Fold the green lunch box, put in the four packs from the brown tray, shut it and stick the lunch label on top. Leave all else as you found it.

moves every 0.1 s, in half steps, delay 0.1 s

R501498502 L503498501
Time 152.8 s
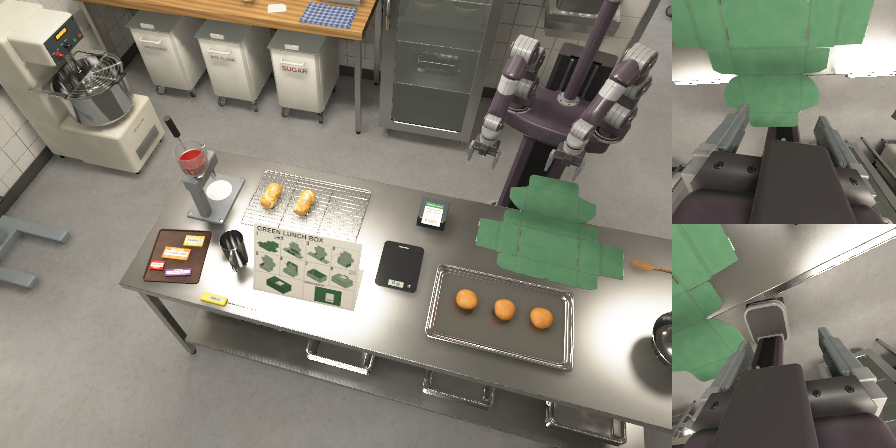C556 R641895595501600501413500549094e660776621 L707874560500600500413500549094e744766590

B500503506
B500511520
B499521538
B499528552
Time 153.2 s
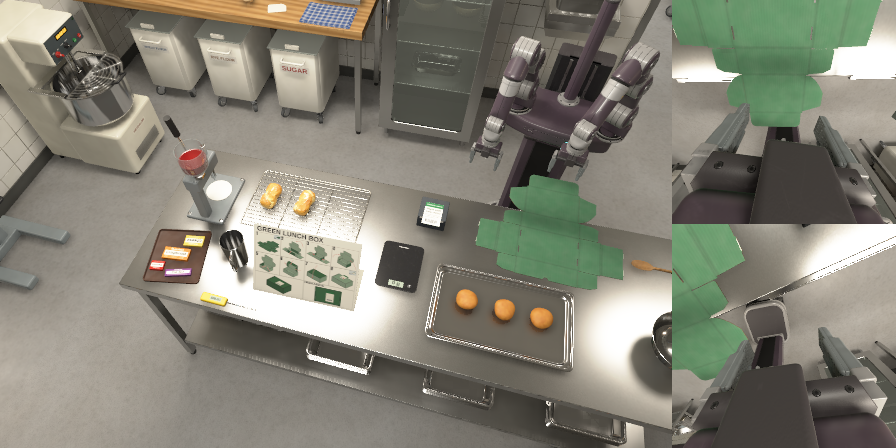C556 R647895589501600501410501544094e665776614 L714874558501600500410501544094e752766589

B499531558
B499529554
B499523543
R493500508 B499513525
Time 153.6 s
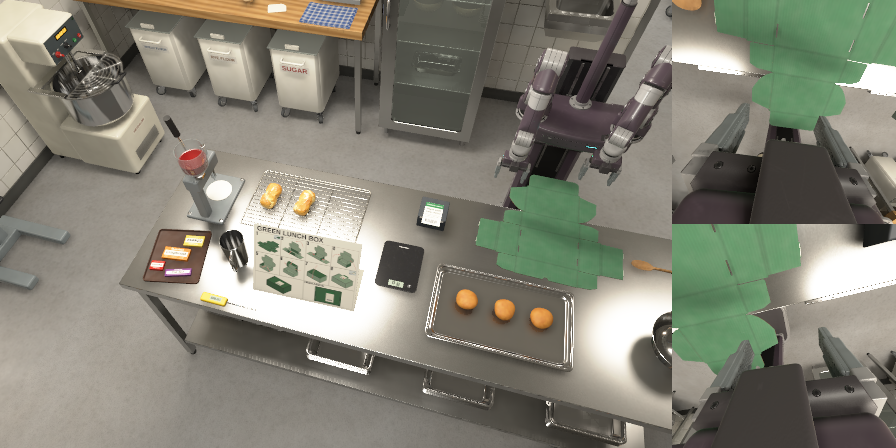C556 R670895570500600501404500529094e681776599 L742874549500600501404499529094e771766588

hold
hold
hold
hold
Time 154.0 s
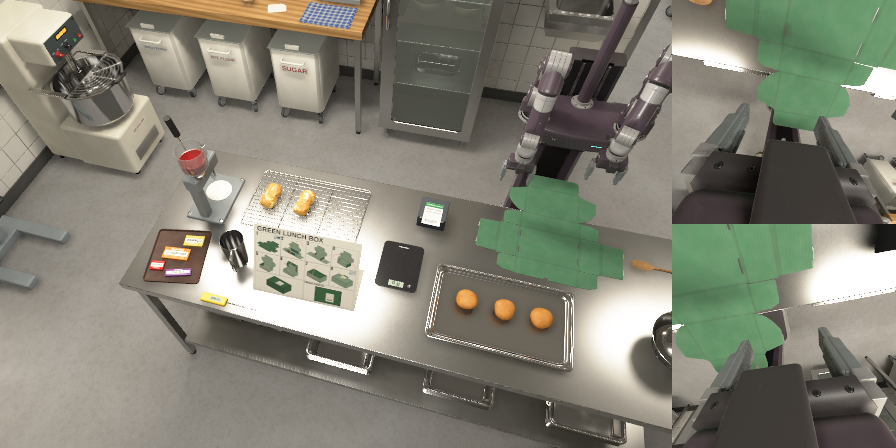C556 R670895570501600501404500528094e682776598 L742874551500600500404500528094e772766588

hold
hold
hold
hold
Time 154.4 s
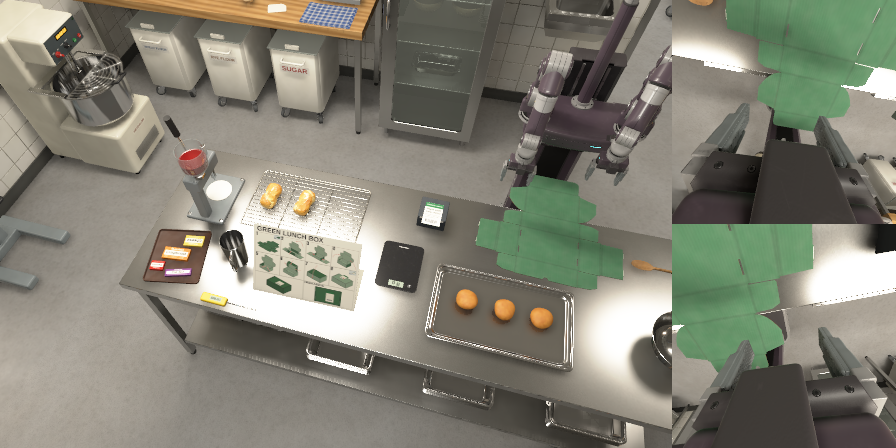C556 R671895569500600501404500528094e683776598 L743874550500600500404500528094e772767588

L497498504
hold
R503494501 L503494501
R504480503e500482500 L505482502e500482500
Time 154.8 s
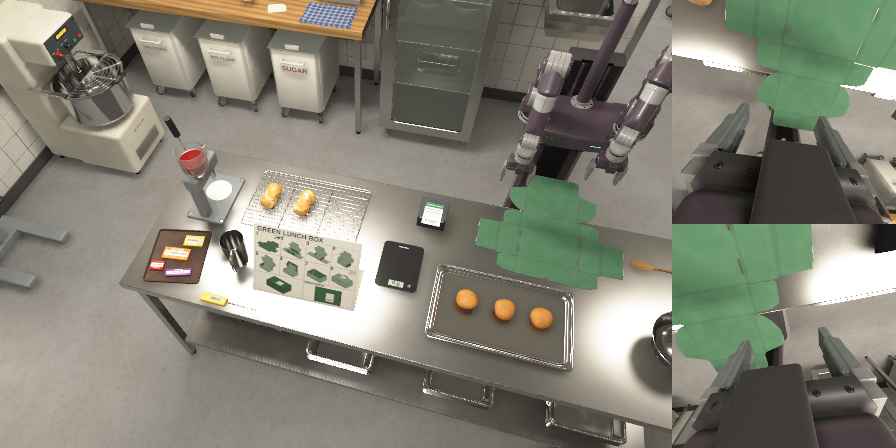C556 R670895569501600501404500528094e683775599 L742873550500600500404500528094e772766588

R502464504e500464500 L504464503e500464500
R501452502e500454500 L502452504e500456500
R501450502e502454504 L499450503e501456502
R501456502e500458500 L501456502e500458500
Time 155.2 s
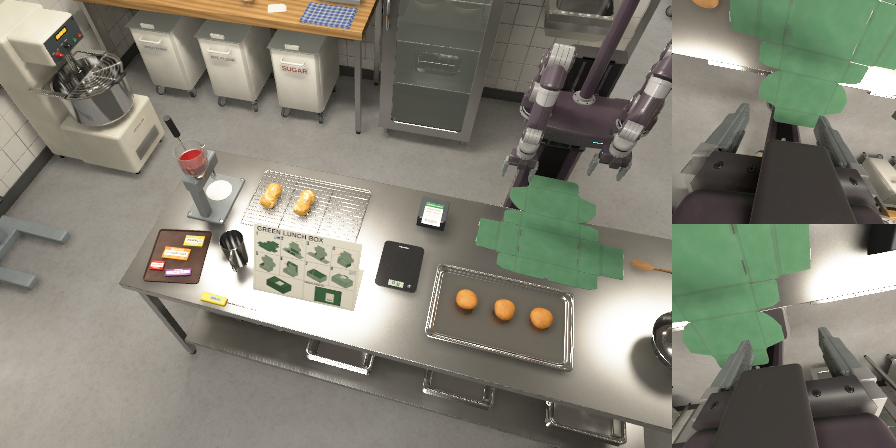C556 R671885570500600501404500528094e683767599 L742864550500600500404500528094e773758589

R501468502e497466495 L501470502e495464496
L503486501
hold
hold
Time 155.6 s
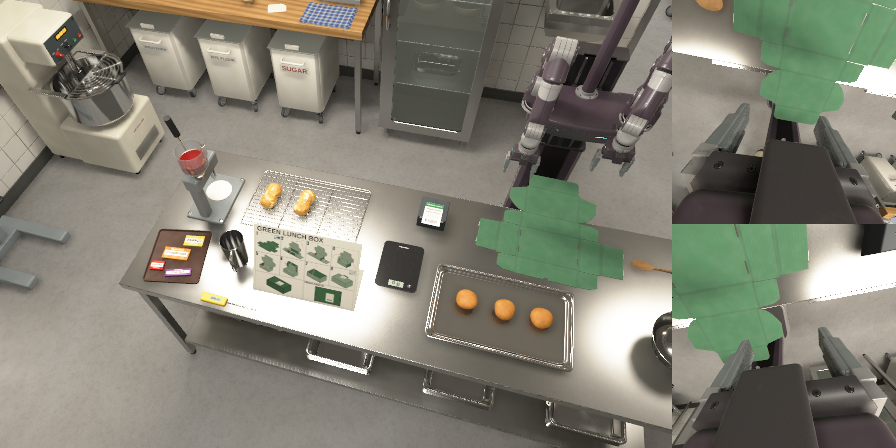C556 R671882570501600501404500528094e682762598 L742861550500600501404500528094e772753588

hold
hold
R485522476498504501477 L509532466498496501477
R471548448498506501460 L517568428498492501460
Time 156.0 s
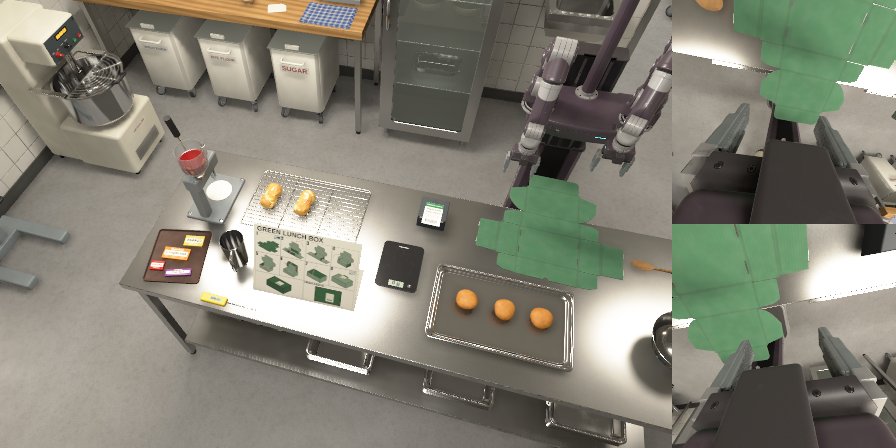C556 R669883568500600501404500529089e681764596 L743863548500600500404500527083e771755585

R462560432498508501460 L520582408498492501464
R461560428496508502465 L521582406496494502469
R462558434496506502500 L522582408
R464556440495506503477 L523582414494498501477
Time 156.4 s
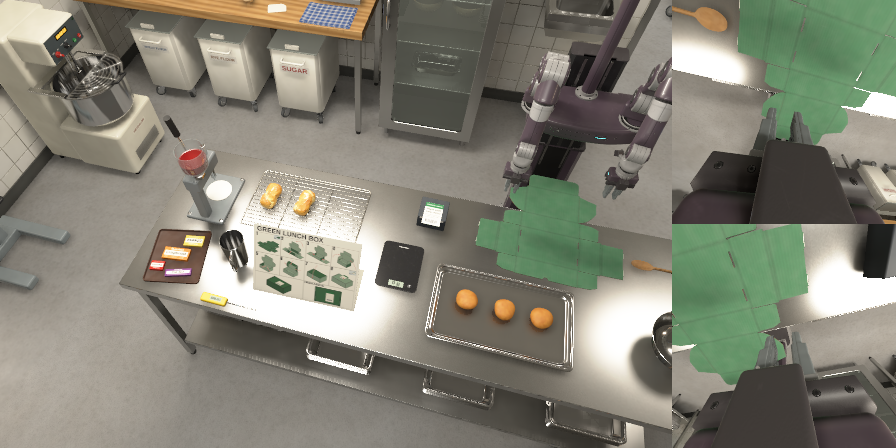C556 R662895555500600500406500534023e676774586 L747879530499600500403499523023e767763570

R464554440495508503500 L524580416
R463556438495508503500 L523578414494500501500
R462558436495506503500 L521580410494502501500
R462558434496506502500 L520582408494504501500
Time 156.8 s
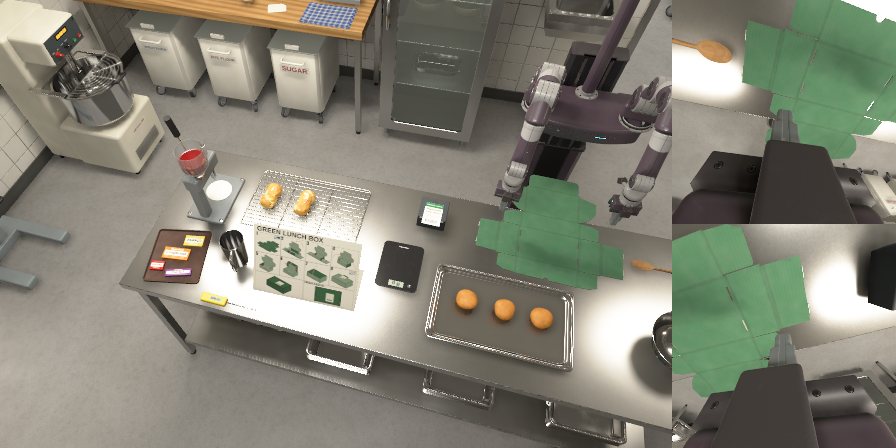C556 R655907541499600498408500539000e671788576 L751896512499600498403499522000e767779552

R462556434496506502500 L520582408496506500500
R462556436495506503500 L521582410496504500500
R463556438495504503500 L522580412494500501500
R463556438495502503500 L522580412494496501500
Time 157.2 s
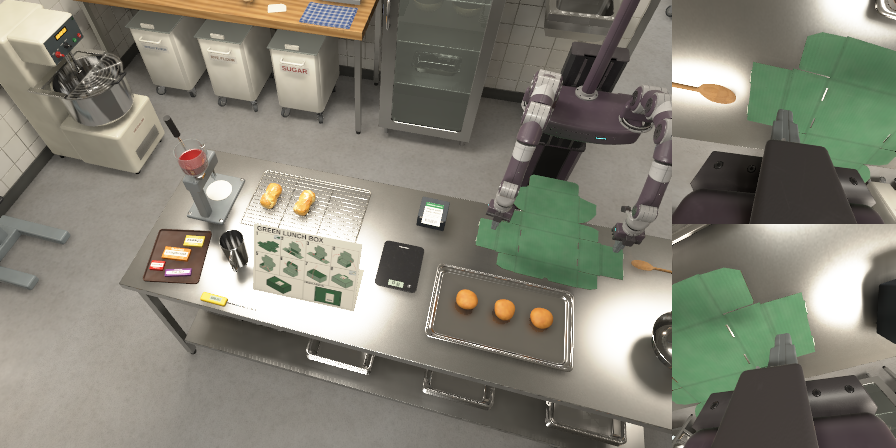C556 R647920527498600497409500542000e667805568 L755915492498600497403499525000e769800539

R465556437495502503500 L521580410494492501500
R466554439495502503500 L521576415494492501500
R478534462 L514548448
L507518483496498500500
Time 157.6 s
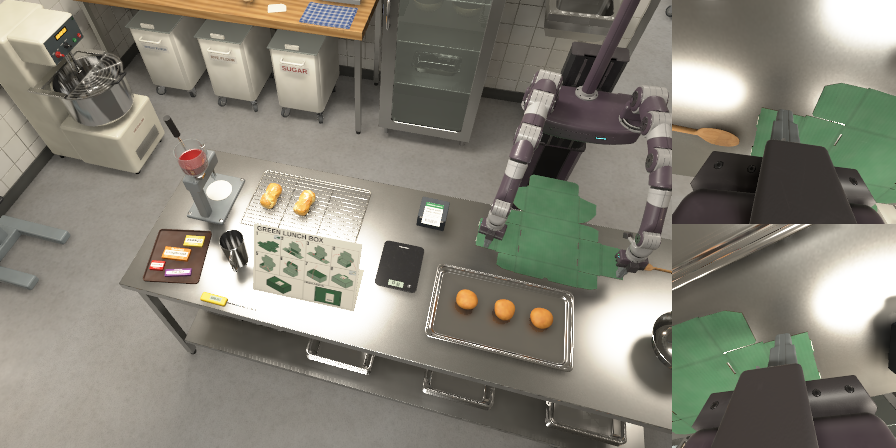C556 R640932514497600495410500544000e664826564 L760931475498600495402499521000e773827532

L502498499
hold
hold
hold
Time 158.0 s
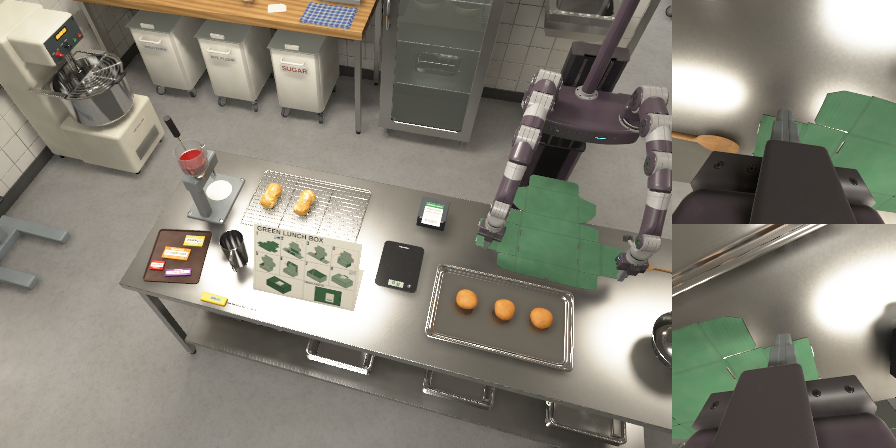C556 R639932513497600494410500544000e664829564 L760932474498600493402500520000e773832532

R499524498 L497524499
R496544497 L493544499
R497542499 L494544501
R499528503 L499530503497502499500
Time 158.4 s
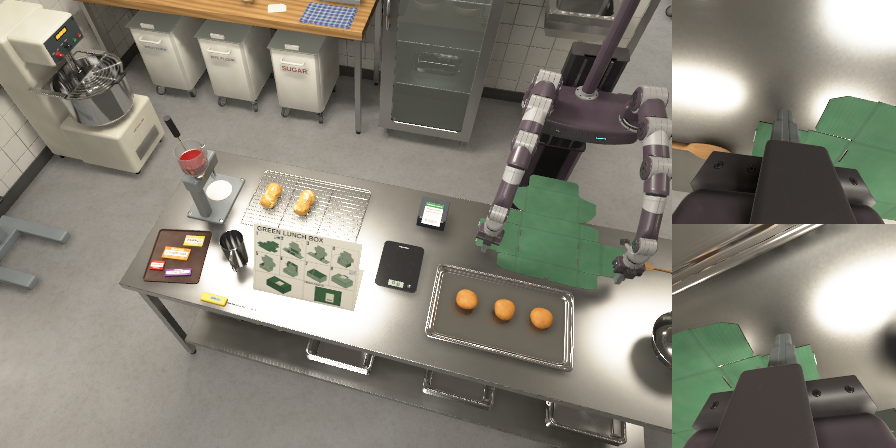C556 R639938512497600494410500544000e664836565 L759938473498600494402500520000e773838532

R502516504 L502518504
R502510504 L502510504
R501506502 L502506504
R502508504 L502506504
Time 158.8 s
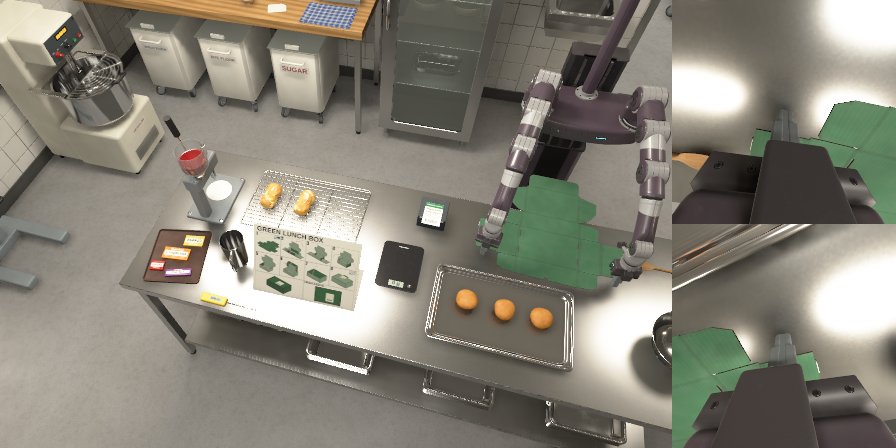C556 R639942512497600494410500544000e664842565 L759942473499600493402500521000e773845533

R504504507 L503504510
R505504513 L504502516
R507504521 L507504526502498499500
R509506531502502499500 L512502537
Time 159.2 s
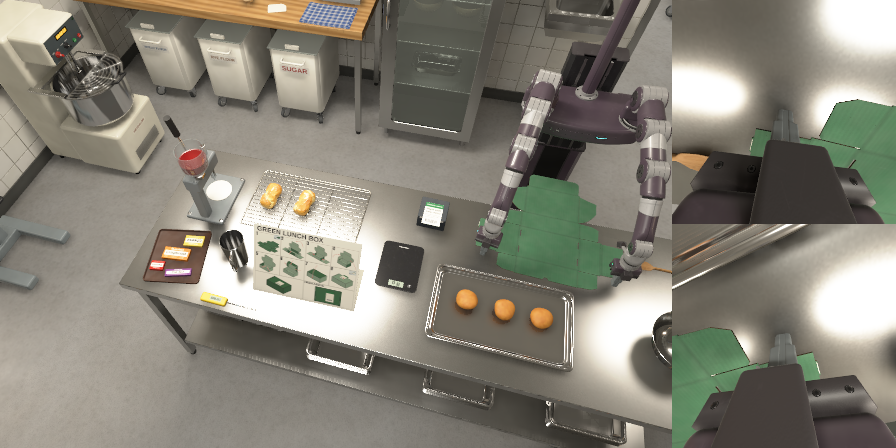C556 R639942513496600493410500544000e664840565 L759943474499600492402500520000e773842533

R515506542502502499500 L516504548
R518506552 L518502556
R520506555 L519504562
R519506553502502499500 L520502560502498499500
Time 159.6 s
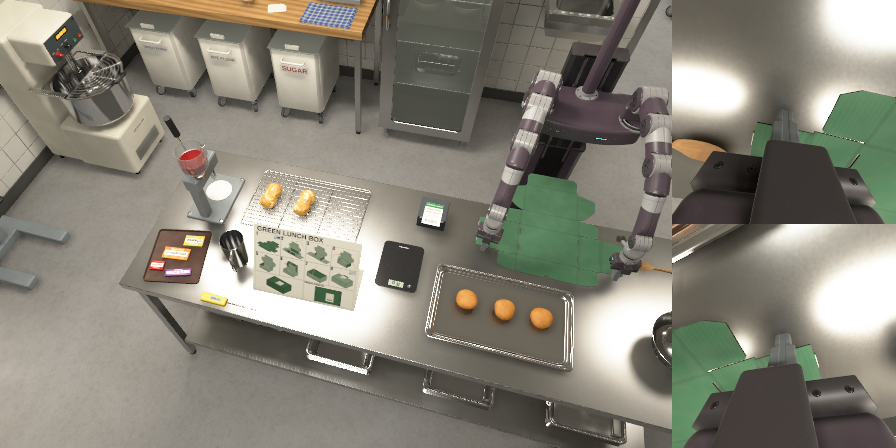C556 R641942519496600492410500544000e664834565 L761943481499600492402500520000e773834532

R518506552 L520502557
R517506550 L517502550
R514506540 L512502541
R510502528 L508500528
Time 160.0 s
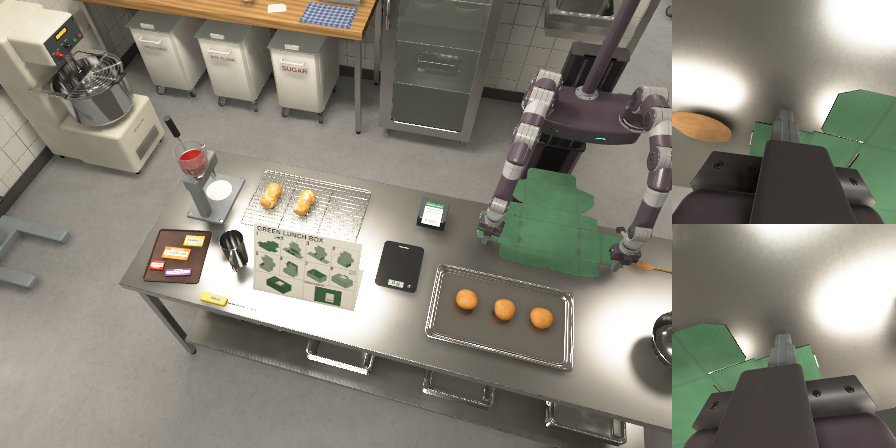C556 R643942526496600492411500545000e663828566 L765943491499600491402500519000e774826533

R506486517 L505482513
R505464509505500497500 L499462507504500500500
R520444530514500493500 L497442533517502498500
R544436563527498486500 L498436575530504493500
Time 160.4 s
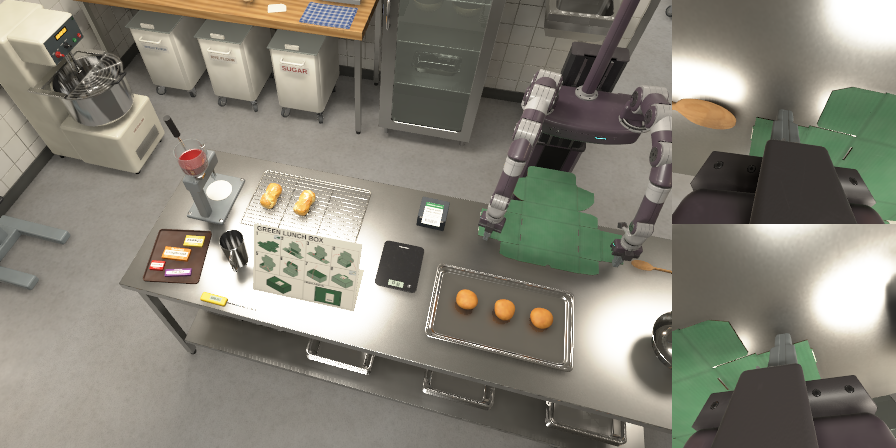C556 R644938530498600495411500545000e663824567 L765938494499600495402500519000e774822533

R555434580534496483500 L500432597537506492500
R557440583530496480500 L497438598535512493510
R549474582504498473500 L482466574522536495500
R541510583475498468500 L468496551508560503509
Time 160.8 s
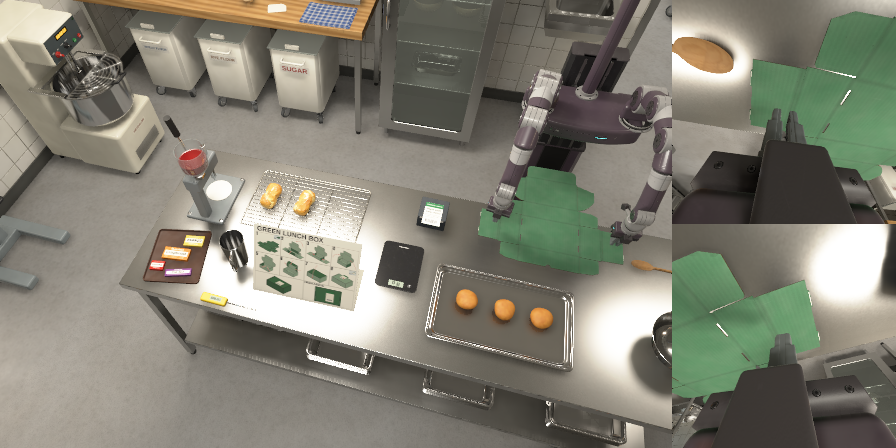C556 R655925546510599514410503543000e665810568 L764925513504598517404500527010e772808536

R530526584461500468500 L459512539501574506500
R526528586459500469500 L458514537497576508509
R530528584457500468500 L460512536497576511500
R533526582455500469500 L462512535497574511509
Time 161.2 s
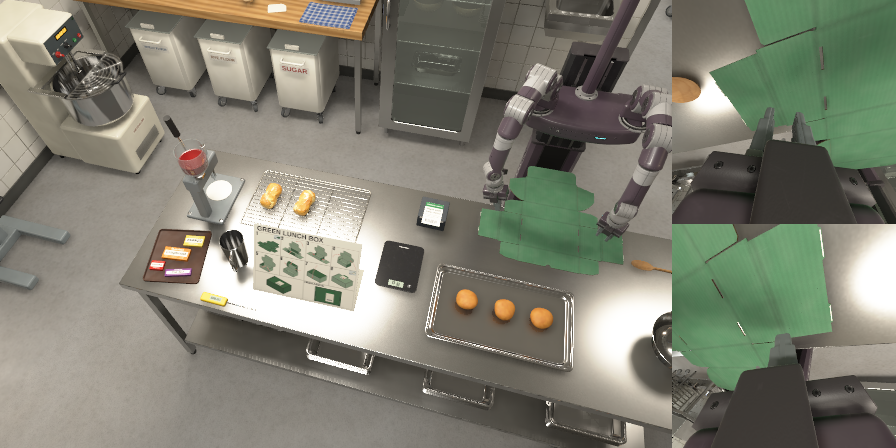C556 R662931563533593487414536537000e655809581 L755927520508599513432496573028e763807540

R533524582455500469500 L462512535497574508500
R532522576459500469500 L461512534497576508510
R520514548474500480500 L459514535497576511500
R509504518490500494500 L459514535497574511509
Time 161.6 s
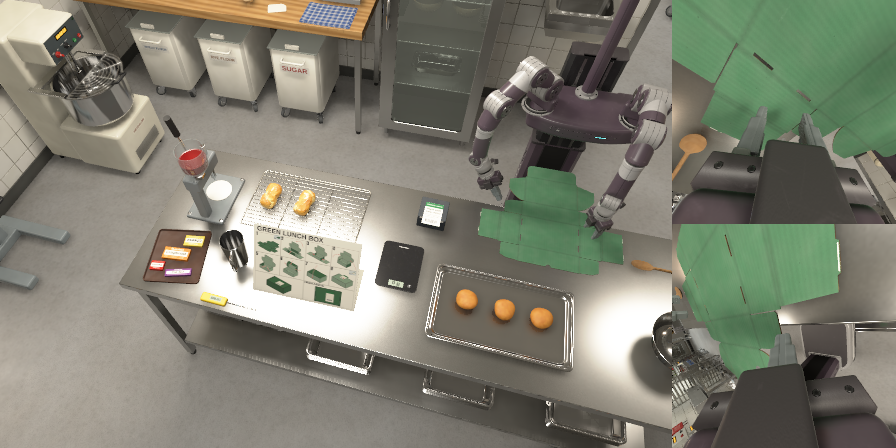C556 R668936579553574459427564521000e643824606 L745931529507600506489495599047e754807545

L462514535498574510500
L463512533498574510510
L462512535497574511500
L464512534496570509500
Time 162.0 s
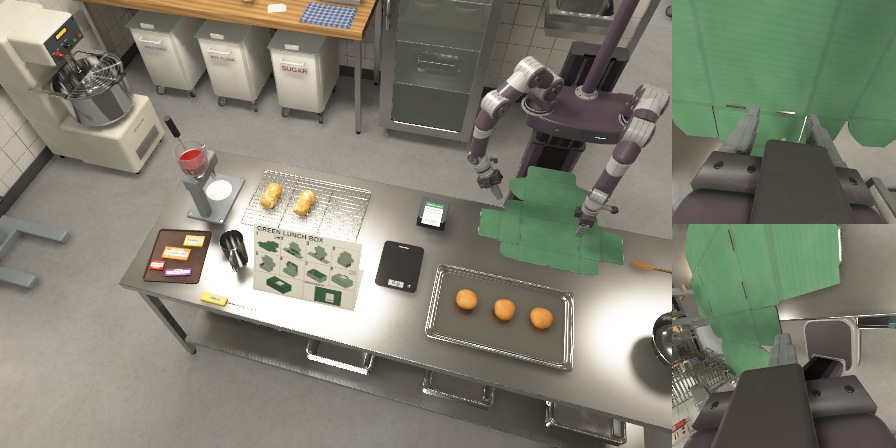C556 R669936579553574459426564521000e643824606 L736934536502600501543498590066e746809549

L478508523498544505500
L493502508499516503500
hold
hold
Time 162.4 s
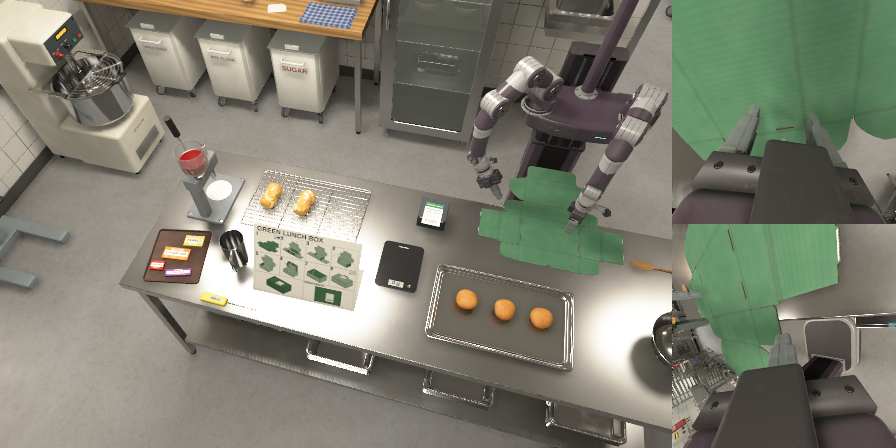C556 R668936579553574459427564521000e643824606 L733935538500600500561500579066e744809551

hold
hold
L502496504
R504496503 L505496504
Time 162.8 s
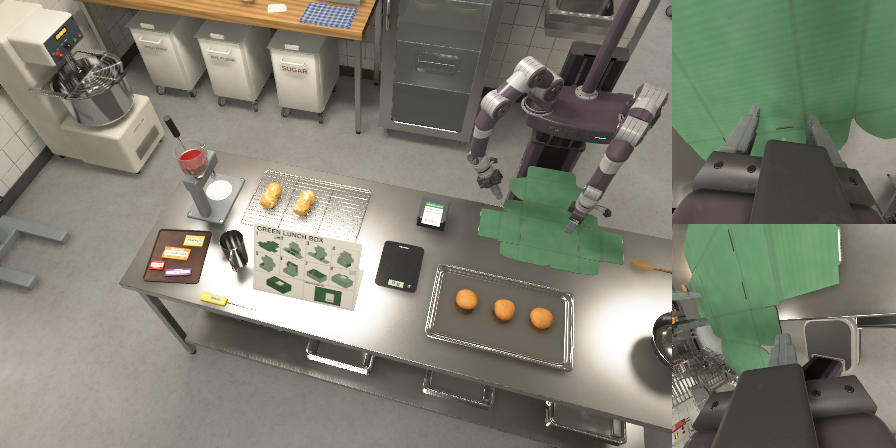C556 R669936579553574459427564521000e643824606 L733935538500600500560500580066e744809551

hold
hold
hold
hold
R503528501 L504518498e494516489
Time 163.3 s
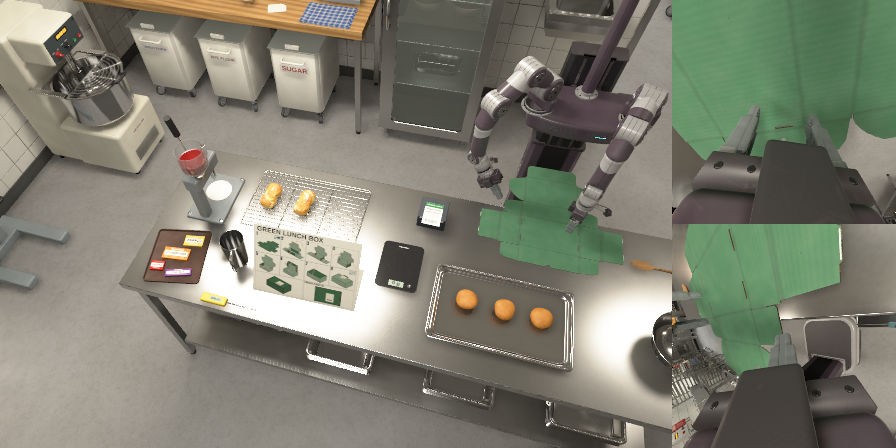C556 R669936579553574459426564521000e643824606 L733935539500600500560500580066e744809551

R504556500 L504536495
R509558500 L504534495
R517542498 L504520498500500500500
R535520493 L504512503
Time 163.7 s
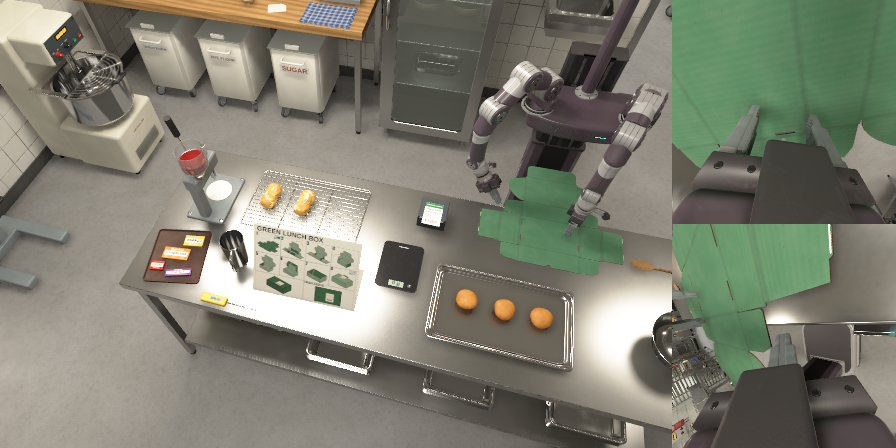C556 R669945579554574459427565521000e643833605 L734940538500600500560500580066e744814549

R548498489 L504508503
R532480492 L504506503
R510468497 L503506501
R503462496 L503508501
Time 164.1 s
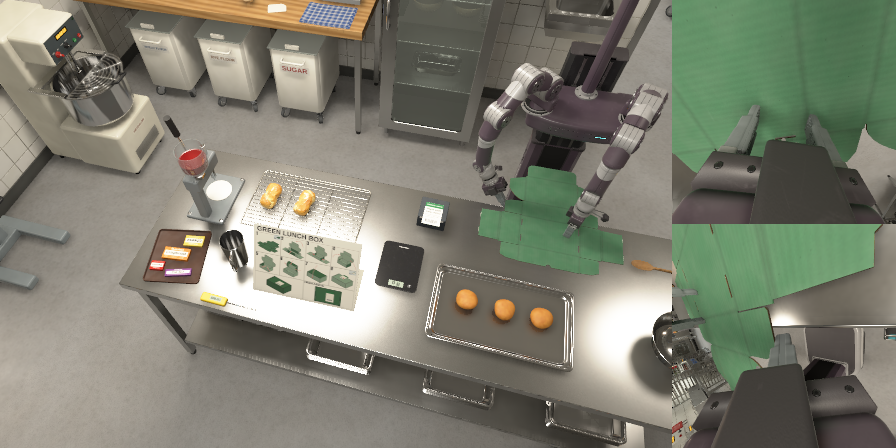C556 R676946577553574459426564521000e647834602 L734942538500600500560500580066e743816548

R503458494500498500500 L503510501
R513456491505494497500
R522458491512490496500
R532460488515486494500
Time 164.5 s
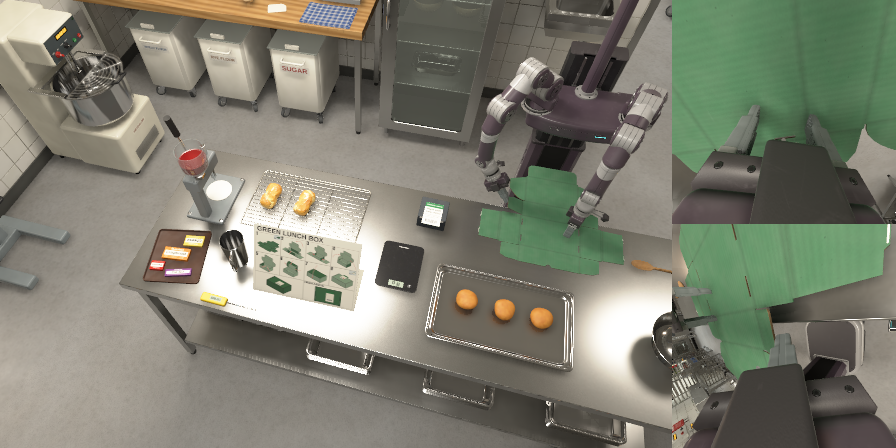C556 R678936576554575463426564521000e650823599 L734942538500600500560500580066e743816548

R540464486517484494500
R546474485519482493500
R548482484520482492500
R551490485520482492500
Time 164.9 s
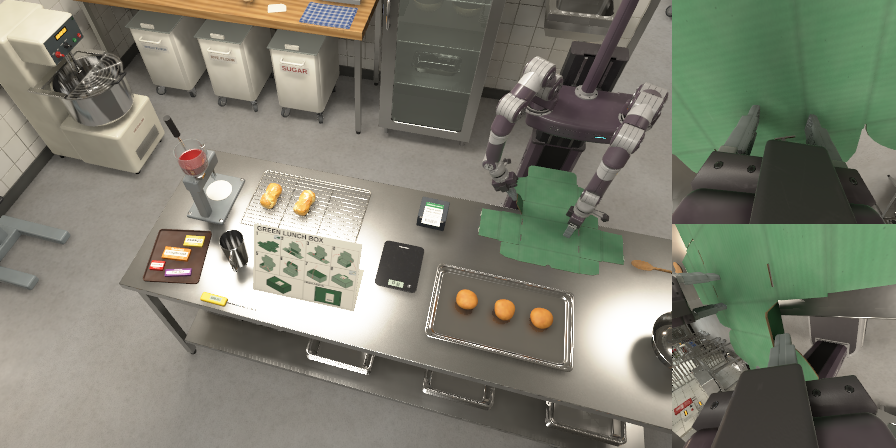C556 R686930574561577480426564521000e656817588 L734942538500600500560500580066e743816548

R551496485519482493500
R549506486519482493500
R549512486518484495500
R551516485517484494500
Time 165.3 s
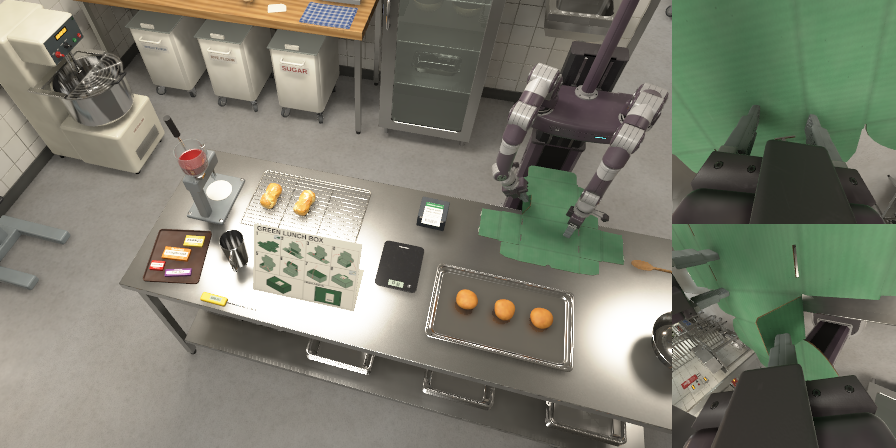C556 R695930571565576498426564521000e662818580 L734942538500600500560500580066e743816548

R551518485517486494500
R541522488512490496500
R531522491
R520520494
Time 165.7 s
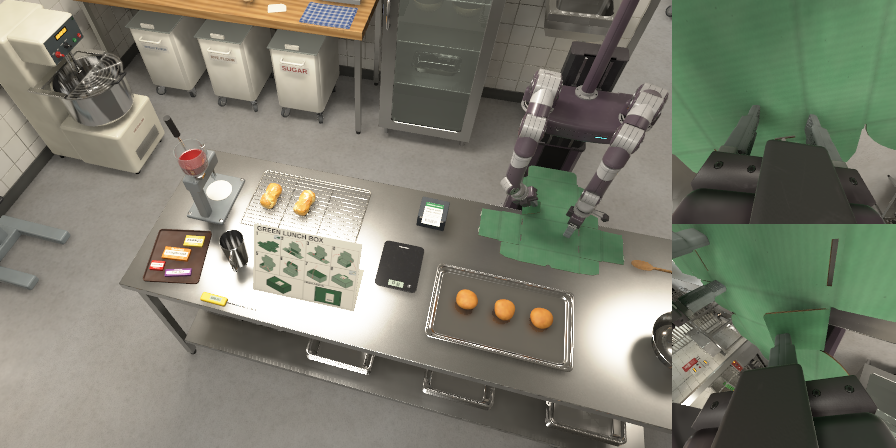C556 R704934568567573514426564521000e671825572 L734942538500600500560500580066e743816548

R510514497500500500500
R503506501
hold
hold
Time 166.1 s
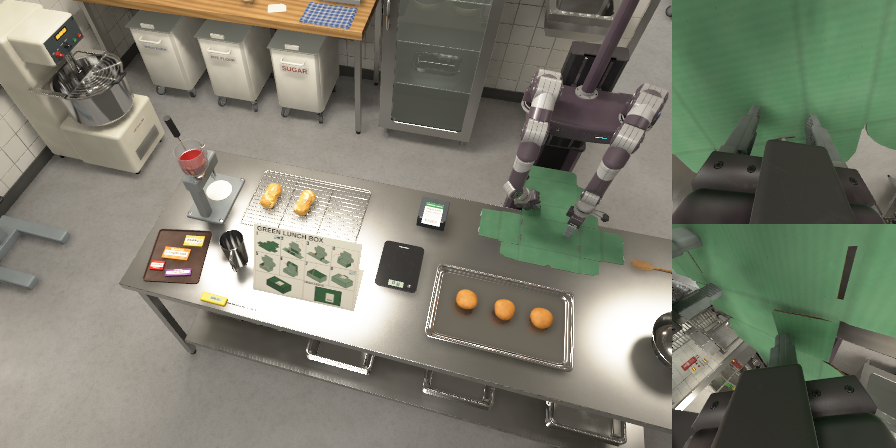C556 R707937568567572515426564521000e673828571 L734942538500600500560500580066e743816548

R497494499500500500510
R469466493500500500507
R439436487
R427420486501500502500
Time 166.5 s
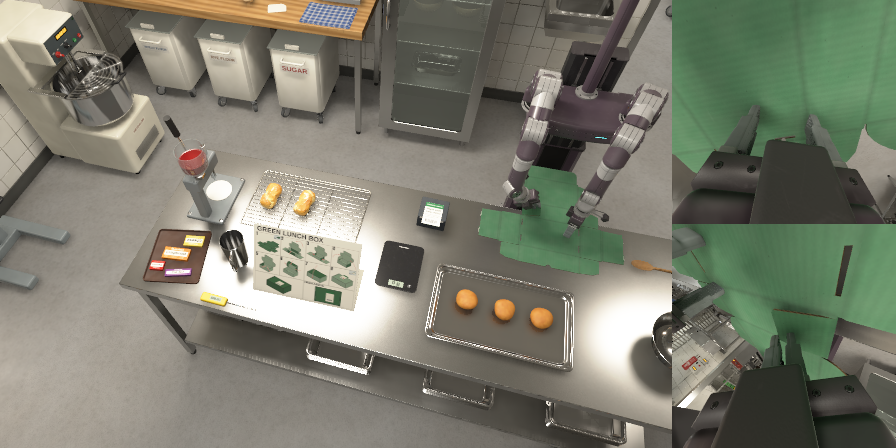C556 R704934567567572515426564521010e671826571 L734942538500600500560500580066e743816548

R435426487504500507517
R461454493509500527500
R487480500515498546528
R502492504518498556500
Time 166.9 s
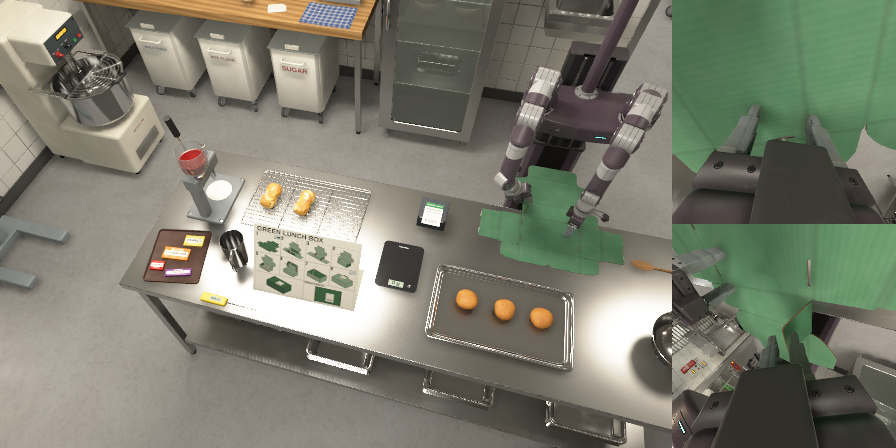C556 R691921564561577516421557523021e666811574 L734942538500600500560500580066e744816548

R503494505520500560510
R503494505520500560500
R503498505519500553500
R506522511511500535500
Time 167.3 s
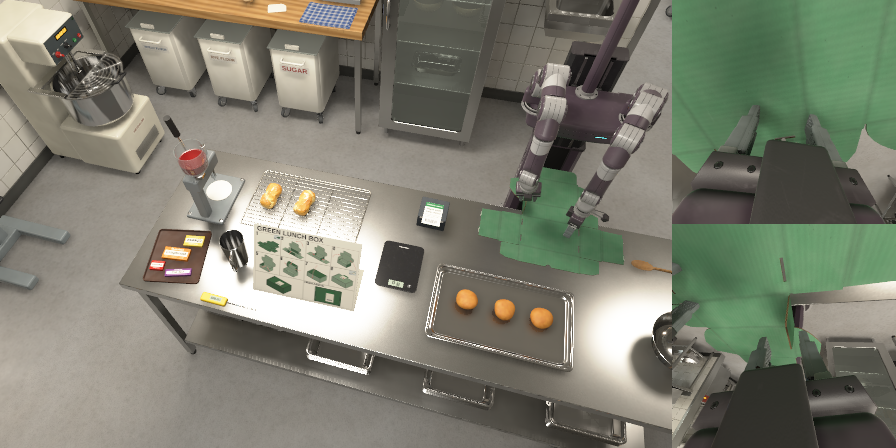C556 R691920566524593528405517527042e682801571 L734942538500600500560500580066e743816548

R507550519503498514496
R508566525
R507562523500500500473
R506538515
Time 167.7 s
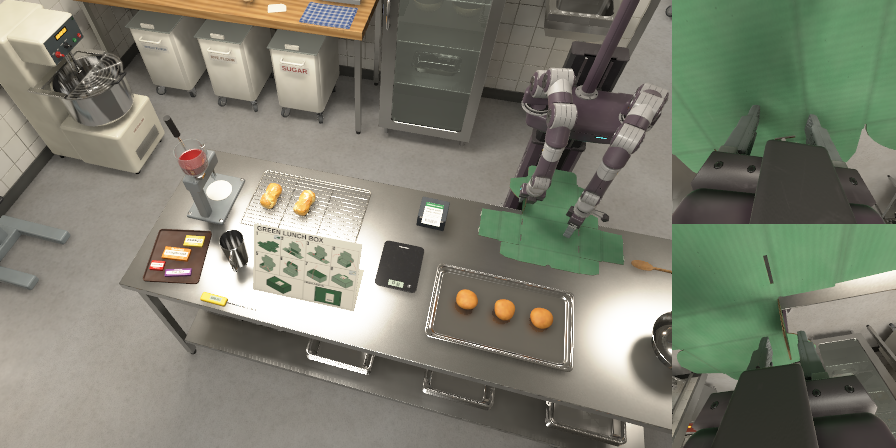C556 R692929569510594533404500527038e689808567 L734942538500600500560500580066e743816548

hold
hold
R502498499498500501489
hold
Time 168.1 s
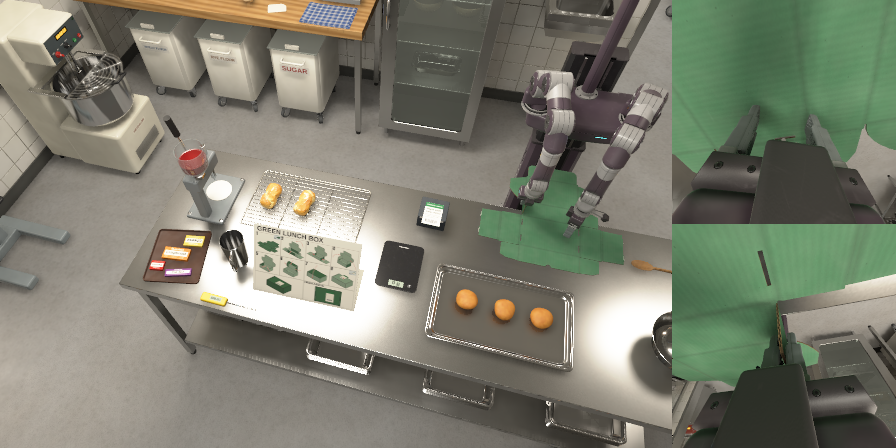C556 R692934571510594533404500528011e689812566 L734942538500600500560500580066e743816548

hold
hold
L503498501
R504498503 L505484504
R514500518 L514478518
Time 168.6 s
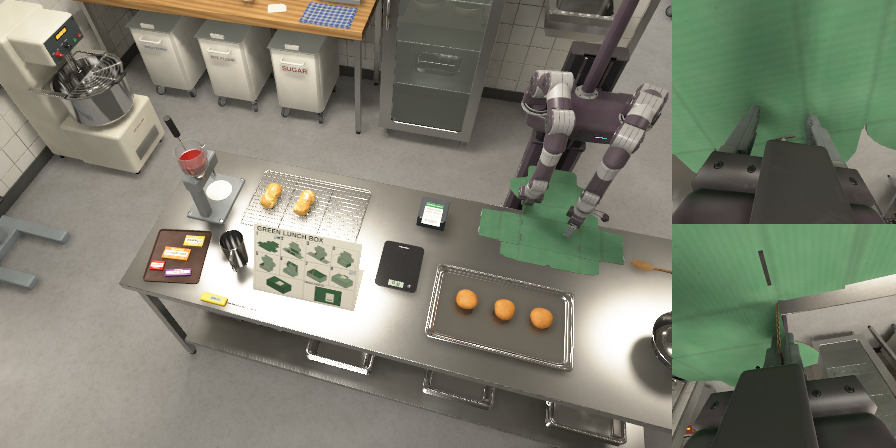C556 R692934571509594533404500527006e689812566 L734942538500600500560500580066e743816548

R525500535 L524480533
R530500545 L527490540
R529500543 L528498542
R528500542 L529504539
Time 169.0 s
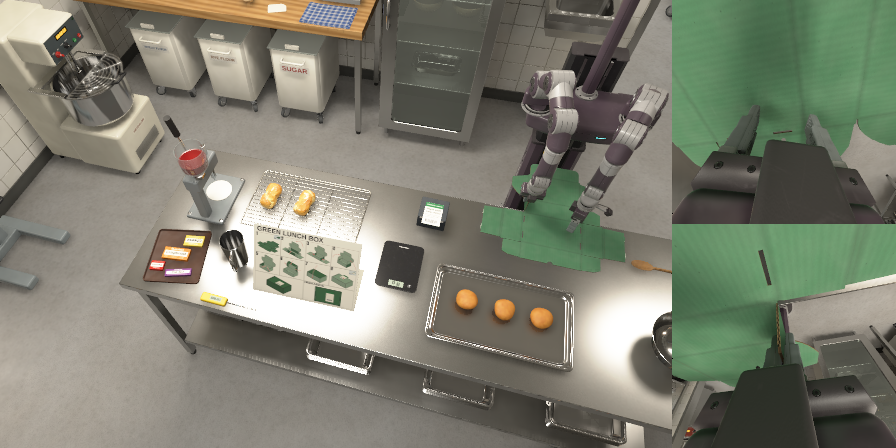C556 R697934578509594532404500528006e693811567 L739939544500600500560500580066e744812550

R526500536 L526510536
R516500523 L516514523
L507512510
R502500504 L501510502
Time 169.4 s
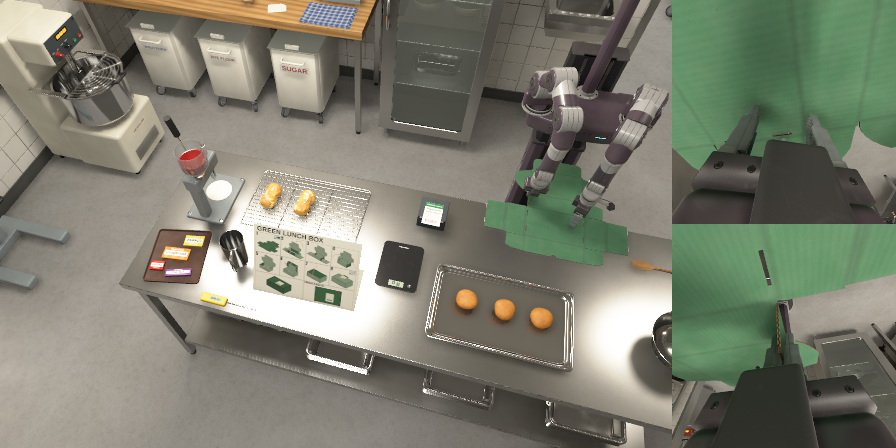C556 R701934583509594532404500528006e696810568 L743941550500600500560500580066e744813551

L501508502
L501508502
L501508502
hold
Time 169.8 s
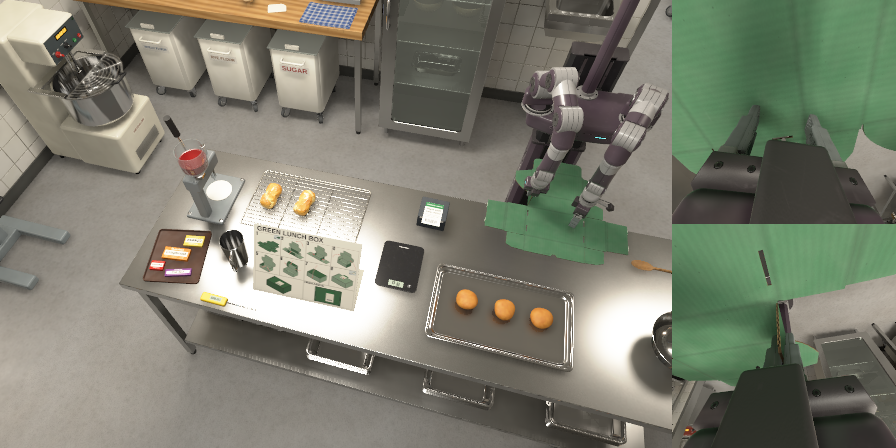C556 R701934583509594532404500528006e696811568 L743942550500600500560500580066e744815550

hold
R502500504502500499531
hold
hold
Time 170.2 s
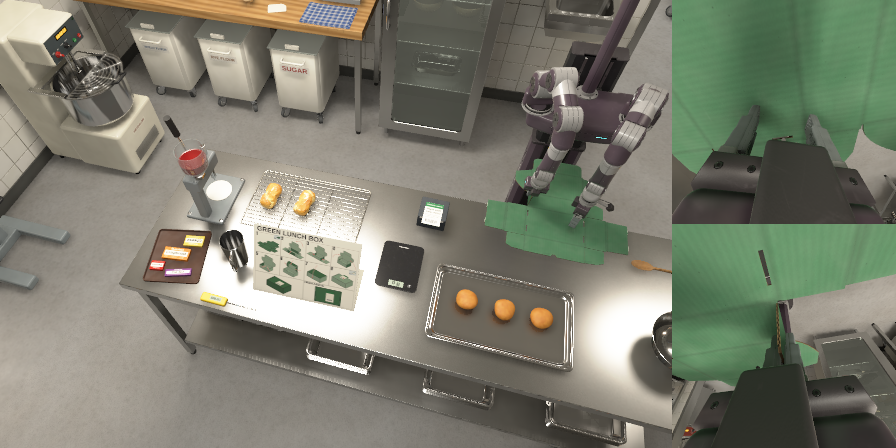C556 R701934584510594532404500528035e696811568 L743942550500600500560500580066e744815550

R500498500
R497474490500500500504
R493430474
R492418446496500502515
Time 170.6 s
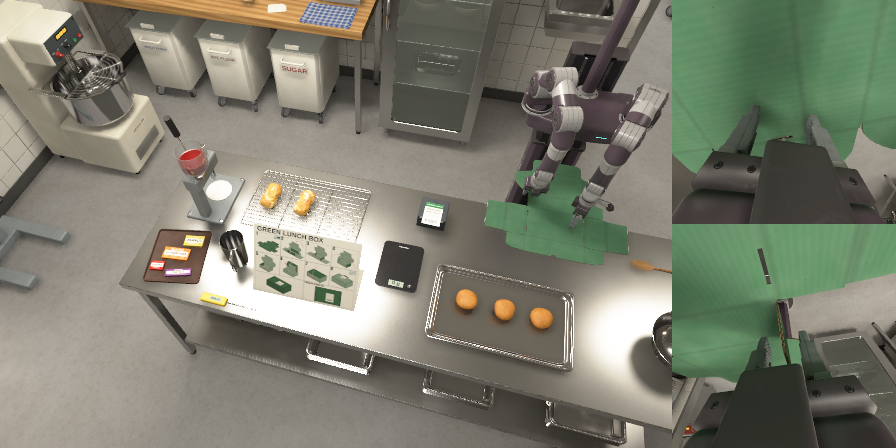C556 R701932583510594532404500528041e696809569 L743942550500600500560500580066e744815550

R497446416491500505500
R502478391485498506515 L501508502498500501500
R505492376480498506500 L504508503494500505500
R506498373480500506515 L504508503491500509500
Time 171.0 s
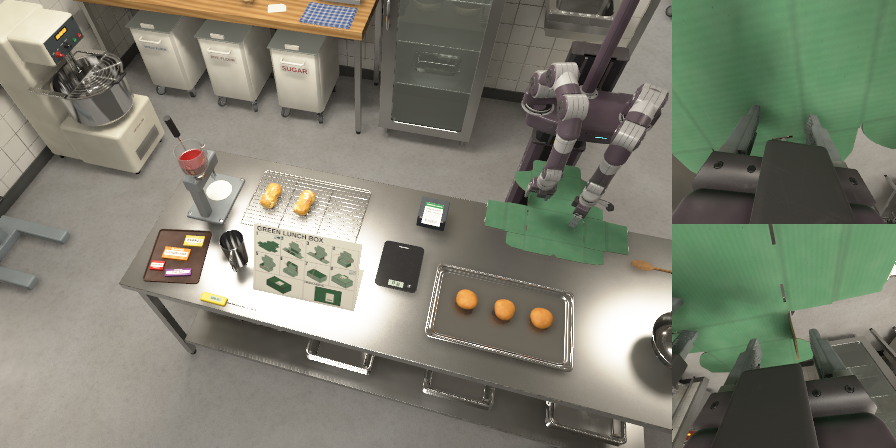C556 R700921566507596526404500528071e697799570 L743942550500600499560501580066e744815550

R507500375479500507500 L504508503491500509500
R507504375479500507508 L504508503490500507500
R503510375480500506500 L504508503490500507500
R499520377484500504500 L504508503490500507500
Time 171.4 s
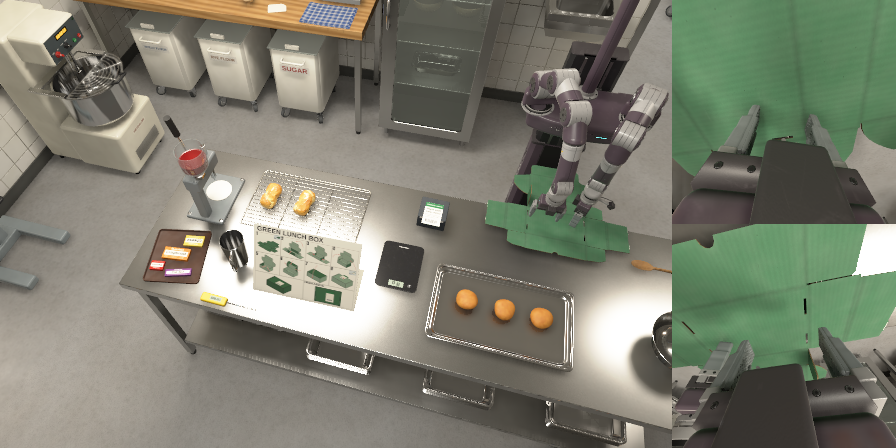C556 R702921539503599512404499527094e700804565 L743942550494599492560510579066e744815551

R496530378486500503500 L504508503491500509500
R496538387488500502500 L504508503495500507500
R497544403488500504500
R498552436490500503500
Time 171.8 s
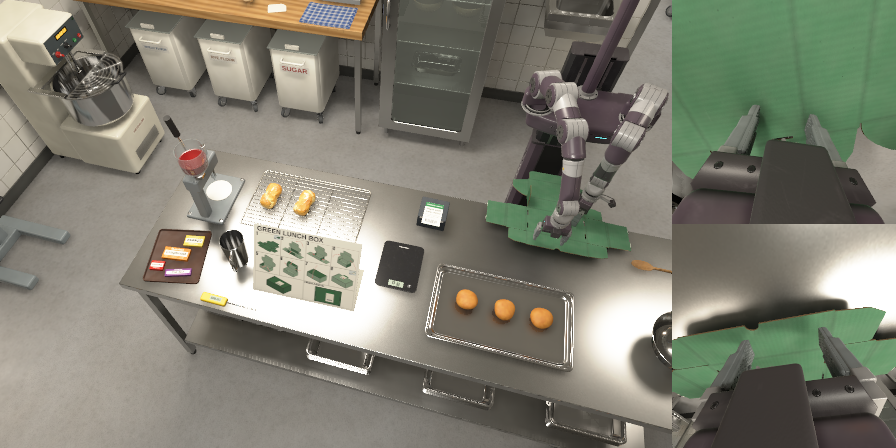C556 R701927514501600504404500527094e700820559 L743942550488598484559520578066e745817552

R501564477
R504550503
R505514509
R506484512
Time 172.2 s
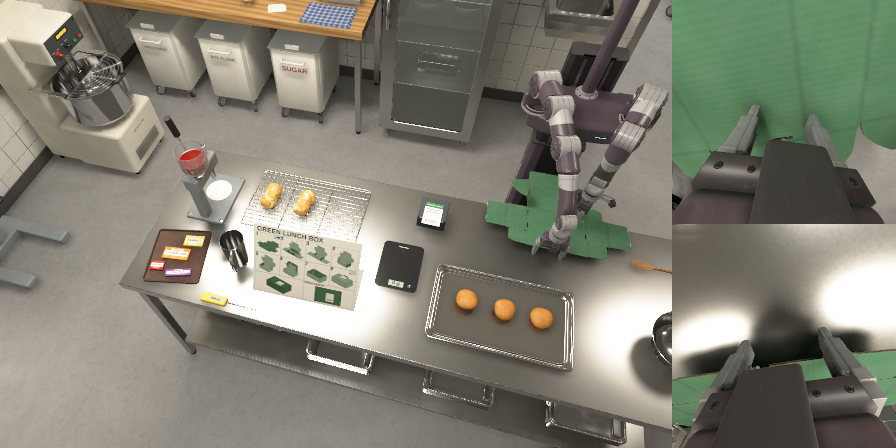C556 R701939506500600500404500528094e700836558 L743942550488598485559519578066e745817552

R507474514
R507472519
R507470519 L503508501500498500500
R508468520
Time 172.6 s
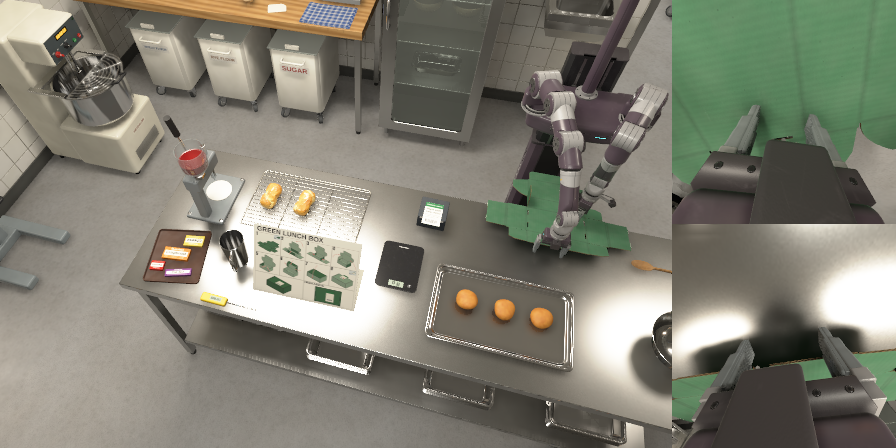C556 R701933508500600499404500528094e701827558 L743942551488598484560520578066e745817552

R510468520
R509470522 L502510499505500497500
R510476524 L502510499511500494500
R510484524 L502510499513498491500
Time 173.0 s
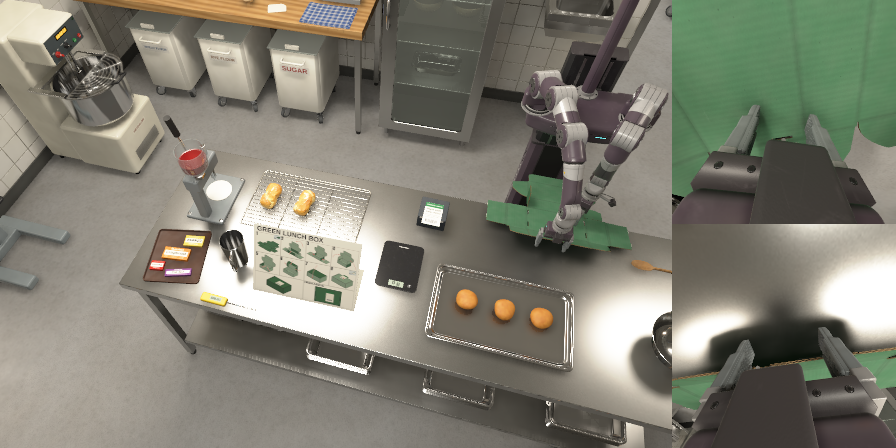C556 R702928511500600499404500528094e701821559 L743942551488598483559520578066e745817552

R509490527 L502512499517498489500
R510494528 L502512499519500488500
R511498530 L503512501519500488500
R511500535 L503510501515500490500
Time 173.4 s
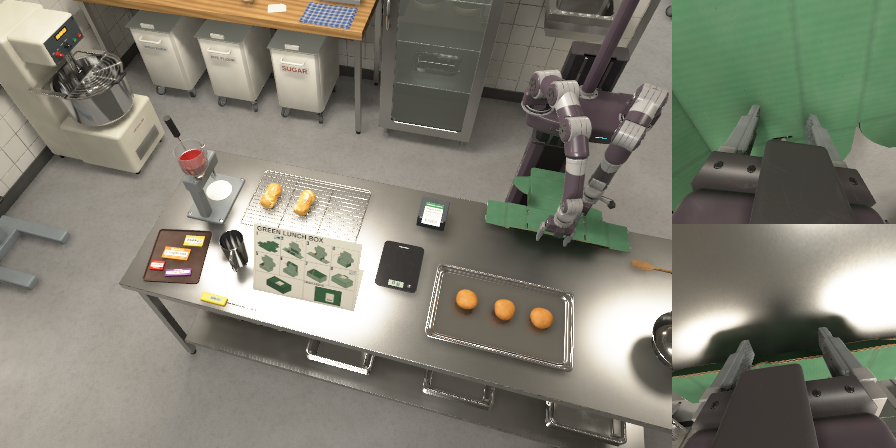C556 R704926517499600499404500528094e703815561 L743942550495600494560508579066e745815551

R514496540 L503508501510500493500
R515494546
R516496553 L501508502504498498500
R517504554
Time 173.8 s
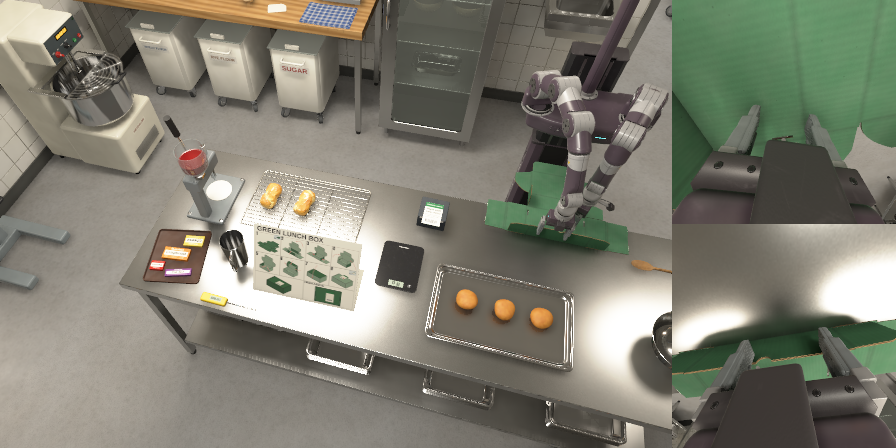C556 R707926525499600499404500528094e705809564 L743942550499600499561502580065e744815550

R517514550
R513520543
R509520536
R508520528
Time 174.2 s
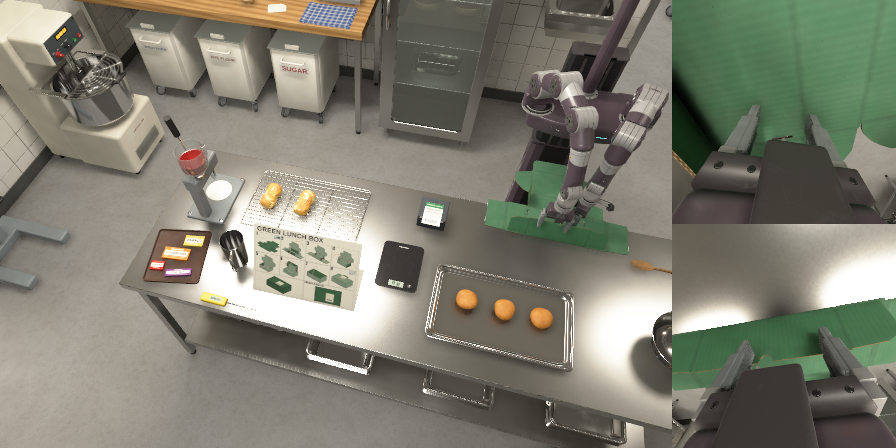C556 R709928534500600499404500528094e707809565 L743942550500600500560500580065e744815550

R507518521
R506516517
R504516516
R504516516
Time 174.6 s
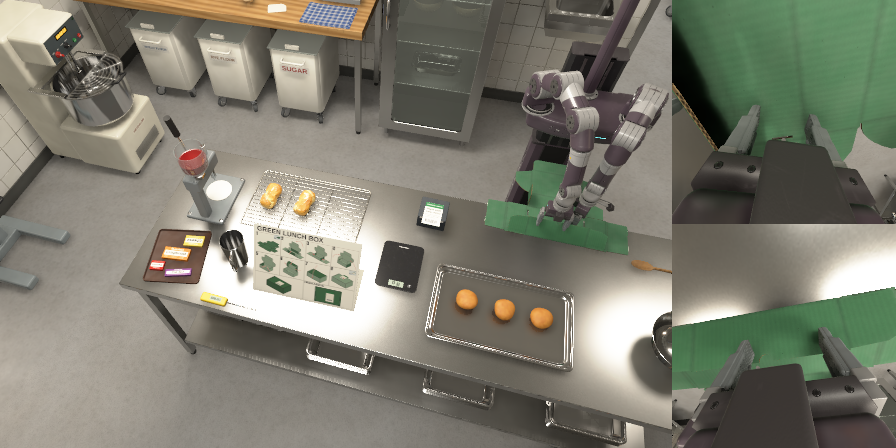C556 R710931537500600499404500528094e707810565 L743942550500600500560500580065e744815550

hold
R504512512
hold
R500498500
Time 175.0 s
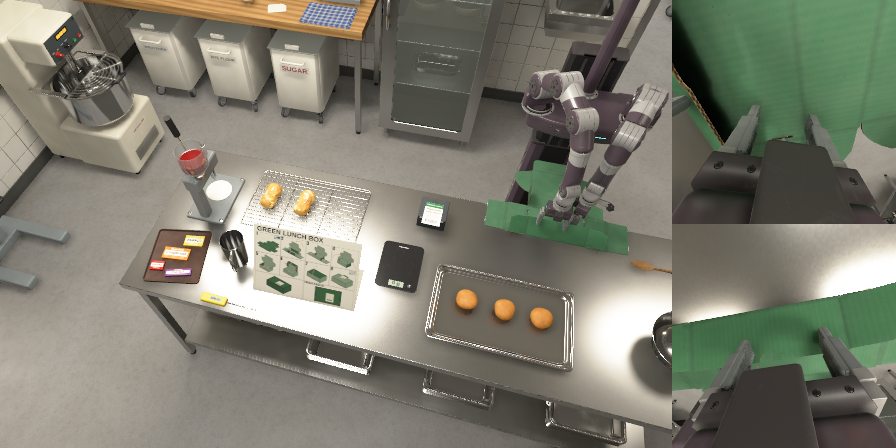C556 R710932538500600499404500528094e708811565 L743942550500600500560500580065e744815550

R494478483
R487466462
R482466444
R477464442500484500472
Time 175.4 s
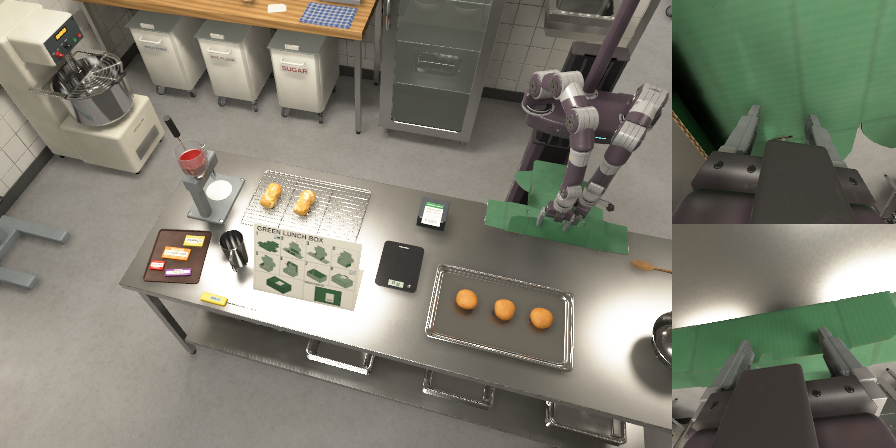C556 R709928534500600500404500528094e706809565 L743942550500600500561500580065e744815550

R466452452500456500500
R466454470500436500485
R472472490499430503500
R479492504499430503500
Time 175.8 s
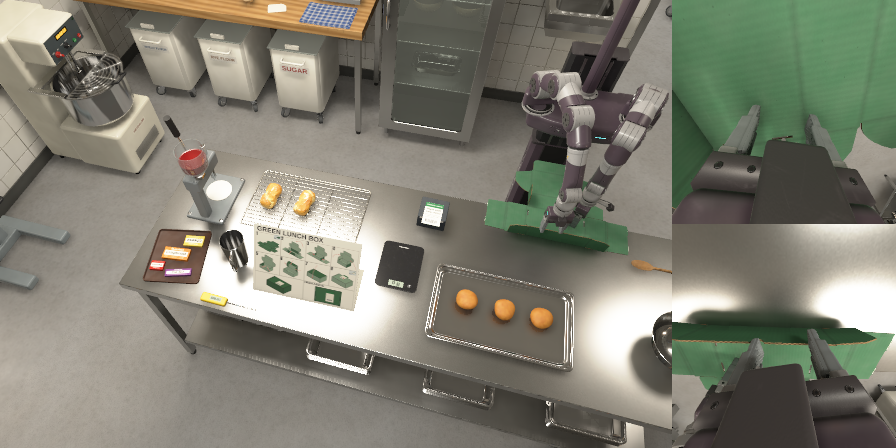C556 R703920524501600500400501500065e702806564 L743942550500600500560500580065e744815550

R482500509501430502500
R482500509500430500497
R482500509500430500500
R481502512498430501500
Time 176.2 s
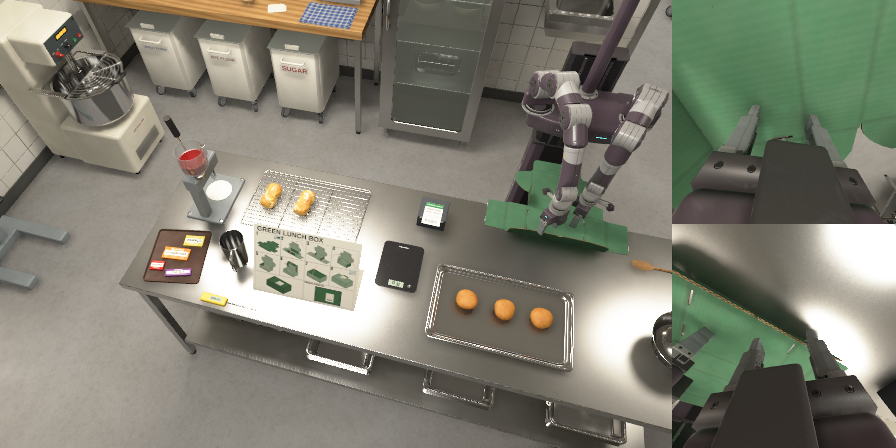C556 R699919525500600500413500450062e699804565 L743942550500600500560500580065e744815550

R481502512499430503500
R483500511501430502497
R482500509501432502500
R486500507500446500500
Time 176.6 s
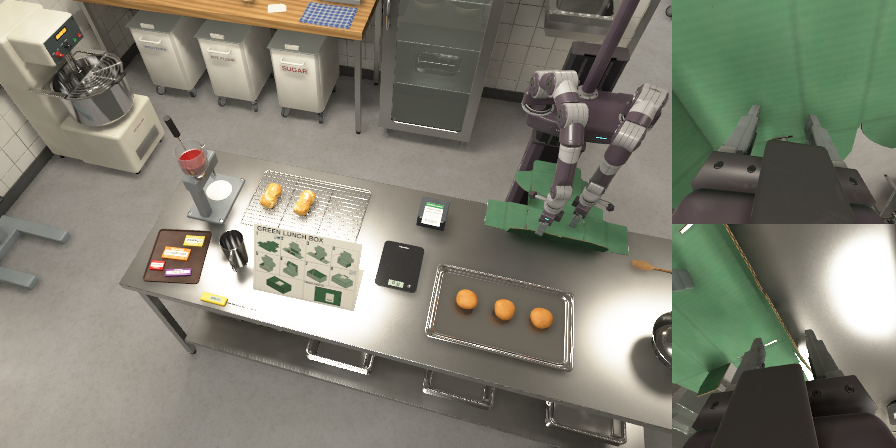C556 R695919527500600500456500410059e696804565 L743942550500600500560500580065e744815550

R496500505500474500500
hold
hold
hold
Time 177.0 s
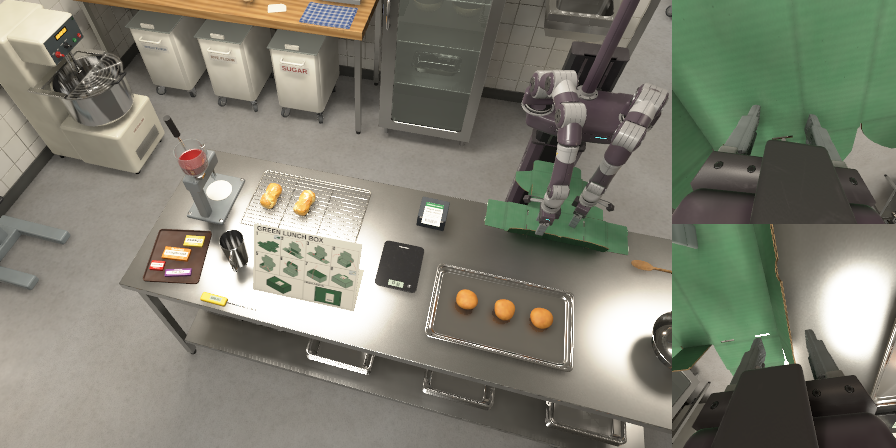C556 R693919528501600500473500404059e695804565 L743942550500600500560500580065e744815550

R498526496
R498554492
R500566496
R502560504498500501479
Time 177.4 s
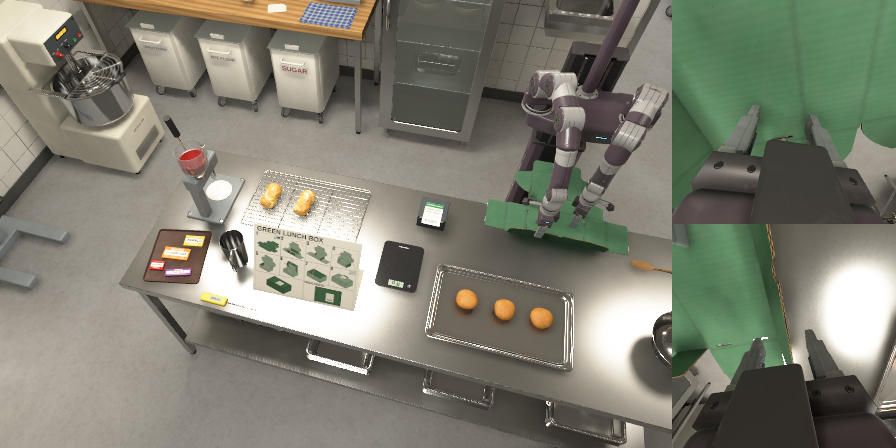C556 R693925527500600501472501404059e695809564 L743942550500600500560500580065e744815550

R504536516
R507512523498502501470
R507498523
R508500520500500500487
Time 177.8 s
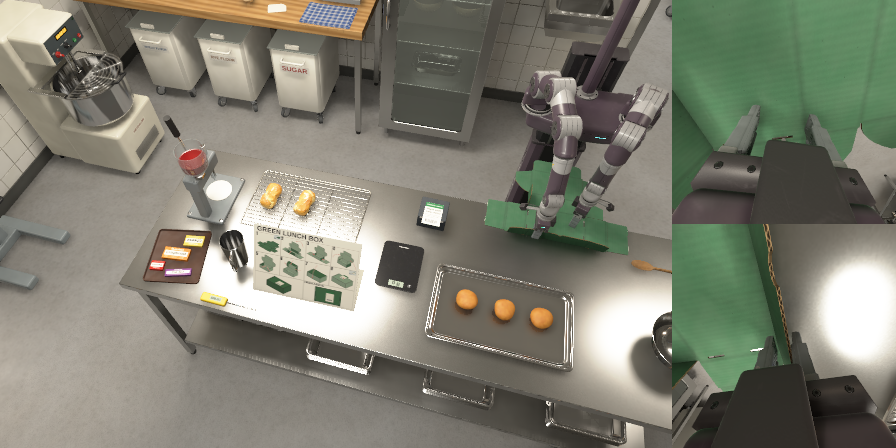C556 R694933529500600500472500404013e695815563 L743942550500600500560500580066e744815550

R505502513
hold
R502502504
hold
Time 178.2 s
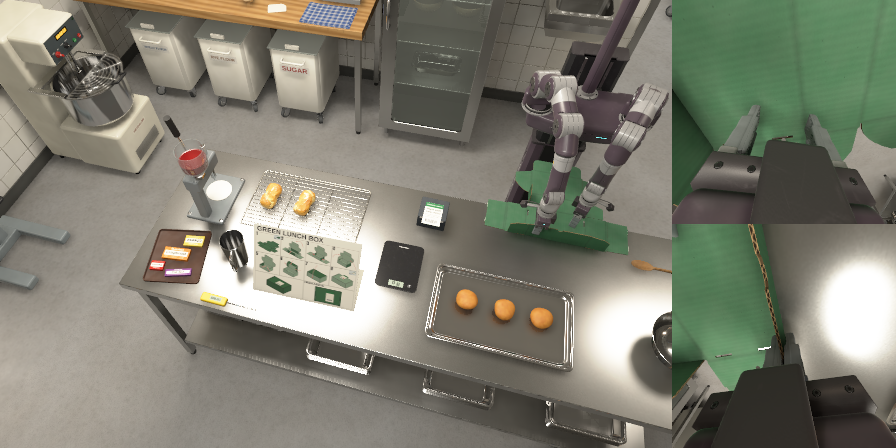C556 R694933532500600500472500404007e696814563 L743942550500600500560500580066e744815550

hold
L522476502514488488479
L543446505527474479469
L552442505531460482500
L553460511531450491493
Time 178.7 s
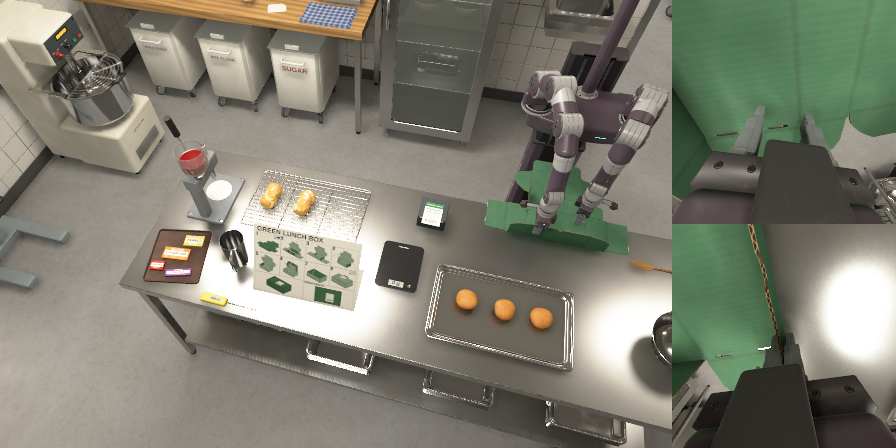C556 R695933532500600500472500404007e696814563 L747937551507599510552488584036e747810549

L547482516526442502500
L540498517517436511495
L539506518515434515500
L539506518513434516495
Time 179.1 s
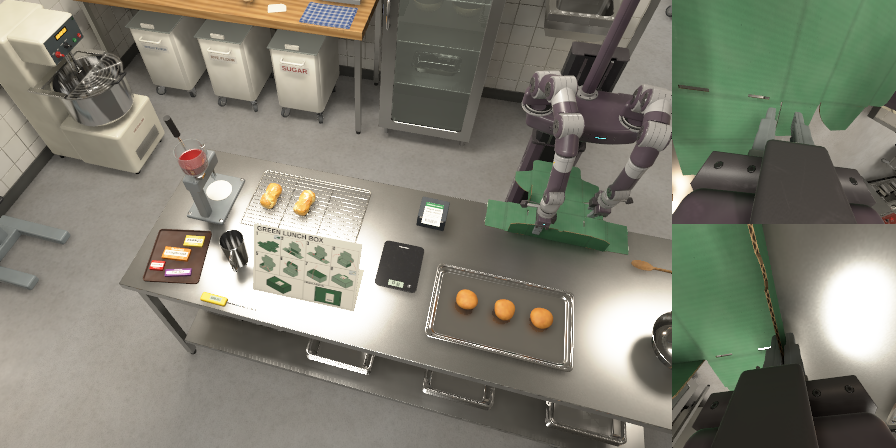C556 R695933532500600500472500404007e696814563 L757932553498595530515471594024e762808542

L538504516513434516500e599520487
Re498504496 L537504515513434516495e601522491
L537506515513436516500
L536506513513436516495
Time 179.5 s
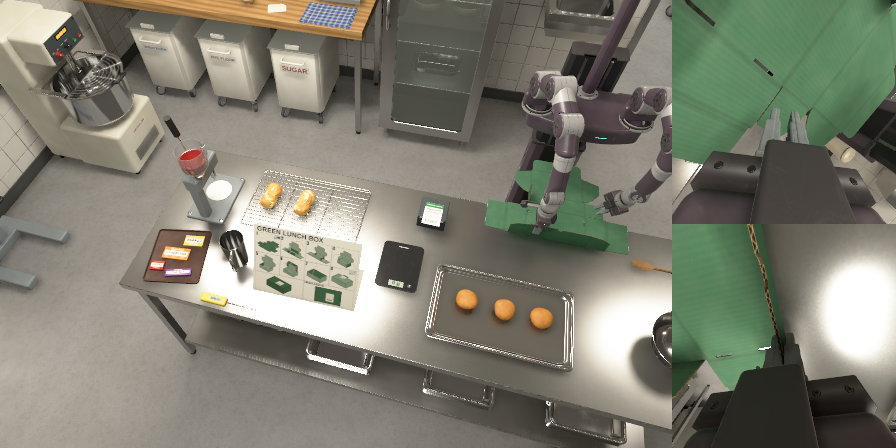C556 R695933532500600500472500404007e696814563 L766934556467590530469460586014e789813541

L536504513513434516500
L537504510513434516500
L539504509513436516500
L538504508513436516491
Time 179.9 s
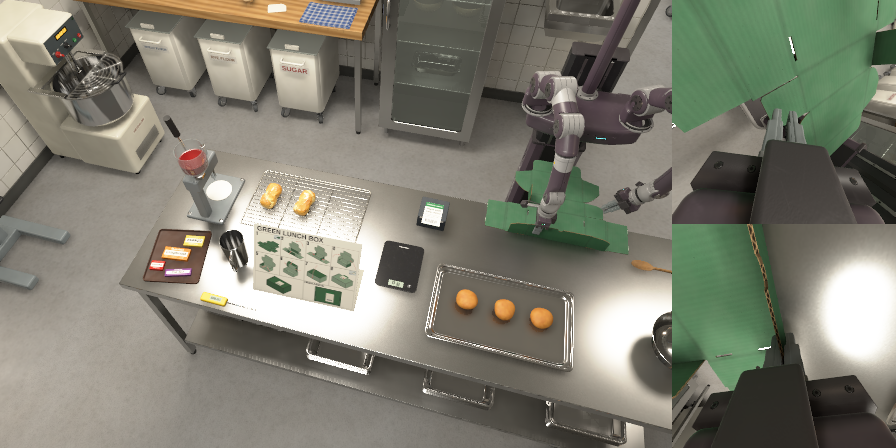C556 R695933532500600500472500404007e696814563 L774935558447583518442449563009e806818544

L535508507512436514500
L531520507511442512500
L513554507506464508500
L491580509
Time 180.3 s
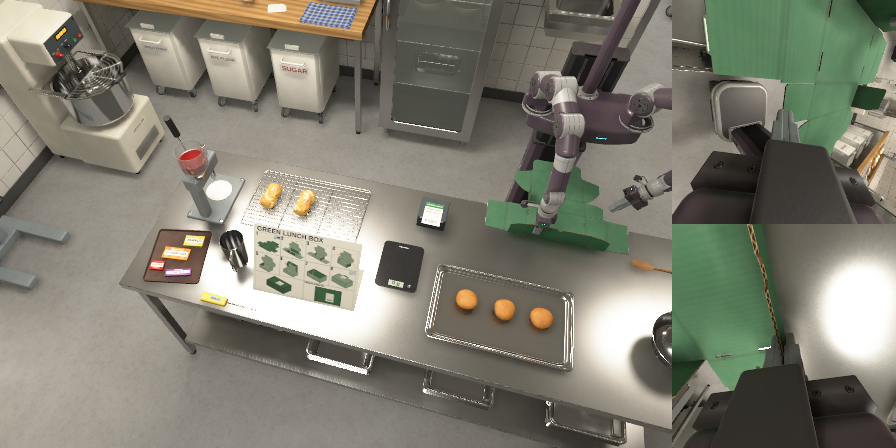C556 R695933532500600500472500404007e696814563 L782937559434575497427437526000e826825554

L463560512
L448524518e454528485
L463488515
L488464508
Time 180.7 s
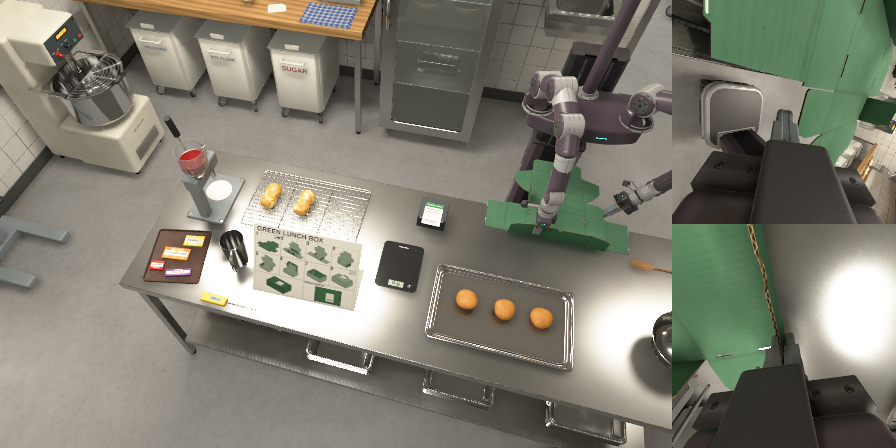C556 R695933532500600500472500404007e696814563 L776949561433574494427435521000e823839554

L499456503
L496458502
L488458506506506499500
L478458509512510496500
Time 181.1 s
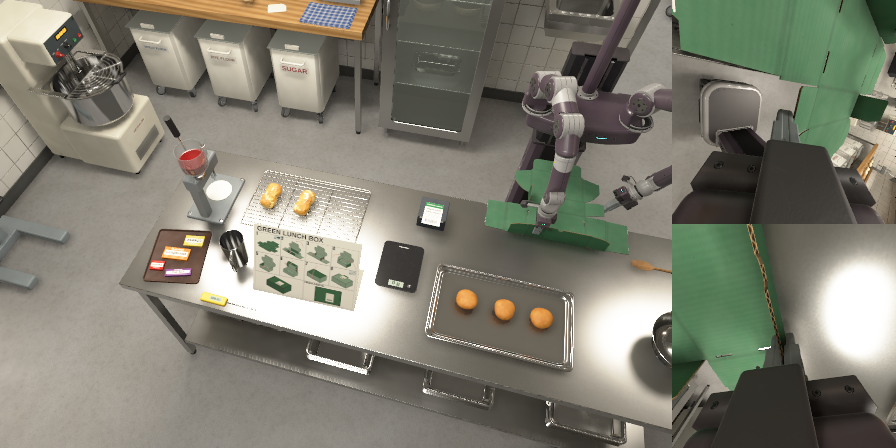C556 R695933532500600500472500404007e696814563 L775942562433574494426436522000e821831553

L467460510516514496500
L462464513518516495500
L457474513520518494500
L454484515520518494500
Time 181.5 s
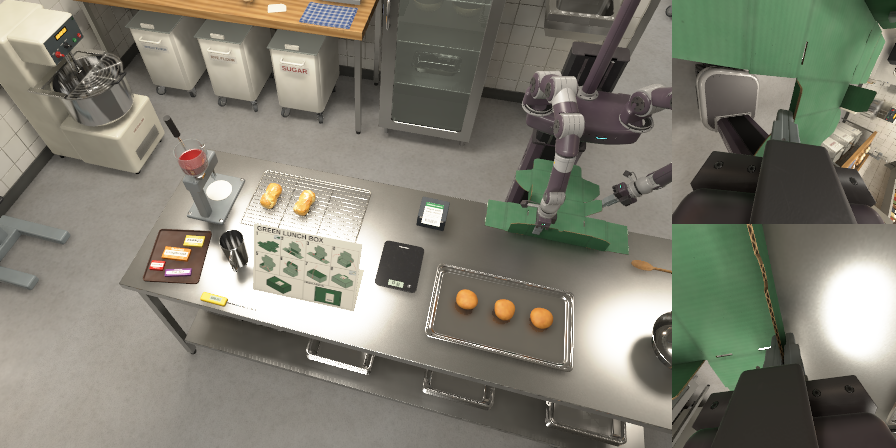C556 R695933532500600500472500404007e696814563 L768933564437577511426436521000e807819545

L452492516521518496500
L452496516521518496500
L454504515519516497500
L454512515518516495500
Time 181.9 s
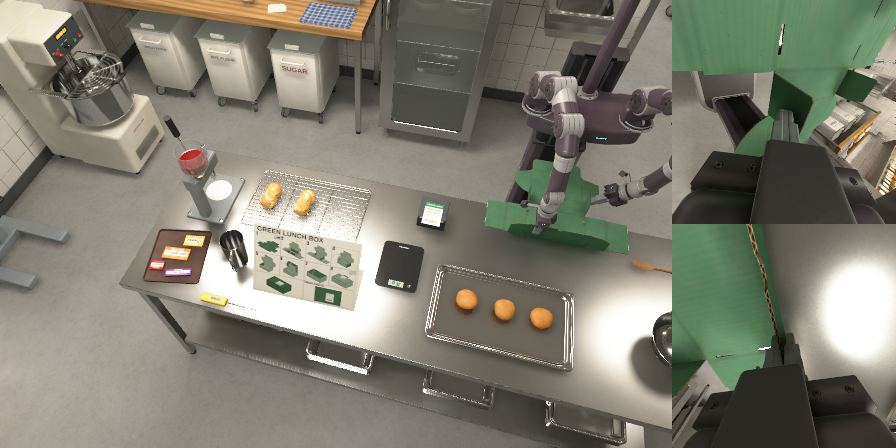C556 R695933532500600500472500404007e696814563 L759931566442576529426436521000e794819540

L454516515518516495500
L453518513516514496500
L459522512510510497500
L470524511506506499500
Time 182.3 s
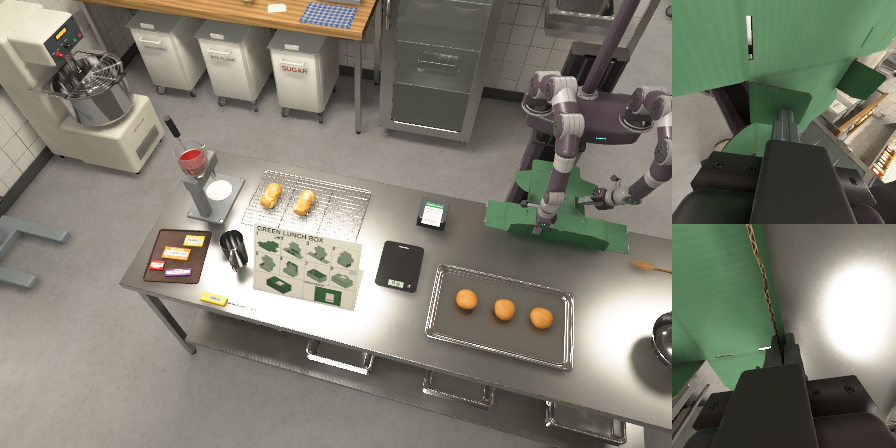C556 R695933532500600500473500404007e696814563 L747935569450573547426436521000e775825538

L483520506
L493516504
L497510504
hold
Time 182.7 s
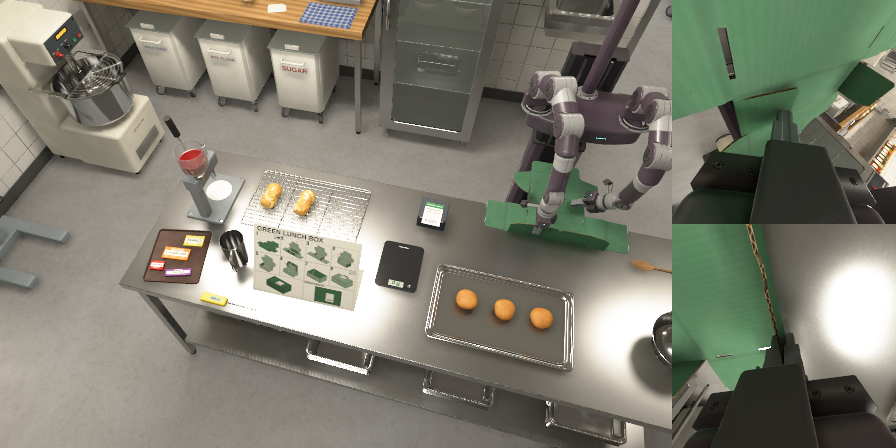C556 R695933532500600500473500404007e696814563 L744939571451572549427435521000e773829538

hold
hold
hold
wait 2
L503494496
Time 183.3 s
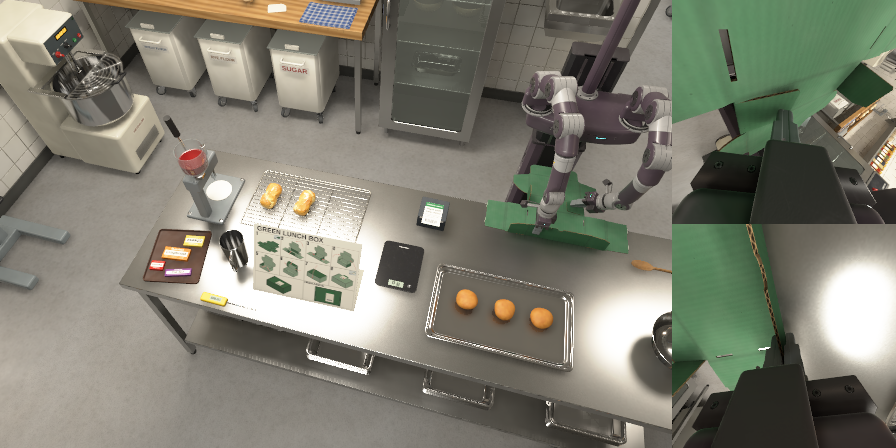C556 R695933532500600500473500404007e696814563 L744940571451572549427435521000e773829538

L522466477
L541438456497502499510
L540434452489520501506
L532444457483542502500
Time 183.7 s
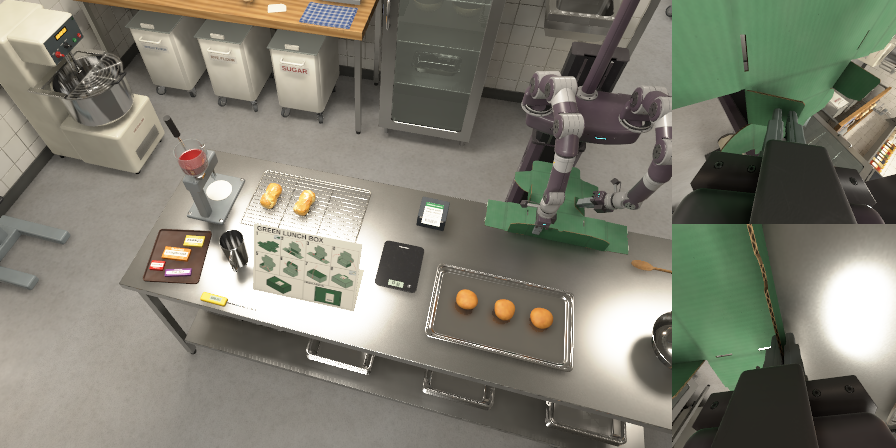C556 R695933532500600500472500404007e696814563 L750931565452573549427436524008e778822537

R499500503 L522452459479556502506
L516456460474564502507
L514458461471566501500
L515462456471566501503
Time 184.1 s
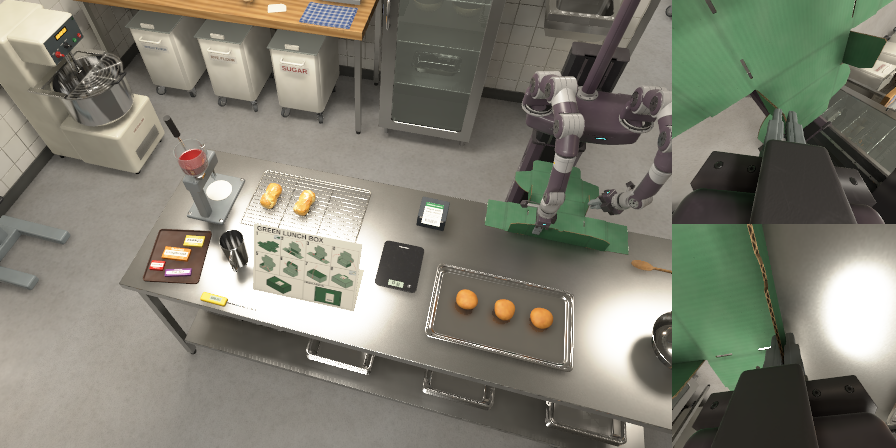C556 R695933532500600500472500404007e696814563 L755921556471581551446442561008e776808538

L513474437470562502500
L508486415467558501503
L502498395462554500500
L498504384460550501500
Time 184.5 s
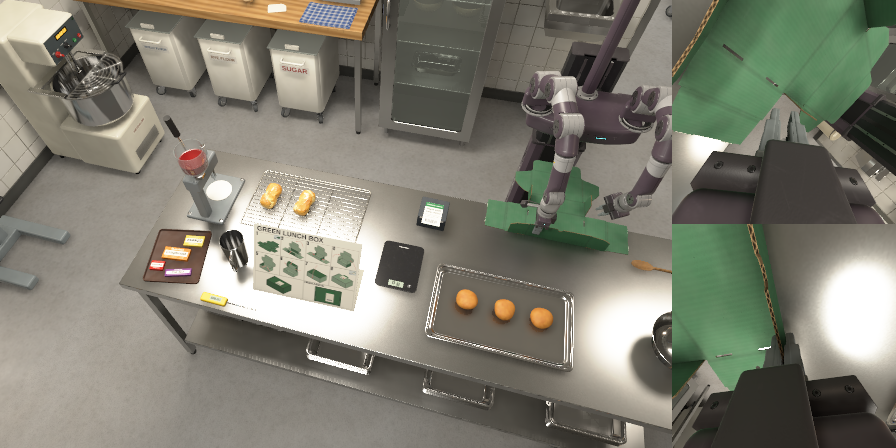C556 R695933532500600500472500404007e696814563 L757917537493593536484463592014e769799541

L496508378460548501500
L495508377460546501505
L497514385461544502500
L498526400465540502500
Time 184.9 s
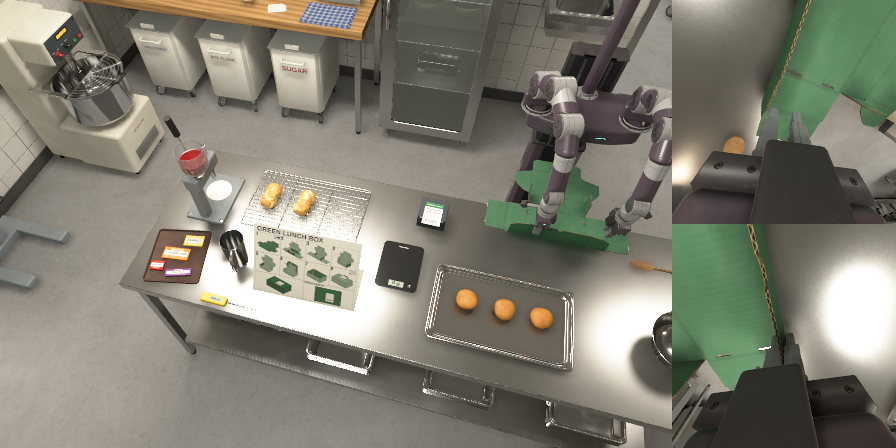C556 R695933532500600500472500404007e696814563 L756920512499599510517490598019e768802540

L497558438478524500500
L499582480488510499540
L503560519496502500540
L502522546497500499540
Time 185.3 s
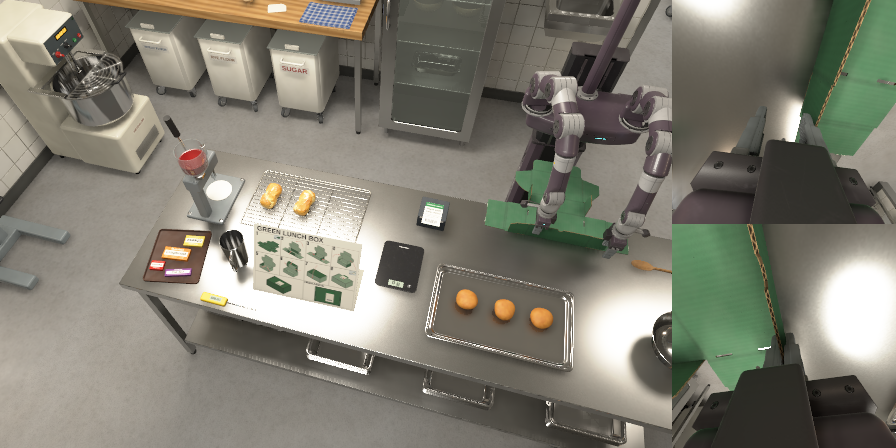C556 R695933532500600500472500404007e696813563 L756931504500600501528499596058e767812537

L486514564497500499535
L464514561
L449512549
L440508536
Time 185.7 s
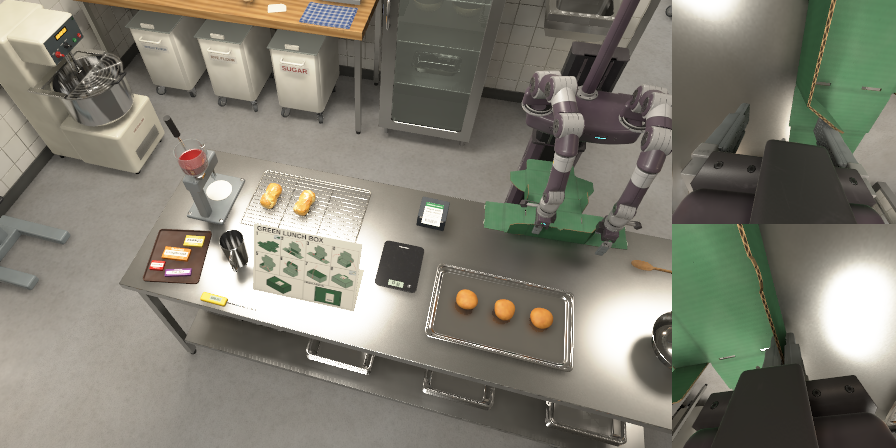C556 R694933532500600500474500403008e696814563 L751932515500600501529499596093e763811539

L436500520
L437496505498500501469
L461498502
L488498504499500503460
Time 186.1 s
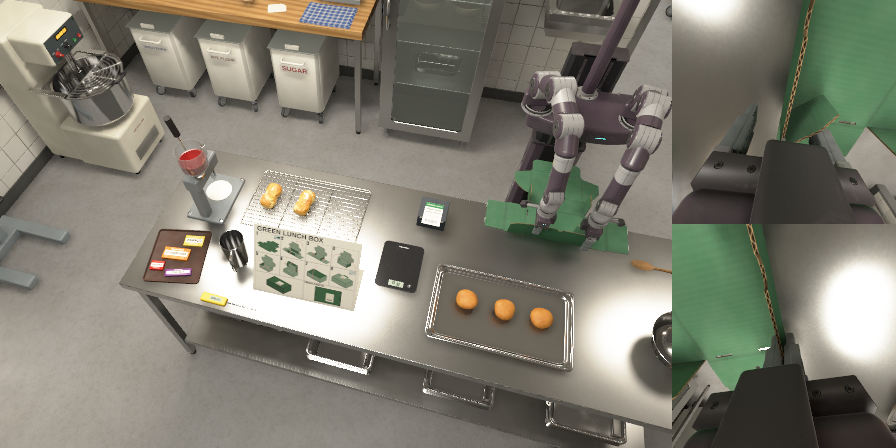C556 R694933532500600500471500404007e696814563 L738933518501600500529500596062e754812543

L501498506501500502469
hold
hold
L501498502500498500478
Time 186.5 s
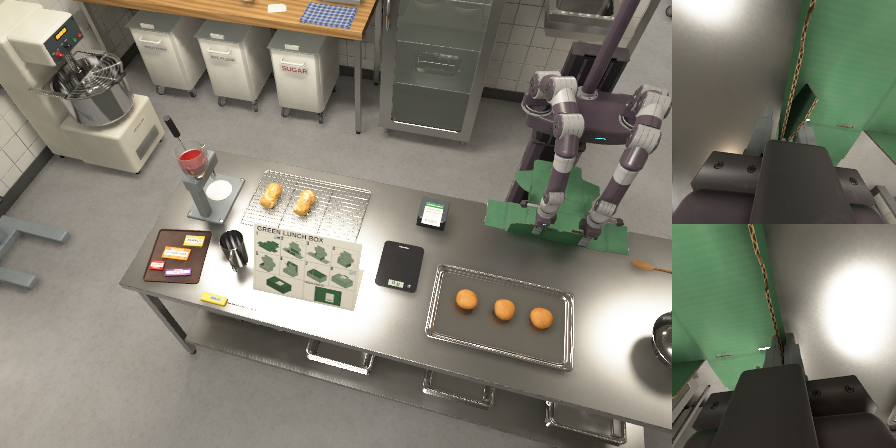C556 R695933532500600500472500404007e696814563 L738933519500600501529500596031e753812544

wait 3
L501498502500500500497
L501498502500500500497
L501498502498500501497
L501498502498500501497
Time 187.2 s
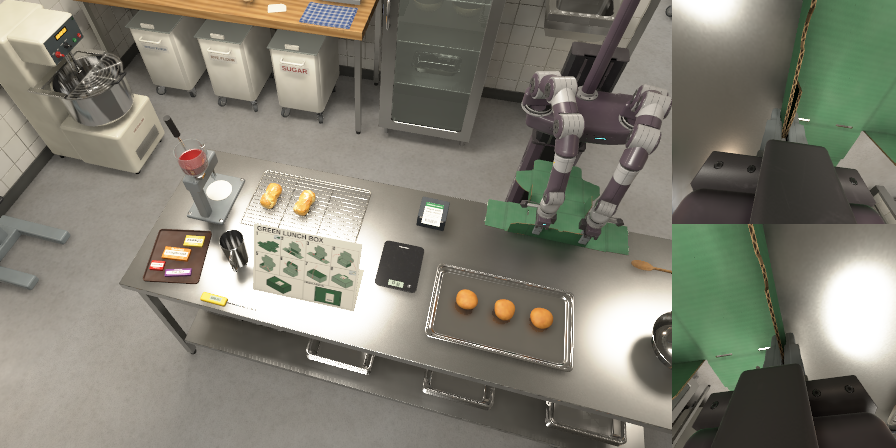C556 R695933532500600500472500404007e696814563 L738933519500600501528499596012e753812544

L499498503500500500515
L492498506
L482500514500500500512
L455502521
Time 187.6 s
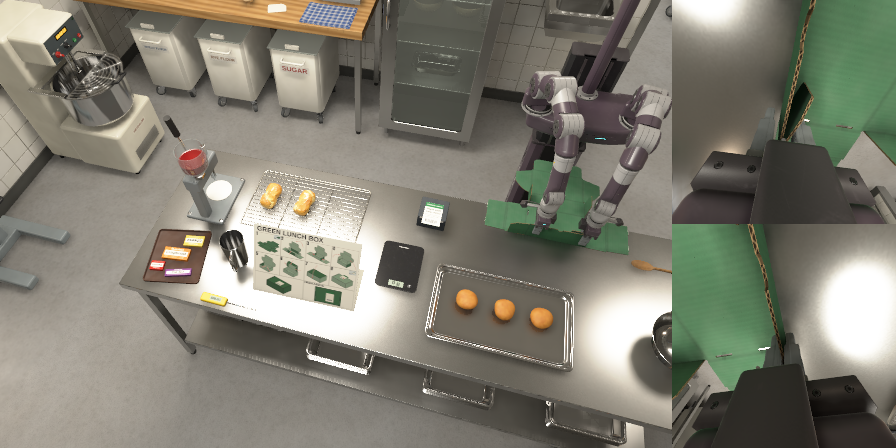C556 R695933532500600500472500404007e696814563 L737933519500600500528500596028e752812545

L432506526
L430504521
L442500514
L464498505
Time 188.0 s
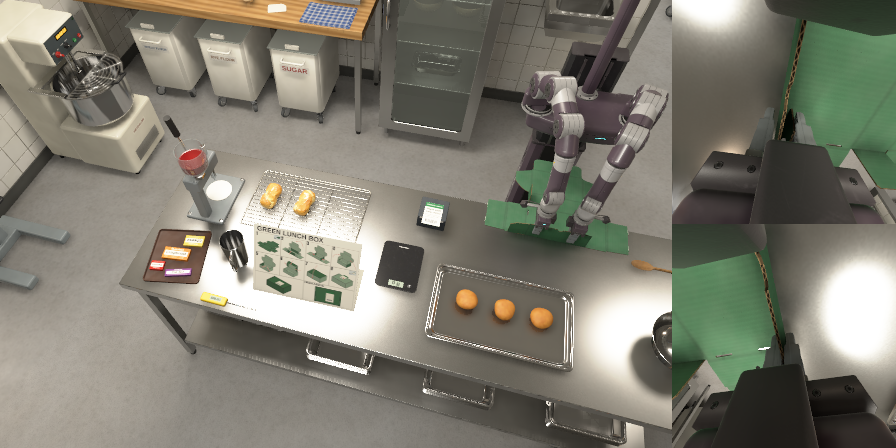C556 R695933532500600500472500404007e696814563 L725934523500600500528500596028e745814548

L484498499500500500481
hold
L500498500
hold
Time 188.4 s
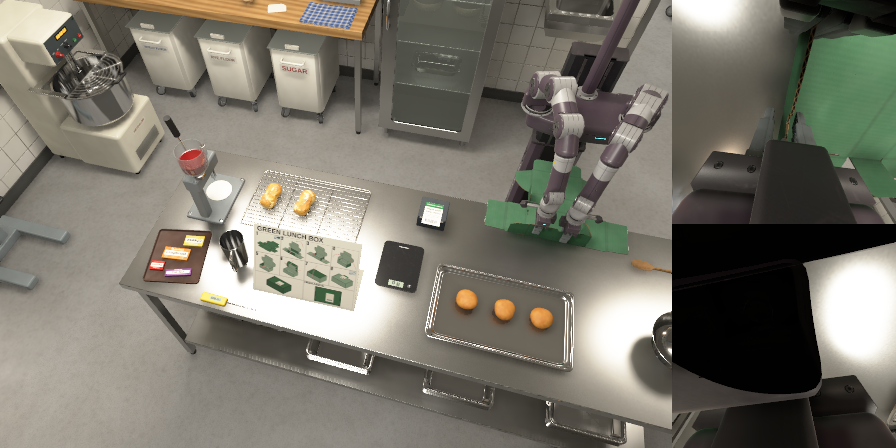C556 R695933532500600500472500404007e696814563 L720934523501600500528499596028e742816550

hold
R501500502
L501498502498500501491
hold
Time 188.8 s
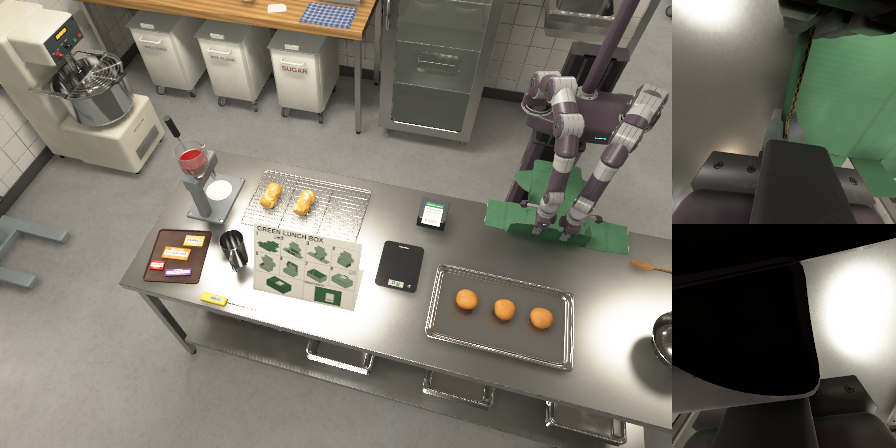C556 R694933532500600500472500404007e696814563 L720934523500600500528500596009e742816550

hold
hold
R501500502500500500519
hold
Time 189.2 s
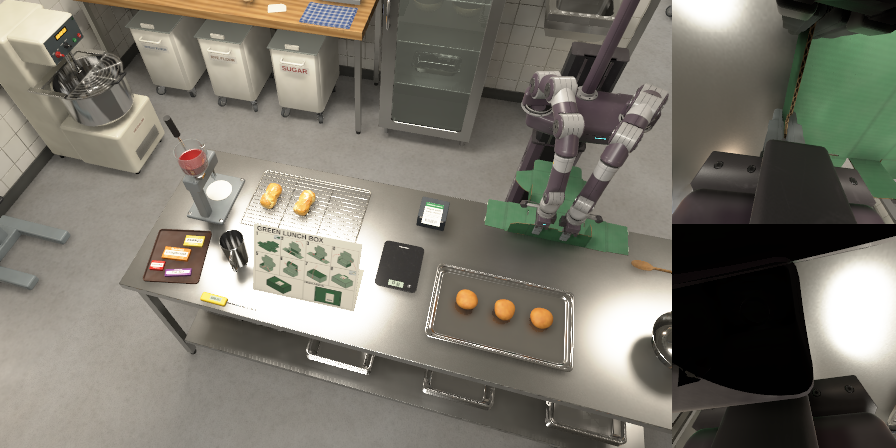C556 R695933532500600500471500404021e696814563 L720934523500600500528500596007e742815550

hold
hold
R501474502
R501434502
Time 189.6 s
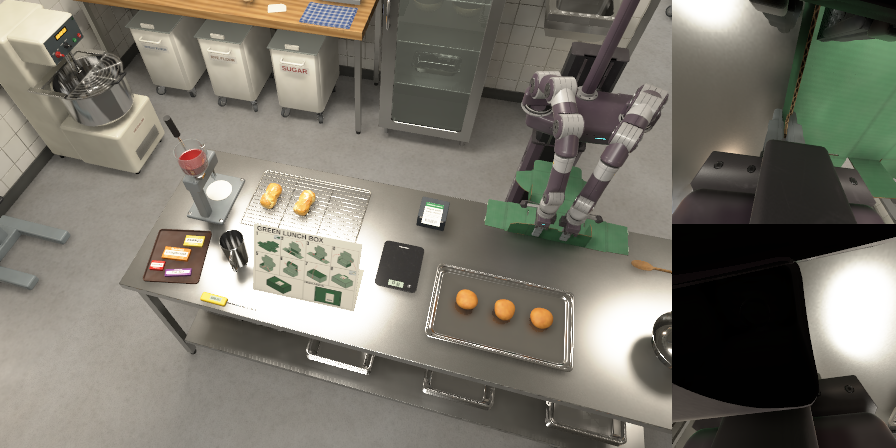C556 R695932532500600500472500404026e696812563 L720934523500600500528500596007e742815550

R488420502
R462436500500500500497 L501498502
R436462497500500500495
R412484496
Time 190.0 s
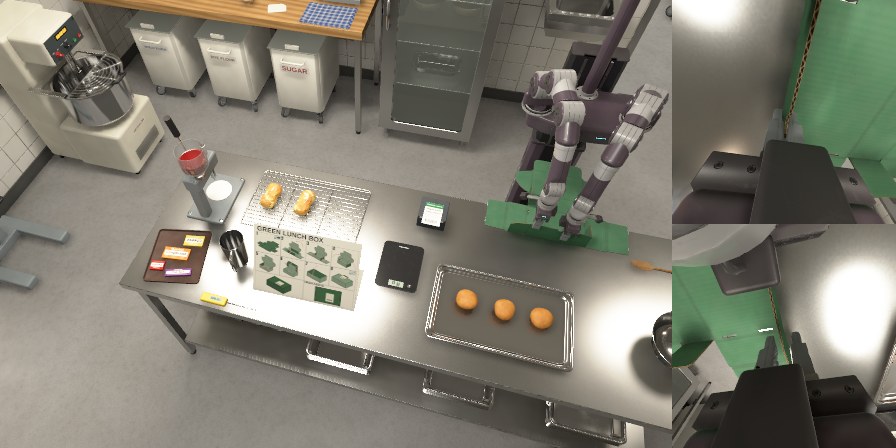C556 R689919532500600499472500404021e693802566 L720934523500600500528500596007e742815550

R407502494
R417518496
R443542498
R476572501
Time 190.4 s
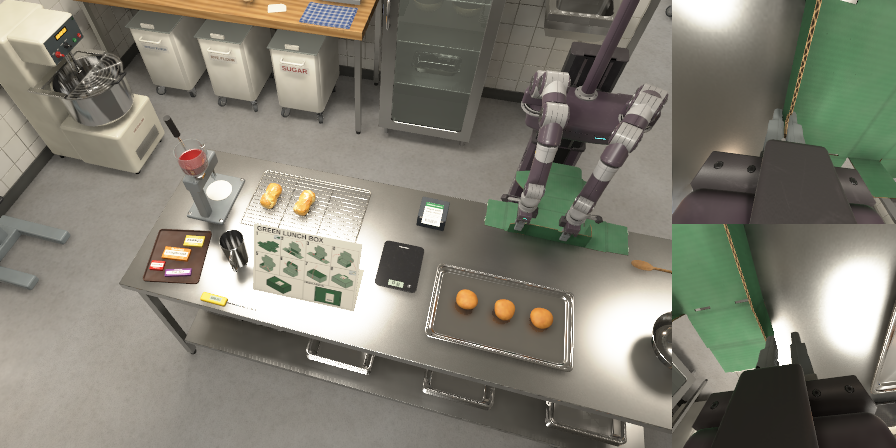C556 R671921530501600500472500404021e682804567 L720934523500600500529500596007e742815550

R502570512499500503540
R519536533499500503540
R503498501500500500500
R503504505
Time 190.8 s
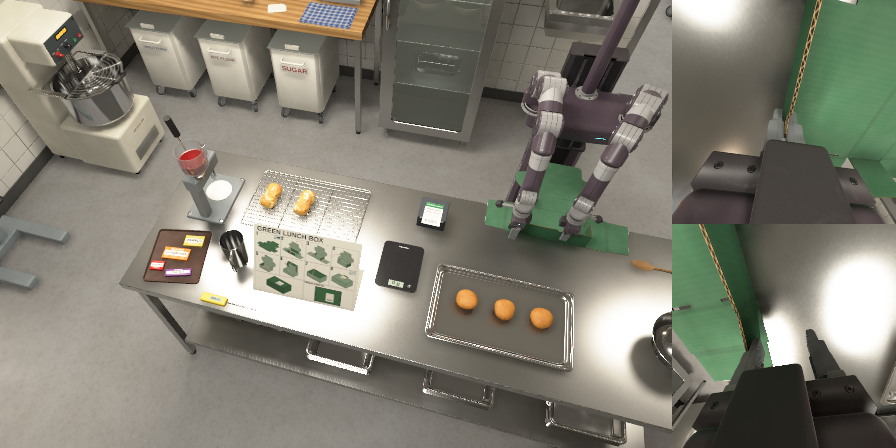C556 R670931531501600501472501404061e679813565 L720934523500600500529500596007e742815550

hold
hold
hold
R501498502498500501477
hold
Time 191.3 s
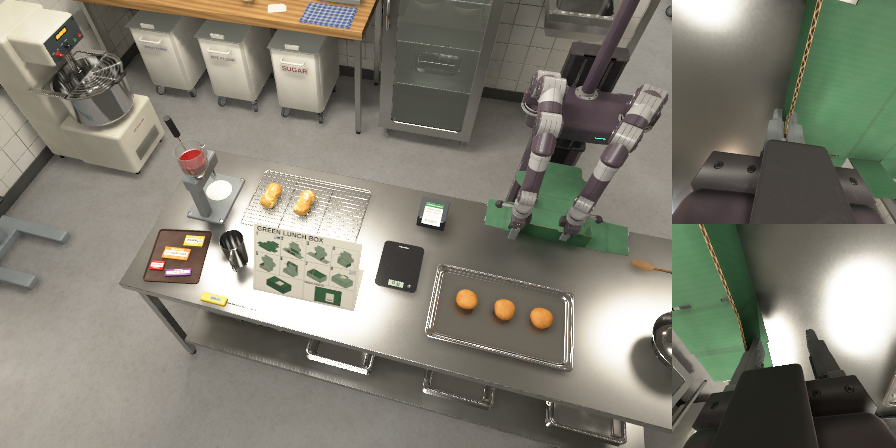C556 R670931531501600501472501404061e679814565 L720934523500600500529500596007e742815550

hold
R502498499500500500523
R498498492499502503500
R496500484497502504500
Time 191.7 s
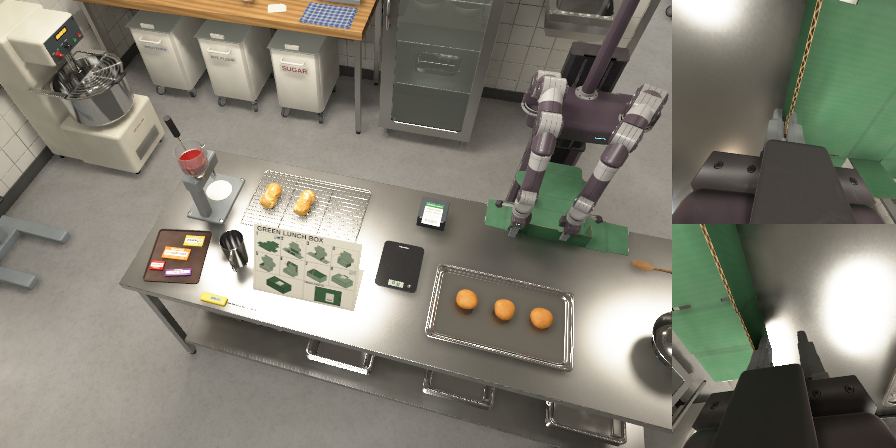C556 R670931531501600501472501404046e679813565 L720934523500600500529500596007e742815550

R496506484
R499512489
R502512499
R506510511498502501521
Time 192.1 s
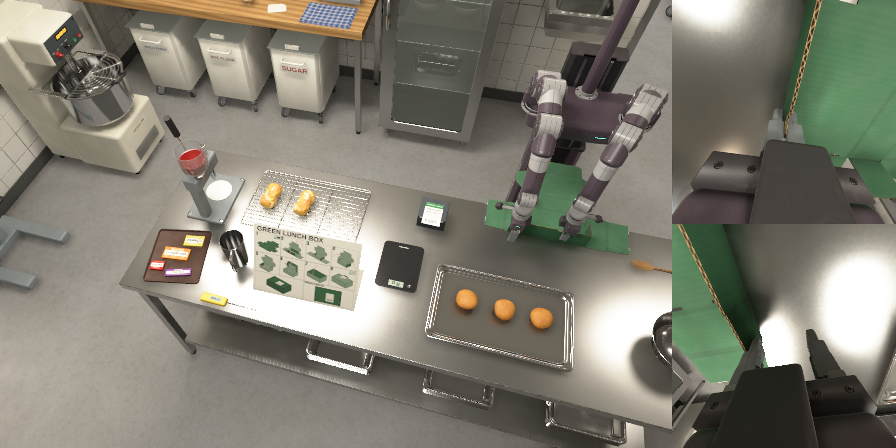C556 R669931528500600500471500404061e679815564 L720934523501600500528500596007e742816550

R512510532
R522510552498500501532
R543512552
R560510539
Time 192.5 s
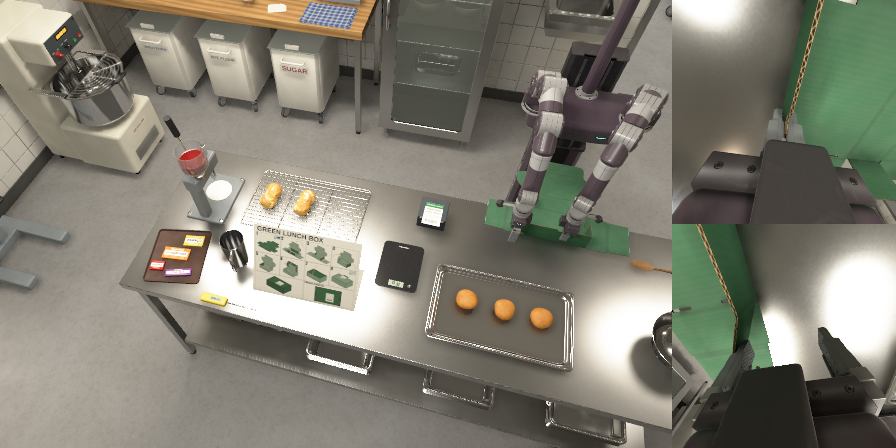C556 R672932534501600500470501405094e681812565 L720934523500600499530501596007e742815550

R571502515
R573500498
R568498478
R559498470500500500468
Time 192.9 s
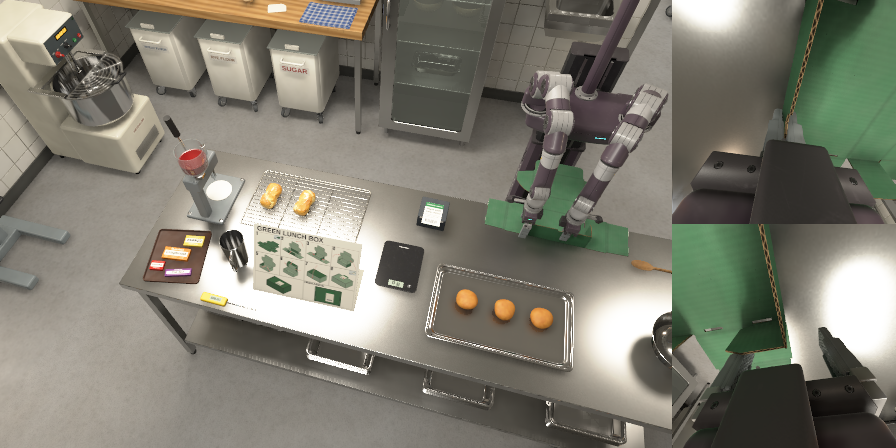C556 R686932536499600500471500404094e691812564 L720934523500600500529500596007e742815550

R536498479
R514498497499500498460
R502498504497502499469
hold
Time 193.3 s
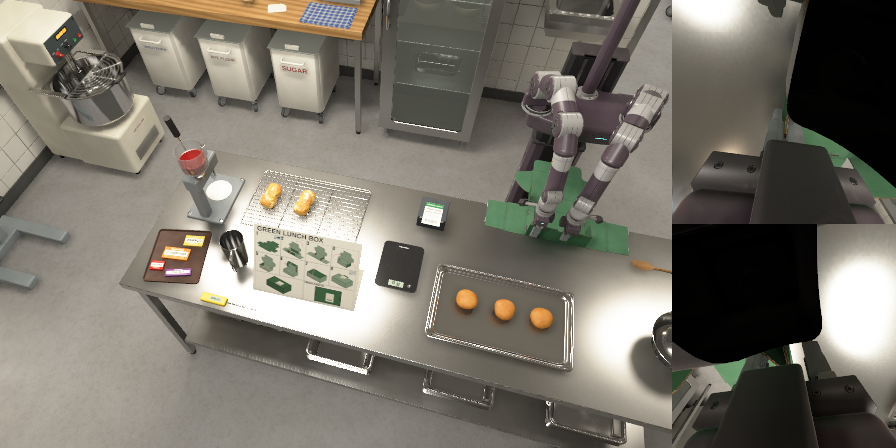C556 R693932533499600500471500404040e695812564 L720934523500600500528500596007e742815550

R501498502500500500500 L502498504
R501498502500500500479
R501498502500500500500
hold
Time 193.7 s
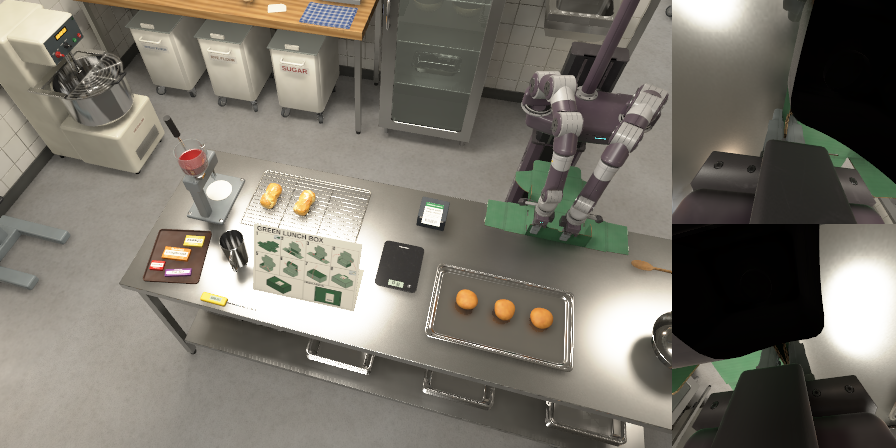C556 R693932533499600499470499404012e695812564 L720934523500600500529500596007e742815550

hold
R501498502500500500496
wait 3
R501498502500500500522
R502496504
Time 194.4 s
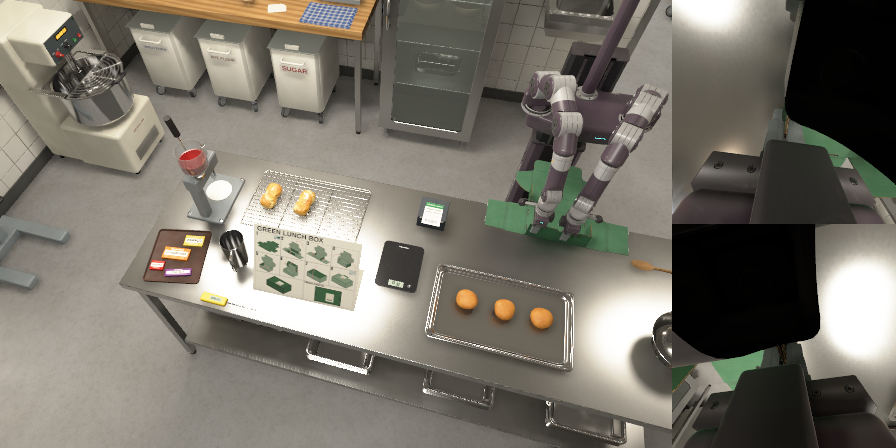C556 R693932533500600500471500404012e695812564 L720934523500600500529500596007e742815550

R503484505500502500517
R504444512506510499500
R505412522512520498500
R510424545520538499500
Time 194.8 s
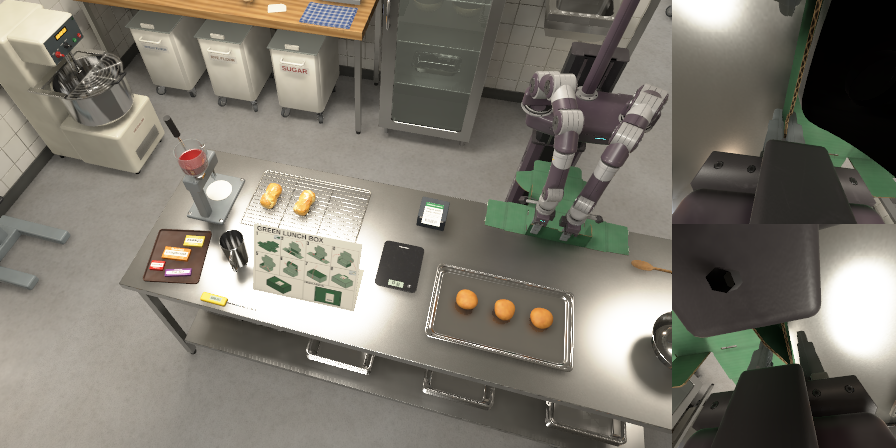C556 R693925535500600503466503406037e695803566 L720934523500600500528500596007e742815550

R512458566523556501500
R514482579527566504500
R516490584528570506500
R516494587529570508500
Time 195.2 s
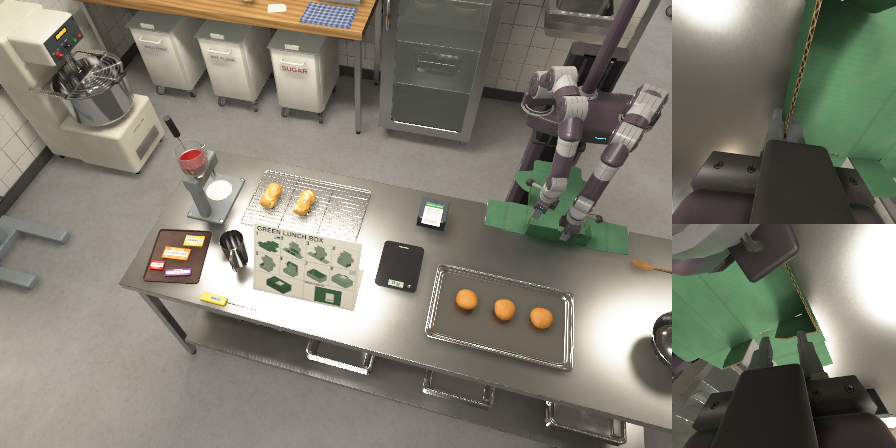C556 R695917546502599516436514424037e695798568 L720934523500600500528500596007e742815550

R516496588529570508500
R519500589523570510500
R520506591516570514500
R521514593509570518500
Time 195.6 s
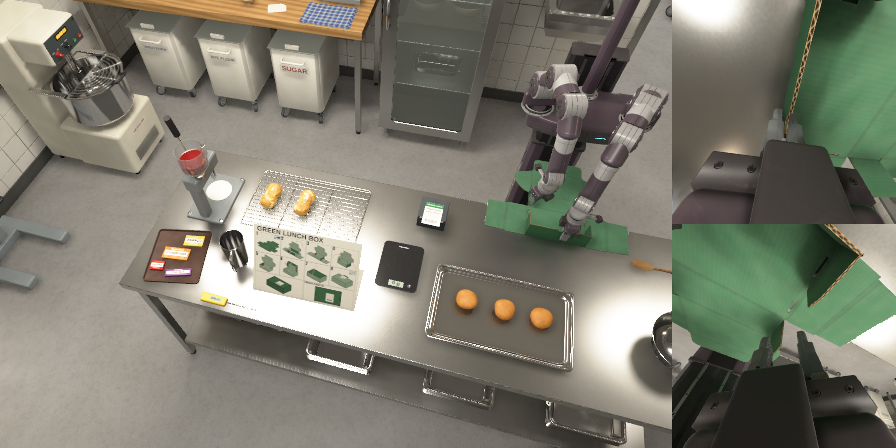C556 R698916564508595531407518469037e695796570 L720934523500600500528500596007e742815550

R520522591507568521500
R520536586506560520500
R518544574504548516500
R510528545501526511500
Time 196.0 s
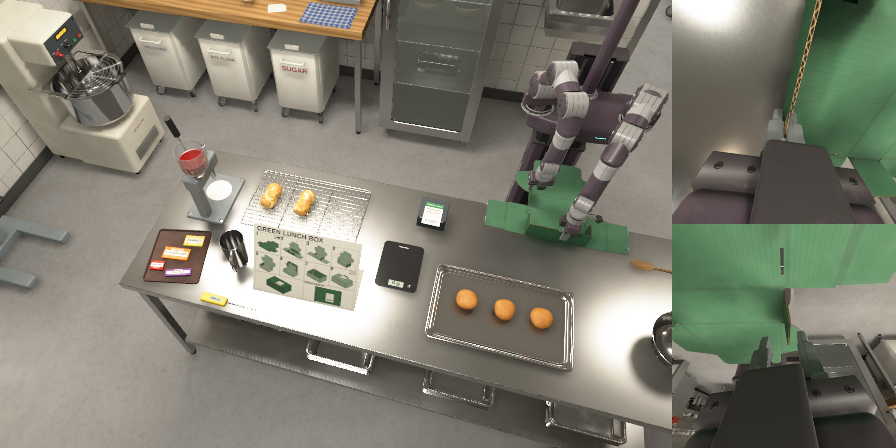C556 R702923585509594532402502522037e698801571 L720934523500600500528500596007e742815550

hold
R501498502
hold
R501504502
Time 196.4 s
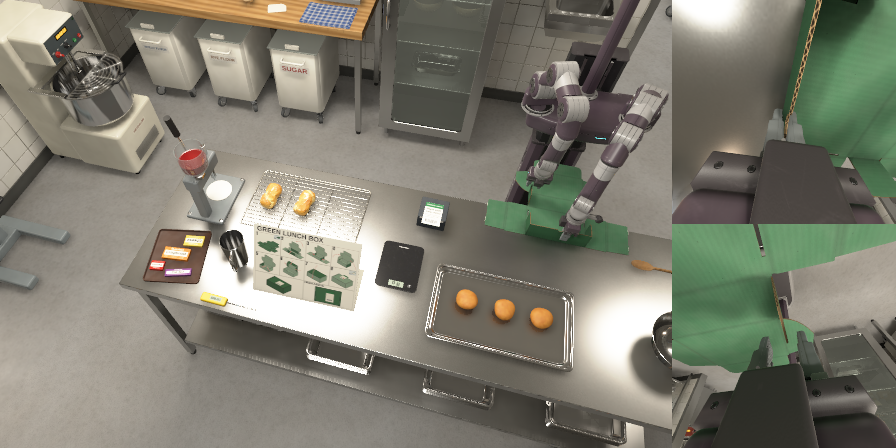C556 R703925589508595531404499529037e698801571 L720934523500600500528500596007e742815550

R505524509
R506546517
R508556520
R507554519
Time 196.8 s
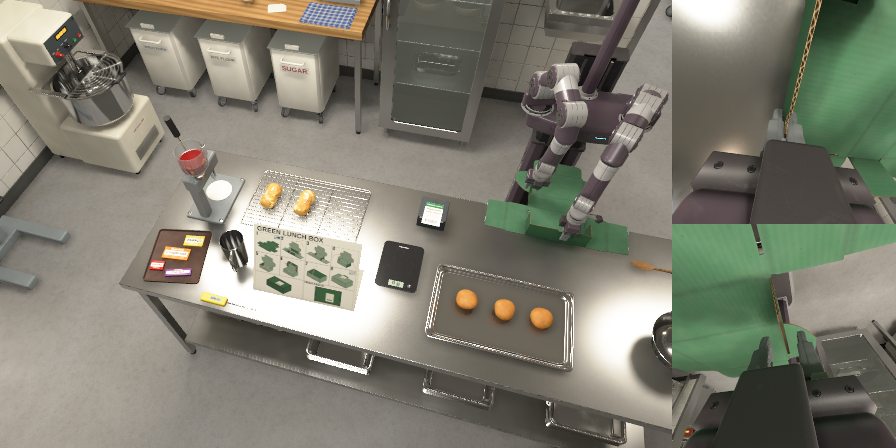C556 R704934591509594532404499529037e699810571 L720934523500600500528500596007e742815550

R505532513
R501510506
hold
R500498500500500500474
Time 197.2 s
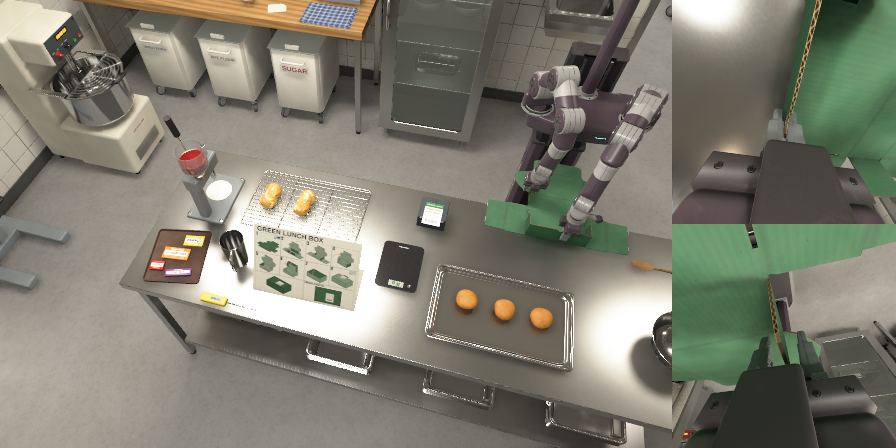C556 R704938593509594532404499529037e699815571 L720934523500600500528500596007e742815550

hold
hold
hold
R502498504500500500489
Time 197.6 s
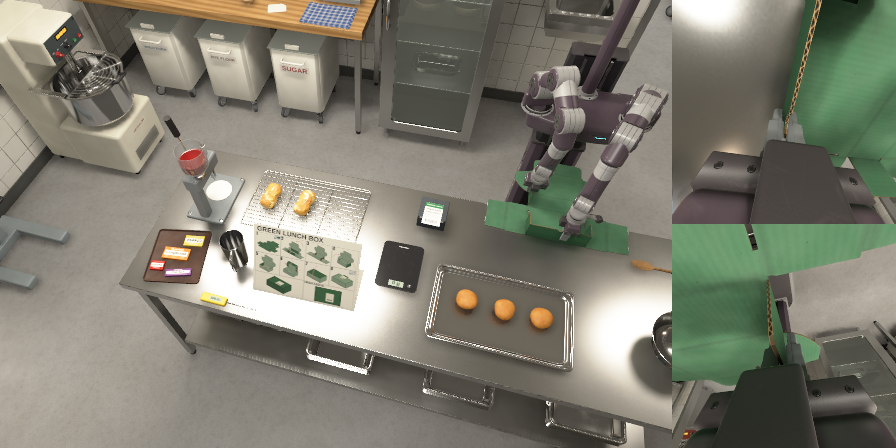C556 R704938593509594532404499529011e699815571 L720934523500600500528500596007e742815550

hold
hold
hold
R500492496502500499497 L501498502
R496484488505500497500 L502498504
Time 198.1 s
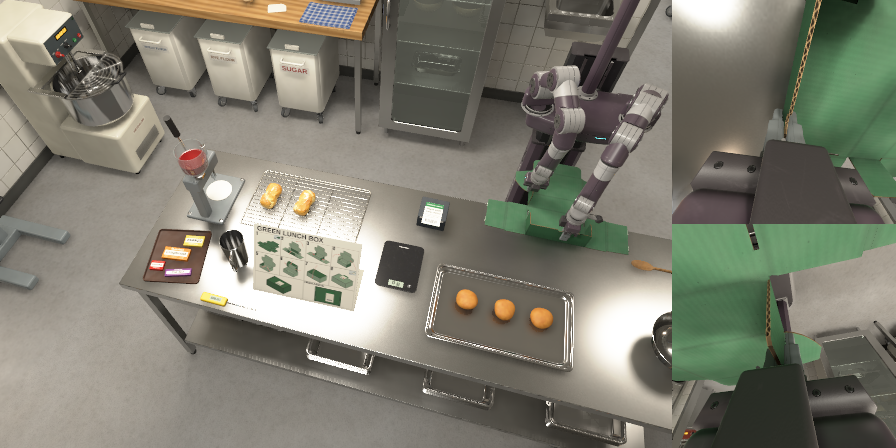C556 R704938593509594532404499529006e699814571 L720934523500600500528500596007e742815550

R494476480507500496500 L504500507
R493474470508500498500 L503500510
R491474457507500496500 L504502512
R489474449505500497500 L506504515
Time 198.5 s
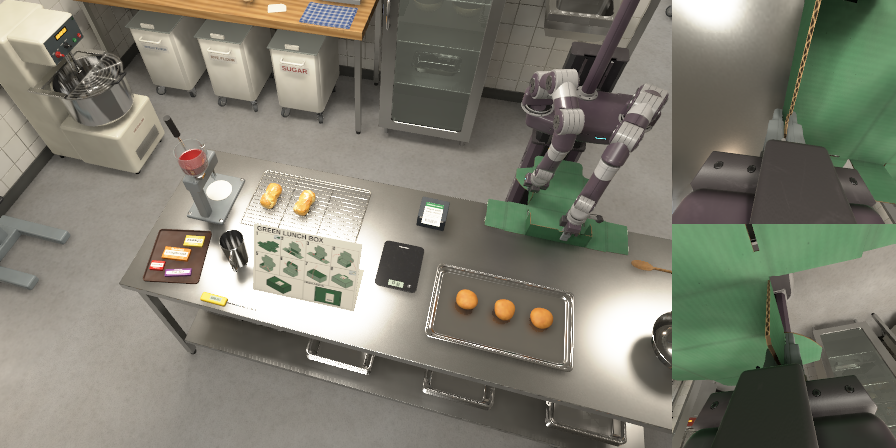C556 R703934590511591541404498528007e696812567 L720934523499600499528501596007e742815550

R487478444504500495500 L505502518
R486484438503500496500 L505502518
R486492438503502496500
R486498438501504497500 L504504516
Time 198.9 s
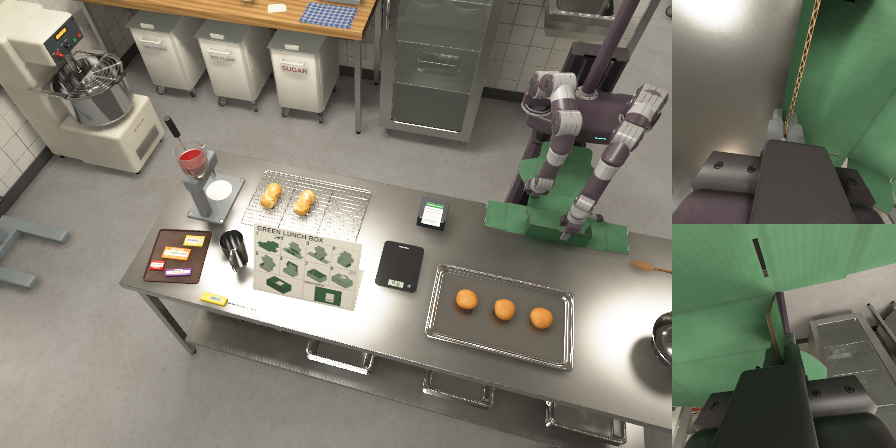C556 R700930582512587548404499527008e694812565 L720933523499600498527502596007e742814550

R486510438500504500500
R485520440498504501500
R488528446498504501500
R490532455 L503506510
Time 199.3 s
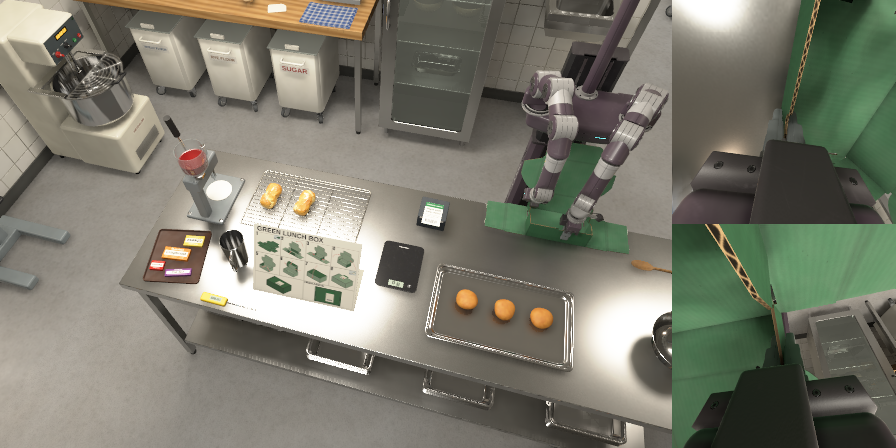C556 R697930571514584552404500527007e691816562 L720933524499600498527502596007e742814550

R493534465
R495530478
R499522489
L502500508
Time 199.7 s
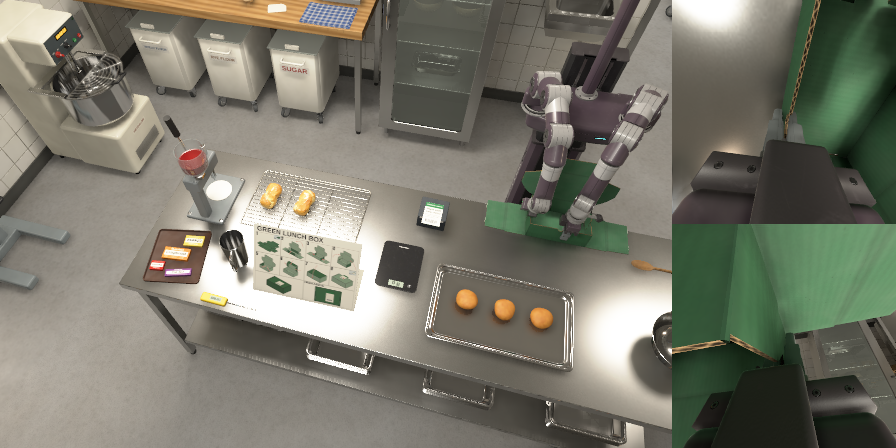C556 R695935564515584553404500528007e690824561 L720934524500600499528501596007e742814550

hold
hold
L501498502500500500500
hold
hold
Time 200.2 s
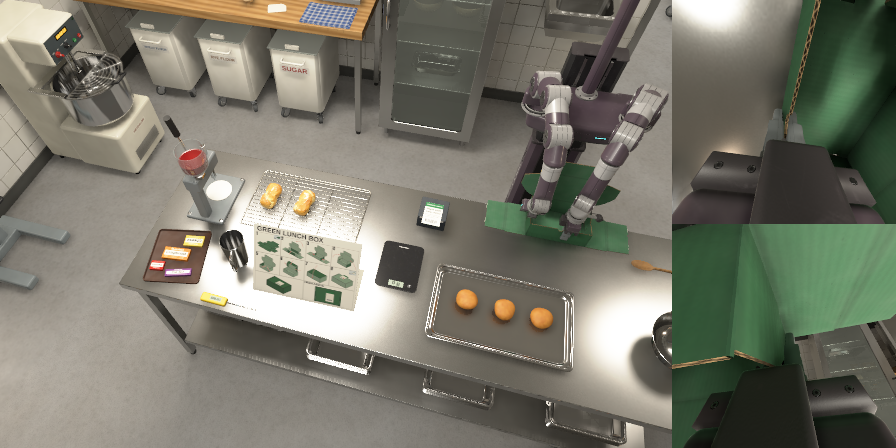C556 R695936563515584552404500528006e690824561 L720934524499600499527502596007e742815550

hold
L501498502502500499521
hold
hold
R503508501 L501498502
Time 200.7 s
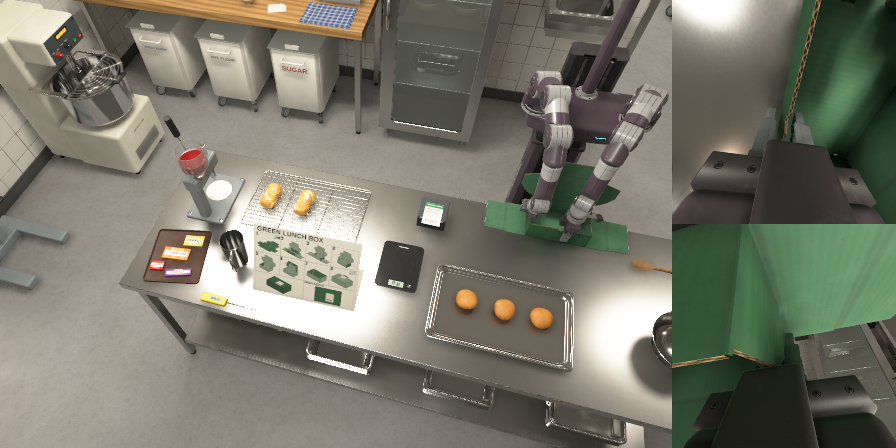C556 R695936563515584552404500528006e690824561 L720934524500600499527501596028e742815550

L503482501502498499504
L507442501505490497500
L521416498508476498497
L547428500511460499500
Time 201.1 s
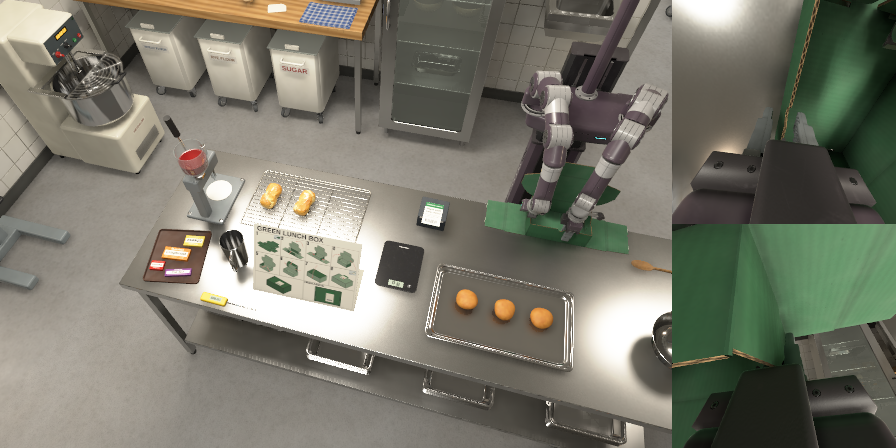C556 R695936563515584552404500528006e690824561 L721926524501600501522499598032e744806550

L571450502515448499495
L588468504518438500500
L598478506518434500495
L599482508520432499500
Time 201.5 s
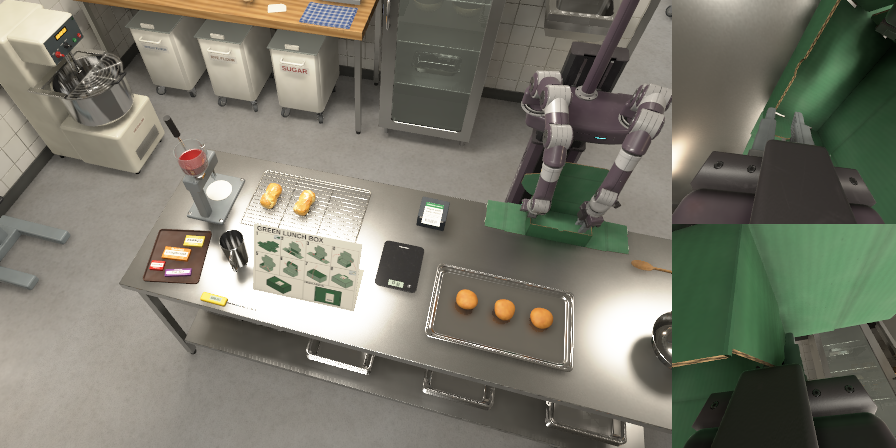C556 R695936563515584552404500528006e690824561 L734917524498599510488490599024e753799548

L598486506518432500494
L597496504515432499500
L594506503513432500495
L591514502511432499500
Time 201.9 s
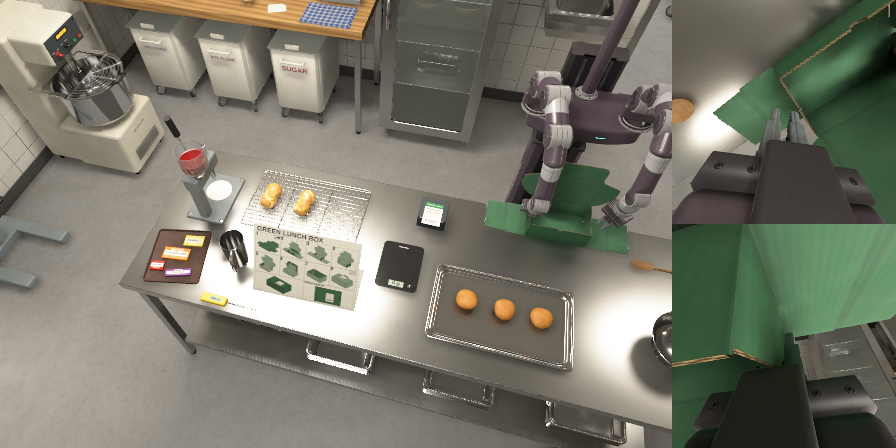C556 R695936563515584552404500528006e690824561 L754914525490598520443478579013e770796543

L591516502510432497493
L591518502510430497500
L592524500508440503500
L591536498502462512500
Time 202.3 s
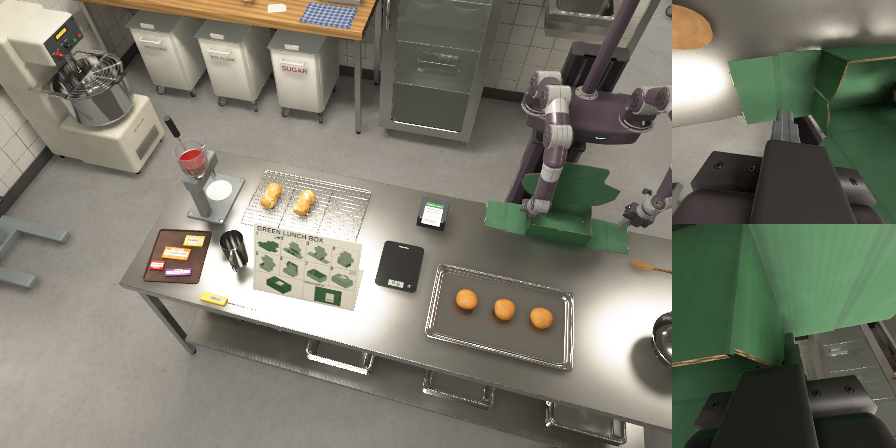C556 R695936563515584552404500528006e690824561 L774917525480596520412474539000e787798540

L589546497498482522500
L588552495493492526500
L574546495491496522500
L540526499493500513500
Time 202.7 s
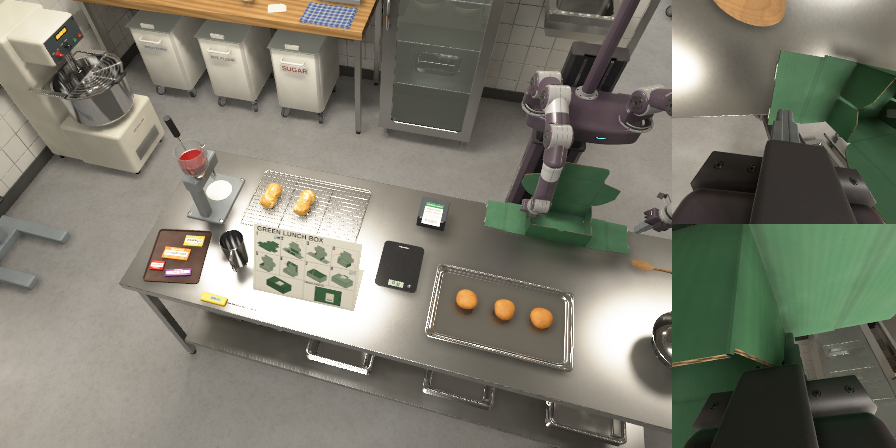C556 R695936563515584552404500528006e690824561 L795928524460591514412458522000e814812541

hold
L496498502499500498500
hold
hold
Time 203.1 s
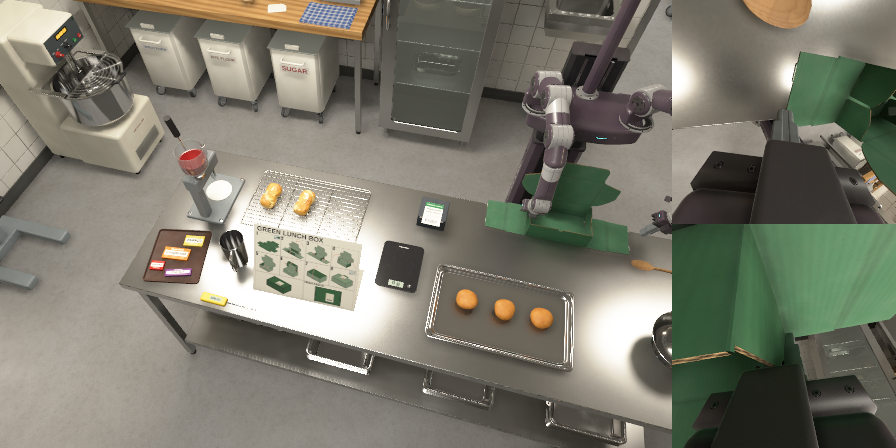C556 R695936563515584552404500528006e690824561 L798930524457590512413456523000e815813541

hold
hold
L498498501
L496498500
hold
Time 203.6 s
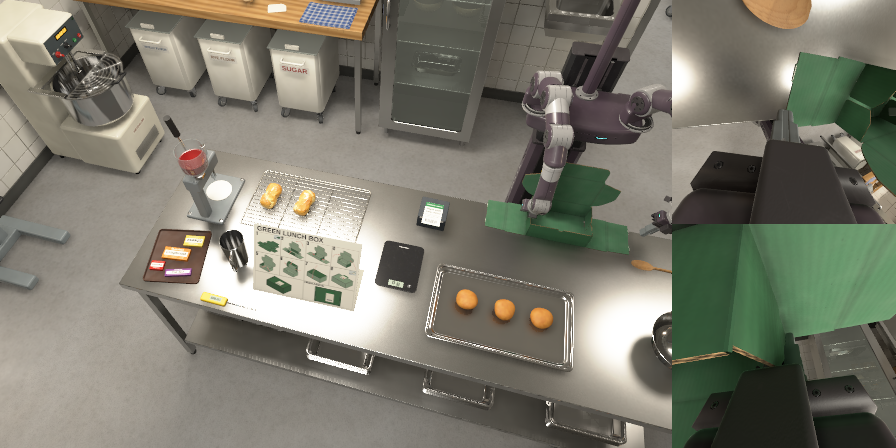C556 R695936563515584552404500528006e690824561 L798930523458590512413456523000e815813541

hold
hold
R498508501495500496500 L493518499501500502500
R496506502494500489500 L487540497502502504500
R495506503494500488500 L485548497500502504500
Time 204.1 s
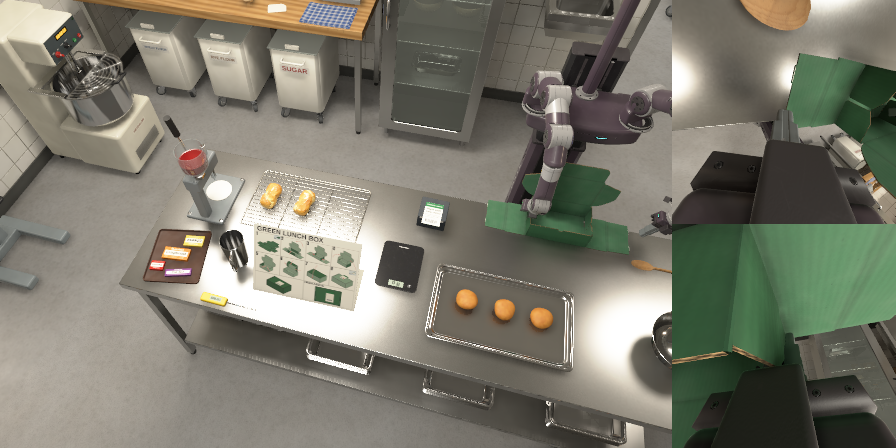C556 R695936563516584552404501528006e689824561 L798932523457590512413456523000e815815540

R495506503494500488500 L487544496499502503500
L491526500
R496508502496500497500 L492508502
L475498508
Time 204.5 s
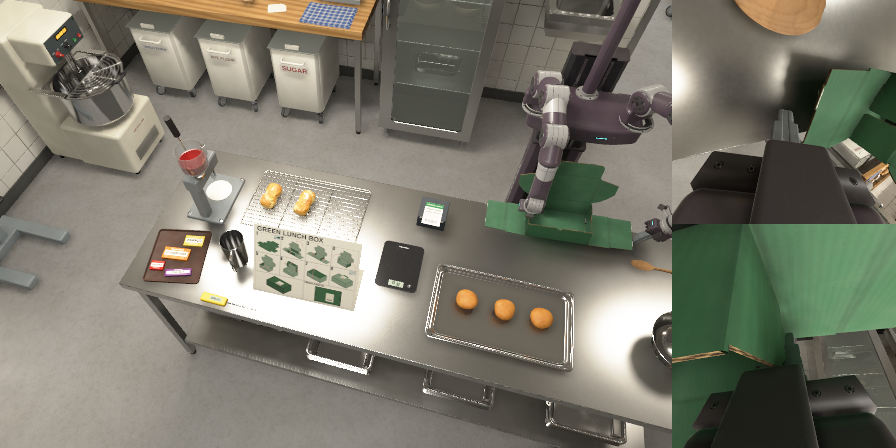C556 R695936563523584550405509528006e686824561 L795941522455588513415453524000e814825539

L458492515501500502500
L457472513505500504500
L467448510509500504500
R501506502498500505500 L463428512514500506500
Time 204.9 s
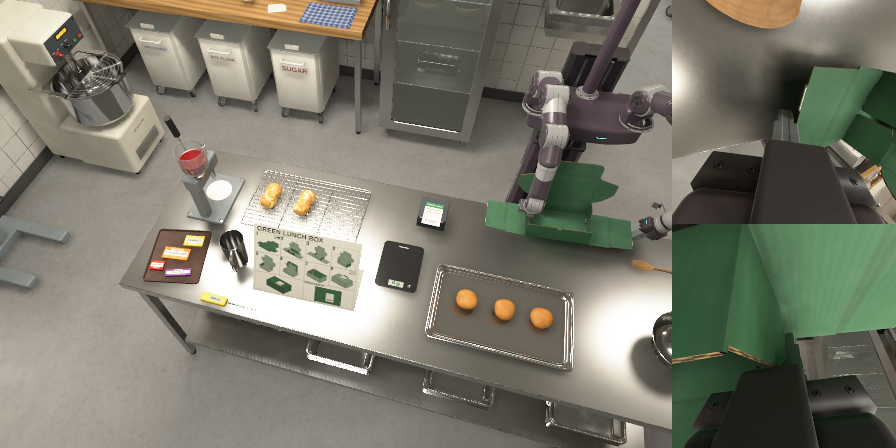C556 R695936563523584550405509529006e686825561 L789939524454588514415452523000e810822538

R503506501501500511500 L453422518516498505500
R503508501501500511500 L443426520515500503500
R503506501501500511500 L439434521515500503524
R503506501 L443448516516500501500
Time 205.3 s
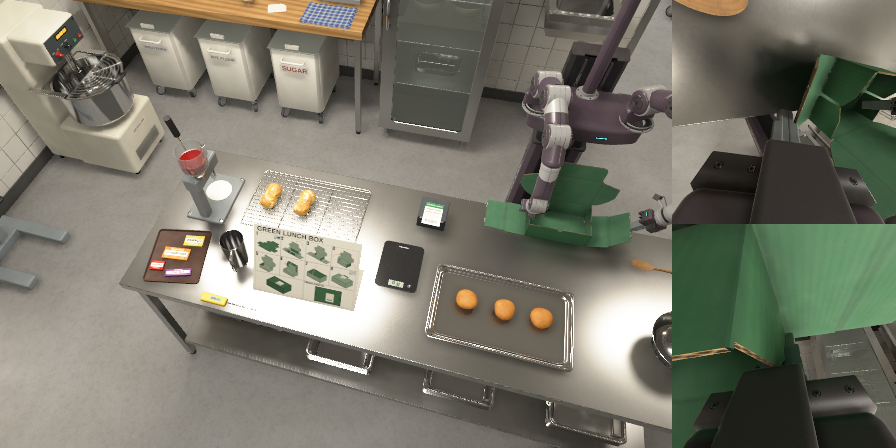C556 R695936563517584551404502528006e688824561 L780923526452585522417448518000e804809538

L450464512515500499540
R501506502498502501500 L452478511514500497528
L452486511514500497517
L447494511514500497500
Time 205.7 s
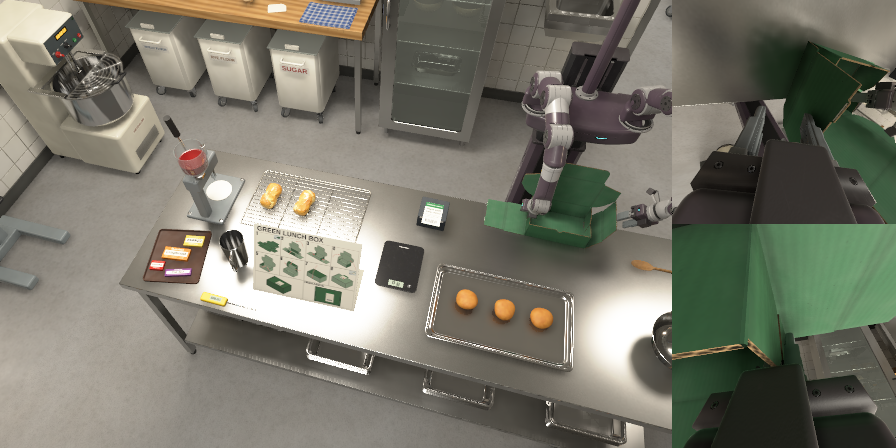C556 R695936563515584552404500528006e690824561 L768915529454582533416448512064e793804538

L444500513514500497500
L439512516512498498500
L437524517508498498500
L446532517505500497500
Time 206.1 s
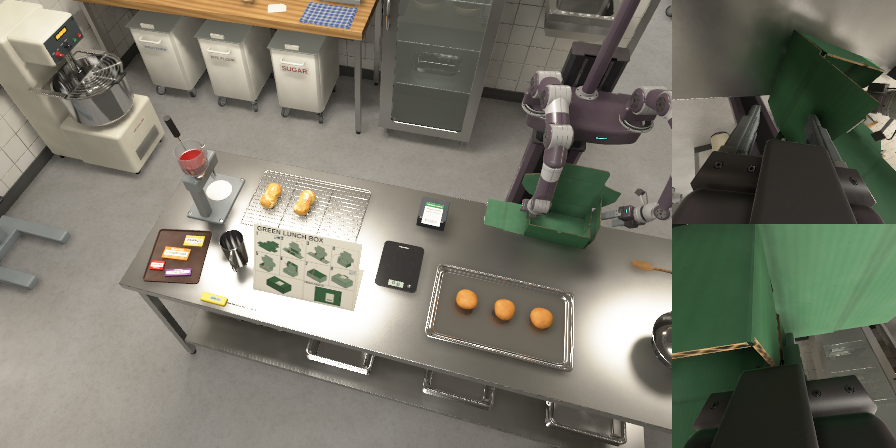C556 R695936563515584552404500528006e690824561 L757916531455580540415449507066e786806537

L456534516504502495500
L460532514500502491500
L460524514495504487500
L470516516493508479500
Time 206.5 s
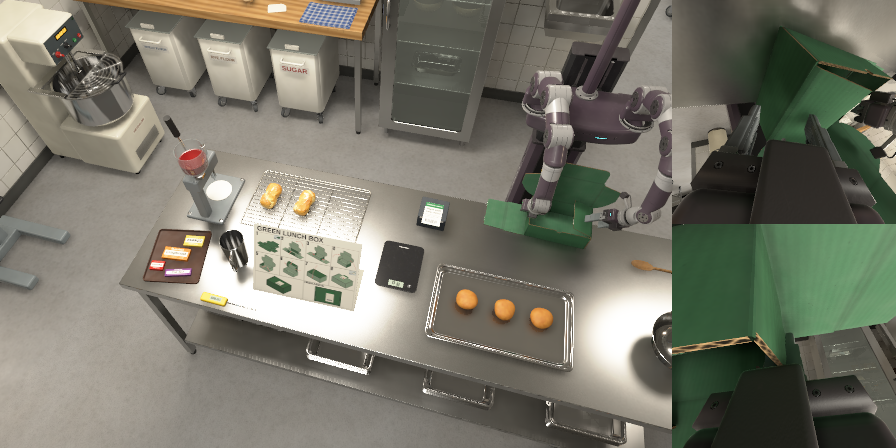C556 R695936563515585551404500528006e690824561 L746923534459581543412452507066e774812537

L482512514492510472500
L491510509492512471500
L497510508492512471500
L499512507489512470500
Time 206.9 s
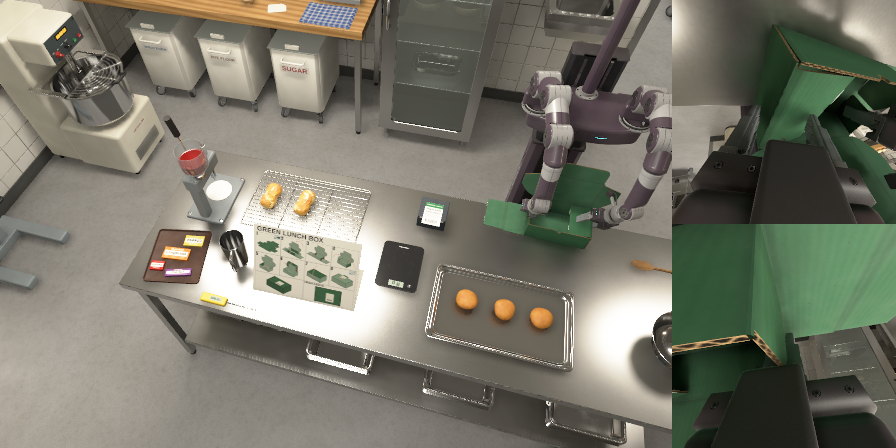C556 R695936563515585551404500529006e690824561 L743925536479589540406470515066e764810540

L499512507491512469500
L499514507492512471500
L503518505492512471497
L508526503493508479497
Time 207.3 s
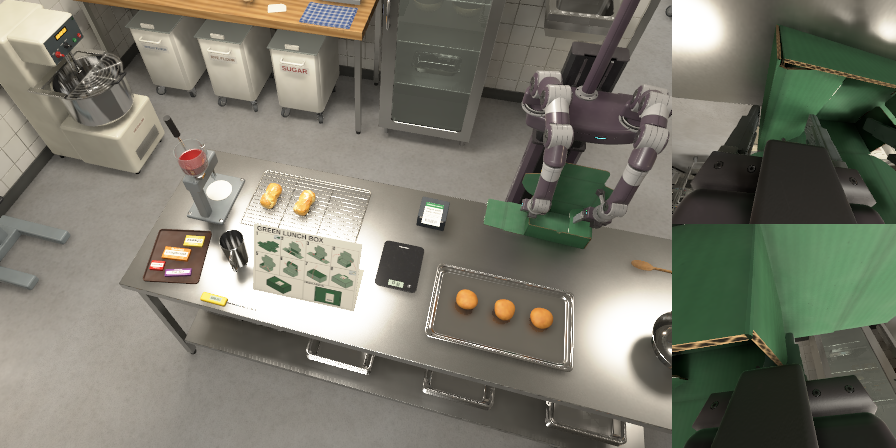C556 R695936563515585551404500529006e690824561 L742928537499593536403490523066e757811542

L513532503497504490492
L515532499498502496500
L515532499497500499490
L512528498
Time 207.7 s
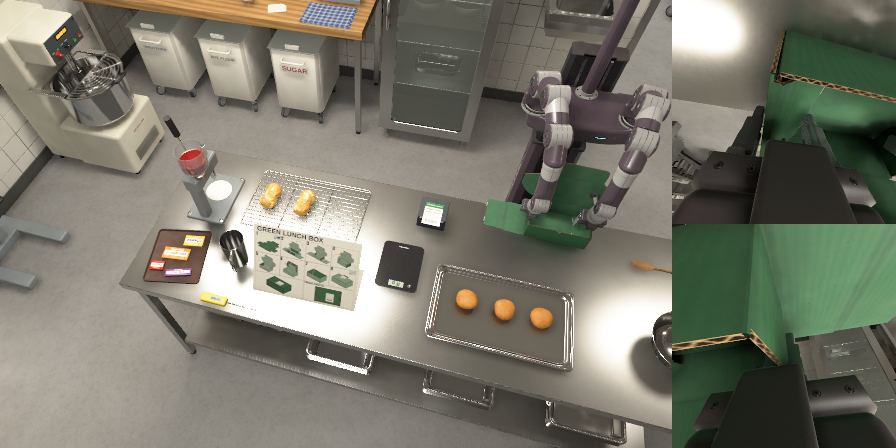C556 R695936563515585551404500529006e690824561 L744934538510594534404500527055e753816542

L512526498500500500489
L512518498
L512510498500500500484
L514502497
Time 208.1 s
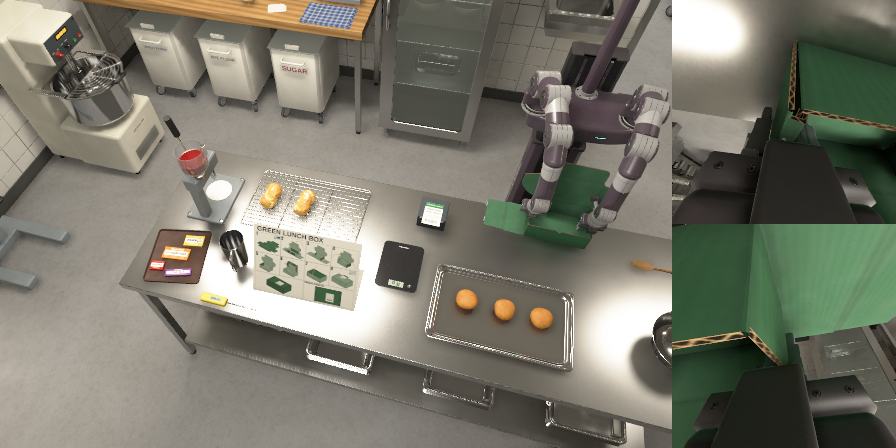C556 R695936563515585551404500529006e690824561 L747939537510594533404500527034e754821541

L515500499500500500490
L512498498501500497490
L509496500503498496492
L504494500502498499493
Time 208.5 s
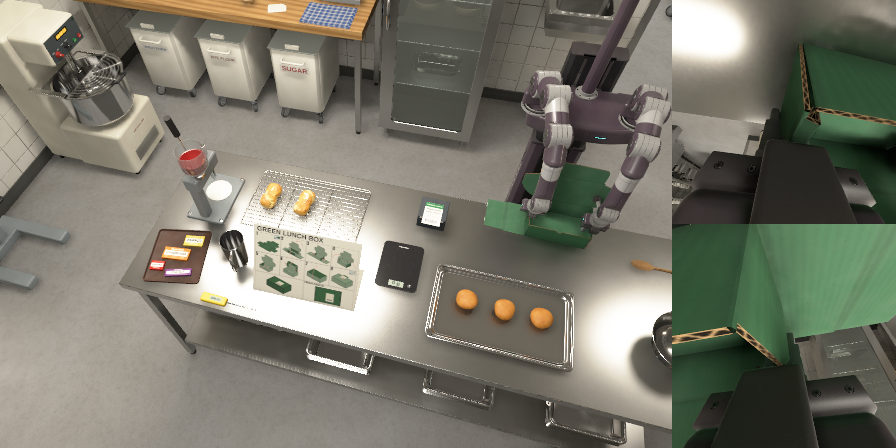C556 R695936563515585551404500529006e690824561 L749939536509594532404500528014e756820541

L504494500502498499493
L504492498503498501493
L502492499
hold
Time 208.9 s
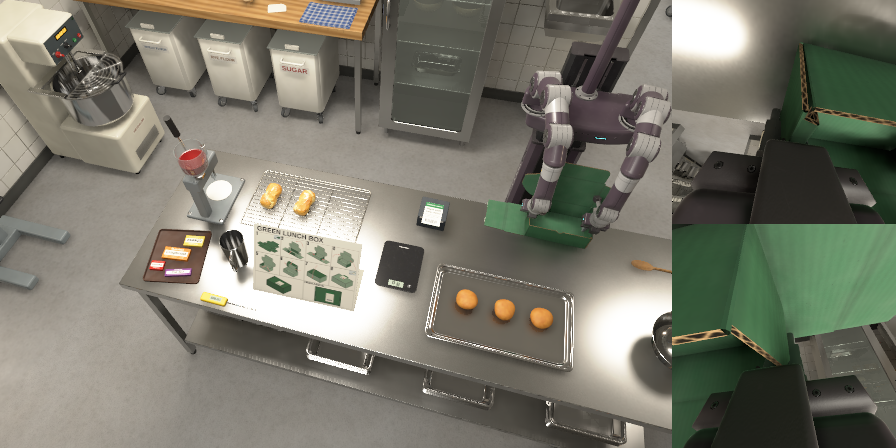C556 R695936562515585551404500529006e690824561 L749938536510594532404501528013e756820541

hold
L502502499503498501505
L502510499
L502512499
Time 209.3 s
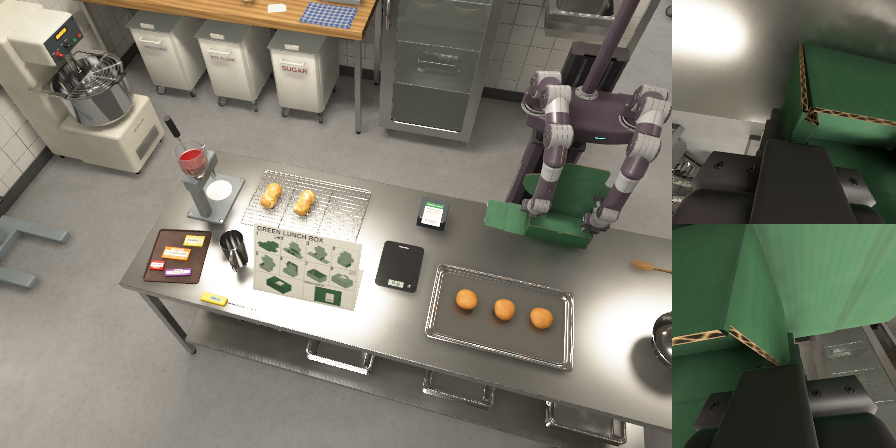C556 R695936562515585551404500529006e690824561 L749939536510594532404501529013e756820541

L502518499
L502522499
L502524499
L503522501502496499505
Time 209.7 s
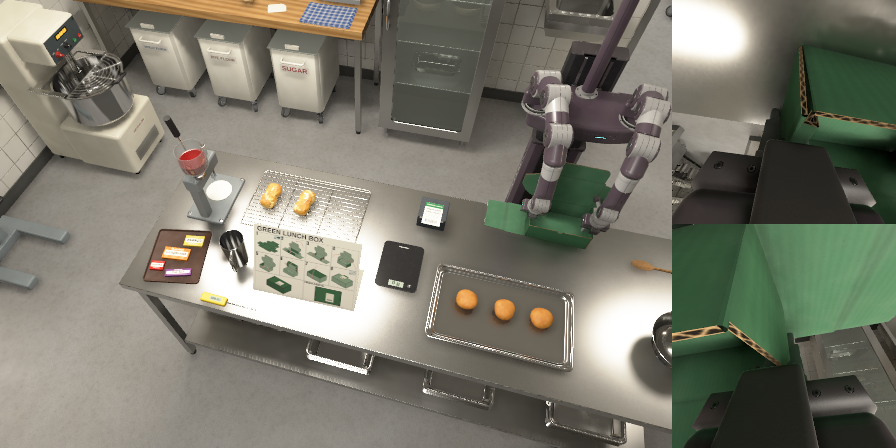C556 R695936562515585550404500529006e690824561 L749939536510594531404500529014e756821541

hold
L502518504506496499500
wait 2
L503516505508496498505
hold
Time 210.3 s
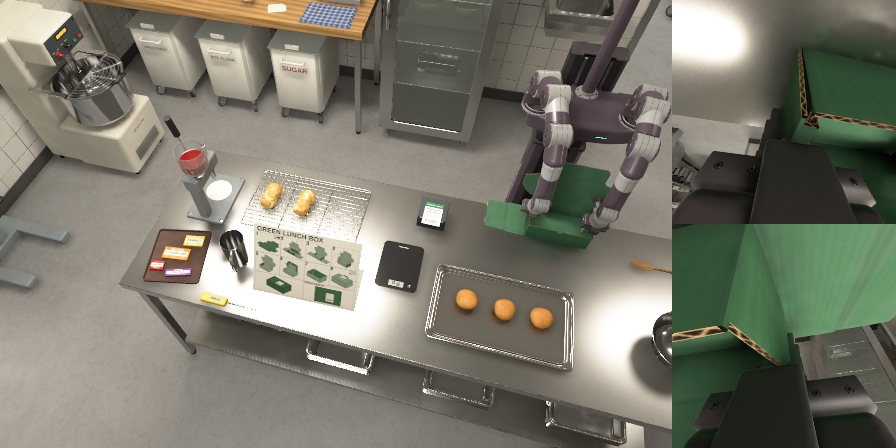C556 R695936562515585550404500529006e690824561 L749940536509595529404500529013e756821541

hold
R499500498500500500500
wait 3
R500500500500500500527 L502506504504498500490
R499494498498498501500 L499498503502498499500
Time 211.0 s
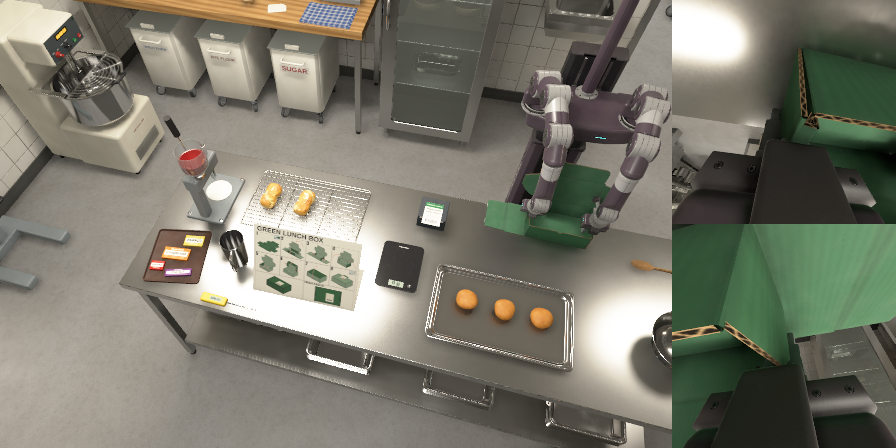C556 R695936562515585550404500530006e690824561 L749940536509595529404500528013e756821541

R494458480487496505500 L499496503
R484420465473498509493
R466404466467498510500
R444414475471498508486
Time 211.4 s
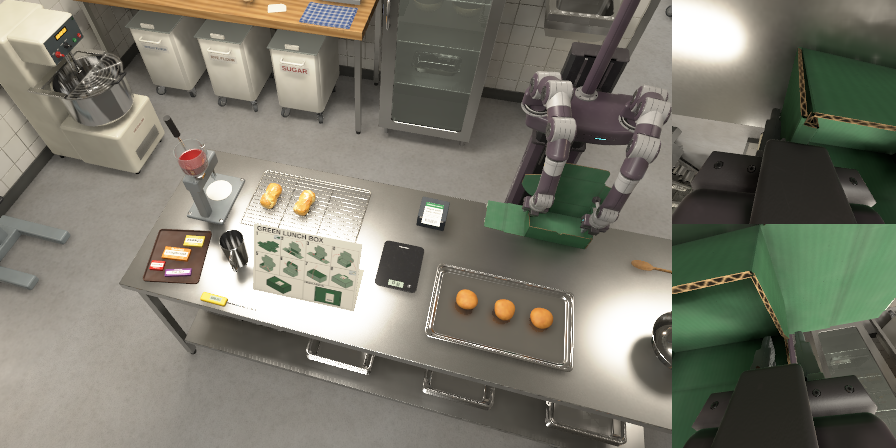C556 R693928558512590541404500528026e690813563 L749940535509595530404500528013e756820541

R417448496477500499500 L499498503498500501500
R395482514478502489488
R384504528477504482500
R384512533476504481500
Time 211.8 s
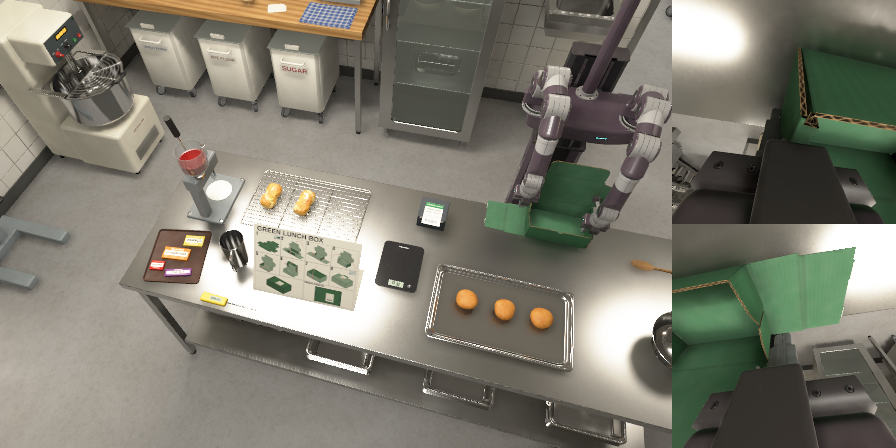C556 R677916556513596523404507528000e678798571 L749940536509595529404500527013e756820541

R395532541473504478500
R406550544470504477500
R410558549469506475500
R417556545470506477500
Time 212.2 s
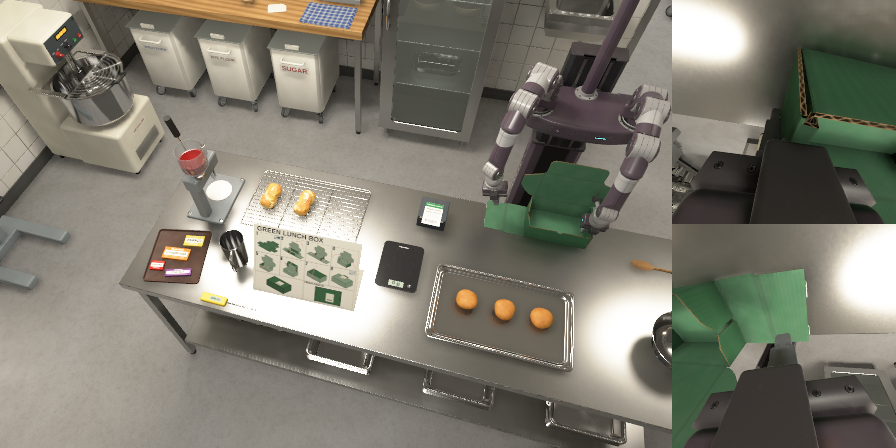C556 R653924564533594500409532527000e649808586 L748940536509595529404501527013e756820541

R448536527479504486500
R483514511
hold
hold
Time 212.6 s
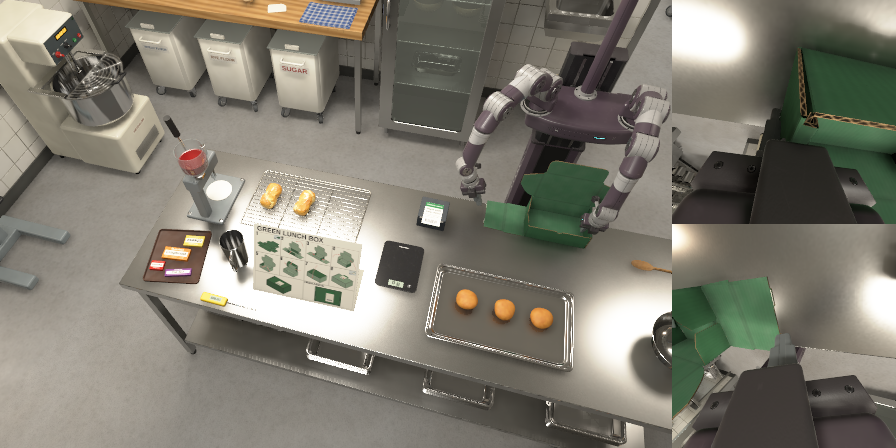C556 R643930568542590488414544525000e641815592 L748940536509595529404501527013e756820541

hold
hold
R499500503
hold
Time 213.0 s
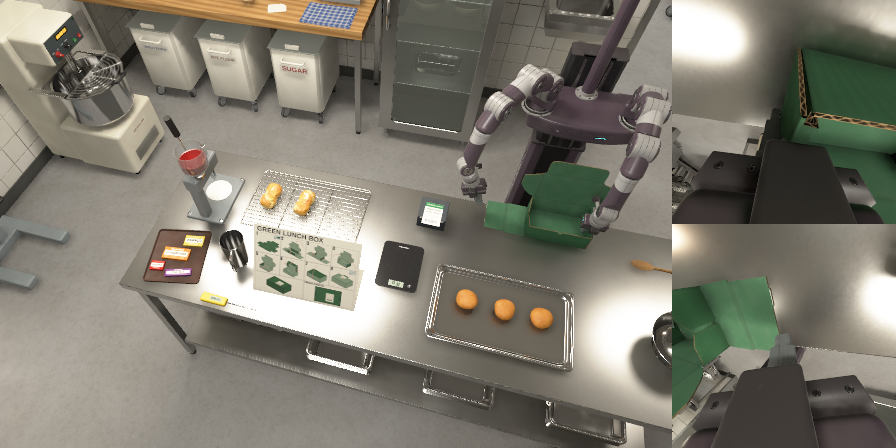C556 R643930568542590488413543525000e641815592 L749940536509595529404501527013e756820541

hold
hold
R509518495499500498500 L504498500503500505500
R514538493498502496500 L504498500504500512500
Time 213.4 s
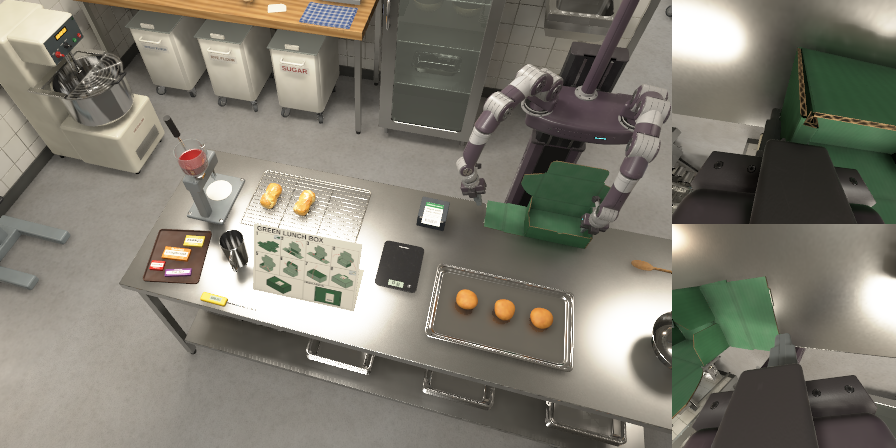C556 R643930568542590488413543525000e641815592 L748940536509595529404501527013e756820541

R515546490497504495500 L504500500505500513500
R513540491497504495500 L504498500505500513500
R510524497 L503498501
R509506500
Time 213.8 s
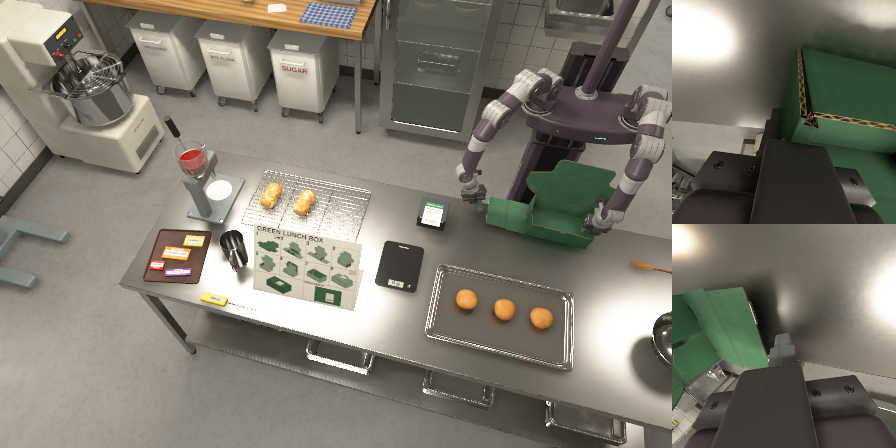C556 R646939566545588487416547526000e641824590 L749940535501595532404492528013e759820539

R524498494
R541494488500500500500 L503498501499500503500
R543472487502500495500 L503498501
R534448491504500491500
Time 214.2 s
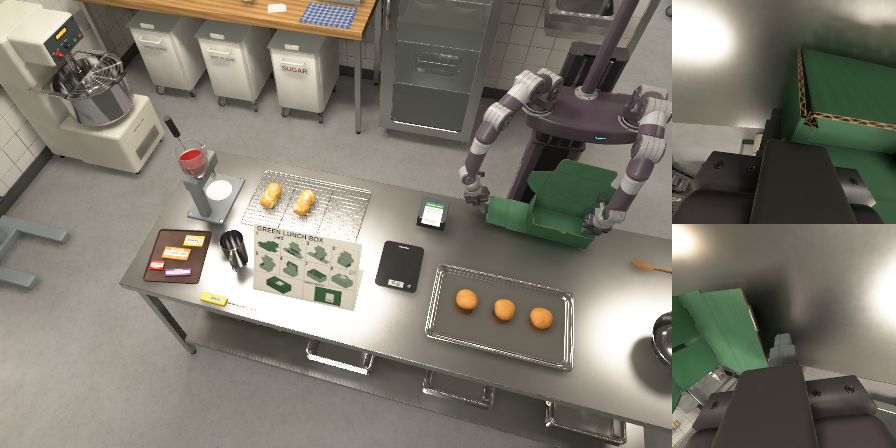C556 R652939564546588487416548527000e644823588 L749940535499595532404490527013e760820539

R533428490507500487500 L501498502500500496500
R547420487509500486500 L497498504497500490500
R557424484511500487500 L496498505497500490500
R563434483512502489524 L497498504497500490500
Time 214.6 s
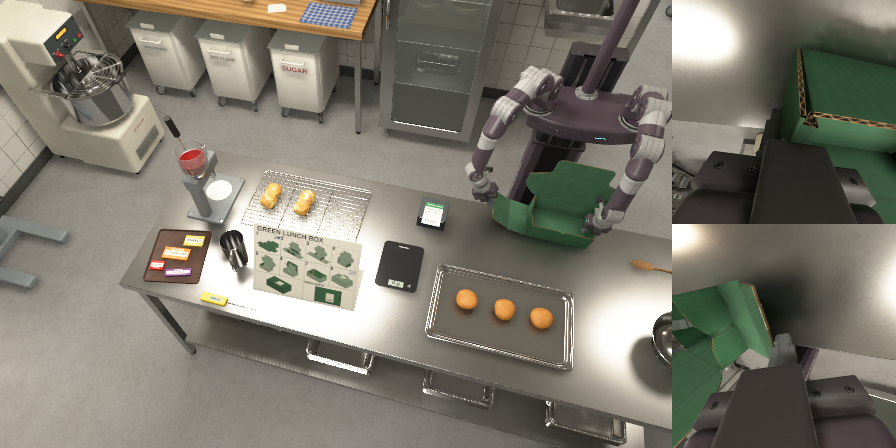C556 R658926562551585490419552529000e647813586 L749940535504595531404495527013e758820540

R558450481513502491500
R552464482513500491540 L500498500499502498500
R547478482512500494500
R546486481512500494514 L501498502
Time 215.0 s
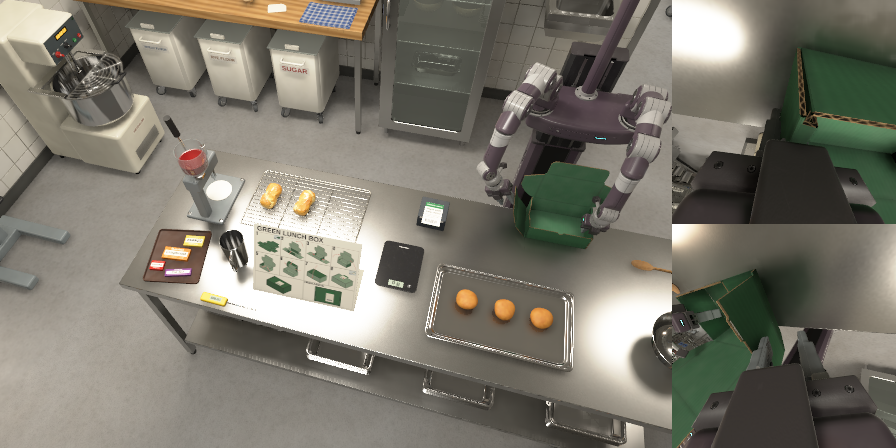C556 R669915558556583498423553535052e655805582 L749940535508595530404500526013e756820541

R551494481512500494500
R554500479512500494500
R561512478512500496500
R563524479508500498500
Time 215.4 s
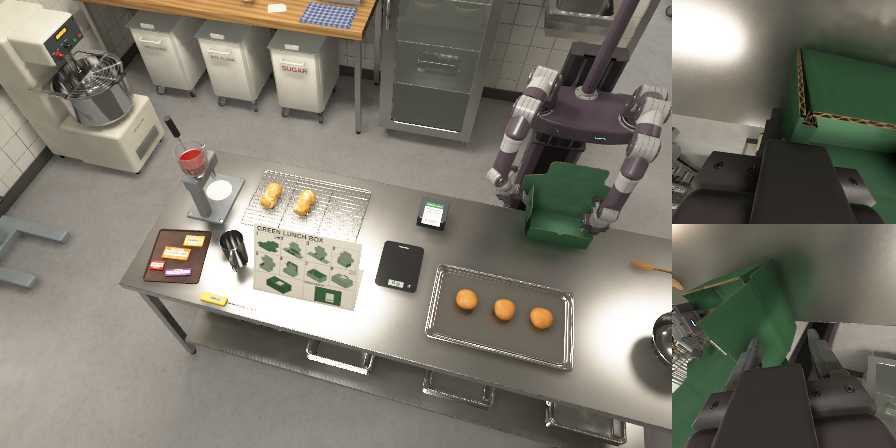C556 R680914554559580507425552540065e661806576 L748940535508595529404500527013e756820541

R554532483506500499500
R543534487505500502500
R541530488504498507500
R542522490504496512500
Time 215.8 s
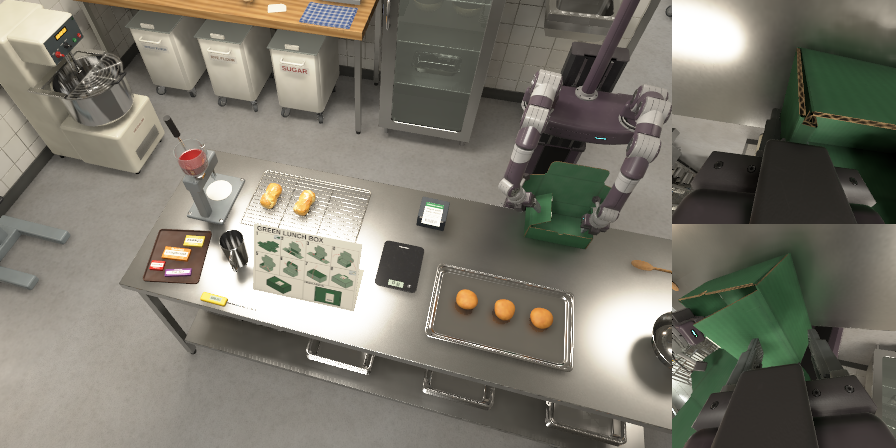C556 R691920550560579512425550542065e668812570 L749940535508595529404500527013e756820541

R534516496506494520500
R519512502508490528500
R511508503508490529500
R507508505510490528500
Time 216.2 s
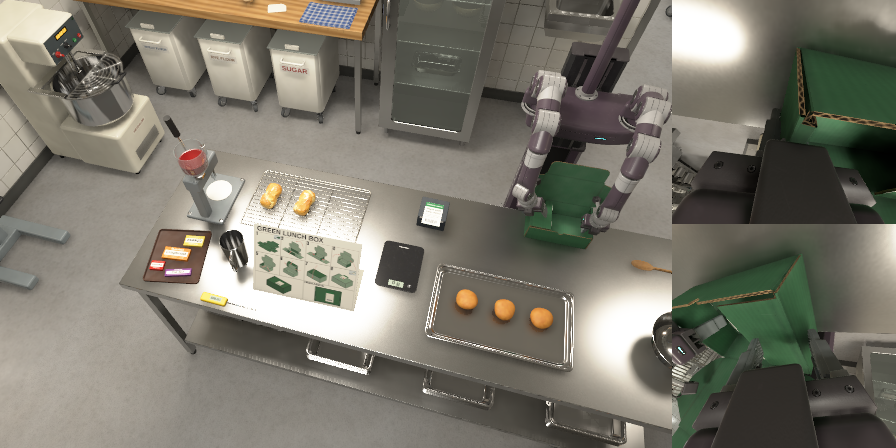C556 R697924548548586518417538540066e678812566 L749940535508595529404500527013e756820541

R505510506510488528500
R504512507509488531500
R504514507509488531500
R504516507510488528500
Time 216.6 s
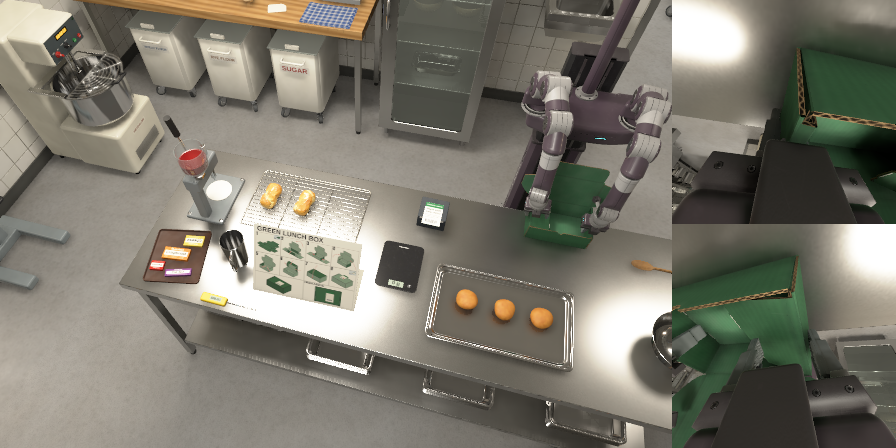C556 R698927549526593527408516535066e688811564 L749940535509595529404500528013e756820541

R497524508506492520500
R490530507503496510490
R488534508
R486532507500500500479
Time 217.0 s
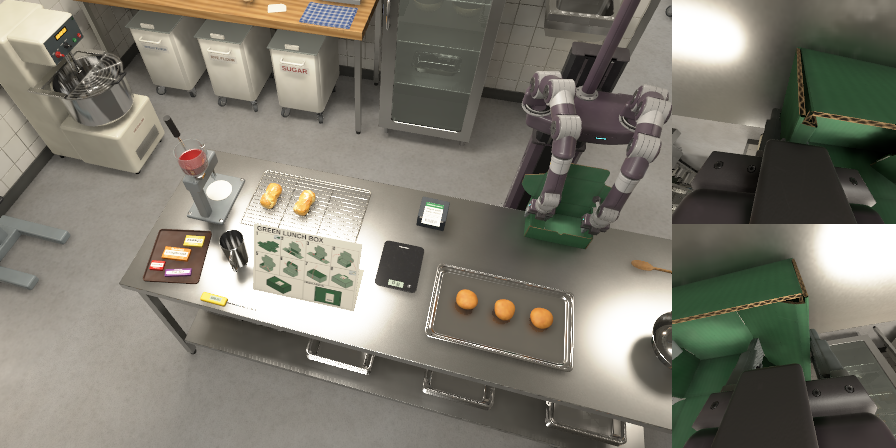C556 R697932550510594533405500530058e693817561 L749940535509595529404500528013e756820541

R488530506498500501500
R492530506498500501490
R490518507
R490510507500500500490
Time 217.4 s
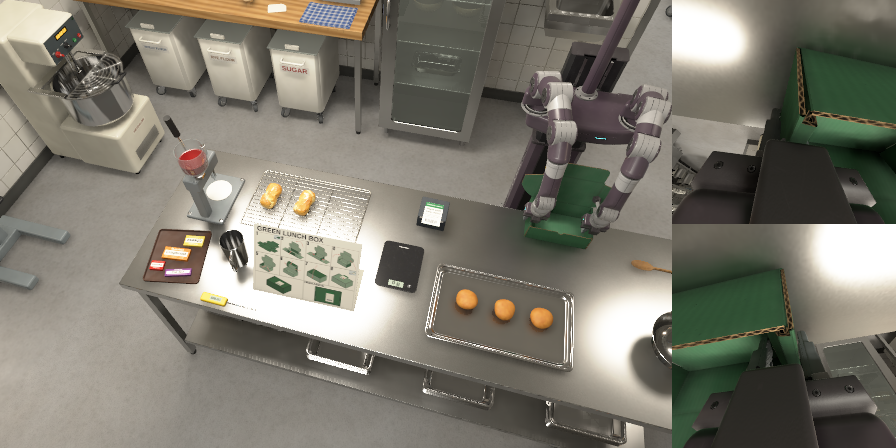C556 R694938551510594533404500529036e691821561 L749940535508595529404500527013e756820541

R488502506500500500483 L501498502502500499500
R484500508501502502490
R488500508502502504490
R494498505502500504490
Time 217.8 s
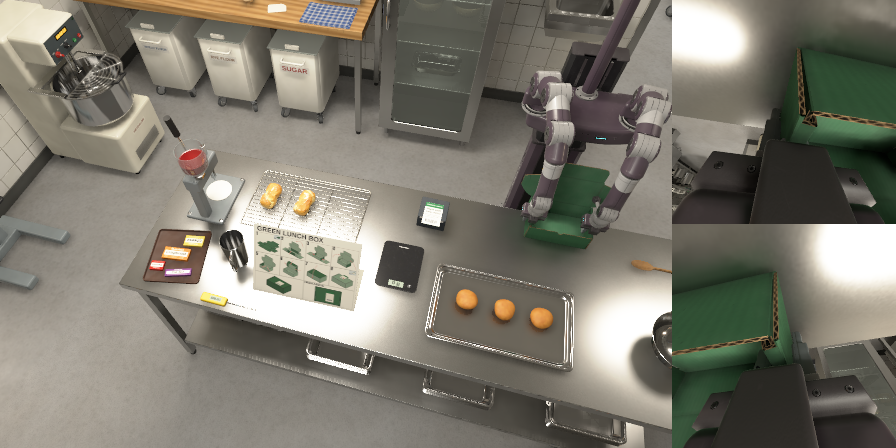C556 R693938552512594532405501530024e689821561 L748940535508595529404500527013e756820541

R496496505501500502490 L504496503
R497496504501502502491
R499494503499502503492
R499494503499502503492
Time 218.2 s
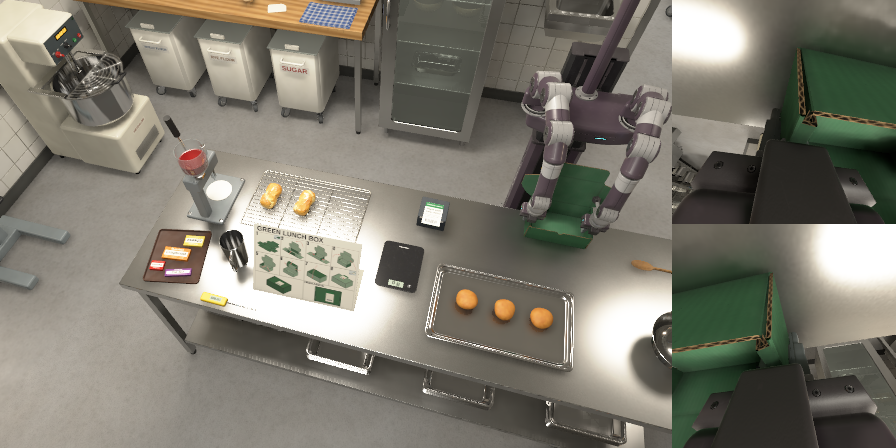C556 R692938552512594533404502529015e689820561 L748940535509595530404500528013e756820541

R500496500501502502493
R500498500501502502493
R500498500501502502493
hold
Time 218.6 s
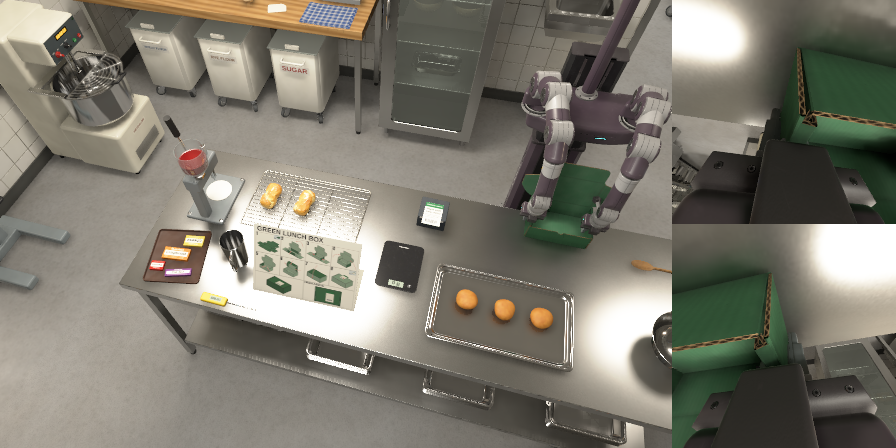C556 R692937552511594533404501529014e689820561 L749940535509595530404500528013e756820541

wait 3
R499496503
hold
hold
R501498502500502500500
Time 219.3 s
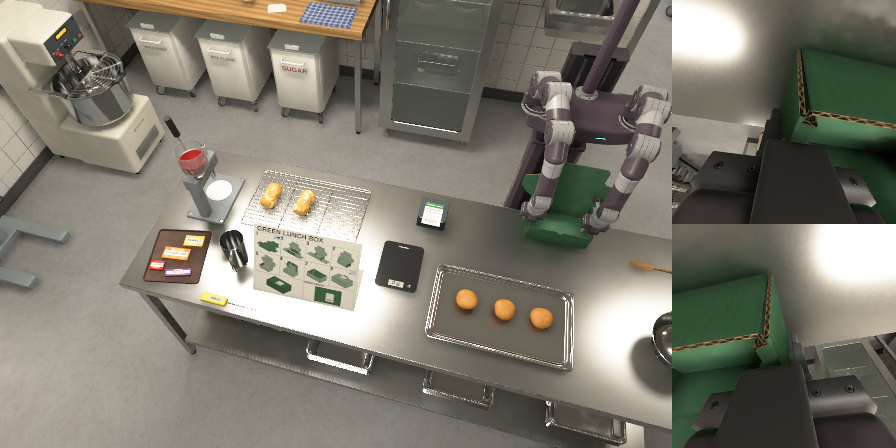C556 R692937552510594533404500529013e690820561 L749940535508595530404500527013e756820541

hold
hold
R496498502
R493498504500504500500
R494498505
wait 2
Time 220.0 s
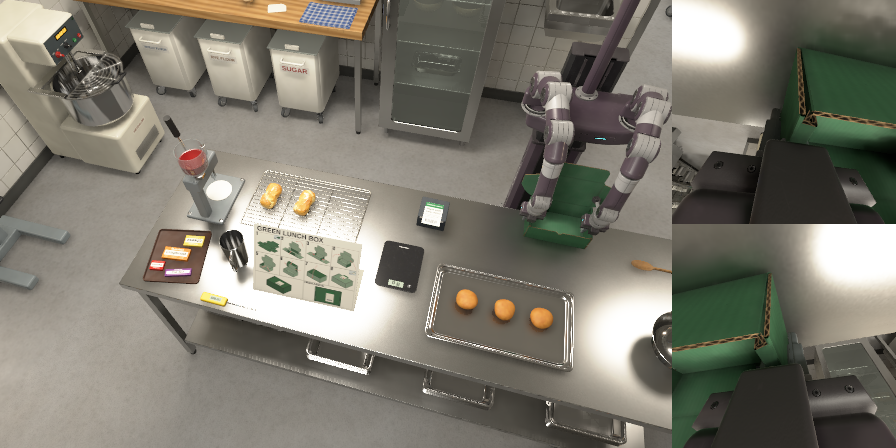C556 R691937552510594533404500529013e689820561 L748940535509595530404500528013e755820541

hold
R496496502
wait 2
R497496504 L505500502
hold
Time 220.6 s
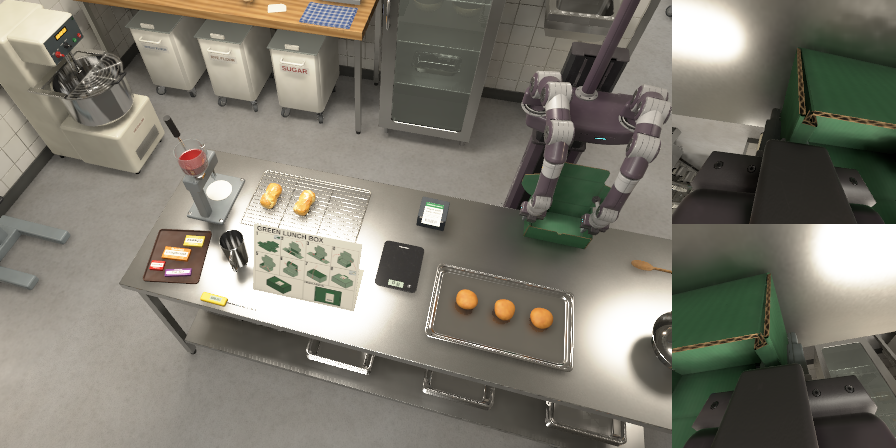C556 R691937552509594533404499529013e689820561 L748940535509595530404500528013e755820541

hold
R497506504499502498505
R497514504
R497516504
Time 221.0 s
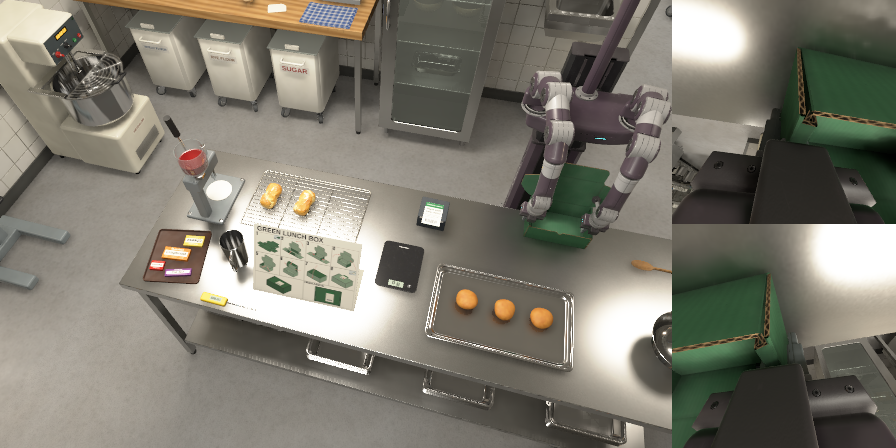C556 R691938552510594532404500530013e689820561 L748940535509595529404501528013e755820541

R497518504
R497522504
R497522504502502499505
R496520505
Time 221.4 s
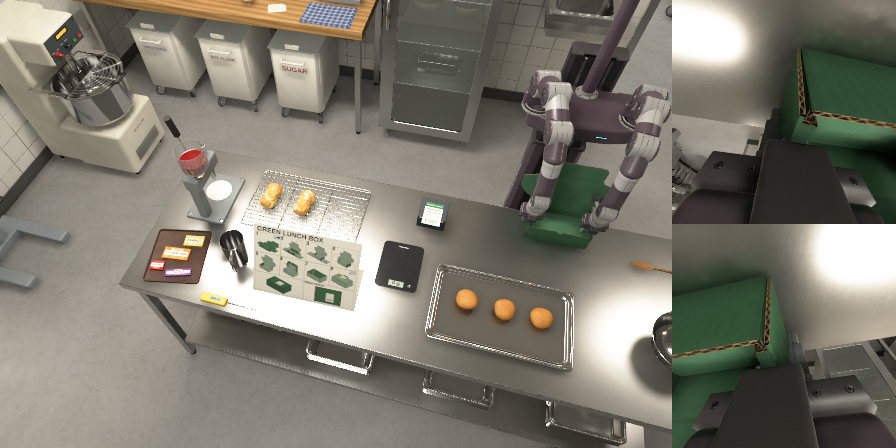C556 R691939552510595531404500529014e689821561 L748940536509595529404501528013e755820541

hold
hold
hold
R502506504502504499490 L504492503503500501521
R504498500500504500500 L504476500503500501527
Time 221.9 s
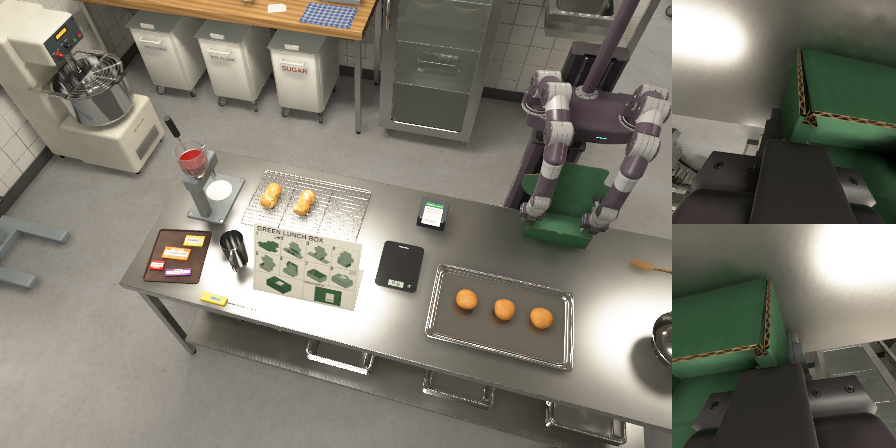C556 R691939552509595530404500529014e689822561 L748940536509595529404501528013e755820541

R504496500 L500438487
L495404473502500499514
L512392467
L534398462502500499521
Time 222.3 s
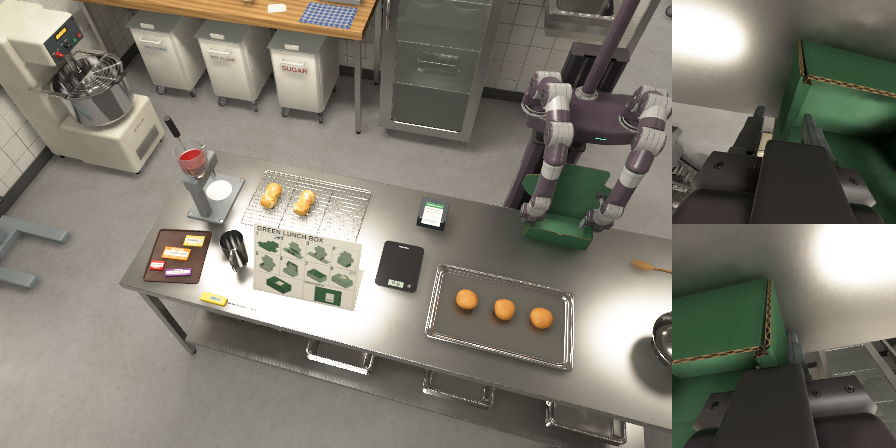C556 R692939551510595530405500531013e690821561 L748928532509595529404500528054e757810542

L555406458
R503492501 L567410456500500500519
R501464502 L571416459
R496434505 L567418463496500500500
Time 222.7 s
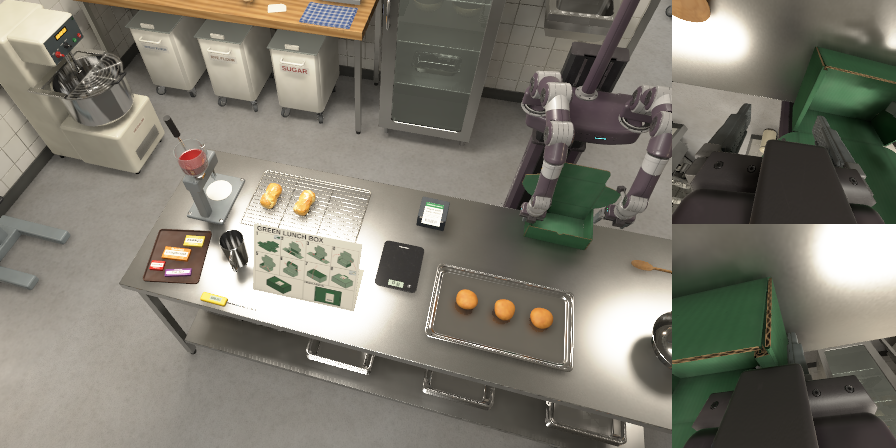C556 R692939552510595530405500531013e690821561 L758908523508595529404500527094e767795543

R481426515 L545430479474500507500
R466434526 L521440493450500512500
R450444539502498499500 L506444503440500515500
R438452546 L501448506443500516500
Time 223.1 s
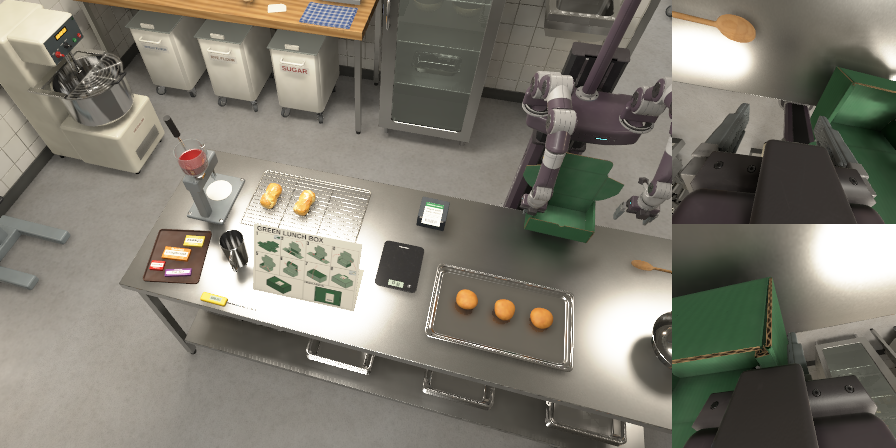C556 R687924555510595530405500531013e685804566 L768892517501600505404500527094e778774556

R434458546 L502466504463500510500
R434460543501498502500
R436460542
R435458545
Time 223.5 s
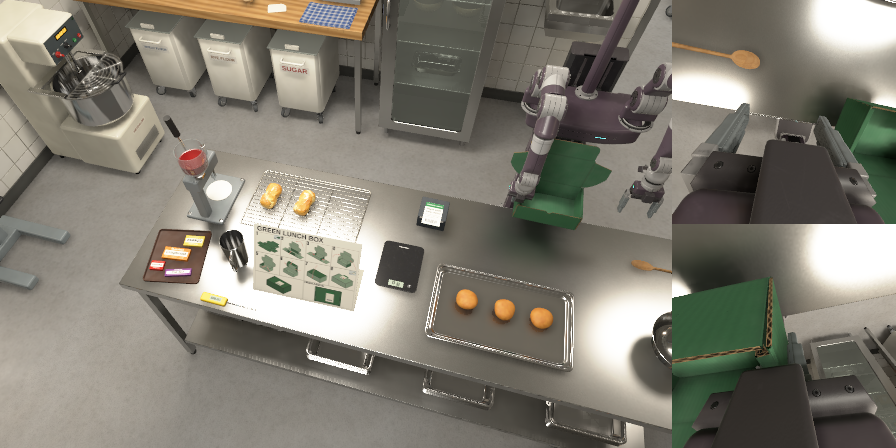C556 R675916563509595529405500530013e678798571 L769886518495598482404500527094e779769563

R434458547
R441460546502498499500
R463474533
hold
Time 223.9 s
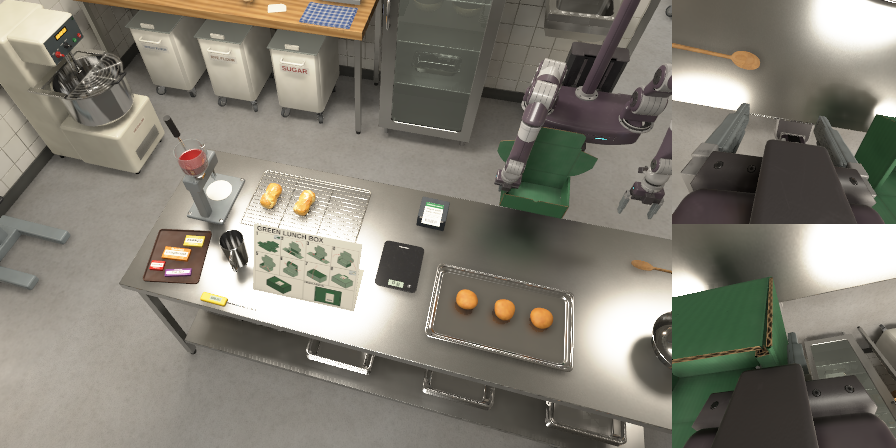C556 R660907572510595530404501529013e668789580 L769886518495598483404500527094e779769563

hold
L502500499
hold
hold
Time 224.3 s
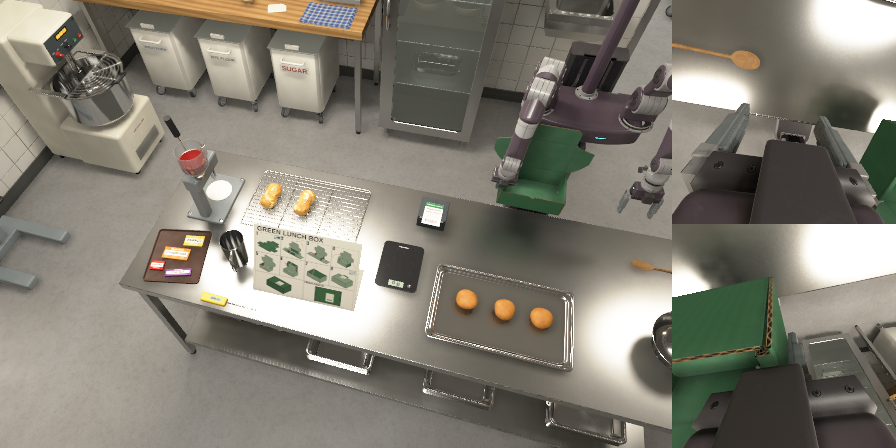C556 R660907573509595531404500528013e668789580 L769886518495598483404500527094e779769562

L501498506
L503498505
hold
R501498502
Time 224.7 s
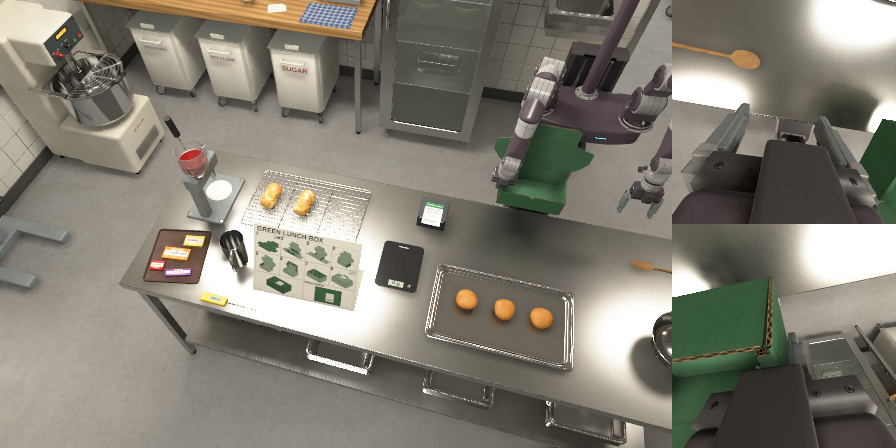C556 R659907573509595530404500529013e668789580 L769886518495598483404500527094e779769563

hold
hold
B500499500
B500495500
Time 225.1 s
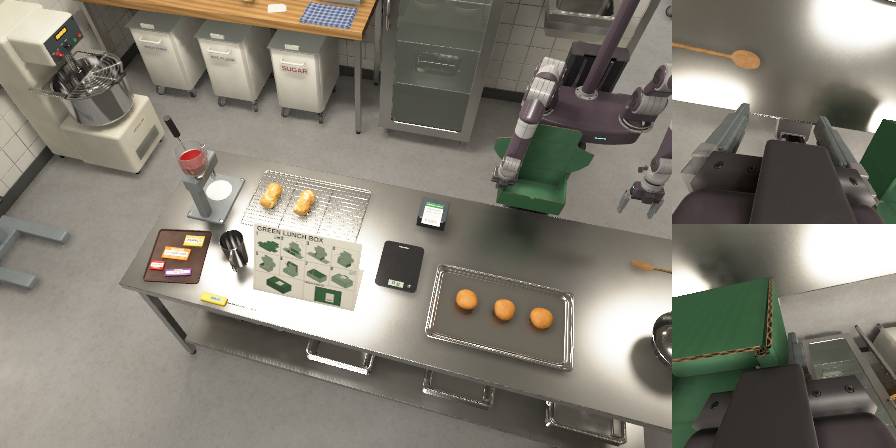C556 R659907573509595530404500529013e668789580 L769886518495598483404500527094e779769563

B500489500
B500484500
B500478500
B499472500
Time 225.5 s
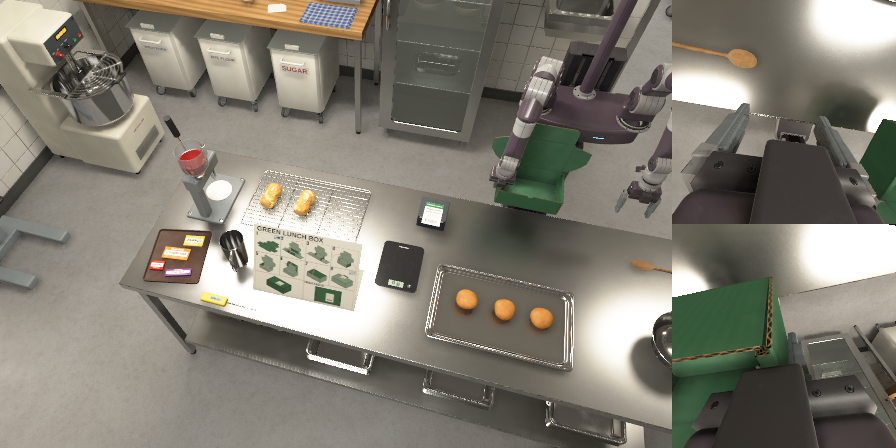C556 R656907574509595531404500528013e664789581 L766886519495598483404500527094e776769564

B499467501
B500463501
B500458500
B499453500
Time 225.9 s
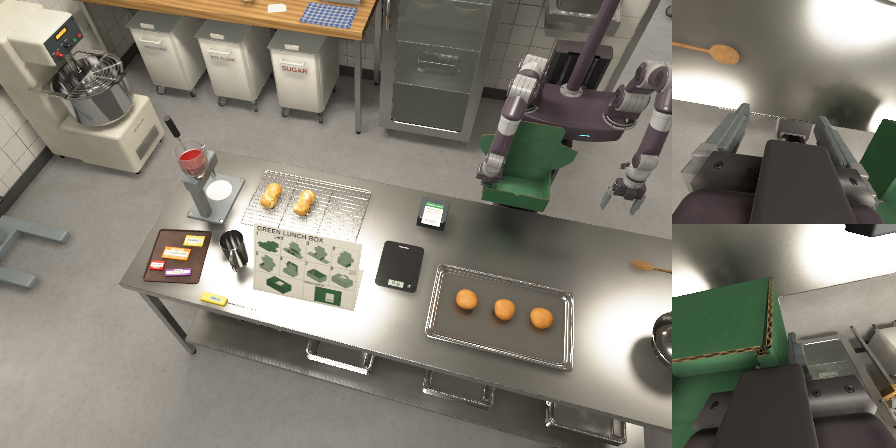C556 R643907578509595530404500528013e651789585 L752886523495598483404500527094e763769568

B499448501
B499444501
B499441500
B499438500
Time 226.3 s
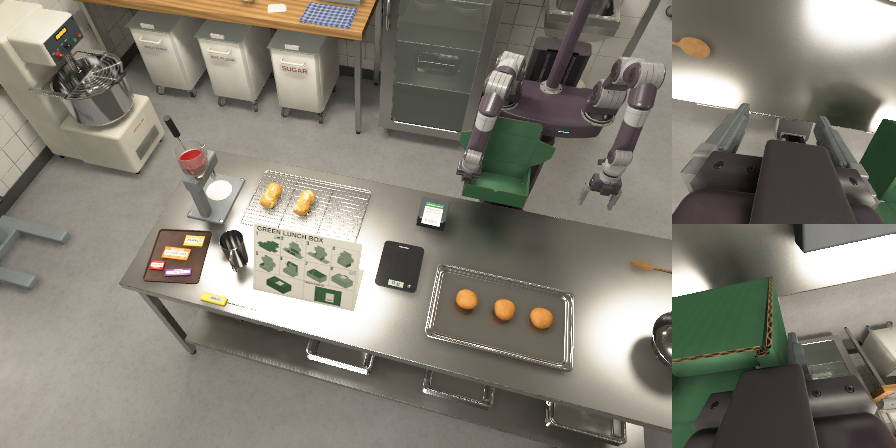C556 R619907585509595531404500528013e624789593 L729886531495598483404500527094e736769576

B500435501
B500432501
B499430500
B499429500
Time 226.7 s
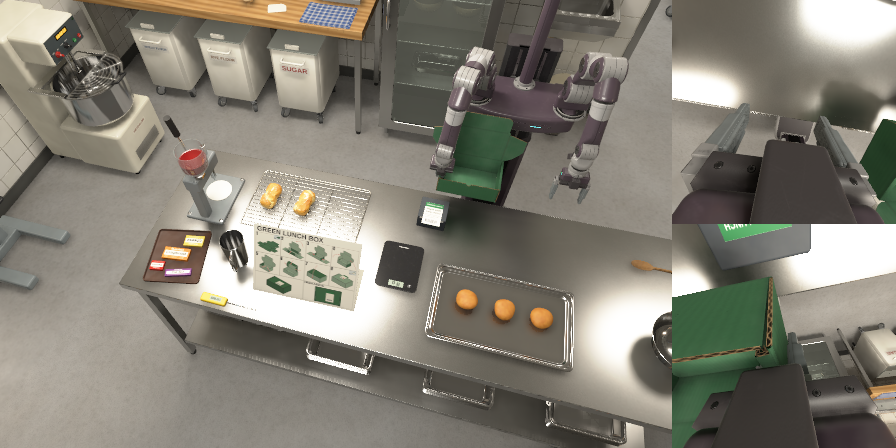C556 R596907592509595530404500528013e604789599 L705886537495598483404500527094e715769582

B499427501
B499426501
B499426501
B499426501
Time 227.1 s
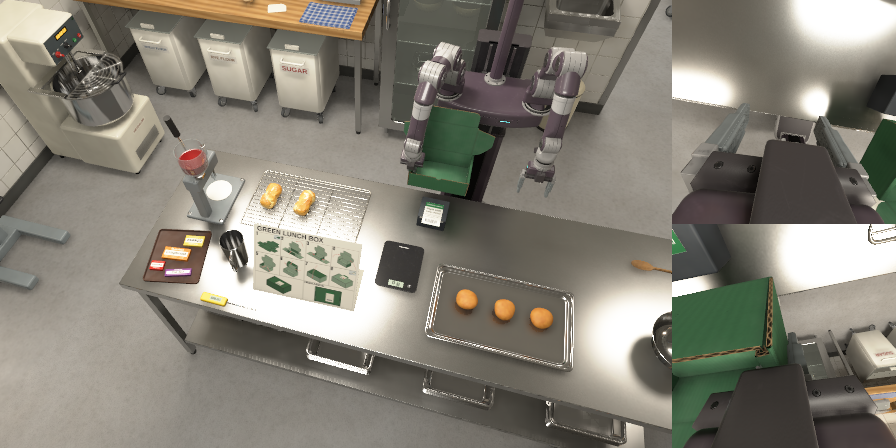C556 R566907601509595530404500528013e574789608 L676886547495598483404500527094e686769591

B499426501
B499427500
B499429500
B499431501
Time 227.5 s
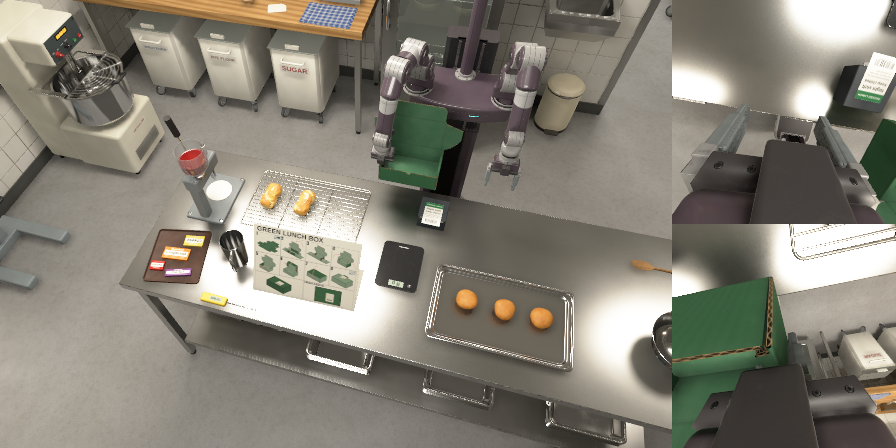C556 R532907611509595531404500528013e537789619 L641886557496598483404500526094e648769602

B499433501
B499435500
B499439500
B500442501
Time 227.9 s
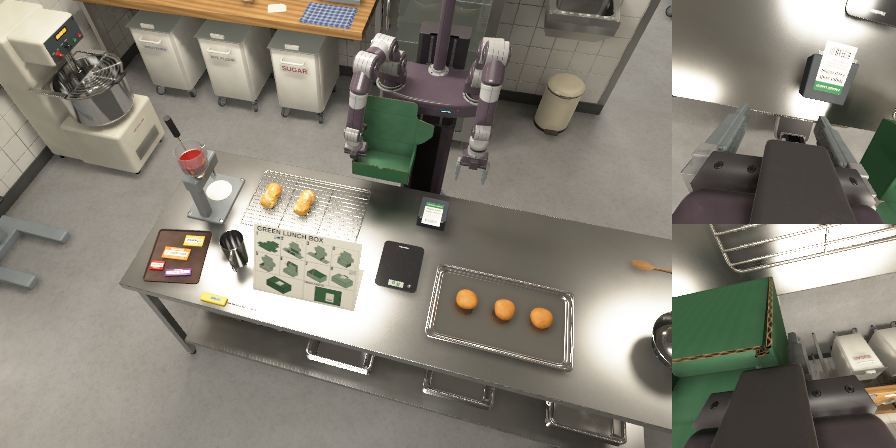C556 R504907619509595530404500528013e510789627 L614886565496598483404500526094e622769610

B500446501
B499449500
B499454500
B500459501
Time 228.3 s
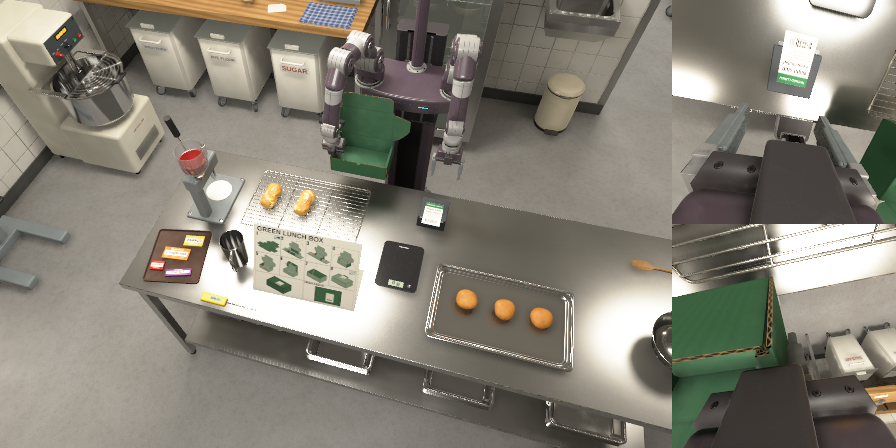C556 R485907624509595531404500527013e494789632 L595886571496598483403500526094e605769615

B500464501
B499468500
B499474500
B500479500
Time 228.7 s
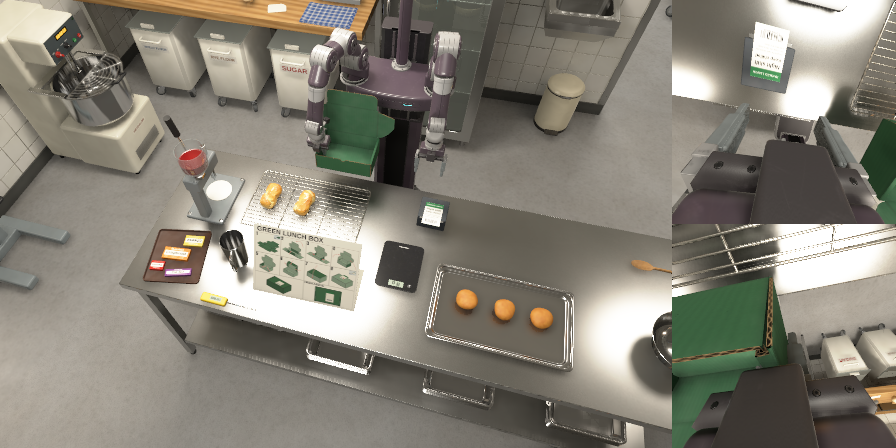C556 R470907629509595531404500527013e478789636 L580886575496598483403500526094e590769620

B500485500
B500491500
B500496500
B500496500
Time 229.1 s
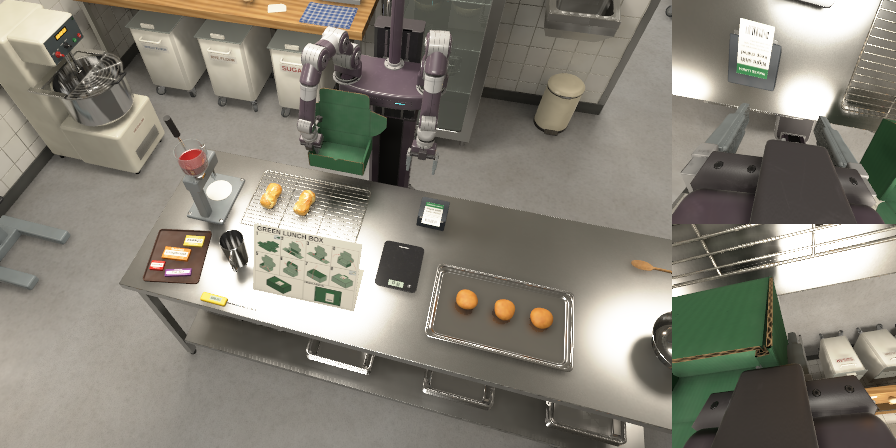C556 R463907631509595530404500527013e472789638 L573886577496598483403500526094e584769622

B500493500
B500488500
B500482500
B500476500
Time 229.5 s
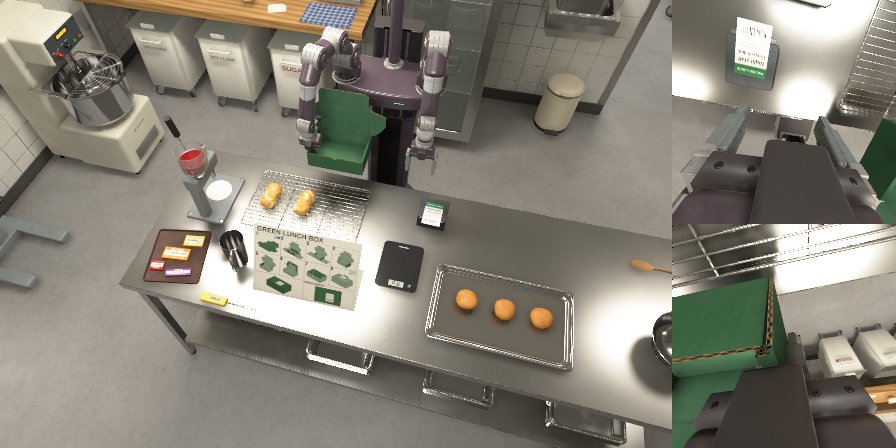C556 R460907631508595531404499527013e467789639 L570886578495598483403500526094e578769623

B499470500
B499465500
B500461500
B500457500
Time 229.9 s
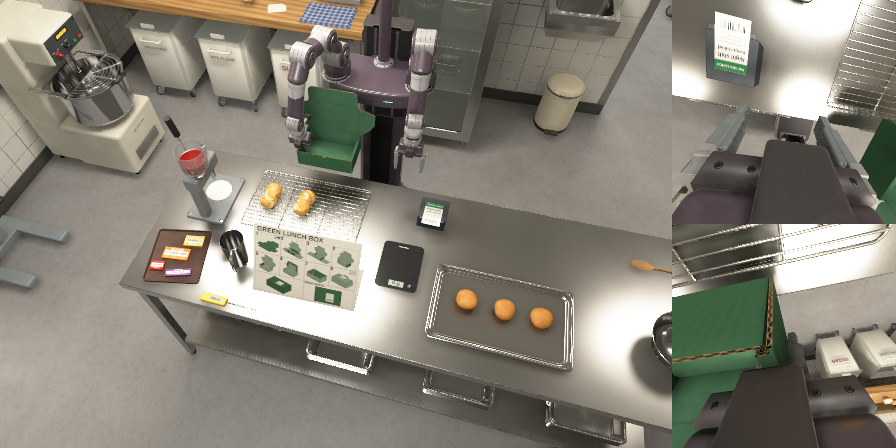C556 R449907635508595531404500527013e457789642 L559886581495598483403500526094e569769626

B499452500
B499447500
B499444500
B499441500
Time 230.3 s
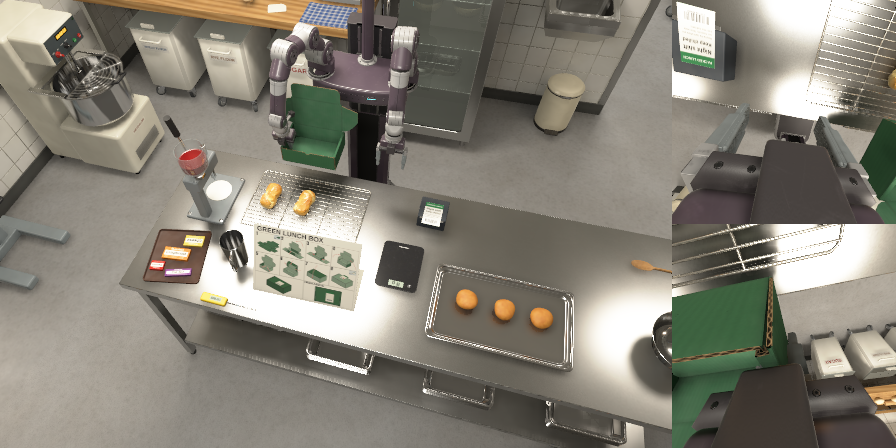C556 R430907640508595531404500527013e438789648 L540886587495598483403500526094e549769632

B500437500
B500434500
B499432500
B499430500
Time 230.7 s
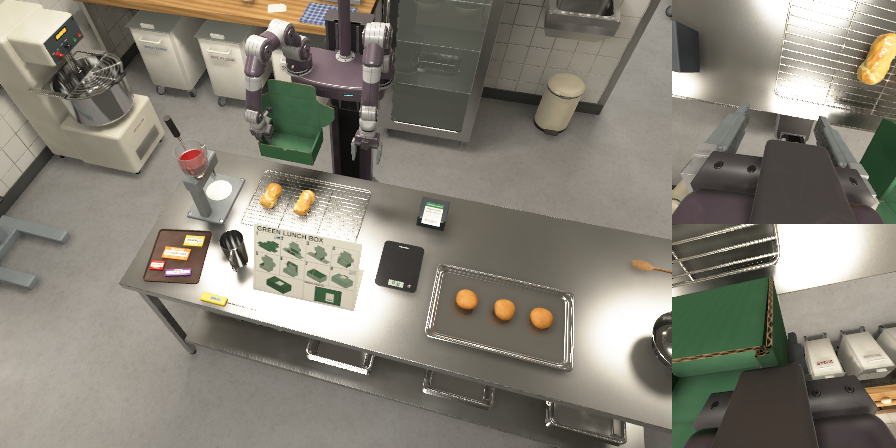C556 R400907649509595531404500527013e405789657 L510886595495598483403500526094e517769641

B499428500
B499427500
B499427500
B499426500
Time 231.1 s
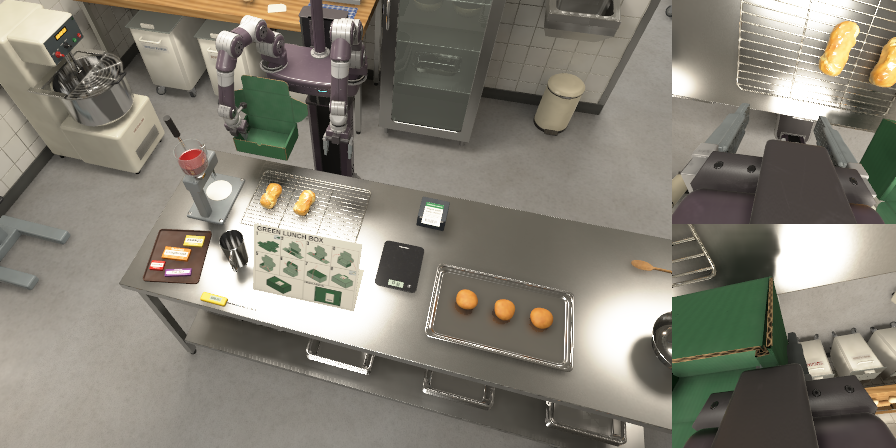C556 R370907658509595531404500527013e375789666 L480886604496598483403500526094e487769650

B499426500
B499426501
B499428500
B499429500
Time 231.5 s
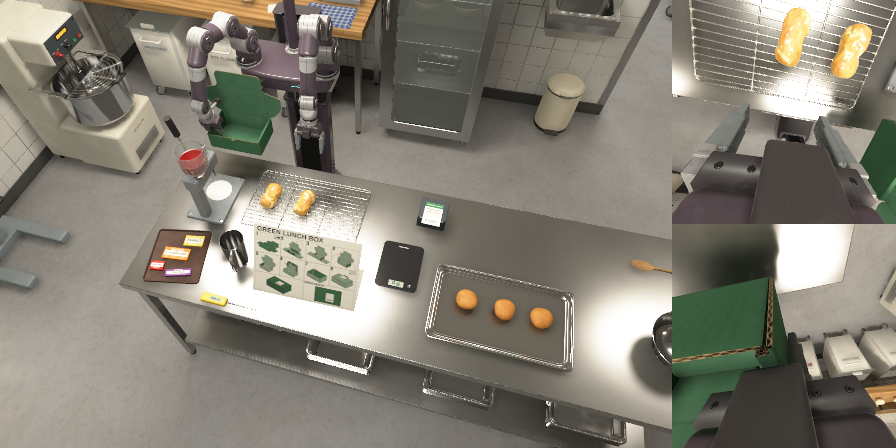C556 R340907666509595531404500527013e345789675 L450886613496598483403500526094e457769659

B500430500
B500433500
B499435500
B499438500
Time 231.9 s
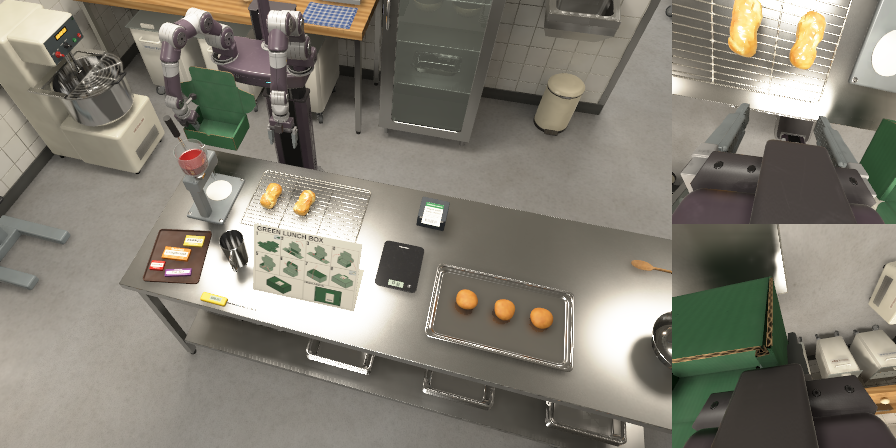C556 R315907673509595530404500527013e323789681 L425886620496598483403500526094e435769664

B499441500
B499445500
B499449500
B500453500
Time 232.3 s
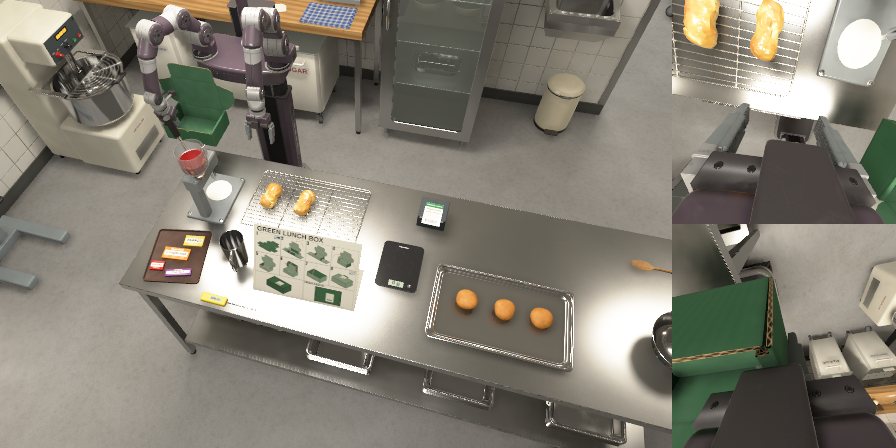C556 R290907681509595530404500527013e299789688 L400886627496598483403500526094e411769672

B500457500
B500462500
B499467500
B499472500
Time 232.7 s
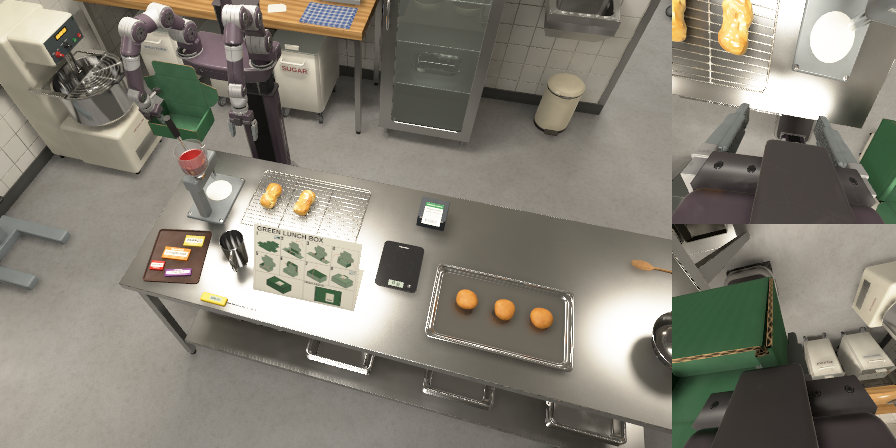C556 R272907686509595531404500527013e281789693 L382886632496598483403500526094e393769677

B500477500
B500483500
B500488500
B500494500
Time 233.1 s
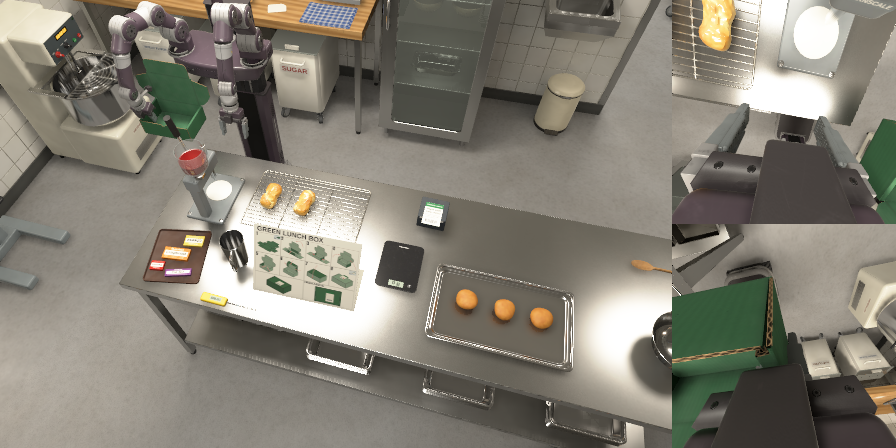C556 R262907689509595531404500527013e270789696 L372886635496598483403500526094e382769680

B500497502
B499495508
B499490516
B499484524
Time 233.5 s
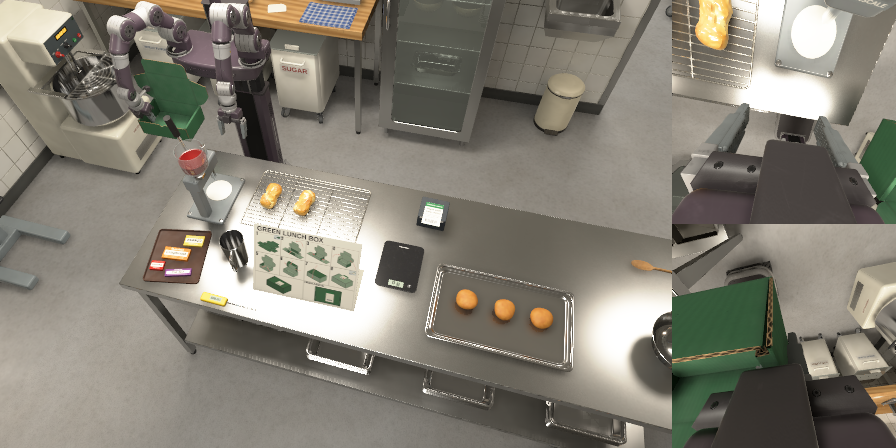C556 R262907688508595531403500526013e269789695 L373886636496598483403500524094e381769682

B499478533
B499473541
B499468548
B499463555
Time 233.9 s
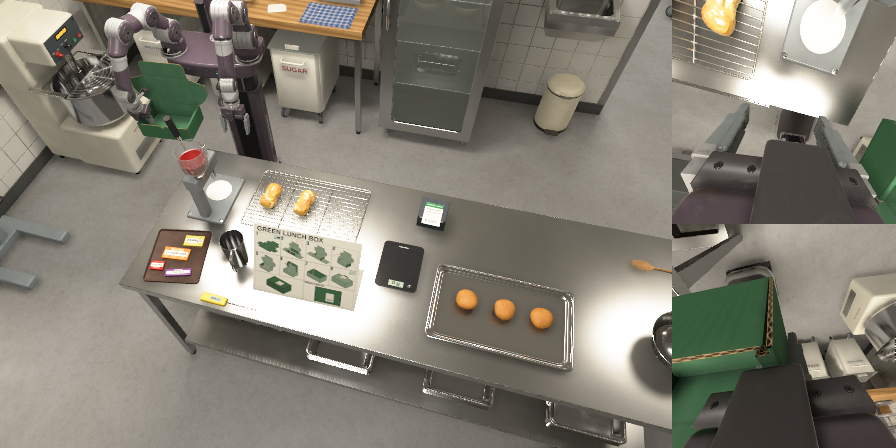C556 R259907683505595531401500517013e267789691 L374886641497598483401500516094e380769687

B500459561
B500456566
B499453572
B499450576
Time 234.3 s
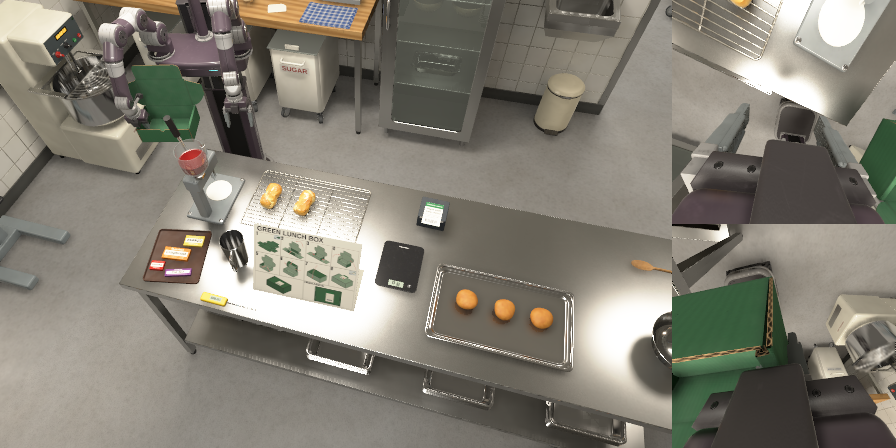C556 R257907673500595532400500499013e263789682 L378886652500598482400500498094e375769697

B500447579
B500446581
B500445584
B500444584
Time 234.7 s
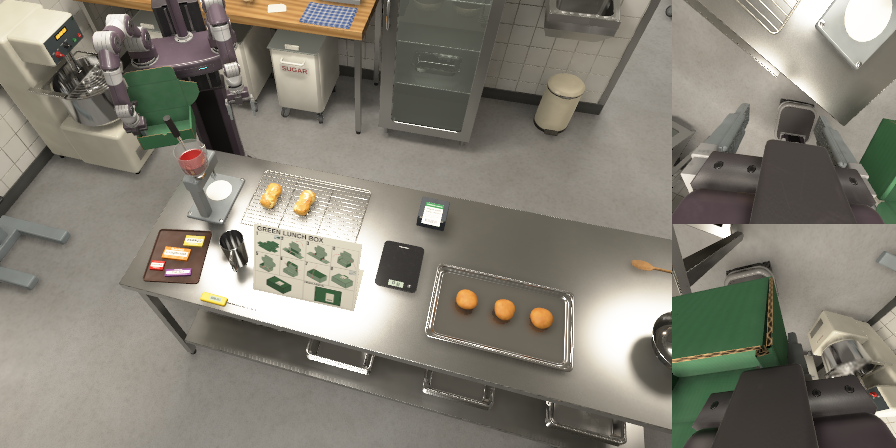C556 R257907659492595531403500476013e260789669 L379886667504598483403500475094e365769710

B500444584
B500445583
L499498503 B500447580
B500448578
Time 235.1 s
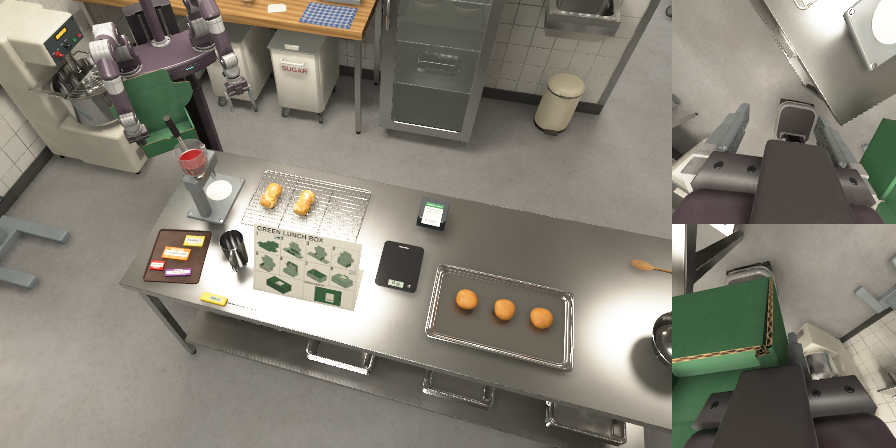C556 R260907644485595528412500453013e261789655 L376886682509598485413500452094e353769721

B500451574
B500454570
B500457564
B499461559
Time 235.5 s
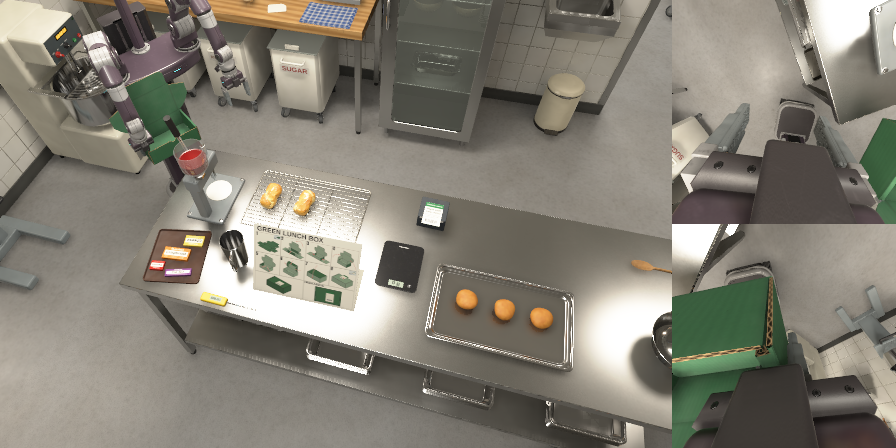C556 R267907631479595523426500433013e266789640 L370886696512598487427500432094e336769729

B499465552
B499470545
B499475537
B499481529
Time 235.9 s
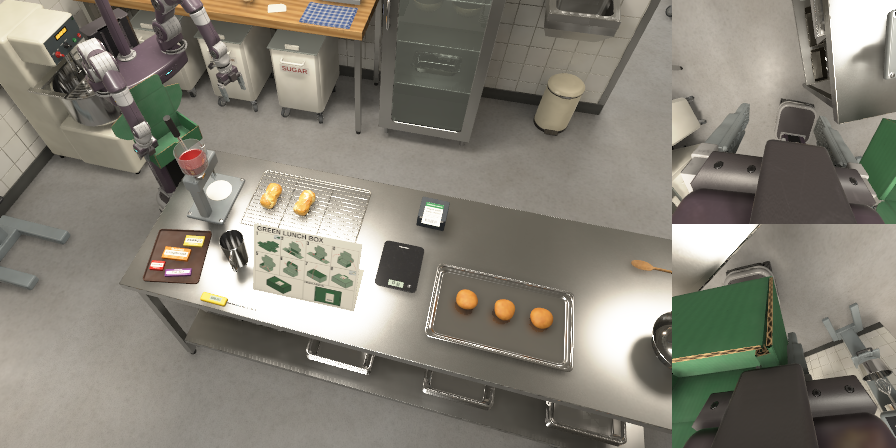C556 R272907623475595520437500422013e270789634 L365886703514598489438500422094e327769731

B499487521
B500492513
hold
hold
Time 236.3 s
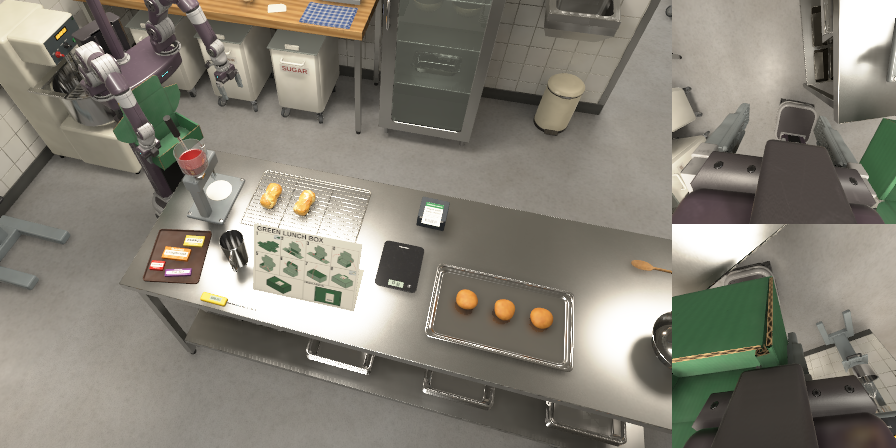C556 R275907621474595519441500419013e271789632 L363886706515598490442500418094e325769731

hold
hold
hold
hold
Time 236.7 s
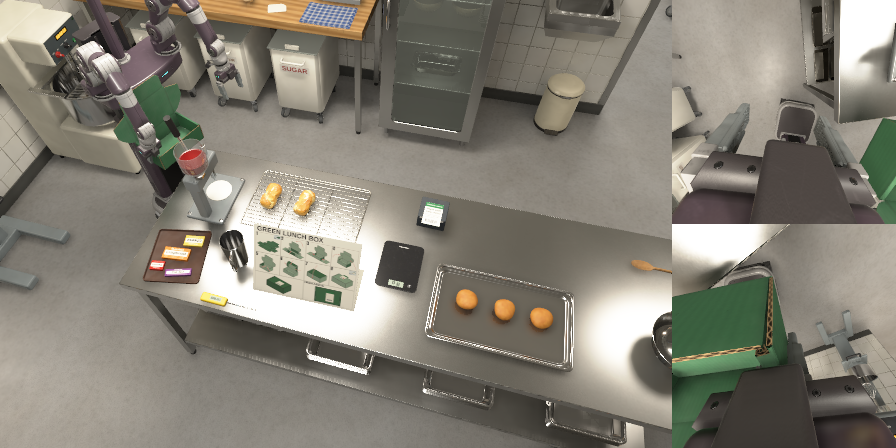C556 R275907621474595519441500419013e271789632 L363886706514598490442500418094e325769731

B499495505
B497484517
B495470532
B494457545
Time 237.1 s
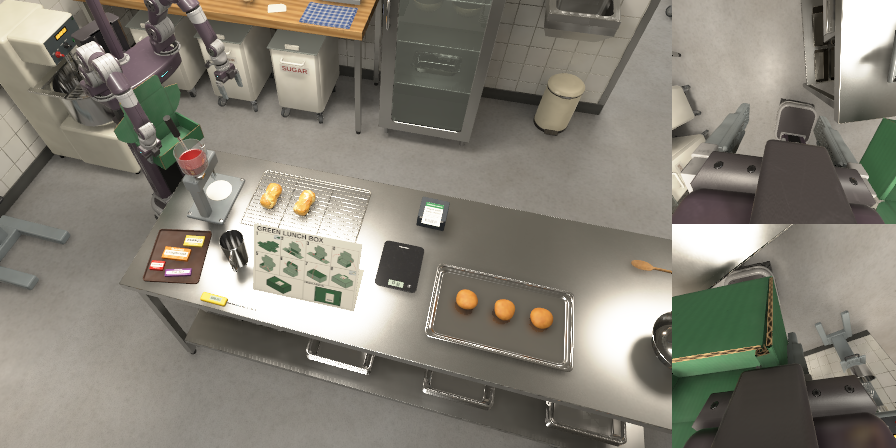C556 R276907620473595517444499417013e271789629 L362887708514598490445500416094e319769730

B493447555
B492441561
B492440562
B492443559
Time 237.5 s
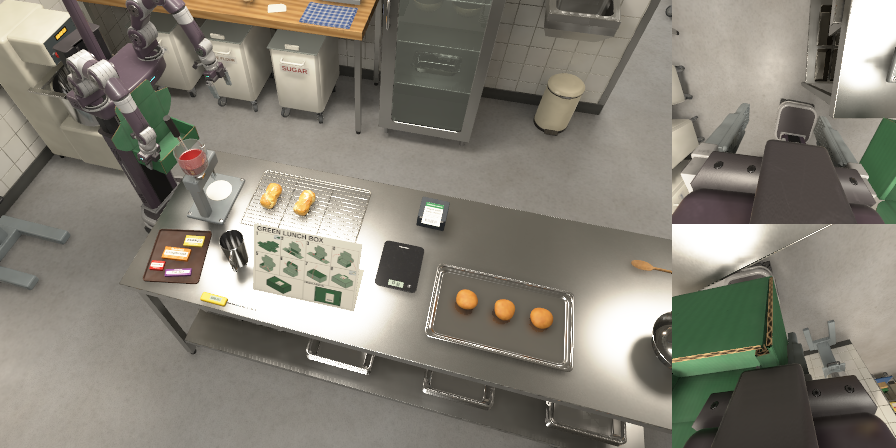C556 R276907610472595514456500410013e271789619 L348886709516598493457500409094e306769727

B493451552
B494462541
B496475526
B498488511
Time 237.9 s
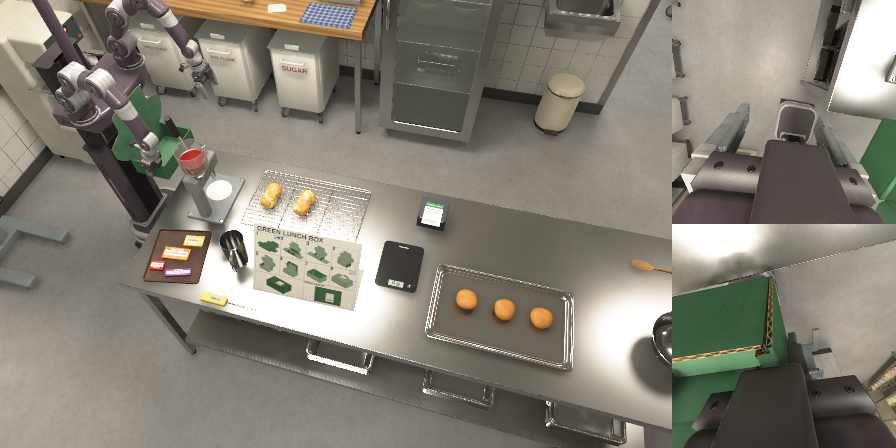C556 R280907600470595510471500404013e273789610 L335886709517598496472500404094e291769721

B500494502
B500491500
B500483500
B500475500
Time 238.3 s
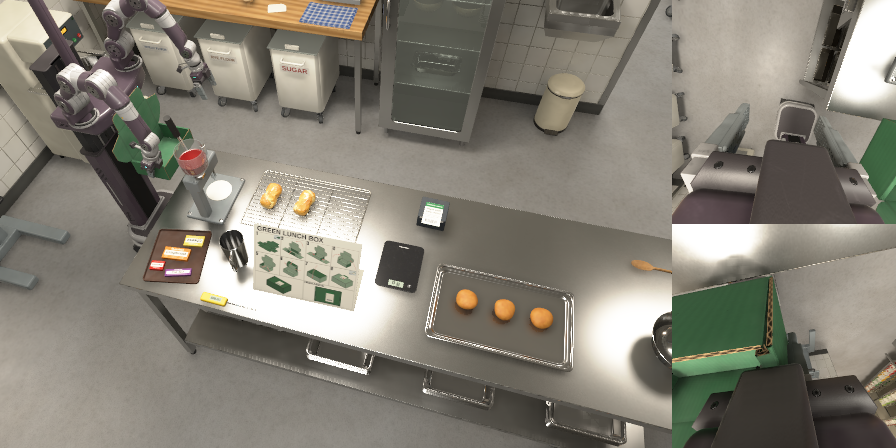C556 R280907598469595508473499404013e272789604 L334887708517598495474500403094e288769716

B500467499
B500460499
B500454500
B500450501
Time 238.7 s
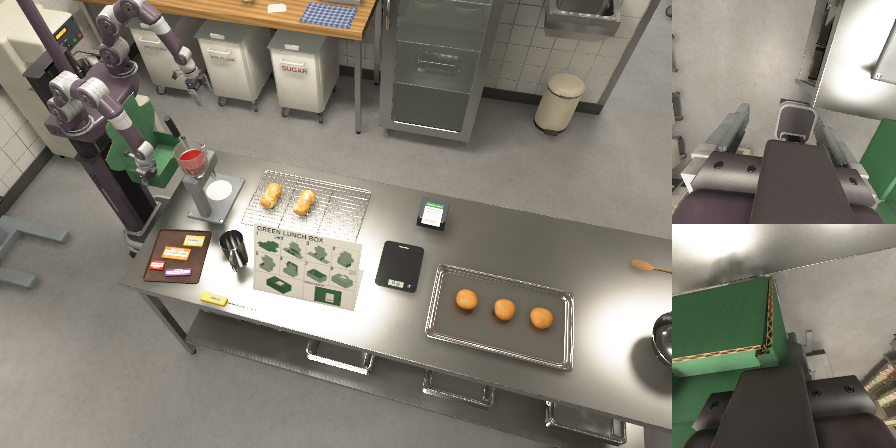C556 R275907582470595509473500404013e268789588 L329886692517598496474500403094e284769700

B500445500
B500440500
B500435500
B500432500
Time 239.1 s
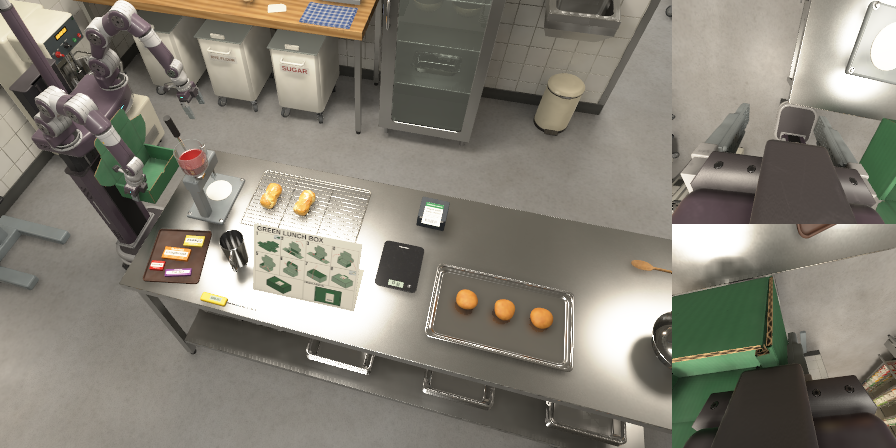C556 R270907563469595508473500404013e263789571 L324886673517598495474500403094e279769683

B500431500
B500429500
B500429500
B500429500
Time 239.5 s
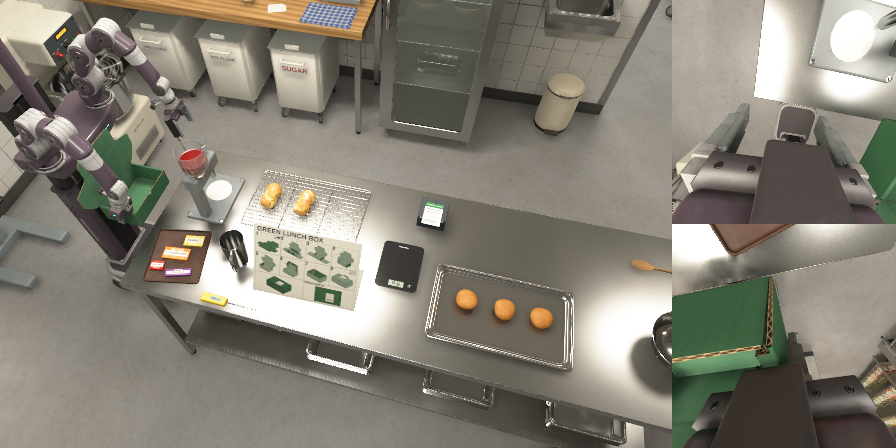C556 R262907534469595509473500404013e255789542 L316886644517598496474500403094e271769654

B500430500
B500432500
B500435500
B500438500
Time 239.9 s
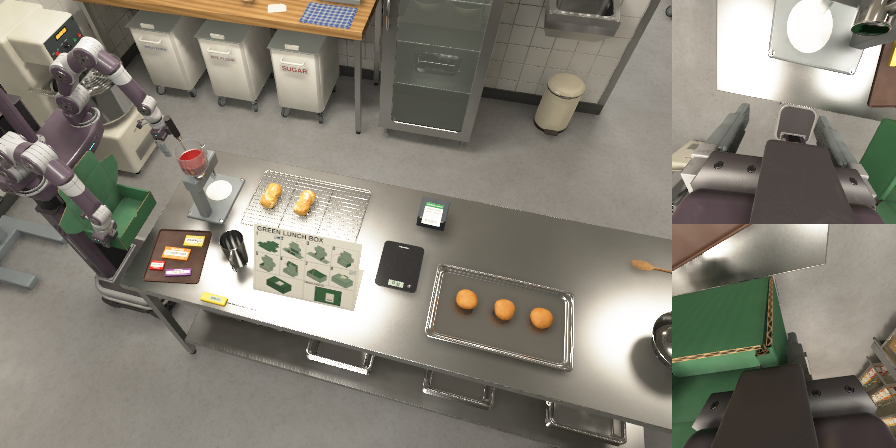C556 R253907501469595509473500404013e245789507 L307886611517598496474500403094e261769619

B500442500
B500448500
B500453500
B500459500
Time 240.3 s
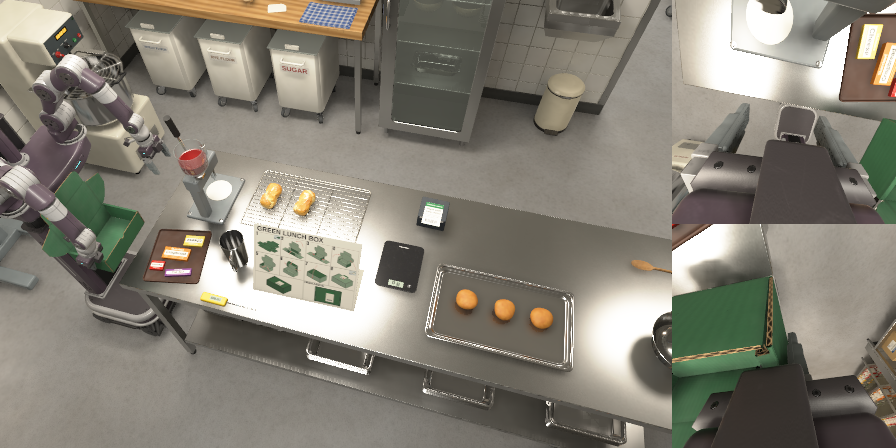C556 R247907478470595509473500404013e239789485 L300886588517598496474500403094e255769596

B500466500
B500473500
B500480500
B500488500
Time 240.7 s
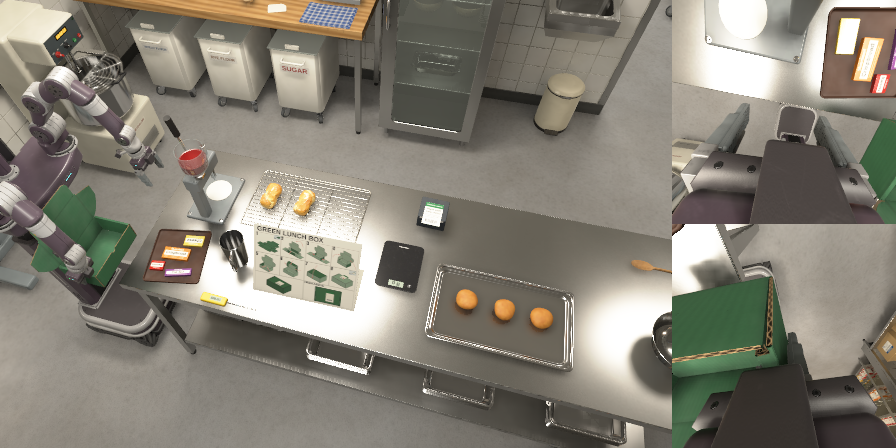C556 R243907465470595509473500404013e236789473 L296886575517598496474500403094e252769585

B501494500
B503492500
B508482501
B514469501
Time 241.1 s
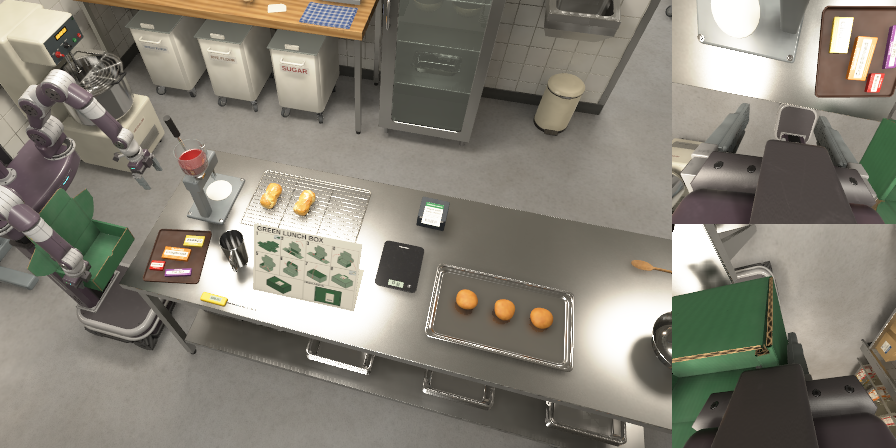C556 R243906462469595508473499404013e236789468 L296886572517598495474500403094e252769580

B520457500
B523449500
B524446500
B524446500
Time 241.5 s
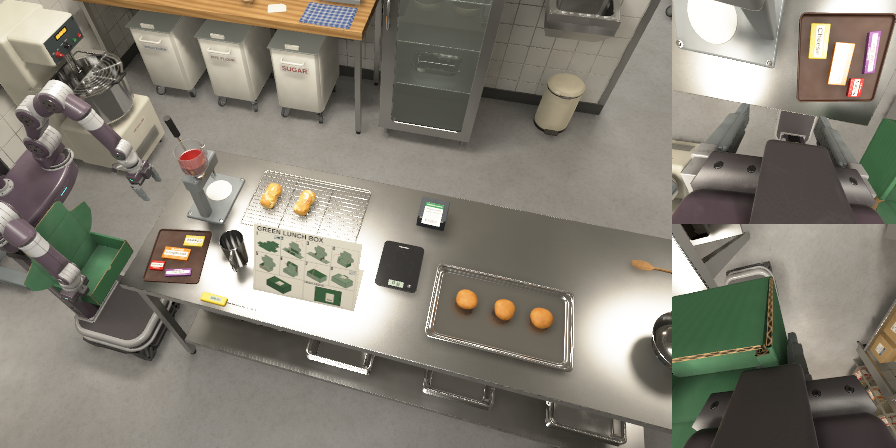C556 R246907440469595509473500404013e239789445 L300886550517598496474500403094e255769557

B523450500
B519458501
B514468501
B509481500
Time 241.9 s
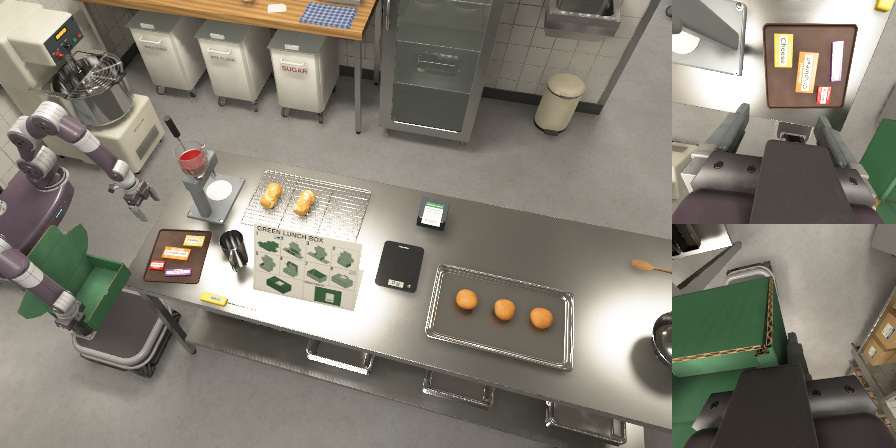C556 R250907418469595509473500404013e243789426 L303886529517598496474500403094e258769538

hold
hold
hold
hold
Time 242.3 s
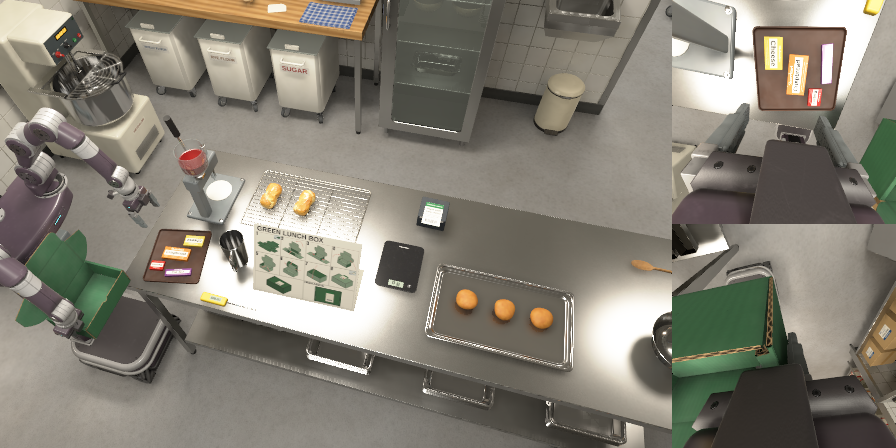C556 R250907415469595509473500404013e243789424 L304886526517598496474500403094e259769536

hold
hold
hold
hold
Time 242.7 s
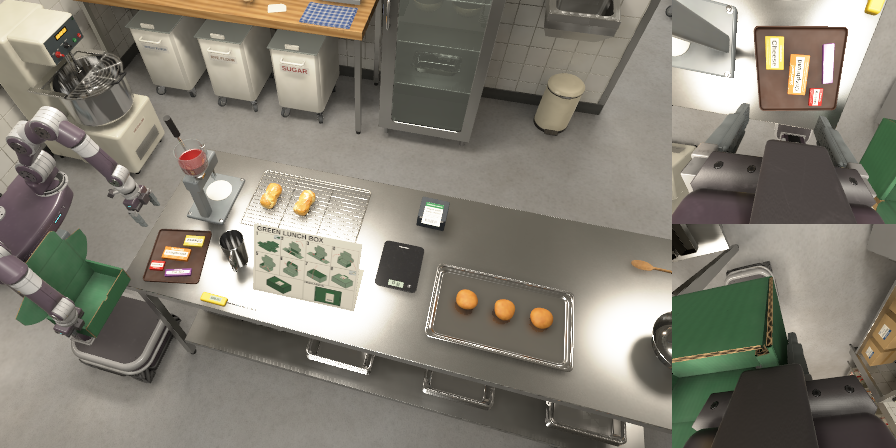C556 R250907416469595509473500404013e243789424 L304886526517598496474500403094e259769536

hold
hold
R508522498 L509546486501496506493
R520548494 L519596468502492512485
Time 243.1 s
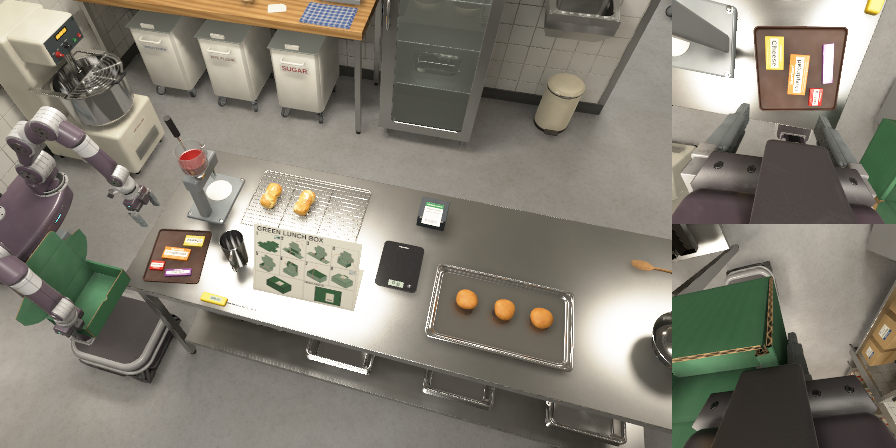C556 R250907416469595508473500404013e243789424 L304886526517598496474500403094e259769536

R528560492 L526618459504490516500
R529558492 L529616460503490514493
R524554494 L525616462503490514500
R521552496 L518606466502490512500
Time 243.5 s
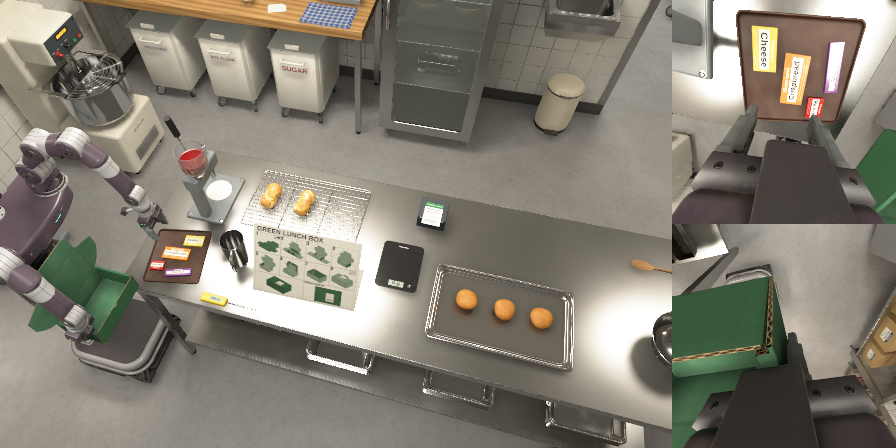C556 R256918414469595509473500404013e249800422 L309909518506600499481500402072e275789528

R521554496 L508566480501494506500
R521552496
R512530498 L499500498
R503508501
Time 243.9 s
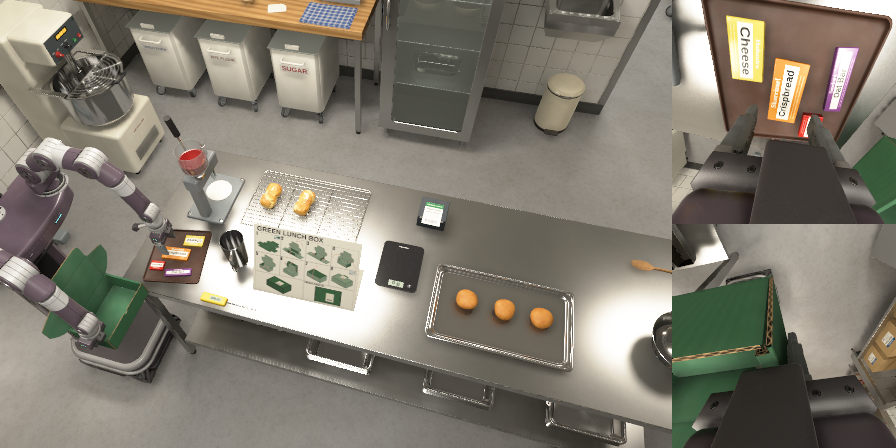C556 R261930413469595509473500404013e253813421 L312924514500600501485501401072e281804524

hold
hold
hold
hold
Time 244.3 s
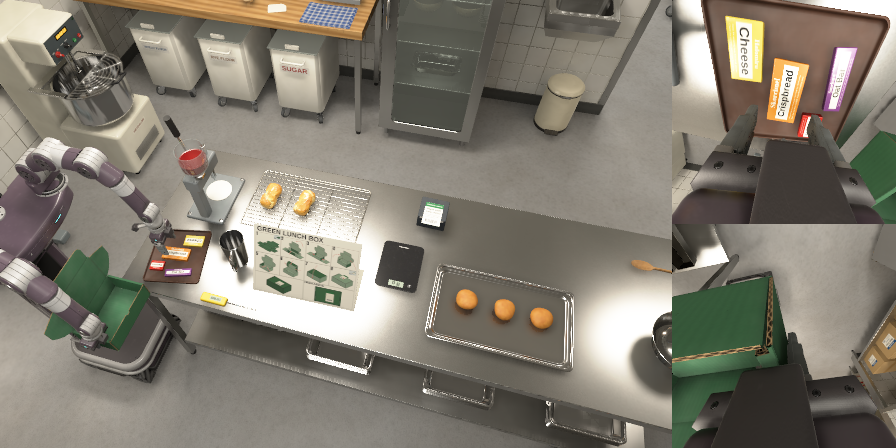C556 R261932413469595508473500404013e253814421 L312924514500600500485500401072e281804524

R501498502 L501500502
hold
hold
R498496501
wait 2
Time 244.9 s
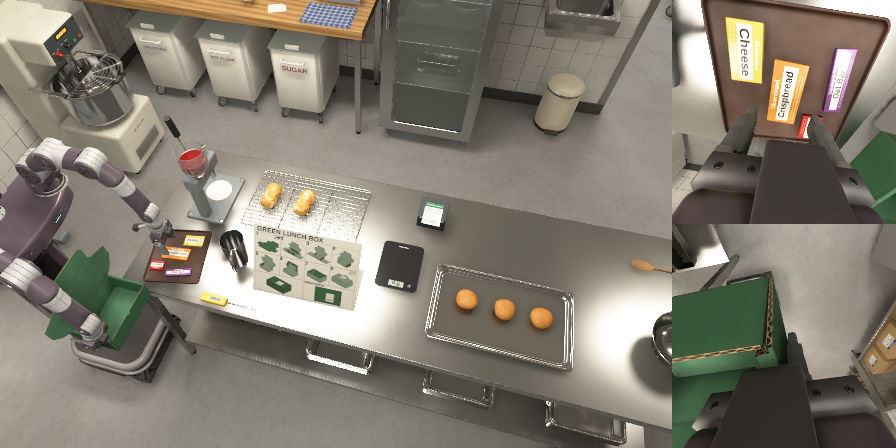C556 R262932413469595508473500404013e253814421 L312924514500600500485500401072e281804524

R498498501 L497532499
L496564500498500501500
L496570500
L498556501
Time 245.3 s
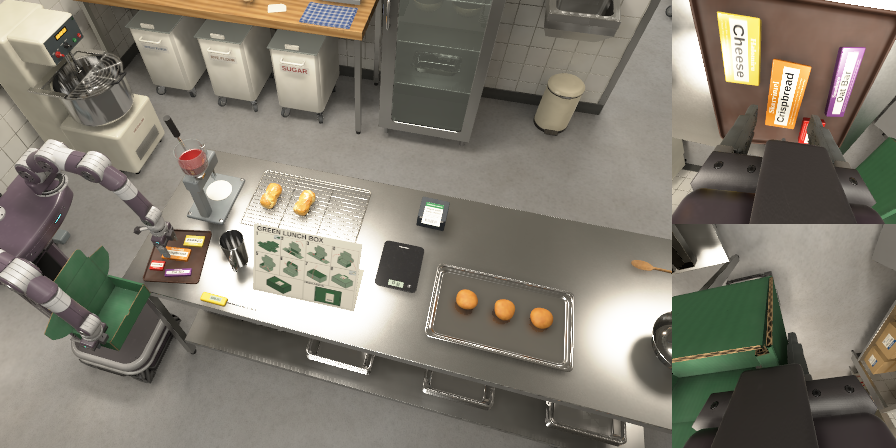C556 R262932413470595508473500404013e253814421 L312933514499600500485500401072e284814523

L498540501
L496524502
L498512501
L498508501
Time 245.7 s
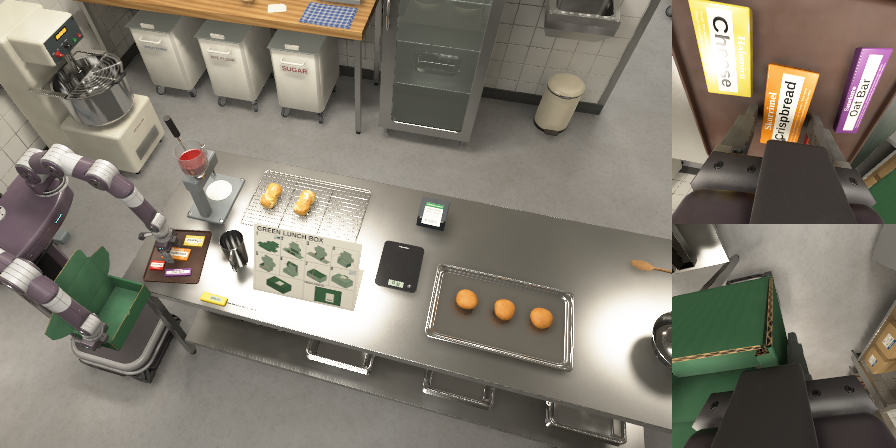C556 R262932413469595508473500404013e253814421 L312941514499600500485500401072e285820523

hold
hold
L498498501500500500479
hold
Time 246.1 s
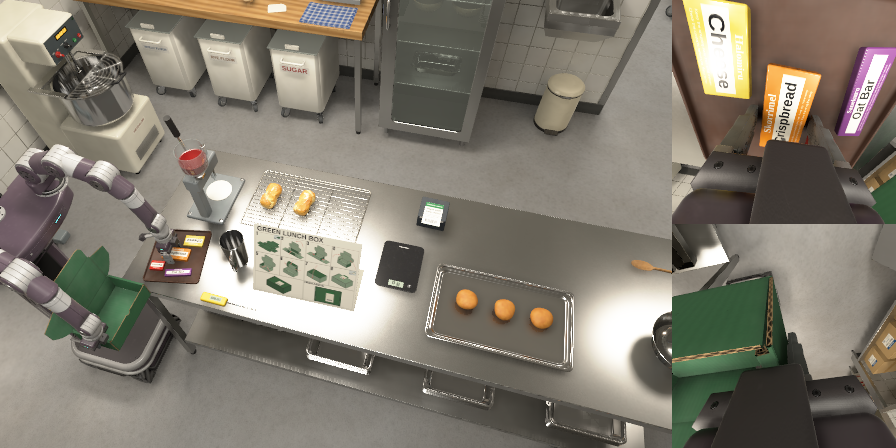C556 R262932413469595509473500404013e253814421 L312942513500600500485500401072e285820523

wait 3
L498498501500500500495
hold
hold
L495460496499510498500
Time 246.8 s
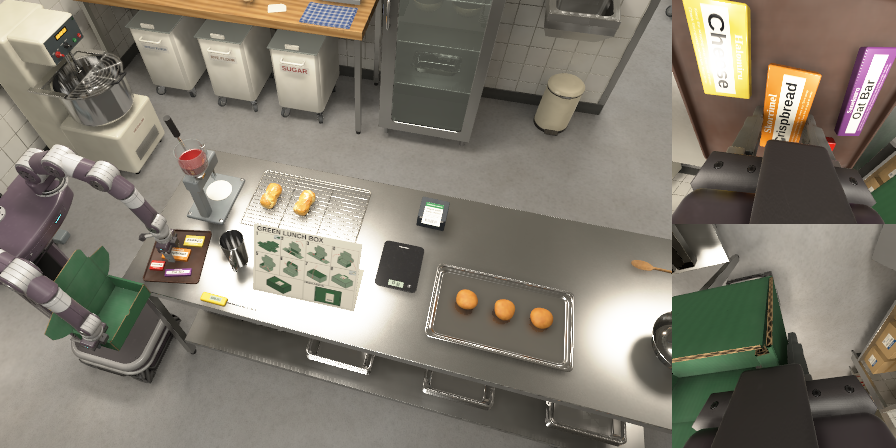C556 R262932413469595509473500404013e253814421 L312942513499600500485500401054e285820523

L494424488499526498500
L487424475500546500500
L484444465501564502500
L484456461501574502500
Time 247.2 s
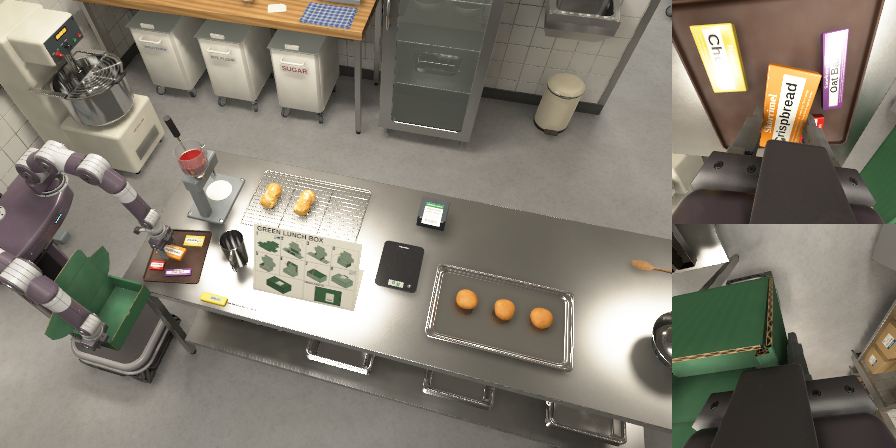C556 R262932413469595508473500404013e253814421 L310929510500600499462500408054e282810522

L486458460501576502500
L484458461500574500500
L482458462500574500500
L482458462500574500500
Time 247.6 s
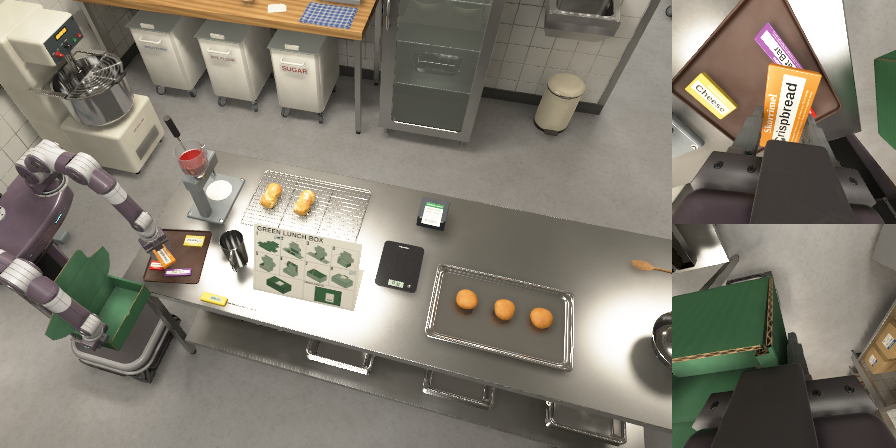C556 R262932413469595509473500404013e253814421 L307919500500600500414500448054e276800515

L482458462500574500500
L484458461500574500500
L484460461501572502500
L479464455501566502500
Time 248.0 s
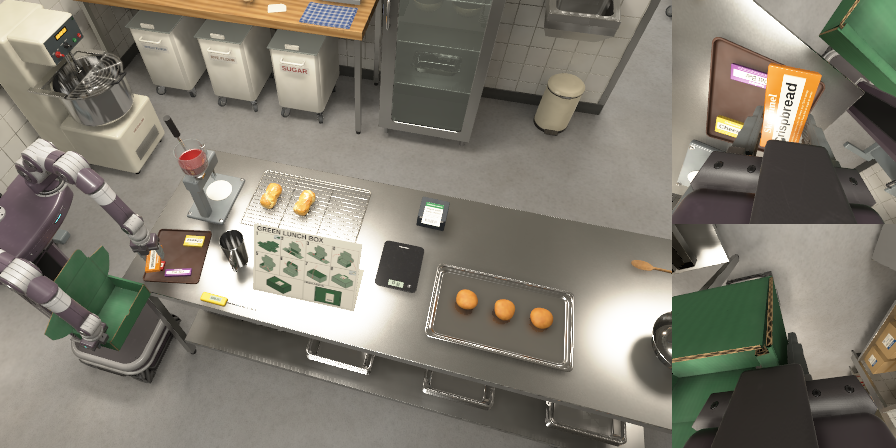C556 R262932413469595509473500404013e253814421 L304911492500600500400500494054e273796512

L467470445498554501500
L449480427498532501500
L433492411
L427498403
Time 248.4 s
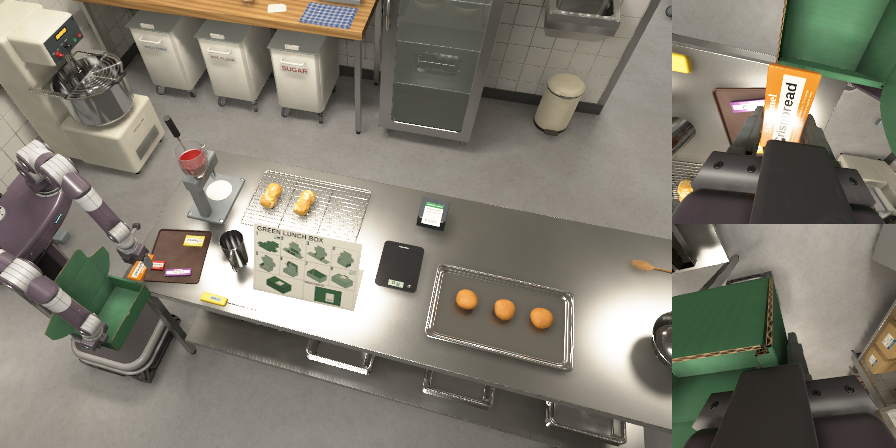C556 R262932413469595508473500404013e253814421 L296906478500600501404499527054e266792505

L424500402
L423500400
L423498400
L425500404
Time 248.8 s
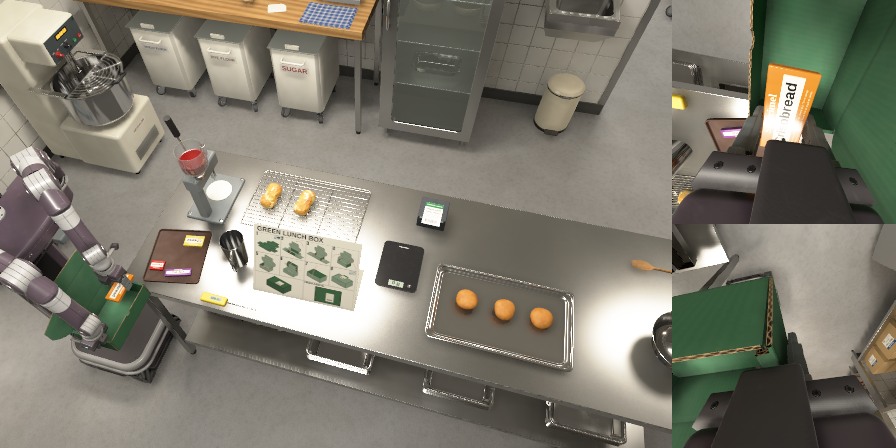C556 R262932413469595509473500404013e253814421 L281906456500600501404499527054e256793492

L430506408
L446536431
L465570458
L486596482
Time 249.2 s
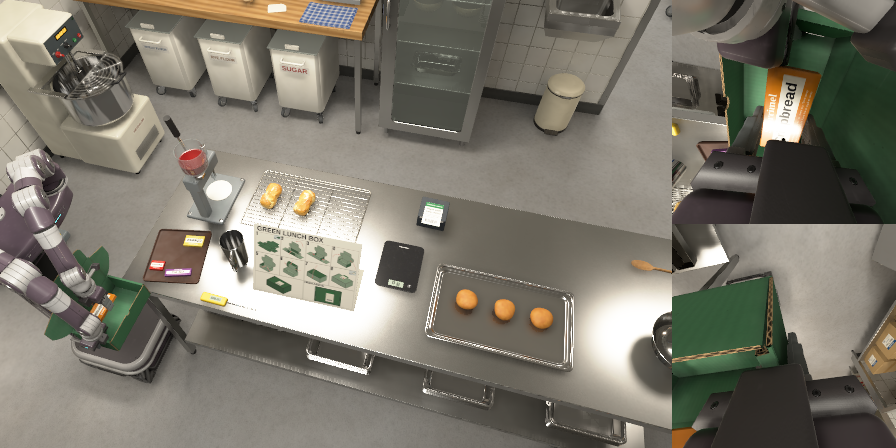C556 R261932412470595509473500404013e253814421 L268912439499600502404499527055e247800481

R503496505498500501500 L494608489
L498592501
L500562504497498499513
R497496504 L498530505
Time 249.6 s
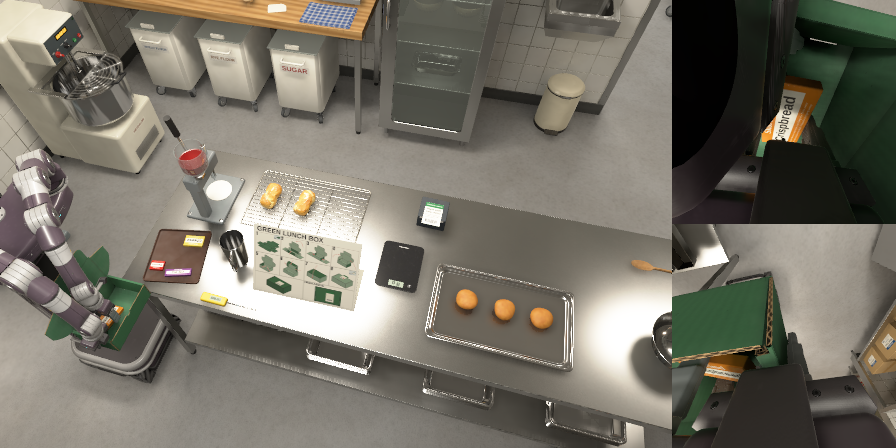C556 R262932413469595508473500404013e254814421 L267932437499600501404499527057e248818476

hold
hold
L501498502
hold
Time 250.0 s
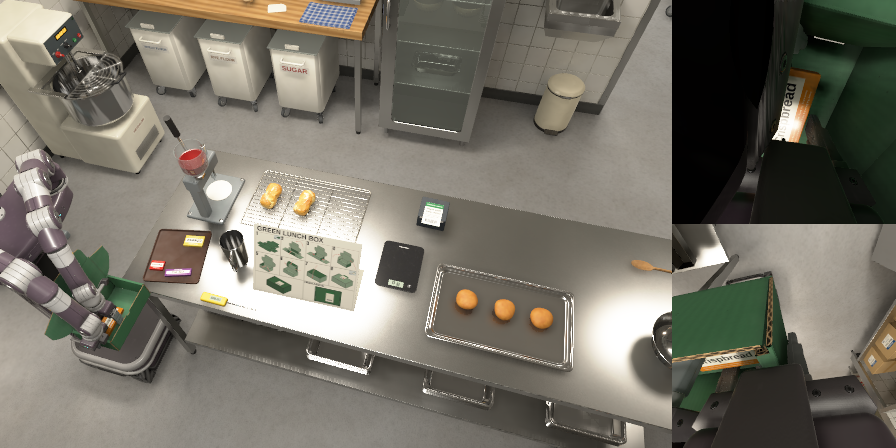C556 R262932413469595508473500404013e254814421 L266934437499600501404499527068e248822476

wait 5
L497498504
hold
hold
hold
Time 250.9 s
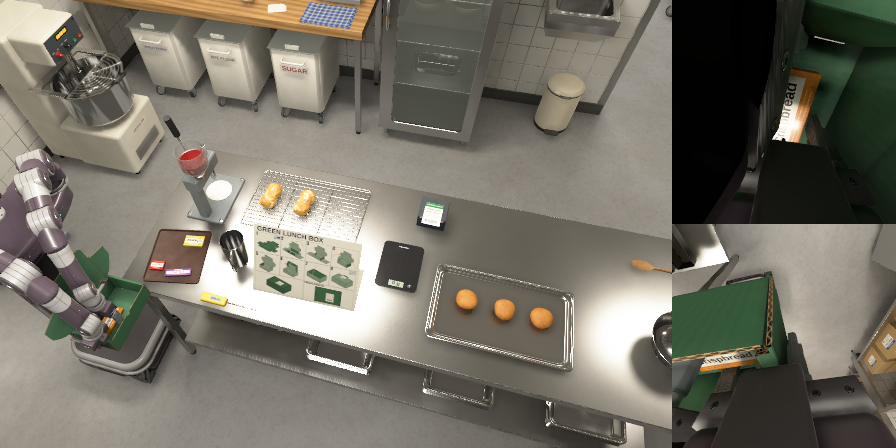C556 R262932413469595508473500404013e254814421 L267934437499600500404499526068e248822476

L499444503
L500392504
L504378512
L512398528
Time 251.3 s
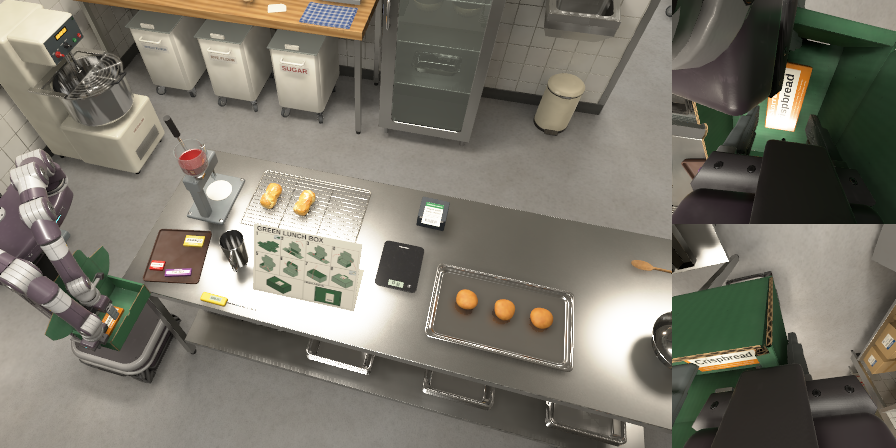C556 R262932413469595508473500404013e254814421 L267917438500600500404500526068e247806479

L535436559
L556472590
L567494607
L570498613
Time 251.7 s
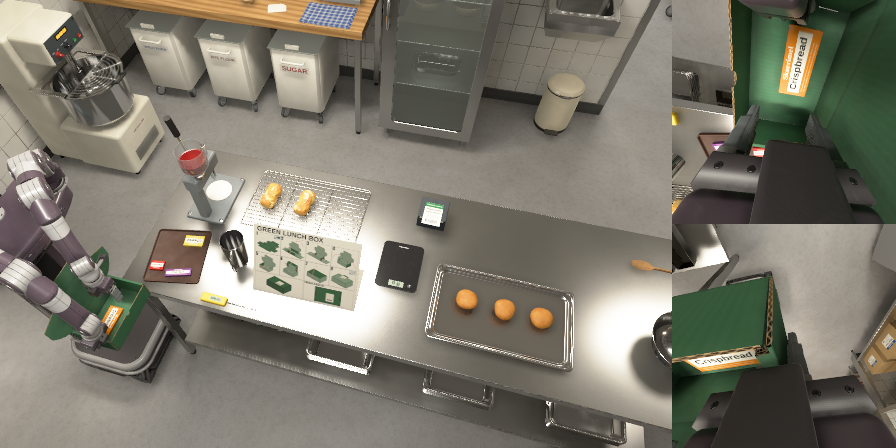C556 R262932413469595508473500404013e254814421 L275909451499600500404499526068e251797486

L568498614
R496496502 L567498612502498499500
L563504605502484499500
L560508595502466499500
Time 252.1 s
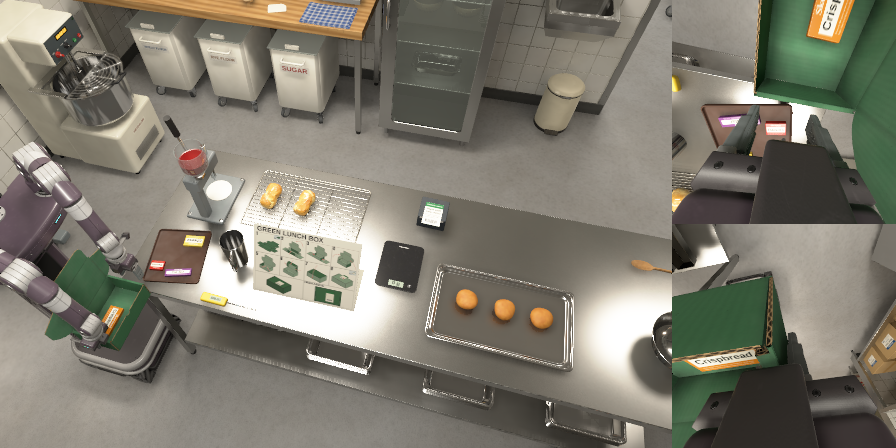C556 R262932413469595508473500404013e253814421 L290909474499600499403499524068e261793499

L556514586502448499500
L554518578502436499500
L554520573502430499500
L551520573502428499500
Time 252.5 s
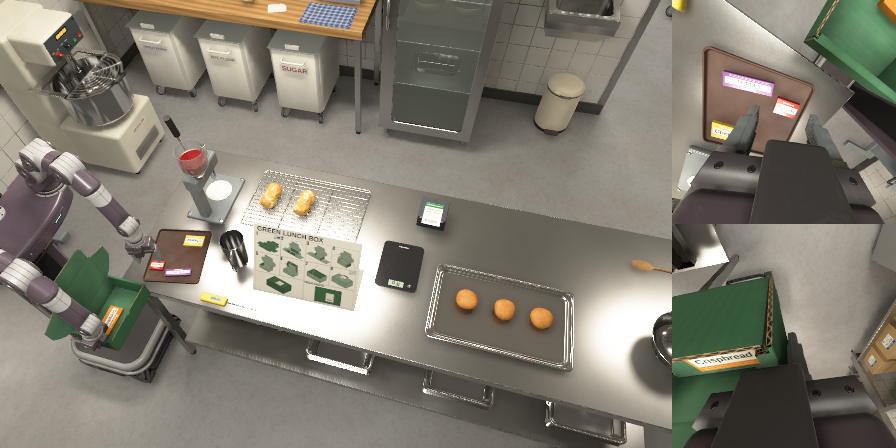C556 R262932413469595508473500404013e253814421 L304913493499600499402498479068e272796512

L552520574501426497500
L552520574502426499500
L554518573502428499500
L554518573502428499500
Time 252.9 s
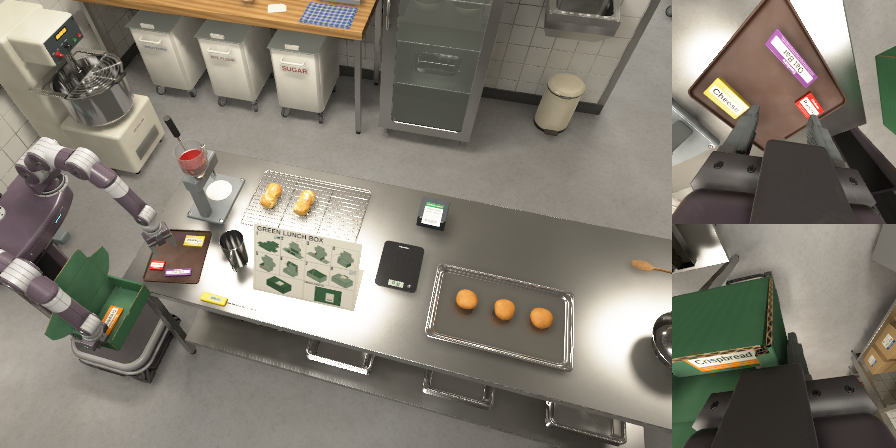C556 R262932413469595508473500404013e253814421 L314917507499600499423499436068e278800520

L554520573501428497500
L551520573501428497500
L551520573501428497500
L547518570500434500500
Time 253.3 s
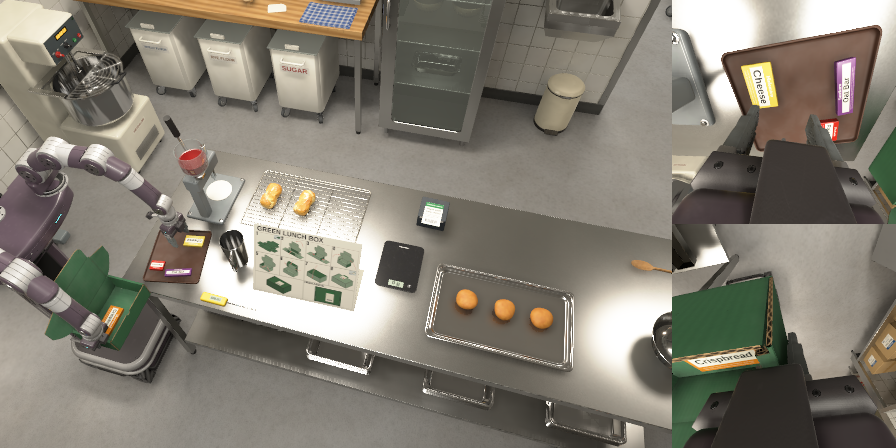C556 R262932413469595508473500404013e253814421 L325921522500600499466499406068e284807530

L530510545500458500500
hold
hold
L497498499501500497500
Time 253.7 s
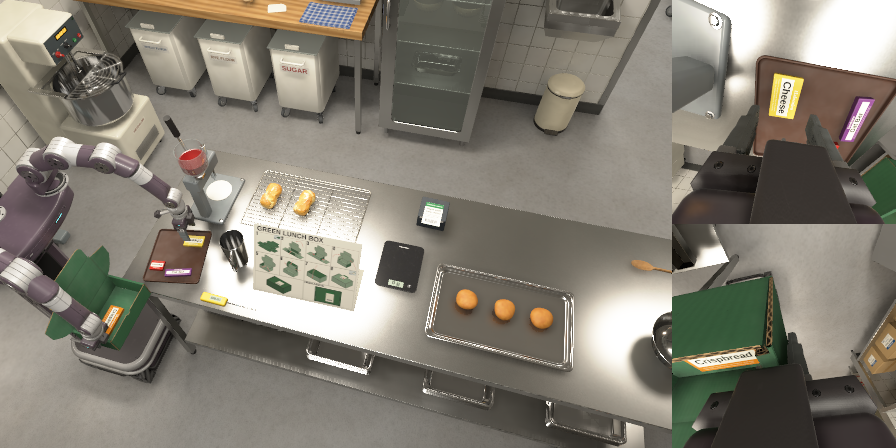C556 R262932413469595508473500404013e253814421 L331924530499600499490499400068e287812536

hold
hold
hold
hold
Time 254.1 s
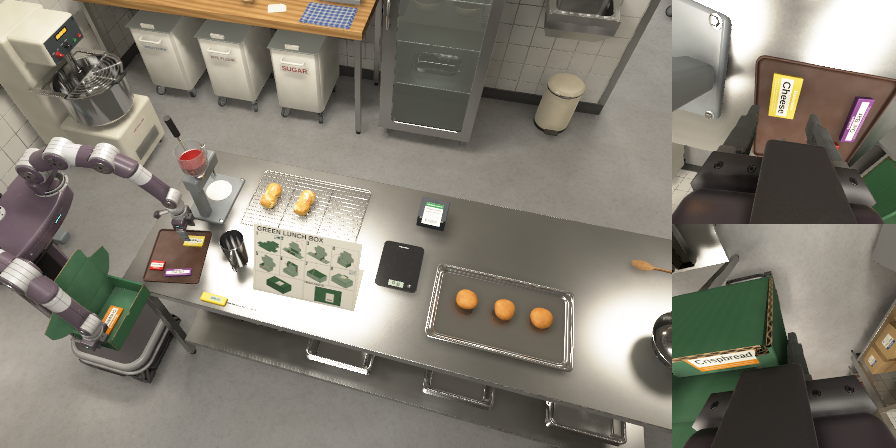C556 R262932413469595508473500404013e253814421 L331924529500600499490499400068e287812536

hold
L499498498
hold
hold
hold
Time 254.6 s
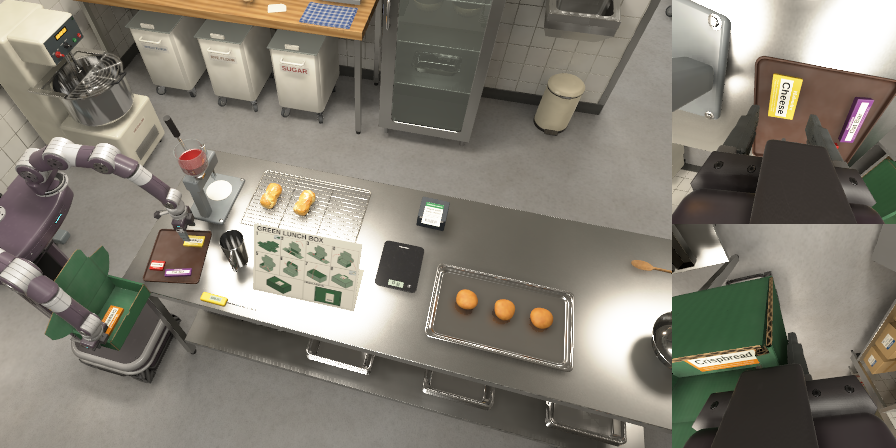C556 R262932413469595508473500404013e253814421 L331924529500600499490499400068e287812536

L498532501
L497566499
L497572499
L498558501
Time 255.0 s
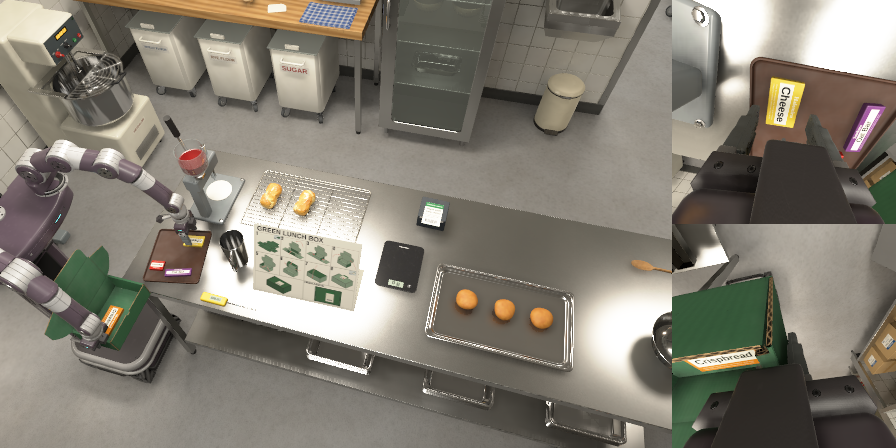C556 R262932413469595508473500404013e253814421 L331934529500600500490499400068e288821536

L496540502
L496524502
L498514501
L497508499
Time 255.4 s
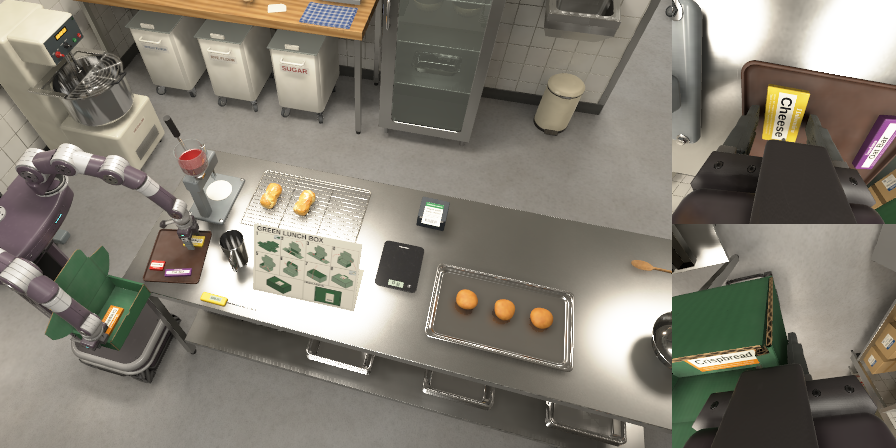C556 R262932413469595508473500404013e253814421 L331941529500600499490499400068e289828536

L498502501
L498500501
hold
L497498499500500500479
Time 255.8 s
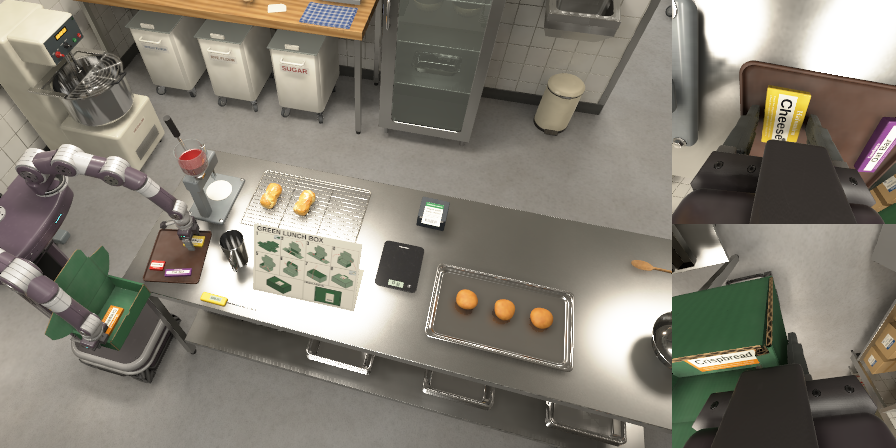C556 R262932413469595508473500404013e253814421 L331942529500600499490499400068e289828536

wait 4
L498498501500500500495
hold
hold
L492458493500510500500
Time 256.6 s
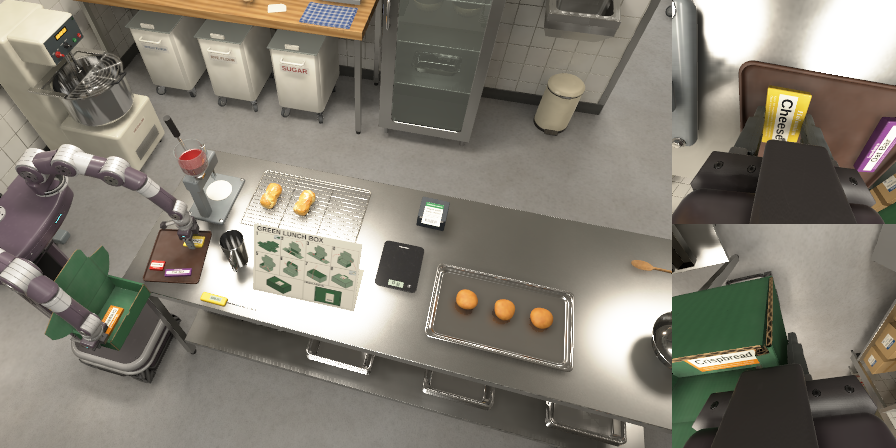C556 R262932413469595508473500404013e253814421 L331942529500600499490499400051e289828536

L484424481500524500500
L472424463500546500500
L459444447501564502500
L455454440501572502500
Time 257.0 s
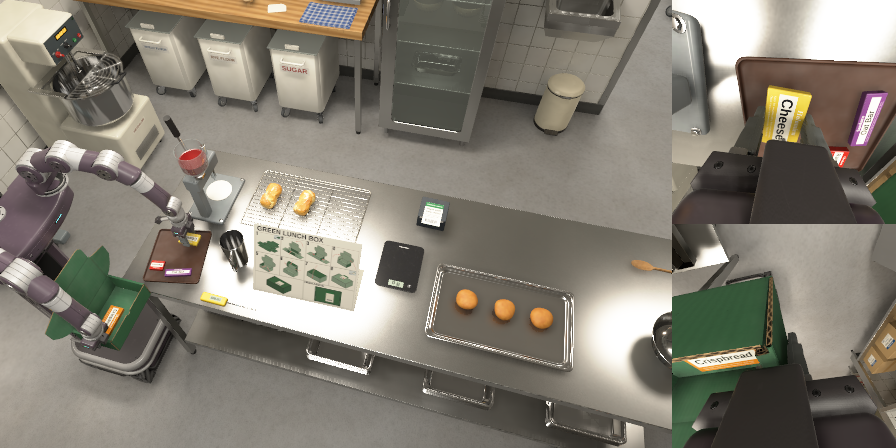C556 R262932413469595508473500404013e253814421 L327929523501600500466500406051e286813531

L454458438501574502500
L456460437501576502500
L457460439499576503500
L455458440498574501500
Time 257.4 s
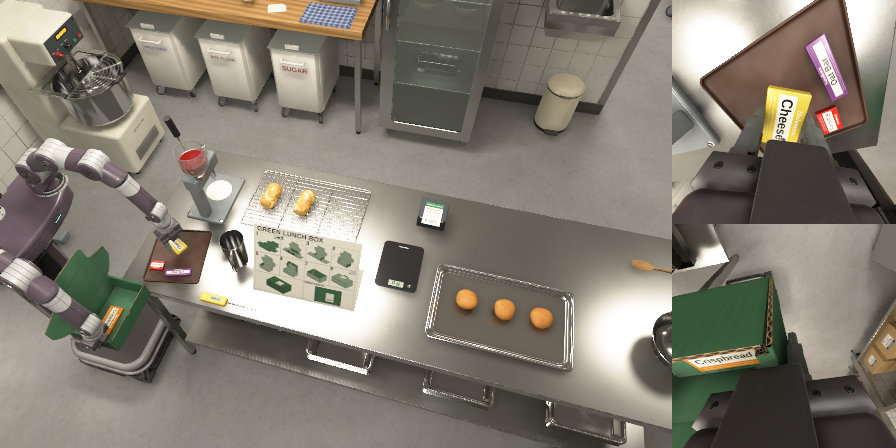C556 R262932413469595508473500404013e253814421 L319922511500600500427500432051e282806524

L455458440498574501500
L454458438500574500500
L456460437500576500500
L453462436501574502500
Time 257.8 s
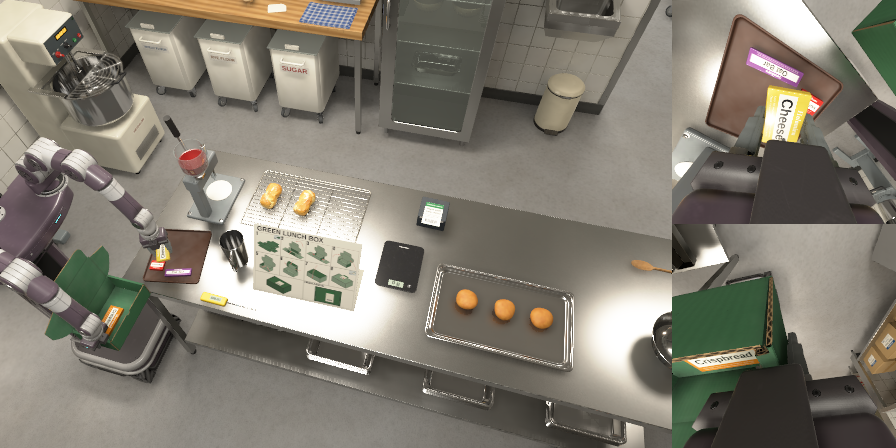C556 R262932413469595508473500404013e253814421 L310913498500600500402500480051e275798516

L450466434499568503500
L443476424498542501500
L433488411498516501500
L425496404
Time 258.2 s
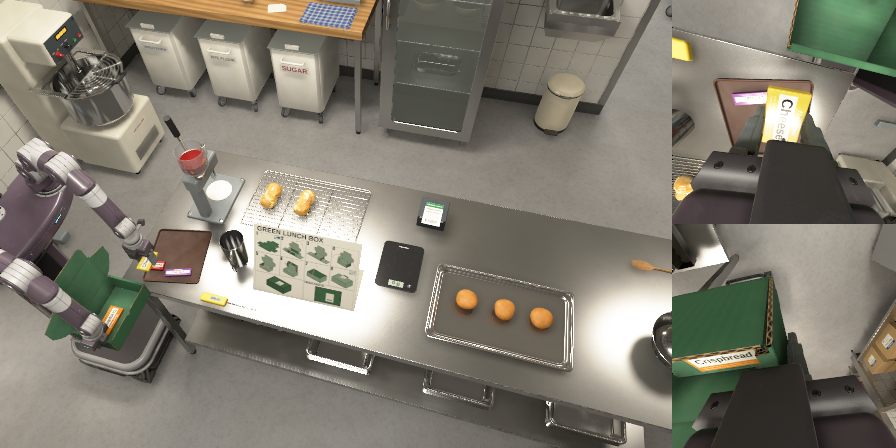C556 R262932413469595508473500404013e253814421 L298907481500600500403500526051e265792504

L424496402
L424498402
L423498400
L423498400
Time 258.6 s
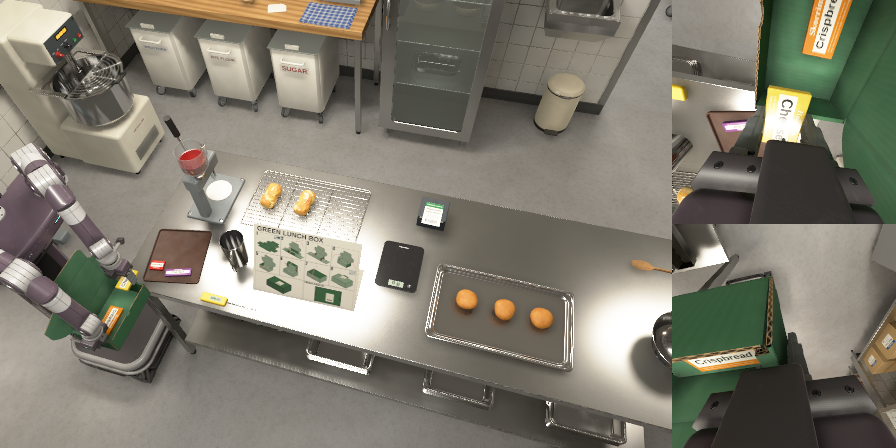C556 R262932413469595508473500404013e253814421 L283907459500600501404499527051e254794491

L425502404
L438520419
L453544439
L474576466
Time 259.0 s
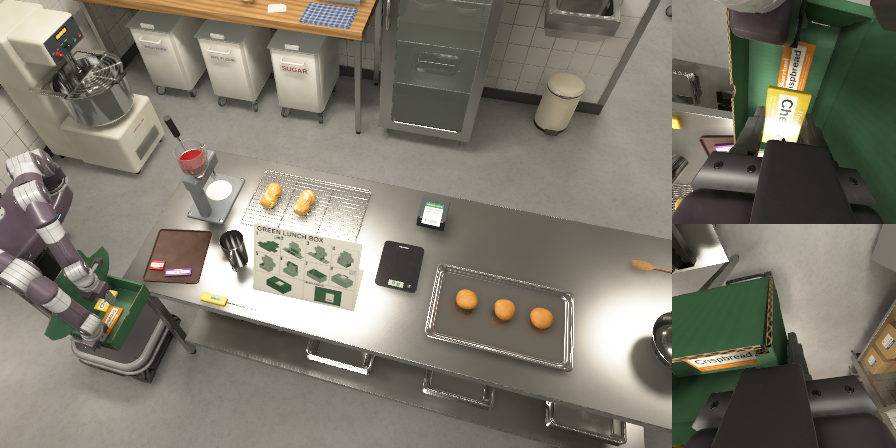C556 R262932413469595508473500404013e253814421 L269910440500600501404499527051e247802481

L490598489e506582472
Re499502498 L496588502e510570479
L499560503497500499513
L497530504
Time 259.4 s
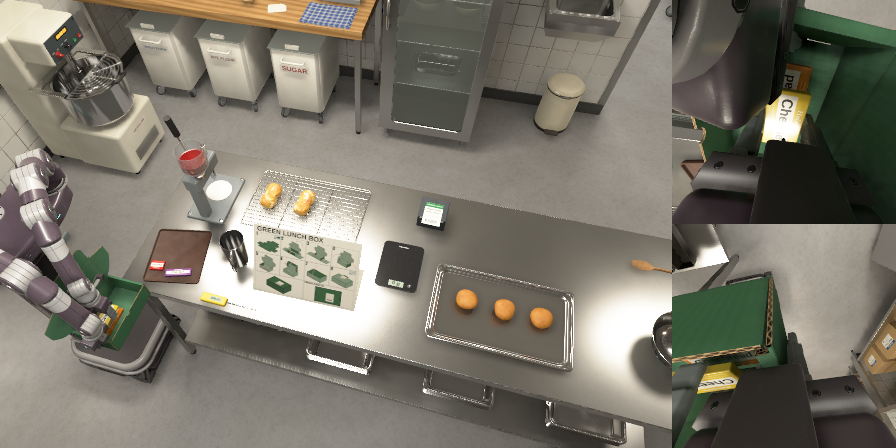C556 R262932413469595508473500404013e254814421 L267926437499600501404499527051e248814477

hold
hold
hold
hold
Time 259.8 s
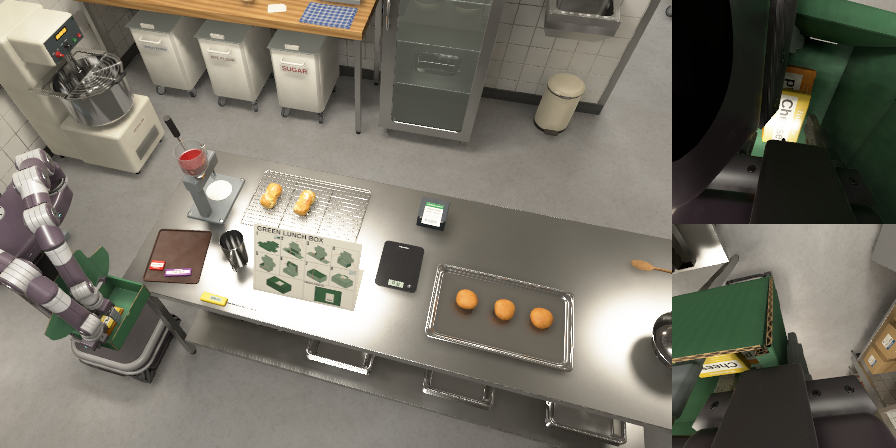C556 R262932413469595508473500404013e253814421 L266930437499600500404499527064e248818476

hold
hold
hold
L499498503
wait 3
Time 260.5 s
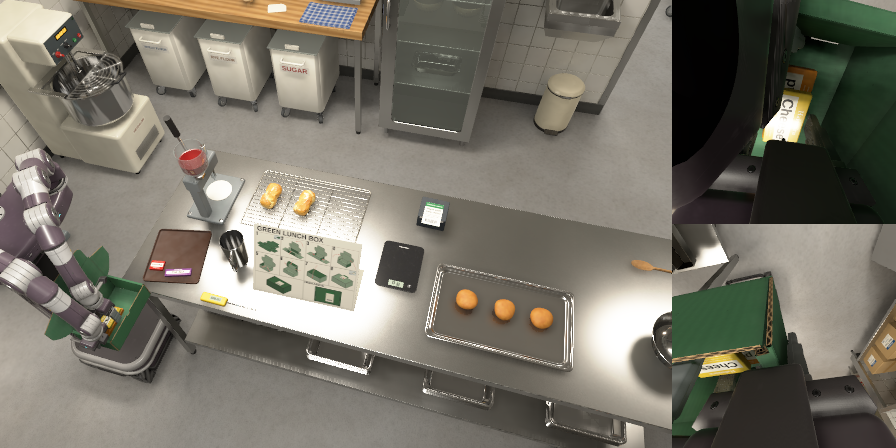C556 R262932413469595508473500404013e253814421 L267930437499600500404499527064e248818476

L499446503
L501398506
R497496504502500499500 L509392522
L523418544502500499497
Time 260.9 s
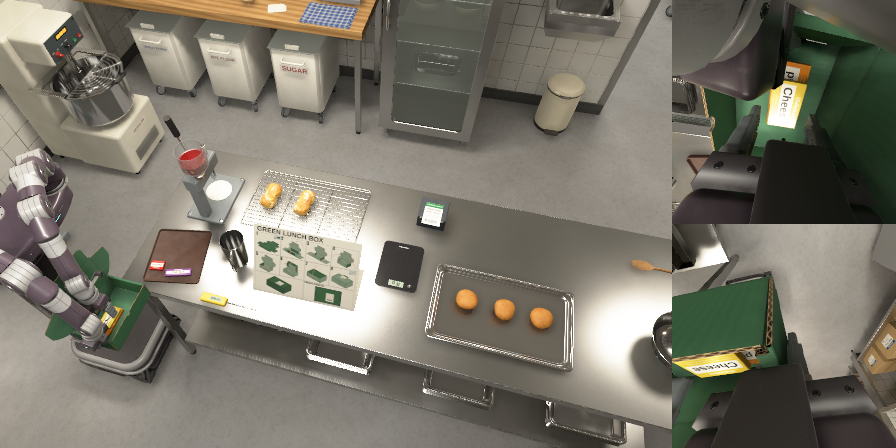C556 R262932413469595508473500404013e253814421 L267917438500600500404500527064e247808478

L544454572
L560484598
L568496609
L566498610501500502497
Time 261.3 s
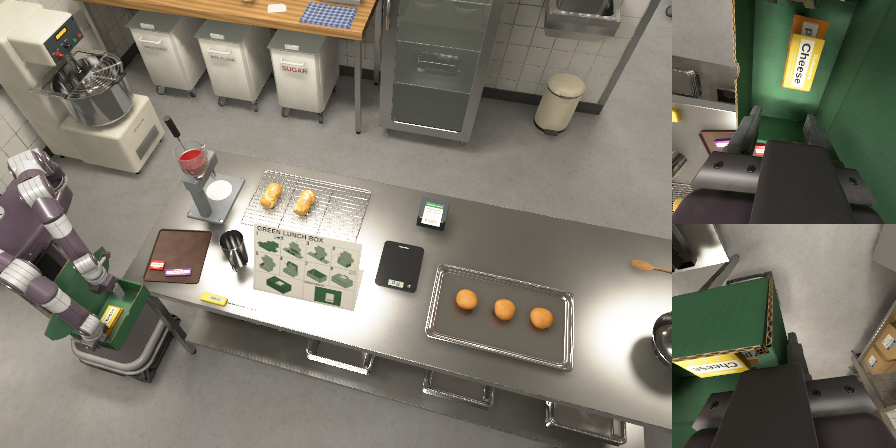C556 R262932413469595509473500404013e253814421 L279909457500600500404500527061e255795490

L565498608
L561500606502496499500
L547504586501478497500
L529510564502458499500
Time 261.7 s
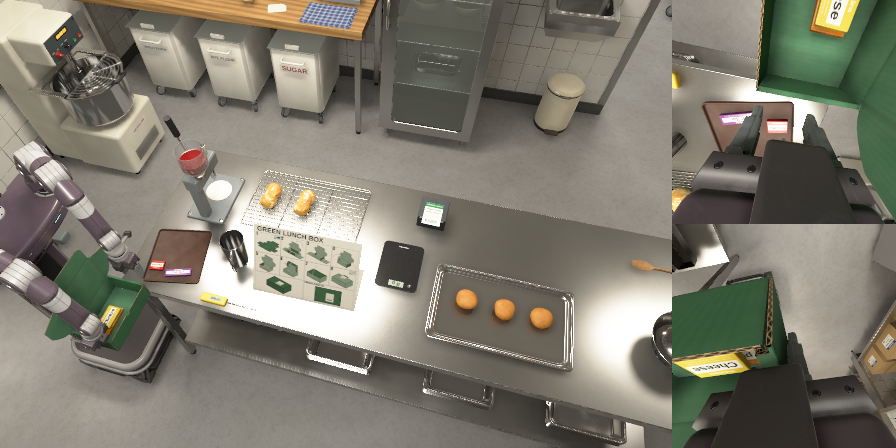C556 R262932413470595508473500404013e253814421 L291909476499600499403499524058e263792500

L515514546502442499500
L507518535502434499500
L502518530502430499500
L502518530500430500500
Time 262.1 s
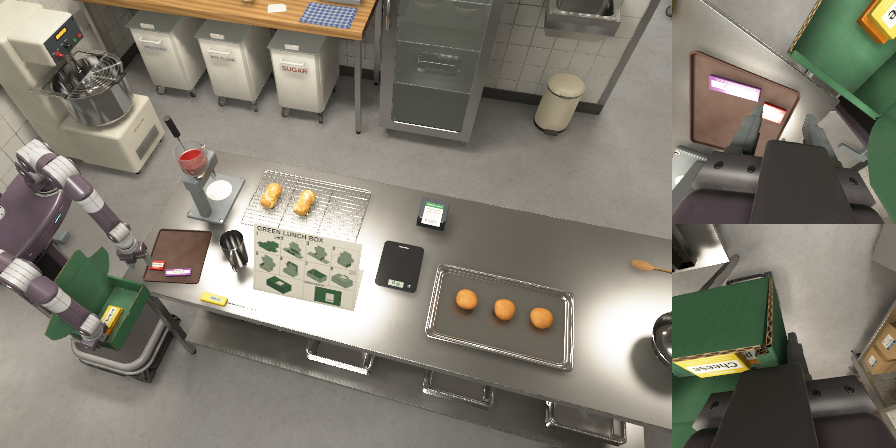C556 R262932413470595508473500404013e253814421 L294913485499600500403499474058e268794506

L504518529500430500500
L504518529500432500500
L502518530500432500500
L502518530500430500500
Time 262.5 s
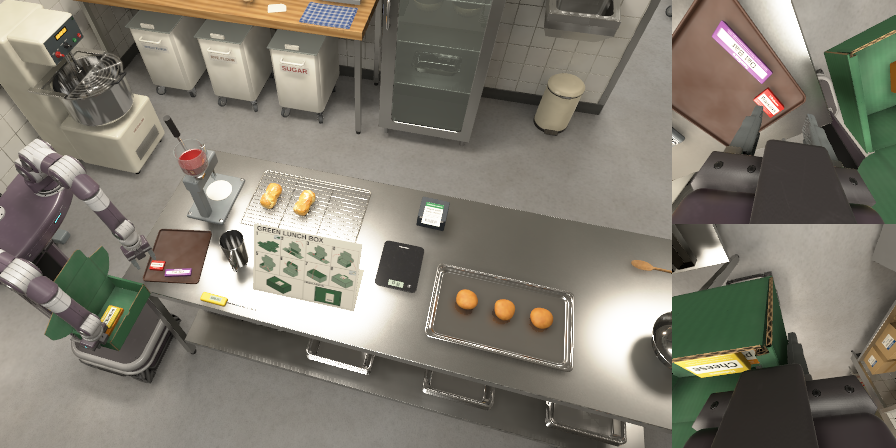C556 R262932413470595508473500404013e253814421 L295918491499600500429499430058e271797509

L502518530500430500500
L504518529500432500500
L502518530500432500500
L503516528499434498500
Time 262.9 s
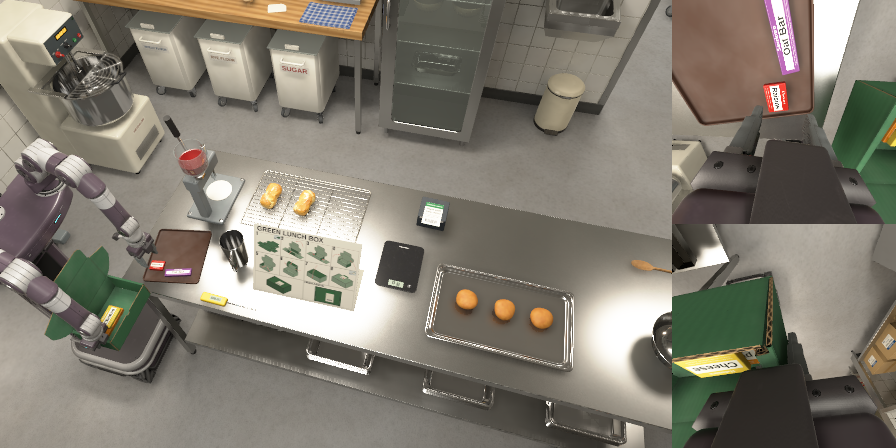C556 R262932413470595508473500404013e253814421 L296922497499600499467499406058e273799511

L500510518501458497500
hold
L498498501500500500500
L498498501
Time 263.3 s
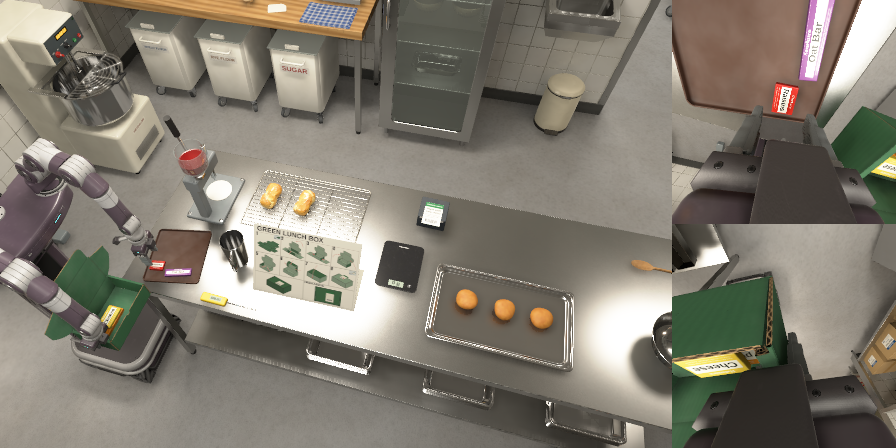C556 R262932413469595508473500404013e253814421 L297923500500600500491500400058e274801513

hold
L496504502
L496534502500500500500
L496564500
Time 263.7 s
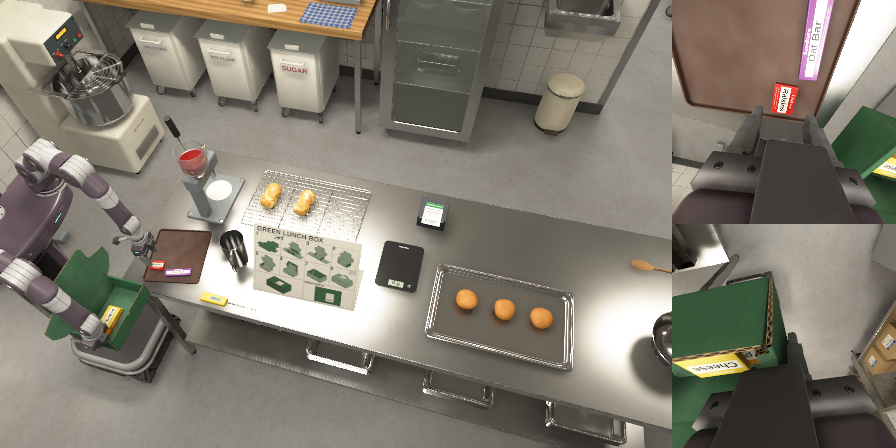C556 R262932413470595508473500404013e253814421 L297925500500600500491500400058e274801513

L496570500
L498558501
L498540501
L496524502
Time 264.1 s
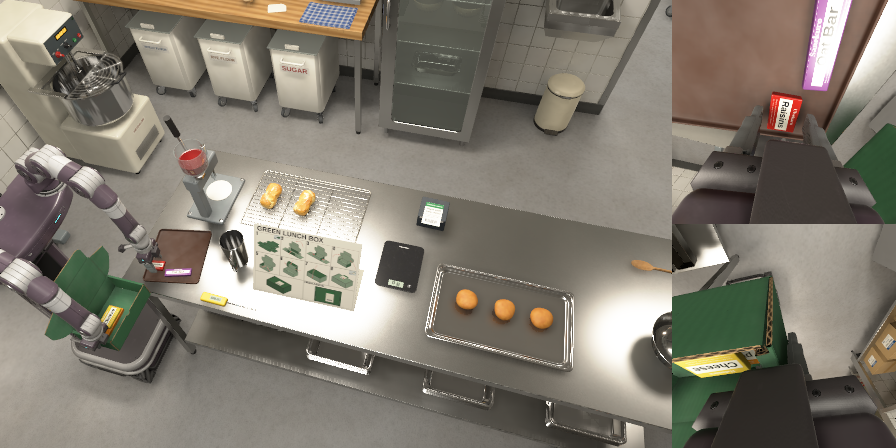C556 R262932413470595508473500404013e253814421 L296939499499600500491500400058e277814511

L498512501
L499506503
L499504503
hold
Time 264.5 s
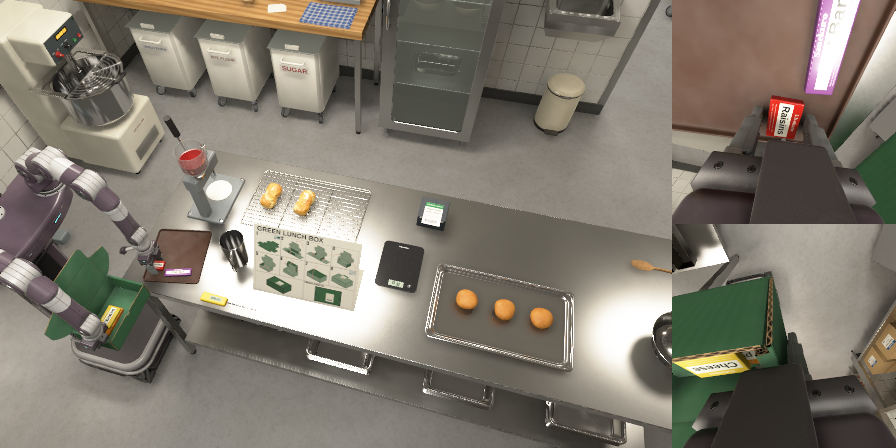C556 R262932413470595508473500404013e253814421 L296942500500600500491500400058e278817511

hold
L498498501500500500479
hold
hold
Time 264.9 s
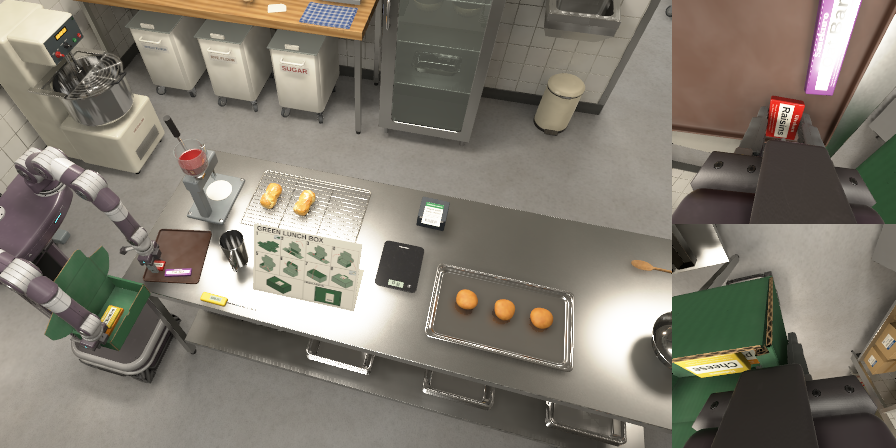C556 R262932413469595508473500404013e253814421 L296942499500600500491500400041e278818511

hold
hold
L498498501500500500495
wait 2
L500460500500508500500
L498424496500522500500
L496426493500544500500
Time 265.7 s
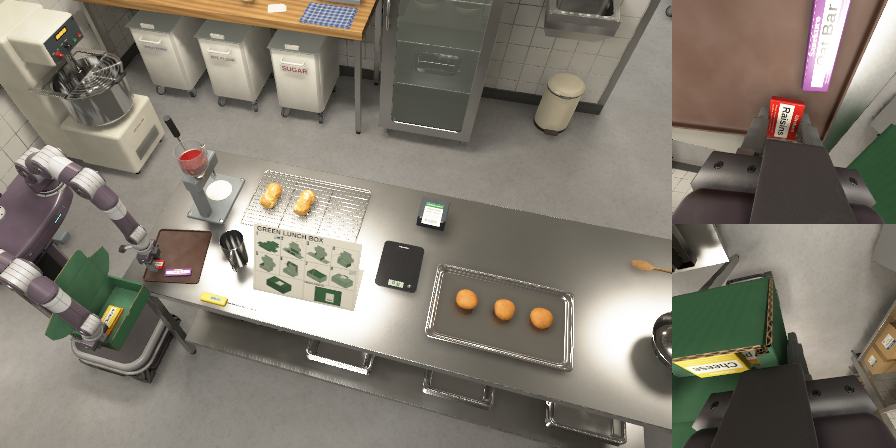C556 R262932413469595508473500404013e253814421 L296934499500600500484500401041e276810511

L494448489500562500500
L498460488502572499500
L498462488503572501500
L498460488501572502500
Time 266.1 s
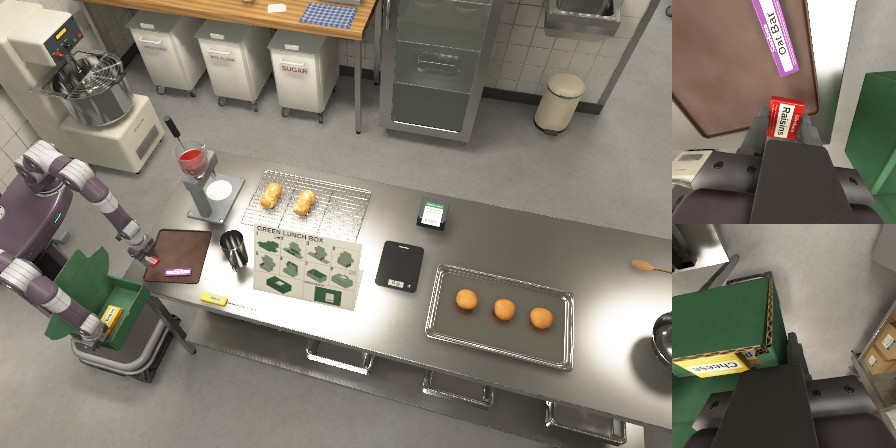C556 R262932413469595508473500404013e253814421 L296924496500600500439500421041e273802510

L497460486500572500500
L495462487500572500500
L496462488500572500500
L496462488500572500500
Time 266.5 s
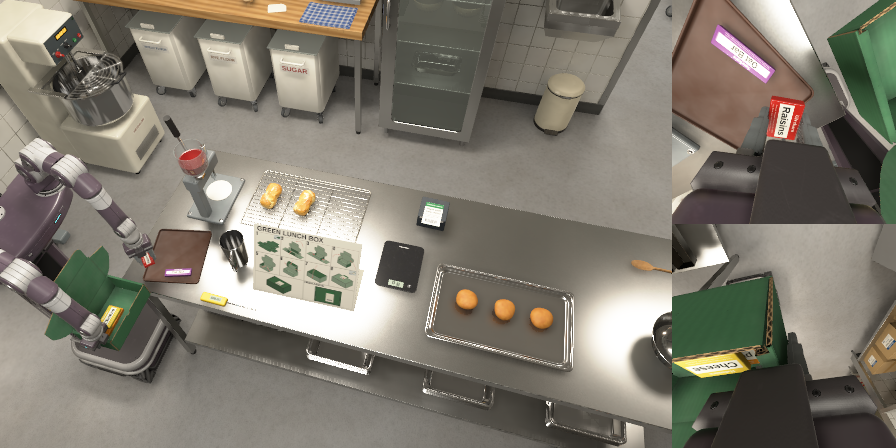C556 R262932413469595508473500404013e253814421 L296916493500600500407500464041e270796509

L498462488500572500500
L499462485500572500500
L493464479500568500500
L475474457500548500500
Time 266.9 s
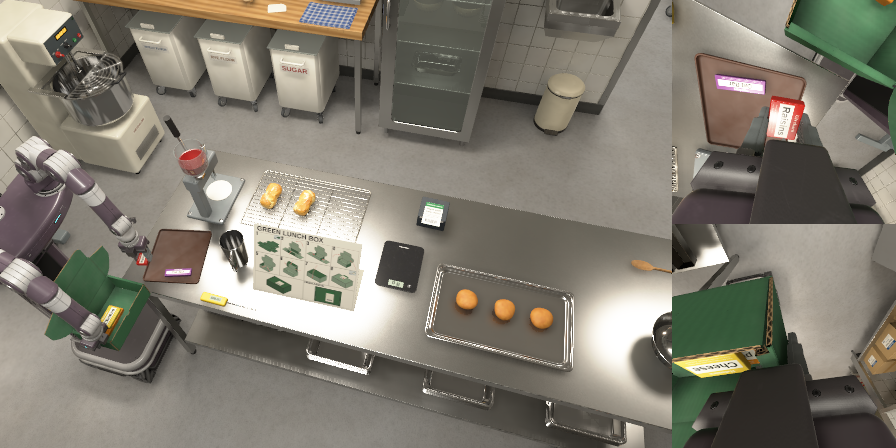C556 R262932413469595508473500404013e253814421 L295908489500600500401500516041e267790509

L460484431500524500500
L450492411500510500500
L441498400
L439500394
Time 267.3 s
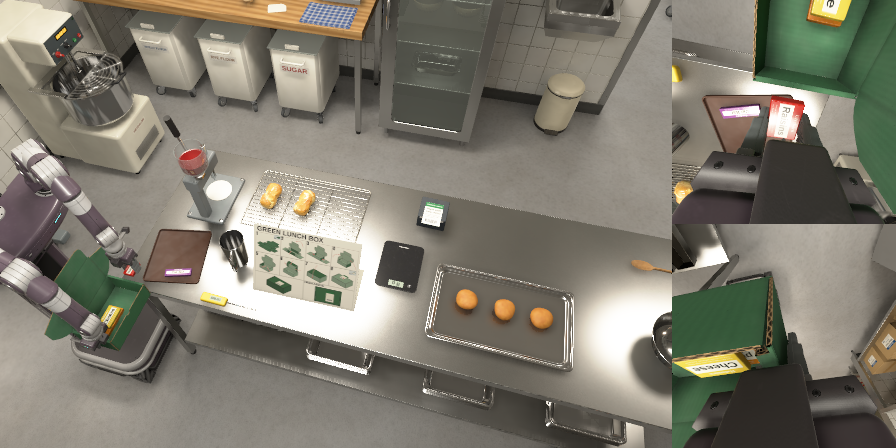C556 R262932413470595508473500404013e253814421 L287907474501600501404500528041e261789501

L437500395
L438498397
L440500398
L445512407
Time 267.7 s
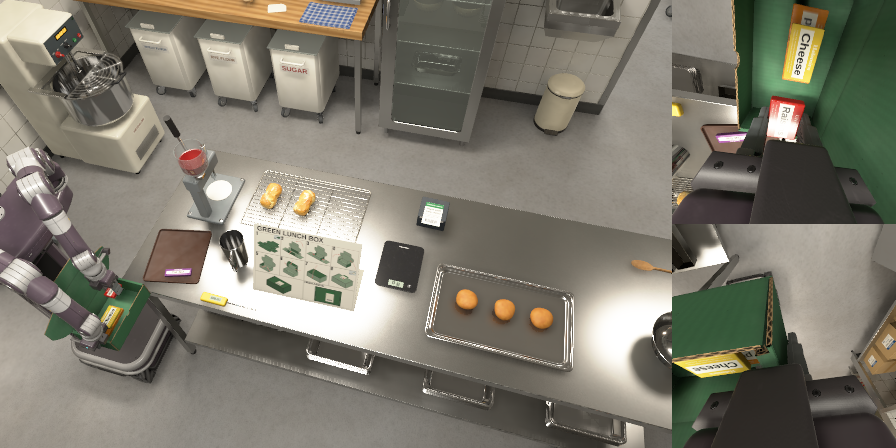C556 R262932413470595508473500404013e253814421 L274907451501600501404500528041e252793489

L453532423
L473566456
L490590485
L498582501
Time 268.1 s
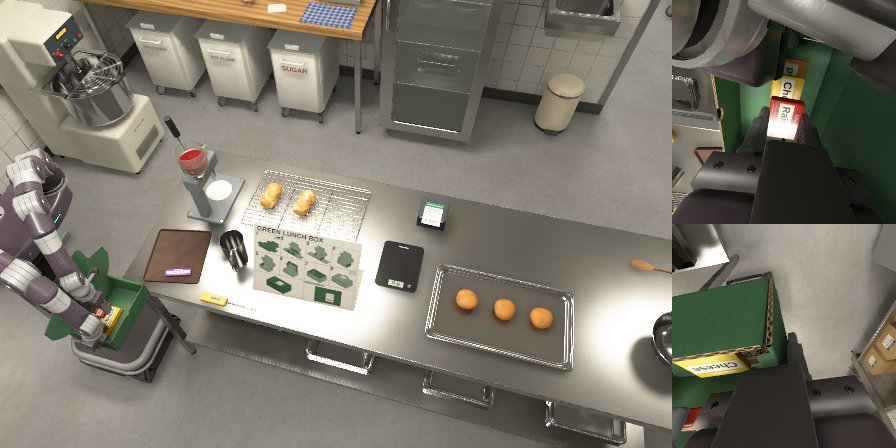C556 R262932413470595508473500404013e253814421 L267919437500600501404500528041e247809478

L499558503497498499513
L499530503
hold
hold
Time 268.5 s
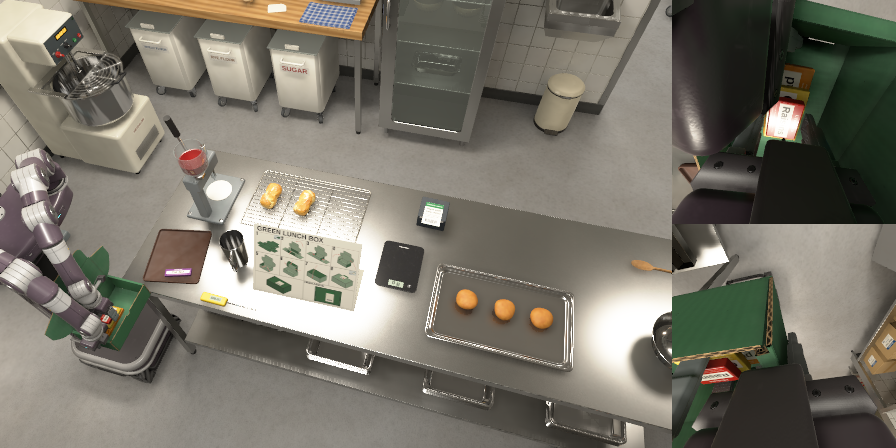C556 R262932413470595508473500404013e253814421 L267928437500600501404500527054e247815477

hold
hold
L501446502
L504398507
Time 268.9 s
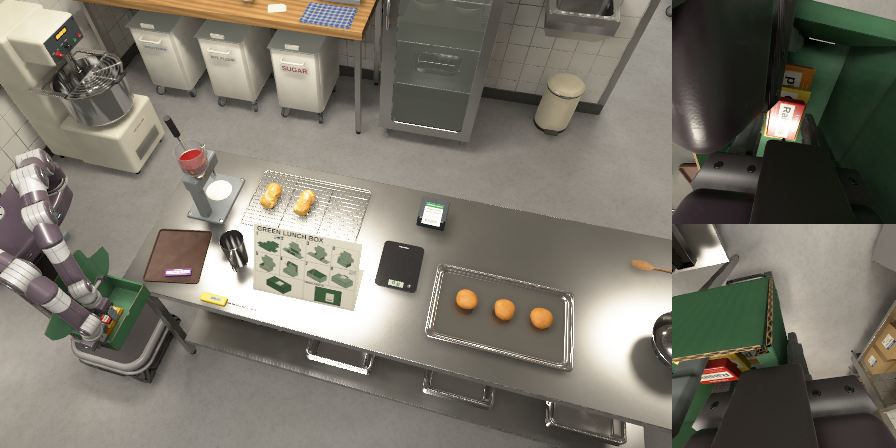C556 R262932413469595508473500404013e253814421 L267924437500600500404500527054e247812477

L517404534
L533438564501500502497
L552470588
L565490604503500501497
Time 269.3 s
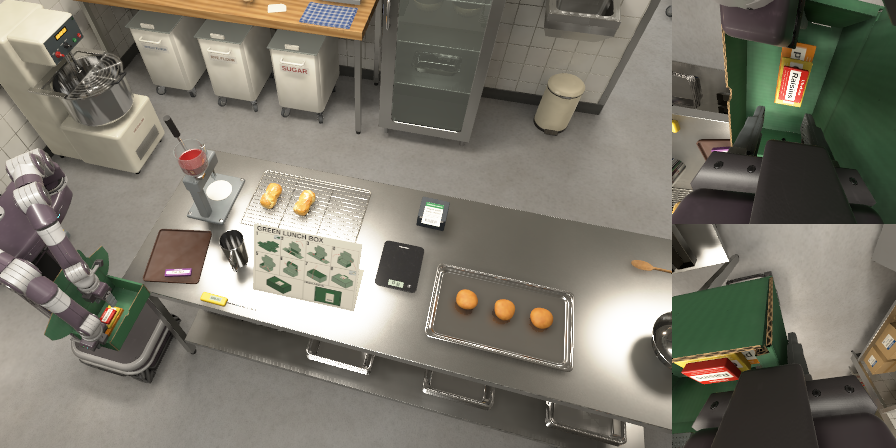C556 R262932413470595508473500404013e253814421 L274909448500600499404500527051e251797486

L569498611
L569498611
L565500608
L560502599502494499500
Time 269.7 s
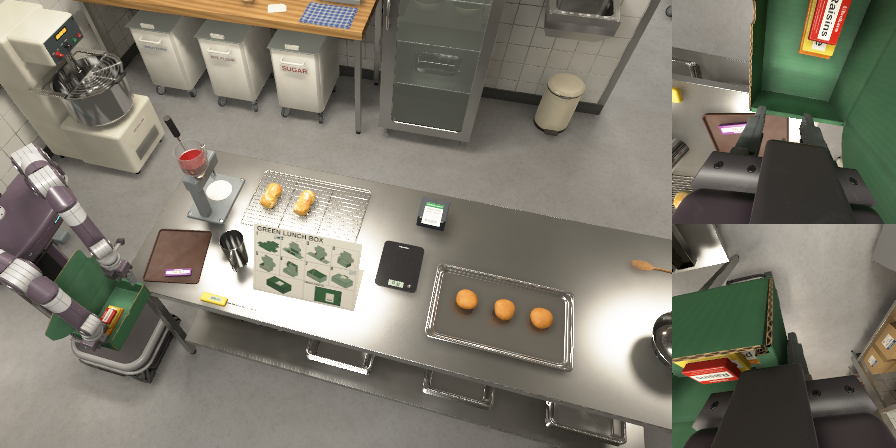C556 R262932413470595508473500404013e253814421 L289909471500600500404500527050e261793498

L553508572502470499500
L544512542502444499497
L538516525500430500500
L534518518499428498500
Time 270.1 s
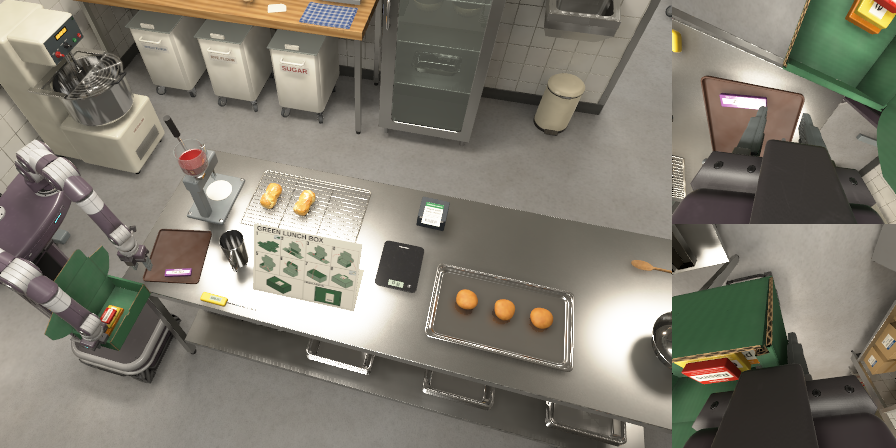C556 R262932413470595508473500404013e253814421 L298911481499600500400499500047e267795504

L536518517499428498500
L534518518500430500500
L534518518500430500500
L535516516499430498500
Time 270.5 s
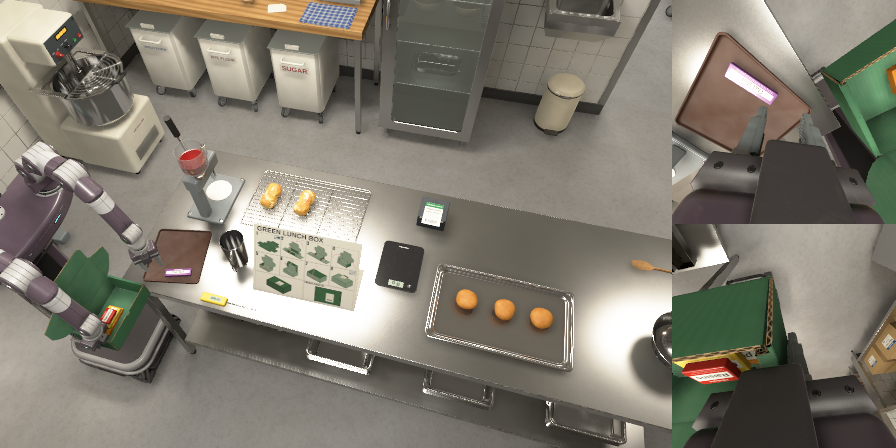C556 R262932413470595508473500404013e253814421 L306916484499600500414499449047e272800507

L535516516499428498500
L533518517500428500500
L534518518500430500500
L536518517499430498500
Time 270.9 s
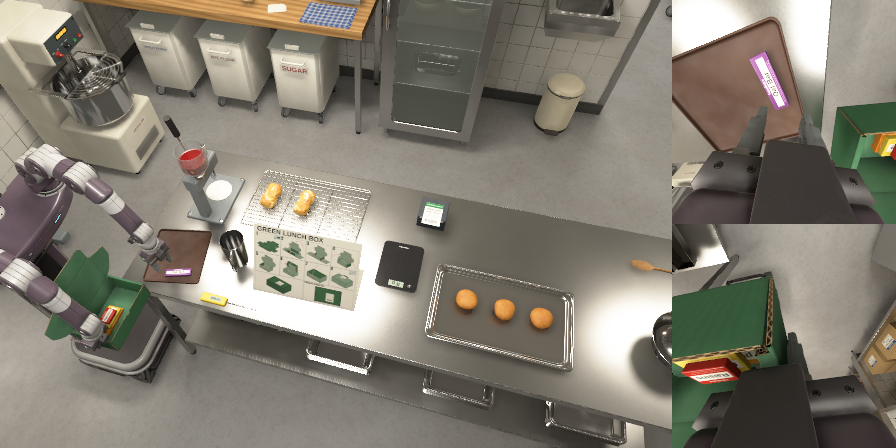C556 R262932413470595508473500404013e253814421 L313920488499600500452500412047e276806509

L533518517499430498500
L532516515499434498500
L519508510499458498500
hold
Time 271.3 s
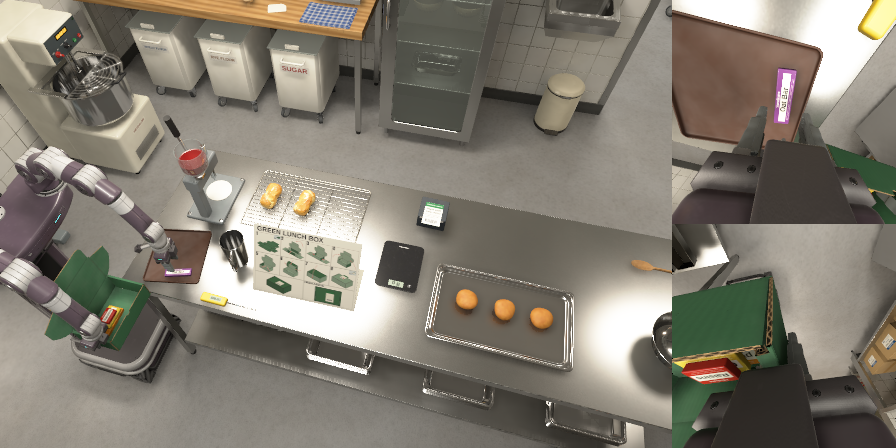C556 R262932413470595508473500404013e253814421 L321924491500600500501500400047e280813512

hold
hold
L499498503
hold
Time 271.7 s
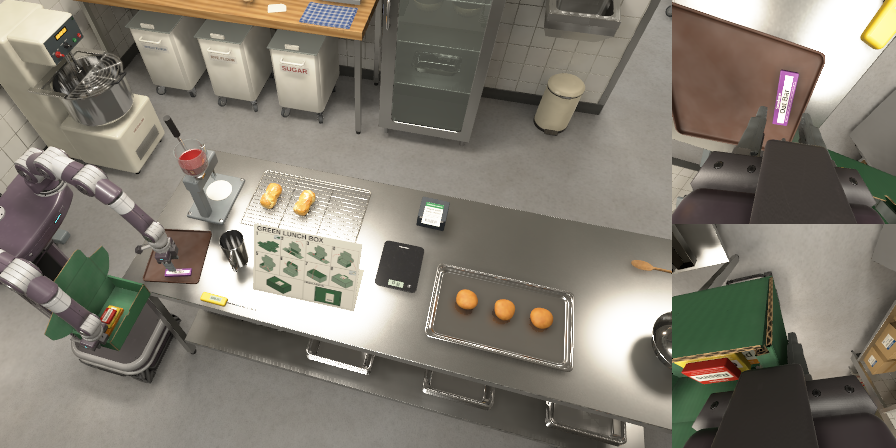C556 R262932413470595508473500404013e253814421 L321924491501600499501499400047e280813512

L496518502500500500496
L493550499500498500500
L493568499
L496564500
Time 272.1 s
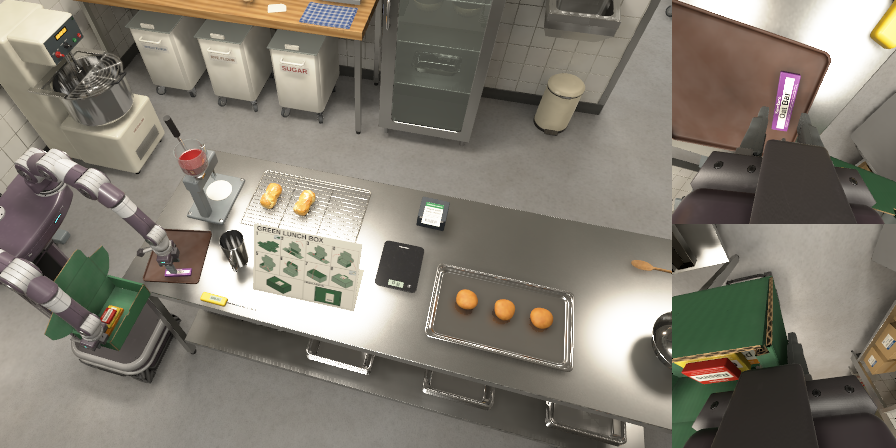C556 R262932413470595508473500404013e253814421 L320933491500600500502500400043e281821511

L497548499
L498530501
L498518501
L498510501
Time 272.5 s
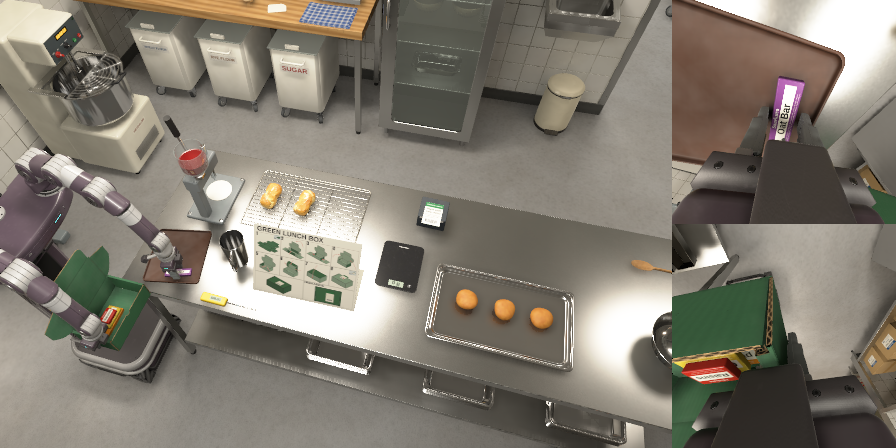C556 R262932413470595508473500404013e253814421 L320940490500600500502500400043e281827511

L496506502
hold
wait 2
L499498503500500500484
hold
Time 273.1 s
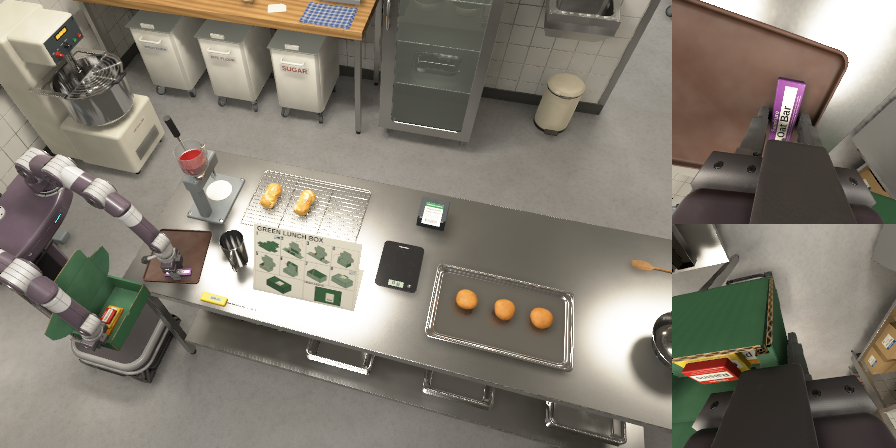C556 R262932413469595508473500404013e253814421 L320942490500600500502500400043e281829511

hold
hold
hold
L498498501500500500495
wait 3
L494460501500510500500
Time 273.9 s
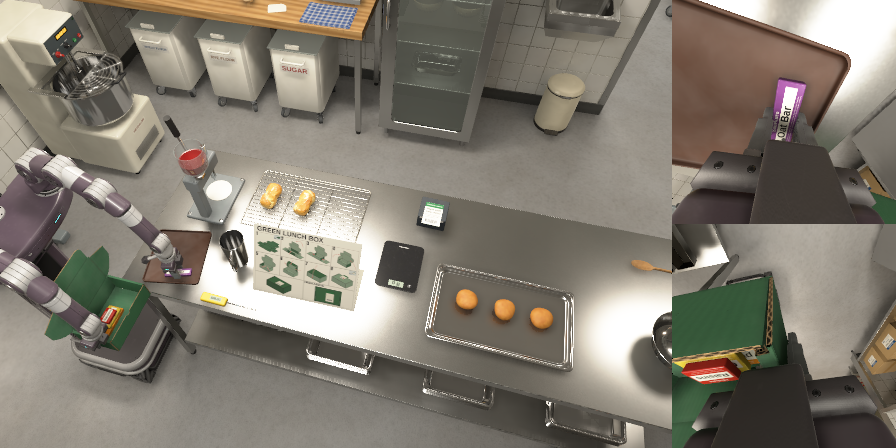C556 R262932413469595508473500404013e253814421 L320942490500600500502500400031e281829511

L489424501500524500500
L481424498500546500500
L476448497501564502500
L474460498501572502500
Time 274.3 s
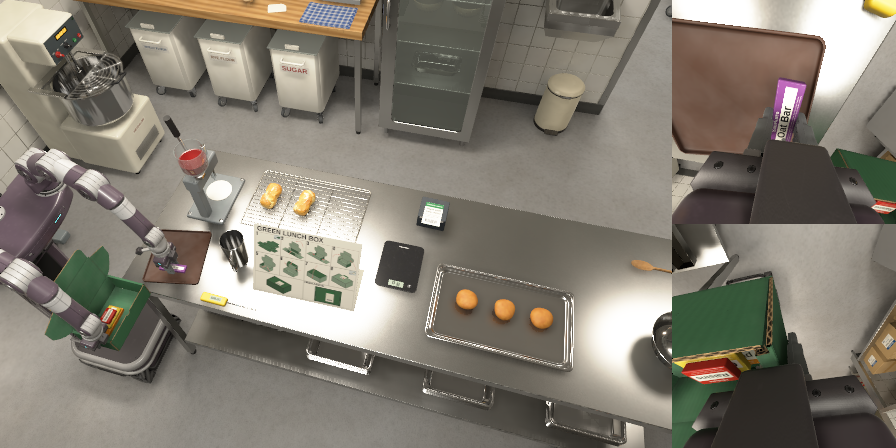C556 R262932413469595508473500404013e253814421 L318930490501600499478500403031e280817511

L475462499501574502500
L474462498500574500500
L474462498500574500500
L474462498502574499500
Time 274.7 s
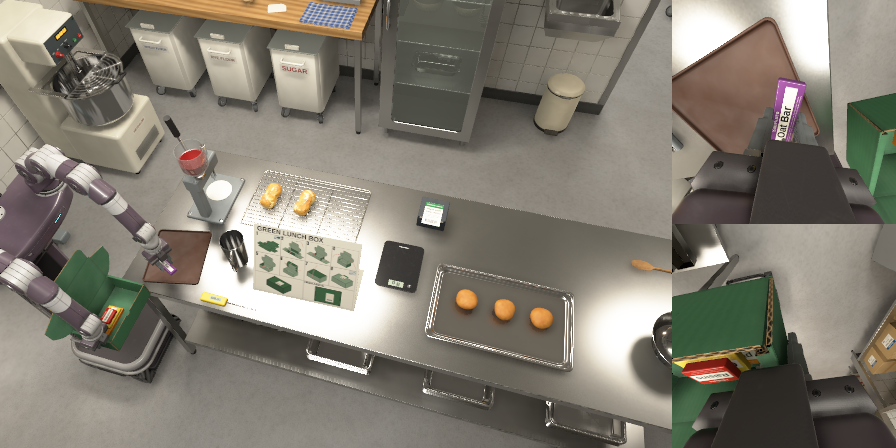C556 R262932413469595508473500404013e253814421 L312921489500600499425500434031e276806510

L474462498502572499500
L474462498501572502500
L474462498501574502500
L474462498500574500500
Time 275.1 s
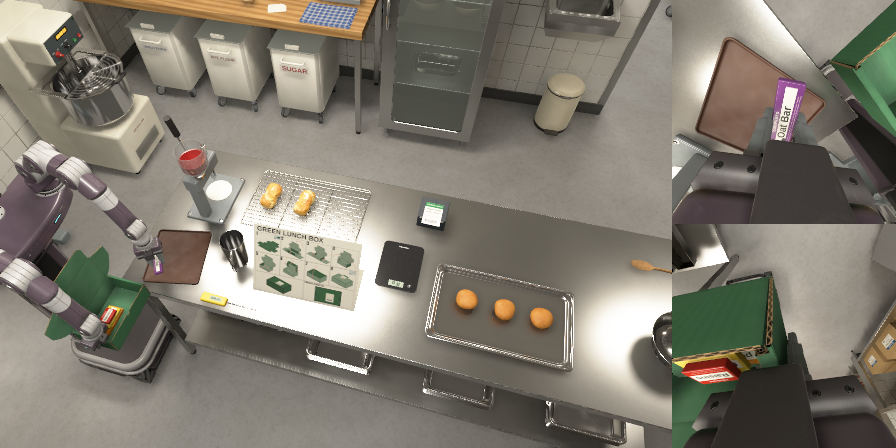C556 R262932413469595508473500404013e253814421 L307913488500600500402500482031e272798510

L472464494500570500500
L462470475501556502500
L450480451501538502500
L437488427500520500500
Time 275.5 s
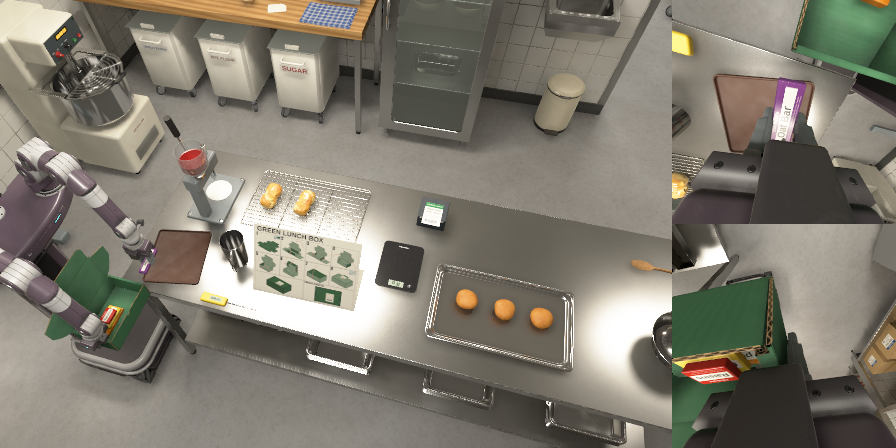C556 R262932413469595508473500404013e253814421 L299907482500600500403500524031e267792506

L431496410
L427498403
L424498402
L424498402
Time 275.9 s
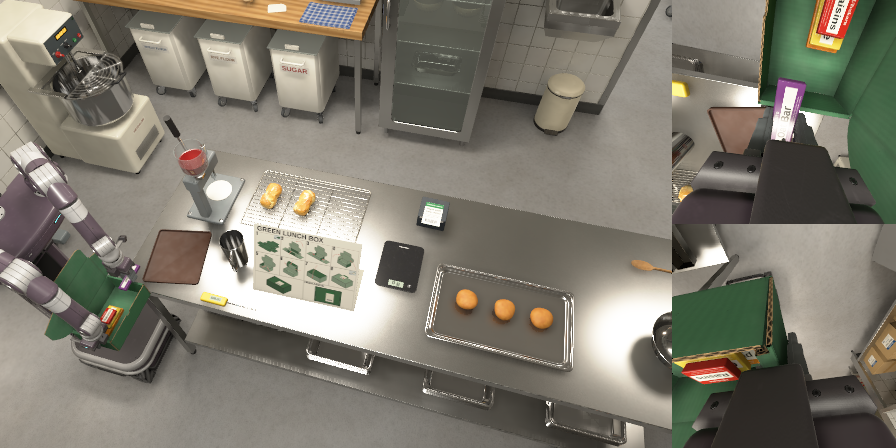C556 R262932413469595508473500404013e253814421 L286906464500600501404500527031e259793497

L427500403
L427504407
L434514415
L454546442
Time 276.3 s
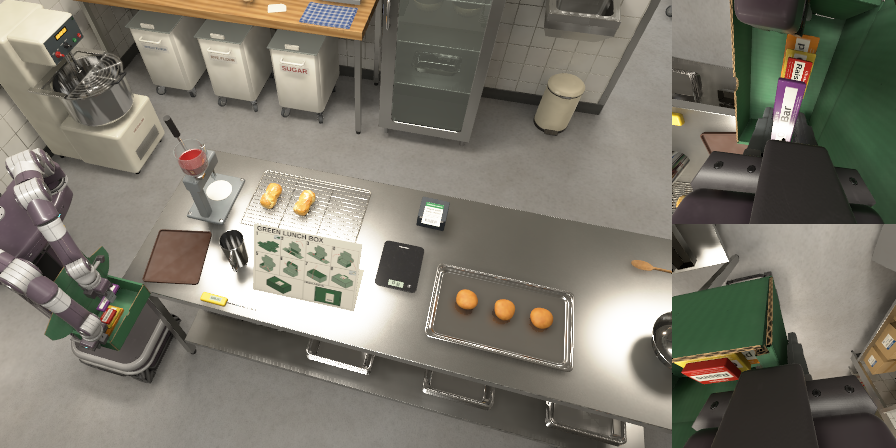C556 R262932413470595508473500404013e253814421 L269908441500600501404500527031e247799483

L478576471
L494576492
L498556501497498499513
L499530503
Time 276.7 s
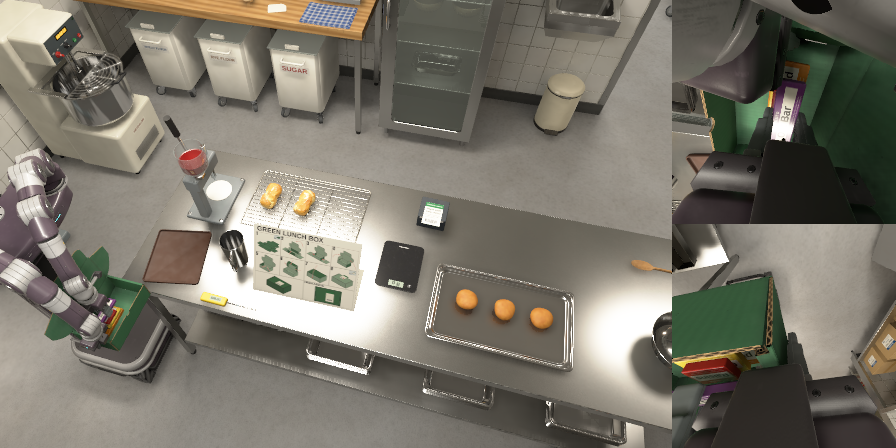C556 R262932413470595508473500404013e253814421 L267921437500600501404500527031e246809478

hold
hold
hold
hold
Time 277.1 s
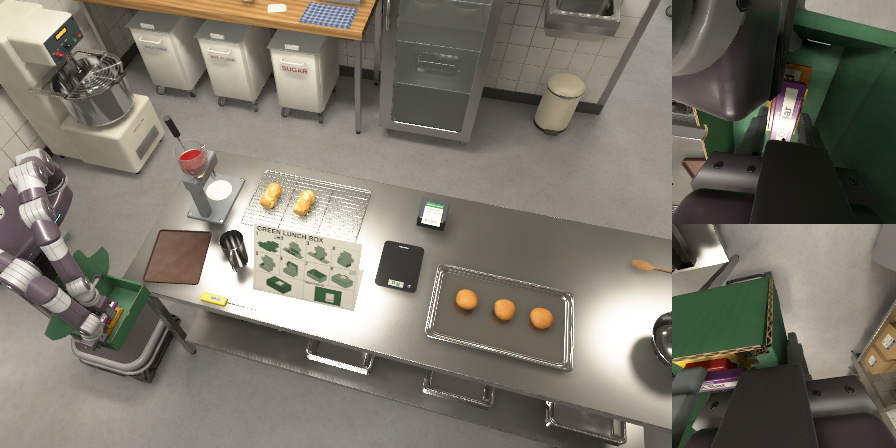C556 R262932413470595508473500404013e253814421 L266924437500600500404500526044e247812478

L500446504
L502400508500496500504
L516404526500478500500
L531438547501456502506
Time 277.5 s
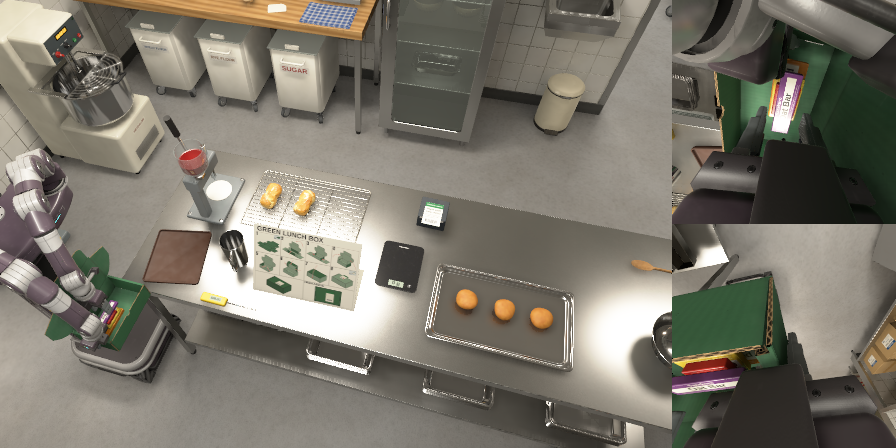C556 R262932413469595508473500404013e253814421 L267911438500600499403501524048e246804480

L544462563501438502500
L552476570500428500505
L554480573500426500500
R497492504 L552482574501426502505
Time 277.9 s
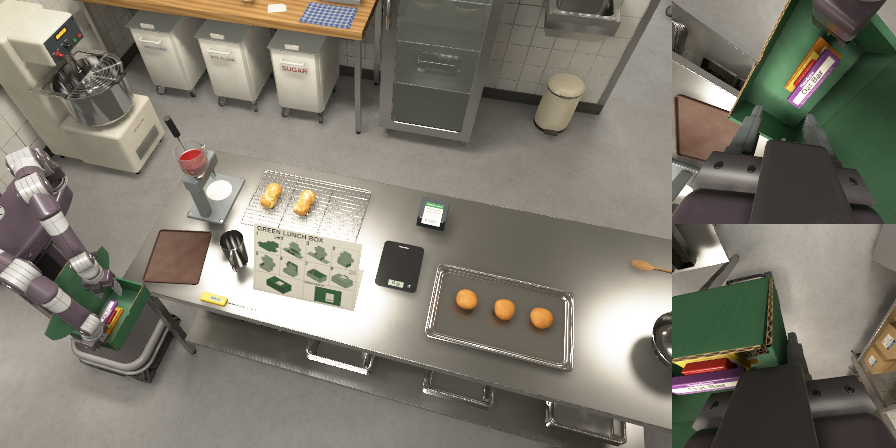C556 R262932413469595508473500404013e253814421 L279903453500600499404500472058e252792491

R488476504 L552480574501424502500
R479460507 L551480577502426499507
R474450507 L542476591500436496500
R476448506 L531474603497448495508
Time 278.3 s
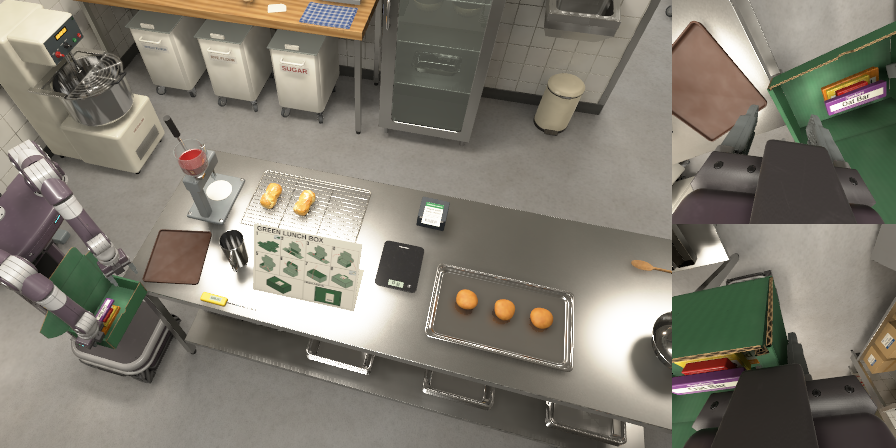C556 R259927413470595508473500404013e252810421 L288900466500600499427500431070e257788498

R475448508 L521468615495458491500
R475450508 L514466623494464489508
R474450507 L512466627496466488500
R476452506 L512466627496468488508
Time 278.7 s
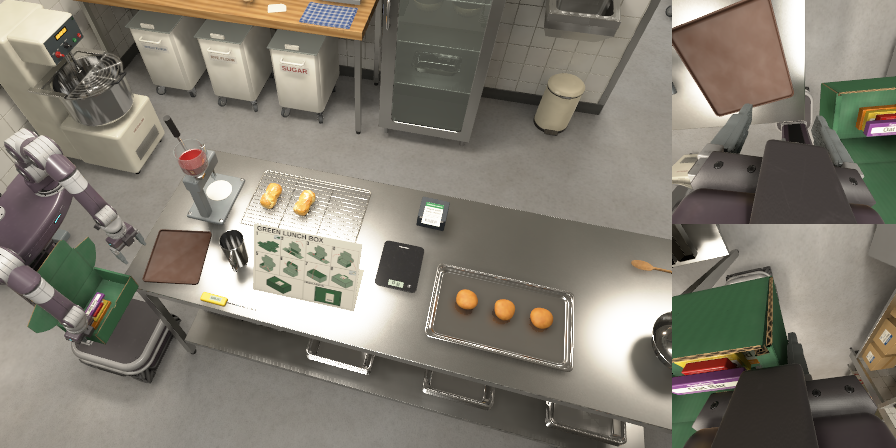C556 R253915414470595508474500404013e247797422 L293892494509600495454500411086e257776517

R476452506503500501500 L511466625496468488500
R478454505 L511466618496468488500
R484470504 L506478576499480494500
L500492531
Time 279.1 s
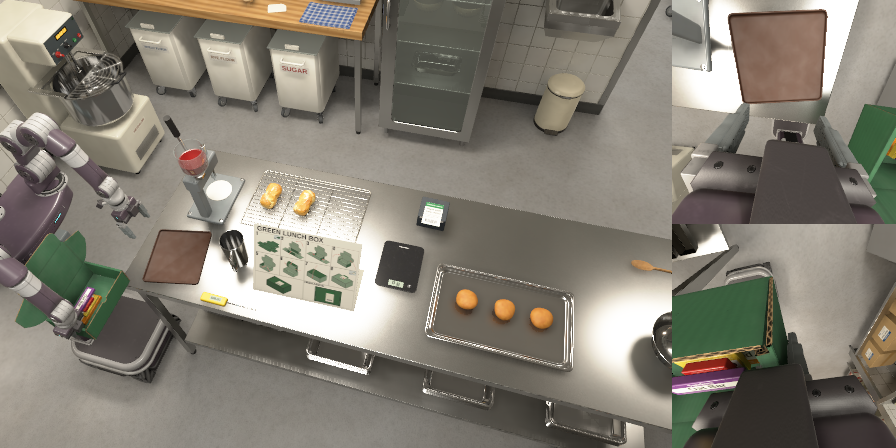C556 R249907415470595509474500404013e243790423 L295886515517598494472499404094e254769529

hold
hold
hold
hold
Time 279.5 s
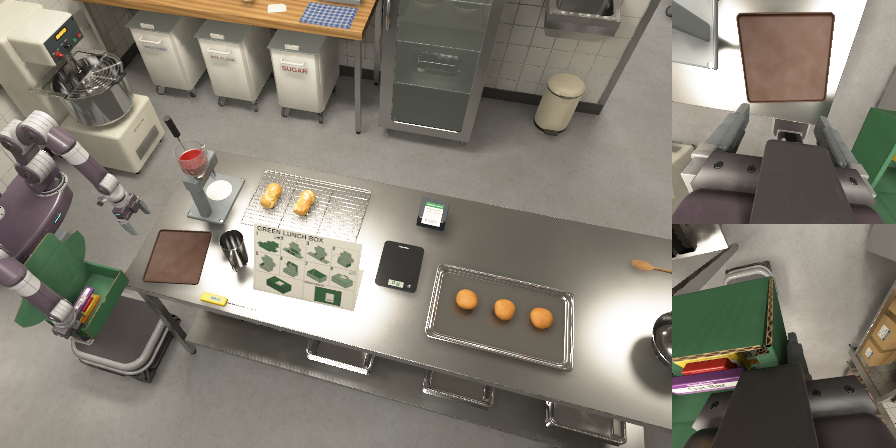C556 R249907415469595509474500404013e243789423 L296886516517599495473500404094e254769531

hold
R496496505 L495498503
R497496504 L496498502
hold
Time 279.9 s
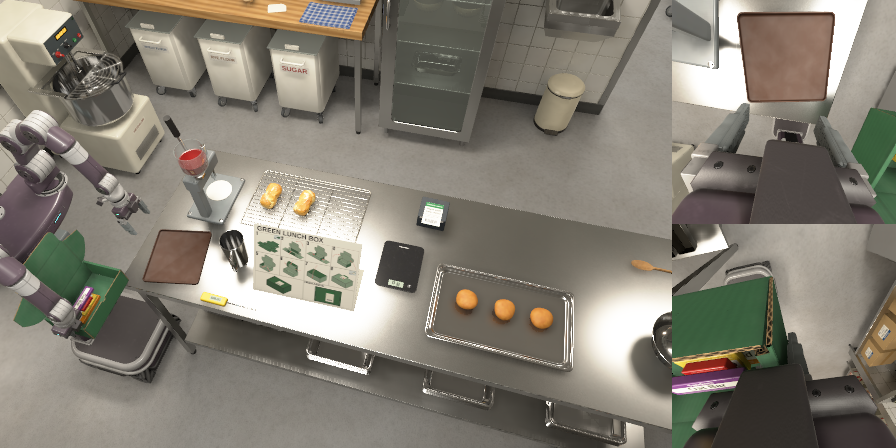C556 R249907415470595508474500404013e242789423 L295886517517598495473500404094e253769531

hold
B498503500
B494512499
B487525499
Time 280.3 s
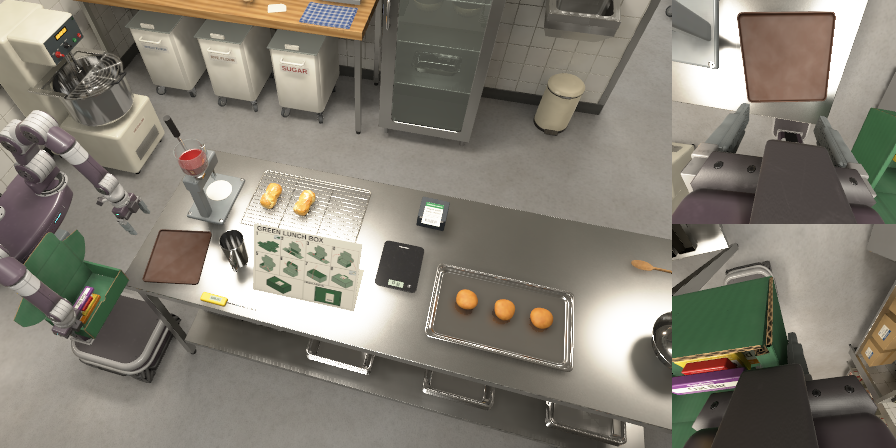C556 R249907415469595509474500404013e242789424 L295886517517599496473500404094e253769531

B480537499
B475545498
B473551498
B472553498
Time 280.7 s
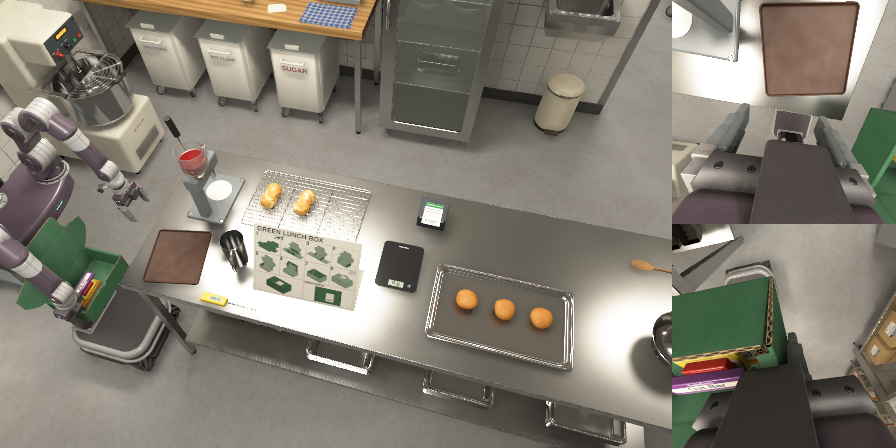C556 R244907434470595509473500404013e238788440 L291886536517598495472500404094e249768547

B473550498
B476544498
B482534499
B488522499
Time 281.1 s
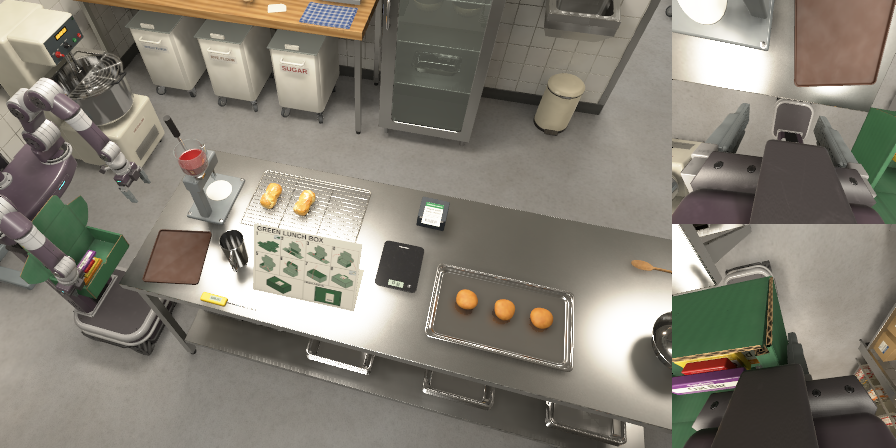C556 R238907459470595508473500404013e232789466 L286886560517598495472500404094e244769573

B495510499
B499506500
B500510500
B500518500
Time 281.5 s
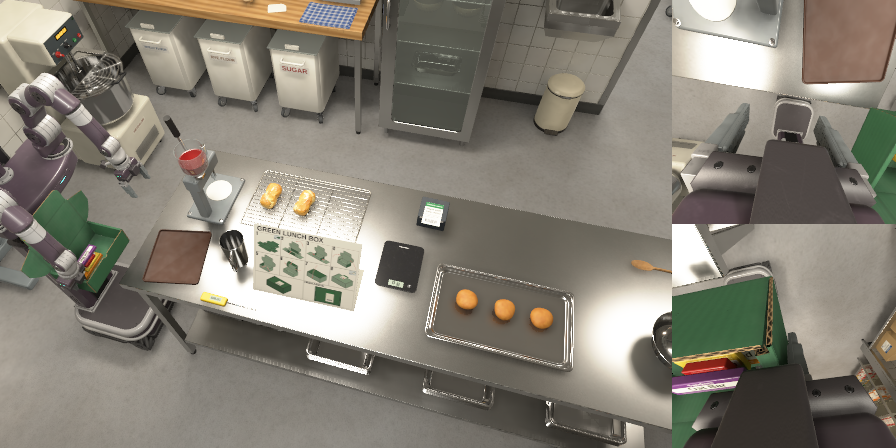C556 R238907461470595509472501404013e232789471 L286886562517598495472500404094e244769578

B500526500
B500534500
B500541500
B500547500
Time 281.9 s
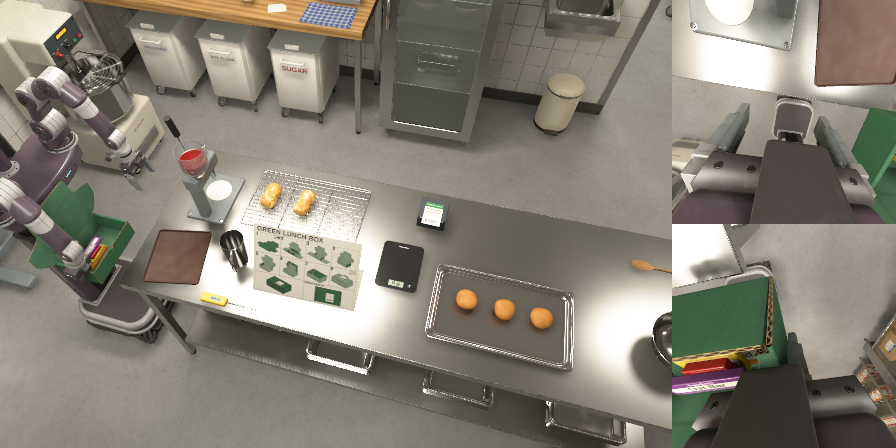C556 R241907473470595509472500404013e234788480 L289886574517598495472500404094e246769587

B500552499
B500557499
B500562500
B500566500
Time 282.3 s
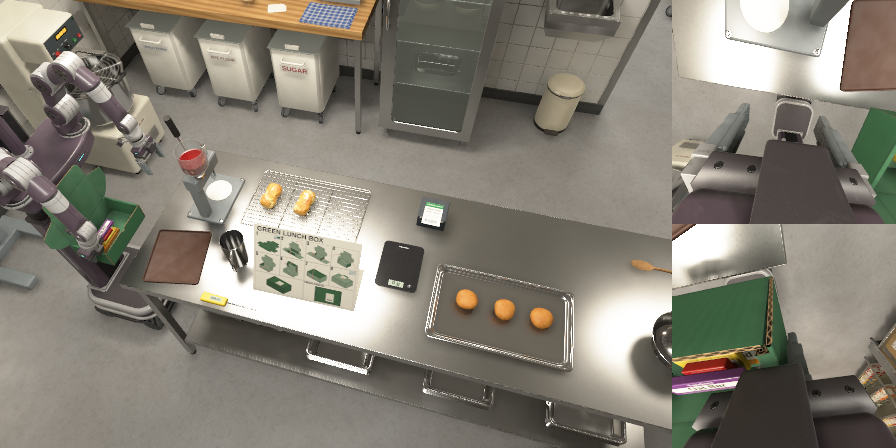C556 R248907498470595509472501404013e242789507 L296886599517598495471500404094e254769615

B500569499
B500571499
B500572500
B500573500
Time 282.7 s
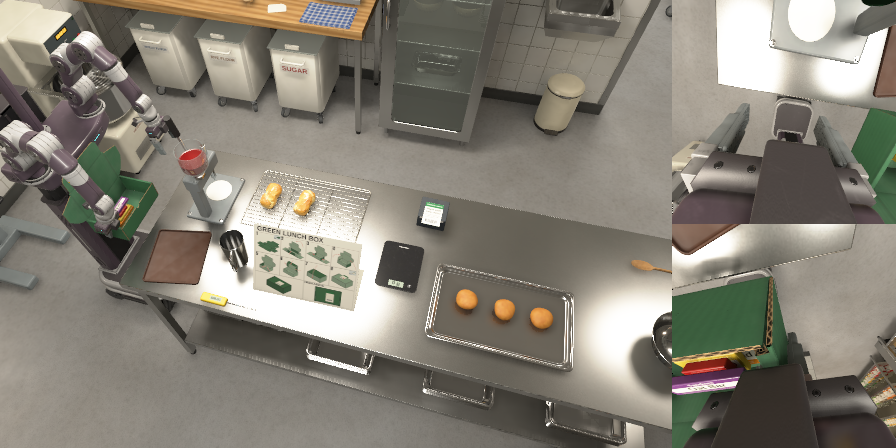C556 R256907524470595509472500404013e248789529 L304886625517598495471500404094e261769636

B500573500
B500571499
B500568499
B500566500
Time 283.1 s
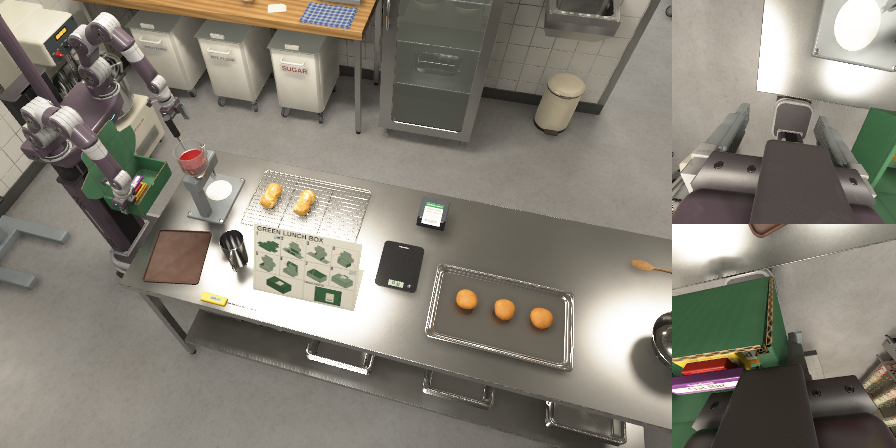C556 R264907553470595509472500404013e257789558 L312886654517598495471500404094e269769666

B500562500
B500558500
B500552500
B500547499
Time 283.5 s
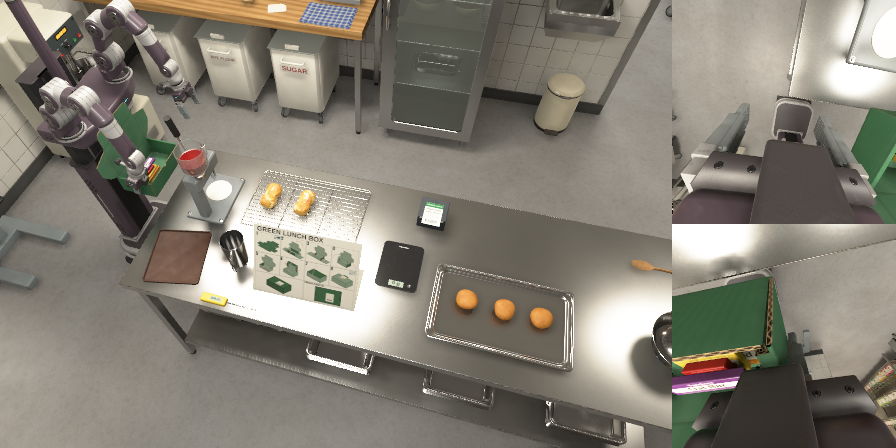C556 R271907579470595509472500404013e264789584 L320886680517598495471500404094e277769691

B500540499
B500533500
B500526500
B500518500
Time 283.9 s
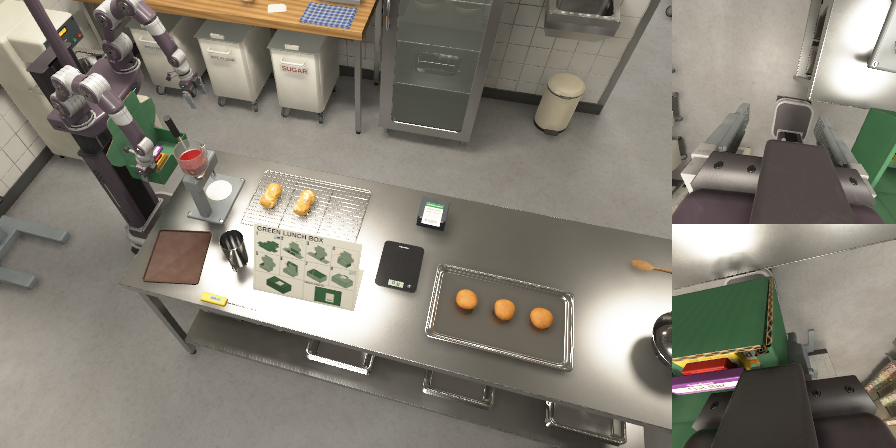C556 R276907594470595509472500404013e269789601 L324886695516598495471500404094e282769708

B500510500
B501506498
B502511490
B504523479
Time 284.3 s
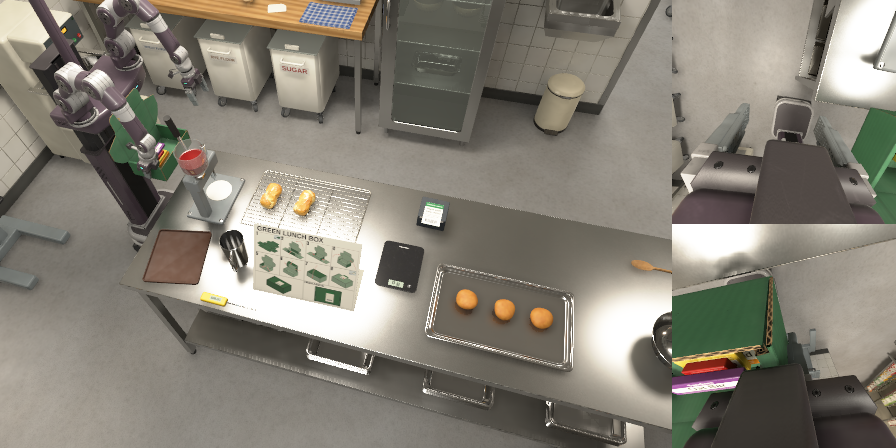C556 R276907598470595510471500404013e270789607 L326886698517598495470500405094e284769714

B506536466
B509548456
B511556449
B512560445
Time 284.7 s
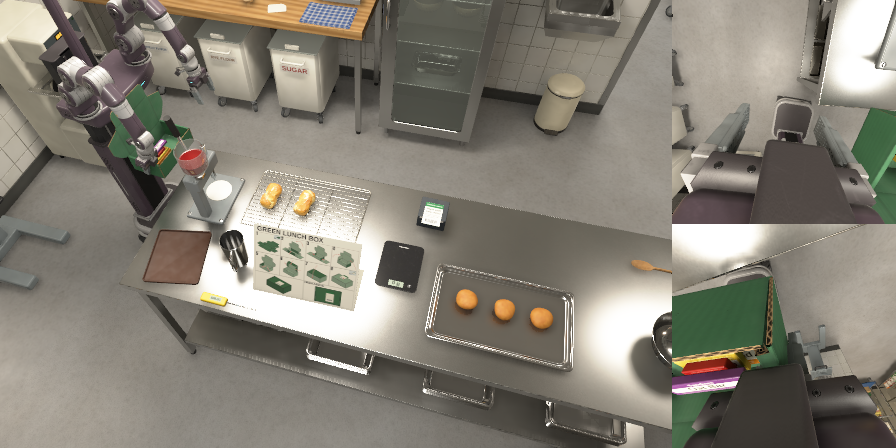C556 R275907606471595513461500408013e270789615 L334886701516598493460500408094e293769720

B512561444
B511558446
B510551452
B508542461
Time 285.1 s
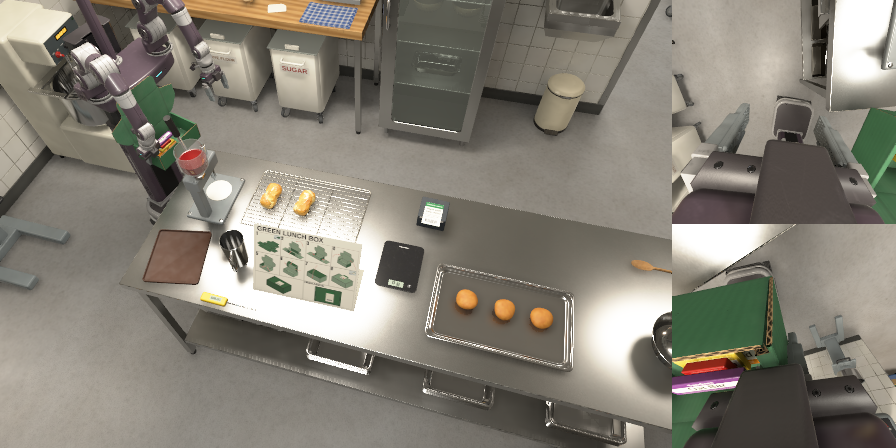C556 R274907622473595517445500416013e270789632 L349886705514599490445500417094e313769731

B506531472
B503517484
B501506493
B500505493
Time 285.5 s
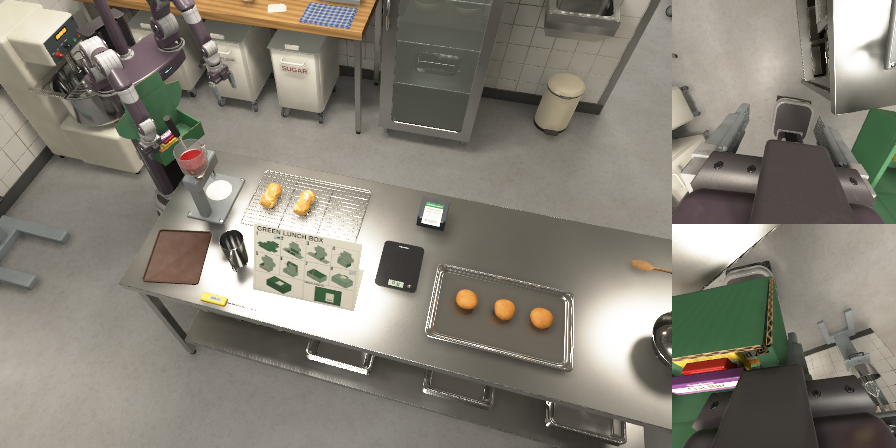C556 R275907627474595519441500419013e271789636 L355886705513599489440500420094e319768733

B500510485
B501515476
B502521468
B503527460
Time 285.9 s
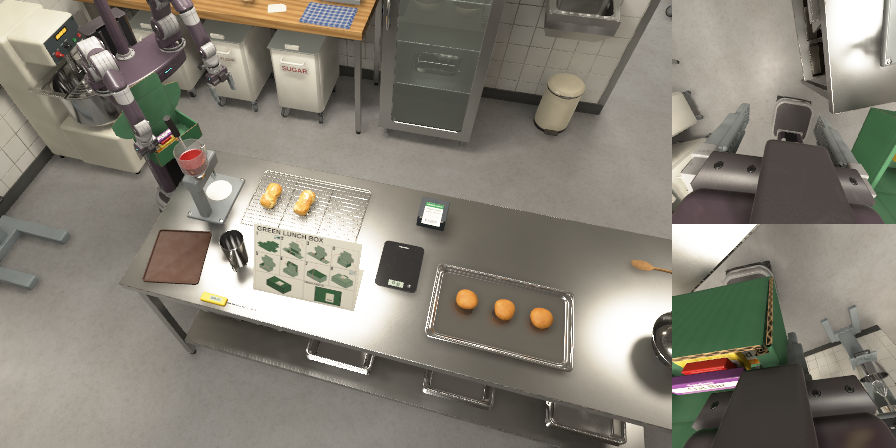C556 R270907629476595521435500424013e269789640 L355886702513598489435500424094e324769733

B503532452
B504535445
B505539439
B506543434
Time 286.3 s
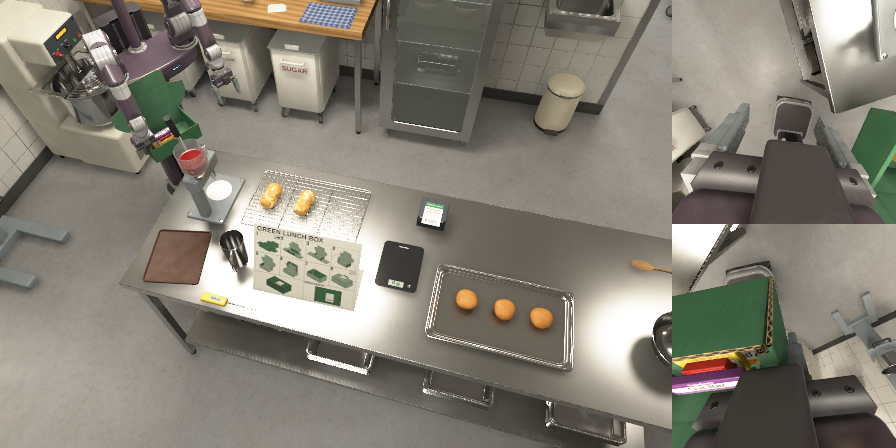C556 R266907636479595524426500433013e265789645 L360886697512598487425500434094e331769732

B506547429
B506550424
B507551421
B508553419
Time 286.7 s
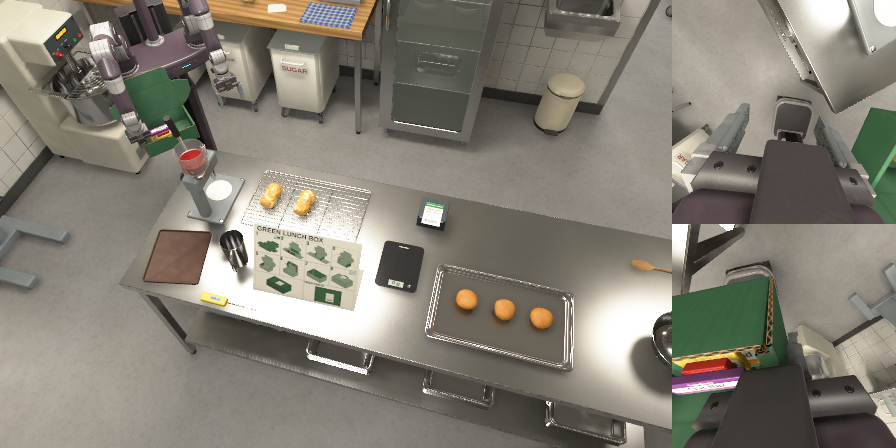C556 R259907650485595528412500453013e261789660 L365886686508598485411500454094e346769726

B508554417
B508555416
B508554416
B507554417
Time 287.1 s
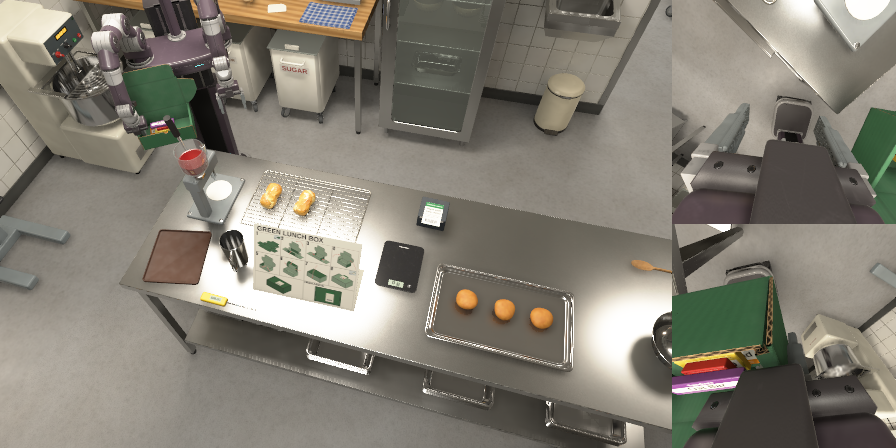C556 R256907665493595531403500477013e260789674 L367886673504598483403500477094e359769717

B507553419
B507551422
B507549426
B506546430
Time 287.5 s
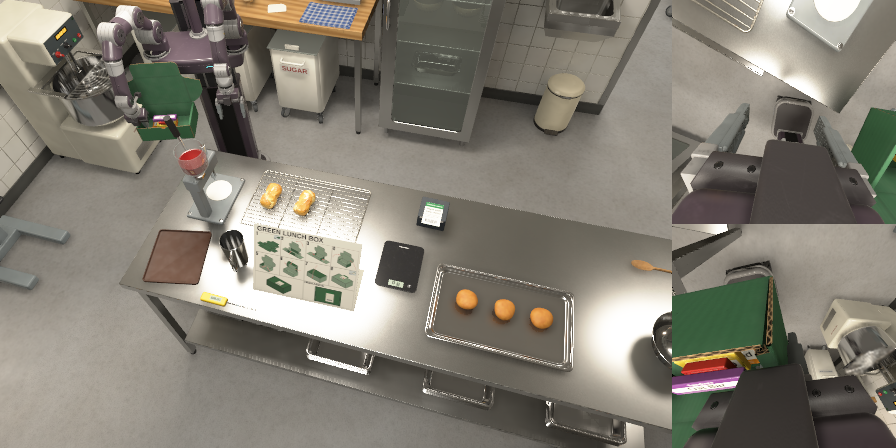C556 R256907679500595532400500500013e262789688 L367886662500598483400500501094e369769706

B505542434
B505538440
B504535447
B503530454
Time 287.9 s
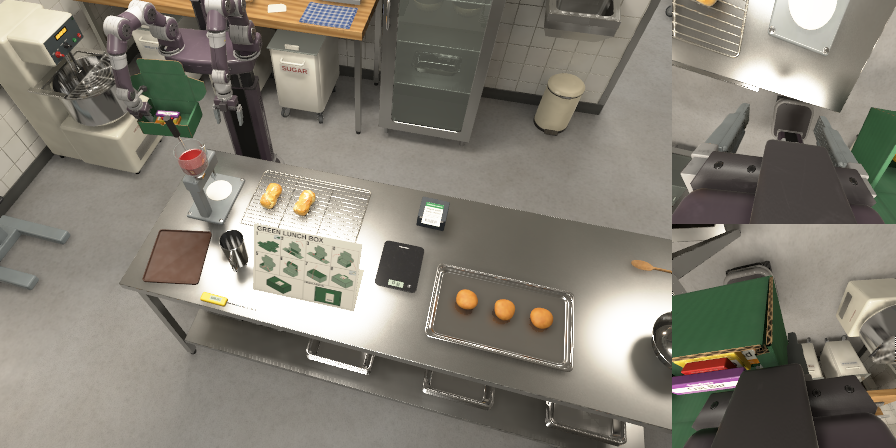C556 R258907689505595531401500516013e265789696 L365886654497598483401500517094e373769698

B502525462
B502520470
B501515477
B501509486
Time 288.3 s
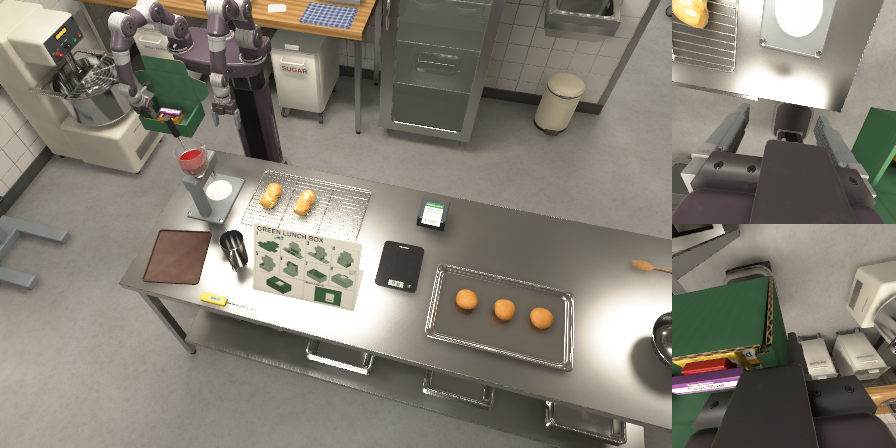C556 R261907696509595530404500527013e269789702 L362886649495598483404500528094e377769691

B500504494
B500504499
B500510501
B500517501
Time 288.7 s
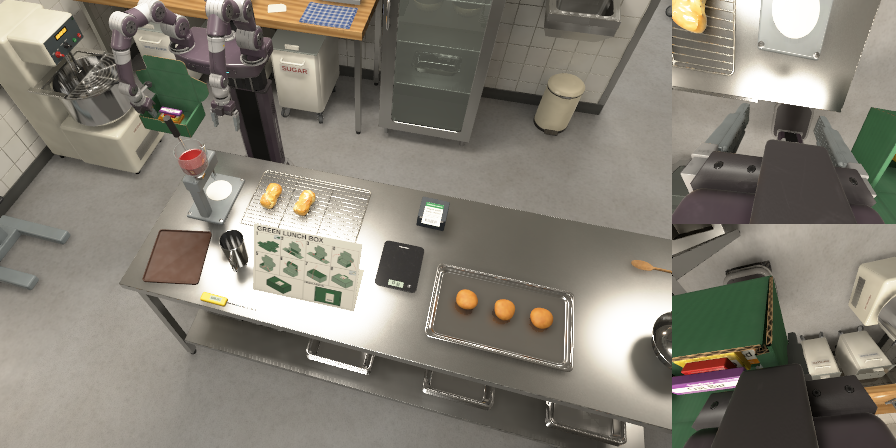C556 R262907696510595530404501528013e271789702 L363886648495598483404500529094e379769690

B500524500
B501532500
B501539500
B500544501
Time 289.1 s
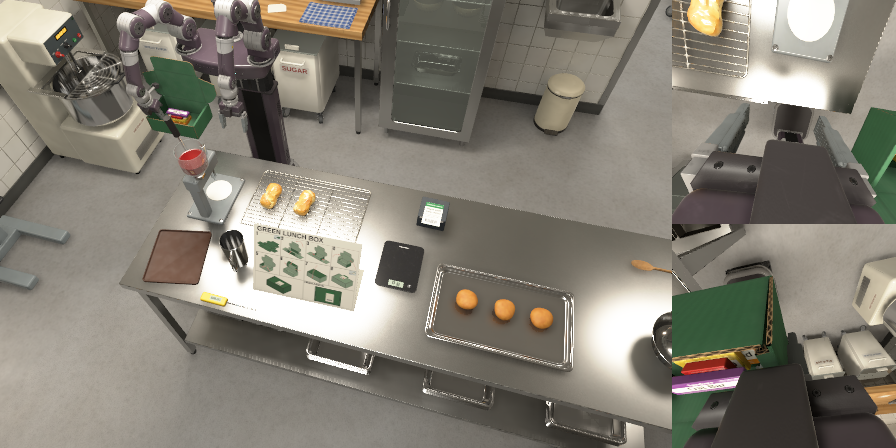C556 R273907693509595530404500528013e280789700 L374886645495598483404500529094e387769687

B500549501
B500555501
B501560500
B501564500
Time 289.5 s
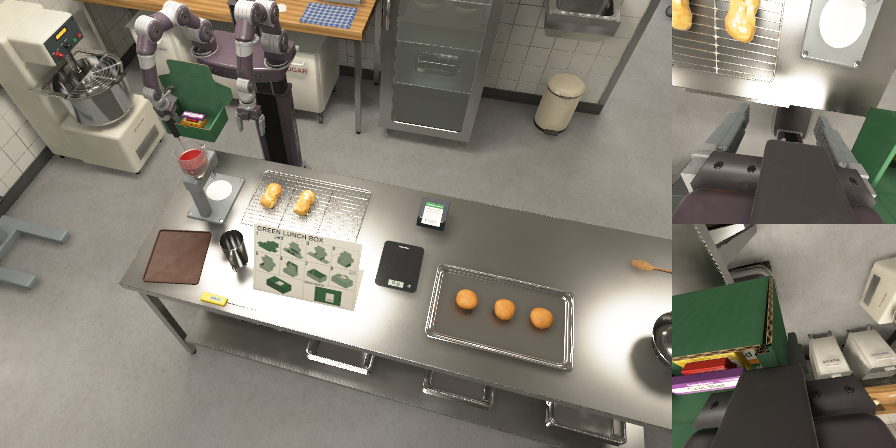C556 R297907686509595530404500528013e306789692 L398886638495598483404500529094e413769679

B500567501
B500570501
B501572501
B501573501
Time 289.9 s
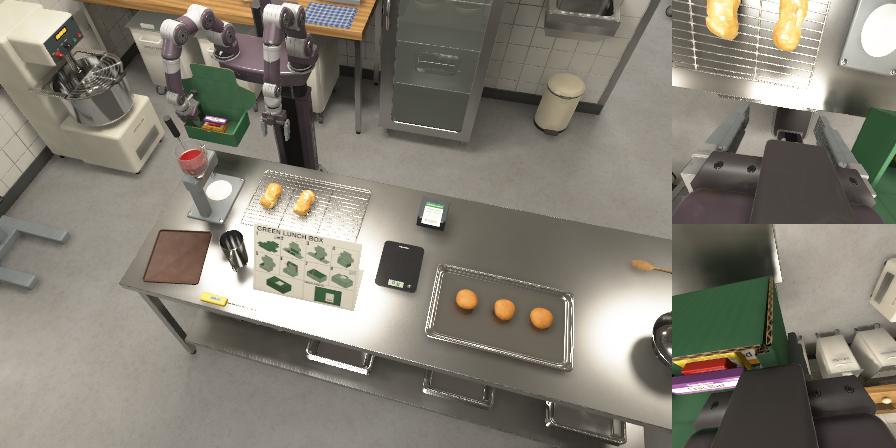C556 R322907678509595530404500528013e327789685 L423886630495598483404500528094e434769673

B500573501
B500573501
B501573501
B501571500
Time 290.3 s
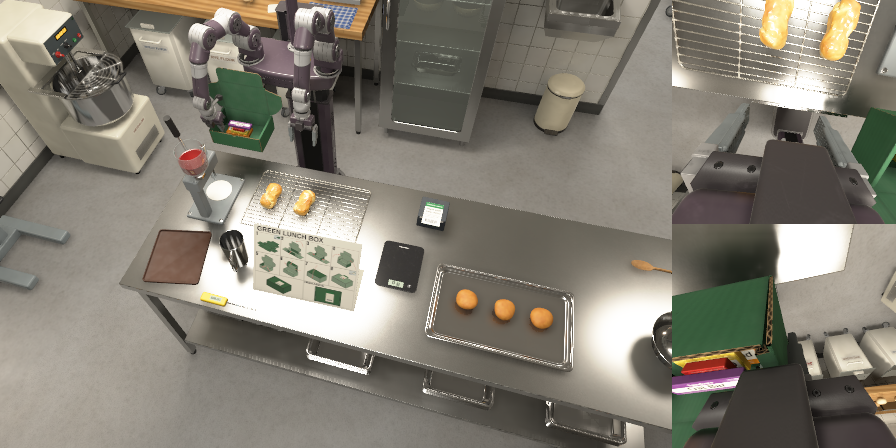C556 R356907668509595530404500527013e365789674 L458886620495598483404500528094e472769662

B500568500
B500565501
B501561501
B501557501
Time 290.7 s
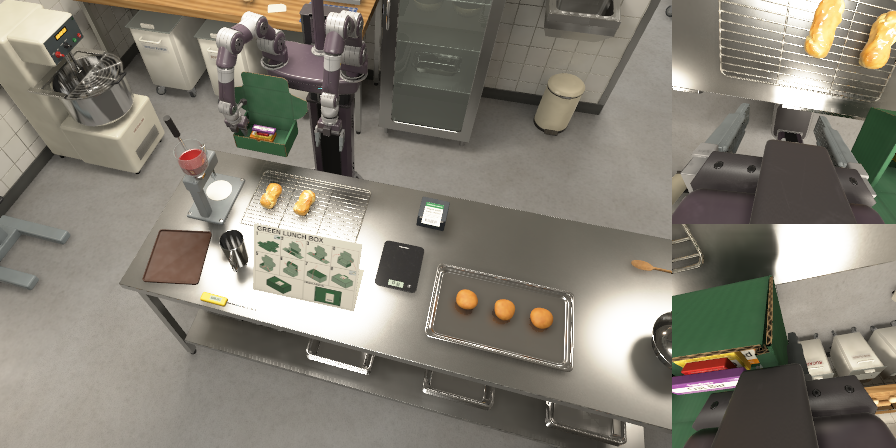C556 R381907660509595530404500527013e386789668 L482886613495598483404500528094e493769656

B500552500
B500546500
B500540500
B500534501
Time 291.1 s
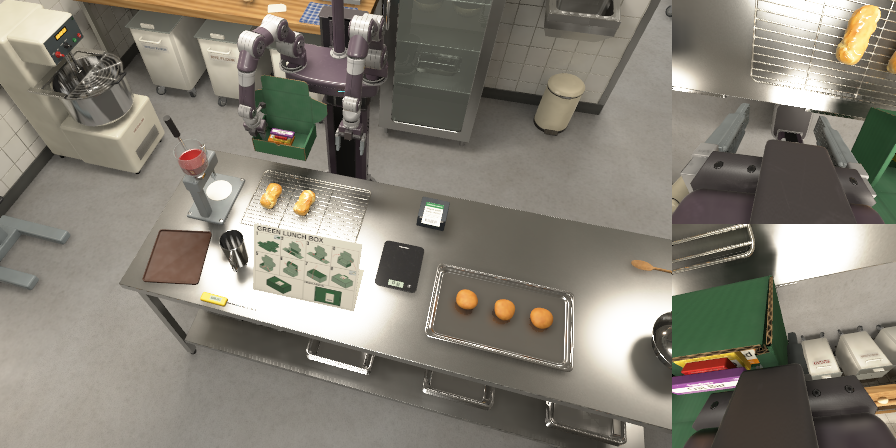C556 R403907654508595531404500527013e411789660 L505886606495598483404500528094e519769649

B500527501
B501520500
B501513500
hold
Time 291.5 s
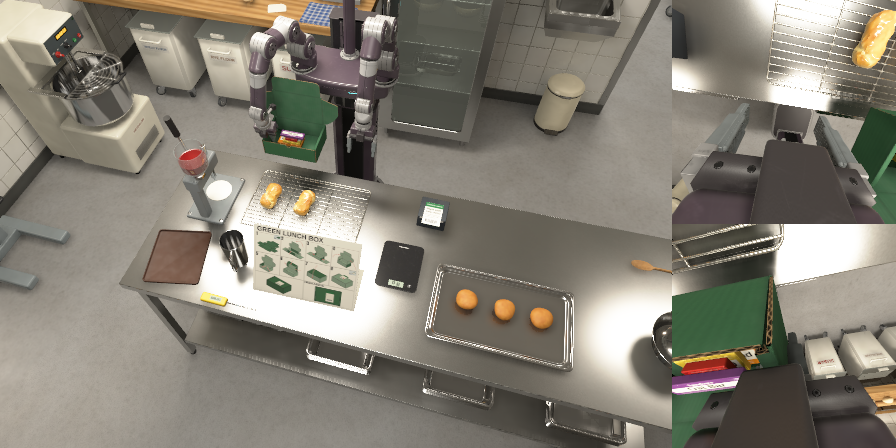C556 R412907651508595531404500527013e420789657 L514886604495598483404500528094e528769646

hold
hold
hold
hold
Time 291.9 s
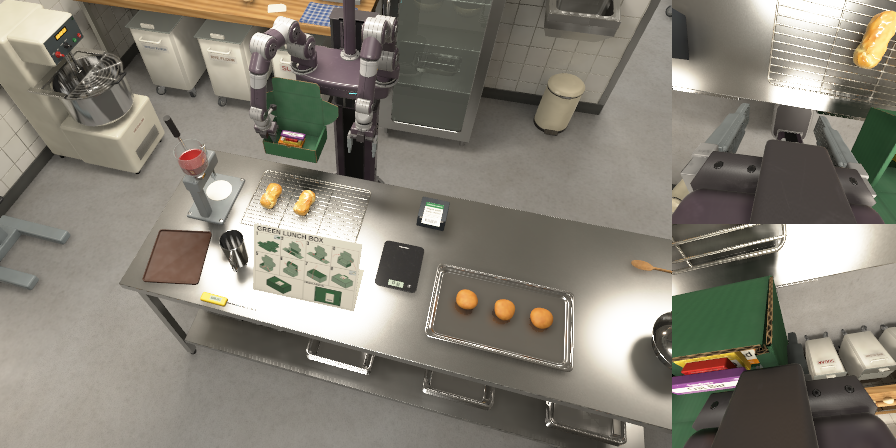C556 R412907651509595530404500527013e421789657 L513886604495598483404500528094e528768646

hold
hold
B501503502
B503509505
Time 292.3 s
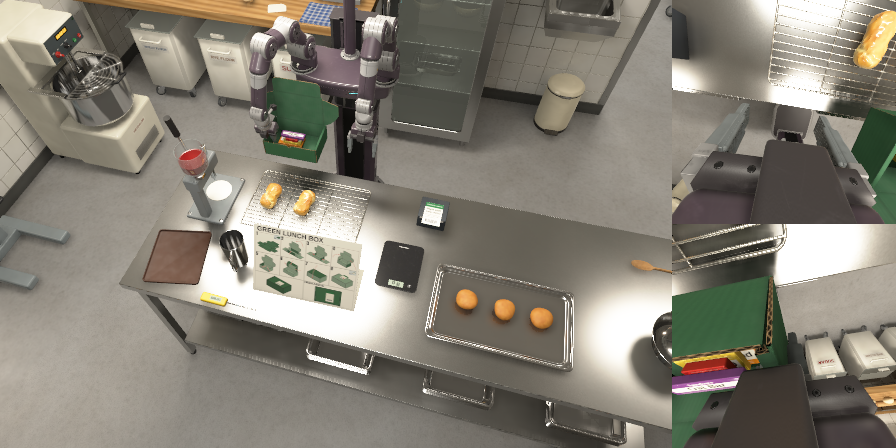C556 R412907650509595530404500527013e421789657 L514886604495598483404500528094e528769646

B506516508
B508524511
B510531515
B512537519
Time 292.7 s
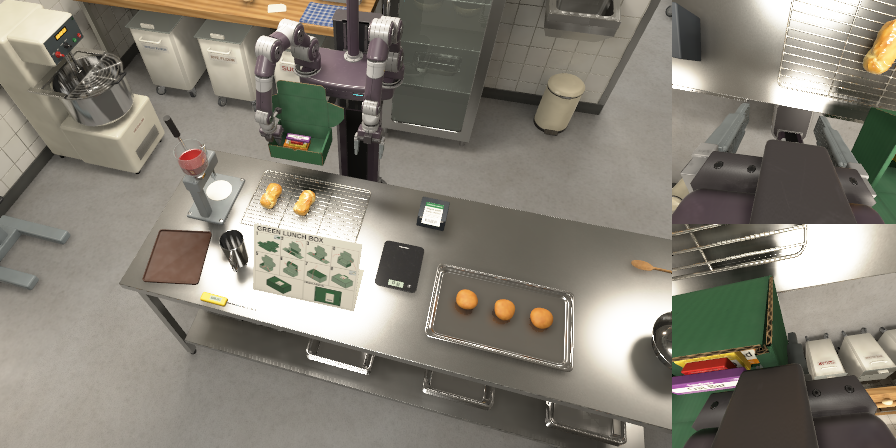C556 R420907644508595531403501524013e427789652 L523886600496598483403500525094e535769642

B515543522
B516549524
B517554527
B519558529
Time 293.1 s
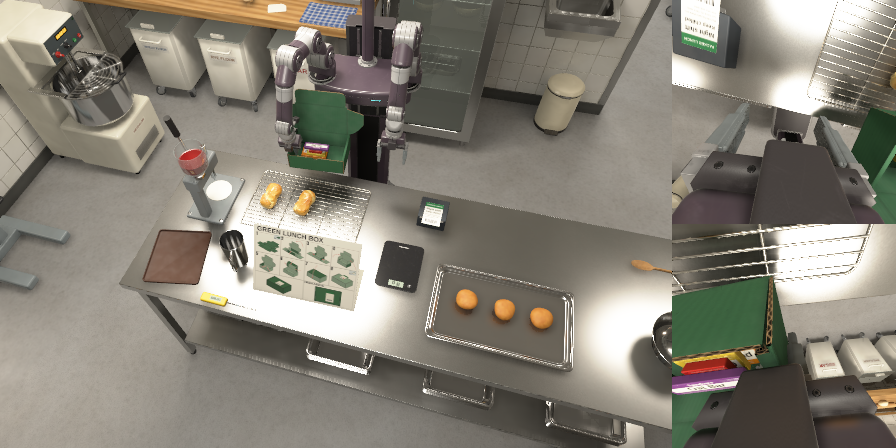C556 R442907627506595531402500518013e447789637 L548886590497598483402500519094e555769634

B520562531
B521565533
B521567534
B522569534
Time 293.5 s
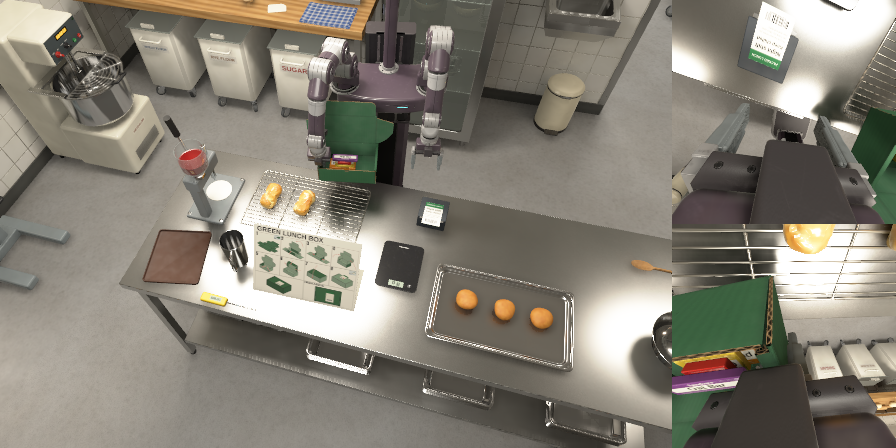C556 R479907604502595532400500507013e487789613 L588886579499598483400500508094e594769623

B522570534
B522569535
B522569535
B521567533
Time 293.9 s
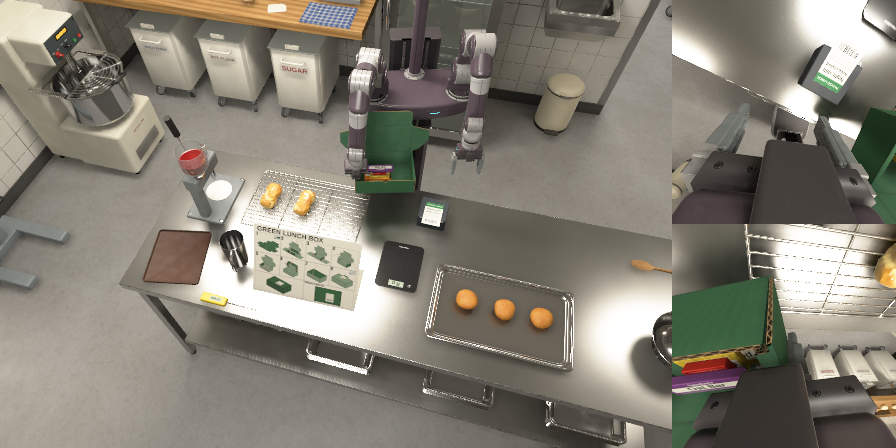C556 R513907588499595532400500498013e514789599 L623886573500598483400500499094e621768618

B520565532
B520561531
B519557529
B517553527
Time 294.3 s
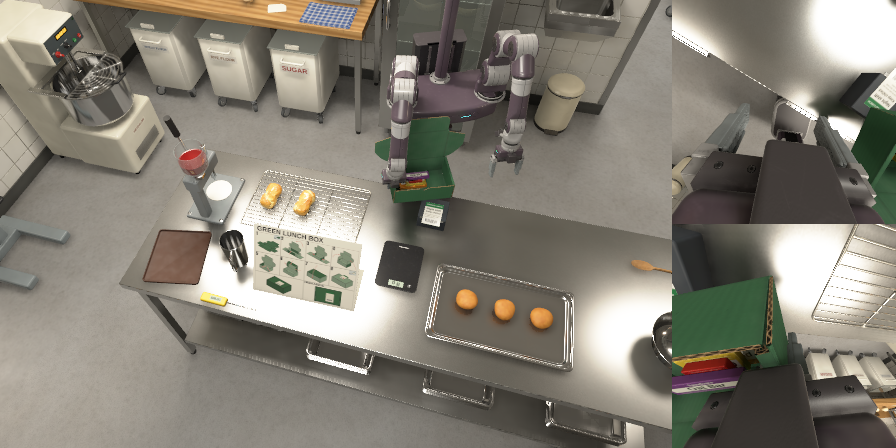C556 R549907575496595532401500489013e550789586 L661886570502598483401500489094e654768615

B515548524
B514542521
B512536518
B510530515
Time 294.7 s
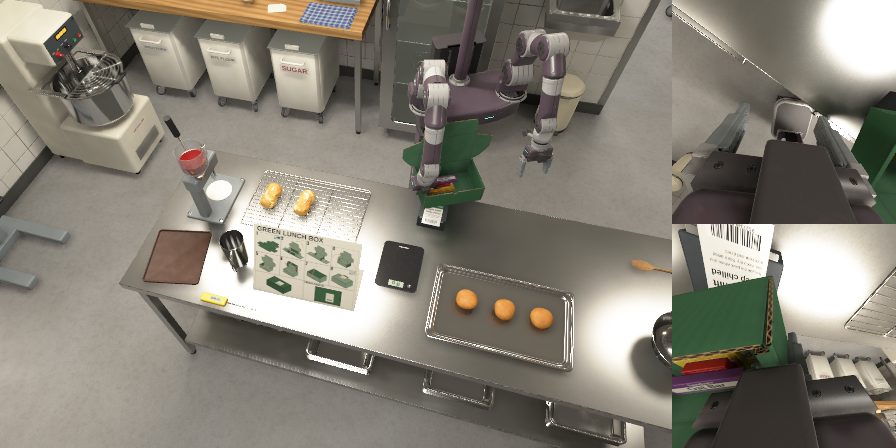C556 R579907567494595531402500481013e583789577 L691886570503598483402500482094e684768614

B508523511
B505516508
B503508504
hold
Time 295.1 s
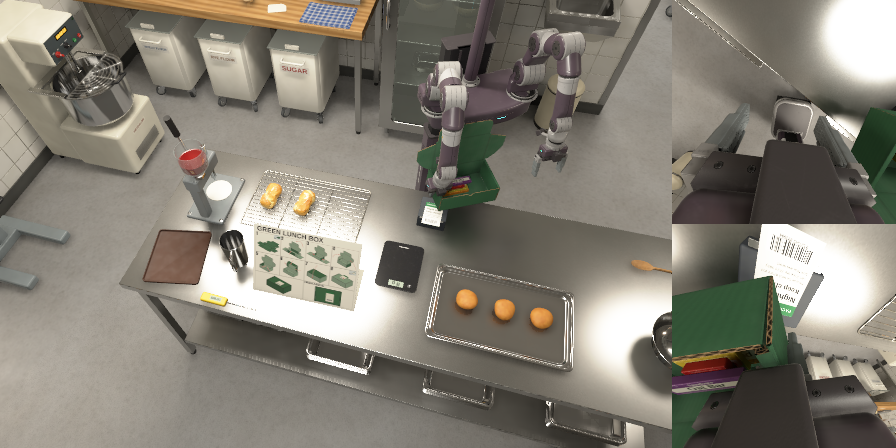C556 R589907565493595531402500479013e593789574 L701886571503599483402500479094e693768615

hold
hold
hold
hold
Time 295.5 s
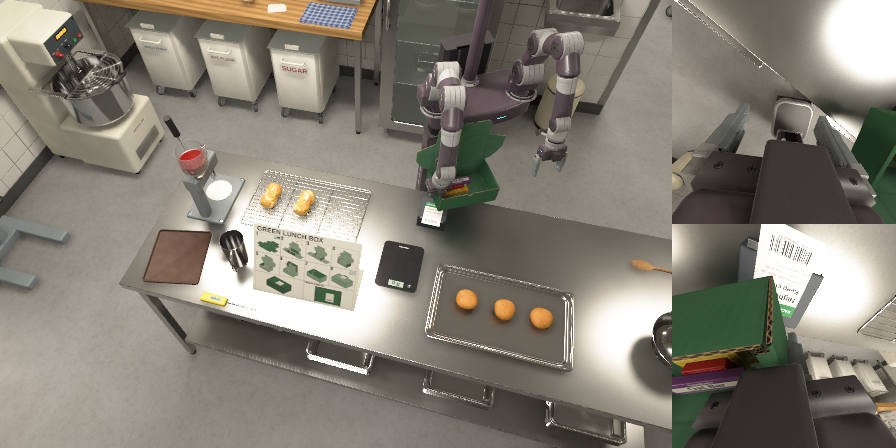C556 R588907565494595531402500479013e593789574 L699886571504598483402500479094e693769615

hold
hold
hold
hold
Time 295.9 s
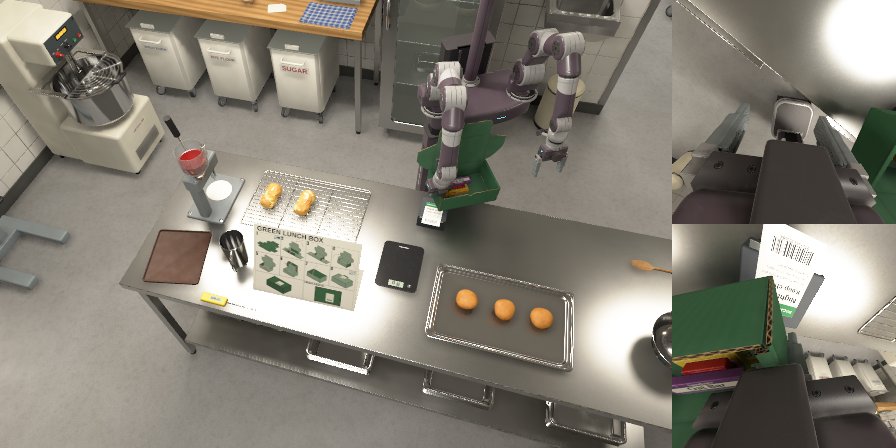C556 R588907564493595531402500479013e593789574 L700886571504598483402500479094e693769615

R532496483501482497500 L535496493484500495460
R567496463499464498500 L569494485468498490460
R579496457500456500500 L576494486466498486461
R575498457499454498500 L567494490472500485500
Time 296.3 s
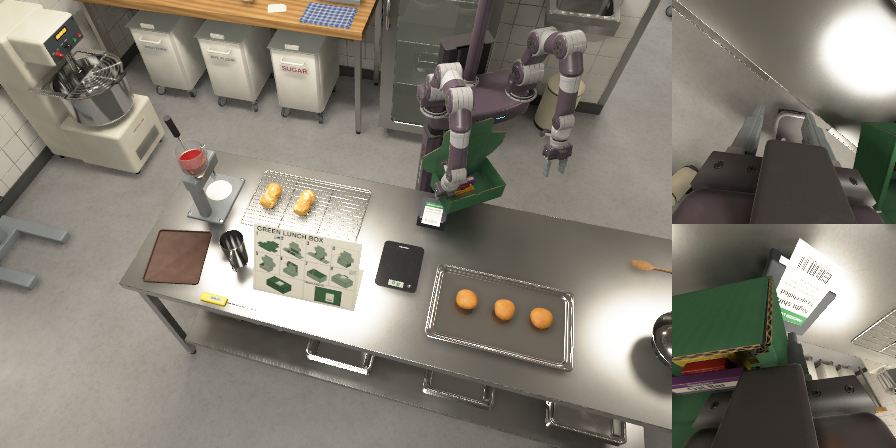C556 R598907558486595529409500458013e602791573 L710886568509594467402502479047e697769618

R568498458499454498500 L561492491475498486500
R558498463499460498500 L546492492478498489500
R549498472501468497500 L537494494482498487500
R545498479501472497500 L538494499486498487500
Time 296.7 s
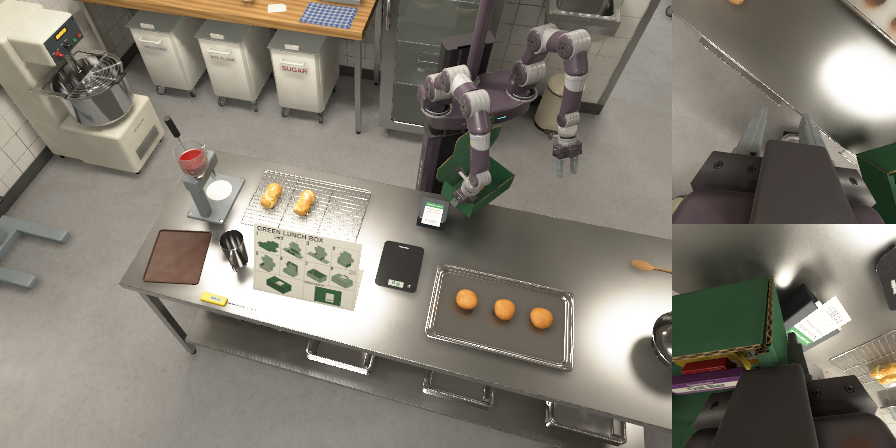C556 R612907550479595523426500433013e613794573 L720885566518586453403507477047e700771620

R544496481501472497500 L538494499489498488500
R546496481499472498500 L535494498487498489500
R564498476499464498500 L542494494483496484500
R599498469501446497500 L564490489475496477500
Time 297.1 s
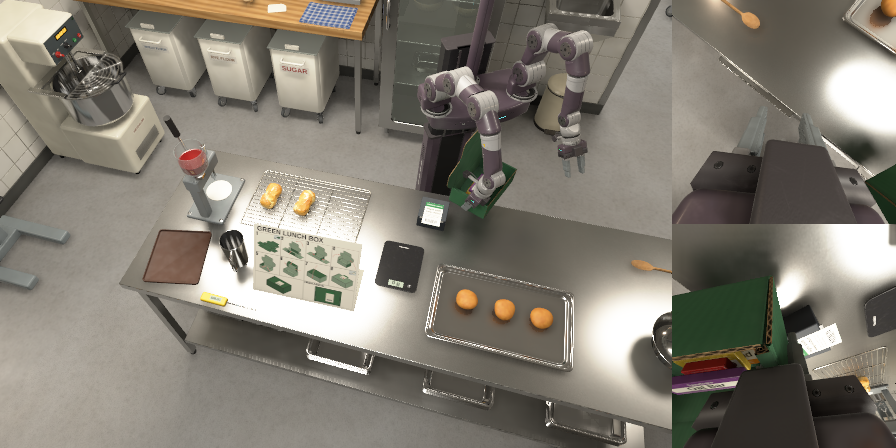C556 R623907545474595517444500417013e621797573 L729884564526579445404514475047e703773620

R627496466502430499500 L581486487471496470500
R635498473500424500500 L588486488470494468500
R625498485499424498500 L579488495479498468500
R602498497498426496500 L556490507499508467500
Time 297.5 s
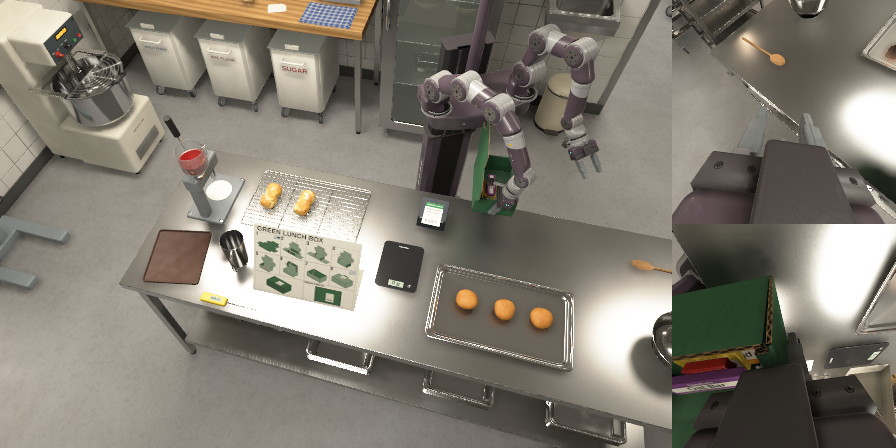C556 R650907539468595502495500400013e638805578 L747882562543560432410529469047e711781619

R582496510498426496500 L537494515517514467500
R572496521499424498500 L529494517522516468500
R573500523500424500500 L529496517522516468500
R578510516501426502500 L532498517523518470500
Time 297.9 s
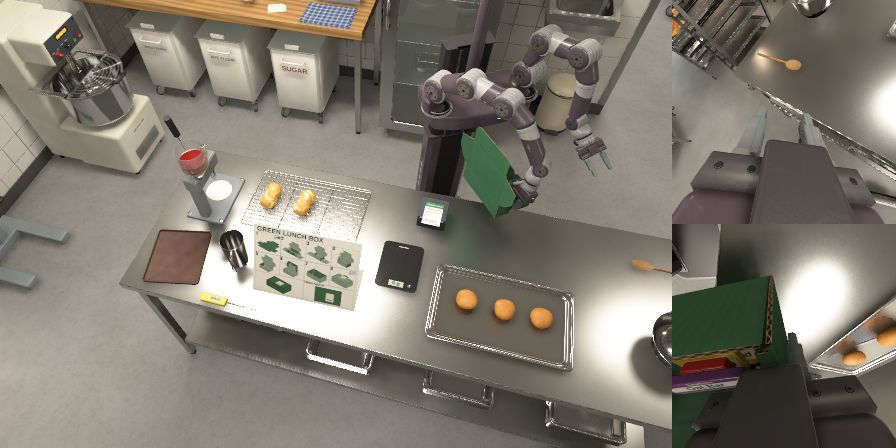C556 R667907542474595483550499413013e647805587 L754881565549558435417553485047e714781620

R580522511501426502500 L533498517523518470500
R574528509502426499500 L532496515523516470500
R567530512501426497500 L531496516522516468500
R557528518499426498500 L529494517522516468500
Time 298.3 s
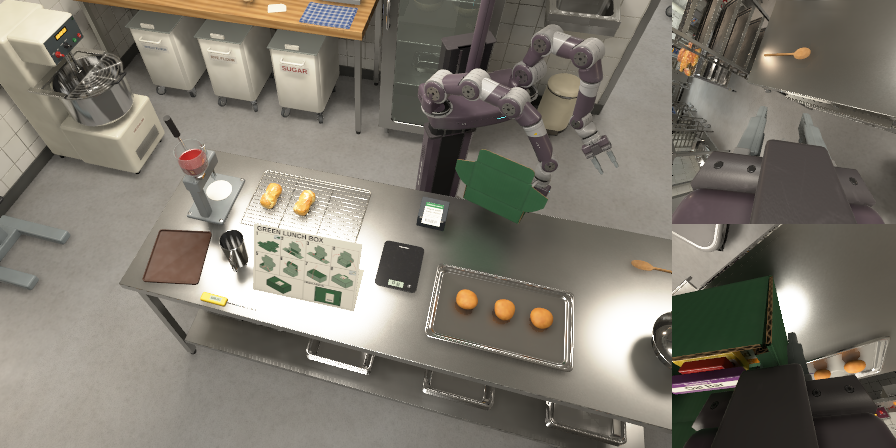C556 R684913544486595472589499454013e653810591 L762881568553558438430571507047e717782622

R545528526498426501500 L523494515518514475500
R534528527498426501500 L512496510
R526528520500434500500 L503498505503502496500
R519530502500450500500
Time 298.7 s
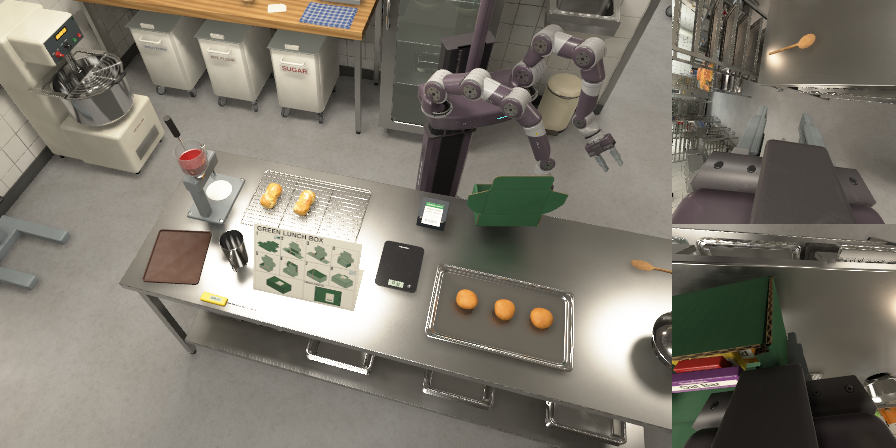C556 R693920549503595469600499507013e655813593 L766881570555557440439577517047e718782623

R511538490500470500500 L496496500
R503556494500488500500
R497562499498498501500
R495556503
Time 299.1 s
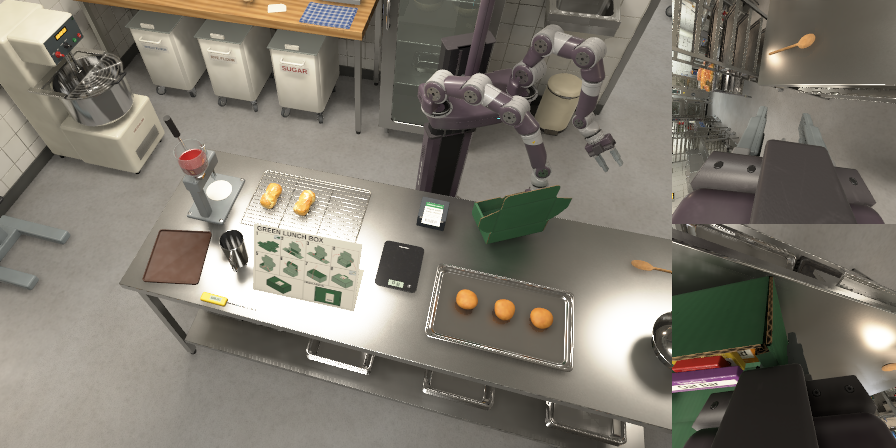C556 R695930548508595470598498522013e655820591 L766881569555557440439577518047e718782622

R495540503
R494522501
R496510500
R496506500
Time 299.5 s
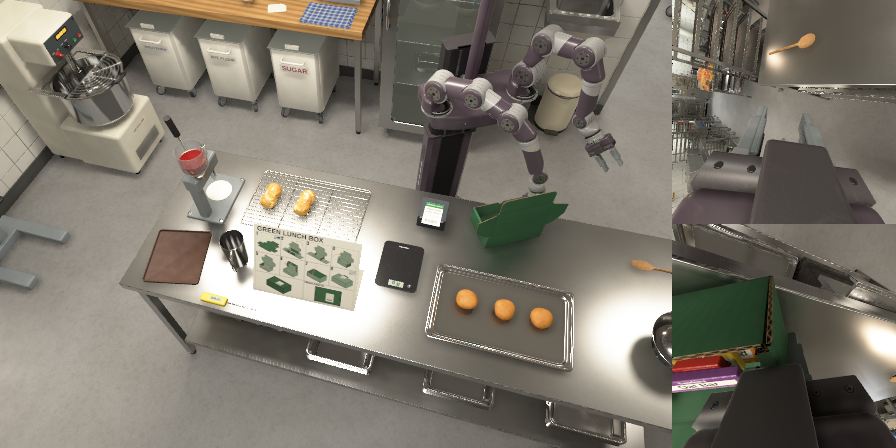C556 R695938548508595470598499522013e656829591 L766881570555557440439577517047e718782623

R498504501
hold
R498498501
hold
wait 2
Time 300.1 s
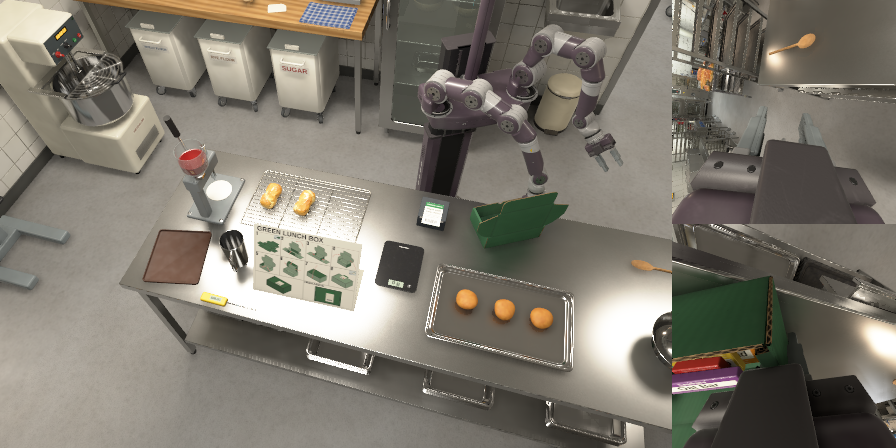C556 R695939548507595470598500521013e656830591 L766881570555557440439577517047e718782622

hold
L496496500
L493496499
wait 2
R498498501499500498521
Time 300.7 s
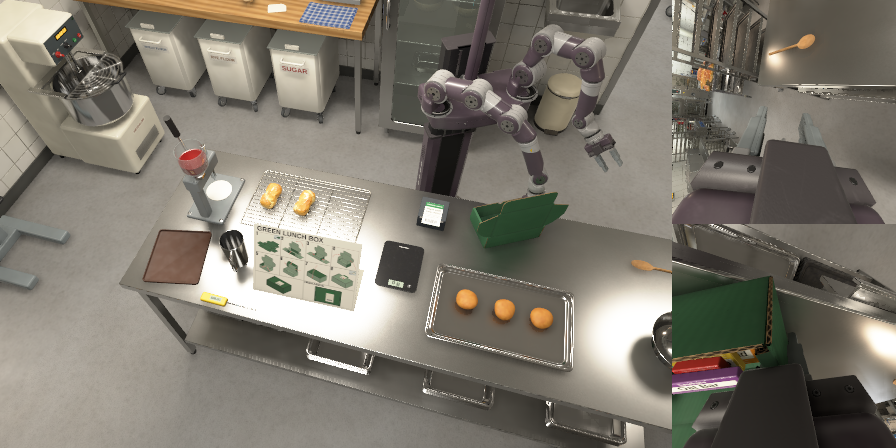C556 R695939548507595470598500521013e656830591 L765880569555557440439577517047e718782622

R498498501498500501500
hold
hold
R498498501499500498506
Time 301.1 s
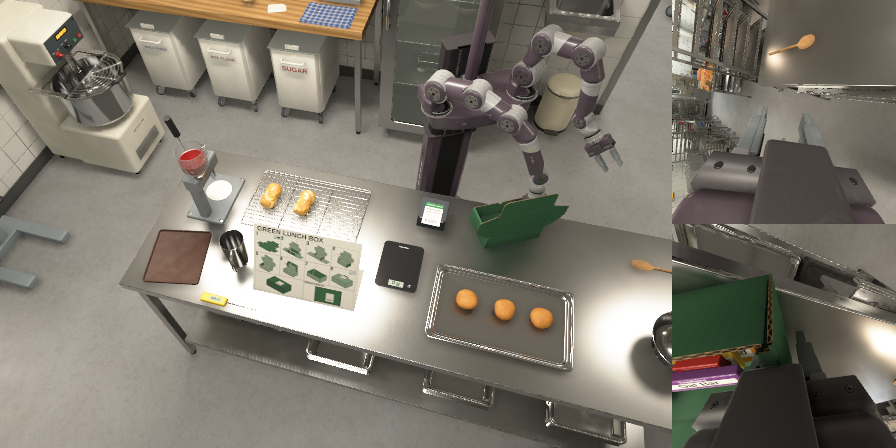C556 R695939548506595469598500521034e656831592 L765880569555557440439577517047e718782622

R496474509
R493434522500500500504
R489406531505502497500
R479400533512504494503 L497496504
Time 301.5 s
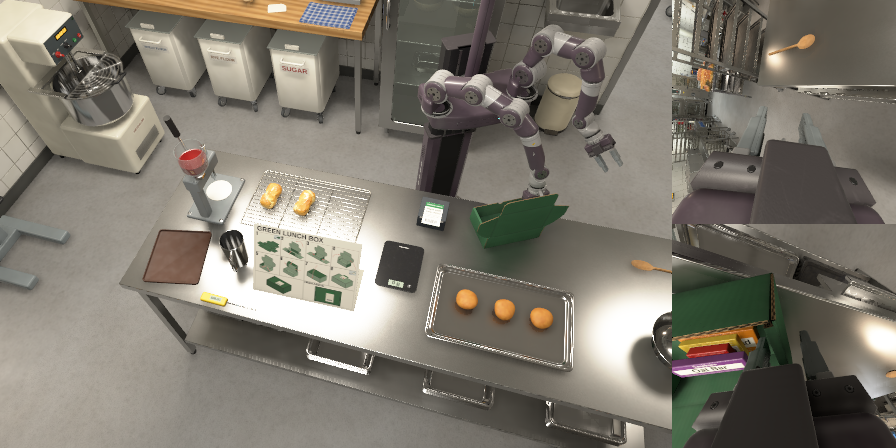C556 R694928551508595470598499521044e656818593 L765880569555557440439577517047e718782622

R468402530521508489500
R462404526528510485500
R444420509516522474500 L479502490504512503500
R415444483493544461500 L452508477506530508500
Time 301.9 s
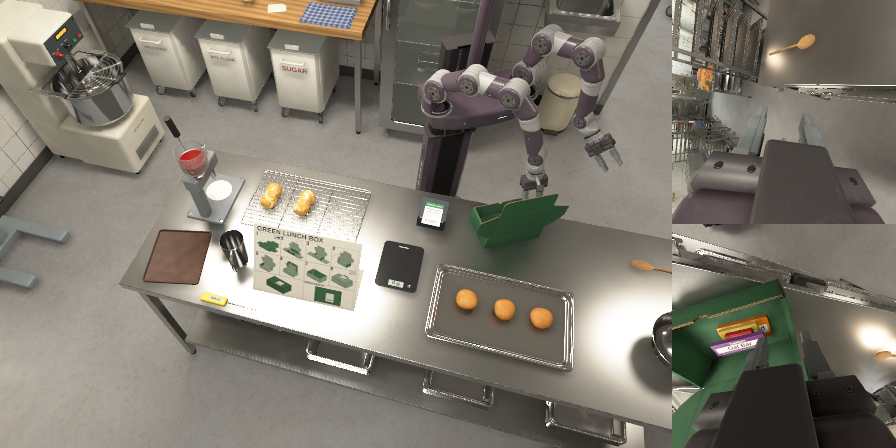C556 R688910556516597483598487514047e650800592 L765880569555558439439577518047e718782622

R389458465477558456500 L432512470507542510500
R383458461472560454500 L426512471508548512500
R382458460469560453500 L426512471509550513500
R381458458468560451500 L427514472509548513500
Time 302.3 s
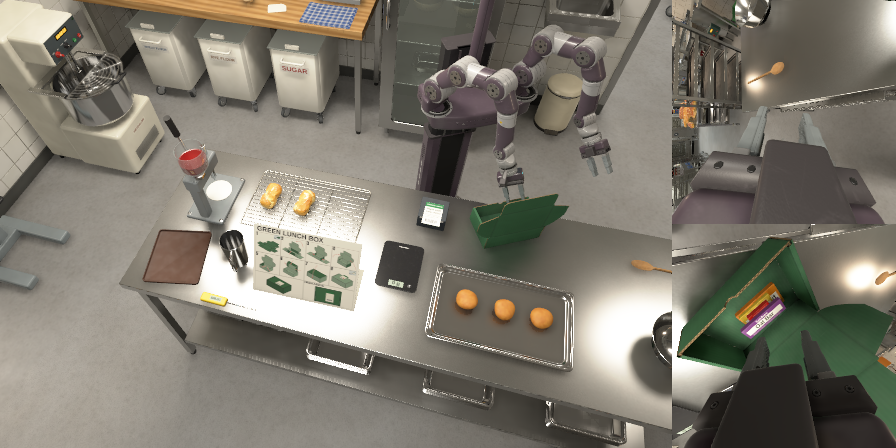C556 R663900548536581454583450477047e632787588 L750884562526566429444570544047e719781622

R381458458466556452500 L429514471509548513500
R378458460464554453500 L427514472509550513500
R386466462487544457500 L426514475509550513500
R403482465521524462500 L427512477508548512500
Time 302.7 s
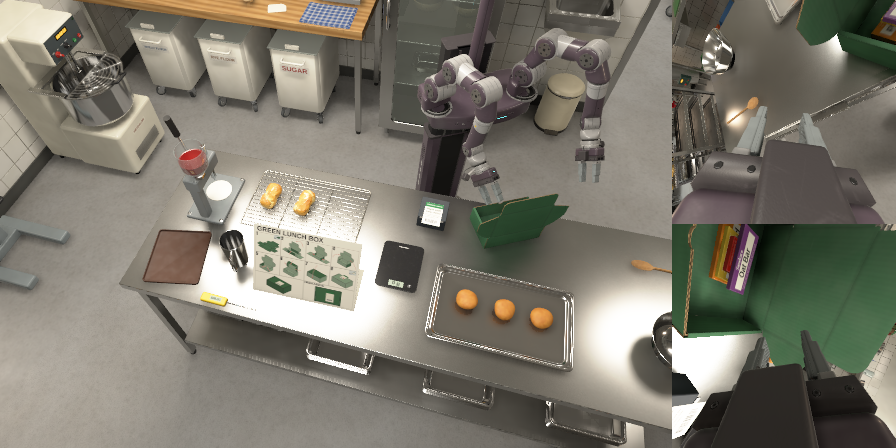C556 R642893540537559428553423465047e622790584 L737887556499571430456563564047e720781618

R414490468545510465500 L427510477508548512500
R415492470555506467500 L427510477509548513500
R416490472558504468500 L438512476514542518500
R416490473558504468500 L458510470521532523500
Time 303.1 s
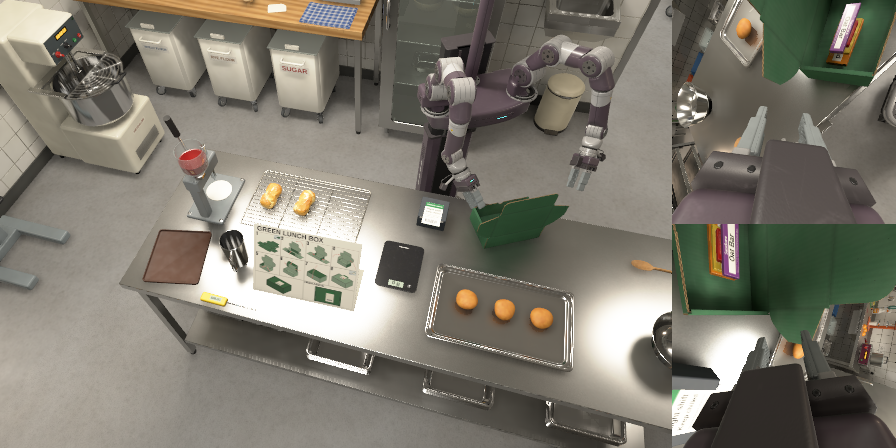C556 R624891532547569445529429436047e599784578 L723889550471574440475555580047e722783611

R438494467558502472500 L476510463528520528500
R470502459560498476500 L491508457534512532500
R498508452561494479500 L498508454537508533500
R516512449563492483500 L501508454539506532500
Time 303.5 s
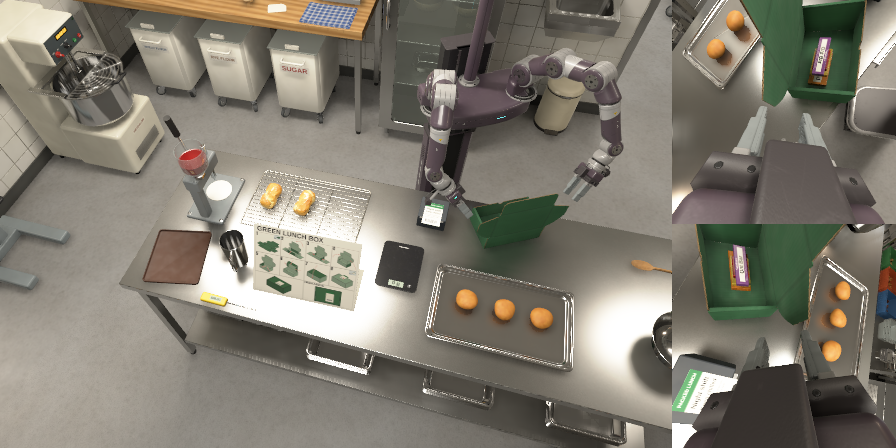C556 R615890522563575481517462409047e583788569 L718892540445576465478527594047e726795599

R522512450562492486500 L500506457537506528500
R521508453558492486500 L501504459534506527500
R516504465547494487500 L500502469528504524500
R509502486525498492500
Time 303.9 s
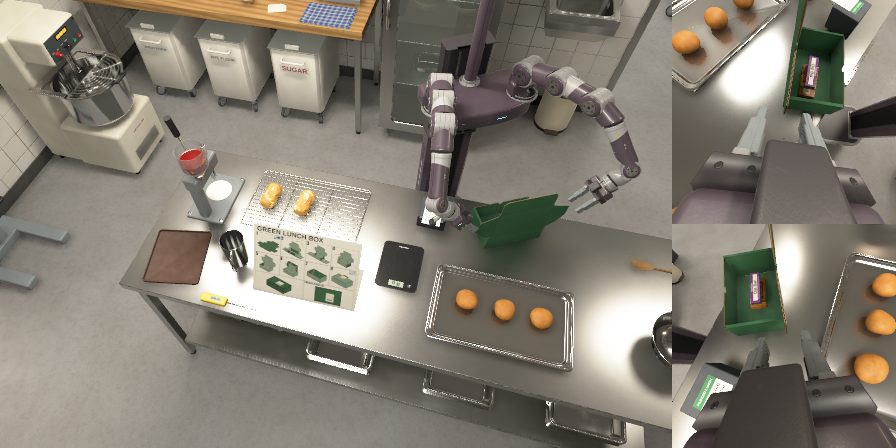C556 R619892511570570516521501402047e585813559 L719893530430570487479498598047e729819591

L496498500
hold
hold
R501498502500500500500
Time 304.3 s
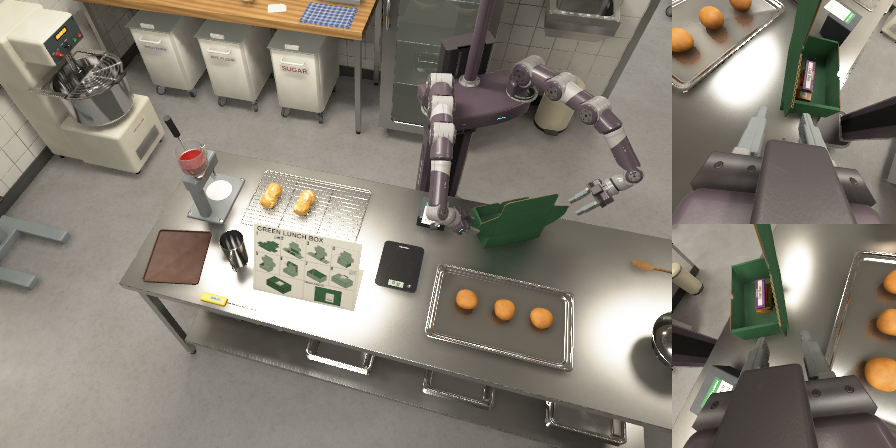C556 R620892511571568518521503402047e584816559 L718893530429569487479497598047e729821591

L499498498501500502500
R500500500 L499500498
L501502502
hold
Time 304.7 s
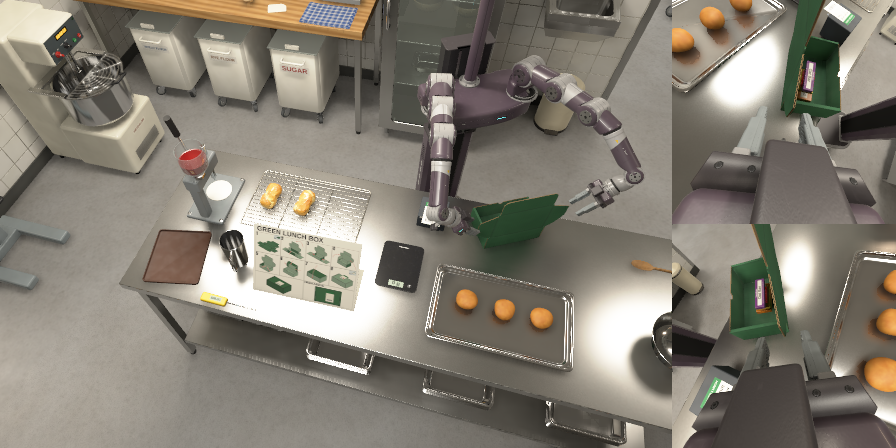C556 R620893510571568518521504402047e585816558 L719894530428568487479496598047e729823590

hold
hold
R515516512496500500497 L480512510495500498497
R532536519492500497495 L461528516493498499495
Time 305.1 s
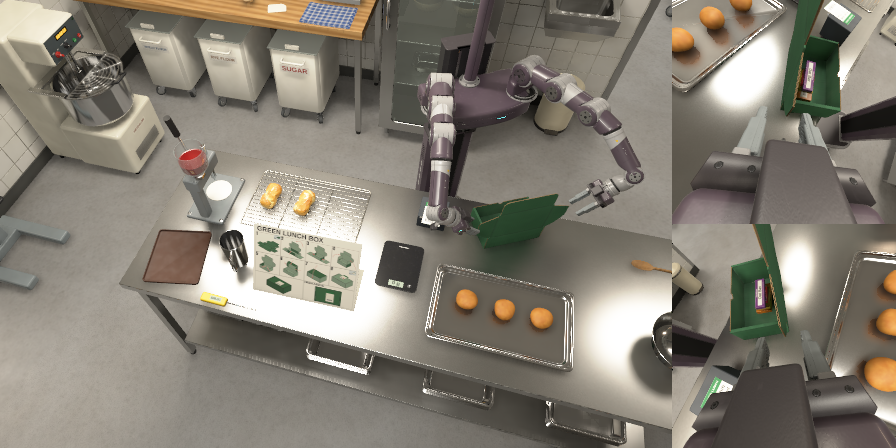C556 R620893511571568517521503402047e585816558 L719894530428568487479497598046e729823590

R541542519 L454536510495498498500
R539538514497502499492 L457536500497500499492
R531530509 L467528497
R522522509 L476520497
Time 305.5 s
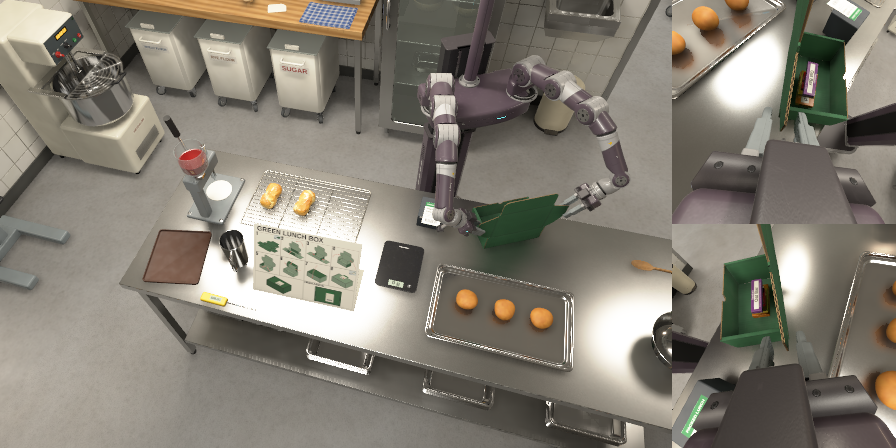C556 R628902514572568515521500402034e589817558 L709902531428568484479500598034e726820589

R512508505
R505500504500500500500 L496500502
hold
R499498503500500500481 L499498503500500500481
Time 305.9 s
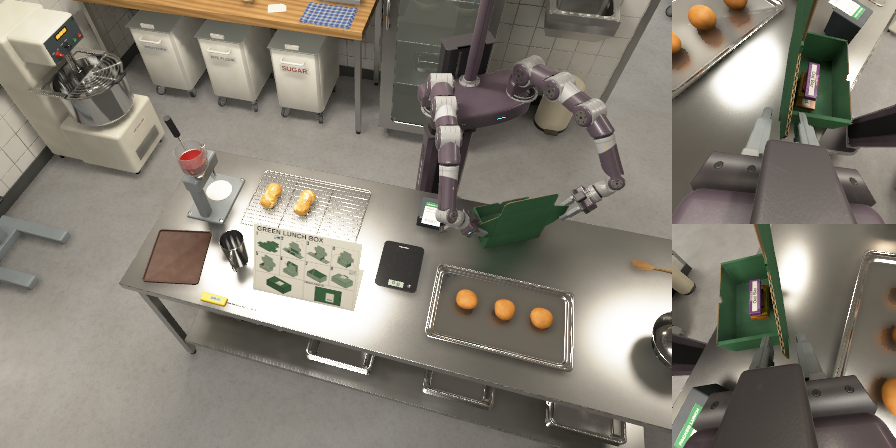C556 R631904515572568515521500402034e591819558 L707904530429568484479500598034e724821588

hold
hold
hold
R499498503500500500491 L497498504500500500491
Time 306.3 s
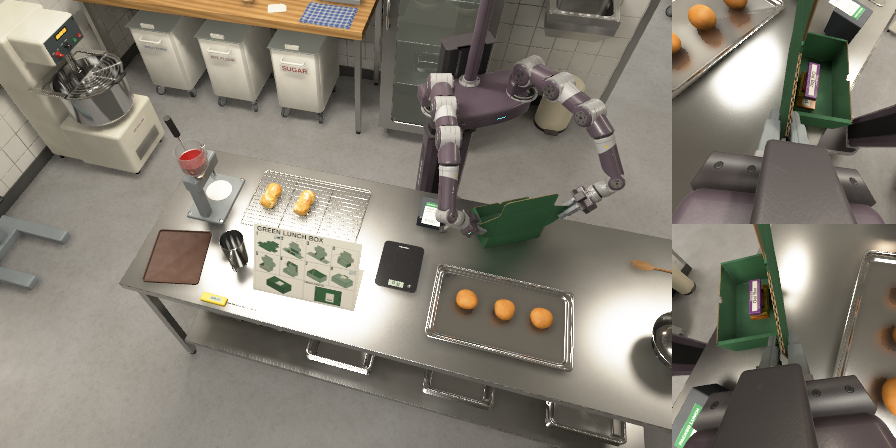C556 R631904514572568515521500402015e591819558 L707904530429568484479500598015e724822588

hold
hold
L499498503
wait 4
L498496505
R498498501
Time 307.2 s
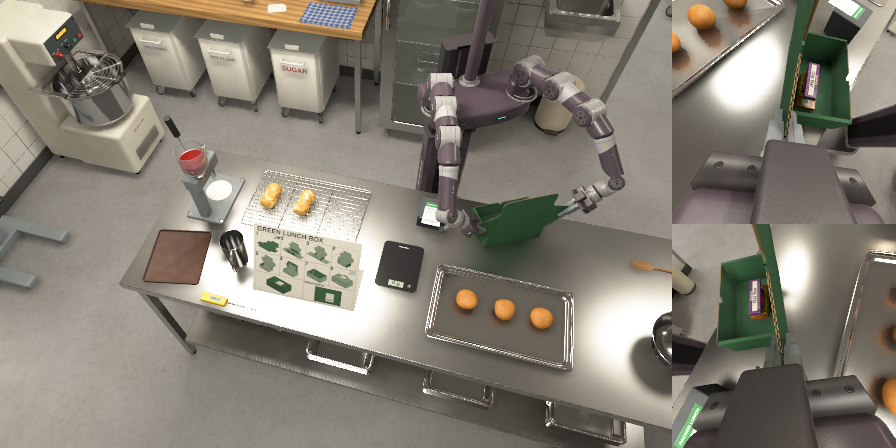C556 R631904514572568515521500402006e591819558 L707904530428568485479500598007e724822588

hold
hold
hold
R499496512497524499500 L497498511496478500500
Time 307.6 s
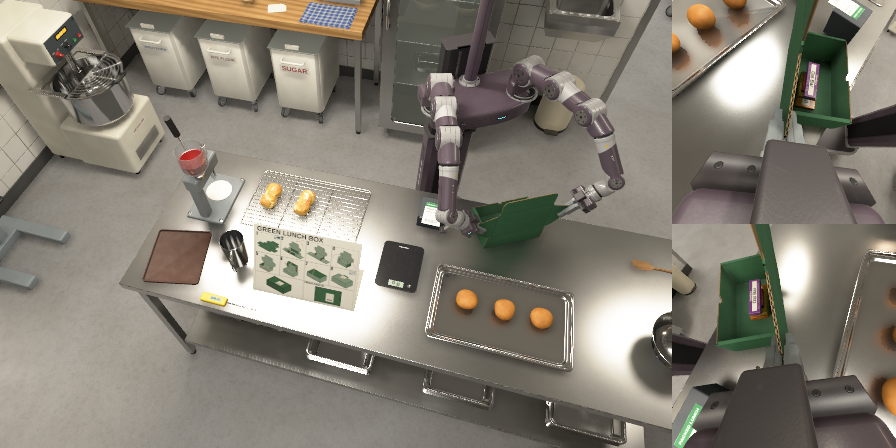C556 R631904514572568515521500402006e590819558 L707904530429568485479500598007e724821588

R499496523492546497500 L492498520491454500500
R499498532492556497500 L486498530491444500500
R501498533494556497500 L484498531492444502500
R507500530494556497500 L482500527494444501500
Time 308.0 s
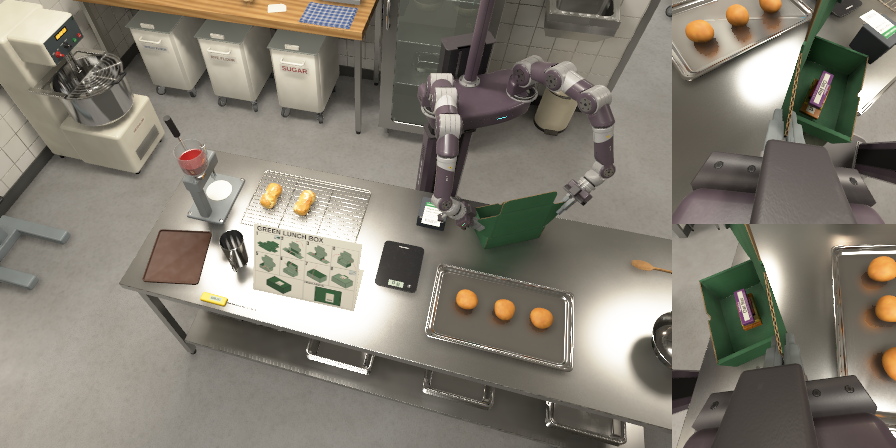C556 R630904518574566488488495401007e589807560 L706904534438567459449505586007e724809592

R509504527493556495500 L481504524495444503500
R511506526495556494500 L478506523493444504500
R512504528495556494500 L477506521493444504500
R516504526495556494500 L476504519493446504500
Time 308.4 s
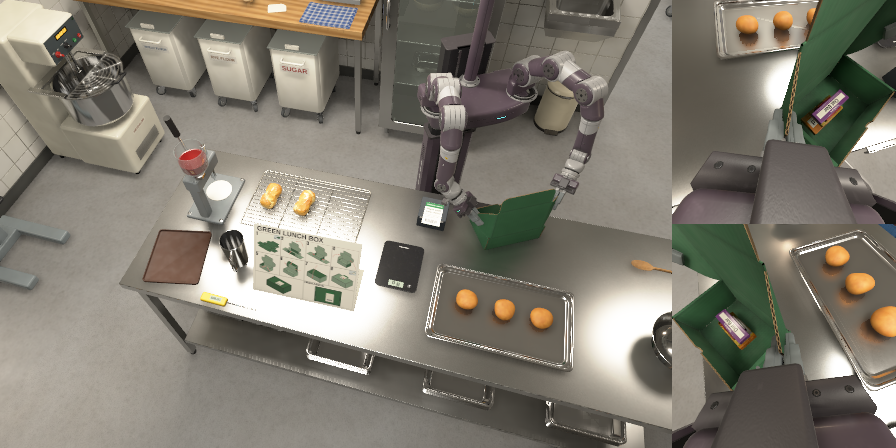C556 R632905525563562452444493417007e595801565 L702905539463562431415508552007e717802596

R516504523494554492500 L478506518491446505500
R518504522493554490500 L479506516491444505500
R519504519493556490500 L478506514491444505500
R520504517494556489500 L476504510492446506500
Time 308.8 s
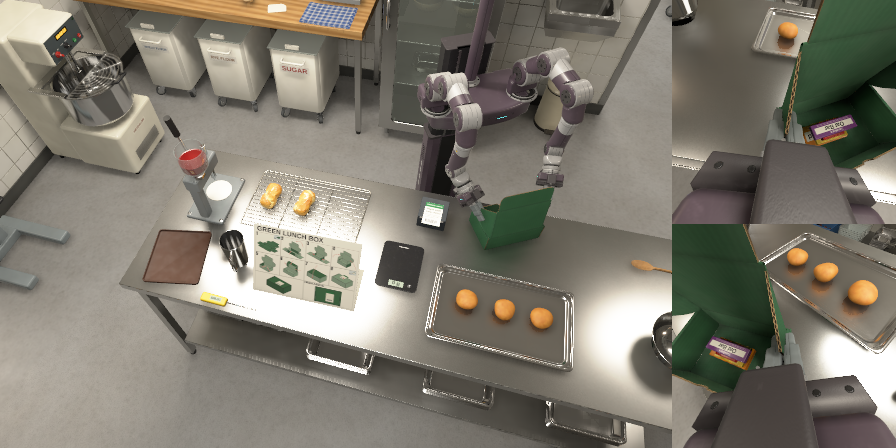C556 R635906529541556428415495447007e612805568 L697906542492556417401506513007e702804593

R520502517494554488500 L477504507492446506500
R522500516494554488500 L476504506490446507500
R523502513491552487497 L476506506488448506497
R516510514480536488504 L482512509479466502504
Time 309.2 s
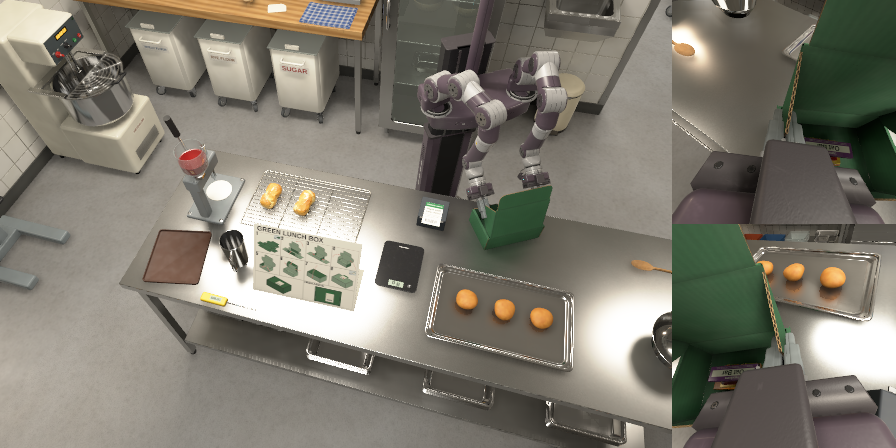C556 R639907532515551415401501484007e634809577 L693907543522550416403499474007e680809590

R507516519468516490500 L490518516470486498500
R499520521462500492500 L497522520464500492500
R495522521461492495500 L498524519463506490500
R493520517465490498500 L499522516467508488500
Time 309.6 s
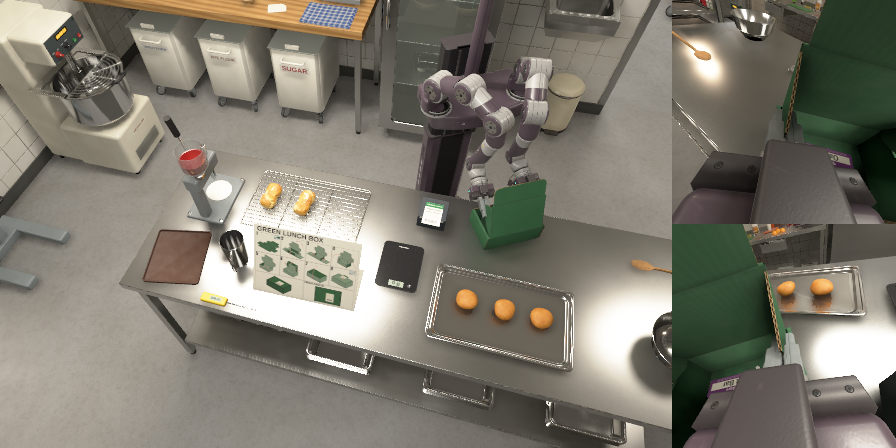C556 R639911535513528405401504487006e640828581 L691911546527527408404496471006e675827591

R493518513470490500500 L501520515474510489500
R496510509482494500500 L502512512485506492500
R498502505494498501500e501520493 Le505518504
R500498504
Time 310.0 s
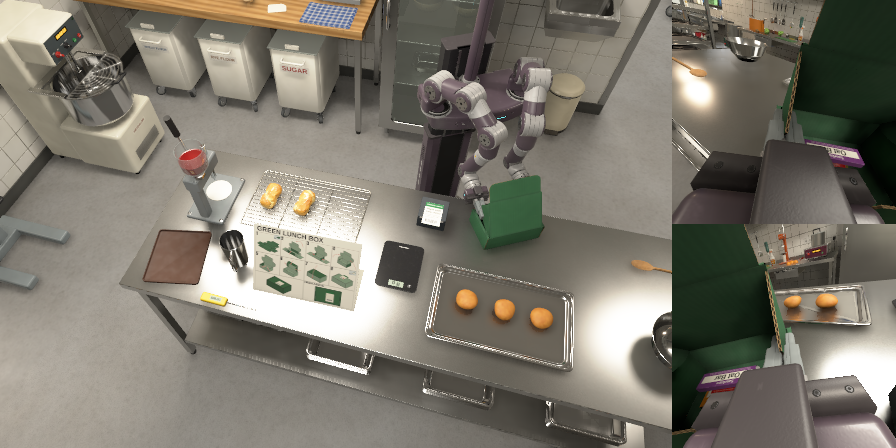C556 R638914537518514403402502482006e639840581 L692914547523514404403498476006e677838592

hold
L499500503
L499500503500500500520
hold
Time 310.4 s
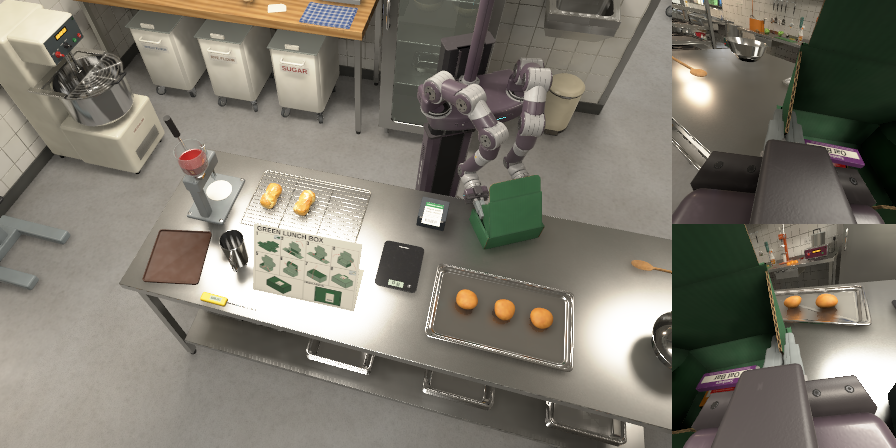C556 R638914537518514403402502482006e639840580 L692914548523514404403498476011e677838592

hold
hold
L498496510500500500504e495502494
L494486550499498503500
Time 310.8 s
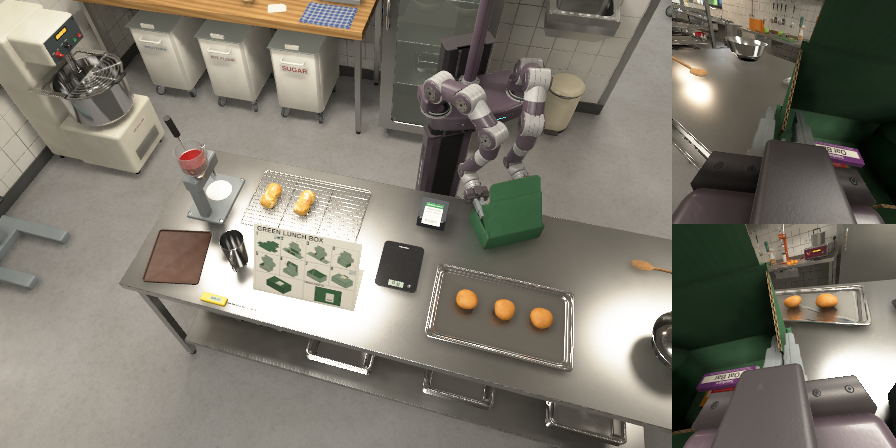C556 R638914537518514403402502482006e639840580 L691914548523514404403498476030e676838592

L498470591501496506508
L529446591505486522500
L563426569509476538506
L567412542513470547500
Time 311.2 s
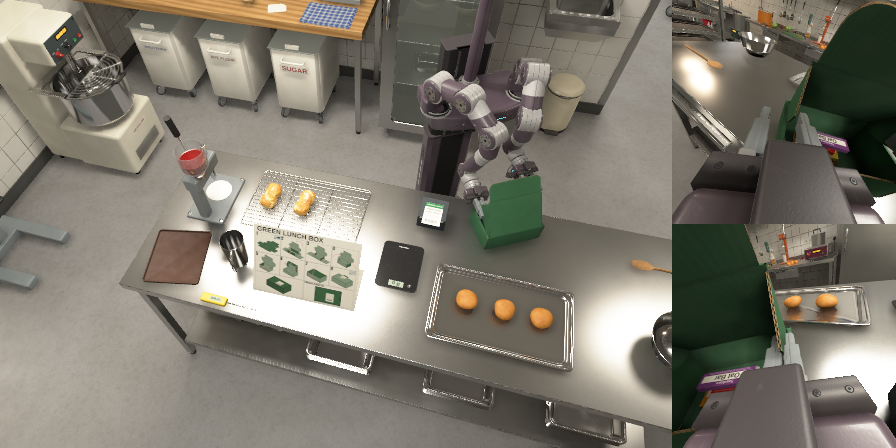C556 R638914537518514403402502482006e639840580 L697904565529523407407485467044e677827594

L552406523513468552506
L529400503514466553500
L506396490515464555505
L494394485515464555500
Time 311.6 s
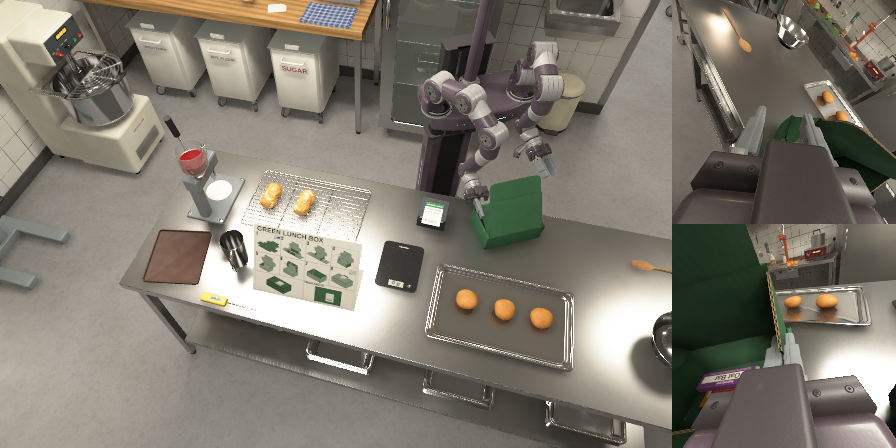C556 R638914537518514403402502482006e639840580 L704883567537546419430457444055e682789602

L488398481516464557500
L475422465516464557500e505374597
L456450446518464556500
L436480425518464556500
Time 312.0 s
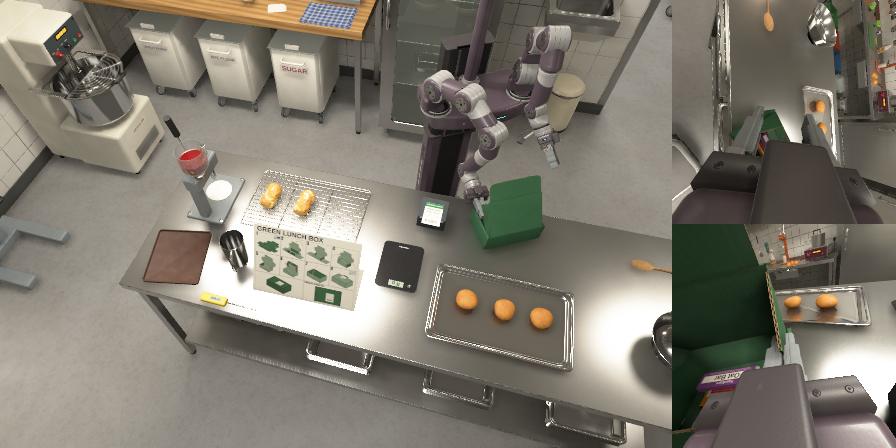C556 R638914537518514403402502482006e639840580 L700867561534566433464443426055e683765619

L419502413517466559500
L401522425515468560500
L392536452514470553500
L422542498509482534500
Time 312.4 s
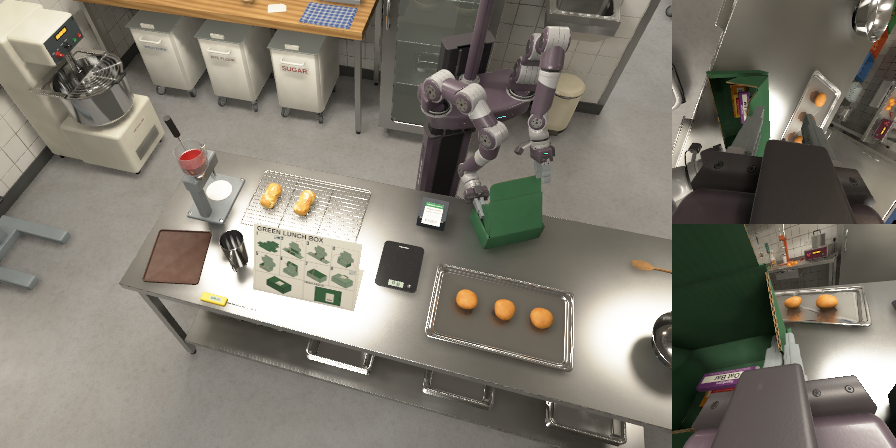C556 R638914537518514403402502482006e639840581 L679871545514586451513449415055e678764611

L463542533
L487542545499500503503
L493550539498502501503
R500494500500500500500 L497558524
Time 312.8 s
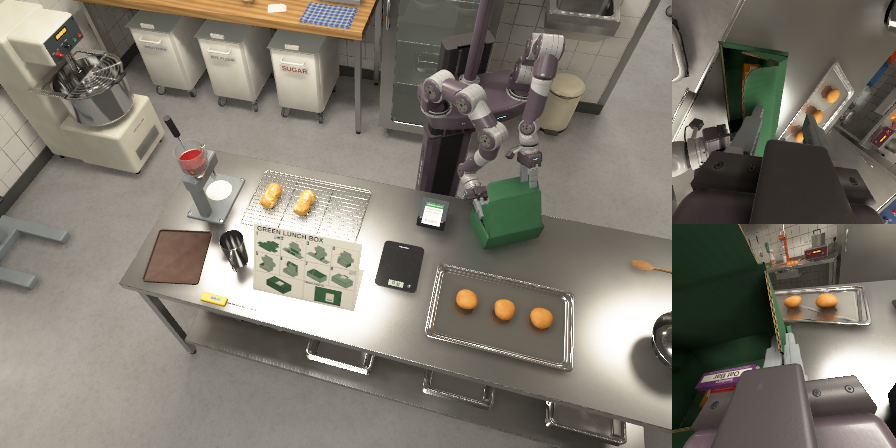C556 R638914537518514403402502482006e639840581 L674881551510587451518450415057e675769611

L498562510
R499498498 L500564500
L501564497
L504556487
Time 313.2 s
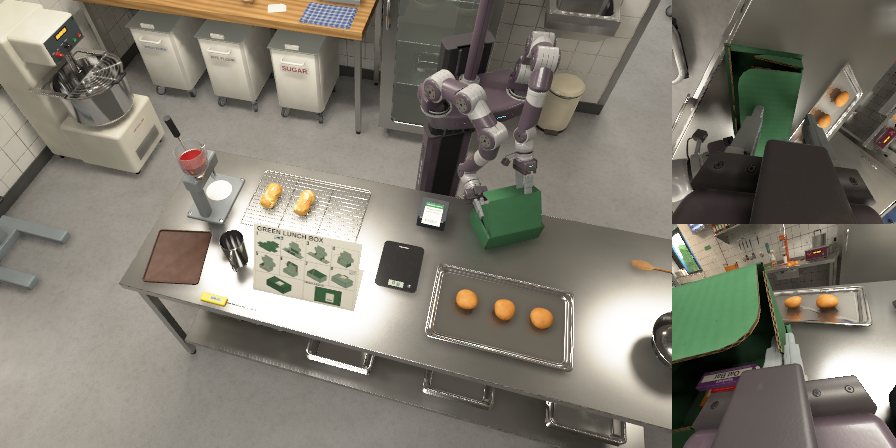C556 R638914537518514403402502482007e638840580 L674894551510587452518450415057e674780607

L507540478500500500500
L503510496
R499498503500500500522 L498482517
L496466522
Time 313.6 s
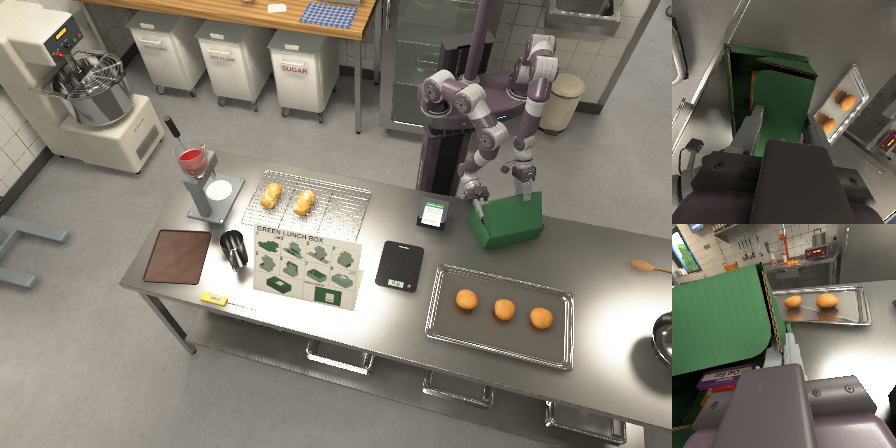C556 R638914536518514403402502482024e638840580 L674897550510587452518451415058e674783605

R499496507500500500510 L497462520
R494496523499498503500 L498474510
R491494543
R488492560
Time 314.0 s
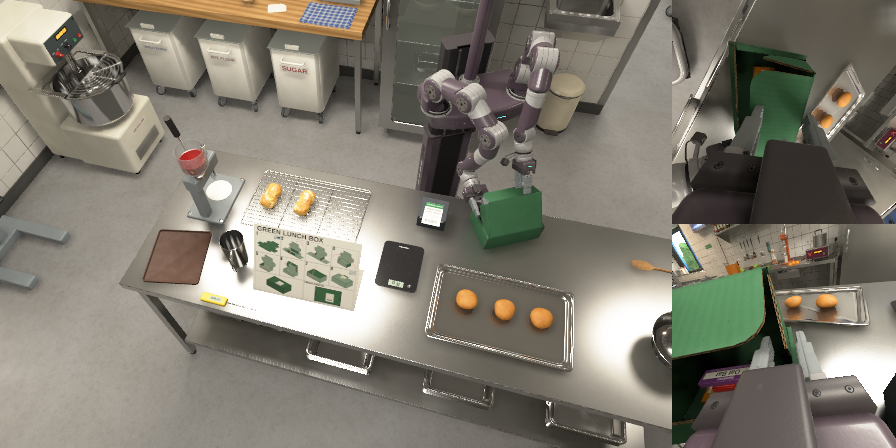C556 R637913540519514403402501481034e639840581 L674892553510587452518451415058e674778608

R482490566500496504500
R458492537507480521500 L501498502
R430494500512466541500
R422494462522472561500
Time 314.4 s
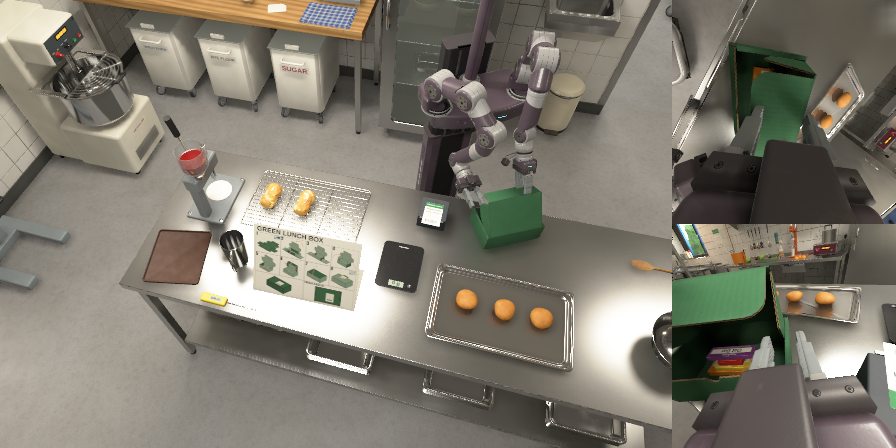C556 R629912549528523407406487468034e627839575 L674892553510587452518451415058e674778608

R429496437532482578520
R461498428541476584500e438338485 Le500500500
R491498435551466582529
R503500453559456575500
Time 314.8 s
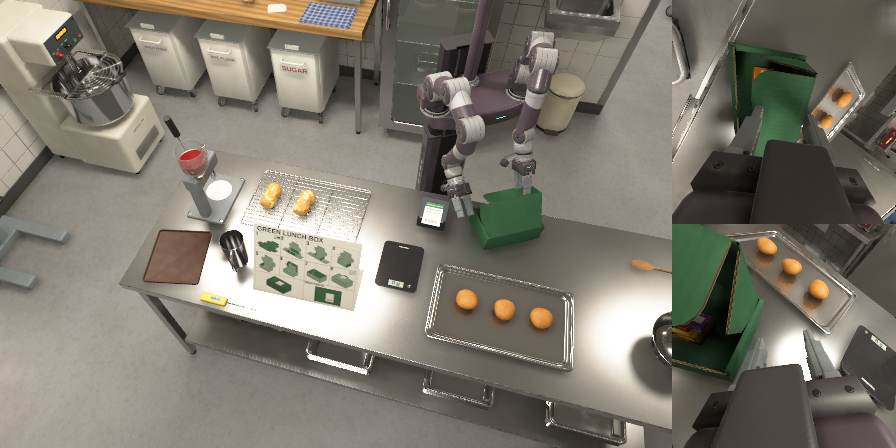C556 R620912534521561423434451443074e611809568 L673892552510587452518451415058e674778608

R500504473564448568520
R503504494567440560500
R510502511569434550500
R513498516561440536500
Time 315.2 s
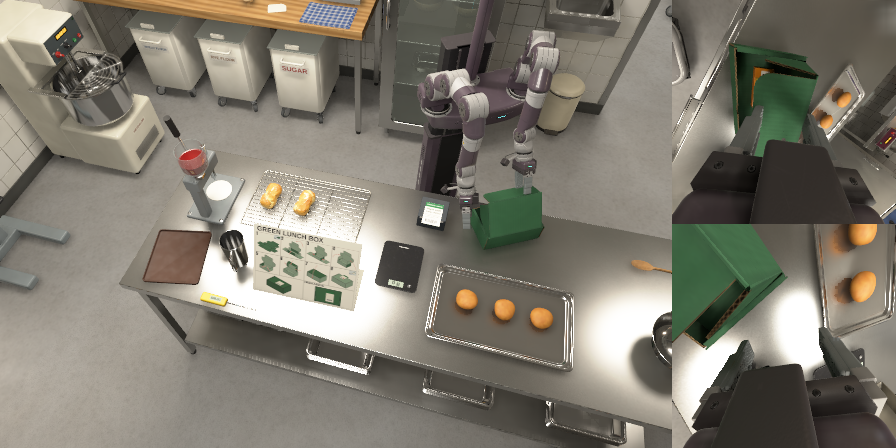C556 R621914532511591461481463409094e610795570 L674892553510587452518451415058e675778608

R513496516553450524500
R516500514545456513500
R531516513533470485500
R546532510520488456500
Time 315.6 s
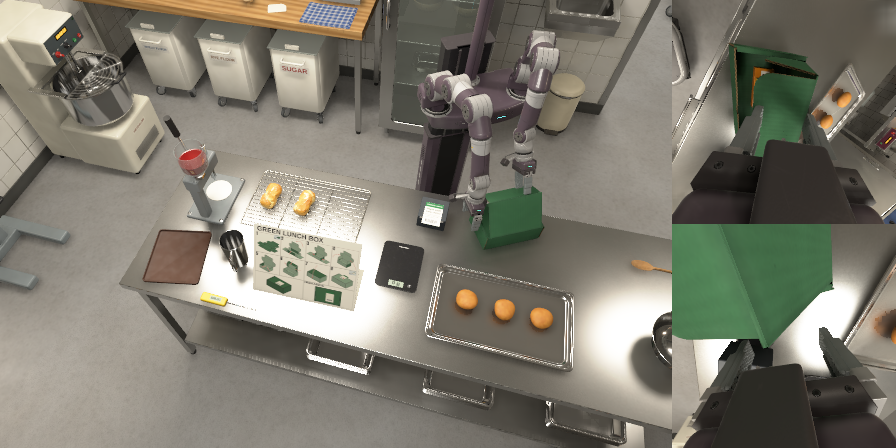C556 R624914535504600499519498402094e613795568 L674892553510587452518451415058e674778608

R546536506510500450500
R535530502505502457500
R520522503502500474500
R505514502
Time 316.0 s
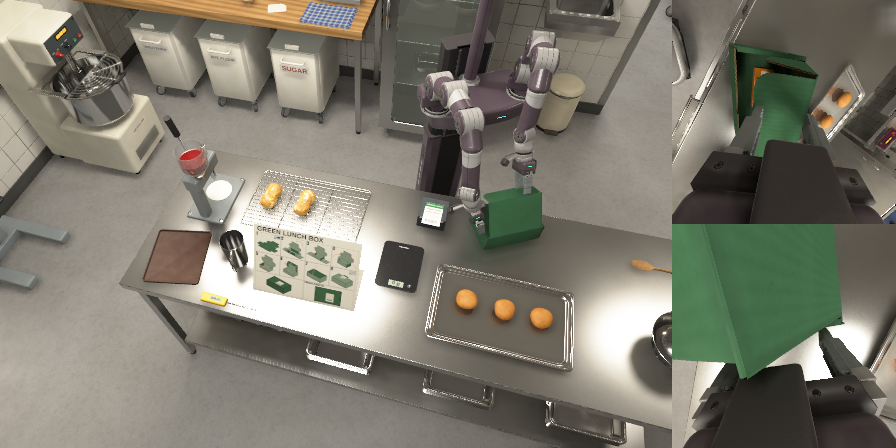C556 R633921536534594508521501402094e608805563 L674892553510587452518451415058e675778608

R501510502
R501510502499502498500 L498498501
R504514503 L483500498
R504518503 L465500493
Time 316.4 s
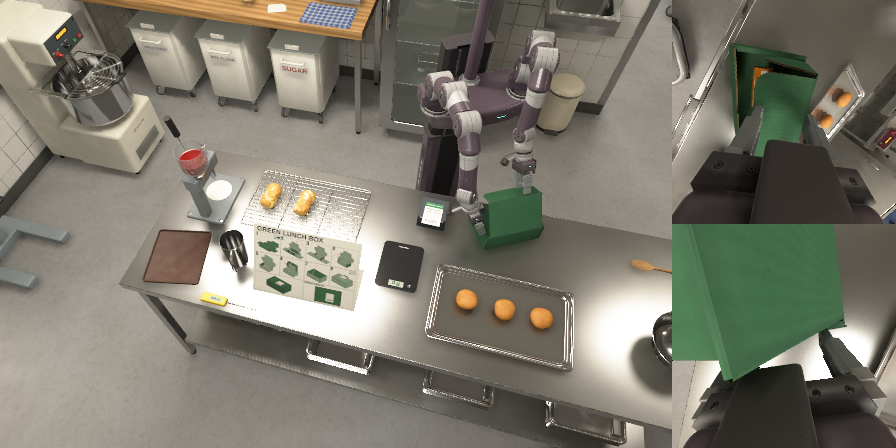C556 R633922536537592508521501402094e606808562 L673892553510587452518451415058e674778608

L469500491
hold
L496498497
hold
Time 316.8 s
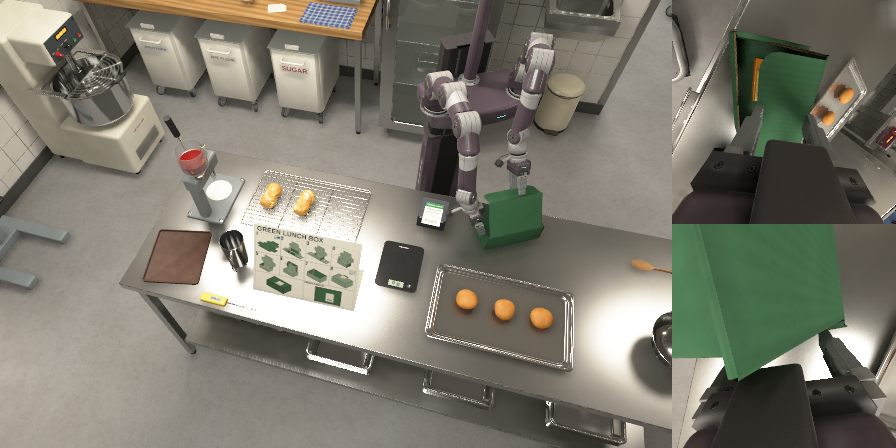C556 R633923536538592509521501402094e606809562 L668892552510587452518451415058e671778606

hold
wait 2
L480512497
L464526492
L474532484497500499500
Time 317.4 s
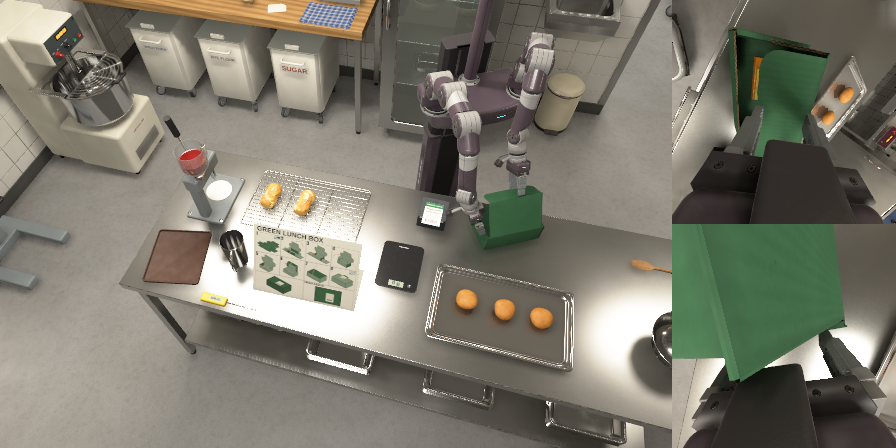C556 R633923536538592509521501402094e606809562 L666893552510587452518451415058e669779606

L489536479498500501494
L498546474
R505520504 L498550470503504501492
L497548472
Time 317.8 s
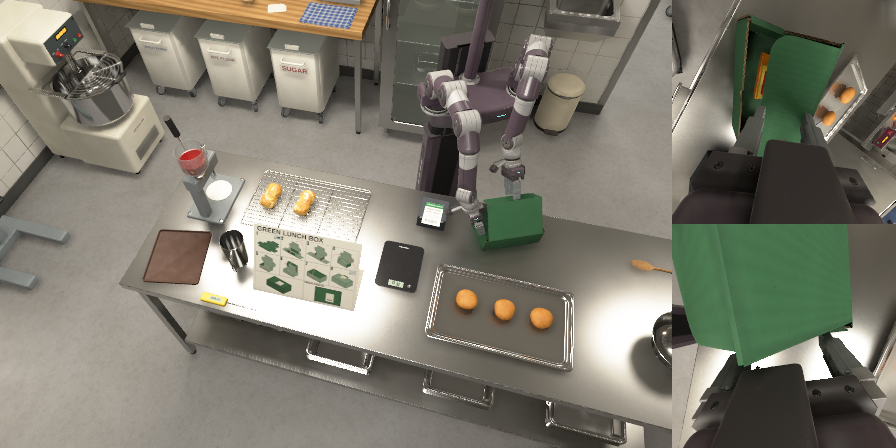C556 R633922536538592506519499402094e606808562 L664899549512586450520448417052e667786602

L496542475503504501492
L497534481497504499500
L496526484490504498500
L494526492480504497500e487540500
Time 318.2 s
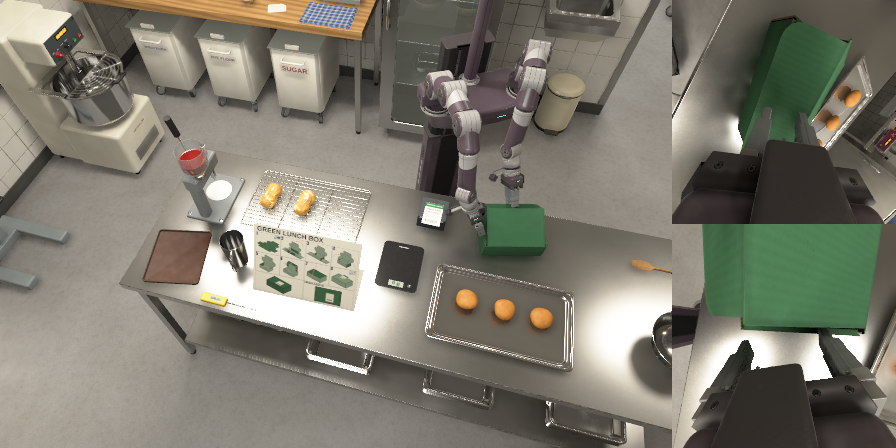C556 R633923534538593504519496402094e606808563 L665908546513585448519447418035e666795599

L491528500473504496500e478546500
Re504516495 L488530504469504493500e475556504
L489530506468504494500
L491528505470504495500
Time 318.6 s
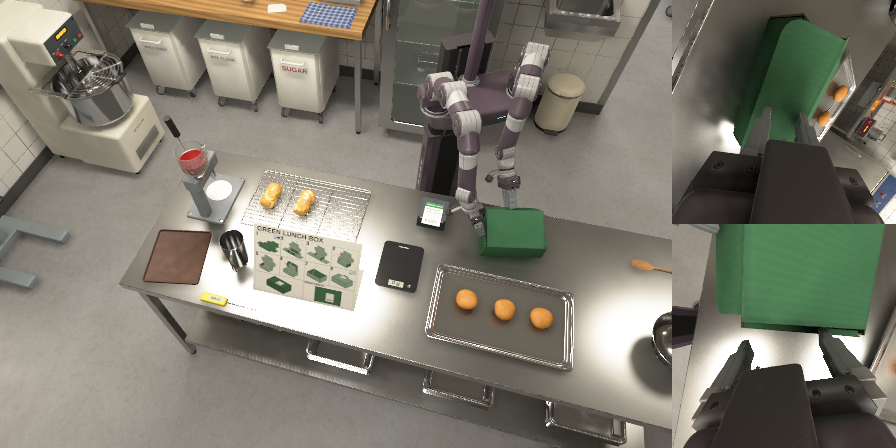C556 R633923534538593503519496402094e606808563 L664913547516572432516430430036e661806600

L494524505475504495500
L494512510493502499500
L494500519513502503500
L496492527529502508500
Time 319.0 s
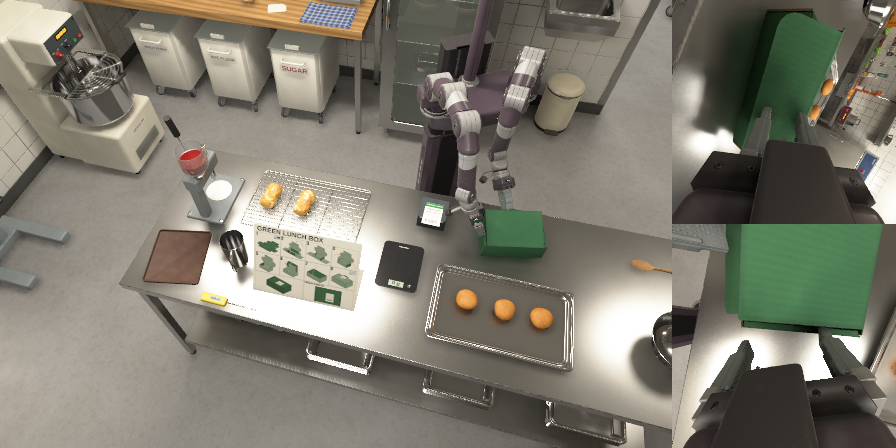C556 R633923534538592504520496402094e606808563 L663917549517564425514423438036e658811601

L497490533539500509513
L495494539540500508500
L494500541538500508508
L497514533525500505500
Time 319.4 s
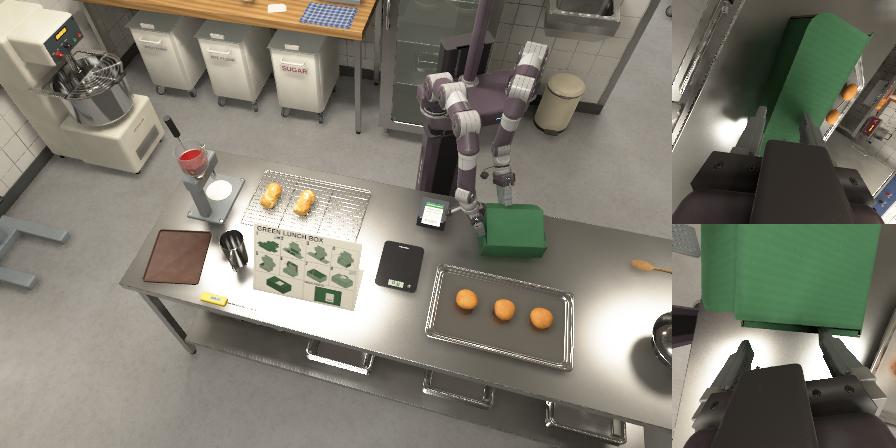C556 R633923534538592504520496402094e606808563 L661915555513580441517439422049e660802601

L499528523513500503500
L501536515
L500534509503500501500
L501530506
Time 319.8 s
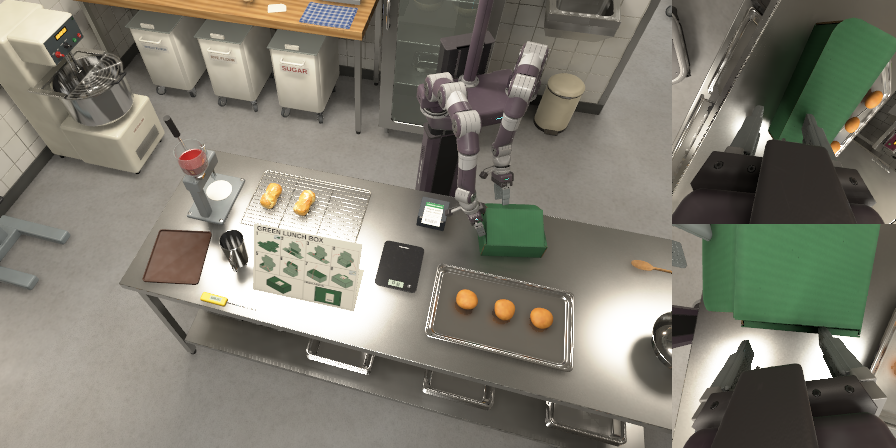C556 R633923534538592504520496402094e606808563 L660920560511586450518449416057e660803601

L502524504
L503518501
L504516503
L503510501
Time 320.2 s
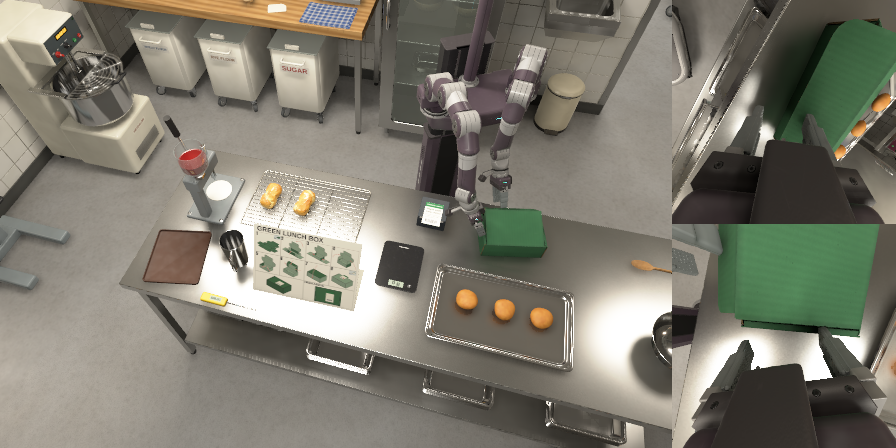C556 R633923534538592504520496402094e606808563 L660926561511586451518450415057e660808599

hold
hold
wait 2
L504500500
L506502499
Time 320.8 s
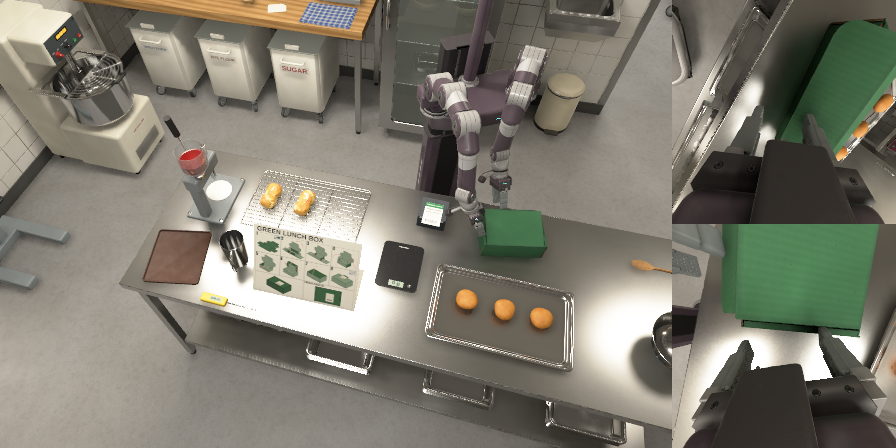C556 R633923534538592504520496402094e606808563 L660927561511586451518450415057e660809599

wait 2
L502500499
hold
R503510514 L504492507500500500503
R501494515 L506472524500502500503
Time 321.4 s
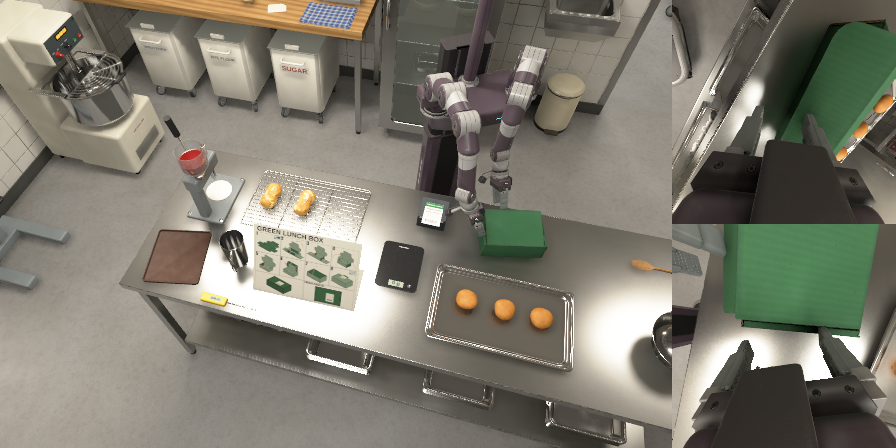C556 R633923534538592504520496402094e606808563 L661927561511586451518450415057e660809599

R499480512509502504500 L509452534500506500506
R500472500505510504500 L514436527500512500500
R499474489501522506500 L515430512500516500508
R500484478501536511500 L515432499500516500500
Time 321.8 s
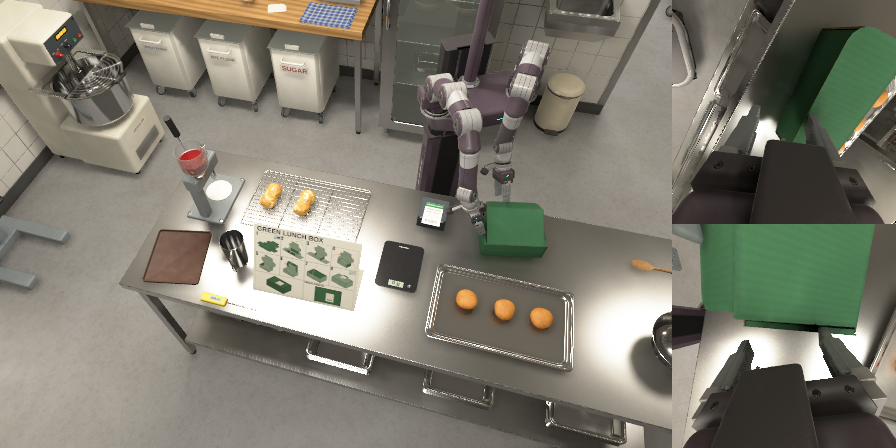C556 R633919534536593505515499401094e606803564 L663916566507586450513450415072e664796605

R501492472501536511500 L517436485500516500505
R502496483500522504500 L517444464502516499500
L516450449502514499506
L514452443500512500500
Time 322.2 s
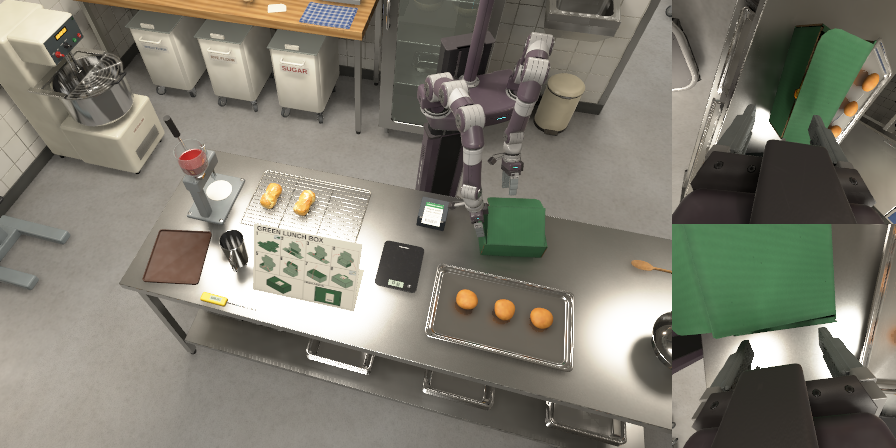C556 R633917530532595499495500400094e608803564 L666905562502586450504450414077e670787607

L512462444500512500500
L509486448500510500500
L506502454
L503504476
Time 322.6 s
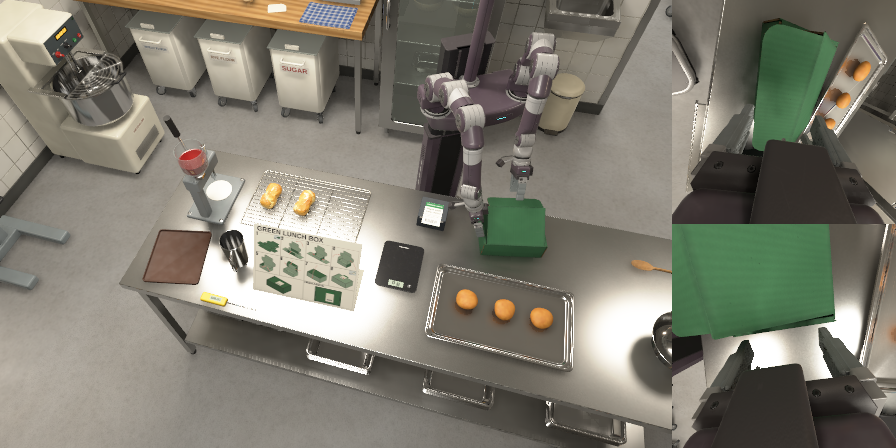C556 R633917530532595498494500400094e608802564 L668898550498587450496450413083e676784606

hold
hold
hold
L499500503
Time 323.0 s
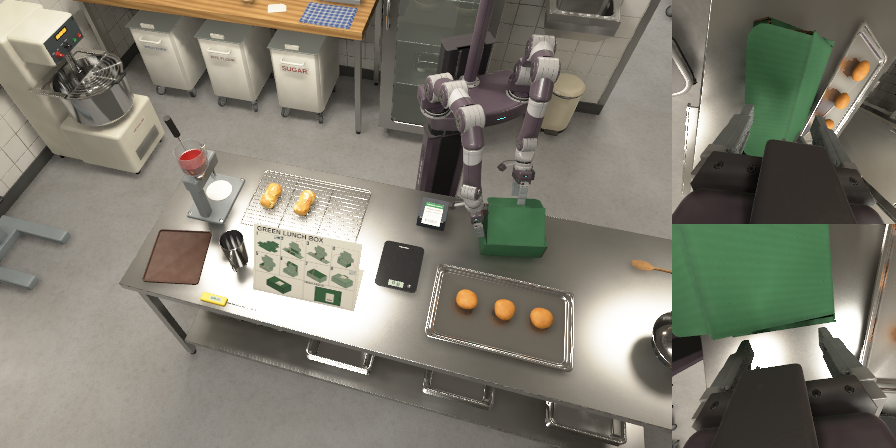C556 R633918530532595498494500400094e608802564 L669898546497587450496450413083e676785605

R501500502
R506512503500502496500 L499500498500502500500
R514524506499504489500 L499502498500506500500
R513524507499502489500 L499506498
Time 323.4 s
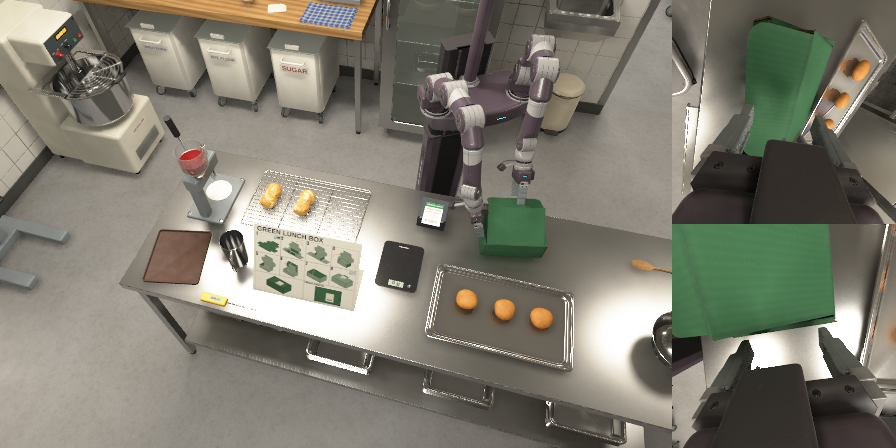C556 R634919530534594498493500400094e608805564 L669899546497587450495450414083e676786604

R505516504 L498510496
R501510502 L498512496
R502510504 L500514496500500500497
R502512504 L501512497
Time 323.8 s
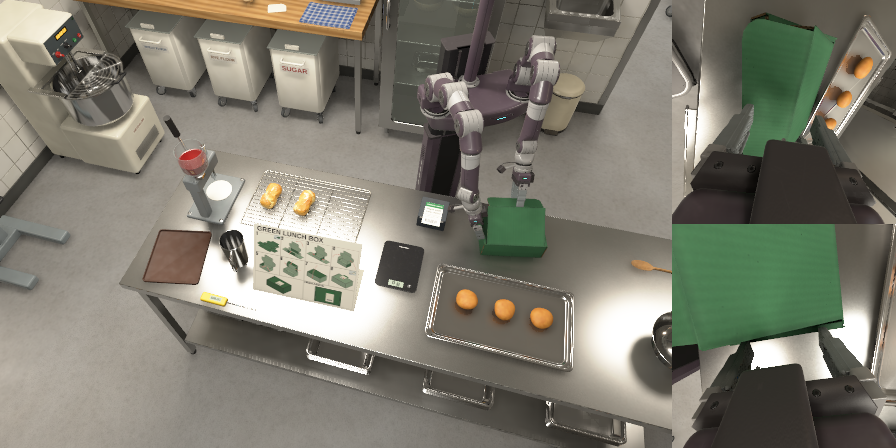C556 R635923531537593498493500400094e607807563 L668901545496587450493450414083e676788603

R504518503 L501512497498500501496
L500516496
R502518504 L500522491500500500495
R502518504499502503500 L500522482
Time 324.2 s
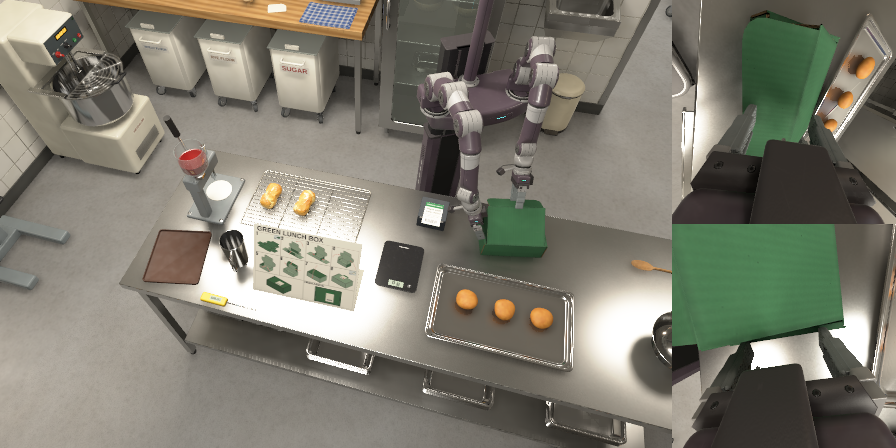C556 R635923531538592498493500400094e607808563 L668904544496586450493450414075e676791601

L500516478
L500508482
hold
hold
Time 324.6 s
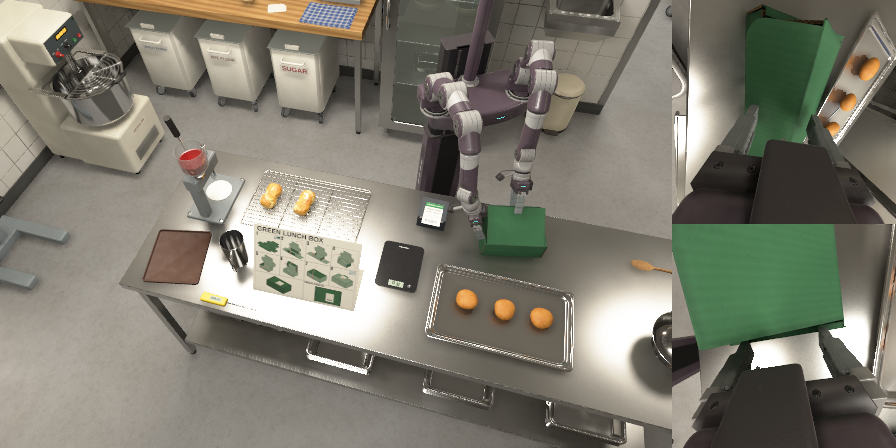C556 R635923531539592498493500400094e607808563 L668908540496587450493450414071e676795598

hold
L501492493500500500496
L502488486500500500491
L502488481
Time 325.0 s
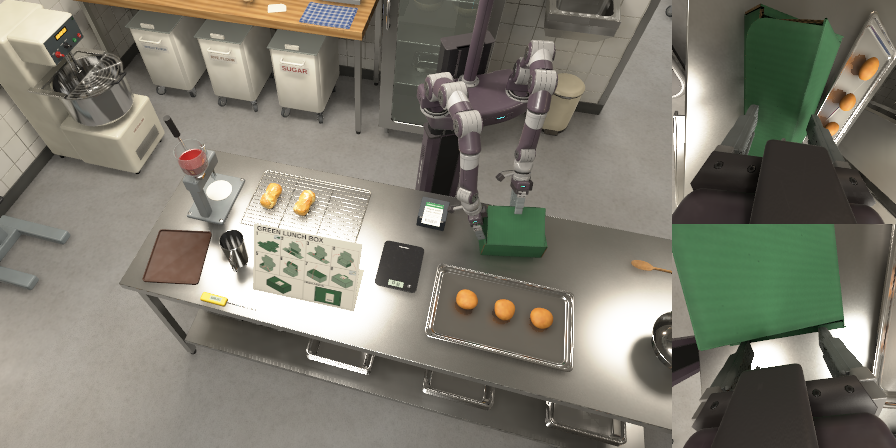C556 R635923531539592498493500400094e607809563 L668906540496587450493450413062e676794598

L500492482498500501494
L500496482
L502502481500500500494
L501508479
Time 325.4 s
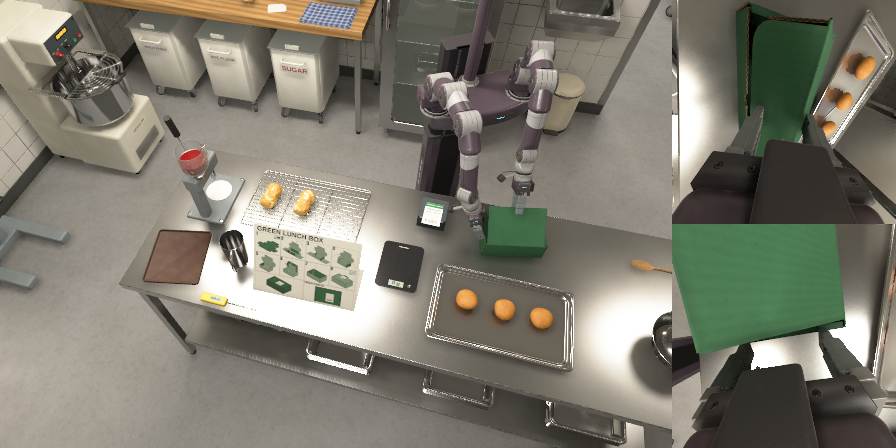C556 R635923531539592498493500400094e607809563 L668905536496587450493450414052e676794597

L500514478497500499491
L500514478491500500500
L501514479487500500490
L500514482481500503491
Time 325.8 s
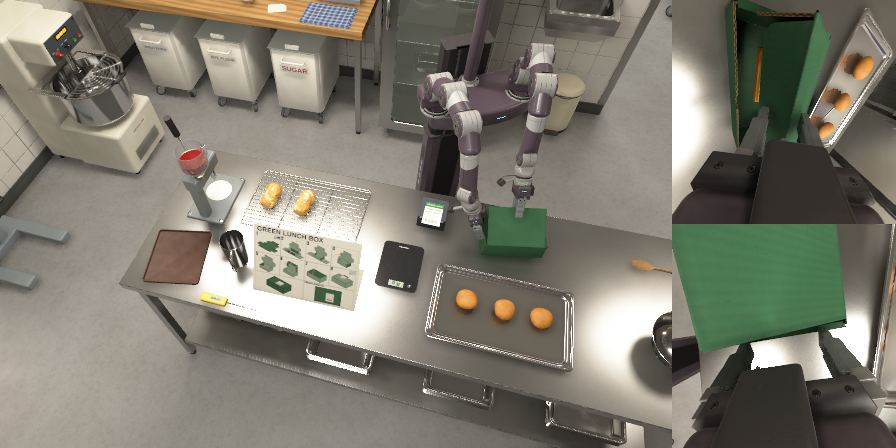C556 R635923531539592497492500400094e607809563 L667907533496585448493448415035e676798596

L500514487479500502500
hold
hold
L501502497498500501500
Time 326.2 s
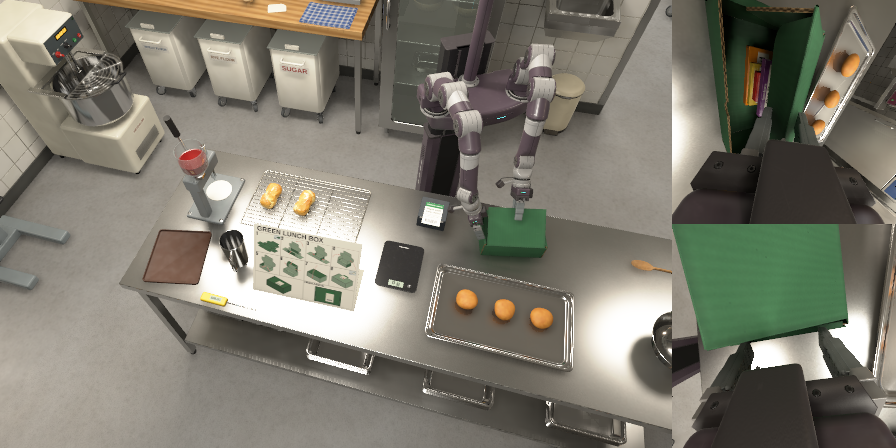C556 R635923531539592497492501400094e607809563 L667909531495579439494439421034e676801596

hold
hold
R502518504
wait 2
L502512504487500500500
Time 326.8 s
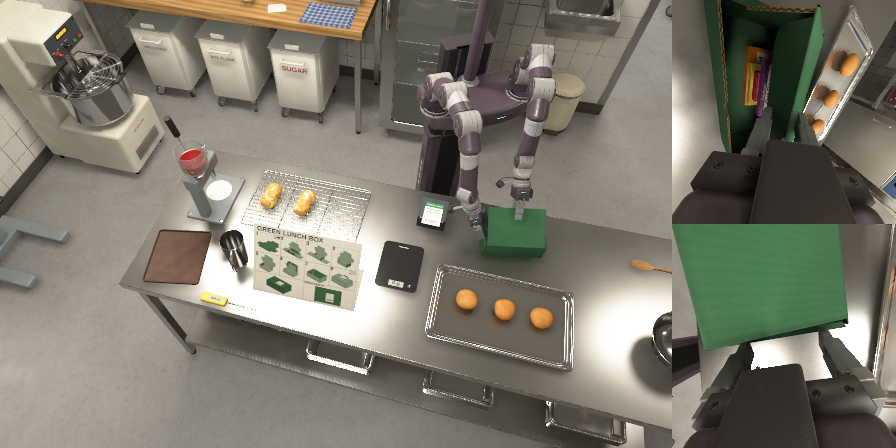C556 R635923531539592497492501400094e607809563 L667909531495579439494438421034e676801596

L501524511471500501500
L502532512465500502500
L502532512468500503500
L500520513488500502500
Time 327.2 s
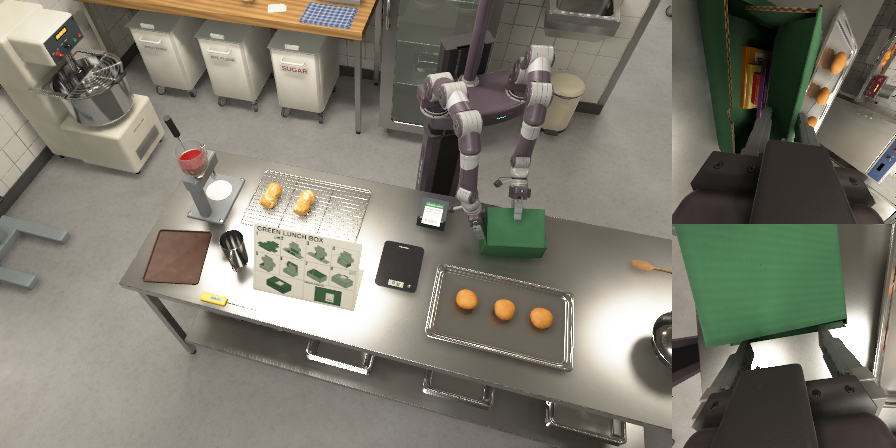C556 R635923531539592497492501400094e607809563 L668913532494568427495426433035e675808596

L501506515511500499500
L501498524529500496500
L503494537539500498513
L504496543541500497500
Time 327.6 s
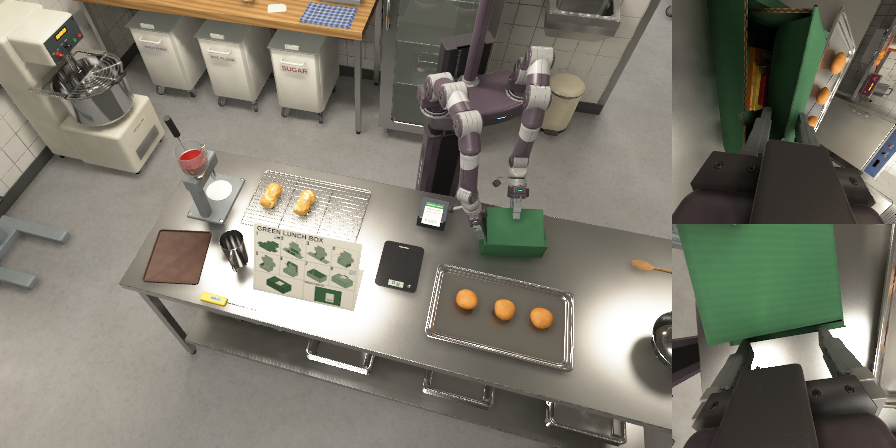C556 R635923531539592498492501400094e607808563 L668915537495572431495431428035e675805597

L506502542538500496517
L504516534526500498500
L503528523513500500500
L501536515
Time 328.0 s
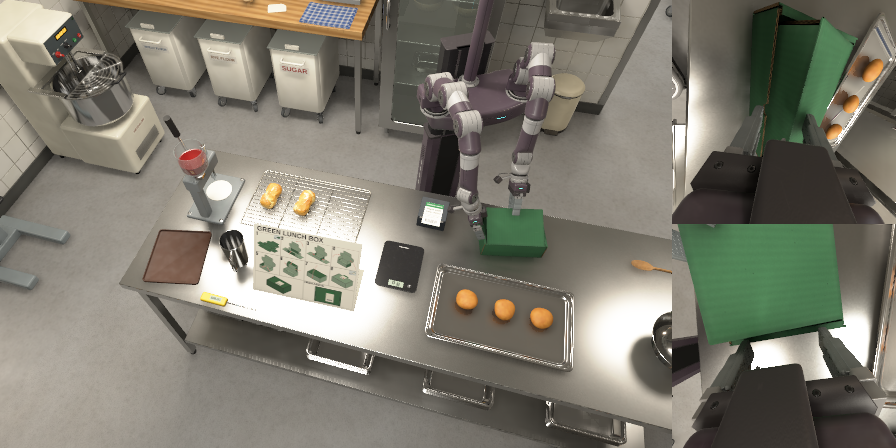C556 R635923531539592498492501400094e607808563 L668916544496585448494448415057e676801597

L502536508
L501530506
L502524504
L501520502
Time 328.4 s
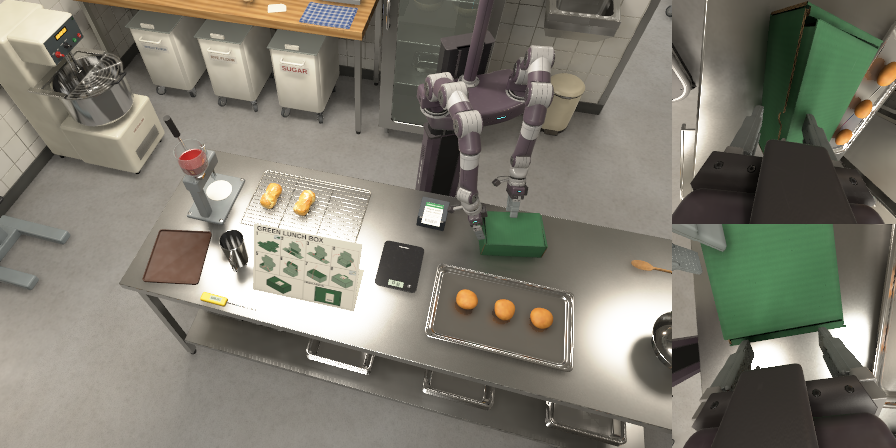C556 R635923531539592498492501400094e607808563 L669923546496586450494450414057e675807595

L501518502
hold
hold
hold
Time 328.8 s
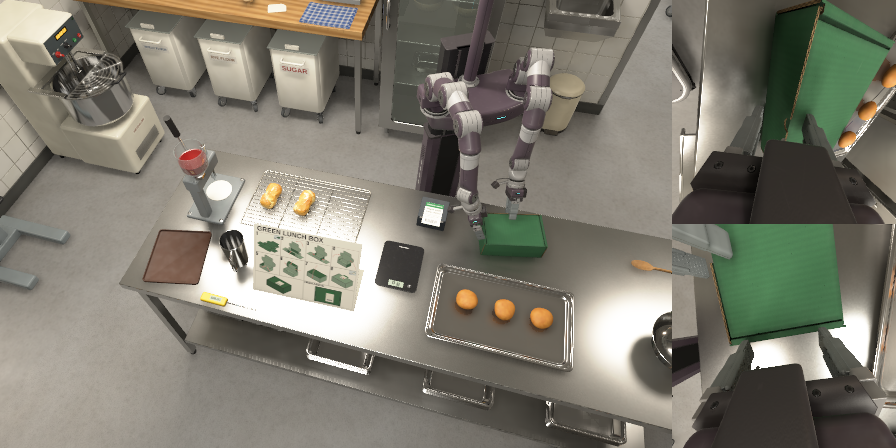C556 R635923531539592498492501400094e607808563 L669926546496586450494450414057e675810594

R497500504499500507500 L508480503
R494482505500500513486 L517458502
R489460506500500527500 L523442501
R477442507501500540477 L526440502498500501483
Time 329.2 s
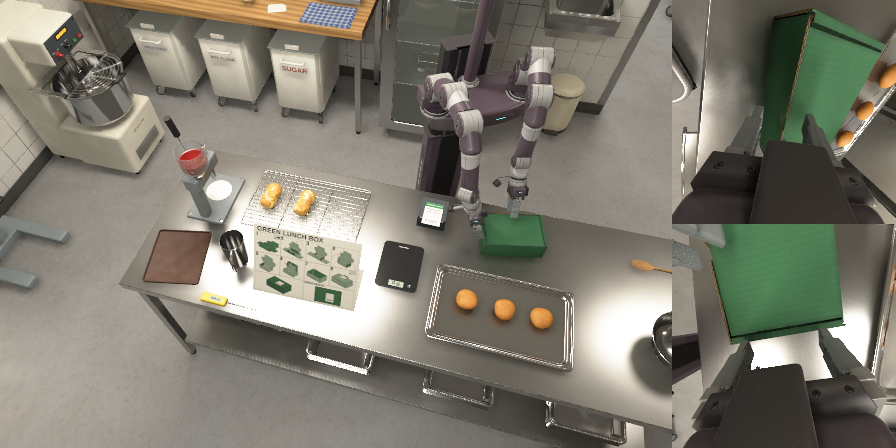C556 R634921531533594499493501400080e609803565 L671921546496587450494450414057e678803597

R455444514497500547500 L523442488491500500500
R433454514489502544492 L517450468485500501469
R419466508472502524500 L514452457480500501500
R413470502453502504491 L512454453480500501486
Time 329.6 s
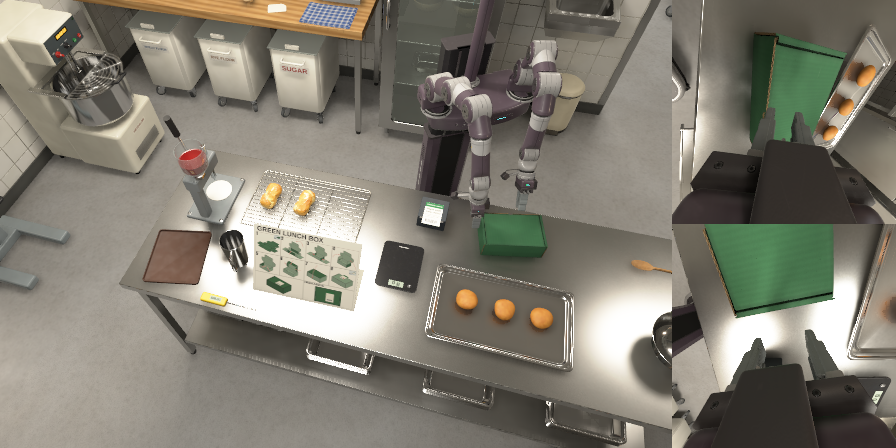C556 R625911533506600495492495400058e612793569 L675910543495584445494445417021e680797599

R407470503445500497500 L510454454480500501500
R403468503442502501492 L509456457480500501495
R400466502441504508500 L507466453485500501500
R403466505441504512491 L505480453491500500500
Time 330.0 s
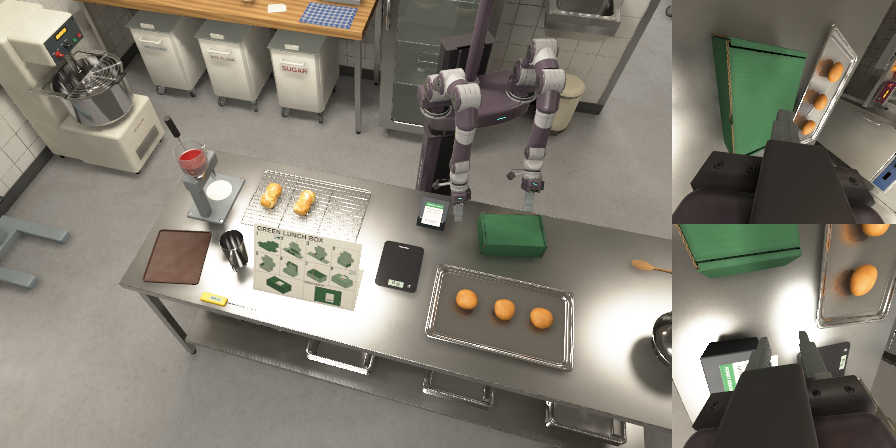C556 R604904532506589454491454411041e598785573 L678900532495574433495433426000e683794600

R402464506442506519500 L502490470
R402466506443504520500
R416474507458482510500
R431484511474456498500
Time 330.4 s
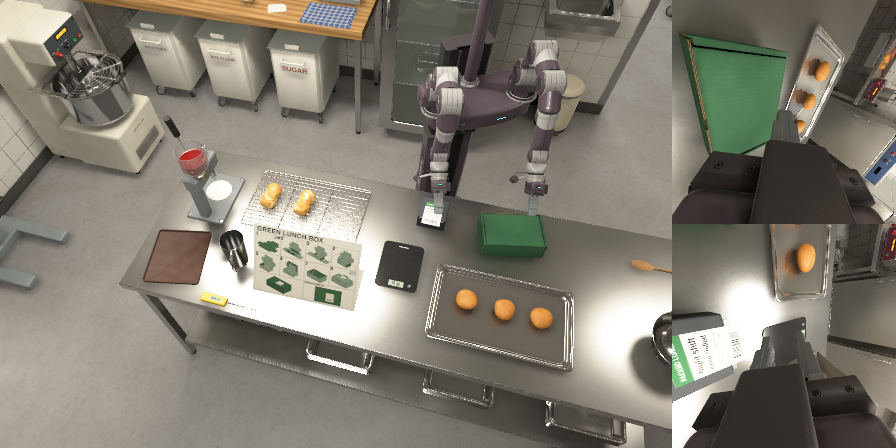C556 R586898533497566425495425434032e587791572 L678898526495572431495431428000e684795599

R438488514482444491500
R439490518484440490500
R444492518484438490500
R450500521486438491500
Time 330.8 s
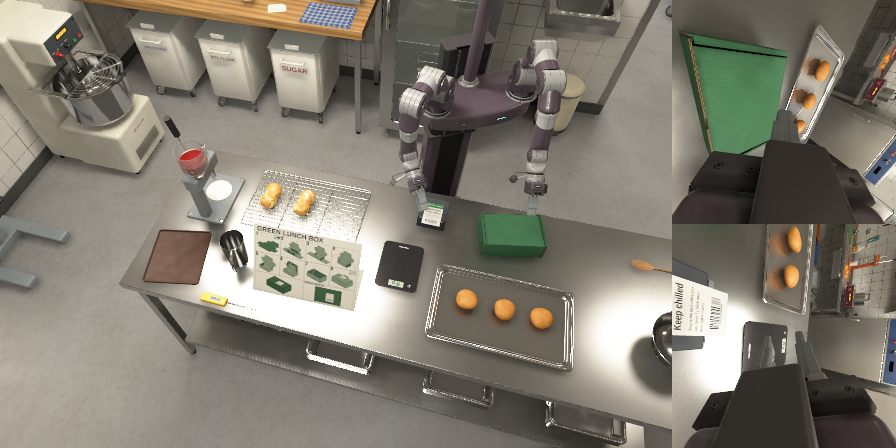C556 R573895534529553420513415448032e556796580 L678898526495572431494431428000e684795599

R467516524486438491500
R483532524486438491500
R492544524486438491500
R497548524486440491500
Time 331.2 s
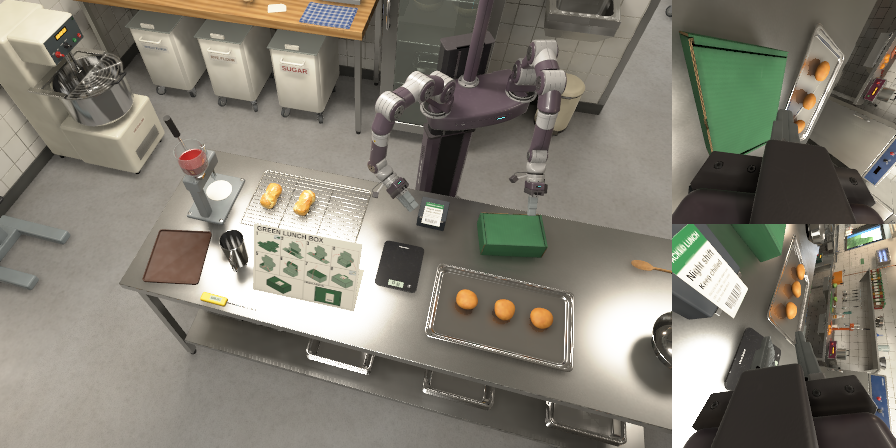C556 R565900538569541441527409469032e537813585 L678898526495572431495431428000e684795599

R500548527486440491500
R500544527487444493500
R500526518491466496500
R502508508
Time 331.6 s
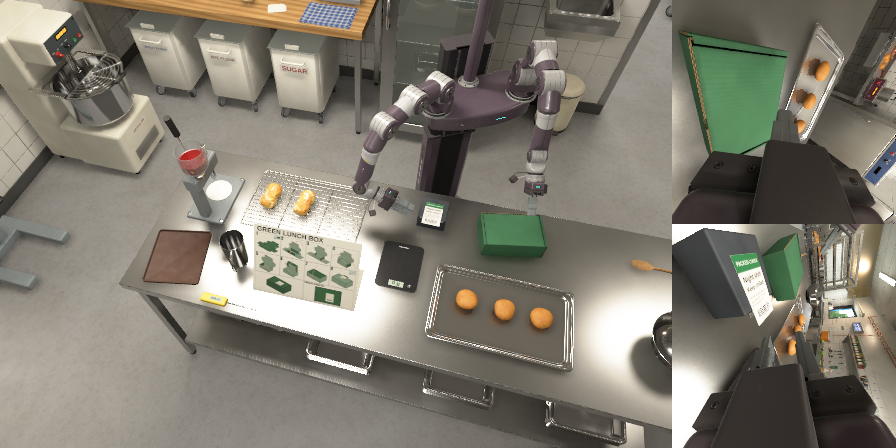C556 R564910543591531471529405490032e536833583 L678898526495572431494431428000e684795599

hold
hold
hold
hold
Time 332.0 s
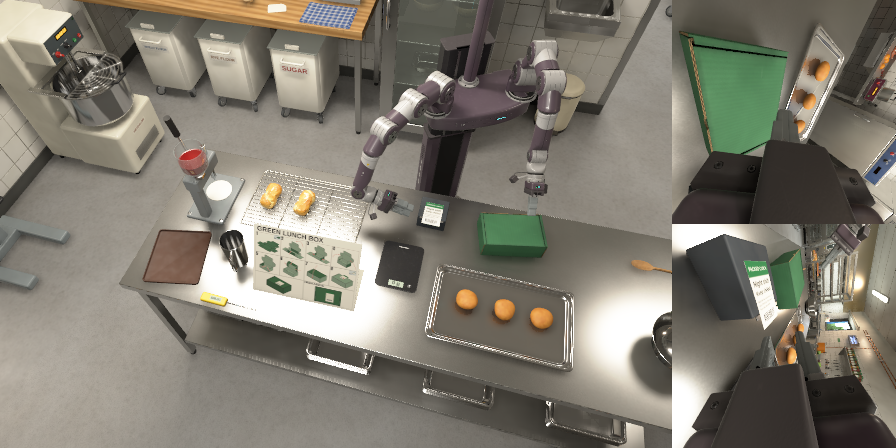C556 R564910543591530472529405491032e536833583 L678898526495572431495431428000e684795599

hold
R503498501 L501498502
hold
hold
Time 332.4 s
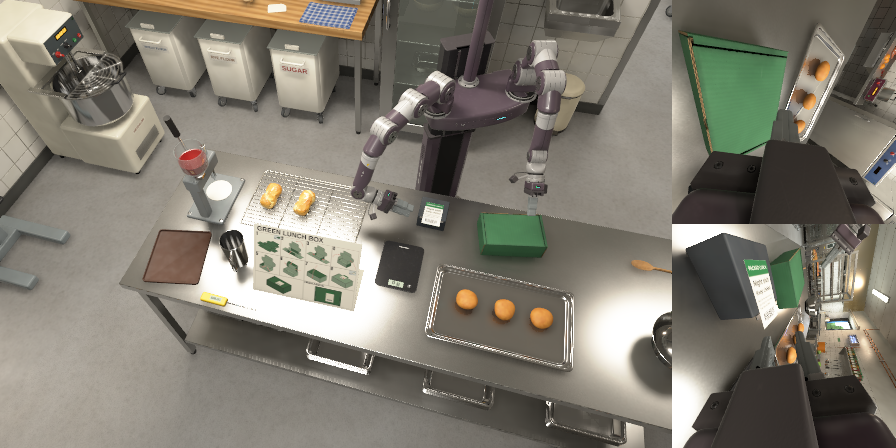C556 R564910543591531472529405491032e536833583 L678898526495572431495431428000e684795599

L502498504
hold
R506510499498500492500
R515534494493500479500
R522552491489500470500
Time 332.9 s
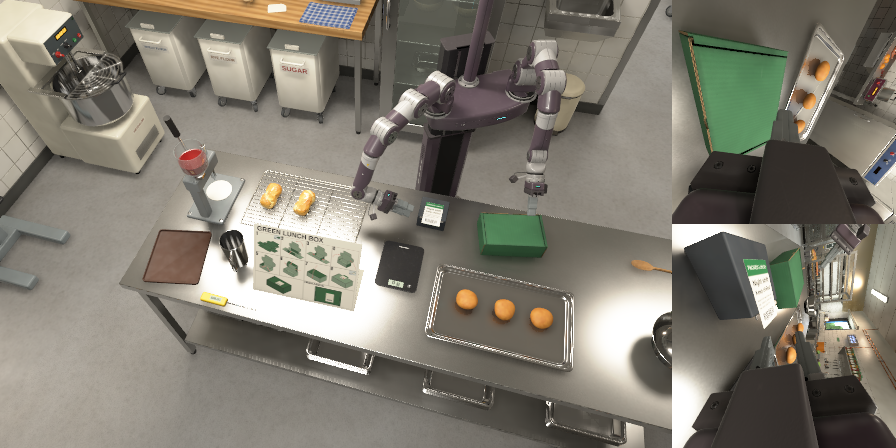C556 R565911543592529472527404491032e536835583 L678898526495572431495431428000e684795599

R526556489488502468500
R536546491490502472500
R549530490493502479500e552598518
R554516488496502488500
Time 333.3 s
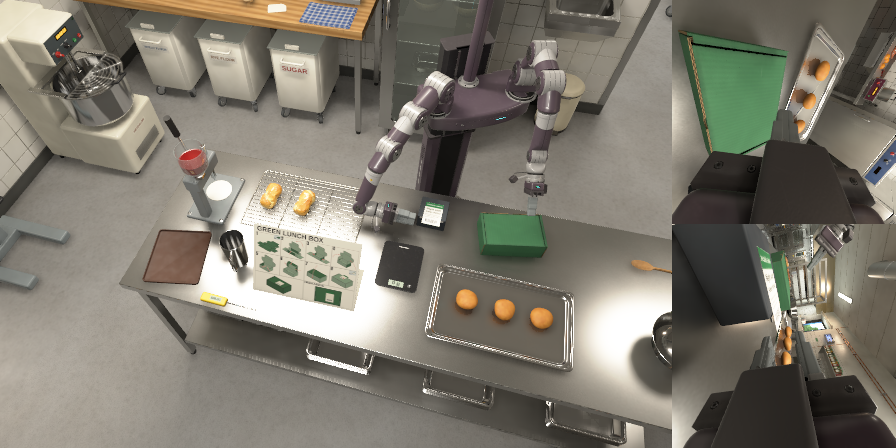C556 R571923540596504471504400499032e545868587 L678898526495572431494431428000e684795599

R555506485497502495500
R552502487
R549498486
R537498490
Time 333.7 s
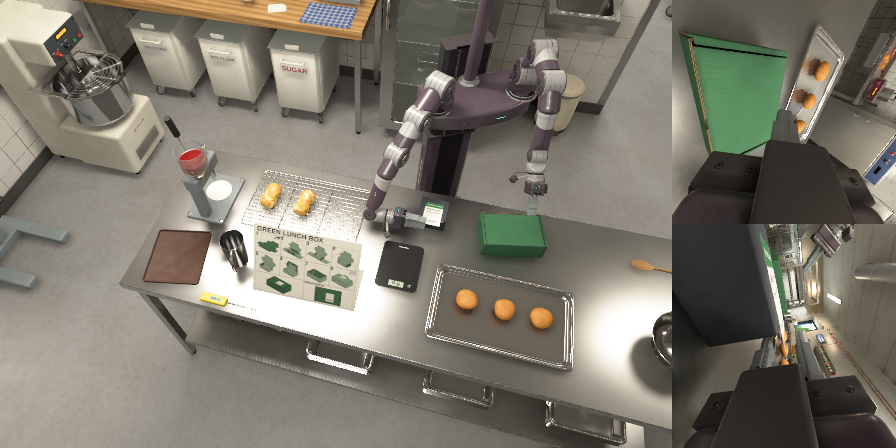C556 R581924537596500471500400500032e550868584 L678898526495572431495431428000e684795598

R519498497
R505498502
hold
hold
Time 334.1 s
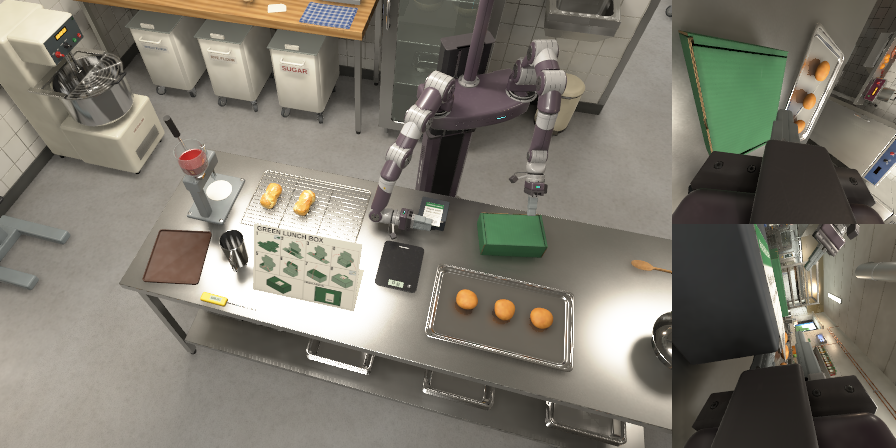C556 R585924535596500470500400500032e552866582 L678898526495572431495431428000e683795599

R502496504500500500468
hold
R501498502
hold
hold
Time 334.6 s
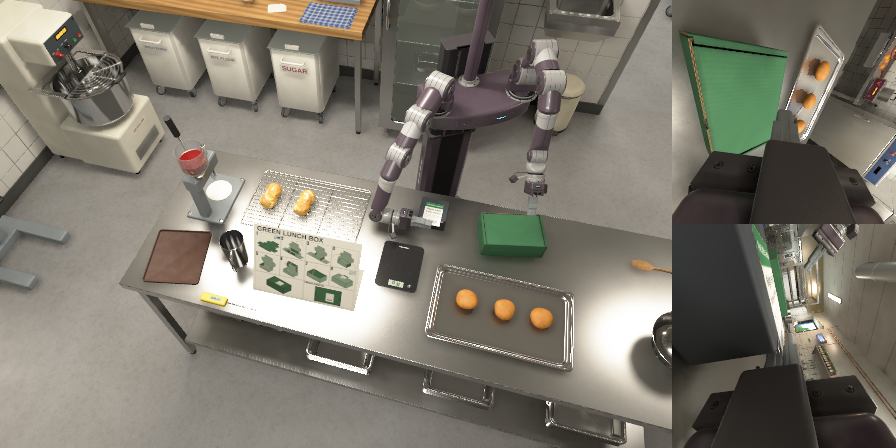C556 R585924535596500470500400500004e551866582 L678898526495572431495431428000e683795599

hold
R502494499
R500486496
R497476490
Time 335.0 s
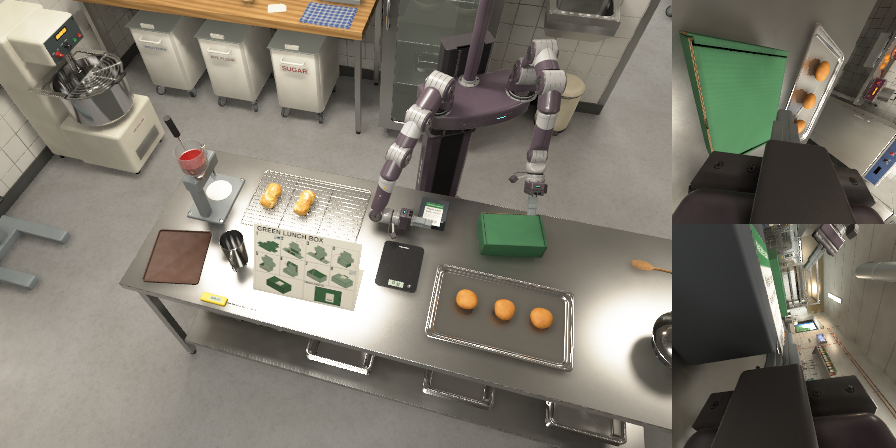C556 R585923535596500470500400500004e551865581 L678898526495572431494431428000e683795598

R495466482
R495460482
R495454482
R494448480
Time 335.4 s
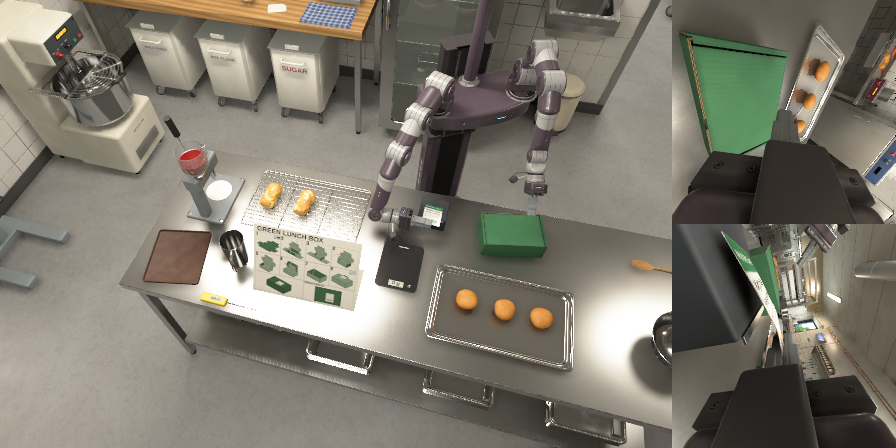C556 R584916531595500470500400500004e550858578 L678898526495572431495431428000e683795599

R494448480
R496466488
hold
hold
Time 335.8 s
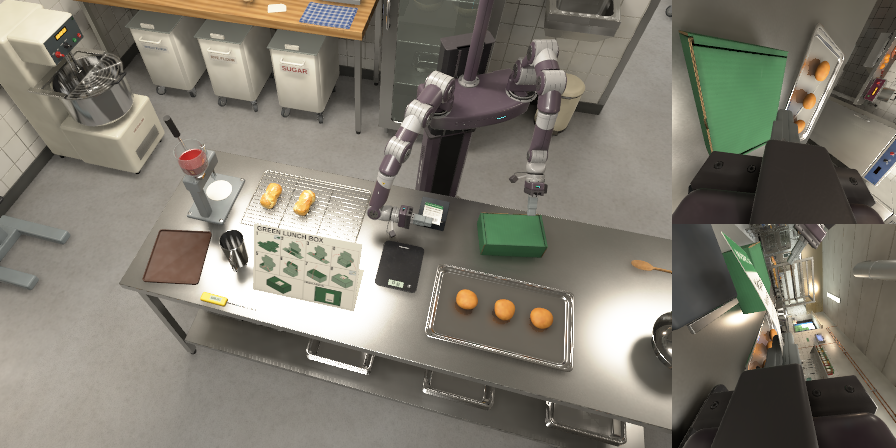C556 R583909528596500470500400500004e549852576 L678898526495572431495431428000e683795599

hold
hold
hold
hold
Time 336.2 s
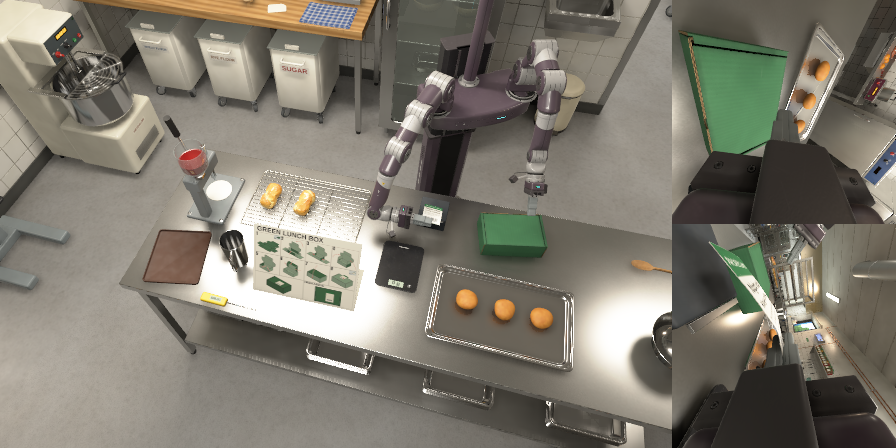C556 R583909528596500470500400500004e549852576 L678898526495572431495431428000e683795599

R502498504
hold
hold
R532492501500516500500
R564488498500532500500
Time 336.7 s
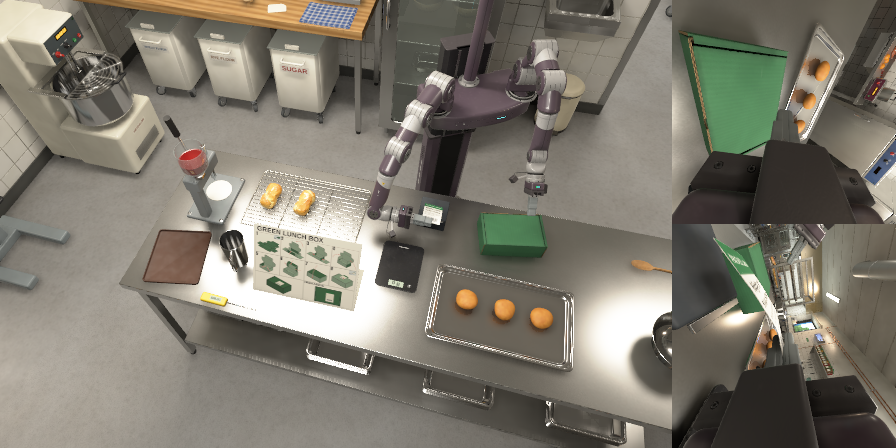C556 R583909528596500470500400500004e549852576 L678898526495572431495431428000e683795599

R589484499500542500500
R600484498500548500500
R604484500501554502500e583464457 Le500500500
R604486500503554501500
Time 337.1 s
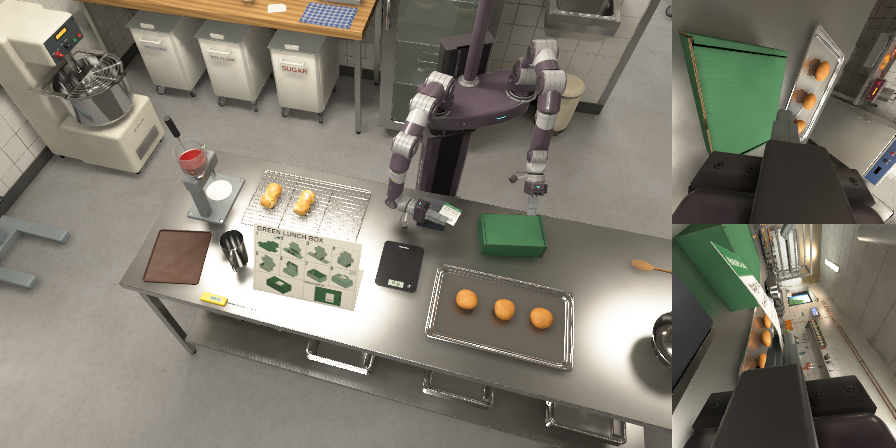C556 R600906527583500444500400500004e557839570 L678898526495572431495431428000e684795599

R604490500502554499500
R603496503500556500500
R602500506501556502500
R604504509499556503500
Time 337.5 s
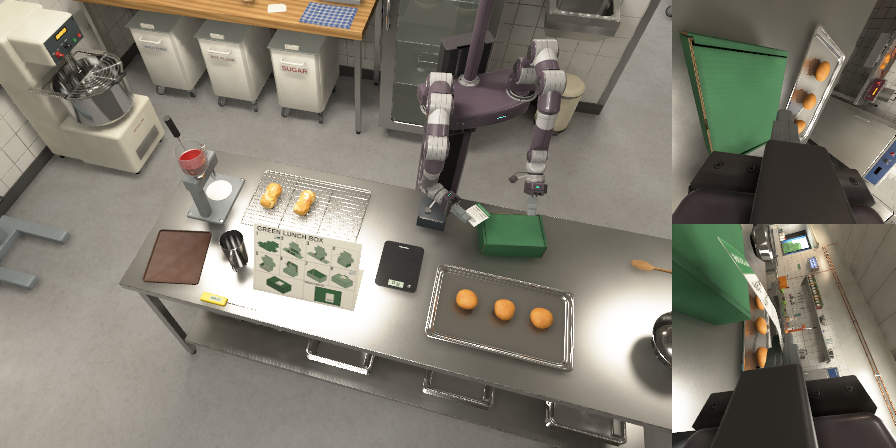C556 R622905527555502417500400498004e589837562 L678898526495572431495431428000e683795599

R605506511499556503500
R601504513498558501500
R599502514499558498500
R593504515501556497500
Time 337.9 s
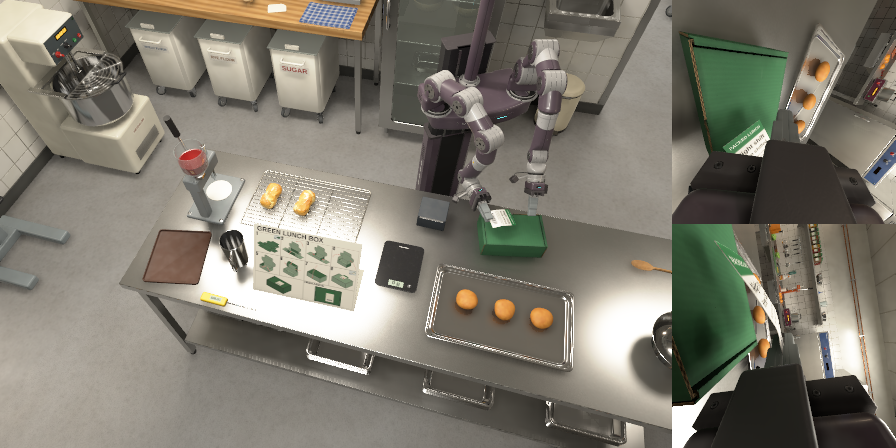C556 R645906528514502401502400498004e646837584 L678898526495572431495431428000e683795599

R559506514503536496500 L496498502
hold
R503500501
hold
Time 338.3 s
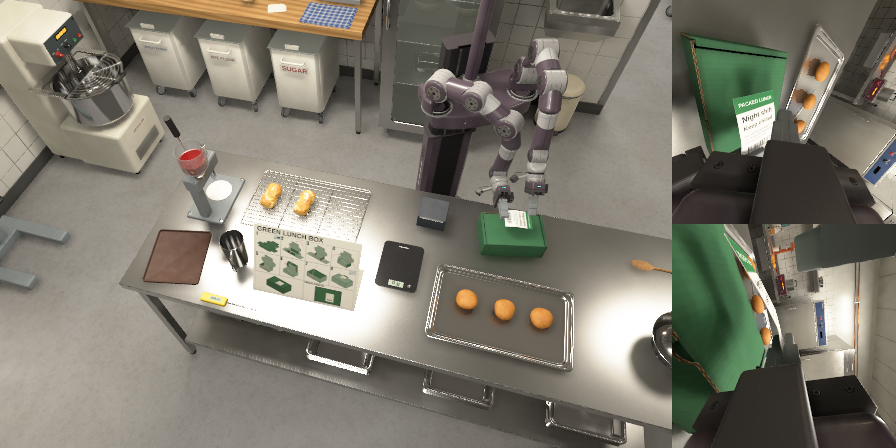C556 R656907530493503400500400497004e655838592 L678898526494572431495431428000e683795599

R497502499 L498502501502500499500
R491518496 L498524496509500500500
R486534491500502500500 L495548491517500498500
R486540491 L494558492519500497500
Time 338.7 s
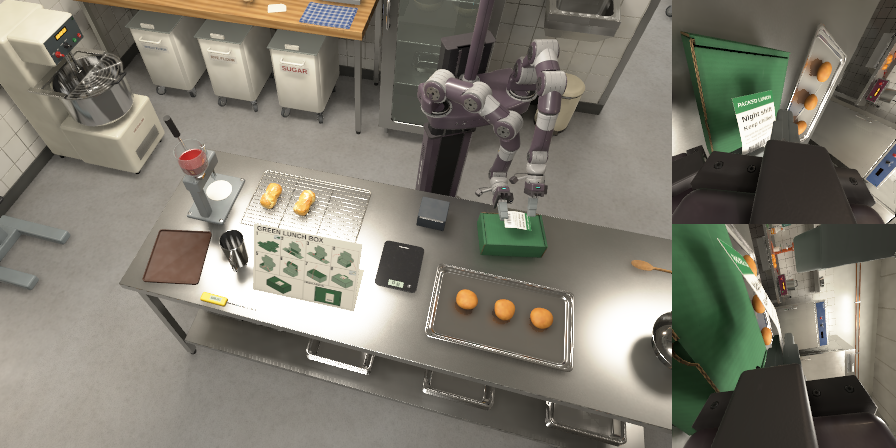C556 R655909529493503400500400497004e654840592 L678900526495574433494433426000e683796597

R489534497 L495556496519500497500
R490522503 L496550502517500498500
R494512505 L498544505513500500500
R497506504 L500536504507500501500
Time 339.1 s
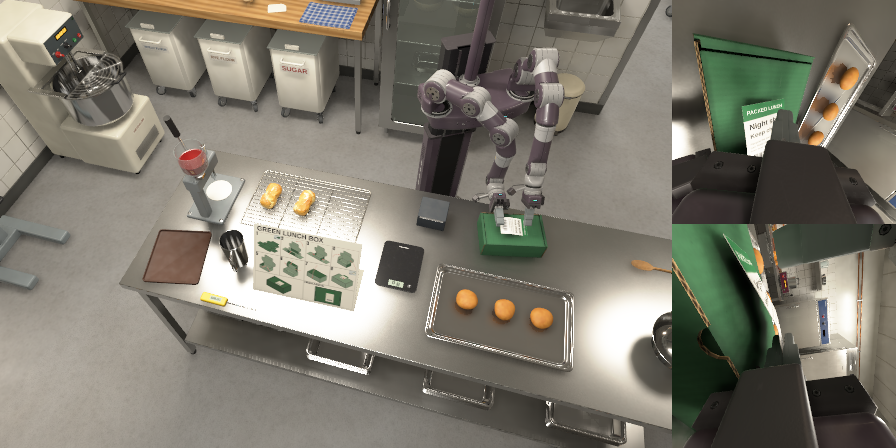C556 R653916528492503400500400497004e652847591 L677913524496583444493444417000e682805592

L499532503
L498528501
L498522501
L499512503
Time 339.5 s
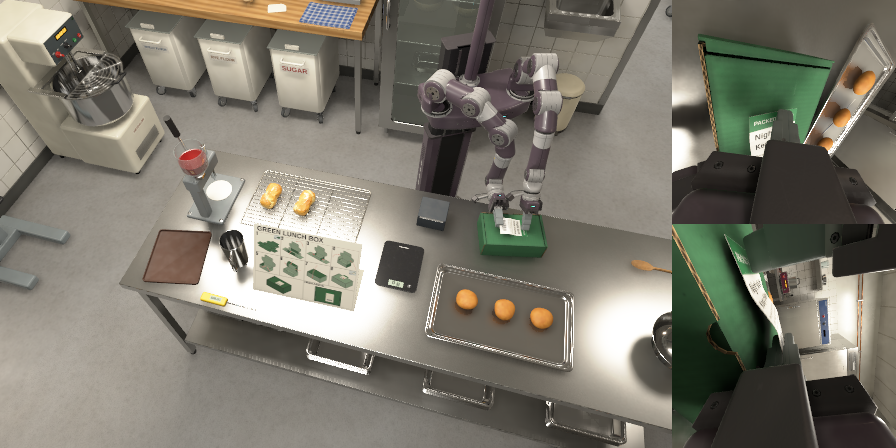C556 R653917528492503400500400497004e652848591 L677921524496585447494447416000e682812589

R496498502 L500510504502500499500
R496498502
hold
R496498502500500500510
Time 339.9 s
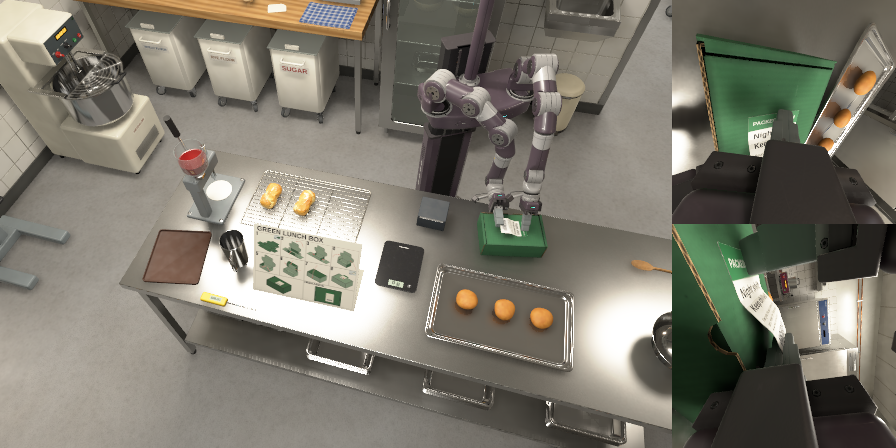C556 R653917528492503400500400497004e652848591 L677921524496584447494446416000e682812589

R496496502500500500507
R496494502499500498507
R488494502
R475496504
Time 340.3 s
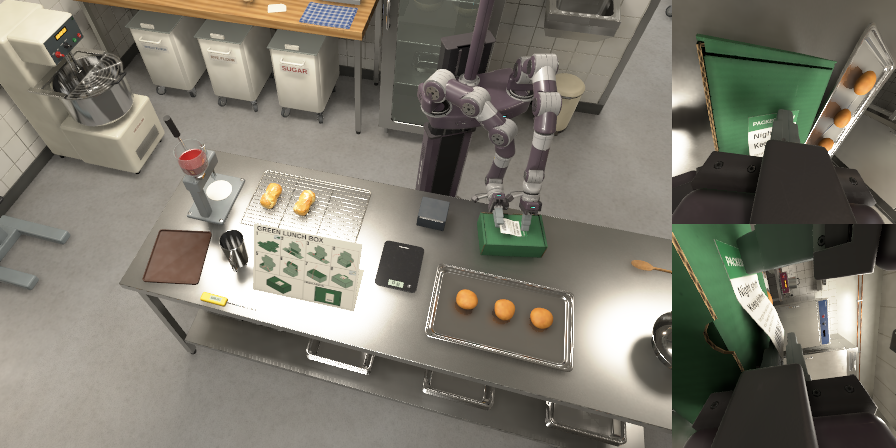C556 R652917528492502400499400498013e652847591 L677921524496584447494446416000e682812589

R466496504
R463490503500500500500 L500506504
R455466510 L497494504
R447442516502500499518 L494482505
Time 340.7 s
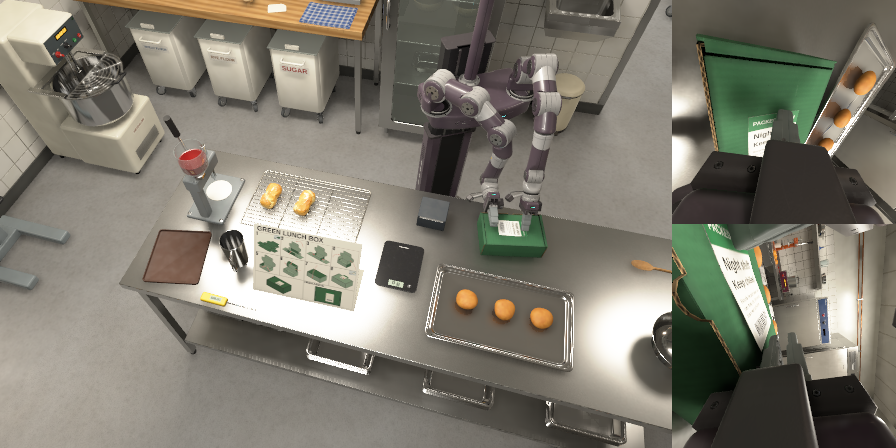C556 R646916529492503400500400497013e650846589 L677921524496585447494447416000e682812589

R439440525511500499500 L478484505
R430448534520500499525 L465494507
R425458539524502499500 L471512506
R423462538528502497521 L488520502
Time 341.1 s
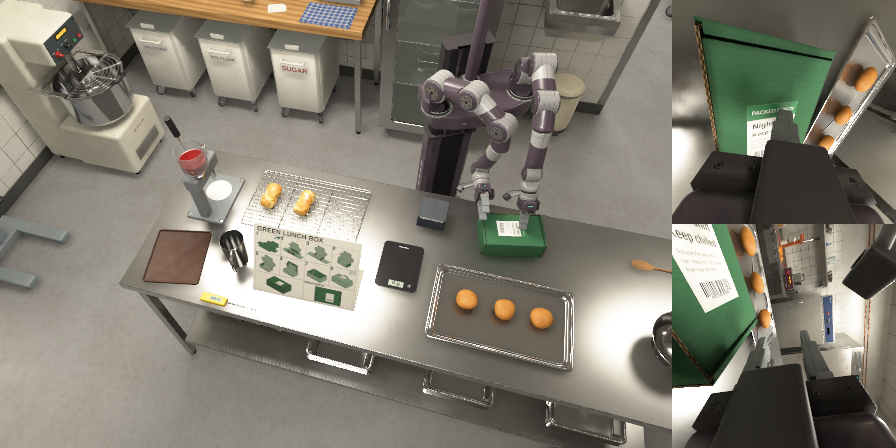C556 R634905533493512401499401488052e646831584 L673920525496585448494447415000e680810590

R423464538529502496500 L494502501
R424464540530502498520 L493484504
R424464540529500499500 L477484503
R427466538526500498500 L466494504
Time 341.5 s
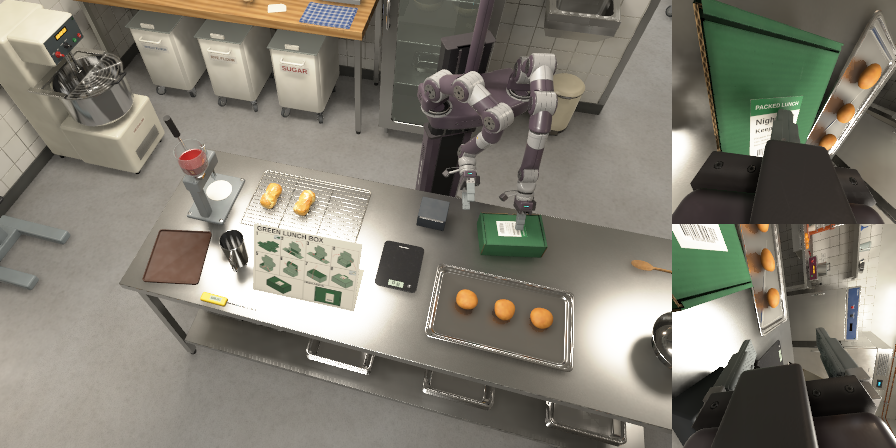C556 R617897542493533406497406467094e635814578 L671920525496585448494447415000e678810590

R452478525517502498500 L474512507
R483492511 L488520504
L498502501
R504498500 L497484504500500500500
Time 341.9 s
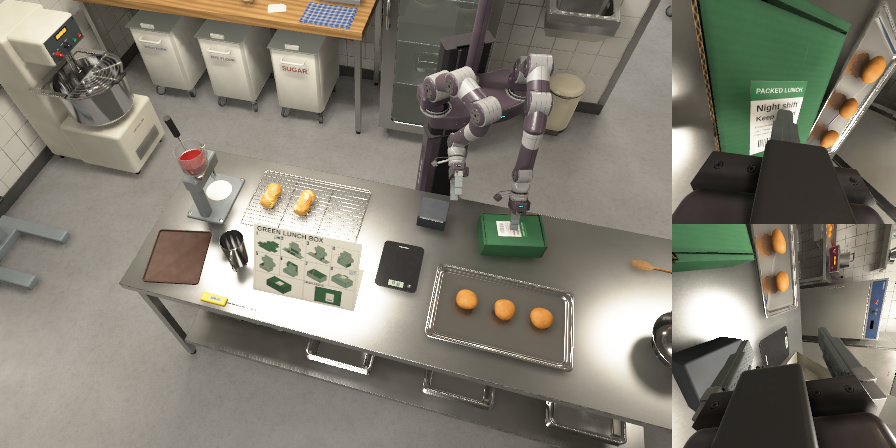C556 R607893547493545411496411455094e624804574 L666921525496585447494447415000e675811589

L479484504
L464494505
L473512505
L488520504
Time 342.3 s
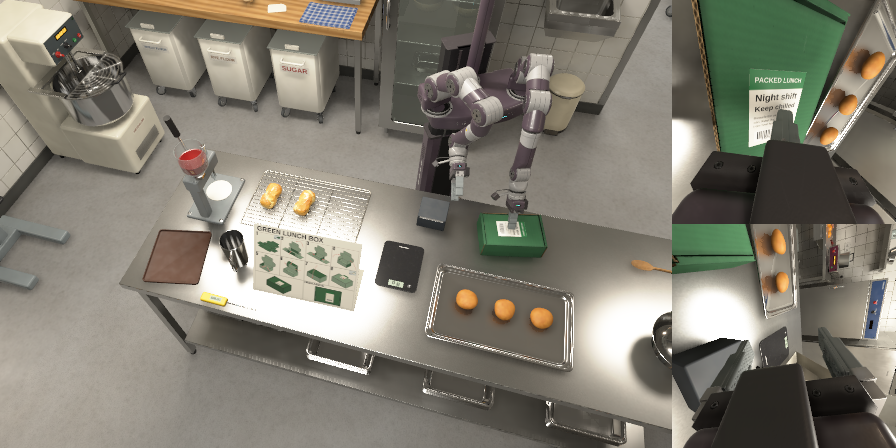C556 R608893547493545411496411455094e624804575 L662920526496585447494447415000e672809590

L498502501
L495484503
L479484502
L466494504
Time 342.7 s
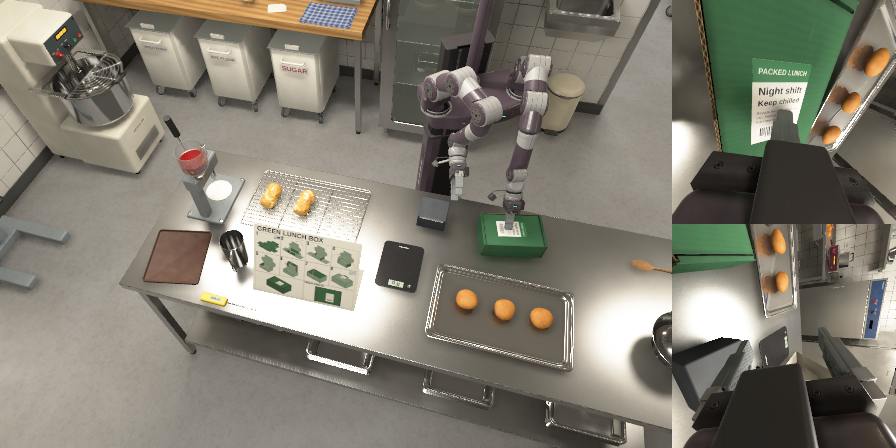C556 R608893547493545411496411455094e624804574 L660920526496585447493447415000e671810589

L474514507
L490522503
L499516503
L502512504
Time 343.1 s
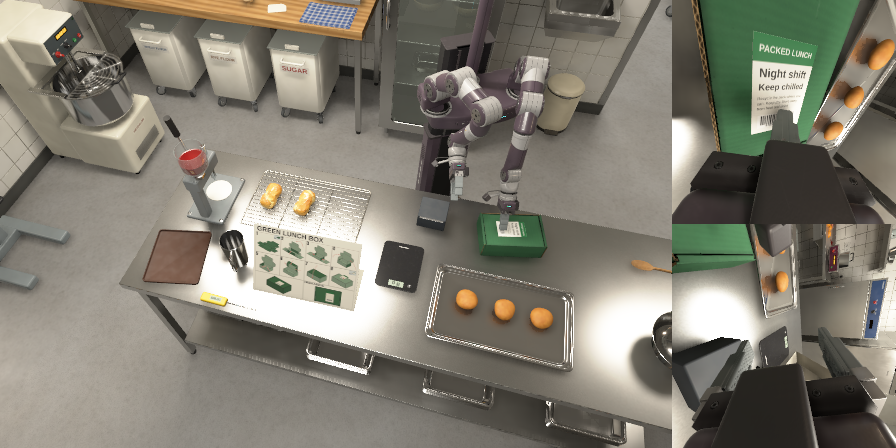C556 R607893547493545411496411455094e624804575 L655921526496585447494447416000e667811589

hold
hold
hold
hold
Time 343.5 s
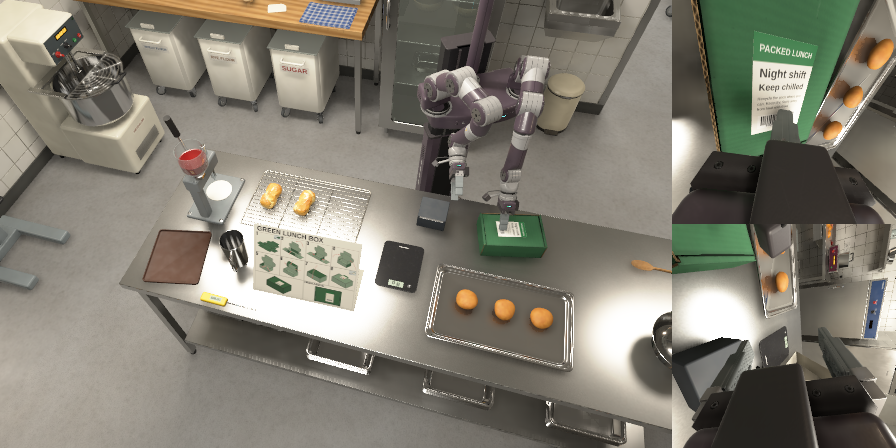C556 R608893547493545411496411455094e624804574 L655921526496584446494446416000e667812589

hold
hold
R498500496
hold
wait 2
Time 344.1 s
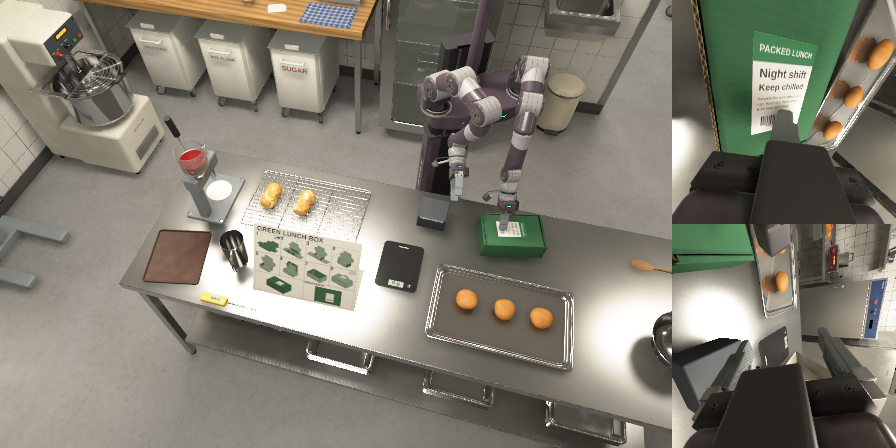C556 R607893546493545411496411455094e624804574 L655921526496584446494446416000e667812589

L505466504496500500500
L515422508487500500522
L542408512480500501500
L572424526483500502540
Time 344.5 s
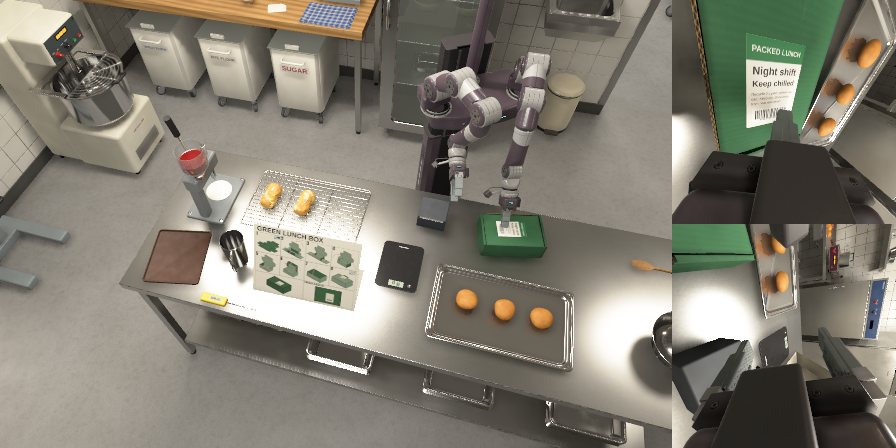C556 R607893546493545411496411455094e623804574 L657911526496581441494441420020e670802594

L590440530483500502500
L599446530483500502524
L601448529483500502500
L602448531483500502524
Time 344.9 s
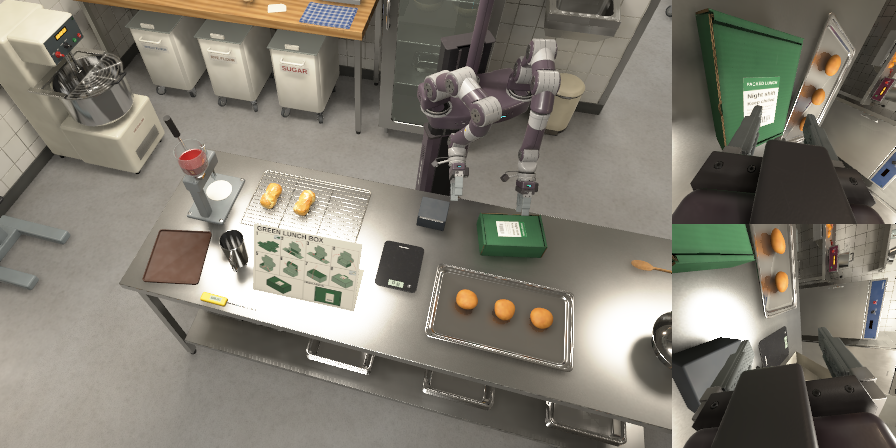C556 R607893546493545411496411455094e623804574 L674900532495574432494432427070e680794600

L600448532483500502500
L592452529485500501500
L558470520491498500500
L522486509496498500500
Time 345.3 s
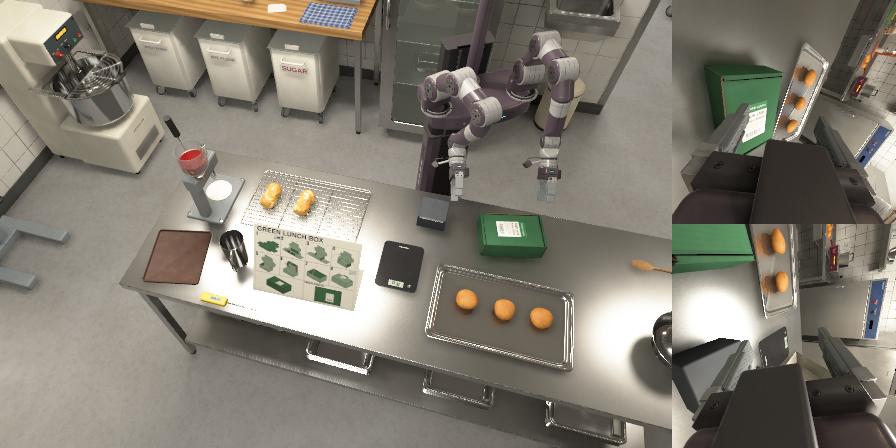C556 R607893546493545411496411455094e623804574 L694889538493565424495424435094e695787607

hold
hold
hold
hold
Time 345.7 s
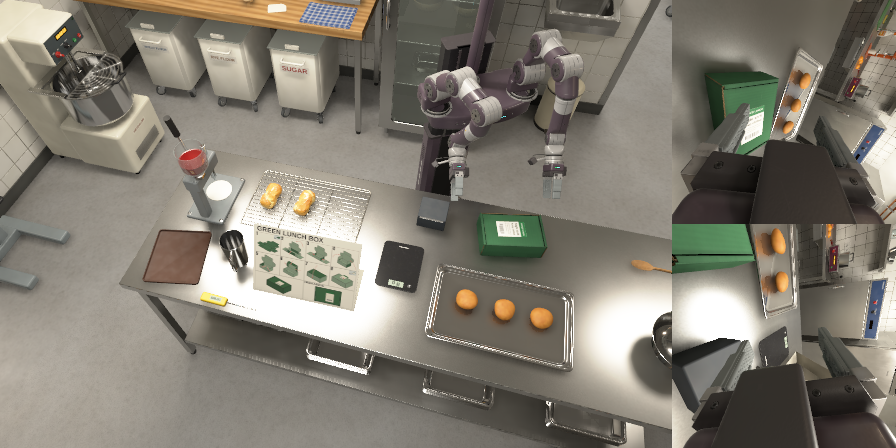C556 R607893546493545411496411455094e624804574 L697888538494563423495423437094e697786608

hold
R499498503
hold
hold
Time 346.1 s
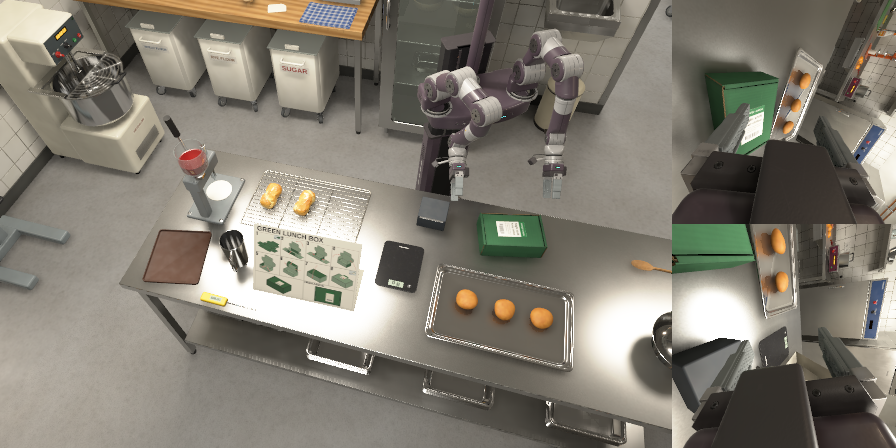C556 R607893546493545411496411455094e623804574 L697888539494563423495423437094e697786608

hold
hold
hold
hold
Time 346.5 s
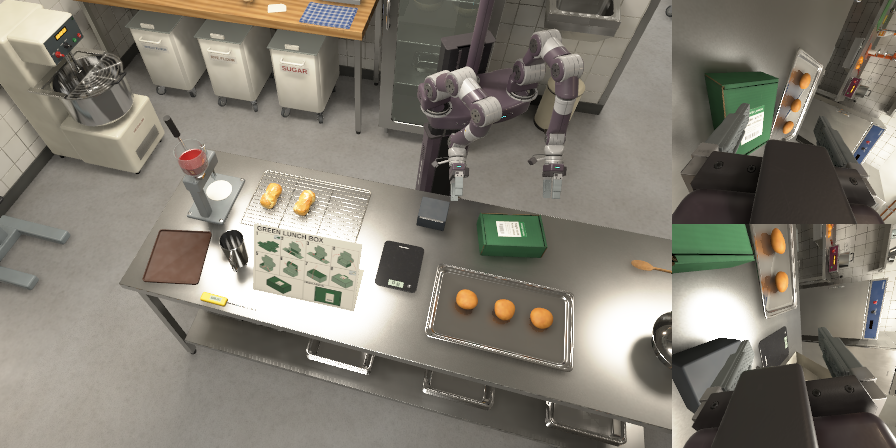C556 R607893546493545411496411455094e623804574 L697888539494563423495423437094e697786608

hold
hold
hold
hold
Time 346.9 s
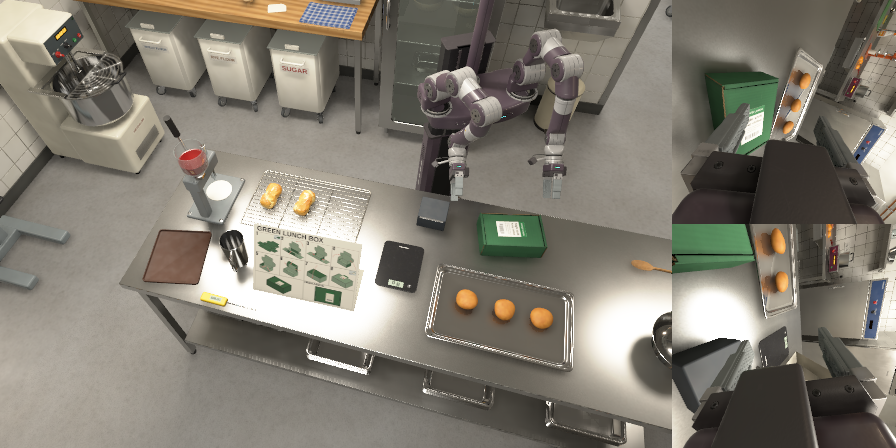C556 R607893546493545411496411455094e623804574 L697888539494563423495423437094e697786608

done
